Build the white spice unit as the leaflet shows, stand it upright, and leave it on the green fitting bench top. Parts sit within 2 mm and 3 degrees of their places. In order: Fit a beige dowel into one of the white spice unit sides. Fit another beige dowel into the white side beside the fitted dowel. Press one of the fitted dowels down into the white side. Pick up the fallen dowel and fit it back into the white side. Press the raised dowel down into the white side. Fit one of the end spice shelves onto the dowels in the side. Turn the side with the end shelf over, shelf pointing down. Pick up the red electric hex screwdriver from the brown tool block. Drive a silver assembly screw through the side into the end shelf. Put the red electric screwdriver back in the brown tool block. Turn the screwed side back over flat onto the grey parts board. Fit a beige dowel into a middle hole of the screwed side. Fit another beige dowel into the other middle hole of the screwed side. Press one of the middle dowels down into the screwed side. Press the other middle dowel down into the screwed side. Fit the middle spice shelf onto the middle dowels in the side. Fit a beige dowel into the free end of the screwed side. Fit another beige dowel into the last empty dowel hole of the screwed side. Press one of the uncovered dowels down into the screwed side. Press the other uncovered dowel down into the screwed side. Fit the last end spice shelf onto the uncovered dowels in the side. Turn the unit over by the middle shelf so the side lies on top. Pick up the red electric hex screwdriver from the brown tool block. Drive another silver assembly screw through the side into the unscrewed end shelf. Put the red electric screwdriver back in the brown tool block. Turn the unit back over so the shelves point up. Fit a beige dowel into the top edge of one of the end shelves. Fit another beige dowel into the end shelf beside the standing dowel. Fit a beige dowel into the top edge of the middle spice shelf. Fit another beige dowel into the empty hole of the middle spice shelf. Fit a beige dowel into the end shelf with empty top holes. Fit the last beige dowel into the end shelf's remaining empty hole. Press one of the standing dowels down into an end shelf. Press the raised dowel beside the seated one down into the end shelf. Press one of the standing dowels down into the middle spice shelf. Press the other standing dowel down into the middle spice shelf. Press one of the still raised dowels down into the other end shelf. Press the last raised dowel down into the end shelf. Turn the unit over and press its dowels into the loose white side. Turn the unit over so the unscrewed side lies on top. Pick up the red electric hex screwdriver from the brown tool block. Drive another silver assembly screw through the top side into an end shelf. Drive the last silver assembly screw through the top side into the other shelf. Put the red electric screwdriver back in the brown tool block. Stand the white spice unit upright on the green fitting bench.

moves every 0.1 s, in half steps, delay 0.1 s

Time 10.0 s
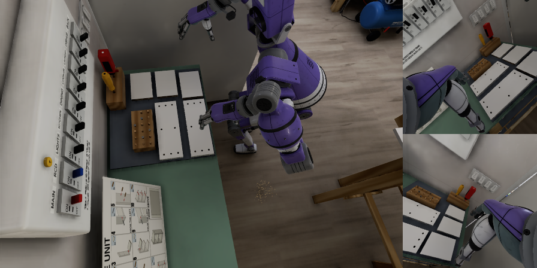C566 R505671421500600500400500504096t515488623i521606624m504606625r487607622e526646492 L526685339500600500600500496096t515512623i521394624m504394625r487393622e592690308

hold
B500501501
B500504503
B500509505
B501514507
B501518510
B501522513
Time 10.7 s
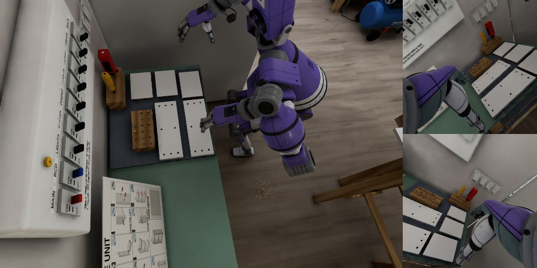C566 R505671416500600500400500502096t515488623i521606624m504606625r487607622e524646485 L527685334500600500600500498096t515512623i521394624m504394625r487393622e595690303

B500525515
B501528517
B501531518
B501534520
B501536521
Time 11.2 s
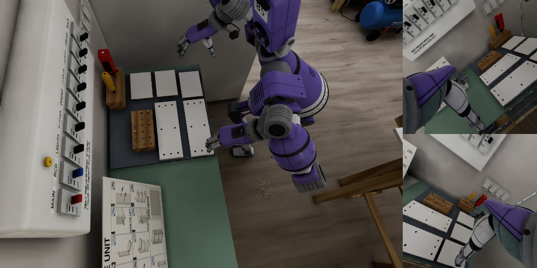C566 R506671397500600500400500497096t515488623i521606624m504606625r487607622e521646469 L532685317500600500600500503096t515512623i521394624m504394625r487393622e600690290

B501538523
B501538523
B500539523
B500539522
B501539523
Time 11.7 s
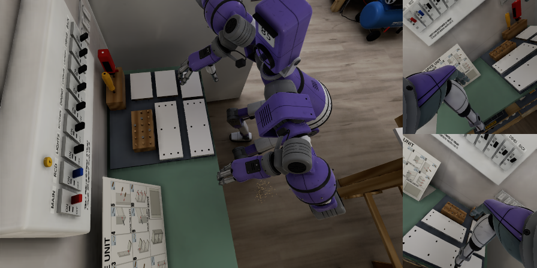C566 R508671369500600500401500489096t515488623i521606624m504606625r487607622e518646442 L541685291500600500599500511096t515512623i521394624m504394625r487393622e611690270

B501538522
B501536522
B501534520
B501532519
B501530517
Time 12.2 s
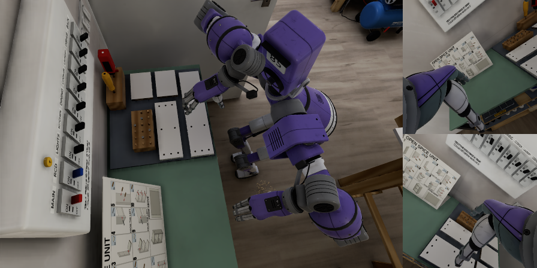C566 R513671342500600500402500481096t515488623i521606624m504606625r487607622e516646415 L552685267500600500598500519096t515512623i521394624m504394625r487393622e623690252

B501526515
B500521513
B500517511
B500513508
B501510505
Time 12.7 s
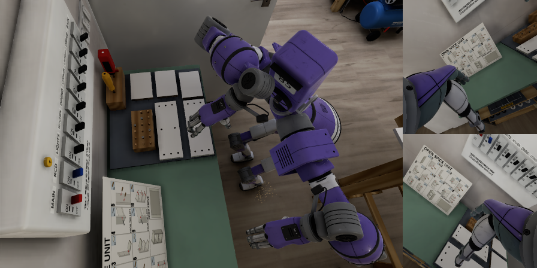C566 R517671324500600500403500476096t515488623i521606624m504606625r487607622e517646398 L560685251500600500597500524096t515512623i521394624m504394625r487393622e633690240

hold
hold
hold
hold
hold
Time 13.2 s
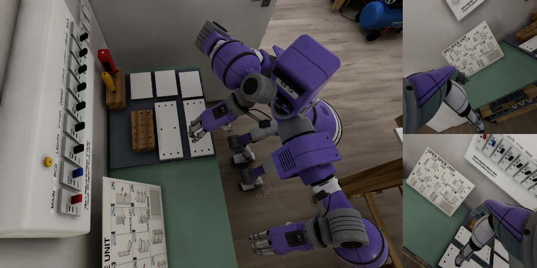C566 R518671321500600500403500475096t515488623i521606624m504606625r487607622e517646394 L562685248500600500597500525096t515512623i521394624m504394625r487393622e634690238

hold
hold
hold
R500496500 L500496500
R502486500e495500492 L502486500e489496495
R502472500e493494487 L502474500e487486493
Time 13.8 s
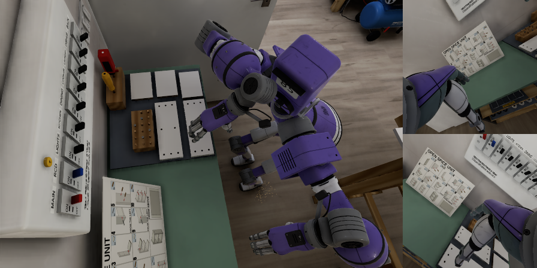C566 R518670321500600500403500475096t515488623i521606624m504606625r487607622e517646394 L562684248500600500597500525096t515512623i521394624m504394625r487393622e634690237

R502462500e495484489 L500462500e487472493
R502454502e499478488 L500454500500500500500e483466494
R500448502500500502500e503472490 L500448500e483462494
R500454500e503468494 L500454500e487462495
R500458498e504464500 L500458500e496462498
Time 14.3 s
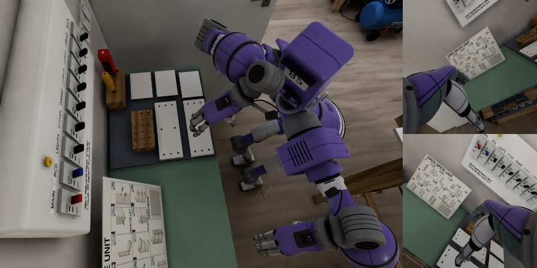C566 R518658321499600500403499475096t515488623i521606624m504606625r487607622e517642391 L562673248499600500597500525096t515512623i521394624m504394625r487393622e629683236

R500460500e504462502 L500458500e498460500
R500454500e506460501 L500456500e496458498
R500456500e506460501 L500456500e498460498
R500460500e506462501 L500458500e500460500
R500460500e504462502 L500460500e500462500
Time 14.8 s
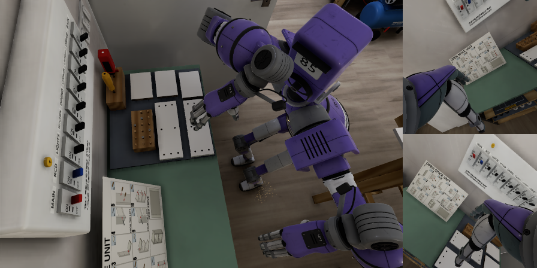C566 R519647321499600500403499475096t515488623i521606624m504606625r487607622e518632391 L562662248500600500597500525096t515512623i521394624m504394625r487393622e628673235

R500456500e504460502 L500458502e500458500
R500456500e506458501 L500454502e502456500
R500454500e506460501 L500454500e500456500
R500460500e504464500 L500460500e502460500
R500458500e504462500 L500458500e502458502
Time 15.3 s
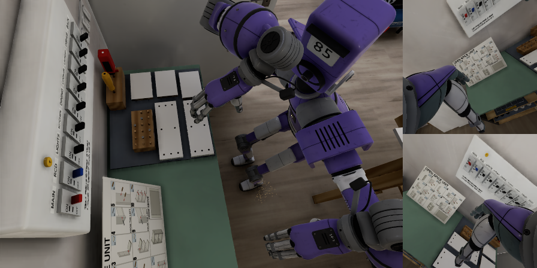C566 R519636321499600500403499475096t515488623i521606624m504606625r487607622e520621391 L562650248500600500597500525096t515512623i521394624m504394625r487393622e628661235

R498462500e504462502 L498462500e506458501
R498474498e500468504 L498472498e508466501
R498488498500500498500 L498486498
R498498498 L498496500
hold
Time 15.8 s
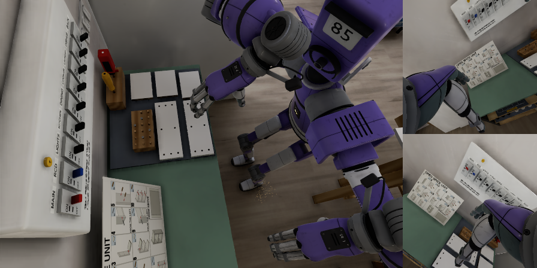C566 R518629321500600500403500475096t515488623i521606624m504606625r487607622e520612392 L562643248500600500597500525096t515512623i521394624m504394625r487393622e629652235

hold
hold
hold
R498500502
R492502505502498498500
R483506514502494496500
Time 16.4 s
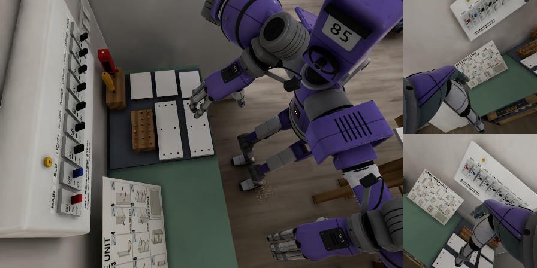C566 R518629321500600500403500475096t515488623i521606624m504606625r487607622e520613392 L562643248500600500597500525096t515512623i521394624m504394625r487393622e629652235

R471512525501488492500
R460520537503482488500e479526549
R447528548502478486500e479530565
R440534559502476486500e478542577
R435542571500472484500e481550587
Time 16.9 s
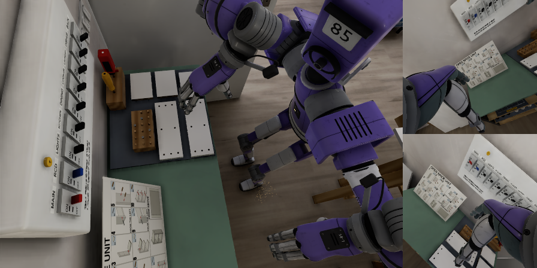C566 R510633328508600502407509463096t515488623i521606624m504606625r487607622e516619402 L562643248500600500597500525096t515512623i521394624m504394625r487393622e629652235

R431552584498468484500e487558598
R430560594496466486500e496566607
R433566604493466491500e508566614
R439570609491468493500e520568610
R444576617490470497500e534564613
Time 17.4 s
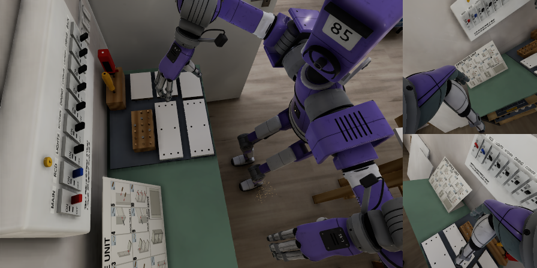C566 R491649354520598504425518436096t515488623i521606624m504606625r487607622e515638433 L562643248500600500597500525096t515512623i521394624m504394625r487393622e629652235

R451578620490472503500e549562613
R461576623491474507500e560550606
R471574622491478509500e569544599
R481564617493482513500e569532583
R490560610498484514500e572524573
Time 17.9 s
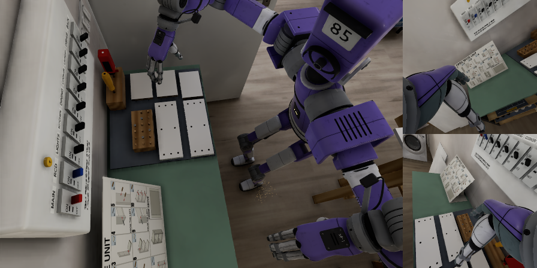C566 R481667382516599499440509420096t515488623i521606624m504606625r487607622e527649456 L562643248499600500597501525096t515512623i521394624m504394625r487393622e629652235

R495550601498486514500
R497540587500490514500
R500534574501494512500
R503524560503494510500
R505516542503496508500
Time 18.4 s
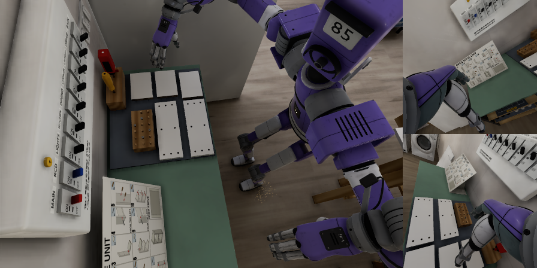C566 R479680407504600499449501414096t515488623i521606624m504606625r487607622e545653471 L562643248500600500597500525096t515512623i521394624m504394625r487393622e629652236

R503510524
R501506510
R498500502500500500500
hold
hold
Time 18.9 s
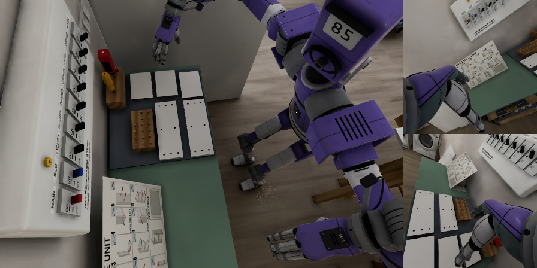C566 R480683413500600500450500413096t515488623i521606624m504606625r487607622e549653474 L562643248500600500597500525096t515512623i521394624m504394625r487393622e629652236

hold
Ri499500500m500495500r500499500
Ri497500500m500471496r500482501
Ri495500500m501447477r501452490
Rm502448460r502438461
Ri497500500m502469456r502457449
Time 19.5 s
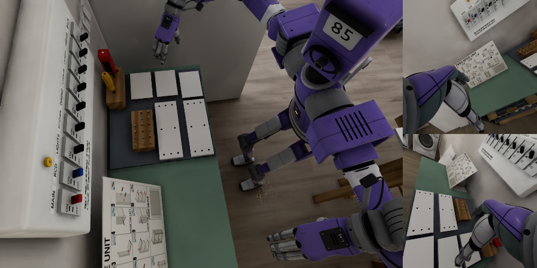C566 R480682413500600500450500413081t515488623i517605624m505563612r488570618e549653474 L562643248500600500597500525096t515512623i521394624m504394625r487393622e629652236

Rr502483462
Rm501498488r501498481
Rr500500492
hold
Rr500500498 L500502498
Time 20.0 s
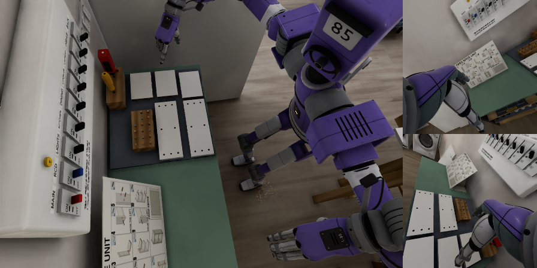C566 R480682413500600500450500413072t515488623i515605624m507544575r490540568e549653474 L562643248500600500597500525096t515512623i521394624m504394625r487393622e629652236

L498504496502500500500
L493510493506502501500
Re500498500 L489516489510504503500e498520500
L484522486513504505500e496530500
R500500500 L480528484515504506500e500534502
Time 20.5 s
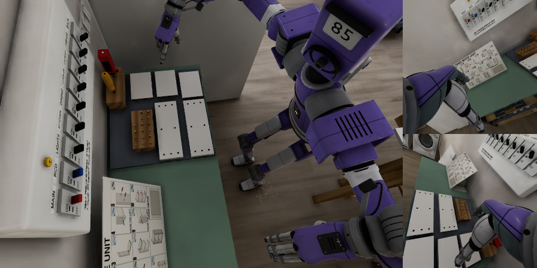C566 R480683413500600500450500413072t515488623i515605624m507544575r490540566e549652474 L560645247499600504597500524096t515512623i521394624m504394625r487393622e630654236

L476534482517506506500e498538502
L472542481519508508500e498546504
L464550482521508512500e495554507
L458556482524508514500e491558509
L448568486528510513500e483562510
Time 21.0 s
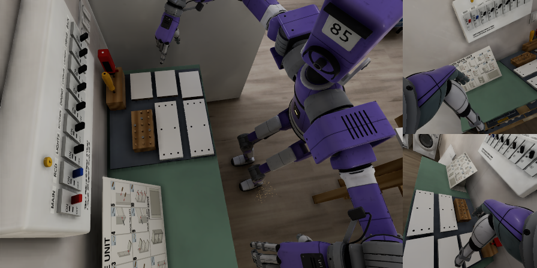C566 R480682413500600500450500413072t515488623i515605624m507544575r490540566e549652474 L552656243492597523598504518096t515512623i521394624m504394625r487393622e628668237

L439574493528512515500e475566513
L430580500528512517500e470572517
L423584510526512519500e464574522
L412590526526514519500e456574525
L400594543526514519500e445574530
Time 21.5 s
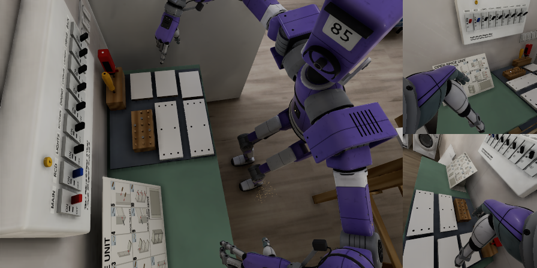C566 R480683413500600500450500413072t515488623i515605624m507544575r490540566e549652474 L534676244483586548599514509096t515512623i521394624m504394625r487393622e620686241

L392592560524516519500e437570533
L386590579522516520500e430564540
L382586601518518520500e422560545
L380578622514518519500e419552547
L384570637510518519500e417542549
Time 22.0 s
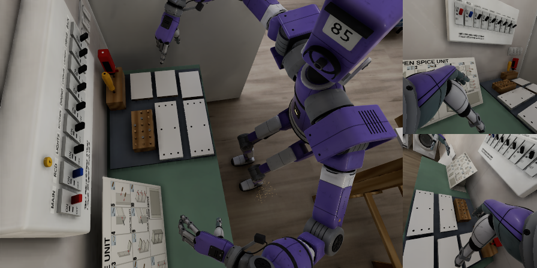C566 R480682413500600500450500413072t515488623i515605624m507544575r490540566e549652474 L508697262480573566596528498096t515512623i521394624m504394625r487393622e605699249

L388562657506520519500e412534556
L401550666502520518500e414522556
L409544681498522518500e412514560
L423534683492522521500e414506560
L438528686488522521500e418498561
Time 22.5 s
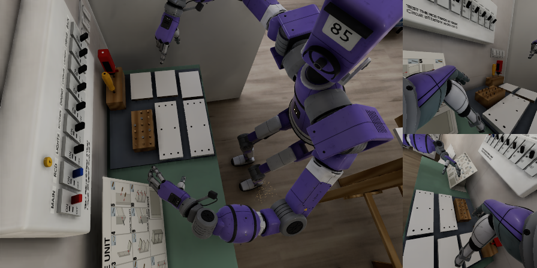C566 R480682413500600500450500413072t515488623i515605624m507544575r490540566e549652474 L478713308483567573587544480096t515512623i521394624m504394625r487393622e577706267

L453524680486522522500e422492561
L464520673482522522500e426484560
L475518662480520522500e434480557
L486514646479520524500e441476553
L494514629479518524500e449476550
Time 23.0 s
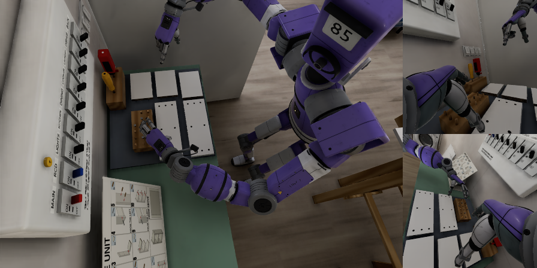C566 R480683413500600500450500413072t515488623i515605624m507544575r490540566e549652474 L469719349484573567573554458096t515512623i521394624m504394625r487393622e561703280

L499514617479518524500e455474547
L501512600480516522500e461474545
L503510584482514522500e468476538
L503508568484512520500e473478531
L504510556484510518500e479482528
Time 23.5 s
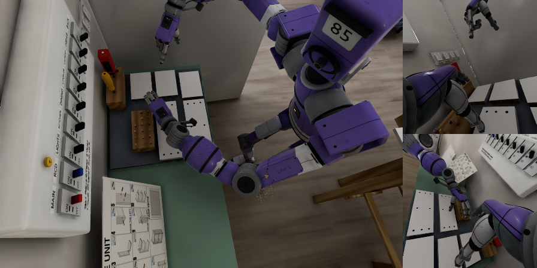C566 R480683413500600500450500413072t515488623i515605624m507544575r490540566e549652474 L468723378478580556553558438096t515512623i521394624m504394625r487393622e550697292

L505508542487508513500e484484522
L503504530491506511500e488488515
L502502518495504507500
L501500510
hold
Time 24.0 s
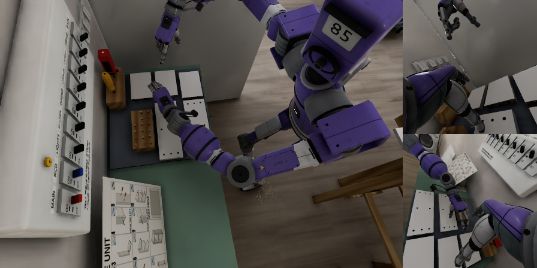C566 R480683413500600500450500413072t515488623i515605624m507544575r490540566e549653474 L469725388472583549542556429096t515512623i521394624m504394625r487393622e546693297

hold
hold
Rt500505501i500490501 L511478487
Rt500511501i500485501 L521452472
Rt500511501i500485496 L533420456
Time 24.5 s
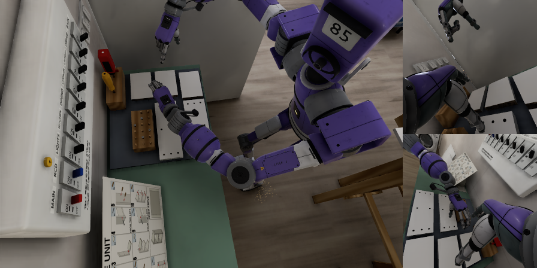C566 R480683413500600500450500413061t515493624i515595625m507544575r490540566e549653474 L471720385471582549541557429096t515512623i521394624m504394625r487393622e546691292

Rt500511499i500487488 L543402447
Rt500510494i501488483 L548390438e514442408
R500502498t500512487i501489488 L551388432500498498500
R492508481t500511484i501490494 L554400422498496496500
R479518458500502500500t501510488i501490499 L558410407493490495500
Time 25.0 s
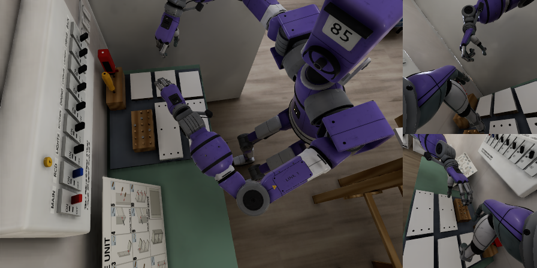C566 R480683413500600500450500413034t516511615i516576608m507544575r490540566e549652474 L482696371471583548543556429096t515512623i521394624m504394625r487393622e548680274

R466530431498504502500t501512494i501489500 L559432393491486491500
R458540414498504502500t501511498i500495500 L558452385491482489500
R453544401496504502500t501511499i500496500 L559462379489480487500e581452415
R449544397496506502500i500498500 L557466377487478487500e586448424
R448548393496506504500t500499500i501496499m500500499 L559468375486478485500e595450431
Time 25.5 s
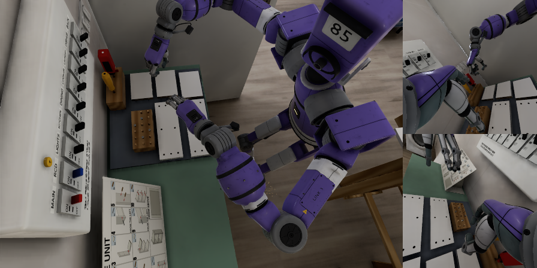C566 R469692392499600498448498415012t517527606i517565608m507544575r490540566e537657465 L497681342471588536557547433096t515512623i521394624m504394625r487393622e564668251

R448548393496506504500t500505497i502488494m500500497r500500498 L557470375486478485500e600456441
R448548393496506504500t501500500i500500499m499500500r500500501 L555472381487478487500e599458453
R448548395496506504500t500502499i500499500r500500501 L549474394489480489500
R450556395498506504500t500500501i499506503r500500501 L539480415491486491500
R453562401498506502500 L528486441493490493500
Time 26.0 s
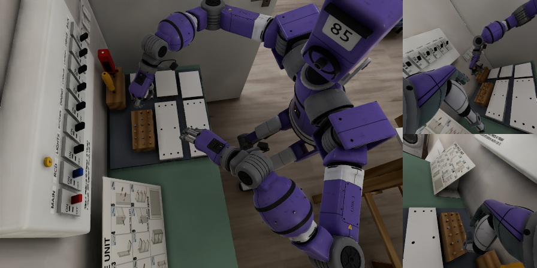C566 R454706362497600495443495418007t517530605i518561607m506544574r490540566e518665439 L512673309474595520574533442096t515512623i521394624m504394625r487393622e593656235

R458572406498504502500t500500501 L513492468
R460580412
R467582421 L500500498
R475574436
R483560452
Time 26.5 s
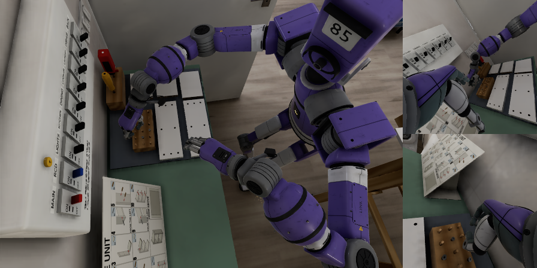C566 R446724342497600495442494419008t517530606i518563608m506544574r490540566e512673419 L513672305476595518576530443096t515512623i521394624m504394625r487393622e596655235

R486542467
R492520485
hold
hold
hold
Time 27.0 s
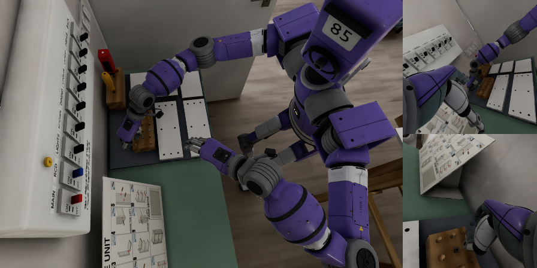C566 R443731336496600495442493419008t517530606i518563608m506544575r490540566e512677408 L513672305476595518576530443096t515512623i521394624m504394625r487393622e597655235

hold
Lt522487500i500502500m500515500r500510501
Lt525480500i501513503m500522501r500522503
Lt521480499i502522504m499518502r498522503
Lt512488498i503522503m499521497r497522500
Lt507494498i502522501m500520496r499521498
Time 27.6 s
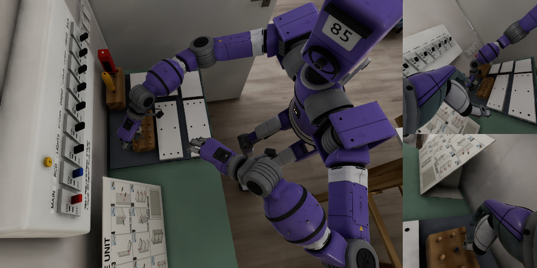C566 R443731336496600495442493419008t517530606i518563608m506544575r490540566e512677408 L513672305476595518576530443069t538495623i522407627m504413626r487412624e597655235

Lt506498498i500522498m501520494r501521496
Lt507499498i498521496m502519492r502520494
Lt509500498i498521495m501518491r503519493
Lt511499497i498520493m501516490r503518491
Lt512499495i498519491m500515488r502517490
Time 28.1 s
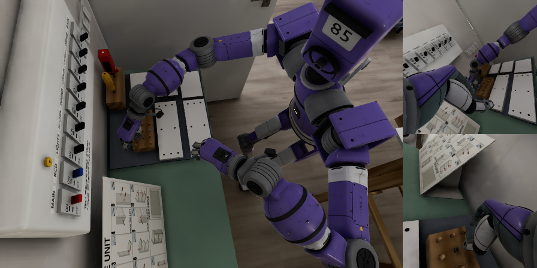C566 R443731336496600495442493419008t517530606i518563608m506544574r490540566e512677408 L513672305476595518576530443030t551489620i522442625m505444616r487445618e597655235

Lt513498494i498513492m500514487r502515488
Lt514498493i498508493m500512486r501514487
R500502498 Lt513498493i498505495m501511486r502512486
R502514496e502500498 Lt513498492i499504494m500509485r502511485
R505526493498500500500e502506498 Lt512497492i500504494m500506486r501508487
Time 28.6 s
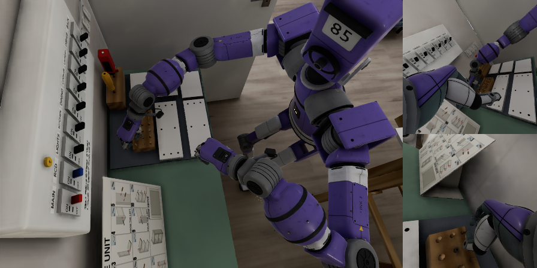C566 R443731336496600495441493419008t517530606i518563608m506544574r490540566e512677408 L513672305476595518576530443006t572486611i519463613m505466596r491470599e597655235

R506528495 Lt511497492i500503495m500502490r501504489
R504524500 Lt510497492i500503494m500500492r500501492
R500514500 Lt509497492i500502494m500498493r500499494
Lt508497493i500502495m500498494r500499494
Lt507497493i500501495m500497495r500498494
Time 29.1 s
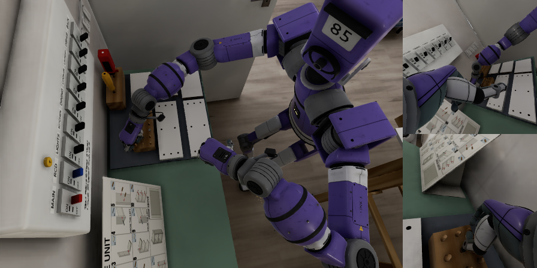C566 R444736335496600494441492419008t517531606i518563608m506544575r490540566e513678407 L513672305476595518576530443000t589482599i519469603m505471578r492477581e597655235

Lt507496492i500501494m500497495r500498494
Rt500503500i500498500 Lt507496492i500501494m500497495r500498494
Rt500505500i500495500 Lt506496492i500501494m500496495r499498495
Lt506496491i500500494m500496495r499497495
R500506502i501495500 Lt507495489i500500494m500496496r499497495
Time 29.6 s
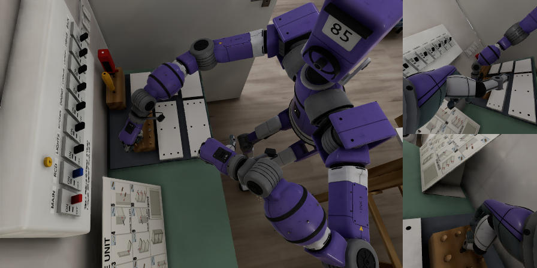C566 R444736335496600494441493419005t517533606i518561608m506544574r490540566e513678407 L514672305476595518576530443000t601476586i519471594m505466570r492474572e597655235

Ri501495500 Lt507494487i500500494m500496496r500497495
Rt500501500i500495500 Lt507494486i500499494r500496495
Rt500502500i500495500 Lt506493486i500499495r500496496
Rt501500499i500498499 Lt505493485i500499495r499496496
Rt501504497i501495496m500500497r500500497 Lt504492484i500499494r499496496
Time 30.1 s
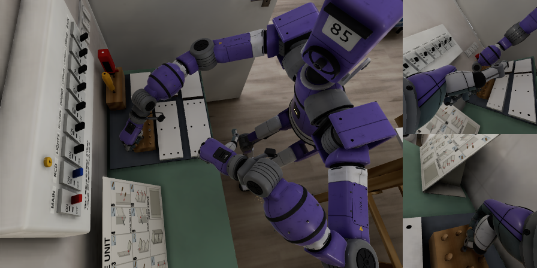C566 R444737335496600494442493419000t517536607i519555609m506543574r490540566e513679407 L513672305476595518576530443000t611467566i519470584m505460564r491468563e596655235

Rt502509494i502491493 Li500498495r499496496
Rm501500497r500500497 Li500498495
Rt501510495i502491495m500500497r500500497 Li500498495
Rm500500497 Li500498495
Rm500500497r500500497 Li500497495
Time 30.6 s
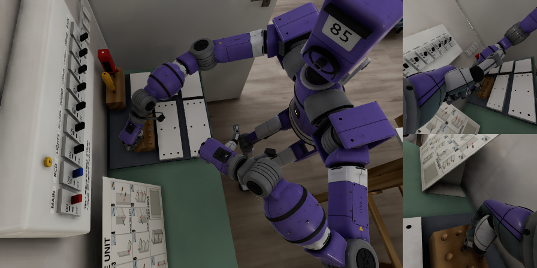C566 R444737335496600494442493419000t518536605i519554607m506544570r490540562e513679407 L513672305476595518576530443000t615459551i519467575m505460564r490463558e596655235

Ri500491495m500500497r500500497 Li501497496
R500494500 Li501497496
R500488500t502510495m500500497r500501497 Li501497496
R500482500 Li500496496
R500478500 Li500496496
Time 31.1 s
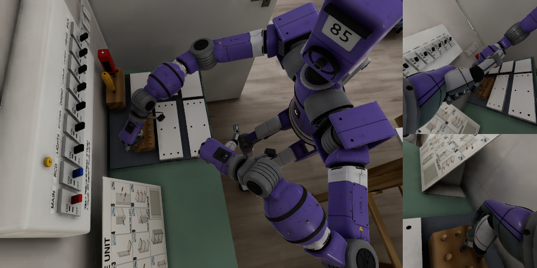C566 R444736335496600494441493419000t517536606i519554607m506544565r490541557e513678408 L513672305476595518576530443000t615459551i520462567m505460564r490463558e597655235

R500470500m500501498r500501499 Li500497497
R504466500
R524478497
R548492497
R574502496502500500500
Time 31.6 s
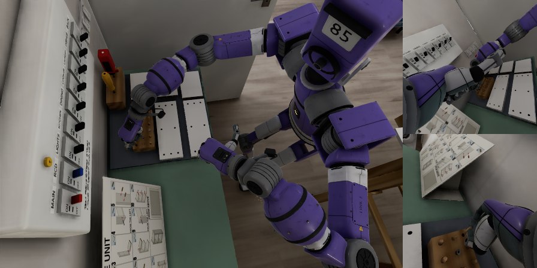C566 R446729335496600494441492419000t517536606i519554607m506545563r490542556e512676411 L513672305476595518576530443000t615459551i520458563m505460564r490463558e597655235

R592502496502500498500
R602502493e511504549
R608504492502500498500e512504541
R608504492
R608504492502500498500
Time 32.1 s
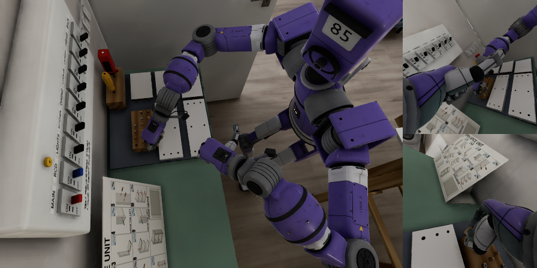C566 R469729333496600495441494419000t517536606i519554607m506545563r490542556e515677424 L513672305476595518576530443000t615459551i520458563m505460564r490463558e597655235

R606504495
R604506495502500498500
R596516498e509520507
R584524499502500496500
R563530501
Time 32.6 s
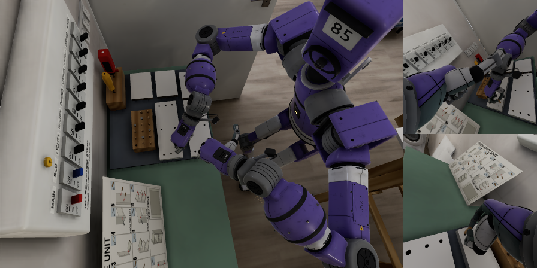C566 R496731332496600496441495420000t517536606i519554607m506545563r490542556e519682429 L513672305476595518576530443000t615459551i520458563m505460564r490463558e597655235

R538528502502500498500
R518518502
R506508501502498500500
hold
hold
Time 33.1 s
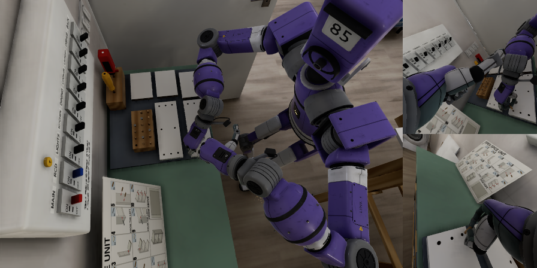C566 R506737332498600497441497419000t517536606i519554607m506545563r490542556e521687429 L513672305476595518576530443000t615459551i520458563m505460564r490463558e596655235

hold
R502506500
R502512500
R502516502
R502516502
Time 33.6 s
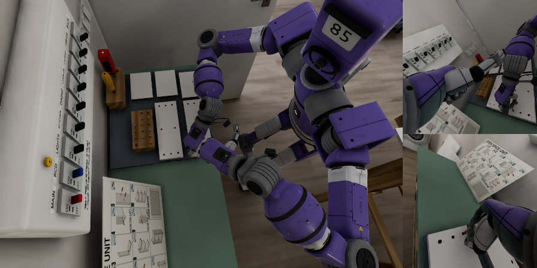C566 R506738332498600498441497419000t517536606i519554607m506545563r490542556e521687429 L513672305476595518576530443000t615459551i520458563m505460564r490463558e596655235

R502516500
R500514500
R500508500
hold
hold
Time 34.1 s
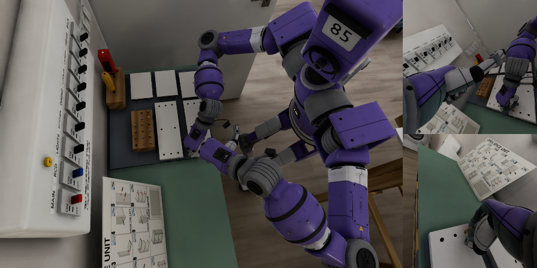C566 R507741332498600497441497419000t517536605i519554607m506545563r490542556e522689429 L513672305476595518576530443000t615459551i520458563m505460564r490463558e596655235

R500494500
R500486502
R498480500
R500482500
R500488500
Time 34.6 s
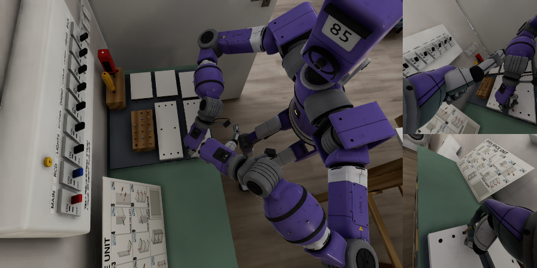C566 R506738332498600497441497419000t517536606i519554607m506545563r490542556e521688429 L513672305476595518576530443000t615459551i520458563m505460564r490463558e596655235

hold
hold
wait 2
R498506500
R498512498500502500500
R498516498
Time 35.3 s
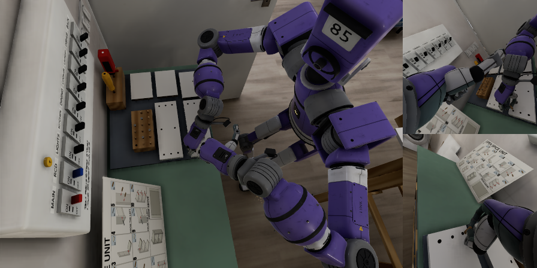C566 R506738333498600498441497419000t517536606i519554607m506545563r490542556e521687429 L513672305476595518576530443000t615459551i520458563m505460564r490463558e596655235

R498514498
R498514500
R500514500
hold
hold
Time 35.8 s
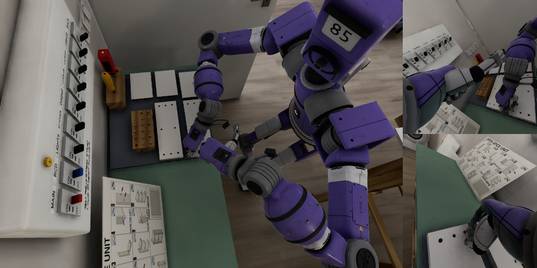C566 R506741332498600497441497420000t518536606i519554607m506545563r490542556e522689429 L513672305476595518576530443000t615459551i520458563m505460564r490463558e596655235

hold
hold
Rt501511494i502491495r500501500
Rt501509495i502492496
R500500500t500504498i500497498
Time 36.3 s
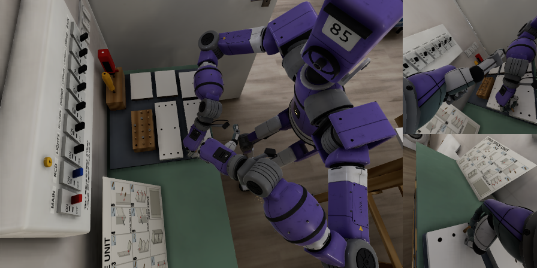C566 R506742332498600497441497420000t518537606i520554608m506545563r490543556e522689429 L513672305476595518576530443000t615459551i520458563m505460564r490463558e596655235

Rt500499500i498500499r500499500
Rt500495502i498505501m500500502r500499502
Rt500490502i498511501m500499506r500498505
Rt500493501m500500505r500498506
Rm500500506r500499506
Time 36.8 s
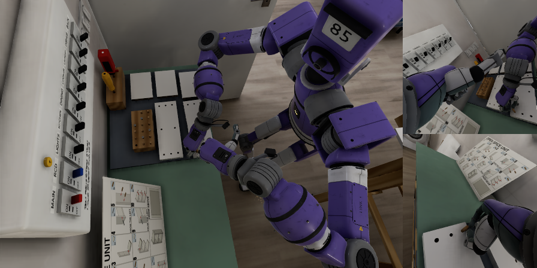C566 R506742332498600498441497420004t517533606i518559607m506544567r490541560e522689429 L513672305476595518576530443000t615459551i520458563m505460564r490463558e596655235

Rm500500502r500499505
Ri500501500m500500502r500500503
R500496500m500500502r500500502
R500492500
R500484500m500500502e494486501
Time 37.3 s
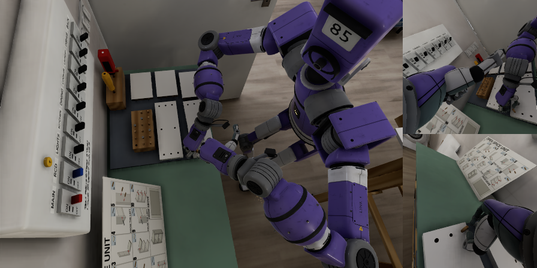C566 R506741332498600498441497420008t517530606i518564607m506544571r490540566e522689429 L513672305476595518576530443000t615459551i520458563m505460564r490463558e596655235

R500478500m500500502
R484472502m500500502
R462470506498500500500
R437464511
R419460515498500502500
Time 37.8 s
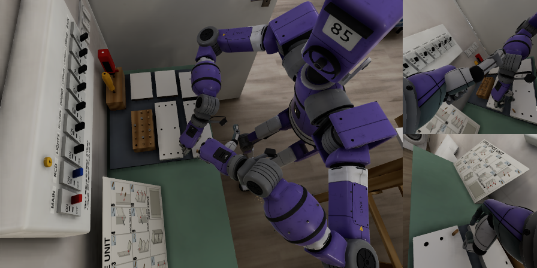C566 R501735333498600497441496420008t517530606i518564607m506544574r490540566e520685430 L513672305476595518576530443000t615459551i520458563m505460564r490463558e597655235

R405466516
R397480515498498502500e486468500
R393494516e487474491
R391502518e488482483
R393506518e487486473
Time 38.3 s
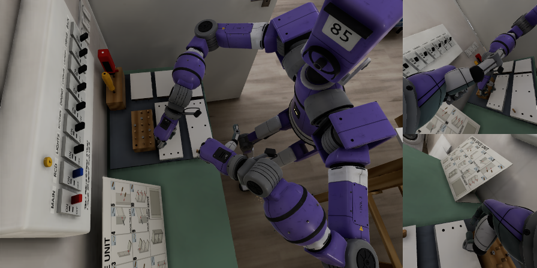C566 R472729338497600496442495419008t517530606i518564607m506544574r490540566e516676429 L513672305476595518576530443000t615459551i520458563m505460564r490463558e597655235

R395508515498500502500
R397508515
R403506515498500502500
R425506512
R447506510
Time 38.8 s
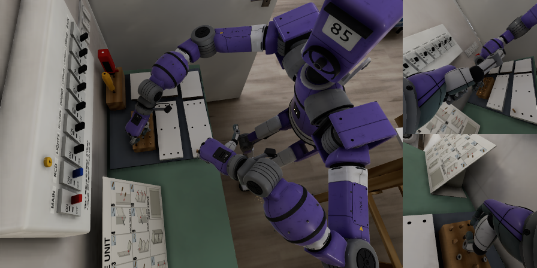C566 R447731342496600494442493419008t517530606i518564607m506544574r490540566e513675418 L513672305476595518576530443000t615459551i520458563m505460564r490463558e597655235

R470504505
hold
hold
hold
hold
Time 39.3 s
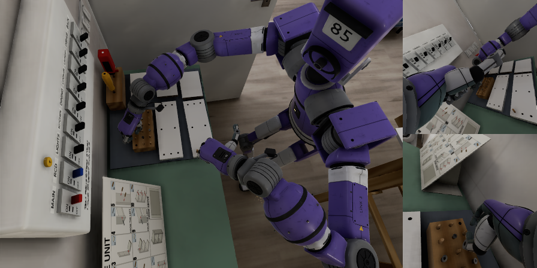C566 R443731342496600494442493419008t517530606i518564607m506544574r490540566e512675414 L513672305476595518576530443000t615459551i520458563m505460564r490463558e597655235

R498514500
R498528500500502500500
R498532498
R498524500
R502514500
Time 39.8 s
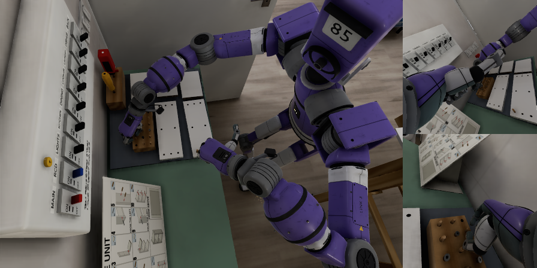C566 R442736342496600494441493420008t517531606i518564607m506544574r490540566e513678413 L513672305476595518576530443000t615459551i520458563m505460564r490463558e597655235

Rt501499501
R502504500
hold
Rt502500500i500499500
Rt501504500i500495500
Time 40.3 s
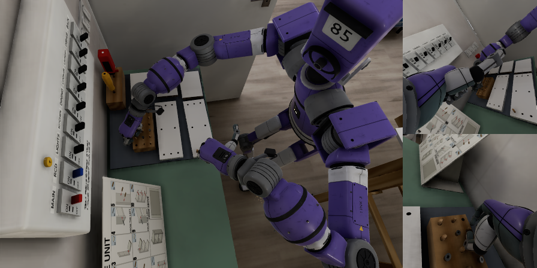C566 R443737342496600495441493419007t516531606i518564607m506544574r490540566e513678412 L513672305476595518576530443000t615459551i520458563m505460564r490463558e597655235

hold
Ri501495500
Rt500502500i500495500
Ri500495500
Rt500502500i500495500
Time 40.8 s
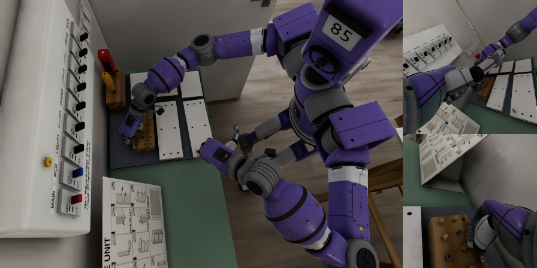C566 R443737342496600495441493420000t517536606i518557608m506544574r490540566e513678413 L513672305476595518576530443000t615459551i520458563m505460564r490463558e597655235

Rt500500499i500498499
Rt501503497i501496497m500500498r500500498
Rt502507495i502493495m500500497r500500497
Rt501508495m500500497
Rt501509496i501492496m500500497r500500497
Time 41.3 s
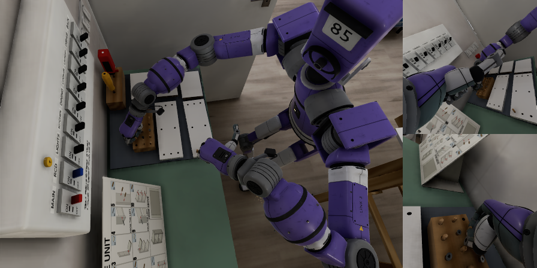C566 R443737342496600495441493420000t518536605i520554607m506544571r490540563e513678413 L513672305476595518576530443000t615459551i520458563m505460564r490463558e597655235

Ri501491496m500500497r500500497
Rt501510496m500500497
Ri502491495m500500497r500500497
R500496500t501511494i500490494m500500497
R500490500t502511494i499490494m500500497r500501497
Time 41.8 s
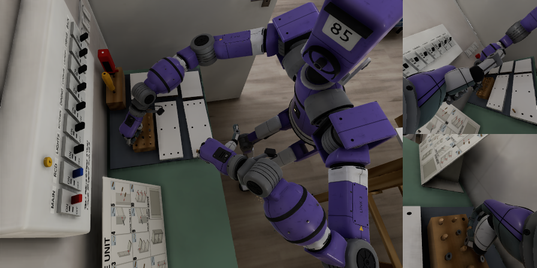C566 R443737342496600495441493420000t516537606i524553608m506544566r490540559e513678413 L513672305476595518576530443000t615459551i520458563m505460564r490463558e597655235

R500482500t503509495i497492495m500500497
R500478500t503506497i495495497r500501498
R500472500t503505498i497495497m500501498r500501499
R500466500r500501499
R518474498i500496498r500501499e498484522
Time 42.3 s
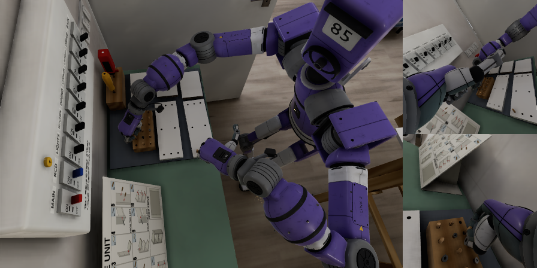C566 R443731342496600494441493420000t518536606i519554608m506545563r490542556e513676414 L513672305476595518576530443000t615459551i520458563m505460564r490463558e597655235

R546488495r500501499e502490538
R576498492e508498551
R597502487500500498500t501507497i501495497e512502555
R609502486t501508496i501494496
R615502487t501509496i501492496
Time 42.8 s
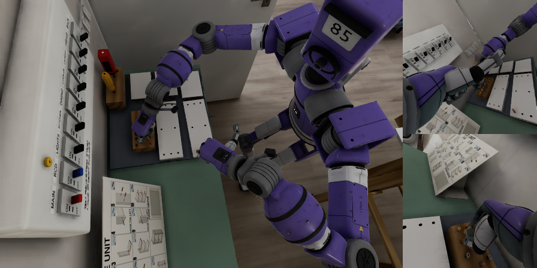C566 R463729340496600495441493420000t518537606i519554608m506545563r490543555e515675427 L513672305476595518576530443000t615459551i520458563m505460564r490463558e597655235

R615502487502498498500t502510495i502491495
R615502485t502511494i502490494
R615502485
R617502485502500498500e509516509
R615500485i500489493e506516499
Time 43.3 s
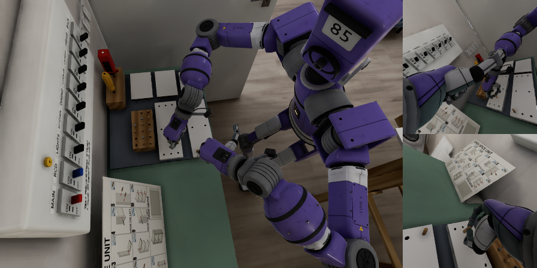C566 R490730337496600495441494419000t519537606i521554608m506545563r490543555e518679433 L513672305476595518576530443000t615459551i520458563m505460564r490463558e597655235

R617502485e507522491
R608510490502500498500
R604522493i502490494
R578530498502500498500
R554532500502498498500
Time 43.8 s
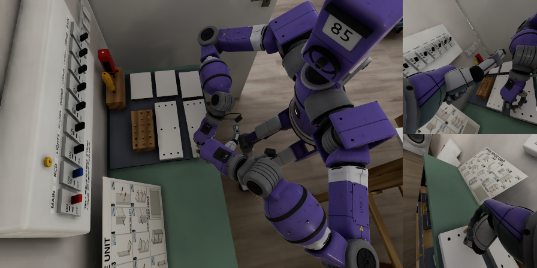C566 R518732334497600496441495419000t519537606i520554608m506545563r490543555e521686431 L513672305476595518576530443000t615459551i520458563m505460564r490463558e597655235

R526522503
R510510503502500498500
hold
hold
hold
R498506502
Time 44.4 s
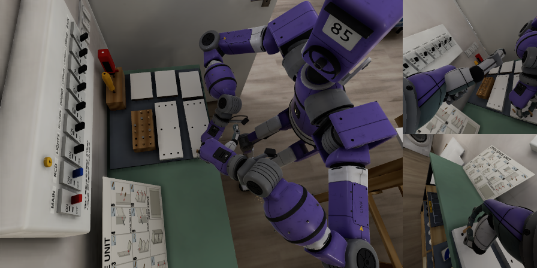C566 R523736334498600497441497419000t519537606i522554608m506545563r490543555e523690430 L513672305476595518576530443000t615459551i520458563m505460564r490463558e597655235

R496514504
R494518505
R496518504i499489493
R498518502
R500516502e500502502
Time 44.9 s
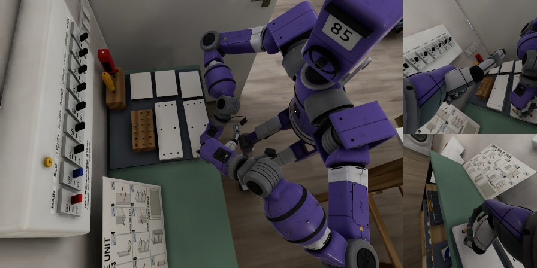C566 R523740335498600498441497419000t519537606i520554608m506545563r490543555e524691431 L513672305476595518576530443000t615459551i520458563m505460564r490463558e597655235

R500510500
hold
R500504500500500500500i502490494
hold
R500502502
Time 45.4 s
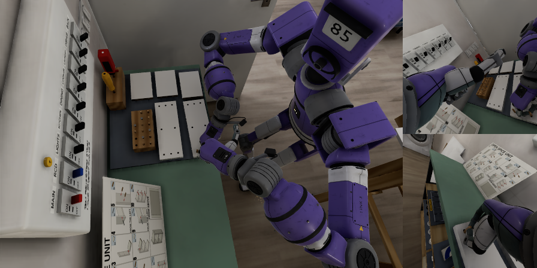C566 R523741335498600497441497419000t519537606i519554608m506545563r490543555e524691431 L513672305476595518576530443000t615459551i520458563m505460564r490463558e597655235

R500494502
R500484502
R500478500
R500480500
R500490500
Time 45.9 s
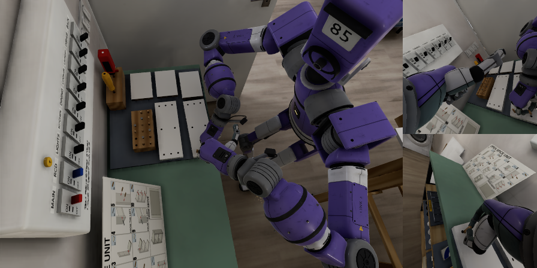C566 R523738335498600497441497419000t519537606i519554608m506545563r490543555e524690431 L513672305476595518576530443000t615459551i520458563m505460564r490463558e597655235

R500496500
hold
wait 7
R500506498
R500512496
R500516496
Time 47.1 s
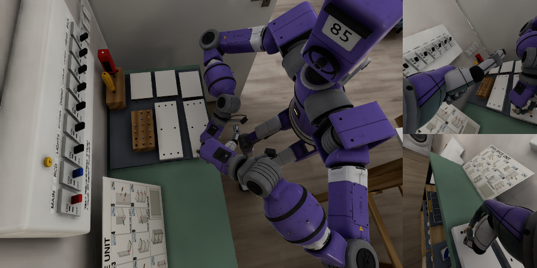C566 R523738335498600497441497419000t519537606i519554608m506545563r490543555e523690431 L513672305476595518576530443000t615459551i520458563m505460564r490463558e597655235

R500516496
R500516498
R500516500
R500510500
hold
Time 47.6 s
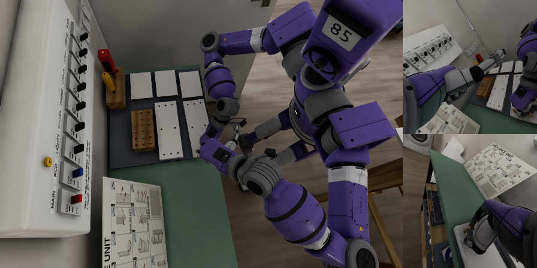C566 R523742335498600497441497419000t519537606i519554608m506545563r490543555e524692431 L513672305476595518576530443000t615459551i520458563m505460564r490463558e597655235

hold
hold
hold
hold
Rt500508496i502492496
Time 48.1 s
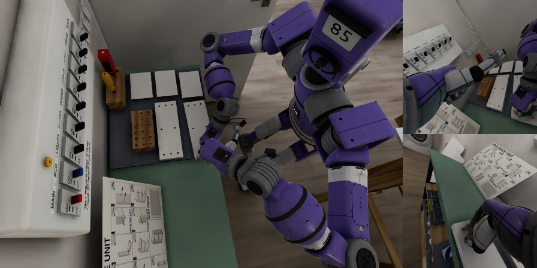C566 R523742335498600497441497419000t519540605i520551606m506545563r490543555e524692431 L513672305476595518576530443000t615459551i520458563m505460564r490463558e597655235

hold
Rt500509496
Rt500510495i502492495
Ri502491495
Rt500509495i502492495
Rt499503497i500499498m500499503r500499503
Rt499493500i499511500m500499507r500499506
Rt499486502i498517501m500498508r500498509
Rm500500508r500498507
Rt500492501r500499505
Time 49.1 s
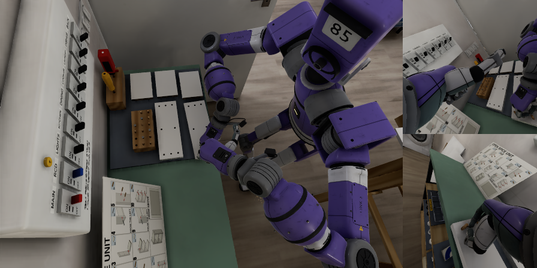C566 R523742335498600497441497419002t518534606i518560607m507543569r490541561e524692431 L513672305476595518576530443000t615459551i520458563m505460564r490463558e597655235

Rm500501503
Rt500500499
Ri500499500
R500494500
R500488500
R500482500
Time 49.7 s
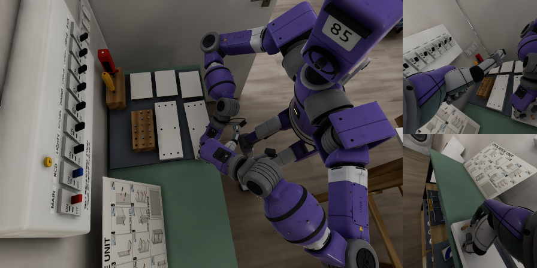C566 R523742335498600497441497419013t518527606i517567608m507544574r490540566e524692431 L513672305476595518576530443000t615459551i520458563m505460564r490463558e597655235

R500474504 L500508504
R498462516 L504530514
R494452535500502500500 L507558525
R488448558500506500500 L512586539
R482452578500514500500e514452575 L515610549
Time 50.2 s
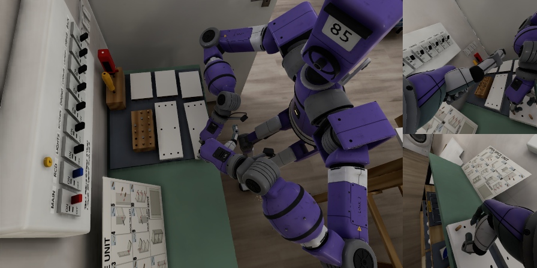C566 R522733338498600497441497420013t518527606i517566608m507544574r490540566e523688434 L514678308476595518576530443000t615459550i520458563m505460564r490463558e596657235

R476472595500524500500 L516620555
R473492604500528500500 L516622557
R471502608500532500500 L516626557
R471504608502532500500 L516624555
R469504608502532500500 L516618553e485578532
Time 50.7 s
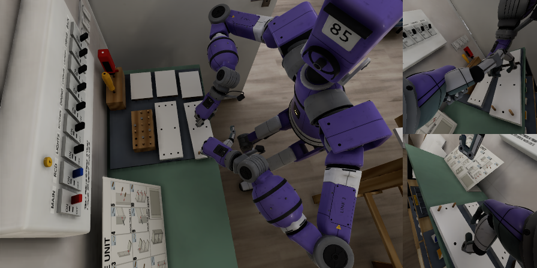C566 R516727365497600497423496436013t518527606i517566608m507544574r490540566e537676461 L519713323476595518576530443000t615459550i520458563m505460564r490463558e592677240

R469504608500532500500 L513602545
R471504608500532500500 L510576533
R472504610500534500500 L507552523
R471502606500532502500 L503522510
R471504606500532502500
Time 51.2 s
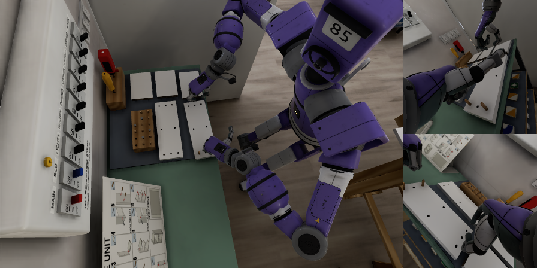C566 R508728394497600498408496461013t518527606i517566608m507544574r490540566e555661476 L521733332476595518576530443000t615459550i520458563m505460564r490463558e591690246

R475504599500530500500
R476502591500528500500
R481502568502520500500 L500500500
R487502548502514500500
R494500521
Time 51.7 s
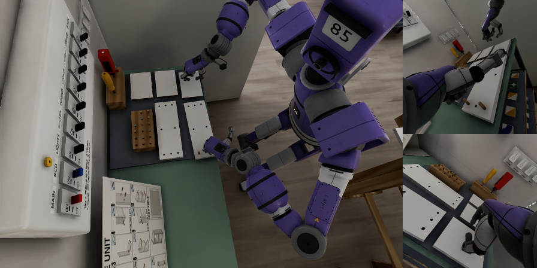C566 R502729415496600499402496482013t518527606i517566608m507544574r490540566e565652480 L521733332476595518576530443000t615459550i520458563m505460564r490463558e591689246

R499500506
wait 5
Rt500500501i500501501
Rt500493508i499511506m499502508r500500502
Rt500474515i499533508m498517529r499502517
Rt499453509i502549503m497554540r497531544
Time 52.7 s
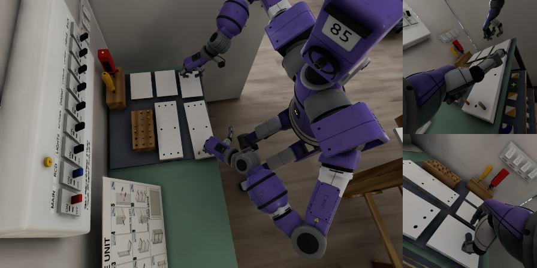C566 R502729418496600500401496484021t518523611i517573612m506545579r490540568e566651480 L521733332476595518576530443000t615459550i520458563m505460564r490463558e591689246

Rt496447493i505548493m498575526r496570542
Rt496462486i505530491m500569503r498586517
Ri502514494
Rt500494494i501505498r501526490
Ri500501499r501507495
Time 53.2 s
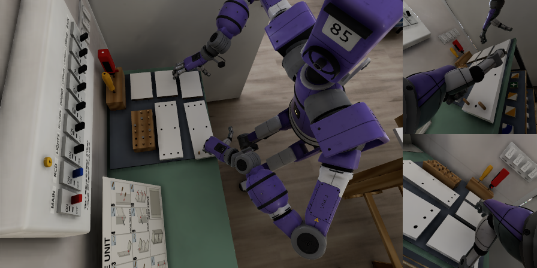C566 R502729418496600500401496484096t514464608i521629608m504629609r487627607e566651480 L521733332476595518576530443000t615459550i520458563m505460564r490463558e591689246

R500506500t501505504i500495504m500496504r501496504 L496502498
R500520500t501511509i500489509m500490509r500489509 L486512498
R500536500500502498500t500512509i500488510m500488510r500488510 L475524495
R500544500500502496500t500510507i500487509m500487509r500487509 L469534491
R500548500i500493504m500489507r500494504 L469538491
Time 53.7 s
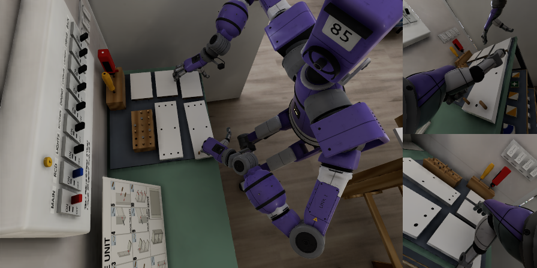C566 R502733418496600499401496485096t515473614i521621615m504622616r487621613e564653480 L519736332476595518576530443000t615459550i520458563m505460564r490463558e590690246

R502550500500500498500t500504502i500493504m500494503r500494503 L479534494500502500500
R502548502t500503501m500496502r500497502 L492528497
R506540501t500505503 L498520498
R508530501t501500500i500497501m500498501 L500516500
R506516501t500495497i500499500m499500500 L500512500
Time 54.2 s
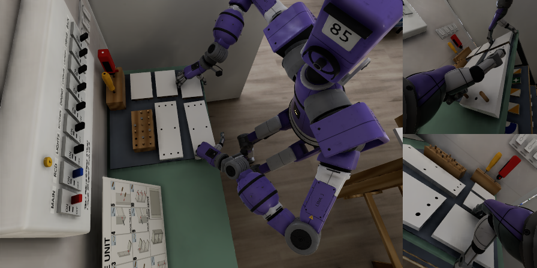C566 R502745418498600499401498485096t515481619i521610622m504611623r488612619e560658478 L514744330476595518576530442000t615459550i520458563m505460564r490463558e589692248

Rt500502501i500501500 L500516500m500499500
Rt500507503i500498501m500499501r500498501 L500518500
Rt500516505i500493502m500496501r500499500 L502520500m500499501
Rt500501500i500499500m500499501r500500499 L502524500m501500502
Ri500502499r500501499 L502526500m501501503
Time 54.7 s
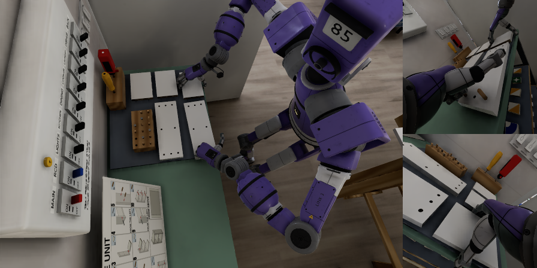C566 R503746418497600499401497485096t515490622i521606623m504611622r488610620e560659478 L514746330475595519575531442000t615459550i520458563m505459563r490463558e589694249

Rt500496499i500503499m500499500r500501500
Rt500508502i500497501m500497501 L502516500m499502504
R498504500t500517504i500492503m500494501 L500504500
Rt500517504i500491503m500493502 L504490502m498500503
Rt500510502i500495502m500494502r500495502 L519476504m499499501
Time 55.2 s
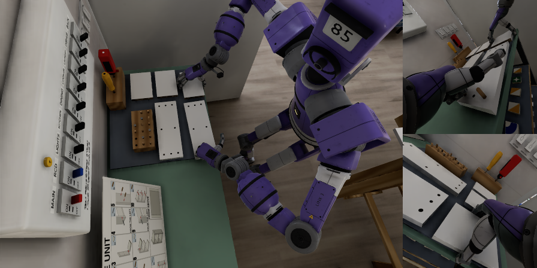C566 R503746418497600499401497485096t515491623i521606623m504612622r488611619e560659478 L514746330475595518576531442000t615459550i520458563m505461565r490463558e589694249

Rr500494502 L535472508m500498498
Rt500507502i500497501 L560482514e529496489
Rt500503501i500499500m500496501 L568496515m501500498e537502492
Rt501500500i500501500m500497501 L551508511
Rt500498499i500502499m500499500 L525514507
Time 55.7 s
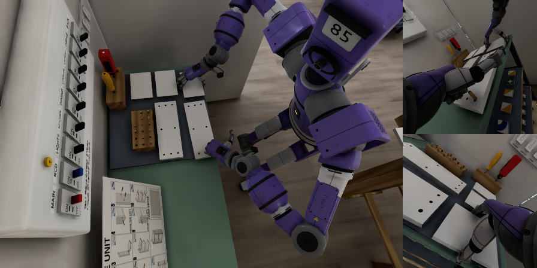C566 R503746418497600499401497485096t515491623i521605624m504611623r488606621e560659478 L527742333476595518576530442000t615459550i520458563m505460564r490463558e597694247

Rt500497499i500502499 L508516503
Rt500504502i500495502m500492503r500495500 L502512502
Rt500498499i500501499m500499501r500505498
Rt500495498i500503499m500500501r500507498
Rt500494497i500505498r500508498
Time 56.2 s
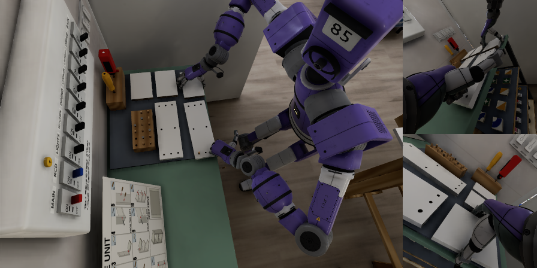C566 R503746418497600499401497485096t515489623i521605624m504610623r488605621e560659478 L529745333476595518576530442000t615459550i520458563m505460564r490463558e598695247

Rr500502499
Rt500498500
Rr500499500
R500500500500500500500
Rt500501500
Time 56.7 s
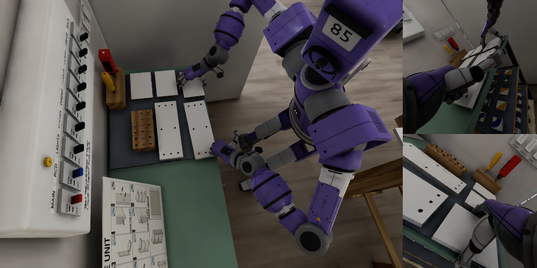C566 R503746418497600499401496485096t515483621i521610622m504610623r488611619e560659478 L529745333476595518576530442000t615459550i520458563m505460564r490463558e598695247

hold
hold
hold
hold
hold
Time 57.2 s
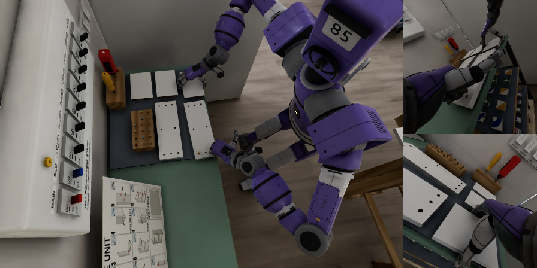C566 R503746418496600499401496485096t515484621i521610622m504610623r488611619e560659478 L529745333476595518576530442000t615459550i520458563m505460564r490463558e598695247

hold
hold
hold
hold
hold
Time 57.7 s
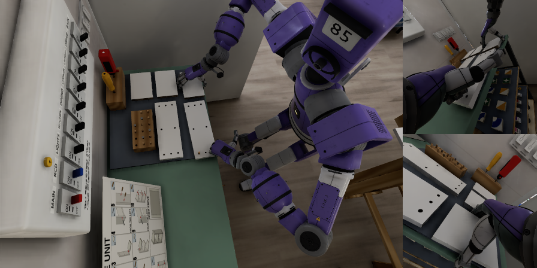C566 R503746418496600499401496485096t515484621i521610622m504610623r488611619e560659478 L529745333476595518576530442000t615459550i520458563m505460564r490463558e598695247

Rm499500500
hold
hold
hold
hold
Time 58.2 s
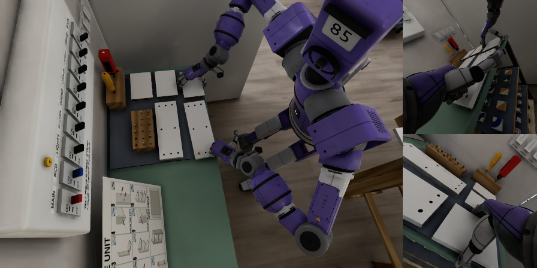C566 R503746418497600499401496485096t515484621i521610622m504611623r488611619e560659478 L529745333476595518576530442000t615459550i520458563m505460564r490463558e598695247

hold
hold
Rm501500500
hold
hold
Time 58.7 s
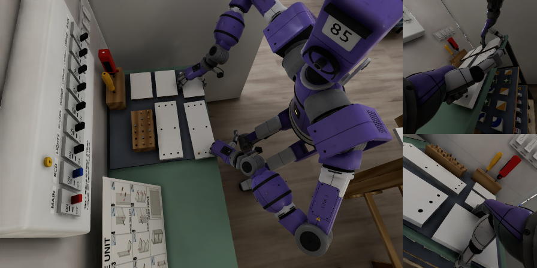C566 R503746418497600499401496485096t515484621i521610622m504611623r488611619e560659478 L529745333476595518576530442000t615459550i520458563m505460564r490463558e598695247

hold
hold
hold
hold
hold
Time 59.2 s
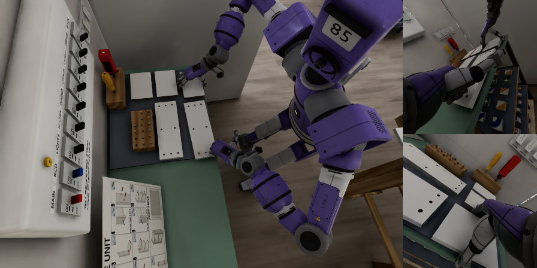C566 R503746418497600499401496485096t515484621i521610622m504611623r488611619e560659478 L529745333476595518576530442000t615459550i520458563m505460564r490463558e598695247

hold
Rm500499500
hold
hold
hold
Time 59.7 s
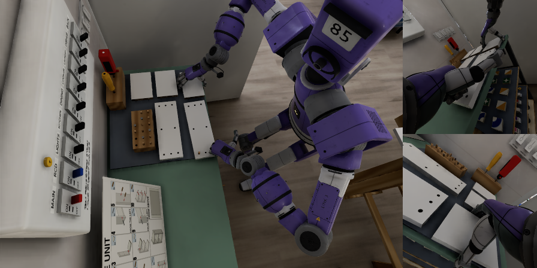C566 R503746418497600499401496485096t515484621i521610622m504610623r488611619e560659478 L529745333476595518576530442000t615459550i520458563m505460564r490463558e598695247

hold
hold
hold
hold
hold
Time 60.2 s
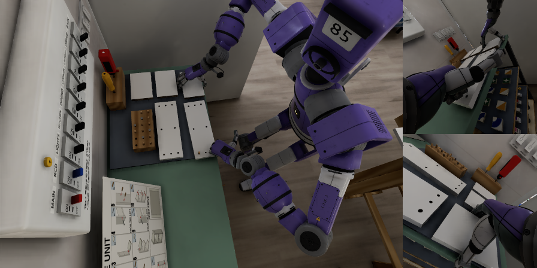C566 R503746418497600499401496485096t515484621i521610622m504610623r488611619e560659478 L529745333476595518576530442000t615459550i520458563m505460564r490463558e598695247

hold
hold
Rm499500500
hold
hold
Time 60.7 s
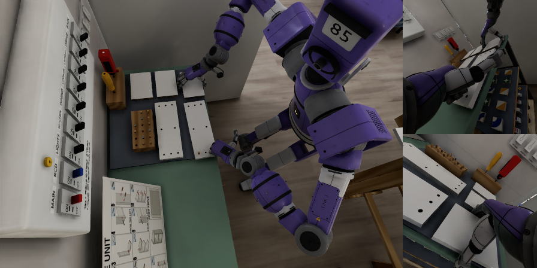C566 R503746418497600499401496485096t515484621i521610622m504610623r488611619e560659478 L529745333476595518576530442000t615459550i520458563m505460564r490463558e598695247

hold
hold
hold
hold
Rm501500500
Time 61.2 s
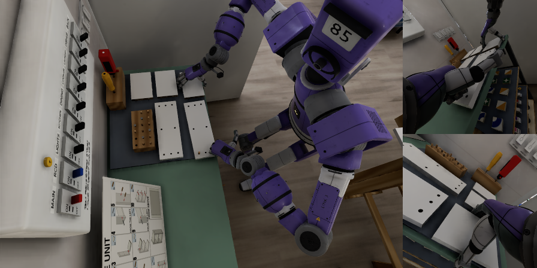C566 R503746418497600499401497485096t515484621i521610622m503610623r488611619e560659478 L529745333476595518576530442000t615459550i520458563m505460564r490463558e598695247

hold
hold
hold
hold
hold
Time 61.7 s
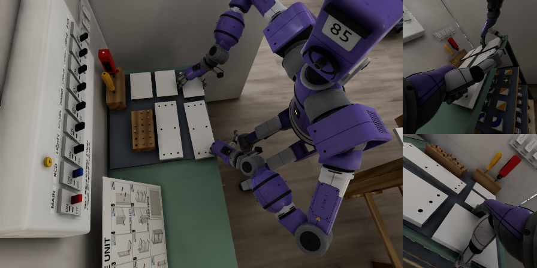C566 R503746418497600499401497485096t515484621i521610622m504611623r488611619e560659478 L529745333476595518576530442000t615459550i520458563m505460564r490463558e598695247

hold
hold
hold
hold
Rm500499501
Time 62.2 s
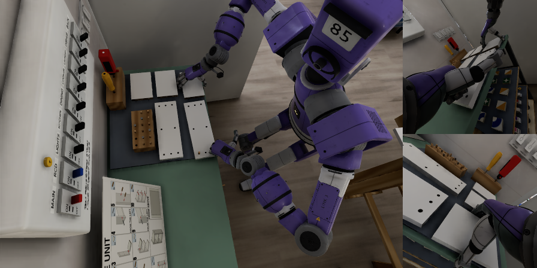C566 R503746418497600499401497485096t515484621i521610622m504611623r488611619e560659478 L529745333476595518576530442000t615459550i520458563m505460564r490463558e598695247

hold
hold
hold
hold
hold
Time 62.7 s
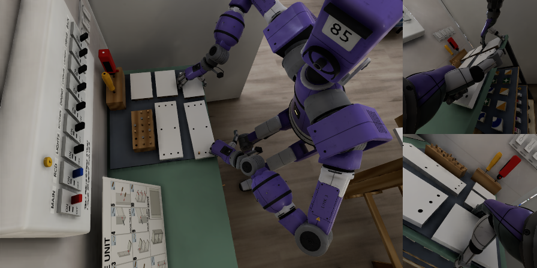C566 R503746418496600499401496485096t515484621i521610622m504610624r488611619e560659478 L529745333476595518576530442000t615459550i520458563m505460564r490463558e598695247

hold
hold
Rm500500499
hold
hold
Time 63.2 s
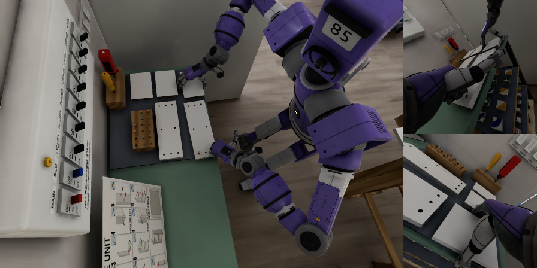C566 R503746418496600499401496485096t515484621i521610622m504610623r488611619e560659478 L529745333476595518576530442000t615459550i520458563m505460564r490463558e598695247

Le508508503
Le519520510
Rm500500501 Le528530517
Le532534521
Le533534523
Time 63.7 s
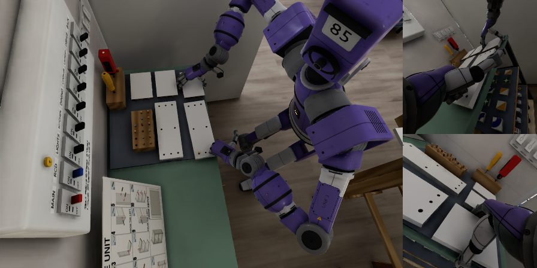C566 R503746418497600499401497485096t515484621i521610622m504610623r488611619e560659478 L529745334476595518576530442000t615459550i520458563m505460564r490463558e601698249

Le533534527
hold
Le511512511
hold
hold
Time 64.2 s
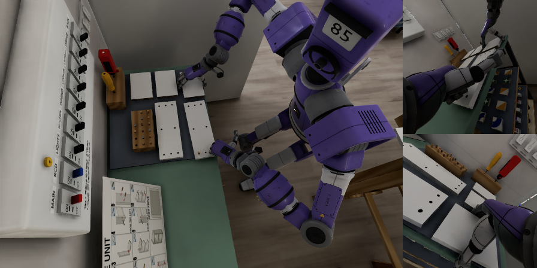C566 R503746418496600499401496485096t515484621i521610622m504610624r488611619e560659478 L529745333476595518576530442000t615459550i520458563m505460564r490463558e607705254

hold
R500494500m500500499 L500492500
R500486500 L500482502
R498472500 L500472500
R500464500500498500500 L502464498500502500500
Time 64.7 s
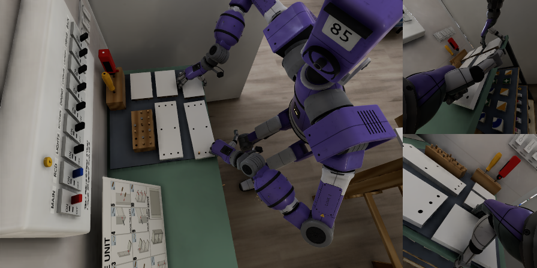C566 R503744418497600499401497485096t515484621i521610622m504610623r488611619e561657479 L529742334476595518576530442000t615459550i520458563m505460564r490463558e607704253

R500464498500488500500 L510466485500512500500
R500470498500476500500m500500501 L519470472500524500500
R500468496500466500500 L528468459500534500500
R502466496500462500500 L533466454500540500500
R502462496500460500500 L535464450500542498500
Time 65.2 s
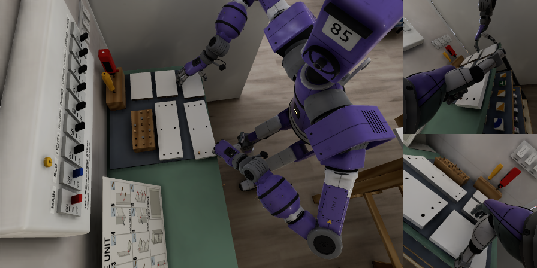C566 R503736418497600499405497470096t515484621i521610622m504611623r488611619e565652480 L533734329479595521566530431000t615459550i520458563m505460564r490463558e606692244

R502462498500460500500 L531462448502540498500
R500464498500458500500 L531462448502540498500
R500462498500458498500 L531462448502542500500
R502460496500456498500 L535458448502546500500e525474493
R499458494500454500500 L536456446502546500500e520478496
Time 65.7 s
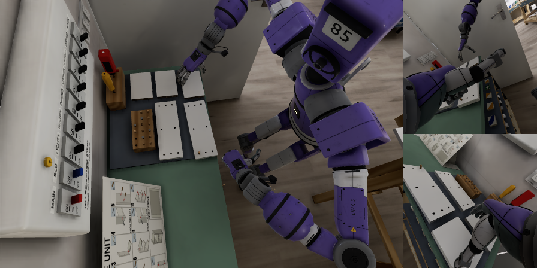C566 R503726417498600498422497438096t515484621i521610622m504611624r488611619e569644481 L542725316488596527538530412000t615459550i520458563m505460564r490463558e610671236

R499466494498462500500 L531466456502538498500
R500476496498474500500 L519476472500526498500
L509488487500514498500
hold
hold
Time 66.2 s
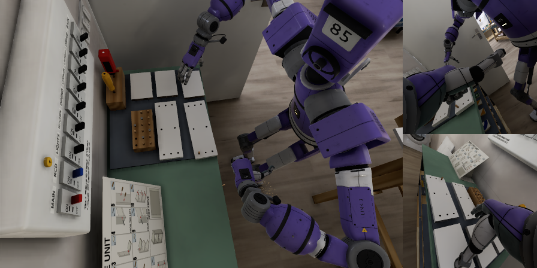C566 R503719416498600497442496419096t515484621i521610622m504611624r488611619e569642480 L548717306496595530512530405000t615459550i520458563m505460564r490463558e613667235

R502500500 L500502500500500500500
hold
hold
hold
hold
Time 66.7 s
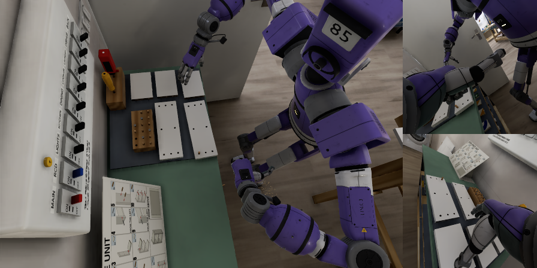C566 R503719416498600497442496419096t515484621i521610622m504611624r488611619e569642480 L548717306496595530511530405000t615459550i520458563m505460564r490463558e613667235

Lt499506508i500504508
Lt489523533i500504534m500499502r500500501
Lt468537553i499477557m501499505r500499504
Lt439541557i497440551m501497508r500498506
Lt413530540i498437525m501498507r500498506
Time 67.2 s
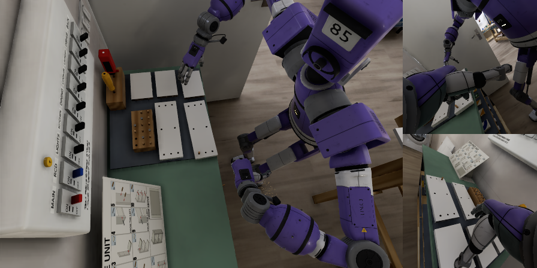C566 R503719416498600497442496419096t515484621i521610622m504611624r488611619e569642480 L548717306496595530512530405006t605482583i520461600m506459566r490462560e613667235

Lt432516519i496458502m500498505r500498504
Li497483496
Lt490502500
Lt496500500
L514504496498498498500t498495501i500511501
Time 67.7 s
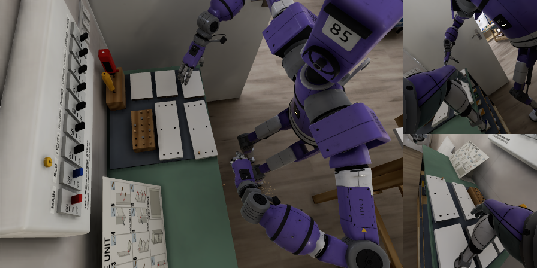C566 R503719416498600497442496419096t515484621i521610622m504611624r488611619e569642480 L548717306496595530511530405071t518512623i515395624m506457574r490460566e613667235

L535510492493496493500t498489501i500517499
L561522487489492487500t499489501i500516495
L587534485484488482500t500489500i500513487
L589558484482488482500t500490495i501512485
L575588490484490484500t500488487i501511489
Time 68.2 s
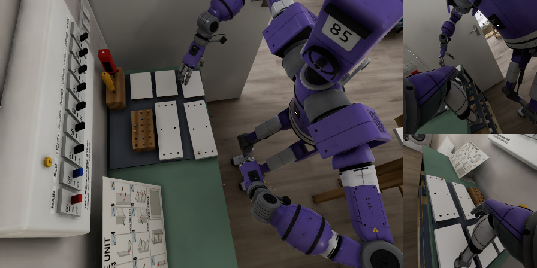C566 R503719416498600497442496419096t515484621i521610622m504611624r488611619e569642480 L560722303503597523519522404049t515500624i515415618m506457574r490460566e621660234

L546612495487492487500t500488483i501510495
L520626502491494489500t500490487i501510499
L505630506493496493500t501489493i501505500
L499630508493496495500t501490498i500505500
L499630508t501491499i500501500e468584522
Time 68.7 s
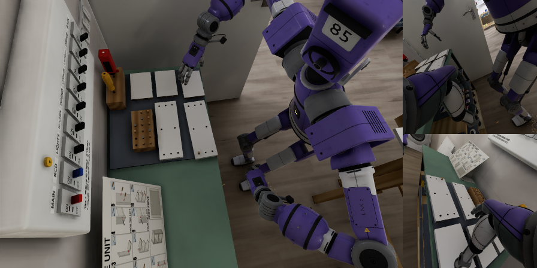C566 R503719416498600497442496419096t515484621i521610622m504611624r488611619e569642480 L571754302513598513528508404020t516479607i517432608m506457574r490460566e619674237

L497632508496498496500t500497499i501506498m500500499r500500499e467584528
L497632508494496497500t500504500i500502500m500500501r501500500e467584534
Re498494498 L497630508494496497500t500500501m500500501
L497626506494498497500t501497500r500500501
L499618506494498497500t501496500
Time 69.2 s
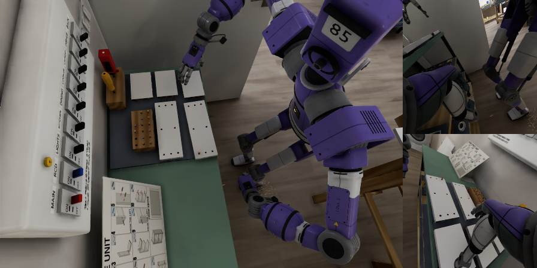C566 R503719416498600497441496419096t515484621i521610622m504611624r488611619e569641480 L571789305517598509531504405014t517475607i518435607m506457574r491460566e611696246

L499600506496498496500t501497499i501504499r499500500
L498574504496498498500t501488495i502513494m500500497r500500497
L498544502t500498499i500502499m500499500r500500499
L500518502498498500500t499501501i499495502r500500501
L500504500t499505503
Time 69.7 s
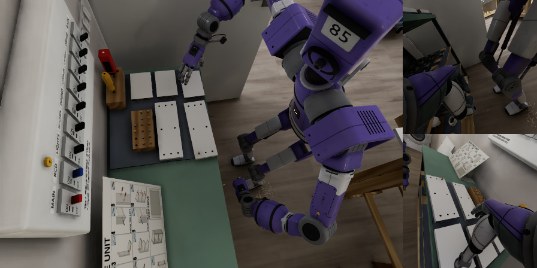C566 R503719416498600497442496419096t515484621i521610622m504611624r488611619e569641480 L571808306519598507532500405000t518466604i519443604m506457573r490460564e608707255

L500500500r500500501
hold
hold
L500502500
L500506500
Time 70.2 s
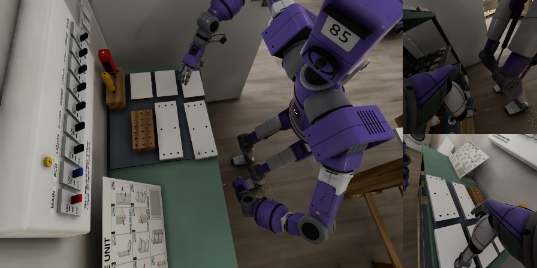C566 R503719416498600497442496419096t515484621i521610622m504611624r488611619e569641480 L571809306519598506532500405010t517470606i517435608m506456574r490460566e608707255

Re502502500 L500508500e504510504
R500498500 L502510500e508514501
L502512500e508518501
Re504504498 L500514500e506518501
Re504506498 L500516500e504520502
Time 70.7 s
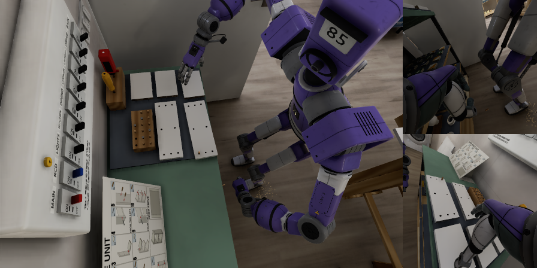C566 R503718416498600497442496419096t515484621i521610622m504611624r488611619e570642480 L571812306519598506532500405010t517470606i517435608m506456574r490460566e610711256

Re504508498 L500520502e504524502
Re506508497 L500522500e504526502
Re506510497 L500524500e504528502
Re508512497 L500526498e504528500
Re508512497 L500528500e504530502
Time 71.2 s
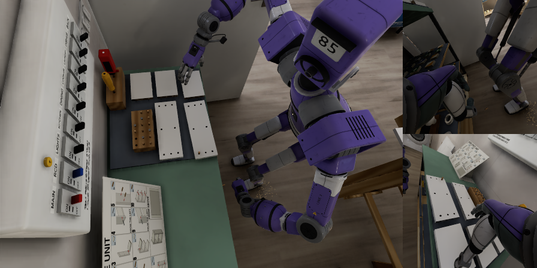C566 R503718416498600497442496419096t515484621i521610622m504611624r488611619e571644479 L571817306519598507532500405010t517470606i517435608m506456574r490460566e611718256

Re508514497 L500528500e504532502
Re510516497 L500532500e504536502
Re510518497 L500534500e504536502
Re510520497 L500536500e502538502
Re510520495 L500536500e502538502
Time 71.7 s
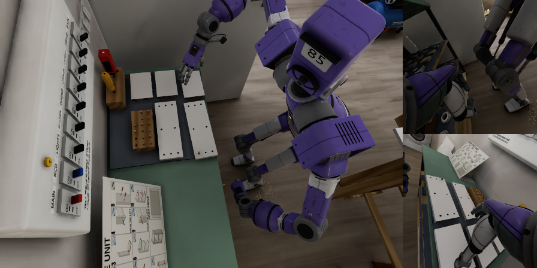C566 R503718416498600497442496419096t515484621i521610622m504611624r488611619e573647479 L571825306519598507532500405010t517470606i517435608m506456574r490460566e612725257

Re510522495 L500538500e502540502
Re511524495 L500540500e502542504
Re510526497 L500542500e502544504
Re510528495 L498542500e500544504
Re510530495 L498546500e500546504
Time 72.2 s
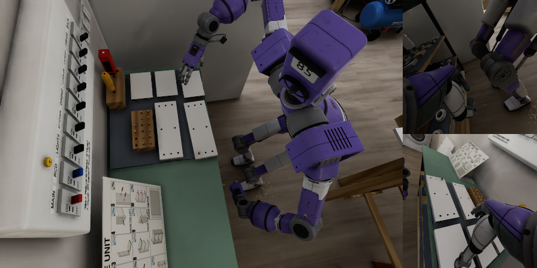C566 R503718416498600497442496419096t515484621i521610622m504611624r488611619e576653478 L571835306519598507532500405010t517470606i517435608m506456574r490460566e612735258

Re510530495 L500544500e500546504
Re510530495 L500546500e500546504
Re508532495 L500546500e500546504
Re508532495 L500548500e500546504
Re508534495 L500550500e499548506
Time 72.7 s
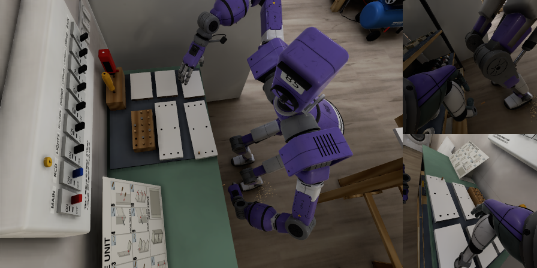C566 R503718416498600497442496419096t515484621i521610622m504611624r488611619e579661476 L571847306519598507532500405010t517470606i517435608m506456574r490460566e613747259

Re506534495 L500546500e500544502
Re505534493 L500540500e500542500
R500500500e503534494 L500542500e500542500
Re503534494 L500542500e500542500
Re501534494 L500540500e500542498
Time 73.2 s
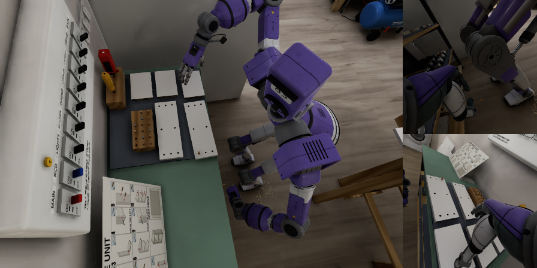C566 R503718416498600497442496419096t515484621i521610622m504611624r488611619e580670475 L571859306519598506532500405010t517470606i517435608m506456574r490460566e612759259

Re501536494 L500542500e500542498
Re501536492 L500542500e500542498
Re499536492 L500540500e500542498
Re499536492 L500540500e500542496
Re497538492 L500542500e500544496
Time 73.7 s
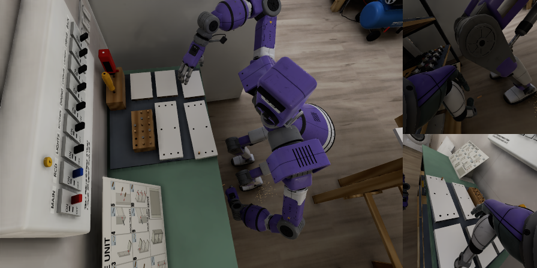C566 R503718416498600497442496419096t515484621i521610622m504611624r488611619e581679473 L571870306519598506532500405010t517470606i517435608m506456574r490460566e612770259

Re497536490 L500542500e500544496
Re495538490 L500542500e499544494
Re495538490 L500542498e497544494
Re495536490 L500542498e498544496
R500502500e493534489 L500542500e498544496
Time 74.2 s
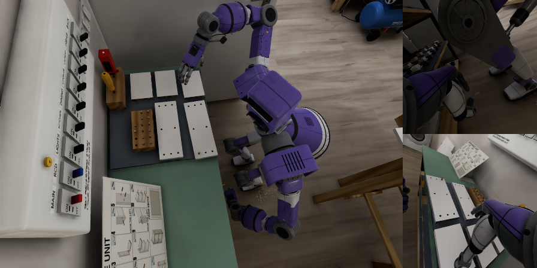C566 R503718416498600497442496419096t515484621i521610622m504611624r488611619e580689471 L571881306519598506532500405010t517470606i517435608m506456574r490460566e612782258

Re493534489 L500542500e498544496
Re491532489 L500540500e500542496
Re491532487 L500538500e500542496
Re493530487 L500536500e499540494
Re491528487 L500536500e497538492
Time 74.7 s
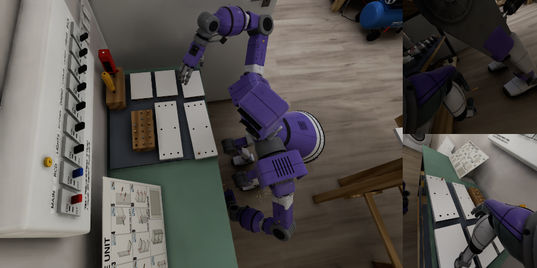C566 R503718416498600497442496419096t515484621i521610622m504611624r488611619e578699467 L571893306519598506532500405010t517470606i517435608m506456574r490460566e612795256

Re491526487 L498532500e497536492
Re493522487 L498530500e498532496
R500502500e493518489 L498528500e500530498
Re493516491 L500528500e498526500
Re493514493 L500526500e498524502
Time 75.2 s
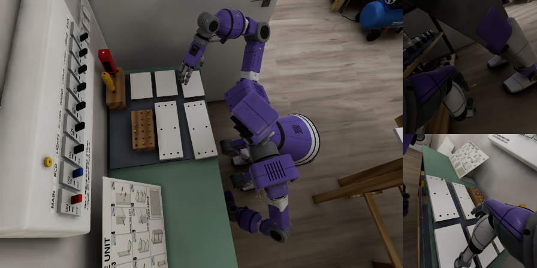C566 R503719416498600497442496419096t515484621i521610622m504611624r488611619e576705464 L571901306519598506532500405010t517470606i517435608m506456574r490460566e612803255

Re495510492 L500522500e500520502
Re495510494 L500520500e500520502
Re495508494 L500518500e500516502
Re496506496 L500516500e500514502
L500514500e500512504
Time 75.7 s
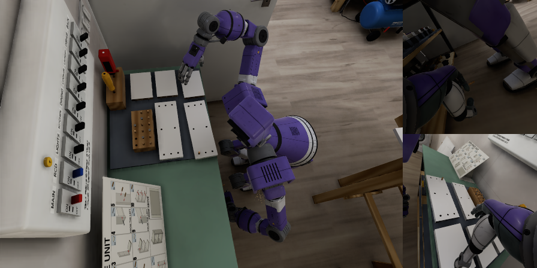C566 R503719416498600497442496419096t515484621i521610622m504611624r488611619e575707462 L571906306519598506532500405010t517470606i517435608m506456574r490460566e612807256

L500512500e500510504
L500508500e500508502
L500506500
hold
hold
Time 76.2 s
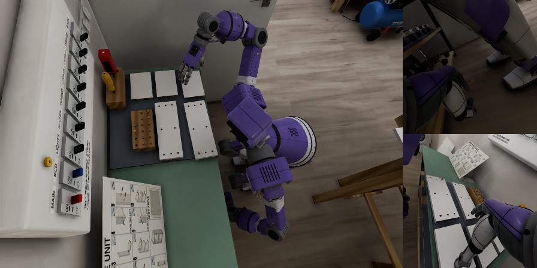C566 R503719416498600497442496419096t515484621i521610622m504611624r488611619e575708462 L571909306519598506532500405010t517470606i517435608m506456574r490460566e612809256

L498502504
L490508519
L480514538
L468522560
L462528573
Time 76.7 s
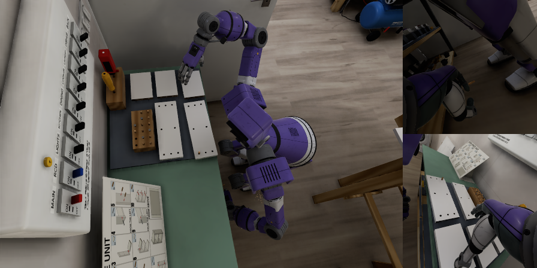C566 R503719416498600497442496419096t515484621i521610622m504611624r488611619e575708462 L569910310519598507532500405010t517470606i517435608m506456574r490460566e610812259

L462532577
L466534572500502502500
L478530555
L488524536
L494514519
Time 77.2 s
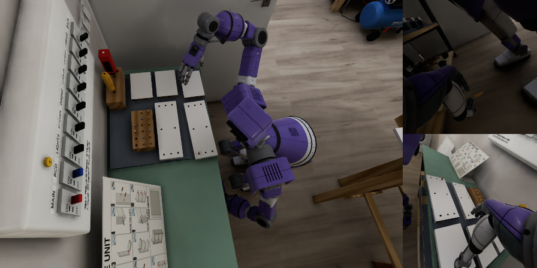C566 R503719416498600497442496419096t515484621i521610622m504611624r488611619e575708462 L560918328519598507532500405010t517470606i517435608m506456574r490460566e602823272

hold
hold
L502500500
hold
hold
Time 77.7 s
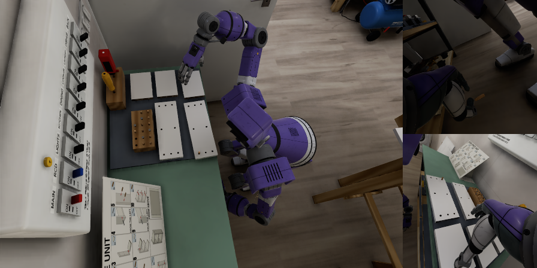C566 R503719416498600497442496419096t515484621i521610622m504611624r488611619e575708462 L560920330518598506532500405010t517470606i517435608m506456574r490460566e601824275

hold
L506516503500496500500
L513530507500492500500
L511534507
L506528503498496500500
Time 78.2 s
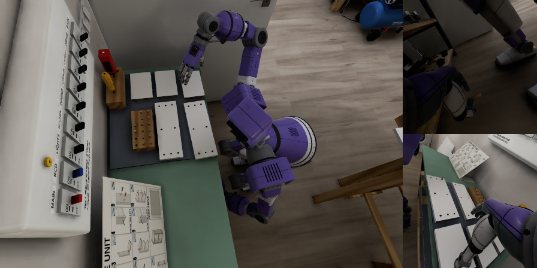C566 R503719416498600497442496419096t515484621i521610622m504611624r488611619e575708462 L561924331518598507535500406010t517470606i517435608m506456574r490460566e602825277

L502518502
hold
hold
hold
hold
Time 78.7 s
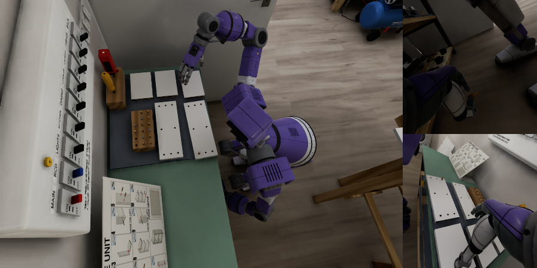C566 R503719416498600497442496419096t515484621i521610622m504611624r488611619e575708462 L562927331518598507536500407010t517470606i517435608m506456574r490460566e601826279

L500502500
L498504500
L498504500
L500504500
hold
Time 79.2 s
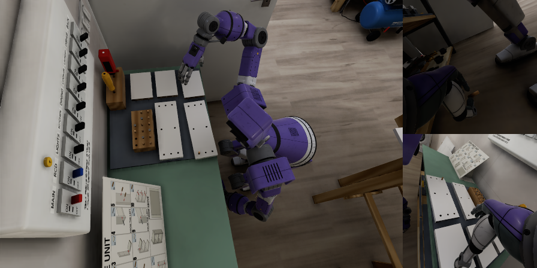C566 R503719416498600497442496419096t515484621i521610622m504611624r488611619e575708462 L562928331518598507536500407010t517470606i517435608m506456574r490460566e600826280

hold
hold
hold
hold
hold
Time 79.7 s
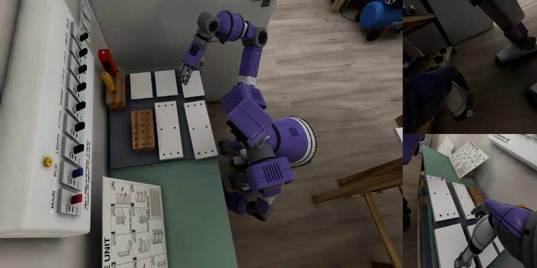C566 R503719416498600497442496419096t515484621i521610622m504611624r488611619e575708462 L562928331518598507536500407010t517470606i517435608m506456574r490460566e600826280

hold
hold
hold
hold
R500502500 L498502500
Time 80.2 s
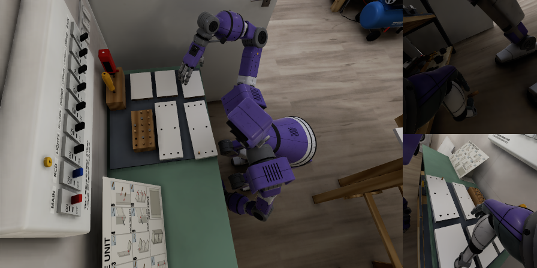C566 R503719416498600497442496419096t515484621i521610622m504611624r488611619e575708462 L562928331518598507536500407010t517470606i517435608m506456574r490460566e600826280

hold
R500502500 L500502500
hold
hold
hold
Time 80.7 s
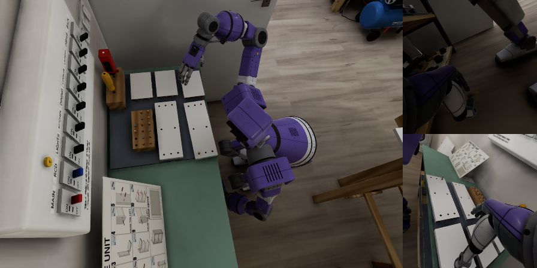C566 R503719416498600497442496419096t515484621i521610622m504611624r488611619e575708462 L562928331518598507536500407010t517470606i517435608m506456574r490460566e600826280

Lt500496500i500504500
Lt501495500i501505500
Li501505500
Lt500498500i501505500
Lt500499500i501505500
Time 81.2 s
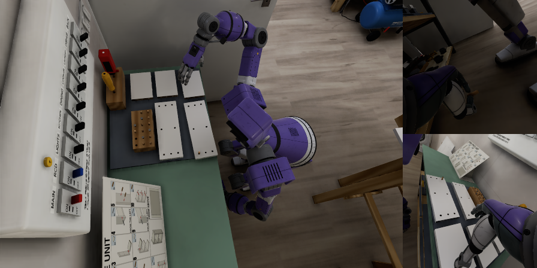C566 R503719416498600497442496419096t515484621i521610622m504611624r488611619e575708462 L562928331518598507536500407003t518466607i518440608m506456574r490460566e600826280

Lt499499500i500505500
Lt500498500i500505500
Lt500497500i500505500
Lt500497500
Lt500499498i500502498r500500499
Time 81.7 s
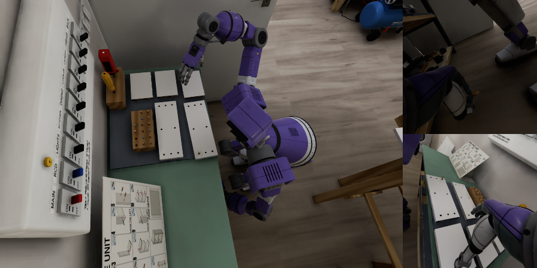C566 R503719416498600497442496419096t515484621i521610622m504611624r488611619e575708462 L561928331518598507536500407000t517464607i519446609m506456574r490460566e600826280

Lt501498497i501503497m500500497r500500497
hold
Lt501496498i501504498m500500497r500500497
Lt500496499m500500497r500500497
hold
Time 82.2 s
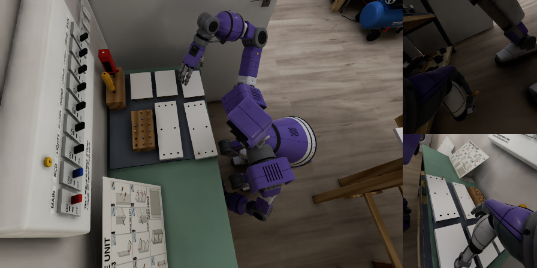C566 R503719416498600497442496419096t515484621i521610622m504611624r488611619e575708462 L562928331518598507536500407000t518465606i519447608m507456571r490460562e600826280

Lm500500497r500499497
Lt500495498i500505498m500500497
L500498500t500494497i501506497m500500497r500499498
L500496500t500493497m500500497r500499498
L500496500m500500497r500499498
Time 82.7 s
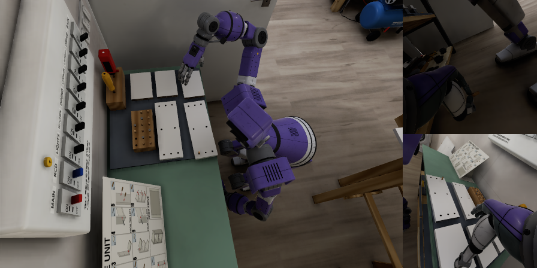C566 R503719416498600497442496419096t515484621i521610622m504611624r488611619e575708462 L561928331518598507536500407000t517465607i519447609m507456566r490458559e600826280

L500496500i501506496r500499498
Lm500499498r500499498
hold
L500500500502500500500
hold
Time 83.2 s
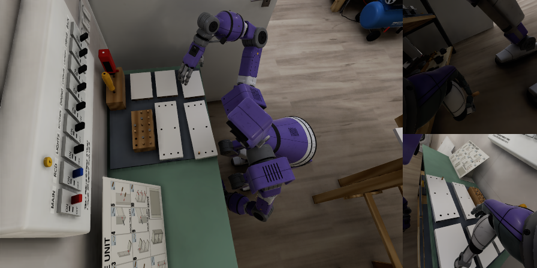C566 R503719416498600497442496419096t515484621i521610622m504611624r488611619e575708462 L562928331518598507536500407000t517464607i519447609m507455563r490457556e600826280

hold
hold
hold
hold
hold
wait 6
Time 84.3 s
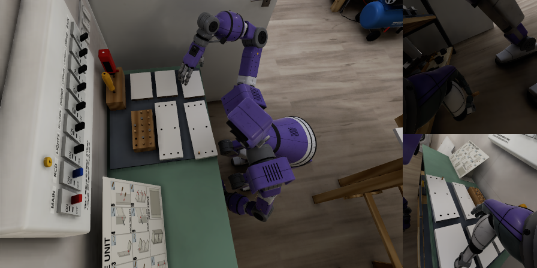C566 R503719416498600497442496419096t515484621i521610622m504611624r488611619e575708462 L562928331518598507536500407000t517464607i519447609m507455563r490457556e600826280

hold
hold
hold
hold
hold
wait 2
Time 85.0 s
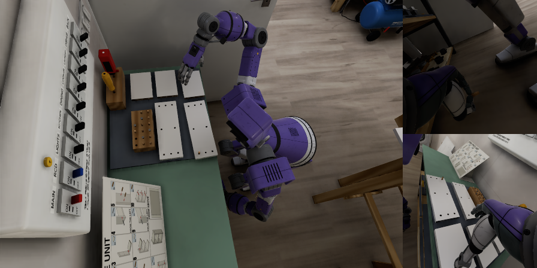C566 R503719416498600497442496419096t515484621i521610622m504611624r488611619e575708462 L562928331518598507536500407000t517464607i519447609m507455563r490457556e600826280

hold
hold
L500494500
L500486500
L500472500
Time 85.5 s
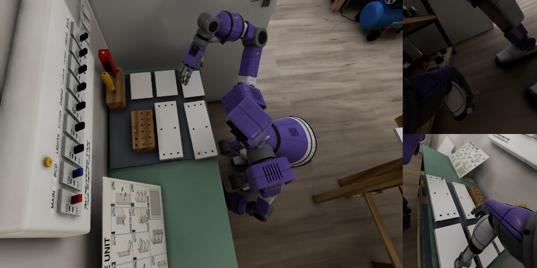C566 R503719416498600497442496419096t515484621i521610622m504611624r488611619e575708462 L561927331518598507536500407000t517464607i519447609m507455563r490457556e601825279

L501460494
L509454473
L519456450
L527462431
L530466422
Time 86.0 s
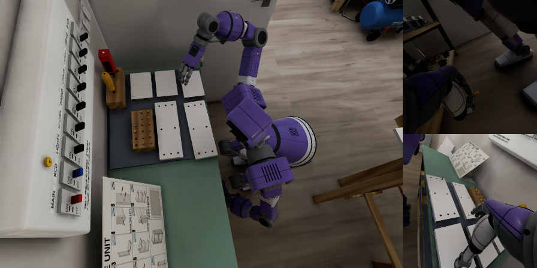C566 R503719416498600497442496419096t515484621i521610622m504611624r488611619e575708462 L563917326518598507536500407000t517464607i519447609m507455563r490457556e606821270

L528470425
L525474431
L518480446
L514486460
L508494479
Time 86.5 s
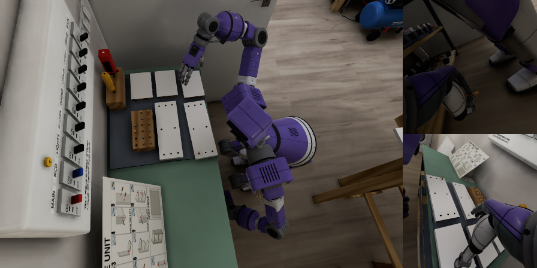C566 R503719416498600497442496419096t515484621i521610622m504611624r488611619e575708462 L570910308518598507536500407000t517464607i519447609m507455563r490457556e612810258

hold
hold
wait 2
R500502500 L500498500
L500496500
L500492500
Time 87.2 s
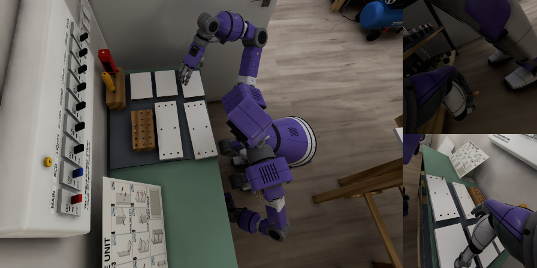C566 R503719416498600497442496419096t515484621i521610622m504611624r488611619e575708462 L571909305518598507536500407000t517464607i519447609m507455563r490457556e613809256

Re500494502 L500490500e502492500
L500488500e502490502
Re500492504 L500486500t501494497e502488504
Re500492504 L500484500e504488502
R498502500e503490506 L500482500e504484502
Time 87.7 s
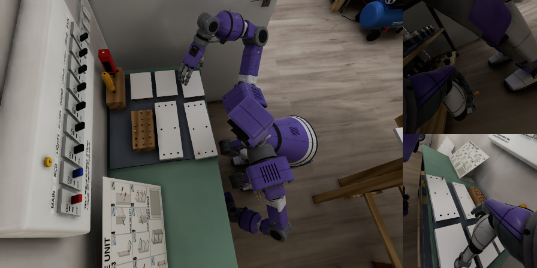C566 R503719416498600497442496419096t515484621i521610622m504611624r488611619e575707463 L571905305518598507536500407000t517464607i519447609m507455563r490457556e613806256

Re503488506 L500478500e502482502
Re503486508 L500476500e502478502
Re505484508 L500472500e504476502
Re505482510 L500472498e504474504
Re505480510 L500470500e504472504
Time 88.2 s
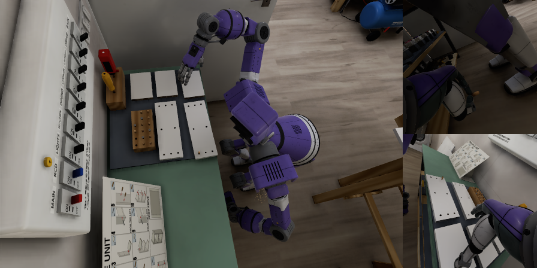C566 R503719416498600497442496419096t515484621i521610622m504611624r488611619e577703465 L571898305518598507536500407000t518464607i519447609m507455563r490457556e615800256

Re505478511 L500468500e502470504
Re505476511 L500464500e504468504
Re505476511 L498462500e505468506
Re505472511 L498462500e505466506
R500502500e505470511 L500462500e503464508
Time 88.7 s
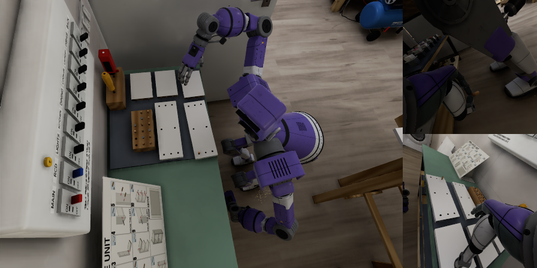C566 R503719416498600497442496419096t515484621i521610622m504611624r488611619e578698467 L570890305518598507536500407000t518464607i519447609m507455563r490457556e616793257

Re505468511 L500458500e505460508
Re505466511 L500456500e505458508
Re505464511 L500456500e505458508
Re505462511 L500456500e505456508
Re503462510 L500456500e503458508
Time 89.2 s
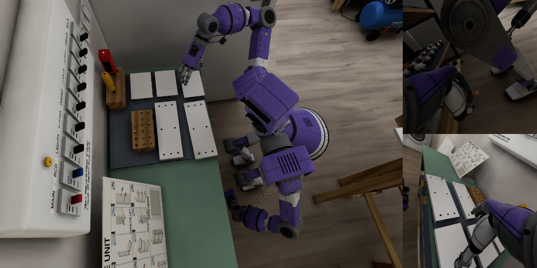C566 R503720416498600497442496419096t515484621i521610622m504611624r488611619e580688471 L570877305518598507536500407000t518464607i519447609m507455563r490457556e617780259

Re503462510 L500452500e505456506
Re501462510 L500452500e505456506
Re501462508 L500452500e505456506
Re501462508 L500452500e504456504
Re499464508 L500452500e506456503
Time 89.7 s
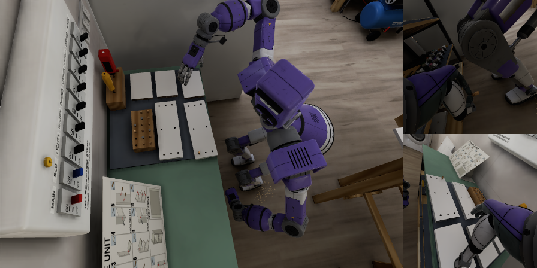C566 R503720416498600497442496419096t515484621i521610622m504611624r488611619e580680473 L570866305518598507536500407000t518464607i519447609m507455563r490457556e618771261

Re499464508 L500454500e504458504
Re497464506 L500458500e503460506
Re497464506 L500458500e503460506
R500498500e497464506 L500458500e505460506
Re494464505 L500456500e504458504
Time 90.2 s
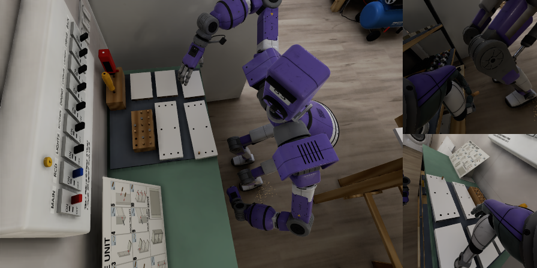C566 R503719416498600497442496419096t515484621i521610622m504611624r488611619e580669475 L570853305518598507536500407000t518464607i519447609m507455563r490457556e619758262

Re494466505 L500458500e502460504
Re492466505 L500458500e502460504
Re492466505 L500458502e502460504
Re492466505 L500456500e502460504
Re490468505 L500456500e504460502
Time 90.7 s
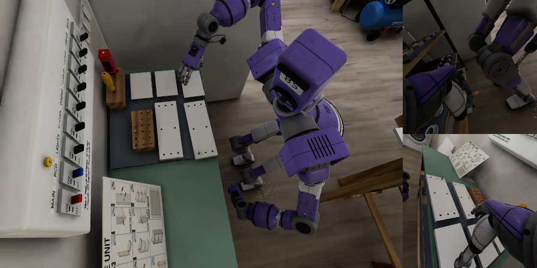C566 R503719416498600497442496419096t515484621i521610622m504611624r488611619e578662477 L570843305518598507536500407000t518464607i519447609m507455563r490457556e620749263

Re490470505 L500458500e504462502
Re490472505 L500460500e502462502
Re490470505 L500458500e502460502
Re488472503 L500458500e502462502
Re488474503 L500458500e502462502
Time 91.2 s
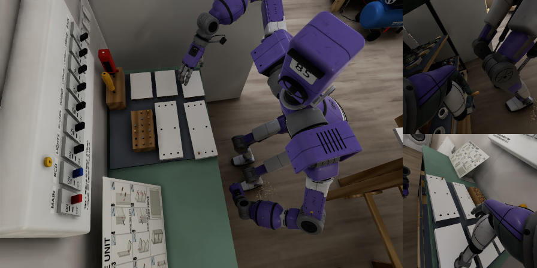C566 R503719416498600497442496419096t515484621i521610622m504611624r488611619e576654478 L570832305518598507536500407000t518464607i519447609m507455563r490457556e621739263

Re488474503 L500460500e502462504
Re488474503 L500464500e501464506
Re488476503 L500464500e501464506
Re488480503 L500466500e499464506
Re490482503 L500468500e500468504
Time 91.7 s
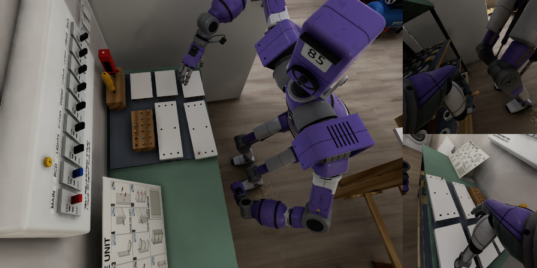C566 R503719416498600497441496419096t515484621i521610622m504611624r488611619e573647479 L570822305518598507536500407000t518464607i519447609m507455563r490457556e621729264

R502498500e492484503 L500470500e500470504
Re492488503 L500472500e502474502
Re494488503 L500472500e502476502
Re494490501 L500476500e502478502
R500498500e494492501 L500478500e500480502
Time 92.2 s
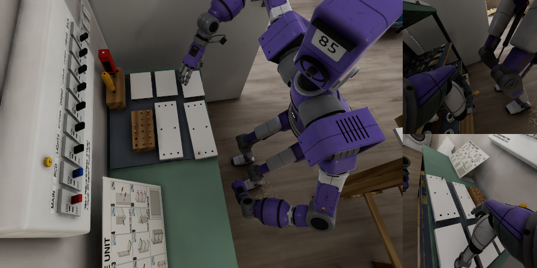C566 R503719416498600497442496419096t515484621i521610622m504611624r488611619e570644480 L570814305518598507536500407000t518464607i519447609m507455563r490457556e622721265

Re494492501 L500480500e500482504
L500482500e500484504
L500486500e500488502
L502490500e502490502
R500498500 L502492500e502492502
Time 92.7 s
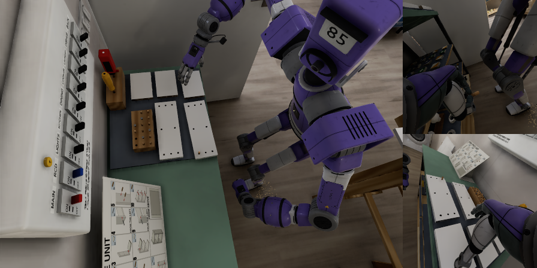C566 R503719416498600497442496419096t515484621i521610622m504611624r488611619e569642480 L570810305518598507536500407000t518464607i519447609m507455563r490457556e622717266

L500492500e500494502
Le500498502
L500498500
hold
hold
hold
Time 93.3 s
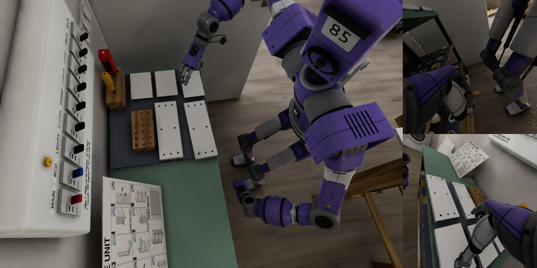C566 R503719416498600497442496419096t515484621i521610622m504611624r488611619e569641480 L571809305518598507536500407000t518464607i519447609m507455563r490457556e623716267

Le505508513
Le515518531
L500500502e521524544
Le520526550
Le518526554
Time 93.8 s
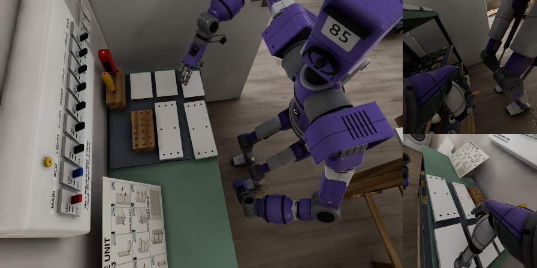C566 R503719416498600497442496419096t515484621i521610622m504611624r488611619e569641480 L571809305518598508536501407000t518464607i519447609m507455563r490457556e625718272

Le514524555
Le508524559
Le504518552
hold
hold
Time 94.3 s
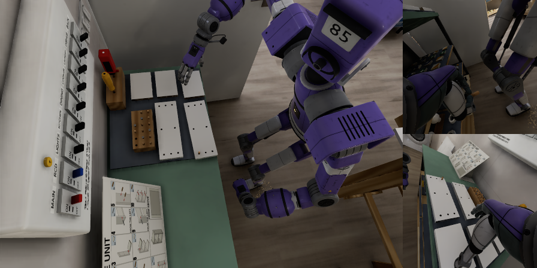C566 R503719416498600497442496419096t515484621i521610622m504611624r488611619e569641480 L571809305518598508536501407000t518464607i519447609m507455563r490457556e629724286

L500500498
hold
hold
L497484508499504508500
L492468519498506516500
L491452527497506526500
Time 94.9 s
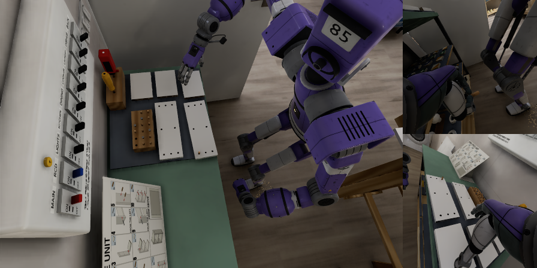C566 R503719416498600497442496419096t515484621i521610622m504611624r488611619e569641480 L570808306516598507535501406000t518464607i519447609m507455563r490457556e630724287

L488444534497508532500e554488516
L486438538498510538500
L484438540498510538500
L484436538496510539500
L486438538496510539500
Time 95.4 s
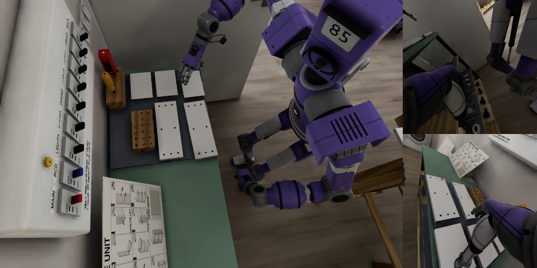C566 R503719416498600497442496419096t515484621i521610622m504611624r488611619e569641480 L566793314488599504526507404000t518464607i519447609m507455563r490457556e643721290

L486440538498510538500
L486440538498510536500
L484438538498510538500e532484519
L484438538496510539500
L484440536496510539500
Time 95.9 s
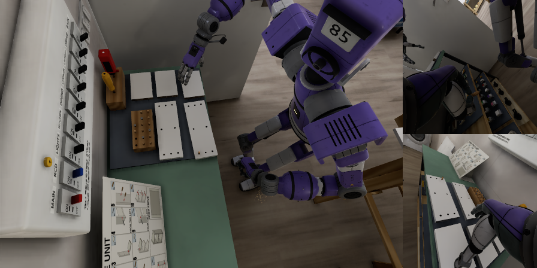C566 R503719416498600497442496419096t515484621i521610622m504611624r488611619e569641480 L561776324455589504514511402000t518464607i519447609m507455563r490457556e653716293

L484442536498510538500
L479440532498510538500
L475438527498510536500e510494501
L470436519496510539500e504496496
L465436512496510539500e495500487
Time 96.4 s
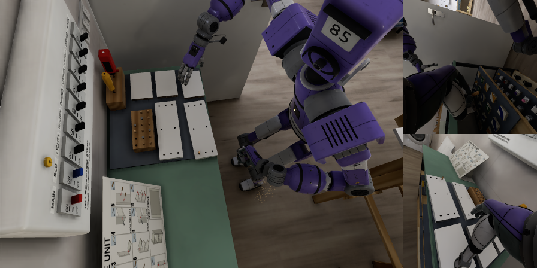C566 R503719416498600497442496419096t515484621i521610622m504611624r488611619e569641480 L555760333428569507501511401000t518464607i519447609m507455563r490457556e658713294

L458432503496510539500e485504475
L453432495498510538500e475510471
L447430490498510538500e466512467
L440432486498510538500e456518469
L430442489498510534500e443526478
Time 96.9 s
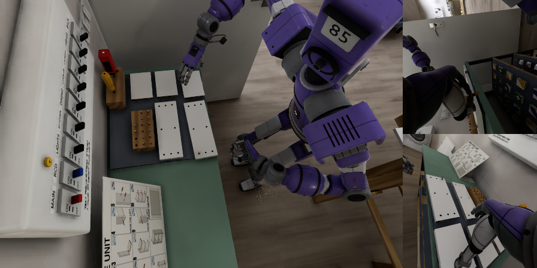C566 R503719416498600497442496419096t515484621i521610622m504611624r488611619e569641480 L543741334410541513489507401000t518464607i519447609m507455563r490457556e653714289

L427462494497508528500e435534491
L434480501498504520500
L450498505499502512500
L474504505
L492502503
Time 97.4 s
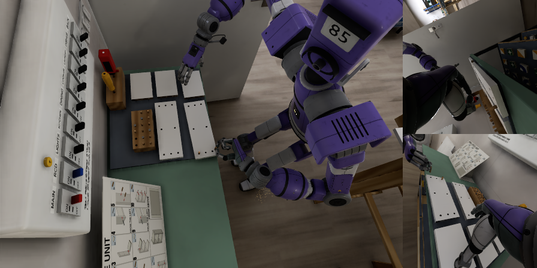C566 R503719416498600497442496419096t515484621i521610622m504611624r488611619e569641480 L526732333404520518482502402000t518464607i519447609m507455563r490457556e639722287

hold
hold
L500500500
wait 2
L500512500500502500500
L500524500
L500526500
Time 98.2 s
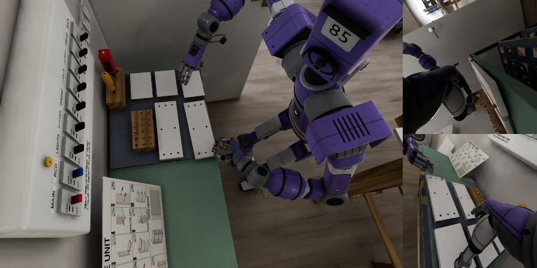C566 R503719416498600497442496419096t515484621i521610622m504611624r488611619e569641480 L525733333404520518482502402000t518464607i519447609m507455563r490457556e638722287

L500520500
L500512500
hold
hold
hold
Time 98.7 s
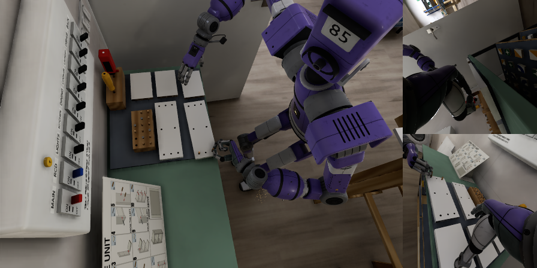C566 R503719416498600497442496419096t515484621i521610622m504611624r488611619e569641480 L525737333404520519481502402000t518464607i519447609m507455563r490457556e638722288

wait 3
L500504498
L502506498
L502508498502500500500
L500508500
L500508500t502494497
L500506500
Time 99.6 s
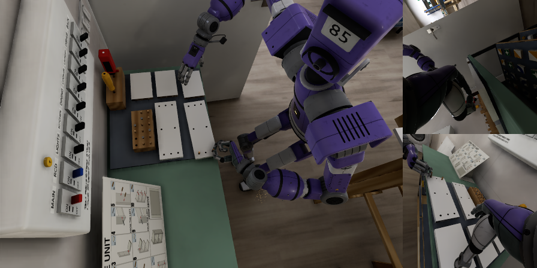C566 R503719416498600497442496419096t515484621i521610622m504611624r488611619e569641480 L525738333404520519481502402000t518464607i519447609m507455563r490457556e638722288

L500504500
L500504500
hold
hold
hold
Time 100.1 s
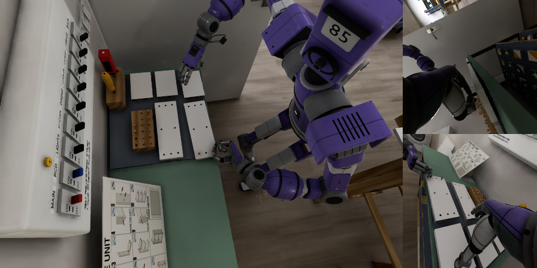C566 R503719416498600497442496419096t515484621i521610622m504611624r488611619e569641480 L525739333404520519481502402000t518464607i519447608m507455563r490457556e638723288

L500502500
L500504500
L500506500498500500500
L500508500
hold
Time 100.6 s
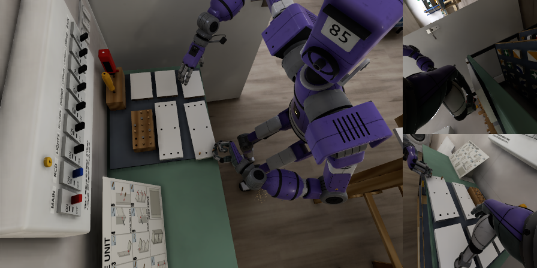C566 R503719416498600497442496419096t515484621i521610622m504611624r488611619e569641480 L525740333404520519481502402000t518463606i519447608m507455563r490457556e638723288

hold
hold
Li501506496
Lt500496499
hold
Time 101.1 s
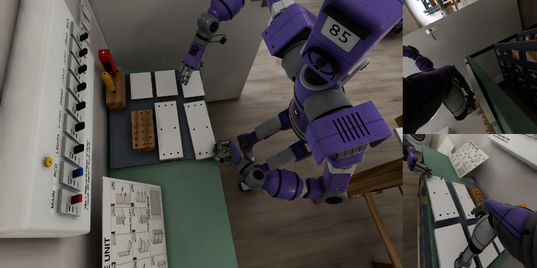C566 R503719416498600497442496419096t515484621i521610622m504611624r488611619e569641480 L525740333404520519481501402000t519463606i519448608m507455563r490457556e638723288

hold
hold
L500500500
Lt500497499i501504498
Lt500499500i500501500
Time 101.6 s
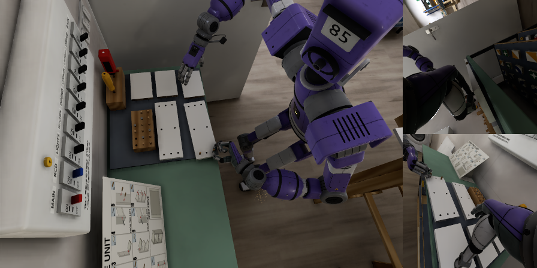C566 R503719416498600497442496419096t515484621i521610622m504611624r488611619e569641480 L525741333404520519481502402000t519463606i519448608m507455563r490457556e638723288

Lt500501500i500499500
Lt500502500i500498500
Lt500503499i500498499
Lt500503500i499497500
Lt500507500i499490499m500501504r500501503
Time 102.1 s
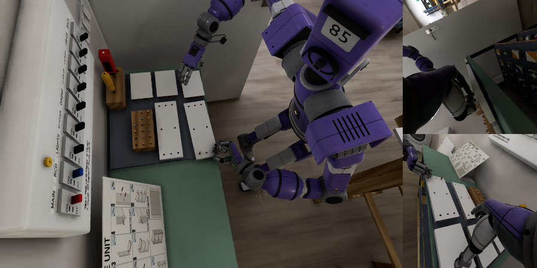C566 R503719416498600497442496419096t515484621i521610622m504611624r488611619e569641480 L525741333404520519481502402000t518465606i519446608m507455563r490457556e638723289

Lt499507501i498489499m500502507r500502506
Lt499504500i499492500m500502508r500503507
Lm500500506r500501506
Lm500500504r500501504
hold
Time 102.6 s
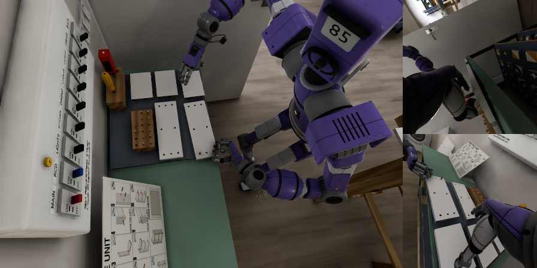C566 R503719416498600497442496419096t515484621i521610622m504611624r488611619e569641480 L525741333404520519481502402011t518472606i517434608m507457571r490460563e638723289

Lm500500502
Lr500500501
hold
hold
L500498500
L502494500
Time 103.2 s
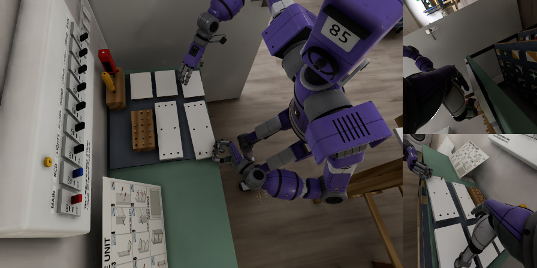C566 R503719416498600497442496419096t515484621i521610622m504611624r488611619e569641480 L525741333404520519481502402011t518472606i517434608m507457574r490460566e638723289

L504488500
L506482499
L508474499
L510464499
L512460497
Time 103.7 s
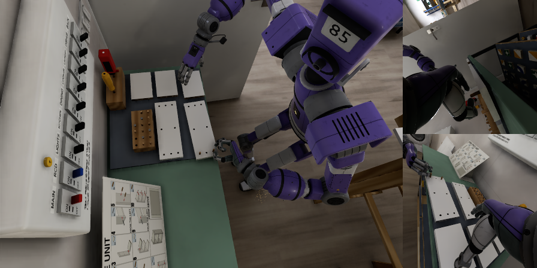C566 R503719416498600497442496419096t515484621i521610622m504611624r488611619e569641480 L526737333404520519481502402011t518472606i517434608m507457574r490460566e639722287

L512460497
L508470499
L504484500
hold
hold
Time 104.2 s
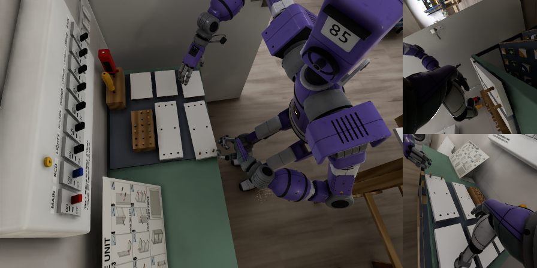C566 R503719416498600497442496419096t515484621i521610622m504611624r488611619e569641480 L529728332404520519481501402011t518472606i517434608m507457574r490460566e641720284

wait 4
Lt503498503i501502501m499501497r500500498
Li501503499
Lt502499503i501503499r500500498
Lt502501503i501503498m499500497r500500498
Lt501503503i501503498
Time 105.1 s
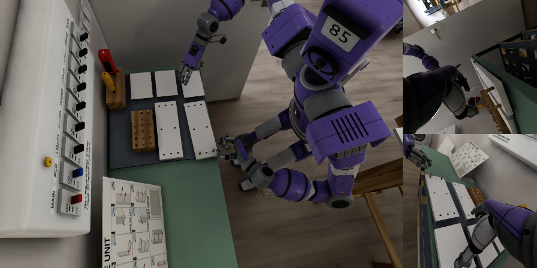C566 R503719416498600497442496419096t515484621i521610622m504611624r488611619e569641480 L528729332404520519481502402008t520470610i518437608m506458571r490460564e641720284

Lt502503503i501503498m500500497r500501498
Lt502503503i501503498m500500498
Lt502502503i501503498m500501498
Lt502502503i501503498m500501498r500501498
Lt502503503i501503498
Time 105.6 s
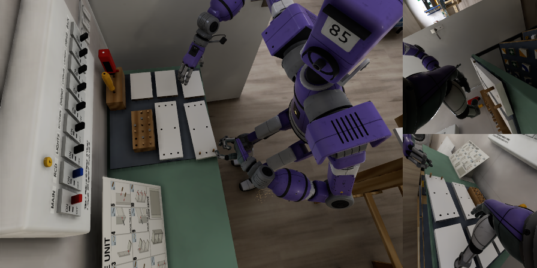C566 R503719416498600497442496419096t515484621i521610622m504611624r488611619e569641480 L528729332404520519481502402010t523475615i520442604m505458567r490461562e641720284

Li501503498m500501498
Lt501503502i500503498r500501498
L500500500502500498500t501502502i500503498m500501498
L498500500505500489500t501502502i500503498
L494500499508500477500i500503498
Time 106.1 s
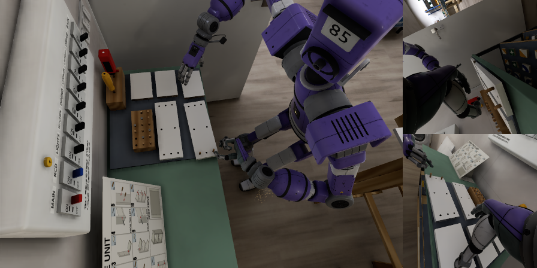C566 R503719416498600497442496419096t515484621i521610622m504611624r488611619e569641480 L528729332404521519481503402011t525479618i521447601m505459565r490462559e641720284

L492500499512498462500t501501501i500503498e472510497
L490500499517494454500t501501501i500503498
L488500499520488447500t501501501i500503498
L488500499520484444500t501501501i500503498
L488500499520478444500t501501501i500503498e454522525
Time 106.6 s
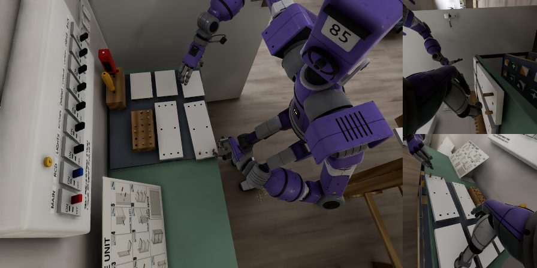C566 R503719416498600497442496419096t515484621i521610622m504611624r488611619e569641480 L527730332417553519492522403010t527480620i521451598m505460564r490463558e633723284

L486502502520474444500t501501501i500503498e456522537
L486502502524466443500t501501501i499502498e456522543
L486502500524462445500i499502497e459520545
L486504500524458447500t501501500i499502497e461518552
L486504500525454451500t501501500i499502497e466512536
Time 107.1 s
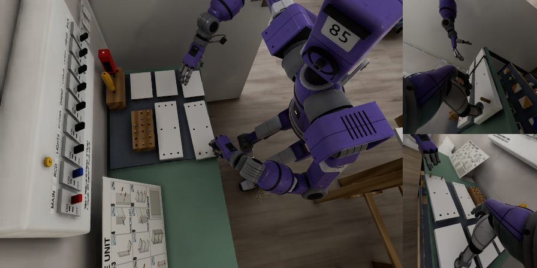C566 R503719416498600497442496419096t515484621i521610622m504611624r488611619e569641480 L524732332448584514533535412010t528482621i520455594m505460564r490463558e622728293

L486506500525452455500i499502497e473504507
L488504497524454461500t501501500i499502497e477502496
L492502497519464470500i499502497e485498496
L494502501514474480500t501501500i499502497e491498493
L496502500507486491500i499502497
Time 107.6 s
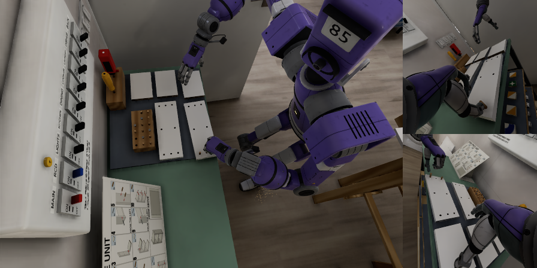C566 R503719416498600497442496419096t515484621i521610622m504611624r488611619e569641480 L522733332474595517573531439009t529483621i519458590m505460564r490463558e615730297

Lt502501500i500502497
Li500502497
Li500502497
Lt501500500i500502497e499498490
Li500502497e497488452
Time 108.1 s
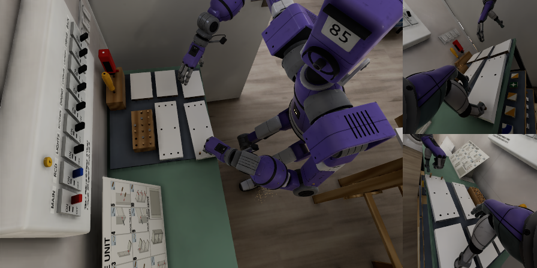C566 R503719416498600497442496419096t515484621i521610622m504611624r488611619e569641480 L522734332476595518576531443008t531484621i518462585m505460564r490463558e614729295

Lt501500500i500502497e491476415
Li500501497e487464397
Lt501500500i500501497e481456401
Li500501497e478450408
Lt501500500i500501497e473448414
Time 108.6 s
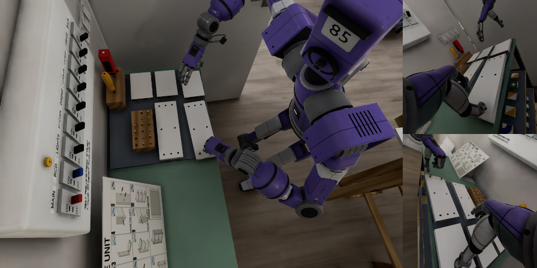C566 R503719416498600497442496419096t515484621i521610622m504611624r488611619e569641480 L522733332476595518576530443007t533484621i518464580m505460564r490463558e610720272

Lt501500500i500501497e469444421
Li500501497e469444433
Lt501500500i500501497e465440439
Li501501497e466442447
Lt502500500i501501497e465442454
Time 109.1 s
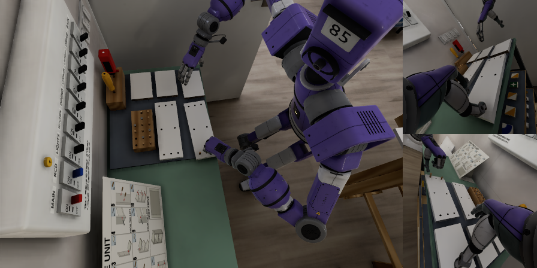C566 R503719416498600497442496419096t515484621i521610622m504611624r488611619e569641480 L522734332476595518576530443007t534484621i518465576m505460564r490463558e604709257

Li501501497e470452467
hold
Lt501501500i500500498
Lt501501500
Li500499499
Lt501500500i500499499
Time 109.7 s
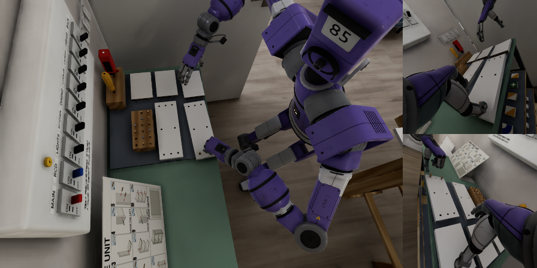C566 R503719416498600497442496419096t515484621i521610622m504611624r488611619e569641480 L522734332476595518576530443007t536485621i519465571m505460564r490463558e598700250

R500500498 Lt501500500
R503504494502498498500 Li500499499
R506508485502496496500 Lt501500500
R509512475501496494500 Li500499499
R510514467503494494500e473518495 Lt501501500i500499499
R514518460505496493500e471524495 Lt502502500
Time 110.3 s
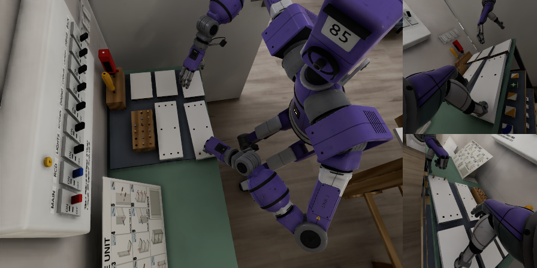C566 R505721412501600498444499417096t515484621i521610622m504611624r488611619e567644480 L522734332476595518576531443008t538485621i520464570m505460564r490463558e598700250

R516522458503498492500e475540497 Lt503502499i500499499
R513522456503502494500e475552493 Lt504502499
R510522461504506496500 Lt504501499i500499499
R508522467502514498500 Lt504500499
R499512474500520500500e502562496 Lt504500499i501499499
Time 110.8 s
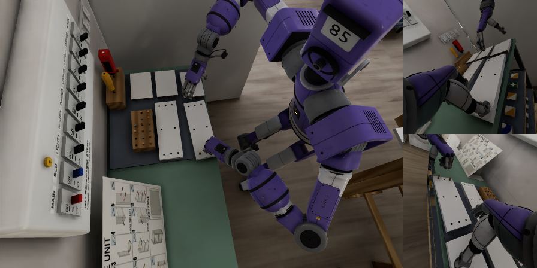C566 R508727401507600502442506418096t515484621i521610622m504611624r488611619e560655479 L522734332476595518576531443011t543487620i520463568m505460564r490463558e598700250

R496514484500528500500e514570498 Lt503500499
R492514501500536502500e526568499 Lt503500499i500499499
R485506514499542506500e534558498 Lt503500499i500499499
R483504528499546508500e542554499 Lt503499499i500499499
R482502542499548508500e548546499 Lt503499499i500499499
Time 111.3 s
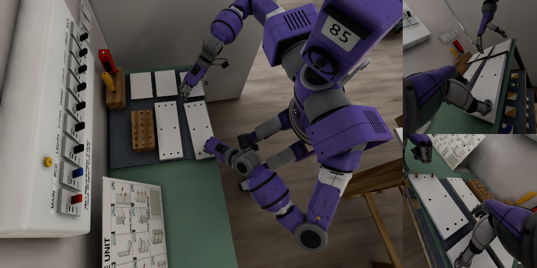C566 R506729401505600499420503440096t515484621i521610622m504611624r488611619e564671478 L522733332476595519576531443012t548487619i520461567m505460564r490463558e598699250

R483500550501548508500e546536499 Li500499499
R488498554501546508500e546528499 Lt502499500i500499499
R492498553501540508500e540520498 Lt502499500i500499499
R493496547503532506500e534514500 Li500499499
R496496537502524504500e524508499 Lt502500499i500499499
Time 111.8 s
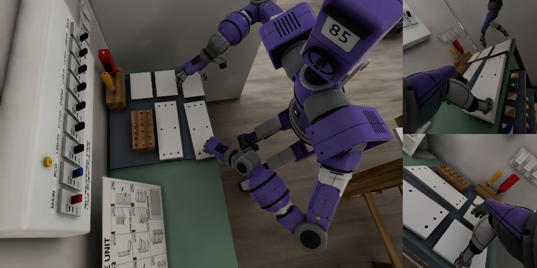C566 R503729414497600498403497476096t515484621i521610622m504611624r488611619e577680478 L522734332476595519576531443011t551486618i520460565m505460564r490463558e598700250

R498498522502514504500e514502500 Lt502501499
Re506500501 Li500499499
Lt502501499
hold
Lt502500499
Lt502503499
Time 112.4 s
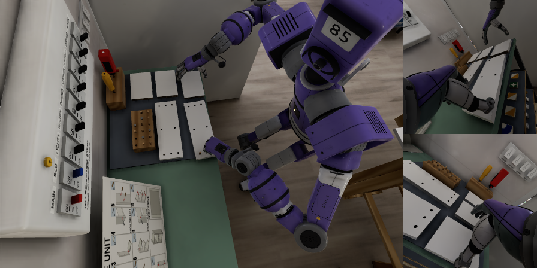C566 R502729418495600499401495485096t515484621i521610622m504611624r488611619e580681478 L522733332476595518576531443013t555487616i520458564m505460564r490463558e598700250

Lt501499500
Lt501498500
Lt501498500
Lt502499499
hold
Lt502500499
hold
Lt501500499
Lt501499499
Lt501499499
Lt501498499
Lt501498499
Lt502501499
Lt501498499
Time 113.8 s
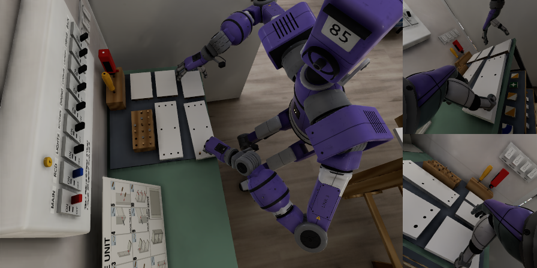C566 R502729418495600499401495485096t515484621i521610622m504611624r488611619e580681478 L522734332476595518576531443010t561484613i520458564m505460564r490463558e598700250

Lt501498499
Lt501497499
hold
Lt502499500
Lt502500500
hold
Lt502500499
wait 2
Lt501500499
Lt501500499
Lt501499499
Lt501499499
Lt501499499
Lt502500499
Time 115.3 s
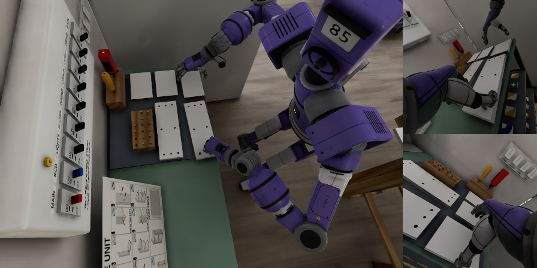C566 R502729418495600499401495485096t515484621i521610622m504611624r488611619e580681478 L522734332476595518576531443006t567480610i520458564m505460564r490463558e598700250

hold
Lt502500500
Lt502500500
Lt502500499
hold
Lt501500499
Lt501500499
Lt501499499
Lt501499499
Lt501500499
Lt502500499
hold
Lt502500499
hold
Lt501500499
Lt501499499
Lt501499499
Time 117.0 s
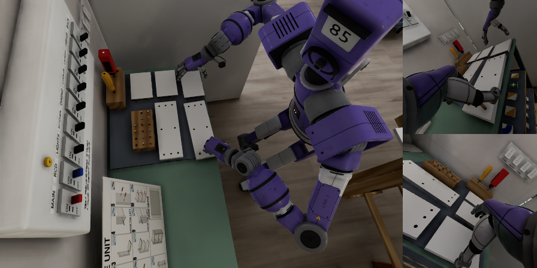C566 R502729418495600499401495485096t515484621i521610622m504611624r488611619e580681478 L522734332476595518576531443005t574479605i520458564m505460564r490463558e598700250

Lt501499499
Lt502500499
Lt502500499
hold
Lt502500499
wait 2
Lt501499499
Lt501499499
Lt501499499
Lt501499499
Lt501499499
Lt501500499
Lt501500499
Lt501500499
L504502500t515499490
L519508504t515499490
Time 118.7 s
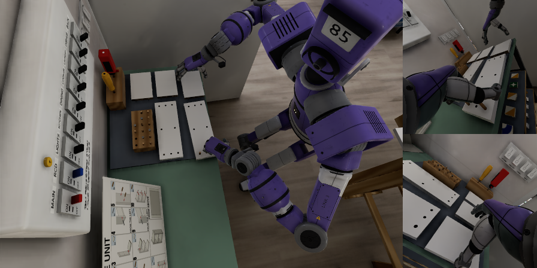C566 R502729418495600499401495485096t515484621i521610622m504611624r488611619e580681478 L522734332476595518576531443003t581477601i520458564m505460564r490463558e598700250

L533514506500500498500t514499489
L537516508t512497488
L533516506t511496487
L521510504498500500500t509494487
Lt507493486
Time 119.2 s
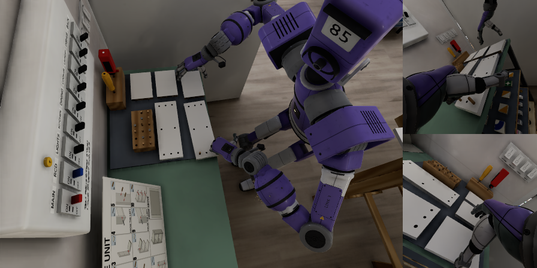C566 R502729418495600499401495485096t515484621i521610622m504611624r488611619e580681478 L530737333476595518576530443000t604474580i520458564m505460564r490463558e604701250

Lt506493486
Lt506493486
L500502500t505493486
L498514500t504493486
L498526500
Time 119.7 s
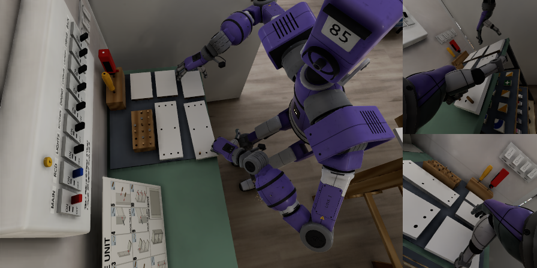C566 R502729418495600499401495485096t515484621i521610622m504611624r488611619e580681478 L530738333476596517576529443000t615461556i520458564m505460564r490463558e605701251

L498530500502500500500
L498528500
L498522500t500500499
L500518500
L500516500
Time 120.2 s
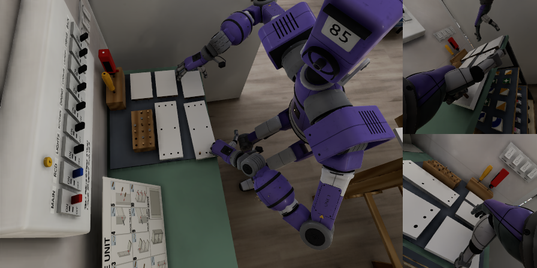C566 R502729418495600499401495485096t515484621i521610622m504611624r488611619e580681478 L529744333476595518576530443000t615459551i520458564m505460564r490463558e606703252

L502516500
L502518500
R498500500 L502520500m501501501
L500522498
L500524498m501502501
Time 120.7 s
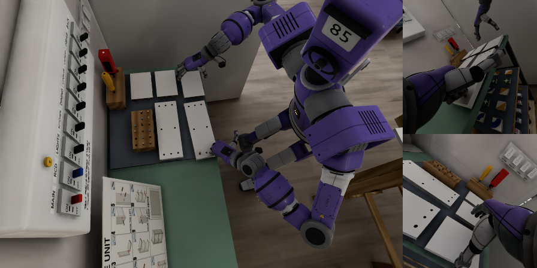C566 R502729418495600499401495485096t515484621i521610622m504611624r488611619e580681478 L529746334475595519576531443000t615459551i520458564m506460563r490463558e607704252

Lm500501502
hold
Lm499500503
Lm498499503
Lm498498503
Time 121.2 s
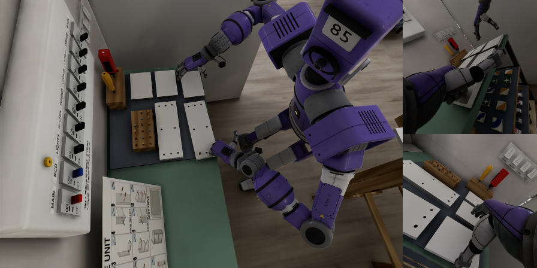C566 R502729418495600499401495485096t515484621i521610622m504611624r488611619e580681478 L529746334475595519576531443000t615459550i520458564m506460564r490463558e607704253

L502518498m499498502
hold
Lm502500501
Lm503502500
R500502500t500499499i500501499m500501499r500502499 Lm504504500
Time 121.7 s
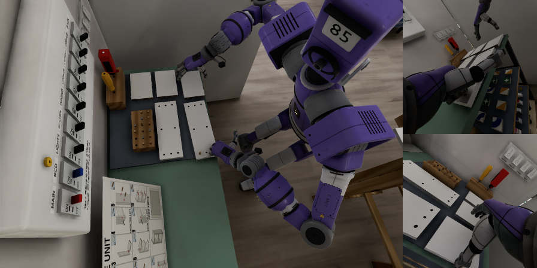C566 R502729418495600499401495485096t515484621i521610622m504611624r488611619e580681478 L529747333475595519576531443000t615459550i520458564m505458564r490463558e607704253

R500514500500500498500 L502520500m503505499
R502530500500498496500 L504524498m501505499
R502540502500496496500t500499500 L504526498m498503499
R504544502 Lm495501500
R504548502502498498500 Lm495498500
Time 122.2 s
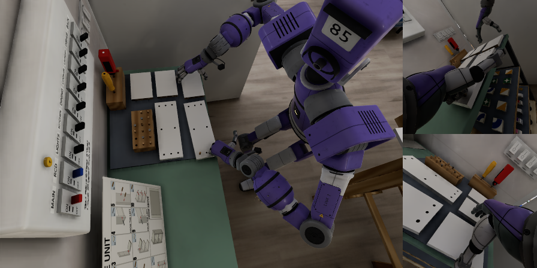C566 R503735418498600499401498483096t515482620i521611621m504611623r488613618e580682477 L529747334474595519576532443000t615459550i520458564m507463563r490463558e607704253

R502546500502498498500 Lm496495502
R498544500 L506516497m499494503
R498538500 L506506497m501495505
R500526500 L502494500m504498507
R500510500 L500482502m504502506e489492493
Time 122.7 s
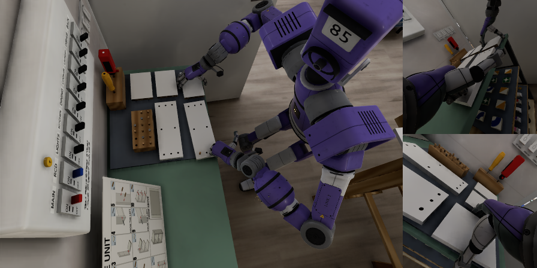C566 R503746418498600500402498482096t515482620i521611621m504611622r488613618e581686475 L530747333476595518576530443000t615459550i520458564m503456565r490463558e607704252

L498464500m504505502e487486489
L498452498m501504497e487482487
L493436487m499502495e484470480
Rm500501500 L489422473m498500496e483456470
L484414462e482442464
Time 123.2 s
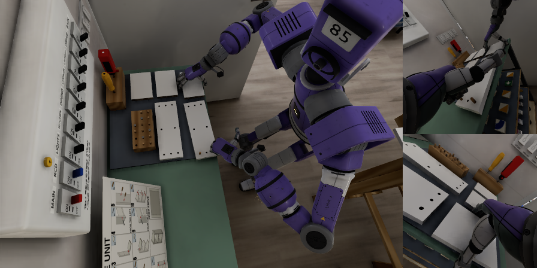C566 R503746418497600500402497482096t515482620i521611621m504611622r488613618e582687475 L529734332476595518576530443000t615459550i520458564m506460565r490463558e604700250

Rm500501501 L481414458
L479410454
L479412454
L481418458
L484424460
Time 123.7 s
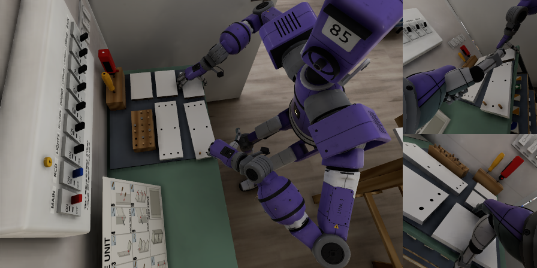C566 R503746418497600500402497482096t515482620i521611621m504611623r488613618e582687475 L524711320476595518576530443000t615459550i520458564m505460564r490463558e601684240

L487440469
Rm500502500 L487456477
L493476487
Rm501502500
hold
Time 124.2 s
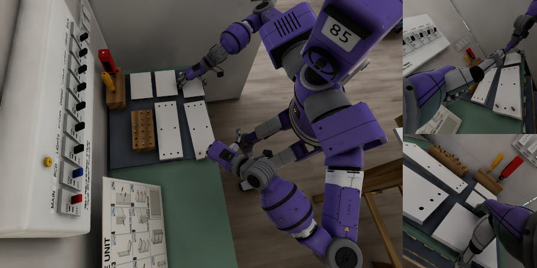C566 R503746418497600500402497482096t515482620i521611621m504612622r488613618e582687475 L521699314476595518576530443000t615459550i520458564m505460564r490463558e601674237

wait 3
Rm500501500
hold
hold
Rt500505503i500497502m500495503r500496502
Rt500510504i500492504m500489503r500491503
Rt500512504i500489504m500487503r500489503
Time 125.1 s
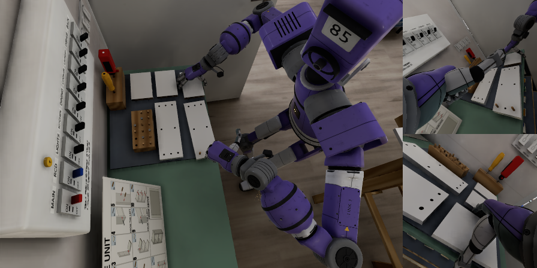C566 R503746418497600500402497482096t515484621i521610622m504612623r488611619e582687475 L521699314476595518576530443000t615459550i520458564m505460564r490463558e601674237

Rt500510502i500489503m500487502r500490502
Rt500497499i500503499r500493501
Rr500499500
Rt500497499
Rr500501500
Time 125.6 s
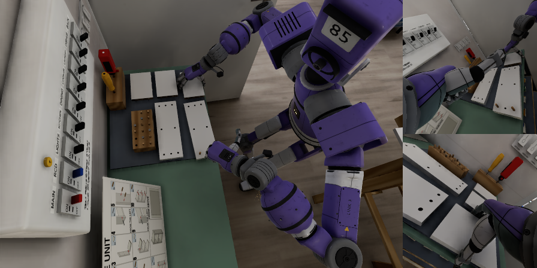C566 R503746418497600500402497482096t515486622i521606624m504607624r488601621e582687475 L521699314476595518576530443000t615459550i520458564m505460564r490463558e601674237

hold
Rt500505502i500498501m500502500r500502500
Rt500523505i499488504m500496501
Rt501541504i499478505m500490502
Rt502547500i499473504m500486502r500496501
R502508502500500496500t502544500r500493502
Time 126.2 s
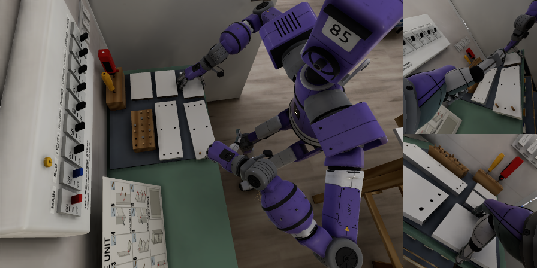C566 R503746418497600500402497482096t515492624i521606624m504608623r487604621e582687475 L521699314476595518576530443000t615459550i520458564m505460564r490463558e601674237

Rt502547500i499469505m500484503r500489502
Rt502547500
R500506502r501490502
R502498502
R502486502
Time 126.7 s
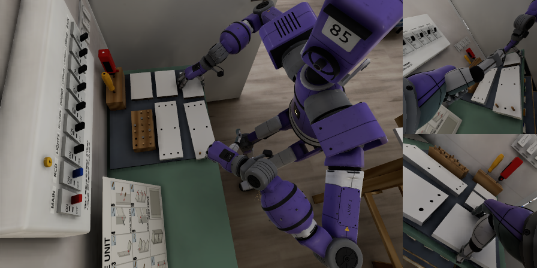C566 R503745418497600499402497482096t515492624i520605624m504604625r487603622e582687475 L521699314476595518576530443000t615459550i520458564m505460564r490463558e601674237

R502468502m501487501r501492501
R502454496496500498500
R504454481485500496500 L500500500
R504452467473498493500
R507444455461498492500
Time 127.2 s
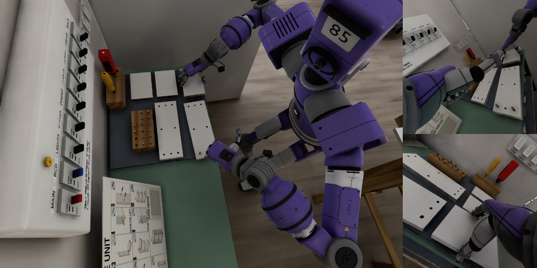C566 R504738417499600495402499482096t516492624i521605625m504603626r487603622e582683477 L521699314476595518576530443000t615459550i520458564m505460564r490463558e601674237

R510436447453500489500t499548500r500491502
R512432440449500489500
R509436437449498489500
R511440432449498489500
R512450424449500489500e493514493
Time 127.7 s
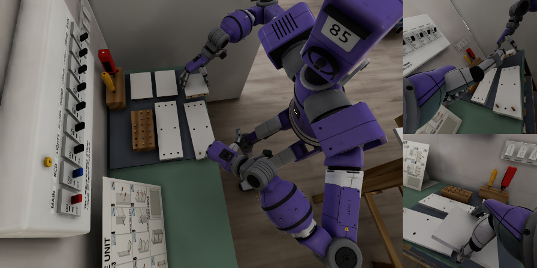C566 R506721401508589455402499481096t515492624i521605625m504603626r487603622e583683477 L521699314476595518576530443000t615459550i520458564m505460564r490463558e601674237

R517464414447500490500e491524487
R518476404446498488500e485544477
R519490397451498489500
R519498393453500489500
R521500393453500491500t501549500i500470504m501489500
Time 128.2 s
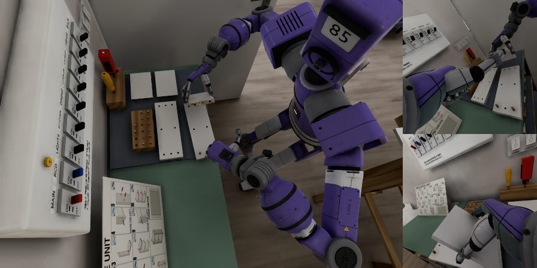C566 R511712376516559421402500480096t514492624i521604625m504603626r487603622e580692472 L521699314476595518576530443000t615459550i520458564m505460564r490463558e601674237

R522502389453500489500
R522502391455498491500
R521506393457498491500
R519512397459500492500
R518518408465500492500
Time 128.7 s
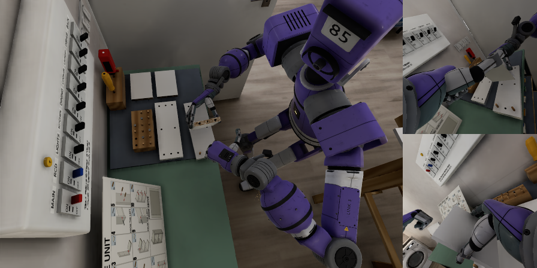C566 R516710345521516404402500479096t514492624i521604625m504603626r487603622e581718448 L521699314476595518576530443000t615459550i520458564m505460564r490463558e601674237

R515518432477500494500
R511516457486500498500
R506508479
hold
Rt503549500i499470504r501491502
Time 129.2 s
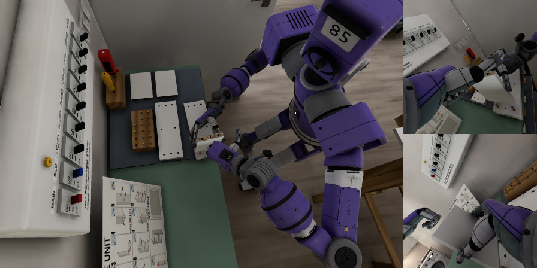C566 R519713332521500402402500479096t514492624i521604625m504603626r487603622e580722440 L521699314476595518576530443000t615459550i520458564m505460564r490463558e601674237

hold
hold
hold
hold
R506510499490504497500e506500501
R508520501483508496500e533508486
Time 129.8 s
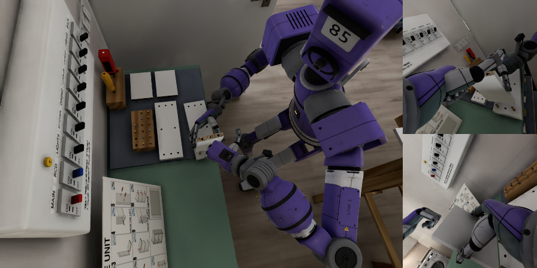C566 R519713332521499402402500479096t515492624i521604625m504603626r487603622e580722440 L521699314476595518576530443000t615459550i520458564m505460564r490463558e601674237

R504526502487508495500e547516471
R502522502492504497500e546516463
R502518500e529510475
R502512500e516506484
R500510500e509504491
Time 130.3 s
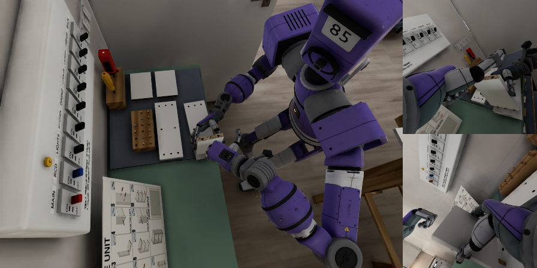C566 R520718332517490402401501483096t515492624i521604625m504603626r487603622e589725435 L521699314476595518576530443000t615459550i520458564m505460564r490463558e601674237

R500510500e507504493
R500508500e507502491
R500510500e507502493
R500510500e505502493
R500510500e504502496
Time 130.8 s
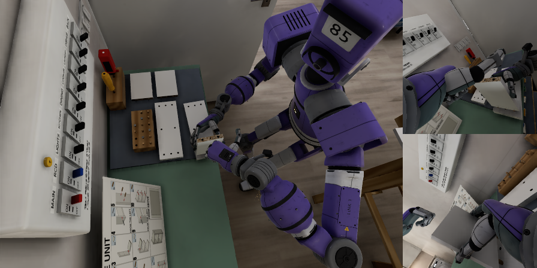C566 R520720332517490402401500483096t516492624i522604625m505603626r488603622e592726432 L521699314476595518576530443000t615459550i520458564m505460564r490463558e601674237

R500510500e502500498
Re502500500
hold
Rt499549500i498469504
hold
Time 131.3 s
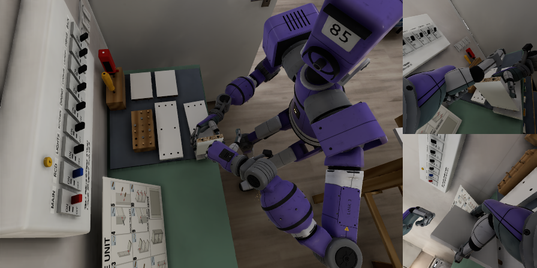C566 R520720332517490402401500483096t517492624i522604625m505603626r488603622e592726431 L521699314476595518576530443000t615459550i520458564m505460564r490463558e601674237

hold
hold
hold
Rt498549500m499490500
Rt498551499i498467504m499489500
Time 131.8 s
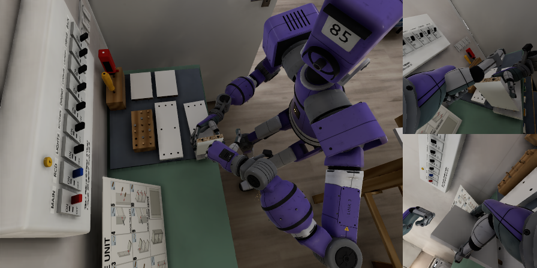C566 R520720332517490402401500483096t517492624i522604625m505603626r488603622e592726431 L521699314476595518576530443000t615459550i520458564m505460564r490463558e601674237

Rt498556498i498465504m499488500r500490502 L500504518
Rt498556497i498464504m500487500 L501508544
L504514570
Ri498463504 L505518586
L504528572
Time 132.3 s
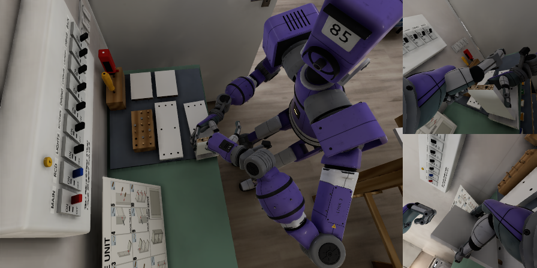C566 R520720332517490402401500483096t517493625i522605625m505604625r488603622e592726431 L522701324476595518576530443000t615459550i520458564m505460564r490463558e594680240

L502540538
R500512498 L501540510
R500518498 L500528500
R500524500 L498518500
R500528500t496556497 L498518500
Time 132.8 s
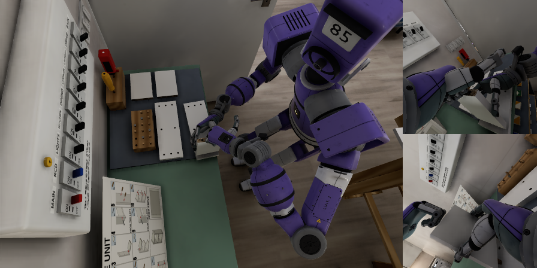C566 R520721332517489402401500483096t519493625i523605625m506604625r489603622e593727429 L522710332476595518576530443000t615459550i520458564m505460564r490463558e589690246

R500530500t499557497i497466504m498484501r499494501 L498518498e506502499
R500532500 L500520498e506502499
R500536500 L498524498e508506501
R498536498 L498530498e508508501
R498538498 L500534498m500501500
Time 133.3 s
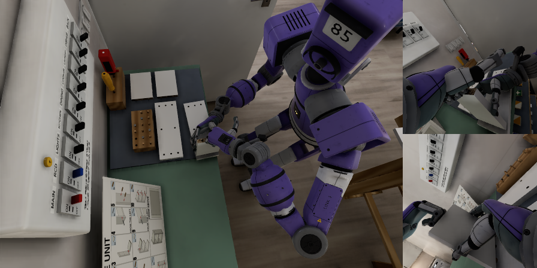C566 R520724332517489402401498483096t524494625i525605625m506604626r490604622e595727427 L522712332475595519576531443000t615459550i520458564m505459563r490463558e590691246

R498540498t495556496 L500538496m500501501
R498538498 L500542496m500502501
R498540498 L500546496497498494500m500502502
R498536498 L500546498
Lm500503503
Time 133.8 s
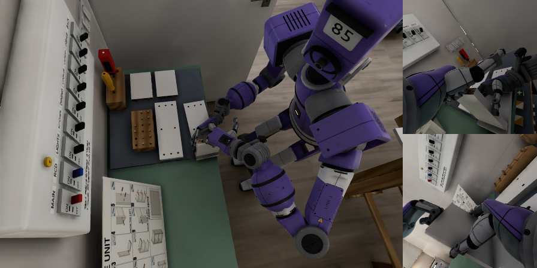C566 R520727332516488402401498484095t530495625i525605625m506604626r489604622e597728424 L522713332472594518575533443000t615459550i520458564m505460563r490463558e592691246

hold
hold
R498534496 L500544496m500502504
R498540496 L500544496m499501504
Rt490555496 Lm499500504
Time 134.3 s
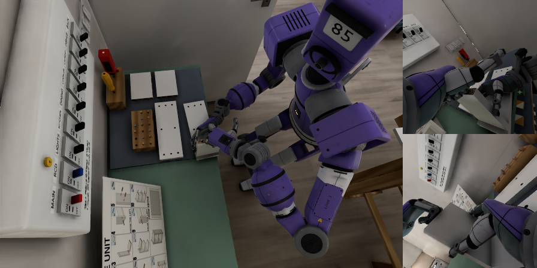C566 R520729333516488402401498484095t531495625i525605625m506604626r489604622e598728423 L522714332472594518575533443000t615459550i520458564m506461563r490463558e592692247

Lm499499504
Lm500498504
hold
L498544498m501500504
Lm501501504
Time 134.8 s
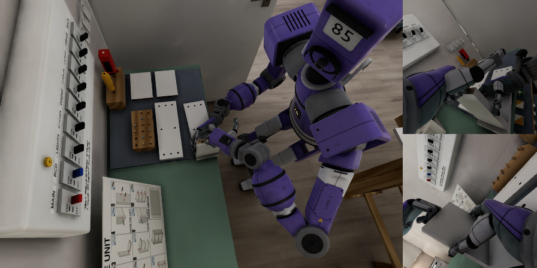C566 R520729333516488402401498484094t532495625i525605625m506604626r489604622e598728422 L522714332472594518575533443000t615459550i520458564m505459563r490463558e592692246

R497528494 Lm501503504
R497536494e494500505 L498546498i501500499m501504504
R497542494e492500505 Lm500504504
R498542496e492500505 L498548496m499504504
Re498500500
Lm499502504
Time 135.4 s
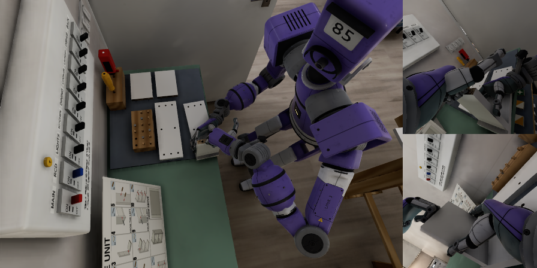C566 R520730333516490402401498484094t535495624i525605625m507604626r489604622e597728424 L522714332471594518575534443000t615459550i521458563m506462563r490463558e592692247

Lm499500504
Lm499498504
Lm499497504
R498534496501498494500t491541501i496475505m498487501r499495501 L500542498i499500501
R500516498500498496500t496514503i499492503m499496501r500498500 L498518498m500499504
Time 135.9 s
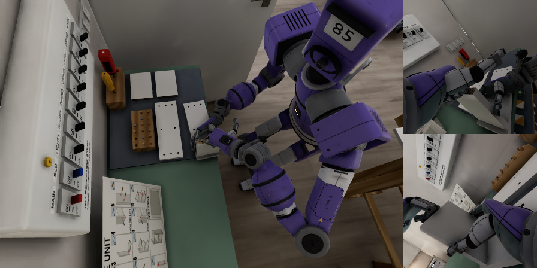C566 R520730333516490402401498484095t536495624i525605625m506604626r489604622e596728424 L522714332471594518575533443000t615459550i521458563m505459563r490463558e592692247

R500498500500500498500t499500500i500501500m500501500r500501500 L496490498m500502504
R500494500498498498500t499499500r500501500 L496470500m501504503
R502494500t499499500i500502499m500502499r500502500 L498452498m501504500
Rt500499500i500502499m500502499r500502499 L500444480m501500498
R500500502t499495498i500505496m500506496r500506497 L499444458m500499497
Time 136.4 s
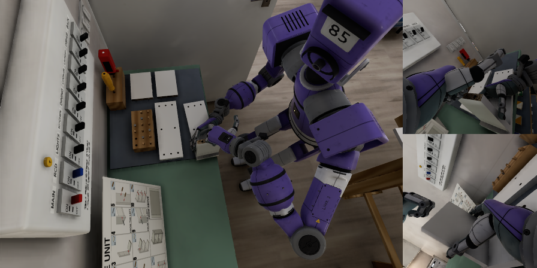C566 R520729333517490402401498483096t535492624i525607624m506607625r489607622e597728425 L522707331475595517576530443000t615459550i520458564m506462566r490463558e588690246

R497498512t489491497i498506496m499507496r499507496 L497460438m500498498
R497492525502500502500t485491497i497504497m498505497r499504498 L496482430
R495480527511496507500t486494498i497501500m498501500 L497494436
R494464523520490514500t492497499i498499501r499500500e443474583 L499498454
R493442525533484523500t496499499e393446622 L497500474
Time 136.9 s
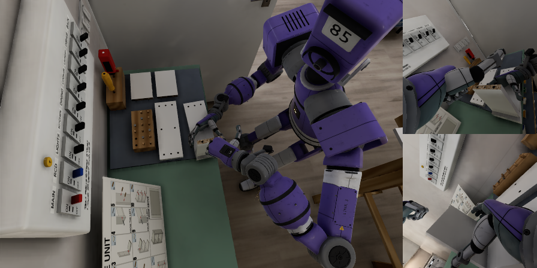C566 R520726337519495402402496481096t520483621i522613620m505613622r488612618e595726430 L522699316475595517576530443000t615459550i520458564m506460564r490463558e598677238

R489428529541480528500t497499499e354408641
R477422531546478533500e352392615
R465428528548476535500t498500500e380410563
R450440522550478535500t499500500e400434521
R438448519552478535500
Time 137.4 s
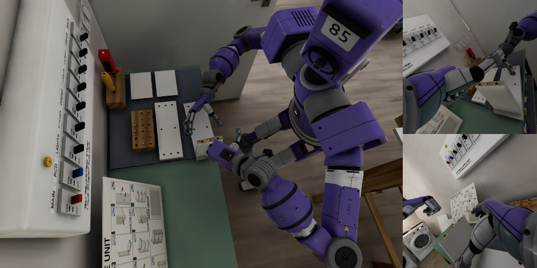C566 R514710344532540414411481458096t516482620i522612621m504612622r488613618e564706458 L521699314476595517577530443000t615459550i520458564m506460564r490463558e601674237

R431454518552478533500
R429454516552476535500
R429454514550476537500 L500502500
R433454511550476535500
R435456511550478535500
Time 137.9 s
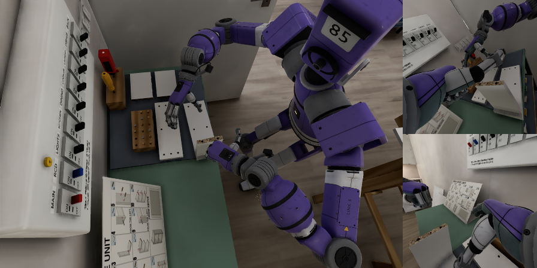C566 R496699350527582449429481432096t515482620i522612621m504612622r488613618e539692453 L521699314476595517577530443000t615459550i520458564m506460564r490463558e601674237

R435458513550478535500
R437462513548478533500
R443464510544480531500
R456472507533484525500
R470480505524490518500
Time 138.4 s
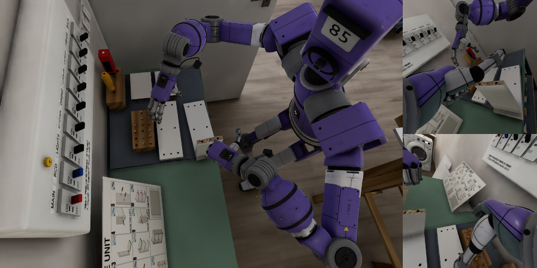C566 R479689355504600494448497414096t515482620i522612621m504612622r488613618e519675438 L521699314476595517577530443000t615459550i520458564m506460564r490463558e601675237

R484492504513496511500
hold
R500500500
R500500500500500500500
hold
B500497502
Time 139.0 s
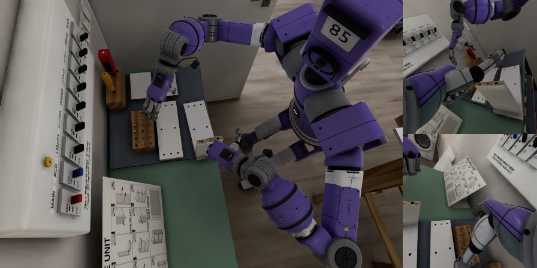C566 R477688356500600500450500413096t515482620i522612621m504612622r488613618e518673436 L521699314476595517577530443000t615459550i520458564m506460564r490463558e601675237

B499493506
B498488510
B497482514
B497477518
B497473522
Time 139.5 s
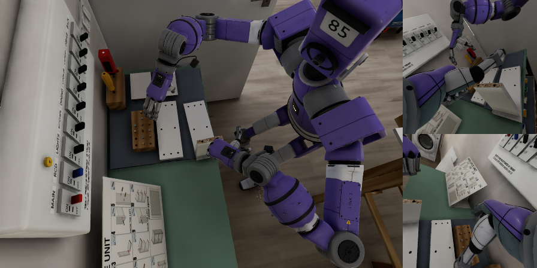C566 R476688357500600500453500411096t515482620i522612621m504612622r488613618e514673439 L523699317475595517579530446000t615459550i520458564m506460564r490463558e605675244

B496469525
B496467527
B495464529
B495463531
B495462531
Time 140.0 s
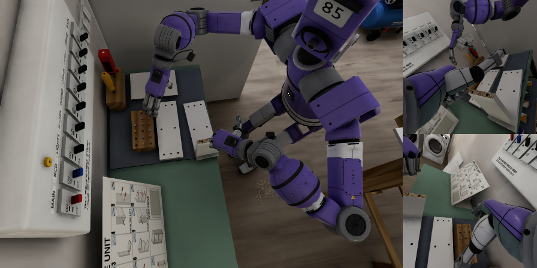C566 R475688361500600500462500408096t515482620i522612621m504612622r488613618e506673445 L524699325474595514583530453000t615459550i520458564m506460564r490463558e612675257

B496462531
B496463530
B496464529
B496466528
B496469526
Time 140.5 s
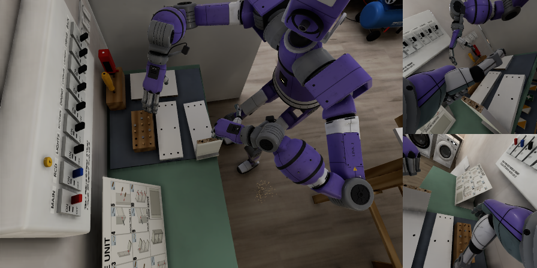C566 R473688365500600500472500404096t515482620i522612621m504612622r488613618e494673452 L526699335472595511588530463000t615459550i520458564m506460564r490463558e621675277

B496473522
B497477519
B497481516
B498486512
B499491507
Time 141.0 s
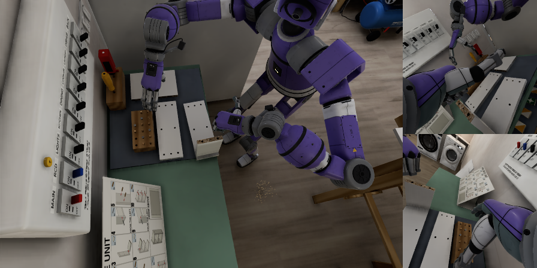C566 R471688367500600500479500402096t515482620i522612621m504612622r488613618e486673456 L526699341472595509590530469000t615459550i520458564m506460564r490463558e625675291

hold
hold
hold
hold
hold
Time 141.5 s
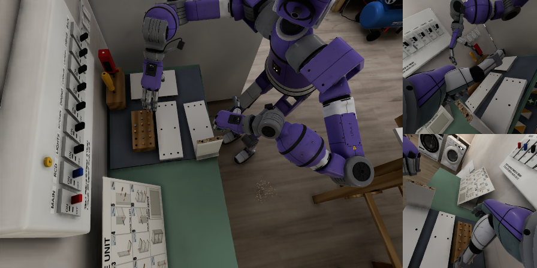C566 R471688367500600500480500402096t515482620i522612621m504612622r488613618e484673456 L526699342471595509591530470000t615459550i520458564m506460564r490463558e626675294

hold
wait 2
Lt500512511i500501513m500500505r500500501
Lt490533532i501483542m499492527r500500516
Lt470550546i503438550m499462548r498480546
Lt442554545i501416529m499426542r497434553
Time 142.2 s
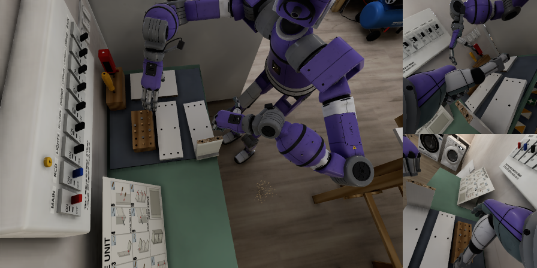C566 R471688367500600500480500402096t515482620i522612621m504612622r488613618e484673456 L526699342471595509591530470000t615472564i521459581m505460573r490463562e626675294

Lt419544527i499435503m499419516r497414530
Lt429527508i499467489m499446495r500433502
Lt458512498i499488493m499477491r501470491
Lt483504496r501486492
Lt496501499
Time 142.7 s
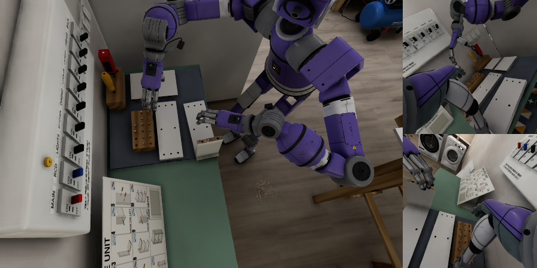C566 R471688367500600500480500402096t515482620i522612621m504612622r488613618e484673456 L526699342471595509591530470096t520535608i521372608m504372609r488378609e626675294

Lt502500498m500499500
Rt500502501i500498501m500499500 Lt497500498
Rt500504503i500496503m500496502r500498502 Lt498500499
Rt500505503i500495503m500495503r500495503
Rt500505502m500495502r500495503
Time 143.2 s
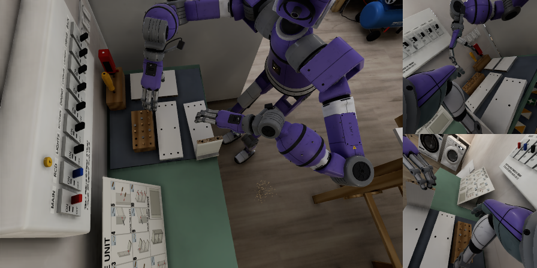C566 R471688367500600500480500402096t515483621i521610622m504611623r488612619e484673456 L526699342471595509591530470096t515536606i521370607m504370608r488370604e626675294

Rm500497501r500496502
hold
Ri500499500
hold
hold
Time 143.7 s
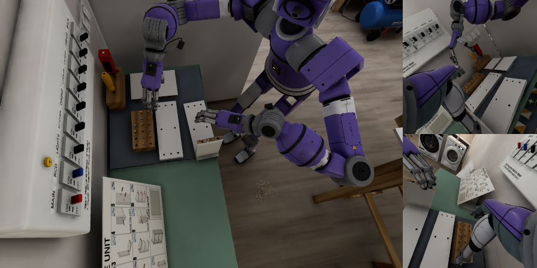C566 R471688367500600500480500402096t516488623i521605624m504606625r488607622e484673456 L526699342471595509591530470096t515536606i521370607m504370608r488370604e626675294

hold
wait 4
R484498516503494506500t500506501i500496501m500497500r500498500 L481514514504496496500t500498502i500502502m500502502r500501502
R464498536505488510500t500513501i500488501m500492500r500493500 L459530531509490489500t500493506i500507506m500508506r500507507
R442498559507484513500t499516501i500484501m500487500r500488500 L435548551510480481500t500488510i500512510m500512510r500512510
R427498572510480517500t499509500i500487500m500487500r500489500 L421562567507472475500t500489508i500513509m500512509r500513510
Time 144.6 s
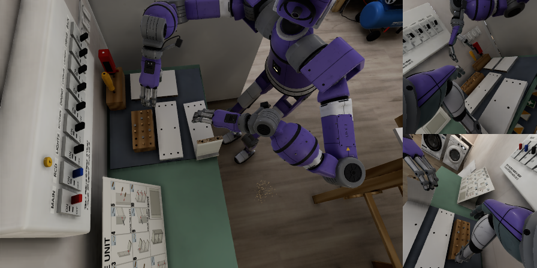C566 R466687372495600502485502401086t516497624i521597625m504601625r488602622e484672460 L521703346476596512593526476096t515532610i521374611m504374612r488373609e613684296

R417496584512476517500t500506500i500494500m500489500r500489500 L427572584503464474500t500492506i500512508m500511508r500511508
R413494588510476515500t500503500m500495500r500496500 L444578595497458474500t500495503i500505504m500506504r500505504
R411494592507478513500i500499500m500497500r500495500 L471578600490456481500t500497502i500503503m500504503r500504502
R409494592505480511500 L492572597485460488500t500497502i500502501m500501501
R411494590499482510500 L504554576487468493500t500498501i500505502m500503501e440542577
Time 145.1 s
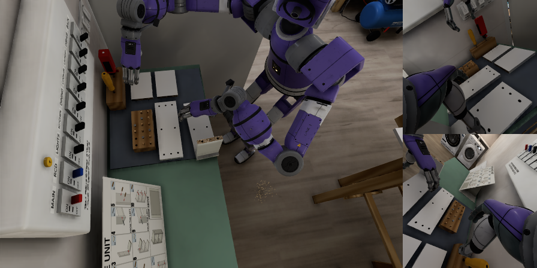C566 R446687392482598508503508400067t515506624i521588625m504588625r488590622e485668469 L508721366493600507600506506096t515521619i521386620m504387622r488386618e584700312

R413496590495484509500 L506536552490478497500t500486503i500512503m500507501
R419496583492488505500 L505520524494488499500t500501499i500499500m500500499
R426496574490492503500 L503508510498496500500t500502499i500496498
R444496554490496503500 Lm500496499
R462498538492498503500
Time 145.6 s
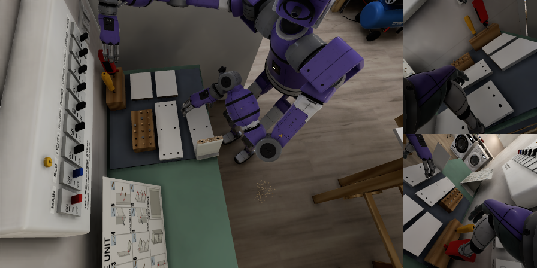C566 R424685415476597500515504401066t515506624i521587625m504588625r488588622e486665472 L509730378496600499597504523096t515517620i521390622m504389622r488387618e576707324

R482500520
R495500507498500502500
R500500500
hold
hold
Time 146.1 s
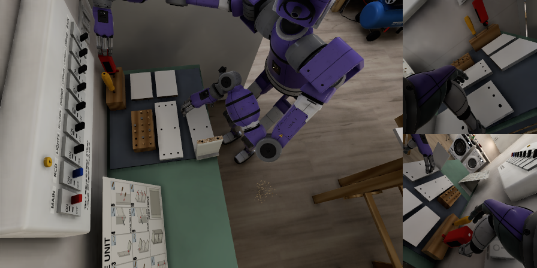C566 R418685420475597495516500401066t515506624i521587625m504587625r488588622e486664472 L509730378496600499597504523096t515518620i521389621m504388622r488387618e576707324

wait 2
L500516500t500501500i500499500r500499500
L500532502500500498500
L500542502502500496500
L500544504
L500546502
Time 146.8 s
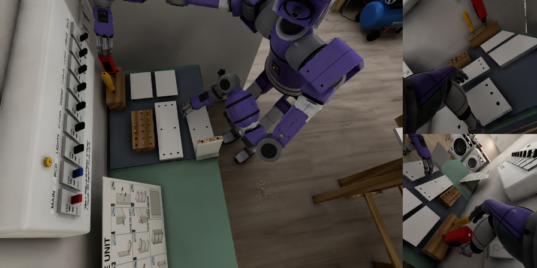C566 R418685420475597495516500401066t515506624i521587625m504587625r488588622e486664472 L509735378497600499597503523096t515519620i521388620m504388622r488386618e578708325

L502544502500500498500
L502540502e510506501
L502534502e510504499
L502520500
hold
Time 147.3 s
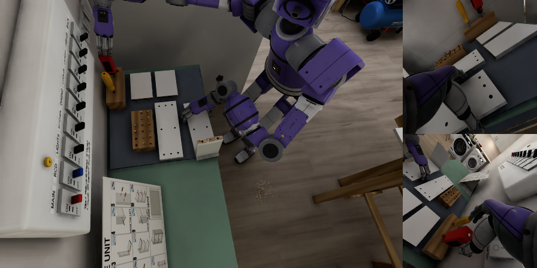C566 R418685420475597495516500401066t515506624i521587625m504587625r488588622e486664472 L509746378499600499597502523096t515519620i521388620m504388622r488386618e581711326

hold
L500504500
Lt500496502i500503502m500502502r500504502
Lt500491504i500509504m500508504r500510503
Lt500488505i500513505m500512504r500513503
L502504500502500498500t500490503i500512503m501513503r500511502
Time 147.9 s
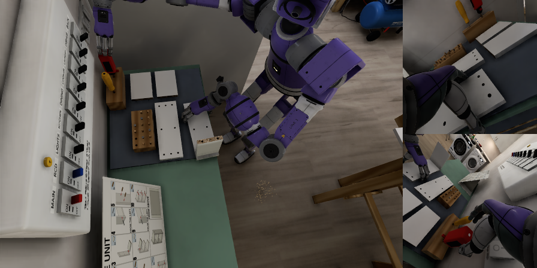C566 R419685420475597495516500401066t515506624i521587625m504587625r488588622e486664472 L509746378497600499597503523096t515516621i521391622m503387622r488391620e581711326

L502506500t500497500i500497499m501513502
Lt500502499r500501500
hold
Lt500503499
hold
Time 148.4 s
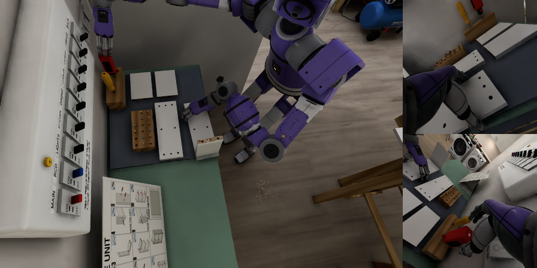C566 R419685420475597495516500401066t515506624i521587625m504587625r488588622e486664472 L509746378496600499597504523096t515513622i521392623m504393623r488398621e582711326

hold
hold
Lt500484504i500509503m500502501r500498500
Lt501466504i500519504m500507501
Lt502452500i499526504m500512501
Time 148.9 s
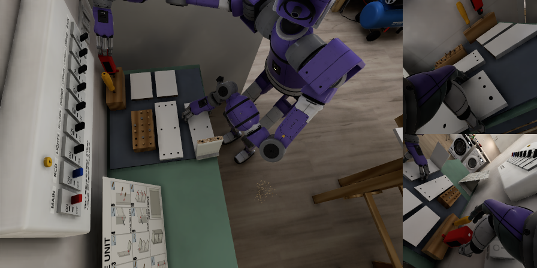C566 R419685420475597495516500401066t515506624i521587625m504587625r488588622e486664472 L509746378496600499597504523096t515512622i521394624m504393623r488398621e582711326

Lt502456500m500514502r500504501
Lt502451500i499532504m500520503r500511502
Li499533504r500512502
Li499532504m500517502
hold
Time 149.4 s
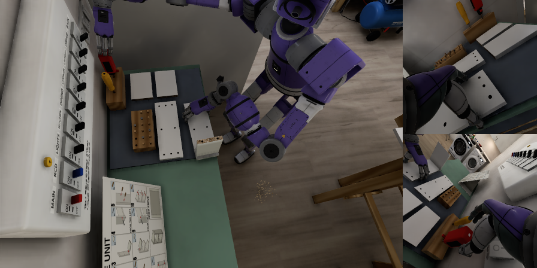C566 R419685420475597495516500401066t515506624i521587625m504587625r488588622e486664472 L509745379497600500597503523096t515508624i521397625m504397625r488397621e581711326

Lt503448499m500515501r500509502
L504508500
L502494500506500497500
L502476500514500500500
L502450498523500504500
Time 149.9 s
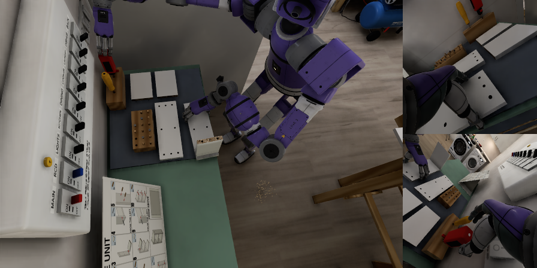C566 R418685420475597495516500401066t515506624i521587625m504587625r488588622e486664472 L509745379498600501597502522096t515508624i521396625m503397625r487397622e582711325

L502432498531500507500
L498418502539500508500e517484470
L497412510547500509500e519486472
L495410513549500511500t500449499m501514501r501508501e524490477
L497416512551502511500e528496483
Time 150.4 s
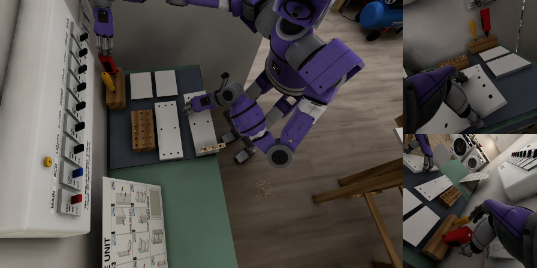C566 R418685420475597495516500401066t515506624i521587625m504587625r488588622e486664472 L509725381491593535597501522096t516508624i520396625m503397625r487398622e588708318

L496422515552504512500e527500487
L492430521551504511500
L490436523551504511500
L490444523551504511500
L490454515551504509500
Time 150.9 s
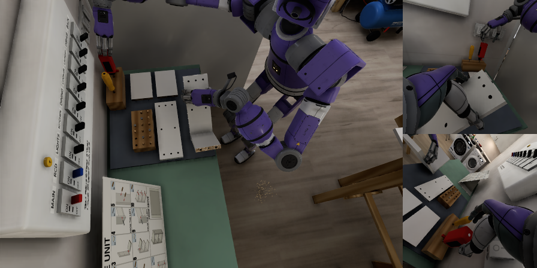C566 R418685420475597495516500401066t515506624i521587625m504587625r488588622e486664472 L507707387485570570598501520096t515508624i520396625m504397625r487397622e592709317

L491460507551504509500
L496470482551502509500
L503478457553502508500
L511488432551500509500
L513496418549498507500
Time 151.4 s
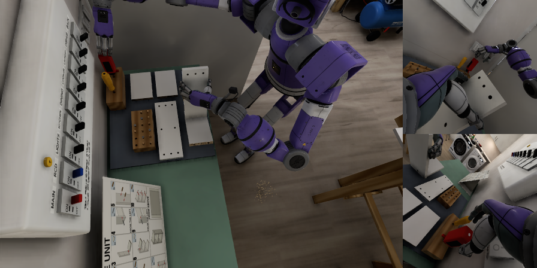C566 R418685420475597495516500401066t515506624i521587625m504587625r488588622e486664472 L506696386484529594599500517096t514508624i520396625m504397625r487397622e602712318

L512504422543498505500
L511508434537500506500
L509508451527500505500
L506506467519502504500
L504504485
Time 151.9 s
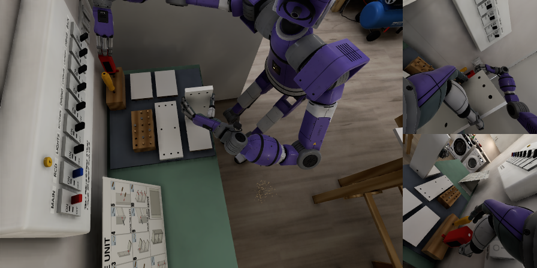C566 R419685420475597495516500401066t515506624i521587625m504587625r488588622e486664472 L509695367482491598598500519096t515508624i521396625m504397625r488397622e614717323

hold
L500502500
hold
hold
L500500500500500500500
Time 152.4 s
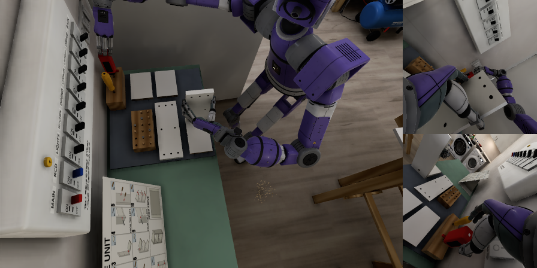C566 R419685420475597495516500401066t515506624i521587625m504587625r488588622e486664472 L509695365482489598598500518096t516508624i521397625m504397625r488397622e614717323

hold
hold
hold
Lt499464503i500523504m500509501r500506501
Lt499490502i500506502m500503500r500502500
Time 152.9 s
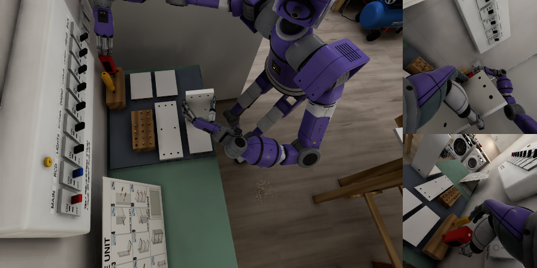C566 R419685420475597495516500401066t515506624i521587625m504587625r488588622e486664472 L509695365482489598598500518096t516508624i521397625m504397625r488397622e614717323

Lt500501500i500499500m500499500r500499500
Li500499500r500498500
Lt500501500i500499500m500498500r500498500
Li500499500m500497500r500498500
Lt500504498i500496498m500494498r500494498
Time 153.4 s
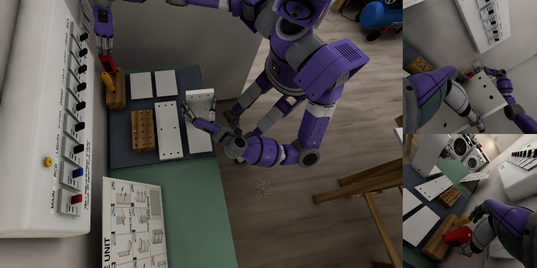C566 R418685420475597495516500401066t515506624i521587625m504587625r488588622e486664472 L509695365482489598598500518096t516512623i521393624m504395625r488395622e614717323

Lt500511494i500490494m500490495r500489494
Li500491494r500491495
Lt499506496i500495496
Lt500502499i500499499
Lt501500500i500501501
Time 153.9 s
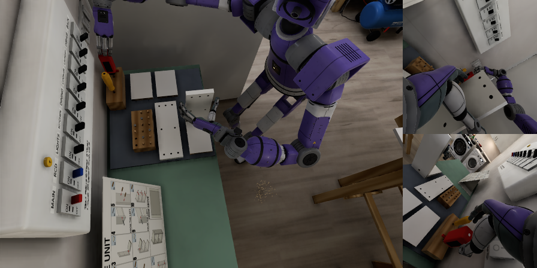C566 R418685420475597495516500401066t515506624i521587625m504587625r488588622e486664472 L509695365482489598598500518096t515522618i521384618m504385620r487384616e614717323

Lt501499500
Lt499499500
hold
L496502500
L494504499
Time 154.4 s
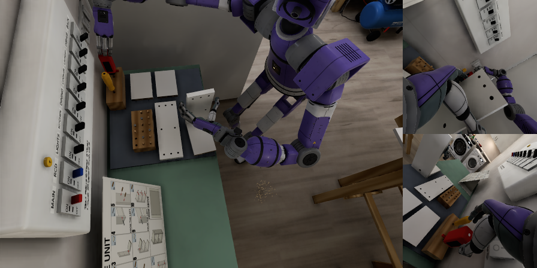C566 R418685420475597495516500401066t515506624i521587625m504587625r488588622e486664472 L509695365482489598598500518096t515521618i521385619m504385620r487384616e614717323

L497504492
L502502482
L507502471
L508506465498500500500
L513512470485500506500
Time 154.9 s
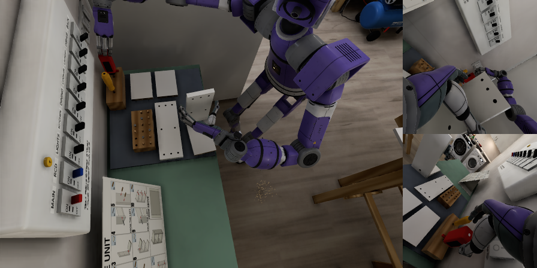C566 R419685420475597495516500401066t515506624i521587625m504587625r488588622e486664472 L509695361482489598598500518096t515521618i521385619m504385620r487384616e614717323

L518518478469500511500
L526526481452502519500
L534532478438502525500
L538536476429502528500
L540538476427500530500
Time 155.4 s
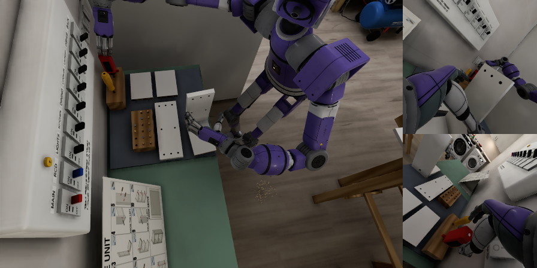C566 R418685420475597495516500401066t515506624i521587625m504587625r488588622e486664472 L516704354481530593596525511096t515521618i521385619m504385620r487384616e621713318

L542542477425502530500e550472480
L542542479425502530500
L540542480427502528500
L540544482427502528500
L542544481427502530500
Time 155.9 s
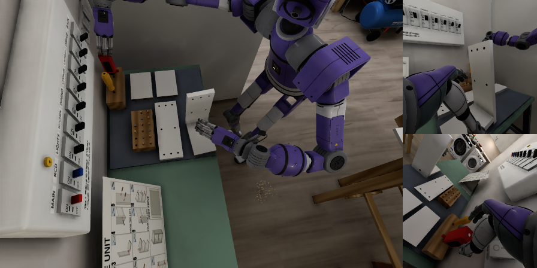C566 R418685420475597495516500401066t515506624i521587625m504587625r488588622e486664472 L526716347468573561587548487096t515521618i521385619m504385620r487384616e632707315

L542546481427500530500
L544548481425500530500
L542550483427502528500
L542552483427502528500
L540550484427502530500
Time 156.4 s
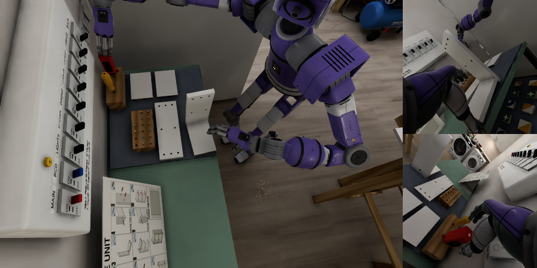C566 R419685420475597495516500401066t515506624i521587625m504587625r488588622e486664472 L537730339444583501571549449096t515521618i521385619m504385620r487384616e653699320

L534542496427504534500
L520524514432506538500
L499496546436512543500
L482470574443520548500
L466452592449526552500
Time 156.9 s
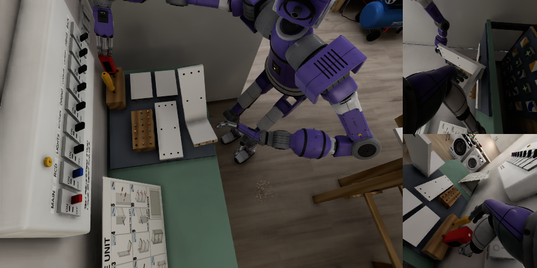C566 R419685420475597495516500401066t515506624i521587625m504587625r488588622e486664472 L540733344420550467552533421096t515521618i521385619m504385620r487384616e661697326

L458444597453528551500
L458442595457526549500
L461448585460524543500
L469462564469520533500
L478474541480516522500
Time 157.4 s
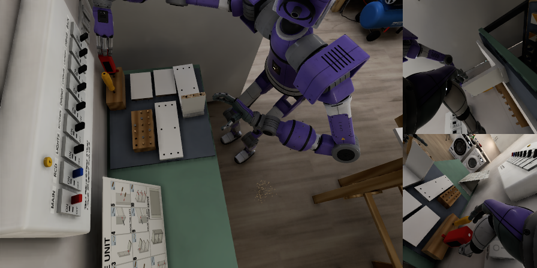C566 R419685420475597496516500401066t515506624i521587625m504587625r488588622e486664472 L529717368403498477522513403096t515521618i521385619m504385620r487384616e650707326

L490488519
L497496506498504502500
hold
L500502500500500500500
hold
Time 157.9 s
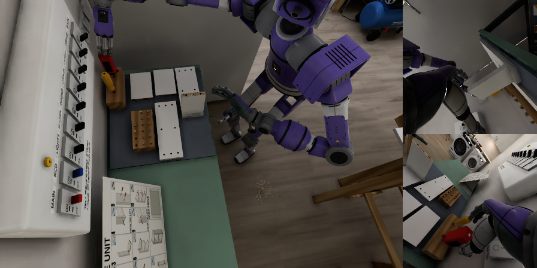C566 R418685420475597495516500401066t515506624i521587625m504587625r488588622e486664472 L527714372402490483516509402096t515521618i521385619m504385620r487384616e644708323

hold
hold
L497500512511506487500t500498502i500503502m500503502r500503502
L495500529523514473500t500496501i500503501m500501500
L491500545538518458500t500482505i500510503m500505501
L488502558544518445500t500499500i500501500m500501501
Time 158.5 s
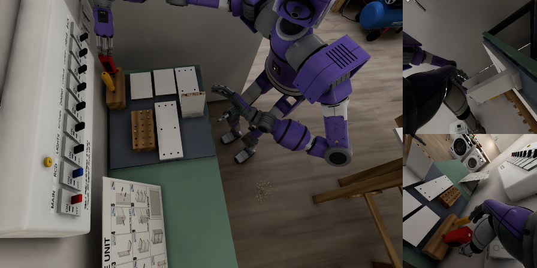C566 R419685420475597495516500401066t515506624i521587625m504587625r488588622e486664472 L527715375401500487513515402096t515520619i521388620m504386621r488386618e643708322

L487502568549518436500i500498500e460548539
L485504568549514434500e453560563
L483504570547508433500
L481504568543502431500t500501500
L478508561535494432500
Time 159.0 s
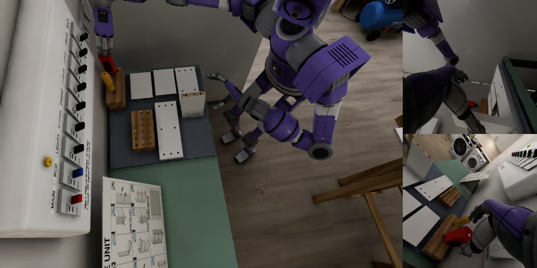C566 R419685420475597496516500401066t515506624i521587625m504587625r488588622e486664472 L523718394420558513522549416096t515518619i521388621m504387622r488387618e628724340

L473510551529488430500
L465512532523476433500e404526577
L455514515515464434500e394508542
L448518504509452439500e391494512
L445518498506444445500e391482496
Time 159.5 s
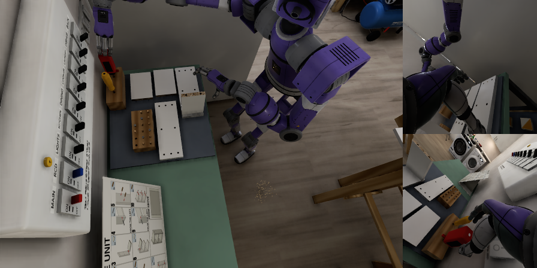C566 R419685420474597496516500401066t515506624i521587625m504587625r488588622e486664472 L516722404462591517566539436096t515518620i521388621m504387622r488387618e602729356

L447520496503436451500e397478493
L447518494499428458500e405474512
L451518495497426470500e420474523
L458516499496428480500e427470514
L468514497495440489500e438472505
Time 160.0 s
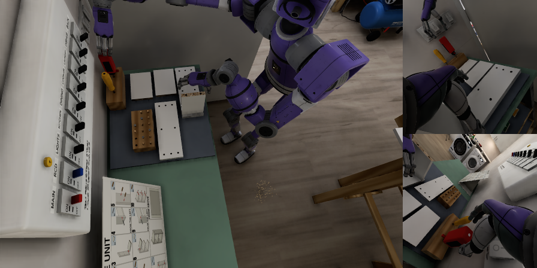C566 R418685420475597496516500401066t515506624i521587625m504587625r488588622e486664472 L505728403491599506598510483096t515518620i521388621m504387622r488387618e582724358

L477508496494458497500e458478503
L490504499496478500500e480488502
hold
hold
hold
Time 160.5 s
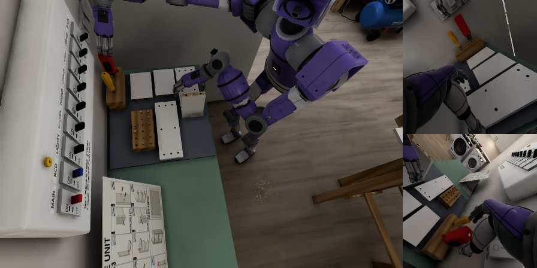C566 R418685420475597495516500401066t515506624i521587625m504587625r488588622e486664472 L500730402495600500599505516096t515518620i521388621m504387622r488387618e572720359

Le493496489
Le480484468
Le471472455
Le469468453
Le474470461
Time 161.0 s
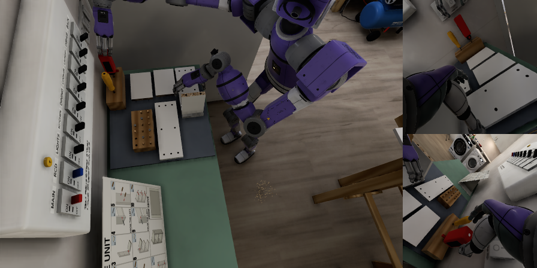C566 R418685420475597495516500401066t515506624i521587625m504587625r488588622e486664472 L500730402495600500599505516096t515518620i521388621m504387622r488387618e569717353

hold
hold
hold
hold
L500514500502500498500t500499500i500501500r500502501
L502530500502500496500t500492503i500505502m500503501
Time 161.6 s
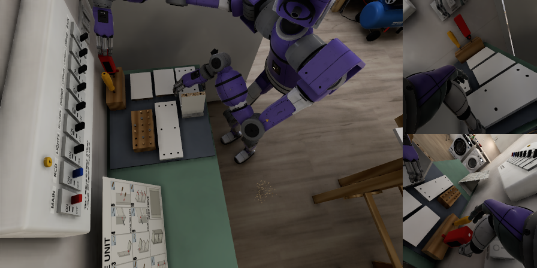C566 R419685420475597495516500401066t515506624i521587625m504587625r488588622e486664472 L500730402495600500599505516096t515518620i521388621m504387622r488387618e566713348

L504542500502500496500t500498501i500501501m500502501
L504542500500500496500t500492503i500504502m500503501
L504544500t500480504i500511503m500506501
L504542502500500498500t500503499i500499499m500499500
L510536503i500495498m500498500e515508492
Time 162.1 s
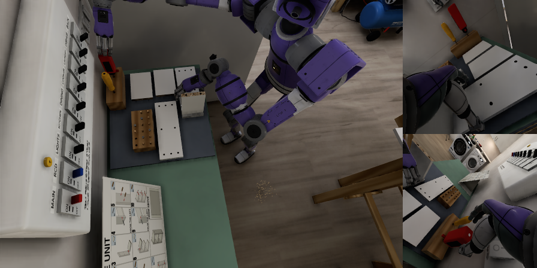C566 R418685420475597495516500401066t515506624i521587625m504587625r488588622e486664472 L501739402498600500599502516096t515507623i521395624m504392623r488389619e570716349

L519528504t500514496
L523522504
L523518504
L512510503
L506508501t500499500i500502501
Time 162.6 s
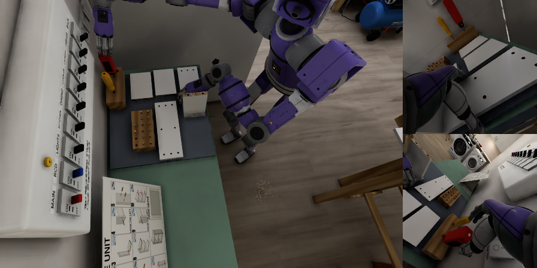C566 R418685420475597495516500401066t515506624i521587625m504587625r488588622e486664472 L505746403498600500599502516096t515517620i521388621m504387622r488389619e574718347

Lm501505501
Lm501506502
L502506500502500496500i500503501m501507502
Lt500497503i500501501m500509504r500505503
Lt500491504i500501500m500514503r500510502
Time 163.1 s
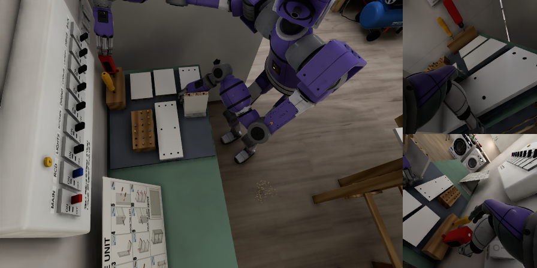C566 R419685420475597495516500401066t515506624i521587625m504587625r488588622e486664472 L505746403497600500599503516096t515516620i521389621m504386622r488389619e574718347

L502506500t500490503m500515503r500507501
Lt500491502m500516503r500498499
Lt500503499i500499500m501513503
Lt500506498i500498499
hold
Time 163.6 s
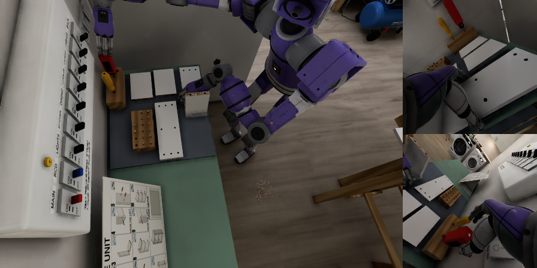C566 R419685420475597495516500401066t515506624i521587625m504587625r488588622e486664472 L505746403497600500599503516096t515510623i521390621m503391623r487391620e574718347

Lm500511502r500499500
hold
Li500499500
hold
hold
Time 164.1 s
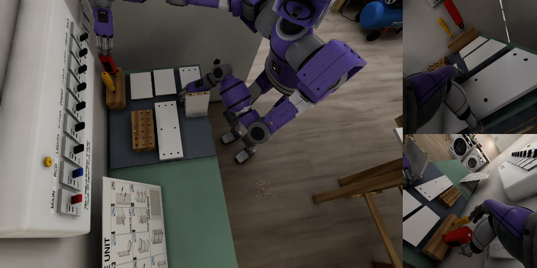C566 R419685420475597495516500401066t515506624i521587625m504587625r488588622e486664472 L505746403497600500599503516096t515516621i521387620m504392624r487389620e574718347

Lt500491503i500505502m500501501r500502501
Lt501473505i499515504m500507501r500504501
Lt501456503i499524506m501512502r500507502
Lt502458500i499521504m501514502r500506502
Lt502461501i500520504m501518503r500508502
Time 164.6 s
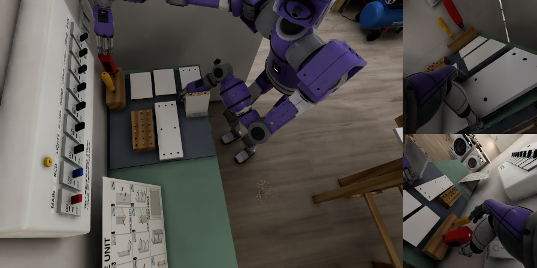C566 R419685420475597495516500401066t515506624i521587625m504587625r488588622e486664472 L505746403497600500599503516096t515507624i521396623m503391623r487394621e574718347

Lt502459501i500522504
Lt502457501i499523504m500515503
Lt502455501
Lt502454500i499523504
hold
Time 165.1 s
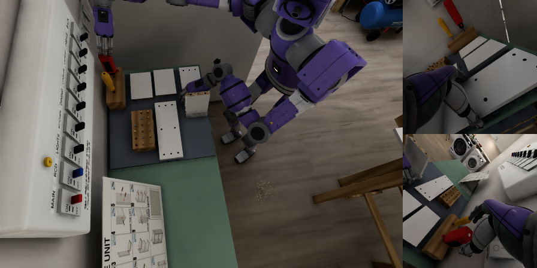C566 R419685420475597495516500401066t515506624i521587625m504587625r488588622e486664472 L505745403497600501599502516096t514507625i521396624m504395624r487396622e574718347

L500506496504500498500
L498494496510500499500t503454500i500526504
L497480494520500502500
L497466492530500503500
L500456486539500504500
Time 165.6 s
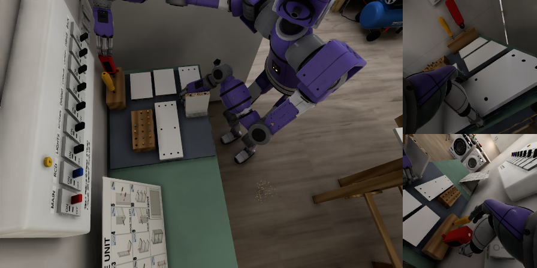C566 R418685420475597495516500401066t515506624i521587625m504587625r488588622e486664472 L505744403498600508599501516096t516506625i521394624m504395625r487395622e576719346

L502454480545500507500t500454499r501507502
L501452474549498509500e551504454
L503456470551498509500e555500452
L502462464551500509500
L503468457549500509500t499455499
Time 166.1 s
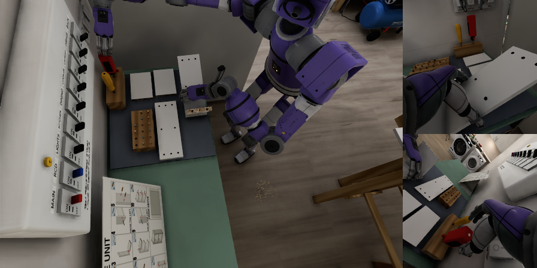C566 R418685420475597495516500401066t515506624i521587625m504587625r488588622e486664472 L505733399492588546599500516096t516505625i521394623m504395625r487395622e587720335

L503470453551500509500
L505476451551500509500
L504480447551500509500
L506484447551500509500
L504488447551498509500
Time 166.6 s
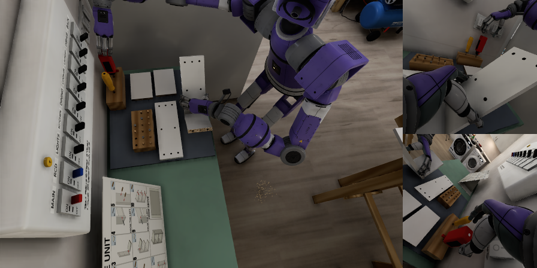C566 R418685420475597495516500401066t515506624i521587625m504587625r488588622e486664472 L506724388487557581599500515096t514506625i521394624m504395625r487395622e603717324

L504492447551498509500
L507498449549498507500
L507504453549500507500
L508508461545500507500
L506510467539500508500t502455500
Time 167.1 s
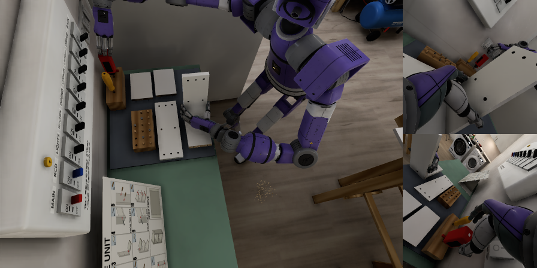C566 R419685420475597495516500401066t515506624i521587625m504587625r488588622e486664472 L507721375484515597599500516096t514506625i521394624m504395625r488395622e613718324

L505508473531500505500
L504508477523500504500
L504506483512500503500
hold
hold
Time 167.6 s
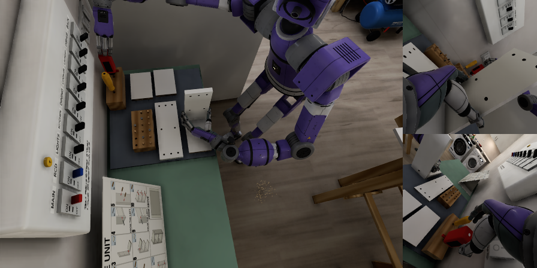C566 R419685420475597495516500401066t515506624i521587625m504587625r488588622e486664472 L508722368483489598598501517096t516506625i522394624m504395625r488395622e614723334

L500502500500502498500
hold
hold
L500498500500500500500
hold
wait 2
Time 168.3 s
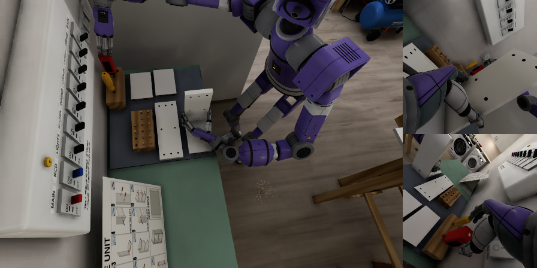C566 R418685420475597495516500401066t515506624i521587625m504587625r488588622e486664472 L508722367483489598598501517096t516506625i521394624m504395625r488395622e614723334

L500498500
Lt499455500i500527504m499512501
hold
hold
Lt500457500i500526504m500512501
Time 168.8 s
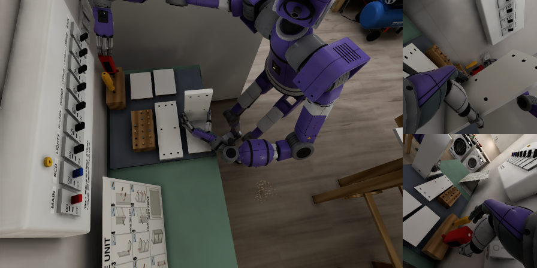C566 R418685420475597495516500401066t515506624i521587625m504587625r488588622e486664472 L508722367483489598599501517096t515506625i521394624m503395625r487395622e614723333

L500502502t500480503i500512503m500506501r501503501
Lt501500500i500499500m500499500r500499500
Lt500501500
L500500500t500501500i500499499m500498499r500498499
Lt499501500i500499499m500498499r500498499
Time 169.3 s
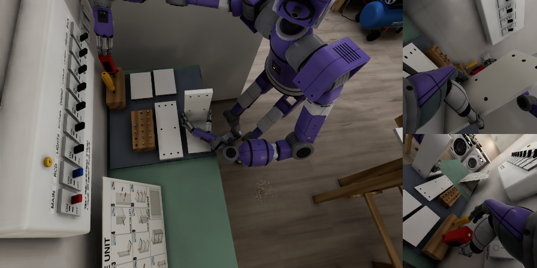C566 R418685420475597495516500401066t515506624i521587625m504587625r488588622e486664472 L508722367483489598599501517096t516508624i521392623m503393625r488393622e614723334

Lt500502499i500497498m500497498r500497498
Lt500512494i500489493m500492495r500491495
Lt500513493i500491494r500493496
Lt500509495i500495497m501495497r500495497
Li500501501
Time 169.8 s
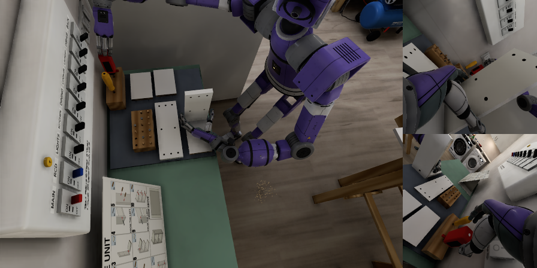C566 R418685420475597495516500401066t515506624i521587625m504587625r488588622e486664472 L508722367483489598599501517096t515520619i521383617m503385620r487385617e614723334

L496502500t502501500i500503502
L492504499
L491504495t499500500i500501501
L497504488
L504502477
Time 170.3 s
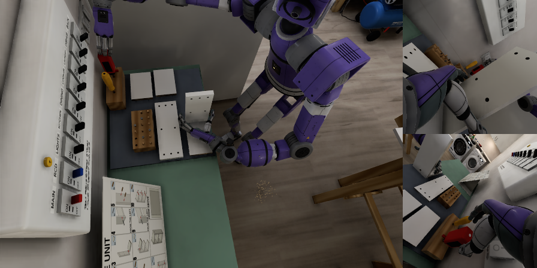C566 R418685420475597495516500401066t515506624i521587625m504587625r488588622e486664472 L507722367483489598599501517096t517522618i521385619m504384620r487384617e612723334

L506504465
L509506453
L510506445
L513506450492500503500
L515504472479500508500
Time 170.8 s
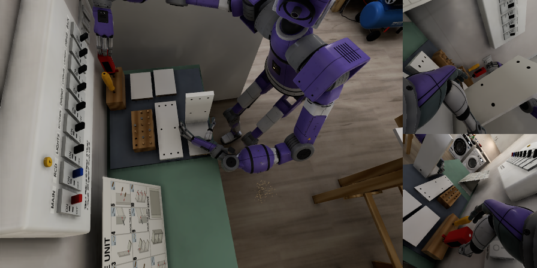C566 R418685420475597495516500401066t515506624i521587625m504587625r488588622e486664472 L509723357483489598599501517096t515521618i521385619m504384620r487384617e612722331

L522504483461500514500
L531506487446502522500
L536506484436502525500e541476467
L540506484431500528500e549472467
L541508486431500528500
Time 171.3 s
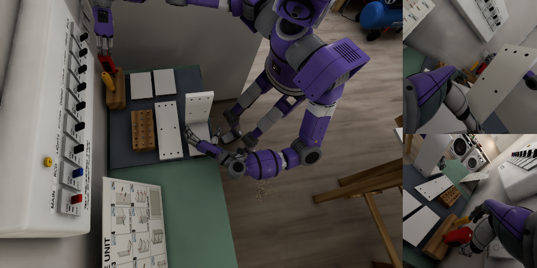C566 R418685420475597495516500401066t515506624i521587625m504587625r488588622e486664472 L515726351483524596597521512096t515521618i521385619m504384620r487384616e618718325

L543510485427502530500
L541510488429502530500
L543510489429502528500
L543512489431500528500
L543514489431502528500
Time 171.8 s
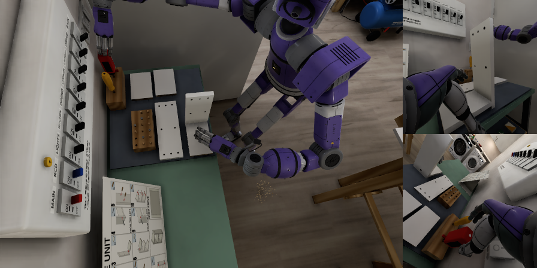C566 R418685420475597495516500401066t515506624i521587625m504587625r488588622e486664472 L527731346468574559586549485096t515521618i521385619m504384620r487384616e637709319

L541514491431502528500
L543516491429502530500
L543518491429500530500
L545520491427500530500
L542518493429502530500
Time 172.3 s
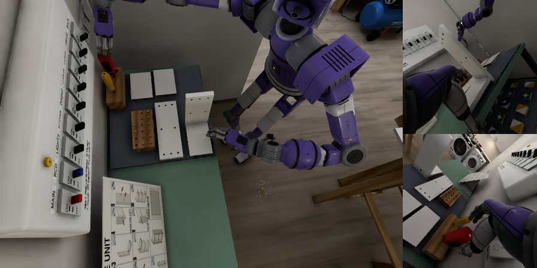C566 R418685420475597495516500401066t515506624i521587625m504587625r488588622e486664472 L536735341448585511573551455096t515521618i521385619m504384620r487384616e651702321

L538518498431502530500
L528510513435506535500
L514502535440512541500
L502492558443518548500
L490482576447524552500
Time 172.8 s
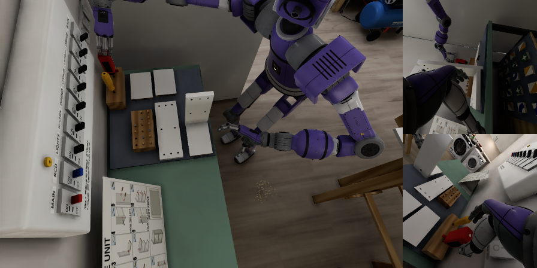C566 R419685420475597495516500401066t515506624i521587625m504587625r488588622e486664472 L544737342424557469556535425096t515521618i521385619m504384620r487384616e663695326

L481470587451528552500
L471460588455528549500
L462448581462526542500
L457434567471520533500
L459436551480514522500
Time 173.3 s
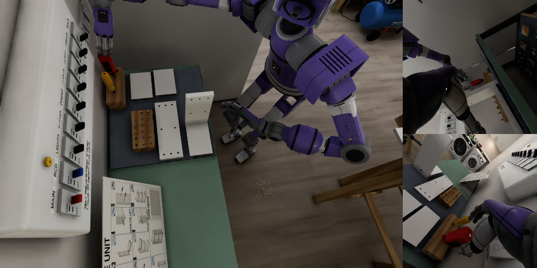C566 R419685420475597496516500401066t515506624i521587625m504587625r488588622e486664472 L538726363403504475525516405096t515521618i521385619m504384620r487384616e654701323

L469450533489508513500
L482470518495504507500
L493488507
L498496502500502500500
L500500500
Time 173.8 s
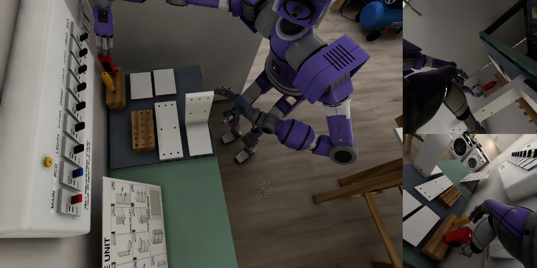C566 R418685420475597496516500401066t515506624i521587625m504587625r488588622e486664472 L531715372402490482517509402096t515521618i521385619m504384620r487384616e648707324

hold
hold
hold
L484496486t500498501i500504502m500503502r500504502
L467494473498502500500t500492504i500509505m500509505r500509505
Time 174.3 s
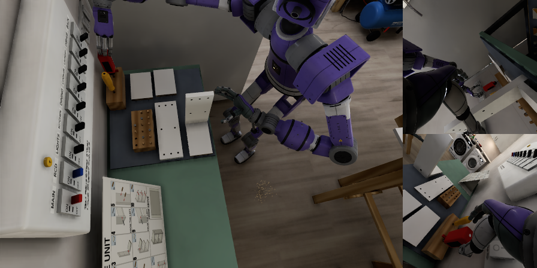C566 R419685420475597495516500401066t515506624i521587625m504587625r488588622e486664472 L531715372402490483516509402096t515521618i521385619m504384620r487384617e648707323

L451494475t500489505i500511506m500512505r500512505
L444494484i500511504m500512503r500511503
L440494488t500492503i500511502m500511501r500511501
L440494488t500494502i500509501m500511501r500512500
L449496491i500511500m500513500r500512500
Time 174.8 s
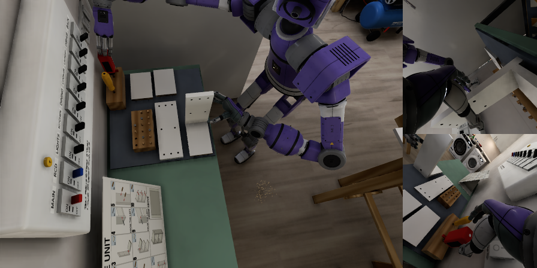C566 R419685420475597496516500401066t515506624i521587625m504587625r488588622e486664472 L517713367402490484516508402091t515508624i521402625m504401625r488401622e636709319

L461496494t500496500i500511500m500512500r500512500
L479496496t500493500i500511500m500512500r500512500
L492498499t500489500i500511500m500512500r500512500
Lt500489500i500511500m500511500r500510500
Lt500489500i500505500m500505500r500505500
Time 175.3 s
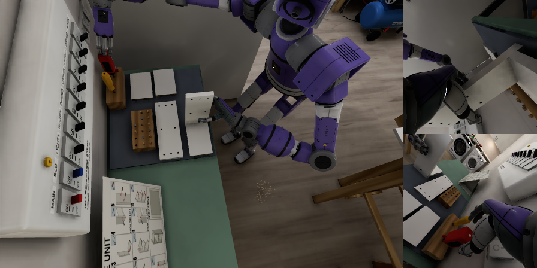C566 R419685420475597495516500401066t515506624i521587625m504587625r488588622e486664472 L510712366402490484515508402058t515495625i521421626m504423625r488422622e628711318

Lt500495500i500505500m500504500r500503500
Lt500496500i500506500m500505500r500505500
Lt500496500r500505500
Lt500495500i500506500m500505500r500505500
Lt500495500i500506500m500505500r500505500
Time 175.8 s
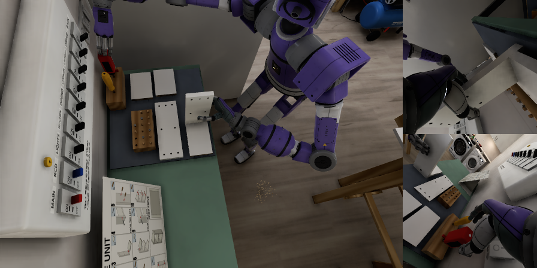C566 R418685420475597495516500401066t515506624i521587625m504587625r488588622e486664472 L510712366402490484516508402042t515487625i521430626m504430625r488429622e628711318

Lt500494500i500506500m500505500r500505500
Lt500494500i500506500m500505500r500505500
Lt500494500i500506500m500505500r500505500
Lt500494500i500506500m500505500r500505500
Lt500494500i500506500m500505500r500505500
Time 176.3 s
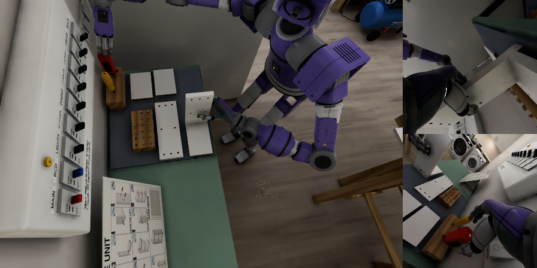C566 R418685420475597495516500401066t515506624i521587625m504587625r488588622e486664472 L510712366402490484516508402026t515479625i521438626m504437625r488436622e628711318

Lt500494500i500506500m500505500r500505500
Lt500494500i500507500m500505500r500505500
Lt500494500i500501500m500505500r500505500
Lt500493500i500499499m500505500r500505500
Lt500497500i500501499m500501500r500506500
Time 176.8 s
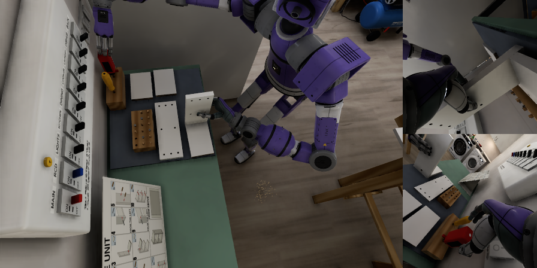C566 R419685420475597495516500401066t515506624i521587625m504587625r488588622e486664472 L510712366402490484515508402013t515472625i521444626m504444626r488444622e628711318

Lt502477492i499516494m500506496r500504498
Lt505460481i498526489m500511493r501508497
Lt507450470i497530484m501514491r502510496
Lm501513493r501508496
L502490500504500502500t507450471i497531484m501514493r501509496
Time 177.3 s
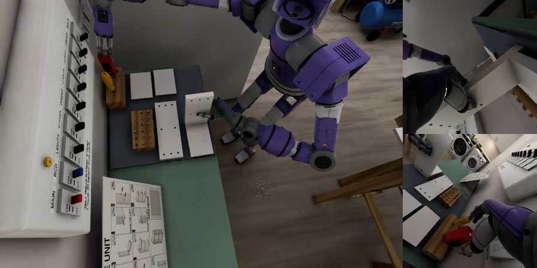C566 R418685420475597495516500401066t515506624i521587625m504587625r488588622e486664472 L510712366402490484515508402009t515470625i522446626m505446625r488446622e628711318

L502476500508500501500
L500454500515500504500i497531483
L500438500521500506500
L500432500531500507500
L502436500539500508500i497532481m501512493
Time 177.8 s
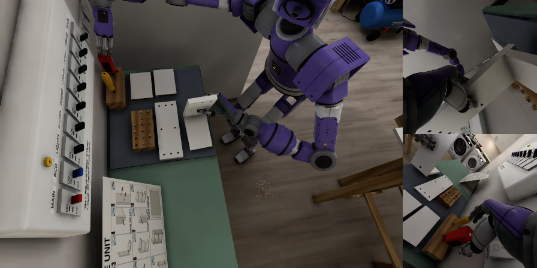C566 R418685420475597495516500401066t515506624i521587625m504587625r488588622e486664472 L510703365402490483515520403008t518470625i521446627m504447625r487449621e629712319

L502446500545500509500
L502454500549500509500t502451471i497534481r501503499
L500464500549500509500e500526538
L502470500551498511500e498526540
L502482498551498509500e499526542
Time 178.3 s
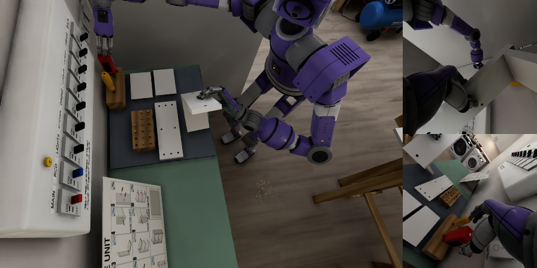C566 R418685420475597495516500401066t515506624i521587625m504587625r488588622e486664472 L511690365403492478512563423008t518470625i521446627m505447625r488449621e629719329

L502492498551500509500e501524546
L502498500549500511500e499522544
L502506500549500511500
L500518500551500509500t503451471i497532482m500512494r501507497
L502524500553498508500
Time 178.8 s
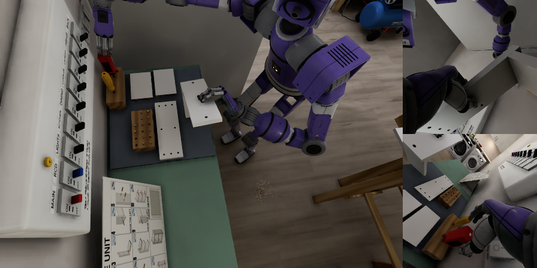C566 R418685420475597495516500401066t515506624i521587625m504587625r488588622e486664472 L511690365403495476506589455009t516470625i521447626m505447625r488447622e629723338

L502530500549498507500
L502534500543500507500
L500540498537500506500
L500546500529500505500i497529483r501510495
L500548500521500504500e493504509
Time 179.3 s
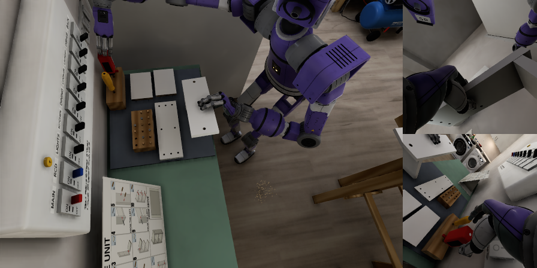C566 R418685420475597495516500401066t515506624i521587625m504587625r488588622e486664472 L511701364403499474501600495009t513472625i521449626m507447625r487445623e628727349

L502546500512500501500e494502501
L500536500e496500498
hold
L498504500500500500500t506449471m498510494r501506497
L500500500
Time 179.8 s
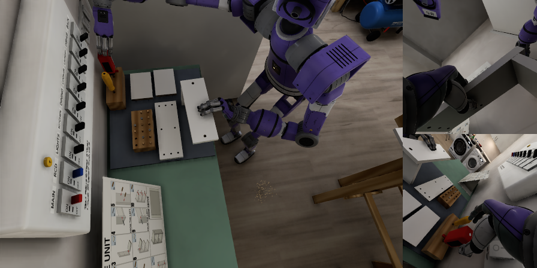C566 R418685420475597495516500401066t515506624i521587625m504587625r488588622e486664472 L511708364403500474500600500009t515472625i521448626m506448625r487448621e627727348

hold
R498504498t500504500i500496500m500497500r500497500
R491518493t500505500i500495500m500495500r500496500 Lm500509495
R487534487t500502500i500498500m500499500r499496500
R482546486502500500500t501515499i500491500m500496500
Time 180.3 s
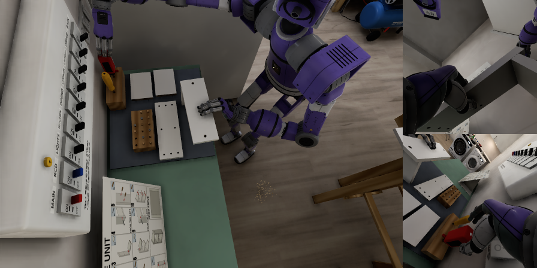C566 R417689419475597495516500401059t515510624i521583625m504584625r488584622e485665470 L512708364403500474500600500009t515472625i521448626m503448624r487448621e627727348

R482548486t500502500i500499500m500498500r500499500
R485552488t501512499i500493500m500495500
R491556491t500494500i500503500m499500500
R496558496
R498554498m500502500 Lm502508496
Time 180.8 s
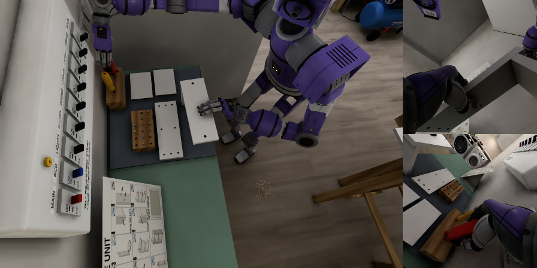C566 R414703416475597496516500401052t515514624i521581625m504582625r488583622e485670466 L511708364403500474500600500009t515472625i521448626m503448624r487448621e627727348

R498544500
R500536500
hold
R500506500
hold
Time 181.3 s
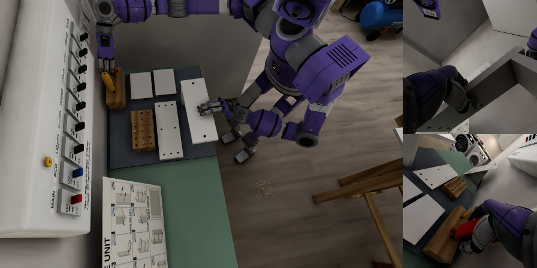C566 R414710416475597496516500401056t515511624i521582625m504582625r488583622e486673466 L511708364403500474500600500009t515472625i521448626m504448625r487448621e627727348

R500502500
Rt500502500i500499500
Rt500506500i500495500m500495500r500495500
hold
Rt500505500i500495500m500495500r500495500
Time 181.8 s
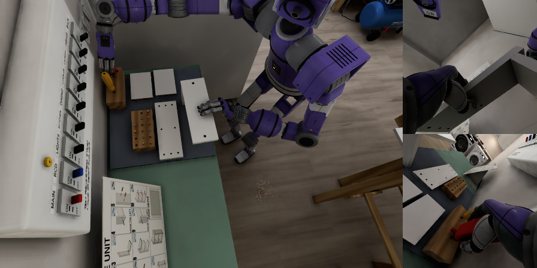C566 R414710416475597496516500401050t515515624i521579625m504580625r488581622e486673466 L512708364403500474500600500009t515472625i521448626m504448625r487448621e627727348

Rt500504500i500495500m500495500r500495500
Rm500495500r500495500 Lt505449471i497530482
Rt500498500i500496500m500495500r500494500
Ri500496500m500495500r500494500
Ri500496500m500499500r500494500
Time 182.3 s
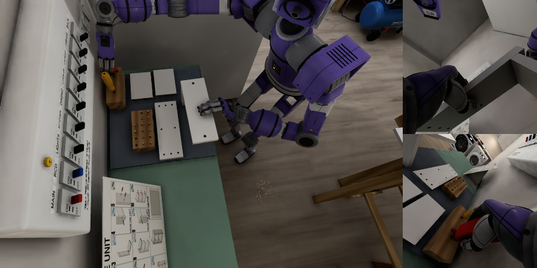C566 R414710416475597496516500401041t515517624i521573625m504573625r488573622e486673466 L512708364403500474500600500009t515472625i521448626m504447625r487448621e627727348

Rt500508499m500499499
Rt501522496i499491497m500496498r500496499
Rt502533491i499484495m500492497r500494498
Rt503533491i499482495m500491498r500493498
Rt502533490i500481495m500490498
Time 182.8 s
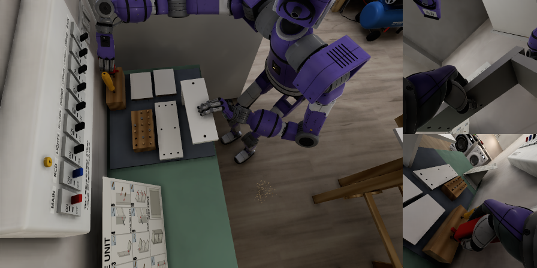C566 R414710416475597496516500401036t516520624i521571625m504571624r487569622e486673466 L512708364403500474500600500009t515472625i521448626m504447625r487448621e627727348

hold
hold
hold
hold
hold
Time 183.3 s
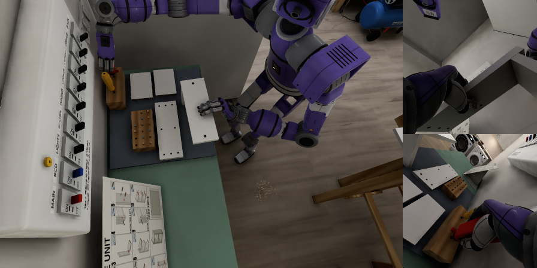C566 R414710416475597496516500401036t516520624i521571625m504571625r487569622e486673466 L512708364403500474500600500009t515472625i521448626m504447625r487448621e627727348

R502498504500498502500
R505490508498494504500
R507476507499492506500
R509462505499496506500
R510452503499500508500
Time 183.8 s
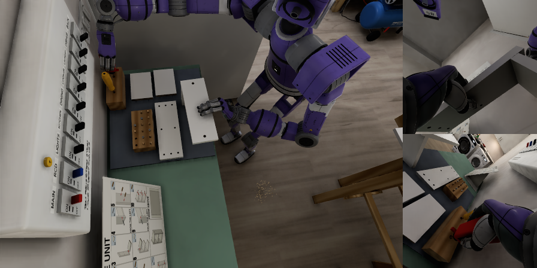C566 R415706417471596494520500402036t516520624i521571625m504571625r487569622e486673469 L511708364403500474500600500009t515472625i521448626m504447625r487448621e627727348

R515444504499500508500
R517438504499500508500 Li497531482m500507497r501505498
R521432504499500508500e505480530
R534444496499500508500e508484535
R555458488t500533490r501494498e514494541 Lt506448470i497531481m501508496
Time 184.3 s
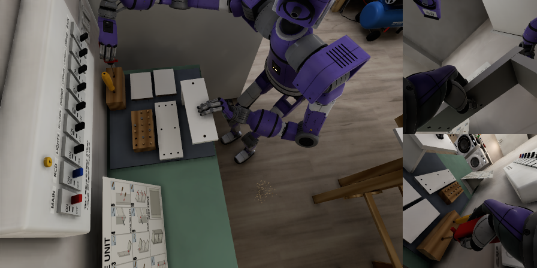C566 R418692418464593493520501402036t517520624i521571625m504571625r487569622e488670475 L511708364403500474500600500009t515472625i521448626m504447625r487448621e627727348

R575470472e516502536
R582472455e511500525
R577478433e500502500 Lt505449471
R559490417e489506473
R550500404500500498500
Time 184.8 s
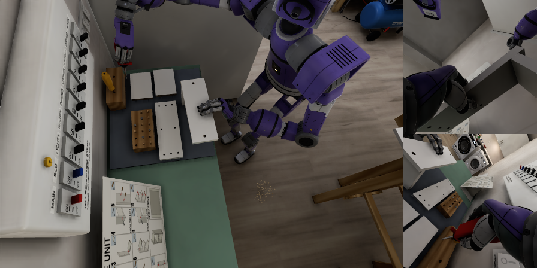C566 R437685406463593493520501402036t516520624i521571625m504571625r487569622e491670483 L511708364403500474500600500009t515472625i521448626m505447625r488448621e627727348

R546506400500500496500t499533489
R550516426501502492500
R556530464503504488500
R554536494502504486500
R540530512500504486500
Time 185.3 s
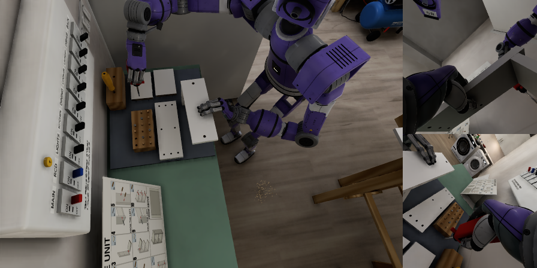C566 R450690388469595496518501402036t516520624i521571625m504571625r487569622e488673472 L511708364403500474500600500009t515472625i521448626m505447625r488448621e627727348

R524518514499502490500
L500500500
hold
R500498500
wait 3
R496494480504500500500 L498498502498500498500
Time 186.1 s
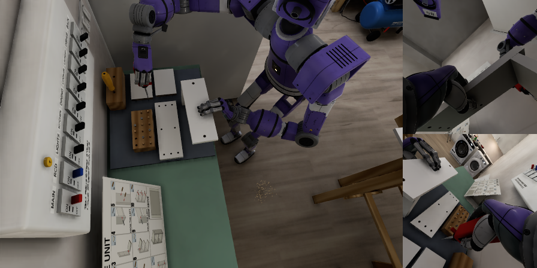C566 R455694390475597496517500401036t516520624i521571625m504571625r487569622e490675476 L511708364403500474500600500009t515472625i521448626m505447625r488448621e627727348

R491492457506500497500 L498496504
R486488431508500495500 L498496504498500496500t506449470i497532481
R483490421508502495500 L498498502498500496500
R489494421508502497500 L498496504496500498500
R496500426506500499500 L498496504
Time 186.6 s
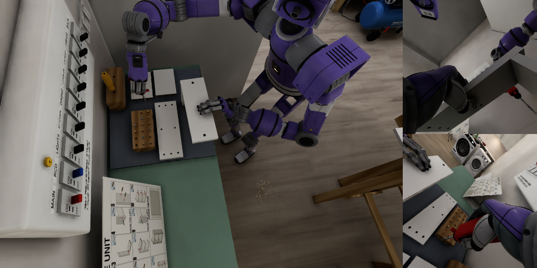C566 R452692378478598501516504401036t515520624i521571625m504571625r487569622e485674460 L511708365403501474502600498009t515471625i521448626m505447625r488448621e627727349

R502506441 L498496504498500498500
R506508461
R506506481
hold
Rt499533489m501490496
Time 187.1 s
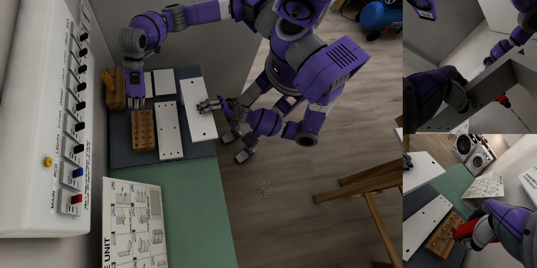C566 R452694365479598504516507402036t515520624i521571625m504571625r487569622e484673447 L511707365404501474502600497009t515471625i521448626m505447625r488448621e627727349

hold
hold
hold
hold
hold
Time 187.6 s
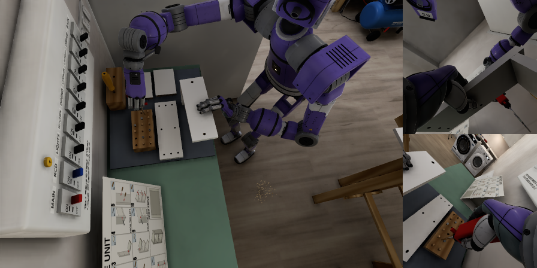C566 R452694365478598503516507402036t514520624i522571625m505571625r487569622e484673447 L511707365403501474502600497009t515471625i521448626m505447625r488448621e627727349

R492502503 Lt506449471i497533480m500507497
R487508505
R487512505500500498500
R492512505
R496510502
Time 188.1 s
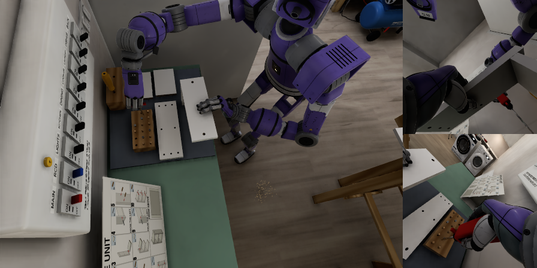C566 R450696365479598503516507402036t514520624i522571625m505571625r487569622e484674448 L511707365403501474502600497009t515471625i521448626m504447625r488448621e627727349

R498506500t501533490
R500504500
R502502500
hold
hold
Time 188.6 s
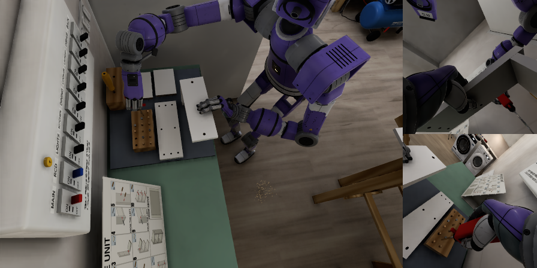C566 R449698366479598503516507402036t514520624i522571625m505571625r487569622e484675448 L511707365403501474502600497009t515471625i521448626m504447625r488448621e627727349

R500498500
Rt502533489r501494499
hold
hold
R502494500
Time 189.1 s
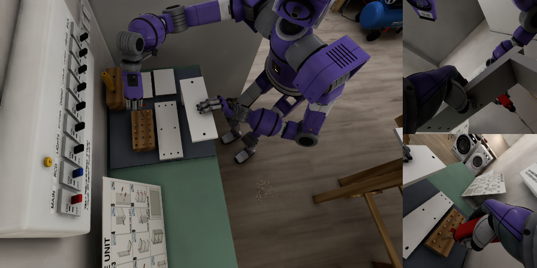C566 R449698366479598503516507402036t515520624i522571625m505571625r487570622e484675448 L511707365403501474502600497009t515471625i521448626m504447625r488448621e627727349

R502490500
R500488500
R500488500
R500486500
R500486500
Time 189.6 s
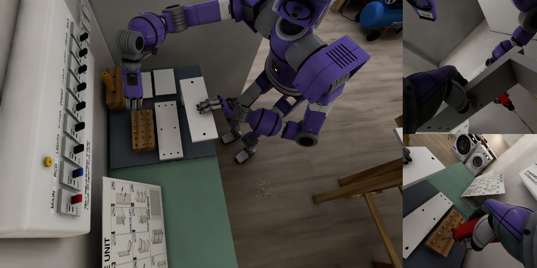C566 R449697366479598503516507402036t515520624i522571625m505571625r487570622e484674448 L511707365403501474502600497009t515471625i521448626m504447625r487448621e627727349

R500484500t502533489i498481495m499490497r501493498
R502482500
R502478500
R500476500
R500474500
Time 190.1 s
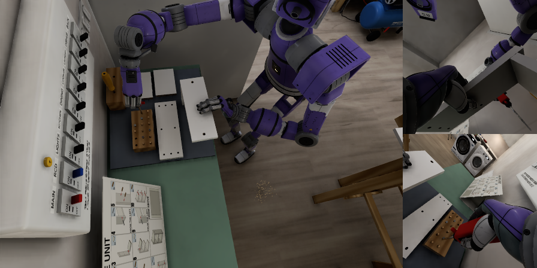C566 R449693366479598503516507402036t516520624i520571625m503571625r488569622e484672447 L511707365403501474502600497009t515471625i521448626m504447625r487447622e627727349

R502474500
R502470500
R500462500
R500448502e496470496
R507434505e494462497
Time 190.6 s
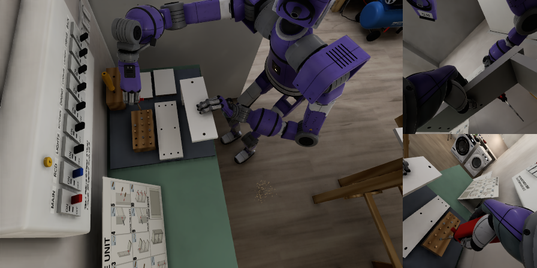C566 R449686365479598503516507402036t516520624i520571625m503571625r488569622e483669445 L511707365403501474502600497009t515471625i521448626m504447625r487447622e627727349

R524422516e494462505
R545416525e496466515
R562416535500498500500
R573426540500496500500
R579434544500494500500
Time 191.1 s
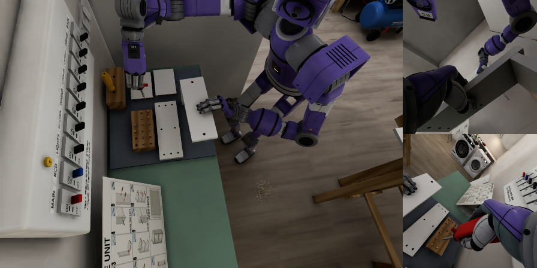C566 R460664371479598503517506402036t516520624i520571625m503571625r488569622e481659449 L511707365403501474502600497009t515471625i521448626m504447625r488447622e627727349

R584442547500490500500
R588454551500484498500t500533489m501490497e502484534
R592464554500478498500e503476548
R595480556502474498500e505482548
R599492556502470498500e505496544 Li497534479
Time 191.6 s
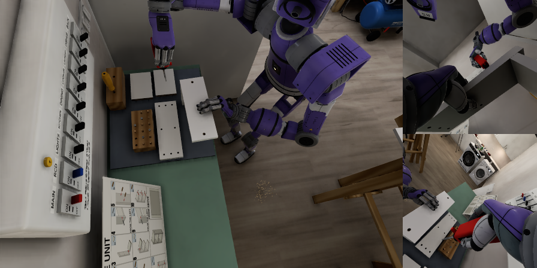C566 R480653382478598500528506404036t516520624i520571625m504571625r488569622e482655457 L511707365403501474502600497009t515471625i521448626m504447625r487447622e627727349

R594498554502468498500
R584504549502470498500
R560510536500478498500
R536518520500486498500
R515514508t499533489i501481494
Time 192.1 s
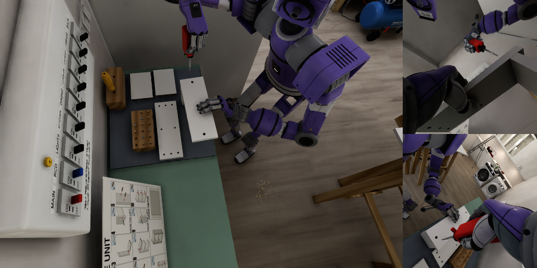C566 R502653395479598495551507414036t516520624i520571625m504571625r488569622e483655466 L511707366403501474502600497009t515471625i521448626m504447625r488448622e627728349

R504504502
hold
hold
hold
hold
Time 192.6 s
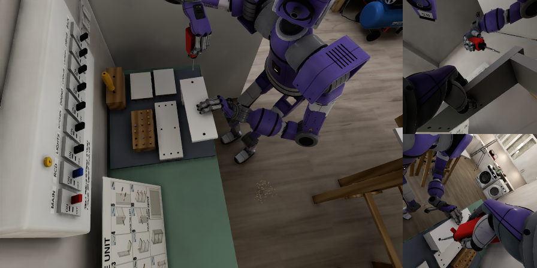C566 R504655396480598495553506415036t515520624i522571625m504571625r488569622e483657467 L511707365403501474502600497009t515471625i521448626m504447625r488448622e627728349

hold
hold
hold
R481498490498506500500
R457500476496514502500
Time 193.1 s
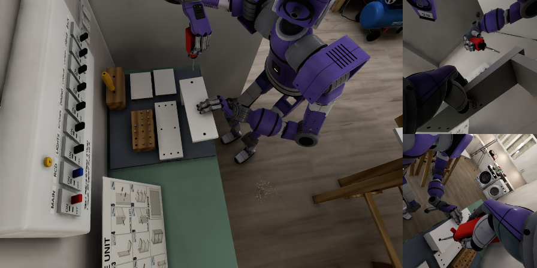C566 R503655396480598494553506415036t515520624i522571625m504571625r488569622e483657467 L511707365404501474502600497009t515471625i521448626m504447625r488448621e627728349

R434502463492522503500
R419504457490526503500
R412514453490528503500
R410526453492526503500
R417546455494522503500
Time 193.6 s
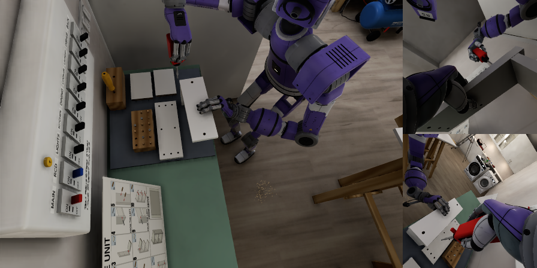C566 R486656387477597493536502407036t515520624i522571625m504571625r488569622e483659464 L511707365404501474502600497009t515471625i521448626m504447625r488448621e627728349

R425560460496516502500
R429572461498512502500
R434574463498510502500
R434578465498510502500
R438574465498508502500e504526485
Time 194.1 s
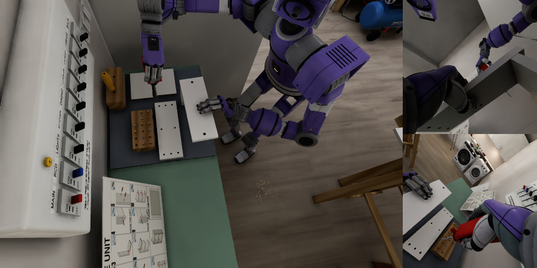C566 R466672376476597494522499403036t515520624i522571625m504571625r488569622e483667461 L511707366404501474502600497009t515471625i521448626m504447625r488448621e627728349

R446576464500508502500
R458568466
R473558471t501534489i499482495
R483538478
R493520489
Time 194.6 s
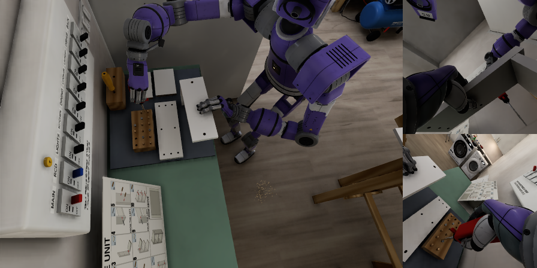C566 R453691367475597495517500401036t515520624i522571625m504571625r488569622e484673455 L511707365404501474502600497009t515471625i521448626m504447625r488448621e627727349

hold
hold
hold
hold
hold
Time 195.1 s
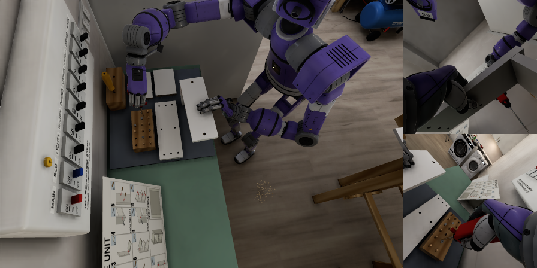C566 R452694366474597495517500401036t515520624i522571625m504571625r488569622e485675454 L511707365404501474502600497009t515471625i521448626m504447625r488448621e627727349

hold
R494500499498502500500
R486506498t502534489 Lt505450471i497534478r501504499
R486510498
R492512497
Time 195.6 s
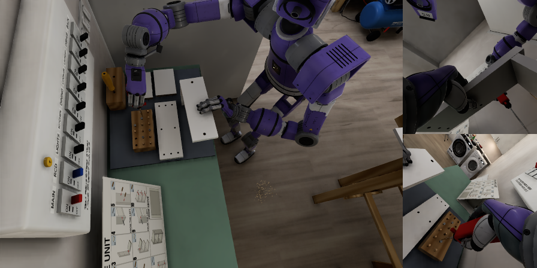C566 R451695366474596494516499401036t515520624i522571625m504571625r488569622e485675454 L511707366404501474502600497009t515471625i521448626m504447625r488447622e627727349

R498508498
R500506500
R500504500
R500504502
hold
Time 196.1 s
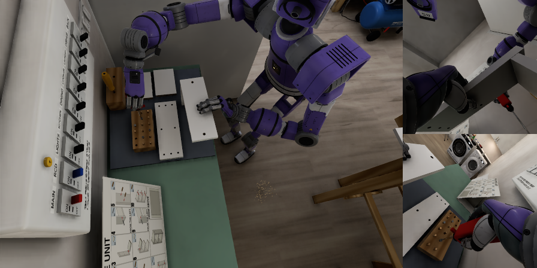C566 R449697365474596494516499401036t515520624i522571625m504571625r488569622e485676453 L511707365404501474502600497009t515472625i521448626m504447625r488447622e627727349

hold
hold
hold
hold
R500496500
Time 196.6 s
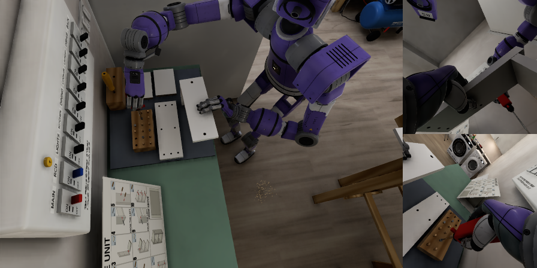C566 R450697365474596494516499401036t515520624i522571625m504571625r488569622e485676454 L511707365404501474502600497009t515471625i521448626m504447625r488447622e627727349

R500492500
R500490498
R500486500 Lm500506497r501505498
R500486500
R500484500
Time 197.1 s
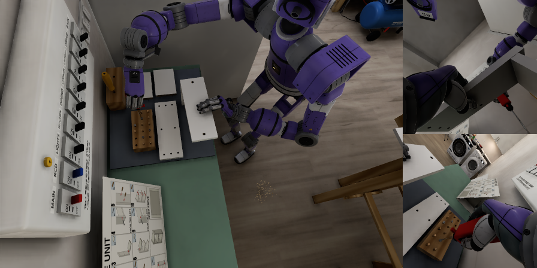C566 R449696365474596495516499401036t515520624i522571625m504571625r488569622e485675453 L511707365404501474502600497009t515471625i521448626m504447625r488447622e627727349

R502484500
R502480500
R502480500
R500478500
R500474500500500498500
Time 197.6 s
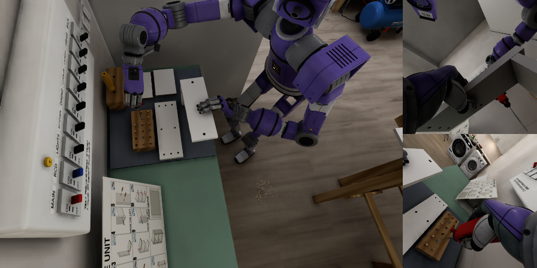C566 R449692365474596494516499401036t515520624i522571625m504571625r488569622e484674452 L511707365404501474502600497009t515471625i521448626m504447625r488447622e627727349

R500470500
R502470500
R500466502
R500448500
R504434502
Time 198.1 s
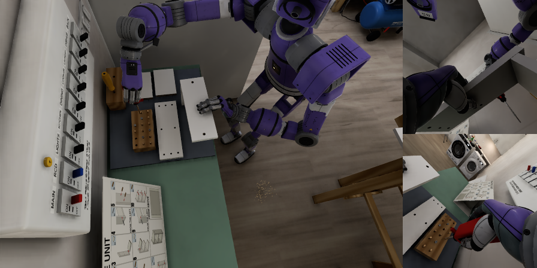C566 R449685365475597494516498401036t515520624i522571625m504571625r488569622e483670451 L511707365404501474502600497009t515471625i521448626m504447625r488447622e627727349

R523420512
R543414524
R560414536500498502500e495462525
R575424542e497466532
R582434547500494500500
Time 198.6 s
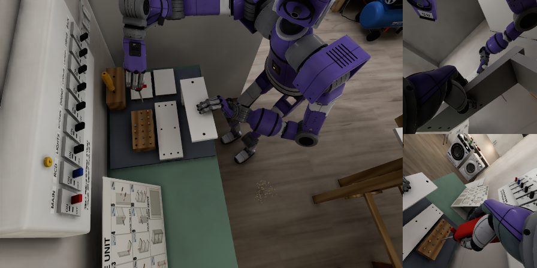C566 R457665369474597494517498401036t515520624i522571625m504571625r488569622e482661452 L511707365403501474502600497009t515471625i521448626m504447625r488447622e627727349

R584442547500490498500
R590454551502484498500
R594466554502480498500
R595482556502474498500
R595492558500468498500
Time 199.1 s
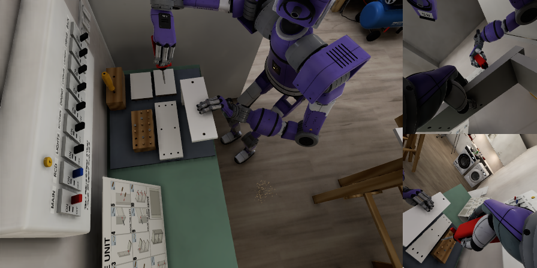C566 R480652382475596491527499404036t515520624i522571625m504571625r488569622e482657460 L511707365403501474502600497009t515471625i521448626m504447625r488447622e627727349

R590498555500468498500
R584502549502468498500e508502535
R560512534502478498500e507506527
R534518520502486498500
R515514508
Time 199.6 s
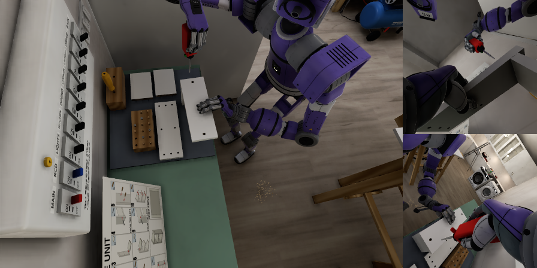C566 R502652395478596485551499414036t515520624i522571625m504571625r488569622e484658469 L511707366403501474502600497009t515471625i521448626m504447625r488447622e627727349

hold
hold
hold
hold
hold
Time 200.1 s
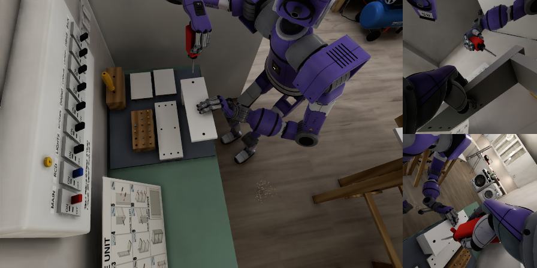C566 R504654396479597486553499415036t515520624i522571625m504571625r488569622e485659470 L511707365403501474502600497009t515471625i521448626m504447625r488447622e627727349

hold
R481500488500506500500
R459502472500514502500 Lt506450472r500505498
R437504457500522502500
R424504446500528500500
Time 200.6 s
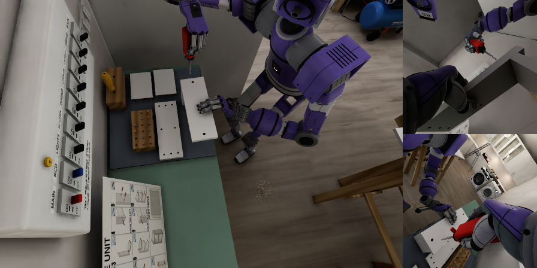C566 R498654392478597487547499412036t515520624i522571625m504571625r488569622e484659467 L511707366404501474502600497009t515471625i521448626m504447625r488447622e627727349

R418514445500528500500
R416528447500526502500
R419548455500522502500
R423564462500516502500
R428572468500512502500
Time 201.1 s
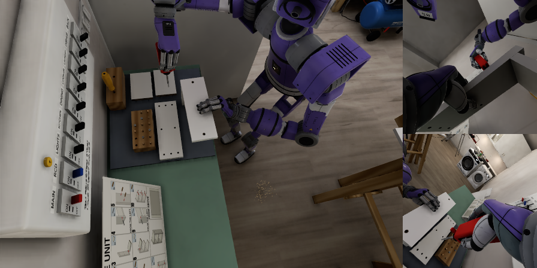C566 R478661380476597493528500404036t515520624i522571625m504571625r488569622e483662461 L511707365404501474502600497009t515471625i521448626m504447625r488448622e627727349

R430576471498510502500
R432578471498510502500
R434578471500510502500
R444576470
R454572469498504500500t502534488i498482495r500494499
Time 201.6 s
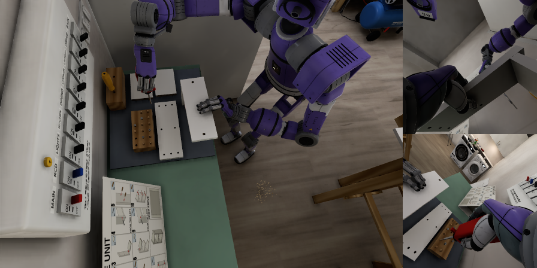C566 R460681372475597496518500402036t515520624i522571625m504571625r488569622e484670457 L511707365404501474502600497009t515471625i521448626m504447625r488447622e627727349

R471558473
R484540480
R493520489500500502500
hold
R500498500
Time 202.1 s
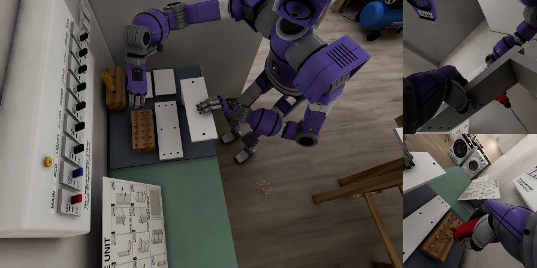C566 R452694366475597496517500401036t516520624i520571625m504571625r487569622e485676453 L511707365403501474502600497009t515471625i521448626m504447625r488448622e627727349

hold
hold
hold
hold
hold
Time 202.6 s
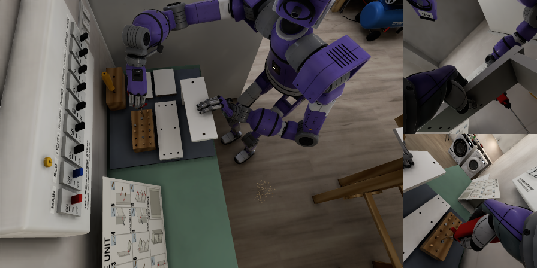C566 R452694366475597496516500401036t516520624i520571625m504571625r487569622e485676453 L511707365403501474502600497009t515471625i521448626m504447625r488447622e627727349

R494502499t500533489i501481495r501493498
R486506498
R485510496
R490512497 Lr501506497
R496510498e500500504
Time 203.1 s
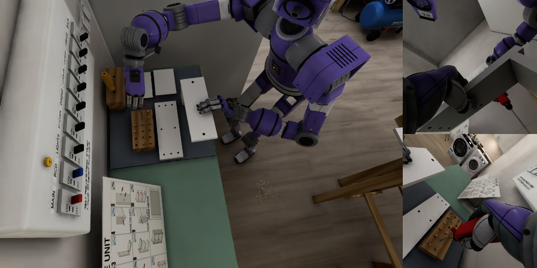C566 R450696365475597496516500401036t516520624i521571625m504571625r487569622e485676452 L511707365403501474502600497009t515471625i521448626m504447625r488448622e627727349

R500506500e499498506
R500504500t499534489
R500504500
hold
hold
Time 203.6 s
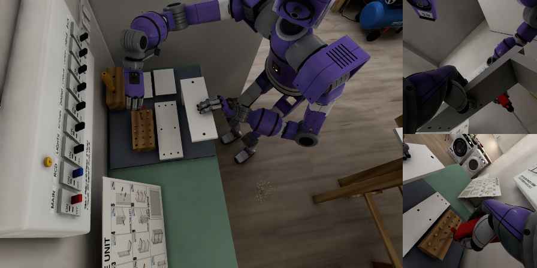C566 R449698365475597496516500401036t515520624i521571625m504571625r487569622e485676452 L511707366403501474502600497009t515472625i521448626m504447625r488448622e627728349

hold
hold
hold
R500504502
hold
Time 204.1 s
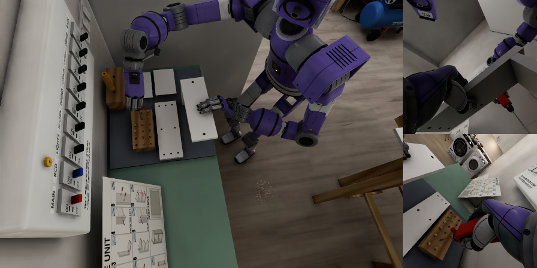C566 R449698365475597496516500401036t515520624i521571625m504571625r487569622e485676452 L511707366403501474502600497009t515472625i521448626m504447625r488448622e627727349

R498504502
R498504500
R498504498
R500504498
R504500498
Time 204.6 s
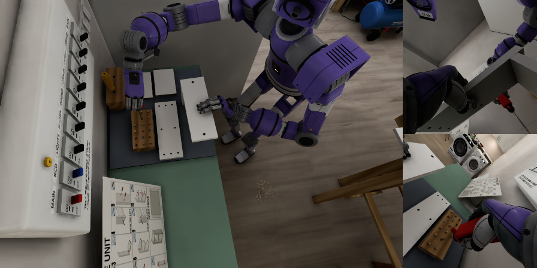C566 R449698365475597496516500401036t515520624i521571625m504571625r487569622e485676452 L511707365403501474502600497009t515472625i521448626m504447625r488448622e627728349

hold
R504500502
R502500504
R499500506
R496500504
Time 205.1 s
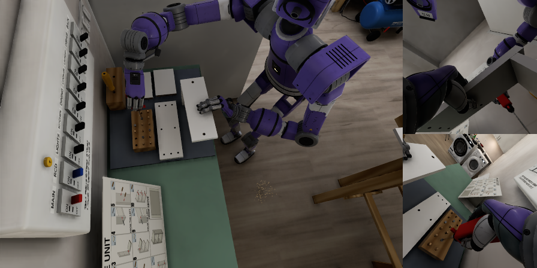C566 R450698365475597496517500401036t515520624i521571625m504571625r487569622e485676453 L511707365403501474502600497009t515472625i521448626m504447625r488448622e627728349

R494500501
hold
R500500498
hold
R502500500
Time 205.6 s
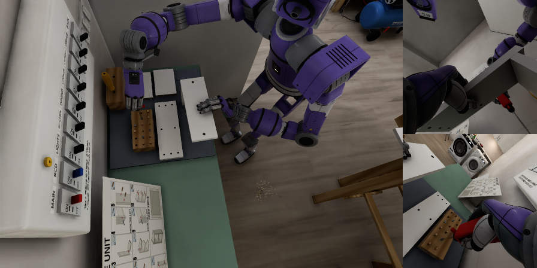C566 R449698365475597496516500401036t515520624i521571625m504571625r487569622e485676452 L511707365403501474502600497009t515472625i521448626m504447625r488448622e627727349

hold
hold
hold
hold
hold
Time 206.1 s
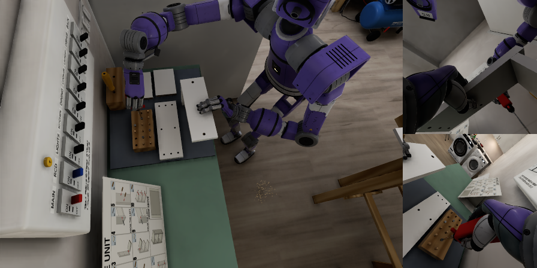C566 R449698365475597496516500401036t515520624i521571625m504571625r487569622e485676452 L511707365403501474502600497009t515472625i521448626m504447625r488448622e627728349

R500496500
R500492500
R500488500
R500486500
R502486500
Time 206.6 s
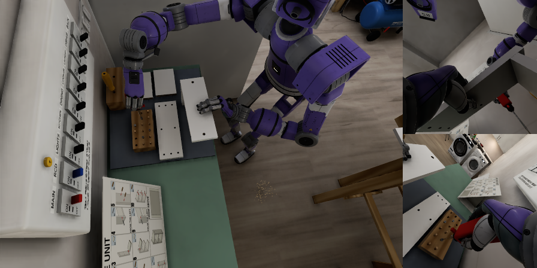C566 R449697365475597496516500401036t515520624i521571625m504571625r487569622e485676452 L511707365403501474502600497009t515472625i521448626m504447625r488448622e627728349

R502484500
R500482500 Lm500505498r500505498
R500482500
R500480500
R502476500t501534488
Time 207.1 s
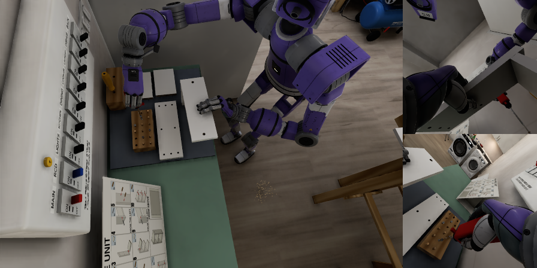C566 R449693365475597496516500401036t515520624i521571625m504571625r487569622e484674451 L511707365403501474502600497009t515472625i521448626m504447626r487448622e627728349

R502472500
R502472500
R500470500
R500464500
R500450500
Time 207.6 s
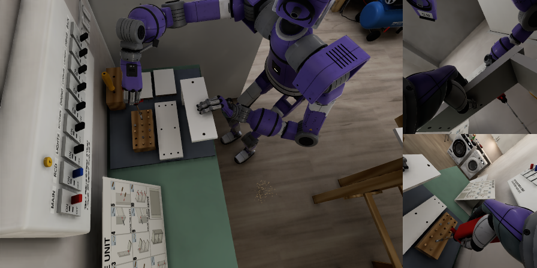C566 R449686365475597496516500401036t515520624i521571625m504571625r487569622e483671450 L511707365403501474502600497009t515472625i521448626m504447626r487448622e627728349

R504434504
R524420514
R545414525
R562414535498498500500
R573422542e497468532
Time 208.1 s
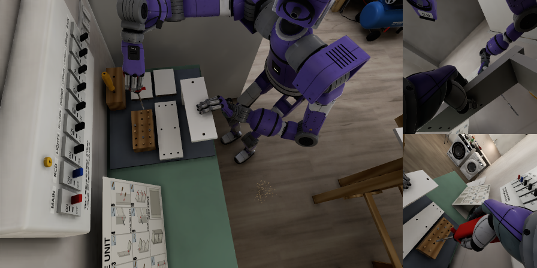C566 R455668369475597496517500401036t515520624i521571625m504571625r487569622e482664450 L511707365403501474502600497009t515472625i521448626m504447626r487448622e627728349

R579432546500494500500
R584442547502490500500
R590452551502484498500
R594464554500480498500
R597480558500474498500
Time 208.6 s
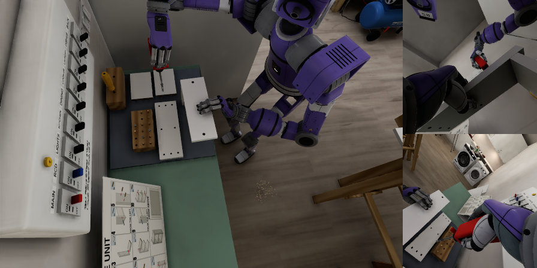C566 R477652381475597493526499403036t515520624i521571625m504571625r487569622e482657457 L511707365403501474502600497009t515472625i521448626m504447626r487448622e627727349

R595494558502468498500
R592500554502466498500 Lr502506497
R586502549502468498500
R560512536502478498500
R534518520502488498500e507508525
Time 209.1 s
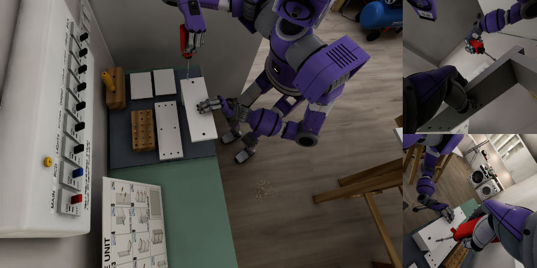C566 R501651394478597487550500413036t515520624i521571625m504571625r487569622e483658466 L511707366403501474502600497009t515472625i521448626m504447626r488448622e627727349

R515514510500494498500e506506517 Lr500505498
R506504503
hold
hold
hold
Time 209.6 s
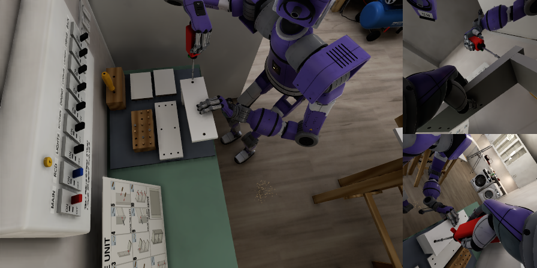C566 R504654396479597486553499415036t515520624i521571625m504571625r487569622e484660469 L511707365403501474502600497009t515471625i521448626m504447626r487448622e627727349

hold
hold
hold
hold
hold
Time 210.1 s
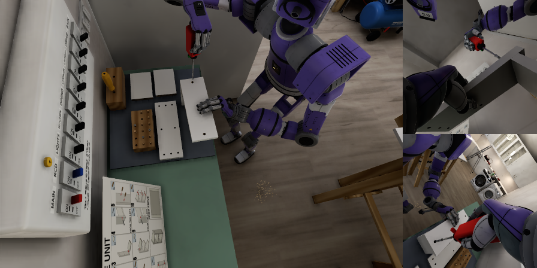C566 R504654396479597486553499415036t515520624i521571625m504571625r487569622e484660469 L511707365404501474502600497009t515472625i521448626m504447626r487448622e627727349

hold
hold
hold
hold
hold
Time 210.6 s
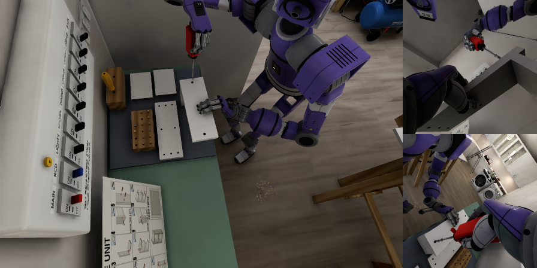C566 R504654396479597486553499415036t515520624i521571625m504571625r487569622e484660469 L511707365404501474502600497009t515472625i521448626m504447626r487448622e627727349

hold
hold
Rt502534488i498481495r502493498
hold
hold
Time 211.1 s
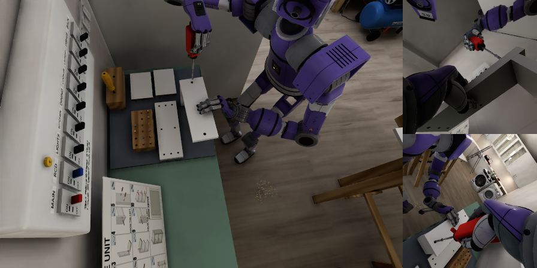C566 R504654396479597486553499415036t516520624i520571626m504571625r488569622e484660469 L511707365404501474502600497009t515472625i521448626m504447626r487448622e627727349

hold
R502506500502500502500
R504514500
R504518500
R502518500
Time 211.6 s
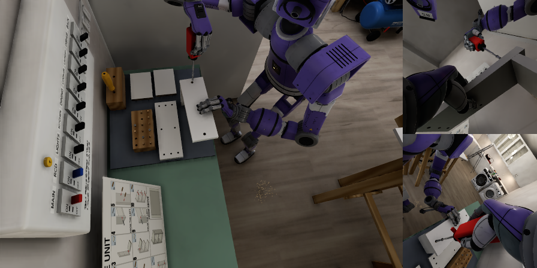C566 R504656396479597487553500415036t516520624i520571626m504571625r488569622e484661470 L511707365404501474502600497009t515472625i521448626m504447626r487448622e627727349

R500518500
R500518500
R502518500
R502516500
Rt499534488r501494499 Lt505450473i497534478m501506497r501506497
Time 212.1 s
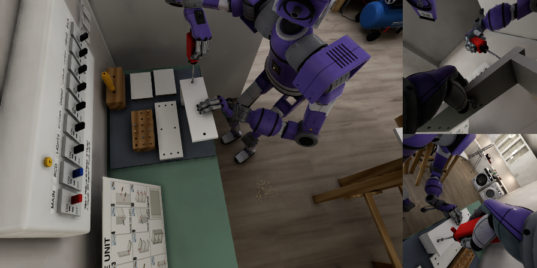C566 R504661396478597487553500415036t516520624i520571626m504571625r488569622e486664472 L511707365404501474502600497009t515472625i521448626m504447626r487448622e627727349

R500502502
hold
hold
Rt500536487i501479494r501492498
R500502500t502547478i500472490m501486495r501490497
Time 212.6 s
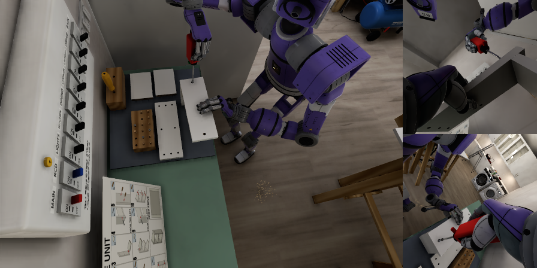C566 R504662396478597487553500415036t516520624i520571626m504571625r488569623e486665473 L511707365403501474502600497009t515472625i521448626m504447625r487448622e627727349

R500508500t502548477m501485495
R500512500
R502516500i501472490
R500520500
R500524500t507548478r500490497
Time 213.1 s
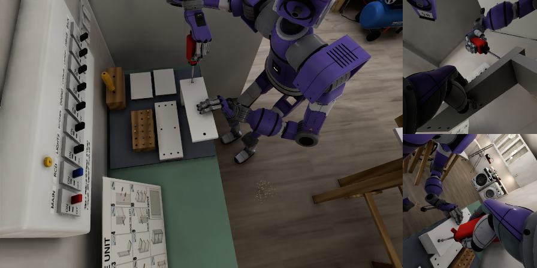C566 R504663395478597486553500415035t512520624i520570625m504571625r488570623e486665473 L511707366403501474502600497009t515472625i521448626m504447625r487448622e627727349

R498526502r500490497
R496526502
hold
R496526500
R496526502
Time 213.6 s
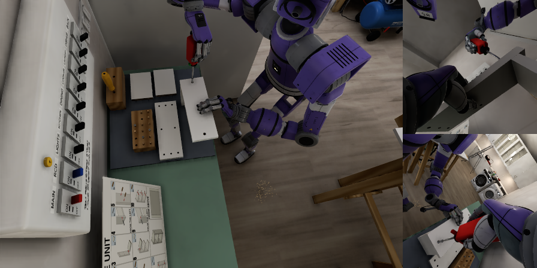C566 R505664395478596485554499416035t509520623i521569625m505571625r487571622e487666474 L511707366403501474502600497009t515472625i521448626m504447625r487448622e627727349

R494526503
R494526503r501491497
R494526501
R496526502
R496528502r501492498
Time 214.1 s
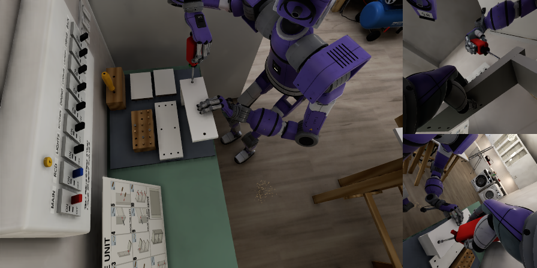C566 R505665395479596484554498416035t508521623i521569625m505572625r487572622e487667475 L511707366403501474502600497009t515472625i521448626m504447625r487448622e627727349

hold
R494526503
R492526503
R494528503
hold
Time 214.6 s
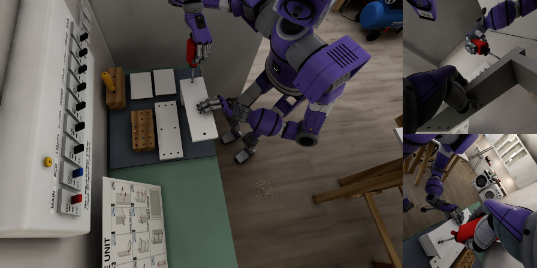C566 R505666395479597484555498416035t506521623i521569625m505572625r487573622e487667475 L511707366403501474502600497009t515472625i521448626m504447625r487448622e627727349

R494526503
R492528503
hold
R494528503
Rt515548479r501492498
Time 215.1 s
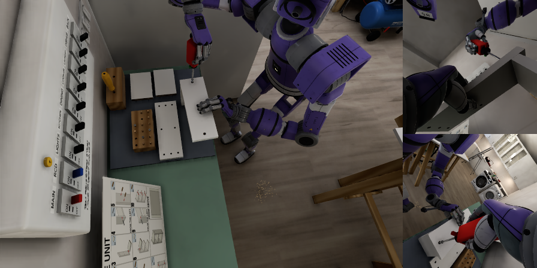C566 R505666395480597484555498416035t505521623i521568625m506573625r487574622e488668476 L511707366403501474502600497009t515472625i521448626m504447625r487448622e627727349

R492528503
R492528503
R492528503
R492528503
R492528503
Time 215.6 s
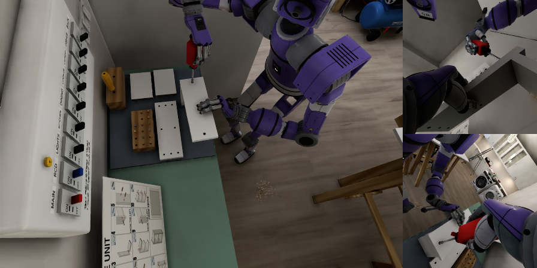C566 R505667395480597484555497417034t503521622i521568625m506573625r487575622e488668476 L511707366403501474502600497009t515472625i521448626m504447625r487448622e627727349

hold
hold
R492526503r500492498
hold
hold
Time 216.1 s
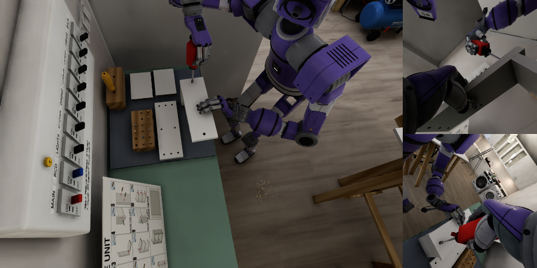C566 R505668395480597484555497417034t502521622i521568625m506573625r487575622e488669476 L511707366403501474502600497009t515472625i521448626m504447625r487448622e627727349

hold
hold
hold
R494524505
R495528507
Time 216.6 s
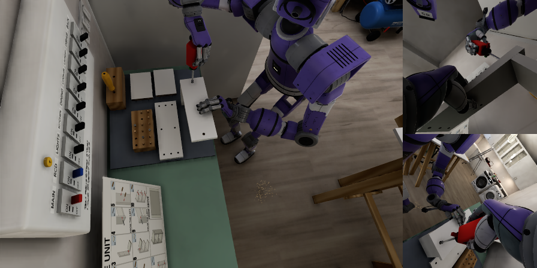C566 R505668395481597484555497417034t502521622i522568625m506573625r487575622e488669476 L510707366403501474502600497009t515472625i521448626m504447625r487448622e627727349

R493528509
R491528509
R491528509
R491530509t518547480r501493499
hold
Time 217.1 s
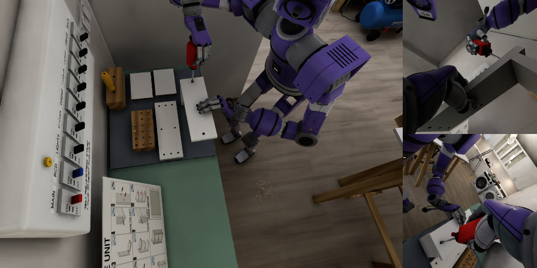C566 R505669396481597482556496417034t501522622i522568625m506574625r487576621e489669478 L510707366403501474502600497009t515472625i521448626m504447625r487448622e626727349

R491530509
hold
hold
R490530505
hold
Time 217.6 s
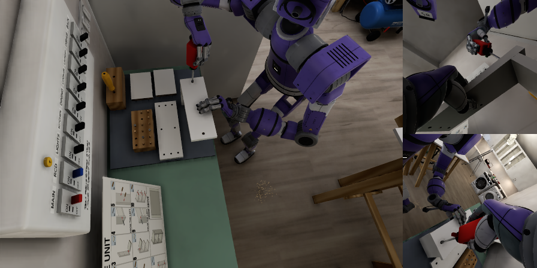C566 R505670397481596482556496417034t500522622i522568625m506574625r487577622e490670480 L510707366403501474502600497009t515472625i521448626m504447625r487448622e626727349

R492530505
R492530505511508505500
hold
R490530505
hold
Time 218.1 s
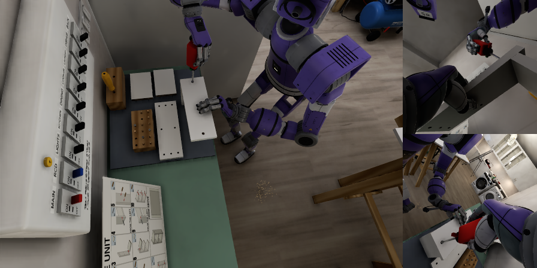C566 R505670397481596482557496418034t500522622i522568625m506574625r488577622e490670480 L510707366403501474502600497009t515472625i521448626m504447625r487448622e626727349

hold
hold
hold
hold
hold
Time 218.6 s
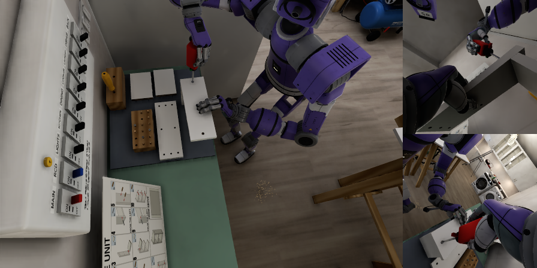C566 R505671397481597482557496418034t500522622i522568625m506574625r488577622e490670480 L510707366403501474502600497009t515472625i521448626m504447625r487448622e626727349

R491526507
R491528507
R491528507
R491528507
R491530507
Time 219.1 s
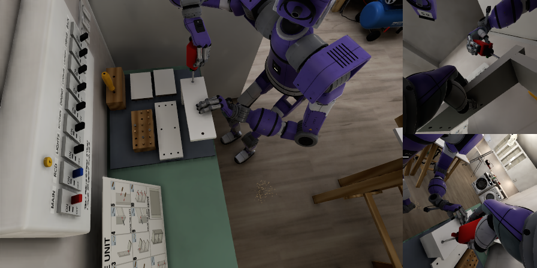C566 R505671397481597482557496418034t500522622i522568625m507574625r488577622e490671481 L510707366403501474502600497009t515472625i521448626m504447625r487448622e626727349

R489530507
Rr500493499
R489530507
R489532507
hold
hold
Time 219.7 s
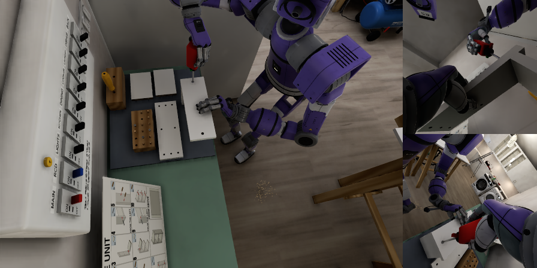C566 R505671397482596481558495418033t499523622i522567624m507574625r488578621e491671481 L510707366403501474502600497009t515472625i521448626m504447625r487448622e626727349

hold
hold
R489518509508498503500t520544482i498477492m498482495r500493499
R489506509506484499500t519540485i498480493m498484496r500494499
R491498507506482501500t518538487i499481494m498485496
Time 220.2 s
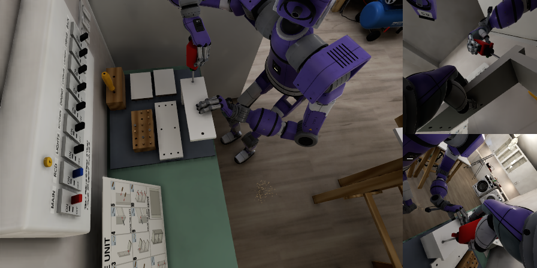C566 R505671398484597480562494422034t499522622i521568625m506574625r488578621e491671481 L510707366403501474502600497009t515472625i521448626m504447625r487448622e626727349

R495488507507486505500t517536488i499481494
R498478504507494505500t514535488i499481494m499486496
R498466504t511534489
R498458502504508504500t508533489r501497500
R498456500504510502500t504533489i499480494m500488497
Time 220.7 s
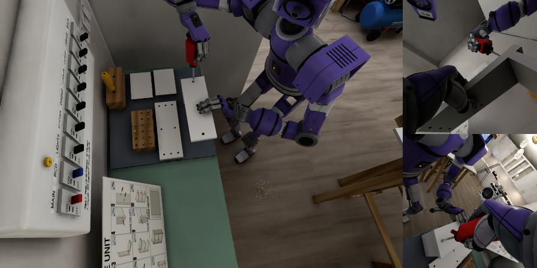C566 R504666399486597480569496428036t508521624i521570625m505573625r487574621e489670477 L511707366403501474502600497009t515471625i521448626m504447626r487448622e627727349

R481474492502516502500t503533489
R462492484500524502500t502533489r500498500
R445502478498532500500
R435504473498536500500t503533489i499482494r501497499
R425510472498538500500
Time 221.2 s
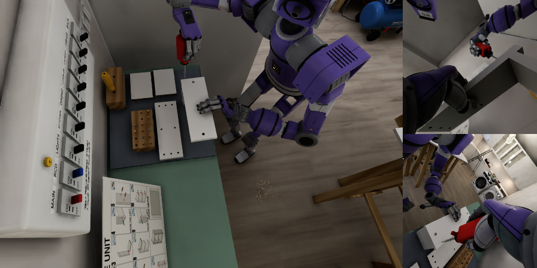C566 R493662394481597485550496414035t504521623i521569625m505573626r487575622e487666474 L511707366403501474502600497009t515471625i521448626m504447626r487448622e627727349

R416518471498536502500t503532490i499483495m500489497
R409530474498532502500
R403540476498526502500
R404546482498518502500
R406550486500514502500
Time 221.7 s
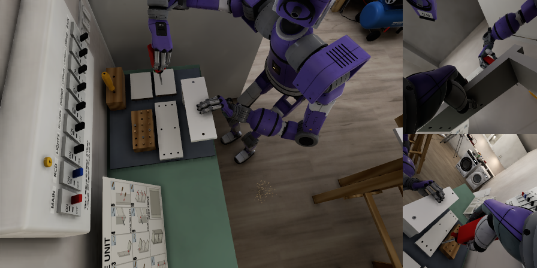C566 R469671388477597489527496404035t502521623i521568625m506573626r488576621e486669471 L511707365403501474502600497009t515471625i521448626m504447626r487448622e627727349

R405552492500514502500t504532490i499485495r500497500
R408550504498512504500
R412546528499508506500
R417542553499504508500
R432530576497500510500
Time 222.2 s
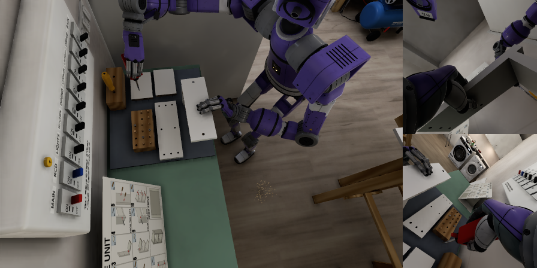C566 R445683393474596491518496402035t501521623i521568625m506573626r488576622e488673472 L511707365403501474502600497009t515471625i521448626m504447626r487448622e627727349

R443522591497498512500
R446518594499498510500t504532490e522492558
R443516585499498508500
R429516570501498506500
R425514548500498504500
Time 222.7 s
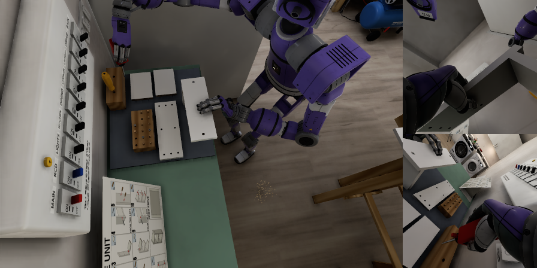C566 R431688413467594489520496402035t500521622i521567625m506573625r488576622e492672482 L511707366403501474502600497009t515471625i521448626m504447626r487448622e627727349

R435510529
R454506517
R477502509t503532490
hold
hold
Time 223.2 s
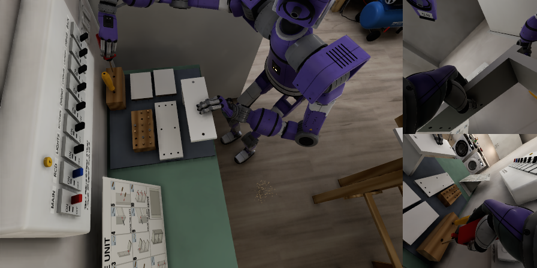C566 R419691420466594489521496402034t499521622i521567625m506573625r488576622e488670476 L511707365403501474502600497009t515471625i521448626m504447626r487448622e627727349

hold
hold
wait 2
R504504496496500500500
R505510491492500501500
R503516492492500499500
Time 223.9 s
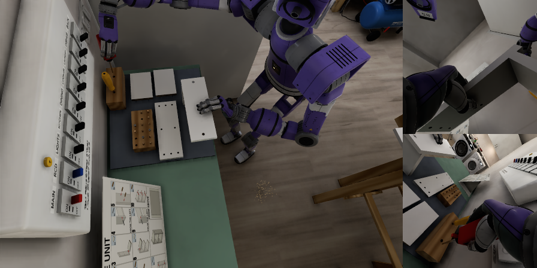C566 R419692419466593488521495402034t499521622i521567625m506573625r488576622e489671477 L511707365403501474502600497009t515471625i521448626m504447626r487448622e627727349

R499518494494500499500
R497520494498498498500
R496518498500498498500
R498510500500500498500
hold
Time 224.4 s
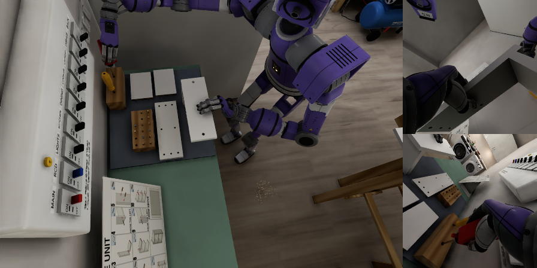C566 R418697417468593484521491403034t499521622i521567625m506573625r488576622e489674476 L511707365403501474502600497009t515471625i521448626m504447626r487448622e627727349

hold
hold
R496506500502500498500i500487496m500490497
R494516499502500496500
R494524497502504496500
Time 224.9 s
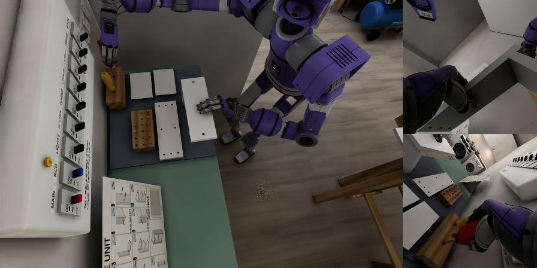C566 R418698418469594485521491403034t499521622i522567625m506573625r488576622e489674475 L511707366403501474502600497009t515471625i521448626m504447626r487448622e627727349

R494526497500510496500
R494528499500518496500
R494528497500522496500
R496524496500522496500
R496520496500518496500
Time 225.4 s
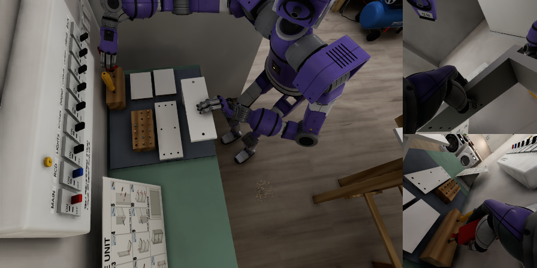C566 R416706417472595489508491401034t499521622i522567625m506573625r488576622e490677475 L511707366403501474502600497009t515471625i521448626m504447626r487448622e627727349

R496516498500516496500
R498514498500512498500
R500508498500508500500
R500506500
R500502500
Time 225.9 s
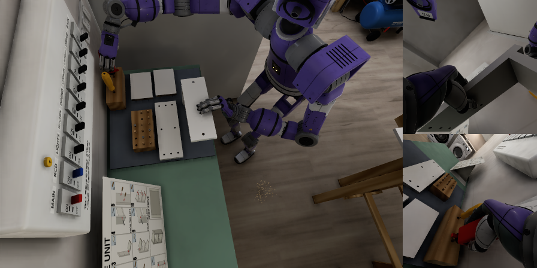C566 R416710416473596492496490401034t499521622i522567625m506573625r488576622e491679476 L511707366403501474502600497009t515471625i521448626m504447626r487448622e627727349

R500500500500500500500
hold
Lt504451473i497535477m500507496r502507497
hold
R500502500t501517497i499494499m500495499r500498500
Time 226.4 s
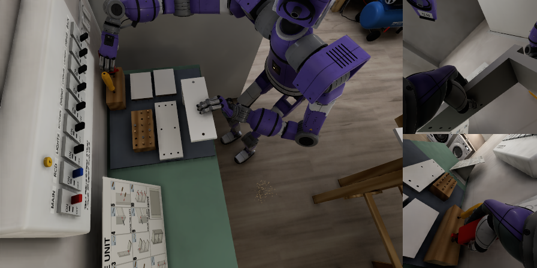C566 R416710416473596492496491401034t499521622i522567625m506573625r488576622e491679476 L511707366403501474502600497009t515471625i521448626m504447625r488448622e627727349

Rt500501500i500499500m500499500r500499500 Lm501507497r501506498
Rt500499500i500501500m500501500r500501500
Rt500499500i500502500m500502500r500502500
Rt500499500i500502500m500503500r500503500
Rt500499499i500503500m500503500r500503500
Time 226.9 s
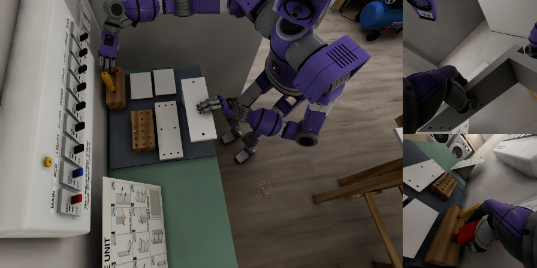C566 R416710416473596492496490401040t499517623i522569625m506575626r488578622e491679476 L511707366403501474502600497009t515472625i521448626m504447626r488448622e627727349

Rt506493500i500509500m499508500r500509500
Rt511489501i500514500m499512500r500515500
Rt512490502i499514501m498511500r500517499
Rt509494501i499509500m499506499r500514498
Rt505498501m499501500
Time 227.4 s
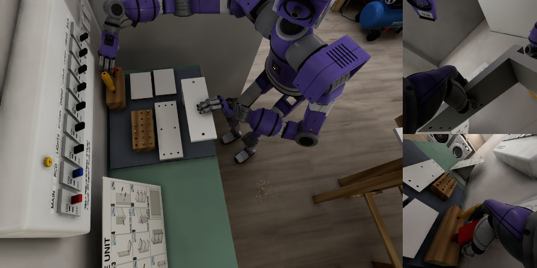C566 R416710416473596492496490401065t511507624i521585626m505588626r488596621e491679476 L511707366403501474502600497009t515472625i521448626m504447626r488448622e627727349

Ri500502500
R504502500i500501500r499500500
R510502499t501501500r500498501
R520500500r500496501
R532496499r500495501e512496533
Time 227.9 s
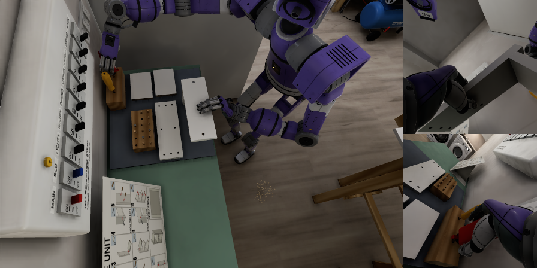C566 R417710416473596492496491401066t514506625i521587625m504588626r487600621e491679476 L511707365403501474502600497009t515472625i521448626m504447626r488448622e627727349

R542492499502494500500r500496501
R547486505508484499500r500496501
R555478492510478499500r500496500
R567464467510478499500r500495500
R573456436508484497500r500495500
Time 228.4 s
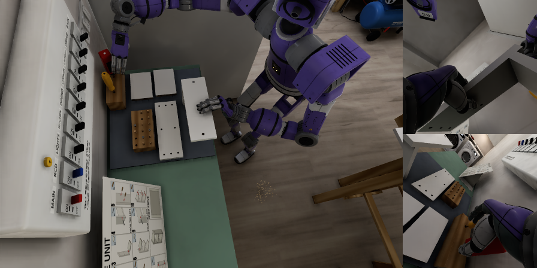C566 R429706415474596494507496400066t515507624i521587625m504588626r488593622e494678484 L511707366403501474502600497009t515471625i521448626m504447626r488448622e627727349

R569454410r500496500
R571456396501504494500
R575458395499512488500
R582464399500520482500
R584470400500524478500
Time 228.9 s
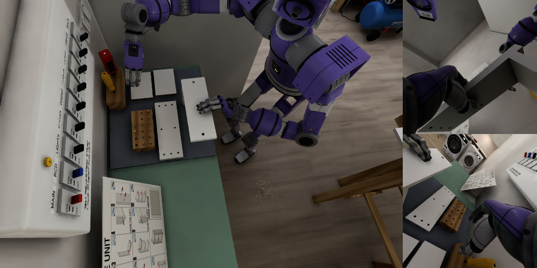C566 R449695391480598497506498400066t515507624i521587625m504588626r488588622e490677475 L511707365404501474502600497009t515471625i521448626m504447626r488448622e627727349

R584472404500526478500
R579476413500526478500
R567480428500522482500
R548484446500516486500
R531490467501510490500
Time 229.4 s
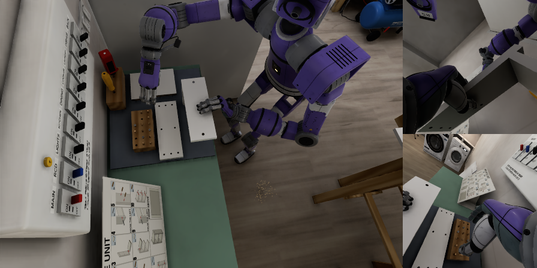C566 R469689368497600500484500401066t515507624i521587625m504588626r488588622e486678456 L511707365404501474502600497009t515472625i521448626m504447626r488448622e627727349

R513496487
Lt505451473
hold
hold
L500484500496500498500
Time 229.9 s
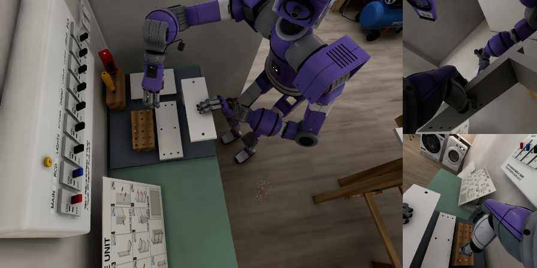C566 R472688366501600501481501402066t515507624i521587625m504588626r488588622e485678452 L511707366403501474502600497009t515472625i521448626m504447626r488448622e627727349

L500468502490500499500
L502450502484500498500
L502440504475500495500
L502440504467500494500t508450473i497533479r501509496
L503452506459500494500m500508496r501512495
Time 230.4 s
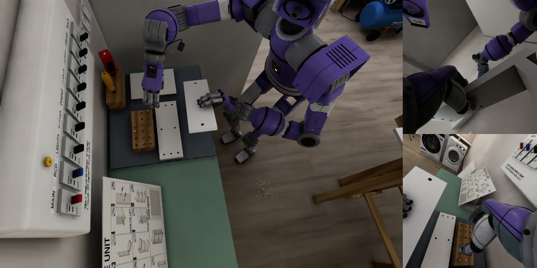C566 R472688366501600500481501402066t515507624i521587625m504588626r488588622e485678452 L511697366404500474505598482009t510473624i521451625m504446626r488443624e628727348

L503462506455502493500
L503470506453502493500
L503478508451500491500t511449473r502512494
L503486508449500491500
L503498506449500491500
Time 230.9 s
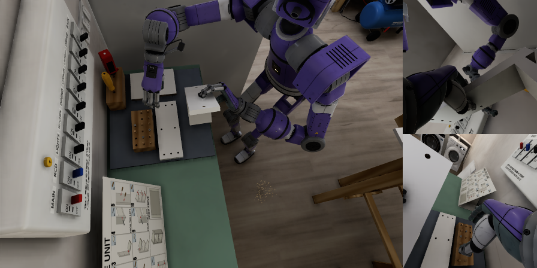C566 R472688366501600501481501402066t515507624i521587625m504588626r488588622e485678452 L511689368403496475512581443009t512473625i521450625m503447626r488446623e630725342

L503506506449502491500t510449472r501509496
L501514506451502493500
L503522508451500493500
L503532508451500491500
L503540508449500491500
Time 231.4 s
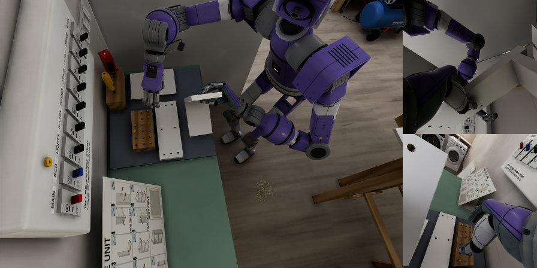C566 R472688365501600501481501402066t515507624i521587625m504588626r488588622e485678452 L512692370403492478516546413009t515473625i521449625m504448625r488448621e630720333

L500544504453502491500t507449472i497534478m501506497r501505498
L500546504459502492500
L500546504469500495500
L502550504475500497500
L502552502483500496500
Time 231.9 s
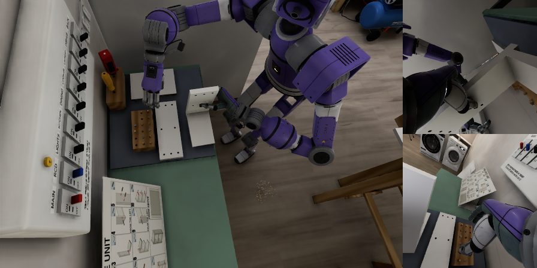C566 R472688366501600501481501402066t515507624i521587625m504588626r488588622e485678452 L512704371402490482517511402009t517472625i521448626m504448625r488449621e631716325

L500546502492500497500
L500528500496500498500
hold
hold
hold
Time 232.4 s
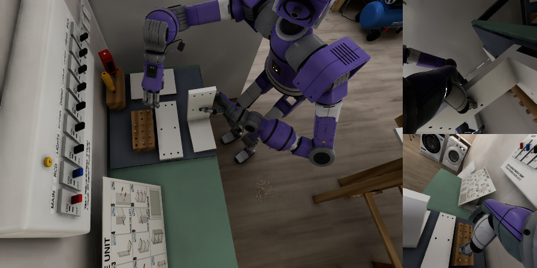C566 R472688366501600501481501402066t515507624i521587625m504588626r488588622e485678452 L512712371402490482517504402009t516472625i521448626m504447626r488448622e631715324

L500500502t502472491i498519491m500504498r500503499
Lt500499500i500501500m500501500r500501500
Lt500501500i500499500m500499500r500499500
Lt500501500i499498500m500498500r500498500
Lt500501499i499498499m500497499r500497500
Lt500501499i500497500m500497500r500497500
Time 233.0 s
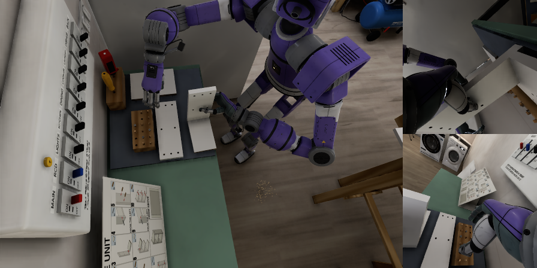C566 R472688366501600501481501402066t515507624i521587625m504588626r488588622e485678452 L512712372402490482517504402015t516475625i521446626m504445626r488446622e631715325

Lt500504499i500489499m500490500r500490499
Lt500507500i500485500m500486500r500485499
Lt500510500i500482500m500483500r500482500
Lt500512500i500483500m500483500r500482500
Lt500514500i500483500m500483500r500483500
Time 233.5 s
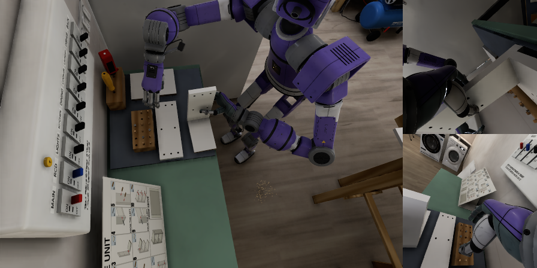C566 R472688366501600501481501402066t515507624i521587625m504588626r488588622e485678452 L512712372402490482517504402045t515485624i521425626m504425626r488425622e631715325

Lt500516500i500483500m500483500r500483500
Lt500517500i500483500m500482500r500483500
Lt500517499i500484500m500482500r500486500
Lt500517495i500483497m500482498r500485499
Lt500516493i500484494m500483495r500482495
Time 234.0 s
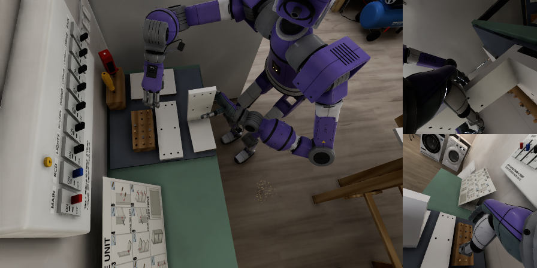C566 R472688366501600501481501402066t515507624i521587625m504588626r488588622e485678452 L512712372402490482517504402095t515509624i521400626m504400626r488401622e631715325

Lt497512493i500487493m500487494r500485494
Lt500505497r500490495
hold
hold
hold
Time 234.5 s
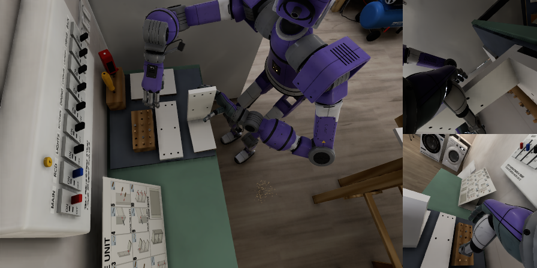C566 R472688366501600501481501402066t515507624i521587625m504588626r488588622e485678452 L512712372402490482517504402096t515522619i521384618m504384620r488383616e631715325

hold
hold
hold
L504500500
L512500501
L523502504
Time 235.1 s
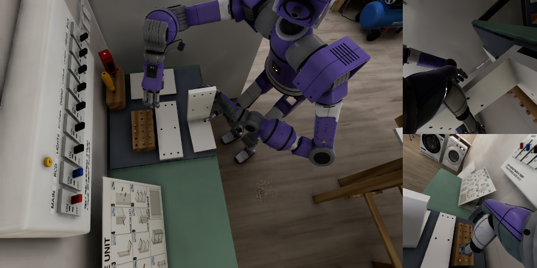C566 R472688366501600501481501402066t515507624i521587625m504588626r488588622e485678452 L513712372402490482517504402096t515522617i521384618m504384620r488383616e631715325

L533504506
L543506507502500502500
L553506504504500502500
L570514498506500499500e561462489
Re498494504 L583528489510498497500e569446482
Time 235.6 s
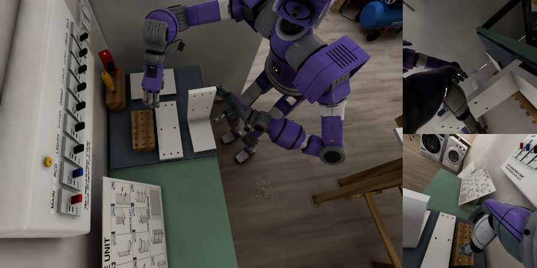C566 R472688366501600500481501402066t515507624i521587625m504588626r488588622e485678452 L524713373402490482517506402096t515522617i521384618m504384620r488383616e640712325

L585550469515494490500e569440484
R500498498 L569572448522488480500e555446488
R500500498 L551576430531482467500e546452493
L535558416540476457500e544456501
L528542410545470449500e545460509
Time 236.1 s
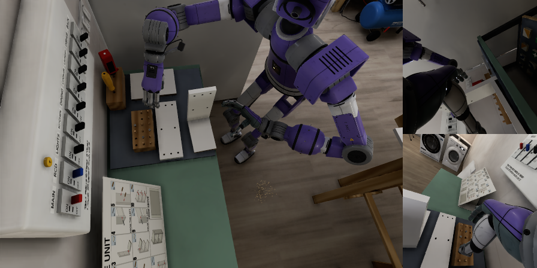C566 R472688365501600500481501402066t515507624i521587625m504588626r488588622e485677452 L542729360405513473529521407096t515522617i521384618m504384620r488383616e656698321

L521530413547470447500e545474525
L510516424551474448500e539502548
L500500442557480452500e525534566
L488482465562484457500e498554559
L474464487569490464500e469556526
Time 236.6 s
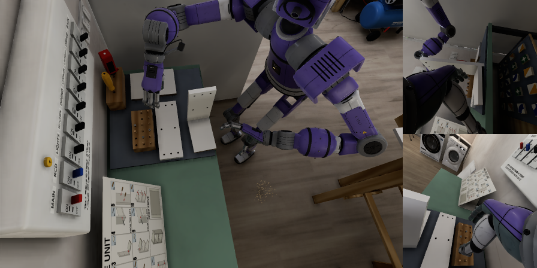C566 R472688365501600501481501402066t515507624i521587625m504588626r488588622e485677452 L546736341429566475561538431096t515522617i521384618m504384620r488383616e665695328

L464456500569494468500e446546488
L459452509571498470500
L457452511569498472500
L457452513571498472500
L457454513571498472500
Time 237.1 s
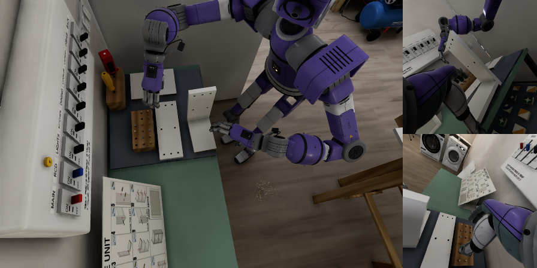C566 R472688365500600501481501402066t515507624i521587625m504588626r488588622e485677452 L537725344452585522577552463096t515522617i521384618m504384620r488383616e652706326

L459454512571498472500
L459456512572496474500
L457458513574496474500
L457458515573498472500
L460460516571498472500
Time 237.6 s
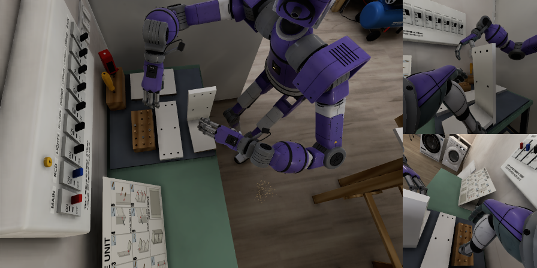C566 R472688365500600501481501402066t515507624i521587625m504588626r488588622e485677452 L526712350471563572590543498096t515522617i521384618m504384620r488383616e634711320

L462462516569496472500
L462462516570496474500
L462464518568498475500
L466468518564498475500
L473474515552498480500
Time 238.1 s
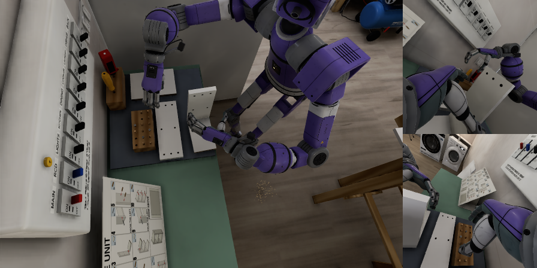C566 R472688365500600501481501402066t515507624i521587625m504588626r488588622e485677452 L516699356481510598598510518096t515522617i521384618m504384620r488383616e620717324

L479480510539498486500
L489488507521498492500
L494494503
L500498500502500500500
L500500500
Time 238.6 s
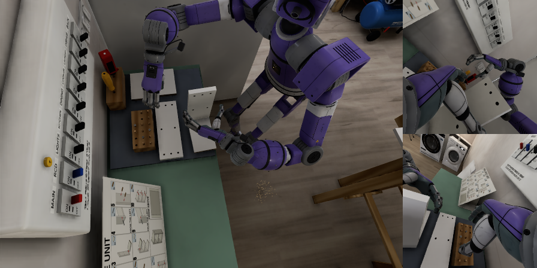C566 R472688365501600501481501402066t515507624i521587625m504588626r488588622e485677452 L513696357479492598598499521096t515522617i521384618m504384620r488383616e618719326

hold
hold
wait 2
L499498524500496500500t500499501r500503502
L495498547500492502500t500488504i500506502m500504501
L492496553t500498501i500502501m500502501r500501501
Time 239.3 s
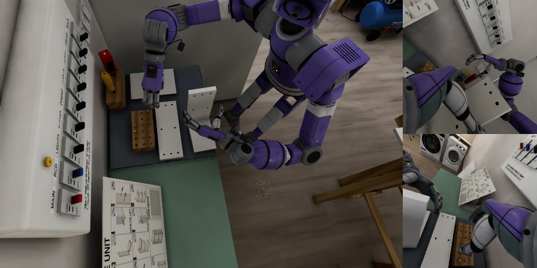C566 R472688365501600501481501402066t515507624i521587625m504588626r488588622e485677452 L513695359479492597598499521096t515522618i521384618m504384620r488384616e618719327

L491496543t500490503i500505502m500503501r500501501
L495496525t500475505i499513504m500507502
Lt501455503i499524505m500514502
L500500502t500512496i500494498m500498500
Lt500507498i500497499m500496499r500504502
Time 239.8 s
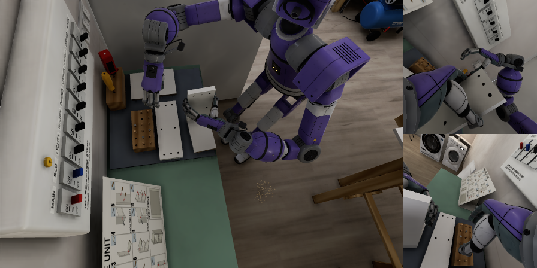C566 R472688365501600501481501402066t515507624i521587625m504588626r488588622e485677452 L511695368476492597597500524095t515503623i521393621m504392622r488386618e618721329

Lt500499500i500503501m500499500
Lt500509498i500497500m500498500r500499499
Lt500506499i500497500m500501502r500503502
Lt500501501i500493497m500506504r500509502
Lt500491503m500511503r500512503
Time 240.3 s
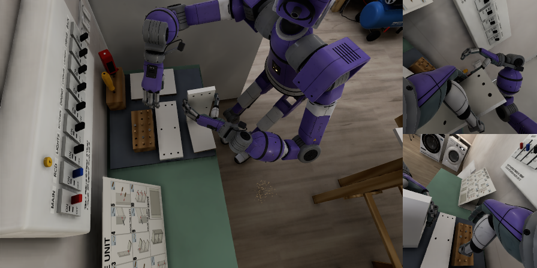C566 R472688365501600501481501402066t515507624i521587625m504588626r488588622e485677452 L511695368476492597597500524096t515515621i521388621m504388622r488388619e618721329

Lt500491503m500511502r500506501
Lt500493501r500495499
Lt500495501i500506503m500504501r500500501
Lt500477502i500515505m500509501r500503501
Lt501460500i500524506m500515501r500508502
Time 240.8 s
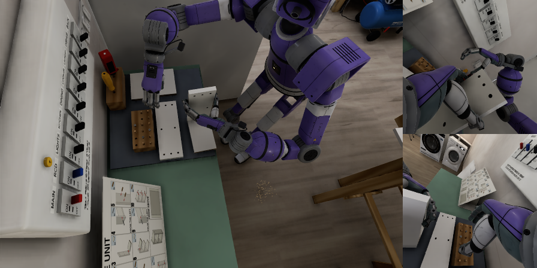C566 R472688365501600501481501402066t515507624i521587625m504588626r488588622e485677452 L511695368476492597597500524096t515509623i521386619m504396625r488393621e618721329

Lt502458499i500521504m500518501r500507501
Lt501455500i500524506m501525499r500508502
Lt501453500
Lt501453500i499523505
Lt501453500i499522504m500523499r500506501
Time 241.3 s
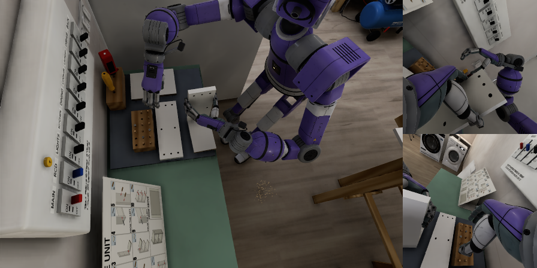C566 R472688365501600501481501402066t515507624i521587625m504588626r488588622e485677452 L511695368476492597597500524095t515506624i521395624m504397625r488396622e618721330

Lt501451500i499523504
hold
hold
hold
hold
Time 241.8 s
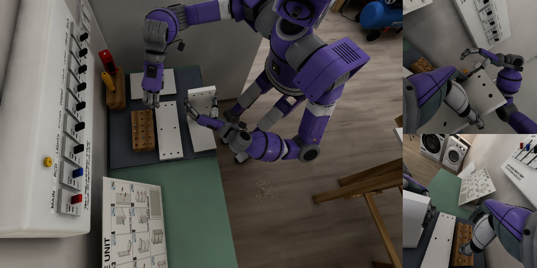C566 R472688365501600501481501402066t515507624i521587625m504588626r488588622e485677452 L511695368476491597597500524096t515507624i520395624m503396625r487396622e618721330

hold
hold
L498500504496500498500
L496498517490500497500
L493496531483500494500
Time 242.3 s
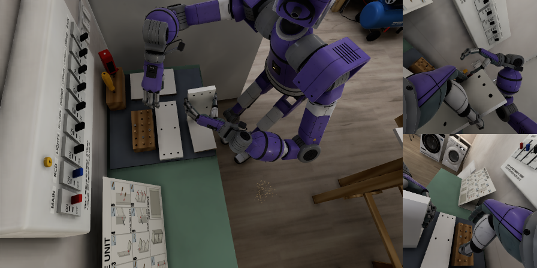C566 R472688365501600501481501402066t515507624i521587625m504588626r488588622e485677452 L511695369476492597597501524096t515507624i520395624m503396625r487396622e618721330

L489494547473500493500
L485494562465500492500
L482498576459500488500
L481504581452500487500
L482514574448500488500i500522504m502524499r501507501
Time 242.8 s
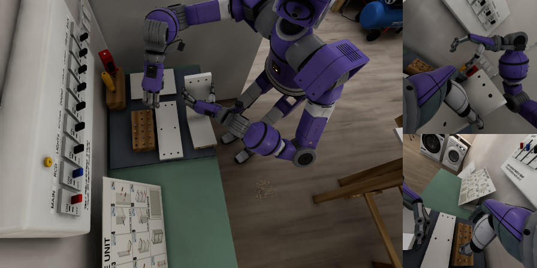C566 R472688365501600501481501402066t515507624i521587625m504588626r488588622e485677452 L507695385478523595597500523096t514507624i520395624m503396625r487396622e605718325

L484522558449500489500
L488532536449500489500
L492544515448502488500
L498552496448502488500
L504558481448504488500t499450499
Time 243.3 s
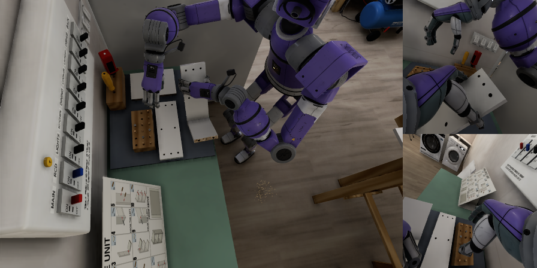C566 R472688365500600501481501402066t515507624i521587625m504588626r488588622e485677452 L505704395482560578598501522096t516507624i521395624m504396625r488396622e590716327

L507564473448504488500
L508570467446504488500
L510574461449504489500
L510576459451504491500
L508578463453502491500
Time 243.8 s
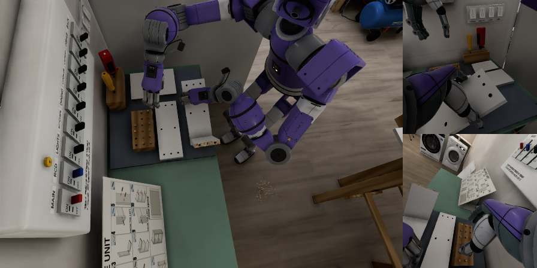C566 R472688365501600501481501402066t515507624i521587625m504588626r488588622e485677452 L506722387491590542598501518096t515507624i520395624m504396625r488396622e586712324

L507578475455502491500
L505570489461502492500
L502558498469502495500
L500546502475500497500i500521504m501525499r501508502
L500530504484500498500e487500511
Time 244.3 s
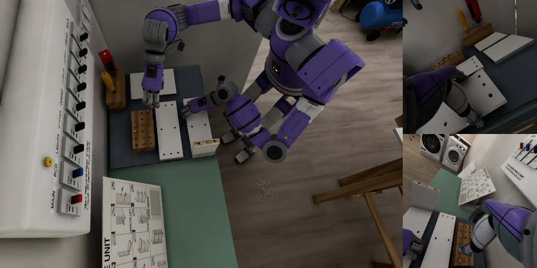C566 R472688365501600501481501402066t515507624i521587625m504588626r488588622e485677452 L508742380497600507599501516096t515507624i520395624m504396625r488396622e584713326

L500514502
L500508500498500498500
hold
hold
L500500500500500500500
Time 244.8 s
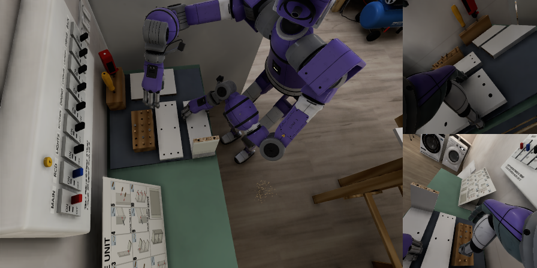C566 R472688365500600501481501402066t515507624i521587625m504588626r488588622e485677452 L508745380498600500599502516096t515508624i521395624m504396625r488396622e582713328

hold
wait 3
Lt499473503i500511503m500514501r500504501
Lt500498500i500501500m500501500r500501500
Lt500501500i500499500m500499500r500499500
Lt500501500i500499499m500498500r500498500
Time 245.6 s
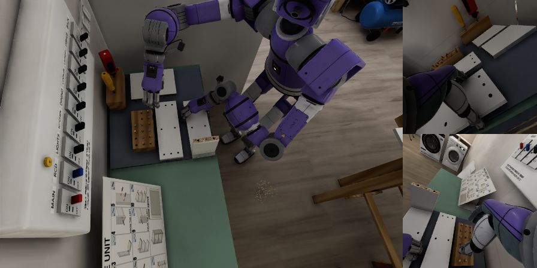C566 R472688365501600501481501402066t515507624i521587625m504588626r488588622e485677452 L508745380498600500599502516096t515510624i521393623m504395625r488395622e582713328

Lt500501500i500498499m500498500r500497499
Lt500501500i500497498m500497499r500497499
Lt500508496i500493496m500492496r500494496
Lt500509495m500494497r500495497
Lt500506497i500497499
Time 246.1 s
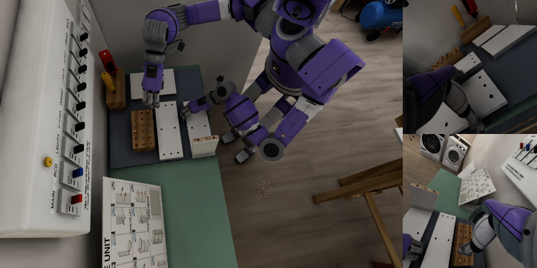C566 R472688365501600501481501402066t515507624i521587625m504588626r488588622e485677452 L508745380498600500599502516096t515517621i521387620m504388622r488389619e582713328

Li500500501
Li500502502r500499500
L500498500500500498500
L500490500
L500478500
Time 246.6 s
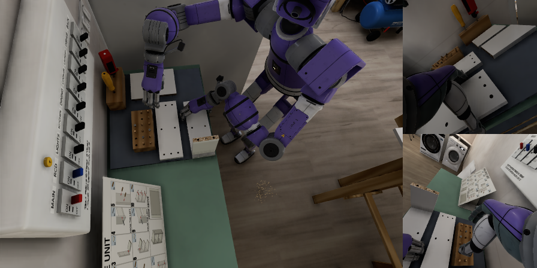C566 R472688365501600501481501402066t515507624i521587625m504588626r488588622e485677452 L508745380499600500599501516096t515519620i521388621m504388622r488387618e582713328

L504464500
L512450501
L522432500
L530406497e473476489
L533384488500502500500e466466482
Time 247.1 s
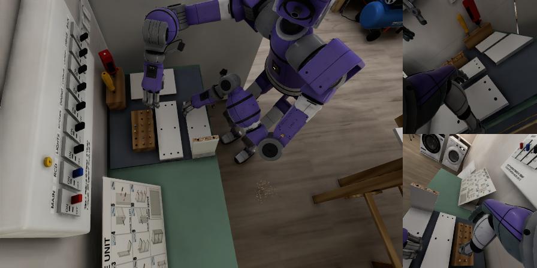C566 R472688365501600500481501402066t515507624i521587625m504588626r488588622e485677452 L511732380498600500599502516096t515519620i521388621m504388622r488387618e579711327

L534376476500506502500e467456473
L527378457501512506500e479428440
L521386431499520510500e508402403
L513396412499524512500e547408396
L507406401502528514500
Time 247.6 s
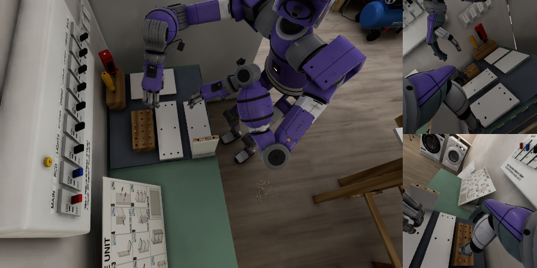C566 R471688365501600500481501402066t515507624i521587625m504588626r488588622e485677452 L518701368492600500600508506096t515519620i521388621m504388622r488387618e574696314

L503410395502530516500
L500416393502530518500
L501418395502528518500
L501422401502526516500
L501432413502522514500
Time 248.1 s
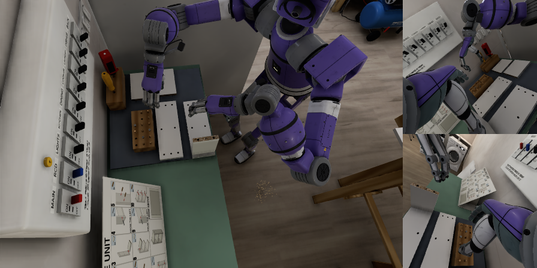C566 R472688365501600500481501402066t515507624i521587625m504588626r488588622e485677452 L518678341478597505595523480096t515519620i521388621m504388622r488387618e597681296

L499450438501518510500
L500470460501512506500
L500488482500504504500
hold
hold
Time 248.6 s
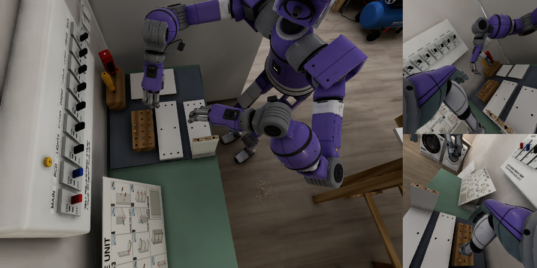C566 R472688365501600501481501402066t515507624i521587625m504588626r488588622e485677452 L518669330472596509591530470096t515519620i521388621m504388622r488387618e605676294

hold
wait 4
Lt521500500i500514504m500515503r500514503
Lt524489503i501521506m500521503r499521505
Lt524481502i502521505m499519503r498521504
Lt522479499i502522502m499517501r497522501
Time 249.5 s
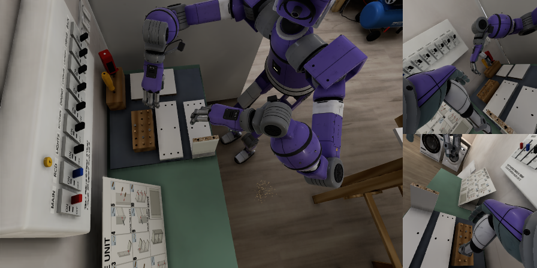C566 R472688365501600501481501402066t515507624i521587625m504588626r488588622e485677452 L518669330472596509591529470094t535514622i521404626m504404625r487403622e605676294

Lt519484496i502522500m500521497r498521499
Lt514486495i501522498m501520496r500521498
Lt511490495i499521496m502520494r502520495
Lt511494495i498520494m501518492r503519494
Lt512497494i498519492m501517491r503518492
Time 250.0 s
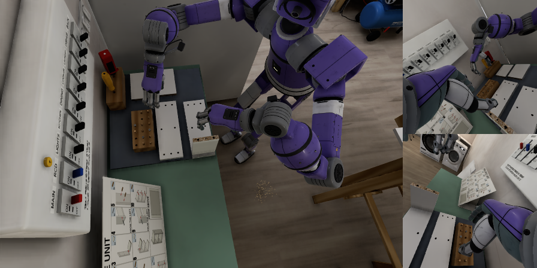C566 R472688365501600501481501402066t515507624i521587625m504588626r488588622e485677452 L518669330472596509591529470041t559489617i523435625m504431621r486433621e605676294

Lt512498494i498518491m500516490r502517491
Lt513497492i498517489m500515488r502516489
Lt513497492i498512490m500513487r502515488
Lt512497492i499508492m500512487r502513487
Lt511496491i499504493m500510486r502512486
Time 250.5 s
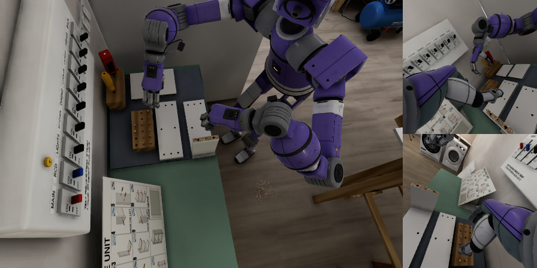C566 R472688365501600501481501402066t515507624i521587625m504588626r488588622e485677452 L518669330472596509591529470009t579485606i520464610m505457604r490461605e605676294

Lt510496491i499503494m501509486r501510485
Lt510496490i500502494m501507485r501508486
Lt509496490i500502494m500504488r501504489
Lt507496491i500502494m500501491r500501491
Lt506496492i500501494m500498493r500499493
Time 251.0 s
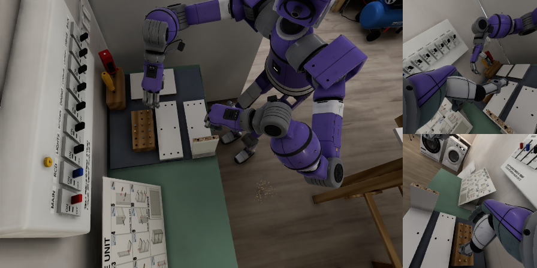C566 R472688365501600501481501402066t515507624i521587625m504588626r488588622e485677452 L518669330472596509591529470000t597478590i519470599m505471580r492476582e605676294

Lt506496491i500501494m500497494r500498494
Lt507495490i500500495m500497495r500498494 B500501499
Lt507494487i500500494m500497495r500498494 B501505496
Lt507494486i500500494m500496495r499497495 B501510491
Lt507493484i500499494m500496495r499497495 B502516486
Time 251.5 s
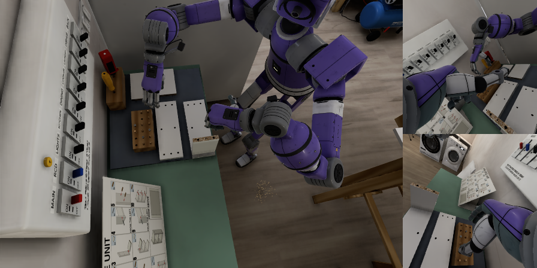C566 R472688366501600500481500402066t515507624i521587625m504588626r488588622e486677452 L517669330472596509591529469000t607471576i519471590m505467571r492474572e605676293

Lt506492483i500499495m500496496r499497495 B503521483
Lt504492484i500499494m500496496r500497495 B504526479
Li500499494r500496496 B504530475
Li500498495r500496496 B504532472
Li500498495r499496496 B505534470
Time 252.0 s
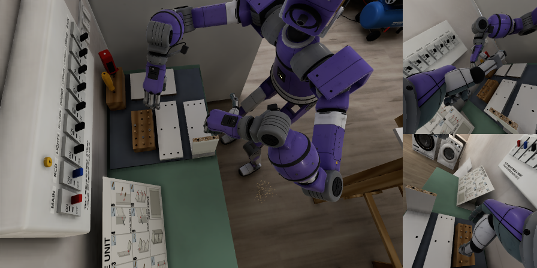C566 R473688364501600500474500403066t515507624i521587625m504588626r488588622e493677449 L517669325473596511588529463000t615460552i519469580m505460564r491468564e602676282

Li500498495r499496496 B506537469
Li501498495 B506538468
Li501497495r500498499 B505537468
Li501497496 B505536469
Li500497496 B505535470
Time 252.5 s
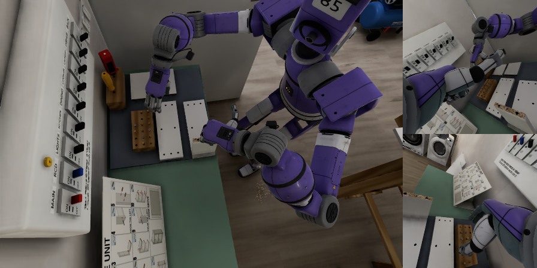C566 R476688360501600500463501407066t515507624i521587625m504588626r488588622e505677443 L514669316474596514584529454000t615459550i520466572m505460564r490463559e594676265

Li500496496 B505533472
Li500496496 B504529475
Li501496496 B504526478
B503521483
B502516487
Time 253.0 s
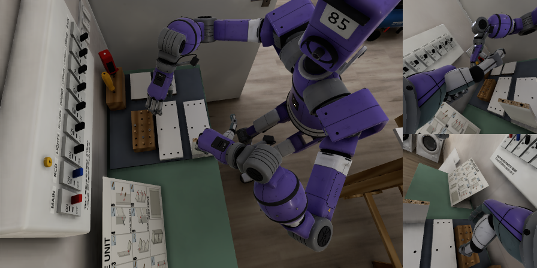C566 R477688357501600500454501411066t515507624i521587625m504588626r488588622e515677437 L512669310476596516579529446000t615459550i520460565m505460564r490462559e586676251

B501510491
hold
hold
hold
hold
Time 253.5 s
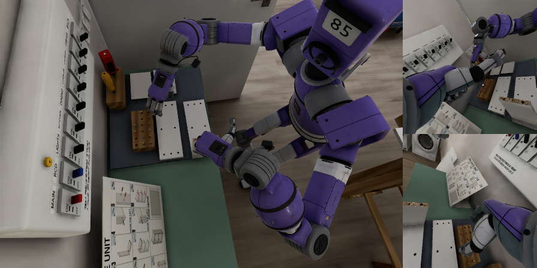C566 R478688357501600500452501412066t515507624i521587625m504588626r488588622e517677435 L511669309476596517577529443000t615459550i521458564m505460564r490462559e583676247

hold
hold
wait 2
Rt500498500i499502500m500497499r500499500
Rt500493501i498508501m500480492r500489499
Rt500487500i496514500m501463474r501464484
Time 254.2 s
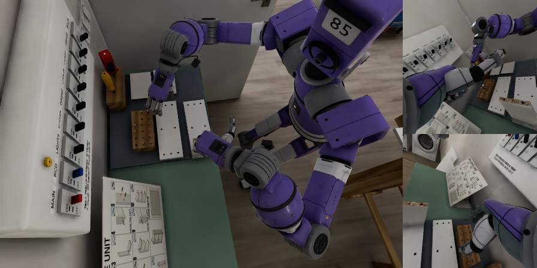C566 R478688357501600500452501412066t515506624i521588625m504587625r488588622e517677435 L511669309476596517577529443000t615459550i521458564m505460564r490462559e583676247

Rt500485498i495515498m502463458r502454459
Rt501489498i498509498m499478462r502468451
Ri498506498m501492476r502488466
Ri498502499
Rt500499500i499501500m501500496r500500494
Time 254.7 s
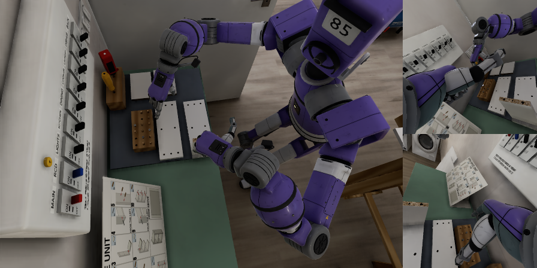C566 R478688357501600500452501412071t515488623i517605624m506544577r490540571e517677435 L511669309476596517577529443000t615459550i521458564m505460564r490462559e583676247

R498502500t500501500i499499500
R488516497t500507501i500493501
R471534495498502500500t500512501i500488501
R453558491498506502500t500514501i500485497
R440574488496508502500i500486491
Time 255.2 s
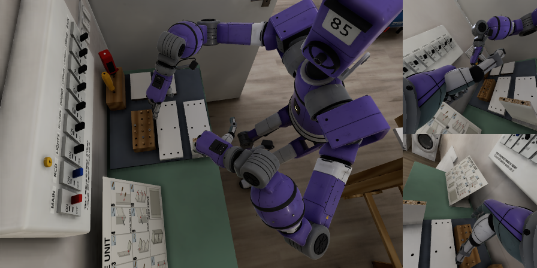C566 R475691356501600500452500412063t515493624i515598625m506544575r490540566e517678435 L511669309476596517577529443000t615459550i521458564m505460564r490462559e583676247

R434584487496506502500i500486483
R430586485496506504500t500501497i501489486
R428588486496508504500t500505493i501490492
R430586485496508504500t500511485i501490498
R432582487496508504500t500511484i501488500
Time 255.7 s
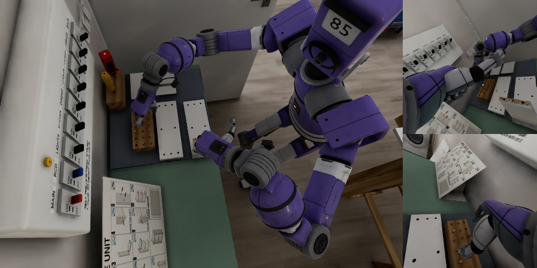C566 R458712353499600497446497416039t516506623i516575608m506544575r490540566e518685427 L511669309476596517577529443000t615459550i521458564m505460564r490462559e583676247

R436578489496508504500t500510488i500495500
R449564491t501509495i501495500
R461546492498504504500t501510499
R479524494t501510500
R492510499t500502500i500497500
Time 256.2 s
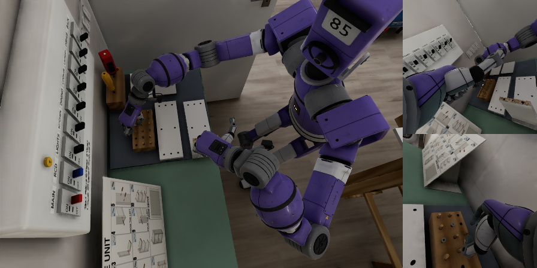C566 R443730350497600495442494419016t517523607i518564608m506544575r490540566e517688415 L511669309476596517577529443000t615459550i521458564m505460564r490462559e583676247

Rt500505497i501491496m500500498r500500498
Rt501499500i500501500m500500499r500500499
Rt501502500i500502501
Rt501501501i499505502m500500501r500500501
hold
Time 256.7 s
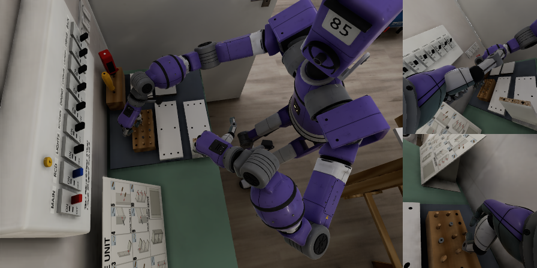C566 R442731350496600495442493419010t517528606i518562607m507544574r490540565e517688415 L511669309476596517577529443000t615459550i521458564m505460564r490462559e583676247

Rt500501500
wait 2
R500512498
R500526498498500498500
R502530500
R500524500
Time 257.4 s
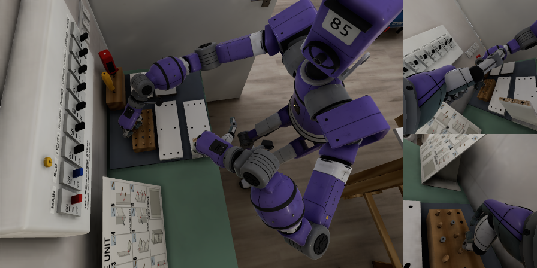C566 R442735350497600494442493419008t518530606i518563608m507544574r490540566e518689414 L511669309476596517577529443000t615459550i521458564m505460564r490462559e583676247

R500514500
hold
hold
Rt500498501
Rt500499501i500499500
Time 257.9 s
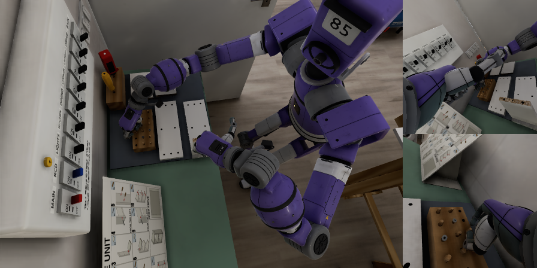C566 R442737349497600494442493419007t517532606i518563608m507544574r490540566e518689413 L511669309476596517577529443000t615459550i521458564m505460564r490462559e583676247

Rt500503501i500495500
hold
R500502502t501503500i501495500
Rt501502500i501495500
Rt500502500i500495500
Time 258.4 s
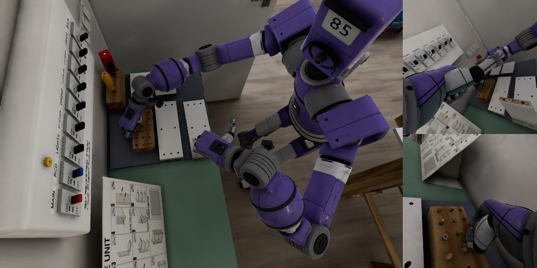C566 R442737350497600494442493419001t517535606i518558608m507544574r490540566e518690413 L511669309476596517577529443000t615459550i521458564m505460564r490462559e583677247

Rt500502500i500495500
Rt500500498i500498498
Rt501504496i501495496m500500497r500500497
Rt501509494i502492494
Rm500500497r500500497
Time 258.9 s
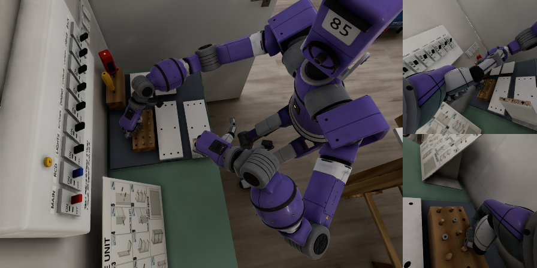C566 R442737350497600494442493419000t518536605i519554607m507544573r490540565e518690413 L511669309476596517577529443000t615459550i521458564m505460564r490462559e583676247

Rt501510496i502491496m500500497r500500497
Rm500500497
Rm500500497r500500497
Rt502510495i499490494m500500497r500501497
R500496500
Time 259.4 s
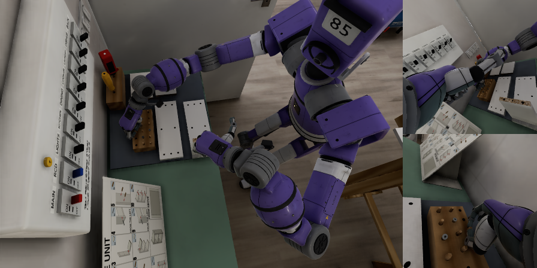C566 R442737350496600494442493419000t517537606i523554608m507544568r490540560e518690413 L511669309476596517577529443000t615459550i521458564m505460564r490462559e583676247

R500490500m500500497r500501497
R500484500
R500478500m500500497r500501498
R500472500
R500466500
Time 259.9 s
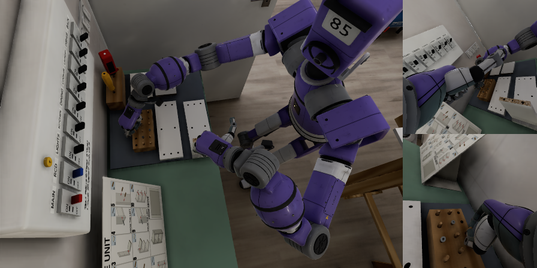C566 R442733350496600494442493419000t517536606i519554608m507544564r490542556e518689414 L511669309476596517577529443000t615459550i521458564m505460564r490462559e583676247

R516476502
R537488506502496500500e509508541
R566500513502492500500e521520560
R586502517502488500500
R601502519502488498500
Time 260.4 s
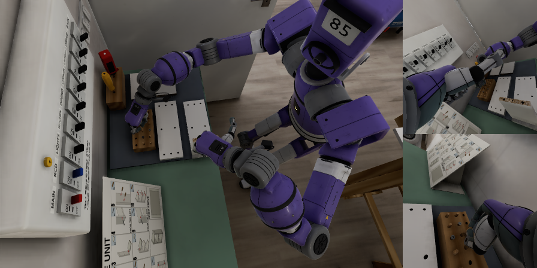C566 R452729351496600495444493417000t518536606i519554608m507544563r490542556e519690422 L511669309476596517577529443000t615459550i521458564m505460564r490462559e583677247

R605504519502486498500
R603502519500486498500
R605502519502486498500
R605502519502488498500
R605504519502488498500
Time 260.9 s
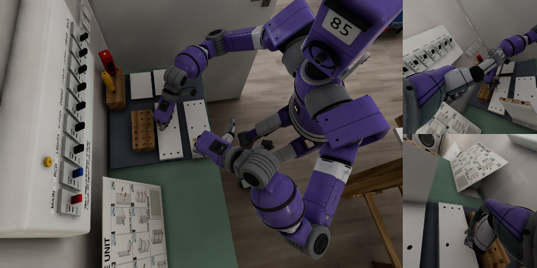C566 R481729357497600496455495411000t518536606i519554608m507544563r490542556e531696442 L511669309476596517577529443000t615459550i521458564m505460564r490462559e583676247

R599514519502488498500
R588524517502490496500
R568530513502494496500
R543530507502498498500
R522520502
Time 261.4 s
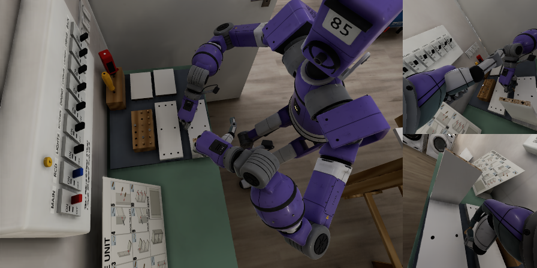C566 R501734360498600497461497408000t518536606i519554608m507544563r490542556e539698451 L511669309476596517577529443000t615459550i521458564m505460564r490462559e583676247

R508510501e500498504
hold
hold
hold
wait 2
R500506498
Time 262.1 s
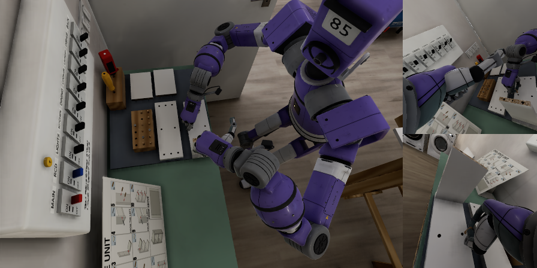C566 R503736360498600497461497408000t518536606i519554608m507544563r490542556e540698452 L511669309476596517577529443000t615459550i521458564m505460564r490462559e583676247

R500514498
R502518498
R500516498
R500516498
R500516500
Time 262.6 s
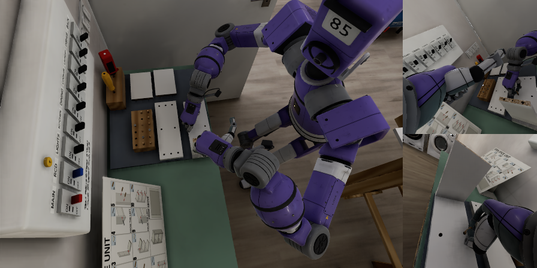C566 R503740360499600497461497408000t518536606i519554608m507544563r490542556e541699452 L511669309476596517577529443000t615459550i521458564m505460564r490462559e583677247

R502510500
hold
hold
hold
hold
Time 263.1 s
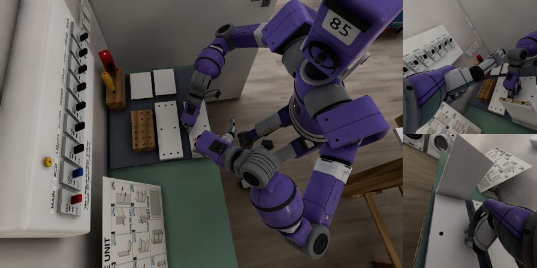C566 R503741360498600497461497408000t518536606i519554608m507544563r490542556e541700452 L511669309476596517577529443000t615459550i521458564m505460564r490462559e583677247

hold
hold
Rt501506497i501493496m500501500r500501500
Rt500502499i500498499m500501500r500501500
Rt500499500i500501500m500499500r500499500
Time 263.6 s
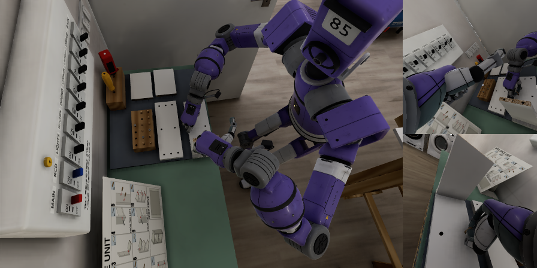C566 R503741360499600497461497408000t518536606i519554608m507545563r490543556e541700452 L511669309476596517577529443000t615459550i521458564m505460564r490462559e583677247

Rt500498500i500502500m500499500r500499500
Rt500498500i500502500
Rt501497500i500502500
Rt500494502i499507500m500500503r500499502
Rt500496500i499507500m500500506r500499505
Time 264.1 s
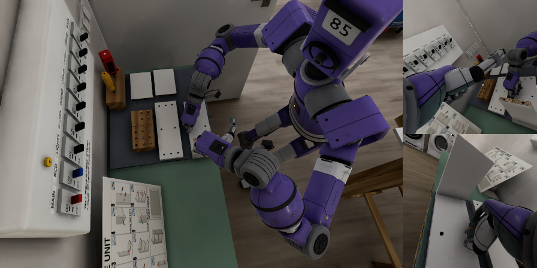C566 R503742360499600497461497408003t518533606i519557608m507544563r490542556e541700452 L511669309476596517577529443000t615459550i521458564m505460564r490462559e583677247

Rt500499500m500500506r500499507
Rm500500506r500499506
Rm499500505r500500505
R498494500r500500503
R500488500m500500502
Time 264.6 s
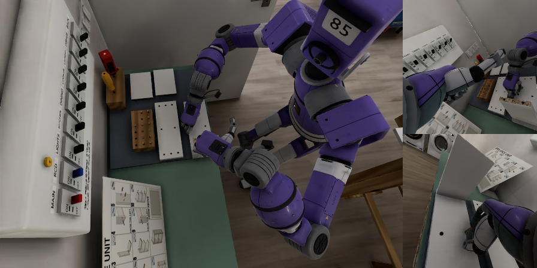C566 R503741360499600497461497408008t518530606i518564608m506543572r490540565e541700452 L511669309476596517577529443000t615459550i521458564m505460564r490462559e583677247

R500480500
R494476497m500500501
R477468488500504500500
R453464479498510500500
R430462467498512500500
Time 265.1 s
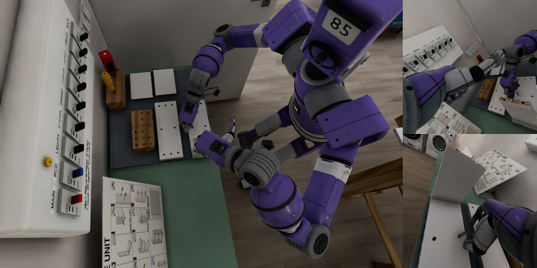C566 R500735358498600497460497409008t518530606i518564608m506543574r490540566e539699450 L511669309476596517577529443000t615459550i521458564m505460564r490462559e583677247

R413464459498514502500
R404478454498514502500
R398492451498514502500
R398502451498512500500
R398506451498510502500
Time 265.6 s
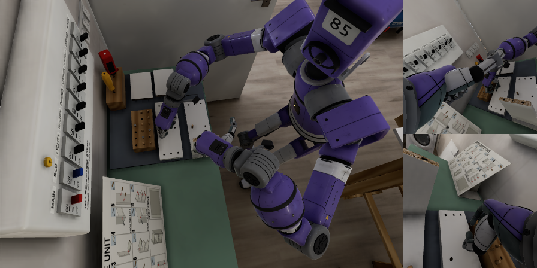C566 R473729346498600496448495415008t518531606i518564608m506543574r490540566e526697430 L511669309476596517577529443000t615459550i521458564m505460564r490462559e583676247

R400510453498510502500
R411510457498510504500
R432506467498508504500
R453504479498506502500
R477504490
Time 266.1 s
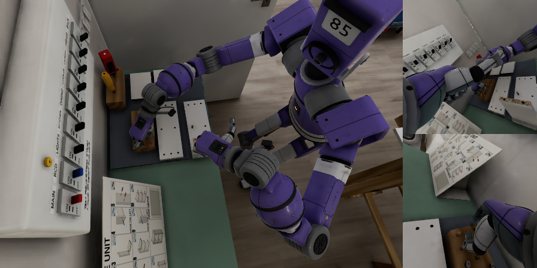C566 R454731337497600495443494418008t518531606i518564608m506543574r490540566e520693414 L511669309476596517577529443000t615459550i521458564m505460564r490462559e583676247

R492502497500502502500
hold
hold
hold
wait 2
R500514502
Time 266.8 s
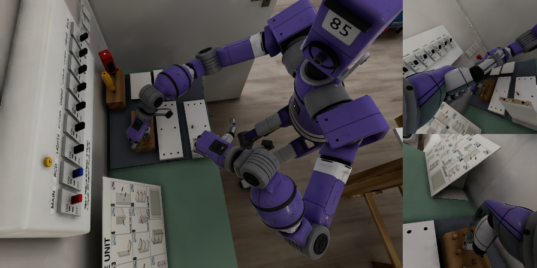C566 R452731336496600495442493419008t518531606i518564608m506543574r490540566e519692411 L511669309476596517577529443000t615459550i521458564m505460564r490462559e583677247

R500528502
R500532502
R500524500498500502500
hold
R500508502500500500500
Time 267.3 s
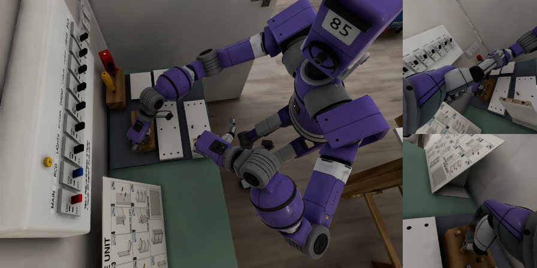C566 R452736336496600494442493419007t517531606i518564608m506543574r490540566e520693410 L511669309476596517577529443000t615459550i521458564m505460564r490462559e583676247

R500504502t500498501
hold
R502502500t500499501i500499500
Rt501503501i501495500
Rt501504500
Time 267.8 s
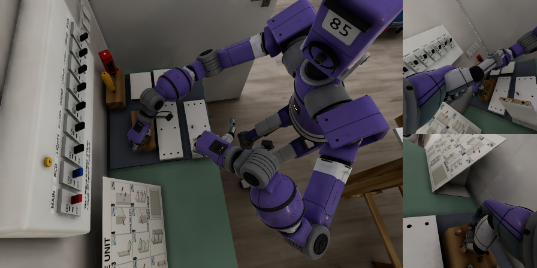C566 R452737336496600494442493419007t517532606i518564608m506543574r490540566e520694410 L511669309476596517577529443000t615459550i521458564m505460564r490462559e583677247

Ri501495500
Ri500495500
Rt500501500i500495500
Rt500501500i500495500
Rt500500499i500498498
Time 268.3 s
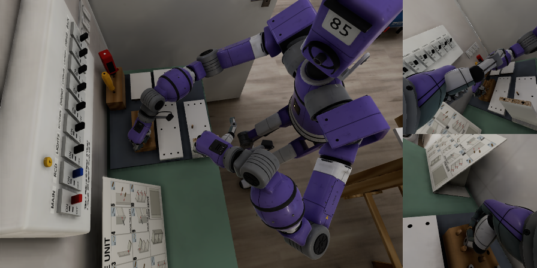C566 R452737336496600494442493419000t518536607i519556609m506543574r490540566e520694410 L511669309476596517577529443000t615459550i521458564m505460564r490462559e583676247

Rt501504497i501495496m500500498r500500498
Rt501508495i502493495m500500497r500500497
Ri502493496m500500497
Rt501509496i502491496m500500497r500500497
Ri501491496m500500497r500500497
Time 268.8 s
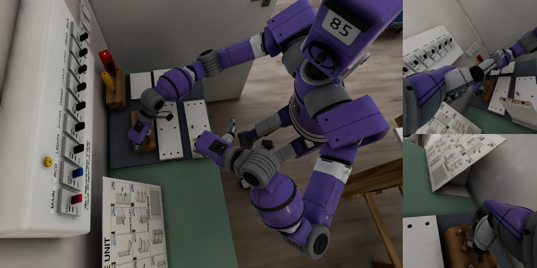C566 R452737336496600494442493419000t518536605i520554607m506543571r490540563e520694410 L511669309476596517577529443000t615459550i521458564m505460564r490462559e583677247

Rt501510495m500500497
Rt502510495i498491495m500500497r500501497
R500496500t502507497i498494497m500500497
R500490500t502504498i497496498m500500497r500501497
R500484500m500500497
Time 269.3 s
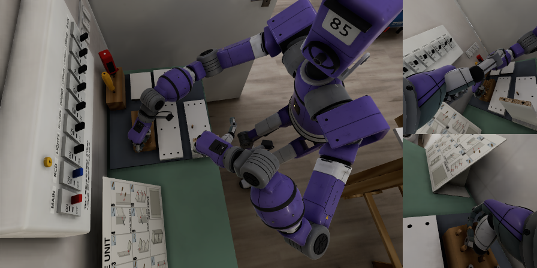C566 R452737336496600494442493419000t517537606i523554608m506543566r490541559e520694410 L511669309476596517577529443000t615459550i521458564m505460564r490462559e583677247

R500478500t502505498m500501498r500501498
R500472500
R500466500
R515474506500498500500e496492523
R536488516500496500500
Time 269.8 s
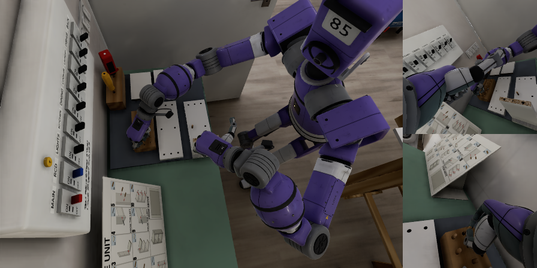C566 R452731336496600494442493419000t518536606i519554608m506544563r490542556e519692411 L511669309476596517577529443000t615459550i521458564m505460564r490462559e583677247

R559500528500494498500t501505497m500501499r500501499
R576502534502492498500t501507497i501494497
R589502539502490498500t501508496i501493496
R595500540502488498500t501509495i502492495
R597502542502488498500t501510495i502491495
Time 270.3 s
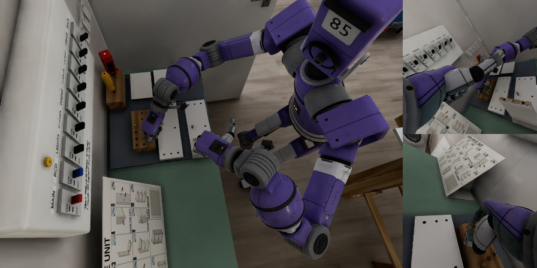C566 R470729344496600495447493415000t518537606i519554608m506545562r490543555e526697430 L511669309476596517577529443000t615459550i521458564m505460564r490462559e583677247

R595502542502488498500t501511494i502490494
R595502542502488498500
R595502540502488498500
R595502540502490498500
R597504542502490498500
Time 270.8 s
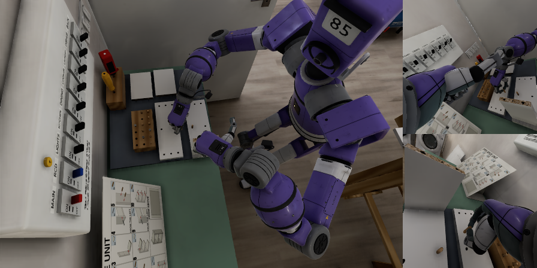C566 R493729354497600496455495411000t518537606i520554608m506545562r490543555e534699444 L511669309476596517577529443000t615459550i521458564m505460564r490462559e583677247

R588512537502490496500
R580524530502492496500
R562530519e530496533
R541528510
R521520504
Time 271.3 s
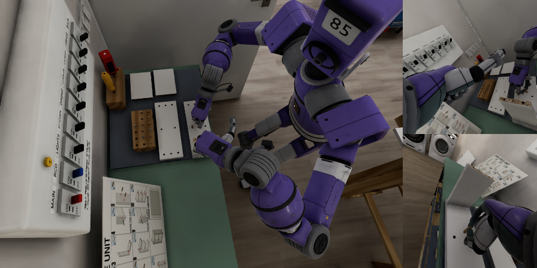C566 R515734362498600496461496408000t518537606i520554608m506545562r490543555e545697457 L511669309476596517577529443000t615459550i521458564m505460564r490462559e583677247

R508510501
hold
hold
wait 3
R500506500
R498514502
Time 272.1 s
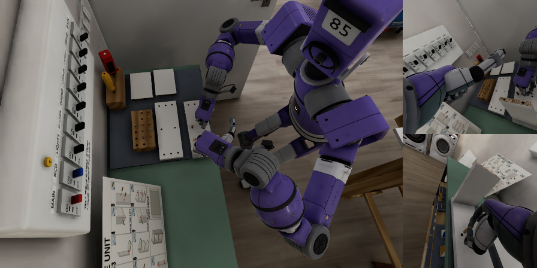C566 R518736363499600497461496408000t518537606i520554608m506545562r490543555e546698458 L511669309476596517577529443000t615459550i521458564m505460564r490462559e583677247

R498520502
R498518500
R498518500
R500516500
R500510500
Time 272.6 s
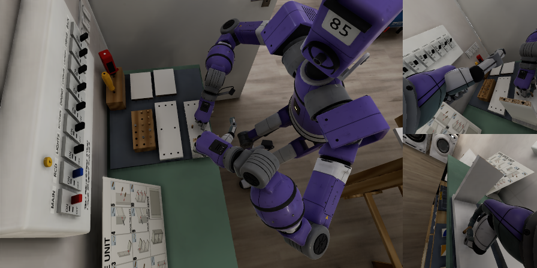C566 R517740363499600497461496408000t518537606i520554608m506545562r490543555e547699458 L511669309476596517577529443000t615459550i521458564m505460564r490462559e583677247

R500504500
hold
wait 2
Rt501505497i500495497
Rt500499500i500499500
Ri500501500
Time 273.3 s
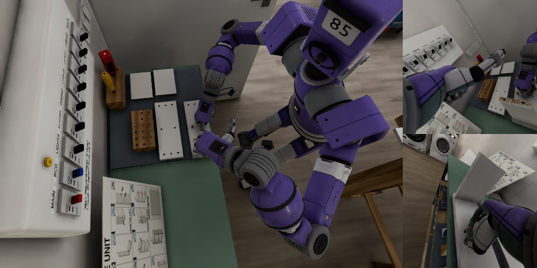C566 R517742363499600496461496408000t518536606i519554608m506545562r490543555e548699458 L511669309476596517577529443000t615459550i521458564m505460564r490462559e583677247

Rt500498500i500502500
Rt500498500i500502500
Rt500497501i500503500
Rt500492500i499511499m500499504r500498504
Rm500498507r500497506
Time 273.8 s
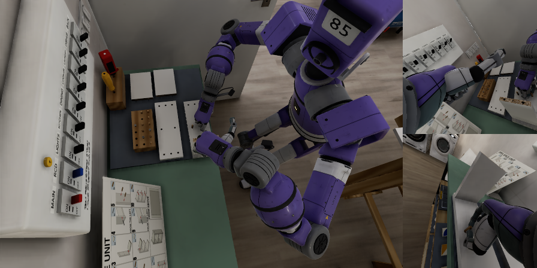C566 R517742363499600497461496408006t518532607i519560608m506545563r490543556e548699458 L511669309476596517577529443000t615459550i521458564m505460564r490462559e583677247

Ri498507500m500498507r500498507
Rt500499500m500500506r500499506
R500498500i499500500m500500505r500500504
R500492500r500500503
R500486500m500500502
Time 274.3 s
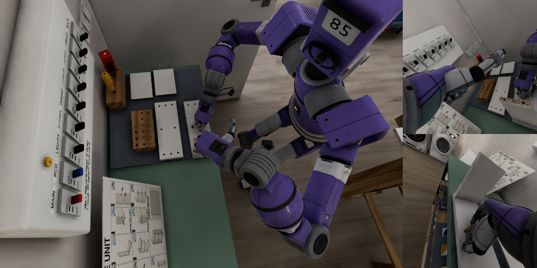C566 R517742363499600497461496408013t518527606i517567608m506543573r490540565e548699458 L511669309476596517577529443000t615459550i521458564m505460564r490462559e583677247

R500480500
R499468508 L503508512500498500500
R496456521 L506520534500492500500
R486450542500504500500 L511536561500484500500
R469450564500516500500 L515552585500478500500
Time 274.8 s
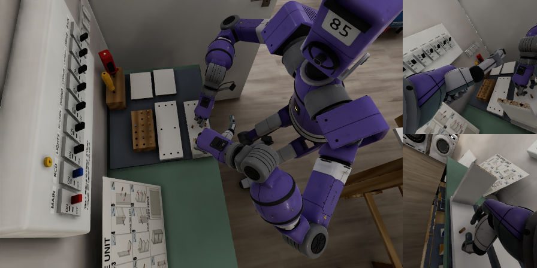C566 R517734366499600497461496408013t518527606i517567608m506543574r490541566e547696460 L511672313475596516579529447000t615459550i521458564m505460564r490462559e582678248

R452460576500526500500 L519564603500474500500
R444482575500534500500 L520568612500472500500
R439500571500538500500 L518566613500472500500
R437504571500542500500 L513546581500480502500
R452502556500532500500 L504518536
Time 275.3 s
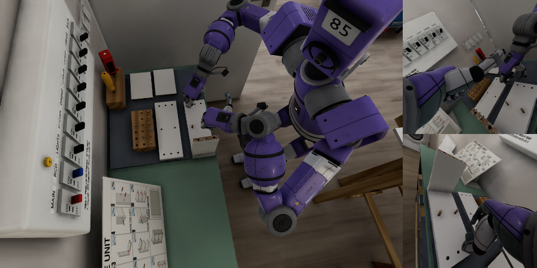C566 R502728387498600497435496424013t518527606i517567608m506543574r490541566e552680473 L516689341472596510590529467000t615459550i521458564m505460564r490462559e566690265

R477500527 L501504506500498500500
hold
hold
R500502500500502500500
hold
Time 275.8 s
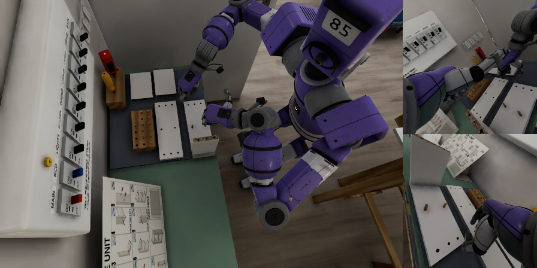C566 R499727390497600497430496429013t518527606i517567608m506543574r490541566e553679475 L516689342472596510590529468000t615459550i521458564m505460564r490462559e565691267

hold
hold
R489500513500508500500 L497522510500498500500
R475500529500516500500 L497550525500496500500
R461502547500526500500 L494580539500492500500
R452502558500532502500 L491598549500490500500
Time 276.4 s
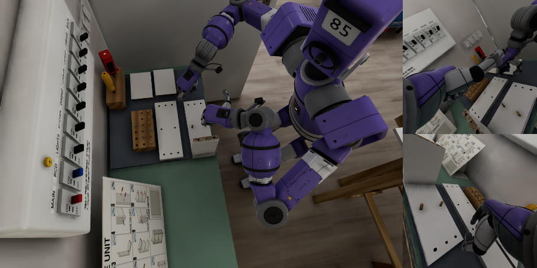C566 R496728393497600497425496433013t518527606i517567608m506543574r490541566e554678475 L516694344472596509591529469000t615459550i521458564m505460564r490462559e566694268

R448502562500536500500 L492608557500490502500
R445502566502538500500 L492616559500490502500
R447502564502536502500 L492608555500490502500e527552547
R445502564500536502500 L493600549500490502500e525542544
R448502560500534502500 L494576537e518530534
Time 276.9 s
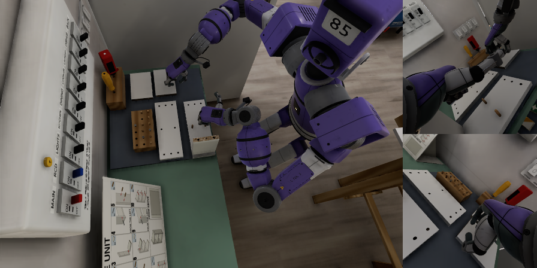C566 R483728409497600499409496460013t518527606i517567608m506543574r490541566e555674477 L514722358471596506593529478000t615459550i521458564m505460564r490462559e572710281

R454502555500532500500 L497552526502496500500e513522523
R464500542500526500500 L497526512
R473500531500518500500
R488502515502508502500 L500500500
R494500505
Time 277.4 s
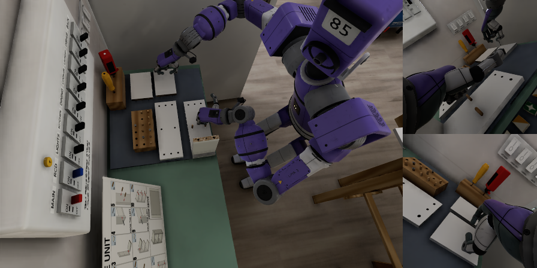C566 R472729422496600499401496485013t518527606i517567608m506543574r490541566e554675476 L513734364471595506594530482000t615459550i521458564m505460564r490462559e574714287

R500500500500500500500
hold
hold
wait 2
Rt500499502i500502502m500500501
Rt500488511i499515506m499502509r500500506
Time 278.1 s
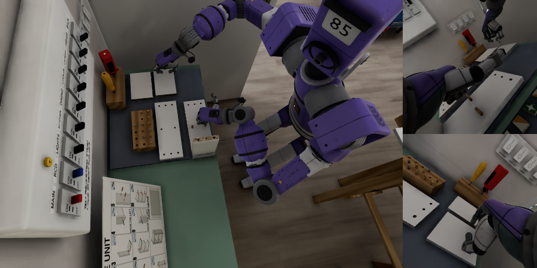C566 R472729422496600500401496485013t518527606i517567608m506543574r490541566e554675476 L513733364471595506594530482000t615459550i521458564m505460564r490462559e574714287

Rt500467515i500540507m498527535r499509529
Rt498448504i503551501m498565538r497547548
Rt495452491i505542493m499579521r498575536
Rt495469486i504525491m500557501r499574510
Rt499486489m500526493
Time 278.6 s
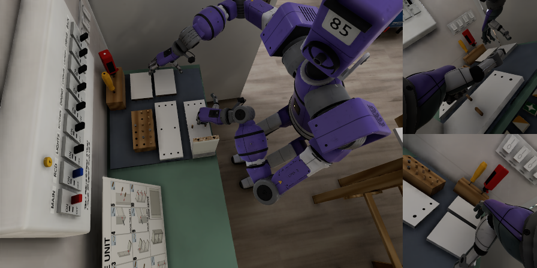C566 R472729422496600500401496485096t514473614i520623611m504613614r488598616e554675476 L513733364471595506594530482000t615459550i521458564m505460564r490462559e574714287

Rm500510496r500518492
Rr500510494
Rt501508507i500494505m500496505r500497504
Rt501512510i500489509m500489509r500490509
Rt500511509i500488510m500488510r500489509
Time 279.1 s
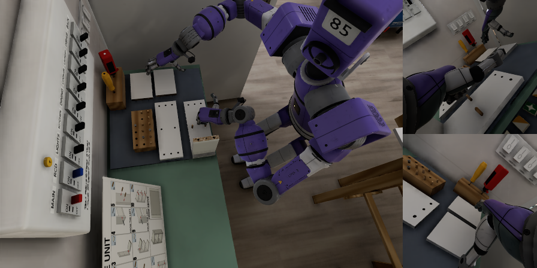C566 R472729422496600500401496485096t515467610i521627610m504627612r488626609e554675476 L513733364471595506594530482000t615459550i521458564m505460564r490462559e574714287

Rt500509506i500488509m500488509r500488508
Ri500487508m500488507r500488507
Rt500504502i500486507m500487505r500488506
Rt500503502i500486505m500487503r500488503
Rt500505503i500488503m500489502r500489501
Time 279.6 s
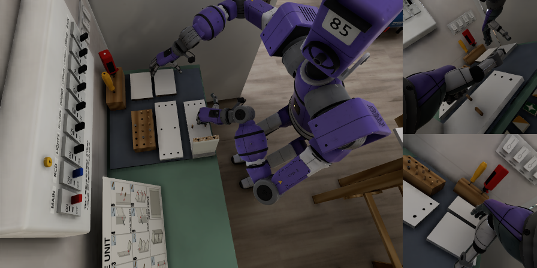C566 R472729422496600500401496485096t515480619i521606624m504606624r488606621e554675476 L513733364471595506594530482000t615459550i521458564m505460564r490462559e574714287

Rt500508504i500492501m500490501r500488500
Rt500509504i500490500m500488500r500488500
Rt500512503i500489500m500489500r500490500
Rt500511502i500496500m500495500r500495500
Rt500509501i500496500m500497500r500498500
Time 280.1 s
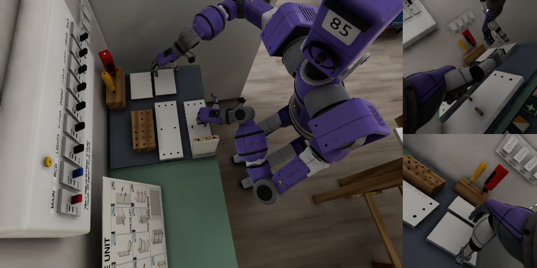C566 R472729422496600500401496485080t515493624i521588626m504588625r488588622e554675476 L513733364471595506594530482000t615459550i521458564m505460564r490462559e574714287

Rt500510500
Rt500501500i500499500
Rt500507501i500496500m500496500
Rt500502500i501500500m500499500
Ri500500499
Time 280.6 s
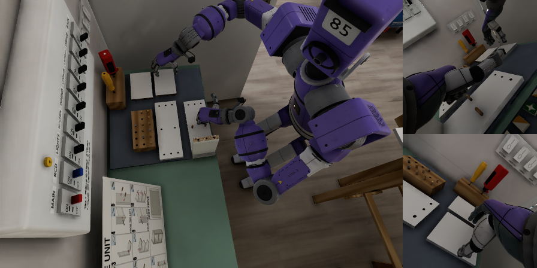C566 R472729422496600500401496485067t515503625i521585626m504585625r488587622e554675476 L513733364471595506594530482000t615459550i521458564m505460564r490462559e574714287

Ri500502500
Rt500502500
Ri500498500m500499500
Rt500510500i500493500m500497500
Rt500502500i500501500m500501500
Ri500503500
hold
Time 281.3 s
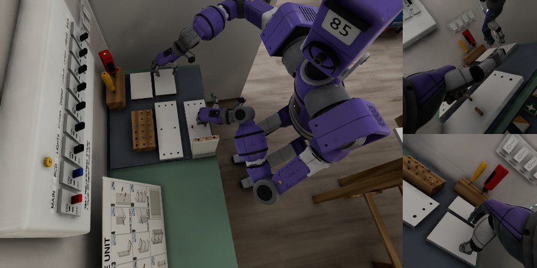C566 R472729422496600500401496485058t515511625i521583625m504584625r488587622e554675476 L513733364471595506594530482000t615459550i521458564m505460564r490462559e574714287

Ri500501500
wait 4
R500506498
R498518496
R497528494
R497530492500500498500
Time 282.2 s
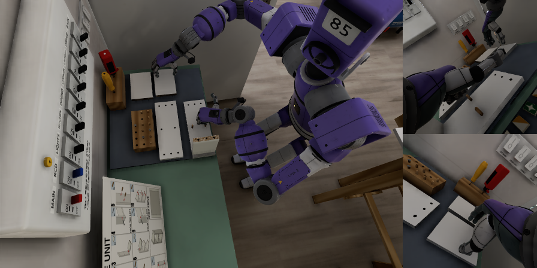C566 R472730422496600500401496485064t515508625i521587625m504587625r488587622e554677476 L513733364471595506594530482000t615459550i521458564m505460564r490462559e574714287

R497528492
R495526494
R497530494
R498530496
R500528498e497510494
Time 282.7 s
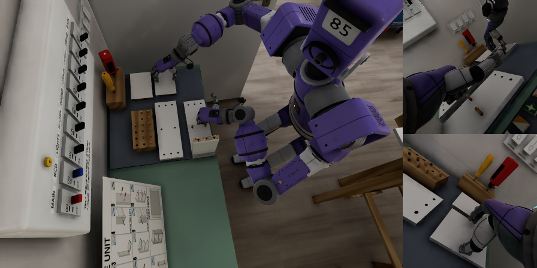C566 R471738420497600499401497485064t515508625i521587625m504587625r488587622e554682473 L513733364471595506594530482000t615459550i521458564m505460564r490462559e574714287

R500528500e497508494
R508528501502500498500
R519528504t500501500
R523528506t501500500 L498502500
Rt501497500
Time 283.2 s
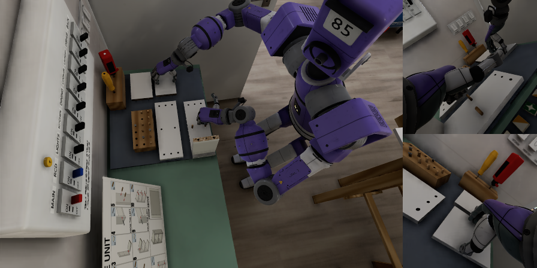C566 R472741420498600500401498485060t514512624i521587625m504587625r488587622e554682473 L513733364471595506594530482000t615459550i521458564m505460564r490462559e574714287

R510528503t501493500
Rt501490501
Rt501488501
R506524501t501484501i500503500m500503500r500503500
R508518501t501476499i500509500m500509500r500508500
R508508501t502467497i500514500m500514500r500513500
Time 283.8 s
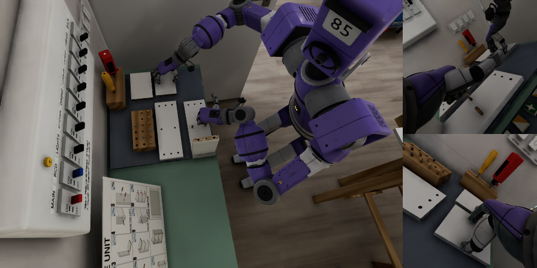C566 R472741420498600500401498485061t515513624i521588626m504588625r488589622e554682473 L513733364471595506594530482000t615459550i521458564m505460564r490462559e574714287

R508494503t502466492i500514499m500514500r500514500
R504474504t500489497i500508499m500513500
R500456502500502500500t499505502m500506500
R500454500t499510504m500501500
R502464500500500498500t499507503
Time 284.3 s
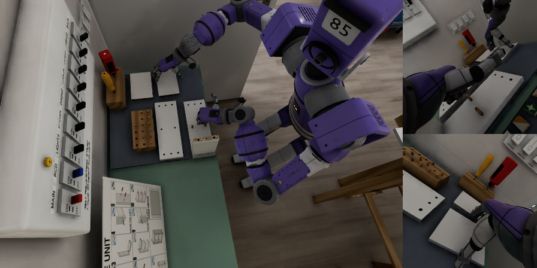C566 R474735421498600500401498486096t516484622i521604625m504605625r488604622e554679475 L513733364471595506594530482000t615459550i521458564m505460564r490462559e574714287

R502478500
R500490500
hold
hold
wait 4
R498516498498498502500t500496498i500504498m500504498r500505498 L512512503
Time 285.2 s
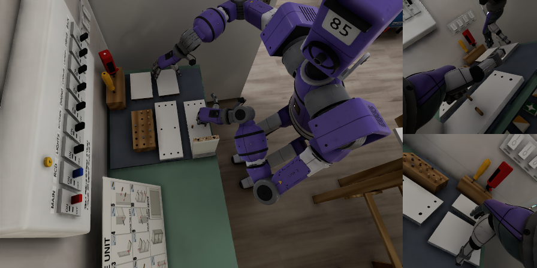C566 R474731421499600500401499486096t515489623i521604625m504605625r488604622e554677476 L513733364471595506594530482000t615459550i521458564m505460564r490462559e574714287

R498532496498494504500t500493497i500507497m500507497r500508497 L525522503
R498542496498494504500t500493497 L535534506
R498542496500494504500 L535536506498498502500
R498544498500496502500i500501499 L525536505
R498544500498498502500 L512532501500500500500
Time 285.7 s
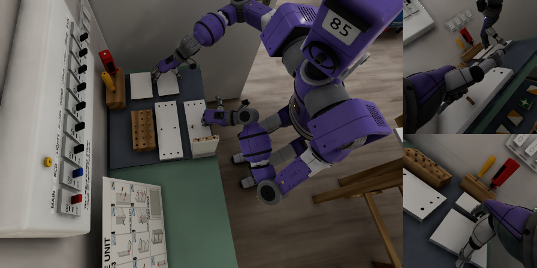C566 R473740420496600499402496481096t515482620i521611622m504611623r488612619e555681474 L520740365470595505594530482000t615459550i521458564m505460564r490462559e581718287

R498542500t500501500 L504524500
R500532498 L500516500e502498496
R500518500 L500514500
R502514502 L500516500
Rt501503501 L500518500
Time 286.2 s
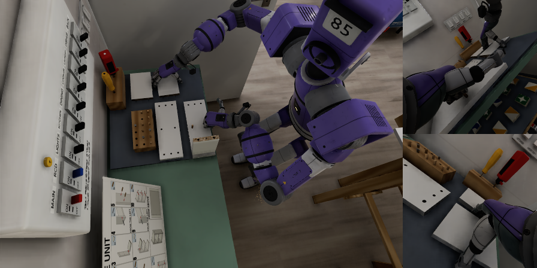C566 R473746420496600498402496481096t514481620i521611621m504612622r488612619e555684473 L521744365470595506593531482000t615459550i521458564m505460564r490462559e582718286

Rt501503501 L500520500m500500501
L500524500
L500526500m500500502
Rt502503501 L500524498
L500520498m500500503
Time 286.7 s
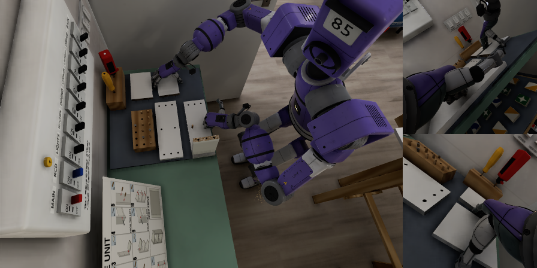C566 R473746420497600499402497481096t514481620i521611621m504612622r488612619e555684473 L521746365469595506593532482000t615459550i521458564m505460563r490462559e583719286

Rt502503501 L500506500
Rt502503501 L500488500
Rt502504501 L494474499
R502512500500500504500 L488464499m500500499e478490500
Rt502504502 L469474495m500500498e472486499
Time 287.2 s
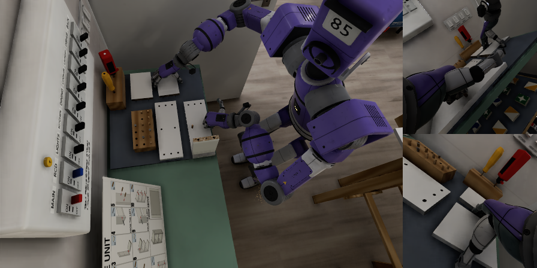C566 R473746420497600499402497481096t515482620i521611621m504612622r488612619e555684473 L521744365470595505593531482000t615459550i521458564m505460566r490462559e582719287

L447490492e470484499
Rt502504502 L434500489e470482499
L441504490e474484499
L459512492
Rt502506502 L481520496
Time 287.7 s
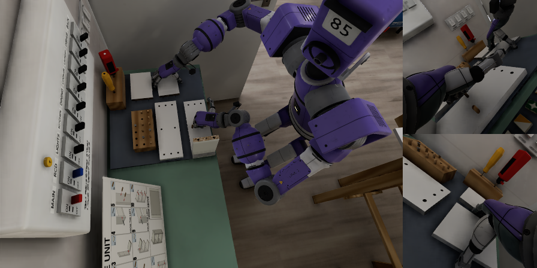C566 R473746420497600499402497480096t515481620i521611621m504612622r488612619e555684473 L508741363470595505594530482000t615459550i521458564m506460564r490462559e575715286

L494520499
Rt503506502 L498516500
L500514500
Rt503506502 L500514500
L500514500
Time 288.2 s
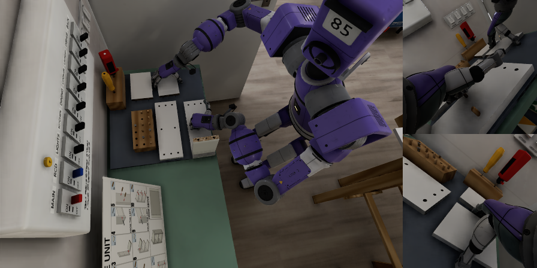C566 R473746420497600499402497480096t515482620i521611621m504612622r488612619e555684473 L506744362470595506593531482000t615459550i521458564m506460564r490462559e575715287

hold
Rt503506502
hold
hold
L500514500
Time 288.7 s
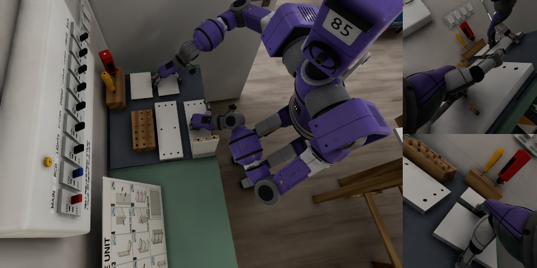C566 R473746420497600499402497480096t515482620i521611621m504612622r488612619e555684473 L506745362469595506593531482000t615459550i521458564m506460564r490462559e576715287

Rt503506502 L500520500m499501501
L502524500
Rt503506502 L502526500
Lm500500501
Lm501500501
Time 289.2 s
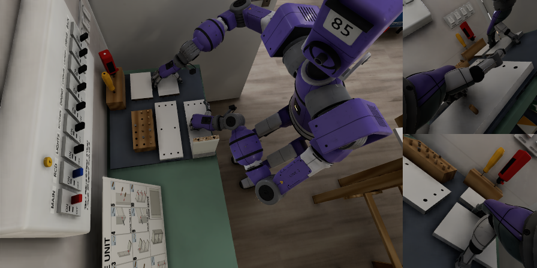C566 R473746420497600499402497480096t515482620i521611621m504612622r488612619e555684473 L506746362469595506593532482000t615459550i521458564m505460564r490462559e576716287

Rt504506502 L502508500m502500501
L502490500
L500468500e486490498
L500446500e477484496
L504426498m499500499e473480495
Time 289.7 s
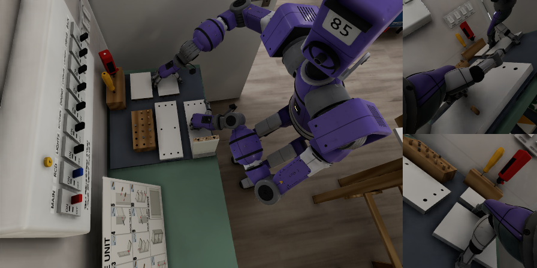C566 R473746420497600499402497480096t515482620i521611621m504612622r488612619e555684473 L506742362470595506593531482000t615459550i521458564m507460565r490462559e574714286

Rt503507503 L508412495e472478497
L511400493e468476497
L513398491e464472502
L515396488e460468500
L514398484500504500500e459464496
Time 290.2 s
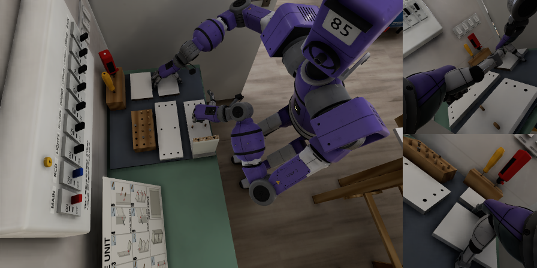C566 R473746420497600499402497480096t515482620i521611621m504612622r488612619e555684473 L509717360470595506593531482000t615459550i521458564m506460564r490462559e565707286

L513414472500516498500
L512434462498528498500
Rt503507502 L509458457498536500500
L505484457500536500500
L504496459502534498500
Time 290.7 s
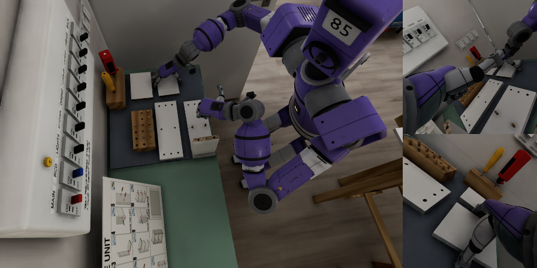C566 R473746420497600499402497480096t515482620i521611621m504612622r488612619e555684473 L512700353471595510589530466000t615459550i521458564m506460564r490462559e564700276

L502500464502532498500
L501500470500526500500
L500500480500518500500
L499500490502510500500
hold
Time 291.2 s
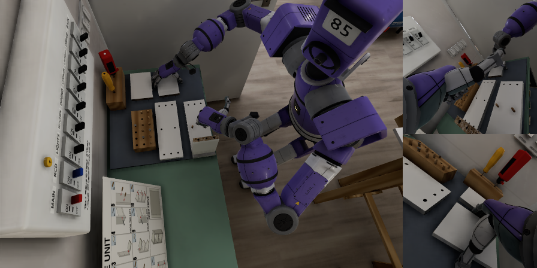C566 R473746420497600499402497480096t515482620i521611621m504612622r488612619e555684473 L513699345475595517577530443000t615459550i521458564m506460564r490462559e574694262

hold
hold
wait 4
L496502500
hold
hold
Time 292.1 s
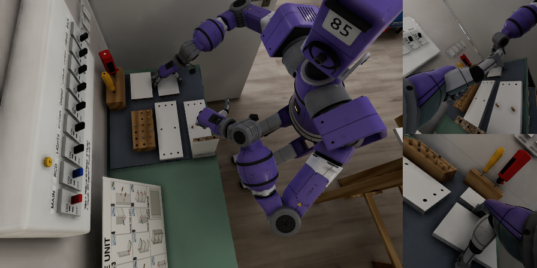C566 R473746420497600499402497480096t515482620i521611621m504612622r488612619e555684473 L513699344476595518576531443000t615459550i521458564m506460564r490462559e574694262

hold
Rt501507504i500496503m500495503r500494503
Rt500511505i500490504m500489503r500488503
Rt500513504i500488504m500488503r500487502
Rt500510503i500497501m500497500r500497500
Rt501530506i499490503m500492502r500499500
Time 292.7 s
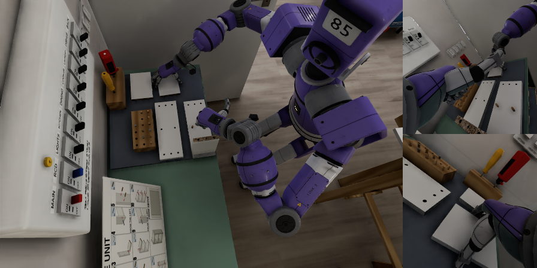C566 R473746420496600499402496480096t514483621i521602625m504608624r488601622e555684473 L513699344475595518576531443000t615459550i521458564m506460564r490462559e574694262

Rt502548505i499481504m500487502r500501500
Rt503556503i499475504m500484502
Rt503554502
R498514502t503555499i499471503m500486500r500493501
R498506502
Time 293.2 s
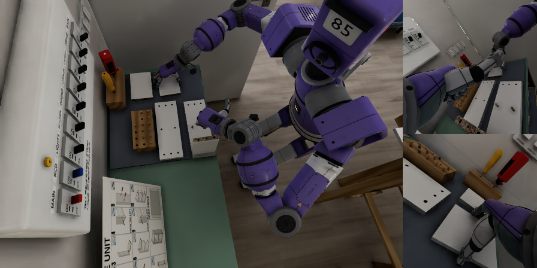C566 R473745420496600499402496480096t513489623i521602625m504601625r488602621e555684473 L513699344475595518576531443000t615459550i521458564m506460564r490462559e574694262

R498492502
R498472502
R500456496496498504500
R509454487493494507500t501552499i500469504m501484501r501491501
R516454478487492509500
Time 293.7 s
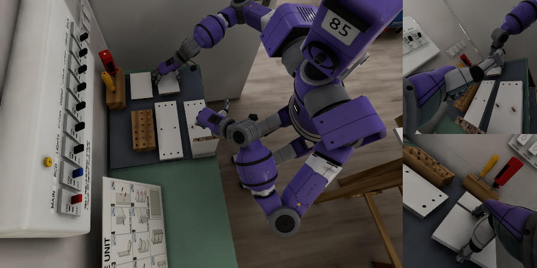C566 R473739419495600498402494479096t515492624i521603625m504602625r487602621e555681475 L513699345476595518576531443000t615459550i521458564m506460564r490462559e574694262

R523448471483490512500
R527438467479486512500t500551499
R528432463475484511500 L502500500
R530432461473486509500
R532438458472486505500 L500500500
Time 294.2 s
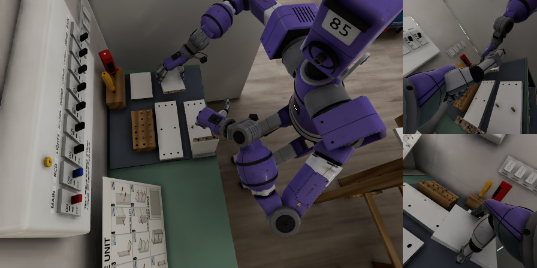C566 R479724410486597479406480471096t515491624i521603625m504602626r488602621e559668481 L513699345476595518576531443000t615459550i521458564m506460564r490462559e574694262

R533446454470486501500t499551499
R535456448465488496500
R540470443459490490500
R543482437450490485500
R545492433445492480500
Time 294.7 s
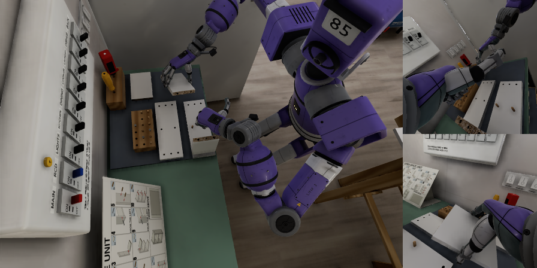C566 R489712396491585449409472469096t514491624i521603625m504602626r488603621e560654482 L513699345476595518576531443000t615459550i521458564m506460564r490462559e574694262

R547498431441494474500
R549502428434496469500
R549504428430498465500
R549508428430500463500e515610474
R545514431433500461500e520614466
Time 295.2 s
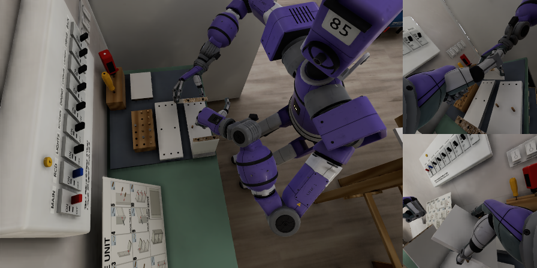C566 R502710375511542410404481480096t513491624i521603625m504602626r488603621e561671481 L513699345476595518576530443000t615459550i521458564m506460564r490462559e574694262

R541520437442500462500e520604462
R531520452457500471500e516576464
R521516470474502481500e512546477
Re505518489
hold
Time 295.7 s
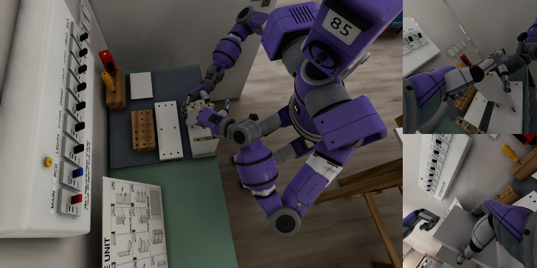C566 R510713362515500401401499485096t513491624i521603625m504602626r488603621e566693472 L513699345475595518576531443000t615459550i521458564m506460564r490462559e574694262

R500500500
hold
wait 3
R502506502498500498500
R504512504497502494500
R504516504497502494500
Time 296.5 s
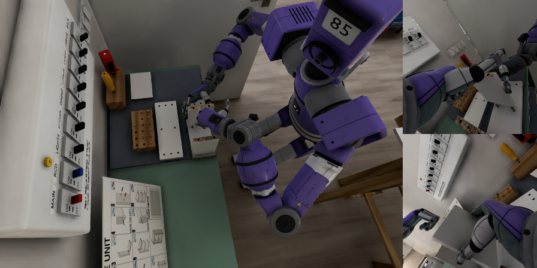C566 R511714362515499401401501485096t513492624i521603625m504602626r488603621e566694472 L513699345476595518576531443000t615459550i521458564m506460564r490462559e574694262

R504516502498502496500
R502516500
R502516500t502550499i499468503r500490502
R500512500
R500510500
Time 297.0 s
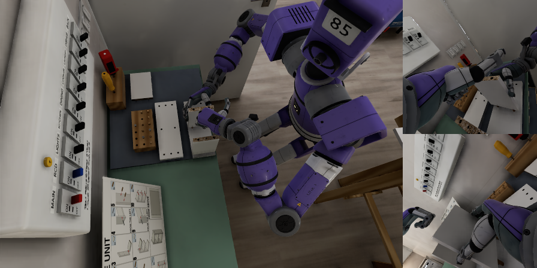C566 R511718363514497401401503486096t513491624i521603625m504602626r488603621e567696471 L513699345476595518576531443000t615459550i521458564m506460564r490462559e574694262

R500508500
R500508500
R500510500
R500512500
R502514500
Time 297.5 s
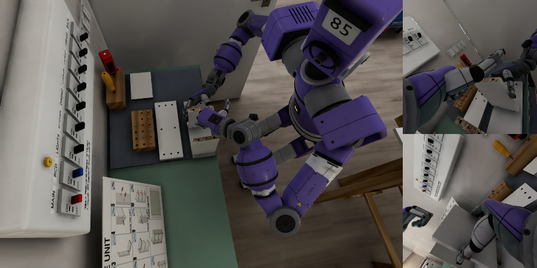C566 R511720363514497401401502486096t515491624i522602625m505602626r488602621e567697470 L513699345476595518576531443000t615459550i521458564m506460564r490462559e574694262

R502514500
hold
hold
Rt497551499i497469503m499485500
R502510500502500496500
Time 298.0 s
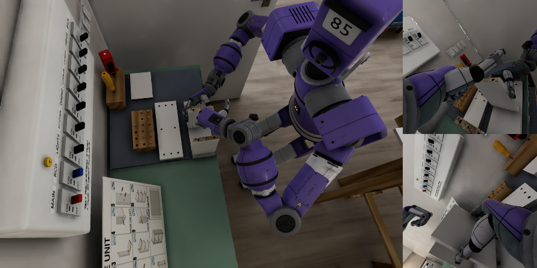C566 R511720363514497401401501486096t517491624i522602625m505602626r489602621e567697470 L513699345476595518576531443000t615459550i521458564m506460564r490462559e574694262

hold
hold
hold
Rt496551499r500491502 L501504526
Rt496556497i498466503m500483500 L502508552498500500500
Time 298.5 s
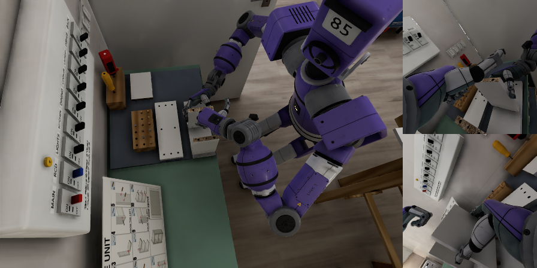C566 R511720363514497401401501486096t516491624i522602625m505602626r488602621e567697470 L513699345475595518577531443000t615459550i521458564m506460564r490462559e574694262

Rt496558497i498465503r500490502 L500514576
Rr500491502 L501520582
Ri498464503 L503532560
R502512500 L501540530e502520520
R502516500 L501534506
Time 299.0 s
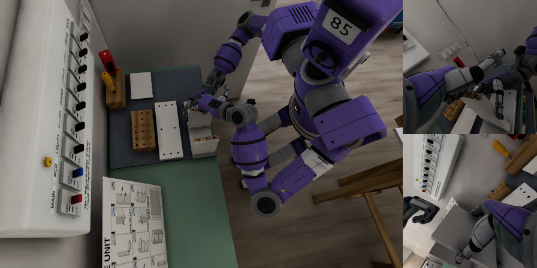C566 R511720363513497401401502486096t516491624i522603625m506602626r489602622e567697470 L514705362476595517577530443000t615459550i521458564m506460564r490462559e565700276

R502522500 L498524498
R502528500 L498520498
R502532500 L498518500
R502536500t501561495i497466503m498483500r498493501 L500518500
R502538500 L500520500500500498500
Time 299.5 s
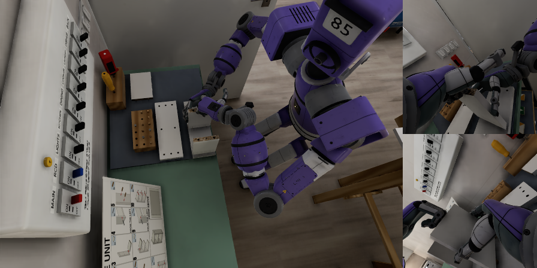C566 R511722363513496401401501487096t519491624i524603625m507602626r490602622e567698469 L514711362475595518576530443000t615459550i521458564m506460564r490462559e568703275

R502540500 L500526500m499500501
R502542500 L500530500m499500501
R500542500 L500534498
R500544500t495560495 L500538500
R500544500 L498544500m500501502
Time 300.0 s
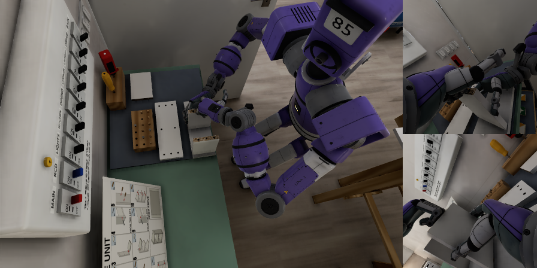C566 R511726363513495401401499487096t527492624i524603625m507602626r489602622e566700468 L514713362473595518576532443000t615459550i521458564m505459563r490462559e570704275

R500544498 L498548500m500502502
Lm501503503
Rt491559495 Lm501503503
L500544498
Lm500502504
hold
R500530498 Lm499501504
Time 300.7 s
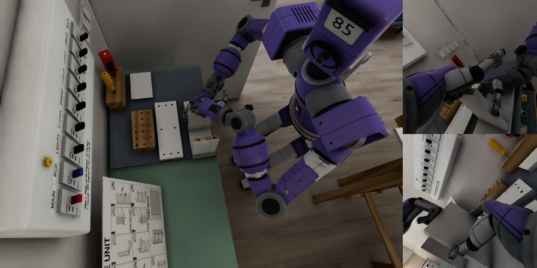C566 R511728363513495401401499487095t531492624i525603625m507602626r489602622e566701467 L513713362472594518575533443000t615459550i521458564m506461563r490462559e571705275

R500532498 Lm499500504
R500536498 L500546500m499499504
R500542498 L500548500m499499503
hold
Lm500501503
hold
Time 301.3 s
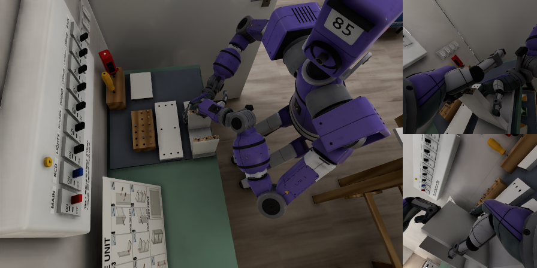C566 R511729363513495401401499487095t532493624i524603625m507602626r489602622e566701467 L514713362472594518575534444000t615459550i521458564m505459563r490462559e571705275

Lm501503504
Lm501504504
Lm501504504
L500548498m500504504
R500536498 L500550498m500502504
R500542498 L500552498m499501504
Lm499499503
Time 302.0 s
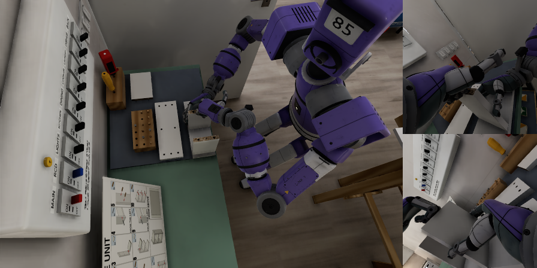C566 R511729363513495401401499487095t533493624i524603625m507602626r489602622e566701467 L513713363472594518575533443000t615459550i521458564m506462563r490462559e571705275

R500534496 Lm499498503
Lm499497503
hold
Lm500500503
Lm500503504
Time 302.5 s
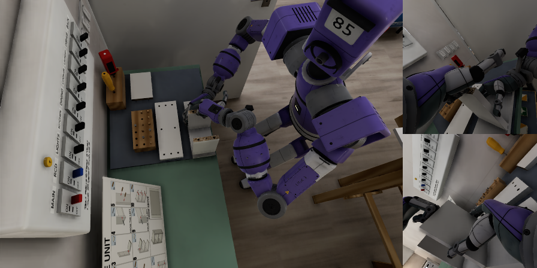C566 R511730363513495401401499487095t533493623i524603625m507602626r489602622e566702466 L514714362472594518575534444000t615459550i521458564m505458563r490462559e572705275

L498548500i499499499m500505503
L498536500
L498522500m501505503
L500508500
L502496500i501501501m501502502
L512492503m500499500
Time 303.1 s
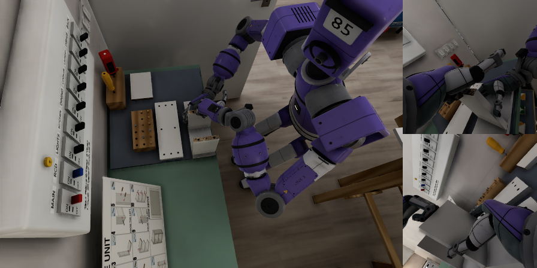C566 R511730363513494401401499487095t534493623i524603625m507602626r489602622e566702466 L514713362475595517576530443000t615459550i520457563m506463566r490462559e570704276

L523492504m499496498
L529500505
L526508503
L516516500
L506522499
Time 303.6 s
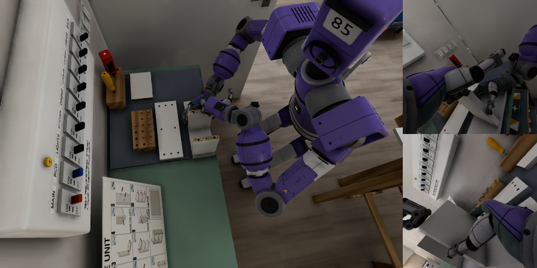C566 R511730363514495401401499486095t534493623i524603625m507602626r489602622e566702466 L520712364476595517577530443000t615459550i521458564m505460564r490462559e571706276

L498524498
L498532498e511504493
L498540498m501501501
L498548498
Lm501502502
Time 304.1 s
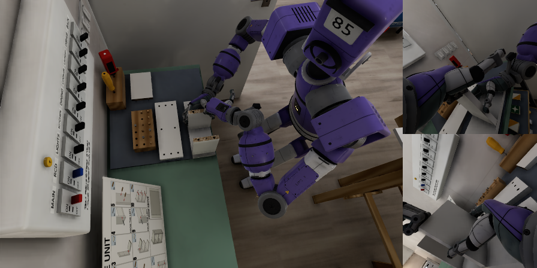C566 R511730363514495401401499487095t533493623i524603625m507602626r489602622e566701466 L521714364473594518576533443000t615459550i521458564m505459563r490462559e573706275

L498548496m500503503
hold
Lm499503504
Lm498503504
hold
Lm499501503
Lm500500503
R500528496t492545501i497475504m498487501r499494501 L498544496m501499503
R500512498504500496500t496515503i499492502m499496500r500498500 L496520496m501499503
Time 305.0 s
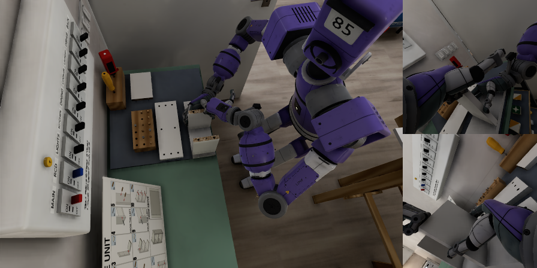C566 R511731363514495401401499487095t533493623i524603625m507602626r489602622e566702466 L521714364472594518575533443000t615459550i521458564m505460563r490462559e573707275

R500496500500500498500t500499500i500501500m500501500r500501500 L496492496
R500494500500498498500m500501500r500501500 L494466499m501500502
R500494500t500499500i500501500m500502500r500502500 L498442496m501500500
Rt501499500i500501500m500502500r500503500 L499430474m500500498
R500500502t499496499i500505498m500505498r500506498 L496426444
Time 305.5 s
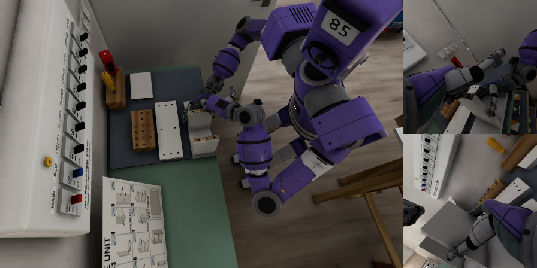C566 R511729363514494401401499486096t533489623i524606624m507605626r489605622e566701467 L521705363476595517577530443000t615459550i521458564m506460566r490462559e568704276

R497498512t490492497i498509495m499508497r499507497 L493432414
R497494525502500502500t488493497i497508495m498506497r499506497 L491438394
R497478526515498512500t487496498i498504497m498503498 L490444386e559438411
R497462525531494525500i499502498m498501499 L489444384
R492440523551488543500t497499499i500502498 L489444384
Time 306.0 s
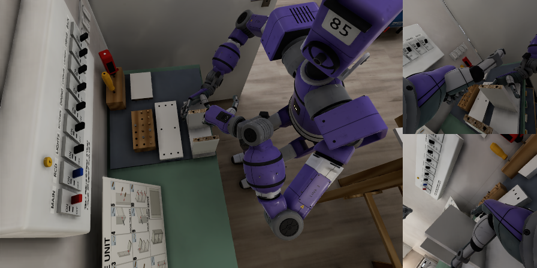C566 R510726368515503401401494485096t520482620i521610623m505612622r488613618e566696470 L518688338476595517577530443000t615459550i521458564m506460564r490462559e573690259

R488428523564486555500t499500499i500503498 L490448388
R475422515569488565500t498500500 L490448392
R462434502563490564500t497500500 L494456404
R448454488546494553500 L495468432
R440470480533498541500 L495482456
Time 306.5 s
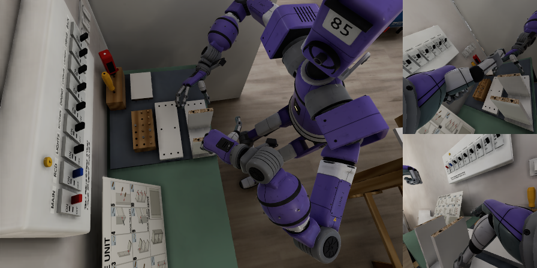C566 R504711372507561421416461463096t516482620i521608623m504612622r488613618e559673479 L516674311476595518577530443000t615459550i521458564m506460564r490462559e590676245

R437482475526500533500 L495490472
R428484470530500533500e444512466 L496494484
R419486460534498533500 L499498494
R411496457539496526500
R405506456545494523500
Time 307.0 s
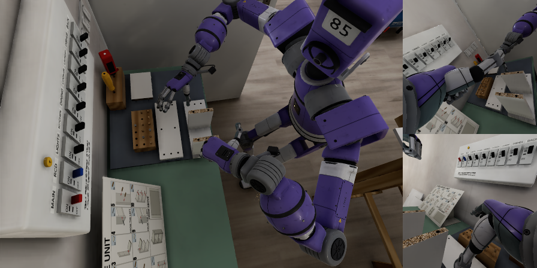C566 R484707365487580441430450448096t515482620i521608623m504612622r488613618e545673472 L515672306476596517577530443000t615459550i521458564m506460564r490462559e592674243

R400520454550490517500
R401532456551488507500
R403536458550486497500
R409538460547488489500
R428532468537492486500
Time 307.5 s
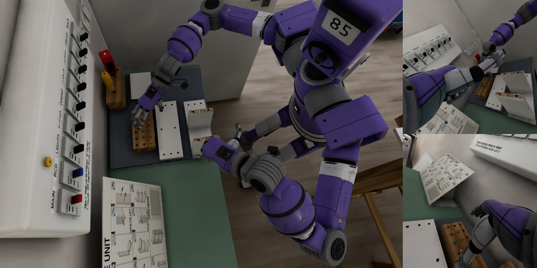C566 R459715355487597479440476424096t515482620i521608623m504612622r488613618e521667449 L515672306476596517577529443000t615459550i521458564m506460564r490462559e592674243

R449524475525496485500
R470514487513498489500
R487504495
hold
hold
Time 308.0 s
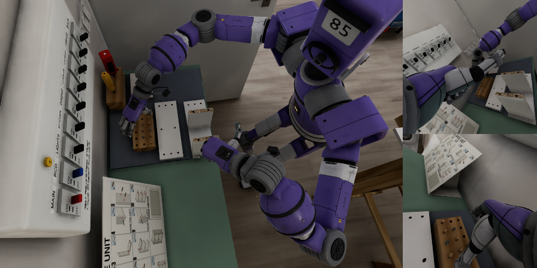C566 R450719351497600495442494419096t515482620i521608623m504612622r488613618e512665430 L515672306476596517577530443000t615459550i521458564m506460564r490462559e592674243

R500502500
Ri499503498m500496501
Rt500502501i497502499m500477499r499484503
Rt500504502i496499500m501443481r500453496
Rt500505503i496498500m502442462r502433468
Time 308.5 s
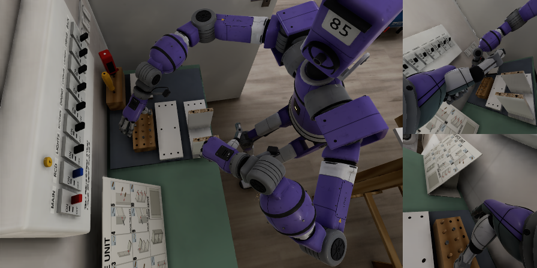C566 R449719351496600494441493419096t515483621i518607623m504583619r487592621e513666430 L515672306476596517577530443000t615459550i521458564m506460564r490462559e592674243

Rt500504502i497498500m502462458r503447451
Rm501486472r503476458
hold
Rm500498495r500499493
Rr500501495
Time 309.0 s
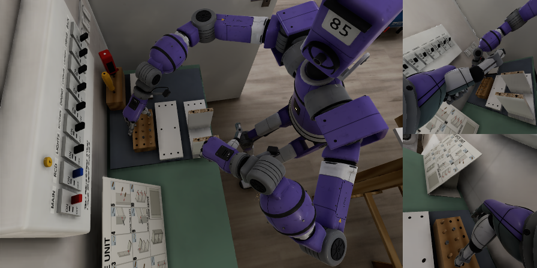C566 R449720351496600494441493419070t515487623i515601625m506544576r490540570e513666430 L515672306476596517577530443000t615459550i521458564m506460564r490462559e592674243

R500514500t500511502i500495500
R500540500t500516501i500490500
R502556498t500516498i500491499
R500554498500500502500t500512492
R500538500t500512485i499494490
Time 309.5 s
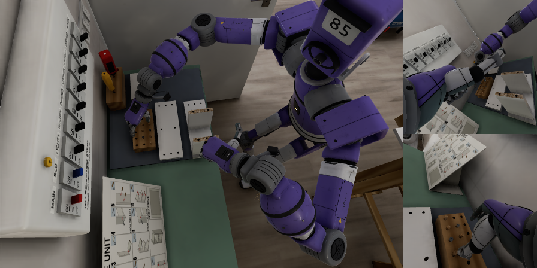C566 R450728351497600494441493419047t515504623i516590625m506544574r490541566e513669429 L515672306476596517577530443000t615459550i521458564m506460564r490462559e592674243

R500518502t500510486i500489483
Rt501511490i501489484
Rt502512495i502490491
Rt502514498i502490498
Ri501488500
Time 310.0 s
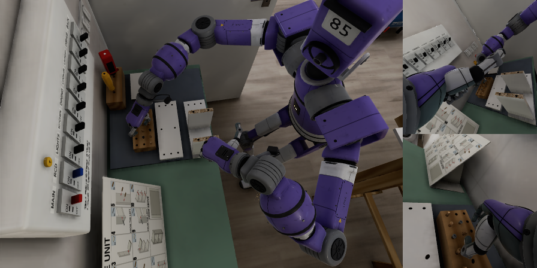C566 R450731351496600495441493419021t517523606i517574608m506544574r490541566e513672428 L515672306476596517577530443000t615459550i521458564m506460564r490462559e592674243

Rt499499500i500498499
Rt500505497i501492496m500500497r500500498
Rt499494500i500497500m500500499r500499500
Rt500500501m500500501
Rt500500501i500500501m500500502r500500501
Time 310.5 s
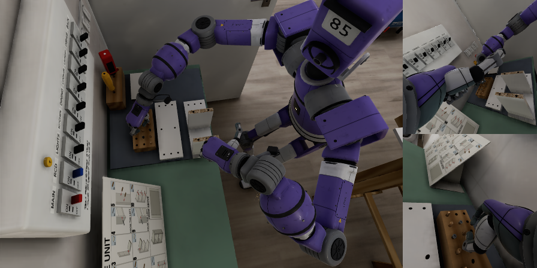C566 R450731351496600495441493419011t517528605i518564607m506543573r490540565e513671428 L515672306476596517577530443000t615459550i521458564m506460564r490462559e592674243

Rt502513496i502489495m500500499r500501498
R500504500t503523489i504480488m500500497r500500497
R502516498t500501500i500499501m500500501r500500501
R502526498t499491504i498510505m500500502
R502528500i498511506
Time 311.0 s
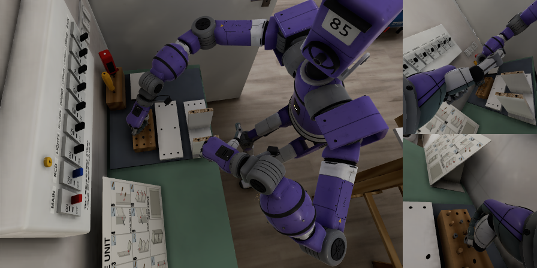C566 R450733351496600494441493419000t518538603i520555604m506543573r490540565e513672428 L515672306476596517577530443000t615459550i521458564m506460564r490462559e592674243

R500522500e499504494
R500514500
hold
hold
hold
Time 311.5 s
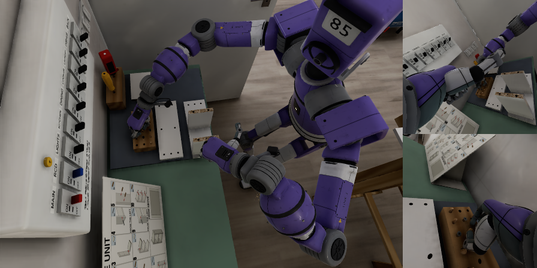C566 R450737350496600495442493419007t517532606i518564608m506543574r490540566e514674427 L515672306476596517577530443000t615459550i521458564m506460564r490462559e592674243

Ri500499500
Rt500503501i500495500
hold
R500502502i500495500
Rt501502500i501495500
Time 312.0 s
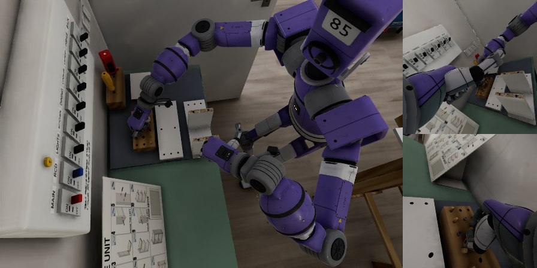C566 R450737351496600495441493419002t517534606i518560608m506543574r490540566e514674427 L515672306476596517577530443000t615459550i521458564m506460564r490462559e592674243

Ri501495500
Rt500502500i500494500
Rt500500499i500498499
Rt500504497i501495496m500500498r500500498
Rt501509494i502492493m500500497r500500497
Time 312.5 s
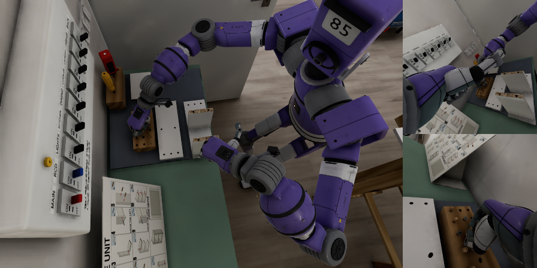C566 R450737351496600495441493419000t517535607i519555609m506543574r490540566e514674427 L515672306476596517577530443000t615459550i521458564m506460564r490462559e592674243

Ri502491494m500500497
Rt501510495i502490495m500500497r500500497
Rm500500497r500500497
Rm500500497
Rm500500497r500500497
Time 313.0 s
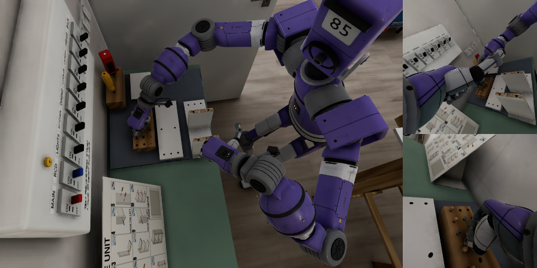C566 R450737351496600495441493419000t517536606i519554608m506543569r490540561e514674427 L515672306476596517577530443000t615459550i521458564m506460564r490462559e592674243

R500496500
R500490500m500500497r500501497
R500484500
R500480500m500500497r500501498
R500474500
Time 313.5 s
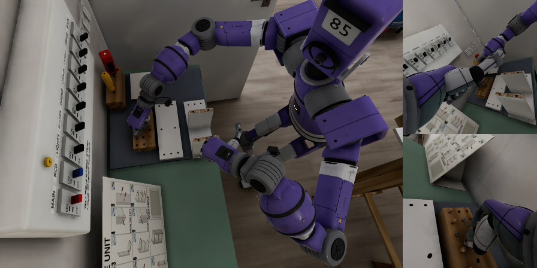C566 R450734351496600495441493419000t517536606i519554608m507543565r490541557e513672428 L515672306476596517577530443000t615459550i521458564m506460564r490462559e592674243

R500466500m500501498r499501499
R511472509500496498500
R527488525500490498500
R547498545502482500500
R563500560502476500500
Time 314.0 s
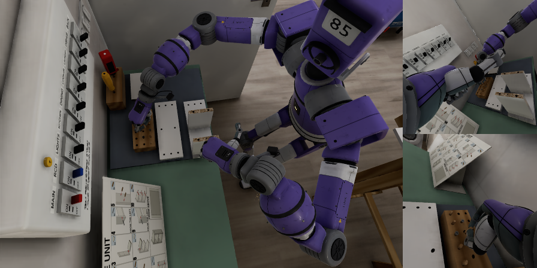C566 R455729356496600495447494415000t517536606i519554608m507544563r489542556e515670436 L515672306476595517577530443000t615459550i521458564m506460564r490462559e592674243

R574502568502472498500e535492583
R578504570502472498500e539490578
R580502572502470498500e545490578
R578500572502470496500e548492571
R578504572502470496500e552492569
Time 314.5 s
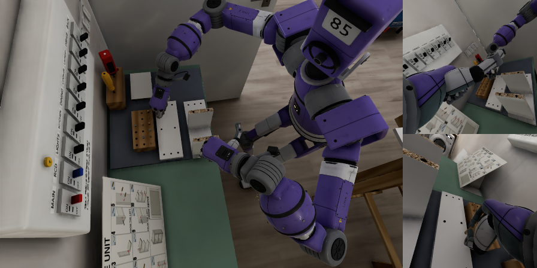C566 R473729372497600496467495406000t517536606i519554608m507544563r489542556e524668453 L515672306476595518577530443000t615459550i521458564m506460564r490462559e592674243

R580504574502470498500e553488565
R577512564502474498500e552488557
R574522552502480498500
R562530535502486498500
R542530520502494498500
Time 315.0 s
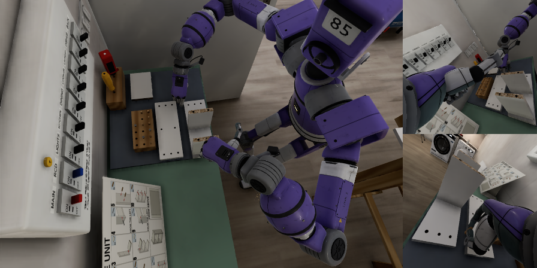C566 R493733388499600497489497401000t517536606i519554608m507544563r489542556e537666468 L515672306476595517577530443000t615459550i521458564m506460564r490462559e592674243

R525522507
R510512503
hold
hold
hold
hold
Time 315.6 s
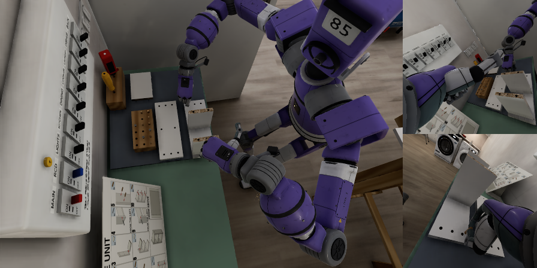C566 R498736390500600497490497401000t517536606i519554608m507544563r489542556e541666471 L515672306476596517577530443000t615459550i521458564m506460564r490462559e592674243

hold
R502506498
R502514498
R502520498
R502518500
R502518500
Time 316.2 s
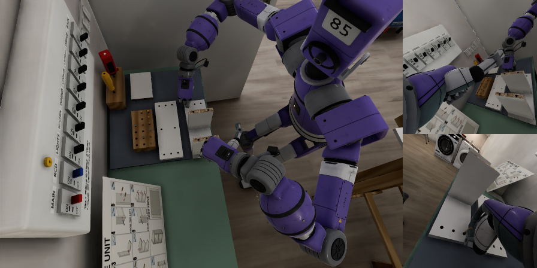C566 R498739389500600497490497401000t517536606i519554608m507544563r489542556e540667470 L515672306476596517577530443000t615459550i521458564m506460564r490462559e592674243

R500516500
hold
R500506500
hold
hold
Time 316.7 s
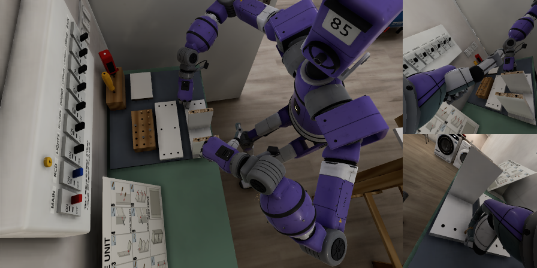C566 R498741389500600497490497401000t517536606i519554608m507544563r489542556e540668470 L515672306476596517577530443000t615459550i521458564m506460564r490462559e592674243

R502504500
hold
hold
R502502502
R502500502
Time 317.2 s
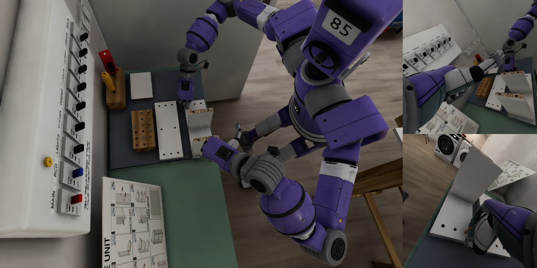C566 R498741389500600497490497401000t517536606i519554608m507544563r489542556e540668469 L515672306476596517577530443000t615459550i521458564m506460564r490462559e592674243

R500498502
R498498500
Rt503510495m500501500r500501499
R500502498
R500506500
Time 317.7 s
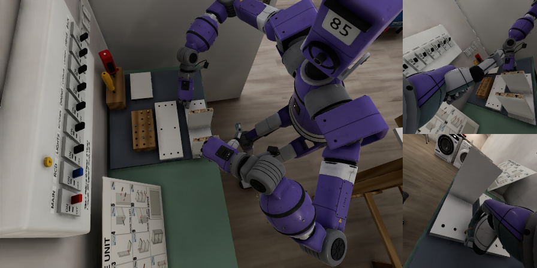C566 R498741389500600497490497401000t518536606i519554608m507545563r489543556e540668470 L515672306476596517577530443000t615459550i521458564m506460564r490462559e592674243

R500508500
R500508500
R502510500
hold
hold
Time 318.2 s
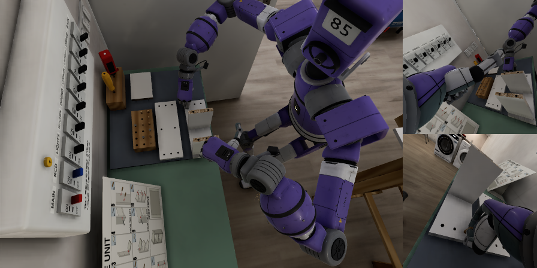C566 R498742389500600497490497401000t518536606i519554607m507545563r489543555e540668469 L515672306476596517577530443000t615459550i521458564m506460564r490462559e592674243

hold
hold
hold
R502496502
R504484502
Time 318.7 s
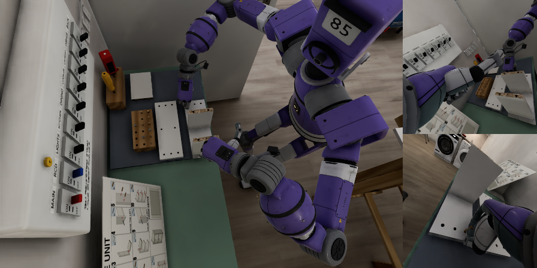C566 R498742389500600497490497401000t519536606i519554607m507545563r489543555e540669469 L515672306476596517577530443000t615459550i521458564m506460564r490462559e592674243

R502476500
R500478500
R500488500
hold
hold
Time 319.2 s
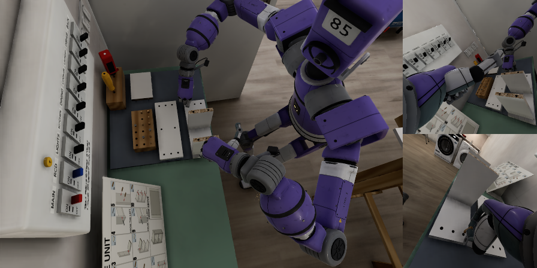C566 R498737389500600497490497401000t519536606i519554608m507545563r489543555e540667470 L515672306476596517577530443000t615459550i521458564m506460564r490462559e592674243

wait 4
R498504500503500506500
R496508498505500511500t500511495i502491495
R496512498
R498514500
R498512500
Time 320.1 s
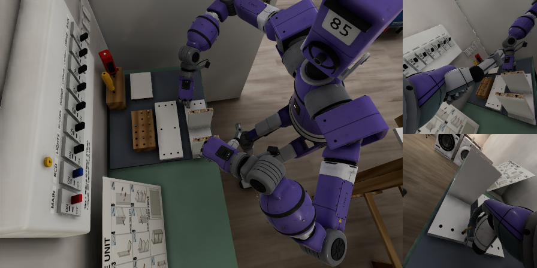C566 R497739389495600500490499400000t518536606i521554608m507545563r489543555e540667470 L515672306476596517577530443000t615459550i521458564m506460564r490462559e592674243

R500508500
R500508500
R500508500
R500508500
R500508500t503510494i499490494
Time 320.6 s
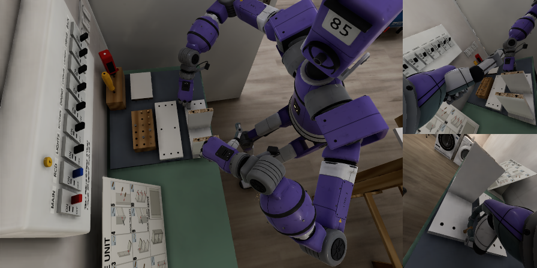C566 R497741389495600500490499400000t517537606i522554608m507545563r489543555e540668470 L515672306476596517577530443000t615459550i521458564m506460564r490462559e592674243

hold
R500502500500500502500
hold
hold
hold
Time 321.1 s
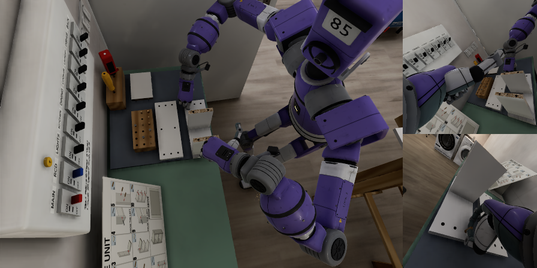C566 R497742389494600499490499400000t517536606i521554608m507545563r489543555e540669470 L515672306476596517577530443000t615459550i521458564m506460564r490462559e592674243

hold
Rt502506497i500494497
Rt500501499i500499499
Rt500499500i500501500
Rt500499500i500502500
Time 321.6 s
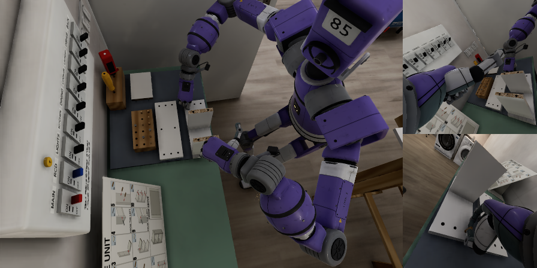C566 R497742389494600499490499400000t518536606i520554608m507545563r489543555e540669470 L515672306476596517577530443000t615459550i521458564m506460564r490462559e592674243

R500502500t500498500i500502500
Rt500497500i500503500
Rt500493501i499508500m500499503r500499503
Rt500496500i498507500m500498507r501497506
Rt500499500m500498507r501497506
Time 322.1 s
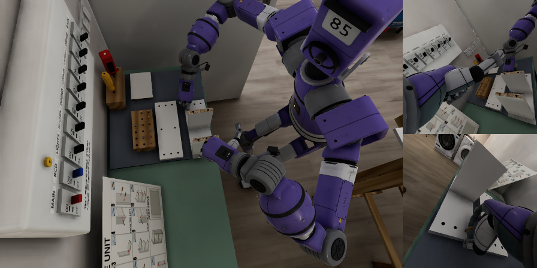C566 R497743389494600500490499400006t517531606i520559608m507545563r489543556e540669470 L515672306476596517577530443000t615459550i521458564m506460564r490462559e592674243

Rm500499507r500498506
R500498500i499500500m500500505r500500505
R500494500
R500486500
R500480500
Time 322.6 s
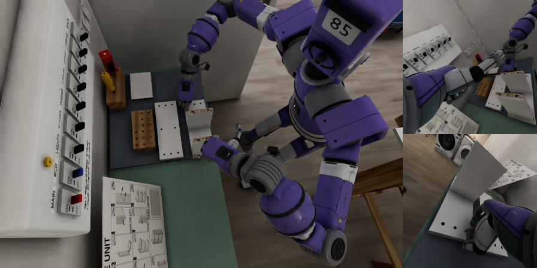C566 R497742389494600500490499400008t517530606i518564608m507543573r490540565e540668470 L515672306476596517577530443000t615459550i521458564m506460564r490462559e592674243

R494476497500502500500
R481472488498508498500e489488495
R465466478498516498500
R448460465498524498500
R433462457496530498500
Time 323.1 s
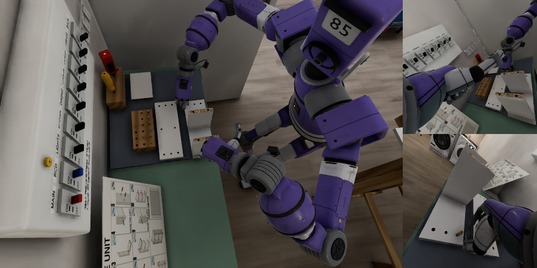C566 R493735387495600499484498401008t517530606i518564608m507543574r490541566e538666469 L515672306476596517577530443000t615459550i521458564m506460564r490462559e592674243

R422472450496530498500
R418484447496526498500
R418496447496524498500
R416502447496522500500e452510433
R416508447496522500500e454508429
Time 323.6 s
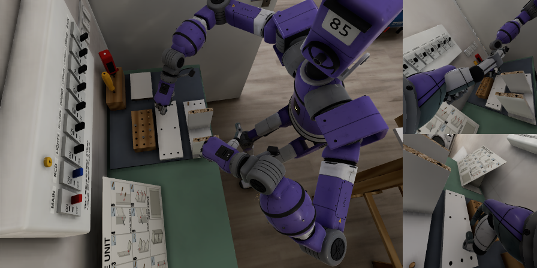C566 R473729374497600496461495408008t517530606i518564608m507543574r490541566e527669456 L515672306476596517577530443000t615459550i521458564m506460564r490462559e592674243

R416508447498520500500
R422510450498520500500
R431506457498518502500
R450506469498512502500
R468504479498508502500
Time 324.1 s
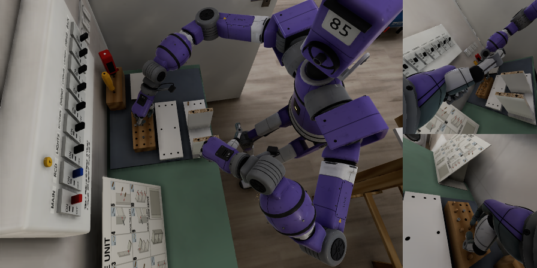C566 R453731361497600495445494417008t517530606i518564608m507543574r490541566e516671437 L515672306476596517577530443000t615459550i521458564m506460564r490462559e592674243

hold
hold
hold
hold
hold
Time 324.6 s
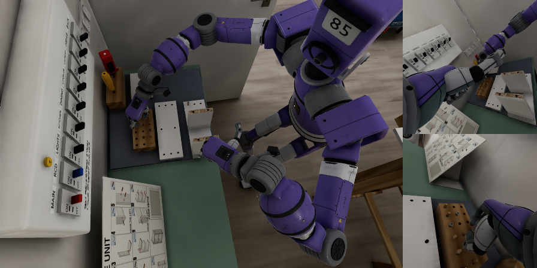C566 R449731358496600494442493419008t517530606i518564608m507543574r490541566e515672433 L515672306476596517577530443000t615459550i521458564m506460564r490462559e592674243

R498500500
hold
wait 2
R500514500
R500528500
R502532500
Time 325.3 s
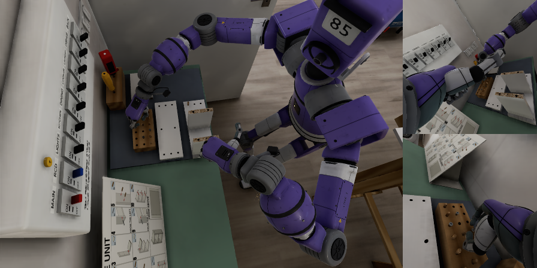C566 R448732358496600494442493419008t517530606i518564608m507543574r490541566e515673433 L515672306476596517577530443000t615459550i521458564m506460564r490462559e592674243

R500522500
R500514500
R500508500502502500500
hold
R502504502500500500500t501498501
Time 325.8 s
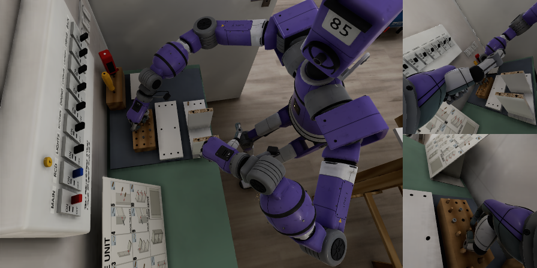C566 R448737358496600494442493419007t517532606i518564608m507543574r490541566e515675431 L515672306476596517577530443000t615459550i521458564m506460564r490462559e592674243

R502502502
hold
Rt501498501i500499500
Rt501503500i501495500
Rt501504500
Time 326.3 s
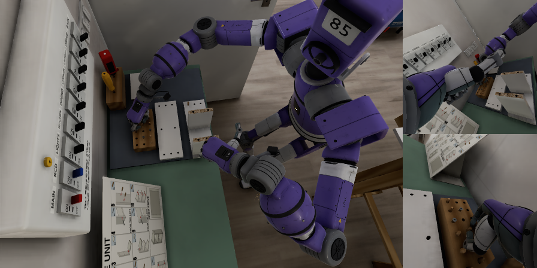C566 R448737358496600495442493419007t517531606i518563608m507543574r490541566e515675431 L515672306476596517577530443000t615459550i521458564m506460564r490462559e592674243

Rt500504500i500495500
Ri500495500
Ri501495500
Rt500502500i501495500
Rt500500499i500498499
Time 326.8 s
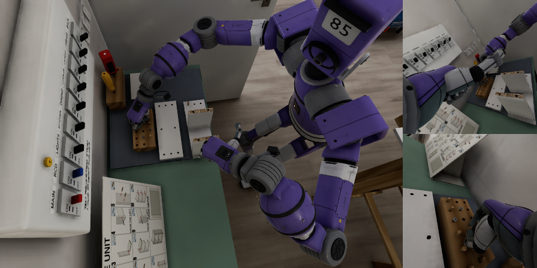C566 R448737358496600494442493419000t517535607i519556608m507543574r490541566e515675432 L515672306476596517577530443000t615459550i521458564m506460564r490462559e592674243

Rt501504496i501495496m500500498r500500498
Rt502509494i502492494m500500497r500500497
Rm500500497
Rt501510495i501491495m500500497r500500497
Rm500500497r500500497
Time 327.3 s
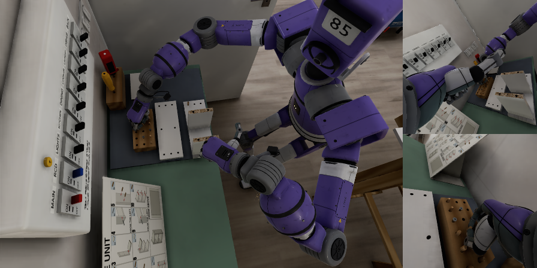C566 R448737359496600494442493419000t518536605i521554607m507543571r490541563e515675432 L515672306476596517577530443000t615459550i521458564m506460564r490462559e592674243

Rm500500497
Rm500500497r500500497
R500496500
R500490500m500500497r500501497
R500484500
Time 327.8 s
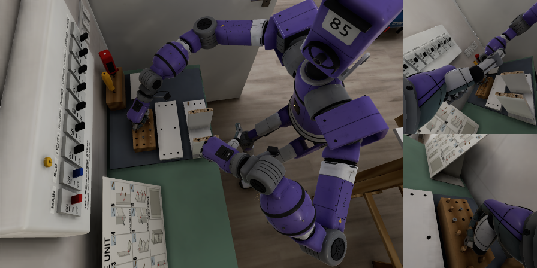C566 R448737358496600494442493419000t517536605i519554607m507543566r490541559e515675432 L515672306476596517577530443000t615459550i521458564m506460564r490462559e592674243

R500480500
R500474500t502510495m500501498r500501499e497480506
R500466500
R513472507500496500500
R532486519500492500500
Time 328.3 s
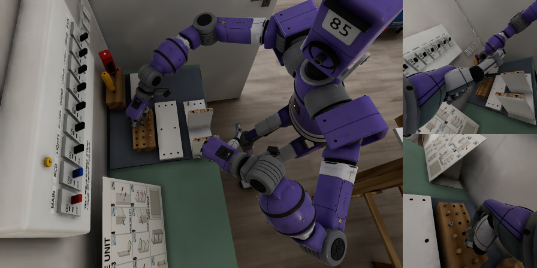C566 R449731358496600494442493419000t518536605i519554607m507544563r490542556e515671433 L515672306476596517577530443000t615459550i521458564m506460564r490462559e592674243

R554498532502486500500
R573502542502480500500
R586502549500476498500
R590500553500476498500e542488576
R592500554502476498500
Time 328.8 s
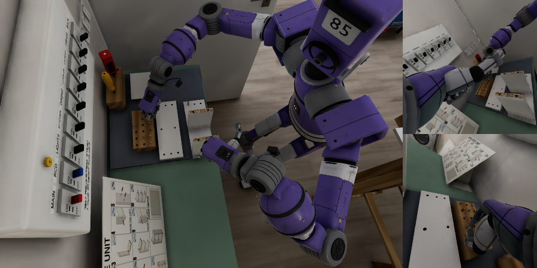C566 R466729368497600495455494411000t518536605i519554607m507544563r490542556e524669452 L515672306476595518577530443000t615459550i521458564m506460564r490462559e592674243

R592502552502476498500
R594504552502474498500
R590500553502474498500
R592502552502476496500
R592504550500476498500
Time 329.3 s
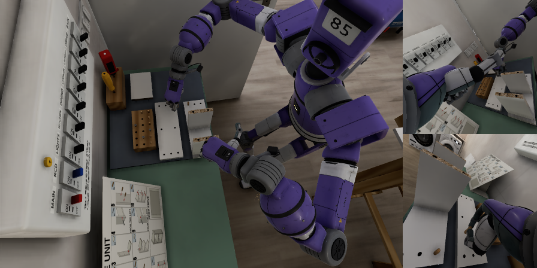C566 R488729381497600496474495404000t518536605i519554607m507544563r490542556e535667466 L515672306476595518577530443000t615459550i521458564m506460564r490462559e593674243

R590512547502478498500
R581520538502484498500
R565528527502490498500
R546530515502494498500
R525524505
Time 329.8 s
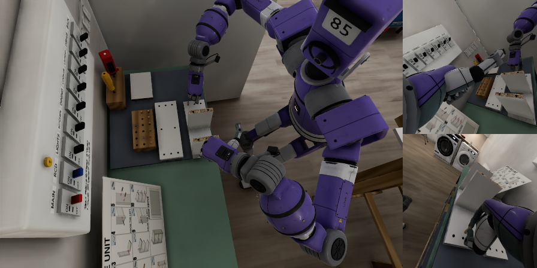C566 R509733391499600496489496401000t518536605i519554607m507544563r490542556e548663476 L515672306476595517577530443000t615459550i521458564m506460564r490462559e592674243

hold
hold
hold
hold
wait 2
R498506500501500494500
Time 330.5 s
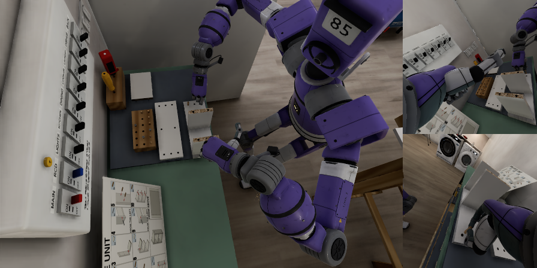C566 R513736392500600497491497400000t518536605i519554607m507544563r490542556e549663477 L515672306476596517577530443000t615459550i521458564m506460564r490462559e592674243

R496512500503500490500
R496516500501500492500
R498518500
R500514500e493502495
R500510500e494496497
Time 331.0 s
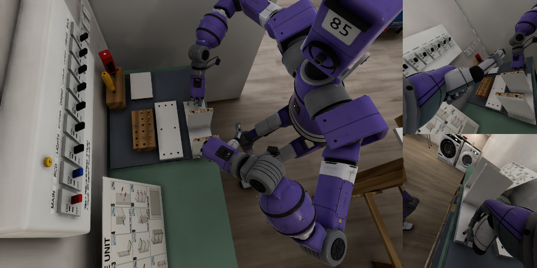C566 R512739392505600498491498400000t518536605i519554607m507544563r490542556e547665475 L515672306476596517577530443000t615459550i521458564m506460564r490462559e592674243

R498506500
R500508500
R500508500
R500508500
hold
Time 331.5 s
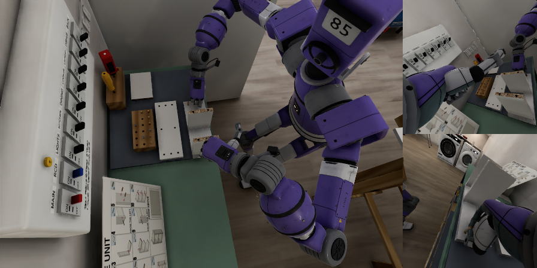C566 R512742392505600498490498400000t518536605i519554607m507544563r490542556e546665474 L515672306476596517577530443000t615459550i521458564m506460564r490462559e592674243

hold
hold
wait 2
R500502502
R500504502
hold
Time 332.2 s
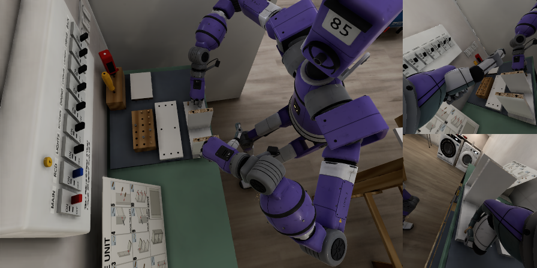C566 R512742392505600498491498400000t518536605i519554607m507544563r490542556e546665474 L515672306476596517577530443000t615459550i521458564m506460564r490462559e592674243

R500504500
hold
hold
hold
hold
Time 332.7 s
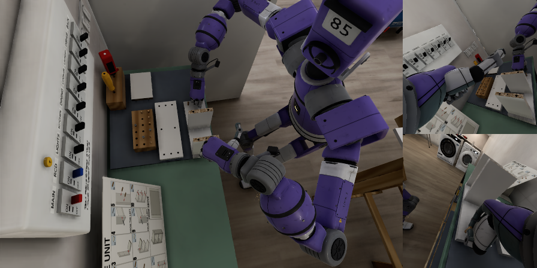C566 R512742392505600498490498400000t518536605i519554607m507544563r490542556e546665474 L515672306476596517577530443000t615459550i521458564m506460564r490462559e592674243

hold
Rt501507497i501493497
Rt500502499i500498499
Rt500499500i500501500
Rt500498500i500502500
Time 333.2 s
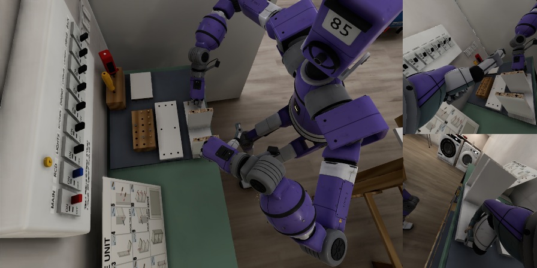C566 R512742392505600498490498400000t518536605i519554607m507544563r490542556e546665474 L515672306476596517577530443000t615459550i521458564m506460564r490462559e592674243

Rt500498500i500502500
Rt500497500i500502500
Rt500494500i499508500m500500502r500499502
R500500500t500493502i499510500m500499506r500499505
Rt500496501i499508500r500498506
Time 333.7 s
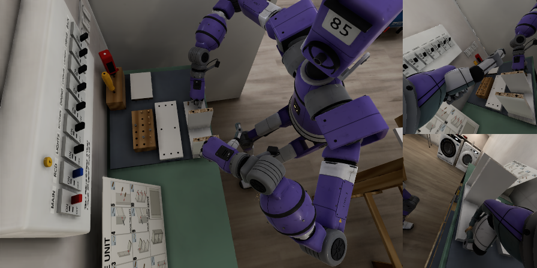C566 R512742392505600498490498400007t517530605i518561607m507544564r490542557e546666474 L515672306476596517577530443000t615459550i521458564m506460564r490462559e592674243

Rm500500506r500499506
Rm500500506r500499505
R500494500
R500488500
R500482500
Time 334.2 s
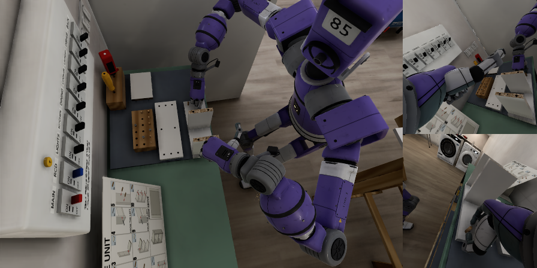C566 R512742392505600498490498400012t518528606i518566607m507543573r490540565e546665474 L515672306476596517577530443000t615459550i521458564m506460564r490462559e592674243

R500474504 L499502506
R498462514 L497508526500496500500
R491452529500504500500 L494518553500492500500
R474446539500514500500 L491528583500488500500
R456448543500524500500 L487534606500484500500
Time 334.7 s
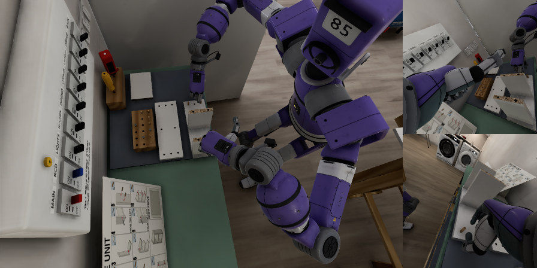C566 R510731397504600498486498401012t518528606i518567607m507543574r490540566e551660478 L514676316476596516580529447000t615459550i521458564m506460564r490462559e585677247

R443472532500532500500 L486538616500482502500
R436490523502538500500 L485540624500480502500
R437502517502540502500 L485540624500480500500
R437502517500540504500 L486540626500480500500
R437504517500540504500 L486542628500480502500
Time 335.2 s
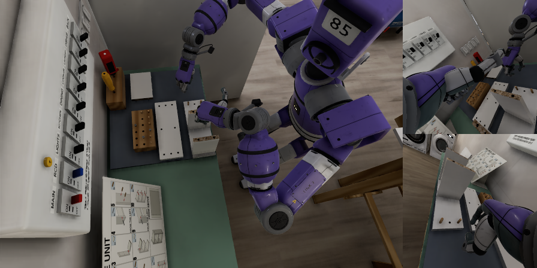C566 R496727403503600498458499409012t518528606i518567607m507543574r490540566e552659479 L511685344473596512587529460000t615459550i521458564m506460564r490462559e564685263

R435502515500540502500 L486542628500480502500
R435502515500540502500 L486542626500480500500
R437502515500540504500 L487546622500482500500e457514623
R437502517500540504500 L488560614500484502500e478516609
R437502517500540504500 L491578602500486502500e487510588
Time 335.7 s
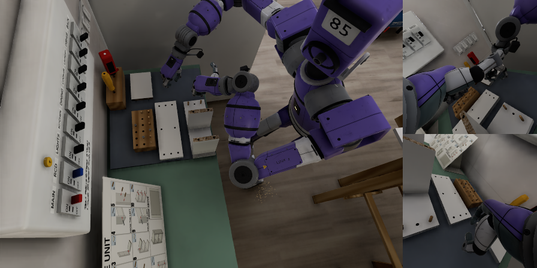C566 R479728408500600497428498430012t518528606i518567607m507543574r490540566e548661476 L507696377471596508592530476000t615459550i521458564m506460564r490462559e547691297

R435502515502540504500 L496602573500490500500e508526555
R437504515502540502500 L501618542e525544523
R437502515500542502500e469508477 L505622526e535550508
R439502515500540504500 L506608515e532542501
R439500515500538504500 L505584510e524530499
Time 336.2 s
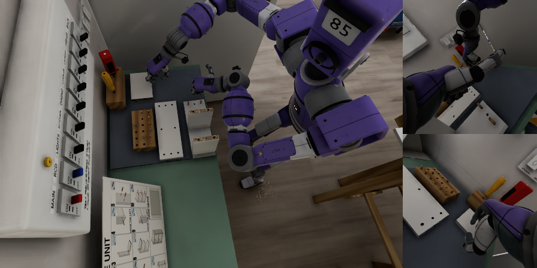C566 R462728412498600498408497461012t518528606i518567607m507543574r490540566e541664472 L507723392471595505594530482000t615459550i521458564m506460564r490462559e549699311

R445502514502534502500 L502558504
R455500511502528502500 L500528502
R469502507500520502500
R486502504500510502500 L500500500
hold
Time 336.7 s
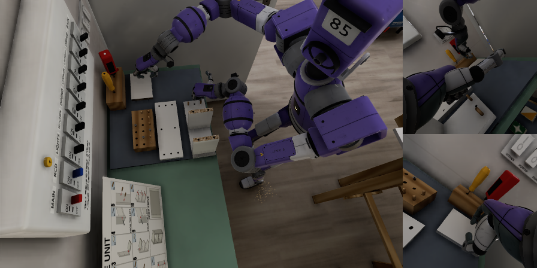C566 R450729415496600499401496484012t518528606i518567607m507543574r490540566e535666466 L508733393471595506594530482000t615459550i521458564m506460564r490462559e553704311

hold
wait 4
Rt500499500i500501501
Rt500494506i499510505m499502506r500500502
Rt500476515i499531509m498513525r499502516
Rt499455511i501547504m497549540r497529544
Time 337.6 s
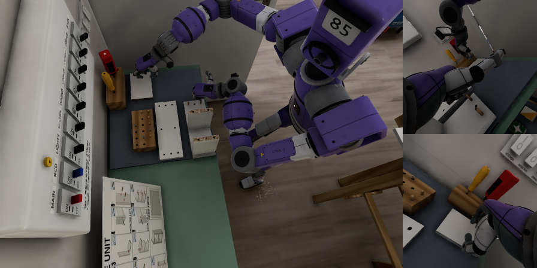C566 R450729415496600499401496485028t518520614i516579614m506546583r490540570e534666465 L508733393471595506594530482000t615459550i521458564m506460564r490462559e553704311

Rt497447496i504546495m498572530r496566544
Rt495461487i504530491m500568509r497581521
Rt497480488i503516493r501558498
Rt500493493m500519493
Rm500508496r501513493
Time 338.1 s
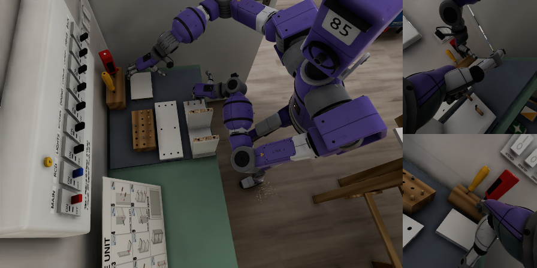C566 R450729415496600499401496485096t513465609i521628608m504624611r487622610e534666465 L508733393471595506594530482000t615459550i521458564m506460564r490462559e553704311

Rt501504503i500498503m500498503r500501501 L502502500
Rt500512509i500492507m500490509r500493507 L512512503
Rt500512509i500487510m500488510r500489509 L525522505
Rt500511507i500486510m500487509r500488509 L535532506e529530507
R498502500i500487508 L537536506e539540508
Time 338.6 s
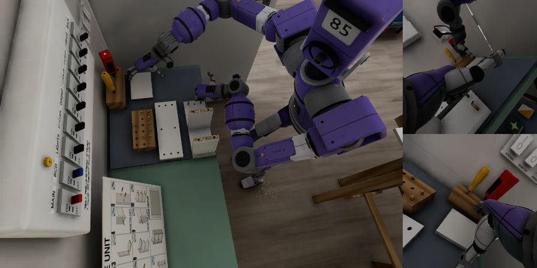C566 R450729415496600499401496485096t515476616i521617617m504617619r488617616e534666465 L512737394471595506594530482000t615459550i521458564m506460564r490462559e556707311

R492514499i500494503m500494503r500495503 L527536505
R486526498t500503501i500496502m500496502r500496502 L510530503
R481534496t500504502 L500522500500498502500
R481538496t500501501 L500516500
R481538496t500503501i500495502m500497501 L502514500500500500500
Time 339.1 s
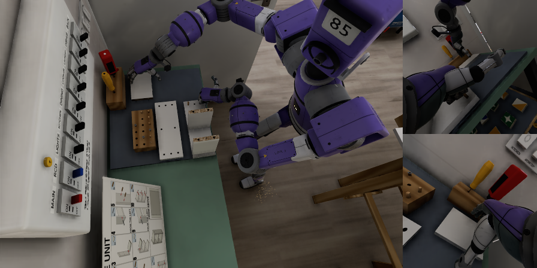C566 R447735415496600499401496485096t515482620i521610622m504610623r488611620e533669463 L515744395470595506594530482000t615459550i521458564m506460564r490462559e561712312

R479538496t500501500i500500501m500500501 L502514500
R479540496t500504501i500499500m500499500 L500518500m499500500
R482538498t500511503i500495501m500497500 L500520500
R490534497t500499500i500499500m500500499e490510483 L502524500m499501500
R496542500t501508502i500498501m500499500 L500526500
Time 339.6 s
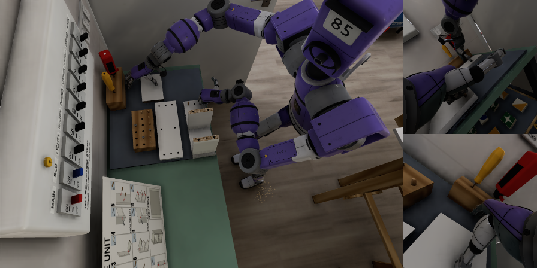C566 R443742414497600499401496485096t514481620i521605623m504607624r488610620e529673457 L515745395469595506593532482000t615459550i521458564m505459564r490462559e562712312

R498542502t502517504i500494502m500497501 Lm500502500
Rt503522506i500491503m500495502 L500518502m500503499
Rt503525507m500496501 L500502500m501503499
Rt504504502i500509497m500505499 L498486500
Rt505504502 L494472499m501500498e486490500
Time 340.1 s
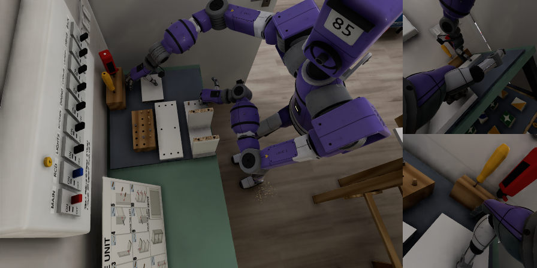C566 R443743413501600499401501484096t511481620i521598626m504603625r488610620e527672455 L516746395470595506594530482000t615459550i521458564m505462564r490462559e562712312

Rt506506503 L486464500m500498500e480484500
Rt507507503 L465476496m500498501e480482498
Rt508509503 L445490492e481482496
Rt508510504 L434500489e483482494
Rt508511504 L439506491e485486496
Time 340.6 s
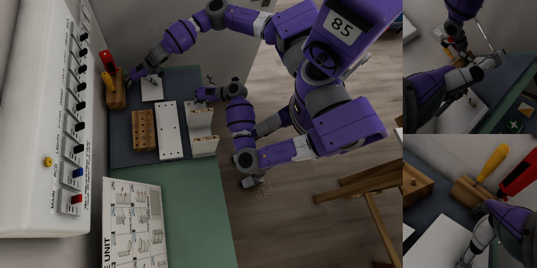C566 R442743413500600499401500484096t512479619i521609622m504609624r488610620e527673455 L508740393470595506594530482000t615459550i521458564m506460564r490462559e558709311

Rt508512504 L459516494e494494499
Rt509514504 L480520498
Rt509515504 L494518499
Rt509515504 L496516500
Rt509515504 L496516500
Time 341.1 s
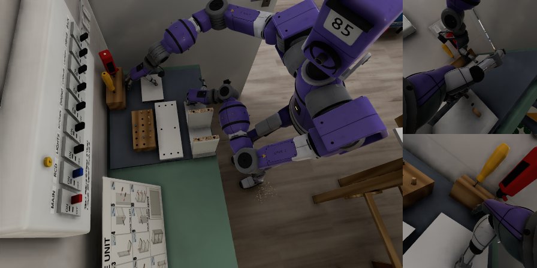C566 R443743413501600499401501484096t514481619i521609622m504609624r488610620e527673455 L501744392470595506594530482000t615459550i521458564m506460564r490462559e557707311

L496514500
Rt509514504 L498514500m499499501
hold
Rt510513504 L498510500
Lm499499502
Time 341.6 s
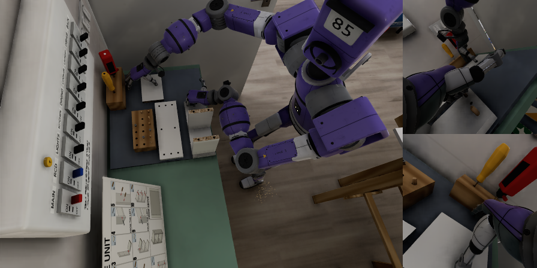C566 R443743413501600499401501484096t514481620i521609622m504609624r488610620e527672455 L501745392469595506593531482000t615459550i521458564m505459564r490462559e557708311

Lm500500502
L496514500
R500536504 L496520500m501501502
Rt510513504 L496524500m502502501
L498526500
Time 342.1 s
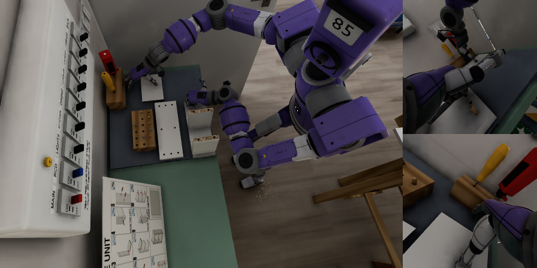C566 R443743413500600499401500484096t514481620i521609622m504609624r488610620e527673455 L501746392469595506593532482000t615459550i521458564m506460564r490462559e558708311

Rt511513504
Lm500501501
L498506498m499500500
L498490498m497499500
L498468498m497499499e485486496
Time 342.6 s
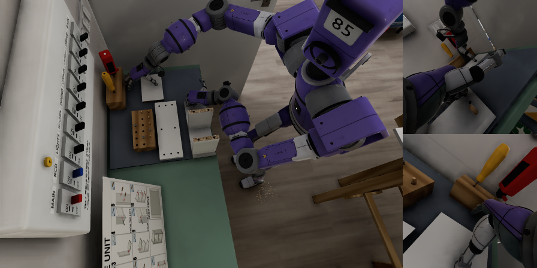C566 R442743413501600499401500484096t514480620i521609622m504609624r488610620e527673455 L501746392470595506593531482000t615459550i521458564m506460564r490462559e558709311

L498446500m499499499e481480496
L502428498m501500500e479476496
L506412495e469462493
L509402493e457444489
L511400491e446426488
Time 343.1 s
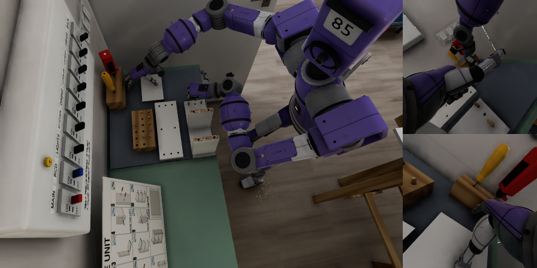C566 R442743413500600499401500484096t515480620i521609622m504609624r488610620e527672455 L503725391470595506593531482000t615459550i521458564m505460564r490462559e550700309

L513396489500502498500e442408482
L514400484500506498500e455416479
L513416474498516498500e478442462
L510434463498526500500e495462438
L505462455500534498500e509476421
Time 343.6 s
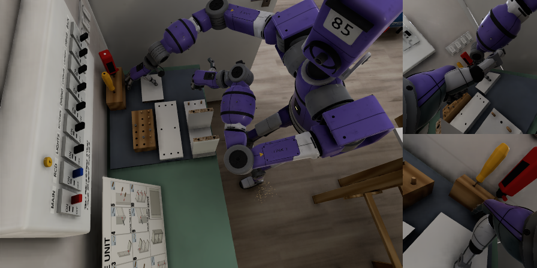C566 R442743413500600499401500484096t515480620i521609622m504609624r488610620e527672455 L507703386470595508592531474000t615459550i521458564m505460564r490462559e542684304

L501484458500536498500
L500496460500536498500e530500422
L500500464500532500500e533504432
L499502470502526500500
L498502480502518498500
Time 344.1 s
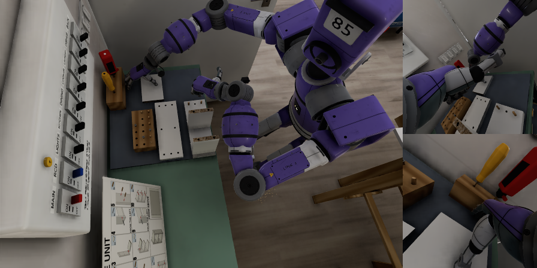C566 R442743413500600499401500483096t515480620i521609622m504609624r488610620e527672455 L508699376474595516580531448000t615459550i521458564m505460564r490462559e547681284

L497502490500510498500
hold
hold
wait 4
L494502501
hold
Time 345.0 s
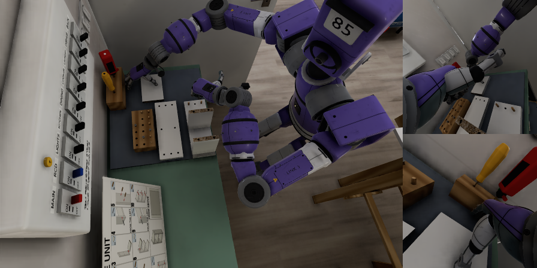C566 R442743413501600499401500483096t515480620i521609622m504609624r488610620e527672455 L508699374475595518576530443000t615459550i521458564m505460564r490462559e549680279

L494502501
hold
hold
R500516502t510510503i500503498m500503498r500503498
R500498502
R498484502
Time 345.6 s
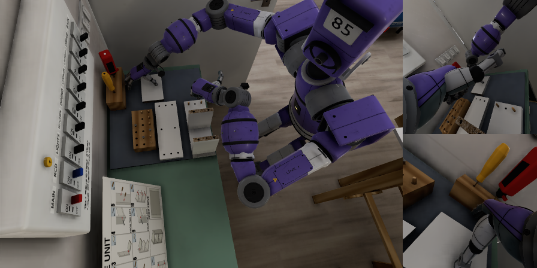C566 R443743414501600500401501484096t517482620i521610621m504611623r488612619e527672455 L508699374476595518576530443000t615459550i521458564m505460564r490462559e549680279

R502476502t505507502
R516478498t498500500m500501500
R532488495t493493498
R544494493t492492497
R547494491
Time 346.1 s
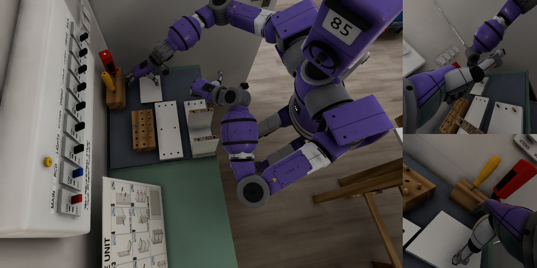C566 R448738413496600499401496485096t518484621i521612620m504613622r488613618e532671461 L508699374476595518576530443000t615459550i521458564m505460564r490462559e549680279

R541494491
R530496495
R516500498
hold
hold
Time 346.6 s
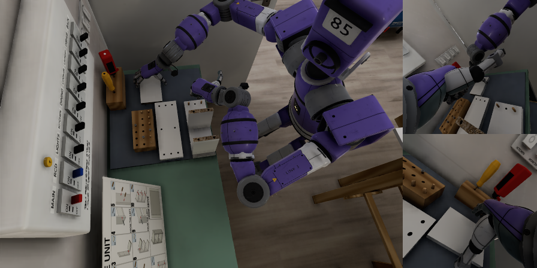C566 R455737411496600499401496485096t516482620i521612620m504613622r488613618e535670465 L508699374476595518576530443000t615459550i521458564m505460564r490462559e549680279

hold
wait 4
Re504514500
Re508528499
R502502500e512536499
Re512536497
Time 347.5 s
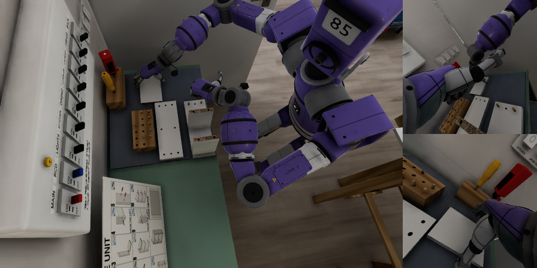C566 R455737411496600499401496485096t516482620i521612620m504613622r488613618e536672465 L508699374476595518576530443000t615459550i521458564m505460564r490462559e549680279

Re513538495
Re513540493
Re513540491
Re513542489
Re513542487
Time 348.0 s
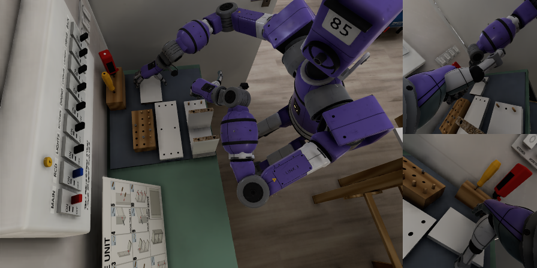C566 R455737411496600499401496485096t516482620i521612620m504613622r488613618e539682463 L508699374476595518576530443000t615459550i521458564m505460564r490462559e549680279

Re512542485
hold
hold
hold
hold
R495512492
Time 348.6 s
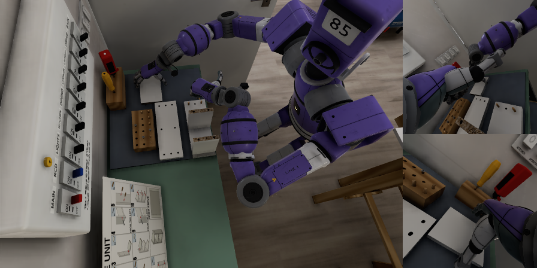C566 R455737411496600499401496485096t516482620i521612620m504613622r488613618e541690461 L508699374476595518576530443000t615459550i521458564m505460564r490462559e549681279

R493524487
R493536487
R497538494
R500538498
R500532500
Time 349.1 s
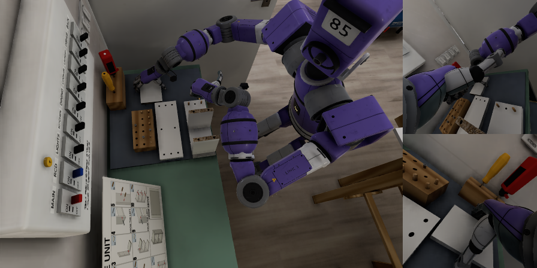C566 R453745409496600499401496485096t516482620i521612620m504613622r488613618e541694457 L508699374476595518576530443000t615459550i521458564m505460564r490462559e549681279

R500520500
hold
hold
Rt500501500
hold
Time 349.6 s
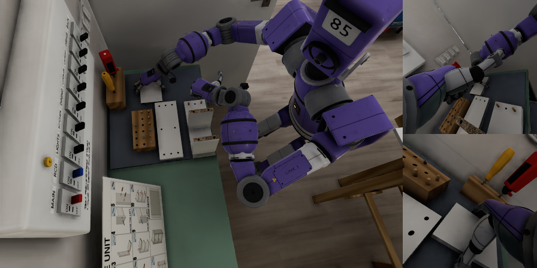C566 R453746409497600499401497485096t515480619i521612620m504613622r488613618e540694456 L508699374476595518576530443000t615459550i521458564m505460564r490462559e549681279

hold
hold
Rt500502501
hold
hold
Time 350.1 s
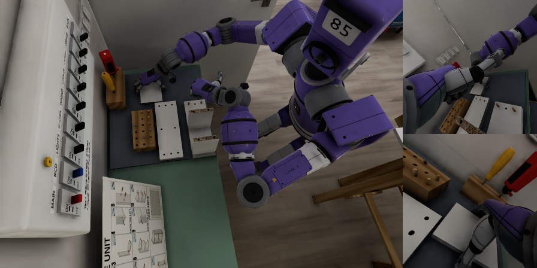C566 R453746409497600499401497485096t515481619i521612620m504613622r488613618e540694456 L508699374476595518576530443000t615459550i521458564m505460564r490462559e549681279

hold
hold
Rt500502501
hold
hold
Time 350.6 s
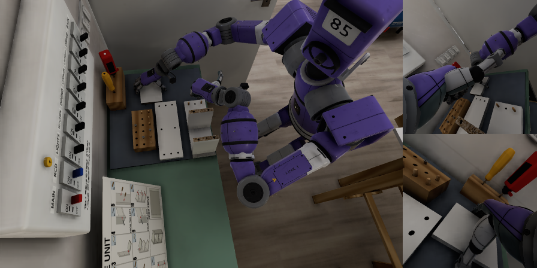C566 R453746409497600499401497485096t515481619i521612620m504613622r488613618e540694456 L508699374476595518576530443000t615459550i521458564m505460564r490462559e549681279

Rt500504502i500499501m500498501r500499501
Rt500509504i500493504m500492503r500493504
Rt500513505i500489505m500488503r500489504
Ri500487504m500487503r500488502
Rt500513504i500494501m500488502r500494501
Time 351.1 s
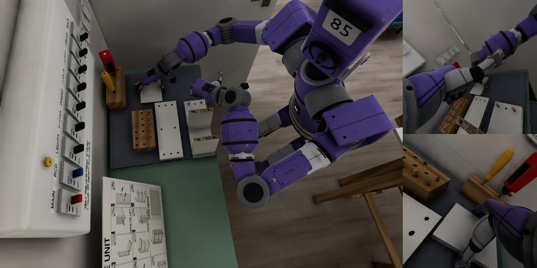C566 R453746409496600499401496485096t515482621i521604624m504608624r488605621e540694456 L508699374476595518576530443000t615459550i521458564m505460564r490462559e549681279

Ri500505499r500495500
Rt500512503
Rt500509503i500492501m500496501
Rt501527505i500478503m500491501r500497500
Rt501545503i500471502m500485501r500494501
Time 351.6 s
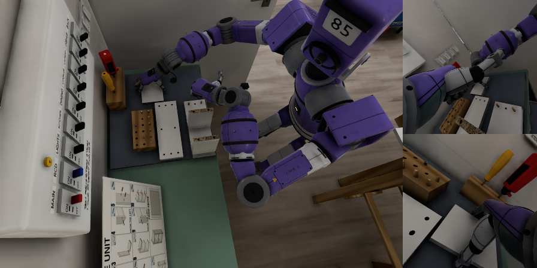C566 R453746409496600499401496485096t515484621i521600626m504603624r488599621e541694457 L508699374476595518576530443000t615459550i521458564m505460564r490462559e549681279

Rt502552502i499475501m500484501r500493501
Rt502549502i499474500m500484500r500492501
Rt501547503i499473499m500486500r500493501
R500508502t501543504i500474499m500487500
R502498502t500540505i500477501m500489501r500494501
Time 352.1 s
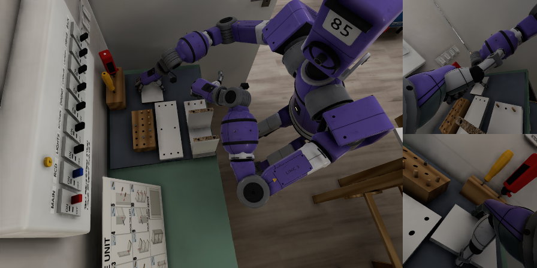C566 R453745409496600499401496485096t515486622i521597625m504598625r488598622e541694457 L508699374476595518576530443000t615459550i521458564m505460564r490462559e549681279

R502480502t500535505i500479501m500491501r500495501
R502462500t500530505i500482501m500492500 L500500500
R508454499493502511500t500539505i500476501m500489500
R518456498484502522500t500553502i499468500m500484500r500493501
R530452499473502529500t500554502i499467499
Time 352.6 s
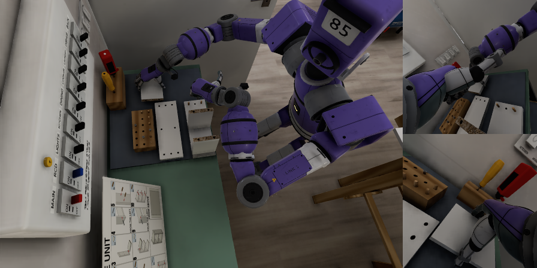C566 R454738409491600496401491486096t516487623i521598625m504598625r488599622e541692459 L507699374476595518576530443000t615459550i521458564m505460564r490462559e549681279

R536444496465502532500r501492501
R540436494461500528500t500554501
R541436491458498525500
R541440491458492519500
R545444491459488514500
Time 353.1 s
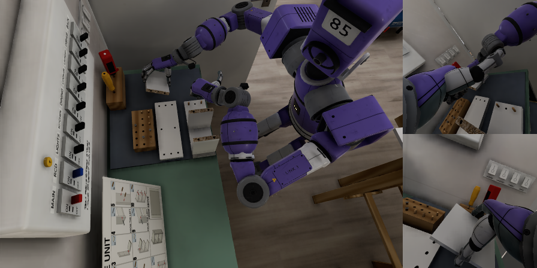C566 R463722406467588465407463494096t516487623i520598625m504598625r488599622e557687473 L508699374476595518576530443000t615459550i521458564m505460564r490462559e549681279

R547452491458484507500
R551466488460482498500
R555478488453484491500
R561488485442486484500t499553501i500466499m501484499
R565496485435488479500
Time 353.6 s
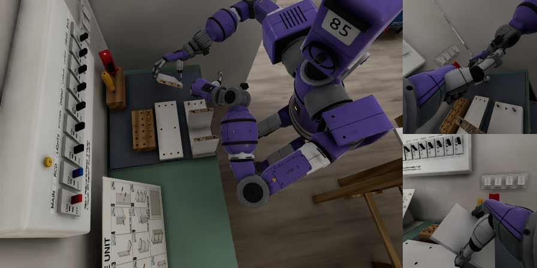C566 R479711401475562425408461499096t515487623i520598625m504598625r488599622e571678481 L508699374476595518576530443000t615459550i521458564m505460564r490462559e549681279

R567500485433488475500
R567504483437484473500
R566504481443478472500
R564508479450472469500e472474501
R560512481460472468500e474488497
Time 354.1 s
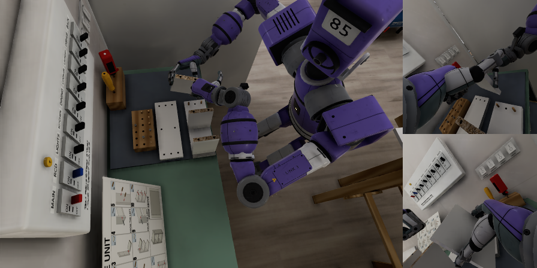C566 R496710396496521402402483500096t514487623i521598625m504598625r488599622e573673483 L508699374476595518576530443000t615459550i521458564m505460564r490462559e549681279

R550514482471474473500e479498496
R537516488482480480500
R519510492491488489500
hold
hold
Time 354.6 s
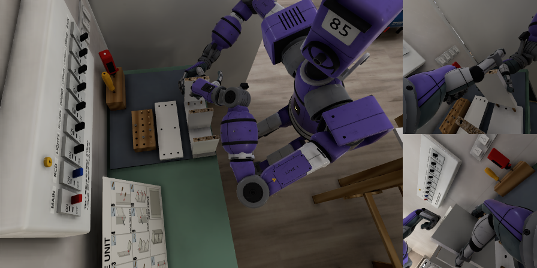C566 R506713392515500401401500485096t514487623i521598625m504598625r488599622e568673482 L508699374476595518576530443000t615459550i521458564m505460564r490462559e549681279

hold
hold
Rt501552502
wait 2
R500508500504500500500
R500518502506502499500
R498524502
R500522500
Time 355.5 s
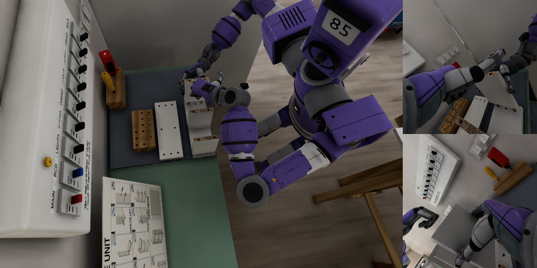C566 R506715392514503401401500486096t514487623i521597625m504598625r488599622e569675482 L508699374476595518576530443000t615459550i521458564m505460564r490462559e549681279

R500518500502500500500
R500512500
R500510500
R500508500
R500508500
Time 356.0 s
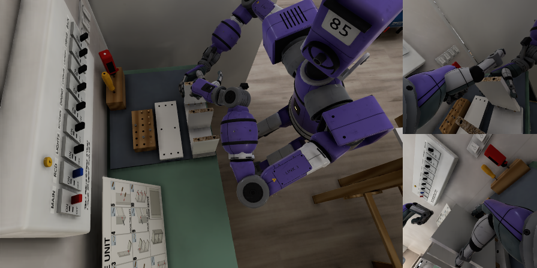C566 R506719392514503401401500486096t514487623i521597625m504598625r488599622e569677481 L508699374476595518576530443000t615459550i521458564m505460564r490462559e549681279

R500510500
R500512500t500551502i499465498r500493501
R500514500
hold
R500510502
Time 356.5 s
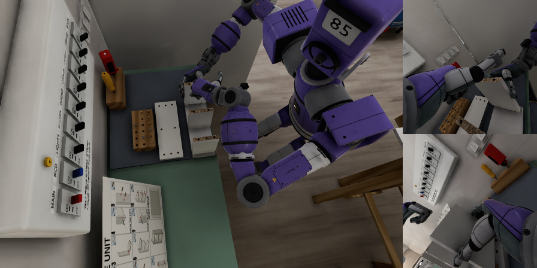C566 R506720392515503401401500485096t518487623i522597625m505598625r489598622e569679480 L508699374476595518576530443000t615459550i521458564m505460564r490462559e549681279

hold
Rt496551502i499465499
hold
hold
hold
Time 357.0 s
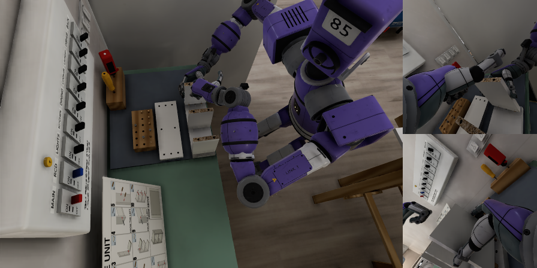C566 R506720392515503401401500485096t518487623i522597625m505598625r489598622e569679480 L508699374476595518576530443000t615459550i521458564m505460564r490462559e549681279

Rt495555501i498463498m499484499 L501504526
Rt495558500i498461497m499483499r500492501 L504510554
L507516580
Rt495558500 L505520586e474514579
L504532560e488516554
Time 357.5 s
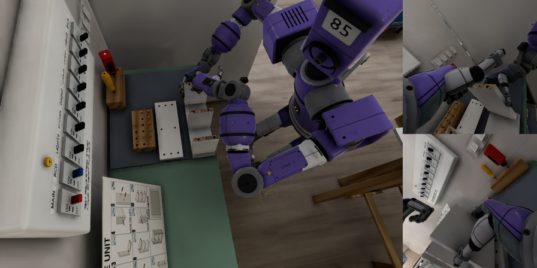C566 R506720392515503401401500485096t518487623i521597625m505598625r489598622e569679480 L509701384476595518576530443000t615459550i521458564m505460564r490462559e545683289

L503540530e503520524
R500516500 L501536508
R500522500t494558499 L498524500
R500526502 L498518498
R502530502t492558499i500460497 L498518500
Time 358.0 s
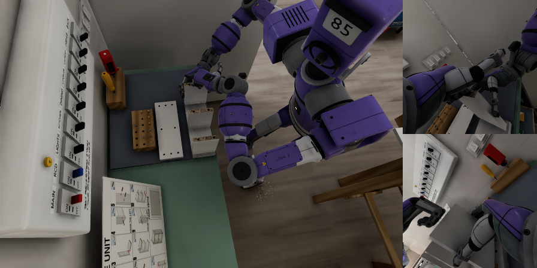C566 R505721392514502401401499486096t519487623i521597625m505598625r489598622e569680480 L509709392476595518577530443000t615459550i521458564m505460564r490462559e545687296

R502534500t499563498i499464498m499481499r498494500 L498518500
R500536500 L498520500
R500536500 L498526500500500498500m501500501
R502538500t495563498r499493501 L498530500
R500540500 L498534498m501500502
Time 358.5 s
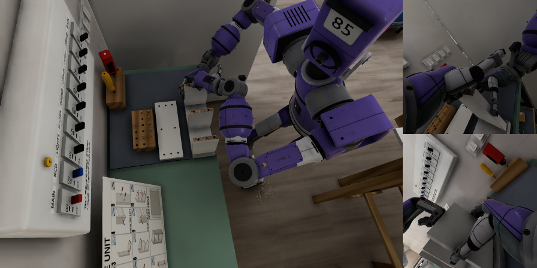C566 R506724392515502401401498485095t525487623i523597625m507598625r489598622e569683479 L509712393475595519576532443000t615459550i521458564m505460563r490462559e546689295

R500542500 L498538498
R500542500 L498542498m500501503
R502544500 L498546498m499501503
Rt491562499 L498544498m498502503
R500536500 Lm498503503
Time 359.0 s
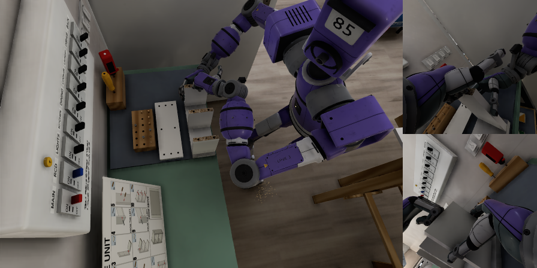C566 R506727392515501401401496485095t531488623i525597625m507598625r489597622e570686477 L509713393473594519575533443000t615459550i521458564m506459563r490462559e547691295

hold
Lm499504503
L498542498m500503503
Lm502502503
Rt491554501i496469499m498484499 L498540498
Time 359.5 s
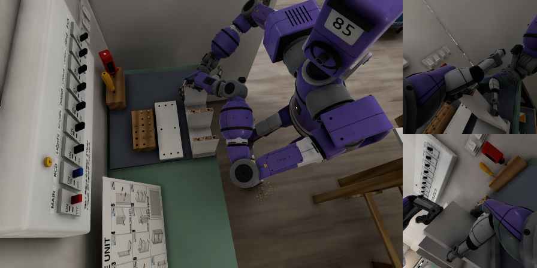C566 R506727392515501401401496485095t533488623i525598625m507598625r489597622e570687477 L509713393473594519576533443000t615459550i521458564m504461563r490462559e547691295

R500516500503500494500t495522504i498487501m499493500r500498500 L498522498m503500502
R500498500502500498500t500499500i499500500m500501500r500501500 L498496498m502499502e492488501
R500492500500500500500t499498499i499501500r500501500 L498476498m501498501e488478501
Rt500498499i500501500m500501500r500502500 L498456498m499498500e486472500
Rt500499499i500502500m500502500r500502500 L500444484m498499499
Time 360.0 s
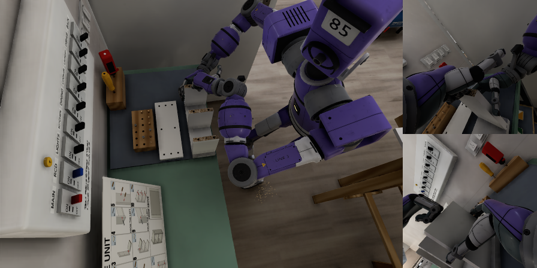C566 R505727392515502401401496485096t532485622i525600624m507599625r489599622e570686478 L509712392476595518577530443000t615459550i521458564m507460565r490462559e546688295

Rt499496497i500504500m500505500r500505500 L500442464
R499498510t492492496i498514496m499514497r500512497 L498456442m499501499
R497494525502500500500t488494497i497511496m498511497r499511497 L496476428
R495480527521496506500t490498499i497506497r499508497 L497492434
R494464523542490516500t494502501i498500499m498501499 L496496448
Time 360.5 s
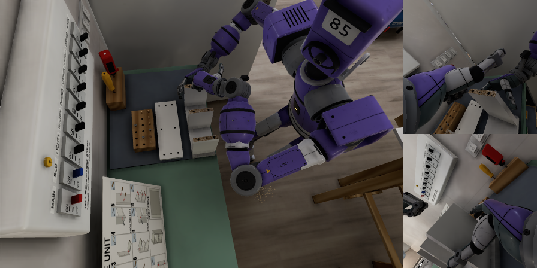C566 R505725396515504401401496485096t523478618i523612621m506612622r488611619e569680480 L509699380476595518576530443000t615459550i521458564m505460564r490462559e548682283

R494456517555486522500t497503502 L499500472
R495456511559484524500t498502501i499500500
R499458506559484526500
R499456506557484526500t497501500
R484440502558490536500
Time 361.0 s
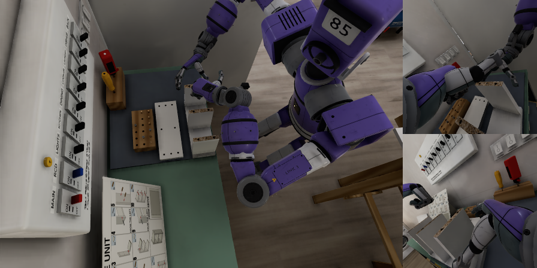C566 R504716400520553418406488469096t518481619i521612621m504612622r488613618e556640480 L508699375476595518576530443000t615459550i521458564m505460564r490462559e549681280

R471420491560496550500
R459420476537504548500t499500500
R450428465512510541500
R439436454498510534500
R427430442494510533500
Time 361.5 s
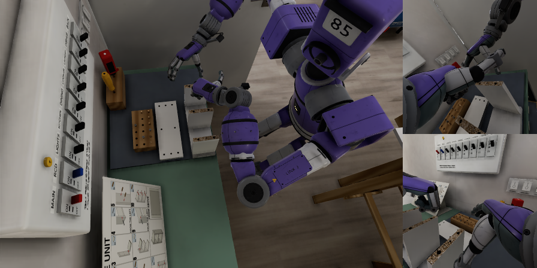C566 R495700397496581441413468463096t516482620i521612621m504612622r488613618e564637482 L508699374476595518576530443000t615459550i521458564m505460564r490462559e549681280

R423428436497510528500
R424430430505506524500
R434442429514498519500
R452460427527486511500e404582428
R474482426543476503500 Le500492496
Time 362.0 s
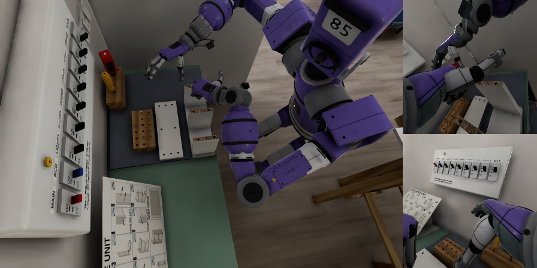C566 R475681378474580446422450463096t515482620i521612621m504612622r488613618e545670473 L508699375476595518577530443000t615459550i521458564m505460564r490462559e549681280

R498506428554468496500
R513518430559460492500
R519528438559456488500
R520528445553456486500
R516522458541464488500
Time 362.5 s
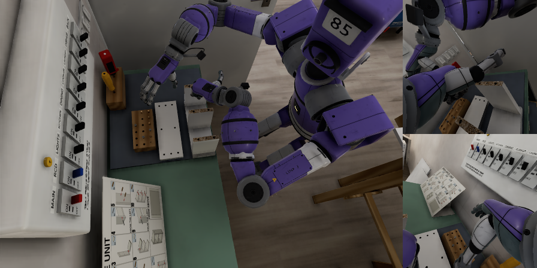C566 R475684363491597480437478425096t515482620i521612621m504612622r488613618e525671454 L508699375476595518577530443000t615459550i521458564m505460564r490462559e549680279

R511514475527476491500
R505506489
R502502498504498498500
hold
hold
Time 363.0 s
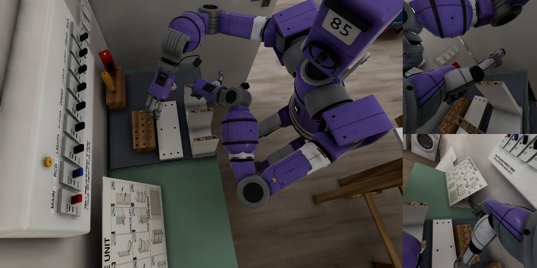C566 R478688358500600500452500412096t515482620i521612621m504612622r488613618e517668441 L508699375476595518577530443000t615459550i521458564m505460564r490462559e549680279

hold
hold
L502500500
L504498498
hold
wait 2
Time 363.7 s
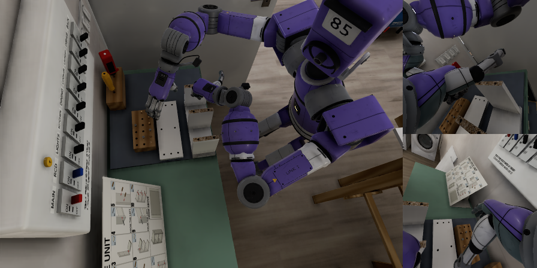C566 R478688358500600500451500413096t515482620i521612621m504612622r488613618e517668441 L509699374476595518577530443000t615459550i521458564m505460564r490462559e549680279

B500499501
B499496503
B499491507
B498486511
B498481516
B497475520
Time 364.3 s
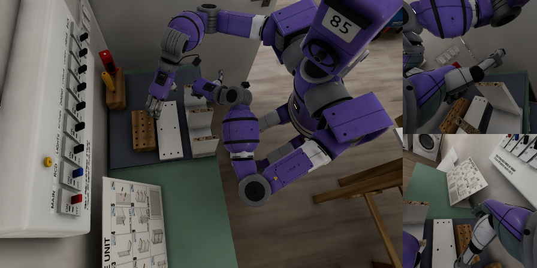C566 R478688358500600500453500412096t515482620i521612621m504612622r488613618e516668443 L508699375476595518578530445000t615459550i521458564m505460564r490462559e550680281

B496471523
B496468525
B496466527
B496463529
L498502500 B496462531
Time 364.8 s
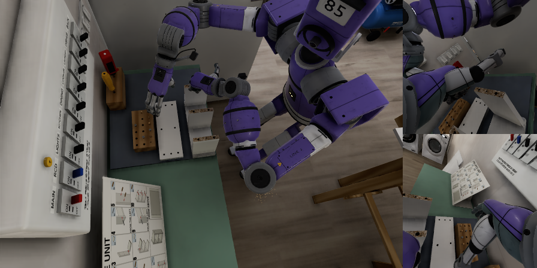C566 R477688362500600500461500408096t515482620i521612621m504612622r488613618e507668449 L505699382474595516582530451000t615459550i521458564m505460564r490462559e555680291

B496462531
B495462531
B495463529
B496465528
B497468526
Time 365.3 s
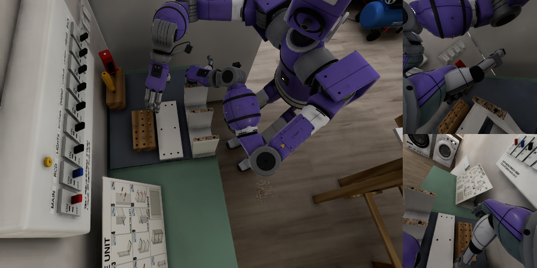C566 R475688366500600500471500404096t515482620i521612621m504612622r488613618e495668456 L501699389473595513587530461000t615459550i521458564m505460564r490462559e561680304

B497471524
B497475521
B497479517
B498484513
B498489508
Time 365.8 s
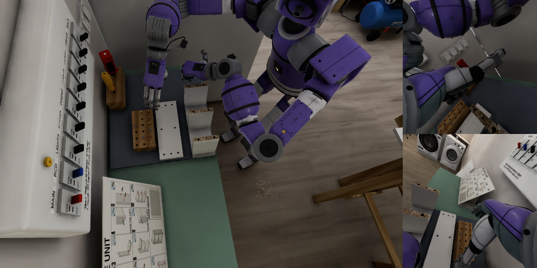C566 R473688369500600500479500402096t515482620i521612621m504612622r488613618e485668461 L497699394472595510590530468000t615459550i521458564m505460564r490462559e564680316

B499495504
hold
hold
hold
hold
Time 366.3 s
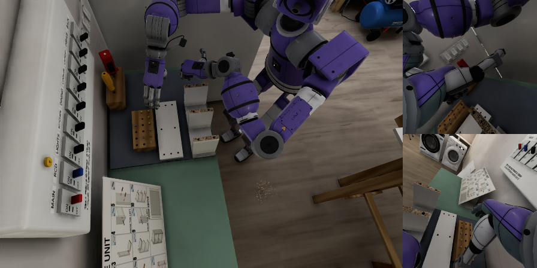C566 R472688370500600500481500402096t515482620i521612621m504612622r488613618e484668461 L496699395471595510590530469000t615459550i521458564m505460564r490462559e564680316

hold
Lt500504507i499503506m500500502
Lt491521531i499504531m500503515r500503508
Lt470536552i500481556m499484546r499498535
Lt442541558i501446554m499456557r498470558
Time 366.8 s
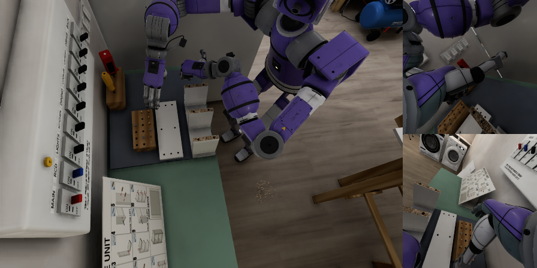C566 R472688370500600500481500402096t515482620i521612621m504612622r488613618e484668461 L496699395471595510590530469000t614466561i520463574m505461568r490463561e564680316

Lt415532542i501436528m499435542r498432551
Lt434518520m499448516r498435526
Li500480496m500472501
Lt489502500r500486498
Lt492500500r500495499
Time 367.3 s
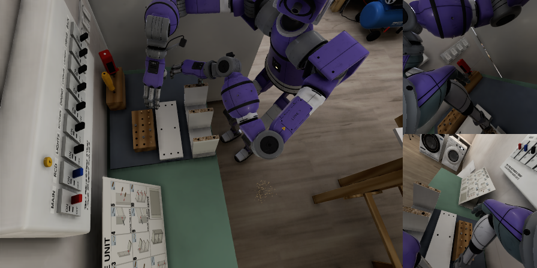C566 R472688370500600500481500402096t515482620i521612621m504612622r488613618e484668461 L496699395472595510590530469096t524512623i521398626m504397626r487398622e564680317

Ri500499500
Rt500502501i500498501m500499501r500499500
Rt500504503i500496503m500497502r500498501
Rt500505503i500495503m500495503r500496502 Lt499500500
Rt500505502r500495503
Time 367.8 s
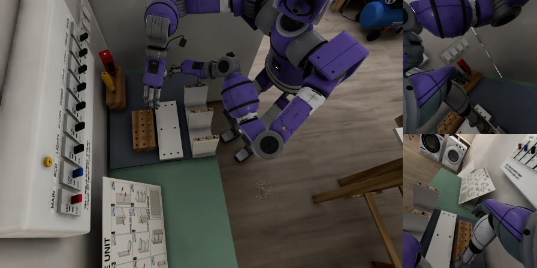C566 R472688370500600500481500402096t515483621i521611622m504611623r488612619e484668461 L496699395471595510590530469096t516512623i521396625m504394625r487394621e564680317

Rt500503501
Rm500499501
hold
hold
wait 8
R484498516503494506500t500510502i500497501m500495500r500495500 L515494506510512503500t500496501i500505501m500505500r500505500
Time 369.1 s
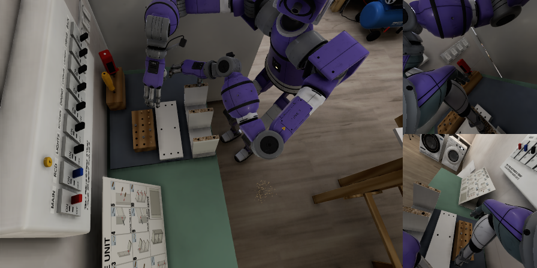C566 R472688370500600500481500402096t515488623i521603625m504607625r488607622e484668461 L496699395472595510590530469096t515512623i521396625m504394625r487394621e564680317

R465498534507486509500t500515502i500491500m500489500r500490500 L532486515523524508500t500490501i500510501m500510500r500511500
R444496556512480515500t500516501i500490500m500488500r500488500 L549478523535532510500t500489501i500511500m500512500r500512500
R429496570514474517500i500491499m500488500r500488500 L562474530548538513500t500487500m500512500r500512500
R418494581512472517500t499503500i500498500m500495500r500495500 L570472533560536514500t500488500i500507499m500512500r500512500
R415496586512472515500t499502500i500496500m500495500r500495500 L572472534570532511500t500488500i500511500m500512500r500512500
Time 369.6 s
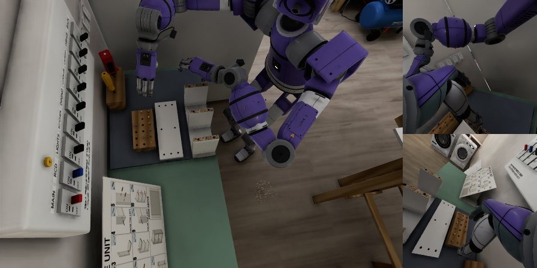C566 R461687381490599507494506400073t516505625i521591626m504594625r488594622e484666467 L505695400470588538580544459077t515500624i521408626m504407625r487407621e576685310

R413494588509472513500t500504500i500499500m500499500r500496500 L572474534577526508500t500487500i500512500m500512500r500512500
R411494588505472510500t501517499i500492500m500496500 L570478533585518503500t500499500i500501500m499500500r500504500
R411494588501474508500t500500499i500498500 L565490523590504496500t500487499i500506500m500503500r500504500
R411496588497478506500t500495500e502482514 L560504512593492488500t499500500i500503500m500503500
R419496583492482505500i500502500 L554524494592480478500t500497500i500505500r500503500
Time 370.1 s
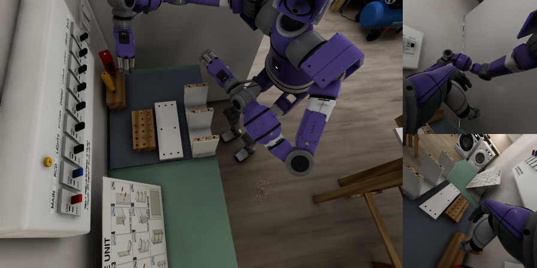C566 R436686406477597507520512403059t515513624i521585626m504588625r488588622e486662475 L525687410477533592572569493048t515483624i521420626m504419625r487421621e605703312

R428496574488486503500 L546544475586468473500t500491499i500506499m500503499e629574575
R446496554488492503500t500499500 L535564454575452468500t500499500i500502500m500502500e638556584
R464498536492496503500 L528574439565442465500
R480498520496498502500 L522586427555432466500
L519596417546422465500i500499500
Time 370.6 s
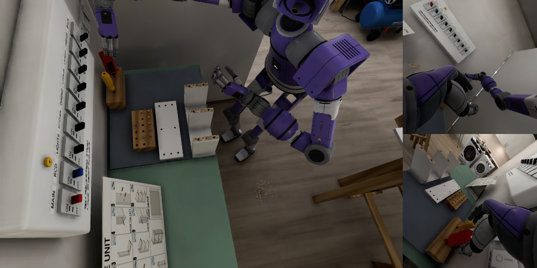C566 R421685421475597496528503404066t515506624i521587626m504587625r488588622e485659474 L534698399443481580573532560042t515481624i521424625m504424625r488423622e638716332

L515598416537416466500
L515600414529412467500e547522618
L513594418517414470500e502526588
L508586425507418471500e469532568
L504568441501434476500e462530556
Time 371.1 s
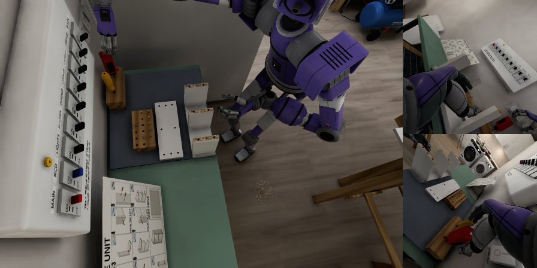C566 R421684421475597496528503404066t515506624i521587626m504587625r488588622e485659474 L536721377403487521521499598044t515482624i521424625m504424625r487423622e648720353

L502548460498452482500e469522552
L502526478497472490500
R500500500 L501512492
L500504498500496498500
hold
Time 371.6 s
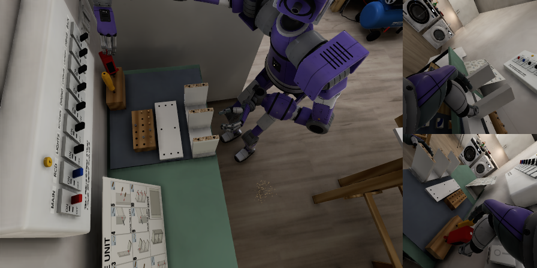C566 R421685421475597496528503404066t515506624i521587626m504587625r488588622e485659474 L537732365401499484484500599044t515482624i521424625m504424625r487423622e642724363

hold
hold
hold
L476498499
L453498497500502500500
L439498495
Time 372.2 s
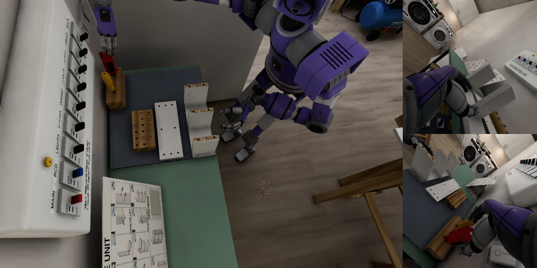C566 R421685421475597496528503404066t515506624i521587626m504587625r488588622e485659474 L535732365401500483483500599044t515482624i521424625m504424625r487423622e641725364

L437500493
L434500489
L434500489e444514502
L443500490502500500500
L455500493
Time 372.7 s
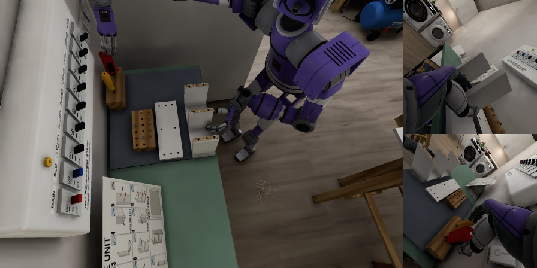C566 R421685421475597496528503404066t515506624i521587626m504587625r488588622e485659474 L518732363401500484484500599044t515482624i521424625m504424625r487423622e627729366

L475500497
L492500499
L500500500
hold
Lt500497500i500503500m500503500r500503500
Lt500495500i500505500m500505500r500505500
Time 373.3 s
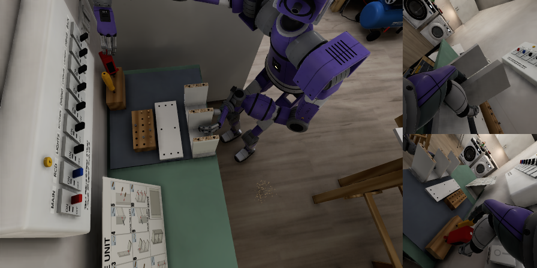C566 R421685421475597496528503404066t515506624i521587626m504587625r488588622e485659474 L512732362401500484484499599044t515482624i521424625m504424625r487423622e622730367

Li500505500m500505500r500505500
Lt500496500i500505500m500505500r500505500
Lt500496500i500505500m500505500r500505500
Lt500496500i500505500m500505500r500505500
Lt500496500i500505500m500505500r500505500
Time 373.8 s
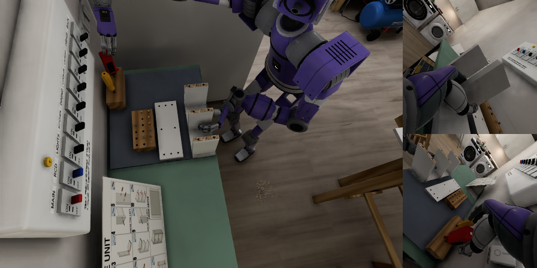C566 R421685421475597496528503404066t515506624i521587626m504587625r488588622e485659474 L512732362401500484484499599027t515475624i521433625m504433625r488432622e622730367

Lt500496500i500505500m500505500r500505500
Lt500496500i500505500m500505500r500505500
Lt500495500i500505500m500505500r500505500
Lt500495500i500503500m500500499r500505500
Lt500495500i500500499r500499500
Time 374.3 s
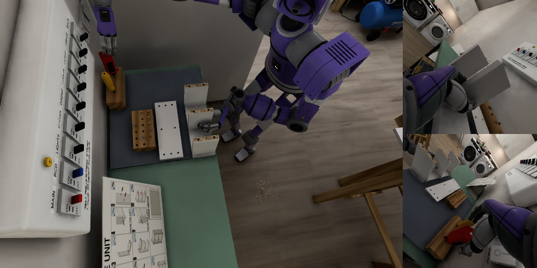C566 R421685421475597496528503404066t515506624i521587626m504587625r488588622e485659474 L512732362401500484484499599016t515470624i521438626m504438626r487438622e622730367

Lt500495500i500499500m500499500r500498500
Lt501492498i500506499m500503500r500503499
Lt503475489i499518494m500509497r500505498
Lt506460477i499528487m501514494r501507497
Lt507456472i498529485m501514493r501508497
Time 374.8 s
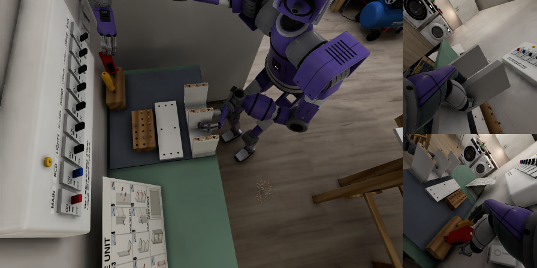C566 R421685421475597496528503404066t515506624i521587626m504587625r488588622e485659474 L512732362401500484484499599010t515465624i521440626m504439625r487439621e622730367

Lt507456472i499530485m501515493r501507498
L500498500r501506498
L500488500496500500500t506457473r501507498
L502476500490500499500
L500456500482500498500
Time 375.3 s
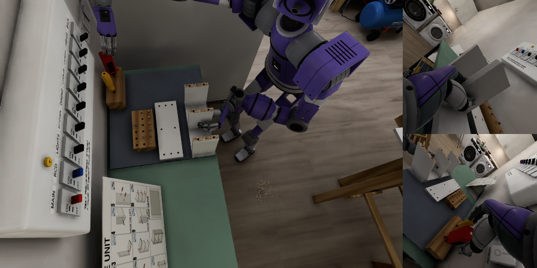C566 R420685421475597496528503404066t515506624i521587626m504587625r488588622e485659474 L512730362401500484484503599009t516464624i521440626m505440625r488440621e622730367

L500442502475500497500
L500430502465500496500
L500428502457500493500e497498470
L500436502451500491500
L500444502447500492500
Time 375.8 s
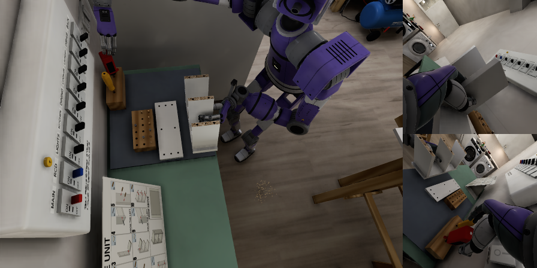C566 R421685421475597496528503404066t515506624i521587626m504587625r488588622e485659474 L512714363401501484485535592009t516464624i521440626m505440625r488441621e622730362

L500452504445502492500
L500460504447502492500
L500468502447500492500
L500472502447500492500
L500480502447500492500e503486449
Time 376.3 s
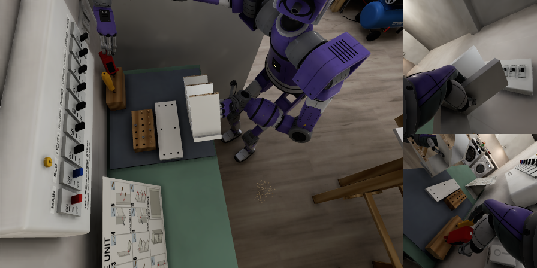C566 R421685421475597496528503404066t515506624i521587626m504587625r488588622e485659474 L512705364401501484490576564009t517465624i521440625m505441624r488442621e622728352

L502488502447500492500
L502496502445500492500
L500502504447502492500
L500504502449502491500t503456472m500511494
L500506502447500492500
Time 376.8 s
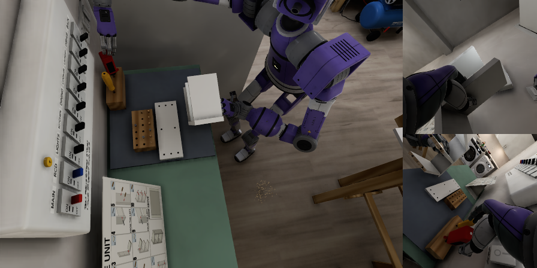C566 R421685421475597496528503404066t515506624i521587626m504587625r488588622e485659474 L512704364401500484496596526009t518465624i521440625m505442624r488443620e623724342

L500504502447500492500
L500500502447500490500e505474453
L500492502447500492500r500502500
L502488504447500492500
L502484504447500492500
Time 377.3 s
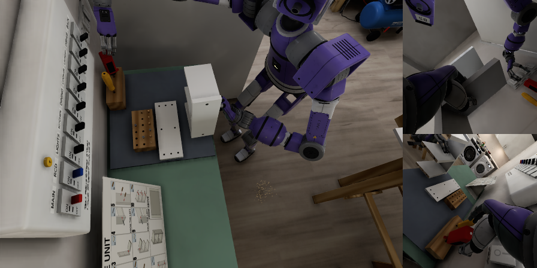C566 R421685421475597496528503404066t515506624i521587626m504587625r488588622e485659474 L512704365401500484504597477009t518465624i521441625m504442624r488443621e625718331

L500482502447500490500
L500484502447500490500
L500492502447502492500t501456473i498530484r500503499
L502500502447502492500e506472467
L500506502447500492500
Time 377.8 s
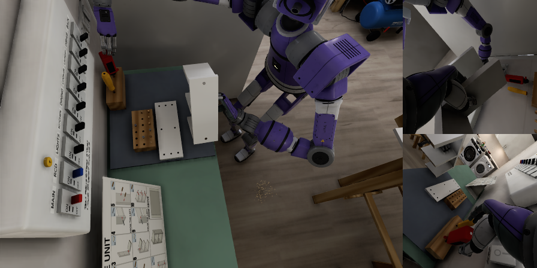C566 R421685421475597496528503404066t515506624i521587626m504587625r488588622e485659474 L512702366401500484511575434009t518465624i521440625m504442624r488444621e628712322

L500514504449500491500
L500522504447500492500
L502530502447500490500
L502536502447500490500
L500542502453500491500
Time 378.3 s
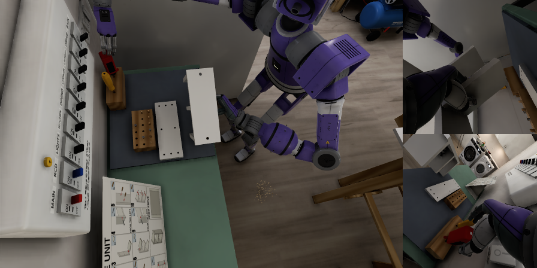C566 R421685421475597496528503404066t515506624i521587626m504587625r488588622e485659474 L513709366401500483516530406009t518465624i522441625m504442624r488443621e630707318

L500546502459500492500
L500548502467500494500t500455473
L500544502474500497500
L500538502484500498500
L500530502492500497500
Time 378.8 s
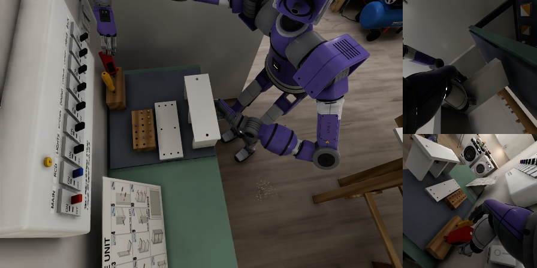C566 R421685421475597496528503404066t515506624i521587626m504587625r488588622e485659474 L513721367401500483517502401009t517465624i522441625m504441624r488441622e630708319

L500516500t501456473i497529485r501507497
hold
L502502500
hold
hold
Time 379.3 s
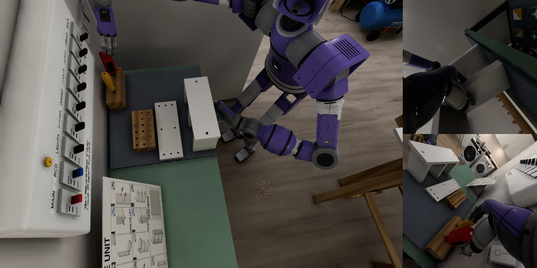C566 R421685421475597496528503404066t515506624i521587626m504587625r488588622e485659474 L513723367401500483517500401009t515465624i521441625m504440625r488440622e630709320

hold
hold
hold
hold
hold
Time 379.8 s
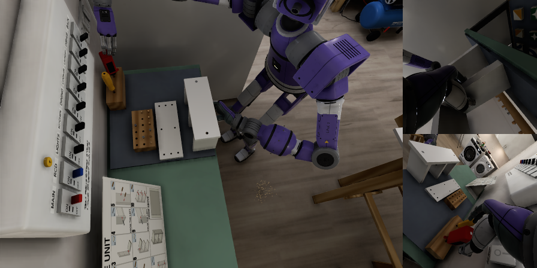C566 R421685421475597496528503404066t515506624i521587626m504587625r488588622e485659474 L513723367401500483517500401009t514465624i521441625m504440625r488440622e630709320

R493516493500498500500t500502500i500499500m500498500r500498500
R484532484500494500500t500505500i500497500m500495500r500495500
R480546478502492500500
R480548478502492502500i500496500
R484552482502494502500t500511499i500494499m500497499
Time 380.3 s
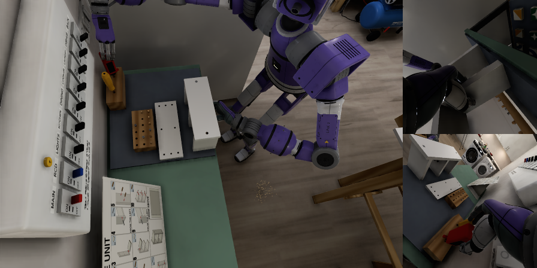C566 R417692418475597495532504405058t515510624i521584626m504583626r488583622e484660469 L513723367401500483517500401009t514465624i521441625m504440625r488440622e630709320

R489554487t500501500i500499500m499500500
R493556493500498500500
R496556498m500501500
R498548500 Lt504456473m501513494
R500536500
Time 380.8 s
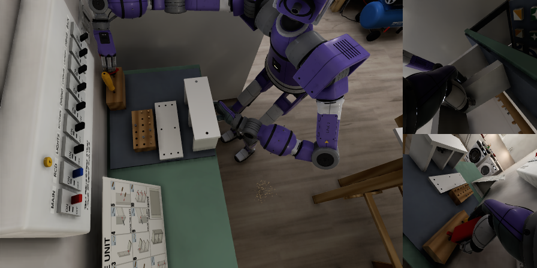C566 R415707416475597495535504406055t515512624i521583626m504582625r488583622e483666462 L513723367401500483517500401009t514465624i521441625m504440625r488440622e630709320

R500520500
hold
hold
Rt500503500i500498500m500497500r500497500
R500502500t500505500i500496500m500495500r500495500
Rt500505500i500496500r500495500
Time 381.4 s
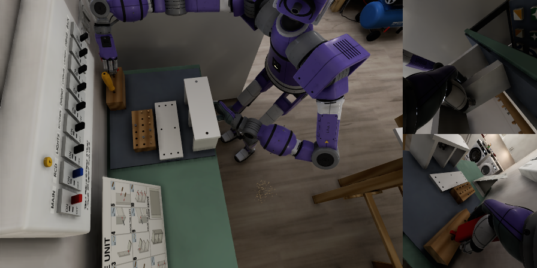C566 R415710416475597495535504406053t515513625i521582626m504581625r488581622e484667462 L513723367401500483517500401009t515465624i521441625m505440625r488440622e630709319

Rt500504500i500495500m500495500r500495500
Rt500499500i500495500m500495500r500495500
Ri500494500m500495500r500495500
Ri500494500m500495500r500495500
Ri500494500m500495500r500495500
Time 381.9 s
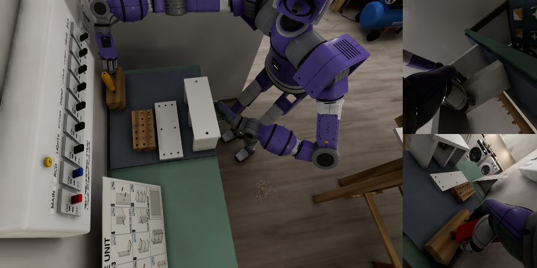C566 R415710416475597495535505406045t514514625i521573626m504573625r488573622e484667462 L513723367401500483517500401009t515465624i521441625m505440625r488440622e630709319

Ri500494500m500501500r500495500
Ri500493500m500501500r500495500 Lt505456474
Ri500493500r500495500
Rt501508500i500496499m500498500r500499500
Rt502522496i500490496m500494498r500497499
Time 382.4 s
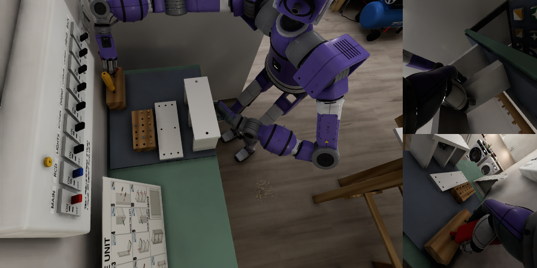C566 R415710415475597495535504406042t514512625i521566626m504573625r488567622e484667462 L513723367401500483517500401009t515465624i521441625m505440625r488440622e630709319

Rt502529494i500487495m500493498r500496499
Rt502527494
Rt502527494i499484495m500493498
hold
hold
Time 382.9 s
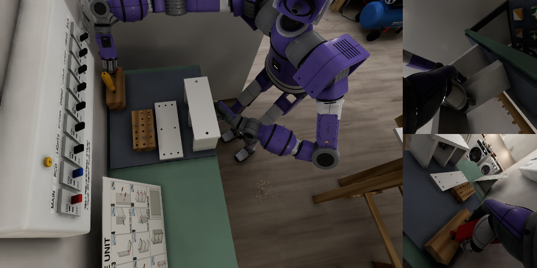C566 R415710416475597495535505406038t515515624i521567625m504570625r487567622e484667462 L513723367401500483517500401009t515465624i521441625m505440625r488440622e630709320

Rr501495499
hold
R500498500500504500500
R496492504498518504500
R495484509497530508500
R501470508495524509500t500530493i500482494m501492498r500495498e512500557
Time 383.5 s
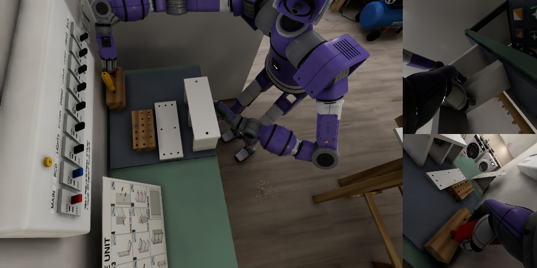C566 R414709416472596498524505403038t516516624i520567626m504570625r488566622e485669468 L513723367401500483517500401009t515465624i521441625m505440625r488440622e630709320

R507456505497510508500t499532491i500479493m501491498r500494498
R509448505499502508500t499536489i499477492m501490497
R513442505499500508500
R515436504499500508500t499535490
R520434502499500510500r501494498
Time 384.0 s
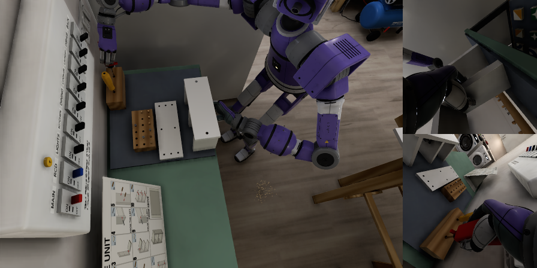C566 R417696417465594497520504402037t516516624i520567625m504570625r487566622e487666477 L513723367401500483517500401009t515465624i521441625m505440625r488440622e630708319

R542446493
R564460481 Lt506456473r501509496
R580470463
R584474445
R570484424e495498489
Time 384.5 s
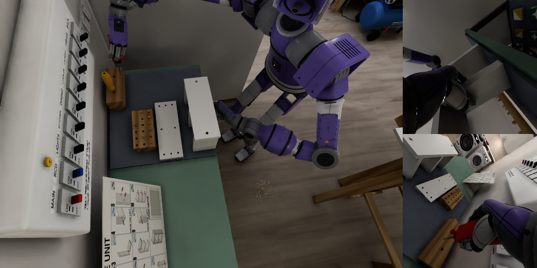C566 R433686410462592497519505402037t515516624i520567625m504570625r487566622e490664485 L513723367401500483517500401009t515465624i521441625m505440625r488440622e630708319

R556494407
R547502400500500498500t499536489m500491497
R550510408500500496500
R558524445499502490500
R563536483500504486500
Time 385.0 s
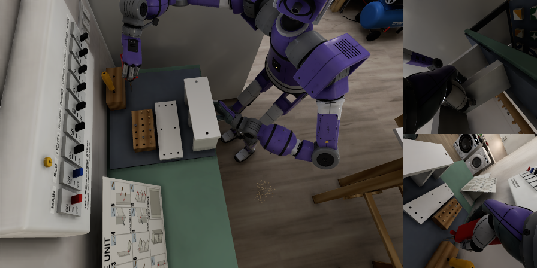C566 R447688388466594497519504402037t514516624i520567625m504570625r487566622e486667475 L513723367401500483517500401009t515465624i521441625m505440625r488440622e630709320

R551534511502506486500
R536524516501504490500
R517512512
R507504505500500498500
hold
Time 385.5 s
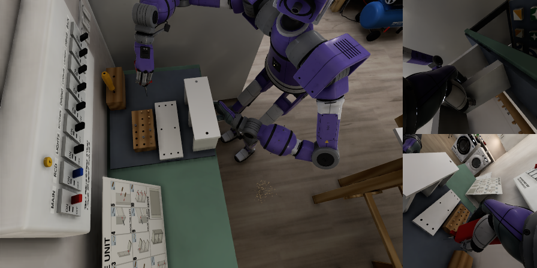C566 R456694391473596499516503401037t514516624i520567625m504570625r487566622e489669479 L513723367401500483517500401009t515465624i521441625m505440625r488440622e630708320

R500498500
hold
Rt499535490r502494498
hold
hold
R504496477
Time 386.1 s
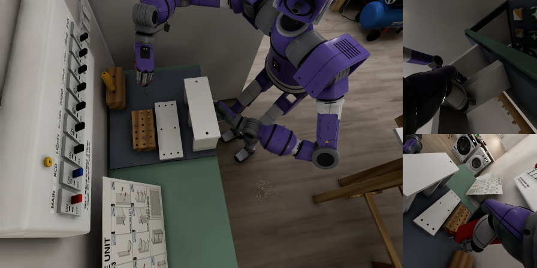C566 R456694391473596499516503401037t514516624i520566625m504570625r488567622e489669479 L513723367401500483517500401009t515465624i521441625m505440625r488440622e630708320

R505494453502500498500
R508492427e479496434
R511488412502500498500
R514488404500500498500
R515490400500500498500
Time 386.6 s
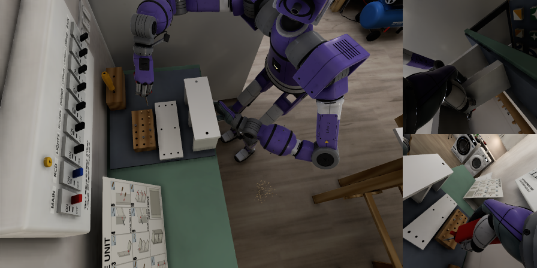C566 R458692375475597500516504401037t513516624i520566625m504570625r488567622e485669466 L513723367401500483517500401009t515465624i521441625m505440625r488440622e630709320

R520500405i500479493
R523508415
R521510437
R517508456
R510504479
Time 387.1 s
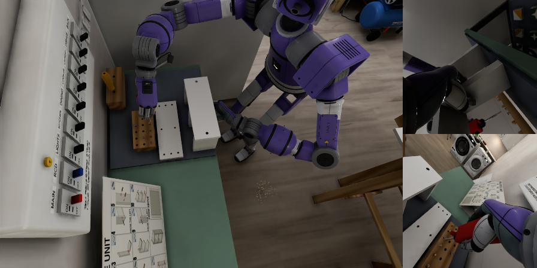C566 R462694354476597500516504401037t513516624i521566626m504570625r488567622e484669446 L513723367401500483517500401009t515465624i521441625m505440625r488440622e630709320

hold
Lt507456474i498529484
hold
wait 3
R494502499500500498500
R485506496
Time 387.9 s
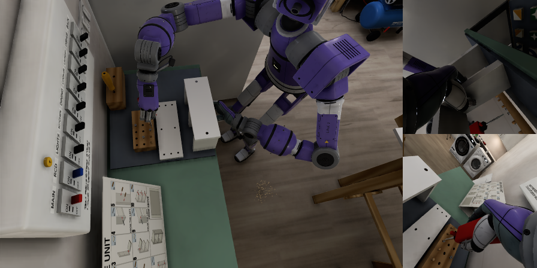C566 R463694352475597500516504401037t513516624i521566626m504570625r488567622e484669443 L513723367401500483517500401009t515465624i521441625m505440625r488440622e630709320

R485512496498500498500t501536490
R492512497498500498500
R496510500
R498506500
R500504500
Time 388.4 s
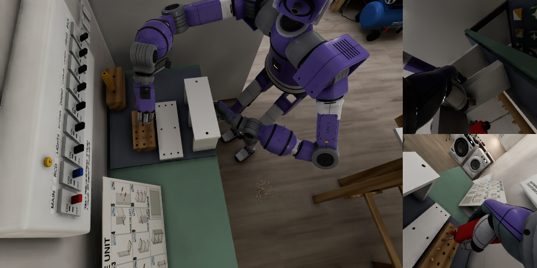C566 R460697352477597499516503401037t513516624i521566626m504570625r488567622e484671443 L513723367401500483517500401009t515465624i521441625m505440625r488440622e630709320

R500504500
hold
hold
hold
hold
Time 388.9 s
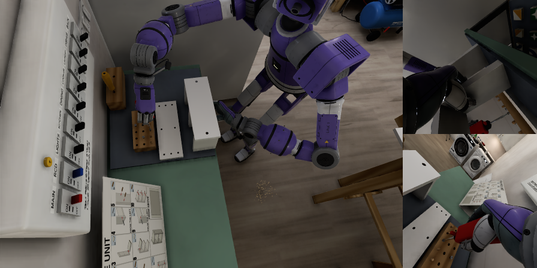C566 R460698352477597499516503401037t513516624i521566626m504570625r488567622e484671443 L513723367401500483517500401009t515465624i521441625m505440625r488440622e630709320

hold
hold
Rt502536490
hold
hold
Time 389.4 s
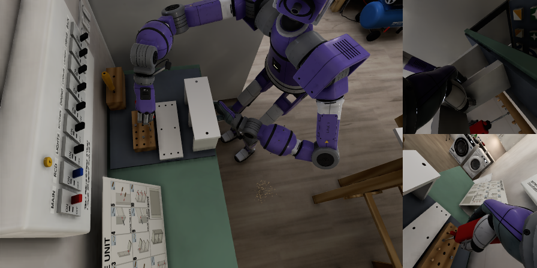C566 R460698352477597499516503401037t513516624i521566626m504570625r488567622e484671443 L513723367401500483517500401009t515465624i521441625m505440625r488440622e630709320

R500502500
R500506500
hold
hold
hold
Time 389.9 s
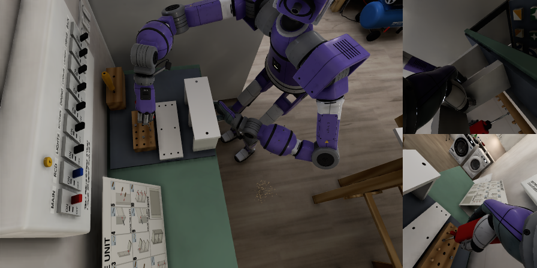C566 R460698351477597499516503401037t514516624i521566626m504570625r488567622e484671443 L513723367401500483517500401009t515465624i521441625m505440625r488440622e630709320

hold
hold
hold
hold
hold
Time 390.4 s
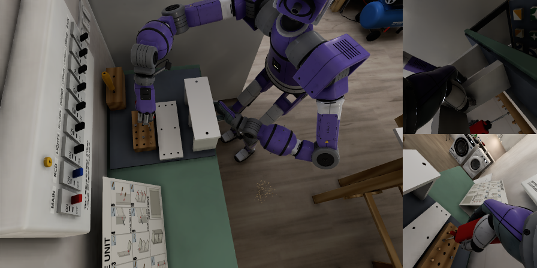C566 R460699352477597499516503401037t514516624i521566626m504570625r488567622e484671443 L513723367401500483517500401009t515465624i521441625m505440625r488440622e630709320

hold
hold
hold
R500500500
R500496500
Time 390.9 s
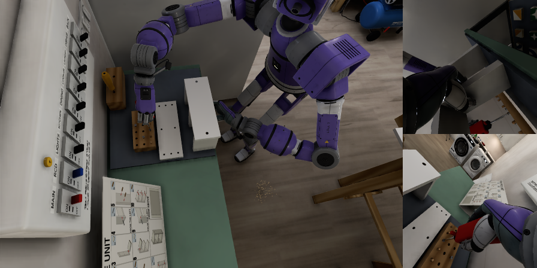C566 R460698352477597499516503401037t514516624i521566626m504570625r488567622e484671443 L513723367401500483517500401009t515465624i521441625m505440625r488440622e630709320

R500492498
R500488498
R500484500
R500484500
R500484500t503536489
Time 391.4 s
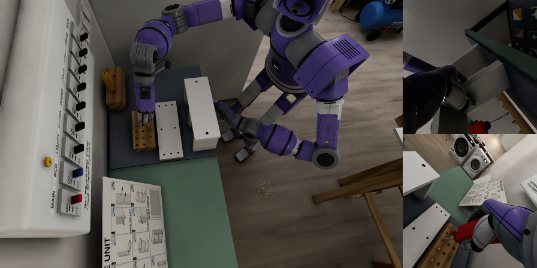C566 R460697352477597499516503401037t514516624i521566626m504570625r488567622e484670443 L513723367401500483517500401009t515465624i521441625m505440625r488440622e630709320

R500482500
R500478500
R500476500
R500474500
R500472500e498480496
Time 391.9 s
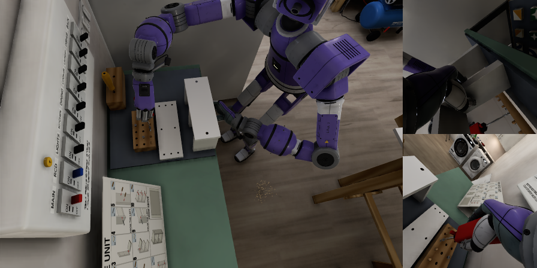C566 R460692352477597499516503401037t515516624i521567626m504570625r488567622e484668442 L513723367401500483517500401009t515465624i521441625m505440625r488440621e630709320

R500468500e498478496
R500466500e497478494
R500452498e497472490
R504434498
R523418493500498500500
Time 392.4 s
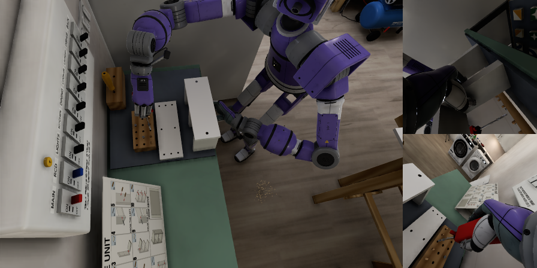C566 R460682351477597499516503401037t515516624i521567626m504570625r488567622e483661440 L513723367401500483517500401009t515465624i521441625m505440625r488440621e630709320

R545410489
R565416483502498500500t501535489m499491497
R578424479502498500500
R588432478500496500500
R592438478
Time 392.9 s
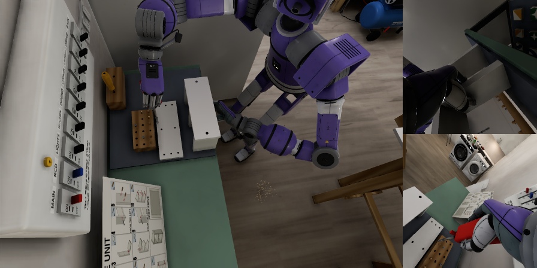C566 R473663348477597499518503402037t515516624i520567626m503570625r488567622e484652434 L513723367401500483517500401009t515465624i521441625m505440625r488440621e630709320

R596452477
R604464475e514468464
R606480474
R606490472t500535490
R604498473
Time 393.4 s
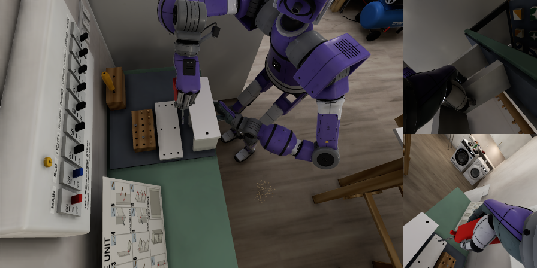C566 R499652342477597499519503402037t515516624i520567626m503570625r488567622e487644425 L513723367401500483517500401009t515465624i521441625m505440625r488440621e630708320

R594502476
R567510485
R535516492
R516512496
hold
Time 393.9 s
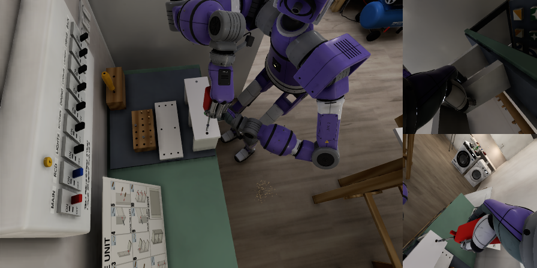C566 R519654336477597499519503402037t515516624i520567626m503570625r488567622e491643415 L513723367401500483517500401009t515465624i521441625m505440625r488440621e630708320

hold
hold
hold
hold
Rt499535490m501491497
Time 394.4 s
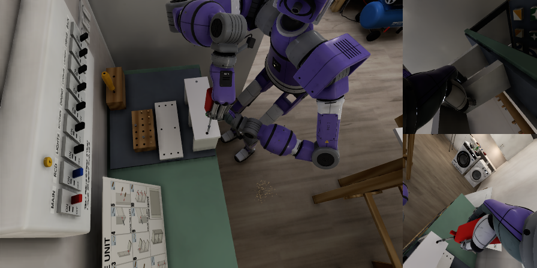C566 R519654336478597499519503402037t515516624i520567626m503570625r488567622e491643415 L513723367401500483517500401009t515465624i521441625m505440625r488440621e630708320

hold
hold
R498506502
R498514502502502500500
R498518502
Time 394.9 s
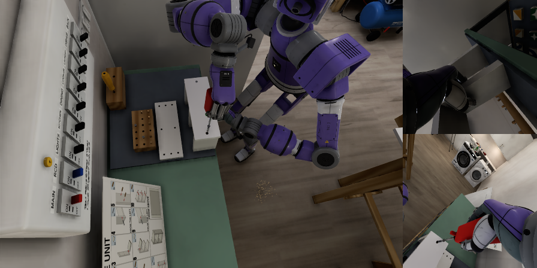C566 R519655336478597499519503402037t514516624i520566626m504570625r488567622e491643416 L513723367401500483517500401009t515465624i521441625m505440625r488440621e630708320

R500516502502500500500
R500518500
R500518500
R500520500
R498526500
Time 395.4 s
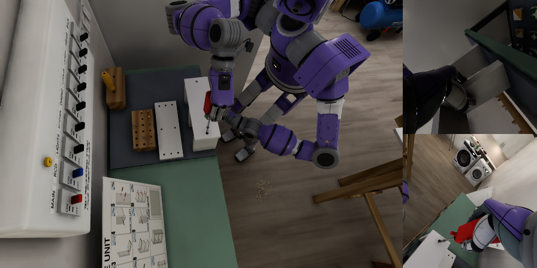C566 R519658337478597499519503402037t513516624i520566626m504570625r488567622e491646416 L513723367401500483517500401009t516465624i521441625m505440625r488440621e630708320

R498528500
Rt508537490m501490497r500495499
R498526500504500498500
hold
hold
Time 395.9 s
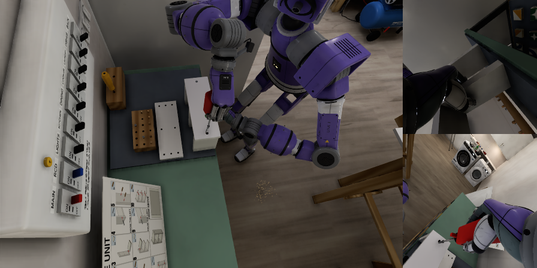C566 R520658337477597499519503402037t509515624i520564625m504569624r487567621e491646416 L513723367401500483517500401009t516465624i521441625m505440625r488440621e630708320

hold
hold
hold
hold
hold
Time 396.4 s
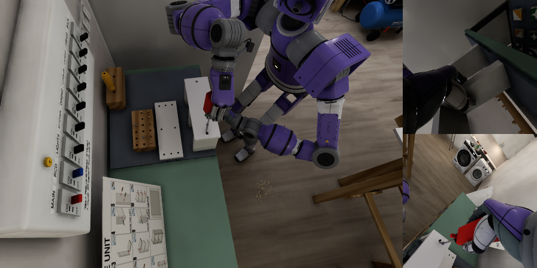C566 R520659337478597500519504402037t509515623i521564625m505569624r487566622e491646416 L513723367401500483517500401009t516465624i521441625m505440625r488440621e630708320

R494518501
R496506502
R498496498
R498488498
R500482498
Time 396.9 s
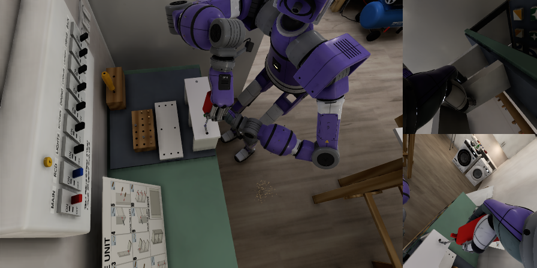C566 R519658337478597500519505402037t511515624i521565626m505570625r487566622e491645416 L513723367401500483517500401009t515465624i521441625m505440625r488440621e630709320

R498478496t503536490i500478492r501495499
R497480494
R495486494
hold
hold
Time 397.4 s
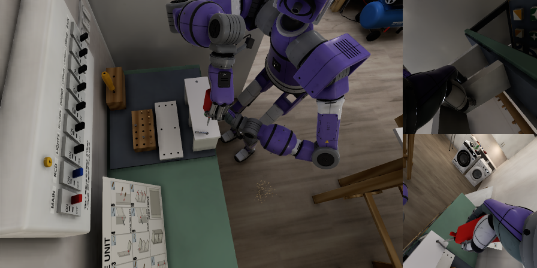C566 R518654336478598500519504402037t513515624i523565626m505570625r487564622e492643415 L513723367401500483517500401009t516465624i521441625m505440625r488440621e630708320

Rt501536490
hold
R500498500
hold
hold
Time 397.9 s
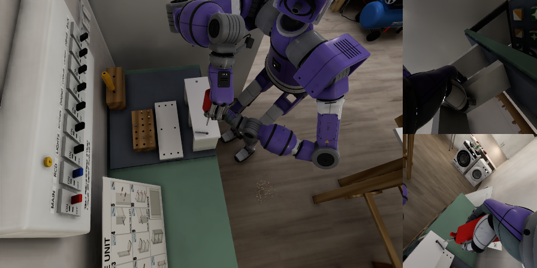C566 R518654336478598500519504402037t511516624i523565626m505570625r487565622e492643415 L513723367401500483517500401009t516465624i521441625m505440625r488440621e630708320

L500498500500500500500
hold
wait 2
L500498500500500500500
hold
Rt501536490i497479492r501495498
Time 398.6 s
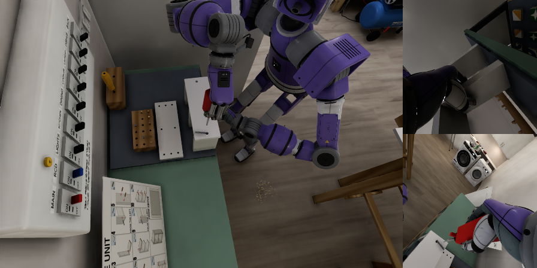C566 R518654336478598500519504402037t511516624i523565626m505570625r487565622e492643415 L513723367401501483517499401009t516465624i521441625m505441625r488441621e630709320

hold
L500498500500500500500
hold
hold
hold
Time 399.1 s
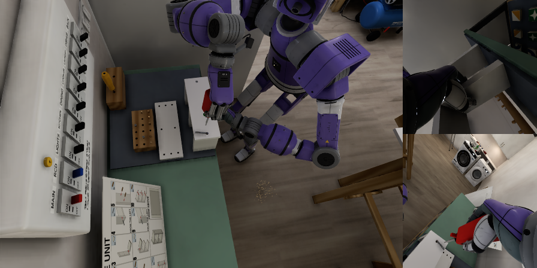C566 R518654336478598500519504402037t509516624i521565626m505571625r487565622e492643415 L513723367401501483517499401009t516465624i521441625m505441625r488441621e631709320

R496498523 Lt504463481i498523489m500510495r501507497
R489498549 L500500500t501485495i499509497m500504499r500503499
R482498576 Lt500501500i499500500m500499500r500499500
R478500593 L502502502i499499500
R477500601 L506504501t500501500i500498500m500498500r500498500
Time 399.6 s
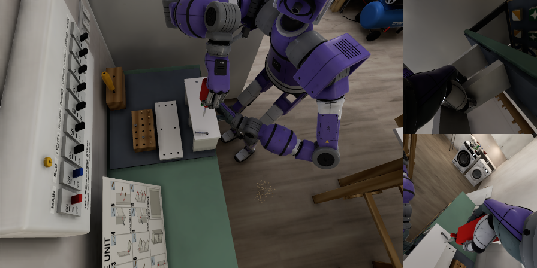C566 R516654347478598499519504402037t509516624i521565626m505571625r487565622e488645422 L513723367401501483517499401013t516468624i521440626m505440625r488440621e630709320

R475498605 L516504502502500502500t500501500i500498500m500498500r500497500
R477498601 L529504507t500505500i500495500m500495500r500495500
R480498591 L539502508t499511499i500490499m500490500r500490500
R484498572 L551502509t499515500i500485500m500485501r500488500
R489498547 L559500510t499510500i499490500m499489500r500490500
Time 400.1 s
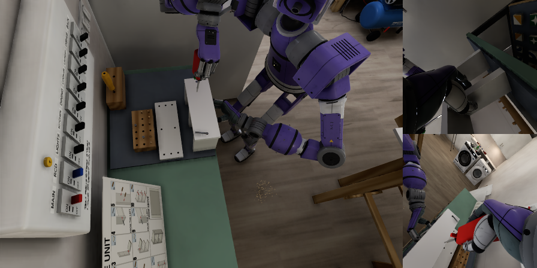C566 R510654373478598499519503402037t509516624i521565626m505571625r487565622e482650444 L520724368401500483517500401029t516476624i522432625m505431625r488431622e635707320

R495498525 L568500511m499495500r500494500
L565496509
L544478499502502504500
L520454484505504506500
L509426469503508508500
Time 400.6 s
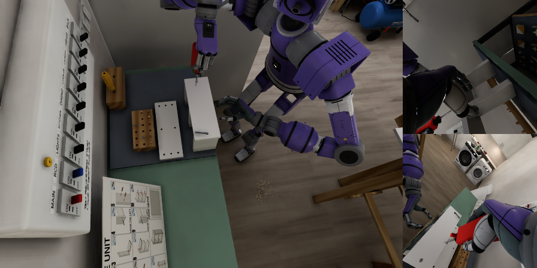C566 R509654377478598500519504402037t509516624i521565626m505571625r487565622e482651450 L534720369401499484516501401044t515483624i521424625m504423625r488423622e648700320

L510404459503510510500
L507396453507514511500
L499408452517518508500
L481440456528526499500
L467472457537532490500
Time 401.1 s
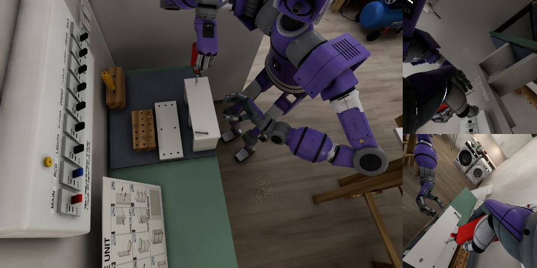C566 R509654377478598500519504402037t509516624i521565626m505571625r487565622e482650450 L535697359400493496503511401044t515483624i521424625m504423625r488423622e647678306

L462490462536540478500
L462494464529544471500
L460492464518548460500
L456492463509550449500
L454490463495548434500
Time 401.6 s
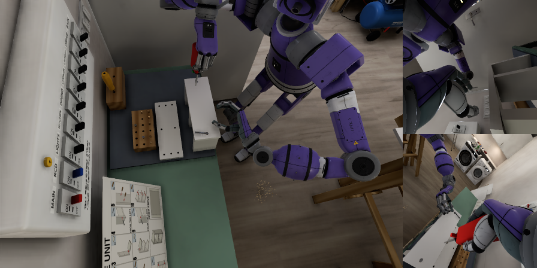C566 R509654377478598500519504402037t509516624i521565626m505571625r487565622e482650450 L525695350407516535473538411044t515483624i521424625m504423625r488423622e633673299

L452488465481544422500e381446475
L457486471473532422500
L464486480469518433500
L470490487470510443500
L473490489470508447500
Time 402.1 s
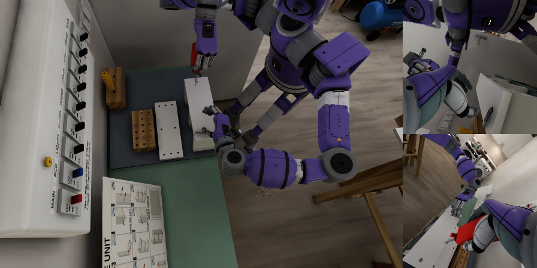C566 R509654377478598500519504402037t509516624i521565626m505571625r487565622e482650450 L516694343448571548473539412044t515483624i521424625m504423625r488423622e605661294

L475492489468504447500
L475492491464500450500
L477494492463496452500
L477496494463494452500
L477498494463490456500
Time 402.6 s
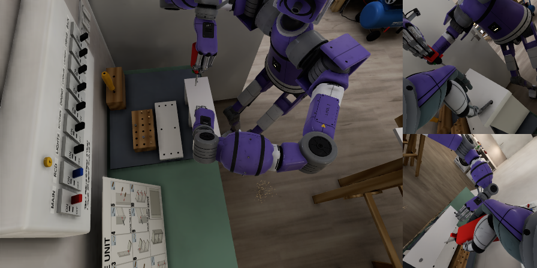C566 R509654377478598500519504402037t509516624i521565626m505571625r487565622e482650450 L511694340488597522486520403044t515483624i521424625m504423625r488423622e584648299

L477498494463488458500e427454546
L484498498473490471500
L494498501487496489500
hold
Rt502535491m500488496r501496499 L502500498500500500500
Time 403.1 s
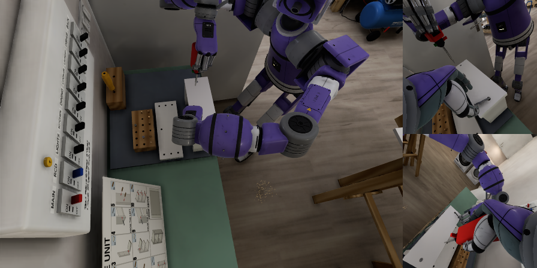C566 R509654377478598500519504402037t509516624i521565626m505571625r487565622e482650450 L508693338513599499496500400044t515483624i521424625m504423625r488423622e569639307

hold
hold
hold
Lt500501501i500497501m500502499
Lt500508502i499489502m500514492r500508498
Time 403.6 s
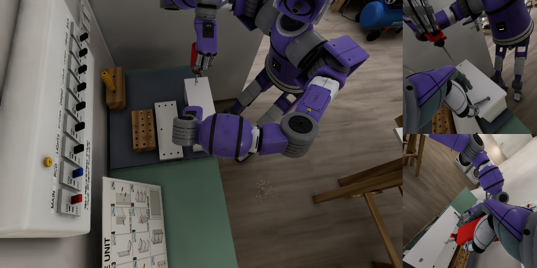C566 R509654377478598500519504402037t508515624i521565626m505570625r487565622e482650450 L508693338513599500496500400044t515483624i521424625m504423625r488423622e569639308

Rt505536491r501495499 Lt500519501i497479501m501526477r501524485
Lt500524498i495476497m502528460r502536461
Lt501520497i496483496m502518459r502527454
Lt500512497m501506476r502511466
Lm500501491
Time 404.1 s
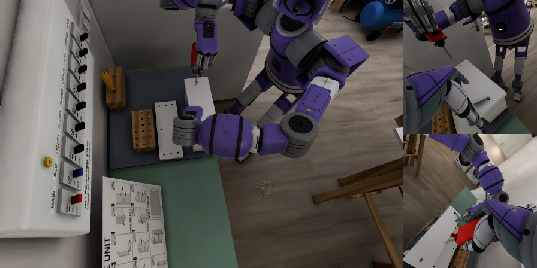C566 R509654377478598500519504402037t508515624i521565626m505570625r487565622e482650450 L508693338513599500496500400067t515510624i516399625m506456580r490461578e569639307

Lm500500497r500500494
Lr500499495
hold
hold
hold
hold
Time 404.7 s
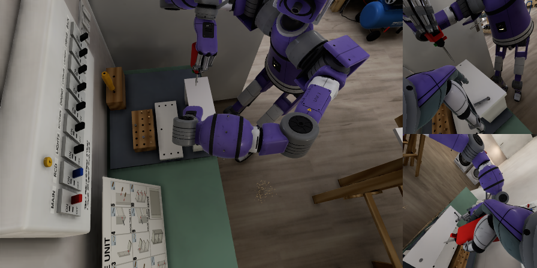C566 R509654377478598500519504402037t508515624i521565626m505570625r487565622e482650450 L508693338513599500496500400070t515512623i516398625m506456574r490460566e569639307

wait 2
Lt500490502i499504501
Lt500484501i499509500
Lt500484498i500510500
Lt500488492i500507497
Rt506536491r501494498 Lt500488485i500508490
Lt501490486i501512483
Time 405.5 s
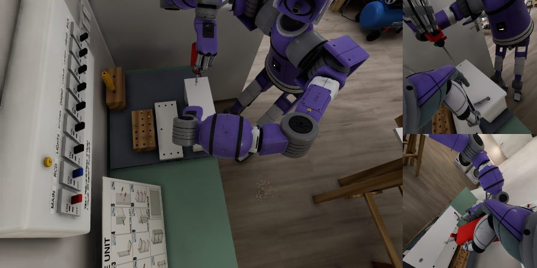C566 R509654377478598500519504402037t509515624i521565626m505570625r487565622e482650450 L508693338513599500496500400040t515490616i515413622m506456574r490460566e569639307

Lt501489490i501511485
Lt501487496i501510492
Lt501486498i501510498
Li501511500
Lt500500499i500504498m500500499
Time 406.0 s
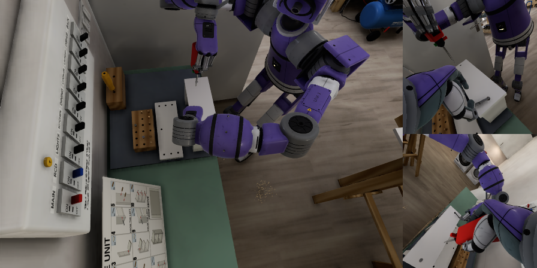C566 R509654377478598500519504402037t510515624i521565626m505570625r487564622e482650450 L508693338513599500496500400015t517473607i517430608m506456574r490460566e569639307

Lt499509500i500501500m501500500
Lt500504500i500503500
Lt501499500m500500501
Rt503536490r501496499
Lt500496500
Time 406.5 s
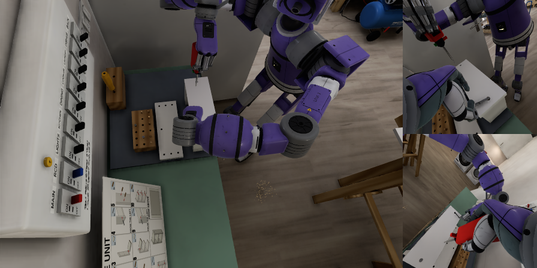C566 R509654377478598500519504402037t510515624i521565626m505570625r487565622e482650450 L508693338513599500496500400013t517474606i518436608m506456574r490460566e569639307

Lt500497499i500503499
Lt501488495i502512494m500500497r500500498
Lt500498500i500501500m500500499r499500500
Li499497502m500500501r500500501
Lm500500502
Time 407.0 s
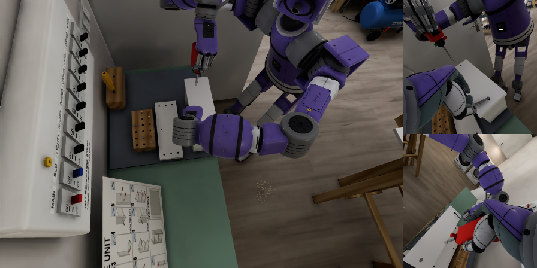C566 R509654377478598500519504402037t509515624i521565626m505570625r488565622e482650450 L508693338513599500496500400003t518467604i518441606m506457573r490460565e569639307

hold
L500504500i500499500
L502514502
L502522502500502500500
L502526500
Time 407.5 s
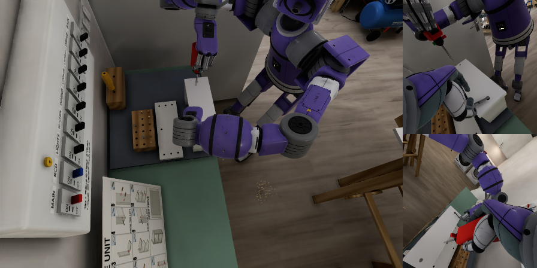C566 R509654377478598500519504402037t509515624i521565626m505570625r488565622e482650450 L508696338513599500495500400008t517470606i518437608m506457574r490460566e569640307

L500526500500502500500
L500526500500502500500
L502524500
L502524500498502500500
L502520500
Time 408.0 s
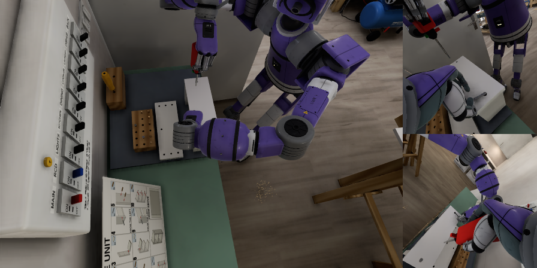C566 R509654377478598500519504402037t509515624i521565626m505570625r488565622e482650450 L509702338513599499494500400008t517470606i518437608m506457574r490460566e568643307

hold
L500502500
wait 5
L500506500506500499500
L500514500510500499500
L500516498510500499500
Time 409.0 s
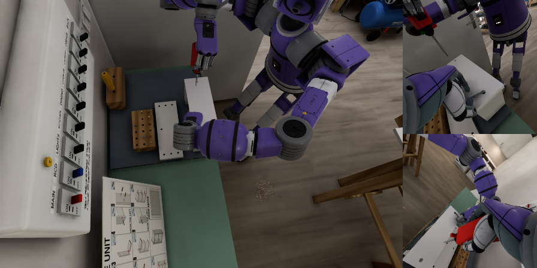C566 R509654377478598500519504402037t509515624i521565626m505570625r488565622e482650450 L509704338513599500493501400008t517470606i518437608m506457574r490460566e568644307

L500512498506500499500
L500506500
L500502500502498500500
hold
hold
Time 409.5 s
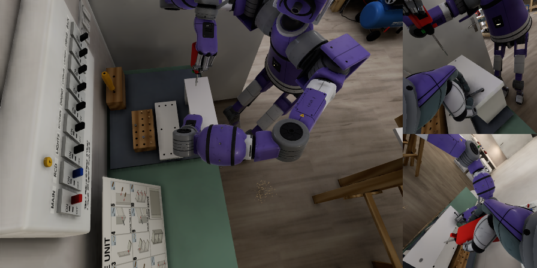C566 R509654377478598500519504402037t509515624i521565626m505570625r488565622e482650450 L509707338514599506494506400008t517470606i518437608m506457574r490460566e568648307

L500502500
hold
L502504502
L502504500
L500504500
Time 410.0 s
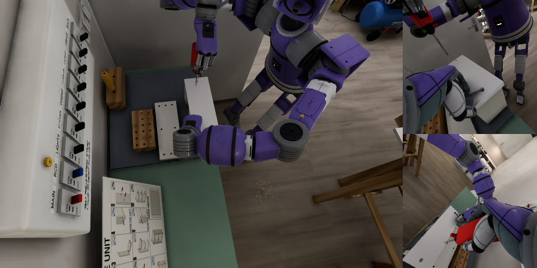C566 R509654377478598500519504402037t509515624i521565626m505570625r488565622e482650450 L509707338514599506494506400008t517470606i518437608m506457574r490460566e568648307

L500506500
L500500500
hold
Lt501501502
hold
hold
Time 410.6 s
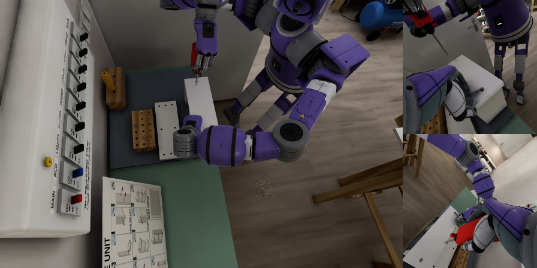C566 R509654377478598500519504402037t509515624i521565626m505570625r488565622e482650450 L509708338514599506494506400008t518470606i518437608m506457574r490460566e568648307

hold
Lt500499501i500501500
Lt500495500i501505500
hold
Li501505500
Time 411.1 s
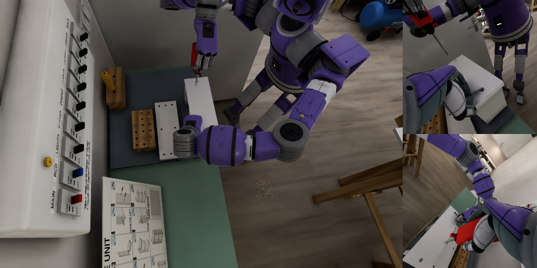C566 R509654377478598500519504402037t509515624i521565626m505570625r488565622e482650450 L509707338514599505494506400004t518467607i518439608m506457574r490460566e568648307

Li500505500
Lt500499500i500505500
Lt499498500i500505500
Lt500498500i501505499
Lt500501499i500501499
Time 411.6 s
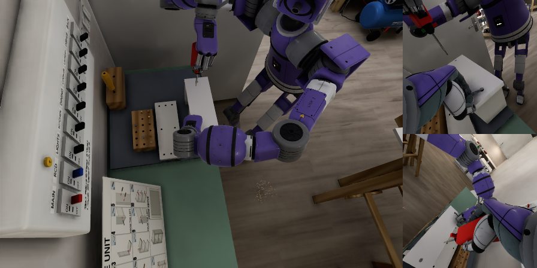C566 R509654377478598500519504402037t509515624i521565626m505570625r488565622e482650450 L509708338514599506494506400000t518464607i519446609m506457574r490460566e568648307

L500502500t500499498i500503498m500500498r500500498
Lt500497498i500503498m500500497r500500497
Lm500500497
Li501503499m500500497r500500497
L500502500m500500497r500500497
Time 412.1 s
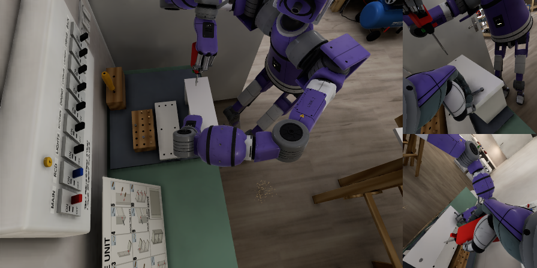C566 R509654377478598500519504402037t509515624i521565626m505570625r488565622e482650450 L509708338514599506494506400000t518464606i519447608m506456571r490459563e568648307

Lt501496499m500500497
Lm500500497r500500497
hold
Li500504498m500499498r499499498
hold
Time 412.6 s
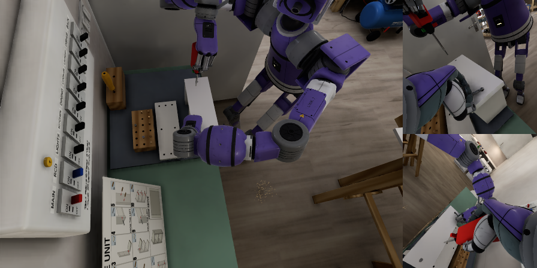C566 R509654377478598500519504402037t509515624i521565626m505570625r488565622e482650450 L509708338514599506494506400000t518464606i520447608m506456567r490459559e568648307

hold
hold
hold
hold
hold
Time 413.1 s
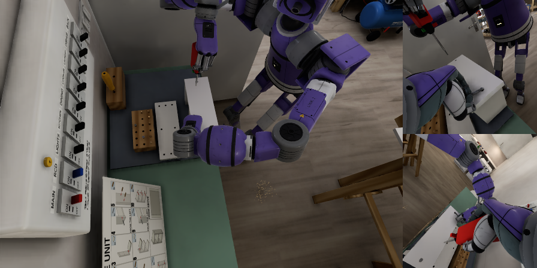C566 R509654377478598500519504402037t509515624i521565626m505570625r488565622e482650450 L509708338514599506494506400000t518464606i519447608m507455566r489459558e568648307

hold
hold
hold
L500500500
L500498500
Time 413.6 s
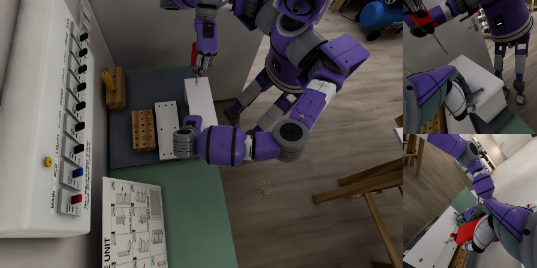C566 R509654377478598500519504402037t509515624i521565626m505570625r488565622e482650450 L509708338514599506494506400000t518464606i519447608m507455566r489459558e568648307

L500492500m500501501r500500501
L500488500t500496498
L500484500
L502482502
L500480500
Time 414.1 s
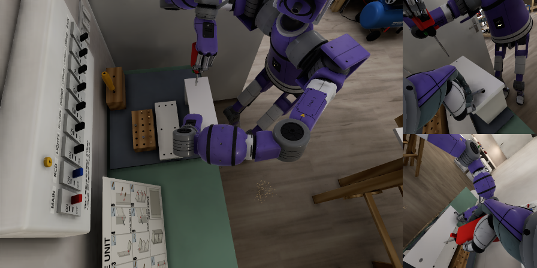C566 R509654377478598500519504402037t509515624i521565626m505570625r488565622e482650450 L509705338514599506494506400000t518463606i519447608m507456567r489458559e568647307

L500480500
L500484500
L500490500
L500494500
hold
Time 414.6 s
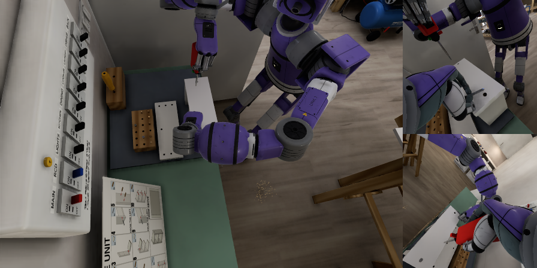C566 R509654377478598500519504402037t509515624i521565626m505570625r488565622e482650450 L509701338514599506494506400000t518463606i519447608m507456567r489458559e568645307

hold
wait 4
L500500500500500504500
L502498500501502508500
L502494500502502514500
L502492500502500520500
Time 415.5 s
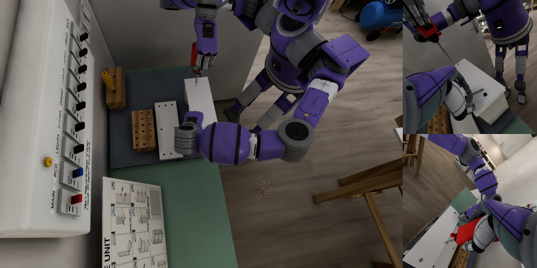C566 R509654377478598500519504402037t509515624i521565626m505570625r488565622e482650450 L509701338510599506493507400000t518463606i519447608m507456567r489458559e569645306

L504492500503500526500
L506490499503502532500m500499499
L508488499504502536500t500497499r500500499
L508490501506502540500
L510490501507502544500
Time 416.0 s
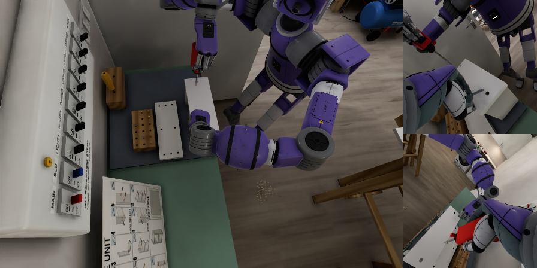C566 R509654377478598500519504402037t509515624i521565626m505570625r488565622e482650450 L509698338483598509490507401000t518463606i519447608m507456566r489458559e581645300

L512492499507502546500
L514492498507502548500
L514494498505502548500
L514496498505502550500t501496498i501504498m500500499r500499499
L514498500507502549500
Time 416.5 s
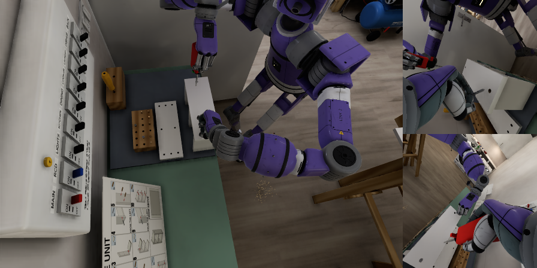C566 R509654377478598500519504402037t509515624i521565626m505570625r488565622e482651450 L510696338445582514485507401000t518463606i519447608m507456566r489458558e600650294

L516502500507502548500m500500499
L514502498507502546500t501495498i501505498m500500498r500500499
L514504498505502546500t500496498i500504498
L512506499505502542500i500503498m500500499
L512508499504502538500t500497498m500500501r500500501
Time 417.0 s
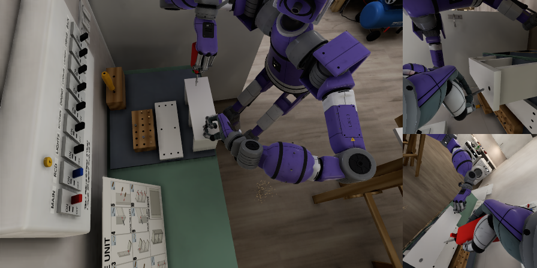C566 R509654377478598500519504402037t509515624i521565626m505570625r488565622e482651450 L513695338416551519481506402000t518463606i519448608m507455564r489458557e617660293

Rt502536491r501495498 L510506501504502534500m500500502
L510506501503502530500
L508506499503502524500
L504504500502502516500
L502504500501500510500
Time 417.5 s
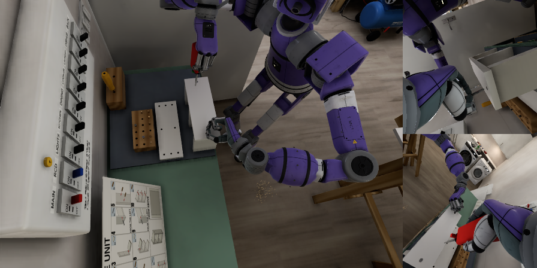C566 R509654377478598500519504402037t508515624i521565626m505570625r487565622e482650450 L515695338406527522478503403000t518463606i519447608m507456565r489458558e625667295

L502502500501500506500
hold
Rt505536490
hold
hold
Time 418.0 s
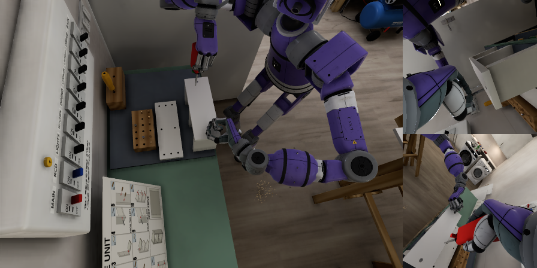C566 R509654377478598500519504402037t508515624i521565626m505570625r487565622e482650450 L515696338405524522478503403000t518463606i519447608m507456565r489458558e626669296

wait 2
L500502500
L500506500
L500508500
L500508500
L500508502
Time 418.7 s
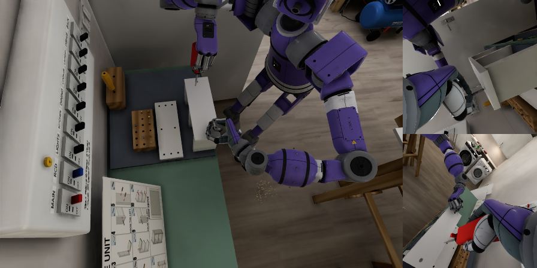C566 R509654377478598500519504402037t509515624i521565626m505570625r487565622e482650450 L515697338405524522478503403000t518463606i519447608m507456565r489458558e625669296

L500508502
L500508500
L500508500
hold
hold
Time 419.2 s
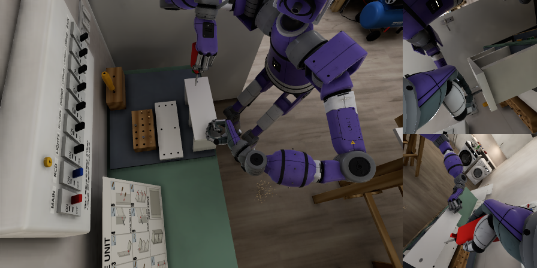C566 R509654377478598500519504402037t509515624i521565626m505570625r487565622e482650450 L515699338405524522478503403000t518463606i519447608m507456565r489458558e625670296

hold
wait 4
L500502500
L500506500
L500508500
L500508500
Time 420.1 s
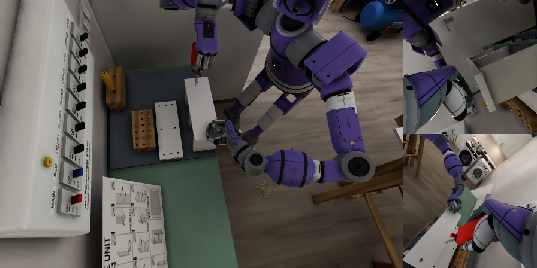C566 R509654377478598500519504402037t509515624i521565626m505570625r487565622e482650450 L515700338405524522478503403000t518463606i519447608m507456565r489458558e625670296

L500506500
L502506500
Le498494498
L500502500
hold
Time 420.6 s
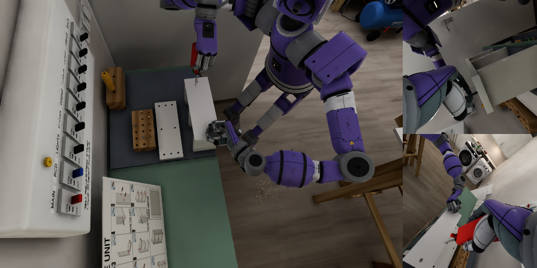C566 R509654377478598500519504402037t509515624i521565626m505570625r487565622e482651450 L515701338405524522478503403000t518463606i519447608m507456565r489458558e625670296

Rt506536490m500488495r500496499
hold
hold
hold
hold
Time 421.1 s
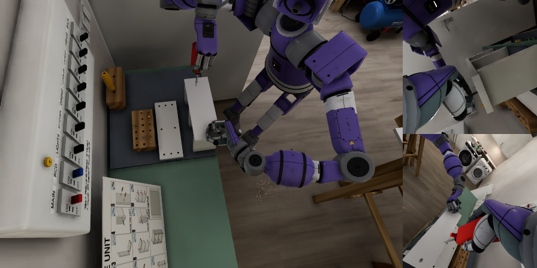C566 R509654377478598500519504402037t510515624i521565626m505570625r487564622e482650450 L515701338405524522478503403000t518463606i519447608m507456565r489458558e625670296

Lt501498499i500502499r500500501
Lt500499500i500501500r500500501
Lt500501500i500499500r500500499
Lt500502500i500498500r500500499
Lt500503500i500498500
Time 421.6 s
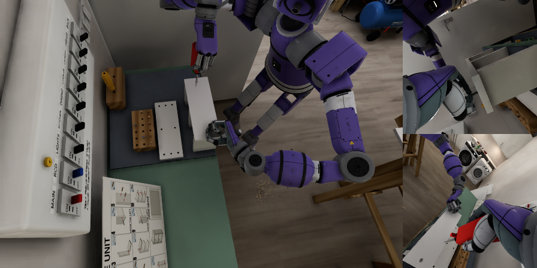C566 R509654377478598500519504402037t510515624i521565626m505570625r487564622e482650450 L515701338405524522478503403000t518464606i519446608m507456565r489458558e625670296

Rt504536490r501496499 Lt500503500i500497500
Lt500507502i499491500m500500502r500501504
Lt499509501i498488499m500501505r500501505
Lt500505501m500500506r500502506
Lt499501499i499496500m500500506r501501505
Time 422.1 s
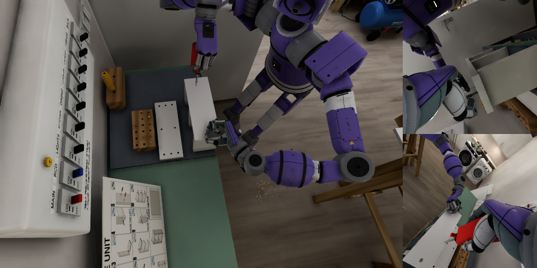C566 R509654377478598500519504402037t510515624i521565626m505570625r487564622e482650450 L515701338405524522478503403013t517474607i517434607m507456570r490459562e625670296

Lt500499499
Lr500500502
L502500500
L506500497m500500501
L512498497
L522496496
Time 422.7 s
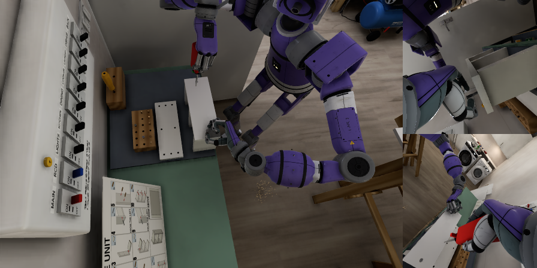C566 R509654377478598500519504402037t510515624i521565626m505570625r487564622e482650450 L515701338405524522478503403013t517473606i517434608m507456574r490460566e625670296

Rt503536490 L534494494
L551494488
R502498496 L563494487
R507500475 L564500499500494504500
R512504448498500500500 L558506514501486508500
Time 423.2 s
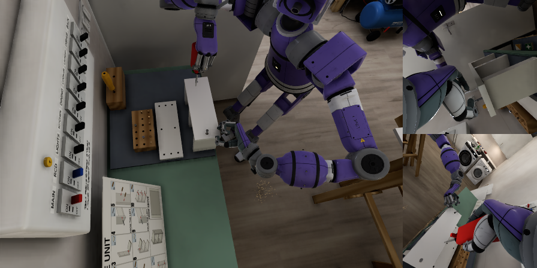C566 R509654377478598500519504402037t509515624i521565626m505570625r487565622e482651449 L526700335405524522478503402013t517473606i517434608m507456574r490460566e635666297

R518508422498500498500 L556518534500480514500
R522508405498500496500 L552532553498476516500
R525510397 L530548571498476514500
R525510397496500498500 L505556582497478512500
R523510397 L494562589497480512500
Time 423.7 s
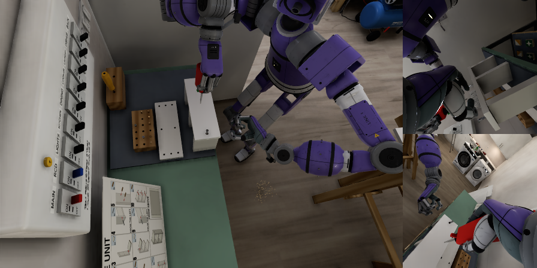C566 R513656357480598499519503402037t509515624i521565626m505570625r487565622e484650432 L539706345401513504496501400013t517473606i517434608m507456574r490460566e647662301

R520508407496502498500 L494562589497480512500
R518506430 L495556583497480512500e501620548
R513504452496500500500 L494550575497482510500e511616565
R506500477 L494538555497486508500
L496526537499490506500
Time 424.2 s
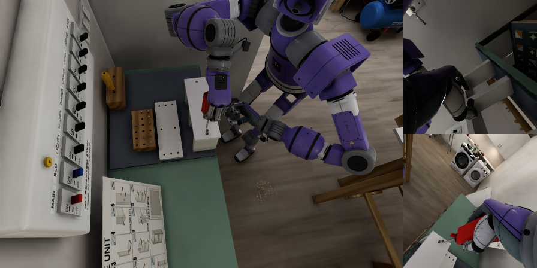C566 R518659336481598497518501402037t509515624i521565626m505570625r487565622e490649416 L537720366401503487513500401013t517473606i517434608m507456574r490460566e646689311

L498514518
R500498500 L499504506500498500500
L500500500
hold
hold
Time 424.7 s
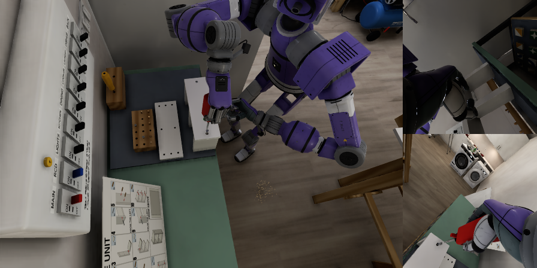C566 R518659335481598496518500402037t509515624i521565626m505570625r487565622e491649416 L537724371402500482518500402013t517473606i517434608m507456574r490460566e648698318

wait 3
Lt500503505i499495507m499500505r500500501
Lt500514514i500482515m498496523r500502515
Lt500528518i502469516m497473544r499488541
Lt500532511i504470508m499449544r498450553
Lt499524503i502482501m501442526r498434537
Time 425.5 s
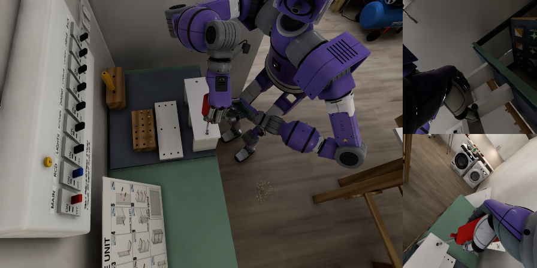C566 R518659335481598496518500402037t509515624i521565626m505570625r487565622e491649416 L537724371402500482518500402053t518493624i518406625m505444611r489457597e648697318

Lt498512499i502492499m499464507r499448513
Lt498506498m500484499r500479499
Lm499495499r500492499
hold
Lt500501500
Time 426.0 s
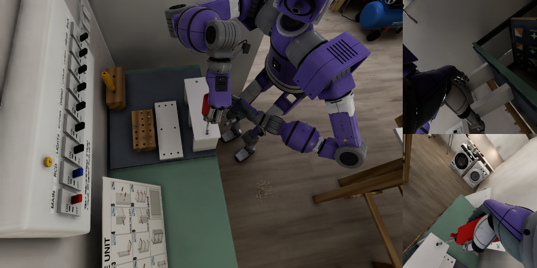C566 R518659335481598496518500402037t509515624i521565626m505570625r487565622e491649416 L537724371402500482518500402096t515511623i521394624m504395625r488396622e648697318

hold
hold
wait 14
Rm499489496r501495499
hold
hold
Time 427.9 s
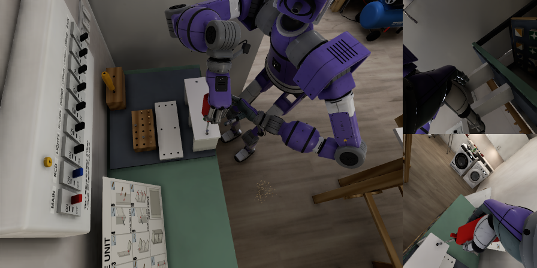C566 R518659335481598496518500402037t509515624i521565626m505570625r487565622e491649416 L537724371402500482518500402096t515513623i521394624m504394625r488393622e648697318

hold
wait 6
L479500494500502500500t500492502i500508502m500503500r500504500
Rr501494498 L457500489t500486502i500514502m500509500r500509500
L440500486500502500500t500484501i500515501m500512500r500511499
L438500487500502500500t499489500i500511500m500512500r500510499
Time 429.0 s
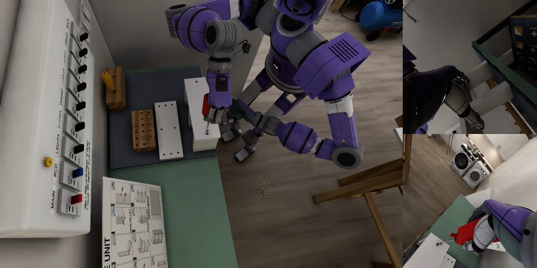C566 R518659335481598496518500402037t509515624i521565626m504570625r487564622e491649416 L532724370401500483517500401091t516505625i521402626m504397625r488397622e644699317

L438498489t499491499i500510499m500512500r500511500
L438500489t500489500i500511500m500512500r500513500
L447500492t500487500i500512500m500512500r500513500
L457500493t500488500i500511500m500512500r500512500
L475500497i500505500m500510500r500510500
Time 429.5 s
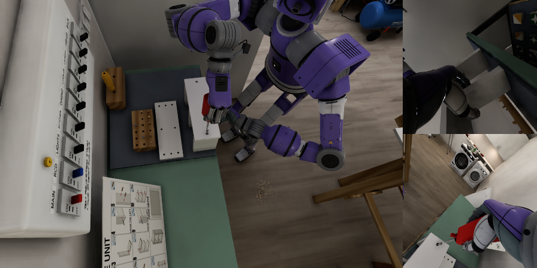C566 R518659335481598496518500402037t509515624i521565626m504570625r487564622e491649416 L515724367401500484516500401048t515484625i521423625m504419625r488419621e630706317

Lt500498500i500503500m500505500r500505500
Lt500502500m500501500r500504500
Lt501491498i500507499m500503499
Lt500498500i500503500m500503500r500502500
Lt500496500i500505500m500505500r500505500
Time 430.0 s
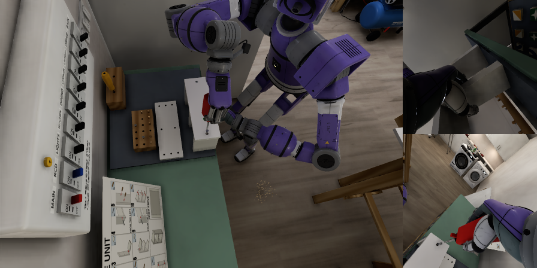C566 R518659335481598496518500402037t509515624i521565626m504570625r487564622e491649416 L513724367401500484516500401036t515479624i521429625m504427625r488427622e629706317

Lt500498501i500503501m500504501
Li500505500m500505500r500505500
Lt500496500i500505500m500505500r500505500
Lt500495500i500506500m500506500r500505500
Lt500495500i500505500m500505500r500505500
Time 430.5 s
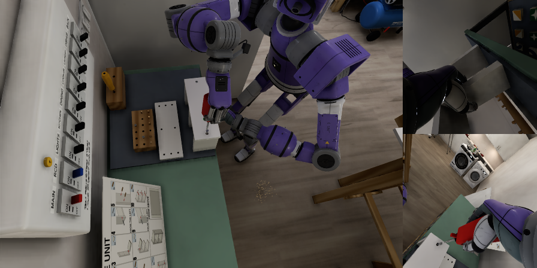C566 R518659335481598496518500402037t509515624i521565626m504570625r487564622e491649416 L513724367401500484516500401022t515473624i521437626m504435625r488435622e629706317

Lt500496500i500506500m500505500r500505500
Lt500495500i500501500m500506500r500505500
L500500498t499495500i500500499m500501500r500505500
Lt500491497i500508497m500503498r500502499
Lt503473488i499520492m500509495r500505498
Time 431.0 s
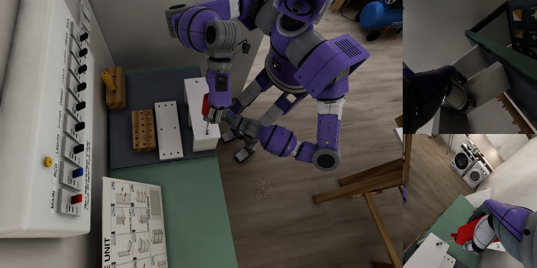C566 R518659335481598496518500402037t509515624i521565626m504570625r487564622e491649416 L513724367401500484516500401013t515468625i521439626m504440626r488440622e629706317

Lt506458476i499529487m501515493r501508497
Lt507455472i499530485m501515492
Li499530485m501515493
Lr501508497
Rt502536490
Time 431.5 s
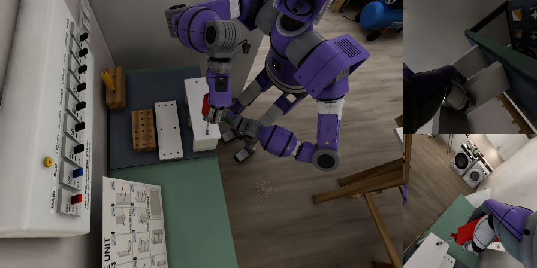C566 R518659335481598496518500402037t509515624i521565626m504570625r487564622e491649416 L513724367401500484516500401009t516466624i521442625m505441625r488441622e629706317

hold
hold
hold
hold
hold
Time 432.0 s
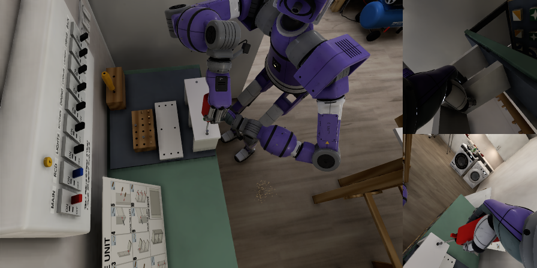C566 R518659335481598496518500402037t508515624i521565626m504570625r487564622e491649416 L513724367401500484516500401009t516466624i521442626m505441625r488441622e629706317

R505502506500500498500
R507508509
R507510509
R504508504
R500506500
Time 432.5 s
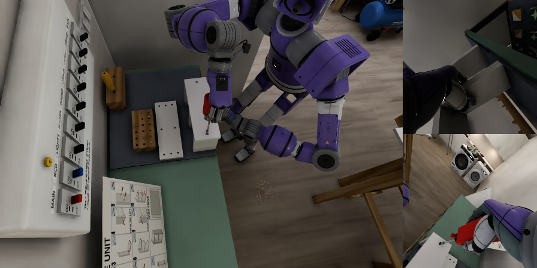C566 R519660336482598496518499402037t508515624i521565626m504570625r487564622e490650417 L513724367401500484516500401009t516466624i521442626m505441625r488441622e629706317

R498506498
R498506498
R500506498
R500504498
R500504498
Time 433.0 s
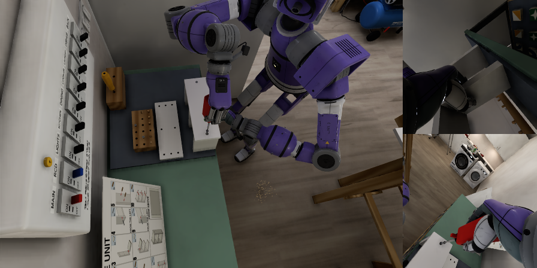C566 R519662336482598496518499402037t508515624i521565626m504570625r487564622e490652417 L513724367401500484516500401009t516466624i521442626m505441625r488441622e629706317

hold
R500504500
R500506500t504536491i499479492m500489497
R500508500
hold
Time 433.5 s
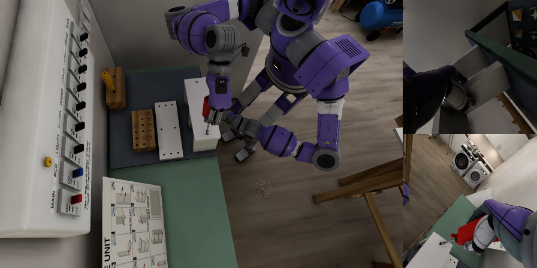C566 R519663336482598496518499402037t508515624i520565626m504570625r487564622e490652417 L513724367401500484516500401009t516466624i521442626m505441625r488441622e629706317

hold
hold
hold
Rt507536490
hold
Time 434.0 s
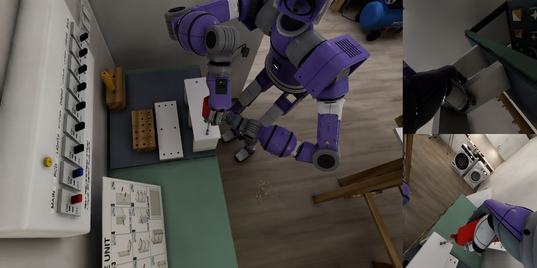C566 R519663336482598496519499402037t505515624i520564625m504570625r487565622e490652417 L513724367401500484516500401009t516466624i521442626m505441625r488441622e629706317

hold
hold
hold
Rt509537490i500480492
hold
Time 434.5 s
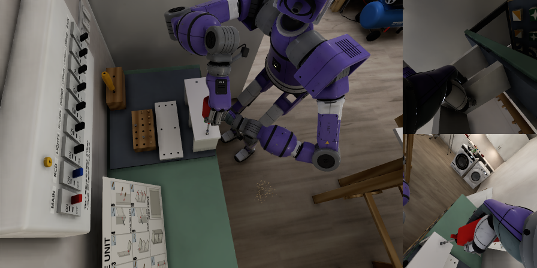C566 R519664336482598496519499402037t506515624i520564625m504570625r487565622e490653417 L513724367401500484516500401009t516466624i521442626m505441625r488441622e629706317

R498498500 Lr501509496
R498494500
R500490500
R500484500
R502484500
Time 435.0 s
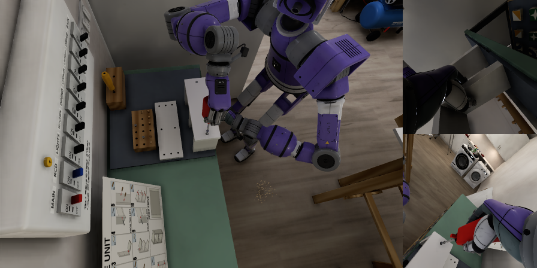C566 R519663336482598496519500402037t508515624i521564625m505570625r487564622e490652417 L513724366401500484516500401009t516466624i521442626m505441625r488441621e629706317

R502490500
hold
hold
R500498500
hold
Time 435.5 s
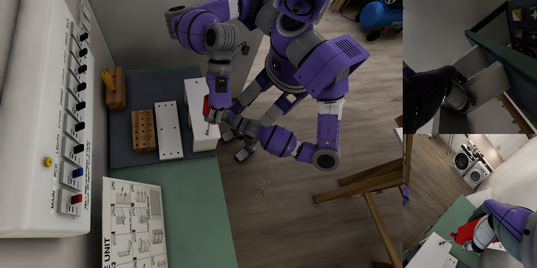C566 R519661336482598496518499402037t510515624i521565625m504570625r487564622e490651417 L513724366401500484516500401009t516466624i521442626m505441625r488441621e629706317

hold
hold
hold
Rt504537490
hold
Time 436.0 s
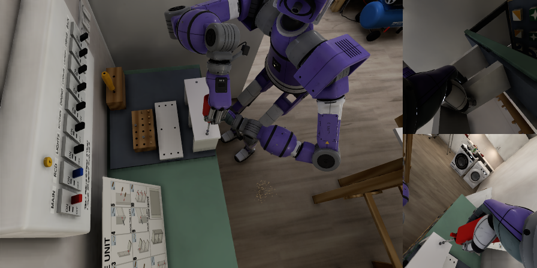C566 R519661336482598496518499402037t510515624i521565625m504570625r487564622e490651417 L513724366401500484516500401009t516466624i521442626m505441625r488441621e629706317

hold
hold
hold
Rt503537490
hold
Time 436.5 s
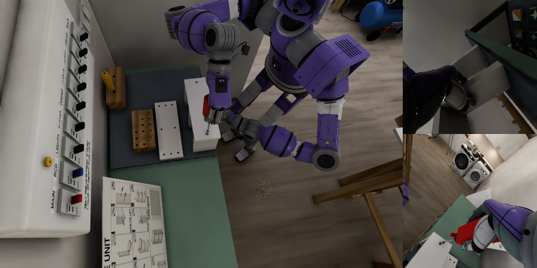C566 R519661336482598496518499402037t510515624i521565625m504570625r487564622e490651417 L513724366401500484516500401009t516466624i521442626m505441625r488441621e629706317

R500498502
R500498504
R500500504
hold
hold
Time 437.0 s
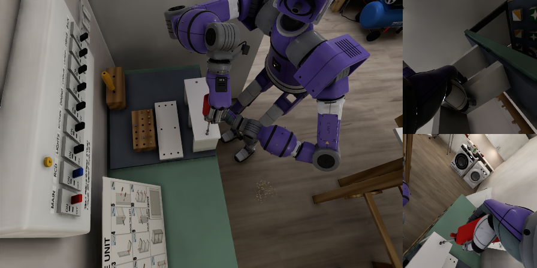C566 R519662336482598496518499402037t510515624i521565625m504570625r487564622e490651417 L513724366401500484516500401009t516466624i521442626m505441625r488441621e629706317

hold
Lt508455472i498529485
hold
Rt502536490m501489496
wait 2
R500500500
R500502498
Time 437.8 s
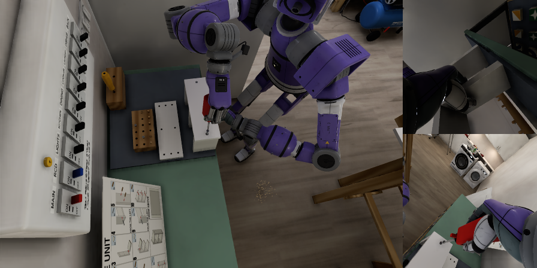C566 R519662336482598496518499402037t508515624i521564625m506570625r487564622e490651417 L513724366401500484516500401009t516466624i521442626m505441625r488441621e629706317

R500504498
R500504498
hold
R500502500
R500504500t505536490
hold
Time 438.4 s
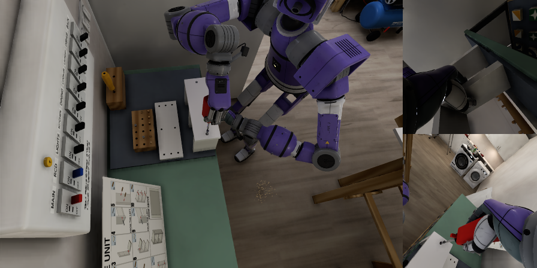C566 R519663336482598496518499402037t508515624i521564625m506570625r487564622e490652417 L513724366401500484516500401009t516466624i521442626m505441625r488441621e629706317

R498506498
R498508498
R500508500
hold
hold
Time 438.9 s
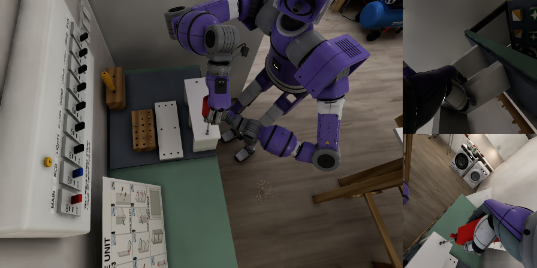C566 R519663336482598496518499402037t508515624i521564625m506570625r487564622e490652417 L513724366401500484516500401009t516466624i521442626m505441625r488441621e629706317

hold
R498506500500500500500t507537491
hold
hold
R500508500t510549482i499474488m499486495r502492497
R500514500t511552480i499472487m499485495
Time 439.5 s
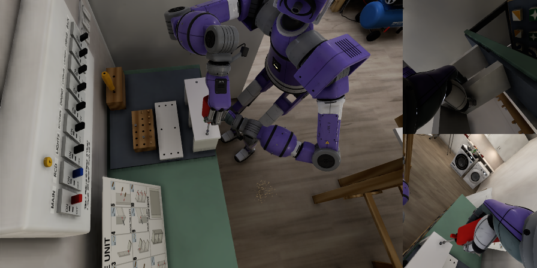C566 R519663336482598495519499402037t507515624i521564625m506570624r487564622e490653417 L513724366401500484516500401009t516466624i521442626m505441625r488441621e629706317

R500520498t511552479
R500524498m499484494r501493498
R500526500
R500530500t514552479i498473488m499485495r500493498
R498532498
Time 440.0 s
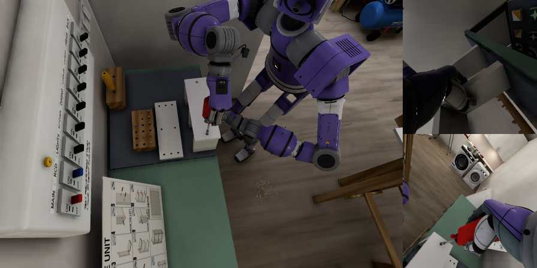C566 R520664336481598494519498402036t505515623i521563625m505570624r488564622e490654417 L513724367401500484516499401009t516466624i521442626m505441625r488441621e629706317

R498532498
R496534498
hold
R496534500
hold
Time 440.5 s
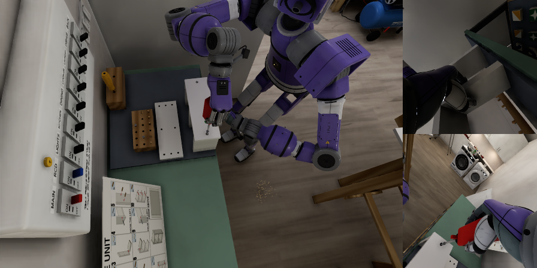C566 R520665335481598494519498402036t504515623i523562625m505570624r487564622e490654417 L513724367401500484516499401009t516466624i521442626m505441625r488441621e629706317

hold
R494534499
hold
R494532501
R496532500
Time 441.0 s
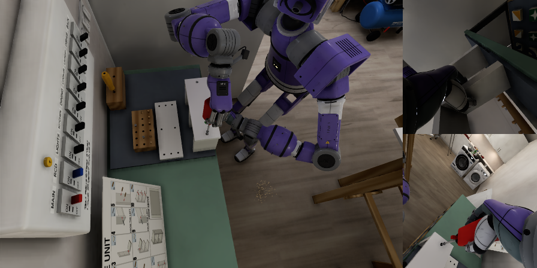C566 R520666335481598494520498402036t503515623i523562625m505570624r487564622e490654417 L513724367401500484516499401009t516466624i521442626m505441625r488441621e629706317

R496534500
hold
R494532501
R494534499
hold
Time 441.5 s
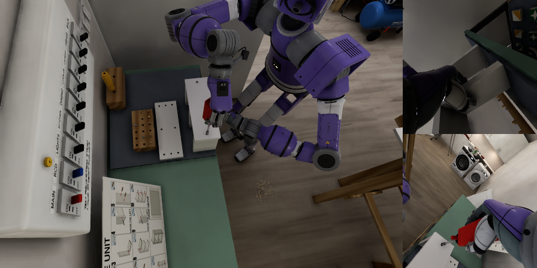C566 R520666335481598494520498402036t502515623i523561625m505570624r487564622e490655418 L513724367401500484516500401009t516466624i521442626m505441625r488441621e629706317

R494534501
hold
R494532501
hold
hold
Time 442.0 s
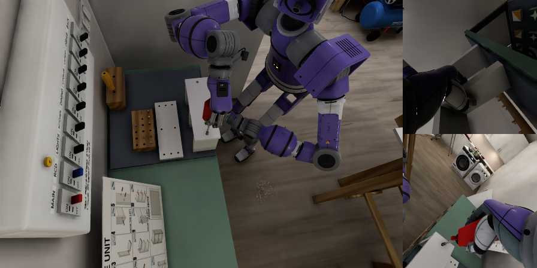C566 R520667335481598494521498402036t501515622i523561624m505571624r487564622e490656418 L514724367401500484516499401009t516466624i521442626m505441625r488441621e629706317

hold
hold
hold
R494528501
R494530501
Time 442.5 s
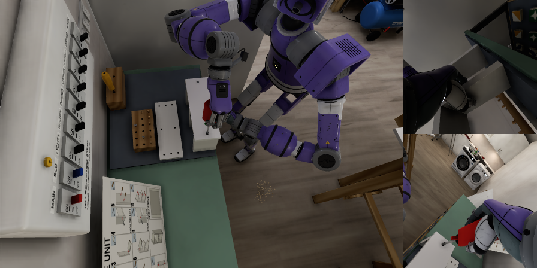C566 R520668335481598494521498402036t501515622i523561624m505571624r487564622e490656418 L514724367401500484516499401009t516466624i521442626m505441625r488441621e629706317

R494532501
R494534501
R492534501
R492534501
R492536501
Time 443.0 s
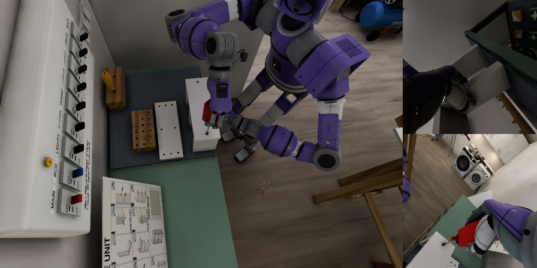C566 R520669335481598493521497402036t500515622i523560624m505571624r487564622e489657418 L514724367401500484516499401009t516466624i521442626m505441625r488441621e629706317

hold
hold
R492536501
hold
Rt519552481r501493498
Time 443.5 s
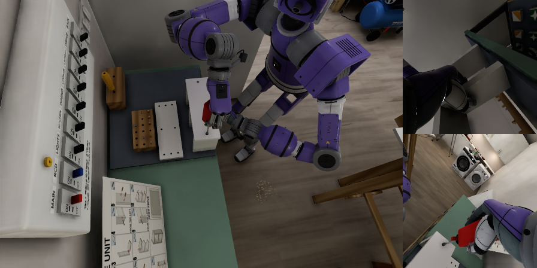C566 R520669335481598493522497402035t500515622i523560624m506571624r487564622e489657419 L514724367401500484516499401009t516466624i521442625m505441625r488441621e629706317

R492536501 Li498528486m499513494r500509496
hold
R492536503
hold
R494536501
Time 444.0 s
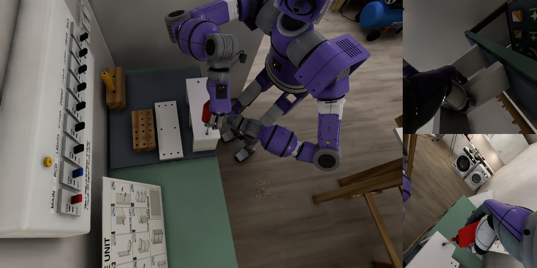C566 R520670335481598493522497402035t498515621i523559624m505571624r487564622e489658419 L514724367401500484516499401009t516466624i521442626m503442625r488442621e629706317

R494536501
hold
R492536503
hold
hold
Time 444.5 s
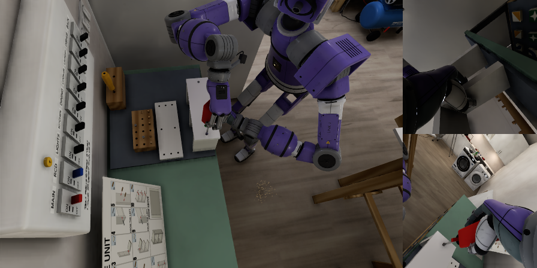C566 R520671335481598493522497403035t497515621i523559624m505571624r487564622e489658419 L514724367401500484516499401009t516466624i521442626m503442625r488442621e629706317

R492534501
hold
hold
hold
hold
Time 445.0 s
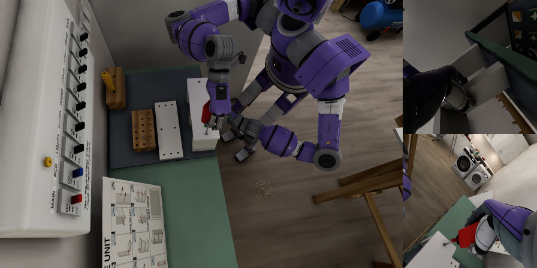C566 R520671335481598492523497403035t496514621i523558624m505571624r487564622e489659419 L514724367401500484516499401009t516466624i521442625m503442625r488442621e629706317

R494532503 Lt506455472m502512494
R494534503
R494536503
R494536503
R494536503
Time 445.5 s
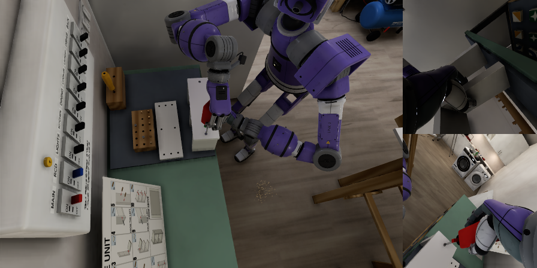C566 R520672335480598492523497403035t495514621i523558624m505571624r487564622e489659419 L514724367401500484516499401009t516467624i522443625m505442625r488442621e629706317

R494536503
R494536503
R494538505
hold
hold
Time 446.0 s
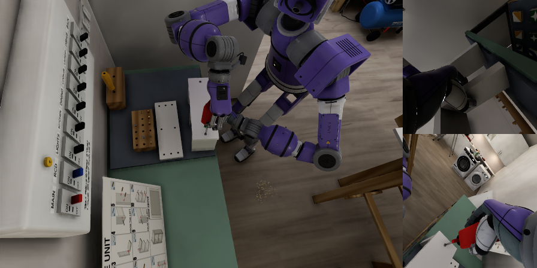C566 R520672336479597492523497403035t494514621i523557623m505571624r487564622e489659419 L514724367401500484516500401009t516467624i522443625m505442625r488442621e629706316

hold
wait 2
R494524505508498495500t523549486i497482492m499486496r501493498
R496512504508484497500t522546488i497484493m499487497r501494498
R494504505506482497500t521544489i498484493
R494494505504486498500t519542490m500488497
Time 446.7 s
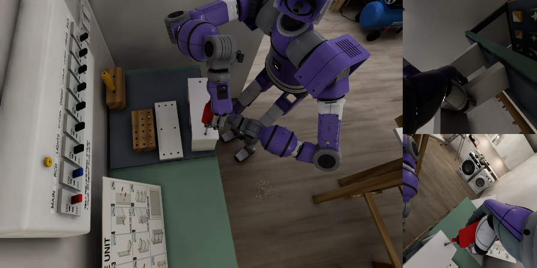C566 R520672336480598491534498406037t499514622i520560624m505571625r487564622e489659420 L514724367401500484516500401009t516467624i522443625m505442625r488442621e629706317

R496482504t517541490
R500470502t514539490i499482492r501495498
R502454500502506498500t513538491
R498450498502510498500t512538491m499488496
R471462493498514500500t510537491
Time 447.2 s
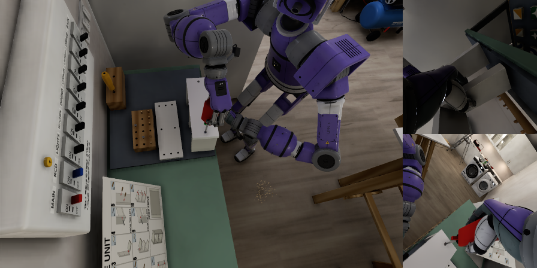C566 R520666337481598491536498407037t503515623i521563625m505571625r487563621e489657420 L513724366401500484516499401009t516467624i521443625m505442625r488442621e629706317

R441490490498516500500
R410504490498518500500t505536491r502496499
R398508491496518500500
R393514500496516500500t504536491m501489496
R397520511498514500500
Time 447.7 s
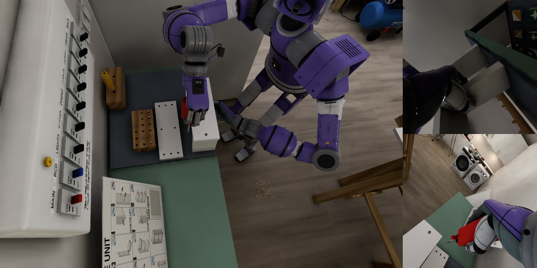C566 R500664334480598492522496403037t503515623i521563625m504571625r487564622e488655422 L513724366401500484516500401009t516467624i522443625m505442625r488442621e629706317

R400530527498510500500t504535491
R406536538
R408542546t504535492i499481493e486524558
R414540546e490520553
R413544550t503535491e491518551
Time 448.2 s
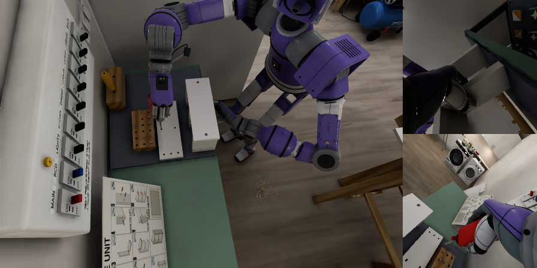C566 R475673343480598492517495401037t500515622i521562625m505571625r487564622e484661434 L513724366401500484516500401009t516467624i522443625m505442625r488442621e629706317

R417540551500502502500e495520545
R420538559e497520549
R425532571e498516555
R438524581500500504500e499514564
R448522592501498506500t503535492i500483493m500490497e502514574
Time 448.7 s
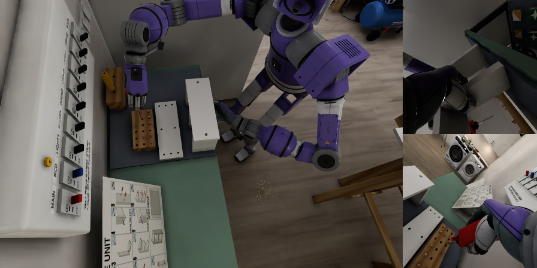C566 R454683359479597492516495401036t499515622i521561625m505571625r487564622e483666447 L513724366401500484516500401009t516467624i522443625m505442625r488442621e629706317

R460514597499498506500e507512582
R465510602499498506500e509506582
R469508602501498506500i498485494e513502581 Lt507454471m500511495
R467508602501498506500e517500579
R467510602501498506500e520498574
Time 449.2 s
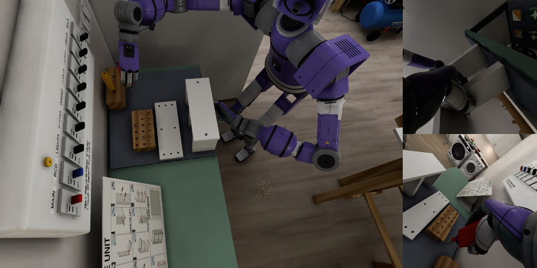C566 R444687386473596491518495402036t498515622i522560624m506571625r487564622e485668468 L513724366401500484516500401009t516467624i522443625m504442625r488442621e629706317

R467508602501498506500e524496570
R460510599501498506500e522494558
R452512592500498504500e517494542
R436512573e503492512
R427512552500500502500
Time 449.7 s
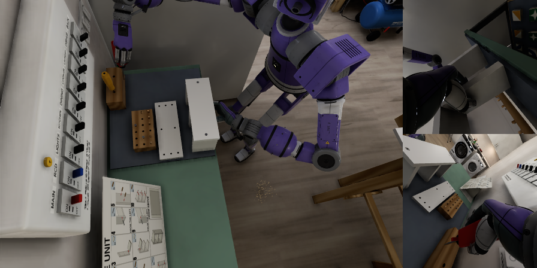C566 R433690411469595490520496402036t498515622i522560624m506571625r487564622e491668485 L513724366401500484516500401009t516467624i522443625m504442625r488442621e629706317

R439508527
R457508515
R477502507
hold
hold
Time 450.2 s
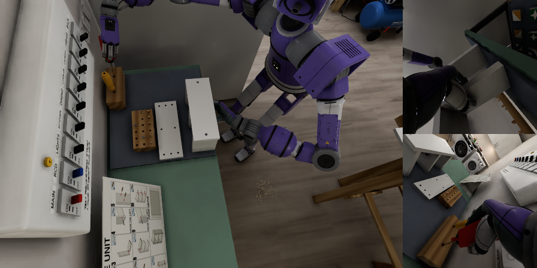C566 R420692417469594490520496402036t498515622i522560624m506571625r487564622e488667480 L513724366401500484516500401009t516467624i522443625m504442625r488442621e629706317

hold
hold
hold
hold
hold
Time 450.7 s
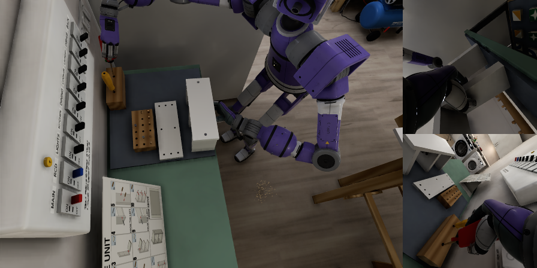C566 R421692417468594490520496402036t498515622i522560624m506571625r487564622e488667480 L513724366401500484516500401009t516467624i522443625m504442625r488442621e629706317

hold
hold
hold
hold
hold
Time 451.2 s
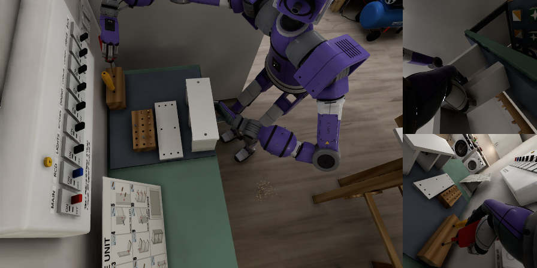C566 R421692417468594490520496402036t498515622i522560624m506571625r487564622e488667480 L513724366401500484516500401009t516467624i522443625m504442625r488442621e629706317

R500498500500498500500
hold
R496506498500498496500
R491514495501498494500
R489522495501498494500
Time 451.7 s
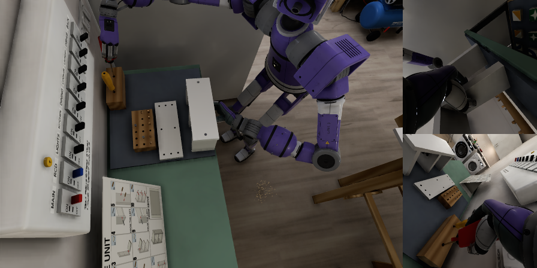C566 R420694417471595489521496402036t498515622i522560624m506571625r487564622e487667477 L513724366401500484516500401009t516467624i522443625m504442625r488442621e629706317

R492522497502500496500
R496514498
hold
R500498500500500500500
hold
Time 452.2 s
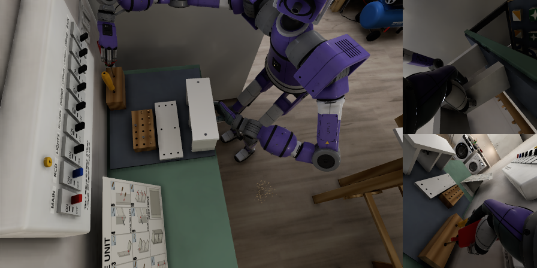C566 R419697416473596490521496402036t498515622i522560624m506571625r487564622e487667475 L513724366401500484516500401009t516467624i522443625m504442625r488442621e629706317

hold
R498508500500502498500
R496518500500504498500
R492526499500508496500
R492528497500514496500
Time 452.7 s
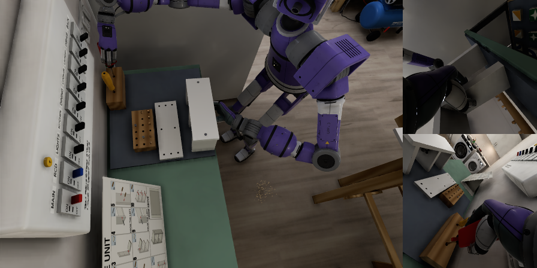C566 R418701416475596490518495402036t498515622i522560624m506571625r487564622e487669474 L513724366401500484516500401009t516467624i522443625m504442625r488442621e629706317

R491530495499524494500
R493528493500532496500
R493526495498532496500
R493520495498528498500
R496516496498522498500
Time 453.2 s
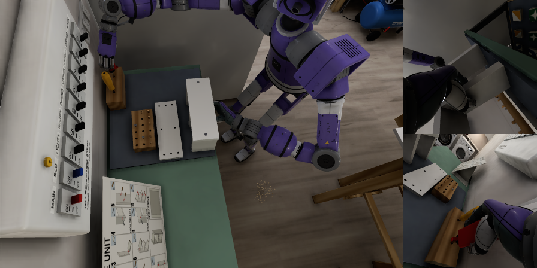C566 R416708415478597495496494400036t497515622i522560624m506571625r487564622e488672476 L513724366401500484516500401009t516467624i522443625m504442625r488442621e629706317

R498514496500518500500
R498510498500510500500
R498506498500506500500
hold
hold
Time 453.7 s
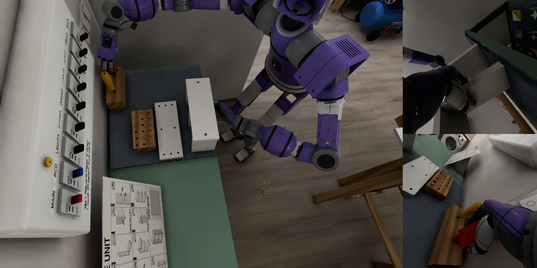C566 R415711415479598498484494402036t497515622i522560624m506570625r487564622e489673477 L513724366401500484516500401009t516467624i522443625m504442625r488442621e629706317

hold
hold
Re501520488
Re504530483 Lt506453471i498528485
Re504528481
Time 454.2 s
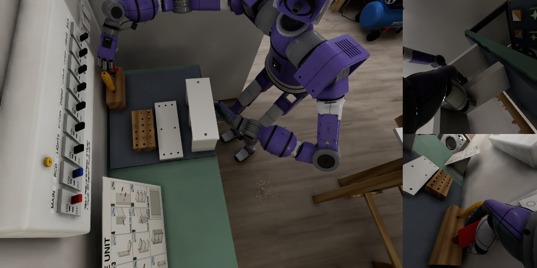C566 R415711415479598498484494401036t497515622i522560624m506570625r487564622e489677475 L513724366401500484516500401009t516467624i521443625m504442625r488442621e629706317

Re502526480
R500500500
hold
hold
Rt504534492i499487494
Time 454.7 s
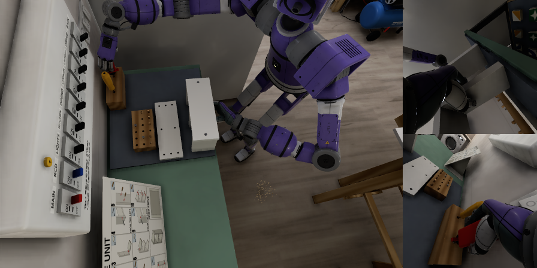C566 R415711415479598498484494401036t497515622i522560624m506570625r487564622e490680473 L513724366401500484516500401009t515467624i520443625m504442625r487442621e629706317

R498502500500500500500t501517498i499493498m500496499r501498499
Rt500499500i499500500m500500501r500501500
R506502497i500501500m500501500
R514502496t500499500i500502500m500502500r500502500
R526498497t500499500i500502500m500503500r500503500
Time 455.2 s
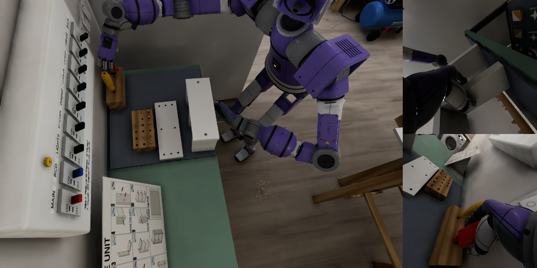C566 R416711415479598498484495401040t497512622i522561624m506572625r487565622e490680473 L513724366401500484516500401009t515467624i520443625m504442625r487442621e629706317

R538496494500498498500t501498500i500503500m500504500r500504500
R542492497502488500500t510495502i500515501m499508500r500515499
R542488501504476502500t516491502i500522501m499513500r500523499
R553478492504466504500t519491502i499520501m499511500r501519499
R566470477507464505500t511497501i499511500r501509500
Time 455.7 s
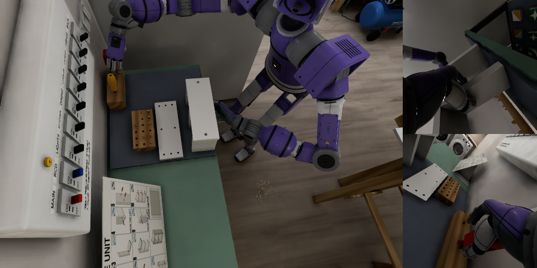C566 R427708414477597497499497400067t511502624i522583626m505585625r487588621e493681480 L513724366401500484516500401009t515467624i520443625m504442625r487442621e629706317

R570460442504476504500t504503501m499502500r501501500
R569454412502492498500t500505501
R575452397501506492500i500501500r500499500
R582454399501514488500t500502500
R587462408498520484500
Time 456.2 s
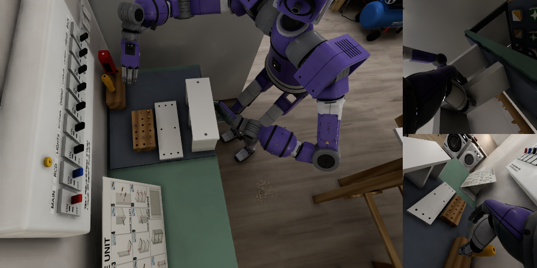C566 R445698395479598498506499400067t515505625i521587626m504587625r488589621e491681474 L513724366401500484516500401009t515467624i520443625m504442625r487442621e629706317

R593468413498524478500
R592470418499524476500
R581472427500522480500
R568478440500518484500
R548486459499514488500
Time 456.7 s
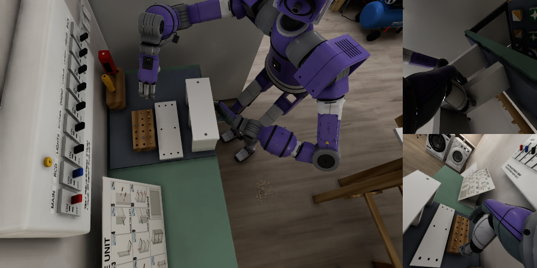C566 R468689374496600500486500401066t515506624i521587626m504587625r488589621e488681458 L513724366401500484516500401009t515467624i520443625m504442625r487442621e629706317

R524492479
R507498493500502496500
hold
hold
hold
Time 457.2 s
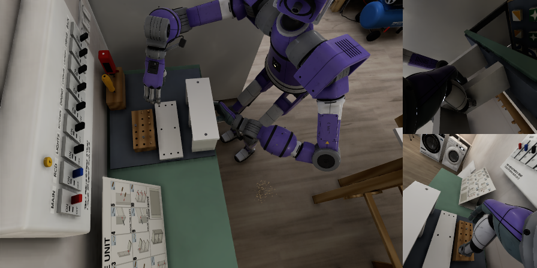C566 R472688370500600500481500402066t515506624i521587626m504587625r488589621e487681453 L513724366401500484516500401009t515467624i520443625m504442625r487442621e629706317

L500490500504500502500
L500478500510500503500
L500458500519500504500
L500442500527500505500e496486486
L500432498537500508500
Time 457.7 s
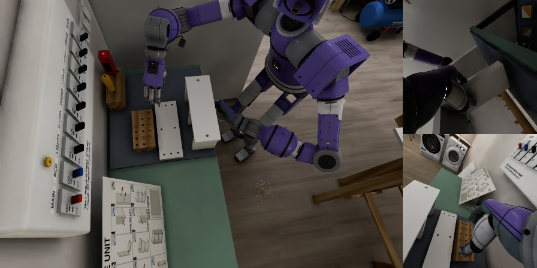C566 R472688370501600500481500402066t515506624i521587626m504587625r488589621e487681453 L513719366401501484516509402009t517467624i520442626m504442625r488443620e629705316

L500436498543500509500i499529485m501510496r501506498
L500442500549500511500
L500452500551500511500t502454471i499531484m500509496r501503499
L500462498553500510500
L500470498553500510500t499455472i499533483
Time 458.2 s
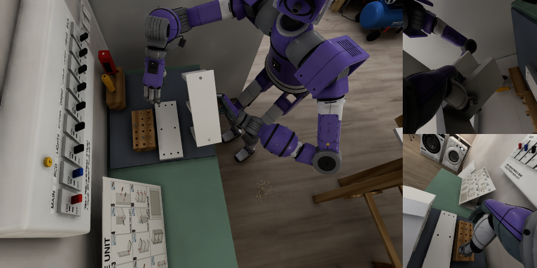C566 R472688370500600500481500402066t515506624i521587626m504587625r488589621e487681453 L513704366401500484513554417008t521465623i520440626m504444625r489447619e627703313

L500478498553500510500e485516510
L500486498553500510500
L500494498551500511500
L500500500551502509500t498455472r500501500
L500508500553502508500
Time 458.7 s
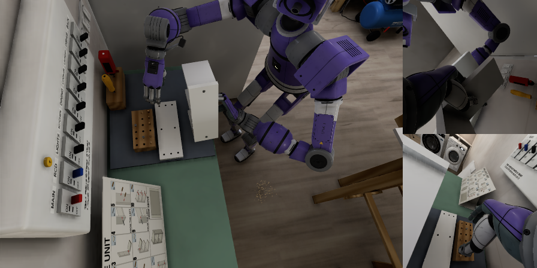C566 R472688370500600500481500402066t515506624i521587626m504587625r488589621e487682453 L513701365401500485508585448008t520465624i520440626m503444625r489447619e624707317

L500512498553500508500
L500512498553500508500
L500508498551500509500t498455472e488528536
L500502500551500509500e488526536
L500496500553500508500
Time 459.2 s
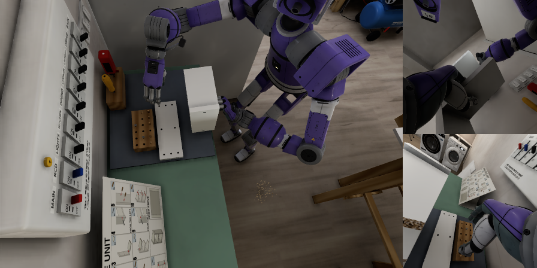C566 R472688370500600500481500402066t515506624i521587626m504587625r488589621e487682453 L513704365401500486501600494008t519465624i520441626m503444625r489447620e621715326

R500500502 L500490498553500508500
L502488498553500508500t498455472
L502490500551500509500e492520537
L500496500551500509500e490518537
L500502500553500508500
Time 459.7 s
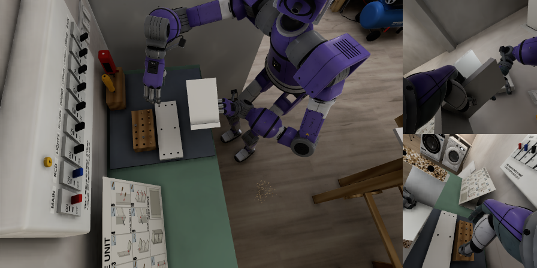C566 R472688370500600500481500402066t515506624i521587626m504587625r488589621e487681453 L513702364401499486494591542009t517465624i520441626m503443625r488445621e619722336

L500510500553500506500t499455472m502511494r500505498
L500516500553502508500
L500522498551502509500
L500530498553500508500e498512534
L500536498553500506500i499530484m500511495r501507497
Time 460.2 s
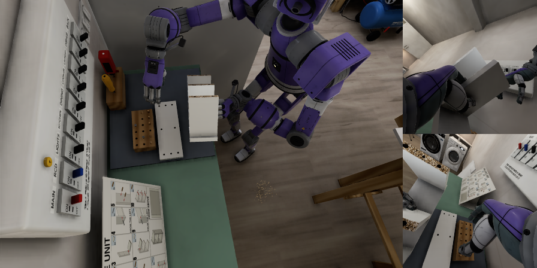C566 R472688370500600500481500402066t515506624i521587626m504587625r488589621e488681453 L513707364401499487489560580009t514466624i520442626m505442625r488442621e618726347

L500542500553500506500
L502548500551500507500
L502552500547500507500
L500554500541502506500
L500552498535502504500t504455473m500512494e501502510
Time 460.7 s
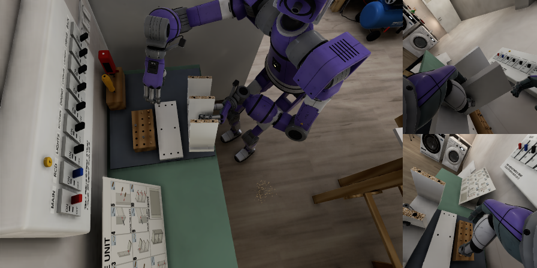C566 R472688370500600500481500402066t515506624i521587626m504587625r488589621e488681453 L513720364401499487487517598009t512466623i521443626m505441626r488440622e619729356

L500546498526500503500
L500540500516500502500
L500532502508500501500
L502520500
Lt505455473
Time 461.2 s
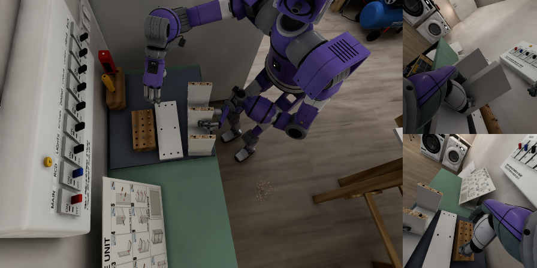C566 R472688370500600500481500402066t515506624i521587626m504587625r488589621e487681453 L513731363401499487487499599009t513466623i521442626m505441626r488441622e620729358

hold
hold
hold
L500498500
hold
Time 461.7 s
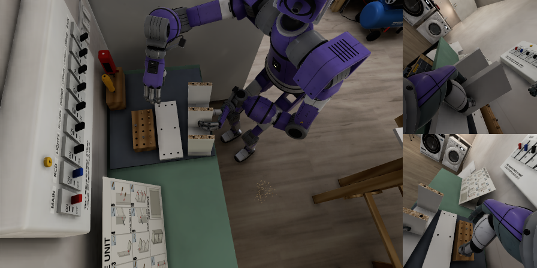C566 R472688370500600500481500402066t515506624i521587626m504587625r488589621e488681453 L513731363401499488488499599009t514466624i521442626m505441626r488441621e620729358

hold
hold
L500498500500500500500
hold
Lt506455473
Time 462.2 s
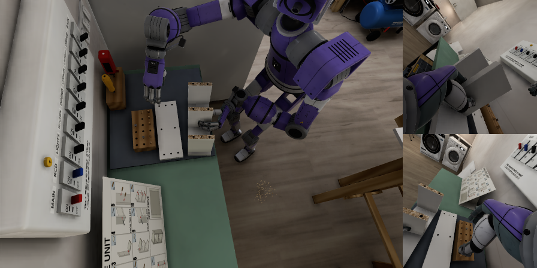C566 R472688370500600500481500402066t515506624i521587626m504587625r488589621e487681453 L513731363401500488488499599009t514466624i521442626m505441626r488441622e620729358

hold
L500500500t503466484i499522490m500509496r501506498
Lt500489497i500507498m500503499r500502499
Lt500501500i500499500m500499500r500499500
Lt500501500i501499500m500499500r500499500
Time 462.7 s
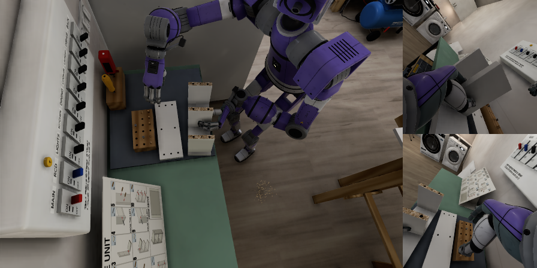C566 R472688370500600500481500402066t515506624i521587626m504587625r488589621e487681453 L513731363401500488488500599011t514467624i520442626m504441626r488441622e620729358

Lt500501499i500498499m500498499r500498500
Lt500501499i500498499m500498499r500497500
Lt500505500i500493500m500494500r500494500
Lt501510500i500489500m500490500r500489500
Lt501513501i500486500m500486500r500485500
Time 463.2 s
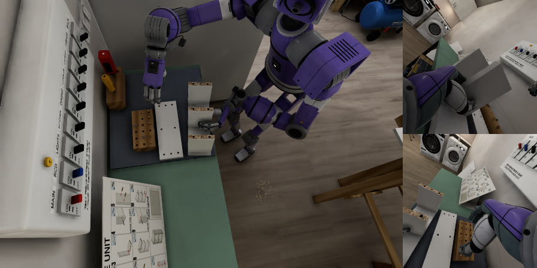C566 R472688370500600500481500402066t515506624i521587626m504587625r488589621e487681453 L513731363401500488488499599025t514474624i521433626m504434626r488433622e620729358

Lr500490500
hold
Lt500501500
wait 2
L502500500
L508502501
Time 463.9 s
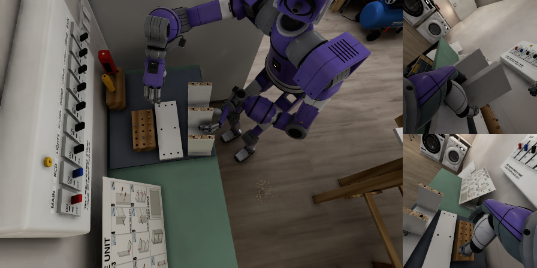C566 R472688370500600500481500402066t515506624i521587626m504587625r488589621e487681453 L513731363401500488488499599044t515483624i521424626m504423625r488423622e620729358

L518504502
L531504505
L541502506
L549500503498504500500
L557502502498506500500
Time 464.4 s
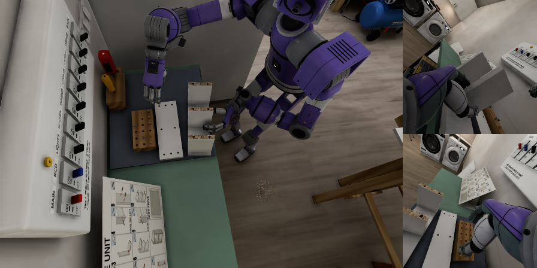C566 R472688370500600500481500402066t515506624i521587626m504587625r488589621e487681453 L520732364401500488488499599044t515483624i521424626m504423625r488423622e627728357

L571502502500508500500
L581502501500510500500e566470461
L570502500500510500500e554470460
L550502501500506500500
L524500501
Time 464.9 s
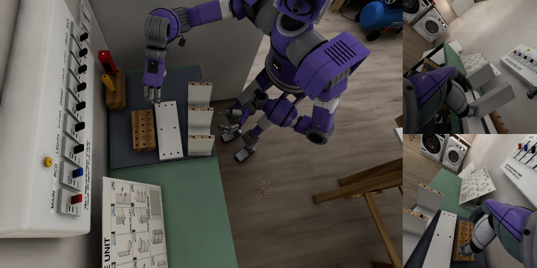C566 R472688370500600500481500402066t515506624i521587626m504587625r488589621e488681453 L537732365400500496496500600044t515483624i521424626m504423625r488423622e640722349

hold
L500500500
hold
hold
B500503498
B501508494
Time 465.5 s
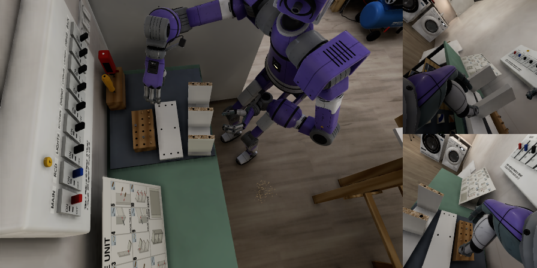C566 R472688370500600500481500402066t515506624i521587626m504587625r488589621e488681453 L540732365400500496496500600044t515483624i521424626m504423625r488423622e643721348

B502513489
B504519485
B504523481
B505527478
B505531475
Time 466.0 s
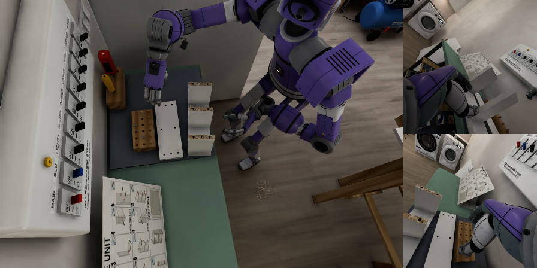C566 R473688368501600500475500403066t515506624i521587626m504587625r488589621e494681450 L540732359400500502502500600044t515483624i521424626m504423625r488423622e642721336

B506533473
B507535471
B507537470
B507538468
B507538468
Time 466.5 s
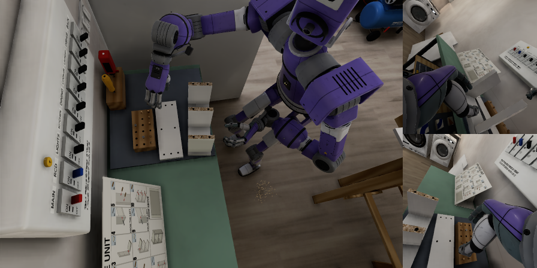C566 R475688364501600500466500406066t515506624i521587626m504587625r488589621e502681445 L541732349401500512512500599044t515483624i521424626m504423625r488423622e641721319

B507537469
B507536471
B506534473
B505531475
B504526478
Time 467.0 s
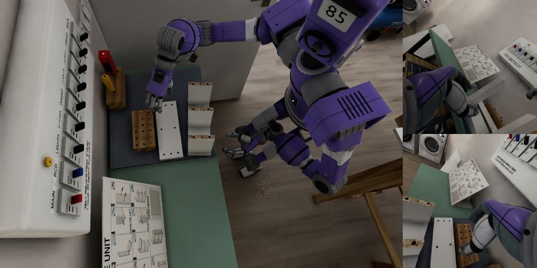C566 R477688360500600500456500410066t515506624i521587626m504587625r488589621e512681437 L541732337402500522522500598044t515483624i521424626m504423625r488423622e636721297

B504522481
B503517486
B502513489
B501508493
hold
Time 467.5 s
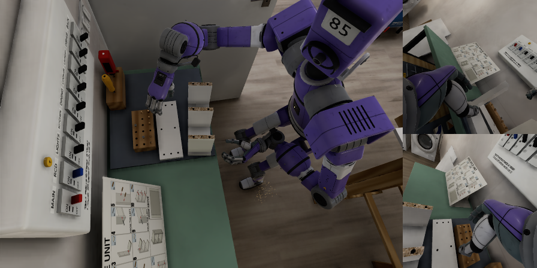C566 R478688358500600500451500413066t515506624i521587626m504587625r488589621e518681432 L540732332404500528528500596044t515483624i521424626m504423625r488423622e632721284

hold
hold
hold
hold
hold
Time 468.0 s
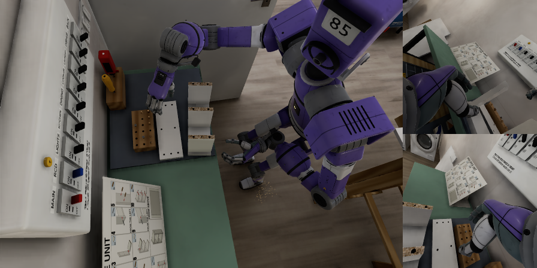C566 R478688358500600500451500413066t515506624i521587626m504587625r488589621e518681432 L540732332404500528528500596044t515483624i521424626m504423625r488423622e632721284

Rt500497500i499504500m500493498r500496500
Rt500491500i497510500m500476487r500481494
Rt500485500i495515499m501460466r501459476
Rt500485499i495514498m502468459r502458453
Rm502483465r502475456
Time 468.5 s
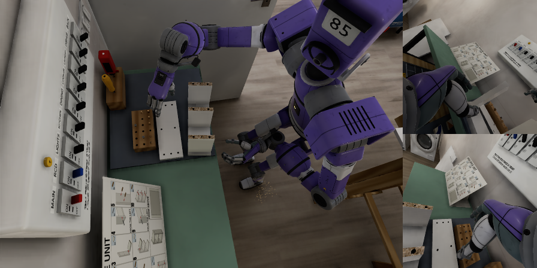C566 R478688358500600500451500413068t515494624i517601625m505553601r489555606e519681432 L540732332404500528528500596044t515483624i521424626m504423625r488423622e632721284

Rt500496499r501492474
Rm500499492r501499492
Rr500500495
Rm500500499
Re498484514
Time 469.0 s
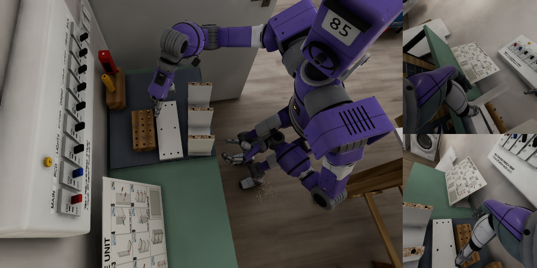C566 R478688358500600500451500413071t515488623i515605624m506544574r490540568e519681432 L540732332404500528528500596044t515483624i521424626m504423625r488423622e632721284

Re497464528
Re498452536
Re497452532
Re499454530
Re498456522
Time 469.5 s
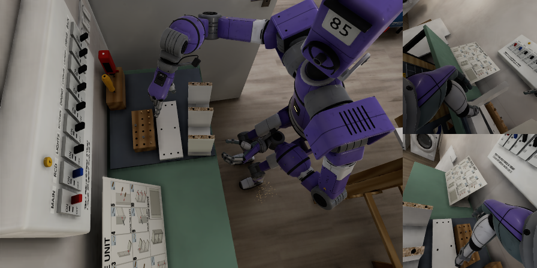C566 R478688358500600500451501413071t515488623i515605624m506544574r490540566e518673439 L540733332404500528528500596044t515483624i521424626m504423625r488423622e632721284

hold
hold
hold
R487520507498502500500t500504501i500496501
R471540515t500509501i500490501
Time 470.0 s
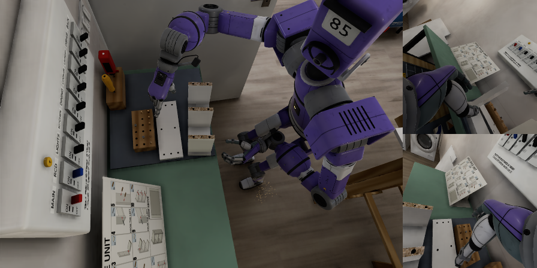C566 R477688358500600500451500413071t515488623i515604624m506544574r490540566e518667442 L540732332404500528528500596044t515483624i521424626m504423625r488423622e632721284

R454562523498504502500t500511501i500488501
R445574526496506502500t500511500i500491499
R441584529496506502500t500511495i500491491
R439586531496506504500t500512488i500489484
R439588531496506504500t501512483i501489484
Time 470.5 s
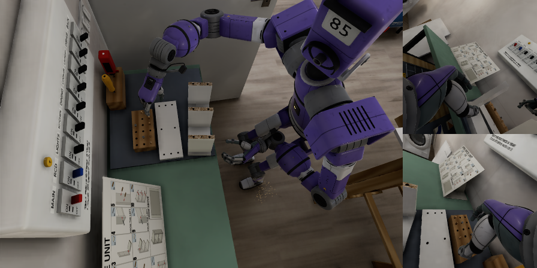C566 R463709365499600497447497415040t515508620i515583617m506544574r490540566e521676443 L540732332404500528528500596044t515483624i521424626m504423625r488423622e632721284

R439584529496508502500t501509487i501490491
R441580527496508502500t501511493i501490497
R446574526496506504500t501510497i501490499e500520482
R458560521498504504500t501511499i501494499e498514484
R471540515t501508500i501495500
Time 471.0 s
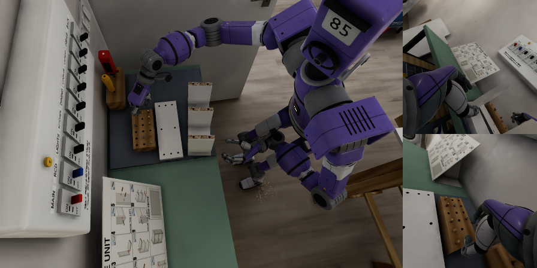C566 R449727372497600494443494418018t517523606i517568608m506544574r490540566e522682440 L540732332404500528528500596044t515483624i521424626m504423625r488423622e632721284

R487522505500502502500i500496500
R494506503t499496499i500496499r500500499
Rt500505496i502487494m500500497r500500497
Rt500501500i500499500m500499500r501500500
Rm500500501r500500501
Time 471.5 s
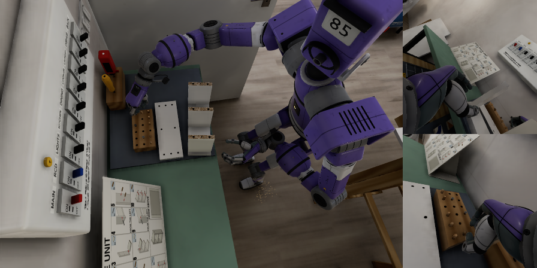C566 R446731373496600494442493419006t517530605i519558605m506544573r490540565e522683438 L540732332404500528528500596044t515483624i521424626m504423625r488423622e632721284

Rt500499502
hold
hold
R500512500
R500526500498500498500
R500530500
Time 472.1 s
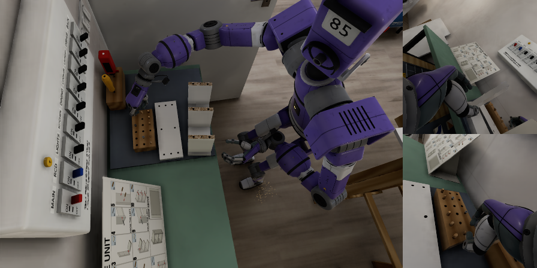C566 R446733373496600494442493419008t517530607i518563608m506544574r490540566e522684438 L540732332404500528528500596044t515483624i521424626m504423625r488423622e632721284

R500524500
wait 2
R500500500
hold
Rt500503500i500497500
Rt500505500i500495500
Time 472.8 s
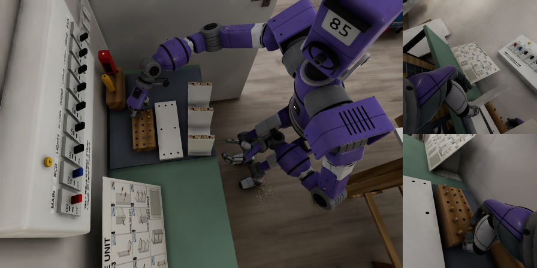C566 R447737373496600494442493419008t517530607i518563608m506544574r490540566e522686437 L540732332404500528528500596044t515483624i521424626m504423625r488423622e632721284

hold
Rt500503500i500495500
Rt500502500i500495500
Ri500495500
Ri500497500
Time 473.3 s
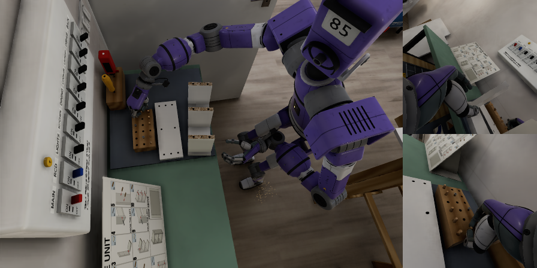C566 R447737373496600494442493419000t517535607i518557608m506544574r490540566e522686437 L540732332404500528528500596044t515483624i521424626m504423625r488423622e632721284

Rt501502498i501497498m500500499r500500499
Rt501506495i501494495m500500497r500500497
Rt501509494i502491494
Rm500500497r500500497
Rt501510496i502490496m500500497r500500497
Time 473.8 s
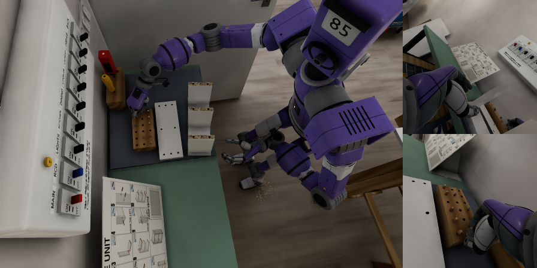C566 R447737373496600494442493419000t518536605i519554607m506544572r490540564e522686437 L540732332404500528528500596044t515483624i521424626m504423625r488423622e632721284

Rm500500497
Ri501490495m500500497r500500497
R500500500t502510495i500490494m500500497
R500494500m500500497r500501497
R500488500
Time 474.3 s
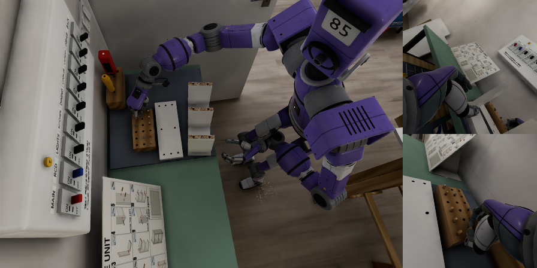C566 R446737373496600494442493419000t517536606i520554608m506544567r490540559e522686437 L540732332404500528528500596044t515483624i521424626m504423625r488423622e632721284

R500480500m500500497r500501498
R500476500
R500470500
R502466498m500501499r500501499
R515464490
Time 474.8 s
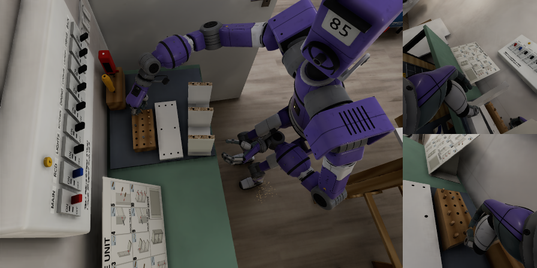C566 R447731373496600494442493419000t517536606i519554608m507544564r490542557e522683438 L540732332404500528528500596044t515483624i521424626m504423625r488423622e632721284

R532464482
R549454473
R563444465
R568438460502500500500
R570438460e500478514
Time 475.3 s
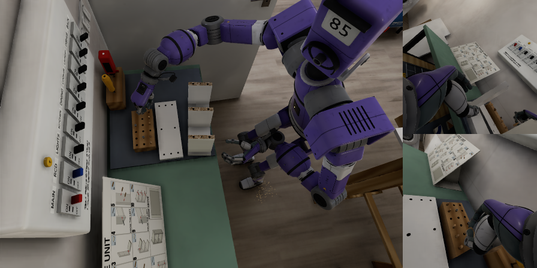C566 R456720368496600494442492419000t517536606i519554608m507545563r490543556e523681443 L540732332404500528528500596044t515483624i521424626m504423625r488423622e632721284

R572436458e495478509
R574436458e492480503
R572438458
R573436454
R573446448
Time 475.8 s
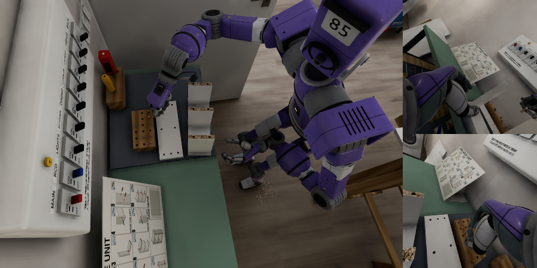C566 R475704357496600495441493419000t517536606i519554608m507545563r490543556e522676445 L540732332404500528528500596044t515483624i521424626m504423625r488423622e632721284

R572458440502500498500
R571472428504500498500
R564486421504500498500
R560500421504500498500
R553508430
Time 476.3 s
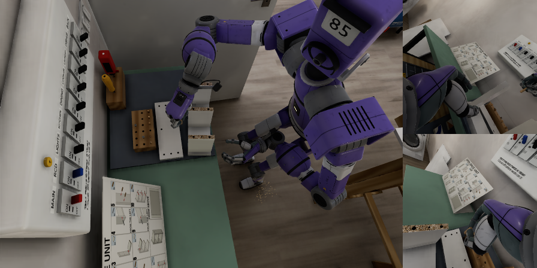C566 R495694338497600497441495419000t517536606i519554608m507545563r490543556e514674427 L540732332404500528528500596044t515483624i521424626m504423625r488423622e632721284

R533520454502498498500
R514528478
R504522496
hold
R500500500
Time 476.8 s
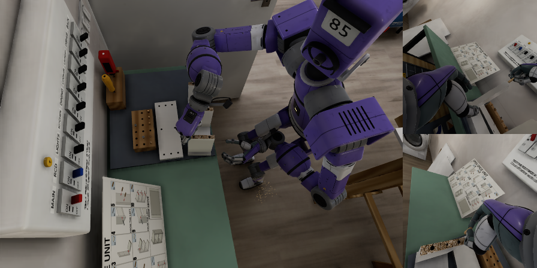C566 R501699330498600498442497419000t517536606i519554608m507545563r490543556e514677421 L540732332404500528528500596044t515483624i521424626m504423625r488423622e632721284

hold
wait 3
R507506509500502498500e504498514
R512510519498502496500
R512512519
R509514513
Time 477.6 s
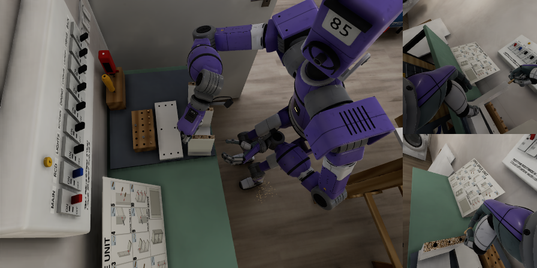C566 R502699331499600497441497419000t517536606i519554608m507545563r490543556e515677424 L540732332404500528528500596044t515483624i521424626m504423625r488423622e632720284

R505512506
R502510502
R500508502
R500506500
R500506500
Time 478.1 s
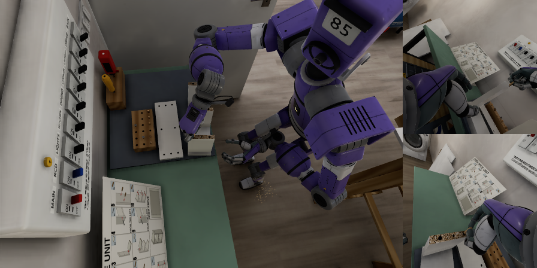C566 R503702333500600497441497419000t517536606i519554608m507545563r490543556e516679426 L540732332404500528528500596044t515483624i521424626m504423625r488423622e632721284

R500508500
R500508500
R500508500
hold
hold
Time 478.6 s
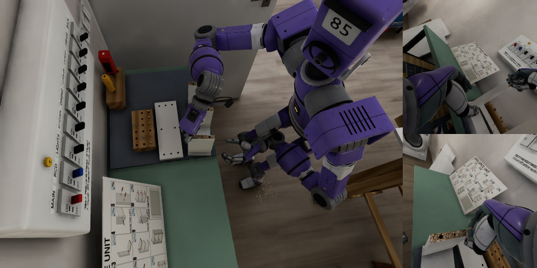C566 R503704333500600497441497419000t517536606i519554608m507545563r490543556e516680427 L540732332404500528528500596044t515483624i521424626m504423625r488423622e632721284

hold
hold
hold
Rt501505498i501495497
Rt500499500i500499500
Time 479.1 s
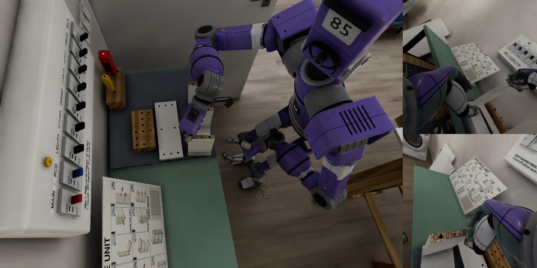C566 R503704333500600497441497419000t518536606i519554608m507545563r490543556e516680427 L540732332404500528528500596044t515483624i521424626m504423625r488423622e632721284

Ri500501500
Rt500499500i500502500
R500502500t500498500i500503500
Rt500497501i499503500
Rt500492502i499508500m500499504r500499504
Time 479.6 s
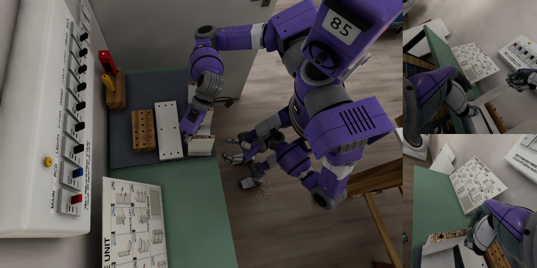C566 R503704333500600497441497419001t517534606i519556608m507545563r490543556e516680427 L540732332404500528528500596044t515483624i521424626m504423625r488423622e632721284

Rt500495500m500498507r500499505
Rt500499499m500498507r500499505
Rm500500506r500499505
R500496500m500501504r500499505
R500492500t500501500m500501503
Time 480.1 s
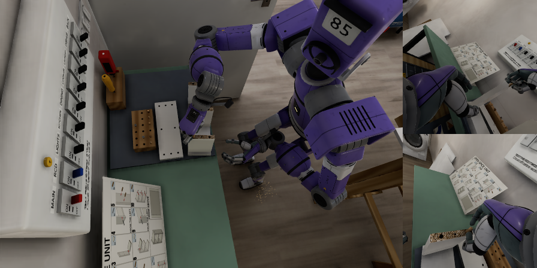C566 R503704333500600497441497419009t517529607i518564608m507543571r490541562e516680427 L540732332404500528528500596044t515483624i521424626m504423625r488423622e632721284

R500486500
R500480500
R488476501
R464478504500500502500
R436494507498500502500
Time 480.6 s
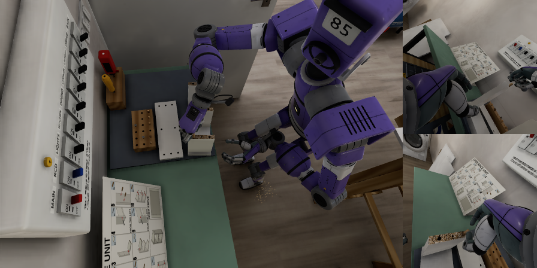C566 R502700333500600497441497419009t517530607i518564608m507544574r490540566e515677426 L540732332404500528528500596044t515483624i521424626m504423625r488423622e632721284

R418518507498500502500
R410546508498500502500
R414566507
R418580509498500504500m500500501
R422582508e508522495
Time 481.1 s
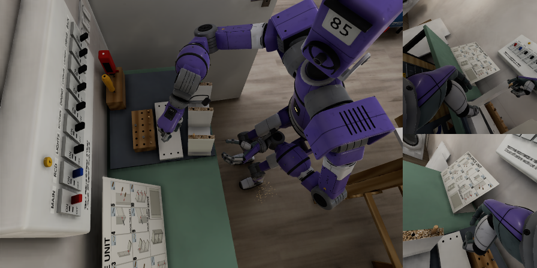C566 R482707335498600496441496419009t517530607i518564608m507544574r490540566e516679427 L540732332404500528528500596044t515483624i521424626m504423625r488423622e632721284

R424584508e505520489
R426578506498500502500e504520481
R440566504e504518477
R454550503e502514480
R472532503498502502500e501508488
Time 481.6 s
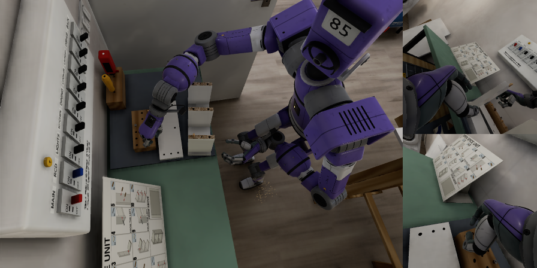C566 R463727337497600495442494419009t517530607i518564608m507544574r490540566e517685423 L540732332404500528528500596044t515483624i521424626m504423625r488423622e632721284

hold
hold
hold
hold
hold
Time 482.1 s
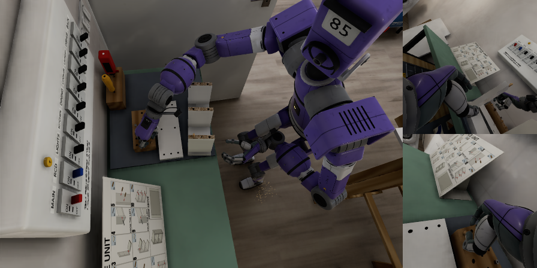C566 R460731338496600494441493420009t517530607i518564608m507544574r490540566e517686422 L540732332404500528528500596044t515483624i521424626m504423625r488423622e632721284

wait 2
R500514498500498500500
R500528498
R500532498
R500524500
R500514500
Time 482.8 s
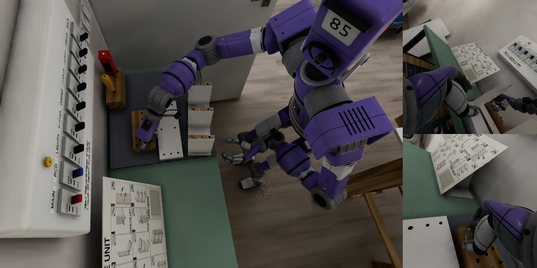C566 R460736337496600494442493419009t517530607i518564608m507544574r490540566e518687421 L540732332404500528528500596044t515483624i521424626m504423625r488423622e632721284

hold
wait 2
Rt500505500i500495500
hold
Ri500495500
Ri501494500
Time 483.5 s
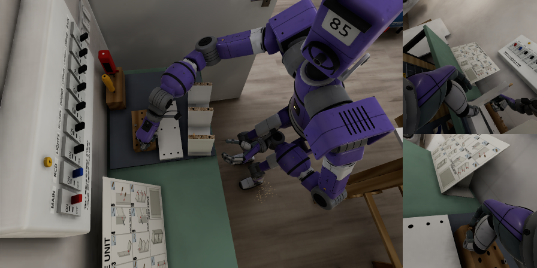C566 R460737337496600494442493419004t517534607i518560608m507544574r490540566e518688420 L540732332404500528528500596044t515483624i521424626m504423625r488423622e632721284

Rt500501500
Rt500501500i501494500
Rt500499499i500498499
Rt501504497i501495496m500500498r500500498
Rt502509495i502492494m500500497r500500497
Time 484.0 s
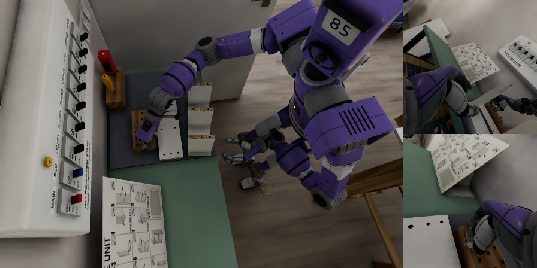C566 R460737337496600494442493419000t517534607i519554609m507544574r490540566e518688420 L540732332404500528528500596044t515483624i521424626m504423625r488423622e632721284

Rt502510495i502492495m500500497
Rt501510495i501491495m500500497r500500497
Rt501510495i500490495m500500497r500500497
Rm500500497
Rm500500497r500501497
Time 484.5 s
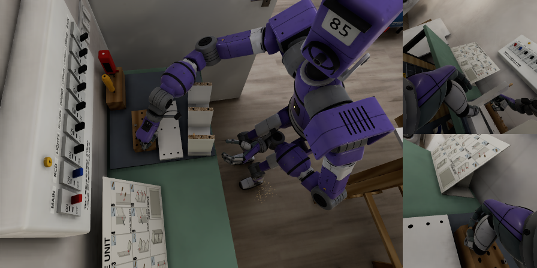C566 R460737337496600494442493419000t517536606i520554608m507544570r490540561e518688420 L540732332404500528528500596044t515483624i521424626m504423625r488423622e632721284

R500496500
R500492500m500500497r500501497
R500484500
R500480500t503511495m500500497r500501498
R500472500
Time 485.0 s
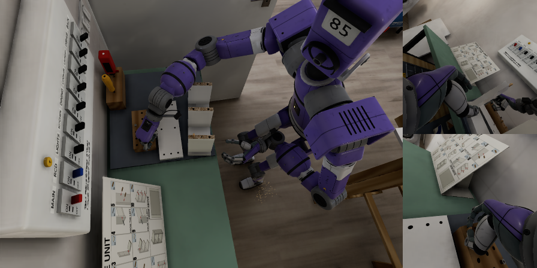C566 R460736337496600494442493419000t516536606i523553608m507544566r490542557e518687421 L540732332404500528528500596044t515483624i521424626m504423625r488423622e632721284

R500468500
R508462499i498490493m500501499r500501499
R522458498
R538448496t504510494m500501499
R554434494
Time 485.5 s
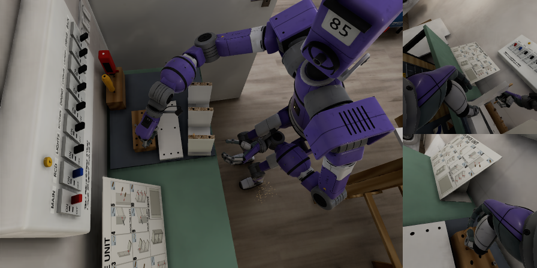C566 R462727337496600494442493419000t517536606i521554608m507545563r490543555e517685422 L540732332404500528528500596044t515483624i521424626m504423625r488423622e632721284

R564424493
R566420495502500500500e492470517
R568418493e489466511
R572420492
R577430490
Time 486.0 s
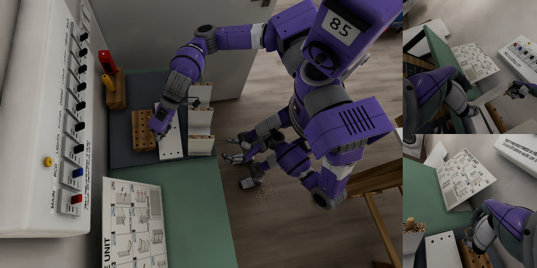C566 R477707335495600495441493419000t519536606i520553608m507545563r490543555e516678427 L540732332404500528528500596044t515483624i521424626m504423625r488423622e632721284

R583440489
R593458488504500498500
R601478485504500496500
R601494483504498496500
R595504484504498496500e495500468
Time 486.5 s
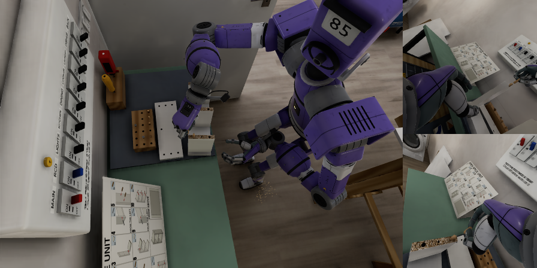C566 R500694332496600496441494419000t519536606i520553608m507545563r490543555e514675425 L540732332404500528528500596044t515483624i521424626m504423625r488423622e632721284

R573514488
R544526493502500498500
R518528498
hold
R500504500
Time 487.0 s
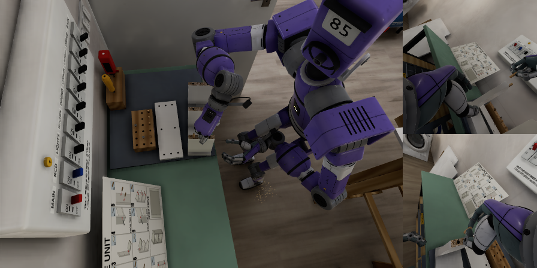C566 R516698330498600498441497419000t519536606i520553608m507545563r490543555e514677420 L540732332404500528528500596044t515483624i521424626m504423625r488423622e632721284

hold
hold
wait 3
R505504510500500498500
R510510519
R510514521500500498500
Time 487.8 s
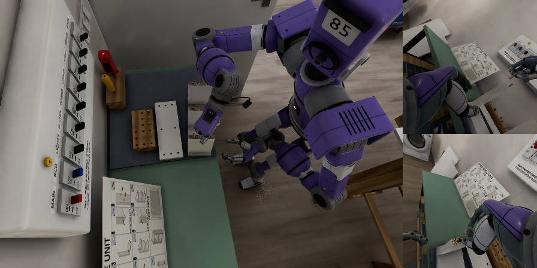C566 R517700332499600498442497419000t519536606i520553608m507545563r490543555e514678422 L540732332404500528528500596044t515483624i521424626m504423625r488423622e632721284

R508516515
R503514508
R502510502
R500506500
R500506498
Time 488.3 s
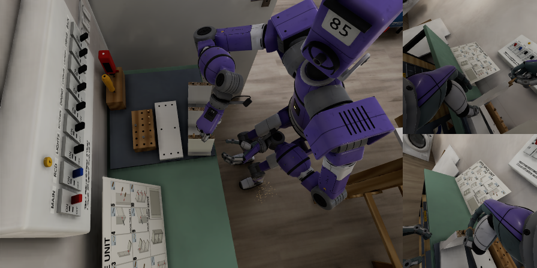C566 R518702334499600498442498419000t519536606i520553608m507545563r490543555e516680425 L540732332404500528528500596044t515483624i521424626m504423625r488423622e632721284

R500506500
R500508500
R500508500
R500508500
hold
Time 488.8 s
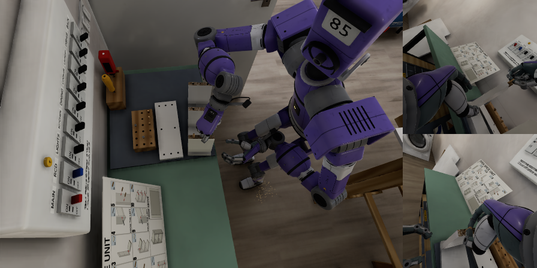C566 R518704334499600497442498419000t519536606i520553608m507545563r490543555e516681425 L540732332404500528528500596044t515483624i521424626m504423625r488423622e632721284

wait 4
Rt500506497i500495497
Rt500499500i500499500
Ri500501500
Rt500498500i500502500
Rt500498500i500502500
Rt500497501i500503500
Rt499494501i499508500m500499504r500498504
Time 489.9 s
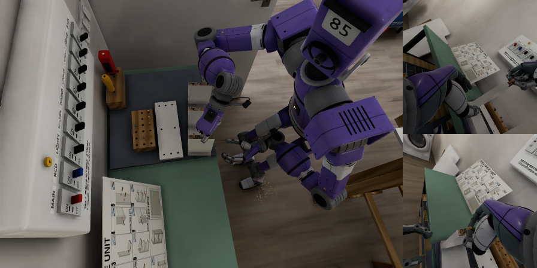C566 R518705334499600498442498419002t519533606i519555608m507545563r490543555e516681425 L540732332404500528528500596044t515483624i521424626m504423625r488423622e632721284

Rt499497500m500499506r500497506
Rt499500500m500500506r500498508
Ri499502500m500500506
R500498500t499501500m500500505r500500504
R500492500m500499504
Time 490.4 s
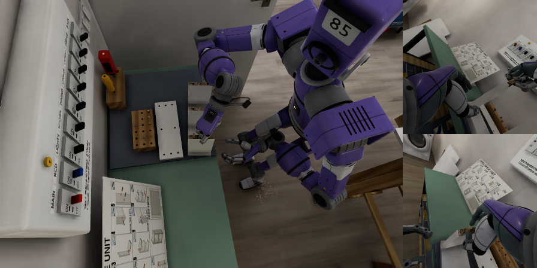C566 R518705334499600498442498419009t518530607i518563608m507544570r490541563e516681425 L540732332404500528528500596044t515483624i521424626m504423625r488423622e632721284

R500486500r500500502
R500480500
R490478499
R468484499
R442490502498500500500
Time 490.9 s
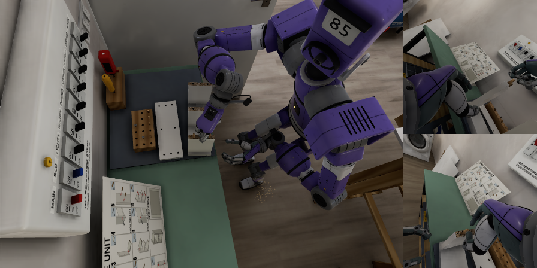C566 R517701334499600497442497419008t518530607i518564608m507543574r490541566e515679424 L540732332404500528528500596044t515483624i521424626m504423625r488423622e632721284

R420488503498500502500
R404492506
R400506509498500502500e500488516
R403526513
R411544516498500502500
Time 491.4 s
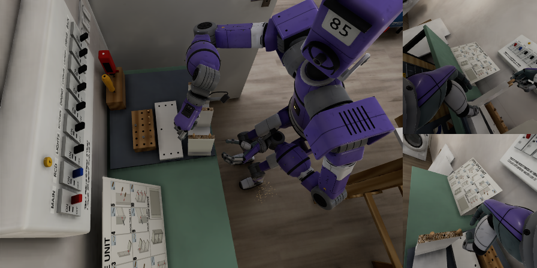C566 R494700335498600497442496419008t518530607i518564608m507543574r490541566e515676429 L540732332404500528528500596044t515483624i521424626m504423625r488423622e632721284

R418558519
R426568520498500504500
R426574522
R428576522498502502500
R432574521
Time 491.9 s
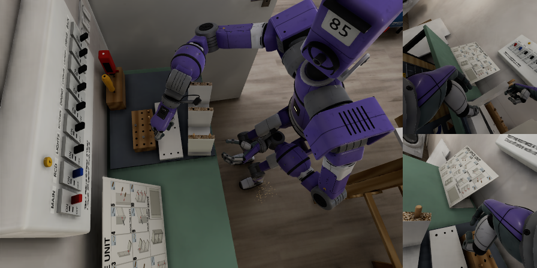C566 R475714340497600496442495419008t518530607i518564608m507543574r490541566e517681430 L540732332404500528528500596044t515483624i521424626m504423625r488423622e632721284

R438568519498500502500
R447558516
R461540510
R477526507
R490512501
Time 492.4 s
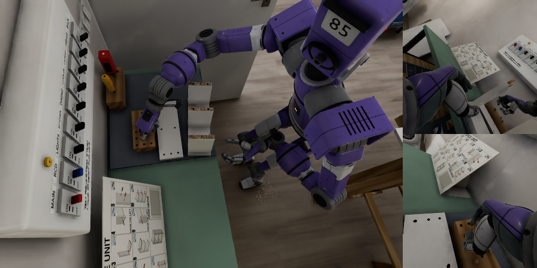C566 R460730345496600495442494419008t518530607i518564608m507543574r490541566e518685427 L540732332404500528528500596044t515483624i521424626m504423625r488423622e632721284

hold
hold
hold
hold
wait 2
R500514502
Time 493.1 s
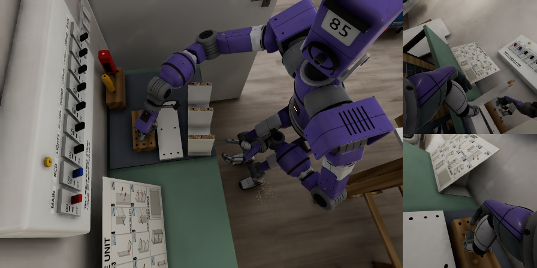C566 R459731345496600495442493419008t518530607i518564608m507543574r490541566e518686427 L540732332404500528528500596044t515483624i521424626m504423625r488423622e632721284

R500526502498500500500
R500530500e504506502
R500522500
R500512502
hold
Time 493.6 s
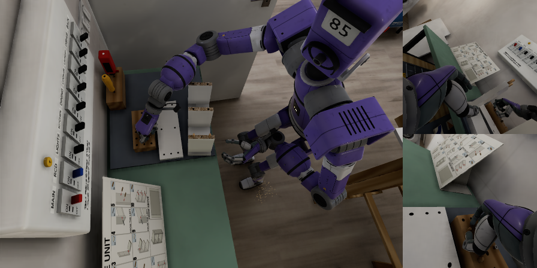C566 R459737345496600494442493419008t518530607i518564608m507543574r490541566e519687427 L540732332404500528528500596044t515483624i521424626m504423625r488423622e632721284

R500500500
hold
Rt500503500i500497500
Rt500505500i501495500
Ri501495500
Ri501495500
Ri500495500
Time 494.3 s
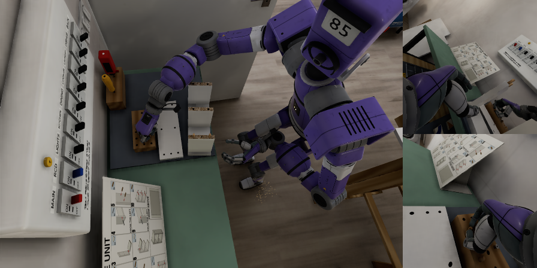C566 R459737345496600494442493419001t518535607i519558608m507543574r490541566e519687427 L540732332404500528528500596044t515483624i521424626m504423625r488423622e632721284

Rt500501500i500495500
Rt500502500i500495500
Rt500501498i500498498
Rt501505496i501495496m500500498r500500497
Rt501509494i502492494m500500497
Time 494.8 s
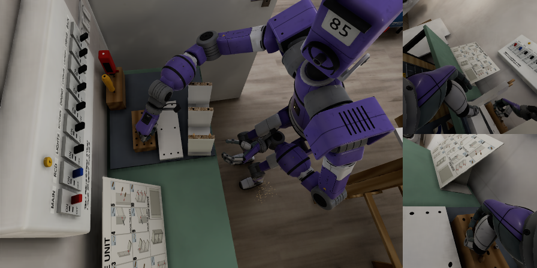C566 R459737345496600494442493419000t517535606i519554607m507543573r490541565e519687427 L540732332404500528528500596044t515483624i521424626m504423625r488423622e632721284

Ri502492495m500500497r500500497
Rt501510495i502490495m500500497r500500497
Rm500500497
Rm500500497r500500497
Rm500500497r500501497
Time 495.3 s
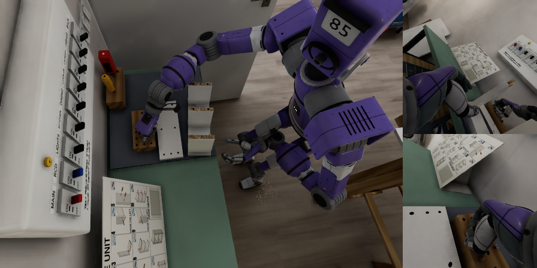C566 R459737345496600494442493419000t517536606i519554608m507543568r490541561e519687427 L540732332404500528528500596044t515483624i521424626m504423625r488423622e632721284

R500494500
R500488500m500500497r500501497
R500482500
R500478500
R500470500t502510495m500501498r500501499
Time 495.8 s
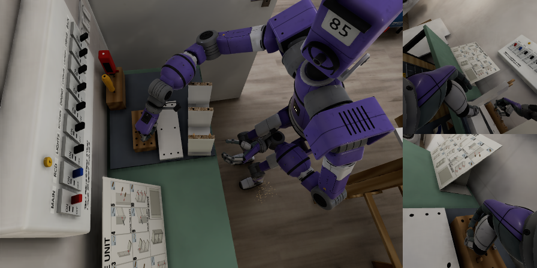C566 R459734345496600494442493419000t517536606i519554608m507543564r490542557e519686427 L540732332404500528528500596044t515483624i521424626m504423625r488423622e632721284

R502462502
R513458507500498500500
R527456511500496500500
R542442518500494500500
R555428522500490500500
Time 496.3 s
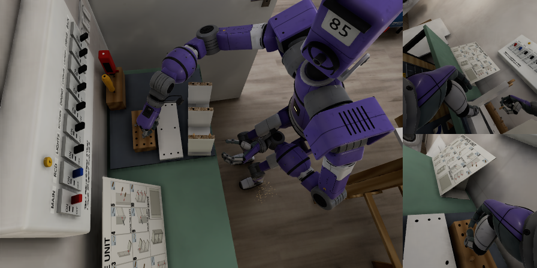C566 R463724347496600494443492418000t518536606i519554608m507544563r490543556e519683431 L540732332404500528528500596044t515483624i521424626m504423625r488423622e632721284

R559418524500490500500
R563418525502490500500
R563420525502488498500e507460542
R567420527502488498500
R577432526502486498500
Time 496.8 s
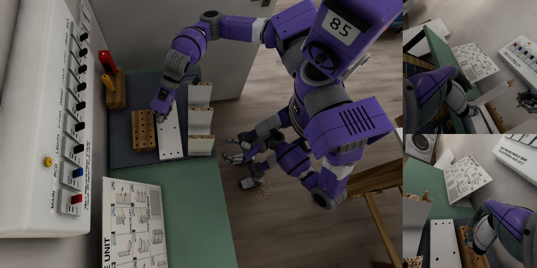C566 R480701354495600494452492413000t518536606i519554608m507544563r490543556e521673445 L540732332404500528528500596044t515483624i521424626m504423625r488423622e632720284

R585448525504484496500
R589472523506482495500
R582498517506484495500
R558520512504488498500
R527530505502494498500
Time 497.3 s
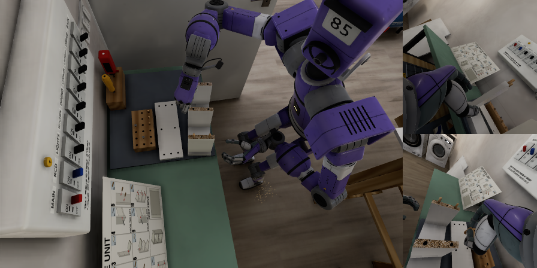C566 R500696359497600497463496407000t518536606i519554608m507544563r490543556e525671452 L540732332404500528528500596044t515483624i521424626m504423625r488423622e632721284

R508522501
R502508500
hold
hold
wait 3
R503504512502500498500
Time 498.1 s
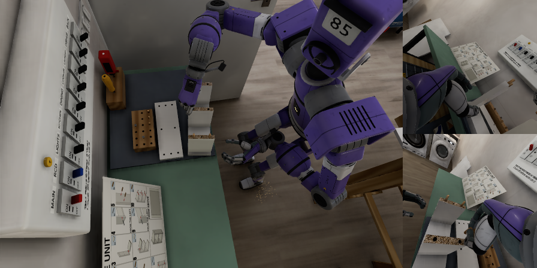C566 R502699359498600497464497407000t518536606i519554608m507544563r490543556e526672453 L540732332404500528528500596044t515483624i521424626m504423625r488423622e632721284

R504510522502500496500
R504514522
R505514513
R503512506
R500510502
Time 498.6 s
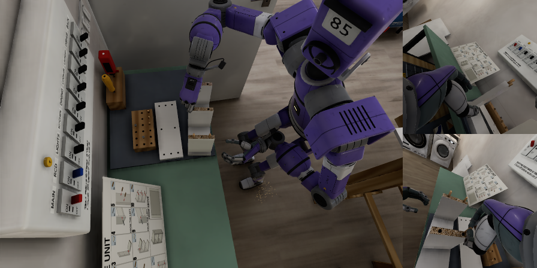C566 R503702363500600498464498407000t518536606i519554608m507544563r490543556e529672457 L540732332404500528528500596044t515483624i521424626m504423625r488423622e632721284

R500506502
R500506500
R500506500
R500508500
R500508500
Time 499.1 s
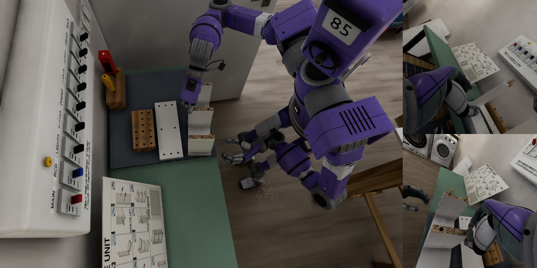C566 R503703363500600498464498407000t518536606i519554608m507544563r490543556e529673457 L540732332404500528528500596044t515483624i521424626m504423625r488423622e632721284

R500508500
hold
hold
hold
hold
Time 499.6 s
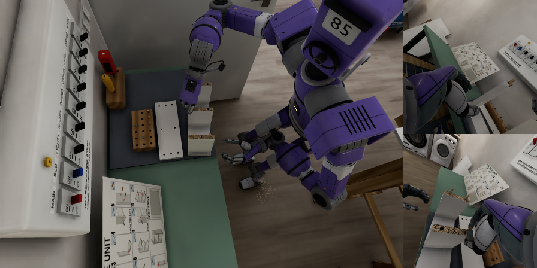C566 R503704363500600498464498407000t518536606i519554608m507544563r490543556e530673457 L540732332404500528528500596044t515483624i521424626m504423625r488423622e632721284

hold
hold
Rt501507497i501493496m500501500
Rt500502499i500498499m500501500
Rt500499500i500501500m500499500
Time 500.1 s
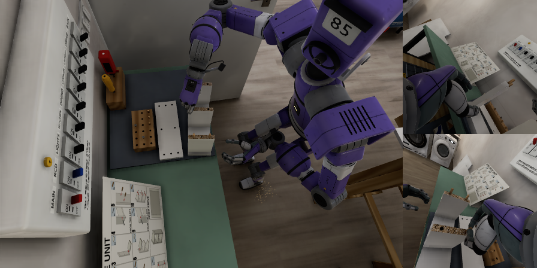C566 R503704363500600498464498407000t518536606i519554608m507545563r490543556e530673457 L540732332404500528528500596044t515483624i521424626m504423625r488423622e632721284

Rt500498500i500502500m500499500
Rt500498500i500502500
Rt500497500i500502500
Rt500494500i499508500m500500502r500499502
Rt500496500m500499506r500499505
Rt500499500r500497506
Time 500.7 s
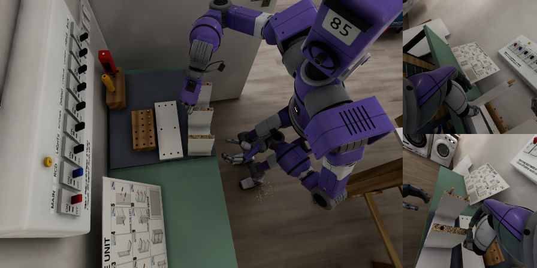C566 R503704363500600498464498407005t518531606i519558608m507544563r490543556e530673457 L540732332404500528528500596044t515483624i521424626m504423625r488423622e632721284

Rm500500506r500498506
Rm499500506r500499505
R500494500
R500488500
R500482500m500501501r500500501
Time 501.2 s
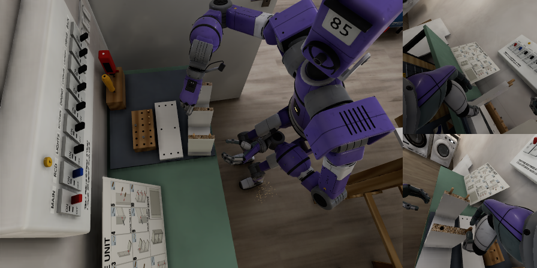C566 R503704363500600498464498407008t518530606i518564608m506543573r490540565e530673457 L540732332404500528528500596044t515483624i521424626m504423625r488423622e632721284

R496478498
R478480498500504500500t500500501
R455486495498510500500e487490487
R431496493498514502500
R417506493496516502500
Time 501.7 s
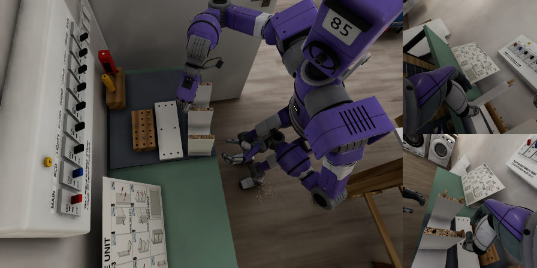C566 R498699363500600497461498408009t518530607i518564608m506544574r490540566e528671455 L540732332404500528528500596044t515483624i521424626m504423625r488423622e632721284

R413530493496514502500
R417552493498514502500
R425568494498512502500
R429574496498510502500
R433576495498510504500
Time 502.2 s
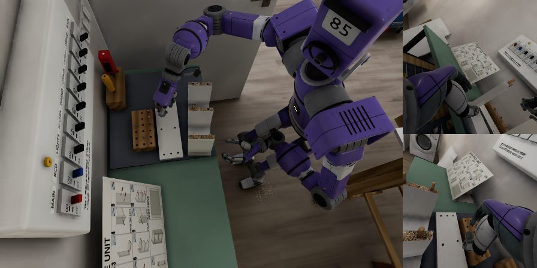C566 R477708361499600495450495413009t518530607i518564608m506544574r490540566e524675448 L540732332404500528528500596044t515483624i521424626m504423625r488423622e632721284

R433576495498510504500
R439570497498510502500
R445562498500508502500
R457550497500506502500
R472534497e494506483
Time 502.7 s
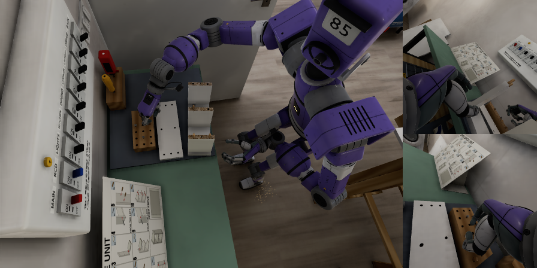C566 R460727360497600495443494418009t518530607i518564608m506544574r490540566e522683439 L540732332404500528528500596044t515483624i521424626m504423625r488423622e632721284

R486518500498502502500
hold
hold
hold
hold
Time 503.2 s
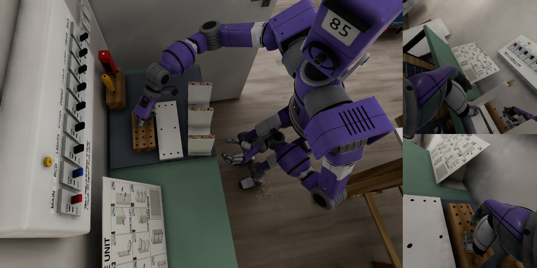C566 R456731360496600494442493419009t518530607i518564608m506544574r490540566e521684437 L540732332404500528528500596044t515483624i521424626m504423625r488423622e632721284

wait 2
R500514500
R500528500502502500500
R500532498
R500522498
R500512500
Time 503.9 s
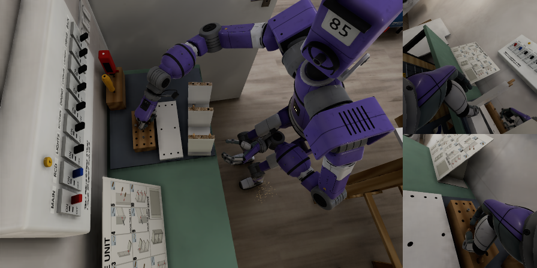C566 R456737359496600495441494419009t518530607i518564608m506544574r490540566e522686436 L540732332404500528528500596044t515483624i521424626m504423625r488423622e632721284

R500504502
hold
hold
Rt500503500i500497500
Rt500505500i500495500
hold
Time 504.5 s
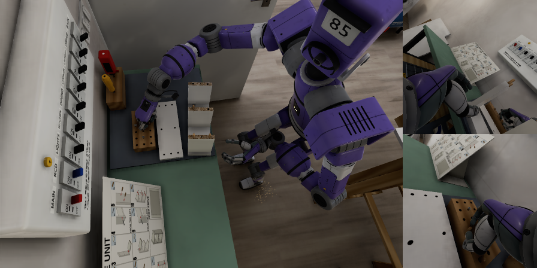C566 R456737360496600495441494419007t518532607i518563608m506544574r490540566e522686436 L540732332404500528528500596044t515483624i521424626m504423625r488423622e632721284

Ri501495500
Ri501495500
Rt500501500i501495500
Rt500502500i500495500
Rt500500499i500498499
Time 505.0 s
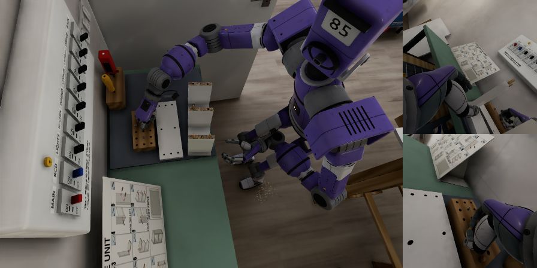C566 R456737360496600495441494419000t518535607i519556608m506544574r490540566e522686436 L540732332404500528528500596044t515483624i521424626m504423625r488423622e632721284

Rt501504496i501495496m500500498r500500498
Rt501508494i502492494m500500497r500500497
Rt501510494i502491494m500500497
Rt501510495i502491495m500500497r500500497
Rt501510496i501490495m500500497r500500497
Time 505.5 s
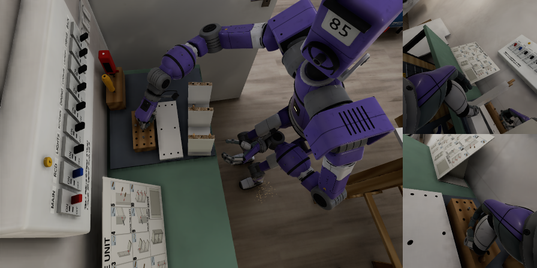C566 R456737360496600495441494419000t517536605i522554607m506544570r490540563e522686436 L540732332404500528528500596044t515483624i521424626m504423625r488423622e632721284

Rm500500497
Rm500500497r500500497
R500494500t503506497i497493496m500500497
R500488500m500500497r500501497
R498482500t503507497m500500497
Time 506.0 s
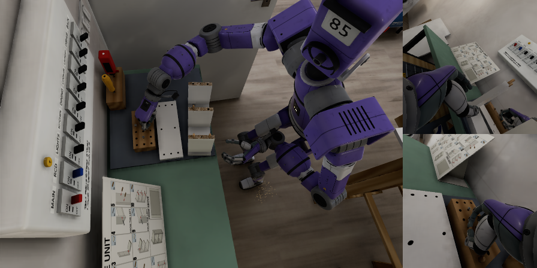C566 R456736360496600495441494419000t517536606i521554608m506544566r490540559e522686436 L540732332404500528528500596044t515483624i521424626m504423625r488423622e632721284

R500478500m500501498r500501498
R500470500
R502464500
R514458500500496500500t501508496m500500499r500502499
R530452501500494500500
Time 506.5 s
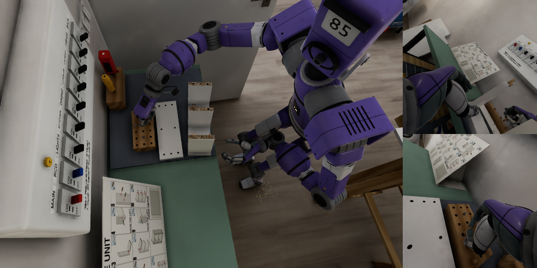C566 R457729360496600495441494419000t518536606i519554608m506545563r490541556e521684437 L540732332404500528528500596044t515483624i521424626m504423625r488423622e632721284

R549438503500492500500
R561422501500492500500
R567416503500490500500t502510495i502491494e506464538
R571414502500488498500i502490494
R573418502500488498500
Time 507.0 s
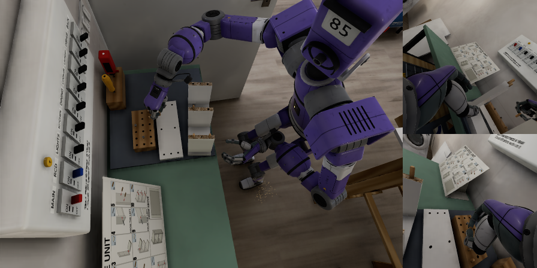C566 R471710360495600494448493415000t518536606i521554608m506545562r490543556e523677445 L540732332404500528528500596044t515483624i521424626m504423625r488423622e632721284

R579424502500488498500
R589438500500488498500
R599454499502488498500
R606474496504490498500
R608490496504490496500
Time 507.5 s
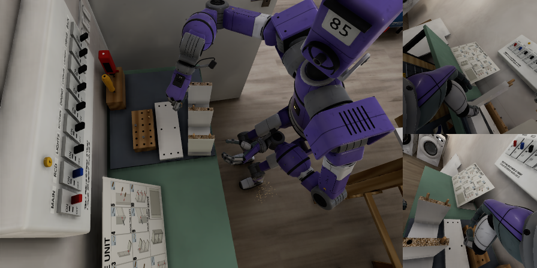C566 R493694360496600495457493410000t518536606i519554608m506545562r490543556e525671452 L540732332404500528528500596044t515483624i521424626m504423625r488423622e632721284

R606502496504490496500e507492513
R594510496504490496500
R562522497
R532530499
R510522499500498498500
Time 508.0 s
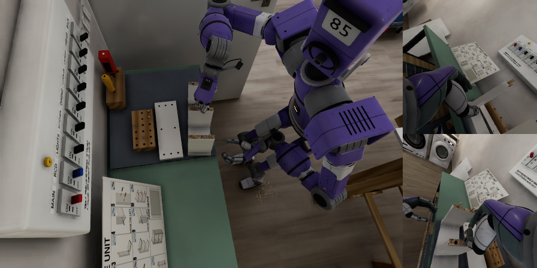C566 R516698359498600497463497407000t518536606i519554608m506545562r490543556e528671456 L540732332404500528528500596044t515483624i521424626m504423625r488423622e632721284

R502508500
hold
hold
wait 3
R503504512500500496500
R504510522497500492500
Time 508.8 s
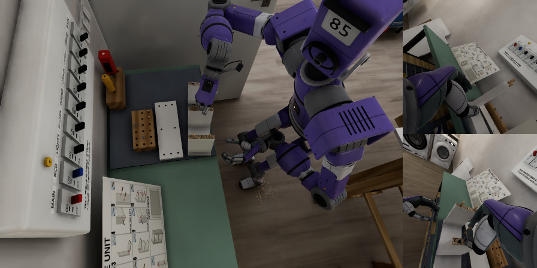C566 R516699359499600497463497407000t518536606i519554608m506545562r490543556e528671456 L540732332404500528528500596044t515483624i521424626m504423625r488423622e632721284

R504512522
R504512516500500496500
R503512508
R500510502
R500508500
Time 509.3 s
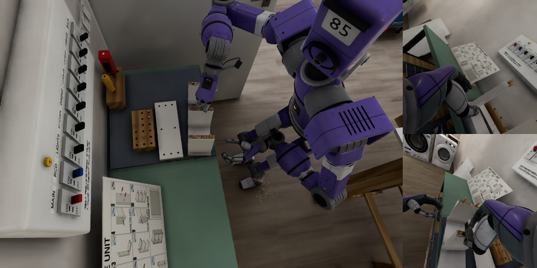C566 R518702364503600496463497407000t519536606i519554608m506545562r490543556e532671461 L540732332404500528528500596044t515483624i521424626m504423625r488423622e632721284

R500506500
R500506500
R500506500
R500508500
R500508500
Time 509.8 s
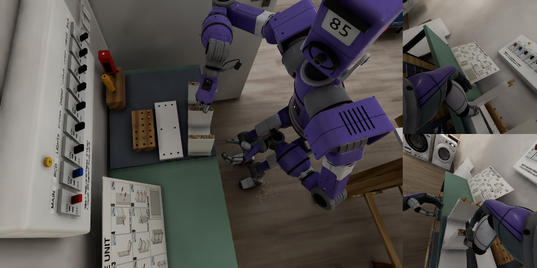C566 R518703364503600496463497407000t519536606i519554608m506545562r490543556e533672461 L540732332404500528528500596044t515483624i521424626m504423625r488423622e632721284

hold
hold
hold
hold
Rt500508496i502491494
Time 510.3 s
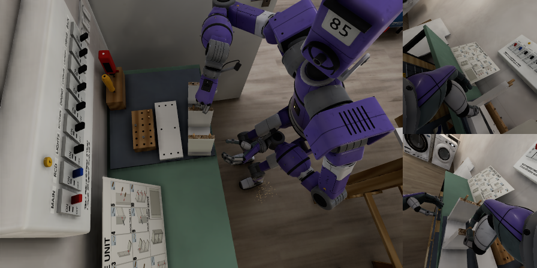C566 R518704363503600496463497407000t519536606i519554608m506545562r490543556e533672461 L540732332404500528528500596044t515483624i521424626m504423625r488423622e632721284

Rt499505498i501494496m500501500
Rt499504499i501495497
hold
Rt500503499i501496498
Rt500501499i500499499
Rt500500499i500501500
Rt500499500i500501500
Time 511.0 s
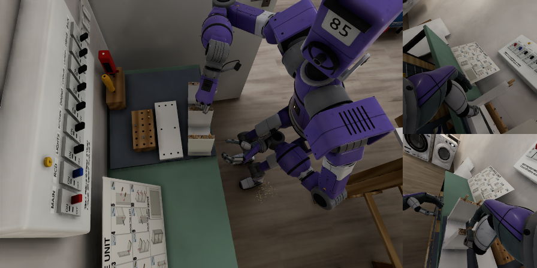C566 R518704363503600496463497407000t518535607i519554608m506545562r490543556e533672461 L540732332404500528528500596044t515483624i521424626m504423625r488423622e632721284

Rt500498500i500502500
Rt500497501i499502500
Rt500494501i499507500m500499502r500499502
Rt500496500i499507500m500498506r500499505
Rt500499499m500498507r500499505
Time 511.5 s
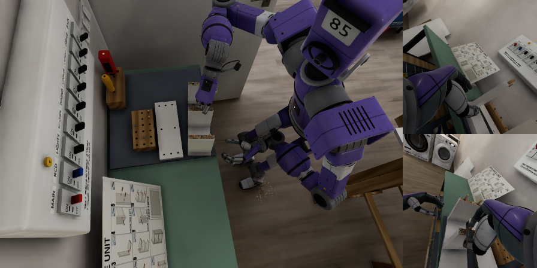C566 R518704364503600496463497407005t518531607i518558608m506545563r490543556e533672461 L540732332404500528528500596044t515483624i521424626m504423625r488423622e632721284

Rm500499507r500499505
Rt500501500m500500506r500499505
R500496500m500500502r500499504
R500490500m500500502r500499503
R500482500m500500502
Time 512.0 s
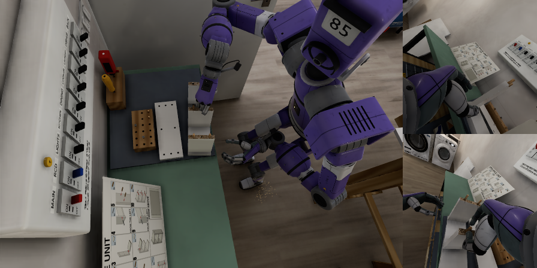C566 R518704364503600496463497407008t518530606i518564608m506543572r490541565e533672461 L540732332404500528528500596044t515483624i521424626m504423625r488423622e632721284

R498478500
R478480498500502502500
R451488497500506502500
R425490496500508502500
R407492494500508502500
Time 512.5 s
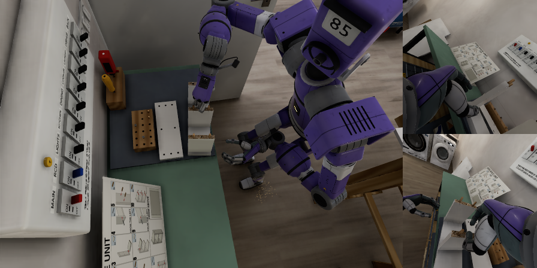C566 R511699363502600496461497408008t518530607i518564608m506543574r490540566e530671459 L540732332404500528528500596044t515483624i521424626m504423625r488423622e632721284

R397498495498510502500
R397508497498512502500e481502476
R401526501498512504500e485506477
R404546504501510506500
R414562507500510504500
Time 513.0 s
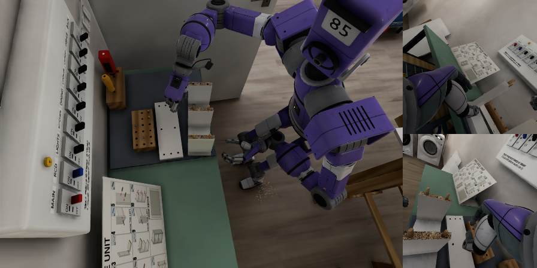C566 R487701363501600495453496412008t518530607i518564608m506543574r490540566e526672453 L540732332404500528528500596044t515483624i521424626m504423625r488423622e632721284

R423572510498510504500
R425580512498510504500
R429578512500510504500
R433574511500510504500
R439568509498510504500
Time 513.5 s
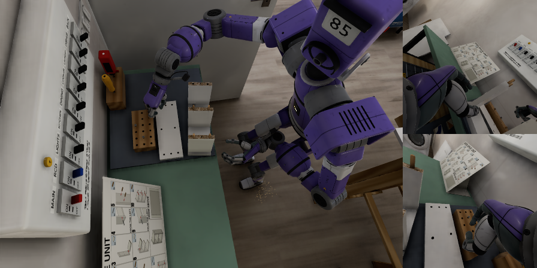C566 R466719365498600495446495416008t518530607i518564608m506543574r490540566e524679447 L540732332404500528528500596044t515483624i521424626m504423625r488423622e632721284

R452554507498508504500
R468538505
R482520502
hold
R500500500
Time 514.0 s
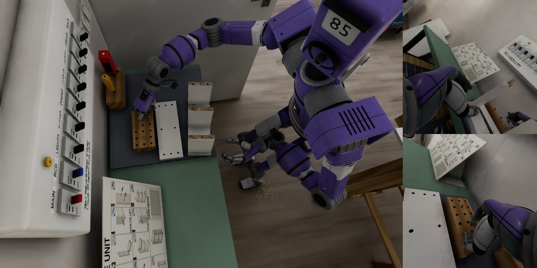C566 R455731367496600494442493419008t518530607i518564608m506543574r490540566e523683441 L540732332404500528528500596044t515483624i521424626m504423625r488423622e632721284

hold
hold
hold
hold
R500514502500502500500
R500528502
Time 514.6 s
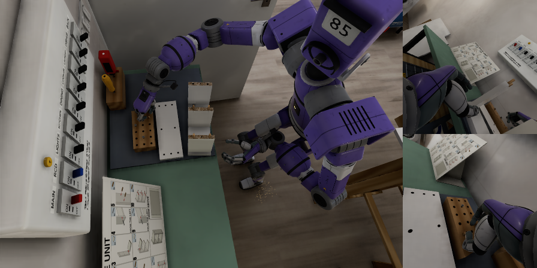C566 R455731367496600494442493419008t518530607i518564608m506543574r490540566e523684441 L540732332404500528528500596044t515483624i521424626m504423625r488423622e632721284

R500532500
R500524500
R500514500
hold
hold
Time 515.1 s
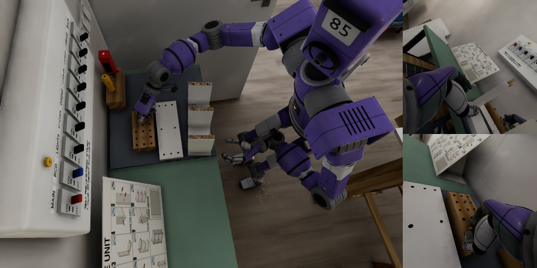C566 R455737367496600495441493419008t518530607i518564608m506543574r490540566e524686440 L540732332404500528528500596044t515483624i521424626m504423625r488423622e632721284

hold
Rt500505500i501495500
hold
Ri501495500
Ri500495500
Ri500495500
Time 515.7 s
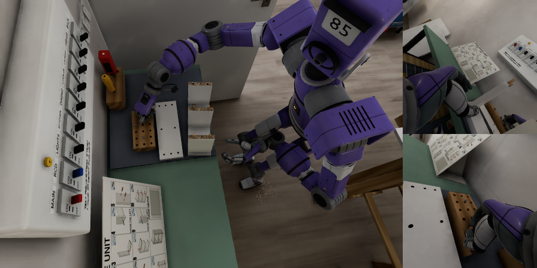C566 R455737367496600494441493419001t518535607i519558608m506543574r490540566e524686440 L540732332404500528528500596044t515483624i521424626m504423625r488423622e632721284

Rt499501500i500495500
Rt500499499i501498499
Rt500504497i501496497m500501498r500500499
Rt501509495i501492495m500500497r500500497
Rt501510495i501492495m500500497
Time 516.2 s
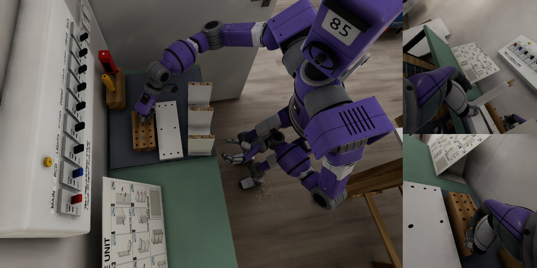C566 R455737367496600494441493419000t517536605i519554607m506544572r490540564e524686440 L540732332404500528528500596044t515483624i521424626m504423625r488423622e632721284

Rt501510495i502490495m500500497r500500497
Rm500500497r500500497
Rm500500497
Rm500500497r500500497
R500496500
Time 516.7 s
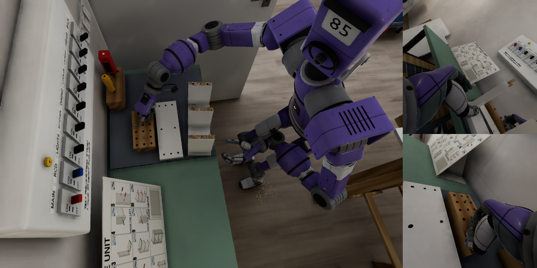C566 R455737367496600494441493419000t517536606i519554608m506543568r490540560e524686440 L540732332404500528528500596044t515483624i521424626m504423625r488423622e632721284

R500492500t502511495m500500497r500501497
R500484500e494486505
R500478500m500500497r500501498
R498472500
R500470502
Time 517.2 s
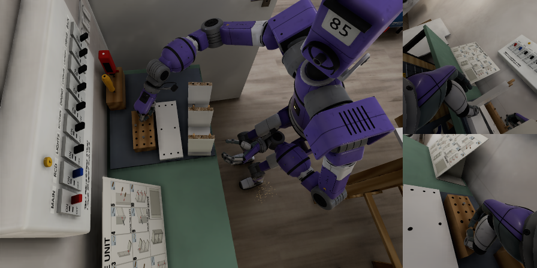C566 R455734367496600494441493419000t518536606i519554608m507544564r490542557e523684441 L540732332404500528528500596044t515483624i521424626m504423625r488423622e632721284

R509462505500498500500m500501499r500502499
R521454512500492500500
R537444522500486500500
R552428531500480500500
R560416536500476498500
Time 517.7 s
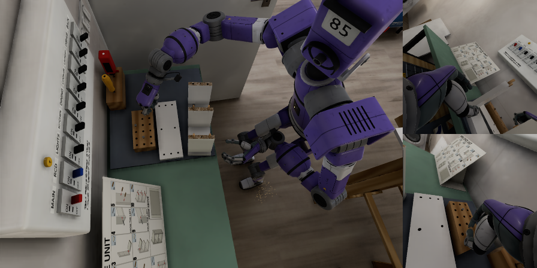C566 R460722370496600494447493416000t518536606i519554608m507545563r490544555e524680446 L540732332404500528528500596044t515483624i521424626m504423625r488423622e632721284

R564410537500476498500
R567414539500474498500
R569418539502474498500
R577428538502472498500
R589446539502468498500e537464548
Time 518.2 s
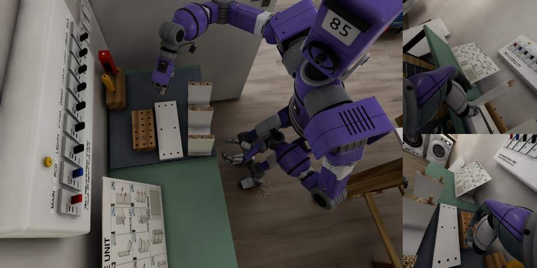C566 R478699380497600494467493406000t518536606i519554608m507545563r490544555e531670460 L540732332404500528528500596044t515483624i521424626m504423625r488423622e632721284

R599470538504466498500e543468548
R600492535506468497500e547474545
R581512525506474495500e540484534
R546526513502484496500
R521528506
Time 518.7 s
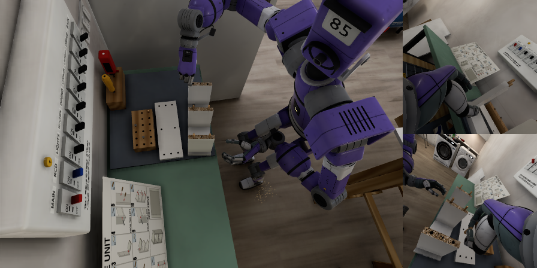C566 R501695388499600497492497400000t518536606i519554608m507545563r490544555e542663471 L540732332404500528528500596044t515483624i521424626m504423625r488423622e632721284

hold
R502504500
hold
hold
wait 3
R499506510502500500500
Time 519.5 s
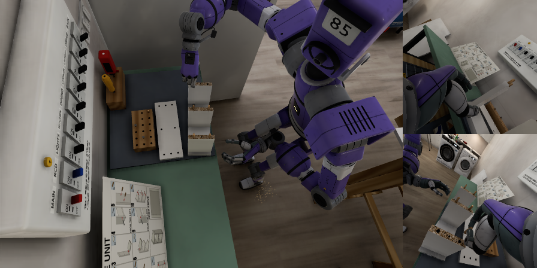C566 R502698389500600497493497400000t518536606i519554608m507545563r490544555e544663473 L540732332404500528528500596044t515483624i521424626m504423625r488423622e632721284

R500510520504500500500
R500514522
R500516516
R499514508
R500510502
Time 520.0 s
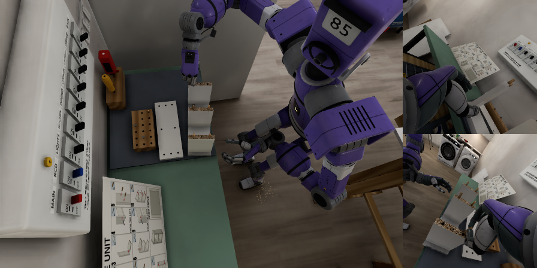C566 R502701393500600498493498400000t518536606i519554608m507545563r490544555e546662474 L540732332404500528528500596044t515483624i521424626m504423625r488423622e632721284

R500508500
R500506500
R500506500
R500506500
R500508500
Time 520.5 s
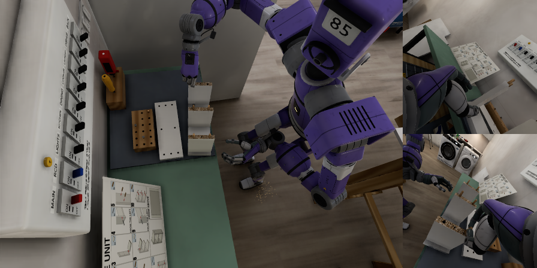C566 R502703393500600498493498400000t518536606i519554608m507545563r490544555e547663474 L540732332404500528528500596044t515483624i521424626m504423625r488423622e632721284

R500508500
hold
hold
hold
hold
hold
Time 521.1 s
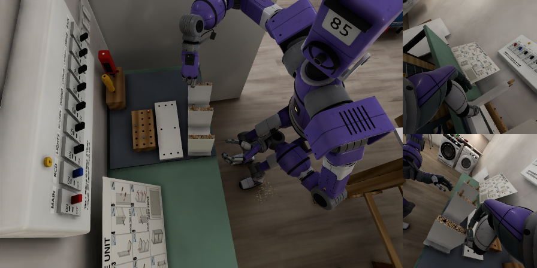C566 R502704393500600498493498400000t518536606i519554608m507545563r490544555e547663475 L540732332404500528528500596044t515483624i521424626m504423625r488423622e632721284

R500502500t501505497i501495497
Rt499500500i500499500
Rt500499500i500501500
Rt500499500i500502500
Rt501498500i500503500
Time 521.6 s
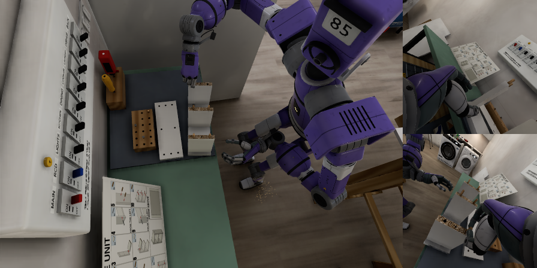C566 R502704393500600498493498400000t518535606i519555608m507545563r490544555e547663475 L540732332404500528528500596044t515483624i521424626m504423625r488423622e632721284

Rt500497500i499503500
Rt500493501i499508500m500499504r500498504
Rt500495500m500499507r500497506
Rt499499500m500498507r500497507
Rt500502500m500500506r500499506
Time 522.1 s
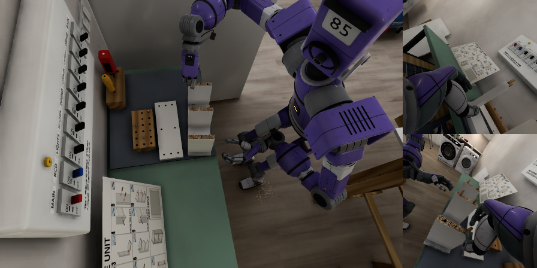C566 R502705393500600498493498400010t518528607i518563608m507543568r490541560e547663475 L540732332404500528528500596044t515483624i521424626m504423625r488423622e632721284

R500498500m500500504r500500504
R500492500t500501500m500501503r500500503
R500486500
R500480500
R488478497500504500500
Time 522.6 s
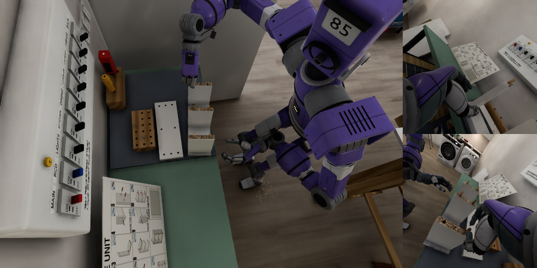C566 R502702393500600498493498400008t518530607i518564608m506544574r490540566e547662475 L540732332404500528528500596044t515483624i521424626m504423625r488423622e632721284

R467482490498510500500
R442488480498520502500
R419492475498528502500
R408508470498532502500i499500500m500500501
R410532468498532502500e455524457
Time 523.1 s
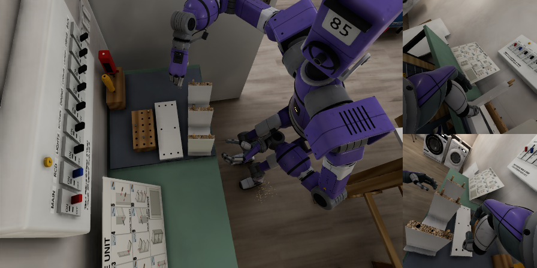C566 R489699389499600497478497403008t518530607i518564608m506544574r490540566e540665470 L540732332404500528528500596044t515483624i521424626m504423625r488423622e632721284

R418554467498528502500e463526458
R424568470498526502500
R428578470498524502500
R430582471498522502500
R434578471498520502500
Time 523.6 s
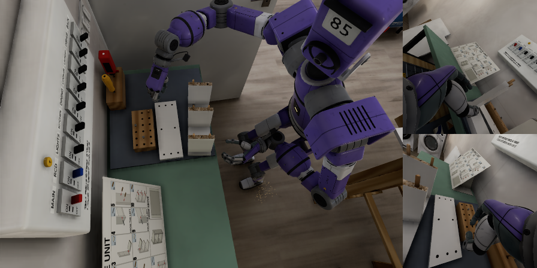C566 R468715380498600496455496411008t518530607i518564608m507544574r490540566e531673458 L540732332404500528528500596044t515483624i521424626m504423625r488423622e632721284

R439576474498520502500
R449562479498518504500
R462546484498514504500
R477530488500508502500
R489514495
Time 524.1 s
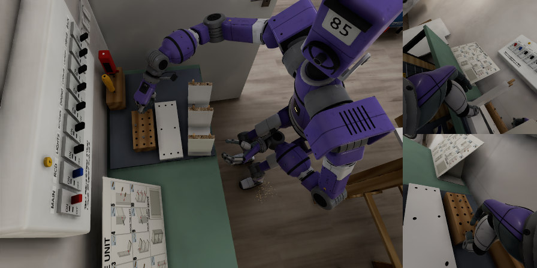C566 R454730375497600495443494418008t518530607i518564608m507544574r490540566e525682446 L540732332404500528528500596044t515483624i521424626m504423625r488423622e632721284

hold
hold
hold
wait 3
R500514502498502500500
R500528502
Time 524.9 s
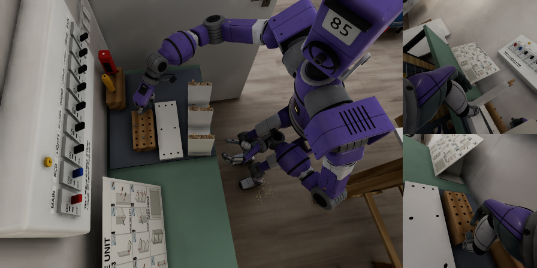C566 R454731375496600495442494419008t518530607i518564608m507544574r490540566e525683445 L540732332404500528528500596044t515483624i521424626m504423625r488423622e632721284

R500532500
R500524498
R500514500
hold
hold
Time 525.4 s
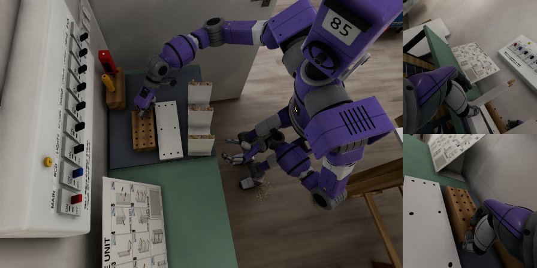C566 R454737375496600494441493419008t518530607i518564608m507544574r490540566e526685444 L540732332404500528528500596044t515483624i521424626m504423625r488423622e632721284

R500500500
Rt500503500i500497500
Rt500505500i501495500
Ri501495500
Ri501495500
Ri500495500
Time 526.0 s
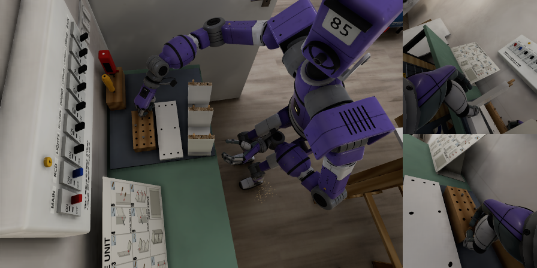C566 R454737375496600494441493419001t518535607i519559608m507544574r490540566e526685444 L540732332404500528528500596044t515483624i521424626m504423625r488423622e632721284

Rt500501500i500495500
Rt500502500i501495500
Rt500500498i500498498m500500499
Rt501505496i501495496m500500497r500500498
Rt501509494i501492494r500500497
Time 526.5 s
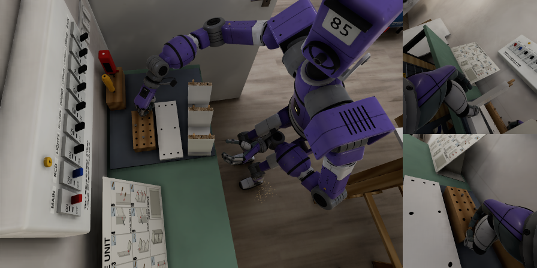C566 R454737375496600494441493419000t517535606i519555608m507544574r490540566e526685444 L540732332404500528528500596044t515483624i521424626m504423625r488423622e632721284

Ri502492495m500500497
Rt501510496i502490495m500500497r500500497
Rm500500497r500500497
Rm500500497
Rm500500497r500500497
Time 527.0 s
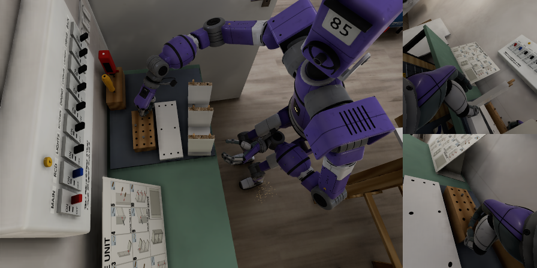C566 R454737375496600494441493419000t517536606i520554608m507544569r490540561e526685444 L540732332404500528528500596044t515483624i521424626m504423625r488423622e632721284

R500494500
R500488500t502510495m500500497r500501497
R500480500
R500476500m500500497r500501498e497486508
R500470500e495482511
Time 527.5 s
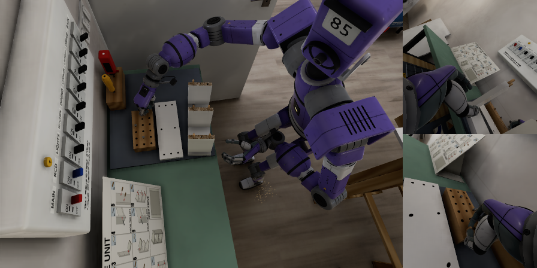C566 R454734375496600494441493419000t517536606i520554608m507544564r490541557e525683445 L540732332404500528528500596044t515483624i521424626m504423625r488423622e632721284

R504466502
R517456506500494500500m500501499r500502499
R531448511498488500500
R548434517500484500500
R560420520500480500500
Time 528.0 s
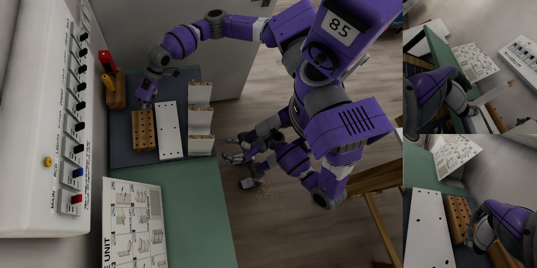C566 R458723376496600494446492416000t518536606i520554608m507545563r490543556e526680449 L540732332404500528528500596044t515483624i521424626m504423625r488423622e632721284

R565412523500476500500
R569412525500476498500
R575416524500476498500
R581424523500474498500
R593442522502474498500e535464542
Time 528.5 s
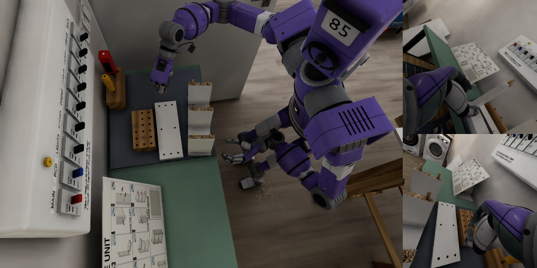C566 R477701382496600493464492407000t518536606i520554608m507545563r490543556e532671461 L540732332404500528528500596044t515483624i521424626m504423625r488423622e632721284

R603460521502476498500e543462546
R609480518504478498500
R612494516504478496500
R610504514504480496500
R600510513502482498500
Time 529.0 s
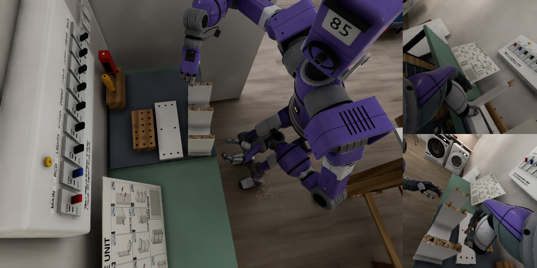C566 R507694387498600496486496401000t518536606i520554608m507545563r490543556e547660475 L540732332404500528528500596044t515483624i521424626m504423625r488423622e632721284

R567520509502488498500
R537528504
R512522501500498498500
R502510502500498498500
R500502500
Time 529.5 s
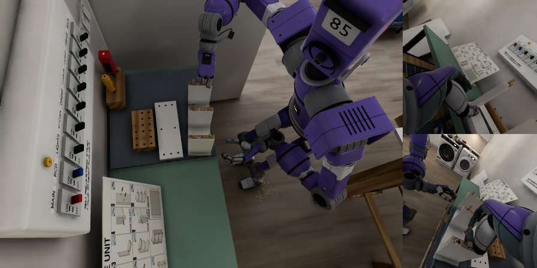C566 R517698389499600496491496400000t518536606i520554608m507545563r490543556e553657478 L540732332404500528528500596044t515483624i521424626m504423625r488423622e632721284

hold
hold
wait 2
R499504512501500494500
R498510522503500490500
R501514524503500492500
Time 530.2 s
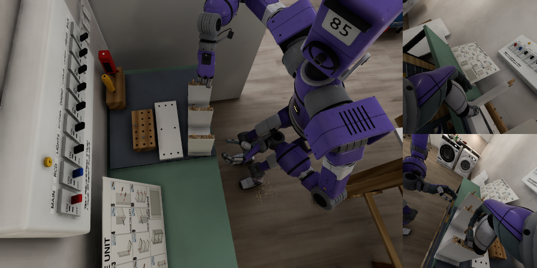C566 R517699389501600497492497400000t518536606i520554608m507545563r490543556e553658478 L540732332404500528528500596044t515483624i521424626m504423625r488423622e632721284

R502514516
R501512510
R500510504
R500508500
R500506498
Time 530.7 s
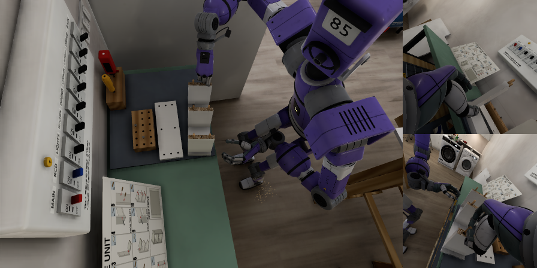C566 R517702393505600498492499400000t518536606i520554608m507545563r490543556e555656480 L540732332404500528528500596044t515483624i521424626m504423625r488423622e632721284

R500506500
R500506500t503510495
R500508500
R500508500
hold
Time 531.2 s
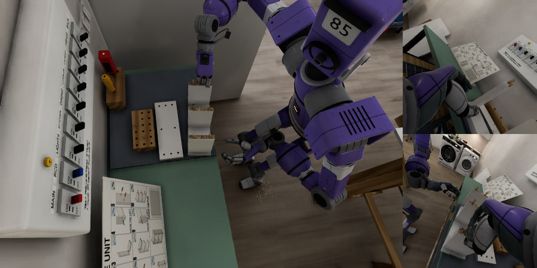C566 R517704393505600498491499400000t518536606i520554608m507545563r490543556e555657480 L540732332404500528528500596044t515483624i521424626m504423625r488423622e632721284

R500502500
hold
hold
hold
Rt501505498i501495497
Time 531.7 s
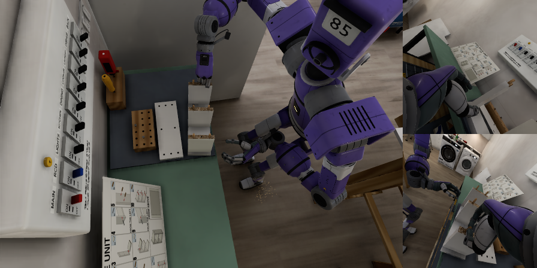C566 R517704393505600498491499400000t519536606i520554608m507545563r490543556e555657479 L540732332404500528528500596044t515483624i521424626m504423625r488423622e632721284

Rt499500500i500499500
Rt500499500i500501500
Rt500498500i499502500
Rt501498500i500503500
Rt500497500i500503500
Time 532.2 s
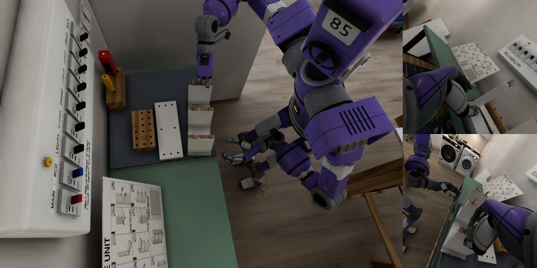C566 R517704393505600498492499400001t518534606i519556608m507545563r490543556e555657480 L540732332404500528528500596044t515483624i521424626m504423625r488423622e632721284

Rt499492500i499510500m500499504r500498504
Rt498488501i498514500m500499506r500497506
Rt497485501i497517500m500500506r500497507
Rt498490500i498511499m500500506r500499506
Rt499496499m500500506r500500504
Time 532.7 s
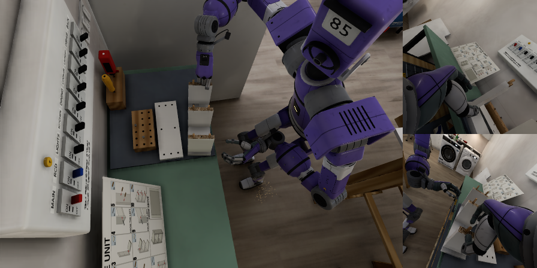C566 R517704393505600498492499400021t517522607i518571608m507544568r490540561e555657480 L540732332404500528528500596044t515483624i521424626m504423625r488423622e632721284

hold
R500498500r500500501
R500492500r500500501
R500486500
R500478500
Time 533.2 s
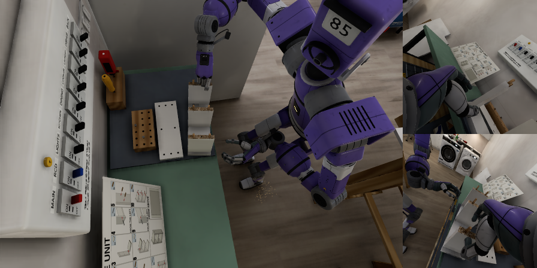C566 R517704393505600498492499400027t516518606i517576607m507544574r490540566e555657480 L540732332404500528528500596044t515483624i521424626m504423625r488423622e632721284

R502478502496498500500
R502480504490494501500
R507482507484488502500
R509480509478482502500
R509478511474482503500
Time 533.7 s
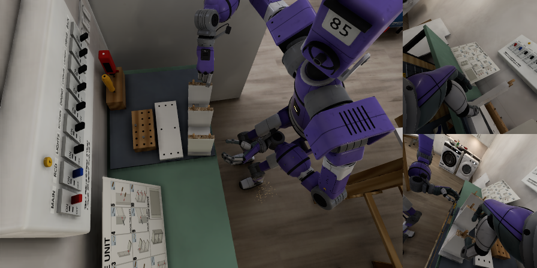C566 R518698394504599490498490401027t516518606i517576607m507544574r490540566e559653481 L540732332404500528528500596044t515483624i521424626m504423625r488423622e632721284

R507476511474482503500
R507480509476484505500
R507484505482488502500
R504490504488492501500
hold
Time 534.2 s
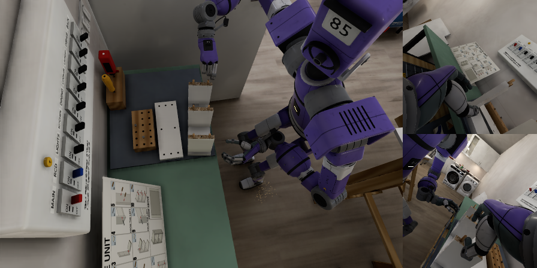C566 R520692395504596471512471405027t516518606i517576607m507544574r490540566e564648483 L540732332404500528528500596044t515483624i521424626m504423625r488423622e632721284

hold
hold
Rt507506505i505492504m499497491r500497493
Rt508508505i505490502
Rt508507505i504485494m499497492r500498494
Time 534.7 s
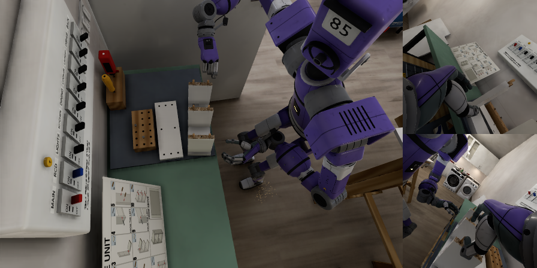C566 R520692395504595470513470406022t520520609i520573610m506542569r490539562e565648483 L540732332404500528528500596044t515483624i521424626m504423625r488423622e632721284

Rt507502504i502485493
Rt507499503i500486491
Rt507498503i499488491
Rt509497503i499489490
Rt509497503i499490489
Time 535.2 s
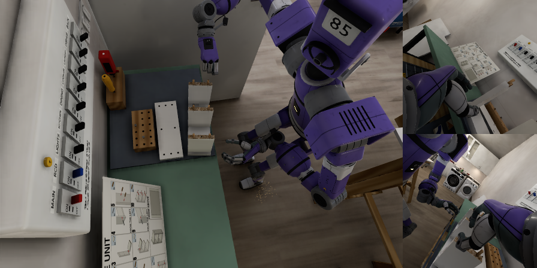C566 R520692395504595470513470406007t531523615i521550597m506540564r490537559e565648483 L540732332404500528528500596044t515483624i521424626m504423625r488423622e632721284

Rt509496502i499492488
Rt510496502i499493488
Rt510496501i499494488
Rt510496500i499496488
Rt498492503i499496492
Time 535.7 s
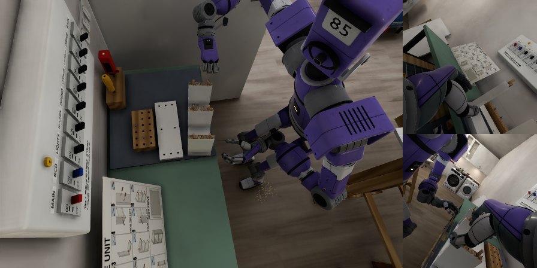C566 R520692395504595470513470406007t549516618i520537576m506540564r490537559e565648483 L540732332404500528528500596044t515483624i521424626m504423625r488423622e632721284

Rt511497498i500500492
Rt511498498i500502494
Rt512500496
Rt513501495i501503496
Rt514502493i501504496
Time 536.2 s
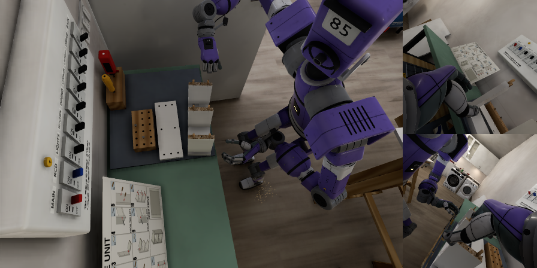C566 R520692395504595470513470406012t561512616i520538567m506540564r490537559e565648483 L540732332404500528528500596044t515483624i521424626m504423625r488423622e632721284

Rt515503493
Rt514503491
Rt513504490
Rt513504490
Rt512504489
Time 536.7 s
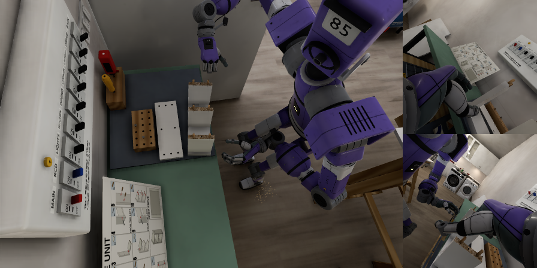C566 R520692395504595470513470406008t586518601i521542564m506540564r490537559e565648483 L540732332404500528528500596044t515483624i521424626m504423625r488423622e632721284

Rt511505489
Rt511505488
Rt505491496
Rt508505490
Rt509507486
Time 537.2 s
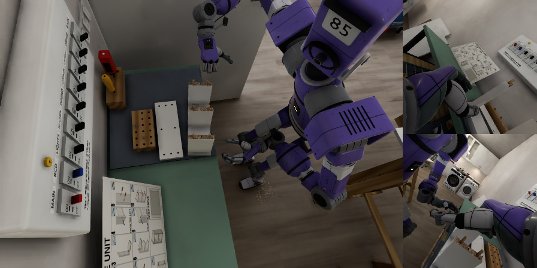C566 R520692395504595470513470406008t601518587i521542564m506540564r490537559e565648483 L540732332404500528528500596044t515483624i521424626m504423625r488423622e632721284

Rt509509486
Rt507506486
Rt506506486
Rt505508485
Rt503510484
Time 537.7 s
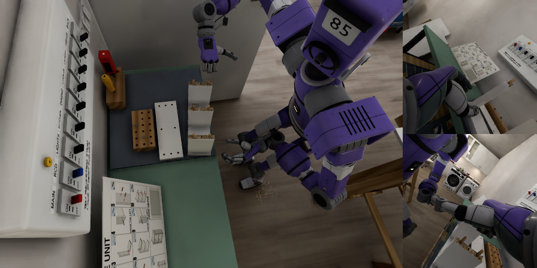C566 R520692395504595470513470406000t613531565i521542564m506540564r490537559e565648483 L540732332404500528528500596044t515483624i521424626m504423625r488423622e632721284

Rt502508488
Rt501505493
hold
hold
R500516500
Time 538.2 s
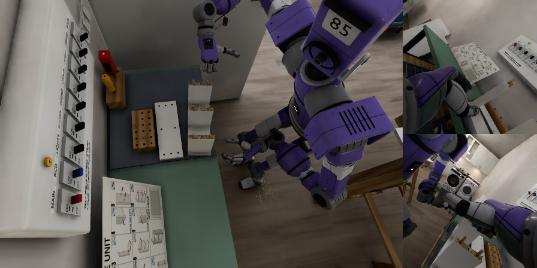C566 R520692395504595470513470406000t616541551i521542564m506540564r490537559e565648483 L540732332404500528528500596044t515483624i521424626m504423625r488423622e632721284

R500534502
R500548502
R500554502500498500500
R500548500
R500538500
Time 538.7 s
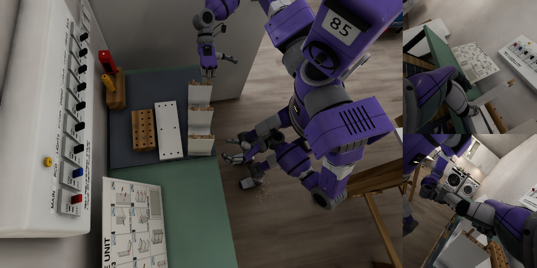C566 R520703396504595470513470406000t616541551i521542564m506540564r490537559e563650483 L540732332404500528528500596044t515483624i521424626m504423625r488423622e632721284

R500526500
R500518502
R500516502
R500520502
R500522500
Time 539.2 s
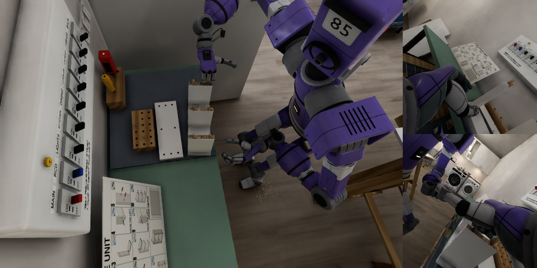C566 R520708396504595470514469406000t616541551i521542564m506540564r490537559e562651482 L540732332404500528528500596044t515483624i521424626m504423625r488423622e632721284

R500524500
R500528502
R500532502
R500536502504500498500
R500538502m499499501
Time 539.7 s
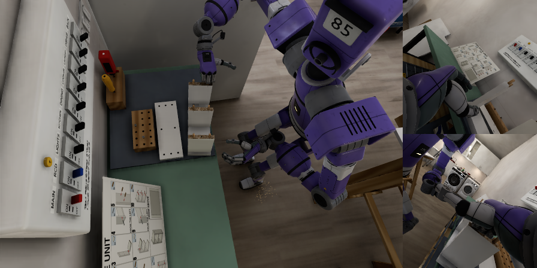C566 R520710396503595469514469406000t616541551i521542564m505541563r490537559e562652482 L540732332404500528528500596044t515483624i521424626m504423625r488423622e632721284

R500540502m499498501
R500544502m500498502
Rm501497502
hold
Rm501499502
hold
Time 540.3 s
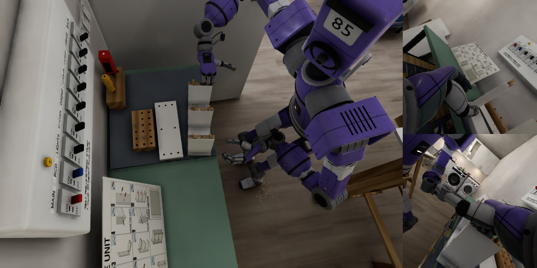C566 R520711395502595469514469406000t616541551i521542564m506539563r490537559e562653482 L541732332404500528528500596044t515483624i521424626m504423625r488423622e632721284

R500538504m501501502
Rm500502502
R500534502
R500518502m499501502
R500496500m498499503
R492474499m498497502
R480454498m499497500
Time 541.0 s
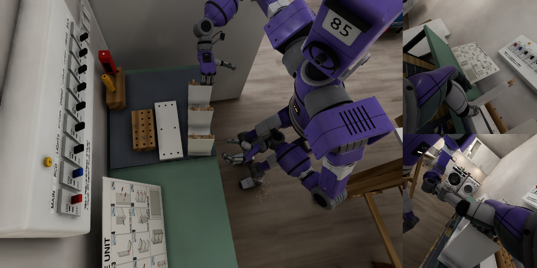C566 R520710396503595470514470406000t616541551i521542564m505541566r490537559e562652482 L540732332404500528528500596044t515483624i521424626m504423625r488423622e632721284

R456462499m501499498
R436484499m501501498
R435504497
R454514499
R476516499
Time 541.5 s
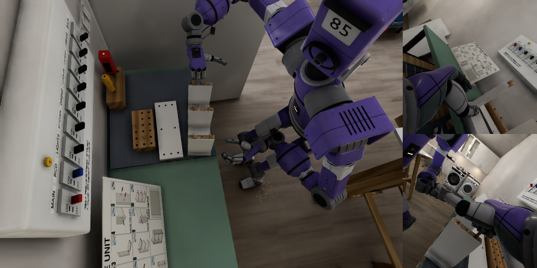C566 R509705396504595470514470406000t616541551i521542564m505540564r490537559e555658479 L540732332404500528528500596044t515483624i521424626m504423625r488423622e632721284

R492516501
R498518500
R500520500m501500500
R500524502
R500526502m502500501
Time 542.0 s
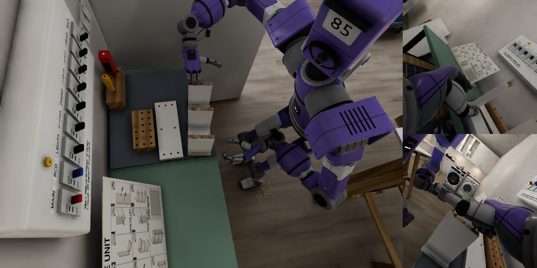C566 R505708395504595470514470406000t616541551i521542564m505540563r490537559e553661478 L540732332404500528528500596044t515483624i521424626m504423625r488423622e632721284

R500530502e496500498
R500534502
R498536502m499499501
R498540502m498499501
R500544502m497499502
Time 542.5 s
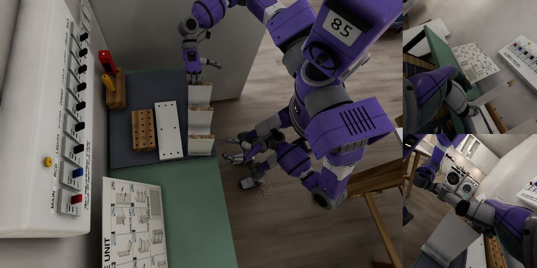C566 R505710395502595469514469406000t616541551i521542564m506541563r490537559e553661478 L541732332404500528528500596044t515483624i521424626m504423625r488423622e632721284

R500546502
Rm499498502
R502542502m501498502
Rm503498502
Rm504499502
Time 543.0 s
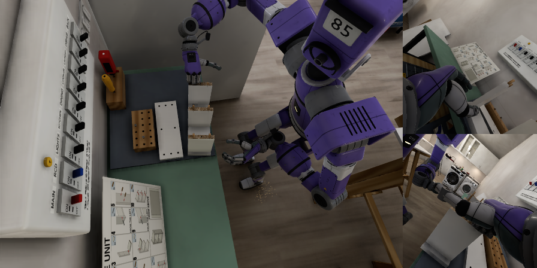C566 R505711395502595468514468406000t616541551i521542564m504540563r490537559e553661478 L541732332404500528528500596044t515483624i521424626m504423625r488423622e632721284

Rm504499502
Rm502500502
Rm500500502
R500526504m497501502
R500506502m496501503
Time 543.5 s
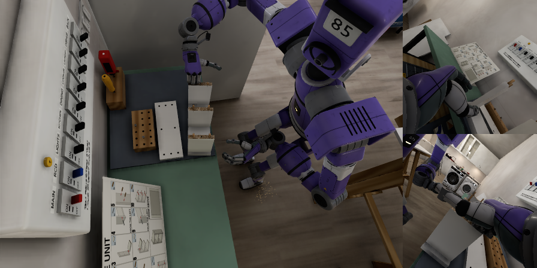C566 R505711395502595468514469406000t616541551i521542564m508540563r490537559e553661478 L541732332404500528528500596044t515483624i521424626m504423625r488423622e632721284

R501482490m496501502
R503458472m496500501
R504458443m500499499
R503478417m502499498
R502496403
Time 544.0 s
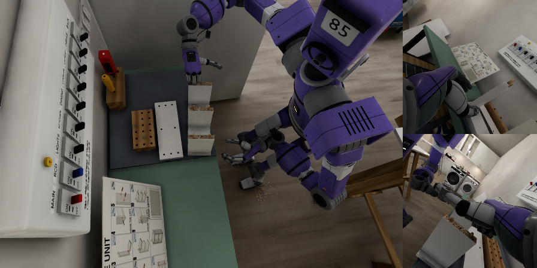C566 R506705390504596471514470405000t616541551i521542564m502541566r490537559e550662477 L540732332404500528528500596044t515483624i521424626m504423625r488423622e632721284

R502500403m502500499
R503506417e453526457
R503512437e466518465
R502518462
R500520486
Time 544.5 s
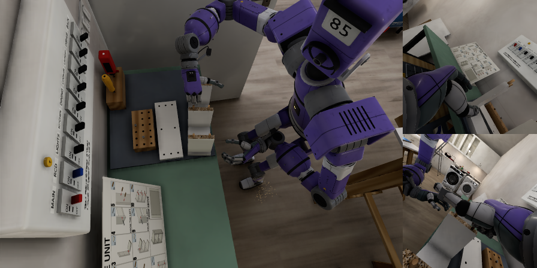C566 R506706366504596471514471405000t616541551i521542564m506540564r490537559e536671465 L540732332404500528528500596044t515483624i521424626m504423625r488423622e632721284

R500518498
R500520502
R500524502m499500501
R500528502
R500532502m499500502
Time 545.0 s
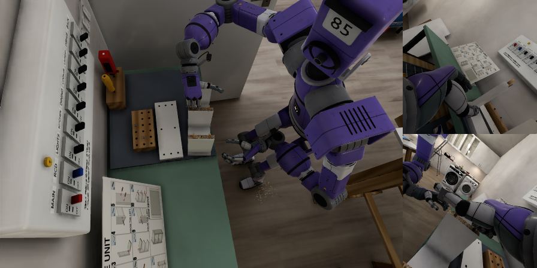C566 R506708365503595470514469406000t616541551i521542564m505540563r490537559e537672465 L540732332404500528528500596044t515483624i521424626m504423625r488423622e632721284

R500534502m500500502
R500538502m501500503
R500542502m502500503
R500546502
R500550502
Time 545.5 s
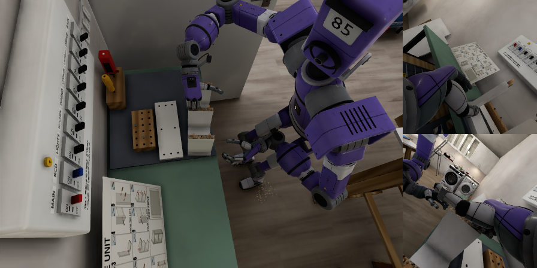C566 R506710365502595468514468406000t616541551i521542564m506540563r490537559e537674465 L541732332404500528528500596044t515483624i521424626m504423625r488423622e632721284

R500548502m500499503
Rm499499503
hold
Rm498499504
hold
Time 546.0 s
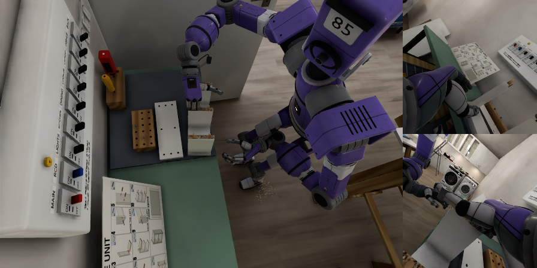C566 R506711365502595468514468406000t616541551i521542564m506540563r490537559e538674465 L541732332404500528528500596044t515483624i521424626m504423625r488423622e632721284

Rm499499503
Rm500499503
R502526502m502499503
R502506502m503499503
R508482501m503500502
R518460500m502501500
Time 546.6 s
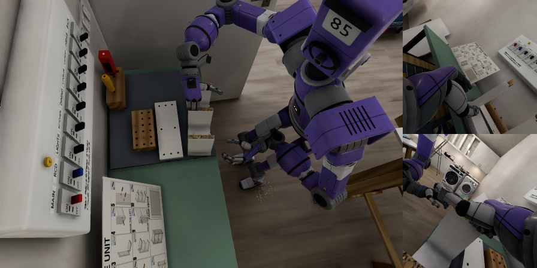C566 R506711366503595470514470406000t616541551i521542564m507539565r490537559e537674465 L540732332404500528528500596044t515483624i521424626m504423625r488423622e632721284

R538456502m499501498
R563478503e521474526
R565498503
R553512502
R532518501m499500500
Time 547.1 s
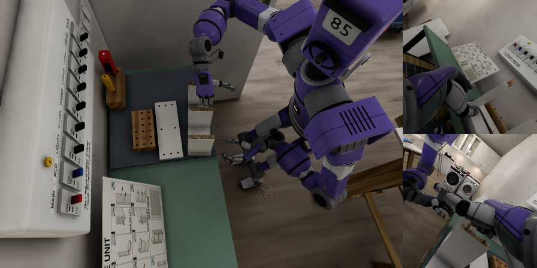C566 R518705366504596471514470405000t616541551i521542564m506540564r490537559e540669469 L540732332404500528528500596044t515483624i521424626m504423625r488423622e632721284

R512518501
R502518500
R500522500
R500524500m500501500
R500528502
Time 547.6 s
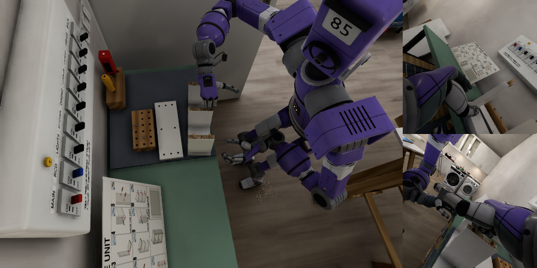C566 R521708366503595470513469406000t616541551i521542564m505540563r490537559e542669470 L540732332404500528528500596044t515483624i521424626m504423625r488423622e632721284

R500532502
R500536502m501499501
R500538500
R500542502m501497502
R500546502
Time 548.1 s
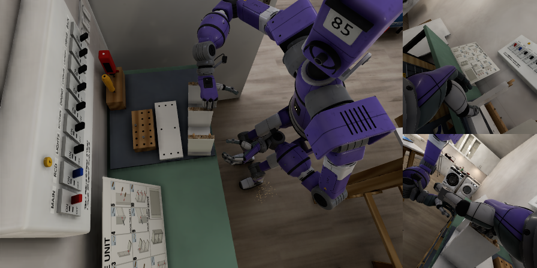C566 R521710365502595468514468406000t616541551i521542564m506540563r490537559e543670470 L540732332404500528528500596044t515483624i521424626m504423625r488423622e632721284

R500550502m499497503
R498548502m499498503
Rm498500504
Rm499502503
Rm499503503
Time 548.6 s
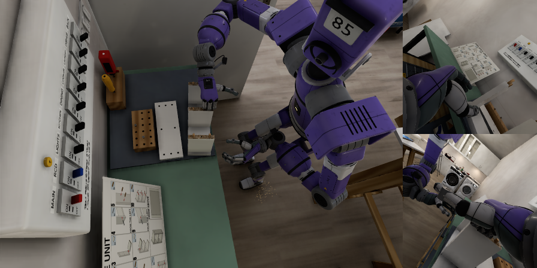C566 R521711365502595468514468406000t616541551i521542564m505539563r490537559e543671470 L541732332404500528528500596044t515483624i521424626m504423625r488423622e632721284

R500544502m500503503
Rm501501503
Rm502499504
R500526502m503497504
R500504500m503496503
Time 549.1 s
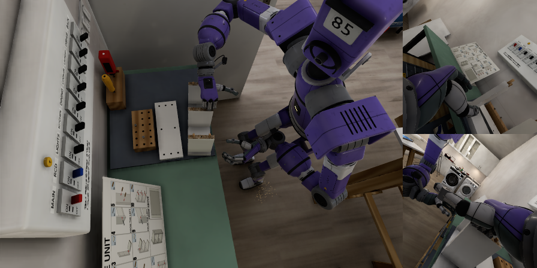C566 R521712366502595467514468406000t616541551i521542564m506542564r490537559e543671470 L541732332404500528528500596044t515483624i521424626m504423625r488423622e632721284

R498480486m502495502
R499456470m499496500
R502458443m498500498e451502459
R503478419m498503498e439518438
R502494403e433526423
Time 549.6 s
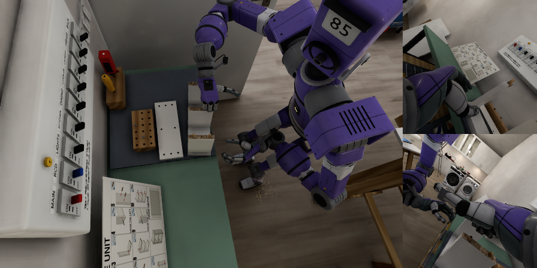C566 R521705358504595471514470405000t616541551i521542564m506537565r490537559e538671466 L540732332404500528528500596044t515483624i521424626m504423625r488423622e632721284

R501500401m499502499
R501506419
R501514437
R500518464
R500518486
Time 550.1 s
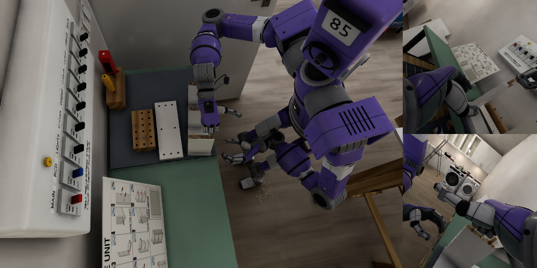C566 R521707336504596471514471405000t616541551i521542564m505540564r490537559e523678445 L540732332404500528528500596044t515483624i521424626m504423625r488423622e632721284

R502518498
R500520502m501501501
R500524502m501501502
R500528502
R500532502m500501503
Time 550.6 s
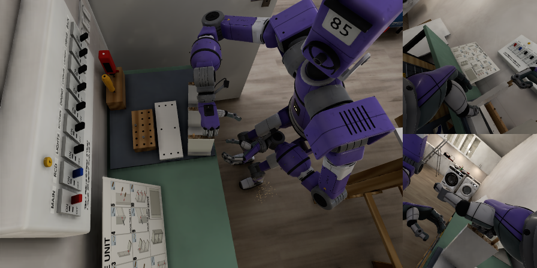C566 R521708336503595469514469406000t616541551i521542564m506540563r490537559e524679445 L540732332404500528528500596044t515483624i521424626m504423625r488423622e632721284

R500536500m499500503
R500538500
R500542500m499499504
R500546500
R500548502m500498504
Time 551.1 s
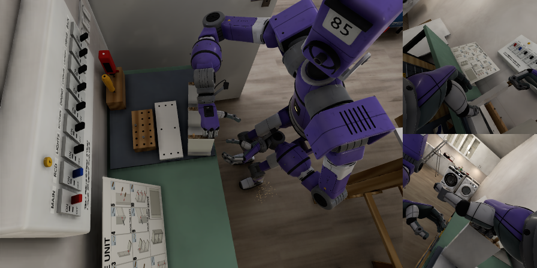C566 R521710336503595468514468406000t616541551i521542564m505540564r490537559e525681446 L540732332404500528528500596044t515483624i521424626m504423625r488423622e632721284

R500548502m500499503
Rm501499503
hold
Rm501500502
Rm501500502
hold
Rm500500502
R500528502m499500502
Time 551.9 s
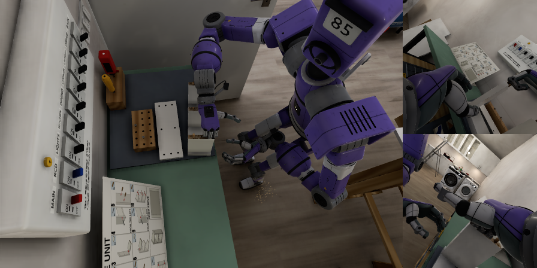C566 R521711335502594467514467407000t616541551i521542564m506540563r490537559e525681446 L541732332404500528528500596044t515483624i521424626m504423625r488423622e632721284

R500506502m498500503
R494484501
R484460500m498499502
R462458500m500500499
R439478499m501500498
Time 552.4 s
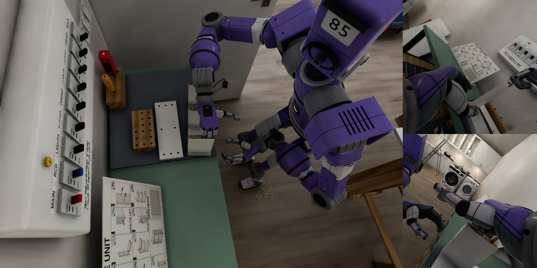C566 R520708336504595470514470406000t616541551i521542564m504540566r490537559e523679445 L540732332404500528528500596044t515483624i521424626m504423625r488423622e632721284

R434500499
R445512498e493498489
R470516499
R488516501
R498520502
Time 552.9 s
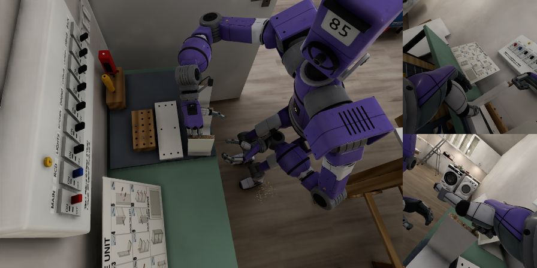C566 R507707335504595470514470406000t616541551i521542564m505540564r490537559e521678442 L540732332404500528528500596044t515483624i521424626m504423625r488423622e632721284

R500522502
R500526502m501500500
R500530502
R500534502m501500500
R500538502
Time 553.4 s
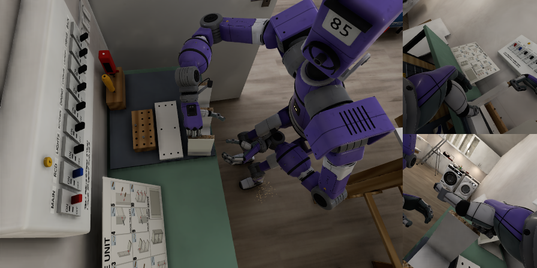C566 R507709335503595469514469406000t616541551i521542564m506540564r490537559e522679442 L540732332404500528528500596044t515483624i521424626m504423625r488423622e632721284

R500540502m500499500
R500544502m499498501
R498550502m498498502
R500552504
R500552504m499499503
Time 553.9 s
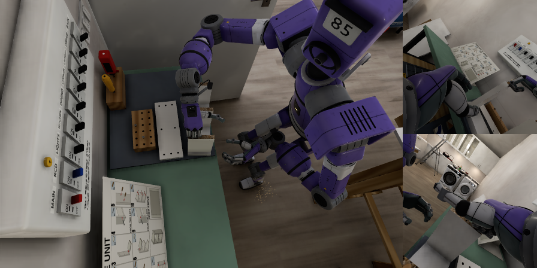C566 R506711335502595468514468406000t616541551i521542564m505540563r490537559e522681442 L541732332404500528528500596044t515483624i521424626m504423625r488423622e632721284

Rm500499503
Rm502499503
Rm503499504
Rm503499504
Rm502500503
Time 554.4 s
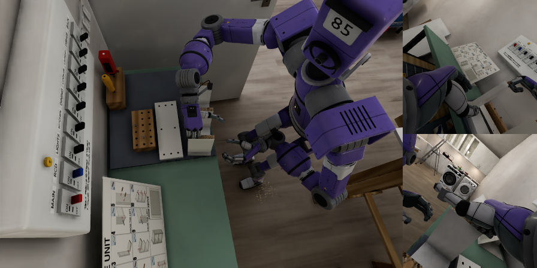C566 R506711335502594467514467407000t616541551i521542564m506540563r490537559e523681442 L541732332404500528528500596044t515483624i521424626m504423625r488423622e632721284

Rm500500503
R500530502m498500503
R500508502m497500503
R498476502m496500502
R498442504504502496500m497500501
R484430536495512492500m500500499e506464536
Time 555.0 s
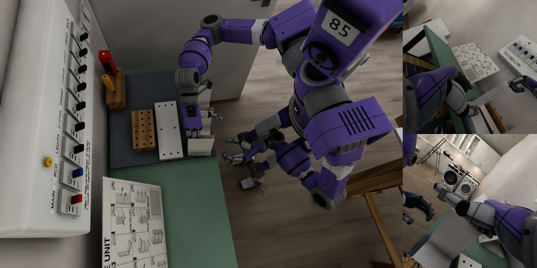C566 R506710336504595470514470406000t616541551i521542564m504540566r490537559e522680442 L540732332404500528528500596044t515483624i521424626m504423625r488423622e632721284

R465452582490524485500m502500498e536470577
R450478616486532481500e561482598
R444496629484534480500e573486597
R443506625484534480500e574486585
R439504627483536478500e574480574
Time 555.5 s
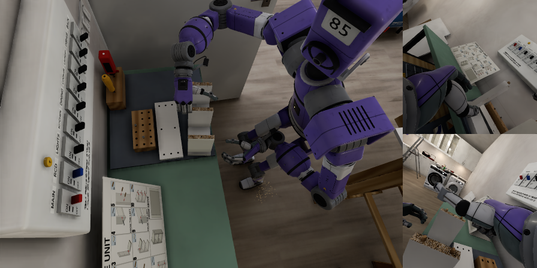C566 R497699356508592461490461408000t616541551i521542564m505540564r490537559e532674460 L540732332404500528528500596044t515483624i521424626m504423625r488423622e632721284

R443506625483536478500e567474561
R445506625484536480500e560474550
R445506625486536479500e550476539
R445506625486536479500e539476528
R441514621484534480500
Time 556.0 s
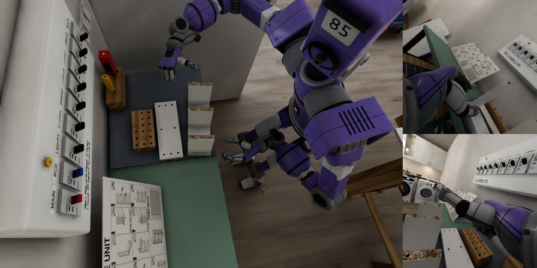C566 R481699393508582443450454427000t616541551i521542564m505540564r490537559e551666476 L540732332404500528528500596044t515483624i521424626m504423625r488423622e632721284

R436528614486534481500
R435552584490526485500
R438574543493514493500e472576463
R447582512498506496500e467590451
R464568498e473566457
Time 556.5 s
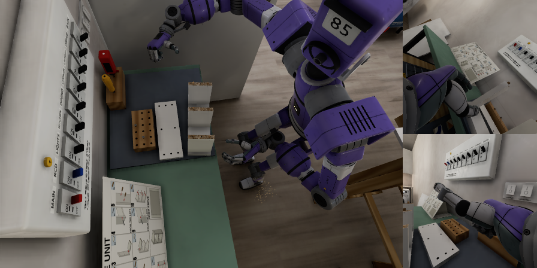C566 R466709414504574433431454444000t616541551i521542564m505540564r490537559e550673474 L540732332404500528528500596044t515483624i521424626m504423625r488423622e632721284

R481538494
R494514497
hold
hold
hold
R500500498e502510496
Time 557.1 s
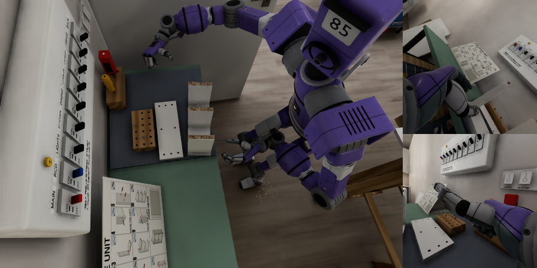C566 R461718414504575434430455445000t616541551i521542564m505540564r490537559e546682468 L540732332404500528528500596044t515483624i521424626m504423625r488423622e632721284

Re505526489
Re506536483
Re506540481
Re506540477
Re503540474
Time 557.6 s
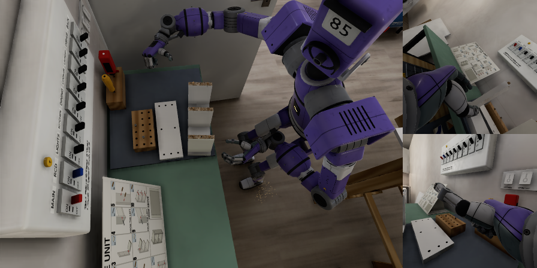C566 R461718414504575434430455445000t616541551i521542564m505540564r490537559e547688465 L540732332404500528528500596044t515483624i521424626m504423625r488423622e632721284

Re501540470
Re500540466
Re498540462
R500500500e497530468
Re498514484
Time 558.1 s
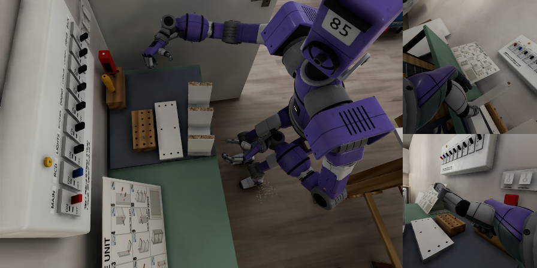C566 R461718414504574433430454445000t616541551i521542564m505540564r490537559e547699456 L540732332404500528528500596044t515483624i521424626m504423625r488423622e632721284

hold
hold
hold
B500498501
B499494505
B498489509
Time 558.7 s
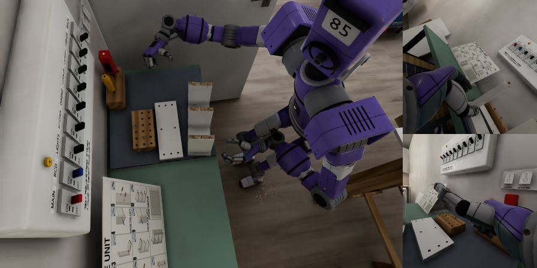C566 R461718413504575434430455445000t616541551i521542564m505540564r490537559e546701455 L540732332404500528528500596044t515483624i521424626m504423625r488423622e632721284

B498483514
B497478518
B496474522
B496470525
R500500502 B496467527
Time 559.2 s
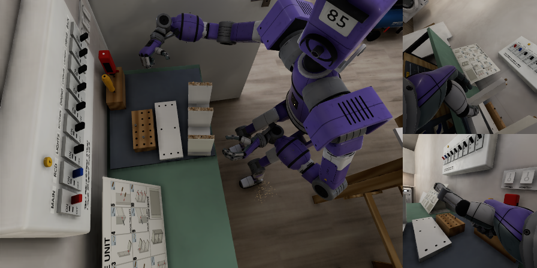C566 R458718414508575434433455441000t616541551i521542564m505540564r490537559e541700460 L541732337403500523523500597044t515483624i521424626m504423625r488423622e636721294

B496464529
B495462531
B495462532
B495461532
B496463530
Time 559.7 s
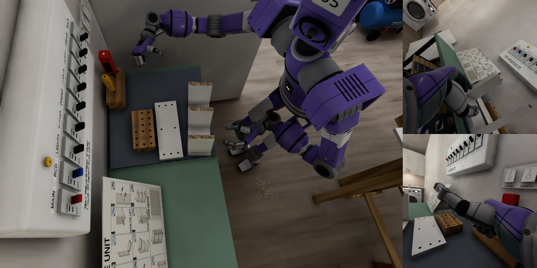C566 R450718416515575435440455434000t616541551i521542564m505540564r490537559e528700470 L541732348401500512512500599044t515483624i521424626m504423625r488423622e640721316

B496465529
B496467528
B496470525
B496473522
B497478518
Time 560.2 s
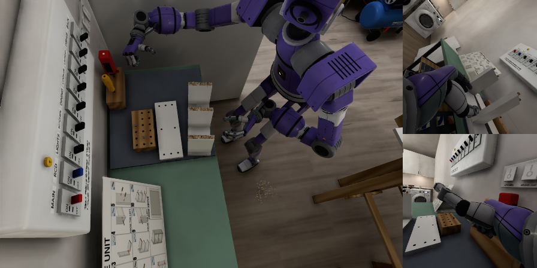C566 R443718417521575437447455428000t616541551i521542564m505540564r490537559e515700479 L541732359400500502502500600044t515483624i521424626m504423625r488423622e642721337

B498483514
B498488510
B499494505
hold
hold
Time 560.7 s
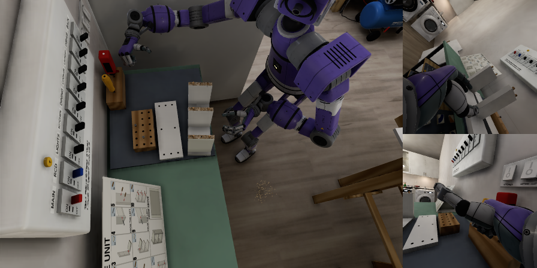C566 R440718417524575438450455426000t616541551i521542564m505540564r490537559e508700482 L540732364400500497497500600044t515483624i521424626m504423625r488423622e643721346

hold
hold
hold
R499522492 L480494500
R496544486 L462490500
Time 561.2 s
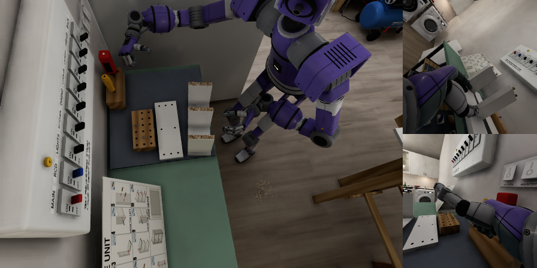C566 R440718417524575438450455426000t616541551i521542564m505540564r490537559e508700482 L540732364400500497497500600044t515483624i521424626m504423625r488423622e643721346

R496552484500498498500 L448486500500502500500
R496542486 L444486500
R497524492 L440490501
R500508498 L442496500
L441498498
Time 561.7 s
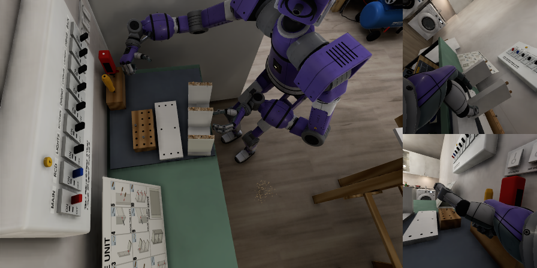C566 R439728414526574438451455426000t616541551i521542564m505540564r490537559e507703477 L525729364400500498498500600044t515483624i521424626m504423625r488423622e631726350

L441500498e451512507
L450500499e454510505
L462500500
L478500500
hold
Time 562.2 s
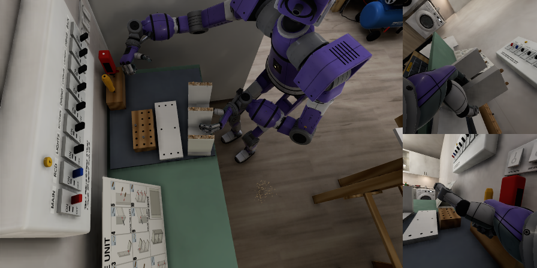C566 R439728414525574438451455425000t616541551i521542564m505540564r490537559e508703477 L513729364400500498498500600044t515483624i521424626m504423625r488423622e622728352

hold
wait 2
Lt500497500i500503500m500503500r500503500
Lt500495500i500506500m500505500r500505500
Lt500495500r500505500
Lt500496500i500506500m500505500r500505500
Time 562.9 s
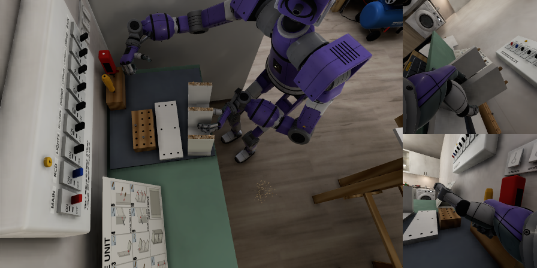C566 R439728414525574438451455426000t616541551i521542564m505540564r490537559e508703477 L512729364400500498498500600039t515480624i521426626m504426625r488426622e622728352

Lt500496500i500506500m500505500r500505500
Li500506500m500505500r500505500
Lt500496500i500506500m500505500r500505500
Lt500496500i500506500m500505500r500505500
Lt500496500i500506500m500505500r500505500
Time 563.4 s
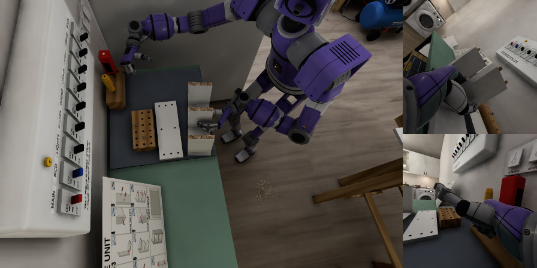C566 R439728414525574438451455426000t616541551i521542564m505540564r490537559e508703477 L512729364400500498498500600023t515474624i521437626m504434625r488434622e622728352

Lt500496500i500506500m500505500r500505500
Lt500496500i500501499m500505500r500505500
Lt500496500m500505500r500505500
Lt500495500m500501500r500506500
Lt500499500i500502500m500501499r500501499
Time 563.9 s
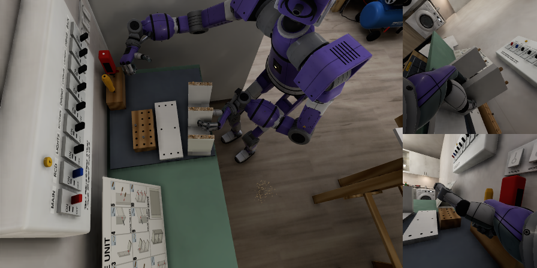C566 R439728414525574438451455425000t616541551i521542564m505540564r490537559e508703477 L512729363400500498498500600014t515469625i521439625m504440626r488441622e622728352

Lt501485495i500509497m500505497r500504498
Lt503471488i499517494m500510496r500506497
L500500500t505463481i499521490m500513494r501507497
Li499521491
hold
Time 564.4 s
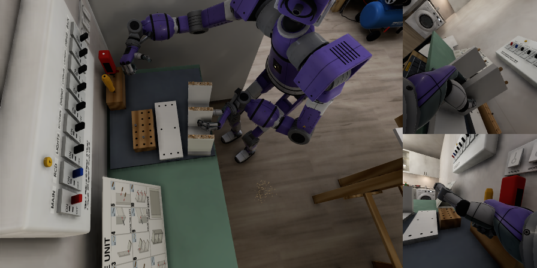C566 R439728414525574438451455426000t616541551i521542564m505540564r490537559e508703477 L512729364400500498498500600010t515466624i518442625m504441625r487441622e621728352

L500498500498500498500i502521491
L500494500492500497500
L500480500486500498500
L498464498478502498500
L498454498469502495500
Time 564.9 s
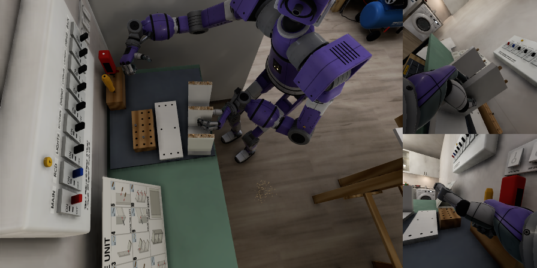C566 R439728414525574438451455425000t616541551i521542564m505540564r490537559e508703477 L512728364400502498498506600010t516467624i526443625m504442625r488442621e621728352

R500500500 L498444498461502494500
L498438500457502493500
R500500500 L498434500453502493500t504462481m501510496r500504499e490490467
L496436500453502493500
L496436500451504495500
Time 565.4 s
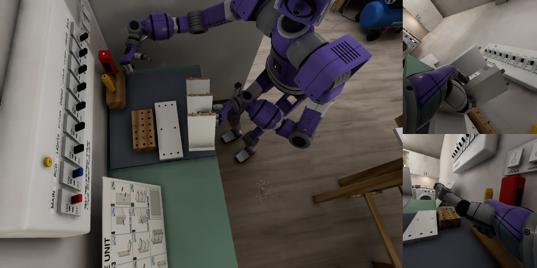C566 R439728414525574438451455426000t616541551i521542564m505540564r490537559e508703477 L512715363400507498501540592010t515469624i527445624m504443625r488442621e621726346

L498444500453504495500
L498450500453502495500t506461481r501506498
L494456499453502495500
L488460497451502493500i493519491m500509496e487480457
L486466498451504493500e485478455
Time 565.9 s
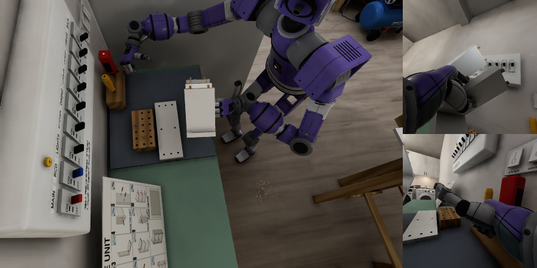C566 R439728414525574438451455426000t616541551i521542564m505540564r490537559e508703477 L510701363401512497507574567010t516469624i527445624m504444625r488444621e619723337

L486474500453504495500e488478459
L488480499453502495500e490478463
L488482499453502495500t505460480m501506497r499500500e492478463
L486492498453504495500r500501500
L484496498451504495500
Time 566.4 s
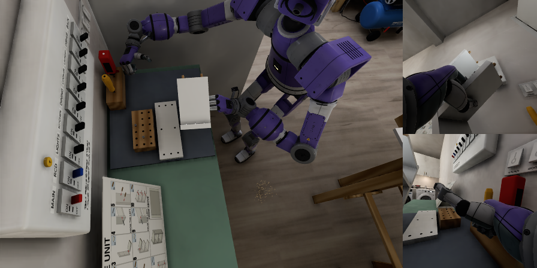C566 R439728414525574438451455426000t616541551i521542564m505540564r490537559e508703477 L506695363401515493512595529009t518469624i522443625m504446624r488448620e616718327

L480500498451502495500
L478500498455502495500t502460479m500504497r500502499
L486500498472502497500
Lt500461481i497522489m500504498
hold
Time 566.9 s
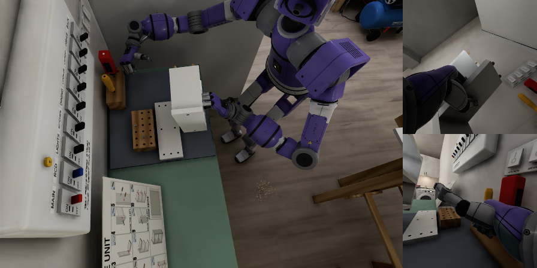C566 R439728414525574438451455426000t616541551i521542564m505540564r490537559e508703477 L501695362402515489516598491009t519468624i522442625m504446624r488449619e613713320

hold
L500496500498500500500
hold
L496496500490500499500
L484494500474502497500t499461480i496523488
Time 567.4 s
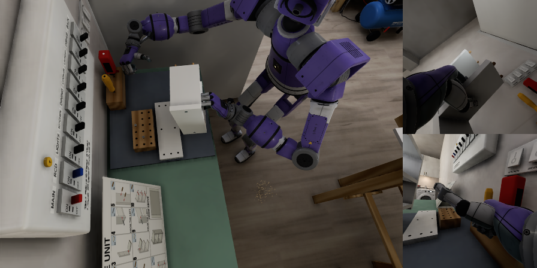C566 R439728414525574438451455426000t616541551i521542564m505540564r490537559e508703477 L501695362402515489516598490009t519469624i524443625m504446624r488449620e613712319

L475490497457502495500e479474472
L471484495451502495500
L474482497451504495500t499461480i500521490
L474478497451504497500
L474476497451504497500t496462481i500524489m501502499
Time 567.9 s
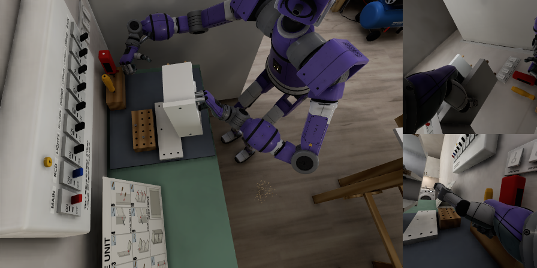C566 R439728414525574438451455425000t616541551i521542564m505540564r490537559e508703477 L495693361402515486519589458009t521468624i520441625m504447624r488450619e608707314

L474480497451504495500i494526487
L473486495449504495500t496462481i495524488m500505498r500503499
L473494495451504497500i499521490r501505498
L473500495453502497500
L472504497451502497500t496462481i498523489
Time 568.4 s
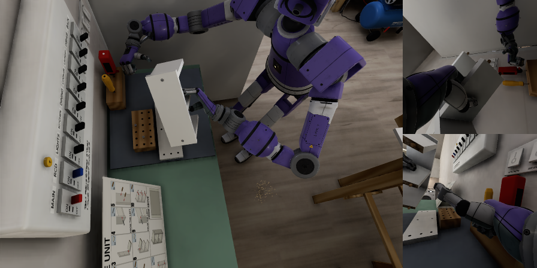C566 R439728414525574438451455425000t616541551i521542564m505540564r490537559e508703477 L487690360402510484519558421009t520468624i524442625m504445625r488449620e600696306

L474510497451504497500t495462481i495524488
L477516496451504497500
L481522496451504497500t496463481i499522490m501506497r500505498
L484526498451504497500
L486534498453504497500t494463482i499524489m501505498
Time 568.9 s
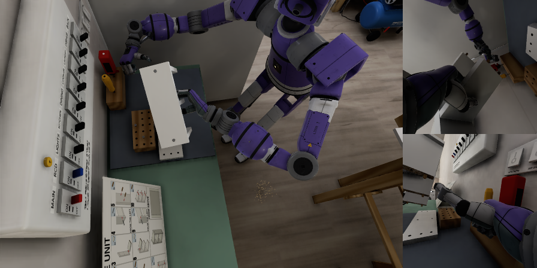C566 R439728414525574438451455425000t616541551i521542564m505540564r490537559e508703477 L481694360402505483517518403009t519467624i523441626m504445625r488449620e591682300

L490542497458502499500t494463481i496525488m500505498r501505498
L492548497466502500500i496523488r501509496
L494546497472502499500t496463482i499522490
L496542498480502498500
L498532500488500499500
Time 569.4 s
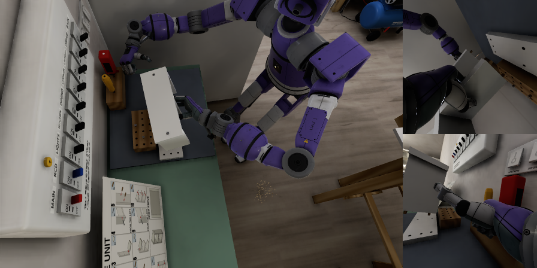C566 R439728414525574438451455425000t616541551i521542564m505540564r490537559e508703477 L478705359401500485515488402009t517467624i521442625m504443626r487446621e586677300

L500526500
L500510500498500500500t495464482m501507497r502509496
L500500500
hold
hold
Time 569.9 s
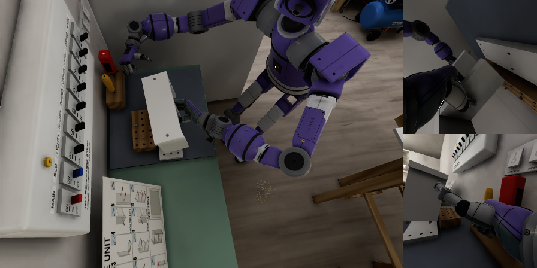C566 R439728414525574438451455425000t616541551i521542564m505540564r490537559e508703477 L478710359401500485515482403009t517466624i520441626m505443626r488446621e585679301

hold
hold
hold
Lt493465482i500523489m500506497r501509495
L500494500
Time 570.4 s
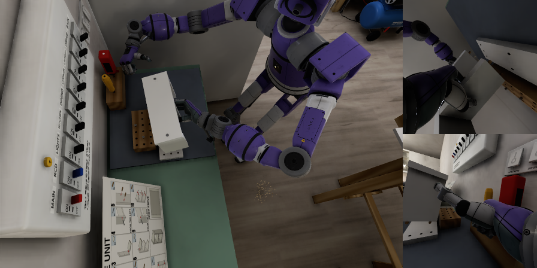C566 R439728414525574438451455426000t616541551i521542564m505540564r490537559e508703477 L478710359401500485515482403009t517466624i520441626m505443626r488447621e585679301

hold
hold
hold
hold
hold
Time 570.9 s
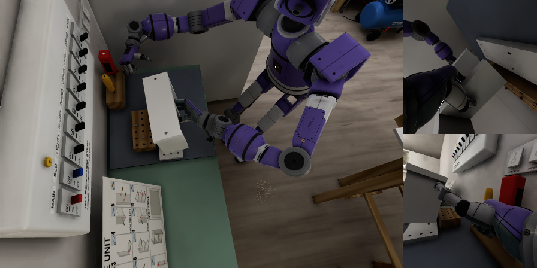C566 R439728414525574438451455426000t616541551i521542564m505540564r490537559e508703477 L478710359401500485515482403010t516467624i522442625m505443625r487446621e585678301

hold
hold
L500500502500502504500
L500504502501504510500
L502508500502506514500t493464482i498523489m500505498r502511494e528562519
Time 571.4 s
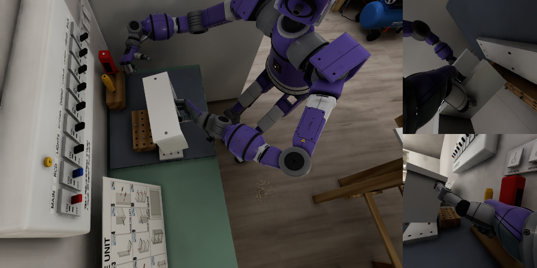C566 R439728414525574438451455426000t616541551i521542564m505540564r490537559e508703477 L478710359401499485515482403010t516467624i522442625m505443625r487446621e585680301

L502512498502506514500e526558521
L500514496500504514500e509528513
L500514500500506514500t493465482i501521490r501509495e490498503
L500508502500506514500r501506497
L502506502499506510500i499524489
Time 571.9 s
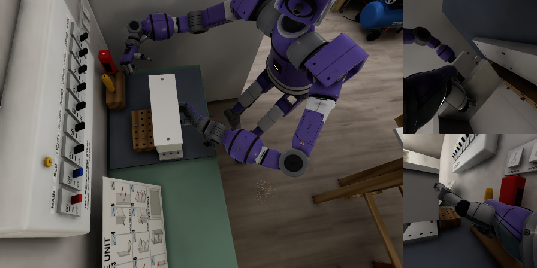C566 R439728414525574438451455426000t616541551i521542564m505540564r490537559e508703477 L478713359401488490512485402010t517467624i521441625m505444625r488448619e589689305

Lt491463481i492523488r501508496
Lt495462482i493520490r501511494
Li497518491
hold
Lt499463482i500517492r501510495
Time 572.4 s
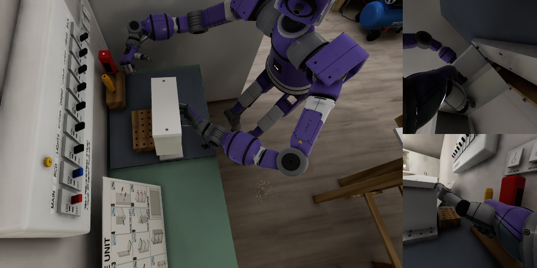C566 R439728414525574438451455425000t616541551i521542564m505540564r490537559e508703477 L478714359402483493510485402010t512469624i520444624m505443626r488443620e587688305

Li504514494r501508496
hold
Lt501463483i501518493
Li499519492r501508496
hold
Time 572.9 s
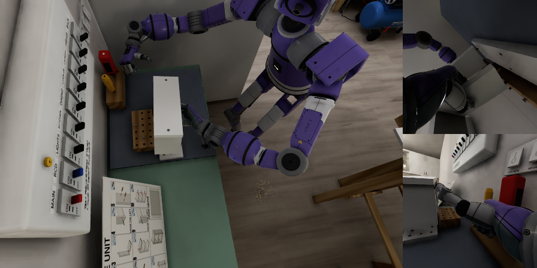C566 R439728414525574438451455426000t616541551i521542564m505540564r490537559e508703477 L478714359402483493510485402010t511468624i521443625m505442626r488443619e587688305

hold
Lt502464483i503518492m500507497r501507497
hold
Li502520491r500506497
Lt501465483i499521490
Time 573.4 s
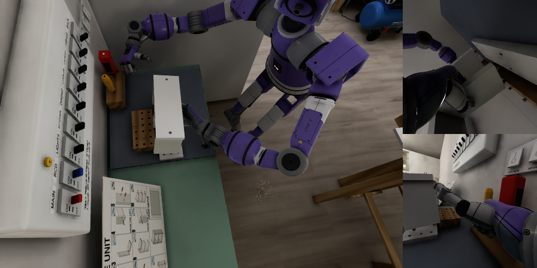C566 R439728414525574438451455426000t616541551i521542564m505540564r490537559e508703477 L478714359402483493510485402010t512467624i521442625m505442626r489443619e587688305

hold
hold
hold
hold
Lt503465483i501520491
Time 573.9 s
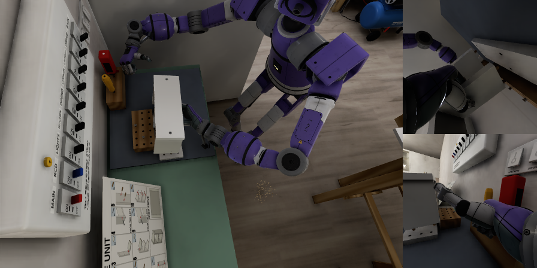C566 R439728414525574438451455426000t616541551i521542564m505540564r490537559e508703477 L478714359402483493510485402010t512467624i518442625m504442626r488443618e587688305

hold
hold
hold
hold
Lm501508497r501503499
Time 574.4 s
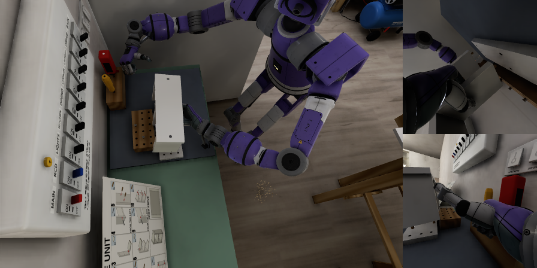C566 R439728414525574438451455426000t616541551i521542564m505540564r490537559e508703477 L478714359402483493510485402010t513466624i516441625m504442626r488445617e587688305

hold
hold
hold
hold
hold
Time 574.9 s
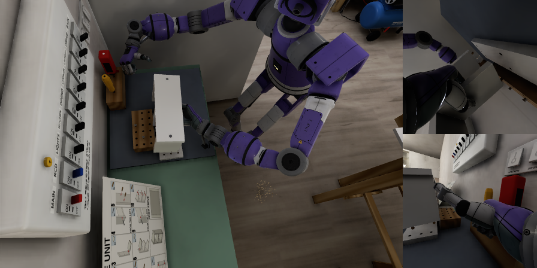C566 R439728414525574438451455426000t616541551i521542564m505540564r490537559e508703477 L478714359402483493510485402010t514466624i516441625m505442626r489445618e587688305

L500498500500500498500
L500498500500498496500
L500496500497496494500
L500498500497496492500
L498498500497496490500i503522490m500508496r500503499
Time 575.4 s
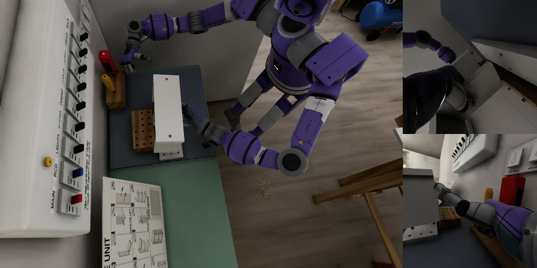C566 R439728414525574438451455426000t616541551i521542564m505540564r490537559e508703477 L478715359401486491511484402010t514466624i516441625m505442626r489445618e589690305

L498500500499496490500
L498498504499498492500
L497492512497498492500e529574543
L500498504497498492500i492522490r500506497e548608571
L505504489497494494500e541588566
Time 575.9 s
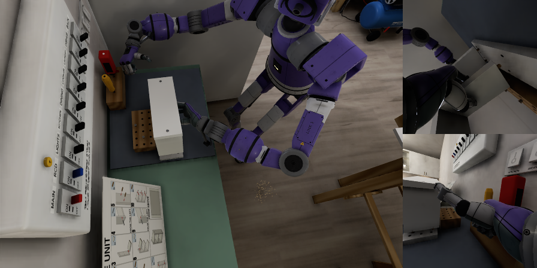C566 R439728414525574438451455425000t616541551i521542564m505540564r490537559e508703477 L477714361401493490511482402010t517467624i528443625m505442626r489442619e592697309

L505500491500498498500e520540534
hold
hold
Lt497467484i502524489r500503499
hold
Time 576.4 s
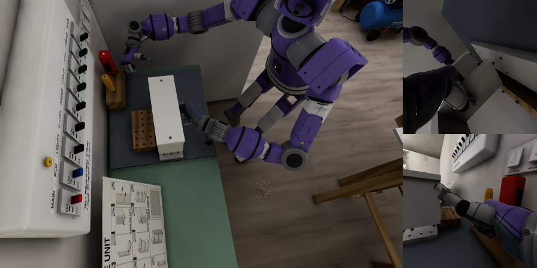C566 R439728414525574438451455425000t616541551i521542564m505540564r490537559e508703477 L478715359401497487513481403009t517465624i517440626m504442625r488446618e598709318

L500498500
hold
hold
hold
hold
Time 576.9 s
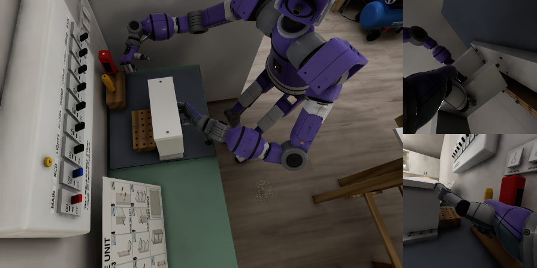C566 R439728414525574438451455426000t616541551i521542564m505540564r490537559e508703477 L478715359401496487513481403010t516466624i523441626m504442626r488443619e598709318

hold
hold
L500498500
L502502500498502500500
L502504502
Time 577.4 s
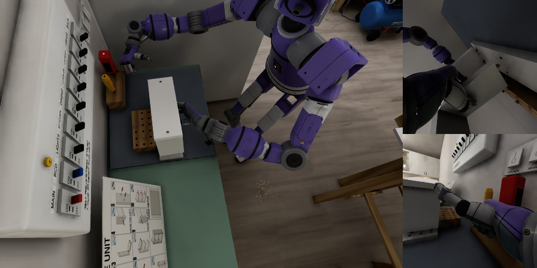C566 R439728414525574438451455426000t616541551i521542564m505540564r490537559e508703477 L478715359401496487513481403010t516466624i523441625m504442626r488443619e598709318

L500506500500502500500t496466483i497524488r501506497e500498498
L500508500e500504504
L500506500500502502500e503508510
L502504502t497467484i500523489r501505498e503512512
L502502502
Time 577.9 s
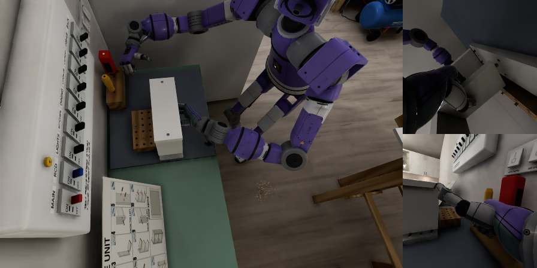C566 R439728414525574438451455426000t616541551i521542564m505540564r490537559e508703477 L478717359401496489512481403009t516466624i519441625m504442626r488444618e598710319

L500502500498502500500
Li498524488r500504499
hold
hold
hold
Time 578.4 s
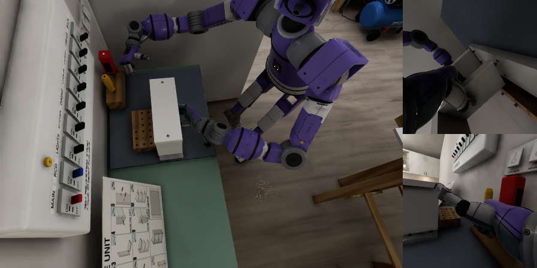C566 R439728414525574438451455425000t616541551i521542564m505540564r490537559e508703477 L478718359401496490511481402009t516466624i519441625m504442625r488444619e599711319

Lt496467484i501523490r500505498
hold
hold
Lt495467484i499525488r501505498
hold
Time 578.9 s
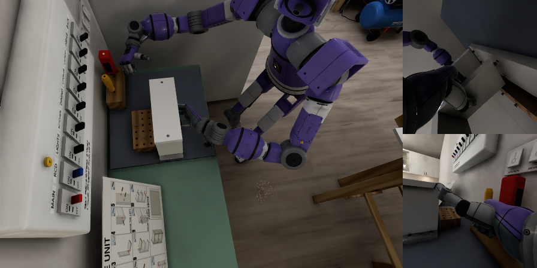C566 R439728414525574438451455426000t616541551i521542564m505540564r490537559e508703477 L478718359401496490511480403009t516466624i522441626m504442626r488445619e599711319

hold
Lt495467484i501524489
hold
hold
hold
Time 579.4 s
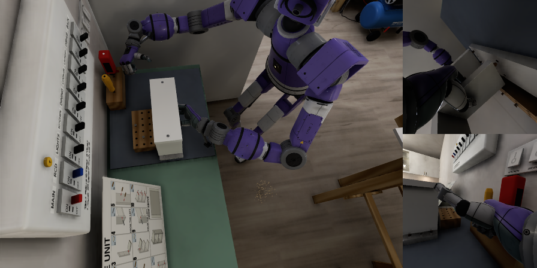C566 R439728414525574438451455426000t616541551i521542564m505540564r490537559e508703477 L478718359401496490511480403009t516466624i520441625m504442626r488445619e599711319

hold
L502500502
L502500502500498500500
L500502502
hold
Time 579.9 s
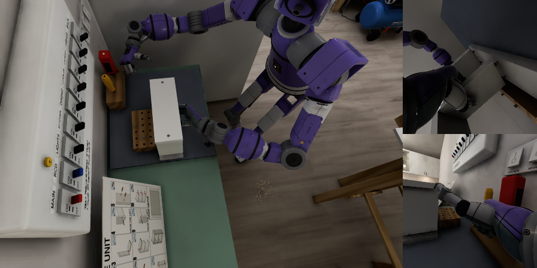C566 R439728414525574438451455426000t616541551i521542564m505540564r490537559e508703477 L478719360401496489511481403009t516466624i521441625m504442626r488444619e599711319

L500500498
L502500496
hold
L500500498
L500502498t493467484i499525488
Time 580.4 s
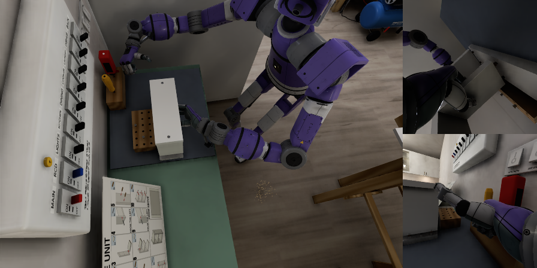C566 R439728414525574438451455426000t616541551i521542564m505540564r490537559e508703477 L478719359401496489511481402009t516466624i521441625m504442625r488445619e599711320

L500504496
L500504498
L500506500
L502508500498500498500
L502510500
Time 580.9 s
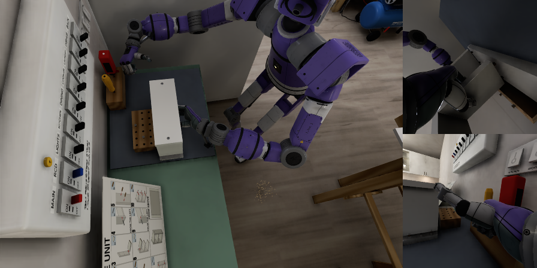C566 R439728414525574438451455426000t616541551i521542564m505540564r490537559e508703477 L478720359401495489512481402010t516466624i521441625m504443625r488445619e599712321

L500510500
hold
hold
hold
hold
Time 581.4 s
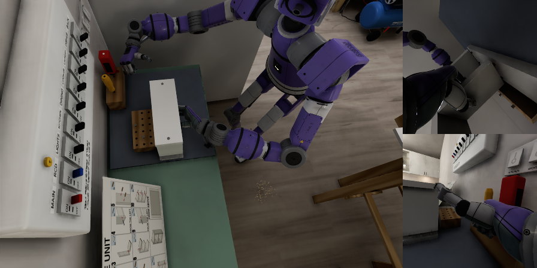C566 R439728414525574438451455426000t616541551i521542564m505540564r490537559e508703477 L478720359401496489512481403010t515467624i520441625m504443625r488445619e599712321

hold
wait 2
Re502510484
Re505516471
Re505516471
hold
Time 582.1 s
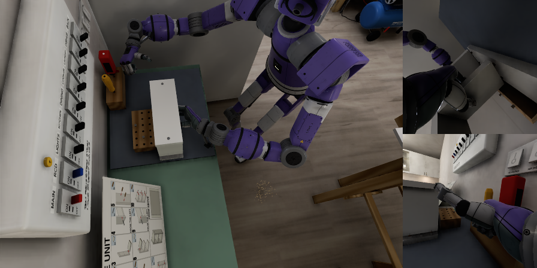C566 R439728414525574438451455426000t616541551i521542564m505540564r490537559e508705472 L478720359401496489512481403010t515467624i520441625m504443625r488445619e599712321

R498500500500500500500
hold
hold
R502478496504502504500 L500512500
R503452494509504507500 L500516500t497459477i499530484m501510495
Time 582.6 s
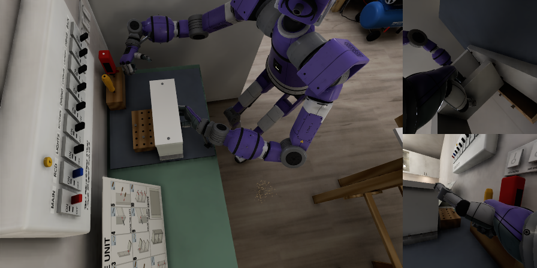C566 R439728414525574438451455426000t616541551i521542564m505540564r490537559e508706472 L478720359401496489512481403010t515467624i520441625m504443625r488445619e599712321

R505424489511506509500 L502520500t498457475i499531483
R505408487513508513500 L502524500
R512398481518510514500 L502528500r500505498
R523402473520510516500 L502530500
R546424459520512518500 L502532500
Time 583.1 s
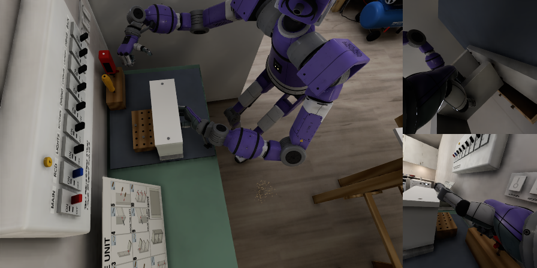C566 R441706410513584448450460423000t616541551i521542564m505540564r490537559e508702480 L478721359401494489512481403010t513467624i520441625m505443625r488446619e600714324

R568452444520512518500e512504515 L502534500t509454472i500528485m500514492r500501501
R584480437520510516500e517514506
R588496436518510516500e514516496
R590504436518510516500e509518487 Li500528486r501503499
R588508438518510514500
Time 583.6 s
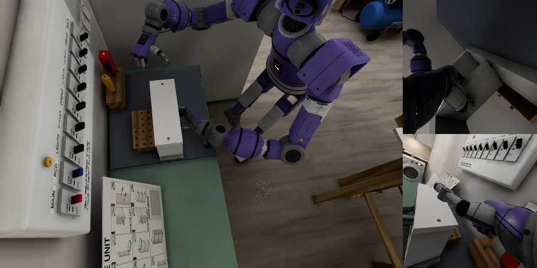C566 R458698398495593463448466422000t616541551i521542564m505540564r490537559e511703482 L478722359401494489512481403010t511467624i519441625m505443625r488445620e600715325

R576518443515508512500
R561532453513506511500
R535542472
R513542489502502502500
R498528500
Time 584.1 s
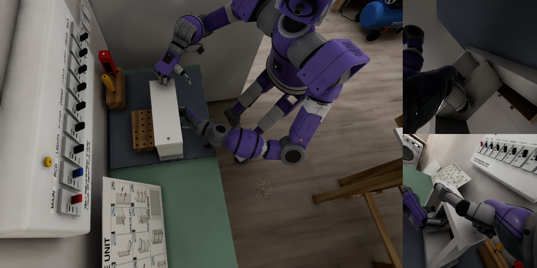C566 R476704386483595475446470421000t616541551i521542564m505540564r490537559e513709475 L478722359401494489512481403010t512467624i520441625m505443625r488445620e600715325

hold
R496502498
hold
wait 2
R496502498
R494502497
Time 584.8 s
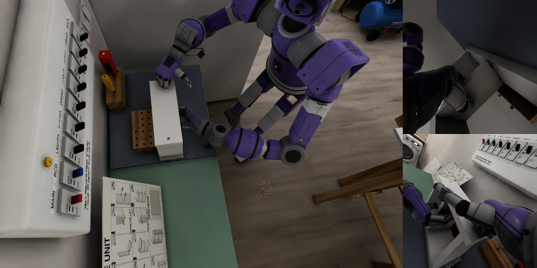C566 R476707386483595475446470422000t616541551i521542564m505540564r490537559e515710476 L478722359401494489512481403010t512467624i520441625m505443625r488445620e600715325

hold
hold
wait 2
R498506500
R498512500
R496516500
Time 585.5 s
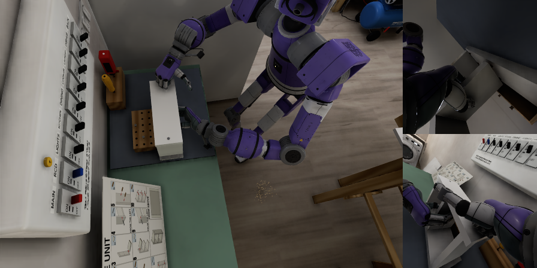C566 R475708386483595475446470422000t616541551i521542564m505540564r490537559e515710476 L478722359401494489512481403010t512467624i520441625m505443625r488445620e600715325

R496518498m501500500
R498524498
R498530498
R498536500m501500501
R498542498m500500502
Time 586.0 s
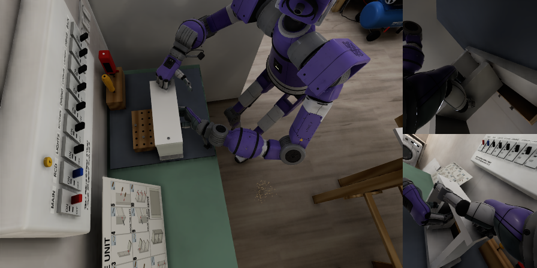C566 R475709386481595474446467422000t616541551i521542564m506540563r490537559e517711477 L478722359401494489512481403010t512467624i520441625m505443625r488445620e600715325

R498548498m500499503
Rm499499504
Rm499498505
R498546498
Rm499497506
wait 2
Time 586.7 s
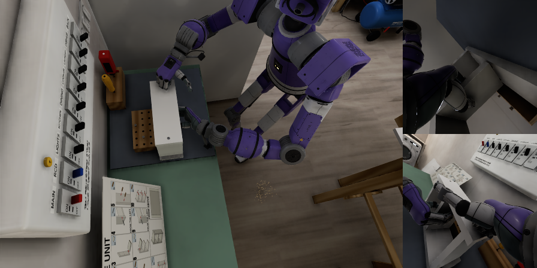C566 R475709386479594473447466423000t616541551i521542564m505540563r490537559e518711478 L478722359401494489512481403010t512467624i520441625m505443625r488445620e600715325

R498526498505498491500
R499506494m500500505
R501490470
R506478441m501502502
R509480419m501503498
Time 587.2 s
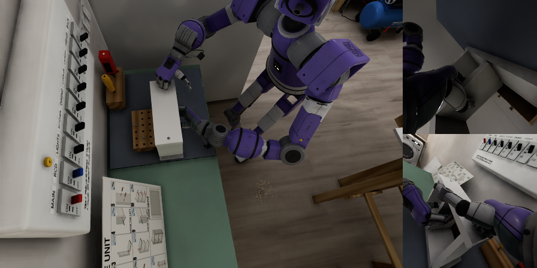C566 R476708384482595476446470421000t616541551i521542564m505539567r490537559e515711475 L478723359401494489512481403010t512467624i520441625m505443625r488445620e600715325

R514492406m500501497
R515500400
R515502398
R515502398m500500499
R513502400
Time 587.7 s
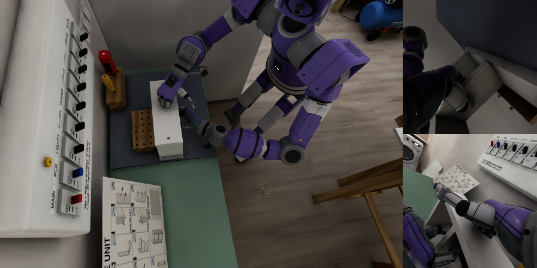C566 R479706360483595476446470421000t616541551i521542564m505540565r490537559e510712450 L478723359401494489512481403010t512467624i520441625m505443625r488445620e600715325

R513502400
R514504404e492474430
R511510420e481468456
R506516443e481474474
R503518468e491488489
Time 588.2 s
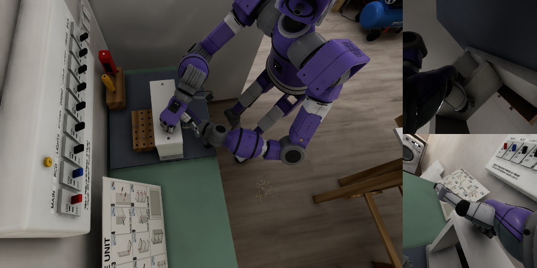C566 R483706335483596476446470421000t616541551i521542564m505540564r490537559e508706431 L478723359401494489512481403010t512467624i520441625m505443625r488445620e600715325

R499518488
R498518498
R496518500
R496524500
R498530500m500499500
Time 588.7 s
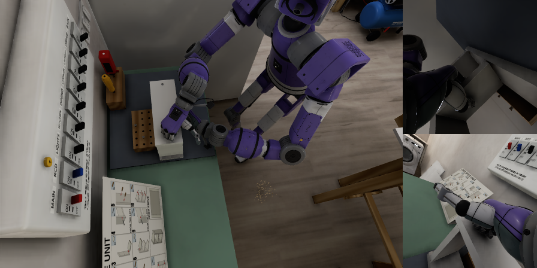C566 R484709331482595474447469422000t616541551i521542564m505541564r490537559e508705429 L478723359401494489512481403010t512467624i520441625m505443625r488445620e600715325

R498534500
R496540502m501498501
R496544502
R496550502m501497502
Rm500497502
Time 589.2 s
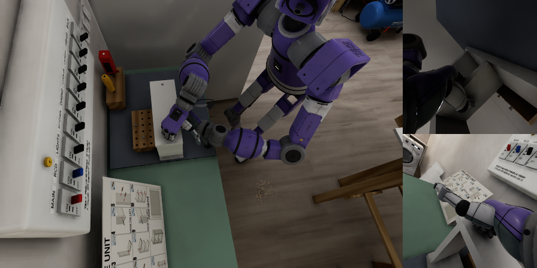C566 R484709331481594473447467422000t616541551i521542564m506540563r490537559e508706430 L478723359401494489512481403010t512467624i520441625m505443625r488445620e600715325

Rm500497503 L502524500500500496500
hold
Rm499498503
hold
Rm499499503
R498550504
R498554504m500500503 L502528500
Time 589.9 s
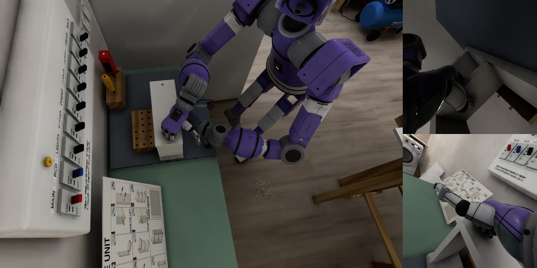C566 R484709331481594473447467422000t616541551i521542564m505540563r490537559e508706430 L478723359401494489512481403010t512467624i520441625m505443625r488445620e600716325

R496558504 L502534500
R496558504
Rm500497503
Rm500496503
Rm500495503
Rm501495502
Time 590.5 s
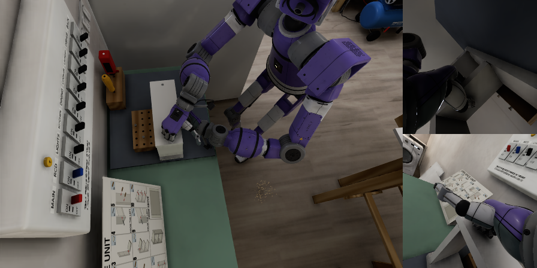C566 R484710331480594473447466422000t616541551i521542564m505541563r490537559e509706430 L478723359401493488513481403010t512467624i520441625m505443625r488445620e600716326

Rm501495502
R496554504 L502534500t507463482i500522490m500510495
R496530504 L502526500t502486496i500508497m500504498r500501500
R497504508m500497502 L502518500t501500500i501500500m500499500r500499500
R494470523m500499501 L502514500t502501500i503498500m500499500
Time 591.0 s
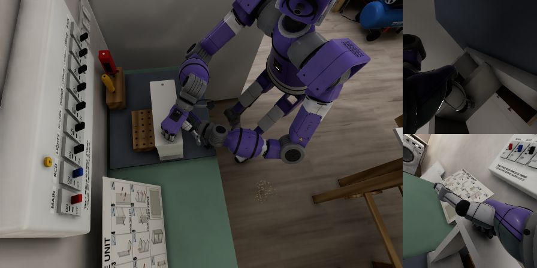C566 R484709331482595475447469421000t616541551i521542564m506538564r490537559e508706429 L478724359401494489512481403012t510469624i518441625m505443625r488445620e600716326

R490436541m499502500 Lt502501500i501498500m500498500r500498500
R485412564500502498500m499504499 Lt501501500i500498500m500498500r500497500
R475410585504506496500 Lt501505500i500495500m500494500r500494500
R463436607507510493500m500501500e462468556 Lt502509500i501490500m500489500r500488501
R453462624509512491500 L500502502t503512500i501486500m499485500r500484501
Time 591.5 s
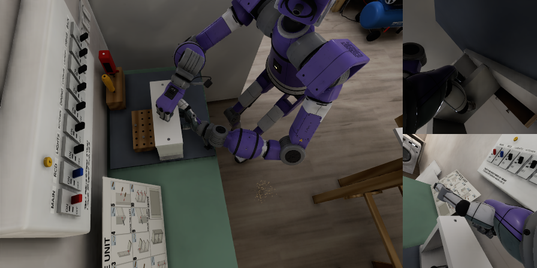C566 R480692346483596477444472422000t616541551i521542564m505540564r490537559e502701433 L478725359401496489512480403021t512473624i520435625m505437625r488440620e600716325

R446480633511514489500 Li501490500r499486501
R448486630513514489500
R448486630515514488500
R448486628513514489500
R444486633513516489500e492468593
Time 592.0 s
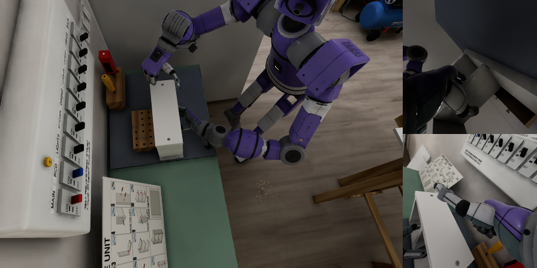C566 R465685383491599489431486429000t616541551i521542564m505540564r490537559e496694459 L478725359401496489512480403044t515483624i521423625m504424625r487424621e600715325

R446488631513516489500e493454603
R449486622513514489500e498450595
R454486612511512491500e506448592
R465490588507510493500e510456571
R476494561506508495500
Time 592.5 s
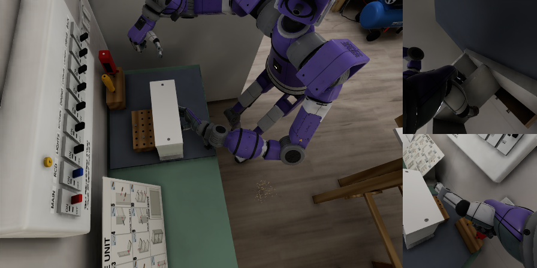C566 R454682412498600498423497436000t616541551i521542564m505540564r490537559e496684479 L478725359401496489512480403045t515483624i521423625m504424625r487424621e600715325

R487498532
R495500511
hold
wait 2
R500502498
hold
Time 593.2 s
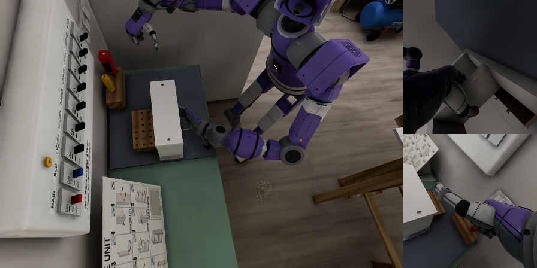C566 R452681418500600500422500438000t616541551i521542564m505540564r490537559e497681485 L478725359401496489512480403045t515483624i521423625m504424625r487424621e600715325

hold
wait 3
R502502502 L498502500
hold
hold
L500502500
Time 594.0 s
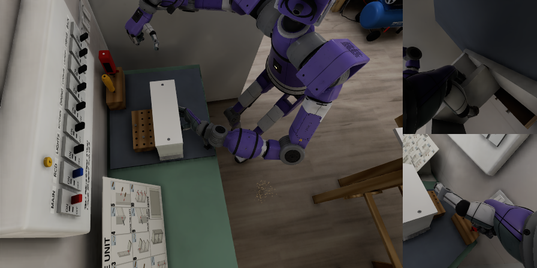C566 R452682418500600500422500438000t616541551i521542564m505540564r490537559e497681485 L478725359401496489512480403045t515483624i521423625m504424625r487424621e600716325

hold
hold
Rt498491512i500495512m500499504r500500501
Rt486474537i500500540m500501524r500497514
Rt462461556i501530559m499526553r499509546
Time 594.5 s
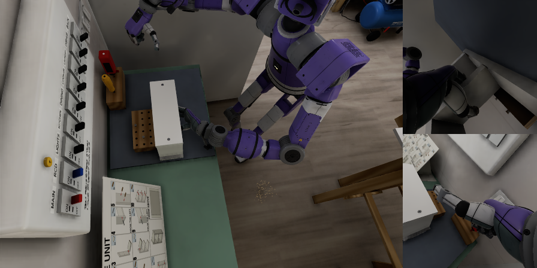C566 R452682418500600500422500438000t615536558i521538571m505539567r490537559e497681485 L478726359401496489512480403045t515483624i521423625m504424625r487424621e600716326

Rt433461555i500563546m499559554r497547561
Rt415472536i500562519m499557534r498565546
Rm500537509r499553517
Rt467495503i500513497m500519500r500525500
Rt489499500r500514498
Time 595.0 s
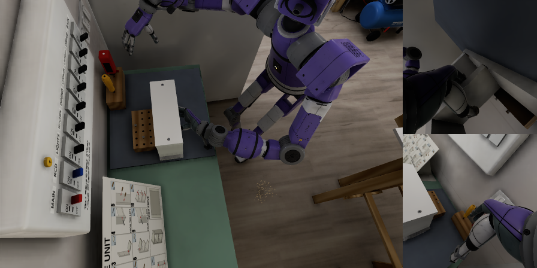C566 R452682418500600500422500438096t521488623i521604625m504598626r488596624e497681485 L478726359401496489512480403045t515483624i521423625m504424625r487424621e600716325

hold
hold
L498504500500498498500
L494508501497496494500
L490508499497494492500e481472470
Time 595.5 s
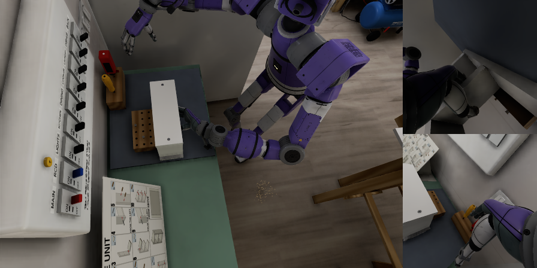C566 R452682418500600500422500438096t515488623i521604625m504607625r488607622e497681485 L478726359401497488512480403045t515483624i521423625m504424625r487424621e600715325

L490506499497494494500e478466464
L492506497498494498500e478462462
L496502496e478460462
L502496498500500504500e480456462
L506496501503504506500e484458466
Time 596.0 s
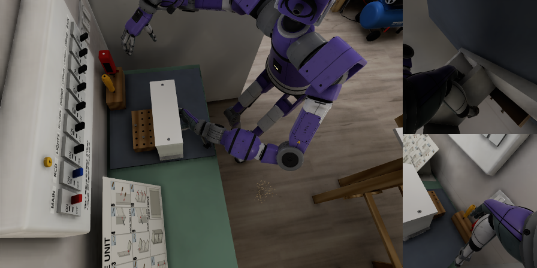C566 R452682418500600500422500438096t515488623i521604625m504607625r488607622e497681485 L476727358401498484516478404045t515483624i521423625m504424625r487424621e593705315

L510496501502506504500
L510496503502508502500
L508498503502506502500e492476483
Le497490494
hold
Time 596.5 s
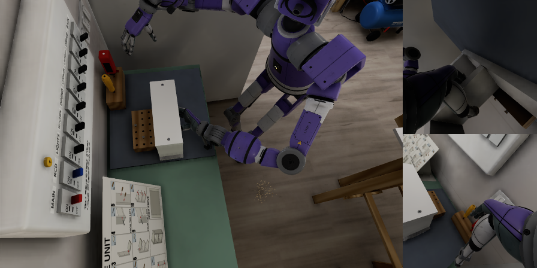C566 R452682418500600500422500438096t515488623i521604625m504607625r488607622e497681485 L478727359401496488512480403045t515483624i521423625m504424625r487424621e591698310

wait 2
Lt500499500i500501500m500501500
Lt500494500i500505500m500505500r500505500
hold
Li500505500m500505500r500505500
Lt500496500i500505500m500505500r500505500
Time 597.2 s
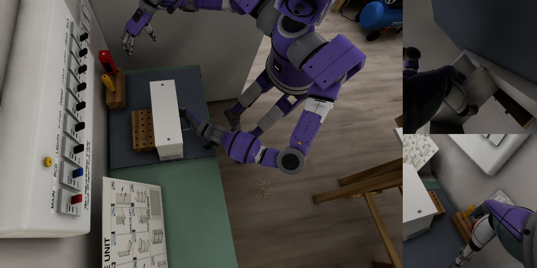C566 R452682418500600500422500438096t515488623i521604625m504607625r488607622e497681485 L478726359401496488512480403035t515478624i521428625m504428625r487428621e591698310

Lt500496500i500505500m500505500r500504500
Li500506500m500505500r500504500
Lt500496500i500506500m500505500r500504500
Lt500496500i500506500m500505500r500504500
Lt500496500i500506500m500505500r500504500
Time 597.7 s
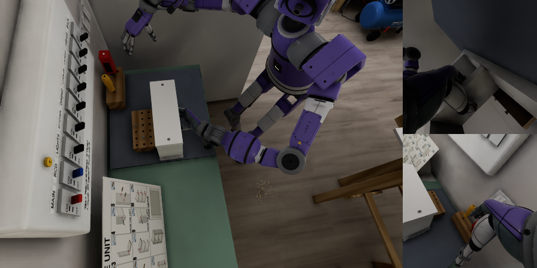C566 R452682418500600500422500438096t515488623i521604625m504607625r488607622e497681485 L478726359401496488512480403024t515474624i521435626m504435625r487434621e591698310

Lt500496500i500506500m500505500r500504500
Lt500496500i500506500m500505500r500504500
Lt500501500i500501499m500505500r500505500
Lm500505500r500505500
Lm500503500r500505500
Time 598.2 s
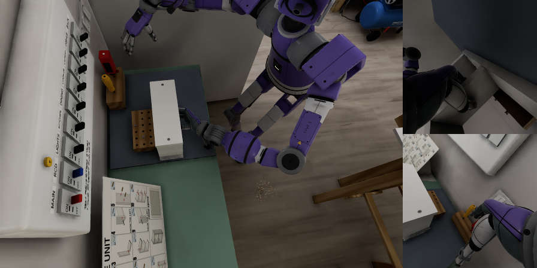C566 R452682418500600500422500438096t515488623i521604625m504607625r488607622e497681485 L478727359401496488512480403014t515471625i521440626m504443626r487440621e591698310

Lt501483495i500512496m500504497r500507500
Lt503469488i499520493m500508495
Lt505461482i498525490m501511494
Lm501511494r501506497
Lr501507497
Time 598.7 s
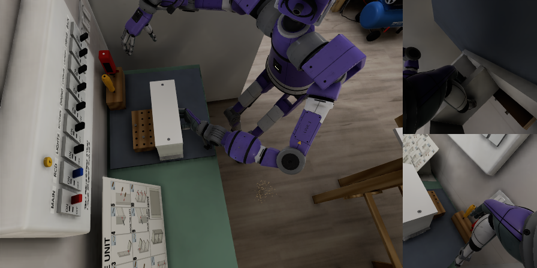C566 R452682418500600500422500438096t515488623i521604625m504607625r488607622e497681485 L478726359401496488512480403010t516468624i522442626m505444625r487447622e591698310

R500500500 Lt503464482i496525488
L500502498500500500500t503463482r501505498
hold
L500496498502500500500r502506497
L502486498506500501500
L504468500515500504500
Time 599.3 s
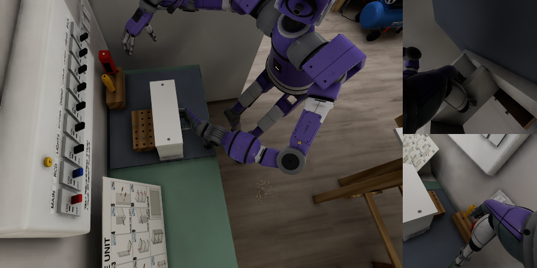C566 R452682419500600500422500438096t515488623i521604625m504607625r488607622e497681485 L478726359401497488512481403010t517468624i523442626m505444625r488448622e591697309

L506444501523500506500
L508426503533500508500
L513424505541500510500t501463482m500509496r500504498
L515430504547500511500
L516434502549500511500
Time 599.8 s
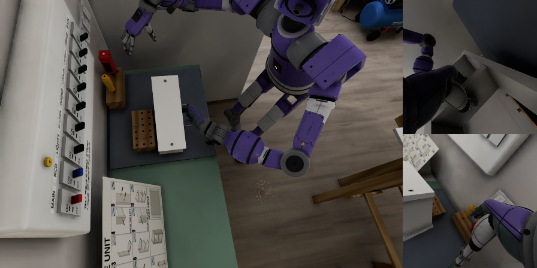C566 R452682418500600500422500438096t515488623i521604625m504607625r488607622e497681485 L480713359401495487513509401009t519468624i523442626m505446624r488450621e595695307

L523446504551500511500
L529452505553500510500t498463481i496525487
L533462506553500510500e517516506
L535464506554500512500
L535476506553500510500m500506497
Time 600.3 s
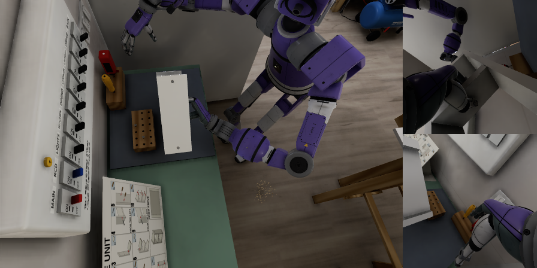C566 R452682418500600500422500438096t515488623i521604625m504607625r488607622e497681485 L486701360401494485510550414009t519469624i523443626m505446624r488450620e598698308

L533482506553500510500
L533490506553500510500
L533498506551500511500t499461481i497523489
L533502506551500511500e509530529
L535500506551500511500e507530531
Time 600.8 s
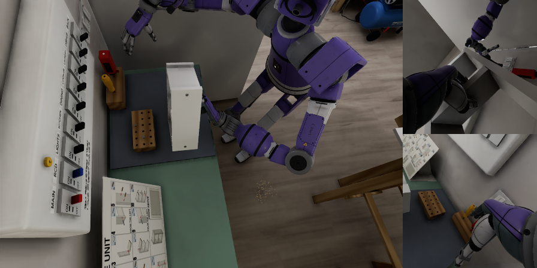C566 R452682418500600500422500438096t515488623i521604625m504607625r488607622e497681485 L495698361402495482505585448010t517470624i522444625m505447624r488450621e603706313

L533496506551500511500e509530531
L535492506553500510500e512532535
L531482507553500510500i500522489m500504498e510530535
L525478505551500509500e506528536
L521476504553500508500e502526538
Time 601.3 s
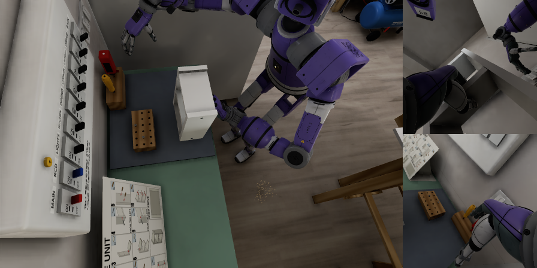C566 R452682418500600500422500438096t515488623i521604625m504607625r488607622e497681485 L504697363402496480496600499010t515471624i521445625m505447624r488450620e607715323

L519476504551500511500e500524538
L517480504551500511500e498524540
L517488504551500509500i498519490e501526544
L517494504553500508500e499526546
L512502503553500508500e499524546
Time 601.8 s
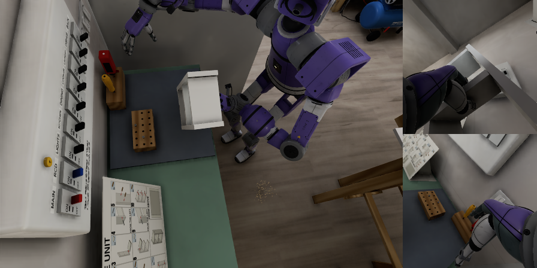C566 R452682418500600500422500438096t515488623i521604625m504607625r488607622e497681485 L508694363402498479489590541010t513471624i521446624m504446624r487448621e607721332

L508510503553500510500e497520547
L506518503551500511500t506459481i499519491m500504499
L504526502553500508500
L504532502553500508500
L504538502551500509500
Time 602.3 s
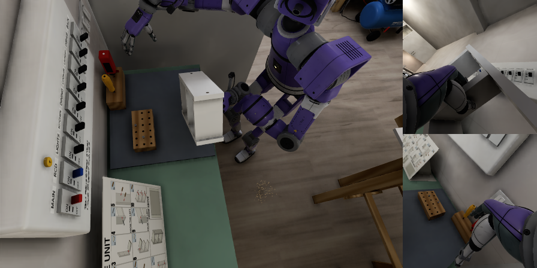C566 R452682418500600500422500438096t515488623i521604625m504607625r488607622e497681485 L511698363402501479484560579010t512471624i522446624m504446625r487447622e608726344

L504542502545500507500t507459481r502508497e507510529
L504540502537500506500e506506521
L504536502529500505500e508504517
L502532502520500502500t509459481r501508496e507502511
L502526502510500501500
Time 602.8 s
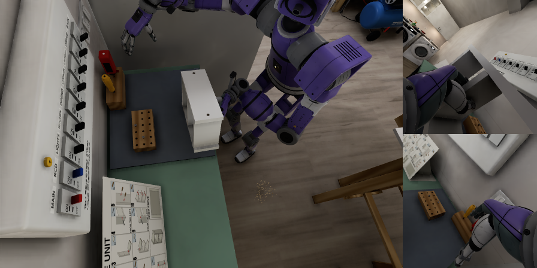C566 R452682418500600500422500438096t515488623i521604625m504607625r488607622e497681485 L511709364402503480481525595010t512471624i523446625m504445625r488446622e610728352

L500518502504500500500
L500506500
hold
Lt509459480i497520490
hold
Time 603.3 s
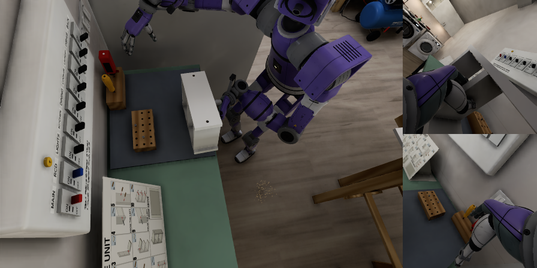C566 R452682418500600500422500438096t515488623i521604625m504607625r488607622e497681485 L511714364402504480481520596010t512471624i523446625m504445625r488446622e611728353

hold
hold
hold
L502494502t510460480r500505498
hold
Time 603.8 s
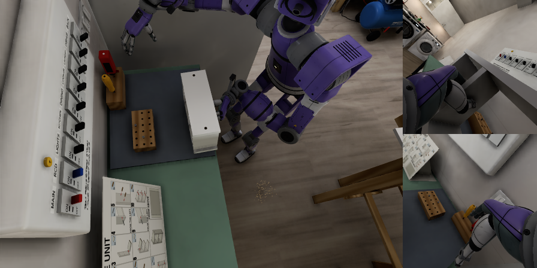C566 R452682418500600500422500438096t515488623i521604625m504607625r488607622e497681485 L511714364402504480481520596010t514469624i518444625m504445625r488448621e611728353

hold
hold
hold
hold
hold
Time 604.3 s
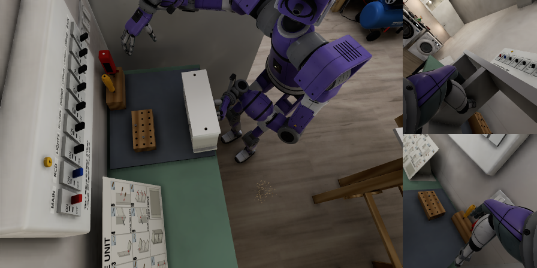C566 R452682418500600500422500438096t515488623i521604625m504607625r488607622e497681485 L512714364402504480481520596010t514469624i518443625m504445625r487448621e611728353

hold
L500496500
L500502500500500502500
L500510500
L502520500500500502500i501523489
L502526500
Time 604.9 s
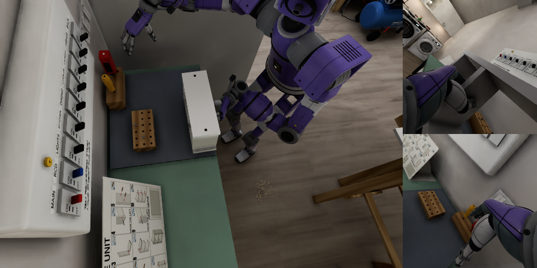C566 R452682418500600500422500438096t515488623i521604625m504607625r488607622e497681485 L512715364402503480481520596010t514469624i518443625m504445625r487448621e611728353

L500526502500500502500
L500524502
L500518500
L502512500
L502508500
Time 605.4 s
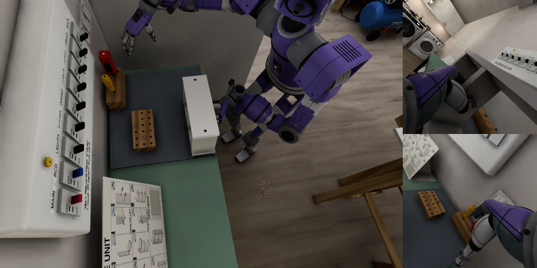C566 R452682418500600500422500438096t515488623i521604625m504607625r488607622e497681485 L512722364402502480481520596010t515469624i521444626m504445626r487447622e612729353

L502508500
L500506500t508461481i498524488
L500504502
L500502502
hold
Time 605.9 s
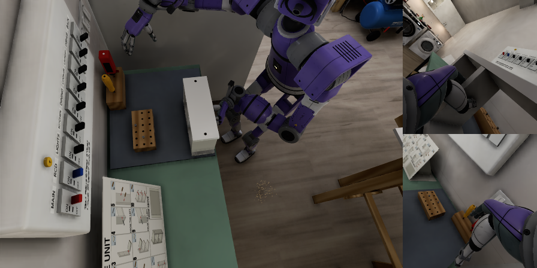C566 R452682418500600500422500438096t515488623i521604625m504607625r488607622e497681485 L512724364402502480481520596010t516469624i521443626m504445626r487448621e612729354

L500502500
hold
hold
hold
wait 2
R498502498504494498500
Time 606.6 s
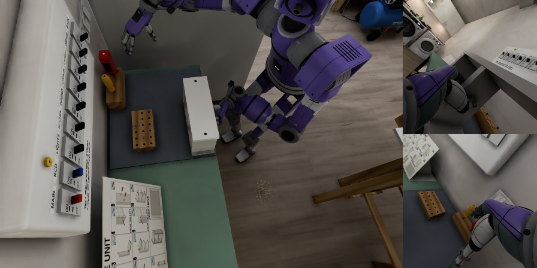C566 R452682418500600500422500438096t515488623i521604625m504607625r488607622e497681485 L512725364402502480481520596010t516469624i521443626m504445626r487448621e612729354

R495508494506486495500
R493512489510476495500e489488491
R488518485511466495500e487482489
R484520486513458493500e484478486 Lt505462481i498525487
R482520484513450493500e482474482
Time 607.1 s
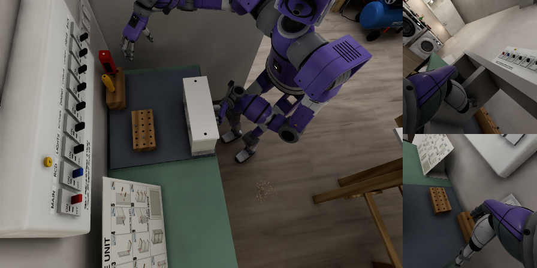C566 R450686416504599510439510421096t515488623i521604625m504607625r488607622e494677482 L512725364402502480481520596010t517469624i521443626m504445626r487448621e612729354

R476520484511446493500e482472480
R473520489508442495500e482468480
R467516492504440498500e484466482
R461512496498442500500e482460482
R458506501494446503500e484456484
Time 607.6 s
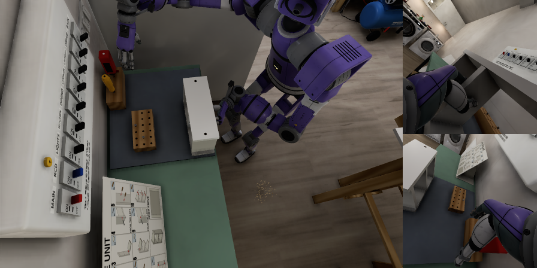C566 R443690414501598517482517403096t515488623i521604625m504607625r488607622e490671478 L512725364402502480481520596010t517469624i522443626m504445626r487448621e612729354

R452500507491450507500e486454485
R451494511489456511500e488456485
R449490516487462513500e491458487
R450486520488468515500e493460489
R452484521488474517500e497468492 Lt504462481i497526486
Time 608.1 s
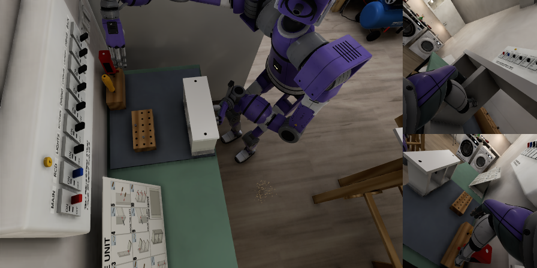C566 R429689416487599505524508403096t515488623i521604625m504607625r488607622e486657473 L512725364402502480481520596010t517469624i522443626m504445626r487448621e612729354

R458482521490480517500e497468494
R466482518492486515500e500476496
R474484517493490513500e500480500
R485492510497494508500
hold
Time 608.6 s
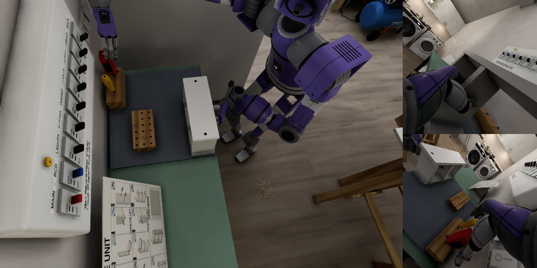C566 R420685421475597496535505406096t515488623i521604625m504607625r488607622e486651472 L512725364402502480481520596010t516469624i521443626m504445626r487448621e612729354

hold
R500500500 Lt503462481m500504498r501505498
hold
Rt500502501i500498501m500498500r500498500
R498504498498502500500t500507501i500492501m500492500r500492500
R495508494498506500500t500511501i500488501m500488500r500488500
R493512495498508498500t500513501i500489500m500488500r500490499
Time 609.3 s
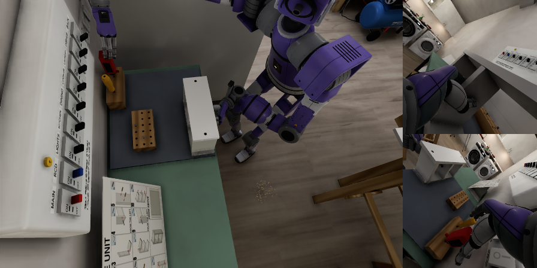C566 R420685420474597496534505406093t515491624i521598626m504601625r488601622e486651472 L512725364402502480481520596010t516469624i521443626m504445626r487448621e612729354

R493510495498508498500i500491500m500488500r500489500
R493510493498508500500i500490500m500488500r500489500
R493510493498508500500i500497500m500495500r500495500
R493510495498506500500t499502498i500498500m500495500r500496500
R495510494498506500500t500508499i500498500r500497500
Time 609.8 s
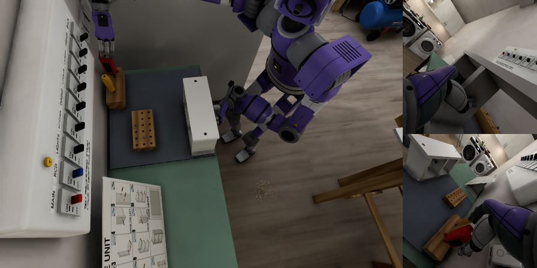C566 R418688419475597496527503404067t515504625i521585626m504585625r488587622e486653471 L512725364402502480481520596010t516469624i521443626m504445626r487448621e612729354

R495510494498508500500t500508500i500494499m500496499
R493510495498508500500t500499500i500501500m500499500r499499500
R493510493498508500500t500501500i501500500r499499500 Lt502462482i498527486
R493512493496508500500t500501500i500501500r500499500
R493510495498506500500
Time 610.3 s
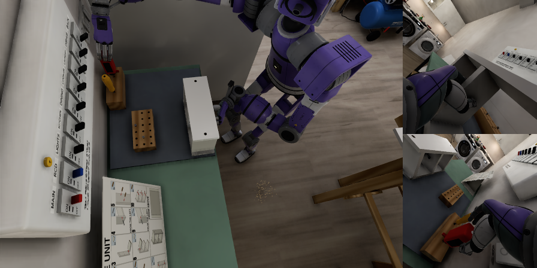C566 R416691417475597496520501402059t515509625i521583626m504583625r487583622e486655472 L512725364402502480481520596010t516469624i521443626m504445626r487448621e612729354

R493512495498506500500
R493526493
R491542495500502500500
R494556497
R496564496
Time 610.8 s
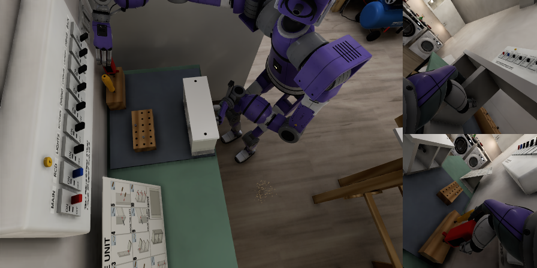C566 R415698416475597496517500401057t515511625i521582625m504583625r488583622e486657470 L512725364402502480481520596010t516469624i521443625m504445626r487448621e612729354

R498562498
R500550500
R500528502
R500510500
hold
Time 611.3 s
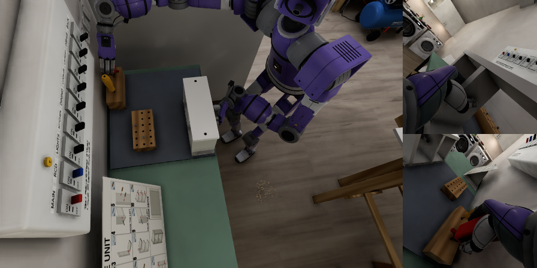C566 R414710415474597496517500401057t515511625i521582625m504583625r488583622e486663469 L512725364402502480481520596010t516469624i521443625m504445626r487448621e612729354

hold
Rt500502500i500498500m500498500r500498500
Rt500504500i500495500m500495500r500495500
Rt500504500m500495500r500495500
Rt500504500i500495500m500495500r500495500
Rt500504500i500495500m500495500r500495500
Rt500504500i500495500m500495500r500495500
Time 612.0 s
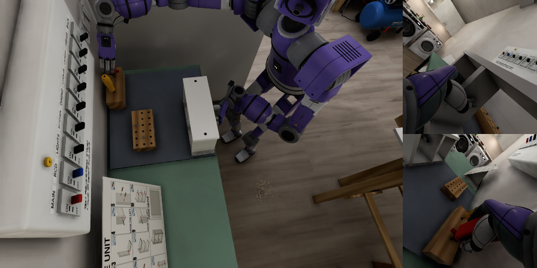C566 R414710416475597496517500401048t515515625i521577625m504577626r488578622e486663469 L512725364402502480481520596010t516469624i521443625m504445626r487448621e612729354

Rt500504500i500495500m500495500r500495500
Rt500505500i500495500m500495500r500495500
Rt500499500i500499500m500494500r500495500
Rt500512498i500494499m500497499r500495500
Rt501525494i500487497m500494498r500496499 Lt501463482m501504499
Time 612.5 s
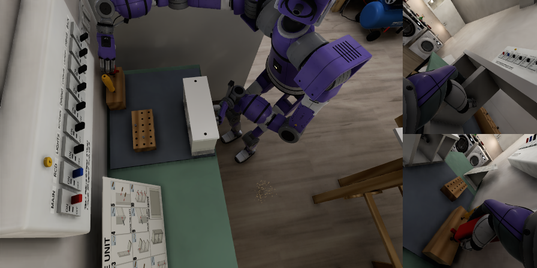C566 R414710415475597496517500401040t516517625i521572626m504571626r488570622e486663469 L512725364402502480481520596010t516469624i521443625m504445626r487448621e612729354

Rt503536488i500481494m500491496r500495498
Rr500494498
Rt502535488i499480494m500489496r500495499
hold
Rr501495499
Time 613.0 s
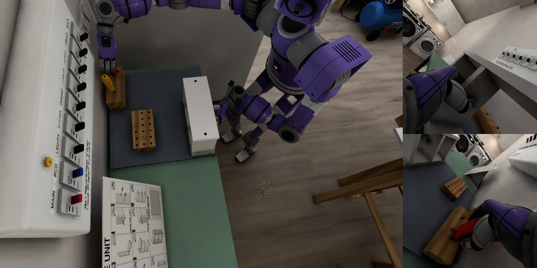C566 R414710416474597496517500401036t516520624i521571625m504571625r487569622e486663469 L512725364402502480481520596010t515469624i521443625m505445626r487448621e612729354

hold
hold
R500500500
R499494506498498502500
R499486510498494504500
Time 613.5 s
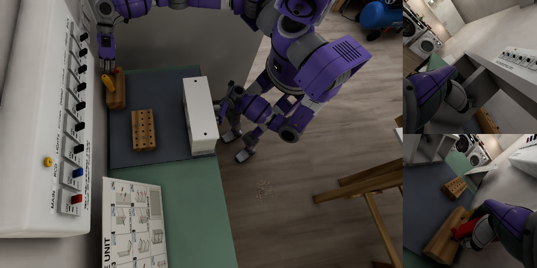C566 R414710416474597496517500401036t516520624i520571625m504571625r487569622e486663470 L512725364402502480481520596010t516469624i521443625m505445626r487448621e612729354

R503472510499494506500
R507458505499498508500t499534489i500478494e505480528
R511450505499500508500
R513444505499500508500
R517438504499500510500
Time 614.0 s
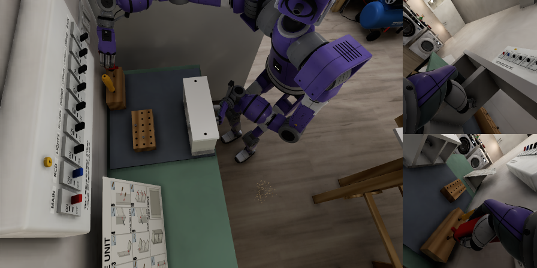C566 R415703417470595493520499402036t517521624i520572625m504571625r487569622e487661475 L512725364402502480481520596010t515469624i521443625m505445626r487448621e612728354

R520434502499500510500
R537440486
R554450464500500502500
R570458442t499535489i500479494
R575464429e503484508
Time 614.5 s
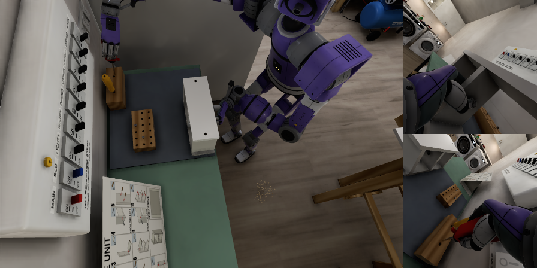C566 R423688414464593493520500402036t516520624i520571625m504571625r487569622e490657483 L512725364402502480481520596010t515469624i521443626m505445626r487448621e612729354

R566476418
R560490405
R553504398
R551508400
R560512403500500498500e482500448
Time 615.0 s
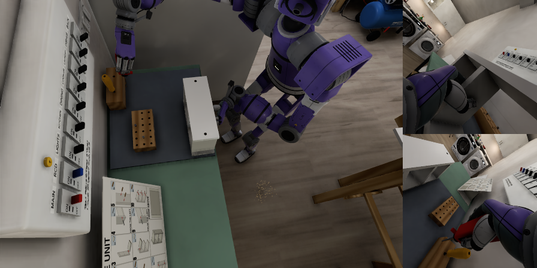C566 R441684389464593493520500402036t515520625i520571625m504571625r487569622e487655475 L512725364402502480481520596010t515469624i521443626m505445626r487448621e612729354

R567514412500500496500e487500455
R580516419499500494500e489502457
R585518426501500492500e491502457
R587520432501500492500
R587518432501500492500
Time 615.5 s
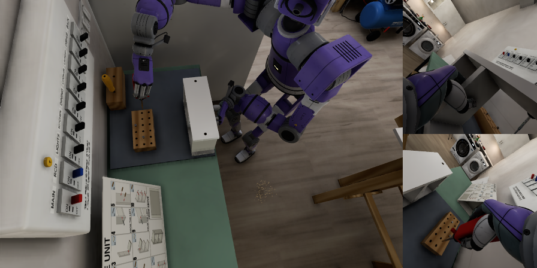C566 R458688369468595494519500402036t515520625i520571625m504571625r487569622e484656466 L512725364402502480481520596010t515469624i521443626m505445626r487448621e612729354

R584520437501500492500
R578518441501500494500t499535488i500480494r501494498
R563514453499500494500
R545508467e499498470
R522504483500500498500
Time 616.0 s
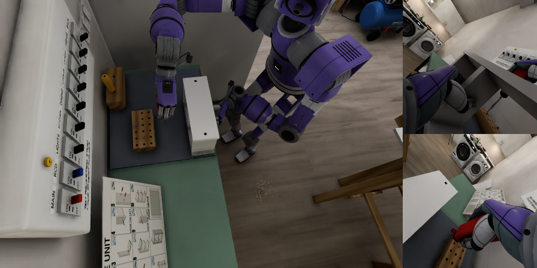C566 R480693353475597495519500402036t514520625i521571625m504571625r488570622e483658451 L512725364402502480481520596010t515469624i521443625m505445626r487448621e612729354

hold
hold
R500498500
hold
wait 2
R479496496
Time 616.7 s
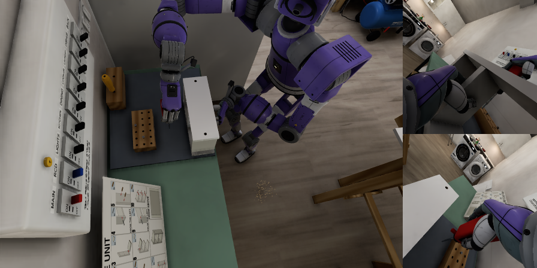C566 R482694351475597495519500402036t514520624i521571625m504571625r488570622e483657450 L512725364402502480481520596010t515469624i521443625m505445626r487448621e612729354

R457494491498502498500t501535488r500494498 Lt500463483i498528485
R434490485498504498500
R422490482498504496500
R422492482
R426500484496502498500
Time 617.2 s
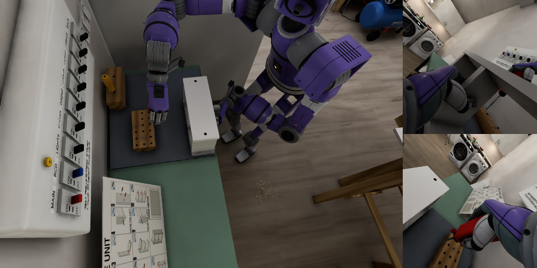C566 R470693349477597494517498402036t514520624i521571625m504571625r487570622e483658447 L512725364402502480481519596010t515469624i521443625m505445626r487448621e612729354

R444508486
R463512490
R481508494
hold
hold
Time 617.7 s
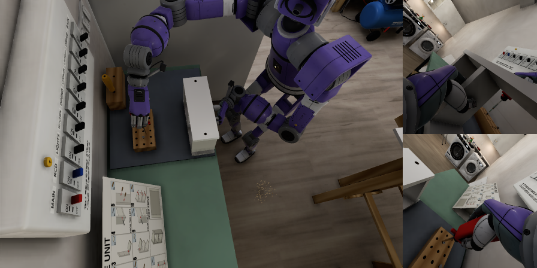C566 R456695345478597493516496401036t514520624i521571625m504571625r487570622e484659441 L512725364402502480481519596010t515469624i521443625m505445626r487448621e612729354

hold
Rt502535488r501495499
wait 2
R493502495
R487506491
R487510489
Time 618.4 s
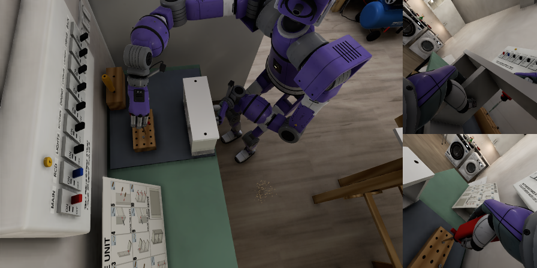C566 R456695345477597493516496401036t515520624i521571625m504571625r488570622e484659441 L512725364402502480481519596010t515469624i521443626m505445626r487448621e612729354

R491512493502500502500
R496510496
R498506498
R500504500
R500506500
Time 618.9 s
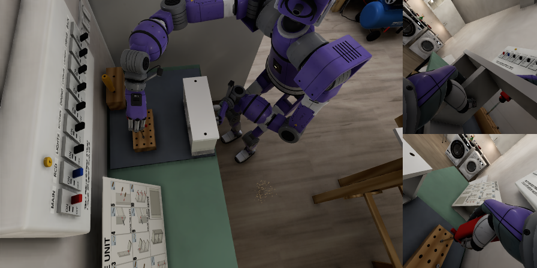C566 R454698343477597493516497401036t515520624i521571625m504571625r488570622e484660438 L512725364402502480481519596010t515469624i521443625m505445626r487448621e612729354

hold
hold
hold
Rt503535488m501489497
hold
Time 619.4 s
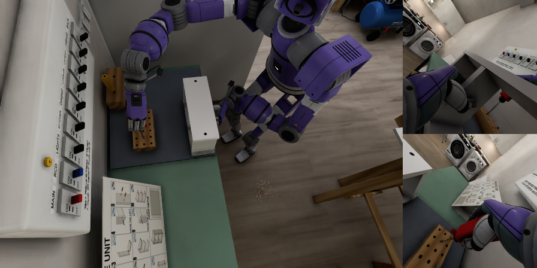C566 R454698343476597493516497401036t514520624i521571625m504571625r488570622e484660438 L512725364402502480481519596010t515469624i521443626m505445626r487448621e612729354

hold
hold
R500506502
hold
hold
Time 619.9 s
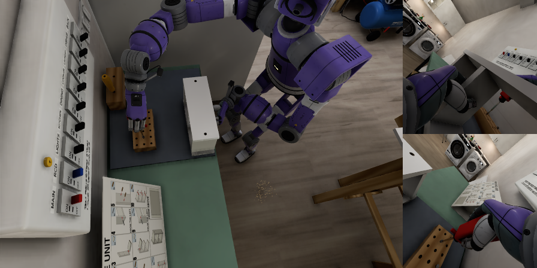C566 R454698343476597493516497401036t514520624i521571625m505571626r488570622e484660438 L512725364402502480481519596010t515469624i521443626m505445626r487448621e612729354

hold
R500500500
R500496500t504535488e500492504
R502496500e500494502
Re500496502
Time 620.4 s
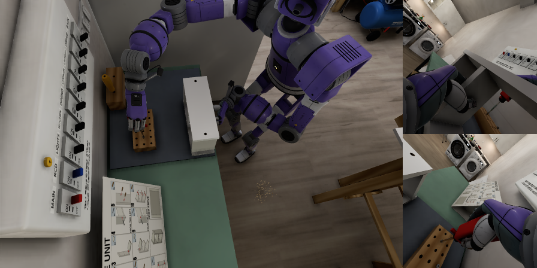C566 R454697344476597494516498401036t516520624i521571625m505571626r488570622e484660438 L512725364402502480481519596010t515469624i521443625m505445626r487448621e612729354

R502500500
R500502500
R500504500
R500506502
hold
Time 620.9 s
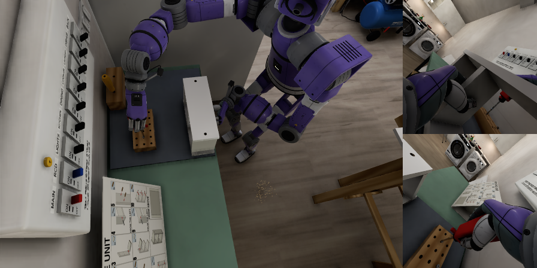C566 R454697343477597493516497401036t516520624i521571625m505571626r488569622e484660438 L512725364402502480481519596010t515469624i521443626m505445626r487448621e612729354

hold
R500506500
hold
hold
hold
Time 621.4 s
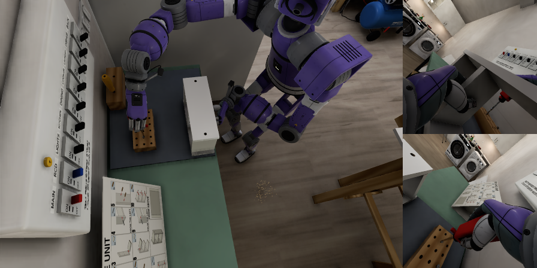C566 R454698344476597493516497401036t516520624i521571625m505571626r488569622e484660439 L512725364402502480481519596010t515469624i521443626m505445626r487448621e612729354

hold
hold
hold
hold
hold
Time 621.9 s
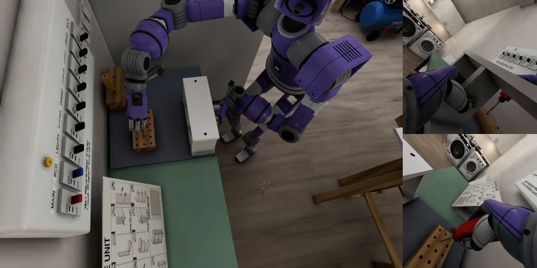C566 R454698343476597493516497401036t516520624i521571625m505571626r488569622e484660439 L512725364402502480481519596010t515469624i521443626m505445626r487448621e612729354

Rt501535488m500489496r501494498
hold
hold
hold
hold
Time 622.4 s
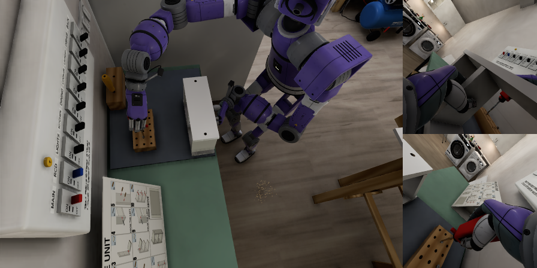C566 R454698343476597493516497401036t516520624i521571625m504570625r488569622e484660439 L512725364402502480481519596010t515469624i521443626m505445626r487448621e612729354

hold
hold
hold
hold
hold
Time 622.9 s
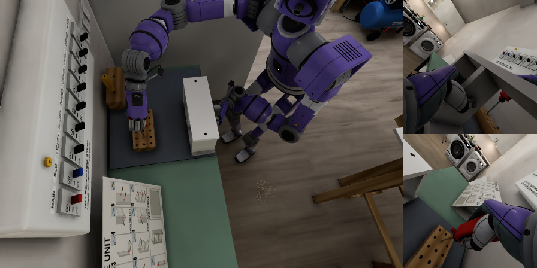C566 R454698344476597493516497401036t516520624i521571625m504570625r488569622e484660439 L512725364402502480481519596010t515469624i521443626m505445626r487448621e612729354

hold
hold
hold
hold
hold
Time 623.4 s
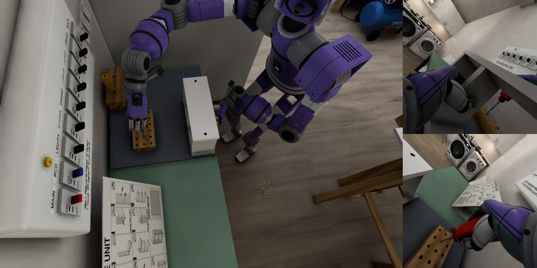C566 R454698343476597493516497401036t516520624i521571625m504570625r488569622e484660439 L512725364402502480481519596010t515469624i521443626m505445626r487448621e612729354

hold
hold
hold
hold
hold
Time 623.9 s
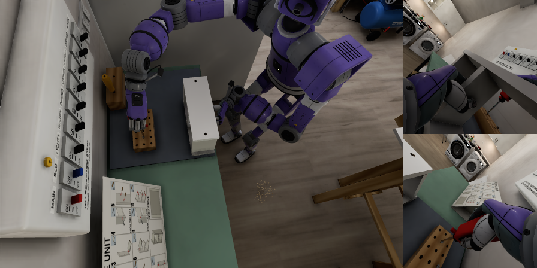C566 R454698344476597493516497401036t516520624i521571625m504570625r488569622e484660439 L512725364402502480481519596010t515469624i521443626m505445626r487448621e612729354

hold
hold
hold
hold
hold
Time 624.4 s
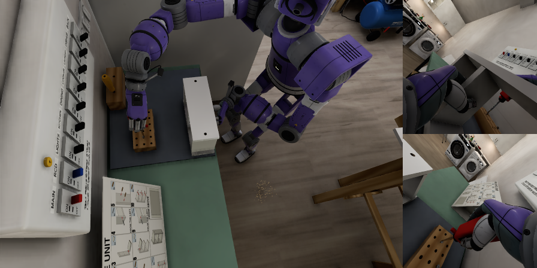C566 R454698344476597493516497401036t516520624i521571625m504570625r488569622e484660439 L512725364402502480481519596010t515469624i521443626m505445626r487448621e612729354

hold
hold
Rt500535488r500495499
hold
hold
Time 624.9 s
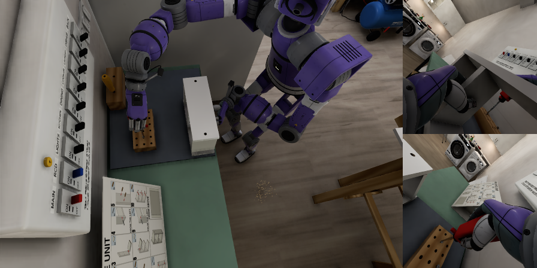C566 R454698343476597493516497401036t515520624i521571625m504571625r488570622e484660439 L512725364402502480481519596010t515469624i521443626m505445626r487448621e612729354

hold
hold
hold
hold
hold
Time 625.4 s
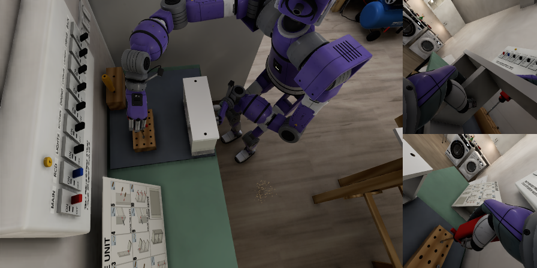C566 R454698344477597493516497401036t515520624i521571625m504571625r487570622e484660439 L512725364402502480481519596010t515469624i521443626m505445626r487448621e612729354

hold
hold
hold
hold
hold
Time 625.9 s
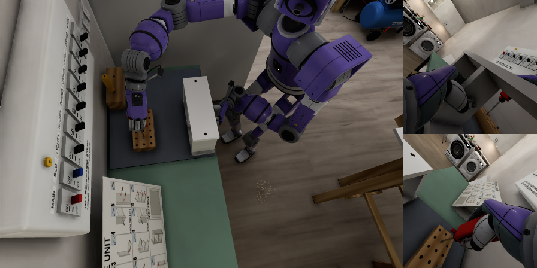C566 R454698344477597493516497401036t515520624i521571625m504571625r487570622e484660439 L512725364402502480481519596010t515469624i521443626m505445626r487448621e612729354

hold
Rt503535488r501494498
hold
hold
hold
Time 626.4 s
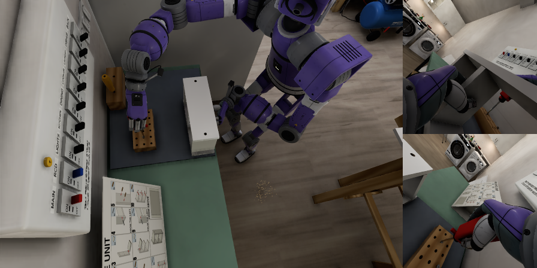C566 R454698344476597493516497401036t515520624i521571625m504571625r488570622e484660439 L512725364402502480481519596010t515469624i521443626m505445626r487448621e612729354

hold
hold
hold
hold
hold
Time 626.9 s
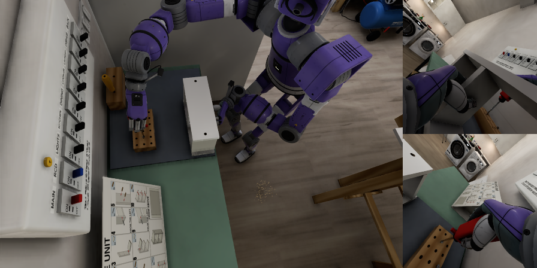C566 R454698344476597493516497401036t515520624i521571625m504571625r488570622e484660439 L512725364402502480481519596010t515469624i521443626m505445626r487448621e612729354

Lt501464483
hold
hold
hold
hold
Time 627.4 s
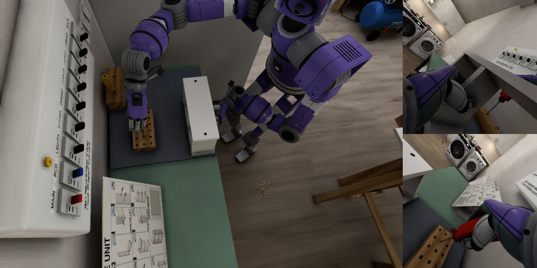C566 R454698344476597493516497401036t515520624i521571625m504571625r488570622e484660439 L512725364402502480481519596010t515469624i521443625m505445626r487448621e612729354

hold
hold
hold
hold
hold
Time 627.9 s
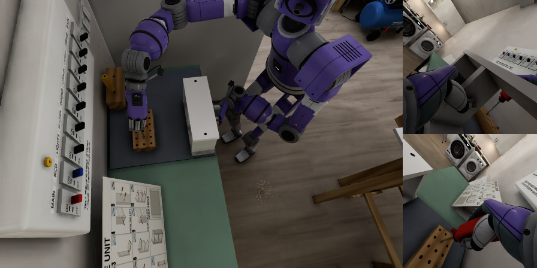C566 R454698344476597493516497401036t515520624i521571625m504571625r488570622e484660439 L512725364402502480481519596010t515469624i521443625m505445626r487448621e612729354

hold
hold
hold
hold
R498504500
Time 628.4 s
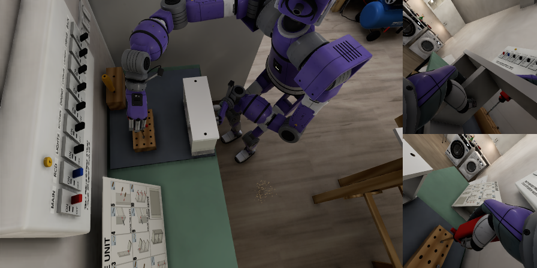C566 R454698344476597493516497401036t515520624i521571625m504571625r488570622e484660439 L512725364402502480481519596010t515469624i521443625m505445626r487448621e612729354

R496504502
R496504502
R494504503
Ri499479493r501495499
R498506500
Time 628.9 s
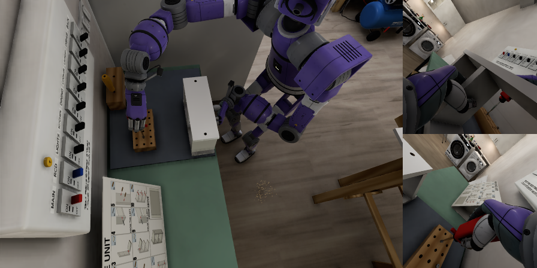C566 R453698344477597493516497401036t516520624i521571625m504571625r488570622e484660439 L512725364402502480481519596010t515469624i521443625m505445626r487448621e612729354

R502506500500500500500
R504506500
hold
hold
hold
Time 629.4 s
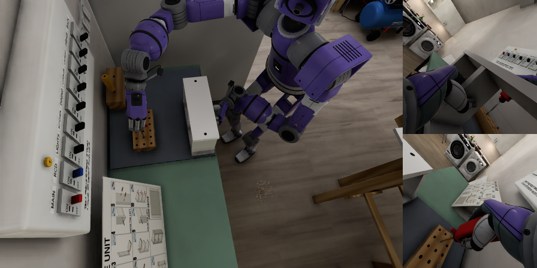C566 R454698344477597493516497401036t516520624i520571625m504570625r488570622e484660439 L512725364402502480481519596010t515469624i521443625m505445626r487448621e612729354

hold
hold
hold
hold
hold
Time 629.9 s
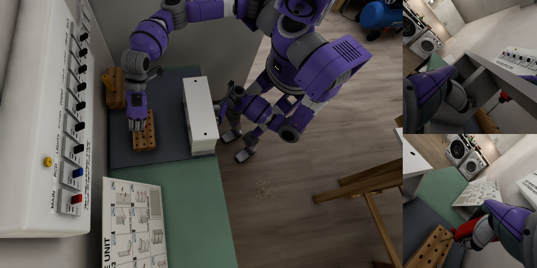C566 R454698344477597493516497401036t516520624i520571625m504570625r488570622e484660439 L512725364402502480481519596010t516469624i521443625m505445626r487448621e612729354

hold
hold
hold
R500496500
R500492500
R502488500
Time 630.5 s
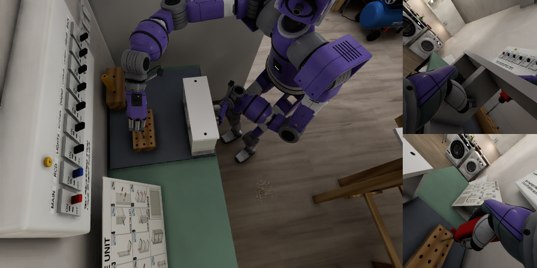C566 R454698344477597493516497401036t516520624i520571625m504570625r488570622e484660439 L512725364402502480481519596010t516469624i521443625m505445626r487448621e612729354

R502486500
R500486500
R500486500
R502484500
R502482500
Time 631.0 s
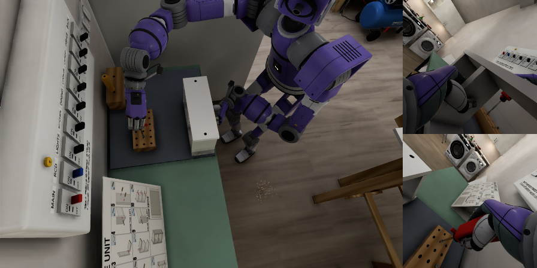C566 R454696344477597493516497401036t516520624i520571625m504570625r488570622e484659439 L512725364402502480481519596010t516469624i521443625m505445626r487448621e612729354

R500478500
R500476500
R500474500
R500474500
R500470500
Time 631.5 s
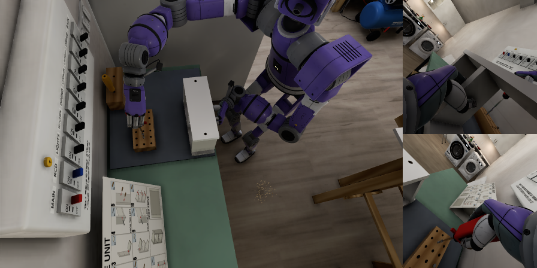C566 R454690344477597493516497401036t516520624i520571625m504570625r488570622e484656438 L512725364402502480481519596010t516469624i521443625m505445626r487448621e612729354

R500464500
R500448500e499468494
R504434500e501462494
R524416497e504456496
R546408493e503452494
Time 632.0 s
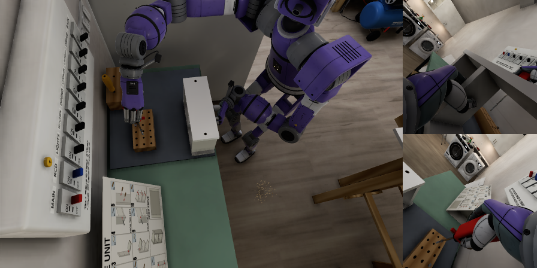C566 R454679344477597493516497401036t516520624i520571625m504570625r488570622e484651437 L512725364402502480481519596010t516469624i521443625m505445626r487448621e612729354

R567408491e506452495 Le497500494
R580420491e507458493
R587422490500498500500e509454493 Le500496496
R591436490e509458493
R599448489
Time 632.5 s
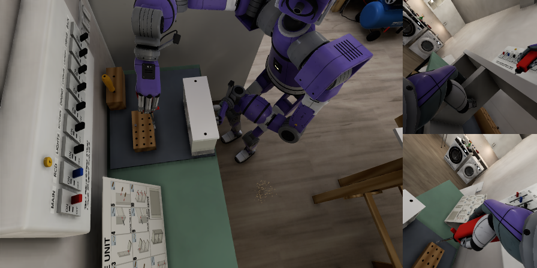C566 R474656341477597493517497401036t516520624i520571625m504570625r488569622e486637435 L512725364402502480481519596010t516469624i522443626m505445626r487448621e611729353

R607452486
R609476486500498500500
R609490488t501535489i499480494
R607498488
R599502489e513482474
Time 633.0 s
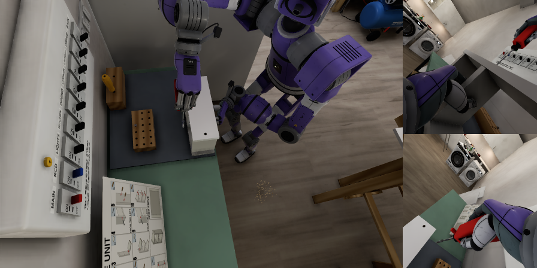C566 R499648338476597493518497402036t516520624i520571625m504570625r488569622e488631431 L512725364402502480481519596010t516469624i522443625m505445626r487448621e611729353

R568512493500498498500e508488485
R536520496
R512514499
R504506500
hold
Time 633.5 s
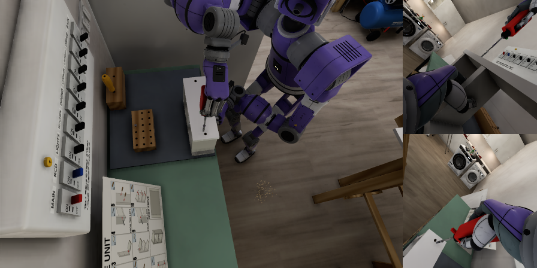C566 R515652336477597493518497402036t516520625i519571625m504570625r488569622e490629427 L512725364402502480481519596010t516469624i522443625m505445626r487448621e611729353

R500498500
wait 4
Rt500535488i501480494r500495499
hold
hold
R504498498
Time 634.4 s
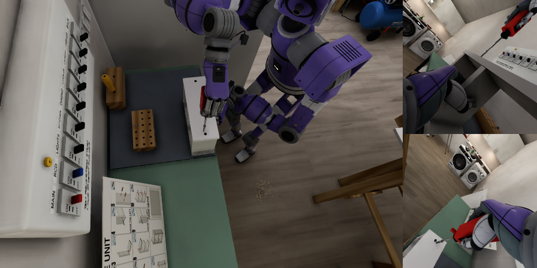C566 R515652336477597493519497402036t515520624i521571625m504570625r488570622e490629427 L512725364402502480481519596010t516469624i522443625m505445626r487448621e611729353

R508500495
R509502493
R508504495
R506504497
R504504498
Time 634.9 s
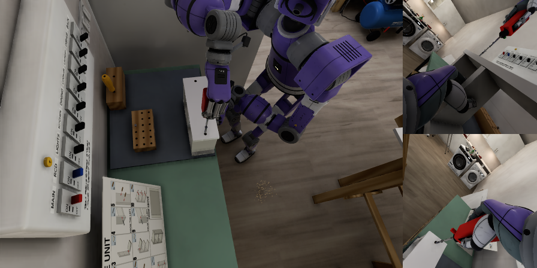C566 R516652335477597493518497402036t515520624i521571625m504570625r488570622e490629425 L512725364402502480481519596010t516469624i522443625m505445626r487448621e611729353

R502504500
hold
R500502500
R500502500
R502504500 Lt500464484m500505498r501506498
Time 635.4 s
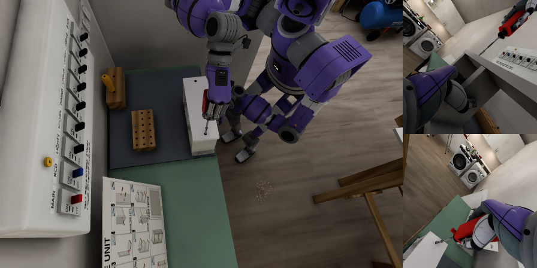C566 R516654335477597493518497402036t515520624i521571625m504570625r488570622e490630425 L512725364402502480481519596010t516469624i522443625m505445626r487448621e611729353

R500504500
hold
R500500500
hold
hold
hold
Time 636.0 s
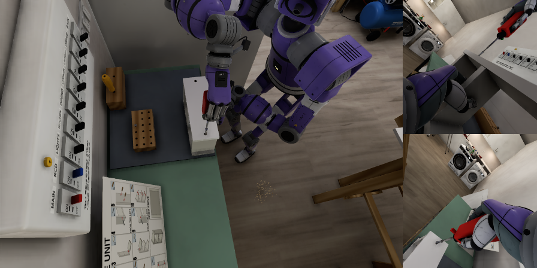C566 R517655335477597493519497402036t515520624i521571625m504570625r488570622e490631425 L512725364402502480481519596010t516469624i522443625m505445626r487449622e611729353

hold
hold
R500502502
R500508502
R500510500
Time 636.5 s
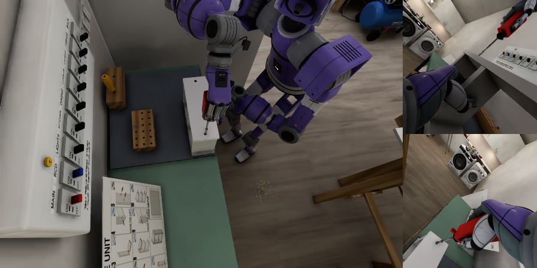C566 R517655335477597493519497402036t515520624i521571625m504570625r488570622e490631425 L512725364402502480481519596010t516469624i522443625m505445626r487449622e611729353

R500510500
R500508500
R500506500
R500502500
hold
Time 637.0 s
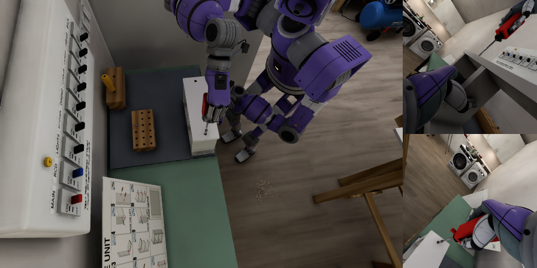C566 R517658335477597493518497402036t515520624i521571625m504570625r488570622e489632425 L512725364402502480481519596010t516469624i522443625m505445626r487449622e611729353

hold
hold
Rt502535489i499480494r500494498
Lm500504498r502507497
R500496502
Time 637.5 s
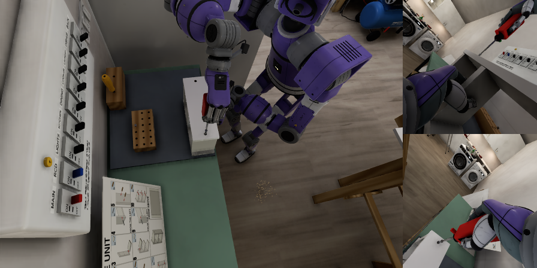C566 R517658335477597493519497402036t515520624i521571625m504570625r487569622e489632425 L512725364402502480481519596010t516469624i522443625m505445626r487449622e611729353

hold
Lr501506497
hold
hold
R500502500t504547480i499473490m501485494r501493498
R500508500t504549478i500471489m501484494
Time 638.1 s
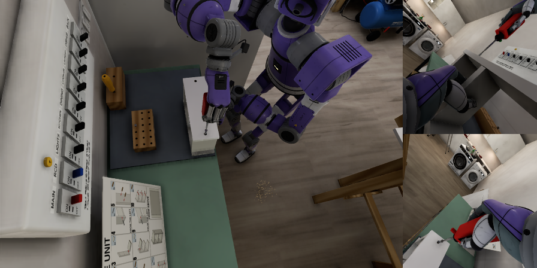C566 R517658335477597493519497402036t516520625i520571625m504570625r487569622e489632426 L512725364402502480481520596010t516469624i522443625m505445626r489449622e611729353

R500512500t504550477r501492498
R500512500i500470489
R500516500
R500522498
R498528498
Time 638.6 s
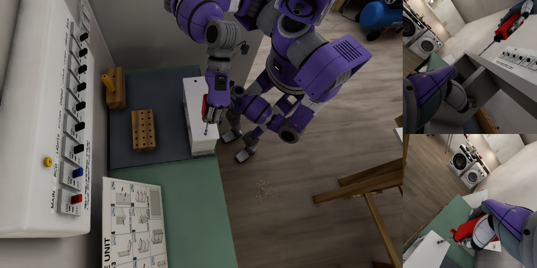C566 R517659335477597492519496402035t512520624i522569625m506571625r487570622e489633426 L512725364402502480481520596010t516469624i522443625m505445626r489449622e611728353

R498530500t510550476i498472489m499484494r501492498
R496532502 L500500500
R496534500
R494534501
R492536501
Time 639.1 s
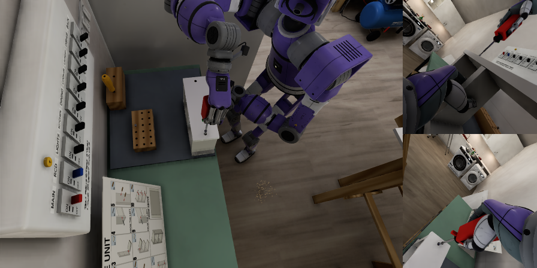C566 R518660334477597490520495402035t508520624i519569625m504571625r487571622e489634426 L512725364402502480481520596010t516469624i522443625m505445626r489448622e611729353

R492536503
hold
R492536501
hold
R492536503
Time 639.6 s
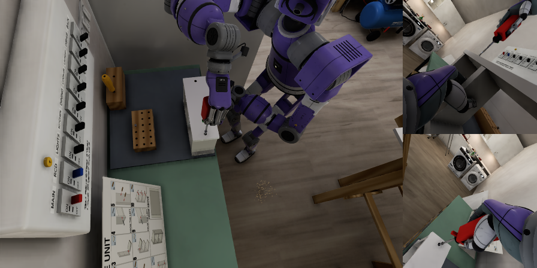C566 R518661334478597490520494402035t507520624i519568625m504571625r487572622e489635426 L512725364402502480481520596010t516469624i522443625m505445626r489448622e611729353

hold
R490536503t513550477r501492498
hold
R490536501
hold
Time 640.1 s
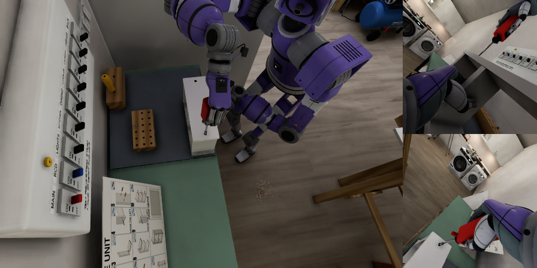C566 R518662334478597490520494402035t505520623i519568625m505571625r487573622e488636426 L512725364402502480481520596010t516469624i522443625m505445626r489448622e611729353

R490536503
hold
R490536503r501492498
hold
R490536503
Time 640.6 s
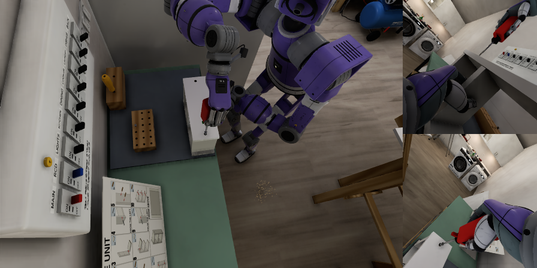C566 R518662334478597489521494402035t504520623i519568625m505571625r487573622e488636426 L512725364402502480481520596010t516469624i522443625m505445626r489448622e611729353

R490536503i501474490r500493499
R488536503
R488538503
hold
R490536503
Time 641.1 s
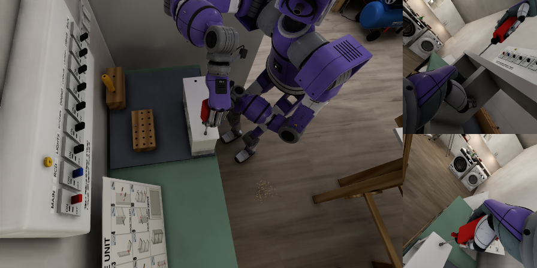C566 R518663334478597489521494402034t503520623i520567624m505572625r487574622e488637426 L512725364402502480481520596010t516469624i522443625m505445626r489448622e611729353

R490536503
hold
hold
hold
hold
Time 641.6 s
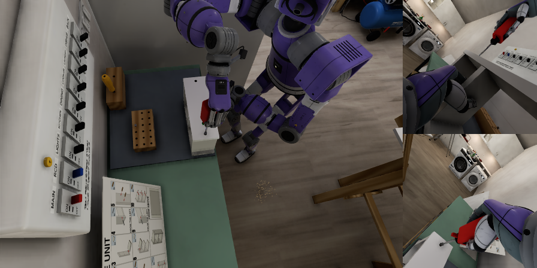C566 R518664334478597489521494403034t503520623i520567624m505572625r487574622e488637426 L512725364402502480481520596010t516469624i522443625m505445626r489448622e611729353

hold
R490530503
R490532503
R490534505
R490536505 Lt501464483r500505497
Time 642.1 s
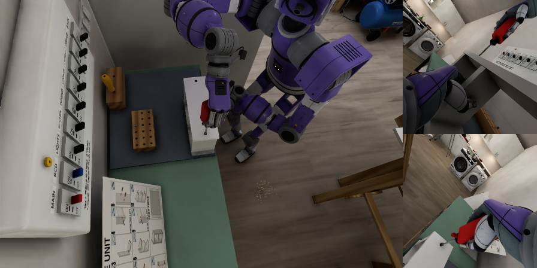C566 R518665334478597489522494403034t502520623i520567624m505572625r487574622e488638426 L512725364402502480481520596010t515469624i522443625m505445626r489448622e611729353

R489538505
R489538505
R489538507
hold
R489538507
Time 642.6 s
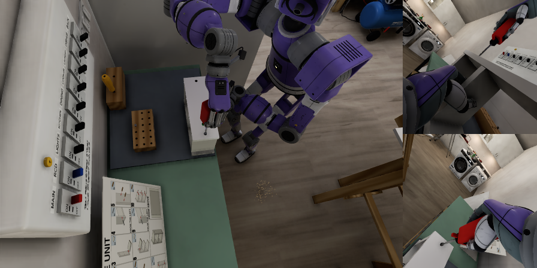C566 R518665334478597488522493403034t502520623i520567624m505572625r487575622e488638427 L512725364402502480481519596010t515469624i522443625m505445626r488448621e611729353

R489538505
R489538505
R490538505
R490538503
R490540503
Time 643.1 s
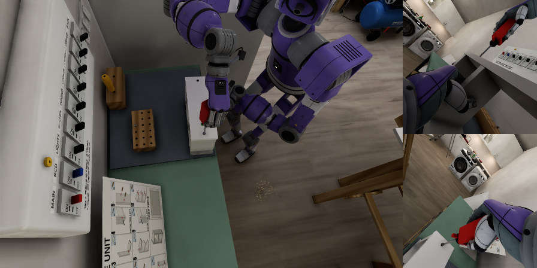C566 R518666335477597488522493403034t500520622i520567624m505572625r487575622e487639428 L512725364402502480481519596010t515469624i522443625m505445626r488448621e612729353

hold
R490540505
hold
hold
hold
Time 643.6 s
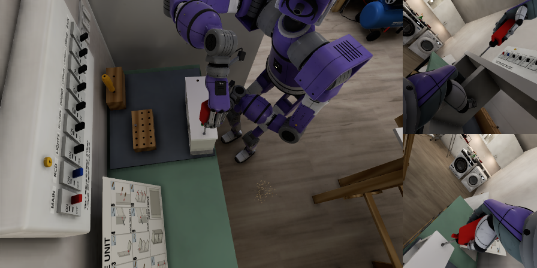C566 R518667335477597487523493403034t500520622i520566624m505572625r487575622e487639428 L512725364402502480481519596010t515469624i522443625m505445626r488448621e612729353

hold
hold
hold
hold
R492534505t520550478r501492499
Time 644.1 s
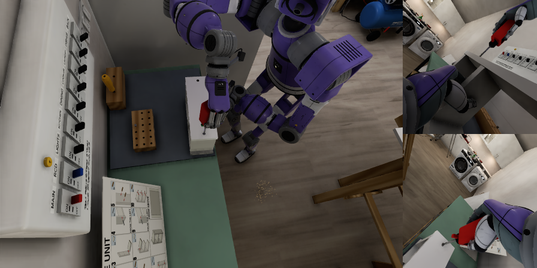C566 R518667335477597488523493403034t499520622i520566624m505572625r487576622e487639428 L512725364402502481481519596010t516469624i522443625m505445626r488448621e612729353

R494536505
R494538505
R494540505
R494540505
R495540507
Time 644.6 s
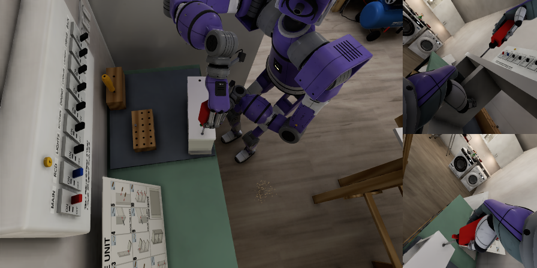C566 R518667335475596487522493403033t498520622i520565624m505572625r488576622e487639428 L512725364402502481482519596010t516469624i522443626m504445626r488448622e612728353

Rr500493499
R493542507
hold
hold
R492540505
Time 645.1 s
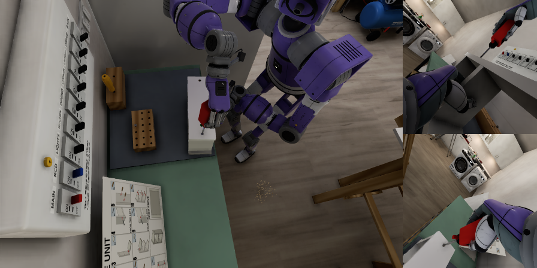C566 R518668335476596487523492403033t497520622i520565624m505572625r488577621e487640428 L512725364402502481482519596010t516469624i522443626m504445626r488448622e612729353

hold
hold
hold
hold
hold
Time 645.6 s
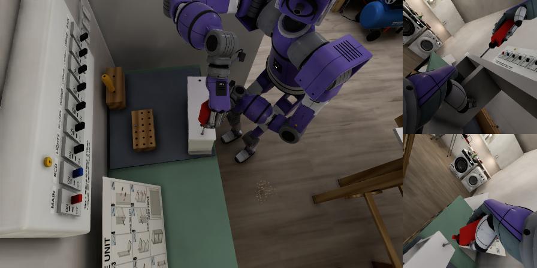C566 R518668335475596487524493403033t496521622i520565624m505572625r488577621e487640428 L512725364402502481482519596010t516469624i522443626m504445626r488448622e612729353

R492542505
R495542507
hold
hold
R495542507
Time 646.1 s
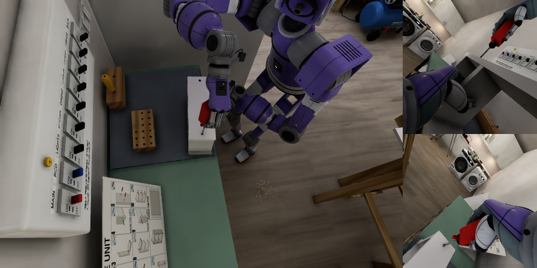C566 R518668335475596487523492403033t496520622i520565624m505572625r488577621e487640428 L512725364402502481482519596010t516469624i522443626m504445626r488448622e612729353

hold
R495540507
hold
R497540506
hold
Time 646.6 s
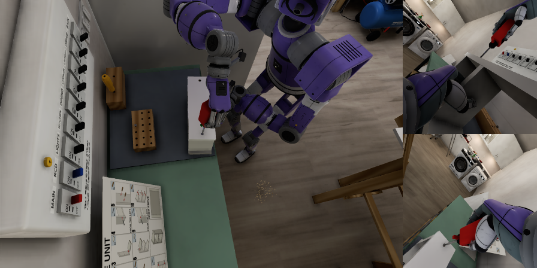C566 R518668335475596487523492403033t496521622i520565624m505572625r488577621e487640428 L512725364402502481482519596010t516469624i522443626m504445626r488448622e612729353

hold
R495528509510496497500t522548481i501478492r500493499
R495518511508484497500t522544484i501480493m500485496r500494499
R497508508508482497500t520542486i500482494
R499500506508484497500t518540487i498482494m499486496
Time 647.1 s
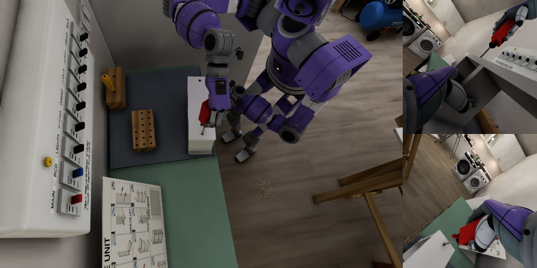C566 R518667336476596485530493405034t500520622i522566625m505572625r487576621e486641429 L512725364402502481482519596010t516469624i522443626m504445626r488448621e612729353

R502488504t515539488r501496500
R502474504t513538488i499481494m500486496
R502458502504506498500t512537488i499481493
R496452502502510498500t511537488m500487496r500496499
R468470505502512496500t506537488 Lt502465484
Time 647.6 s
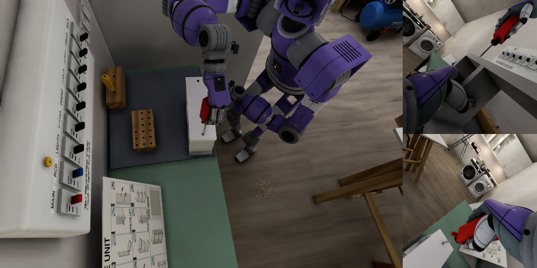C566 R517663337478596486536495407035t507519624i522568625m505571626r488573622e487639429 L512725364402502480481520596010t515468624i522443626m504445626r488448621e612729353

R435490511499514494500
R405502516497516492500t504536488m500488496e487514544
R396508523497516492500e486520552
R399528535497514494500t503535488i499482494r501497500e485532562
R417550547498512496500e485544570
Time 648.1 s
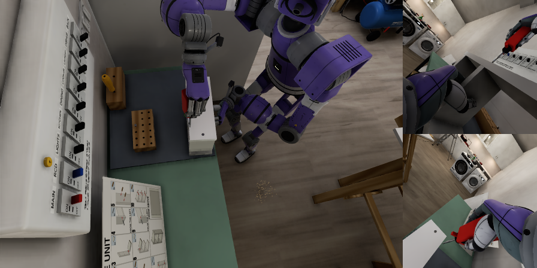C566 R500660340481597487524492403035t505519624i521568625m505572626r487573621e485640437 L512725364402502480481519596010t516469624i522443626m504445626r488448621e611728353

R442568557e490546574
R461582565e495552579
R475586565500498500500t504535489r501496499e501550580
R477592567e506550578
R479586563500498500500e510542575
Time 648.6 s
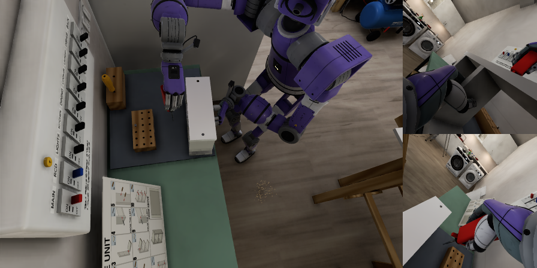C566 R485678355483598487519490402035t503519623i521567625m505571625r487574622e483652456 L512725364402502480481519596010t516469624i522443626m504445626r488448621e611728353

R482582558e514536569
R487562546e514528551
R489540531502498500500e510516533
R494520517t504535489i500484495m500489497e504504516
hold
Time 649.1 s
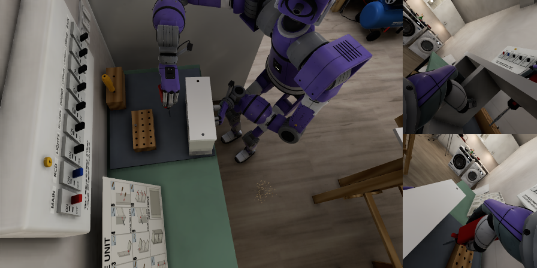C566 R481697369483598487521490403035t502519623i521567625m505571625r488574622e486661472 L512725364402502480481519596010t516468624i522443626m504445626r488448621e611729353

R500498500
hold
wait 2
Rt504535489i499486495
hold
hold
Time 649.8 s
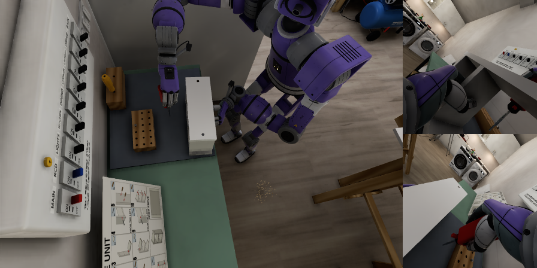C566 R481698369483598487521491403035t501519623i522566625m505571626r488574622e486661472 L512725364402502480481519596010t516468624i522443626m504445626r488448621e611729353

Re502512500
Re504530496
Re505544493
Re507552489
Re509552487
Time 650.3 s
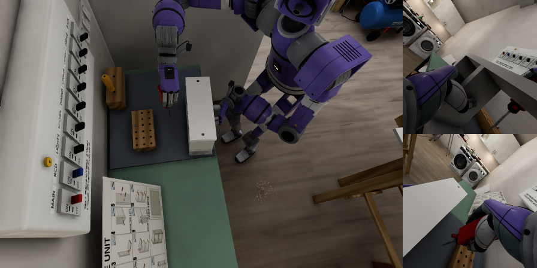C566 R481698369483598487521490403034t500519623i522566625m505571626r488574622e487669470 L512725364402502480481519596010t516468624i522443626m504445626r488448621e611729353

Re510552485
Re512552481
Re514554478
Re512540483
hold
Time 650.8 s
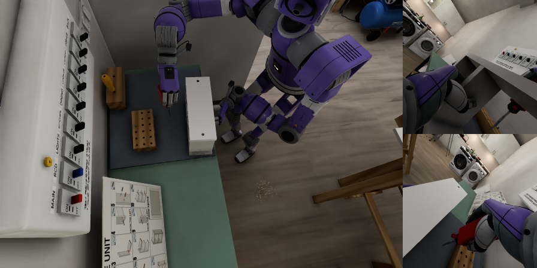C566 R481697369483598487521490403034t500519623i522566625m505571626r488574622e490680466 L512725364402502480481519596010t516468624i522443626m504445626r488448621e611729353

hold
hold
hold
R483494494
R462490486500502502500
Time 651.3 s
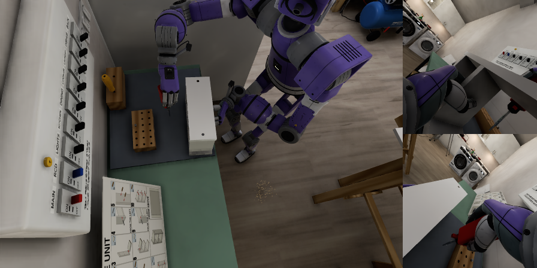C566 R481698369483598487521491403034t500519623i522566625m505571626r488574622e490682465 L512725364402502480481519596010t516468624i522443626m504445626r488448621e611728353

R441484478500504502500
R429482476500504502500
R416480471498506502500
R416482471
R421492472500504504500
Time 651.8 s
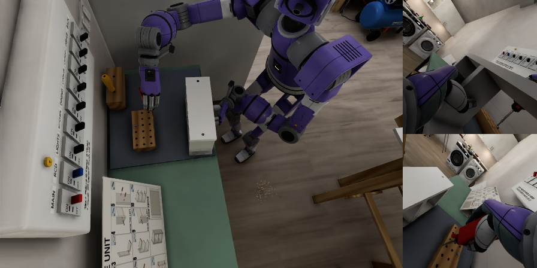C566 R460693362482598487517491402034t500519623i522566625m505571626r488574622e487678454 L512725364402502480481519596010t516468624i522443626m504445626r488448621e611728353

R431502475
R447508480 Lt501466485
R464506488t503535489i499487496
R481504494
hold
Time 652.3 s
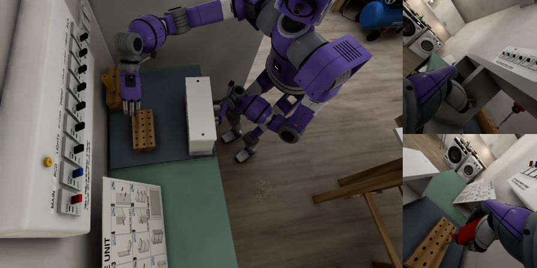C566 R448695358481597488516491402034t500519623i522566625m505571626r488575622e486675446 L512725364402502480481519596010t516469624i522443626m504445626r488448621e611728353

hold
hold
R500498500
hold
hold
hold
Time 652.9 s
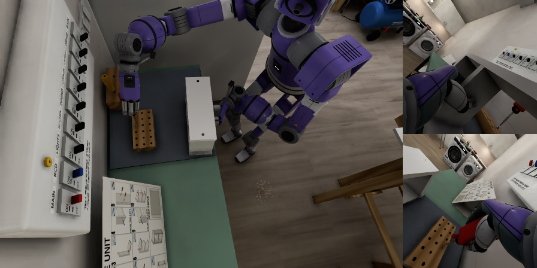C566 R448695358480597488516491402034t499519623i522566625m505571626r488575622e486675446 L512725364402502480481519596010t516468624i522443626m504445626r488448621e611728353

R494502499
R488506499498500500500
R488510499
R492512499
R496510498t505535489
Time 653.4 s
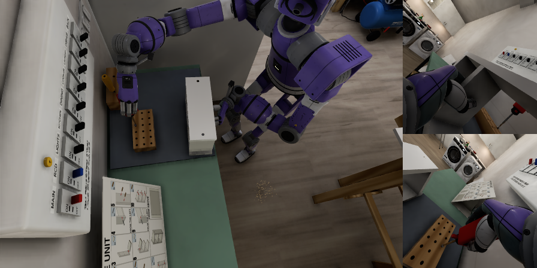C566 R446697358480597487516490402034t499519623i522566625m505571626r488575622e487676445 L512725364402502480481519596010t516468624i522443626m504445626r488448621e611728353

R498506500
R500504500
R500504500
hold
hold
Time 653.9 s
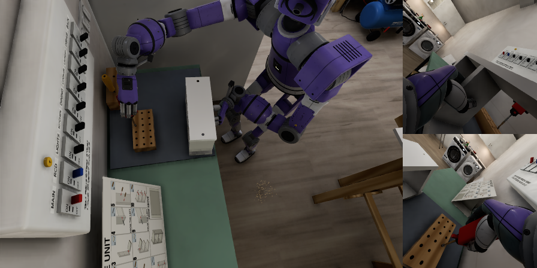C566 R445699357480597487516490402034t500519623i522566625m505571626r488575622e487676445 L512725364402502480481519596010t516469624i522443626m504445626r488448621e611728353

hold
Lm500506497
hold
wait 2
R500498500
R500494500
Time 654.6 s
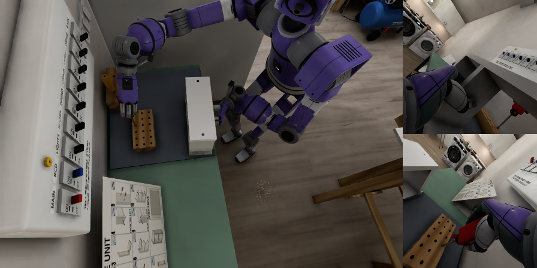C566 R445699358480597487516490402034t500519623i522566625m505571626r488575622e487676445 L512725364402502480481519596010t516469624i522443626m504445626r488448621e611728353

R500490500
R500486500
R500484500
R500484500
R500484500
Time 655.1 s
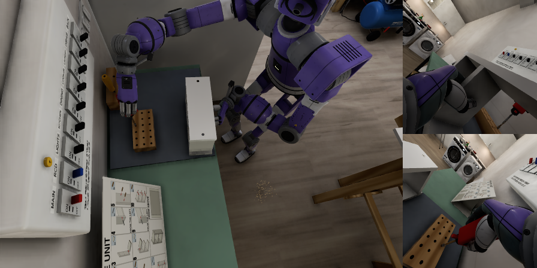C566 R445697358480597487516490402034t500519623i522566625m505571626r488575622e487675445 L512725364402502480481519596010t516469624i522443626m504445626r488448621e611728353

R500482500
R502480500
R502476500
R500472500t506535489m500488496r500495499
R500472500
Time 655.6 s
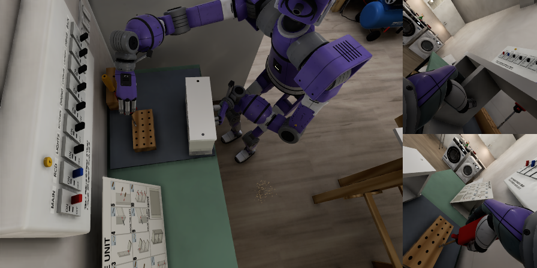C566 R446692358480597487516490402034t500519623i522566625m505571626r488575622e486673444 L512725364402502480481519596010t516469624i522443626m504445626r488448621e611728353

R500470500
R500464500
R500448500
R504432502
R521418512
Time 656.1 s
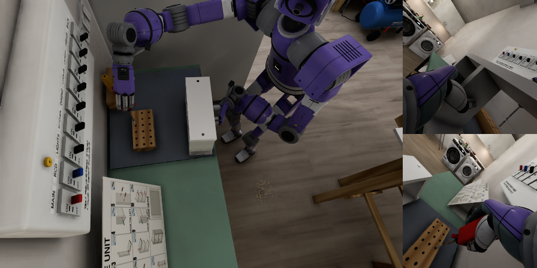C566 R445683358480597487516491402034t500519623i523566625m505571625r488574622e485669442 L512725364402502480481519596010t516469624i522443626m504445626r488448621e611728353

R543412526e490464523
R561416540
R573424546
R580430548500498500500
R582434549500496498500
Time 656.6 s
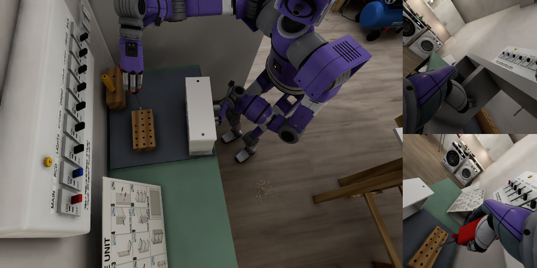C566 R457663365480597487516490402034t500519623i523566625m505571625r488574622e483661448 L512725364402502480481520596010t516469624i522443626m504445626r488448621e611729353

R584444551500492498500
R591454557502488498500
R591470559502482500500
R595478562500476500500e505498544
R593492560500472498500e507504544
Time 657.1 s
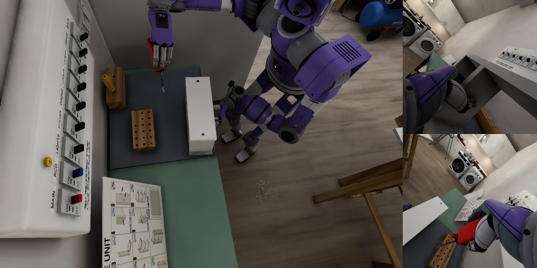C566 R480650378481597485525490404034t500519623i523566625m505571625r488574622e483658458 L512725364402502480481519596010t516469624i522443626m504445626r488448621e611729353

R593500560502468498500e506508540
R593504560502468498500
R582504555502472498500
R558512538502480498500
R532520521502486498500
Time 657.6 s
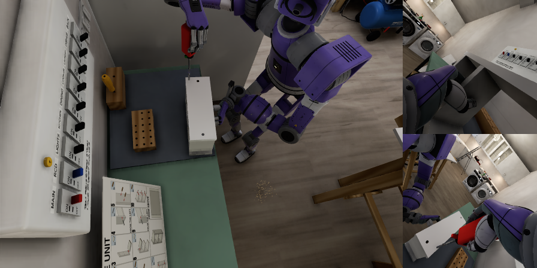C566 R504649393485597481548490413034t500519623i523566625m505571625r488574622e485660468 L512725364402502480481519596010t516469624i522443626m504445626r488448621e611729353

R513516507
hold
hold
hold
hold
hold
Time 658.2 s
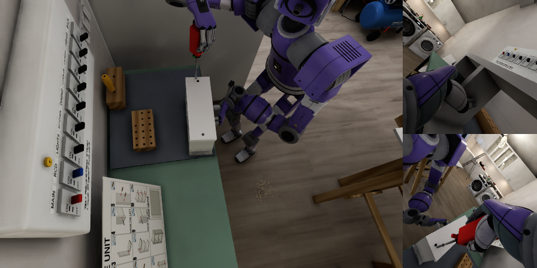C566 R508652396487597481553490416034t500519623i523566625m505571625r488574622e486662470 L512725364402502480481519596010t516469624i522443626m504445626r488448621e611729353

hold
hold
Rt504535489i498488496
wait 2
R504498500
R510500499
R512502499
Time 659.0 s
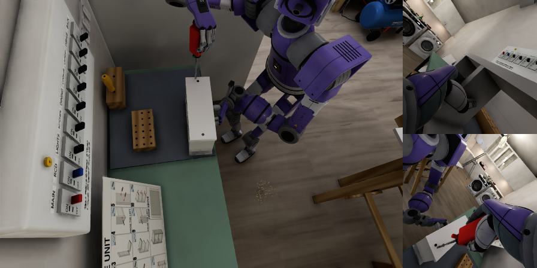C566 R508652396487597481553490416034t500519623i521566625m505571625r487574622e486662470 L512725364402502480481519596010t516469624i522443626m504445626r488448621e611729353

R510504499
R506504499
R504504500
R502504500
R500504500
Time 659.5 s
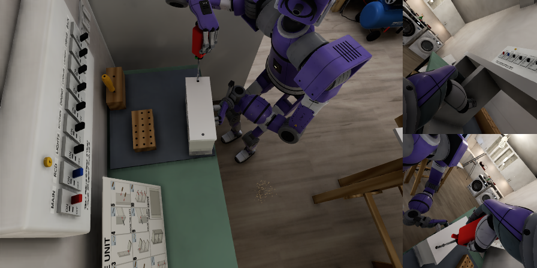C566 R511654396487597481553490416034t500519623i521566625m505571625r487574622e486663470 L512725364402502480481519596010t516469624i522443626m504445626r488448621e611729353

R500502500
R500502500
R500504500
R500504500
R500502502
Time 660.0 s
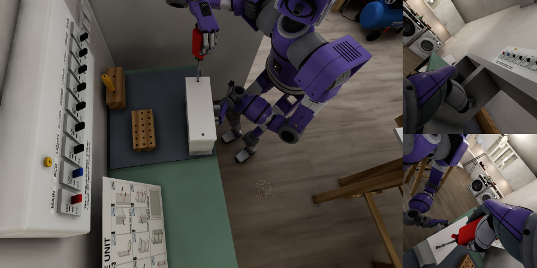C566 R511655395487597481553490416034t500519623i521566625m505571625r487574622e486664471 L512725364402502480481519596010t516469624i522443626m504445626r488448621e611729353

hold
hold
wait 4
R500500498
hold
R502504498
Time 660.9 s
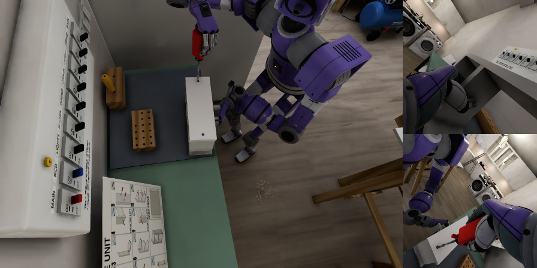C566 R511656395487597481553490416034t500519623i521566625m505571625r487574622e486664471 L512725364402502480481519596010t516469624i522443626m504445626r488448621e611729353

R502508500
R500510500
R500508500
R500506500
R500504500
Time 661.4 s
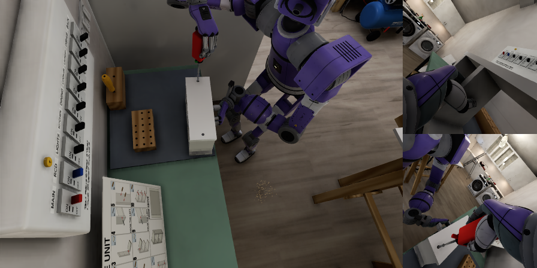C566 R511658395487597481553490416034t500519623i521566625m505571625r487574622e487665472 L512725364402502480481519596010t516469624i522443626m504445626r488448621e611729353

R500502500
hold
hold
hold
R500500502t508547482i499481494m499485495r500493498
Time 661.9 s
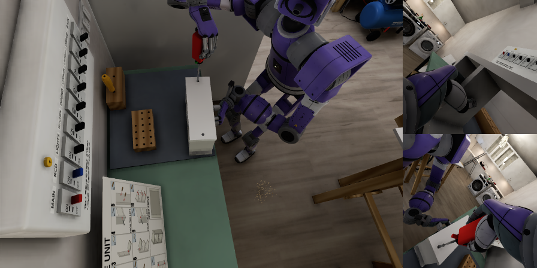C566 R511659395487597481553490416034t500519623i521566625m505571625r487574622e487666472 L512725364402502480481519596010t516469624i522443626m504445626r488448621e611729353

R502506502t509549479i499479492m499484494
R502512502t511552477i499476491m500480493
R500516500
R500520500i498478492
R500524500i498480493
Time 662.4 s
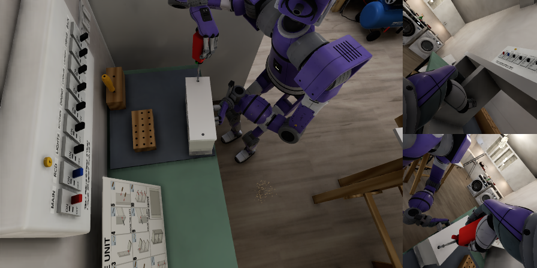C566 R511659395487597480553490416032t497519622i523563624m506570625r487574621e488667473 L512725364402502480481519596010t516469624i522443626m504445626r488448621e611729353

R498526500t523553477i497476490r501494499
R498528500
R496528500
hold
R494528499
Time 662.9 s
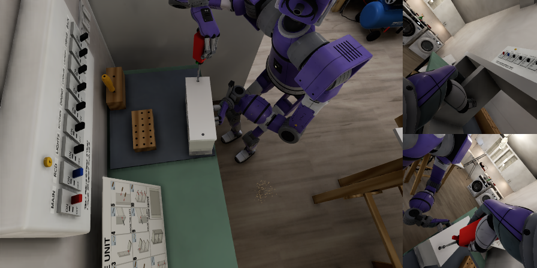C566 R512660396487597479554489416033t497519622i517564625m505569625r487574621e488667474 L512725364402502480481519596010t516469624i522443626m504445626r488448621e611729353

R494528499
hold
R494528499
hold
hold
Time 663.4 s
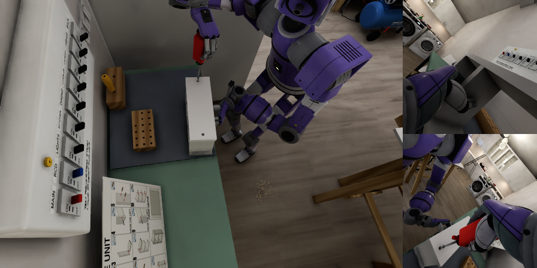C566 R512661395487597479554489417033t497519622i518564625m505569625r488574621e488668474 L512725364402502480481519596010t516469624i522443626m504445626r488448621e611729353

R494528499
hold
R494528501
hold
R494528499
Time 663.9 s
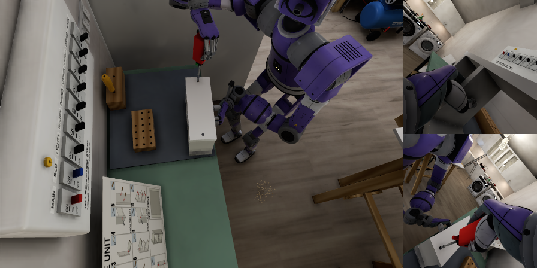C566 R512662396487597479554489417033t497519622i518564625m505570625r488575621e488668474 L512725364402502480481519596010t516469624i522443626m504445626r488448621e611729353

hold
R494528499
hold
hold
R494528499
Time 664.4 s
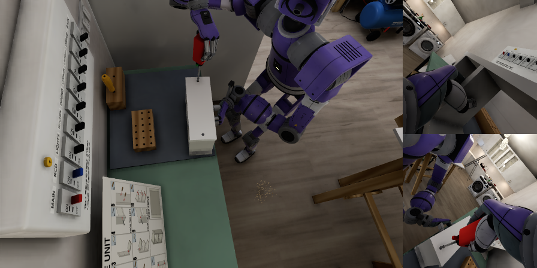C566 R512662395487597479555489417033t497519622i518564625m505570625r488575621e488669475 L512725364402502480481519596010t516469624i522443626m504445626r488448621e611729353

hold
R494528501
hold
R494528499
hold
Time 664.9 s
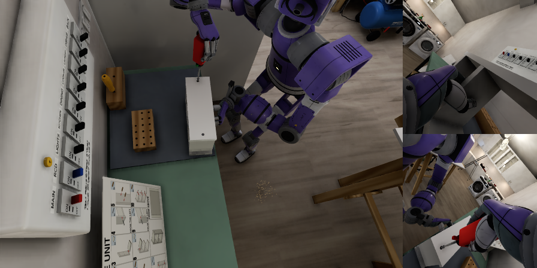C566 R512663396487597479555489417033t496519622i518564625m505570625r488575621e489669475 L512725364402502480481519596010t516469624i522443626m504445626r488448621e611729353

R494528499 Lt500466485m501507496r501505498
hold
hold
Lm500506497
hold
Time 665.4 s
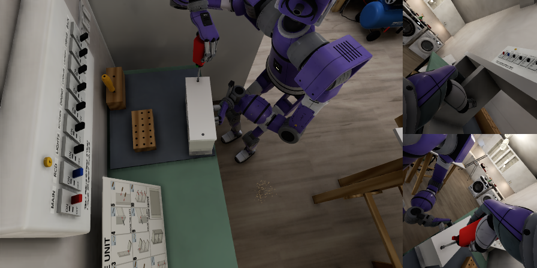C566 R512664395488597479555489417033t496519622i518564625m506570625r488575621e489670475 L512725364402502480481519596010t516469624i522443626m505445626r488448622e611729353

hold
hold
hold
R494522501
R494526501
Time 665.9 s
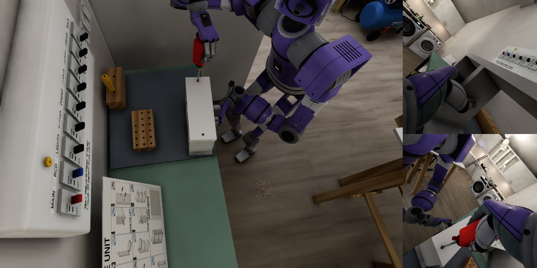C566 R512665395488597479556489418033t495519622i518563625m506570625r488575621e489670476 L512725364402502480481519596010t515469624i522443626m505445626r488448622e611729353

R494526501
R494526503
R494528503
hold
R494528501
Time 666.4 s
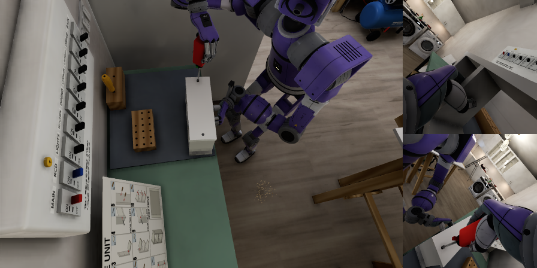C566 R512665396488597478556489418032t495519622i518563625m506569625r488575621e490671476 L512725364402502480481519596010t515469624i522443626m505445626r488448622e611729353

R494528501
R494528503
R494528501
R494528501
R494528501
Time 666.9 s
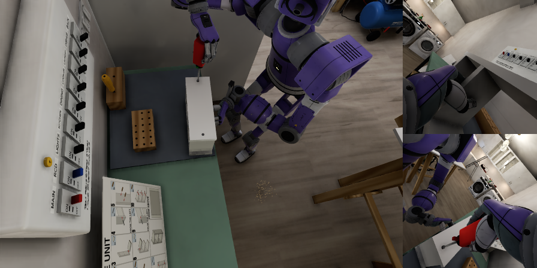C566 R512666396487597478556489418032t495519622i518563624m506569625r488576621e490671477 L512725364402502480481519596010t515469624i522443626m505445626r488448622e611729353

R492528501
R492528501
R494528501
R494528501
hold
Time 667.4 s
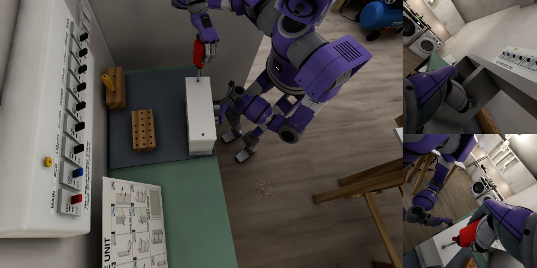C566 R512666396488597478556489418032t494519621i518563624m506569625r488576621e490671477 L512725364402502480481519596010t515469624i522443626m505445626r488448622e611729353

hold
hold
hold
hold
hold
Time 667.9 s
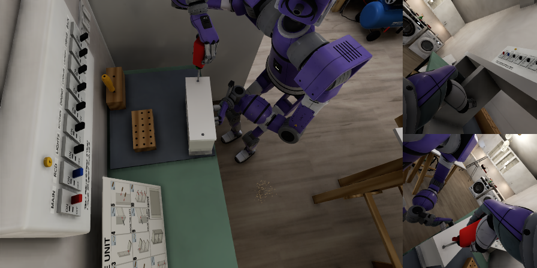C566 R512667396488597478557489418032t494519621i518562624m506569625r488576621e490672477 L512725364402502480481519596010t515469624i522443626m505445626r488448622e611729353

R494524501
R494526501
R494528503 Lt501466485
hold
R494528503
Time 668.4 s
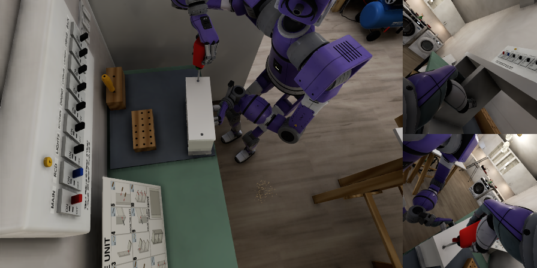C566 R512668396488597478557488419031t491519621i518561624m506569625r489576621e490672478 L511725364402502480481519596010t516469624i522443626m505445626r488448622e611729353

R494530501
hold
hold
hold
R494530503
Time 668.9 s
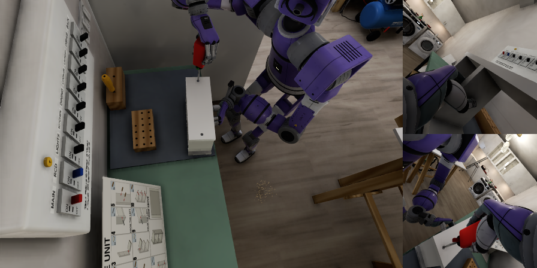C566 R513668396488597477557488419031t491519621i518561624m506569625r489576621e491672478 L511725364402502480481519596010t516469624i522443626m505445626r488448622e611729353

hold
hold
R492530501
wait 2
R494518505506496499500
R493506507506484497500t527551482i502480492m499484495r499495500
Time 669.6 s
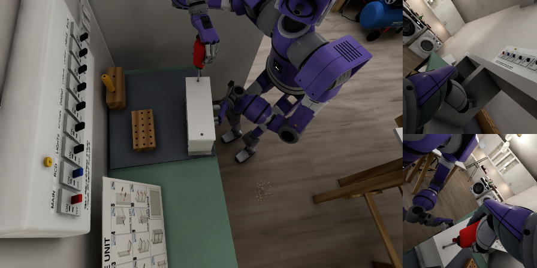C566 R513668396487597477557488419031t491519621i518561624m506569625r489575621e491672478 L511725364402502480481519596010t516469624i522443626m505445626r488448622e611729353

R492496505504482498500t525548484i502482492m499485495
R496488504504486500500t523546486i502482493m499486496
R500478504t520545486i500483493
R502464502t516543487m499486495 Lt502466485m500505498r500506497
R502458500502504500500t510543486r501497500
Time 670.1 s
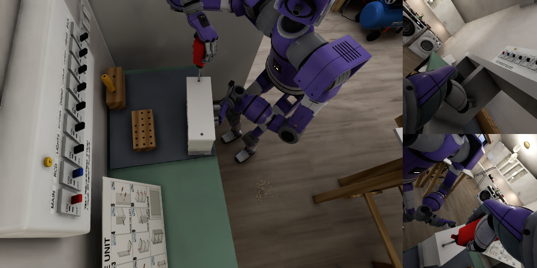C566 R512664397492597477569489428035t503517624i522565625m505570626r487573621e489671474 L512725364402502481481519596010t516469624i522443626m505445626r488448622e611729353

R496458496502510500500t507542486
R475476491500518500500t506541487m500486495
R450500485500524498500
R428514482500530498500t506540488i499481493r501496499
R415516477498536500500
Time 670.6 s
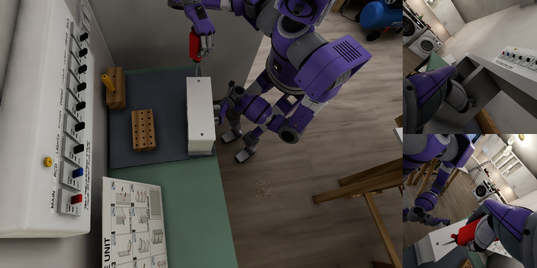C566 R505659395490597479558489419034t500518623i521564625m505570626r488573622e488668473 L512725364402502480481520596010t516469624i522443626m505445626r487448622e611729353

R407520474498538500500
R401526475498536500500t507540488i499483493
R401536477500530500500
R399542479500524502500t506539489r501496499
R403548480500518502500
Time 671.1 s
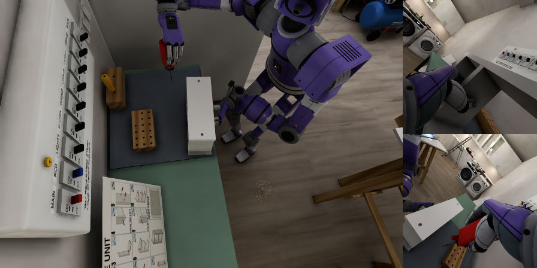C566 R482665389485597483533488406033t497518622i522563625m505569626r488573622e488670473 L512725364402502480481520596010t516469624i522443626m505445626r487448622e611729353

R404550484498516502500
R404552490498514502500t507539489i498485495m500487496r500496499
R405550500498512504500
R412546524499508506500
R419540549499504510500
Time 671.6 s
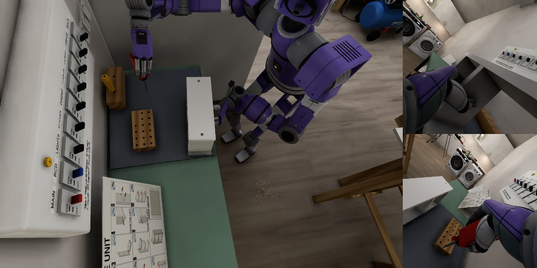C566 R456678387483597484519488403033t495518622i520562625m505569626r488574621e488674470 L512725364402502480481520596010t516469624i522443626m505445626r487448622e612729353

R430532576497502512500
R443524589497498512500
R446520594499496512500
R441518589499496510500e512490539
R431518570501498508500e499486510 Lr502507497
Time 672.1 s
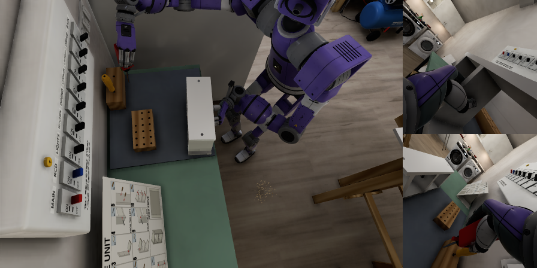C566 R438687406474595483520488403033t495518622i520562625m505569626r488574621e492675480 L512725364402502480481520596010t516469624i522443626m505445626r487448622e611729353

R425514548
R435510529
R456506517
R477502509500500502500
hold
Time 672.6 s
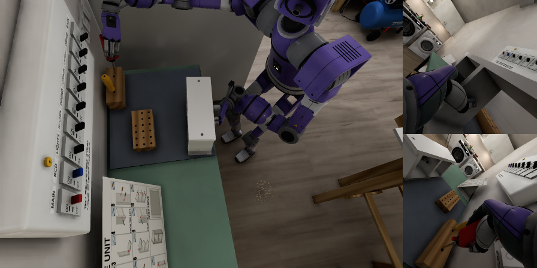C566 R421691418471594483521489403033t495518622i520562625m505569626r488574621e490672476 L512725364402502480481520596010t516469624i522443626m505445626r488448622e612729353

hold
hold
Rt507539489m500488496r502496500
R500498500
hold
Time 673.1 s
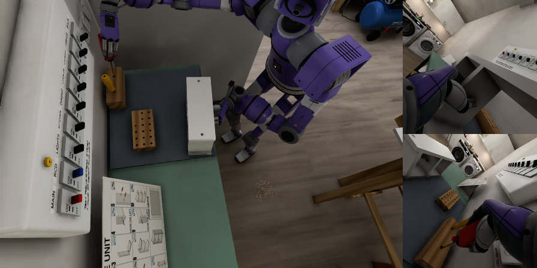C566 R421691418471594483522489403033t495518622i520562625m505569626r489574621e490672476 L512725364402502480481520596010t516469624i522443626m505445626r488448622e611729353

hold
R498506496500500498500
R497512494
R495516494 L500500500
R496516496502500498500
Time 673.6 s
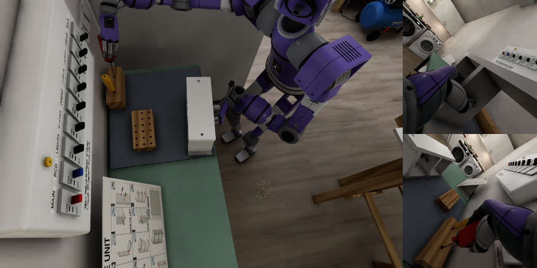C566 R420692418472594482521488403033t494518622i520562625m505569626r490574622e489672475 L512725364402502480481520596010t516469624i522443626m505445626r488448622e611729353

R494518497
R494516499500500498500
R496510500500500498500
hold
hold
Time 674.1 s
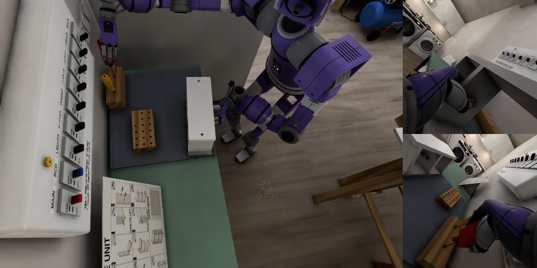C566 R419697417474595483521488403033t494518622i520562625m505569626r490574622e489673473 L512725364402502480481520596010t516469624i522443626m505445626r488448622e611729353

hold
R498508500
R496518498502500498500
R494526497502506496500
R494526497500512496500
R494528497500522496500
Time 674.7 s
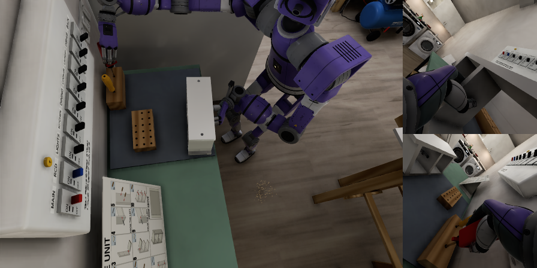C566 R418700417475595484520489403033t494518622i520562625m506569626r490574622e489673471 L512725364402502480481520596010t516469624i522443626m505445626r488448622e611729353

R493528495500528496500
R493526495500530496500
R496522496500526496500
R496516496500520498500
R498514496500516498500
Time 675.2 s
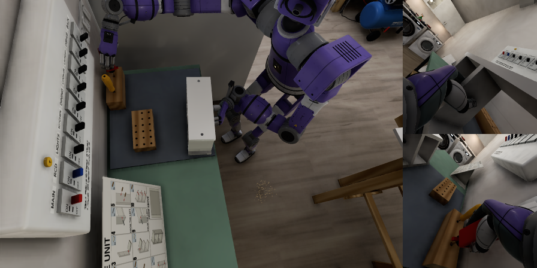C566 R417708416476597489497488401033t494518622i520562625m506569626r490574622e491678474 L512725364402502480481520596010t516469624i522443626m505445626r488448622e611729353

R498510498500510498500
R498506500500506500500
hold
hold
R500502500t505530494i500490496m500491497r500497499
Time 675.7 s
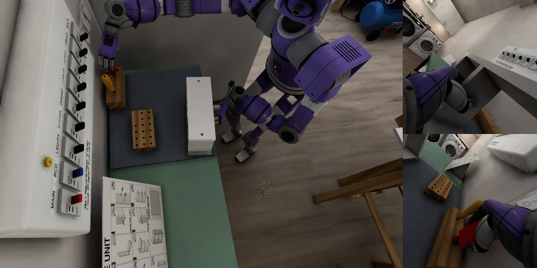C566 R416710415477597491488487401033t494517622i520562625m506569626r490574622e492680475 L512725364402502480481520596010t516469624i522443626m505445626r488448622e611729353

Rt501510499i500496499m500497499r500499500
Rt500499500i500501500m500501500r500501500
Ri500502500r500502500
Rt500499500i500502500m500502500r500502500
Rt500499499i500502500m500503500r500503500
Rt503497500i500507500m500506500r500506500
Rt512495501i500513500m499510499r499512500
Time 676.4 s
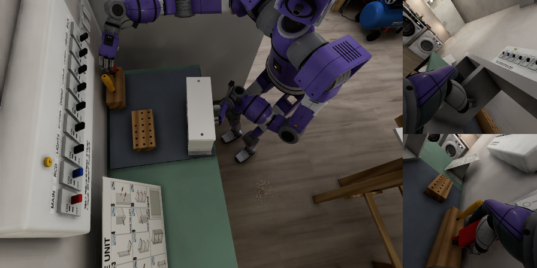C566 R416710415477597491488488401039t494514622i520565625m506571626r490577622e492680475 L512725364402502480481520596010t516469624i522443626m505445626r488448622e611729353

Rt515492502i500518500m499513499r498516500
Rt514493502i500516501m499511500r498515499
Rt509496501i501510500r499506500
Rr500499500
R502502500m499501500r500495500
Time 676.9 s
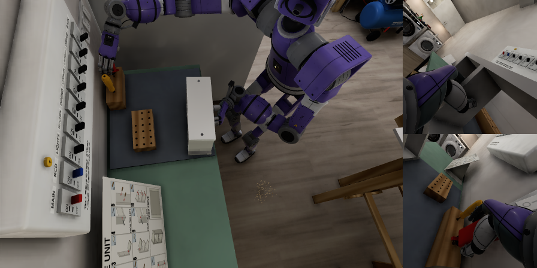C566 R416710415476597491488488401066t512506624i520586626m505587626r488596621e492680475 L512725364402502480481520596010t516469624i522443626m505445626r488448622e611729353

R508502499t502501500r500495500
R514502498r500495500
R526498497
R534494496502498500500
R540488500504488502500
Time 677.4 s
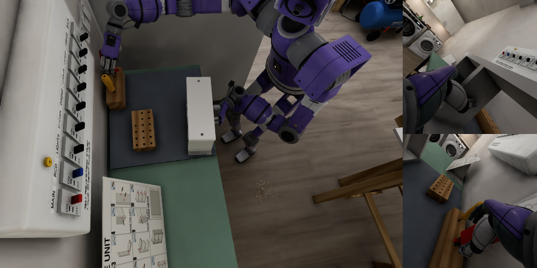C566 R420710415477597491488488401066t515506624i521587625m504588626r488588622e494681479 L512725364402502480481520596010t516469624i522443626m505445626r488448622e611729353

R544484501508476503500e504486522
R557476486512470503500
R569466464512470503500
R571454434508482499500
R571446414503496494500
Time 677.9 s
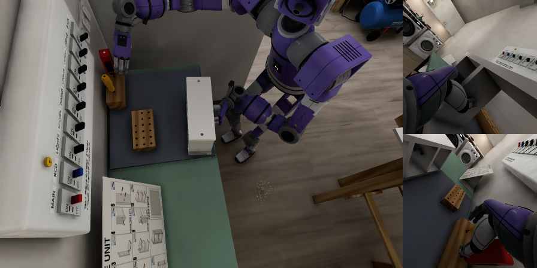C566 R434704410475597495509497400066t515506624i521587625m504588626r488588622e494678481 L512725364402502480481520596010t516469624i522443626m505445626r488448622e611729353

R566440426504510479500
R556442462504520467500
R539452488504520467500
R524470501503514474500
R511486505502508484500
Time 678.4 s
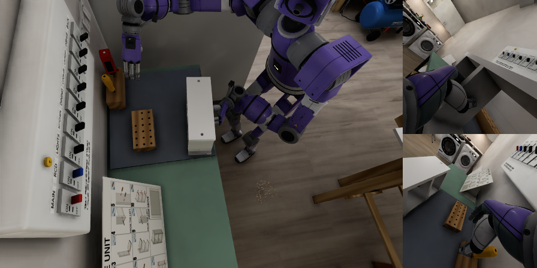C566 R449691398493600499499499400066t515506624i521587625m504588626r488588622e490675474 L512725364402502480481520596010t516469624i522443626m505445626r488448622e611729353

hold
hold
hold
hold
L500488498496500500500
L501474494494500501500
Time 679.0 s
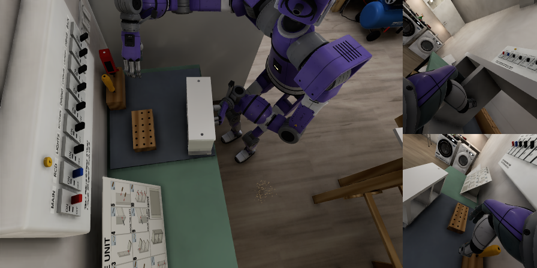C566 R450689399500600501496501400066t515506624i521587625m504588626r488588622e489674473 L512725364402503481482520596010t516469624i521443626m505445626r488448622e612729353

L503456488486500502500
L502444484478498500500
R502500500 L504440477470498499500t503463484m500503498
L503438474464500498500e499486452
L504444467459500496500e502480441
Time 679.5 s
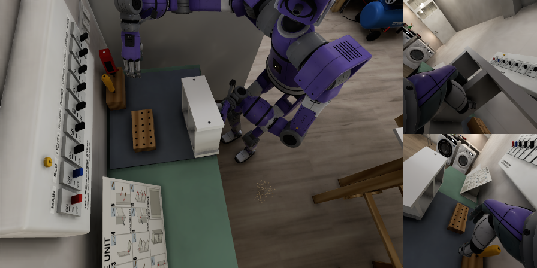C566 R450689399500600500496501400066t515506624i521587625m504588626r488588622e489674473 L512712359402500480482541590010t513472625i521447624m505446625r488448622e612727345

L504450467457500497500t506461483m500502499r501507496e504478443
L504454465457498497500e508476443
L504458467457498497500
L504462465457498497500t508460483i498522487
L504468465457498497500
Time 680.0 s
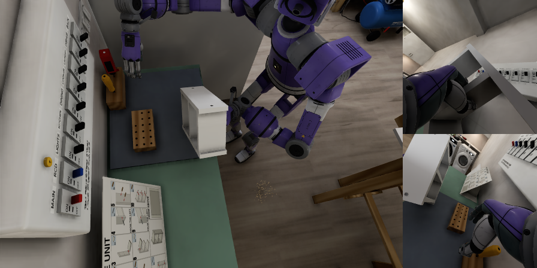C566 R450689398500600501496501400066t515506624i521587625m504588626r488588622e489674473 L513702351402497480483569570010t512472625i521448624m505446625r488448621e613722333

L506472465455498497500
L506478465455498497500t508460482m500502500r500506497
L504484465457498497500
L504488465457498497500e513460452
L504494467457496497500e511460457
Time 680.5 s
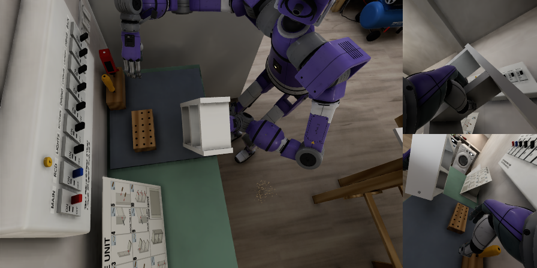C566 R450689398500600501496501400066t515506624i521587625m504588626r488588622e489674473 L514697342402492480485591538010t513473625i521448624m505447625r487449620e618713320

L504498465457496497500e512462460
L504506465457496497500t508459482r501504498
L504510465457496497500
L505514469461496496500
L505518469467496496500
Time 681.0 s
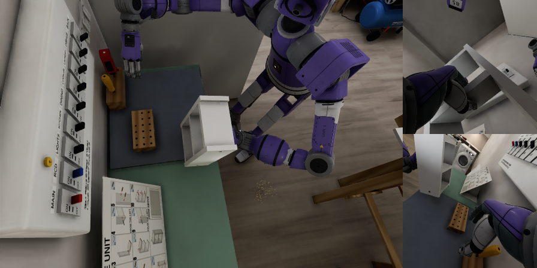C566 R450689398500600501496501400066t515506624i521587625m504588626r488588622e489674473 L515698333403487481487599499010t514473625i521448624m505447625r488450620e621704311

L507518451477498496500
L508514429488500499500
L511512414492498501500
L510514410494498499500e500476484
L511512414494498499500e496478484
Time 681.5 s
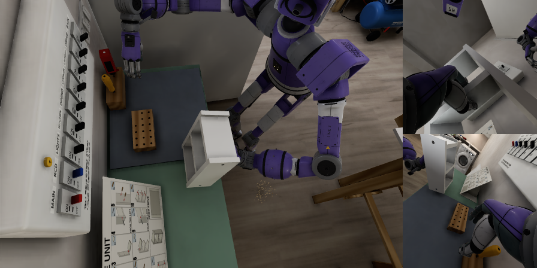C566 R450689398500600501496501400066t515506624i521587625m504588626r488588622e489674473 L517704317403486482489598483010t515473625i521448624m505447625r488451620e623698307

L510512422494498501500t507458481r500502499e495486489
L507510439496498500500
L505504455496500500500
L502498478
L501498492
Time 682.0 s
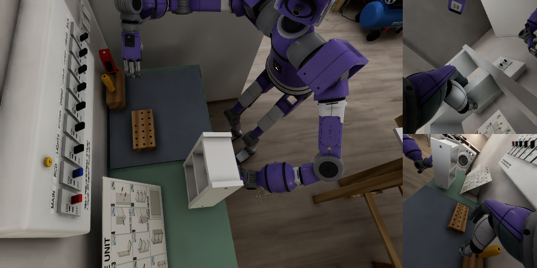C566 R450689398500600501496501400066t515506624i521587625m504588626r488588622e489674473 L519707300403485483489597479010t516473625i521448624m505447625r487451620e622695304

hold
hold
Lm499500500r501501500
hold
hold
L500496502502498496500
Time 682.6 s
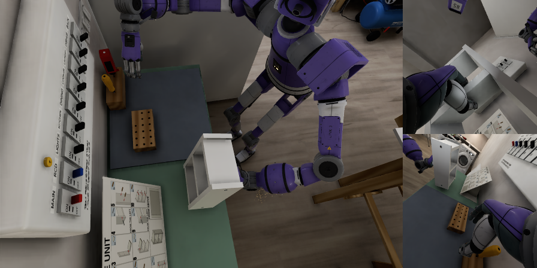C566 R450689398500600501496501400066t515506624i521587625m504588626r488588622e489674473 L519707299403485482489597479010t516473625i521448624m504447625r488450620e622695304

L498496502503498492500
L498496500505498487500
L500498500504500485500
L500500500506498483500
L498502500508498483500i499520490m501508495r500499501
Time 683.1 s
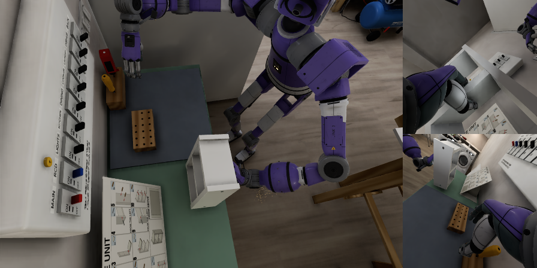C566 R450689398500600501496501400066t515506624i521587625m504588626r488588622e489674473 L519708299402496481499598483010t516473625i521448624m504447625r488450620e625693303

L496502498508498483500
L498504498506498485500
L498504500505500489500m500505497r500504498
L500504500503500492500
L500502500t504458480m500503497
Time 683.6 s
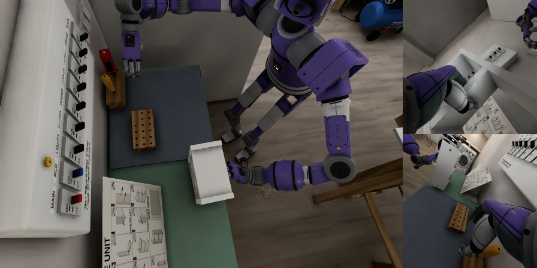C566 R450689398500600501496501400066t515506624i521587625m504588626r488588622e489674473 L518710299403510480512599489009t518472625i519446624m504449623r488452620e628689302

L500506500
L500506502
L502506500
L502504500t504459481m500503499
L500504500
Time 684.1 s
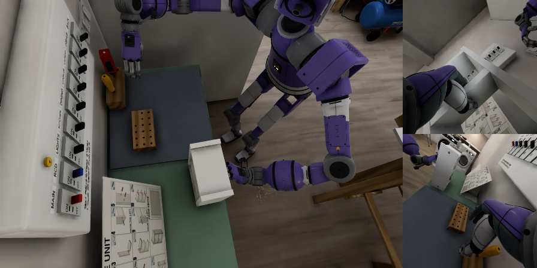C566 R450689398500600501496501400066t515506624i521587625m504588626r488588622e489674473 L518713299403511479514598489010t516472625i519446624m504448623r488452620e628690302

L500504502
hold
L502502500
L500502500
Li500520489r501504498
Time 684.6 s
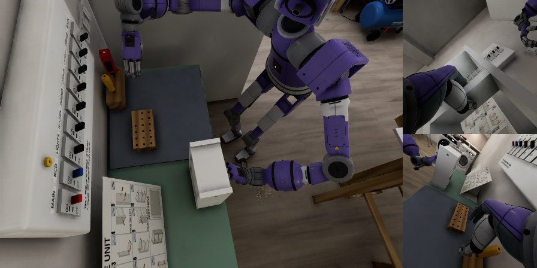C566 R450689399500600501496501400066t515506624i521587625m504588626r488588622e489674473 L518714299403511479513598489010t515472625i519447624m504447624r488450620e628691303

hold
hold
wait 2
L500506502t502477493i499511495m500502499r500502499
L500508502t500501500i500501500m500501500r500501500
L500510502i500499500m500499500r500499500
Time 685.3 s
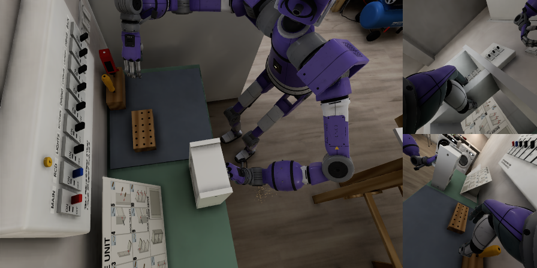C566 R451689398500600501496501400066t515506624i521587625m504588626r488588622e489674473 L518714299403511479513599489010t515472625i522446624m504447624r488450620e628691303

L498512500t500502500i500499500m500499500r500499500
L498512500t500502499i500499499m500498499r500498499
L498510500t500503500i500499499m500498499r500498499
L498510500t500505500i499493500m500490500r500487501
Lt500508500i500485500m501483500r500480500
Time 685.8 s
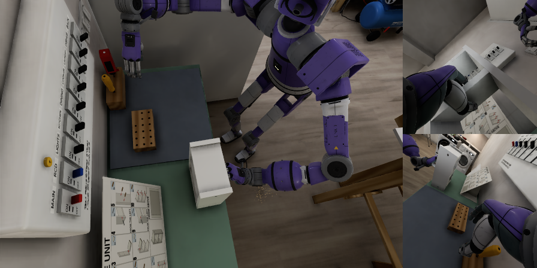C566 R451689399500600501496501400066t515506624i521587625m504588626r488588622e489674473 L518715299403510479513599489018t515475624i522440625m504443624r487446620e627692303

L502506502t500511500i499479499m501480500r501477500
L506502501t500513500i499479500m500480501r500482500
L514500502i499488500m500488501r500488501
L521498504i500496501
L533498506i500501500m500499500e520482496
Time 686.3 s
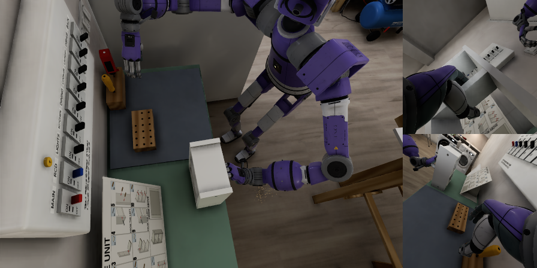C566 R450689399500600501496501400066t515506624i521587625m504588626r488588622e489674473 L519716299403511479514598489059t515489625i521415625m504416625r488418621e628692303

L543500509e526478495
L556498512
L564498513t500499500
L570494517
L574492518
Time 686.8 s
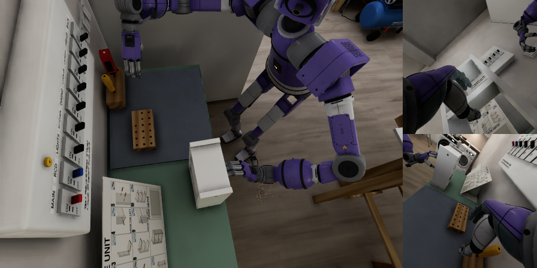C566 R450689399500600501496501400066t515506624i521587625m504588626r488588622e489674473 L532715302403511479514598489060t515491625i521416625m504415625r488415622e636686302

L574490516
L568488515
L556488512
L541490510
L527494507
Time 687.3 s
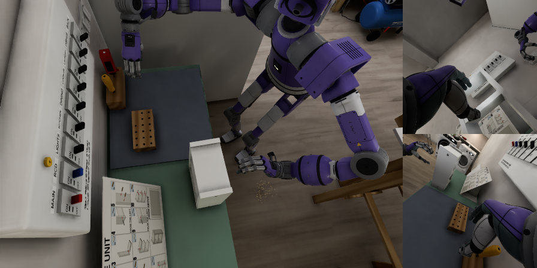C566 R451689399500600500496500400066t515506624i521587625m504588626r488588622e489674473 L550713306403512479514598489060t515491625i521416625m504415625r488415622e646676302

L517496504
L508498501
hold
hold
hold
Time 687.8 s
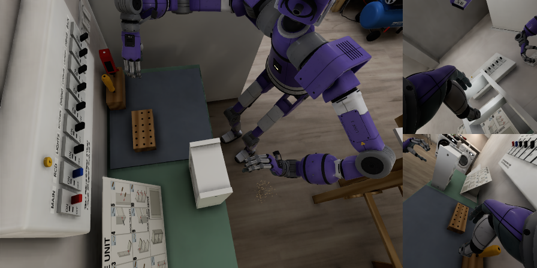C566 R451689399500600501496501400066t515506624i521587625m504588626r488588622e489674473 L554712307403511479514598489060t515491625i521416625m504415625r488415622e648673302

hold
hold
L498502498
hold
hold
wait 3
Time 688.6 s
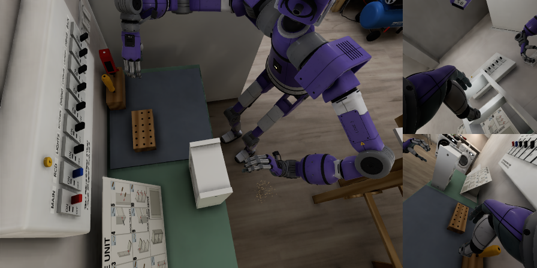C566 R450689399500600501496501400066t515506624i521587625m504588626r488588622e489674473 L554712307403511479514598489060t515491625i521416625m504415625r488415622e648674302

hold
hold
hold
hold
hold
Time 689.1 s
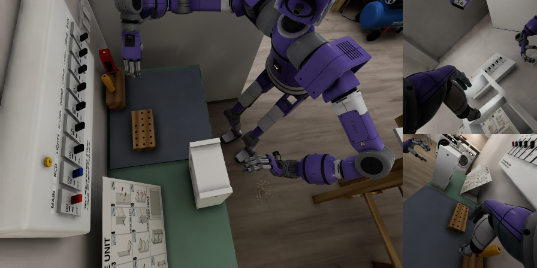C566 R450689399500600501496501400066t515506624i521587625m504588626r488588622e489674473 L554712307403511479514598489060t515491625i521416625m504415625r488415622e648674302

done
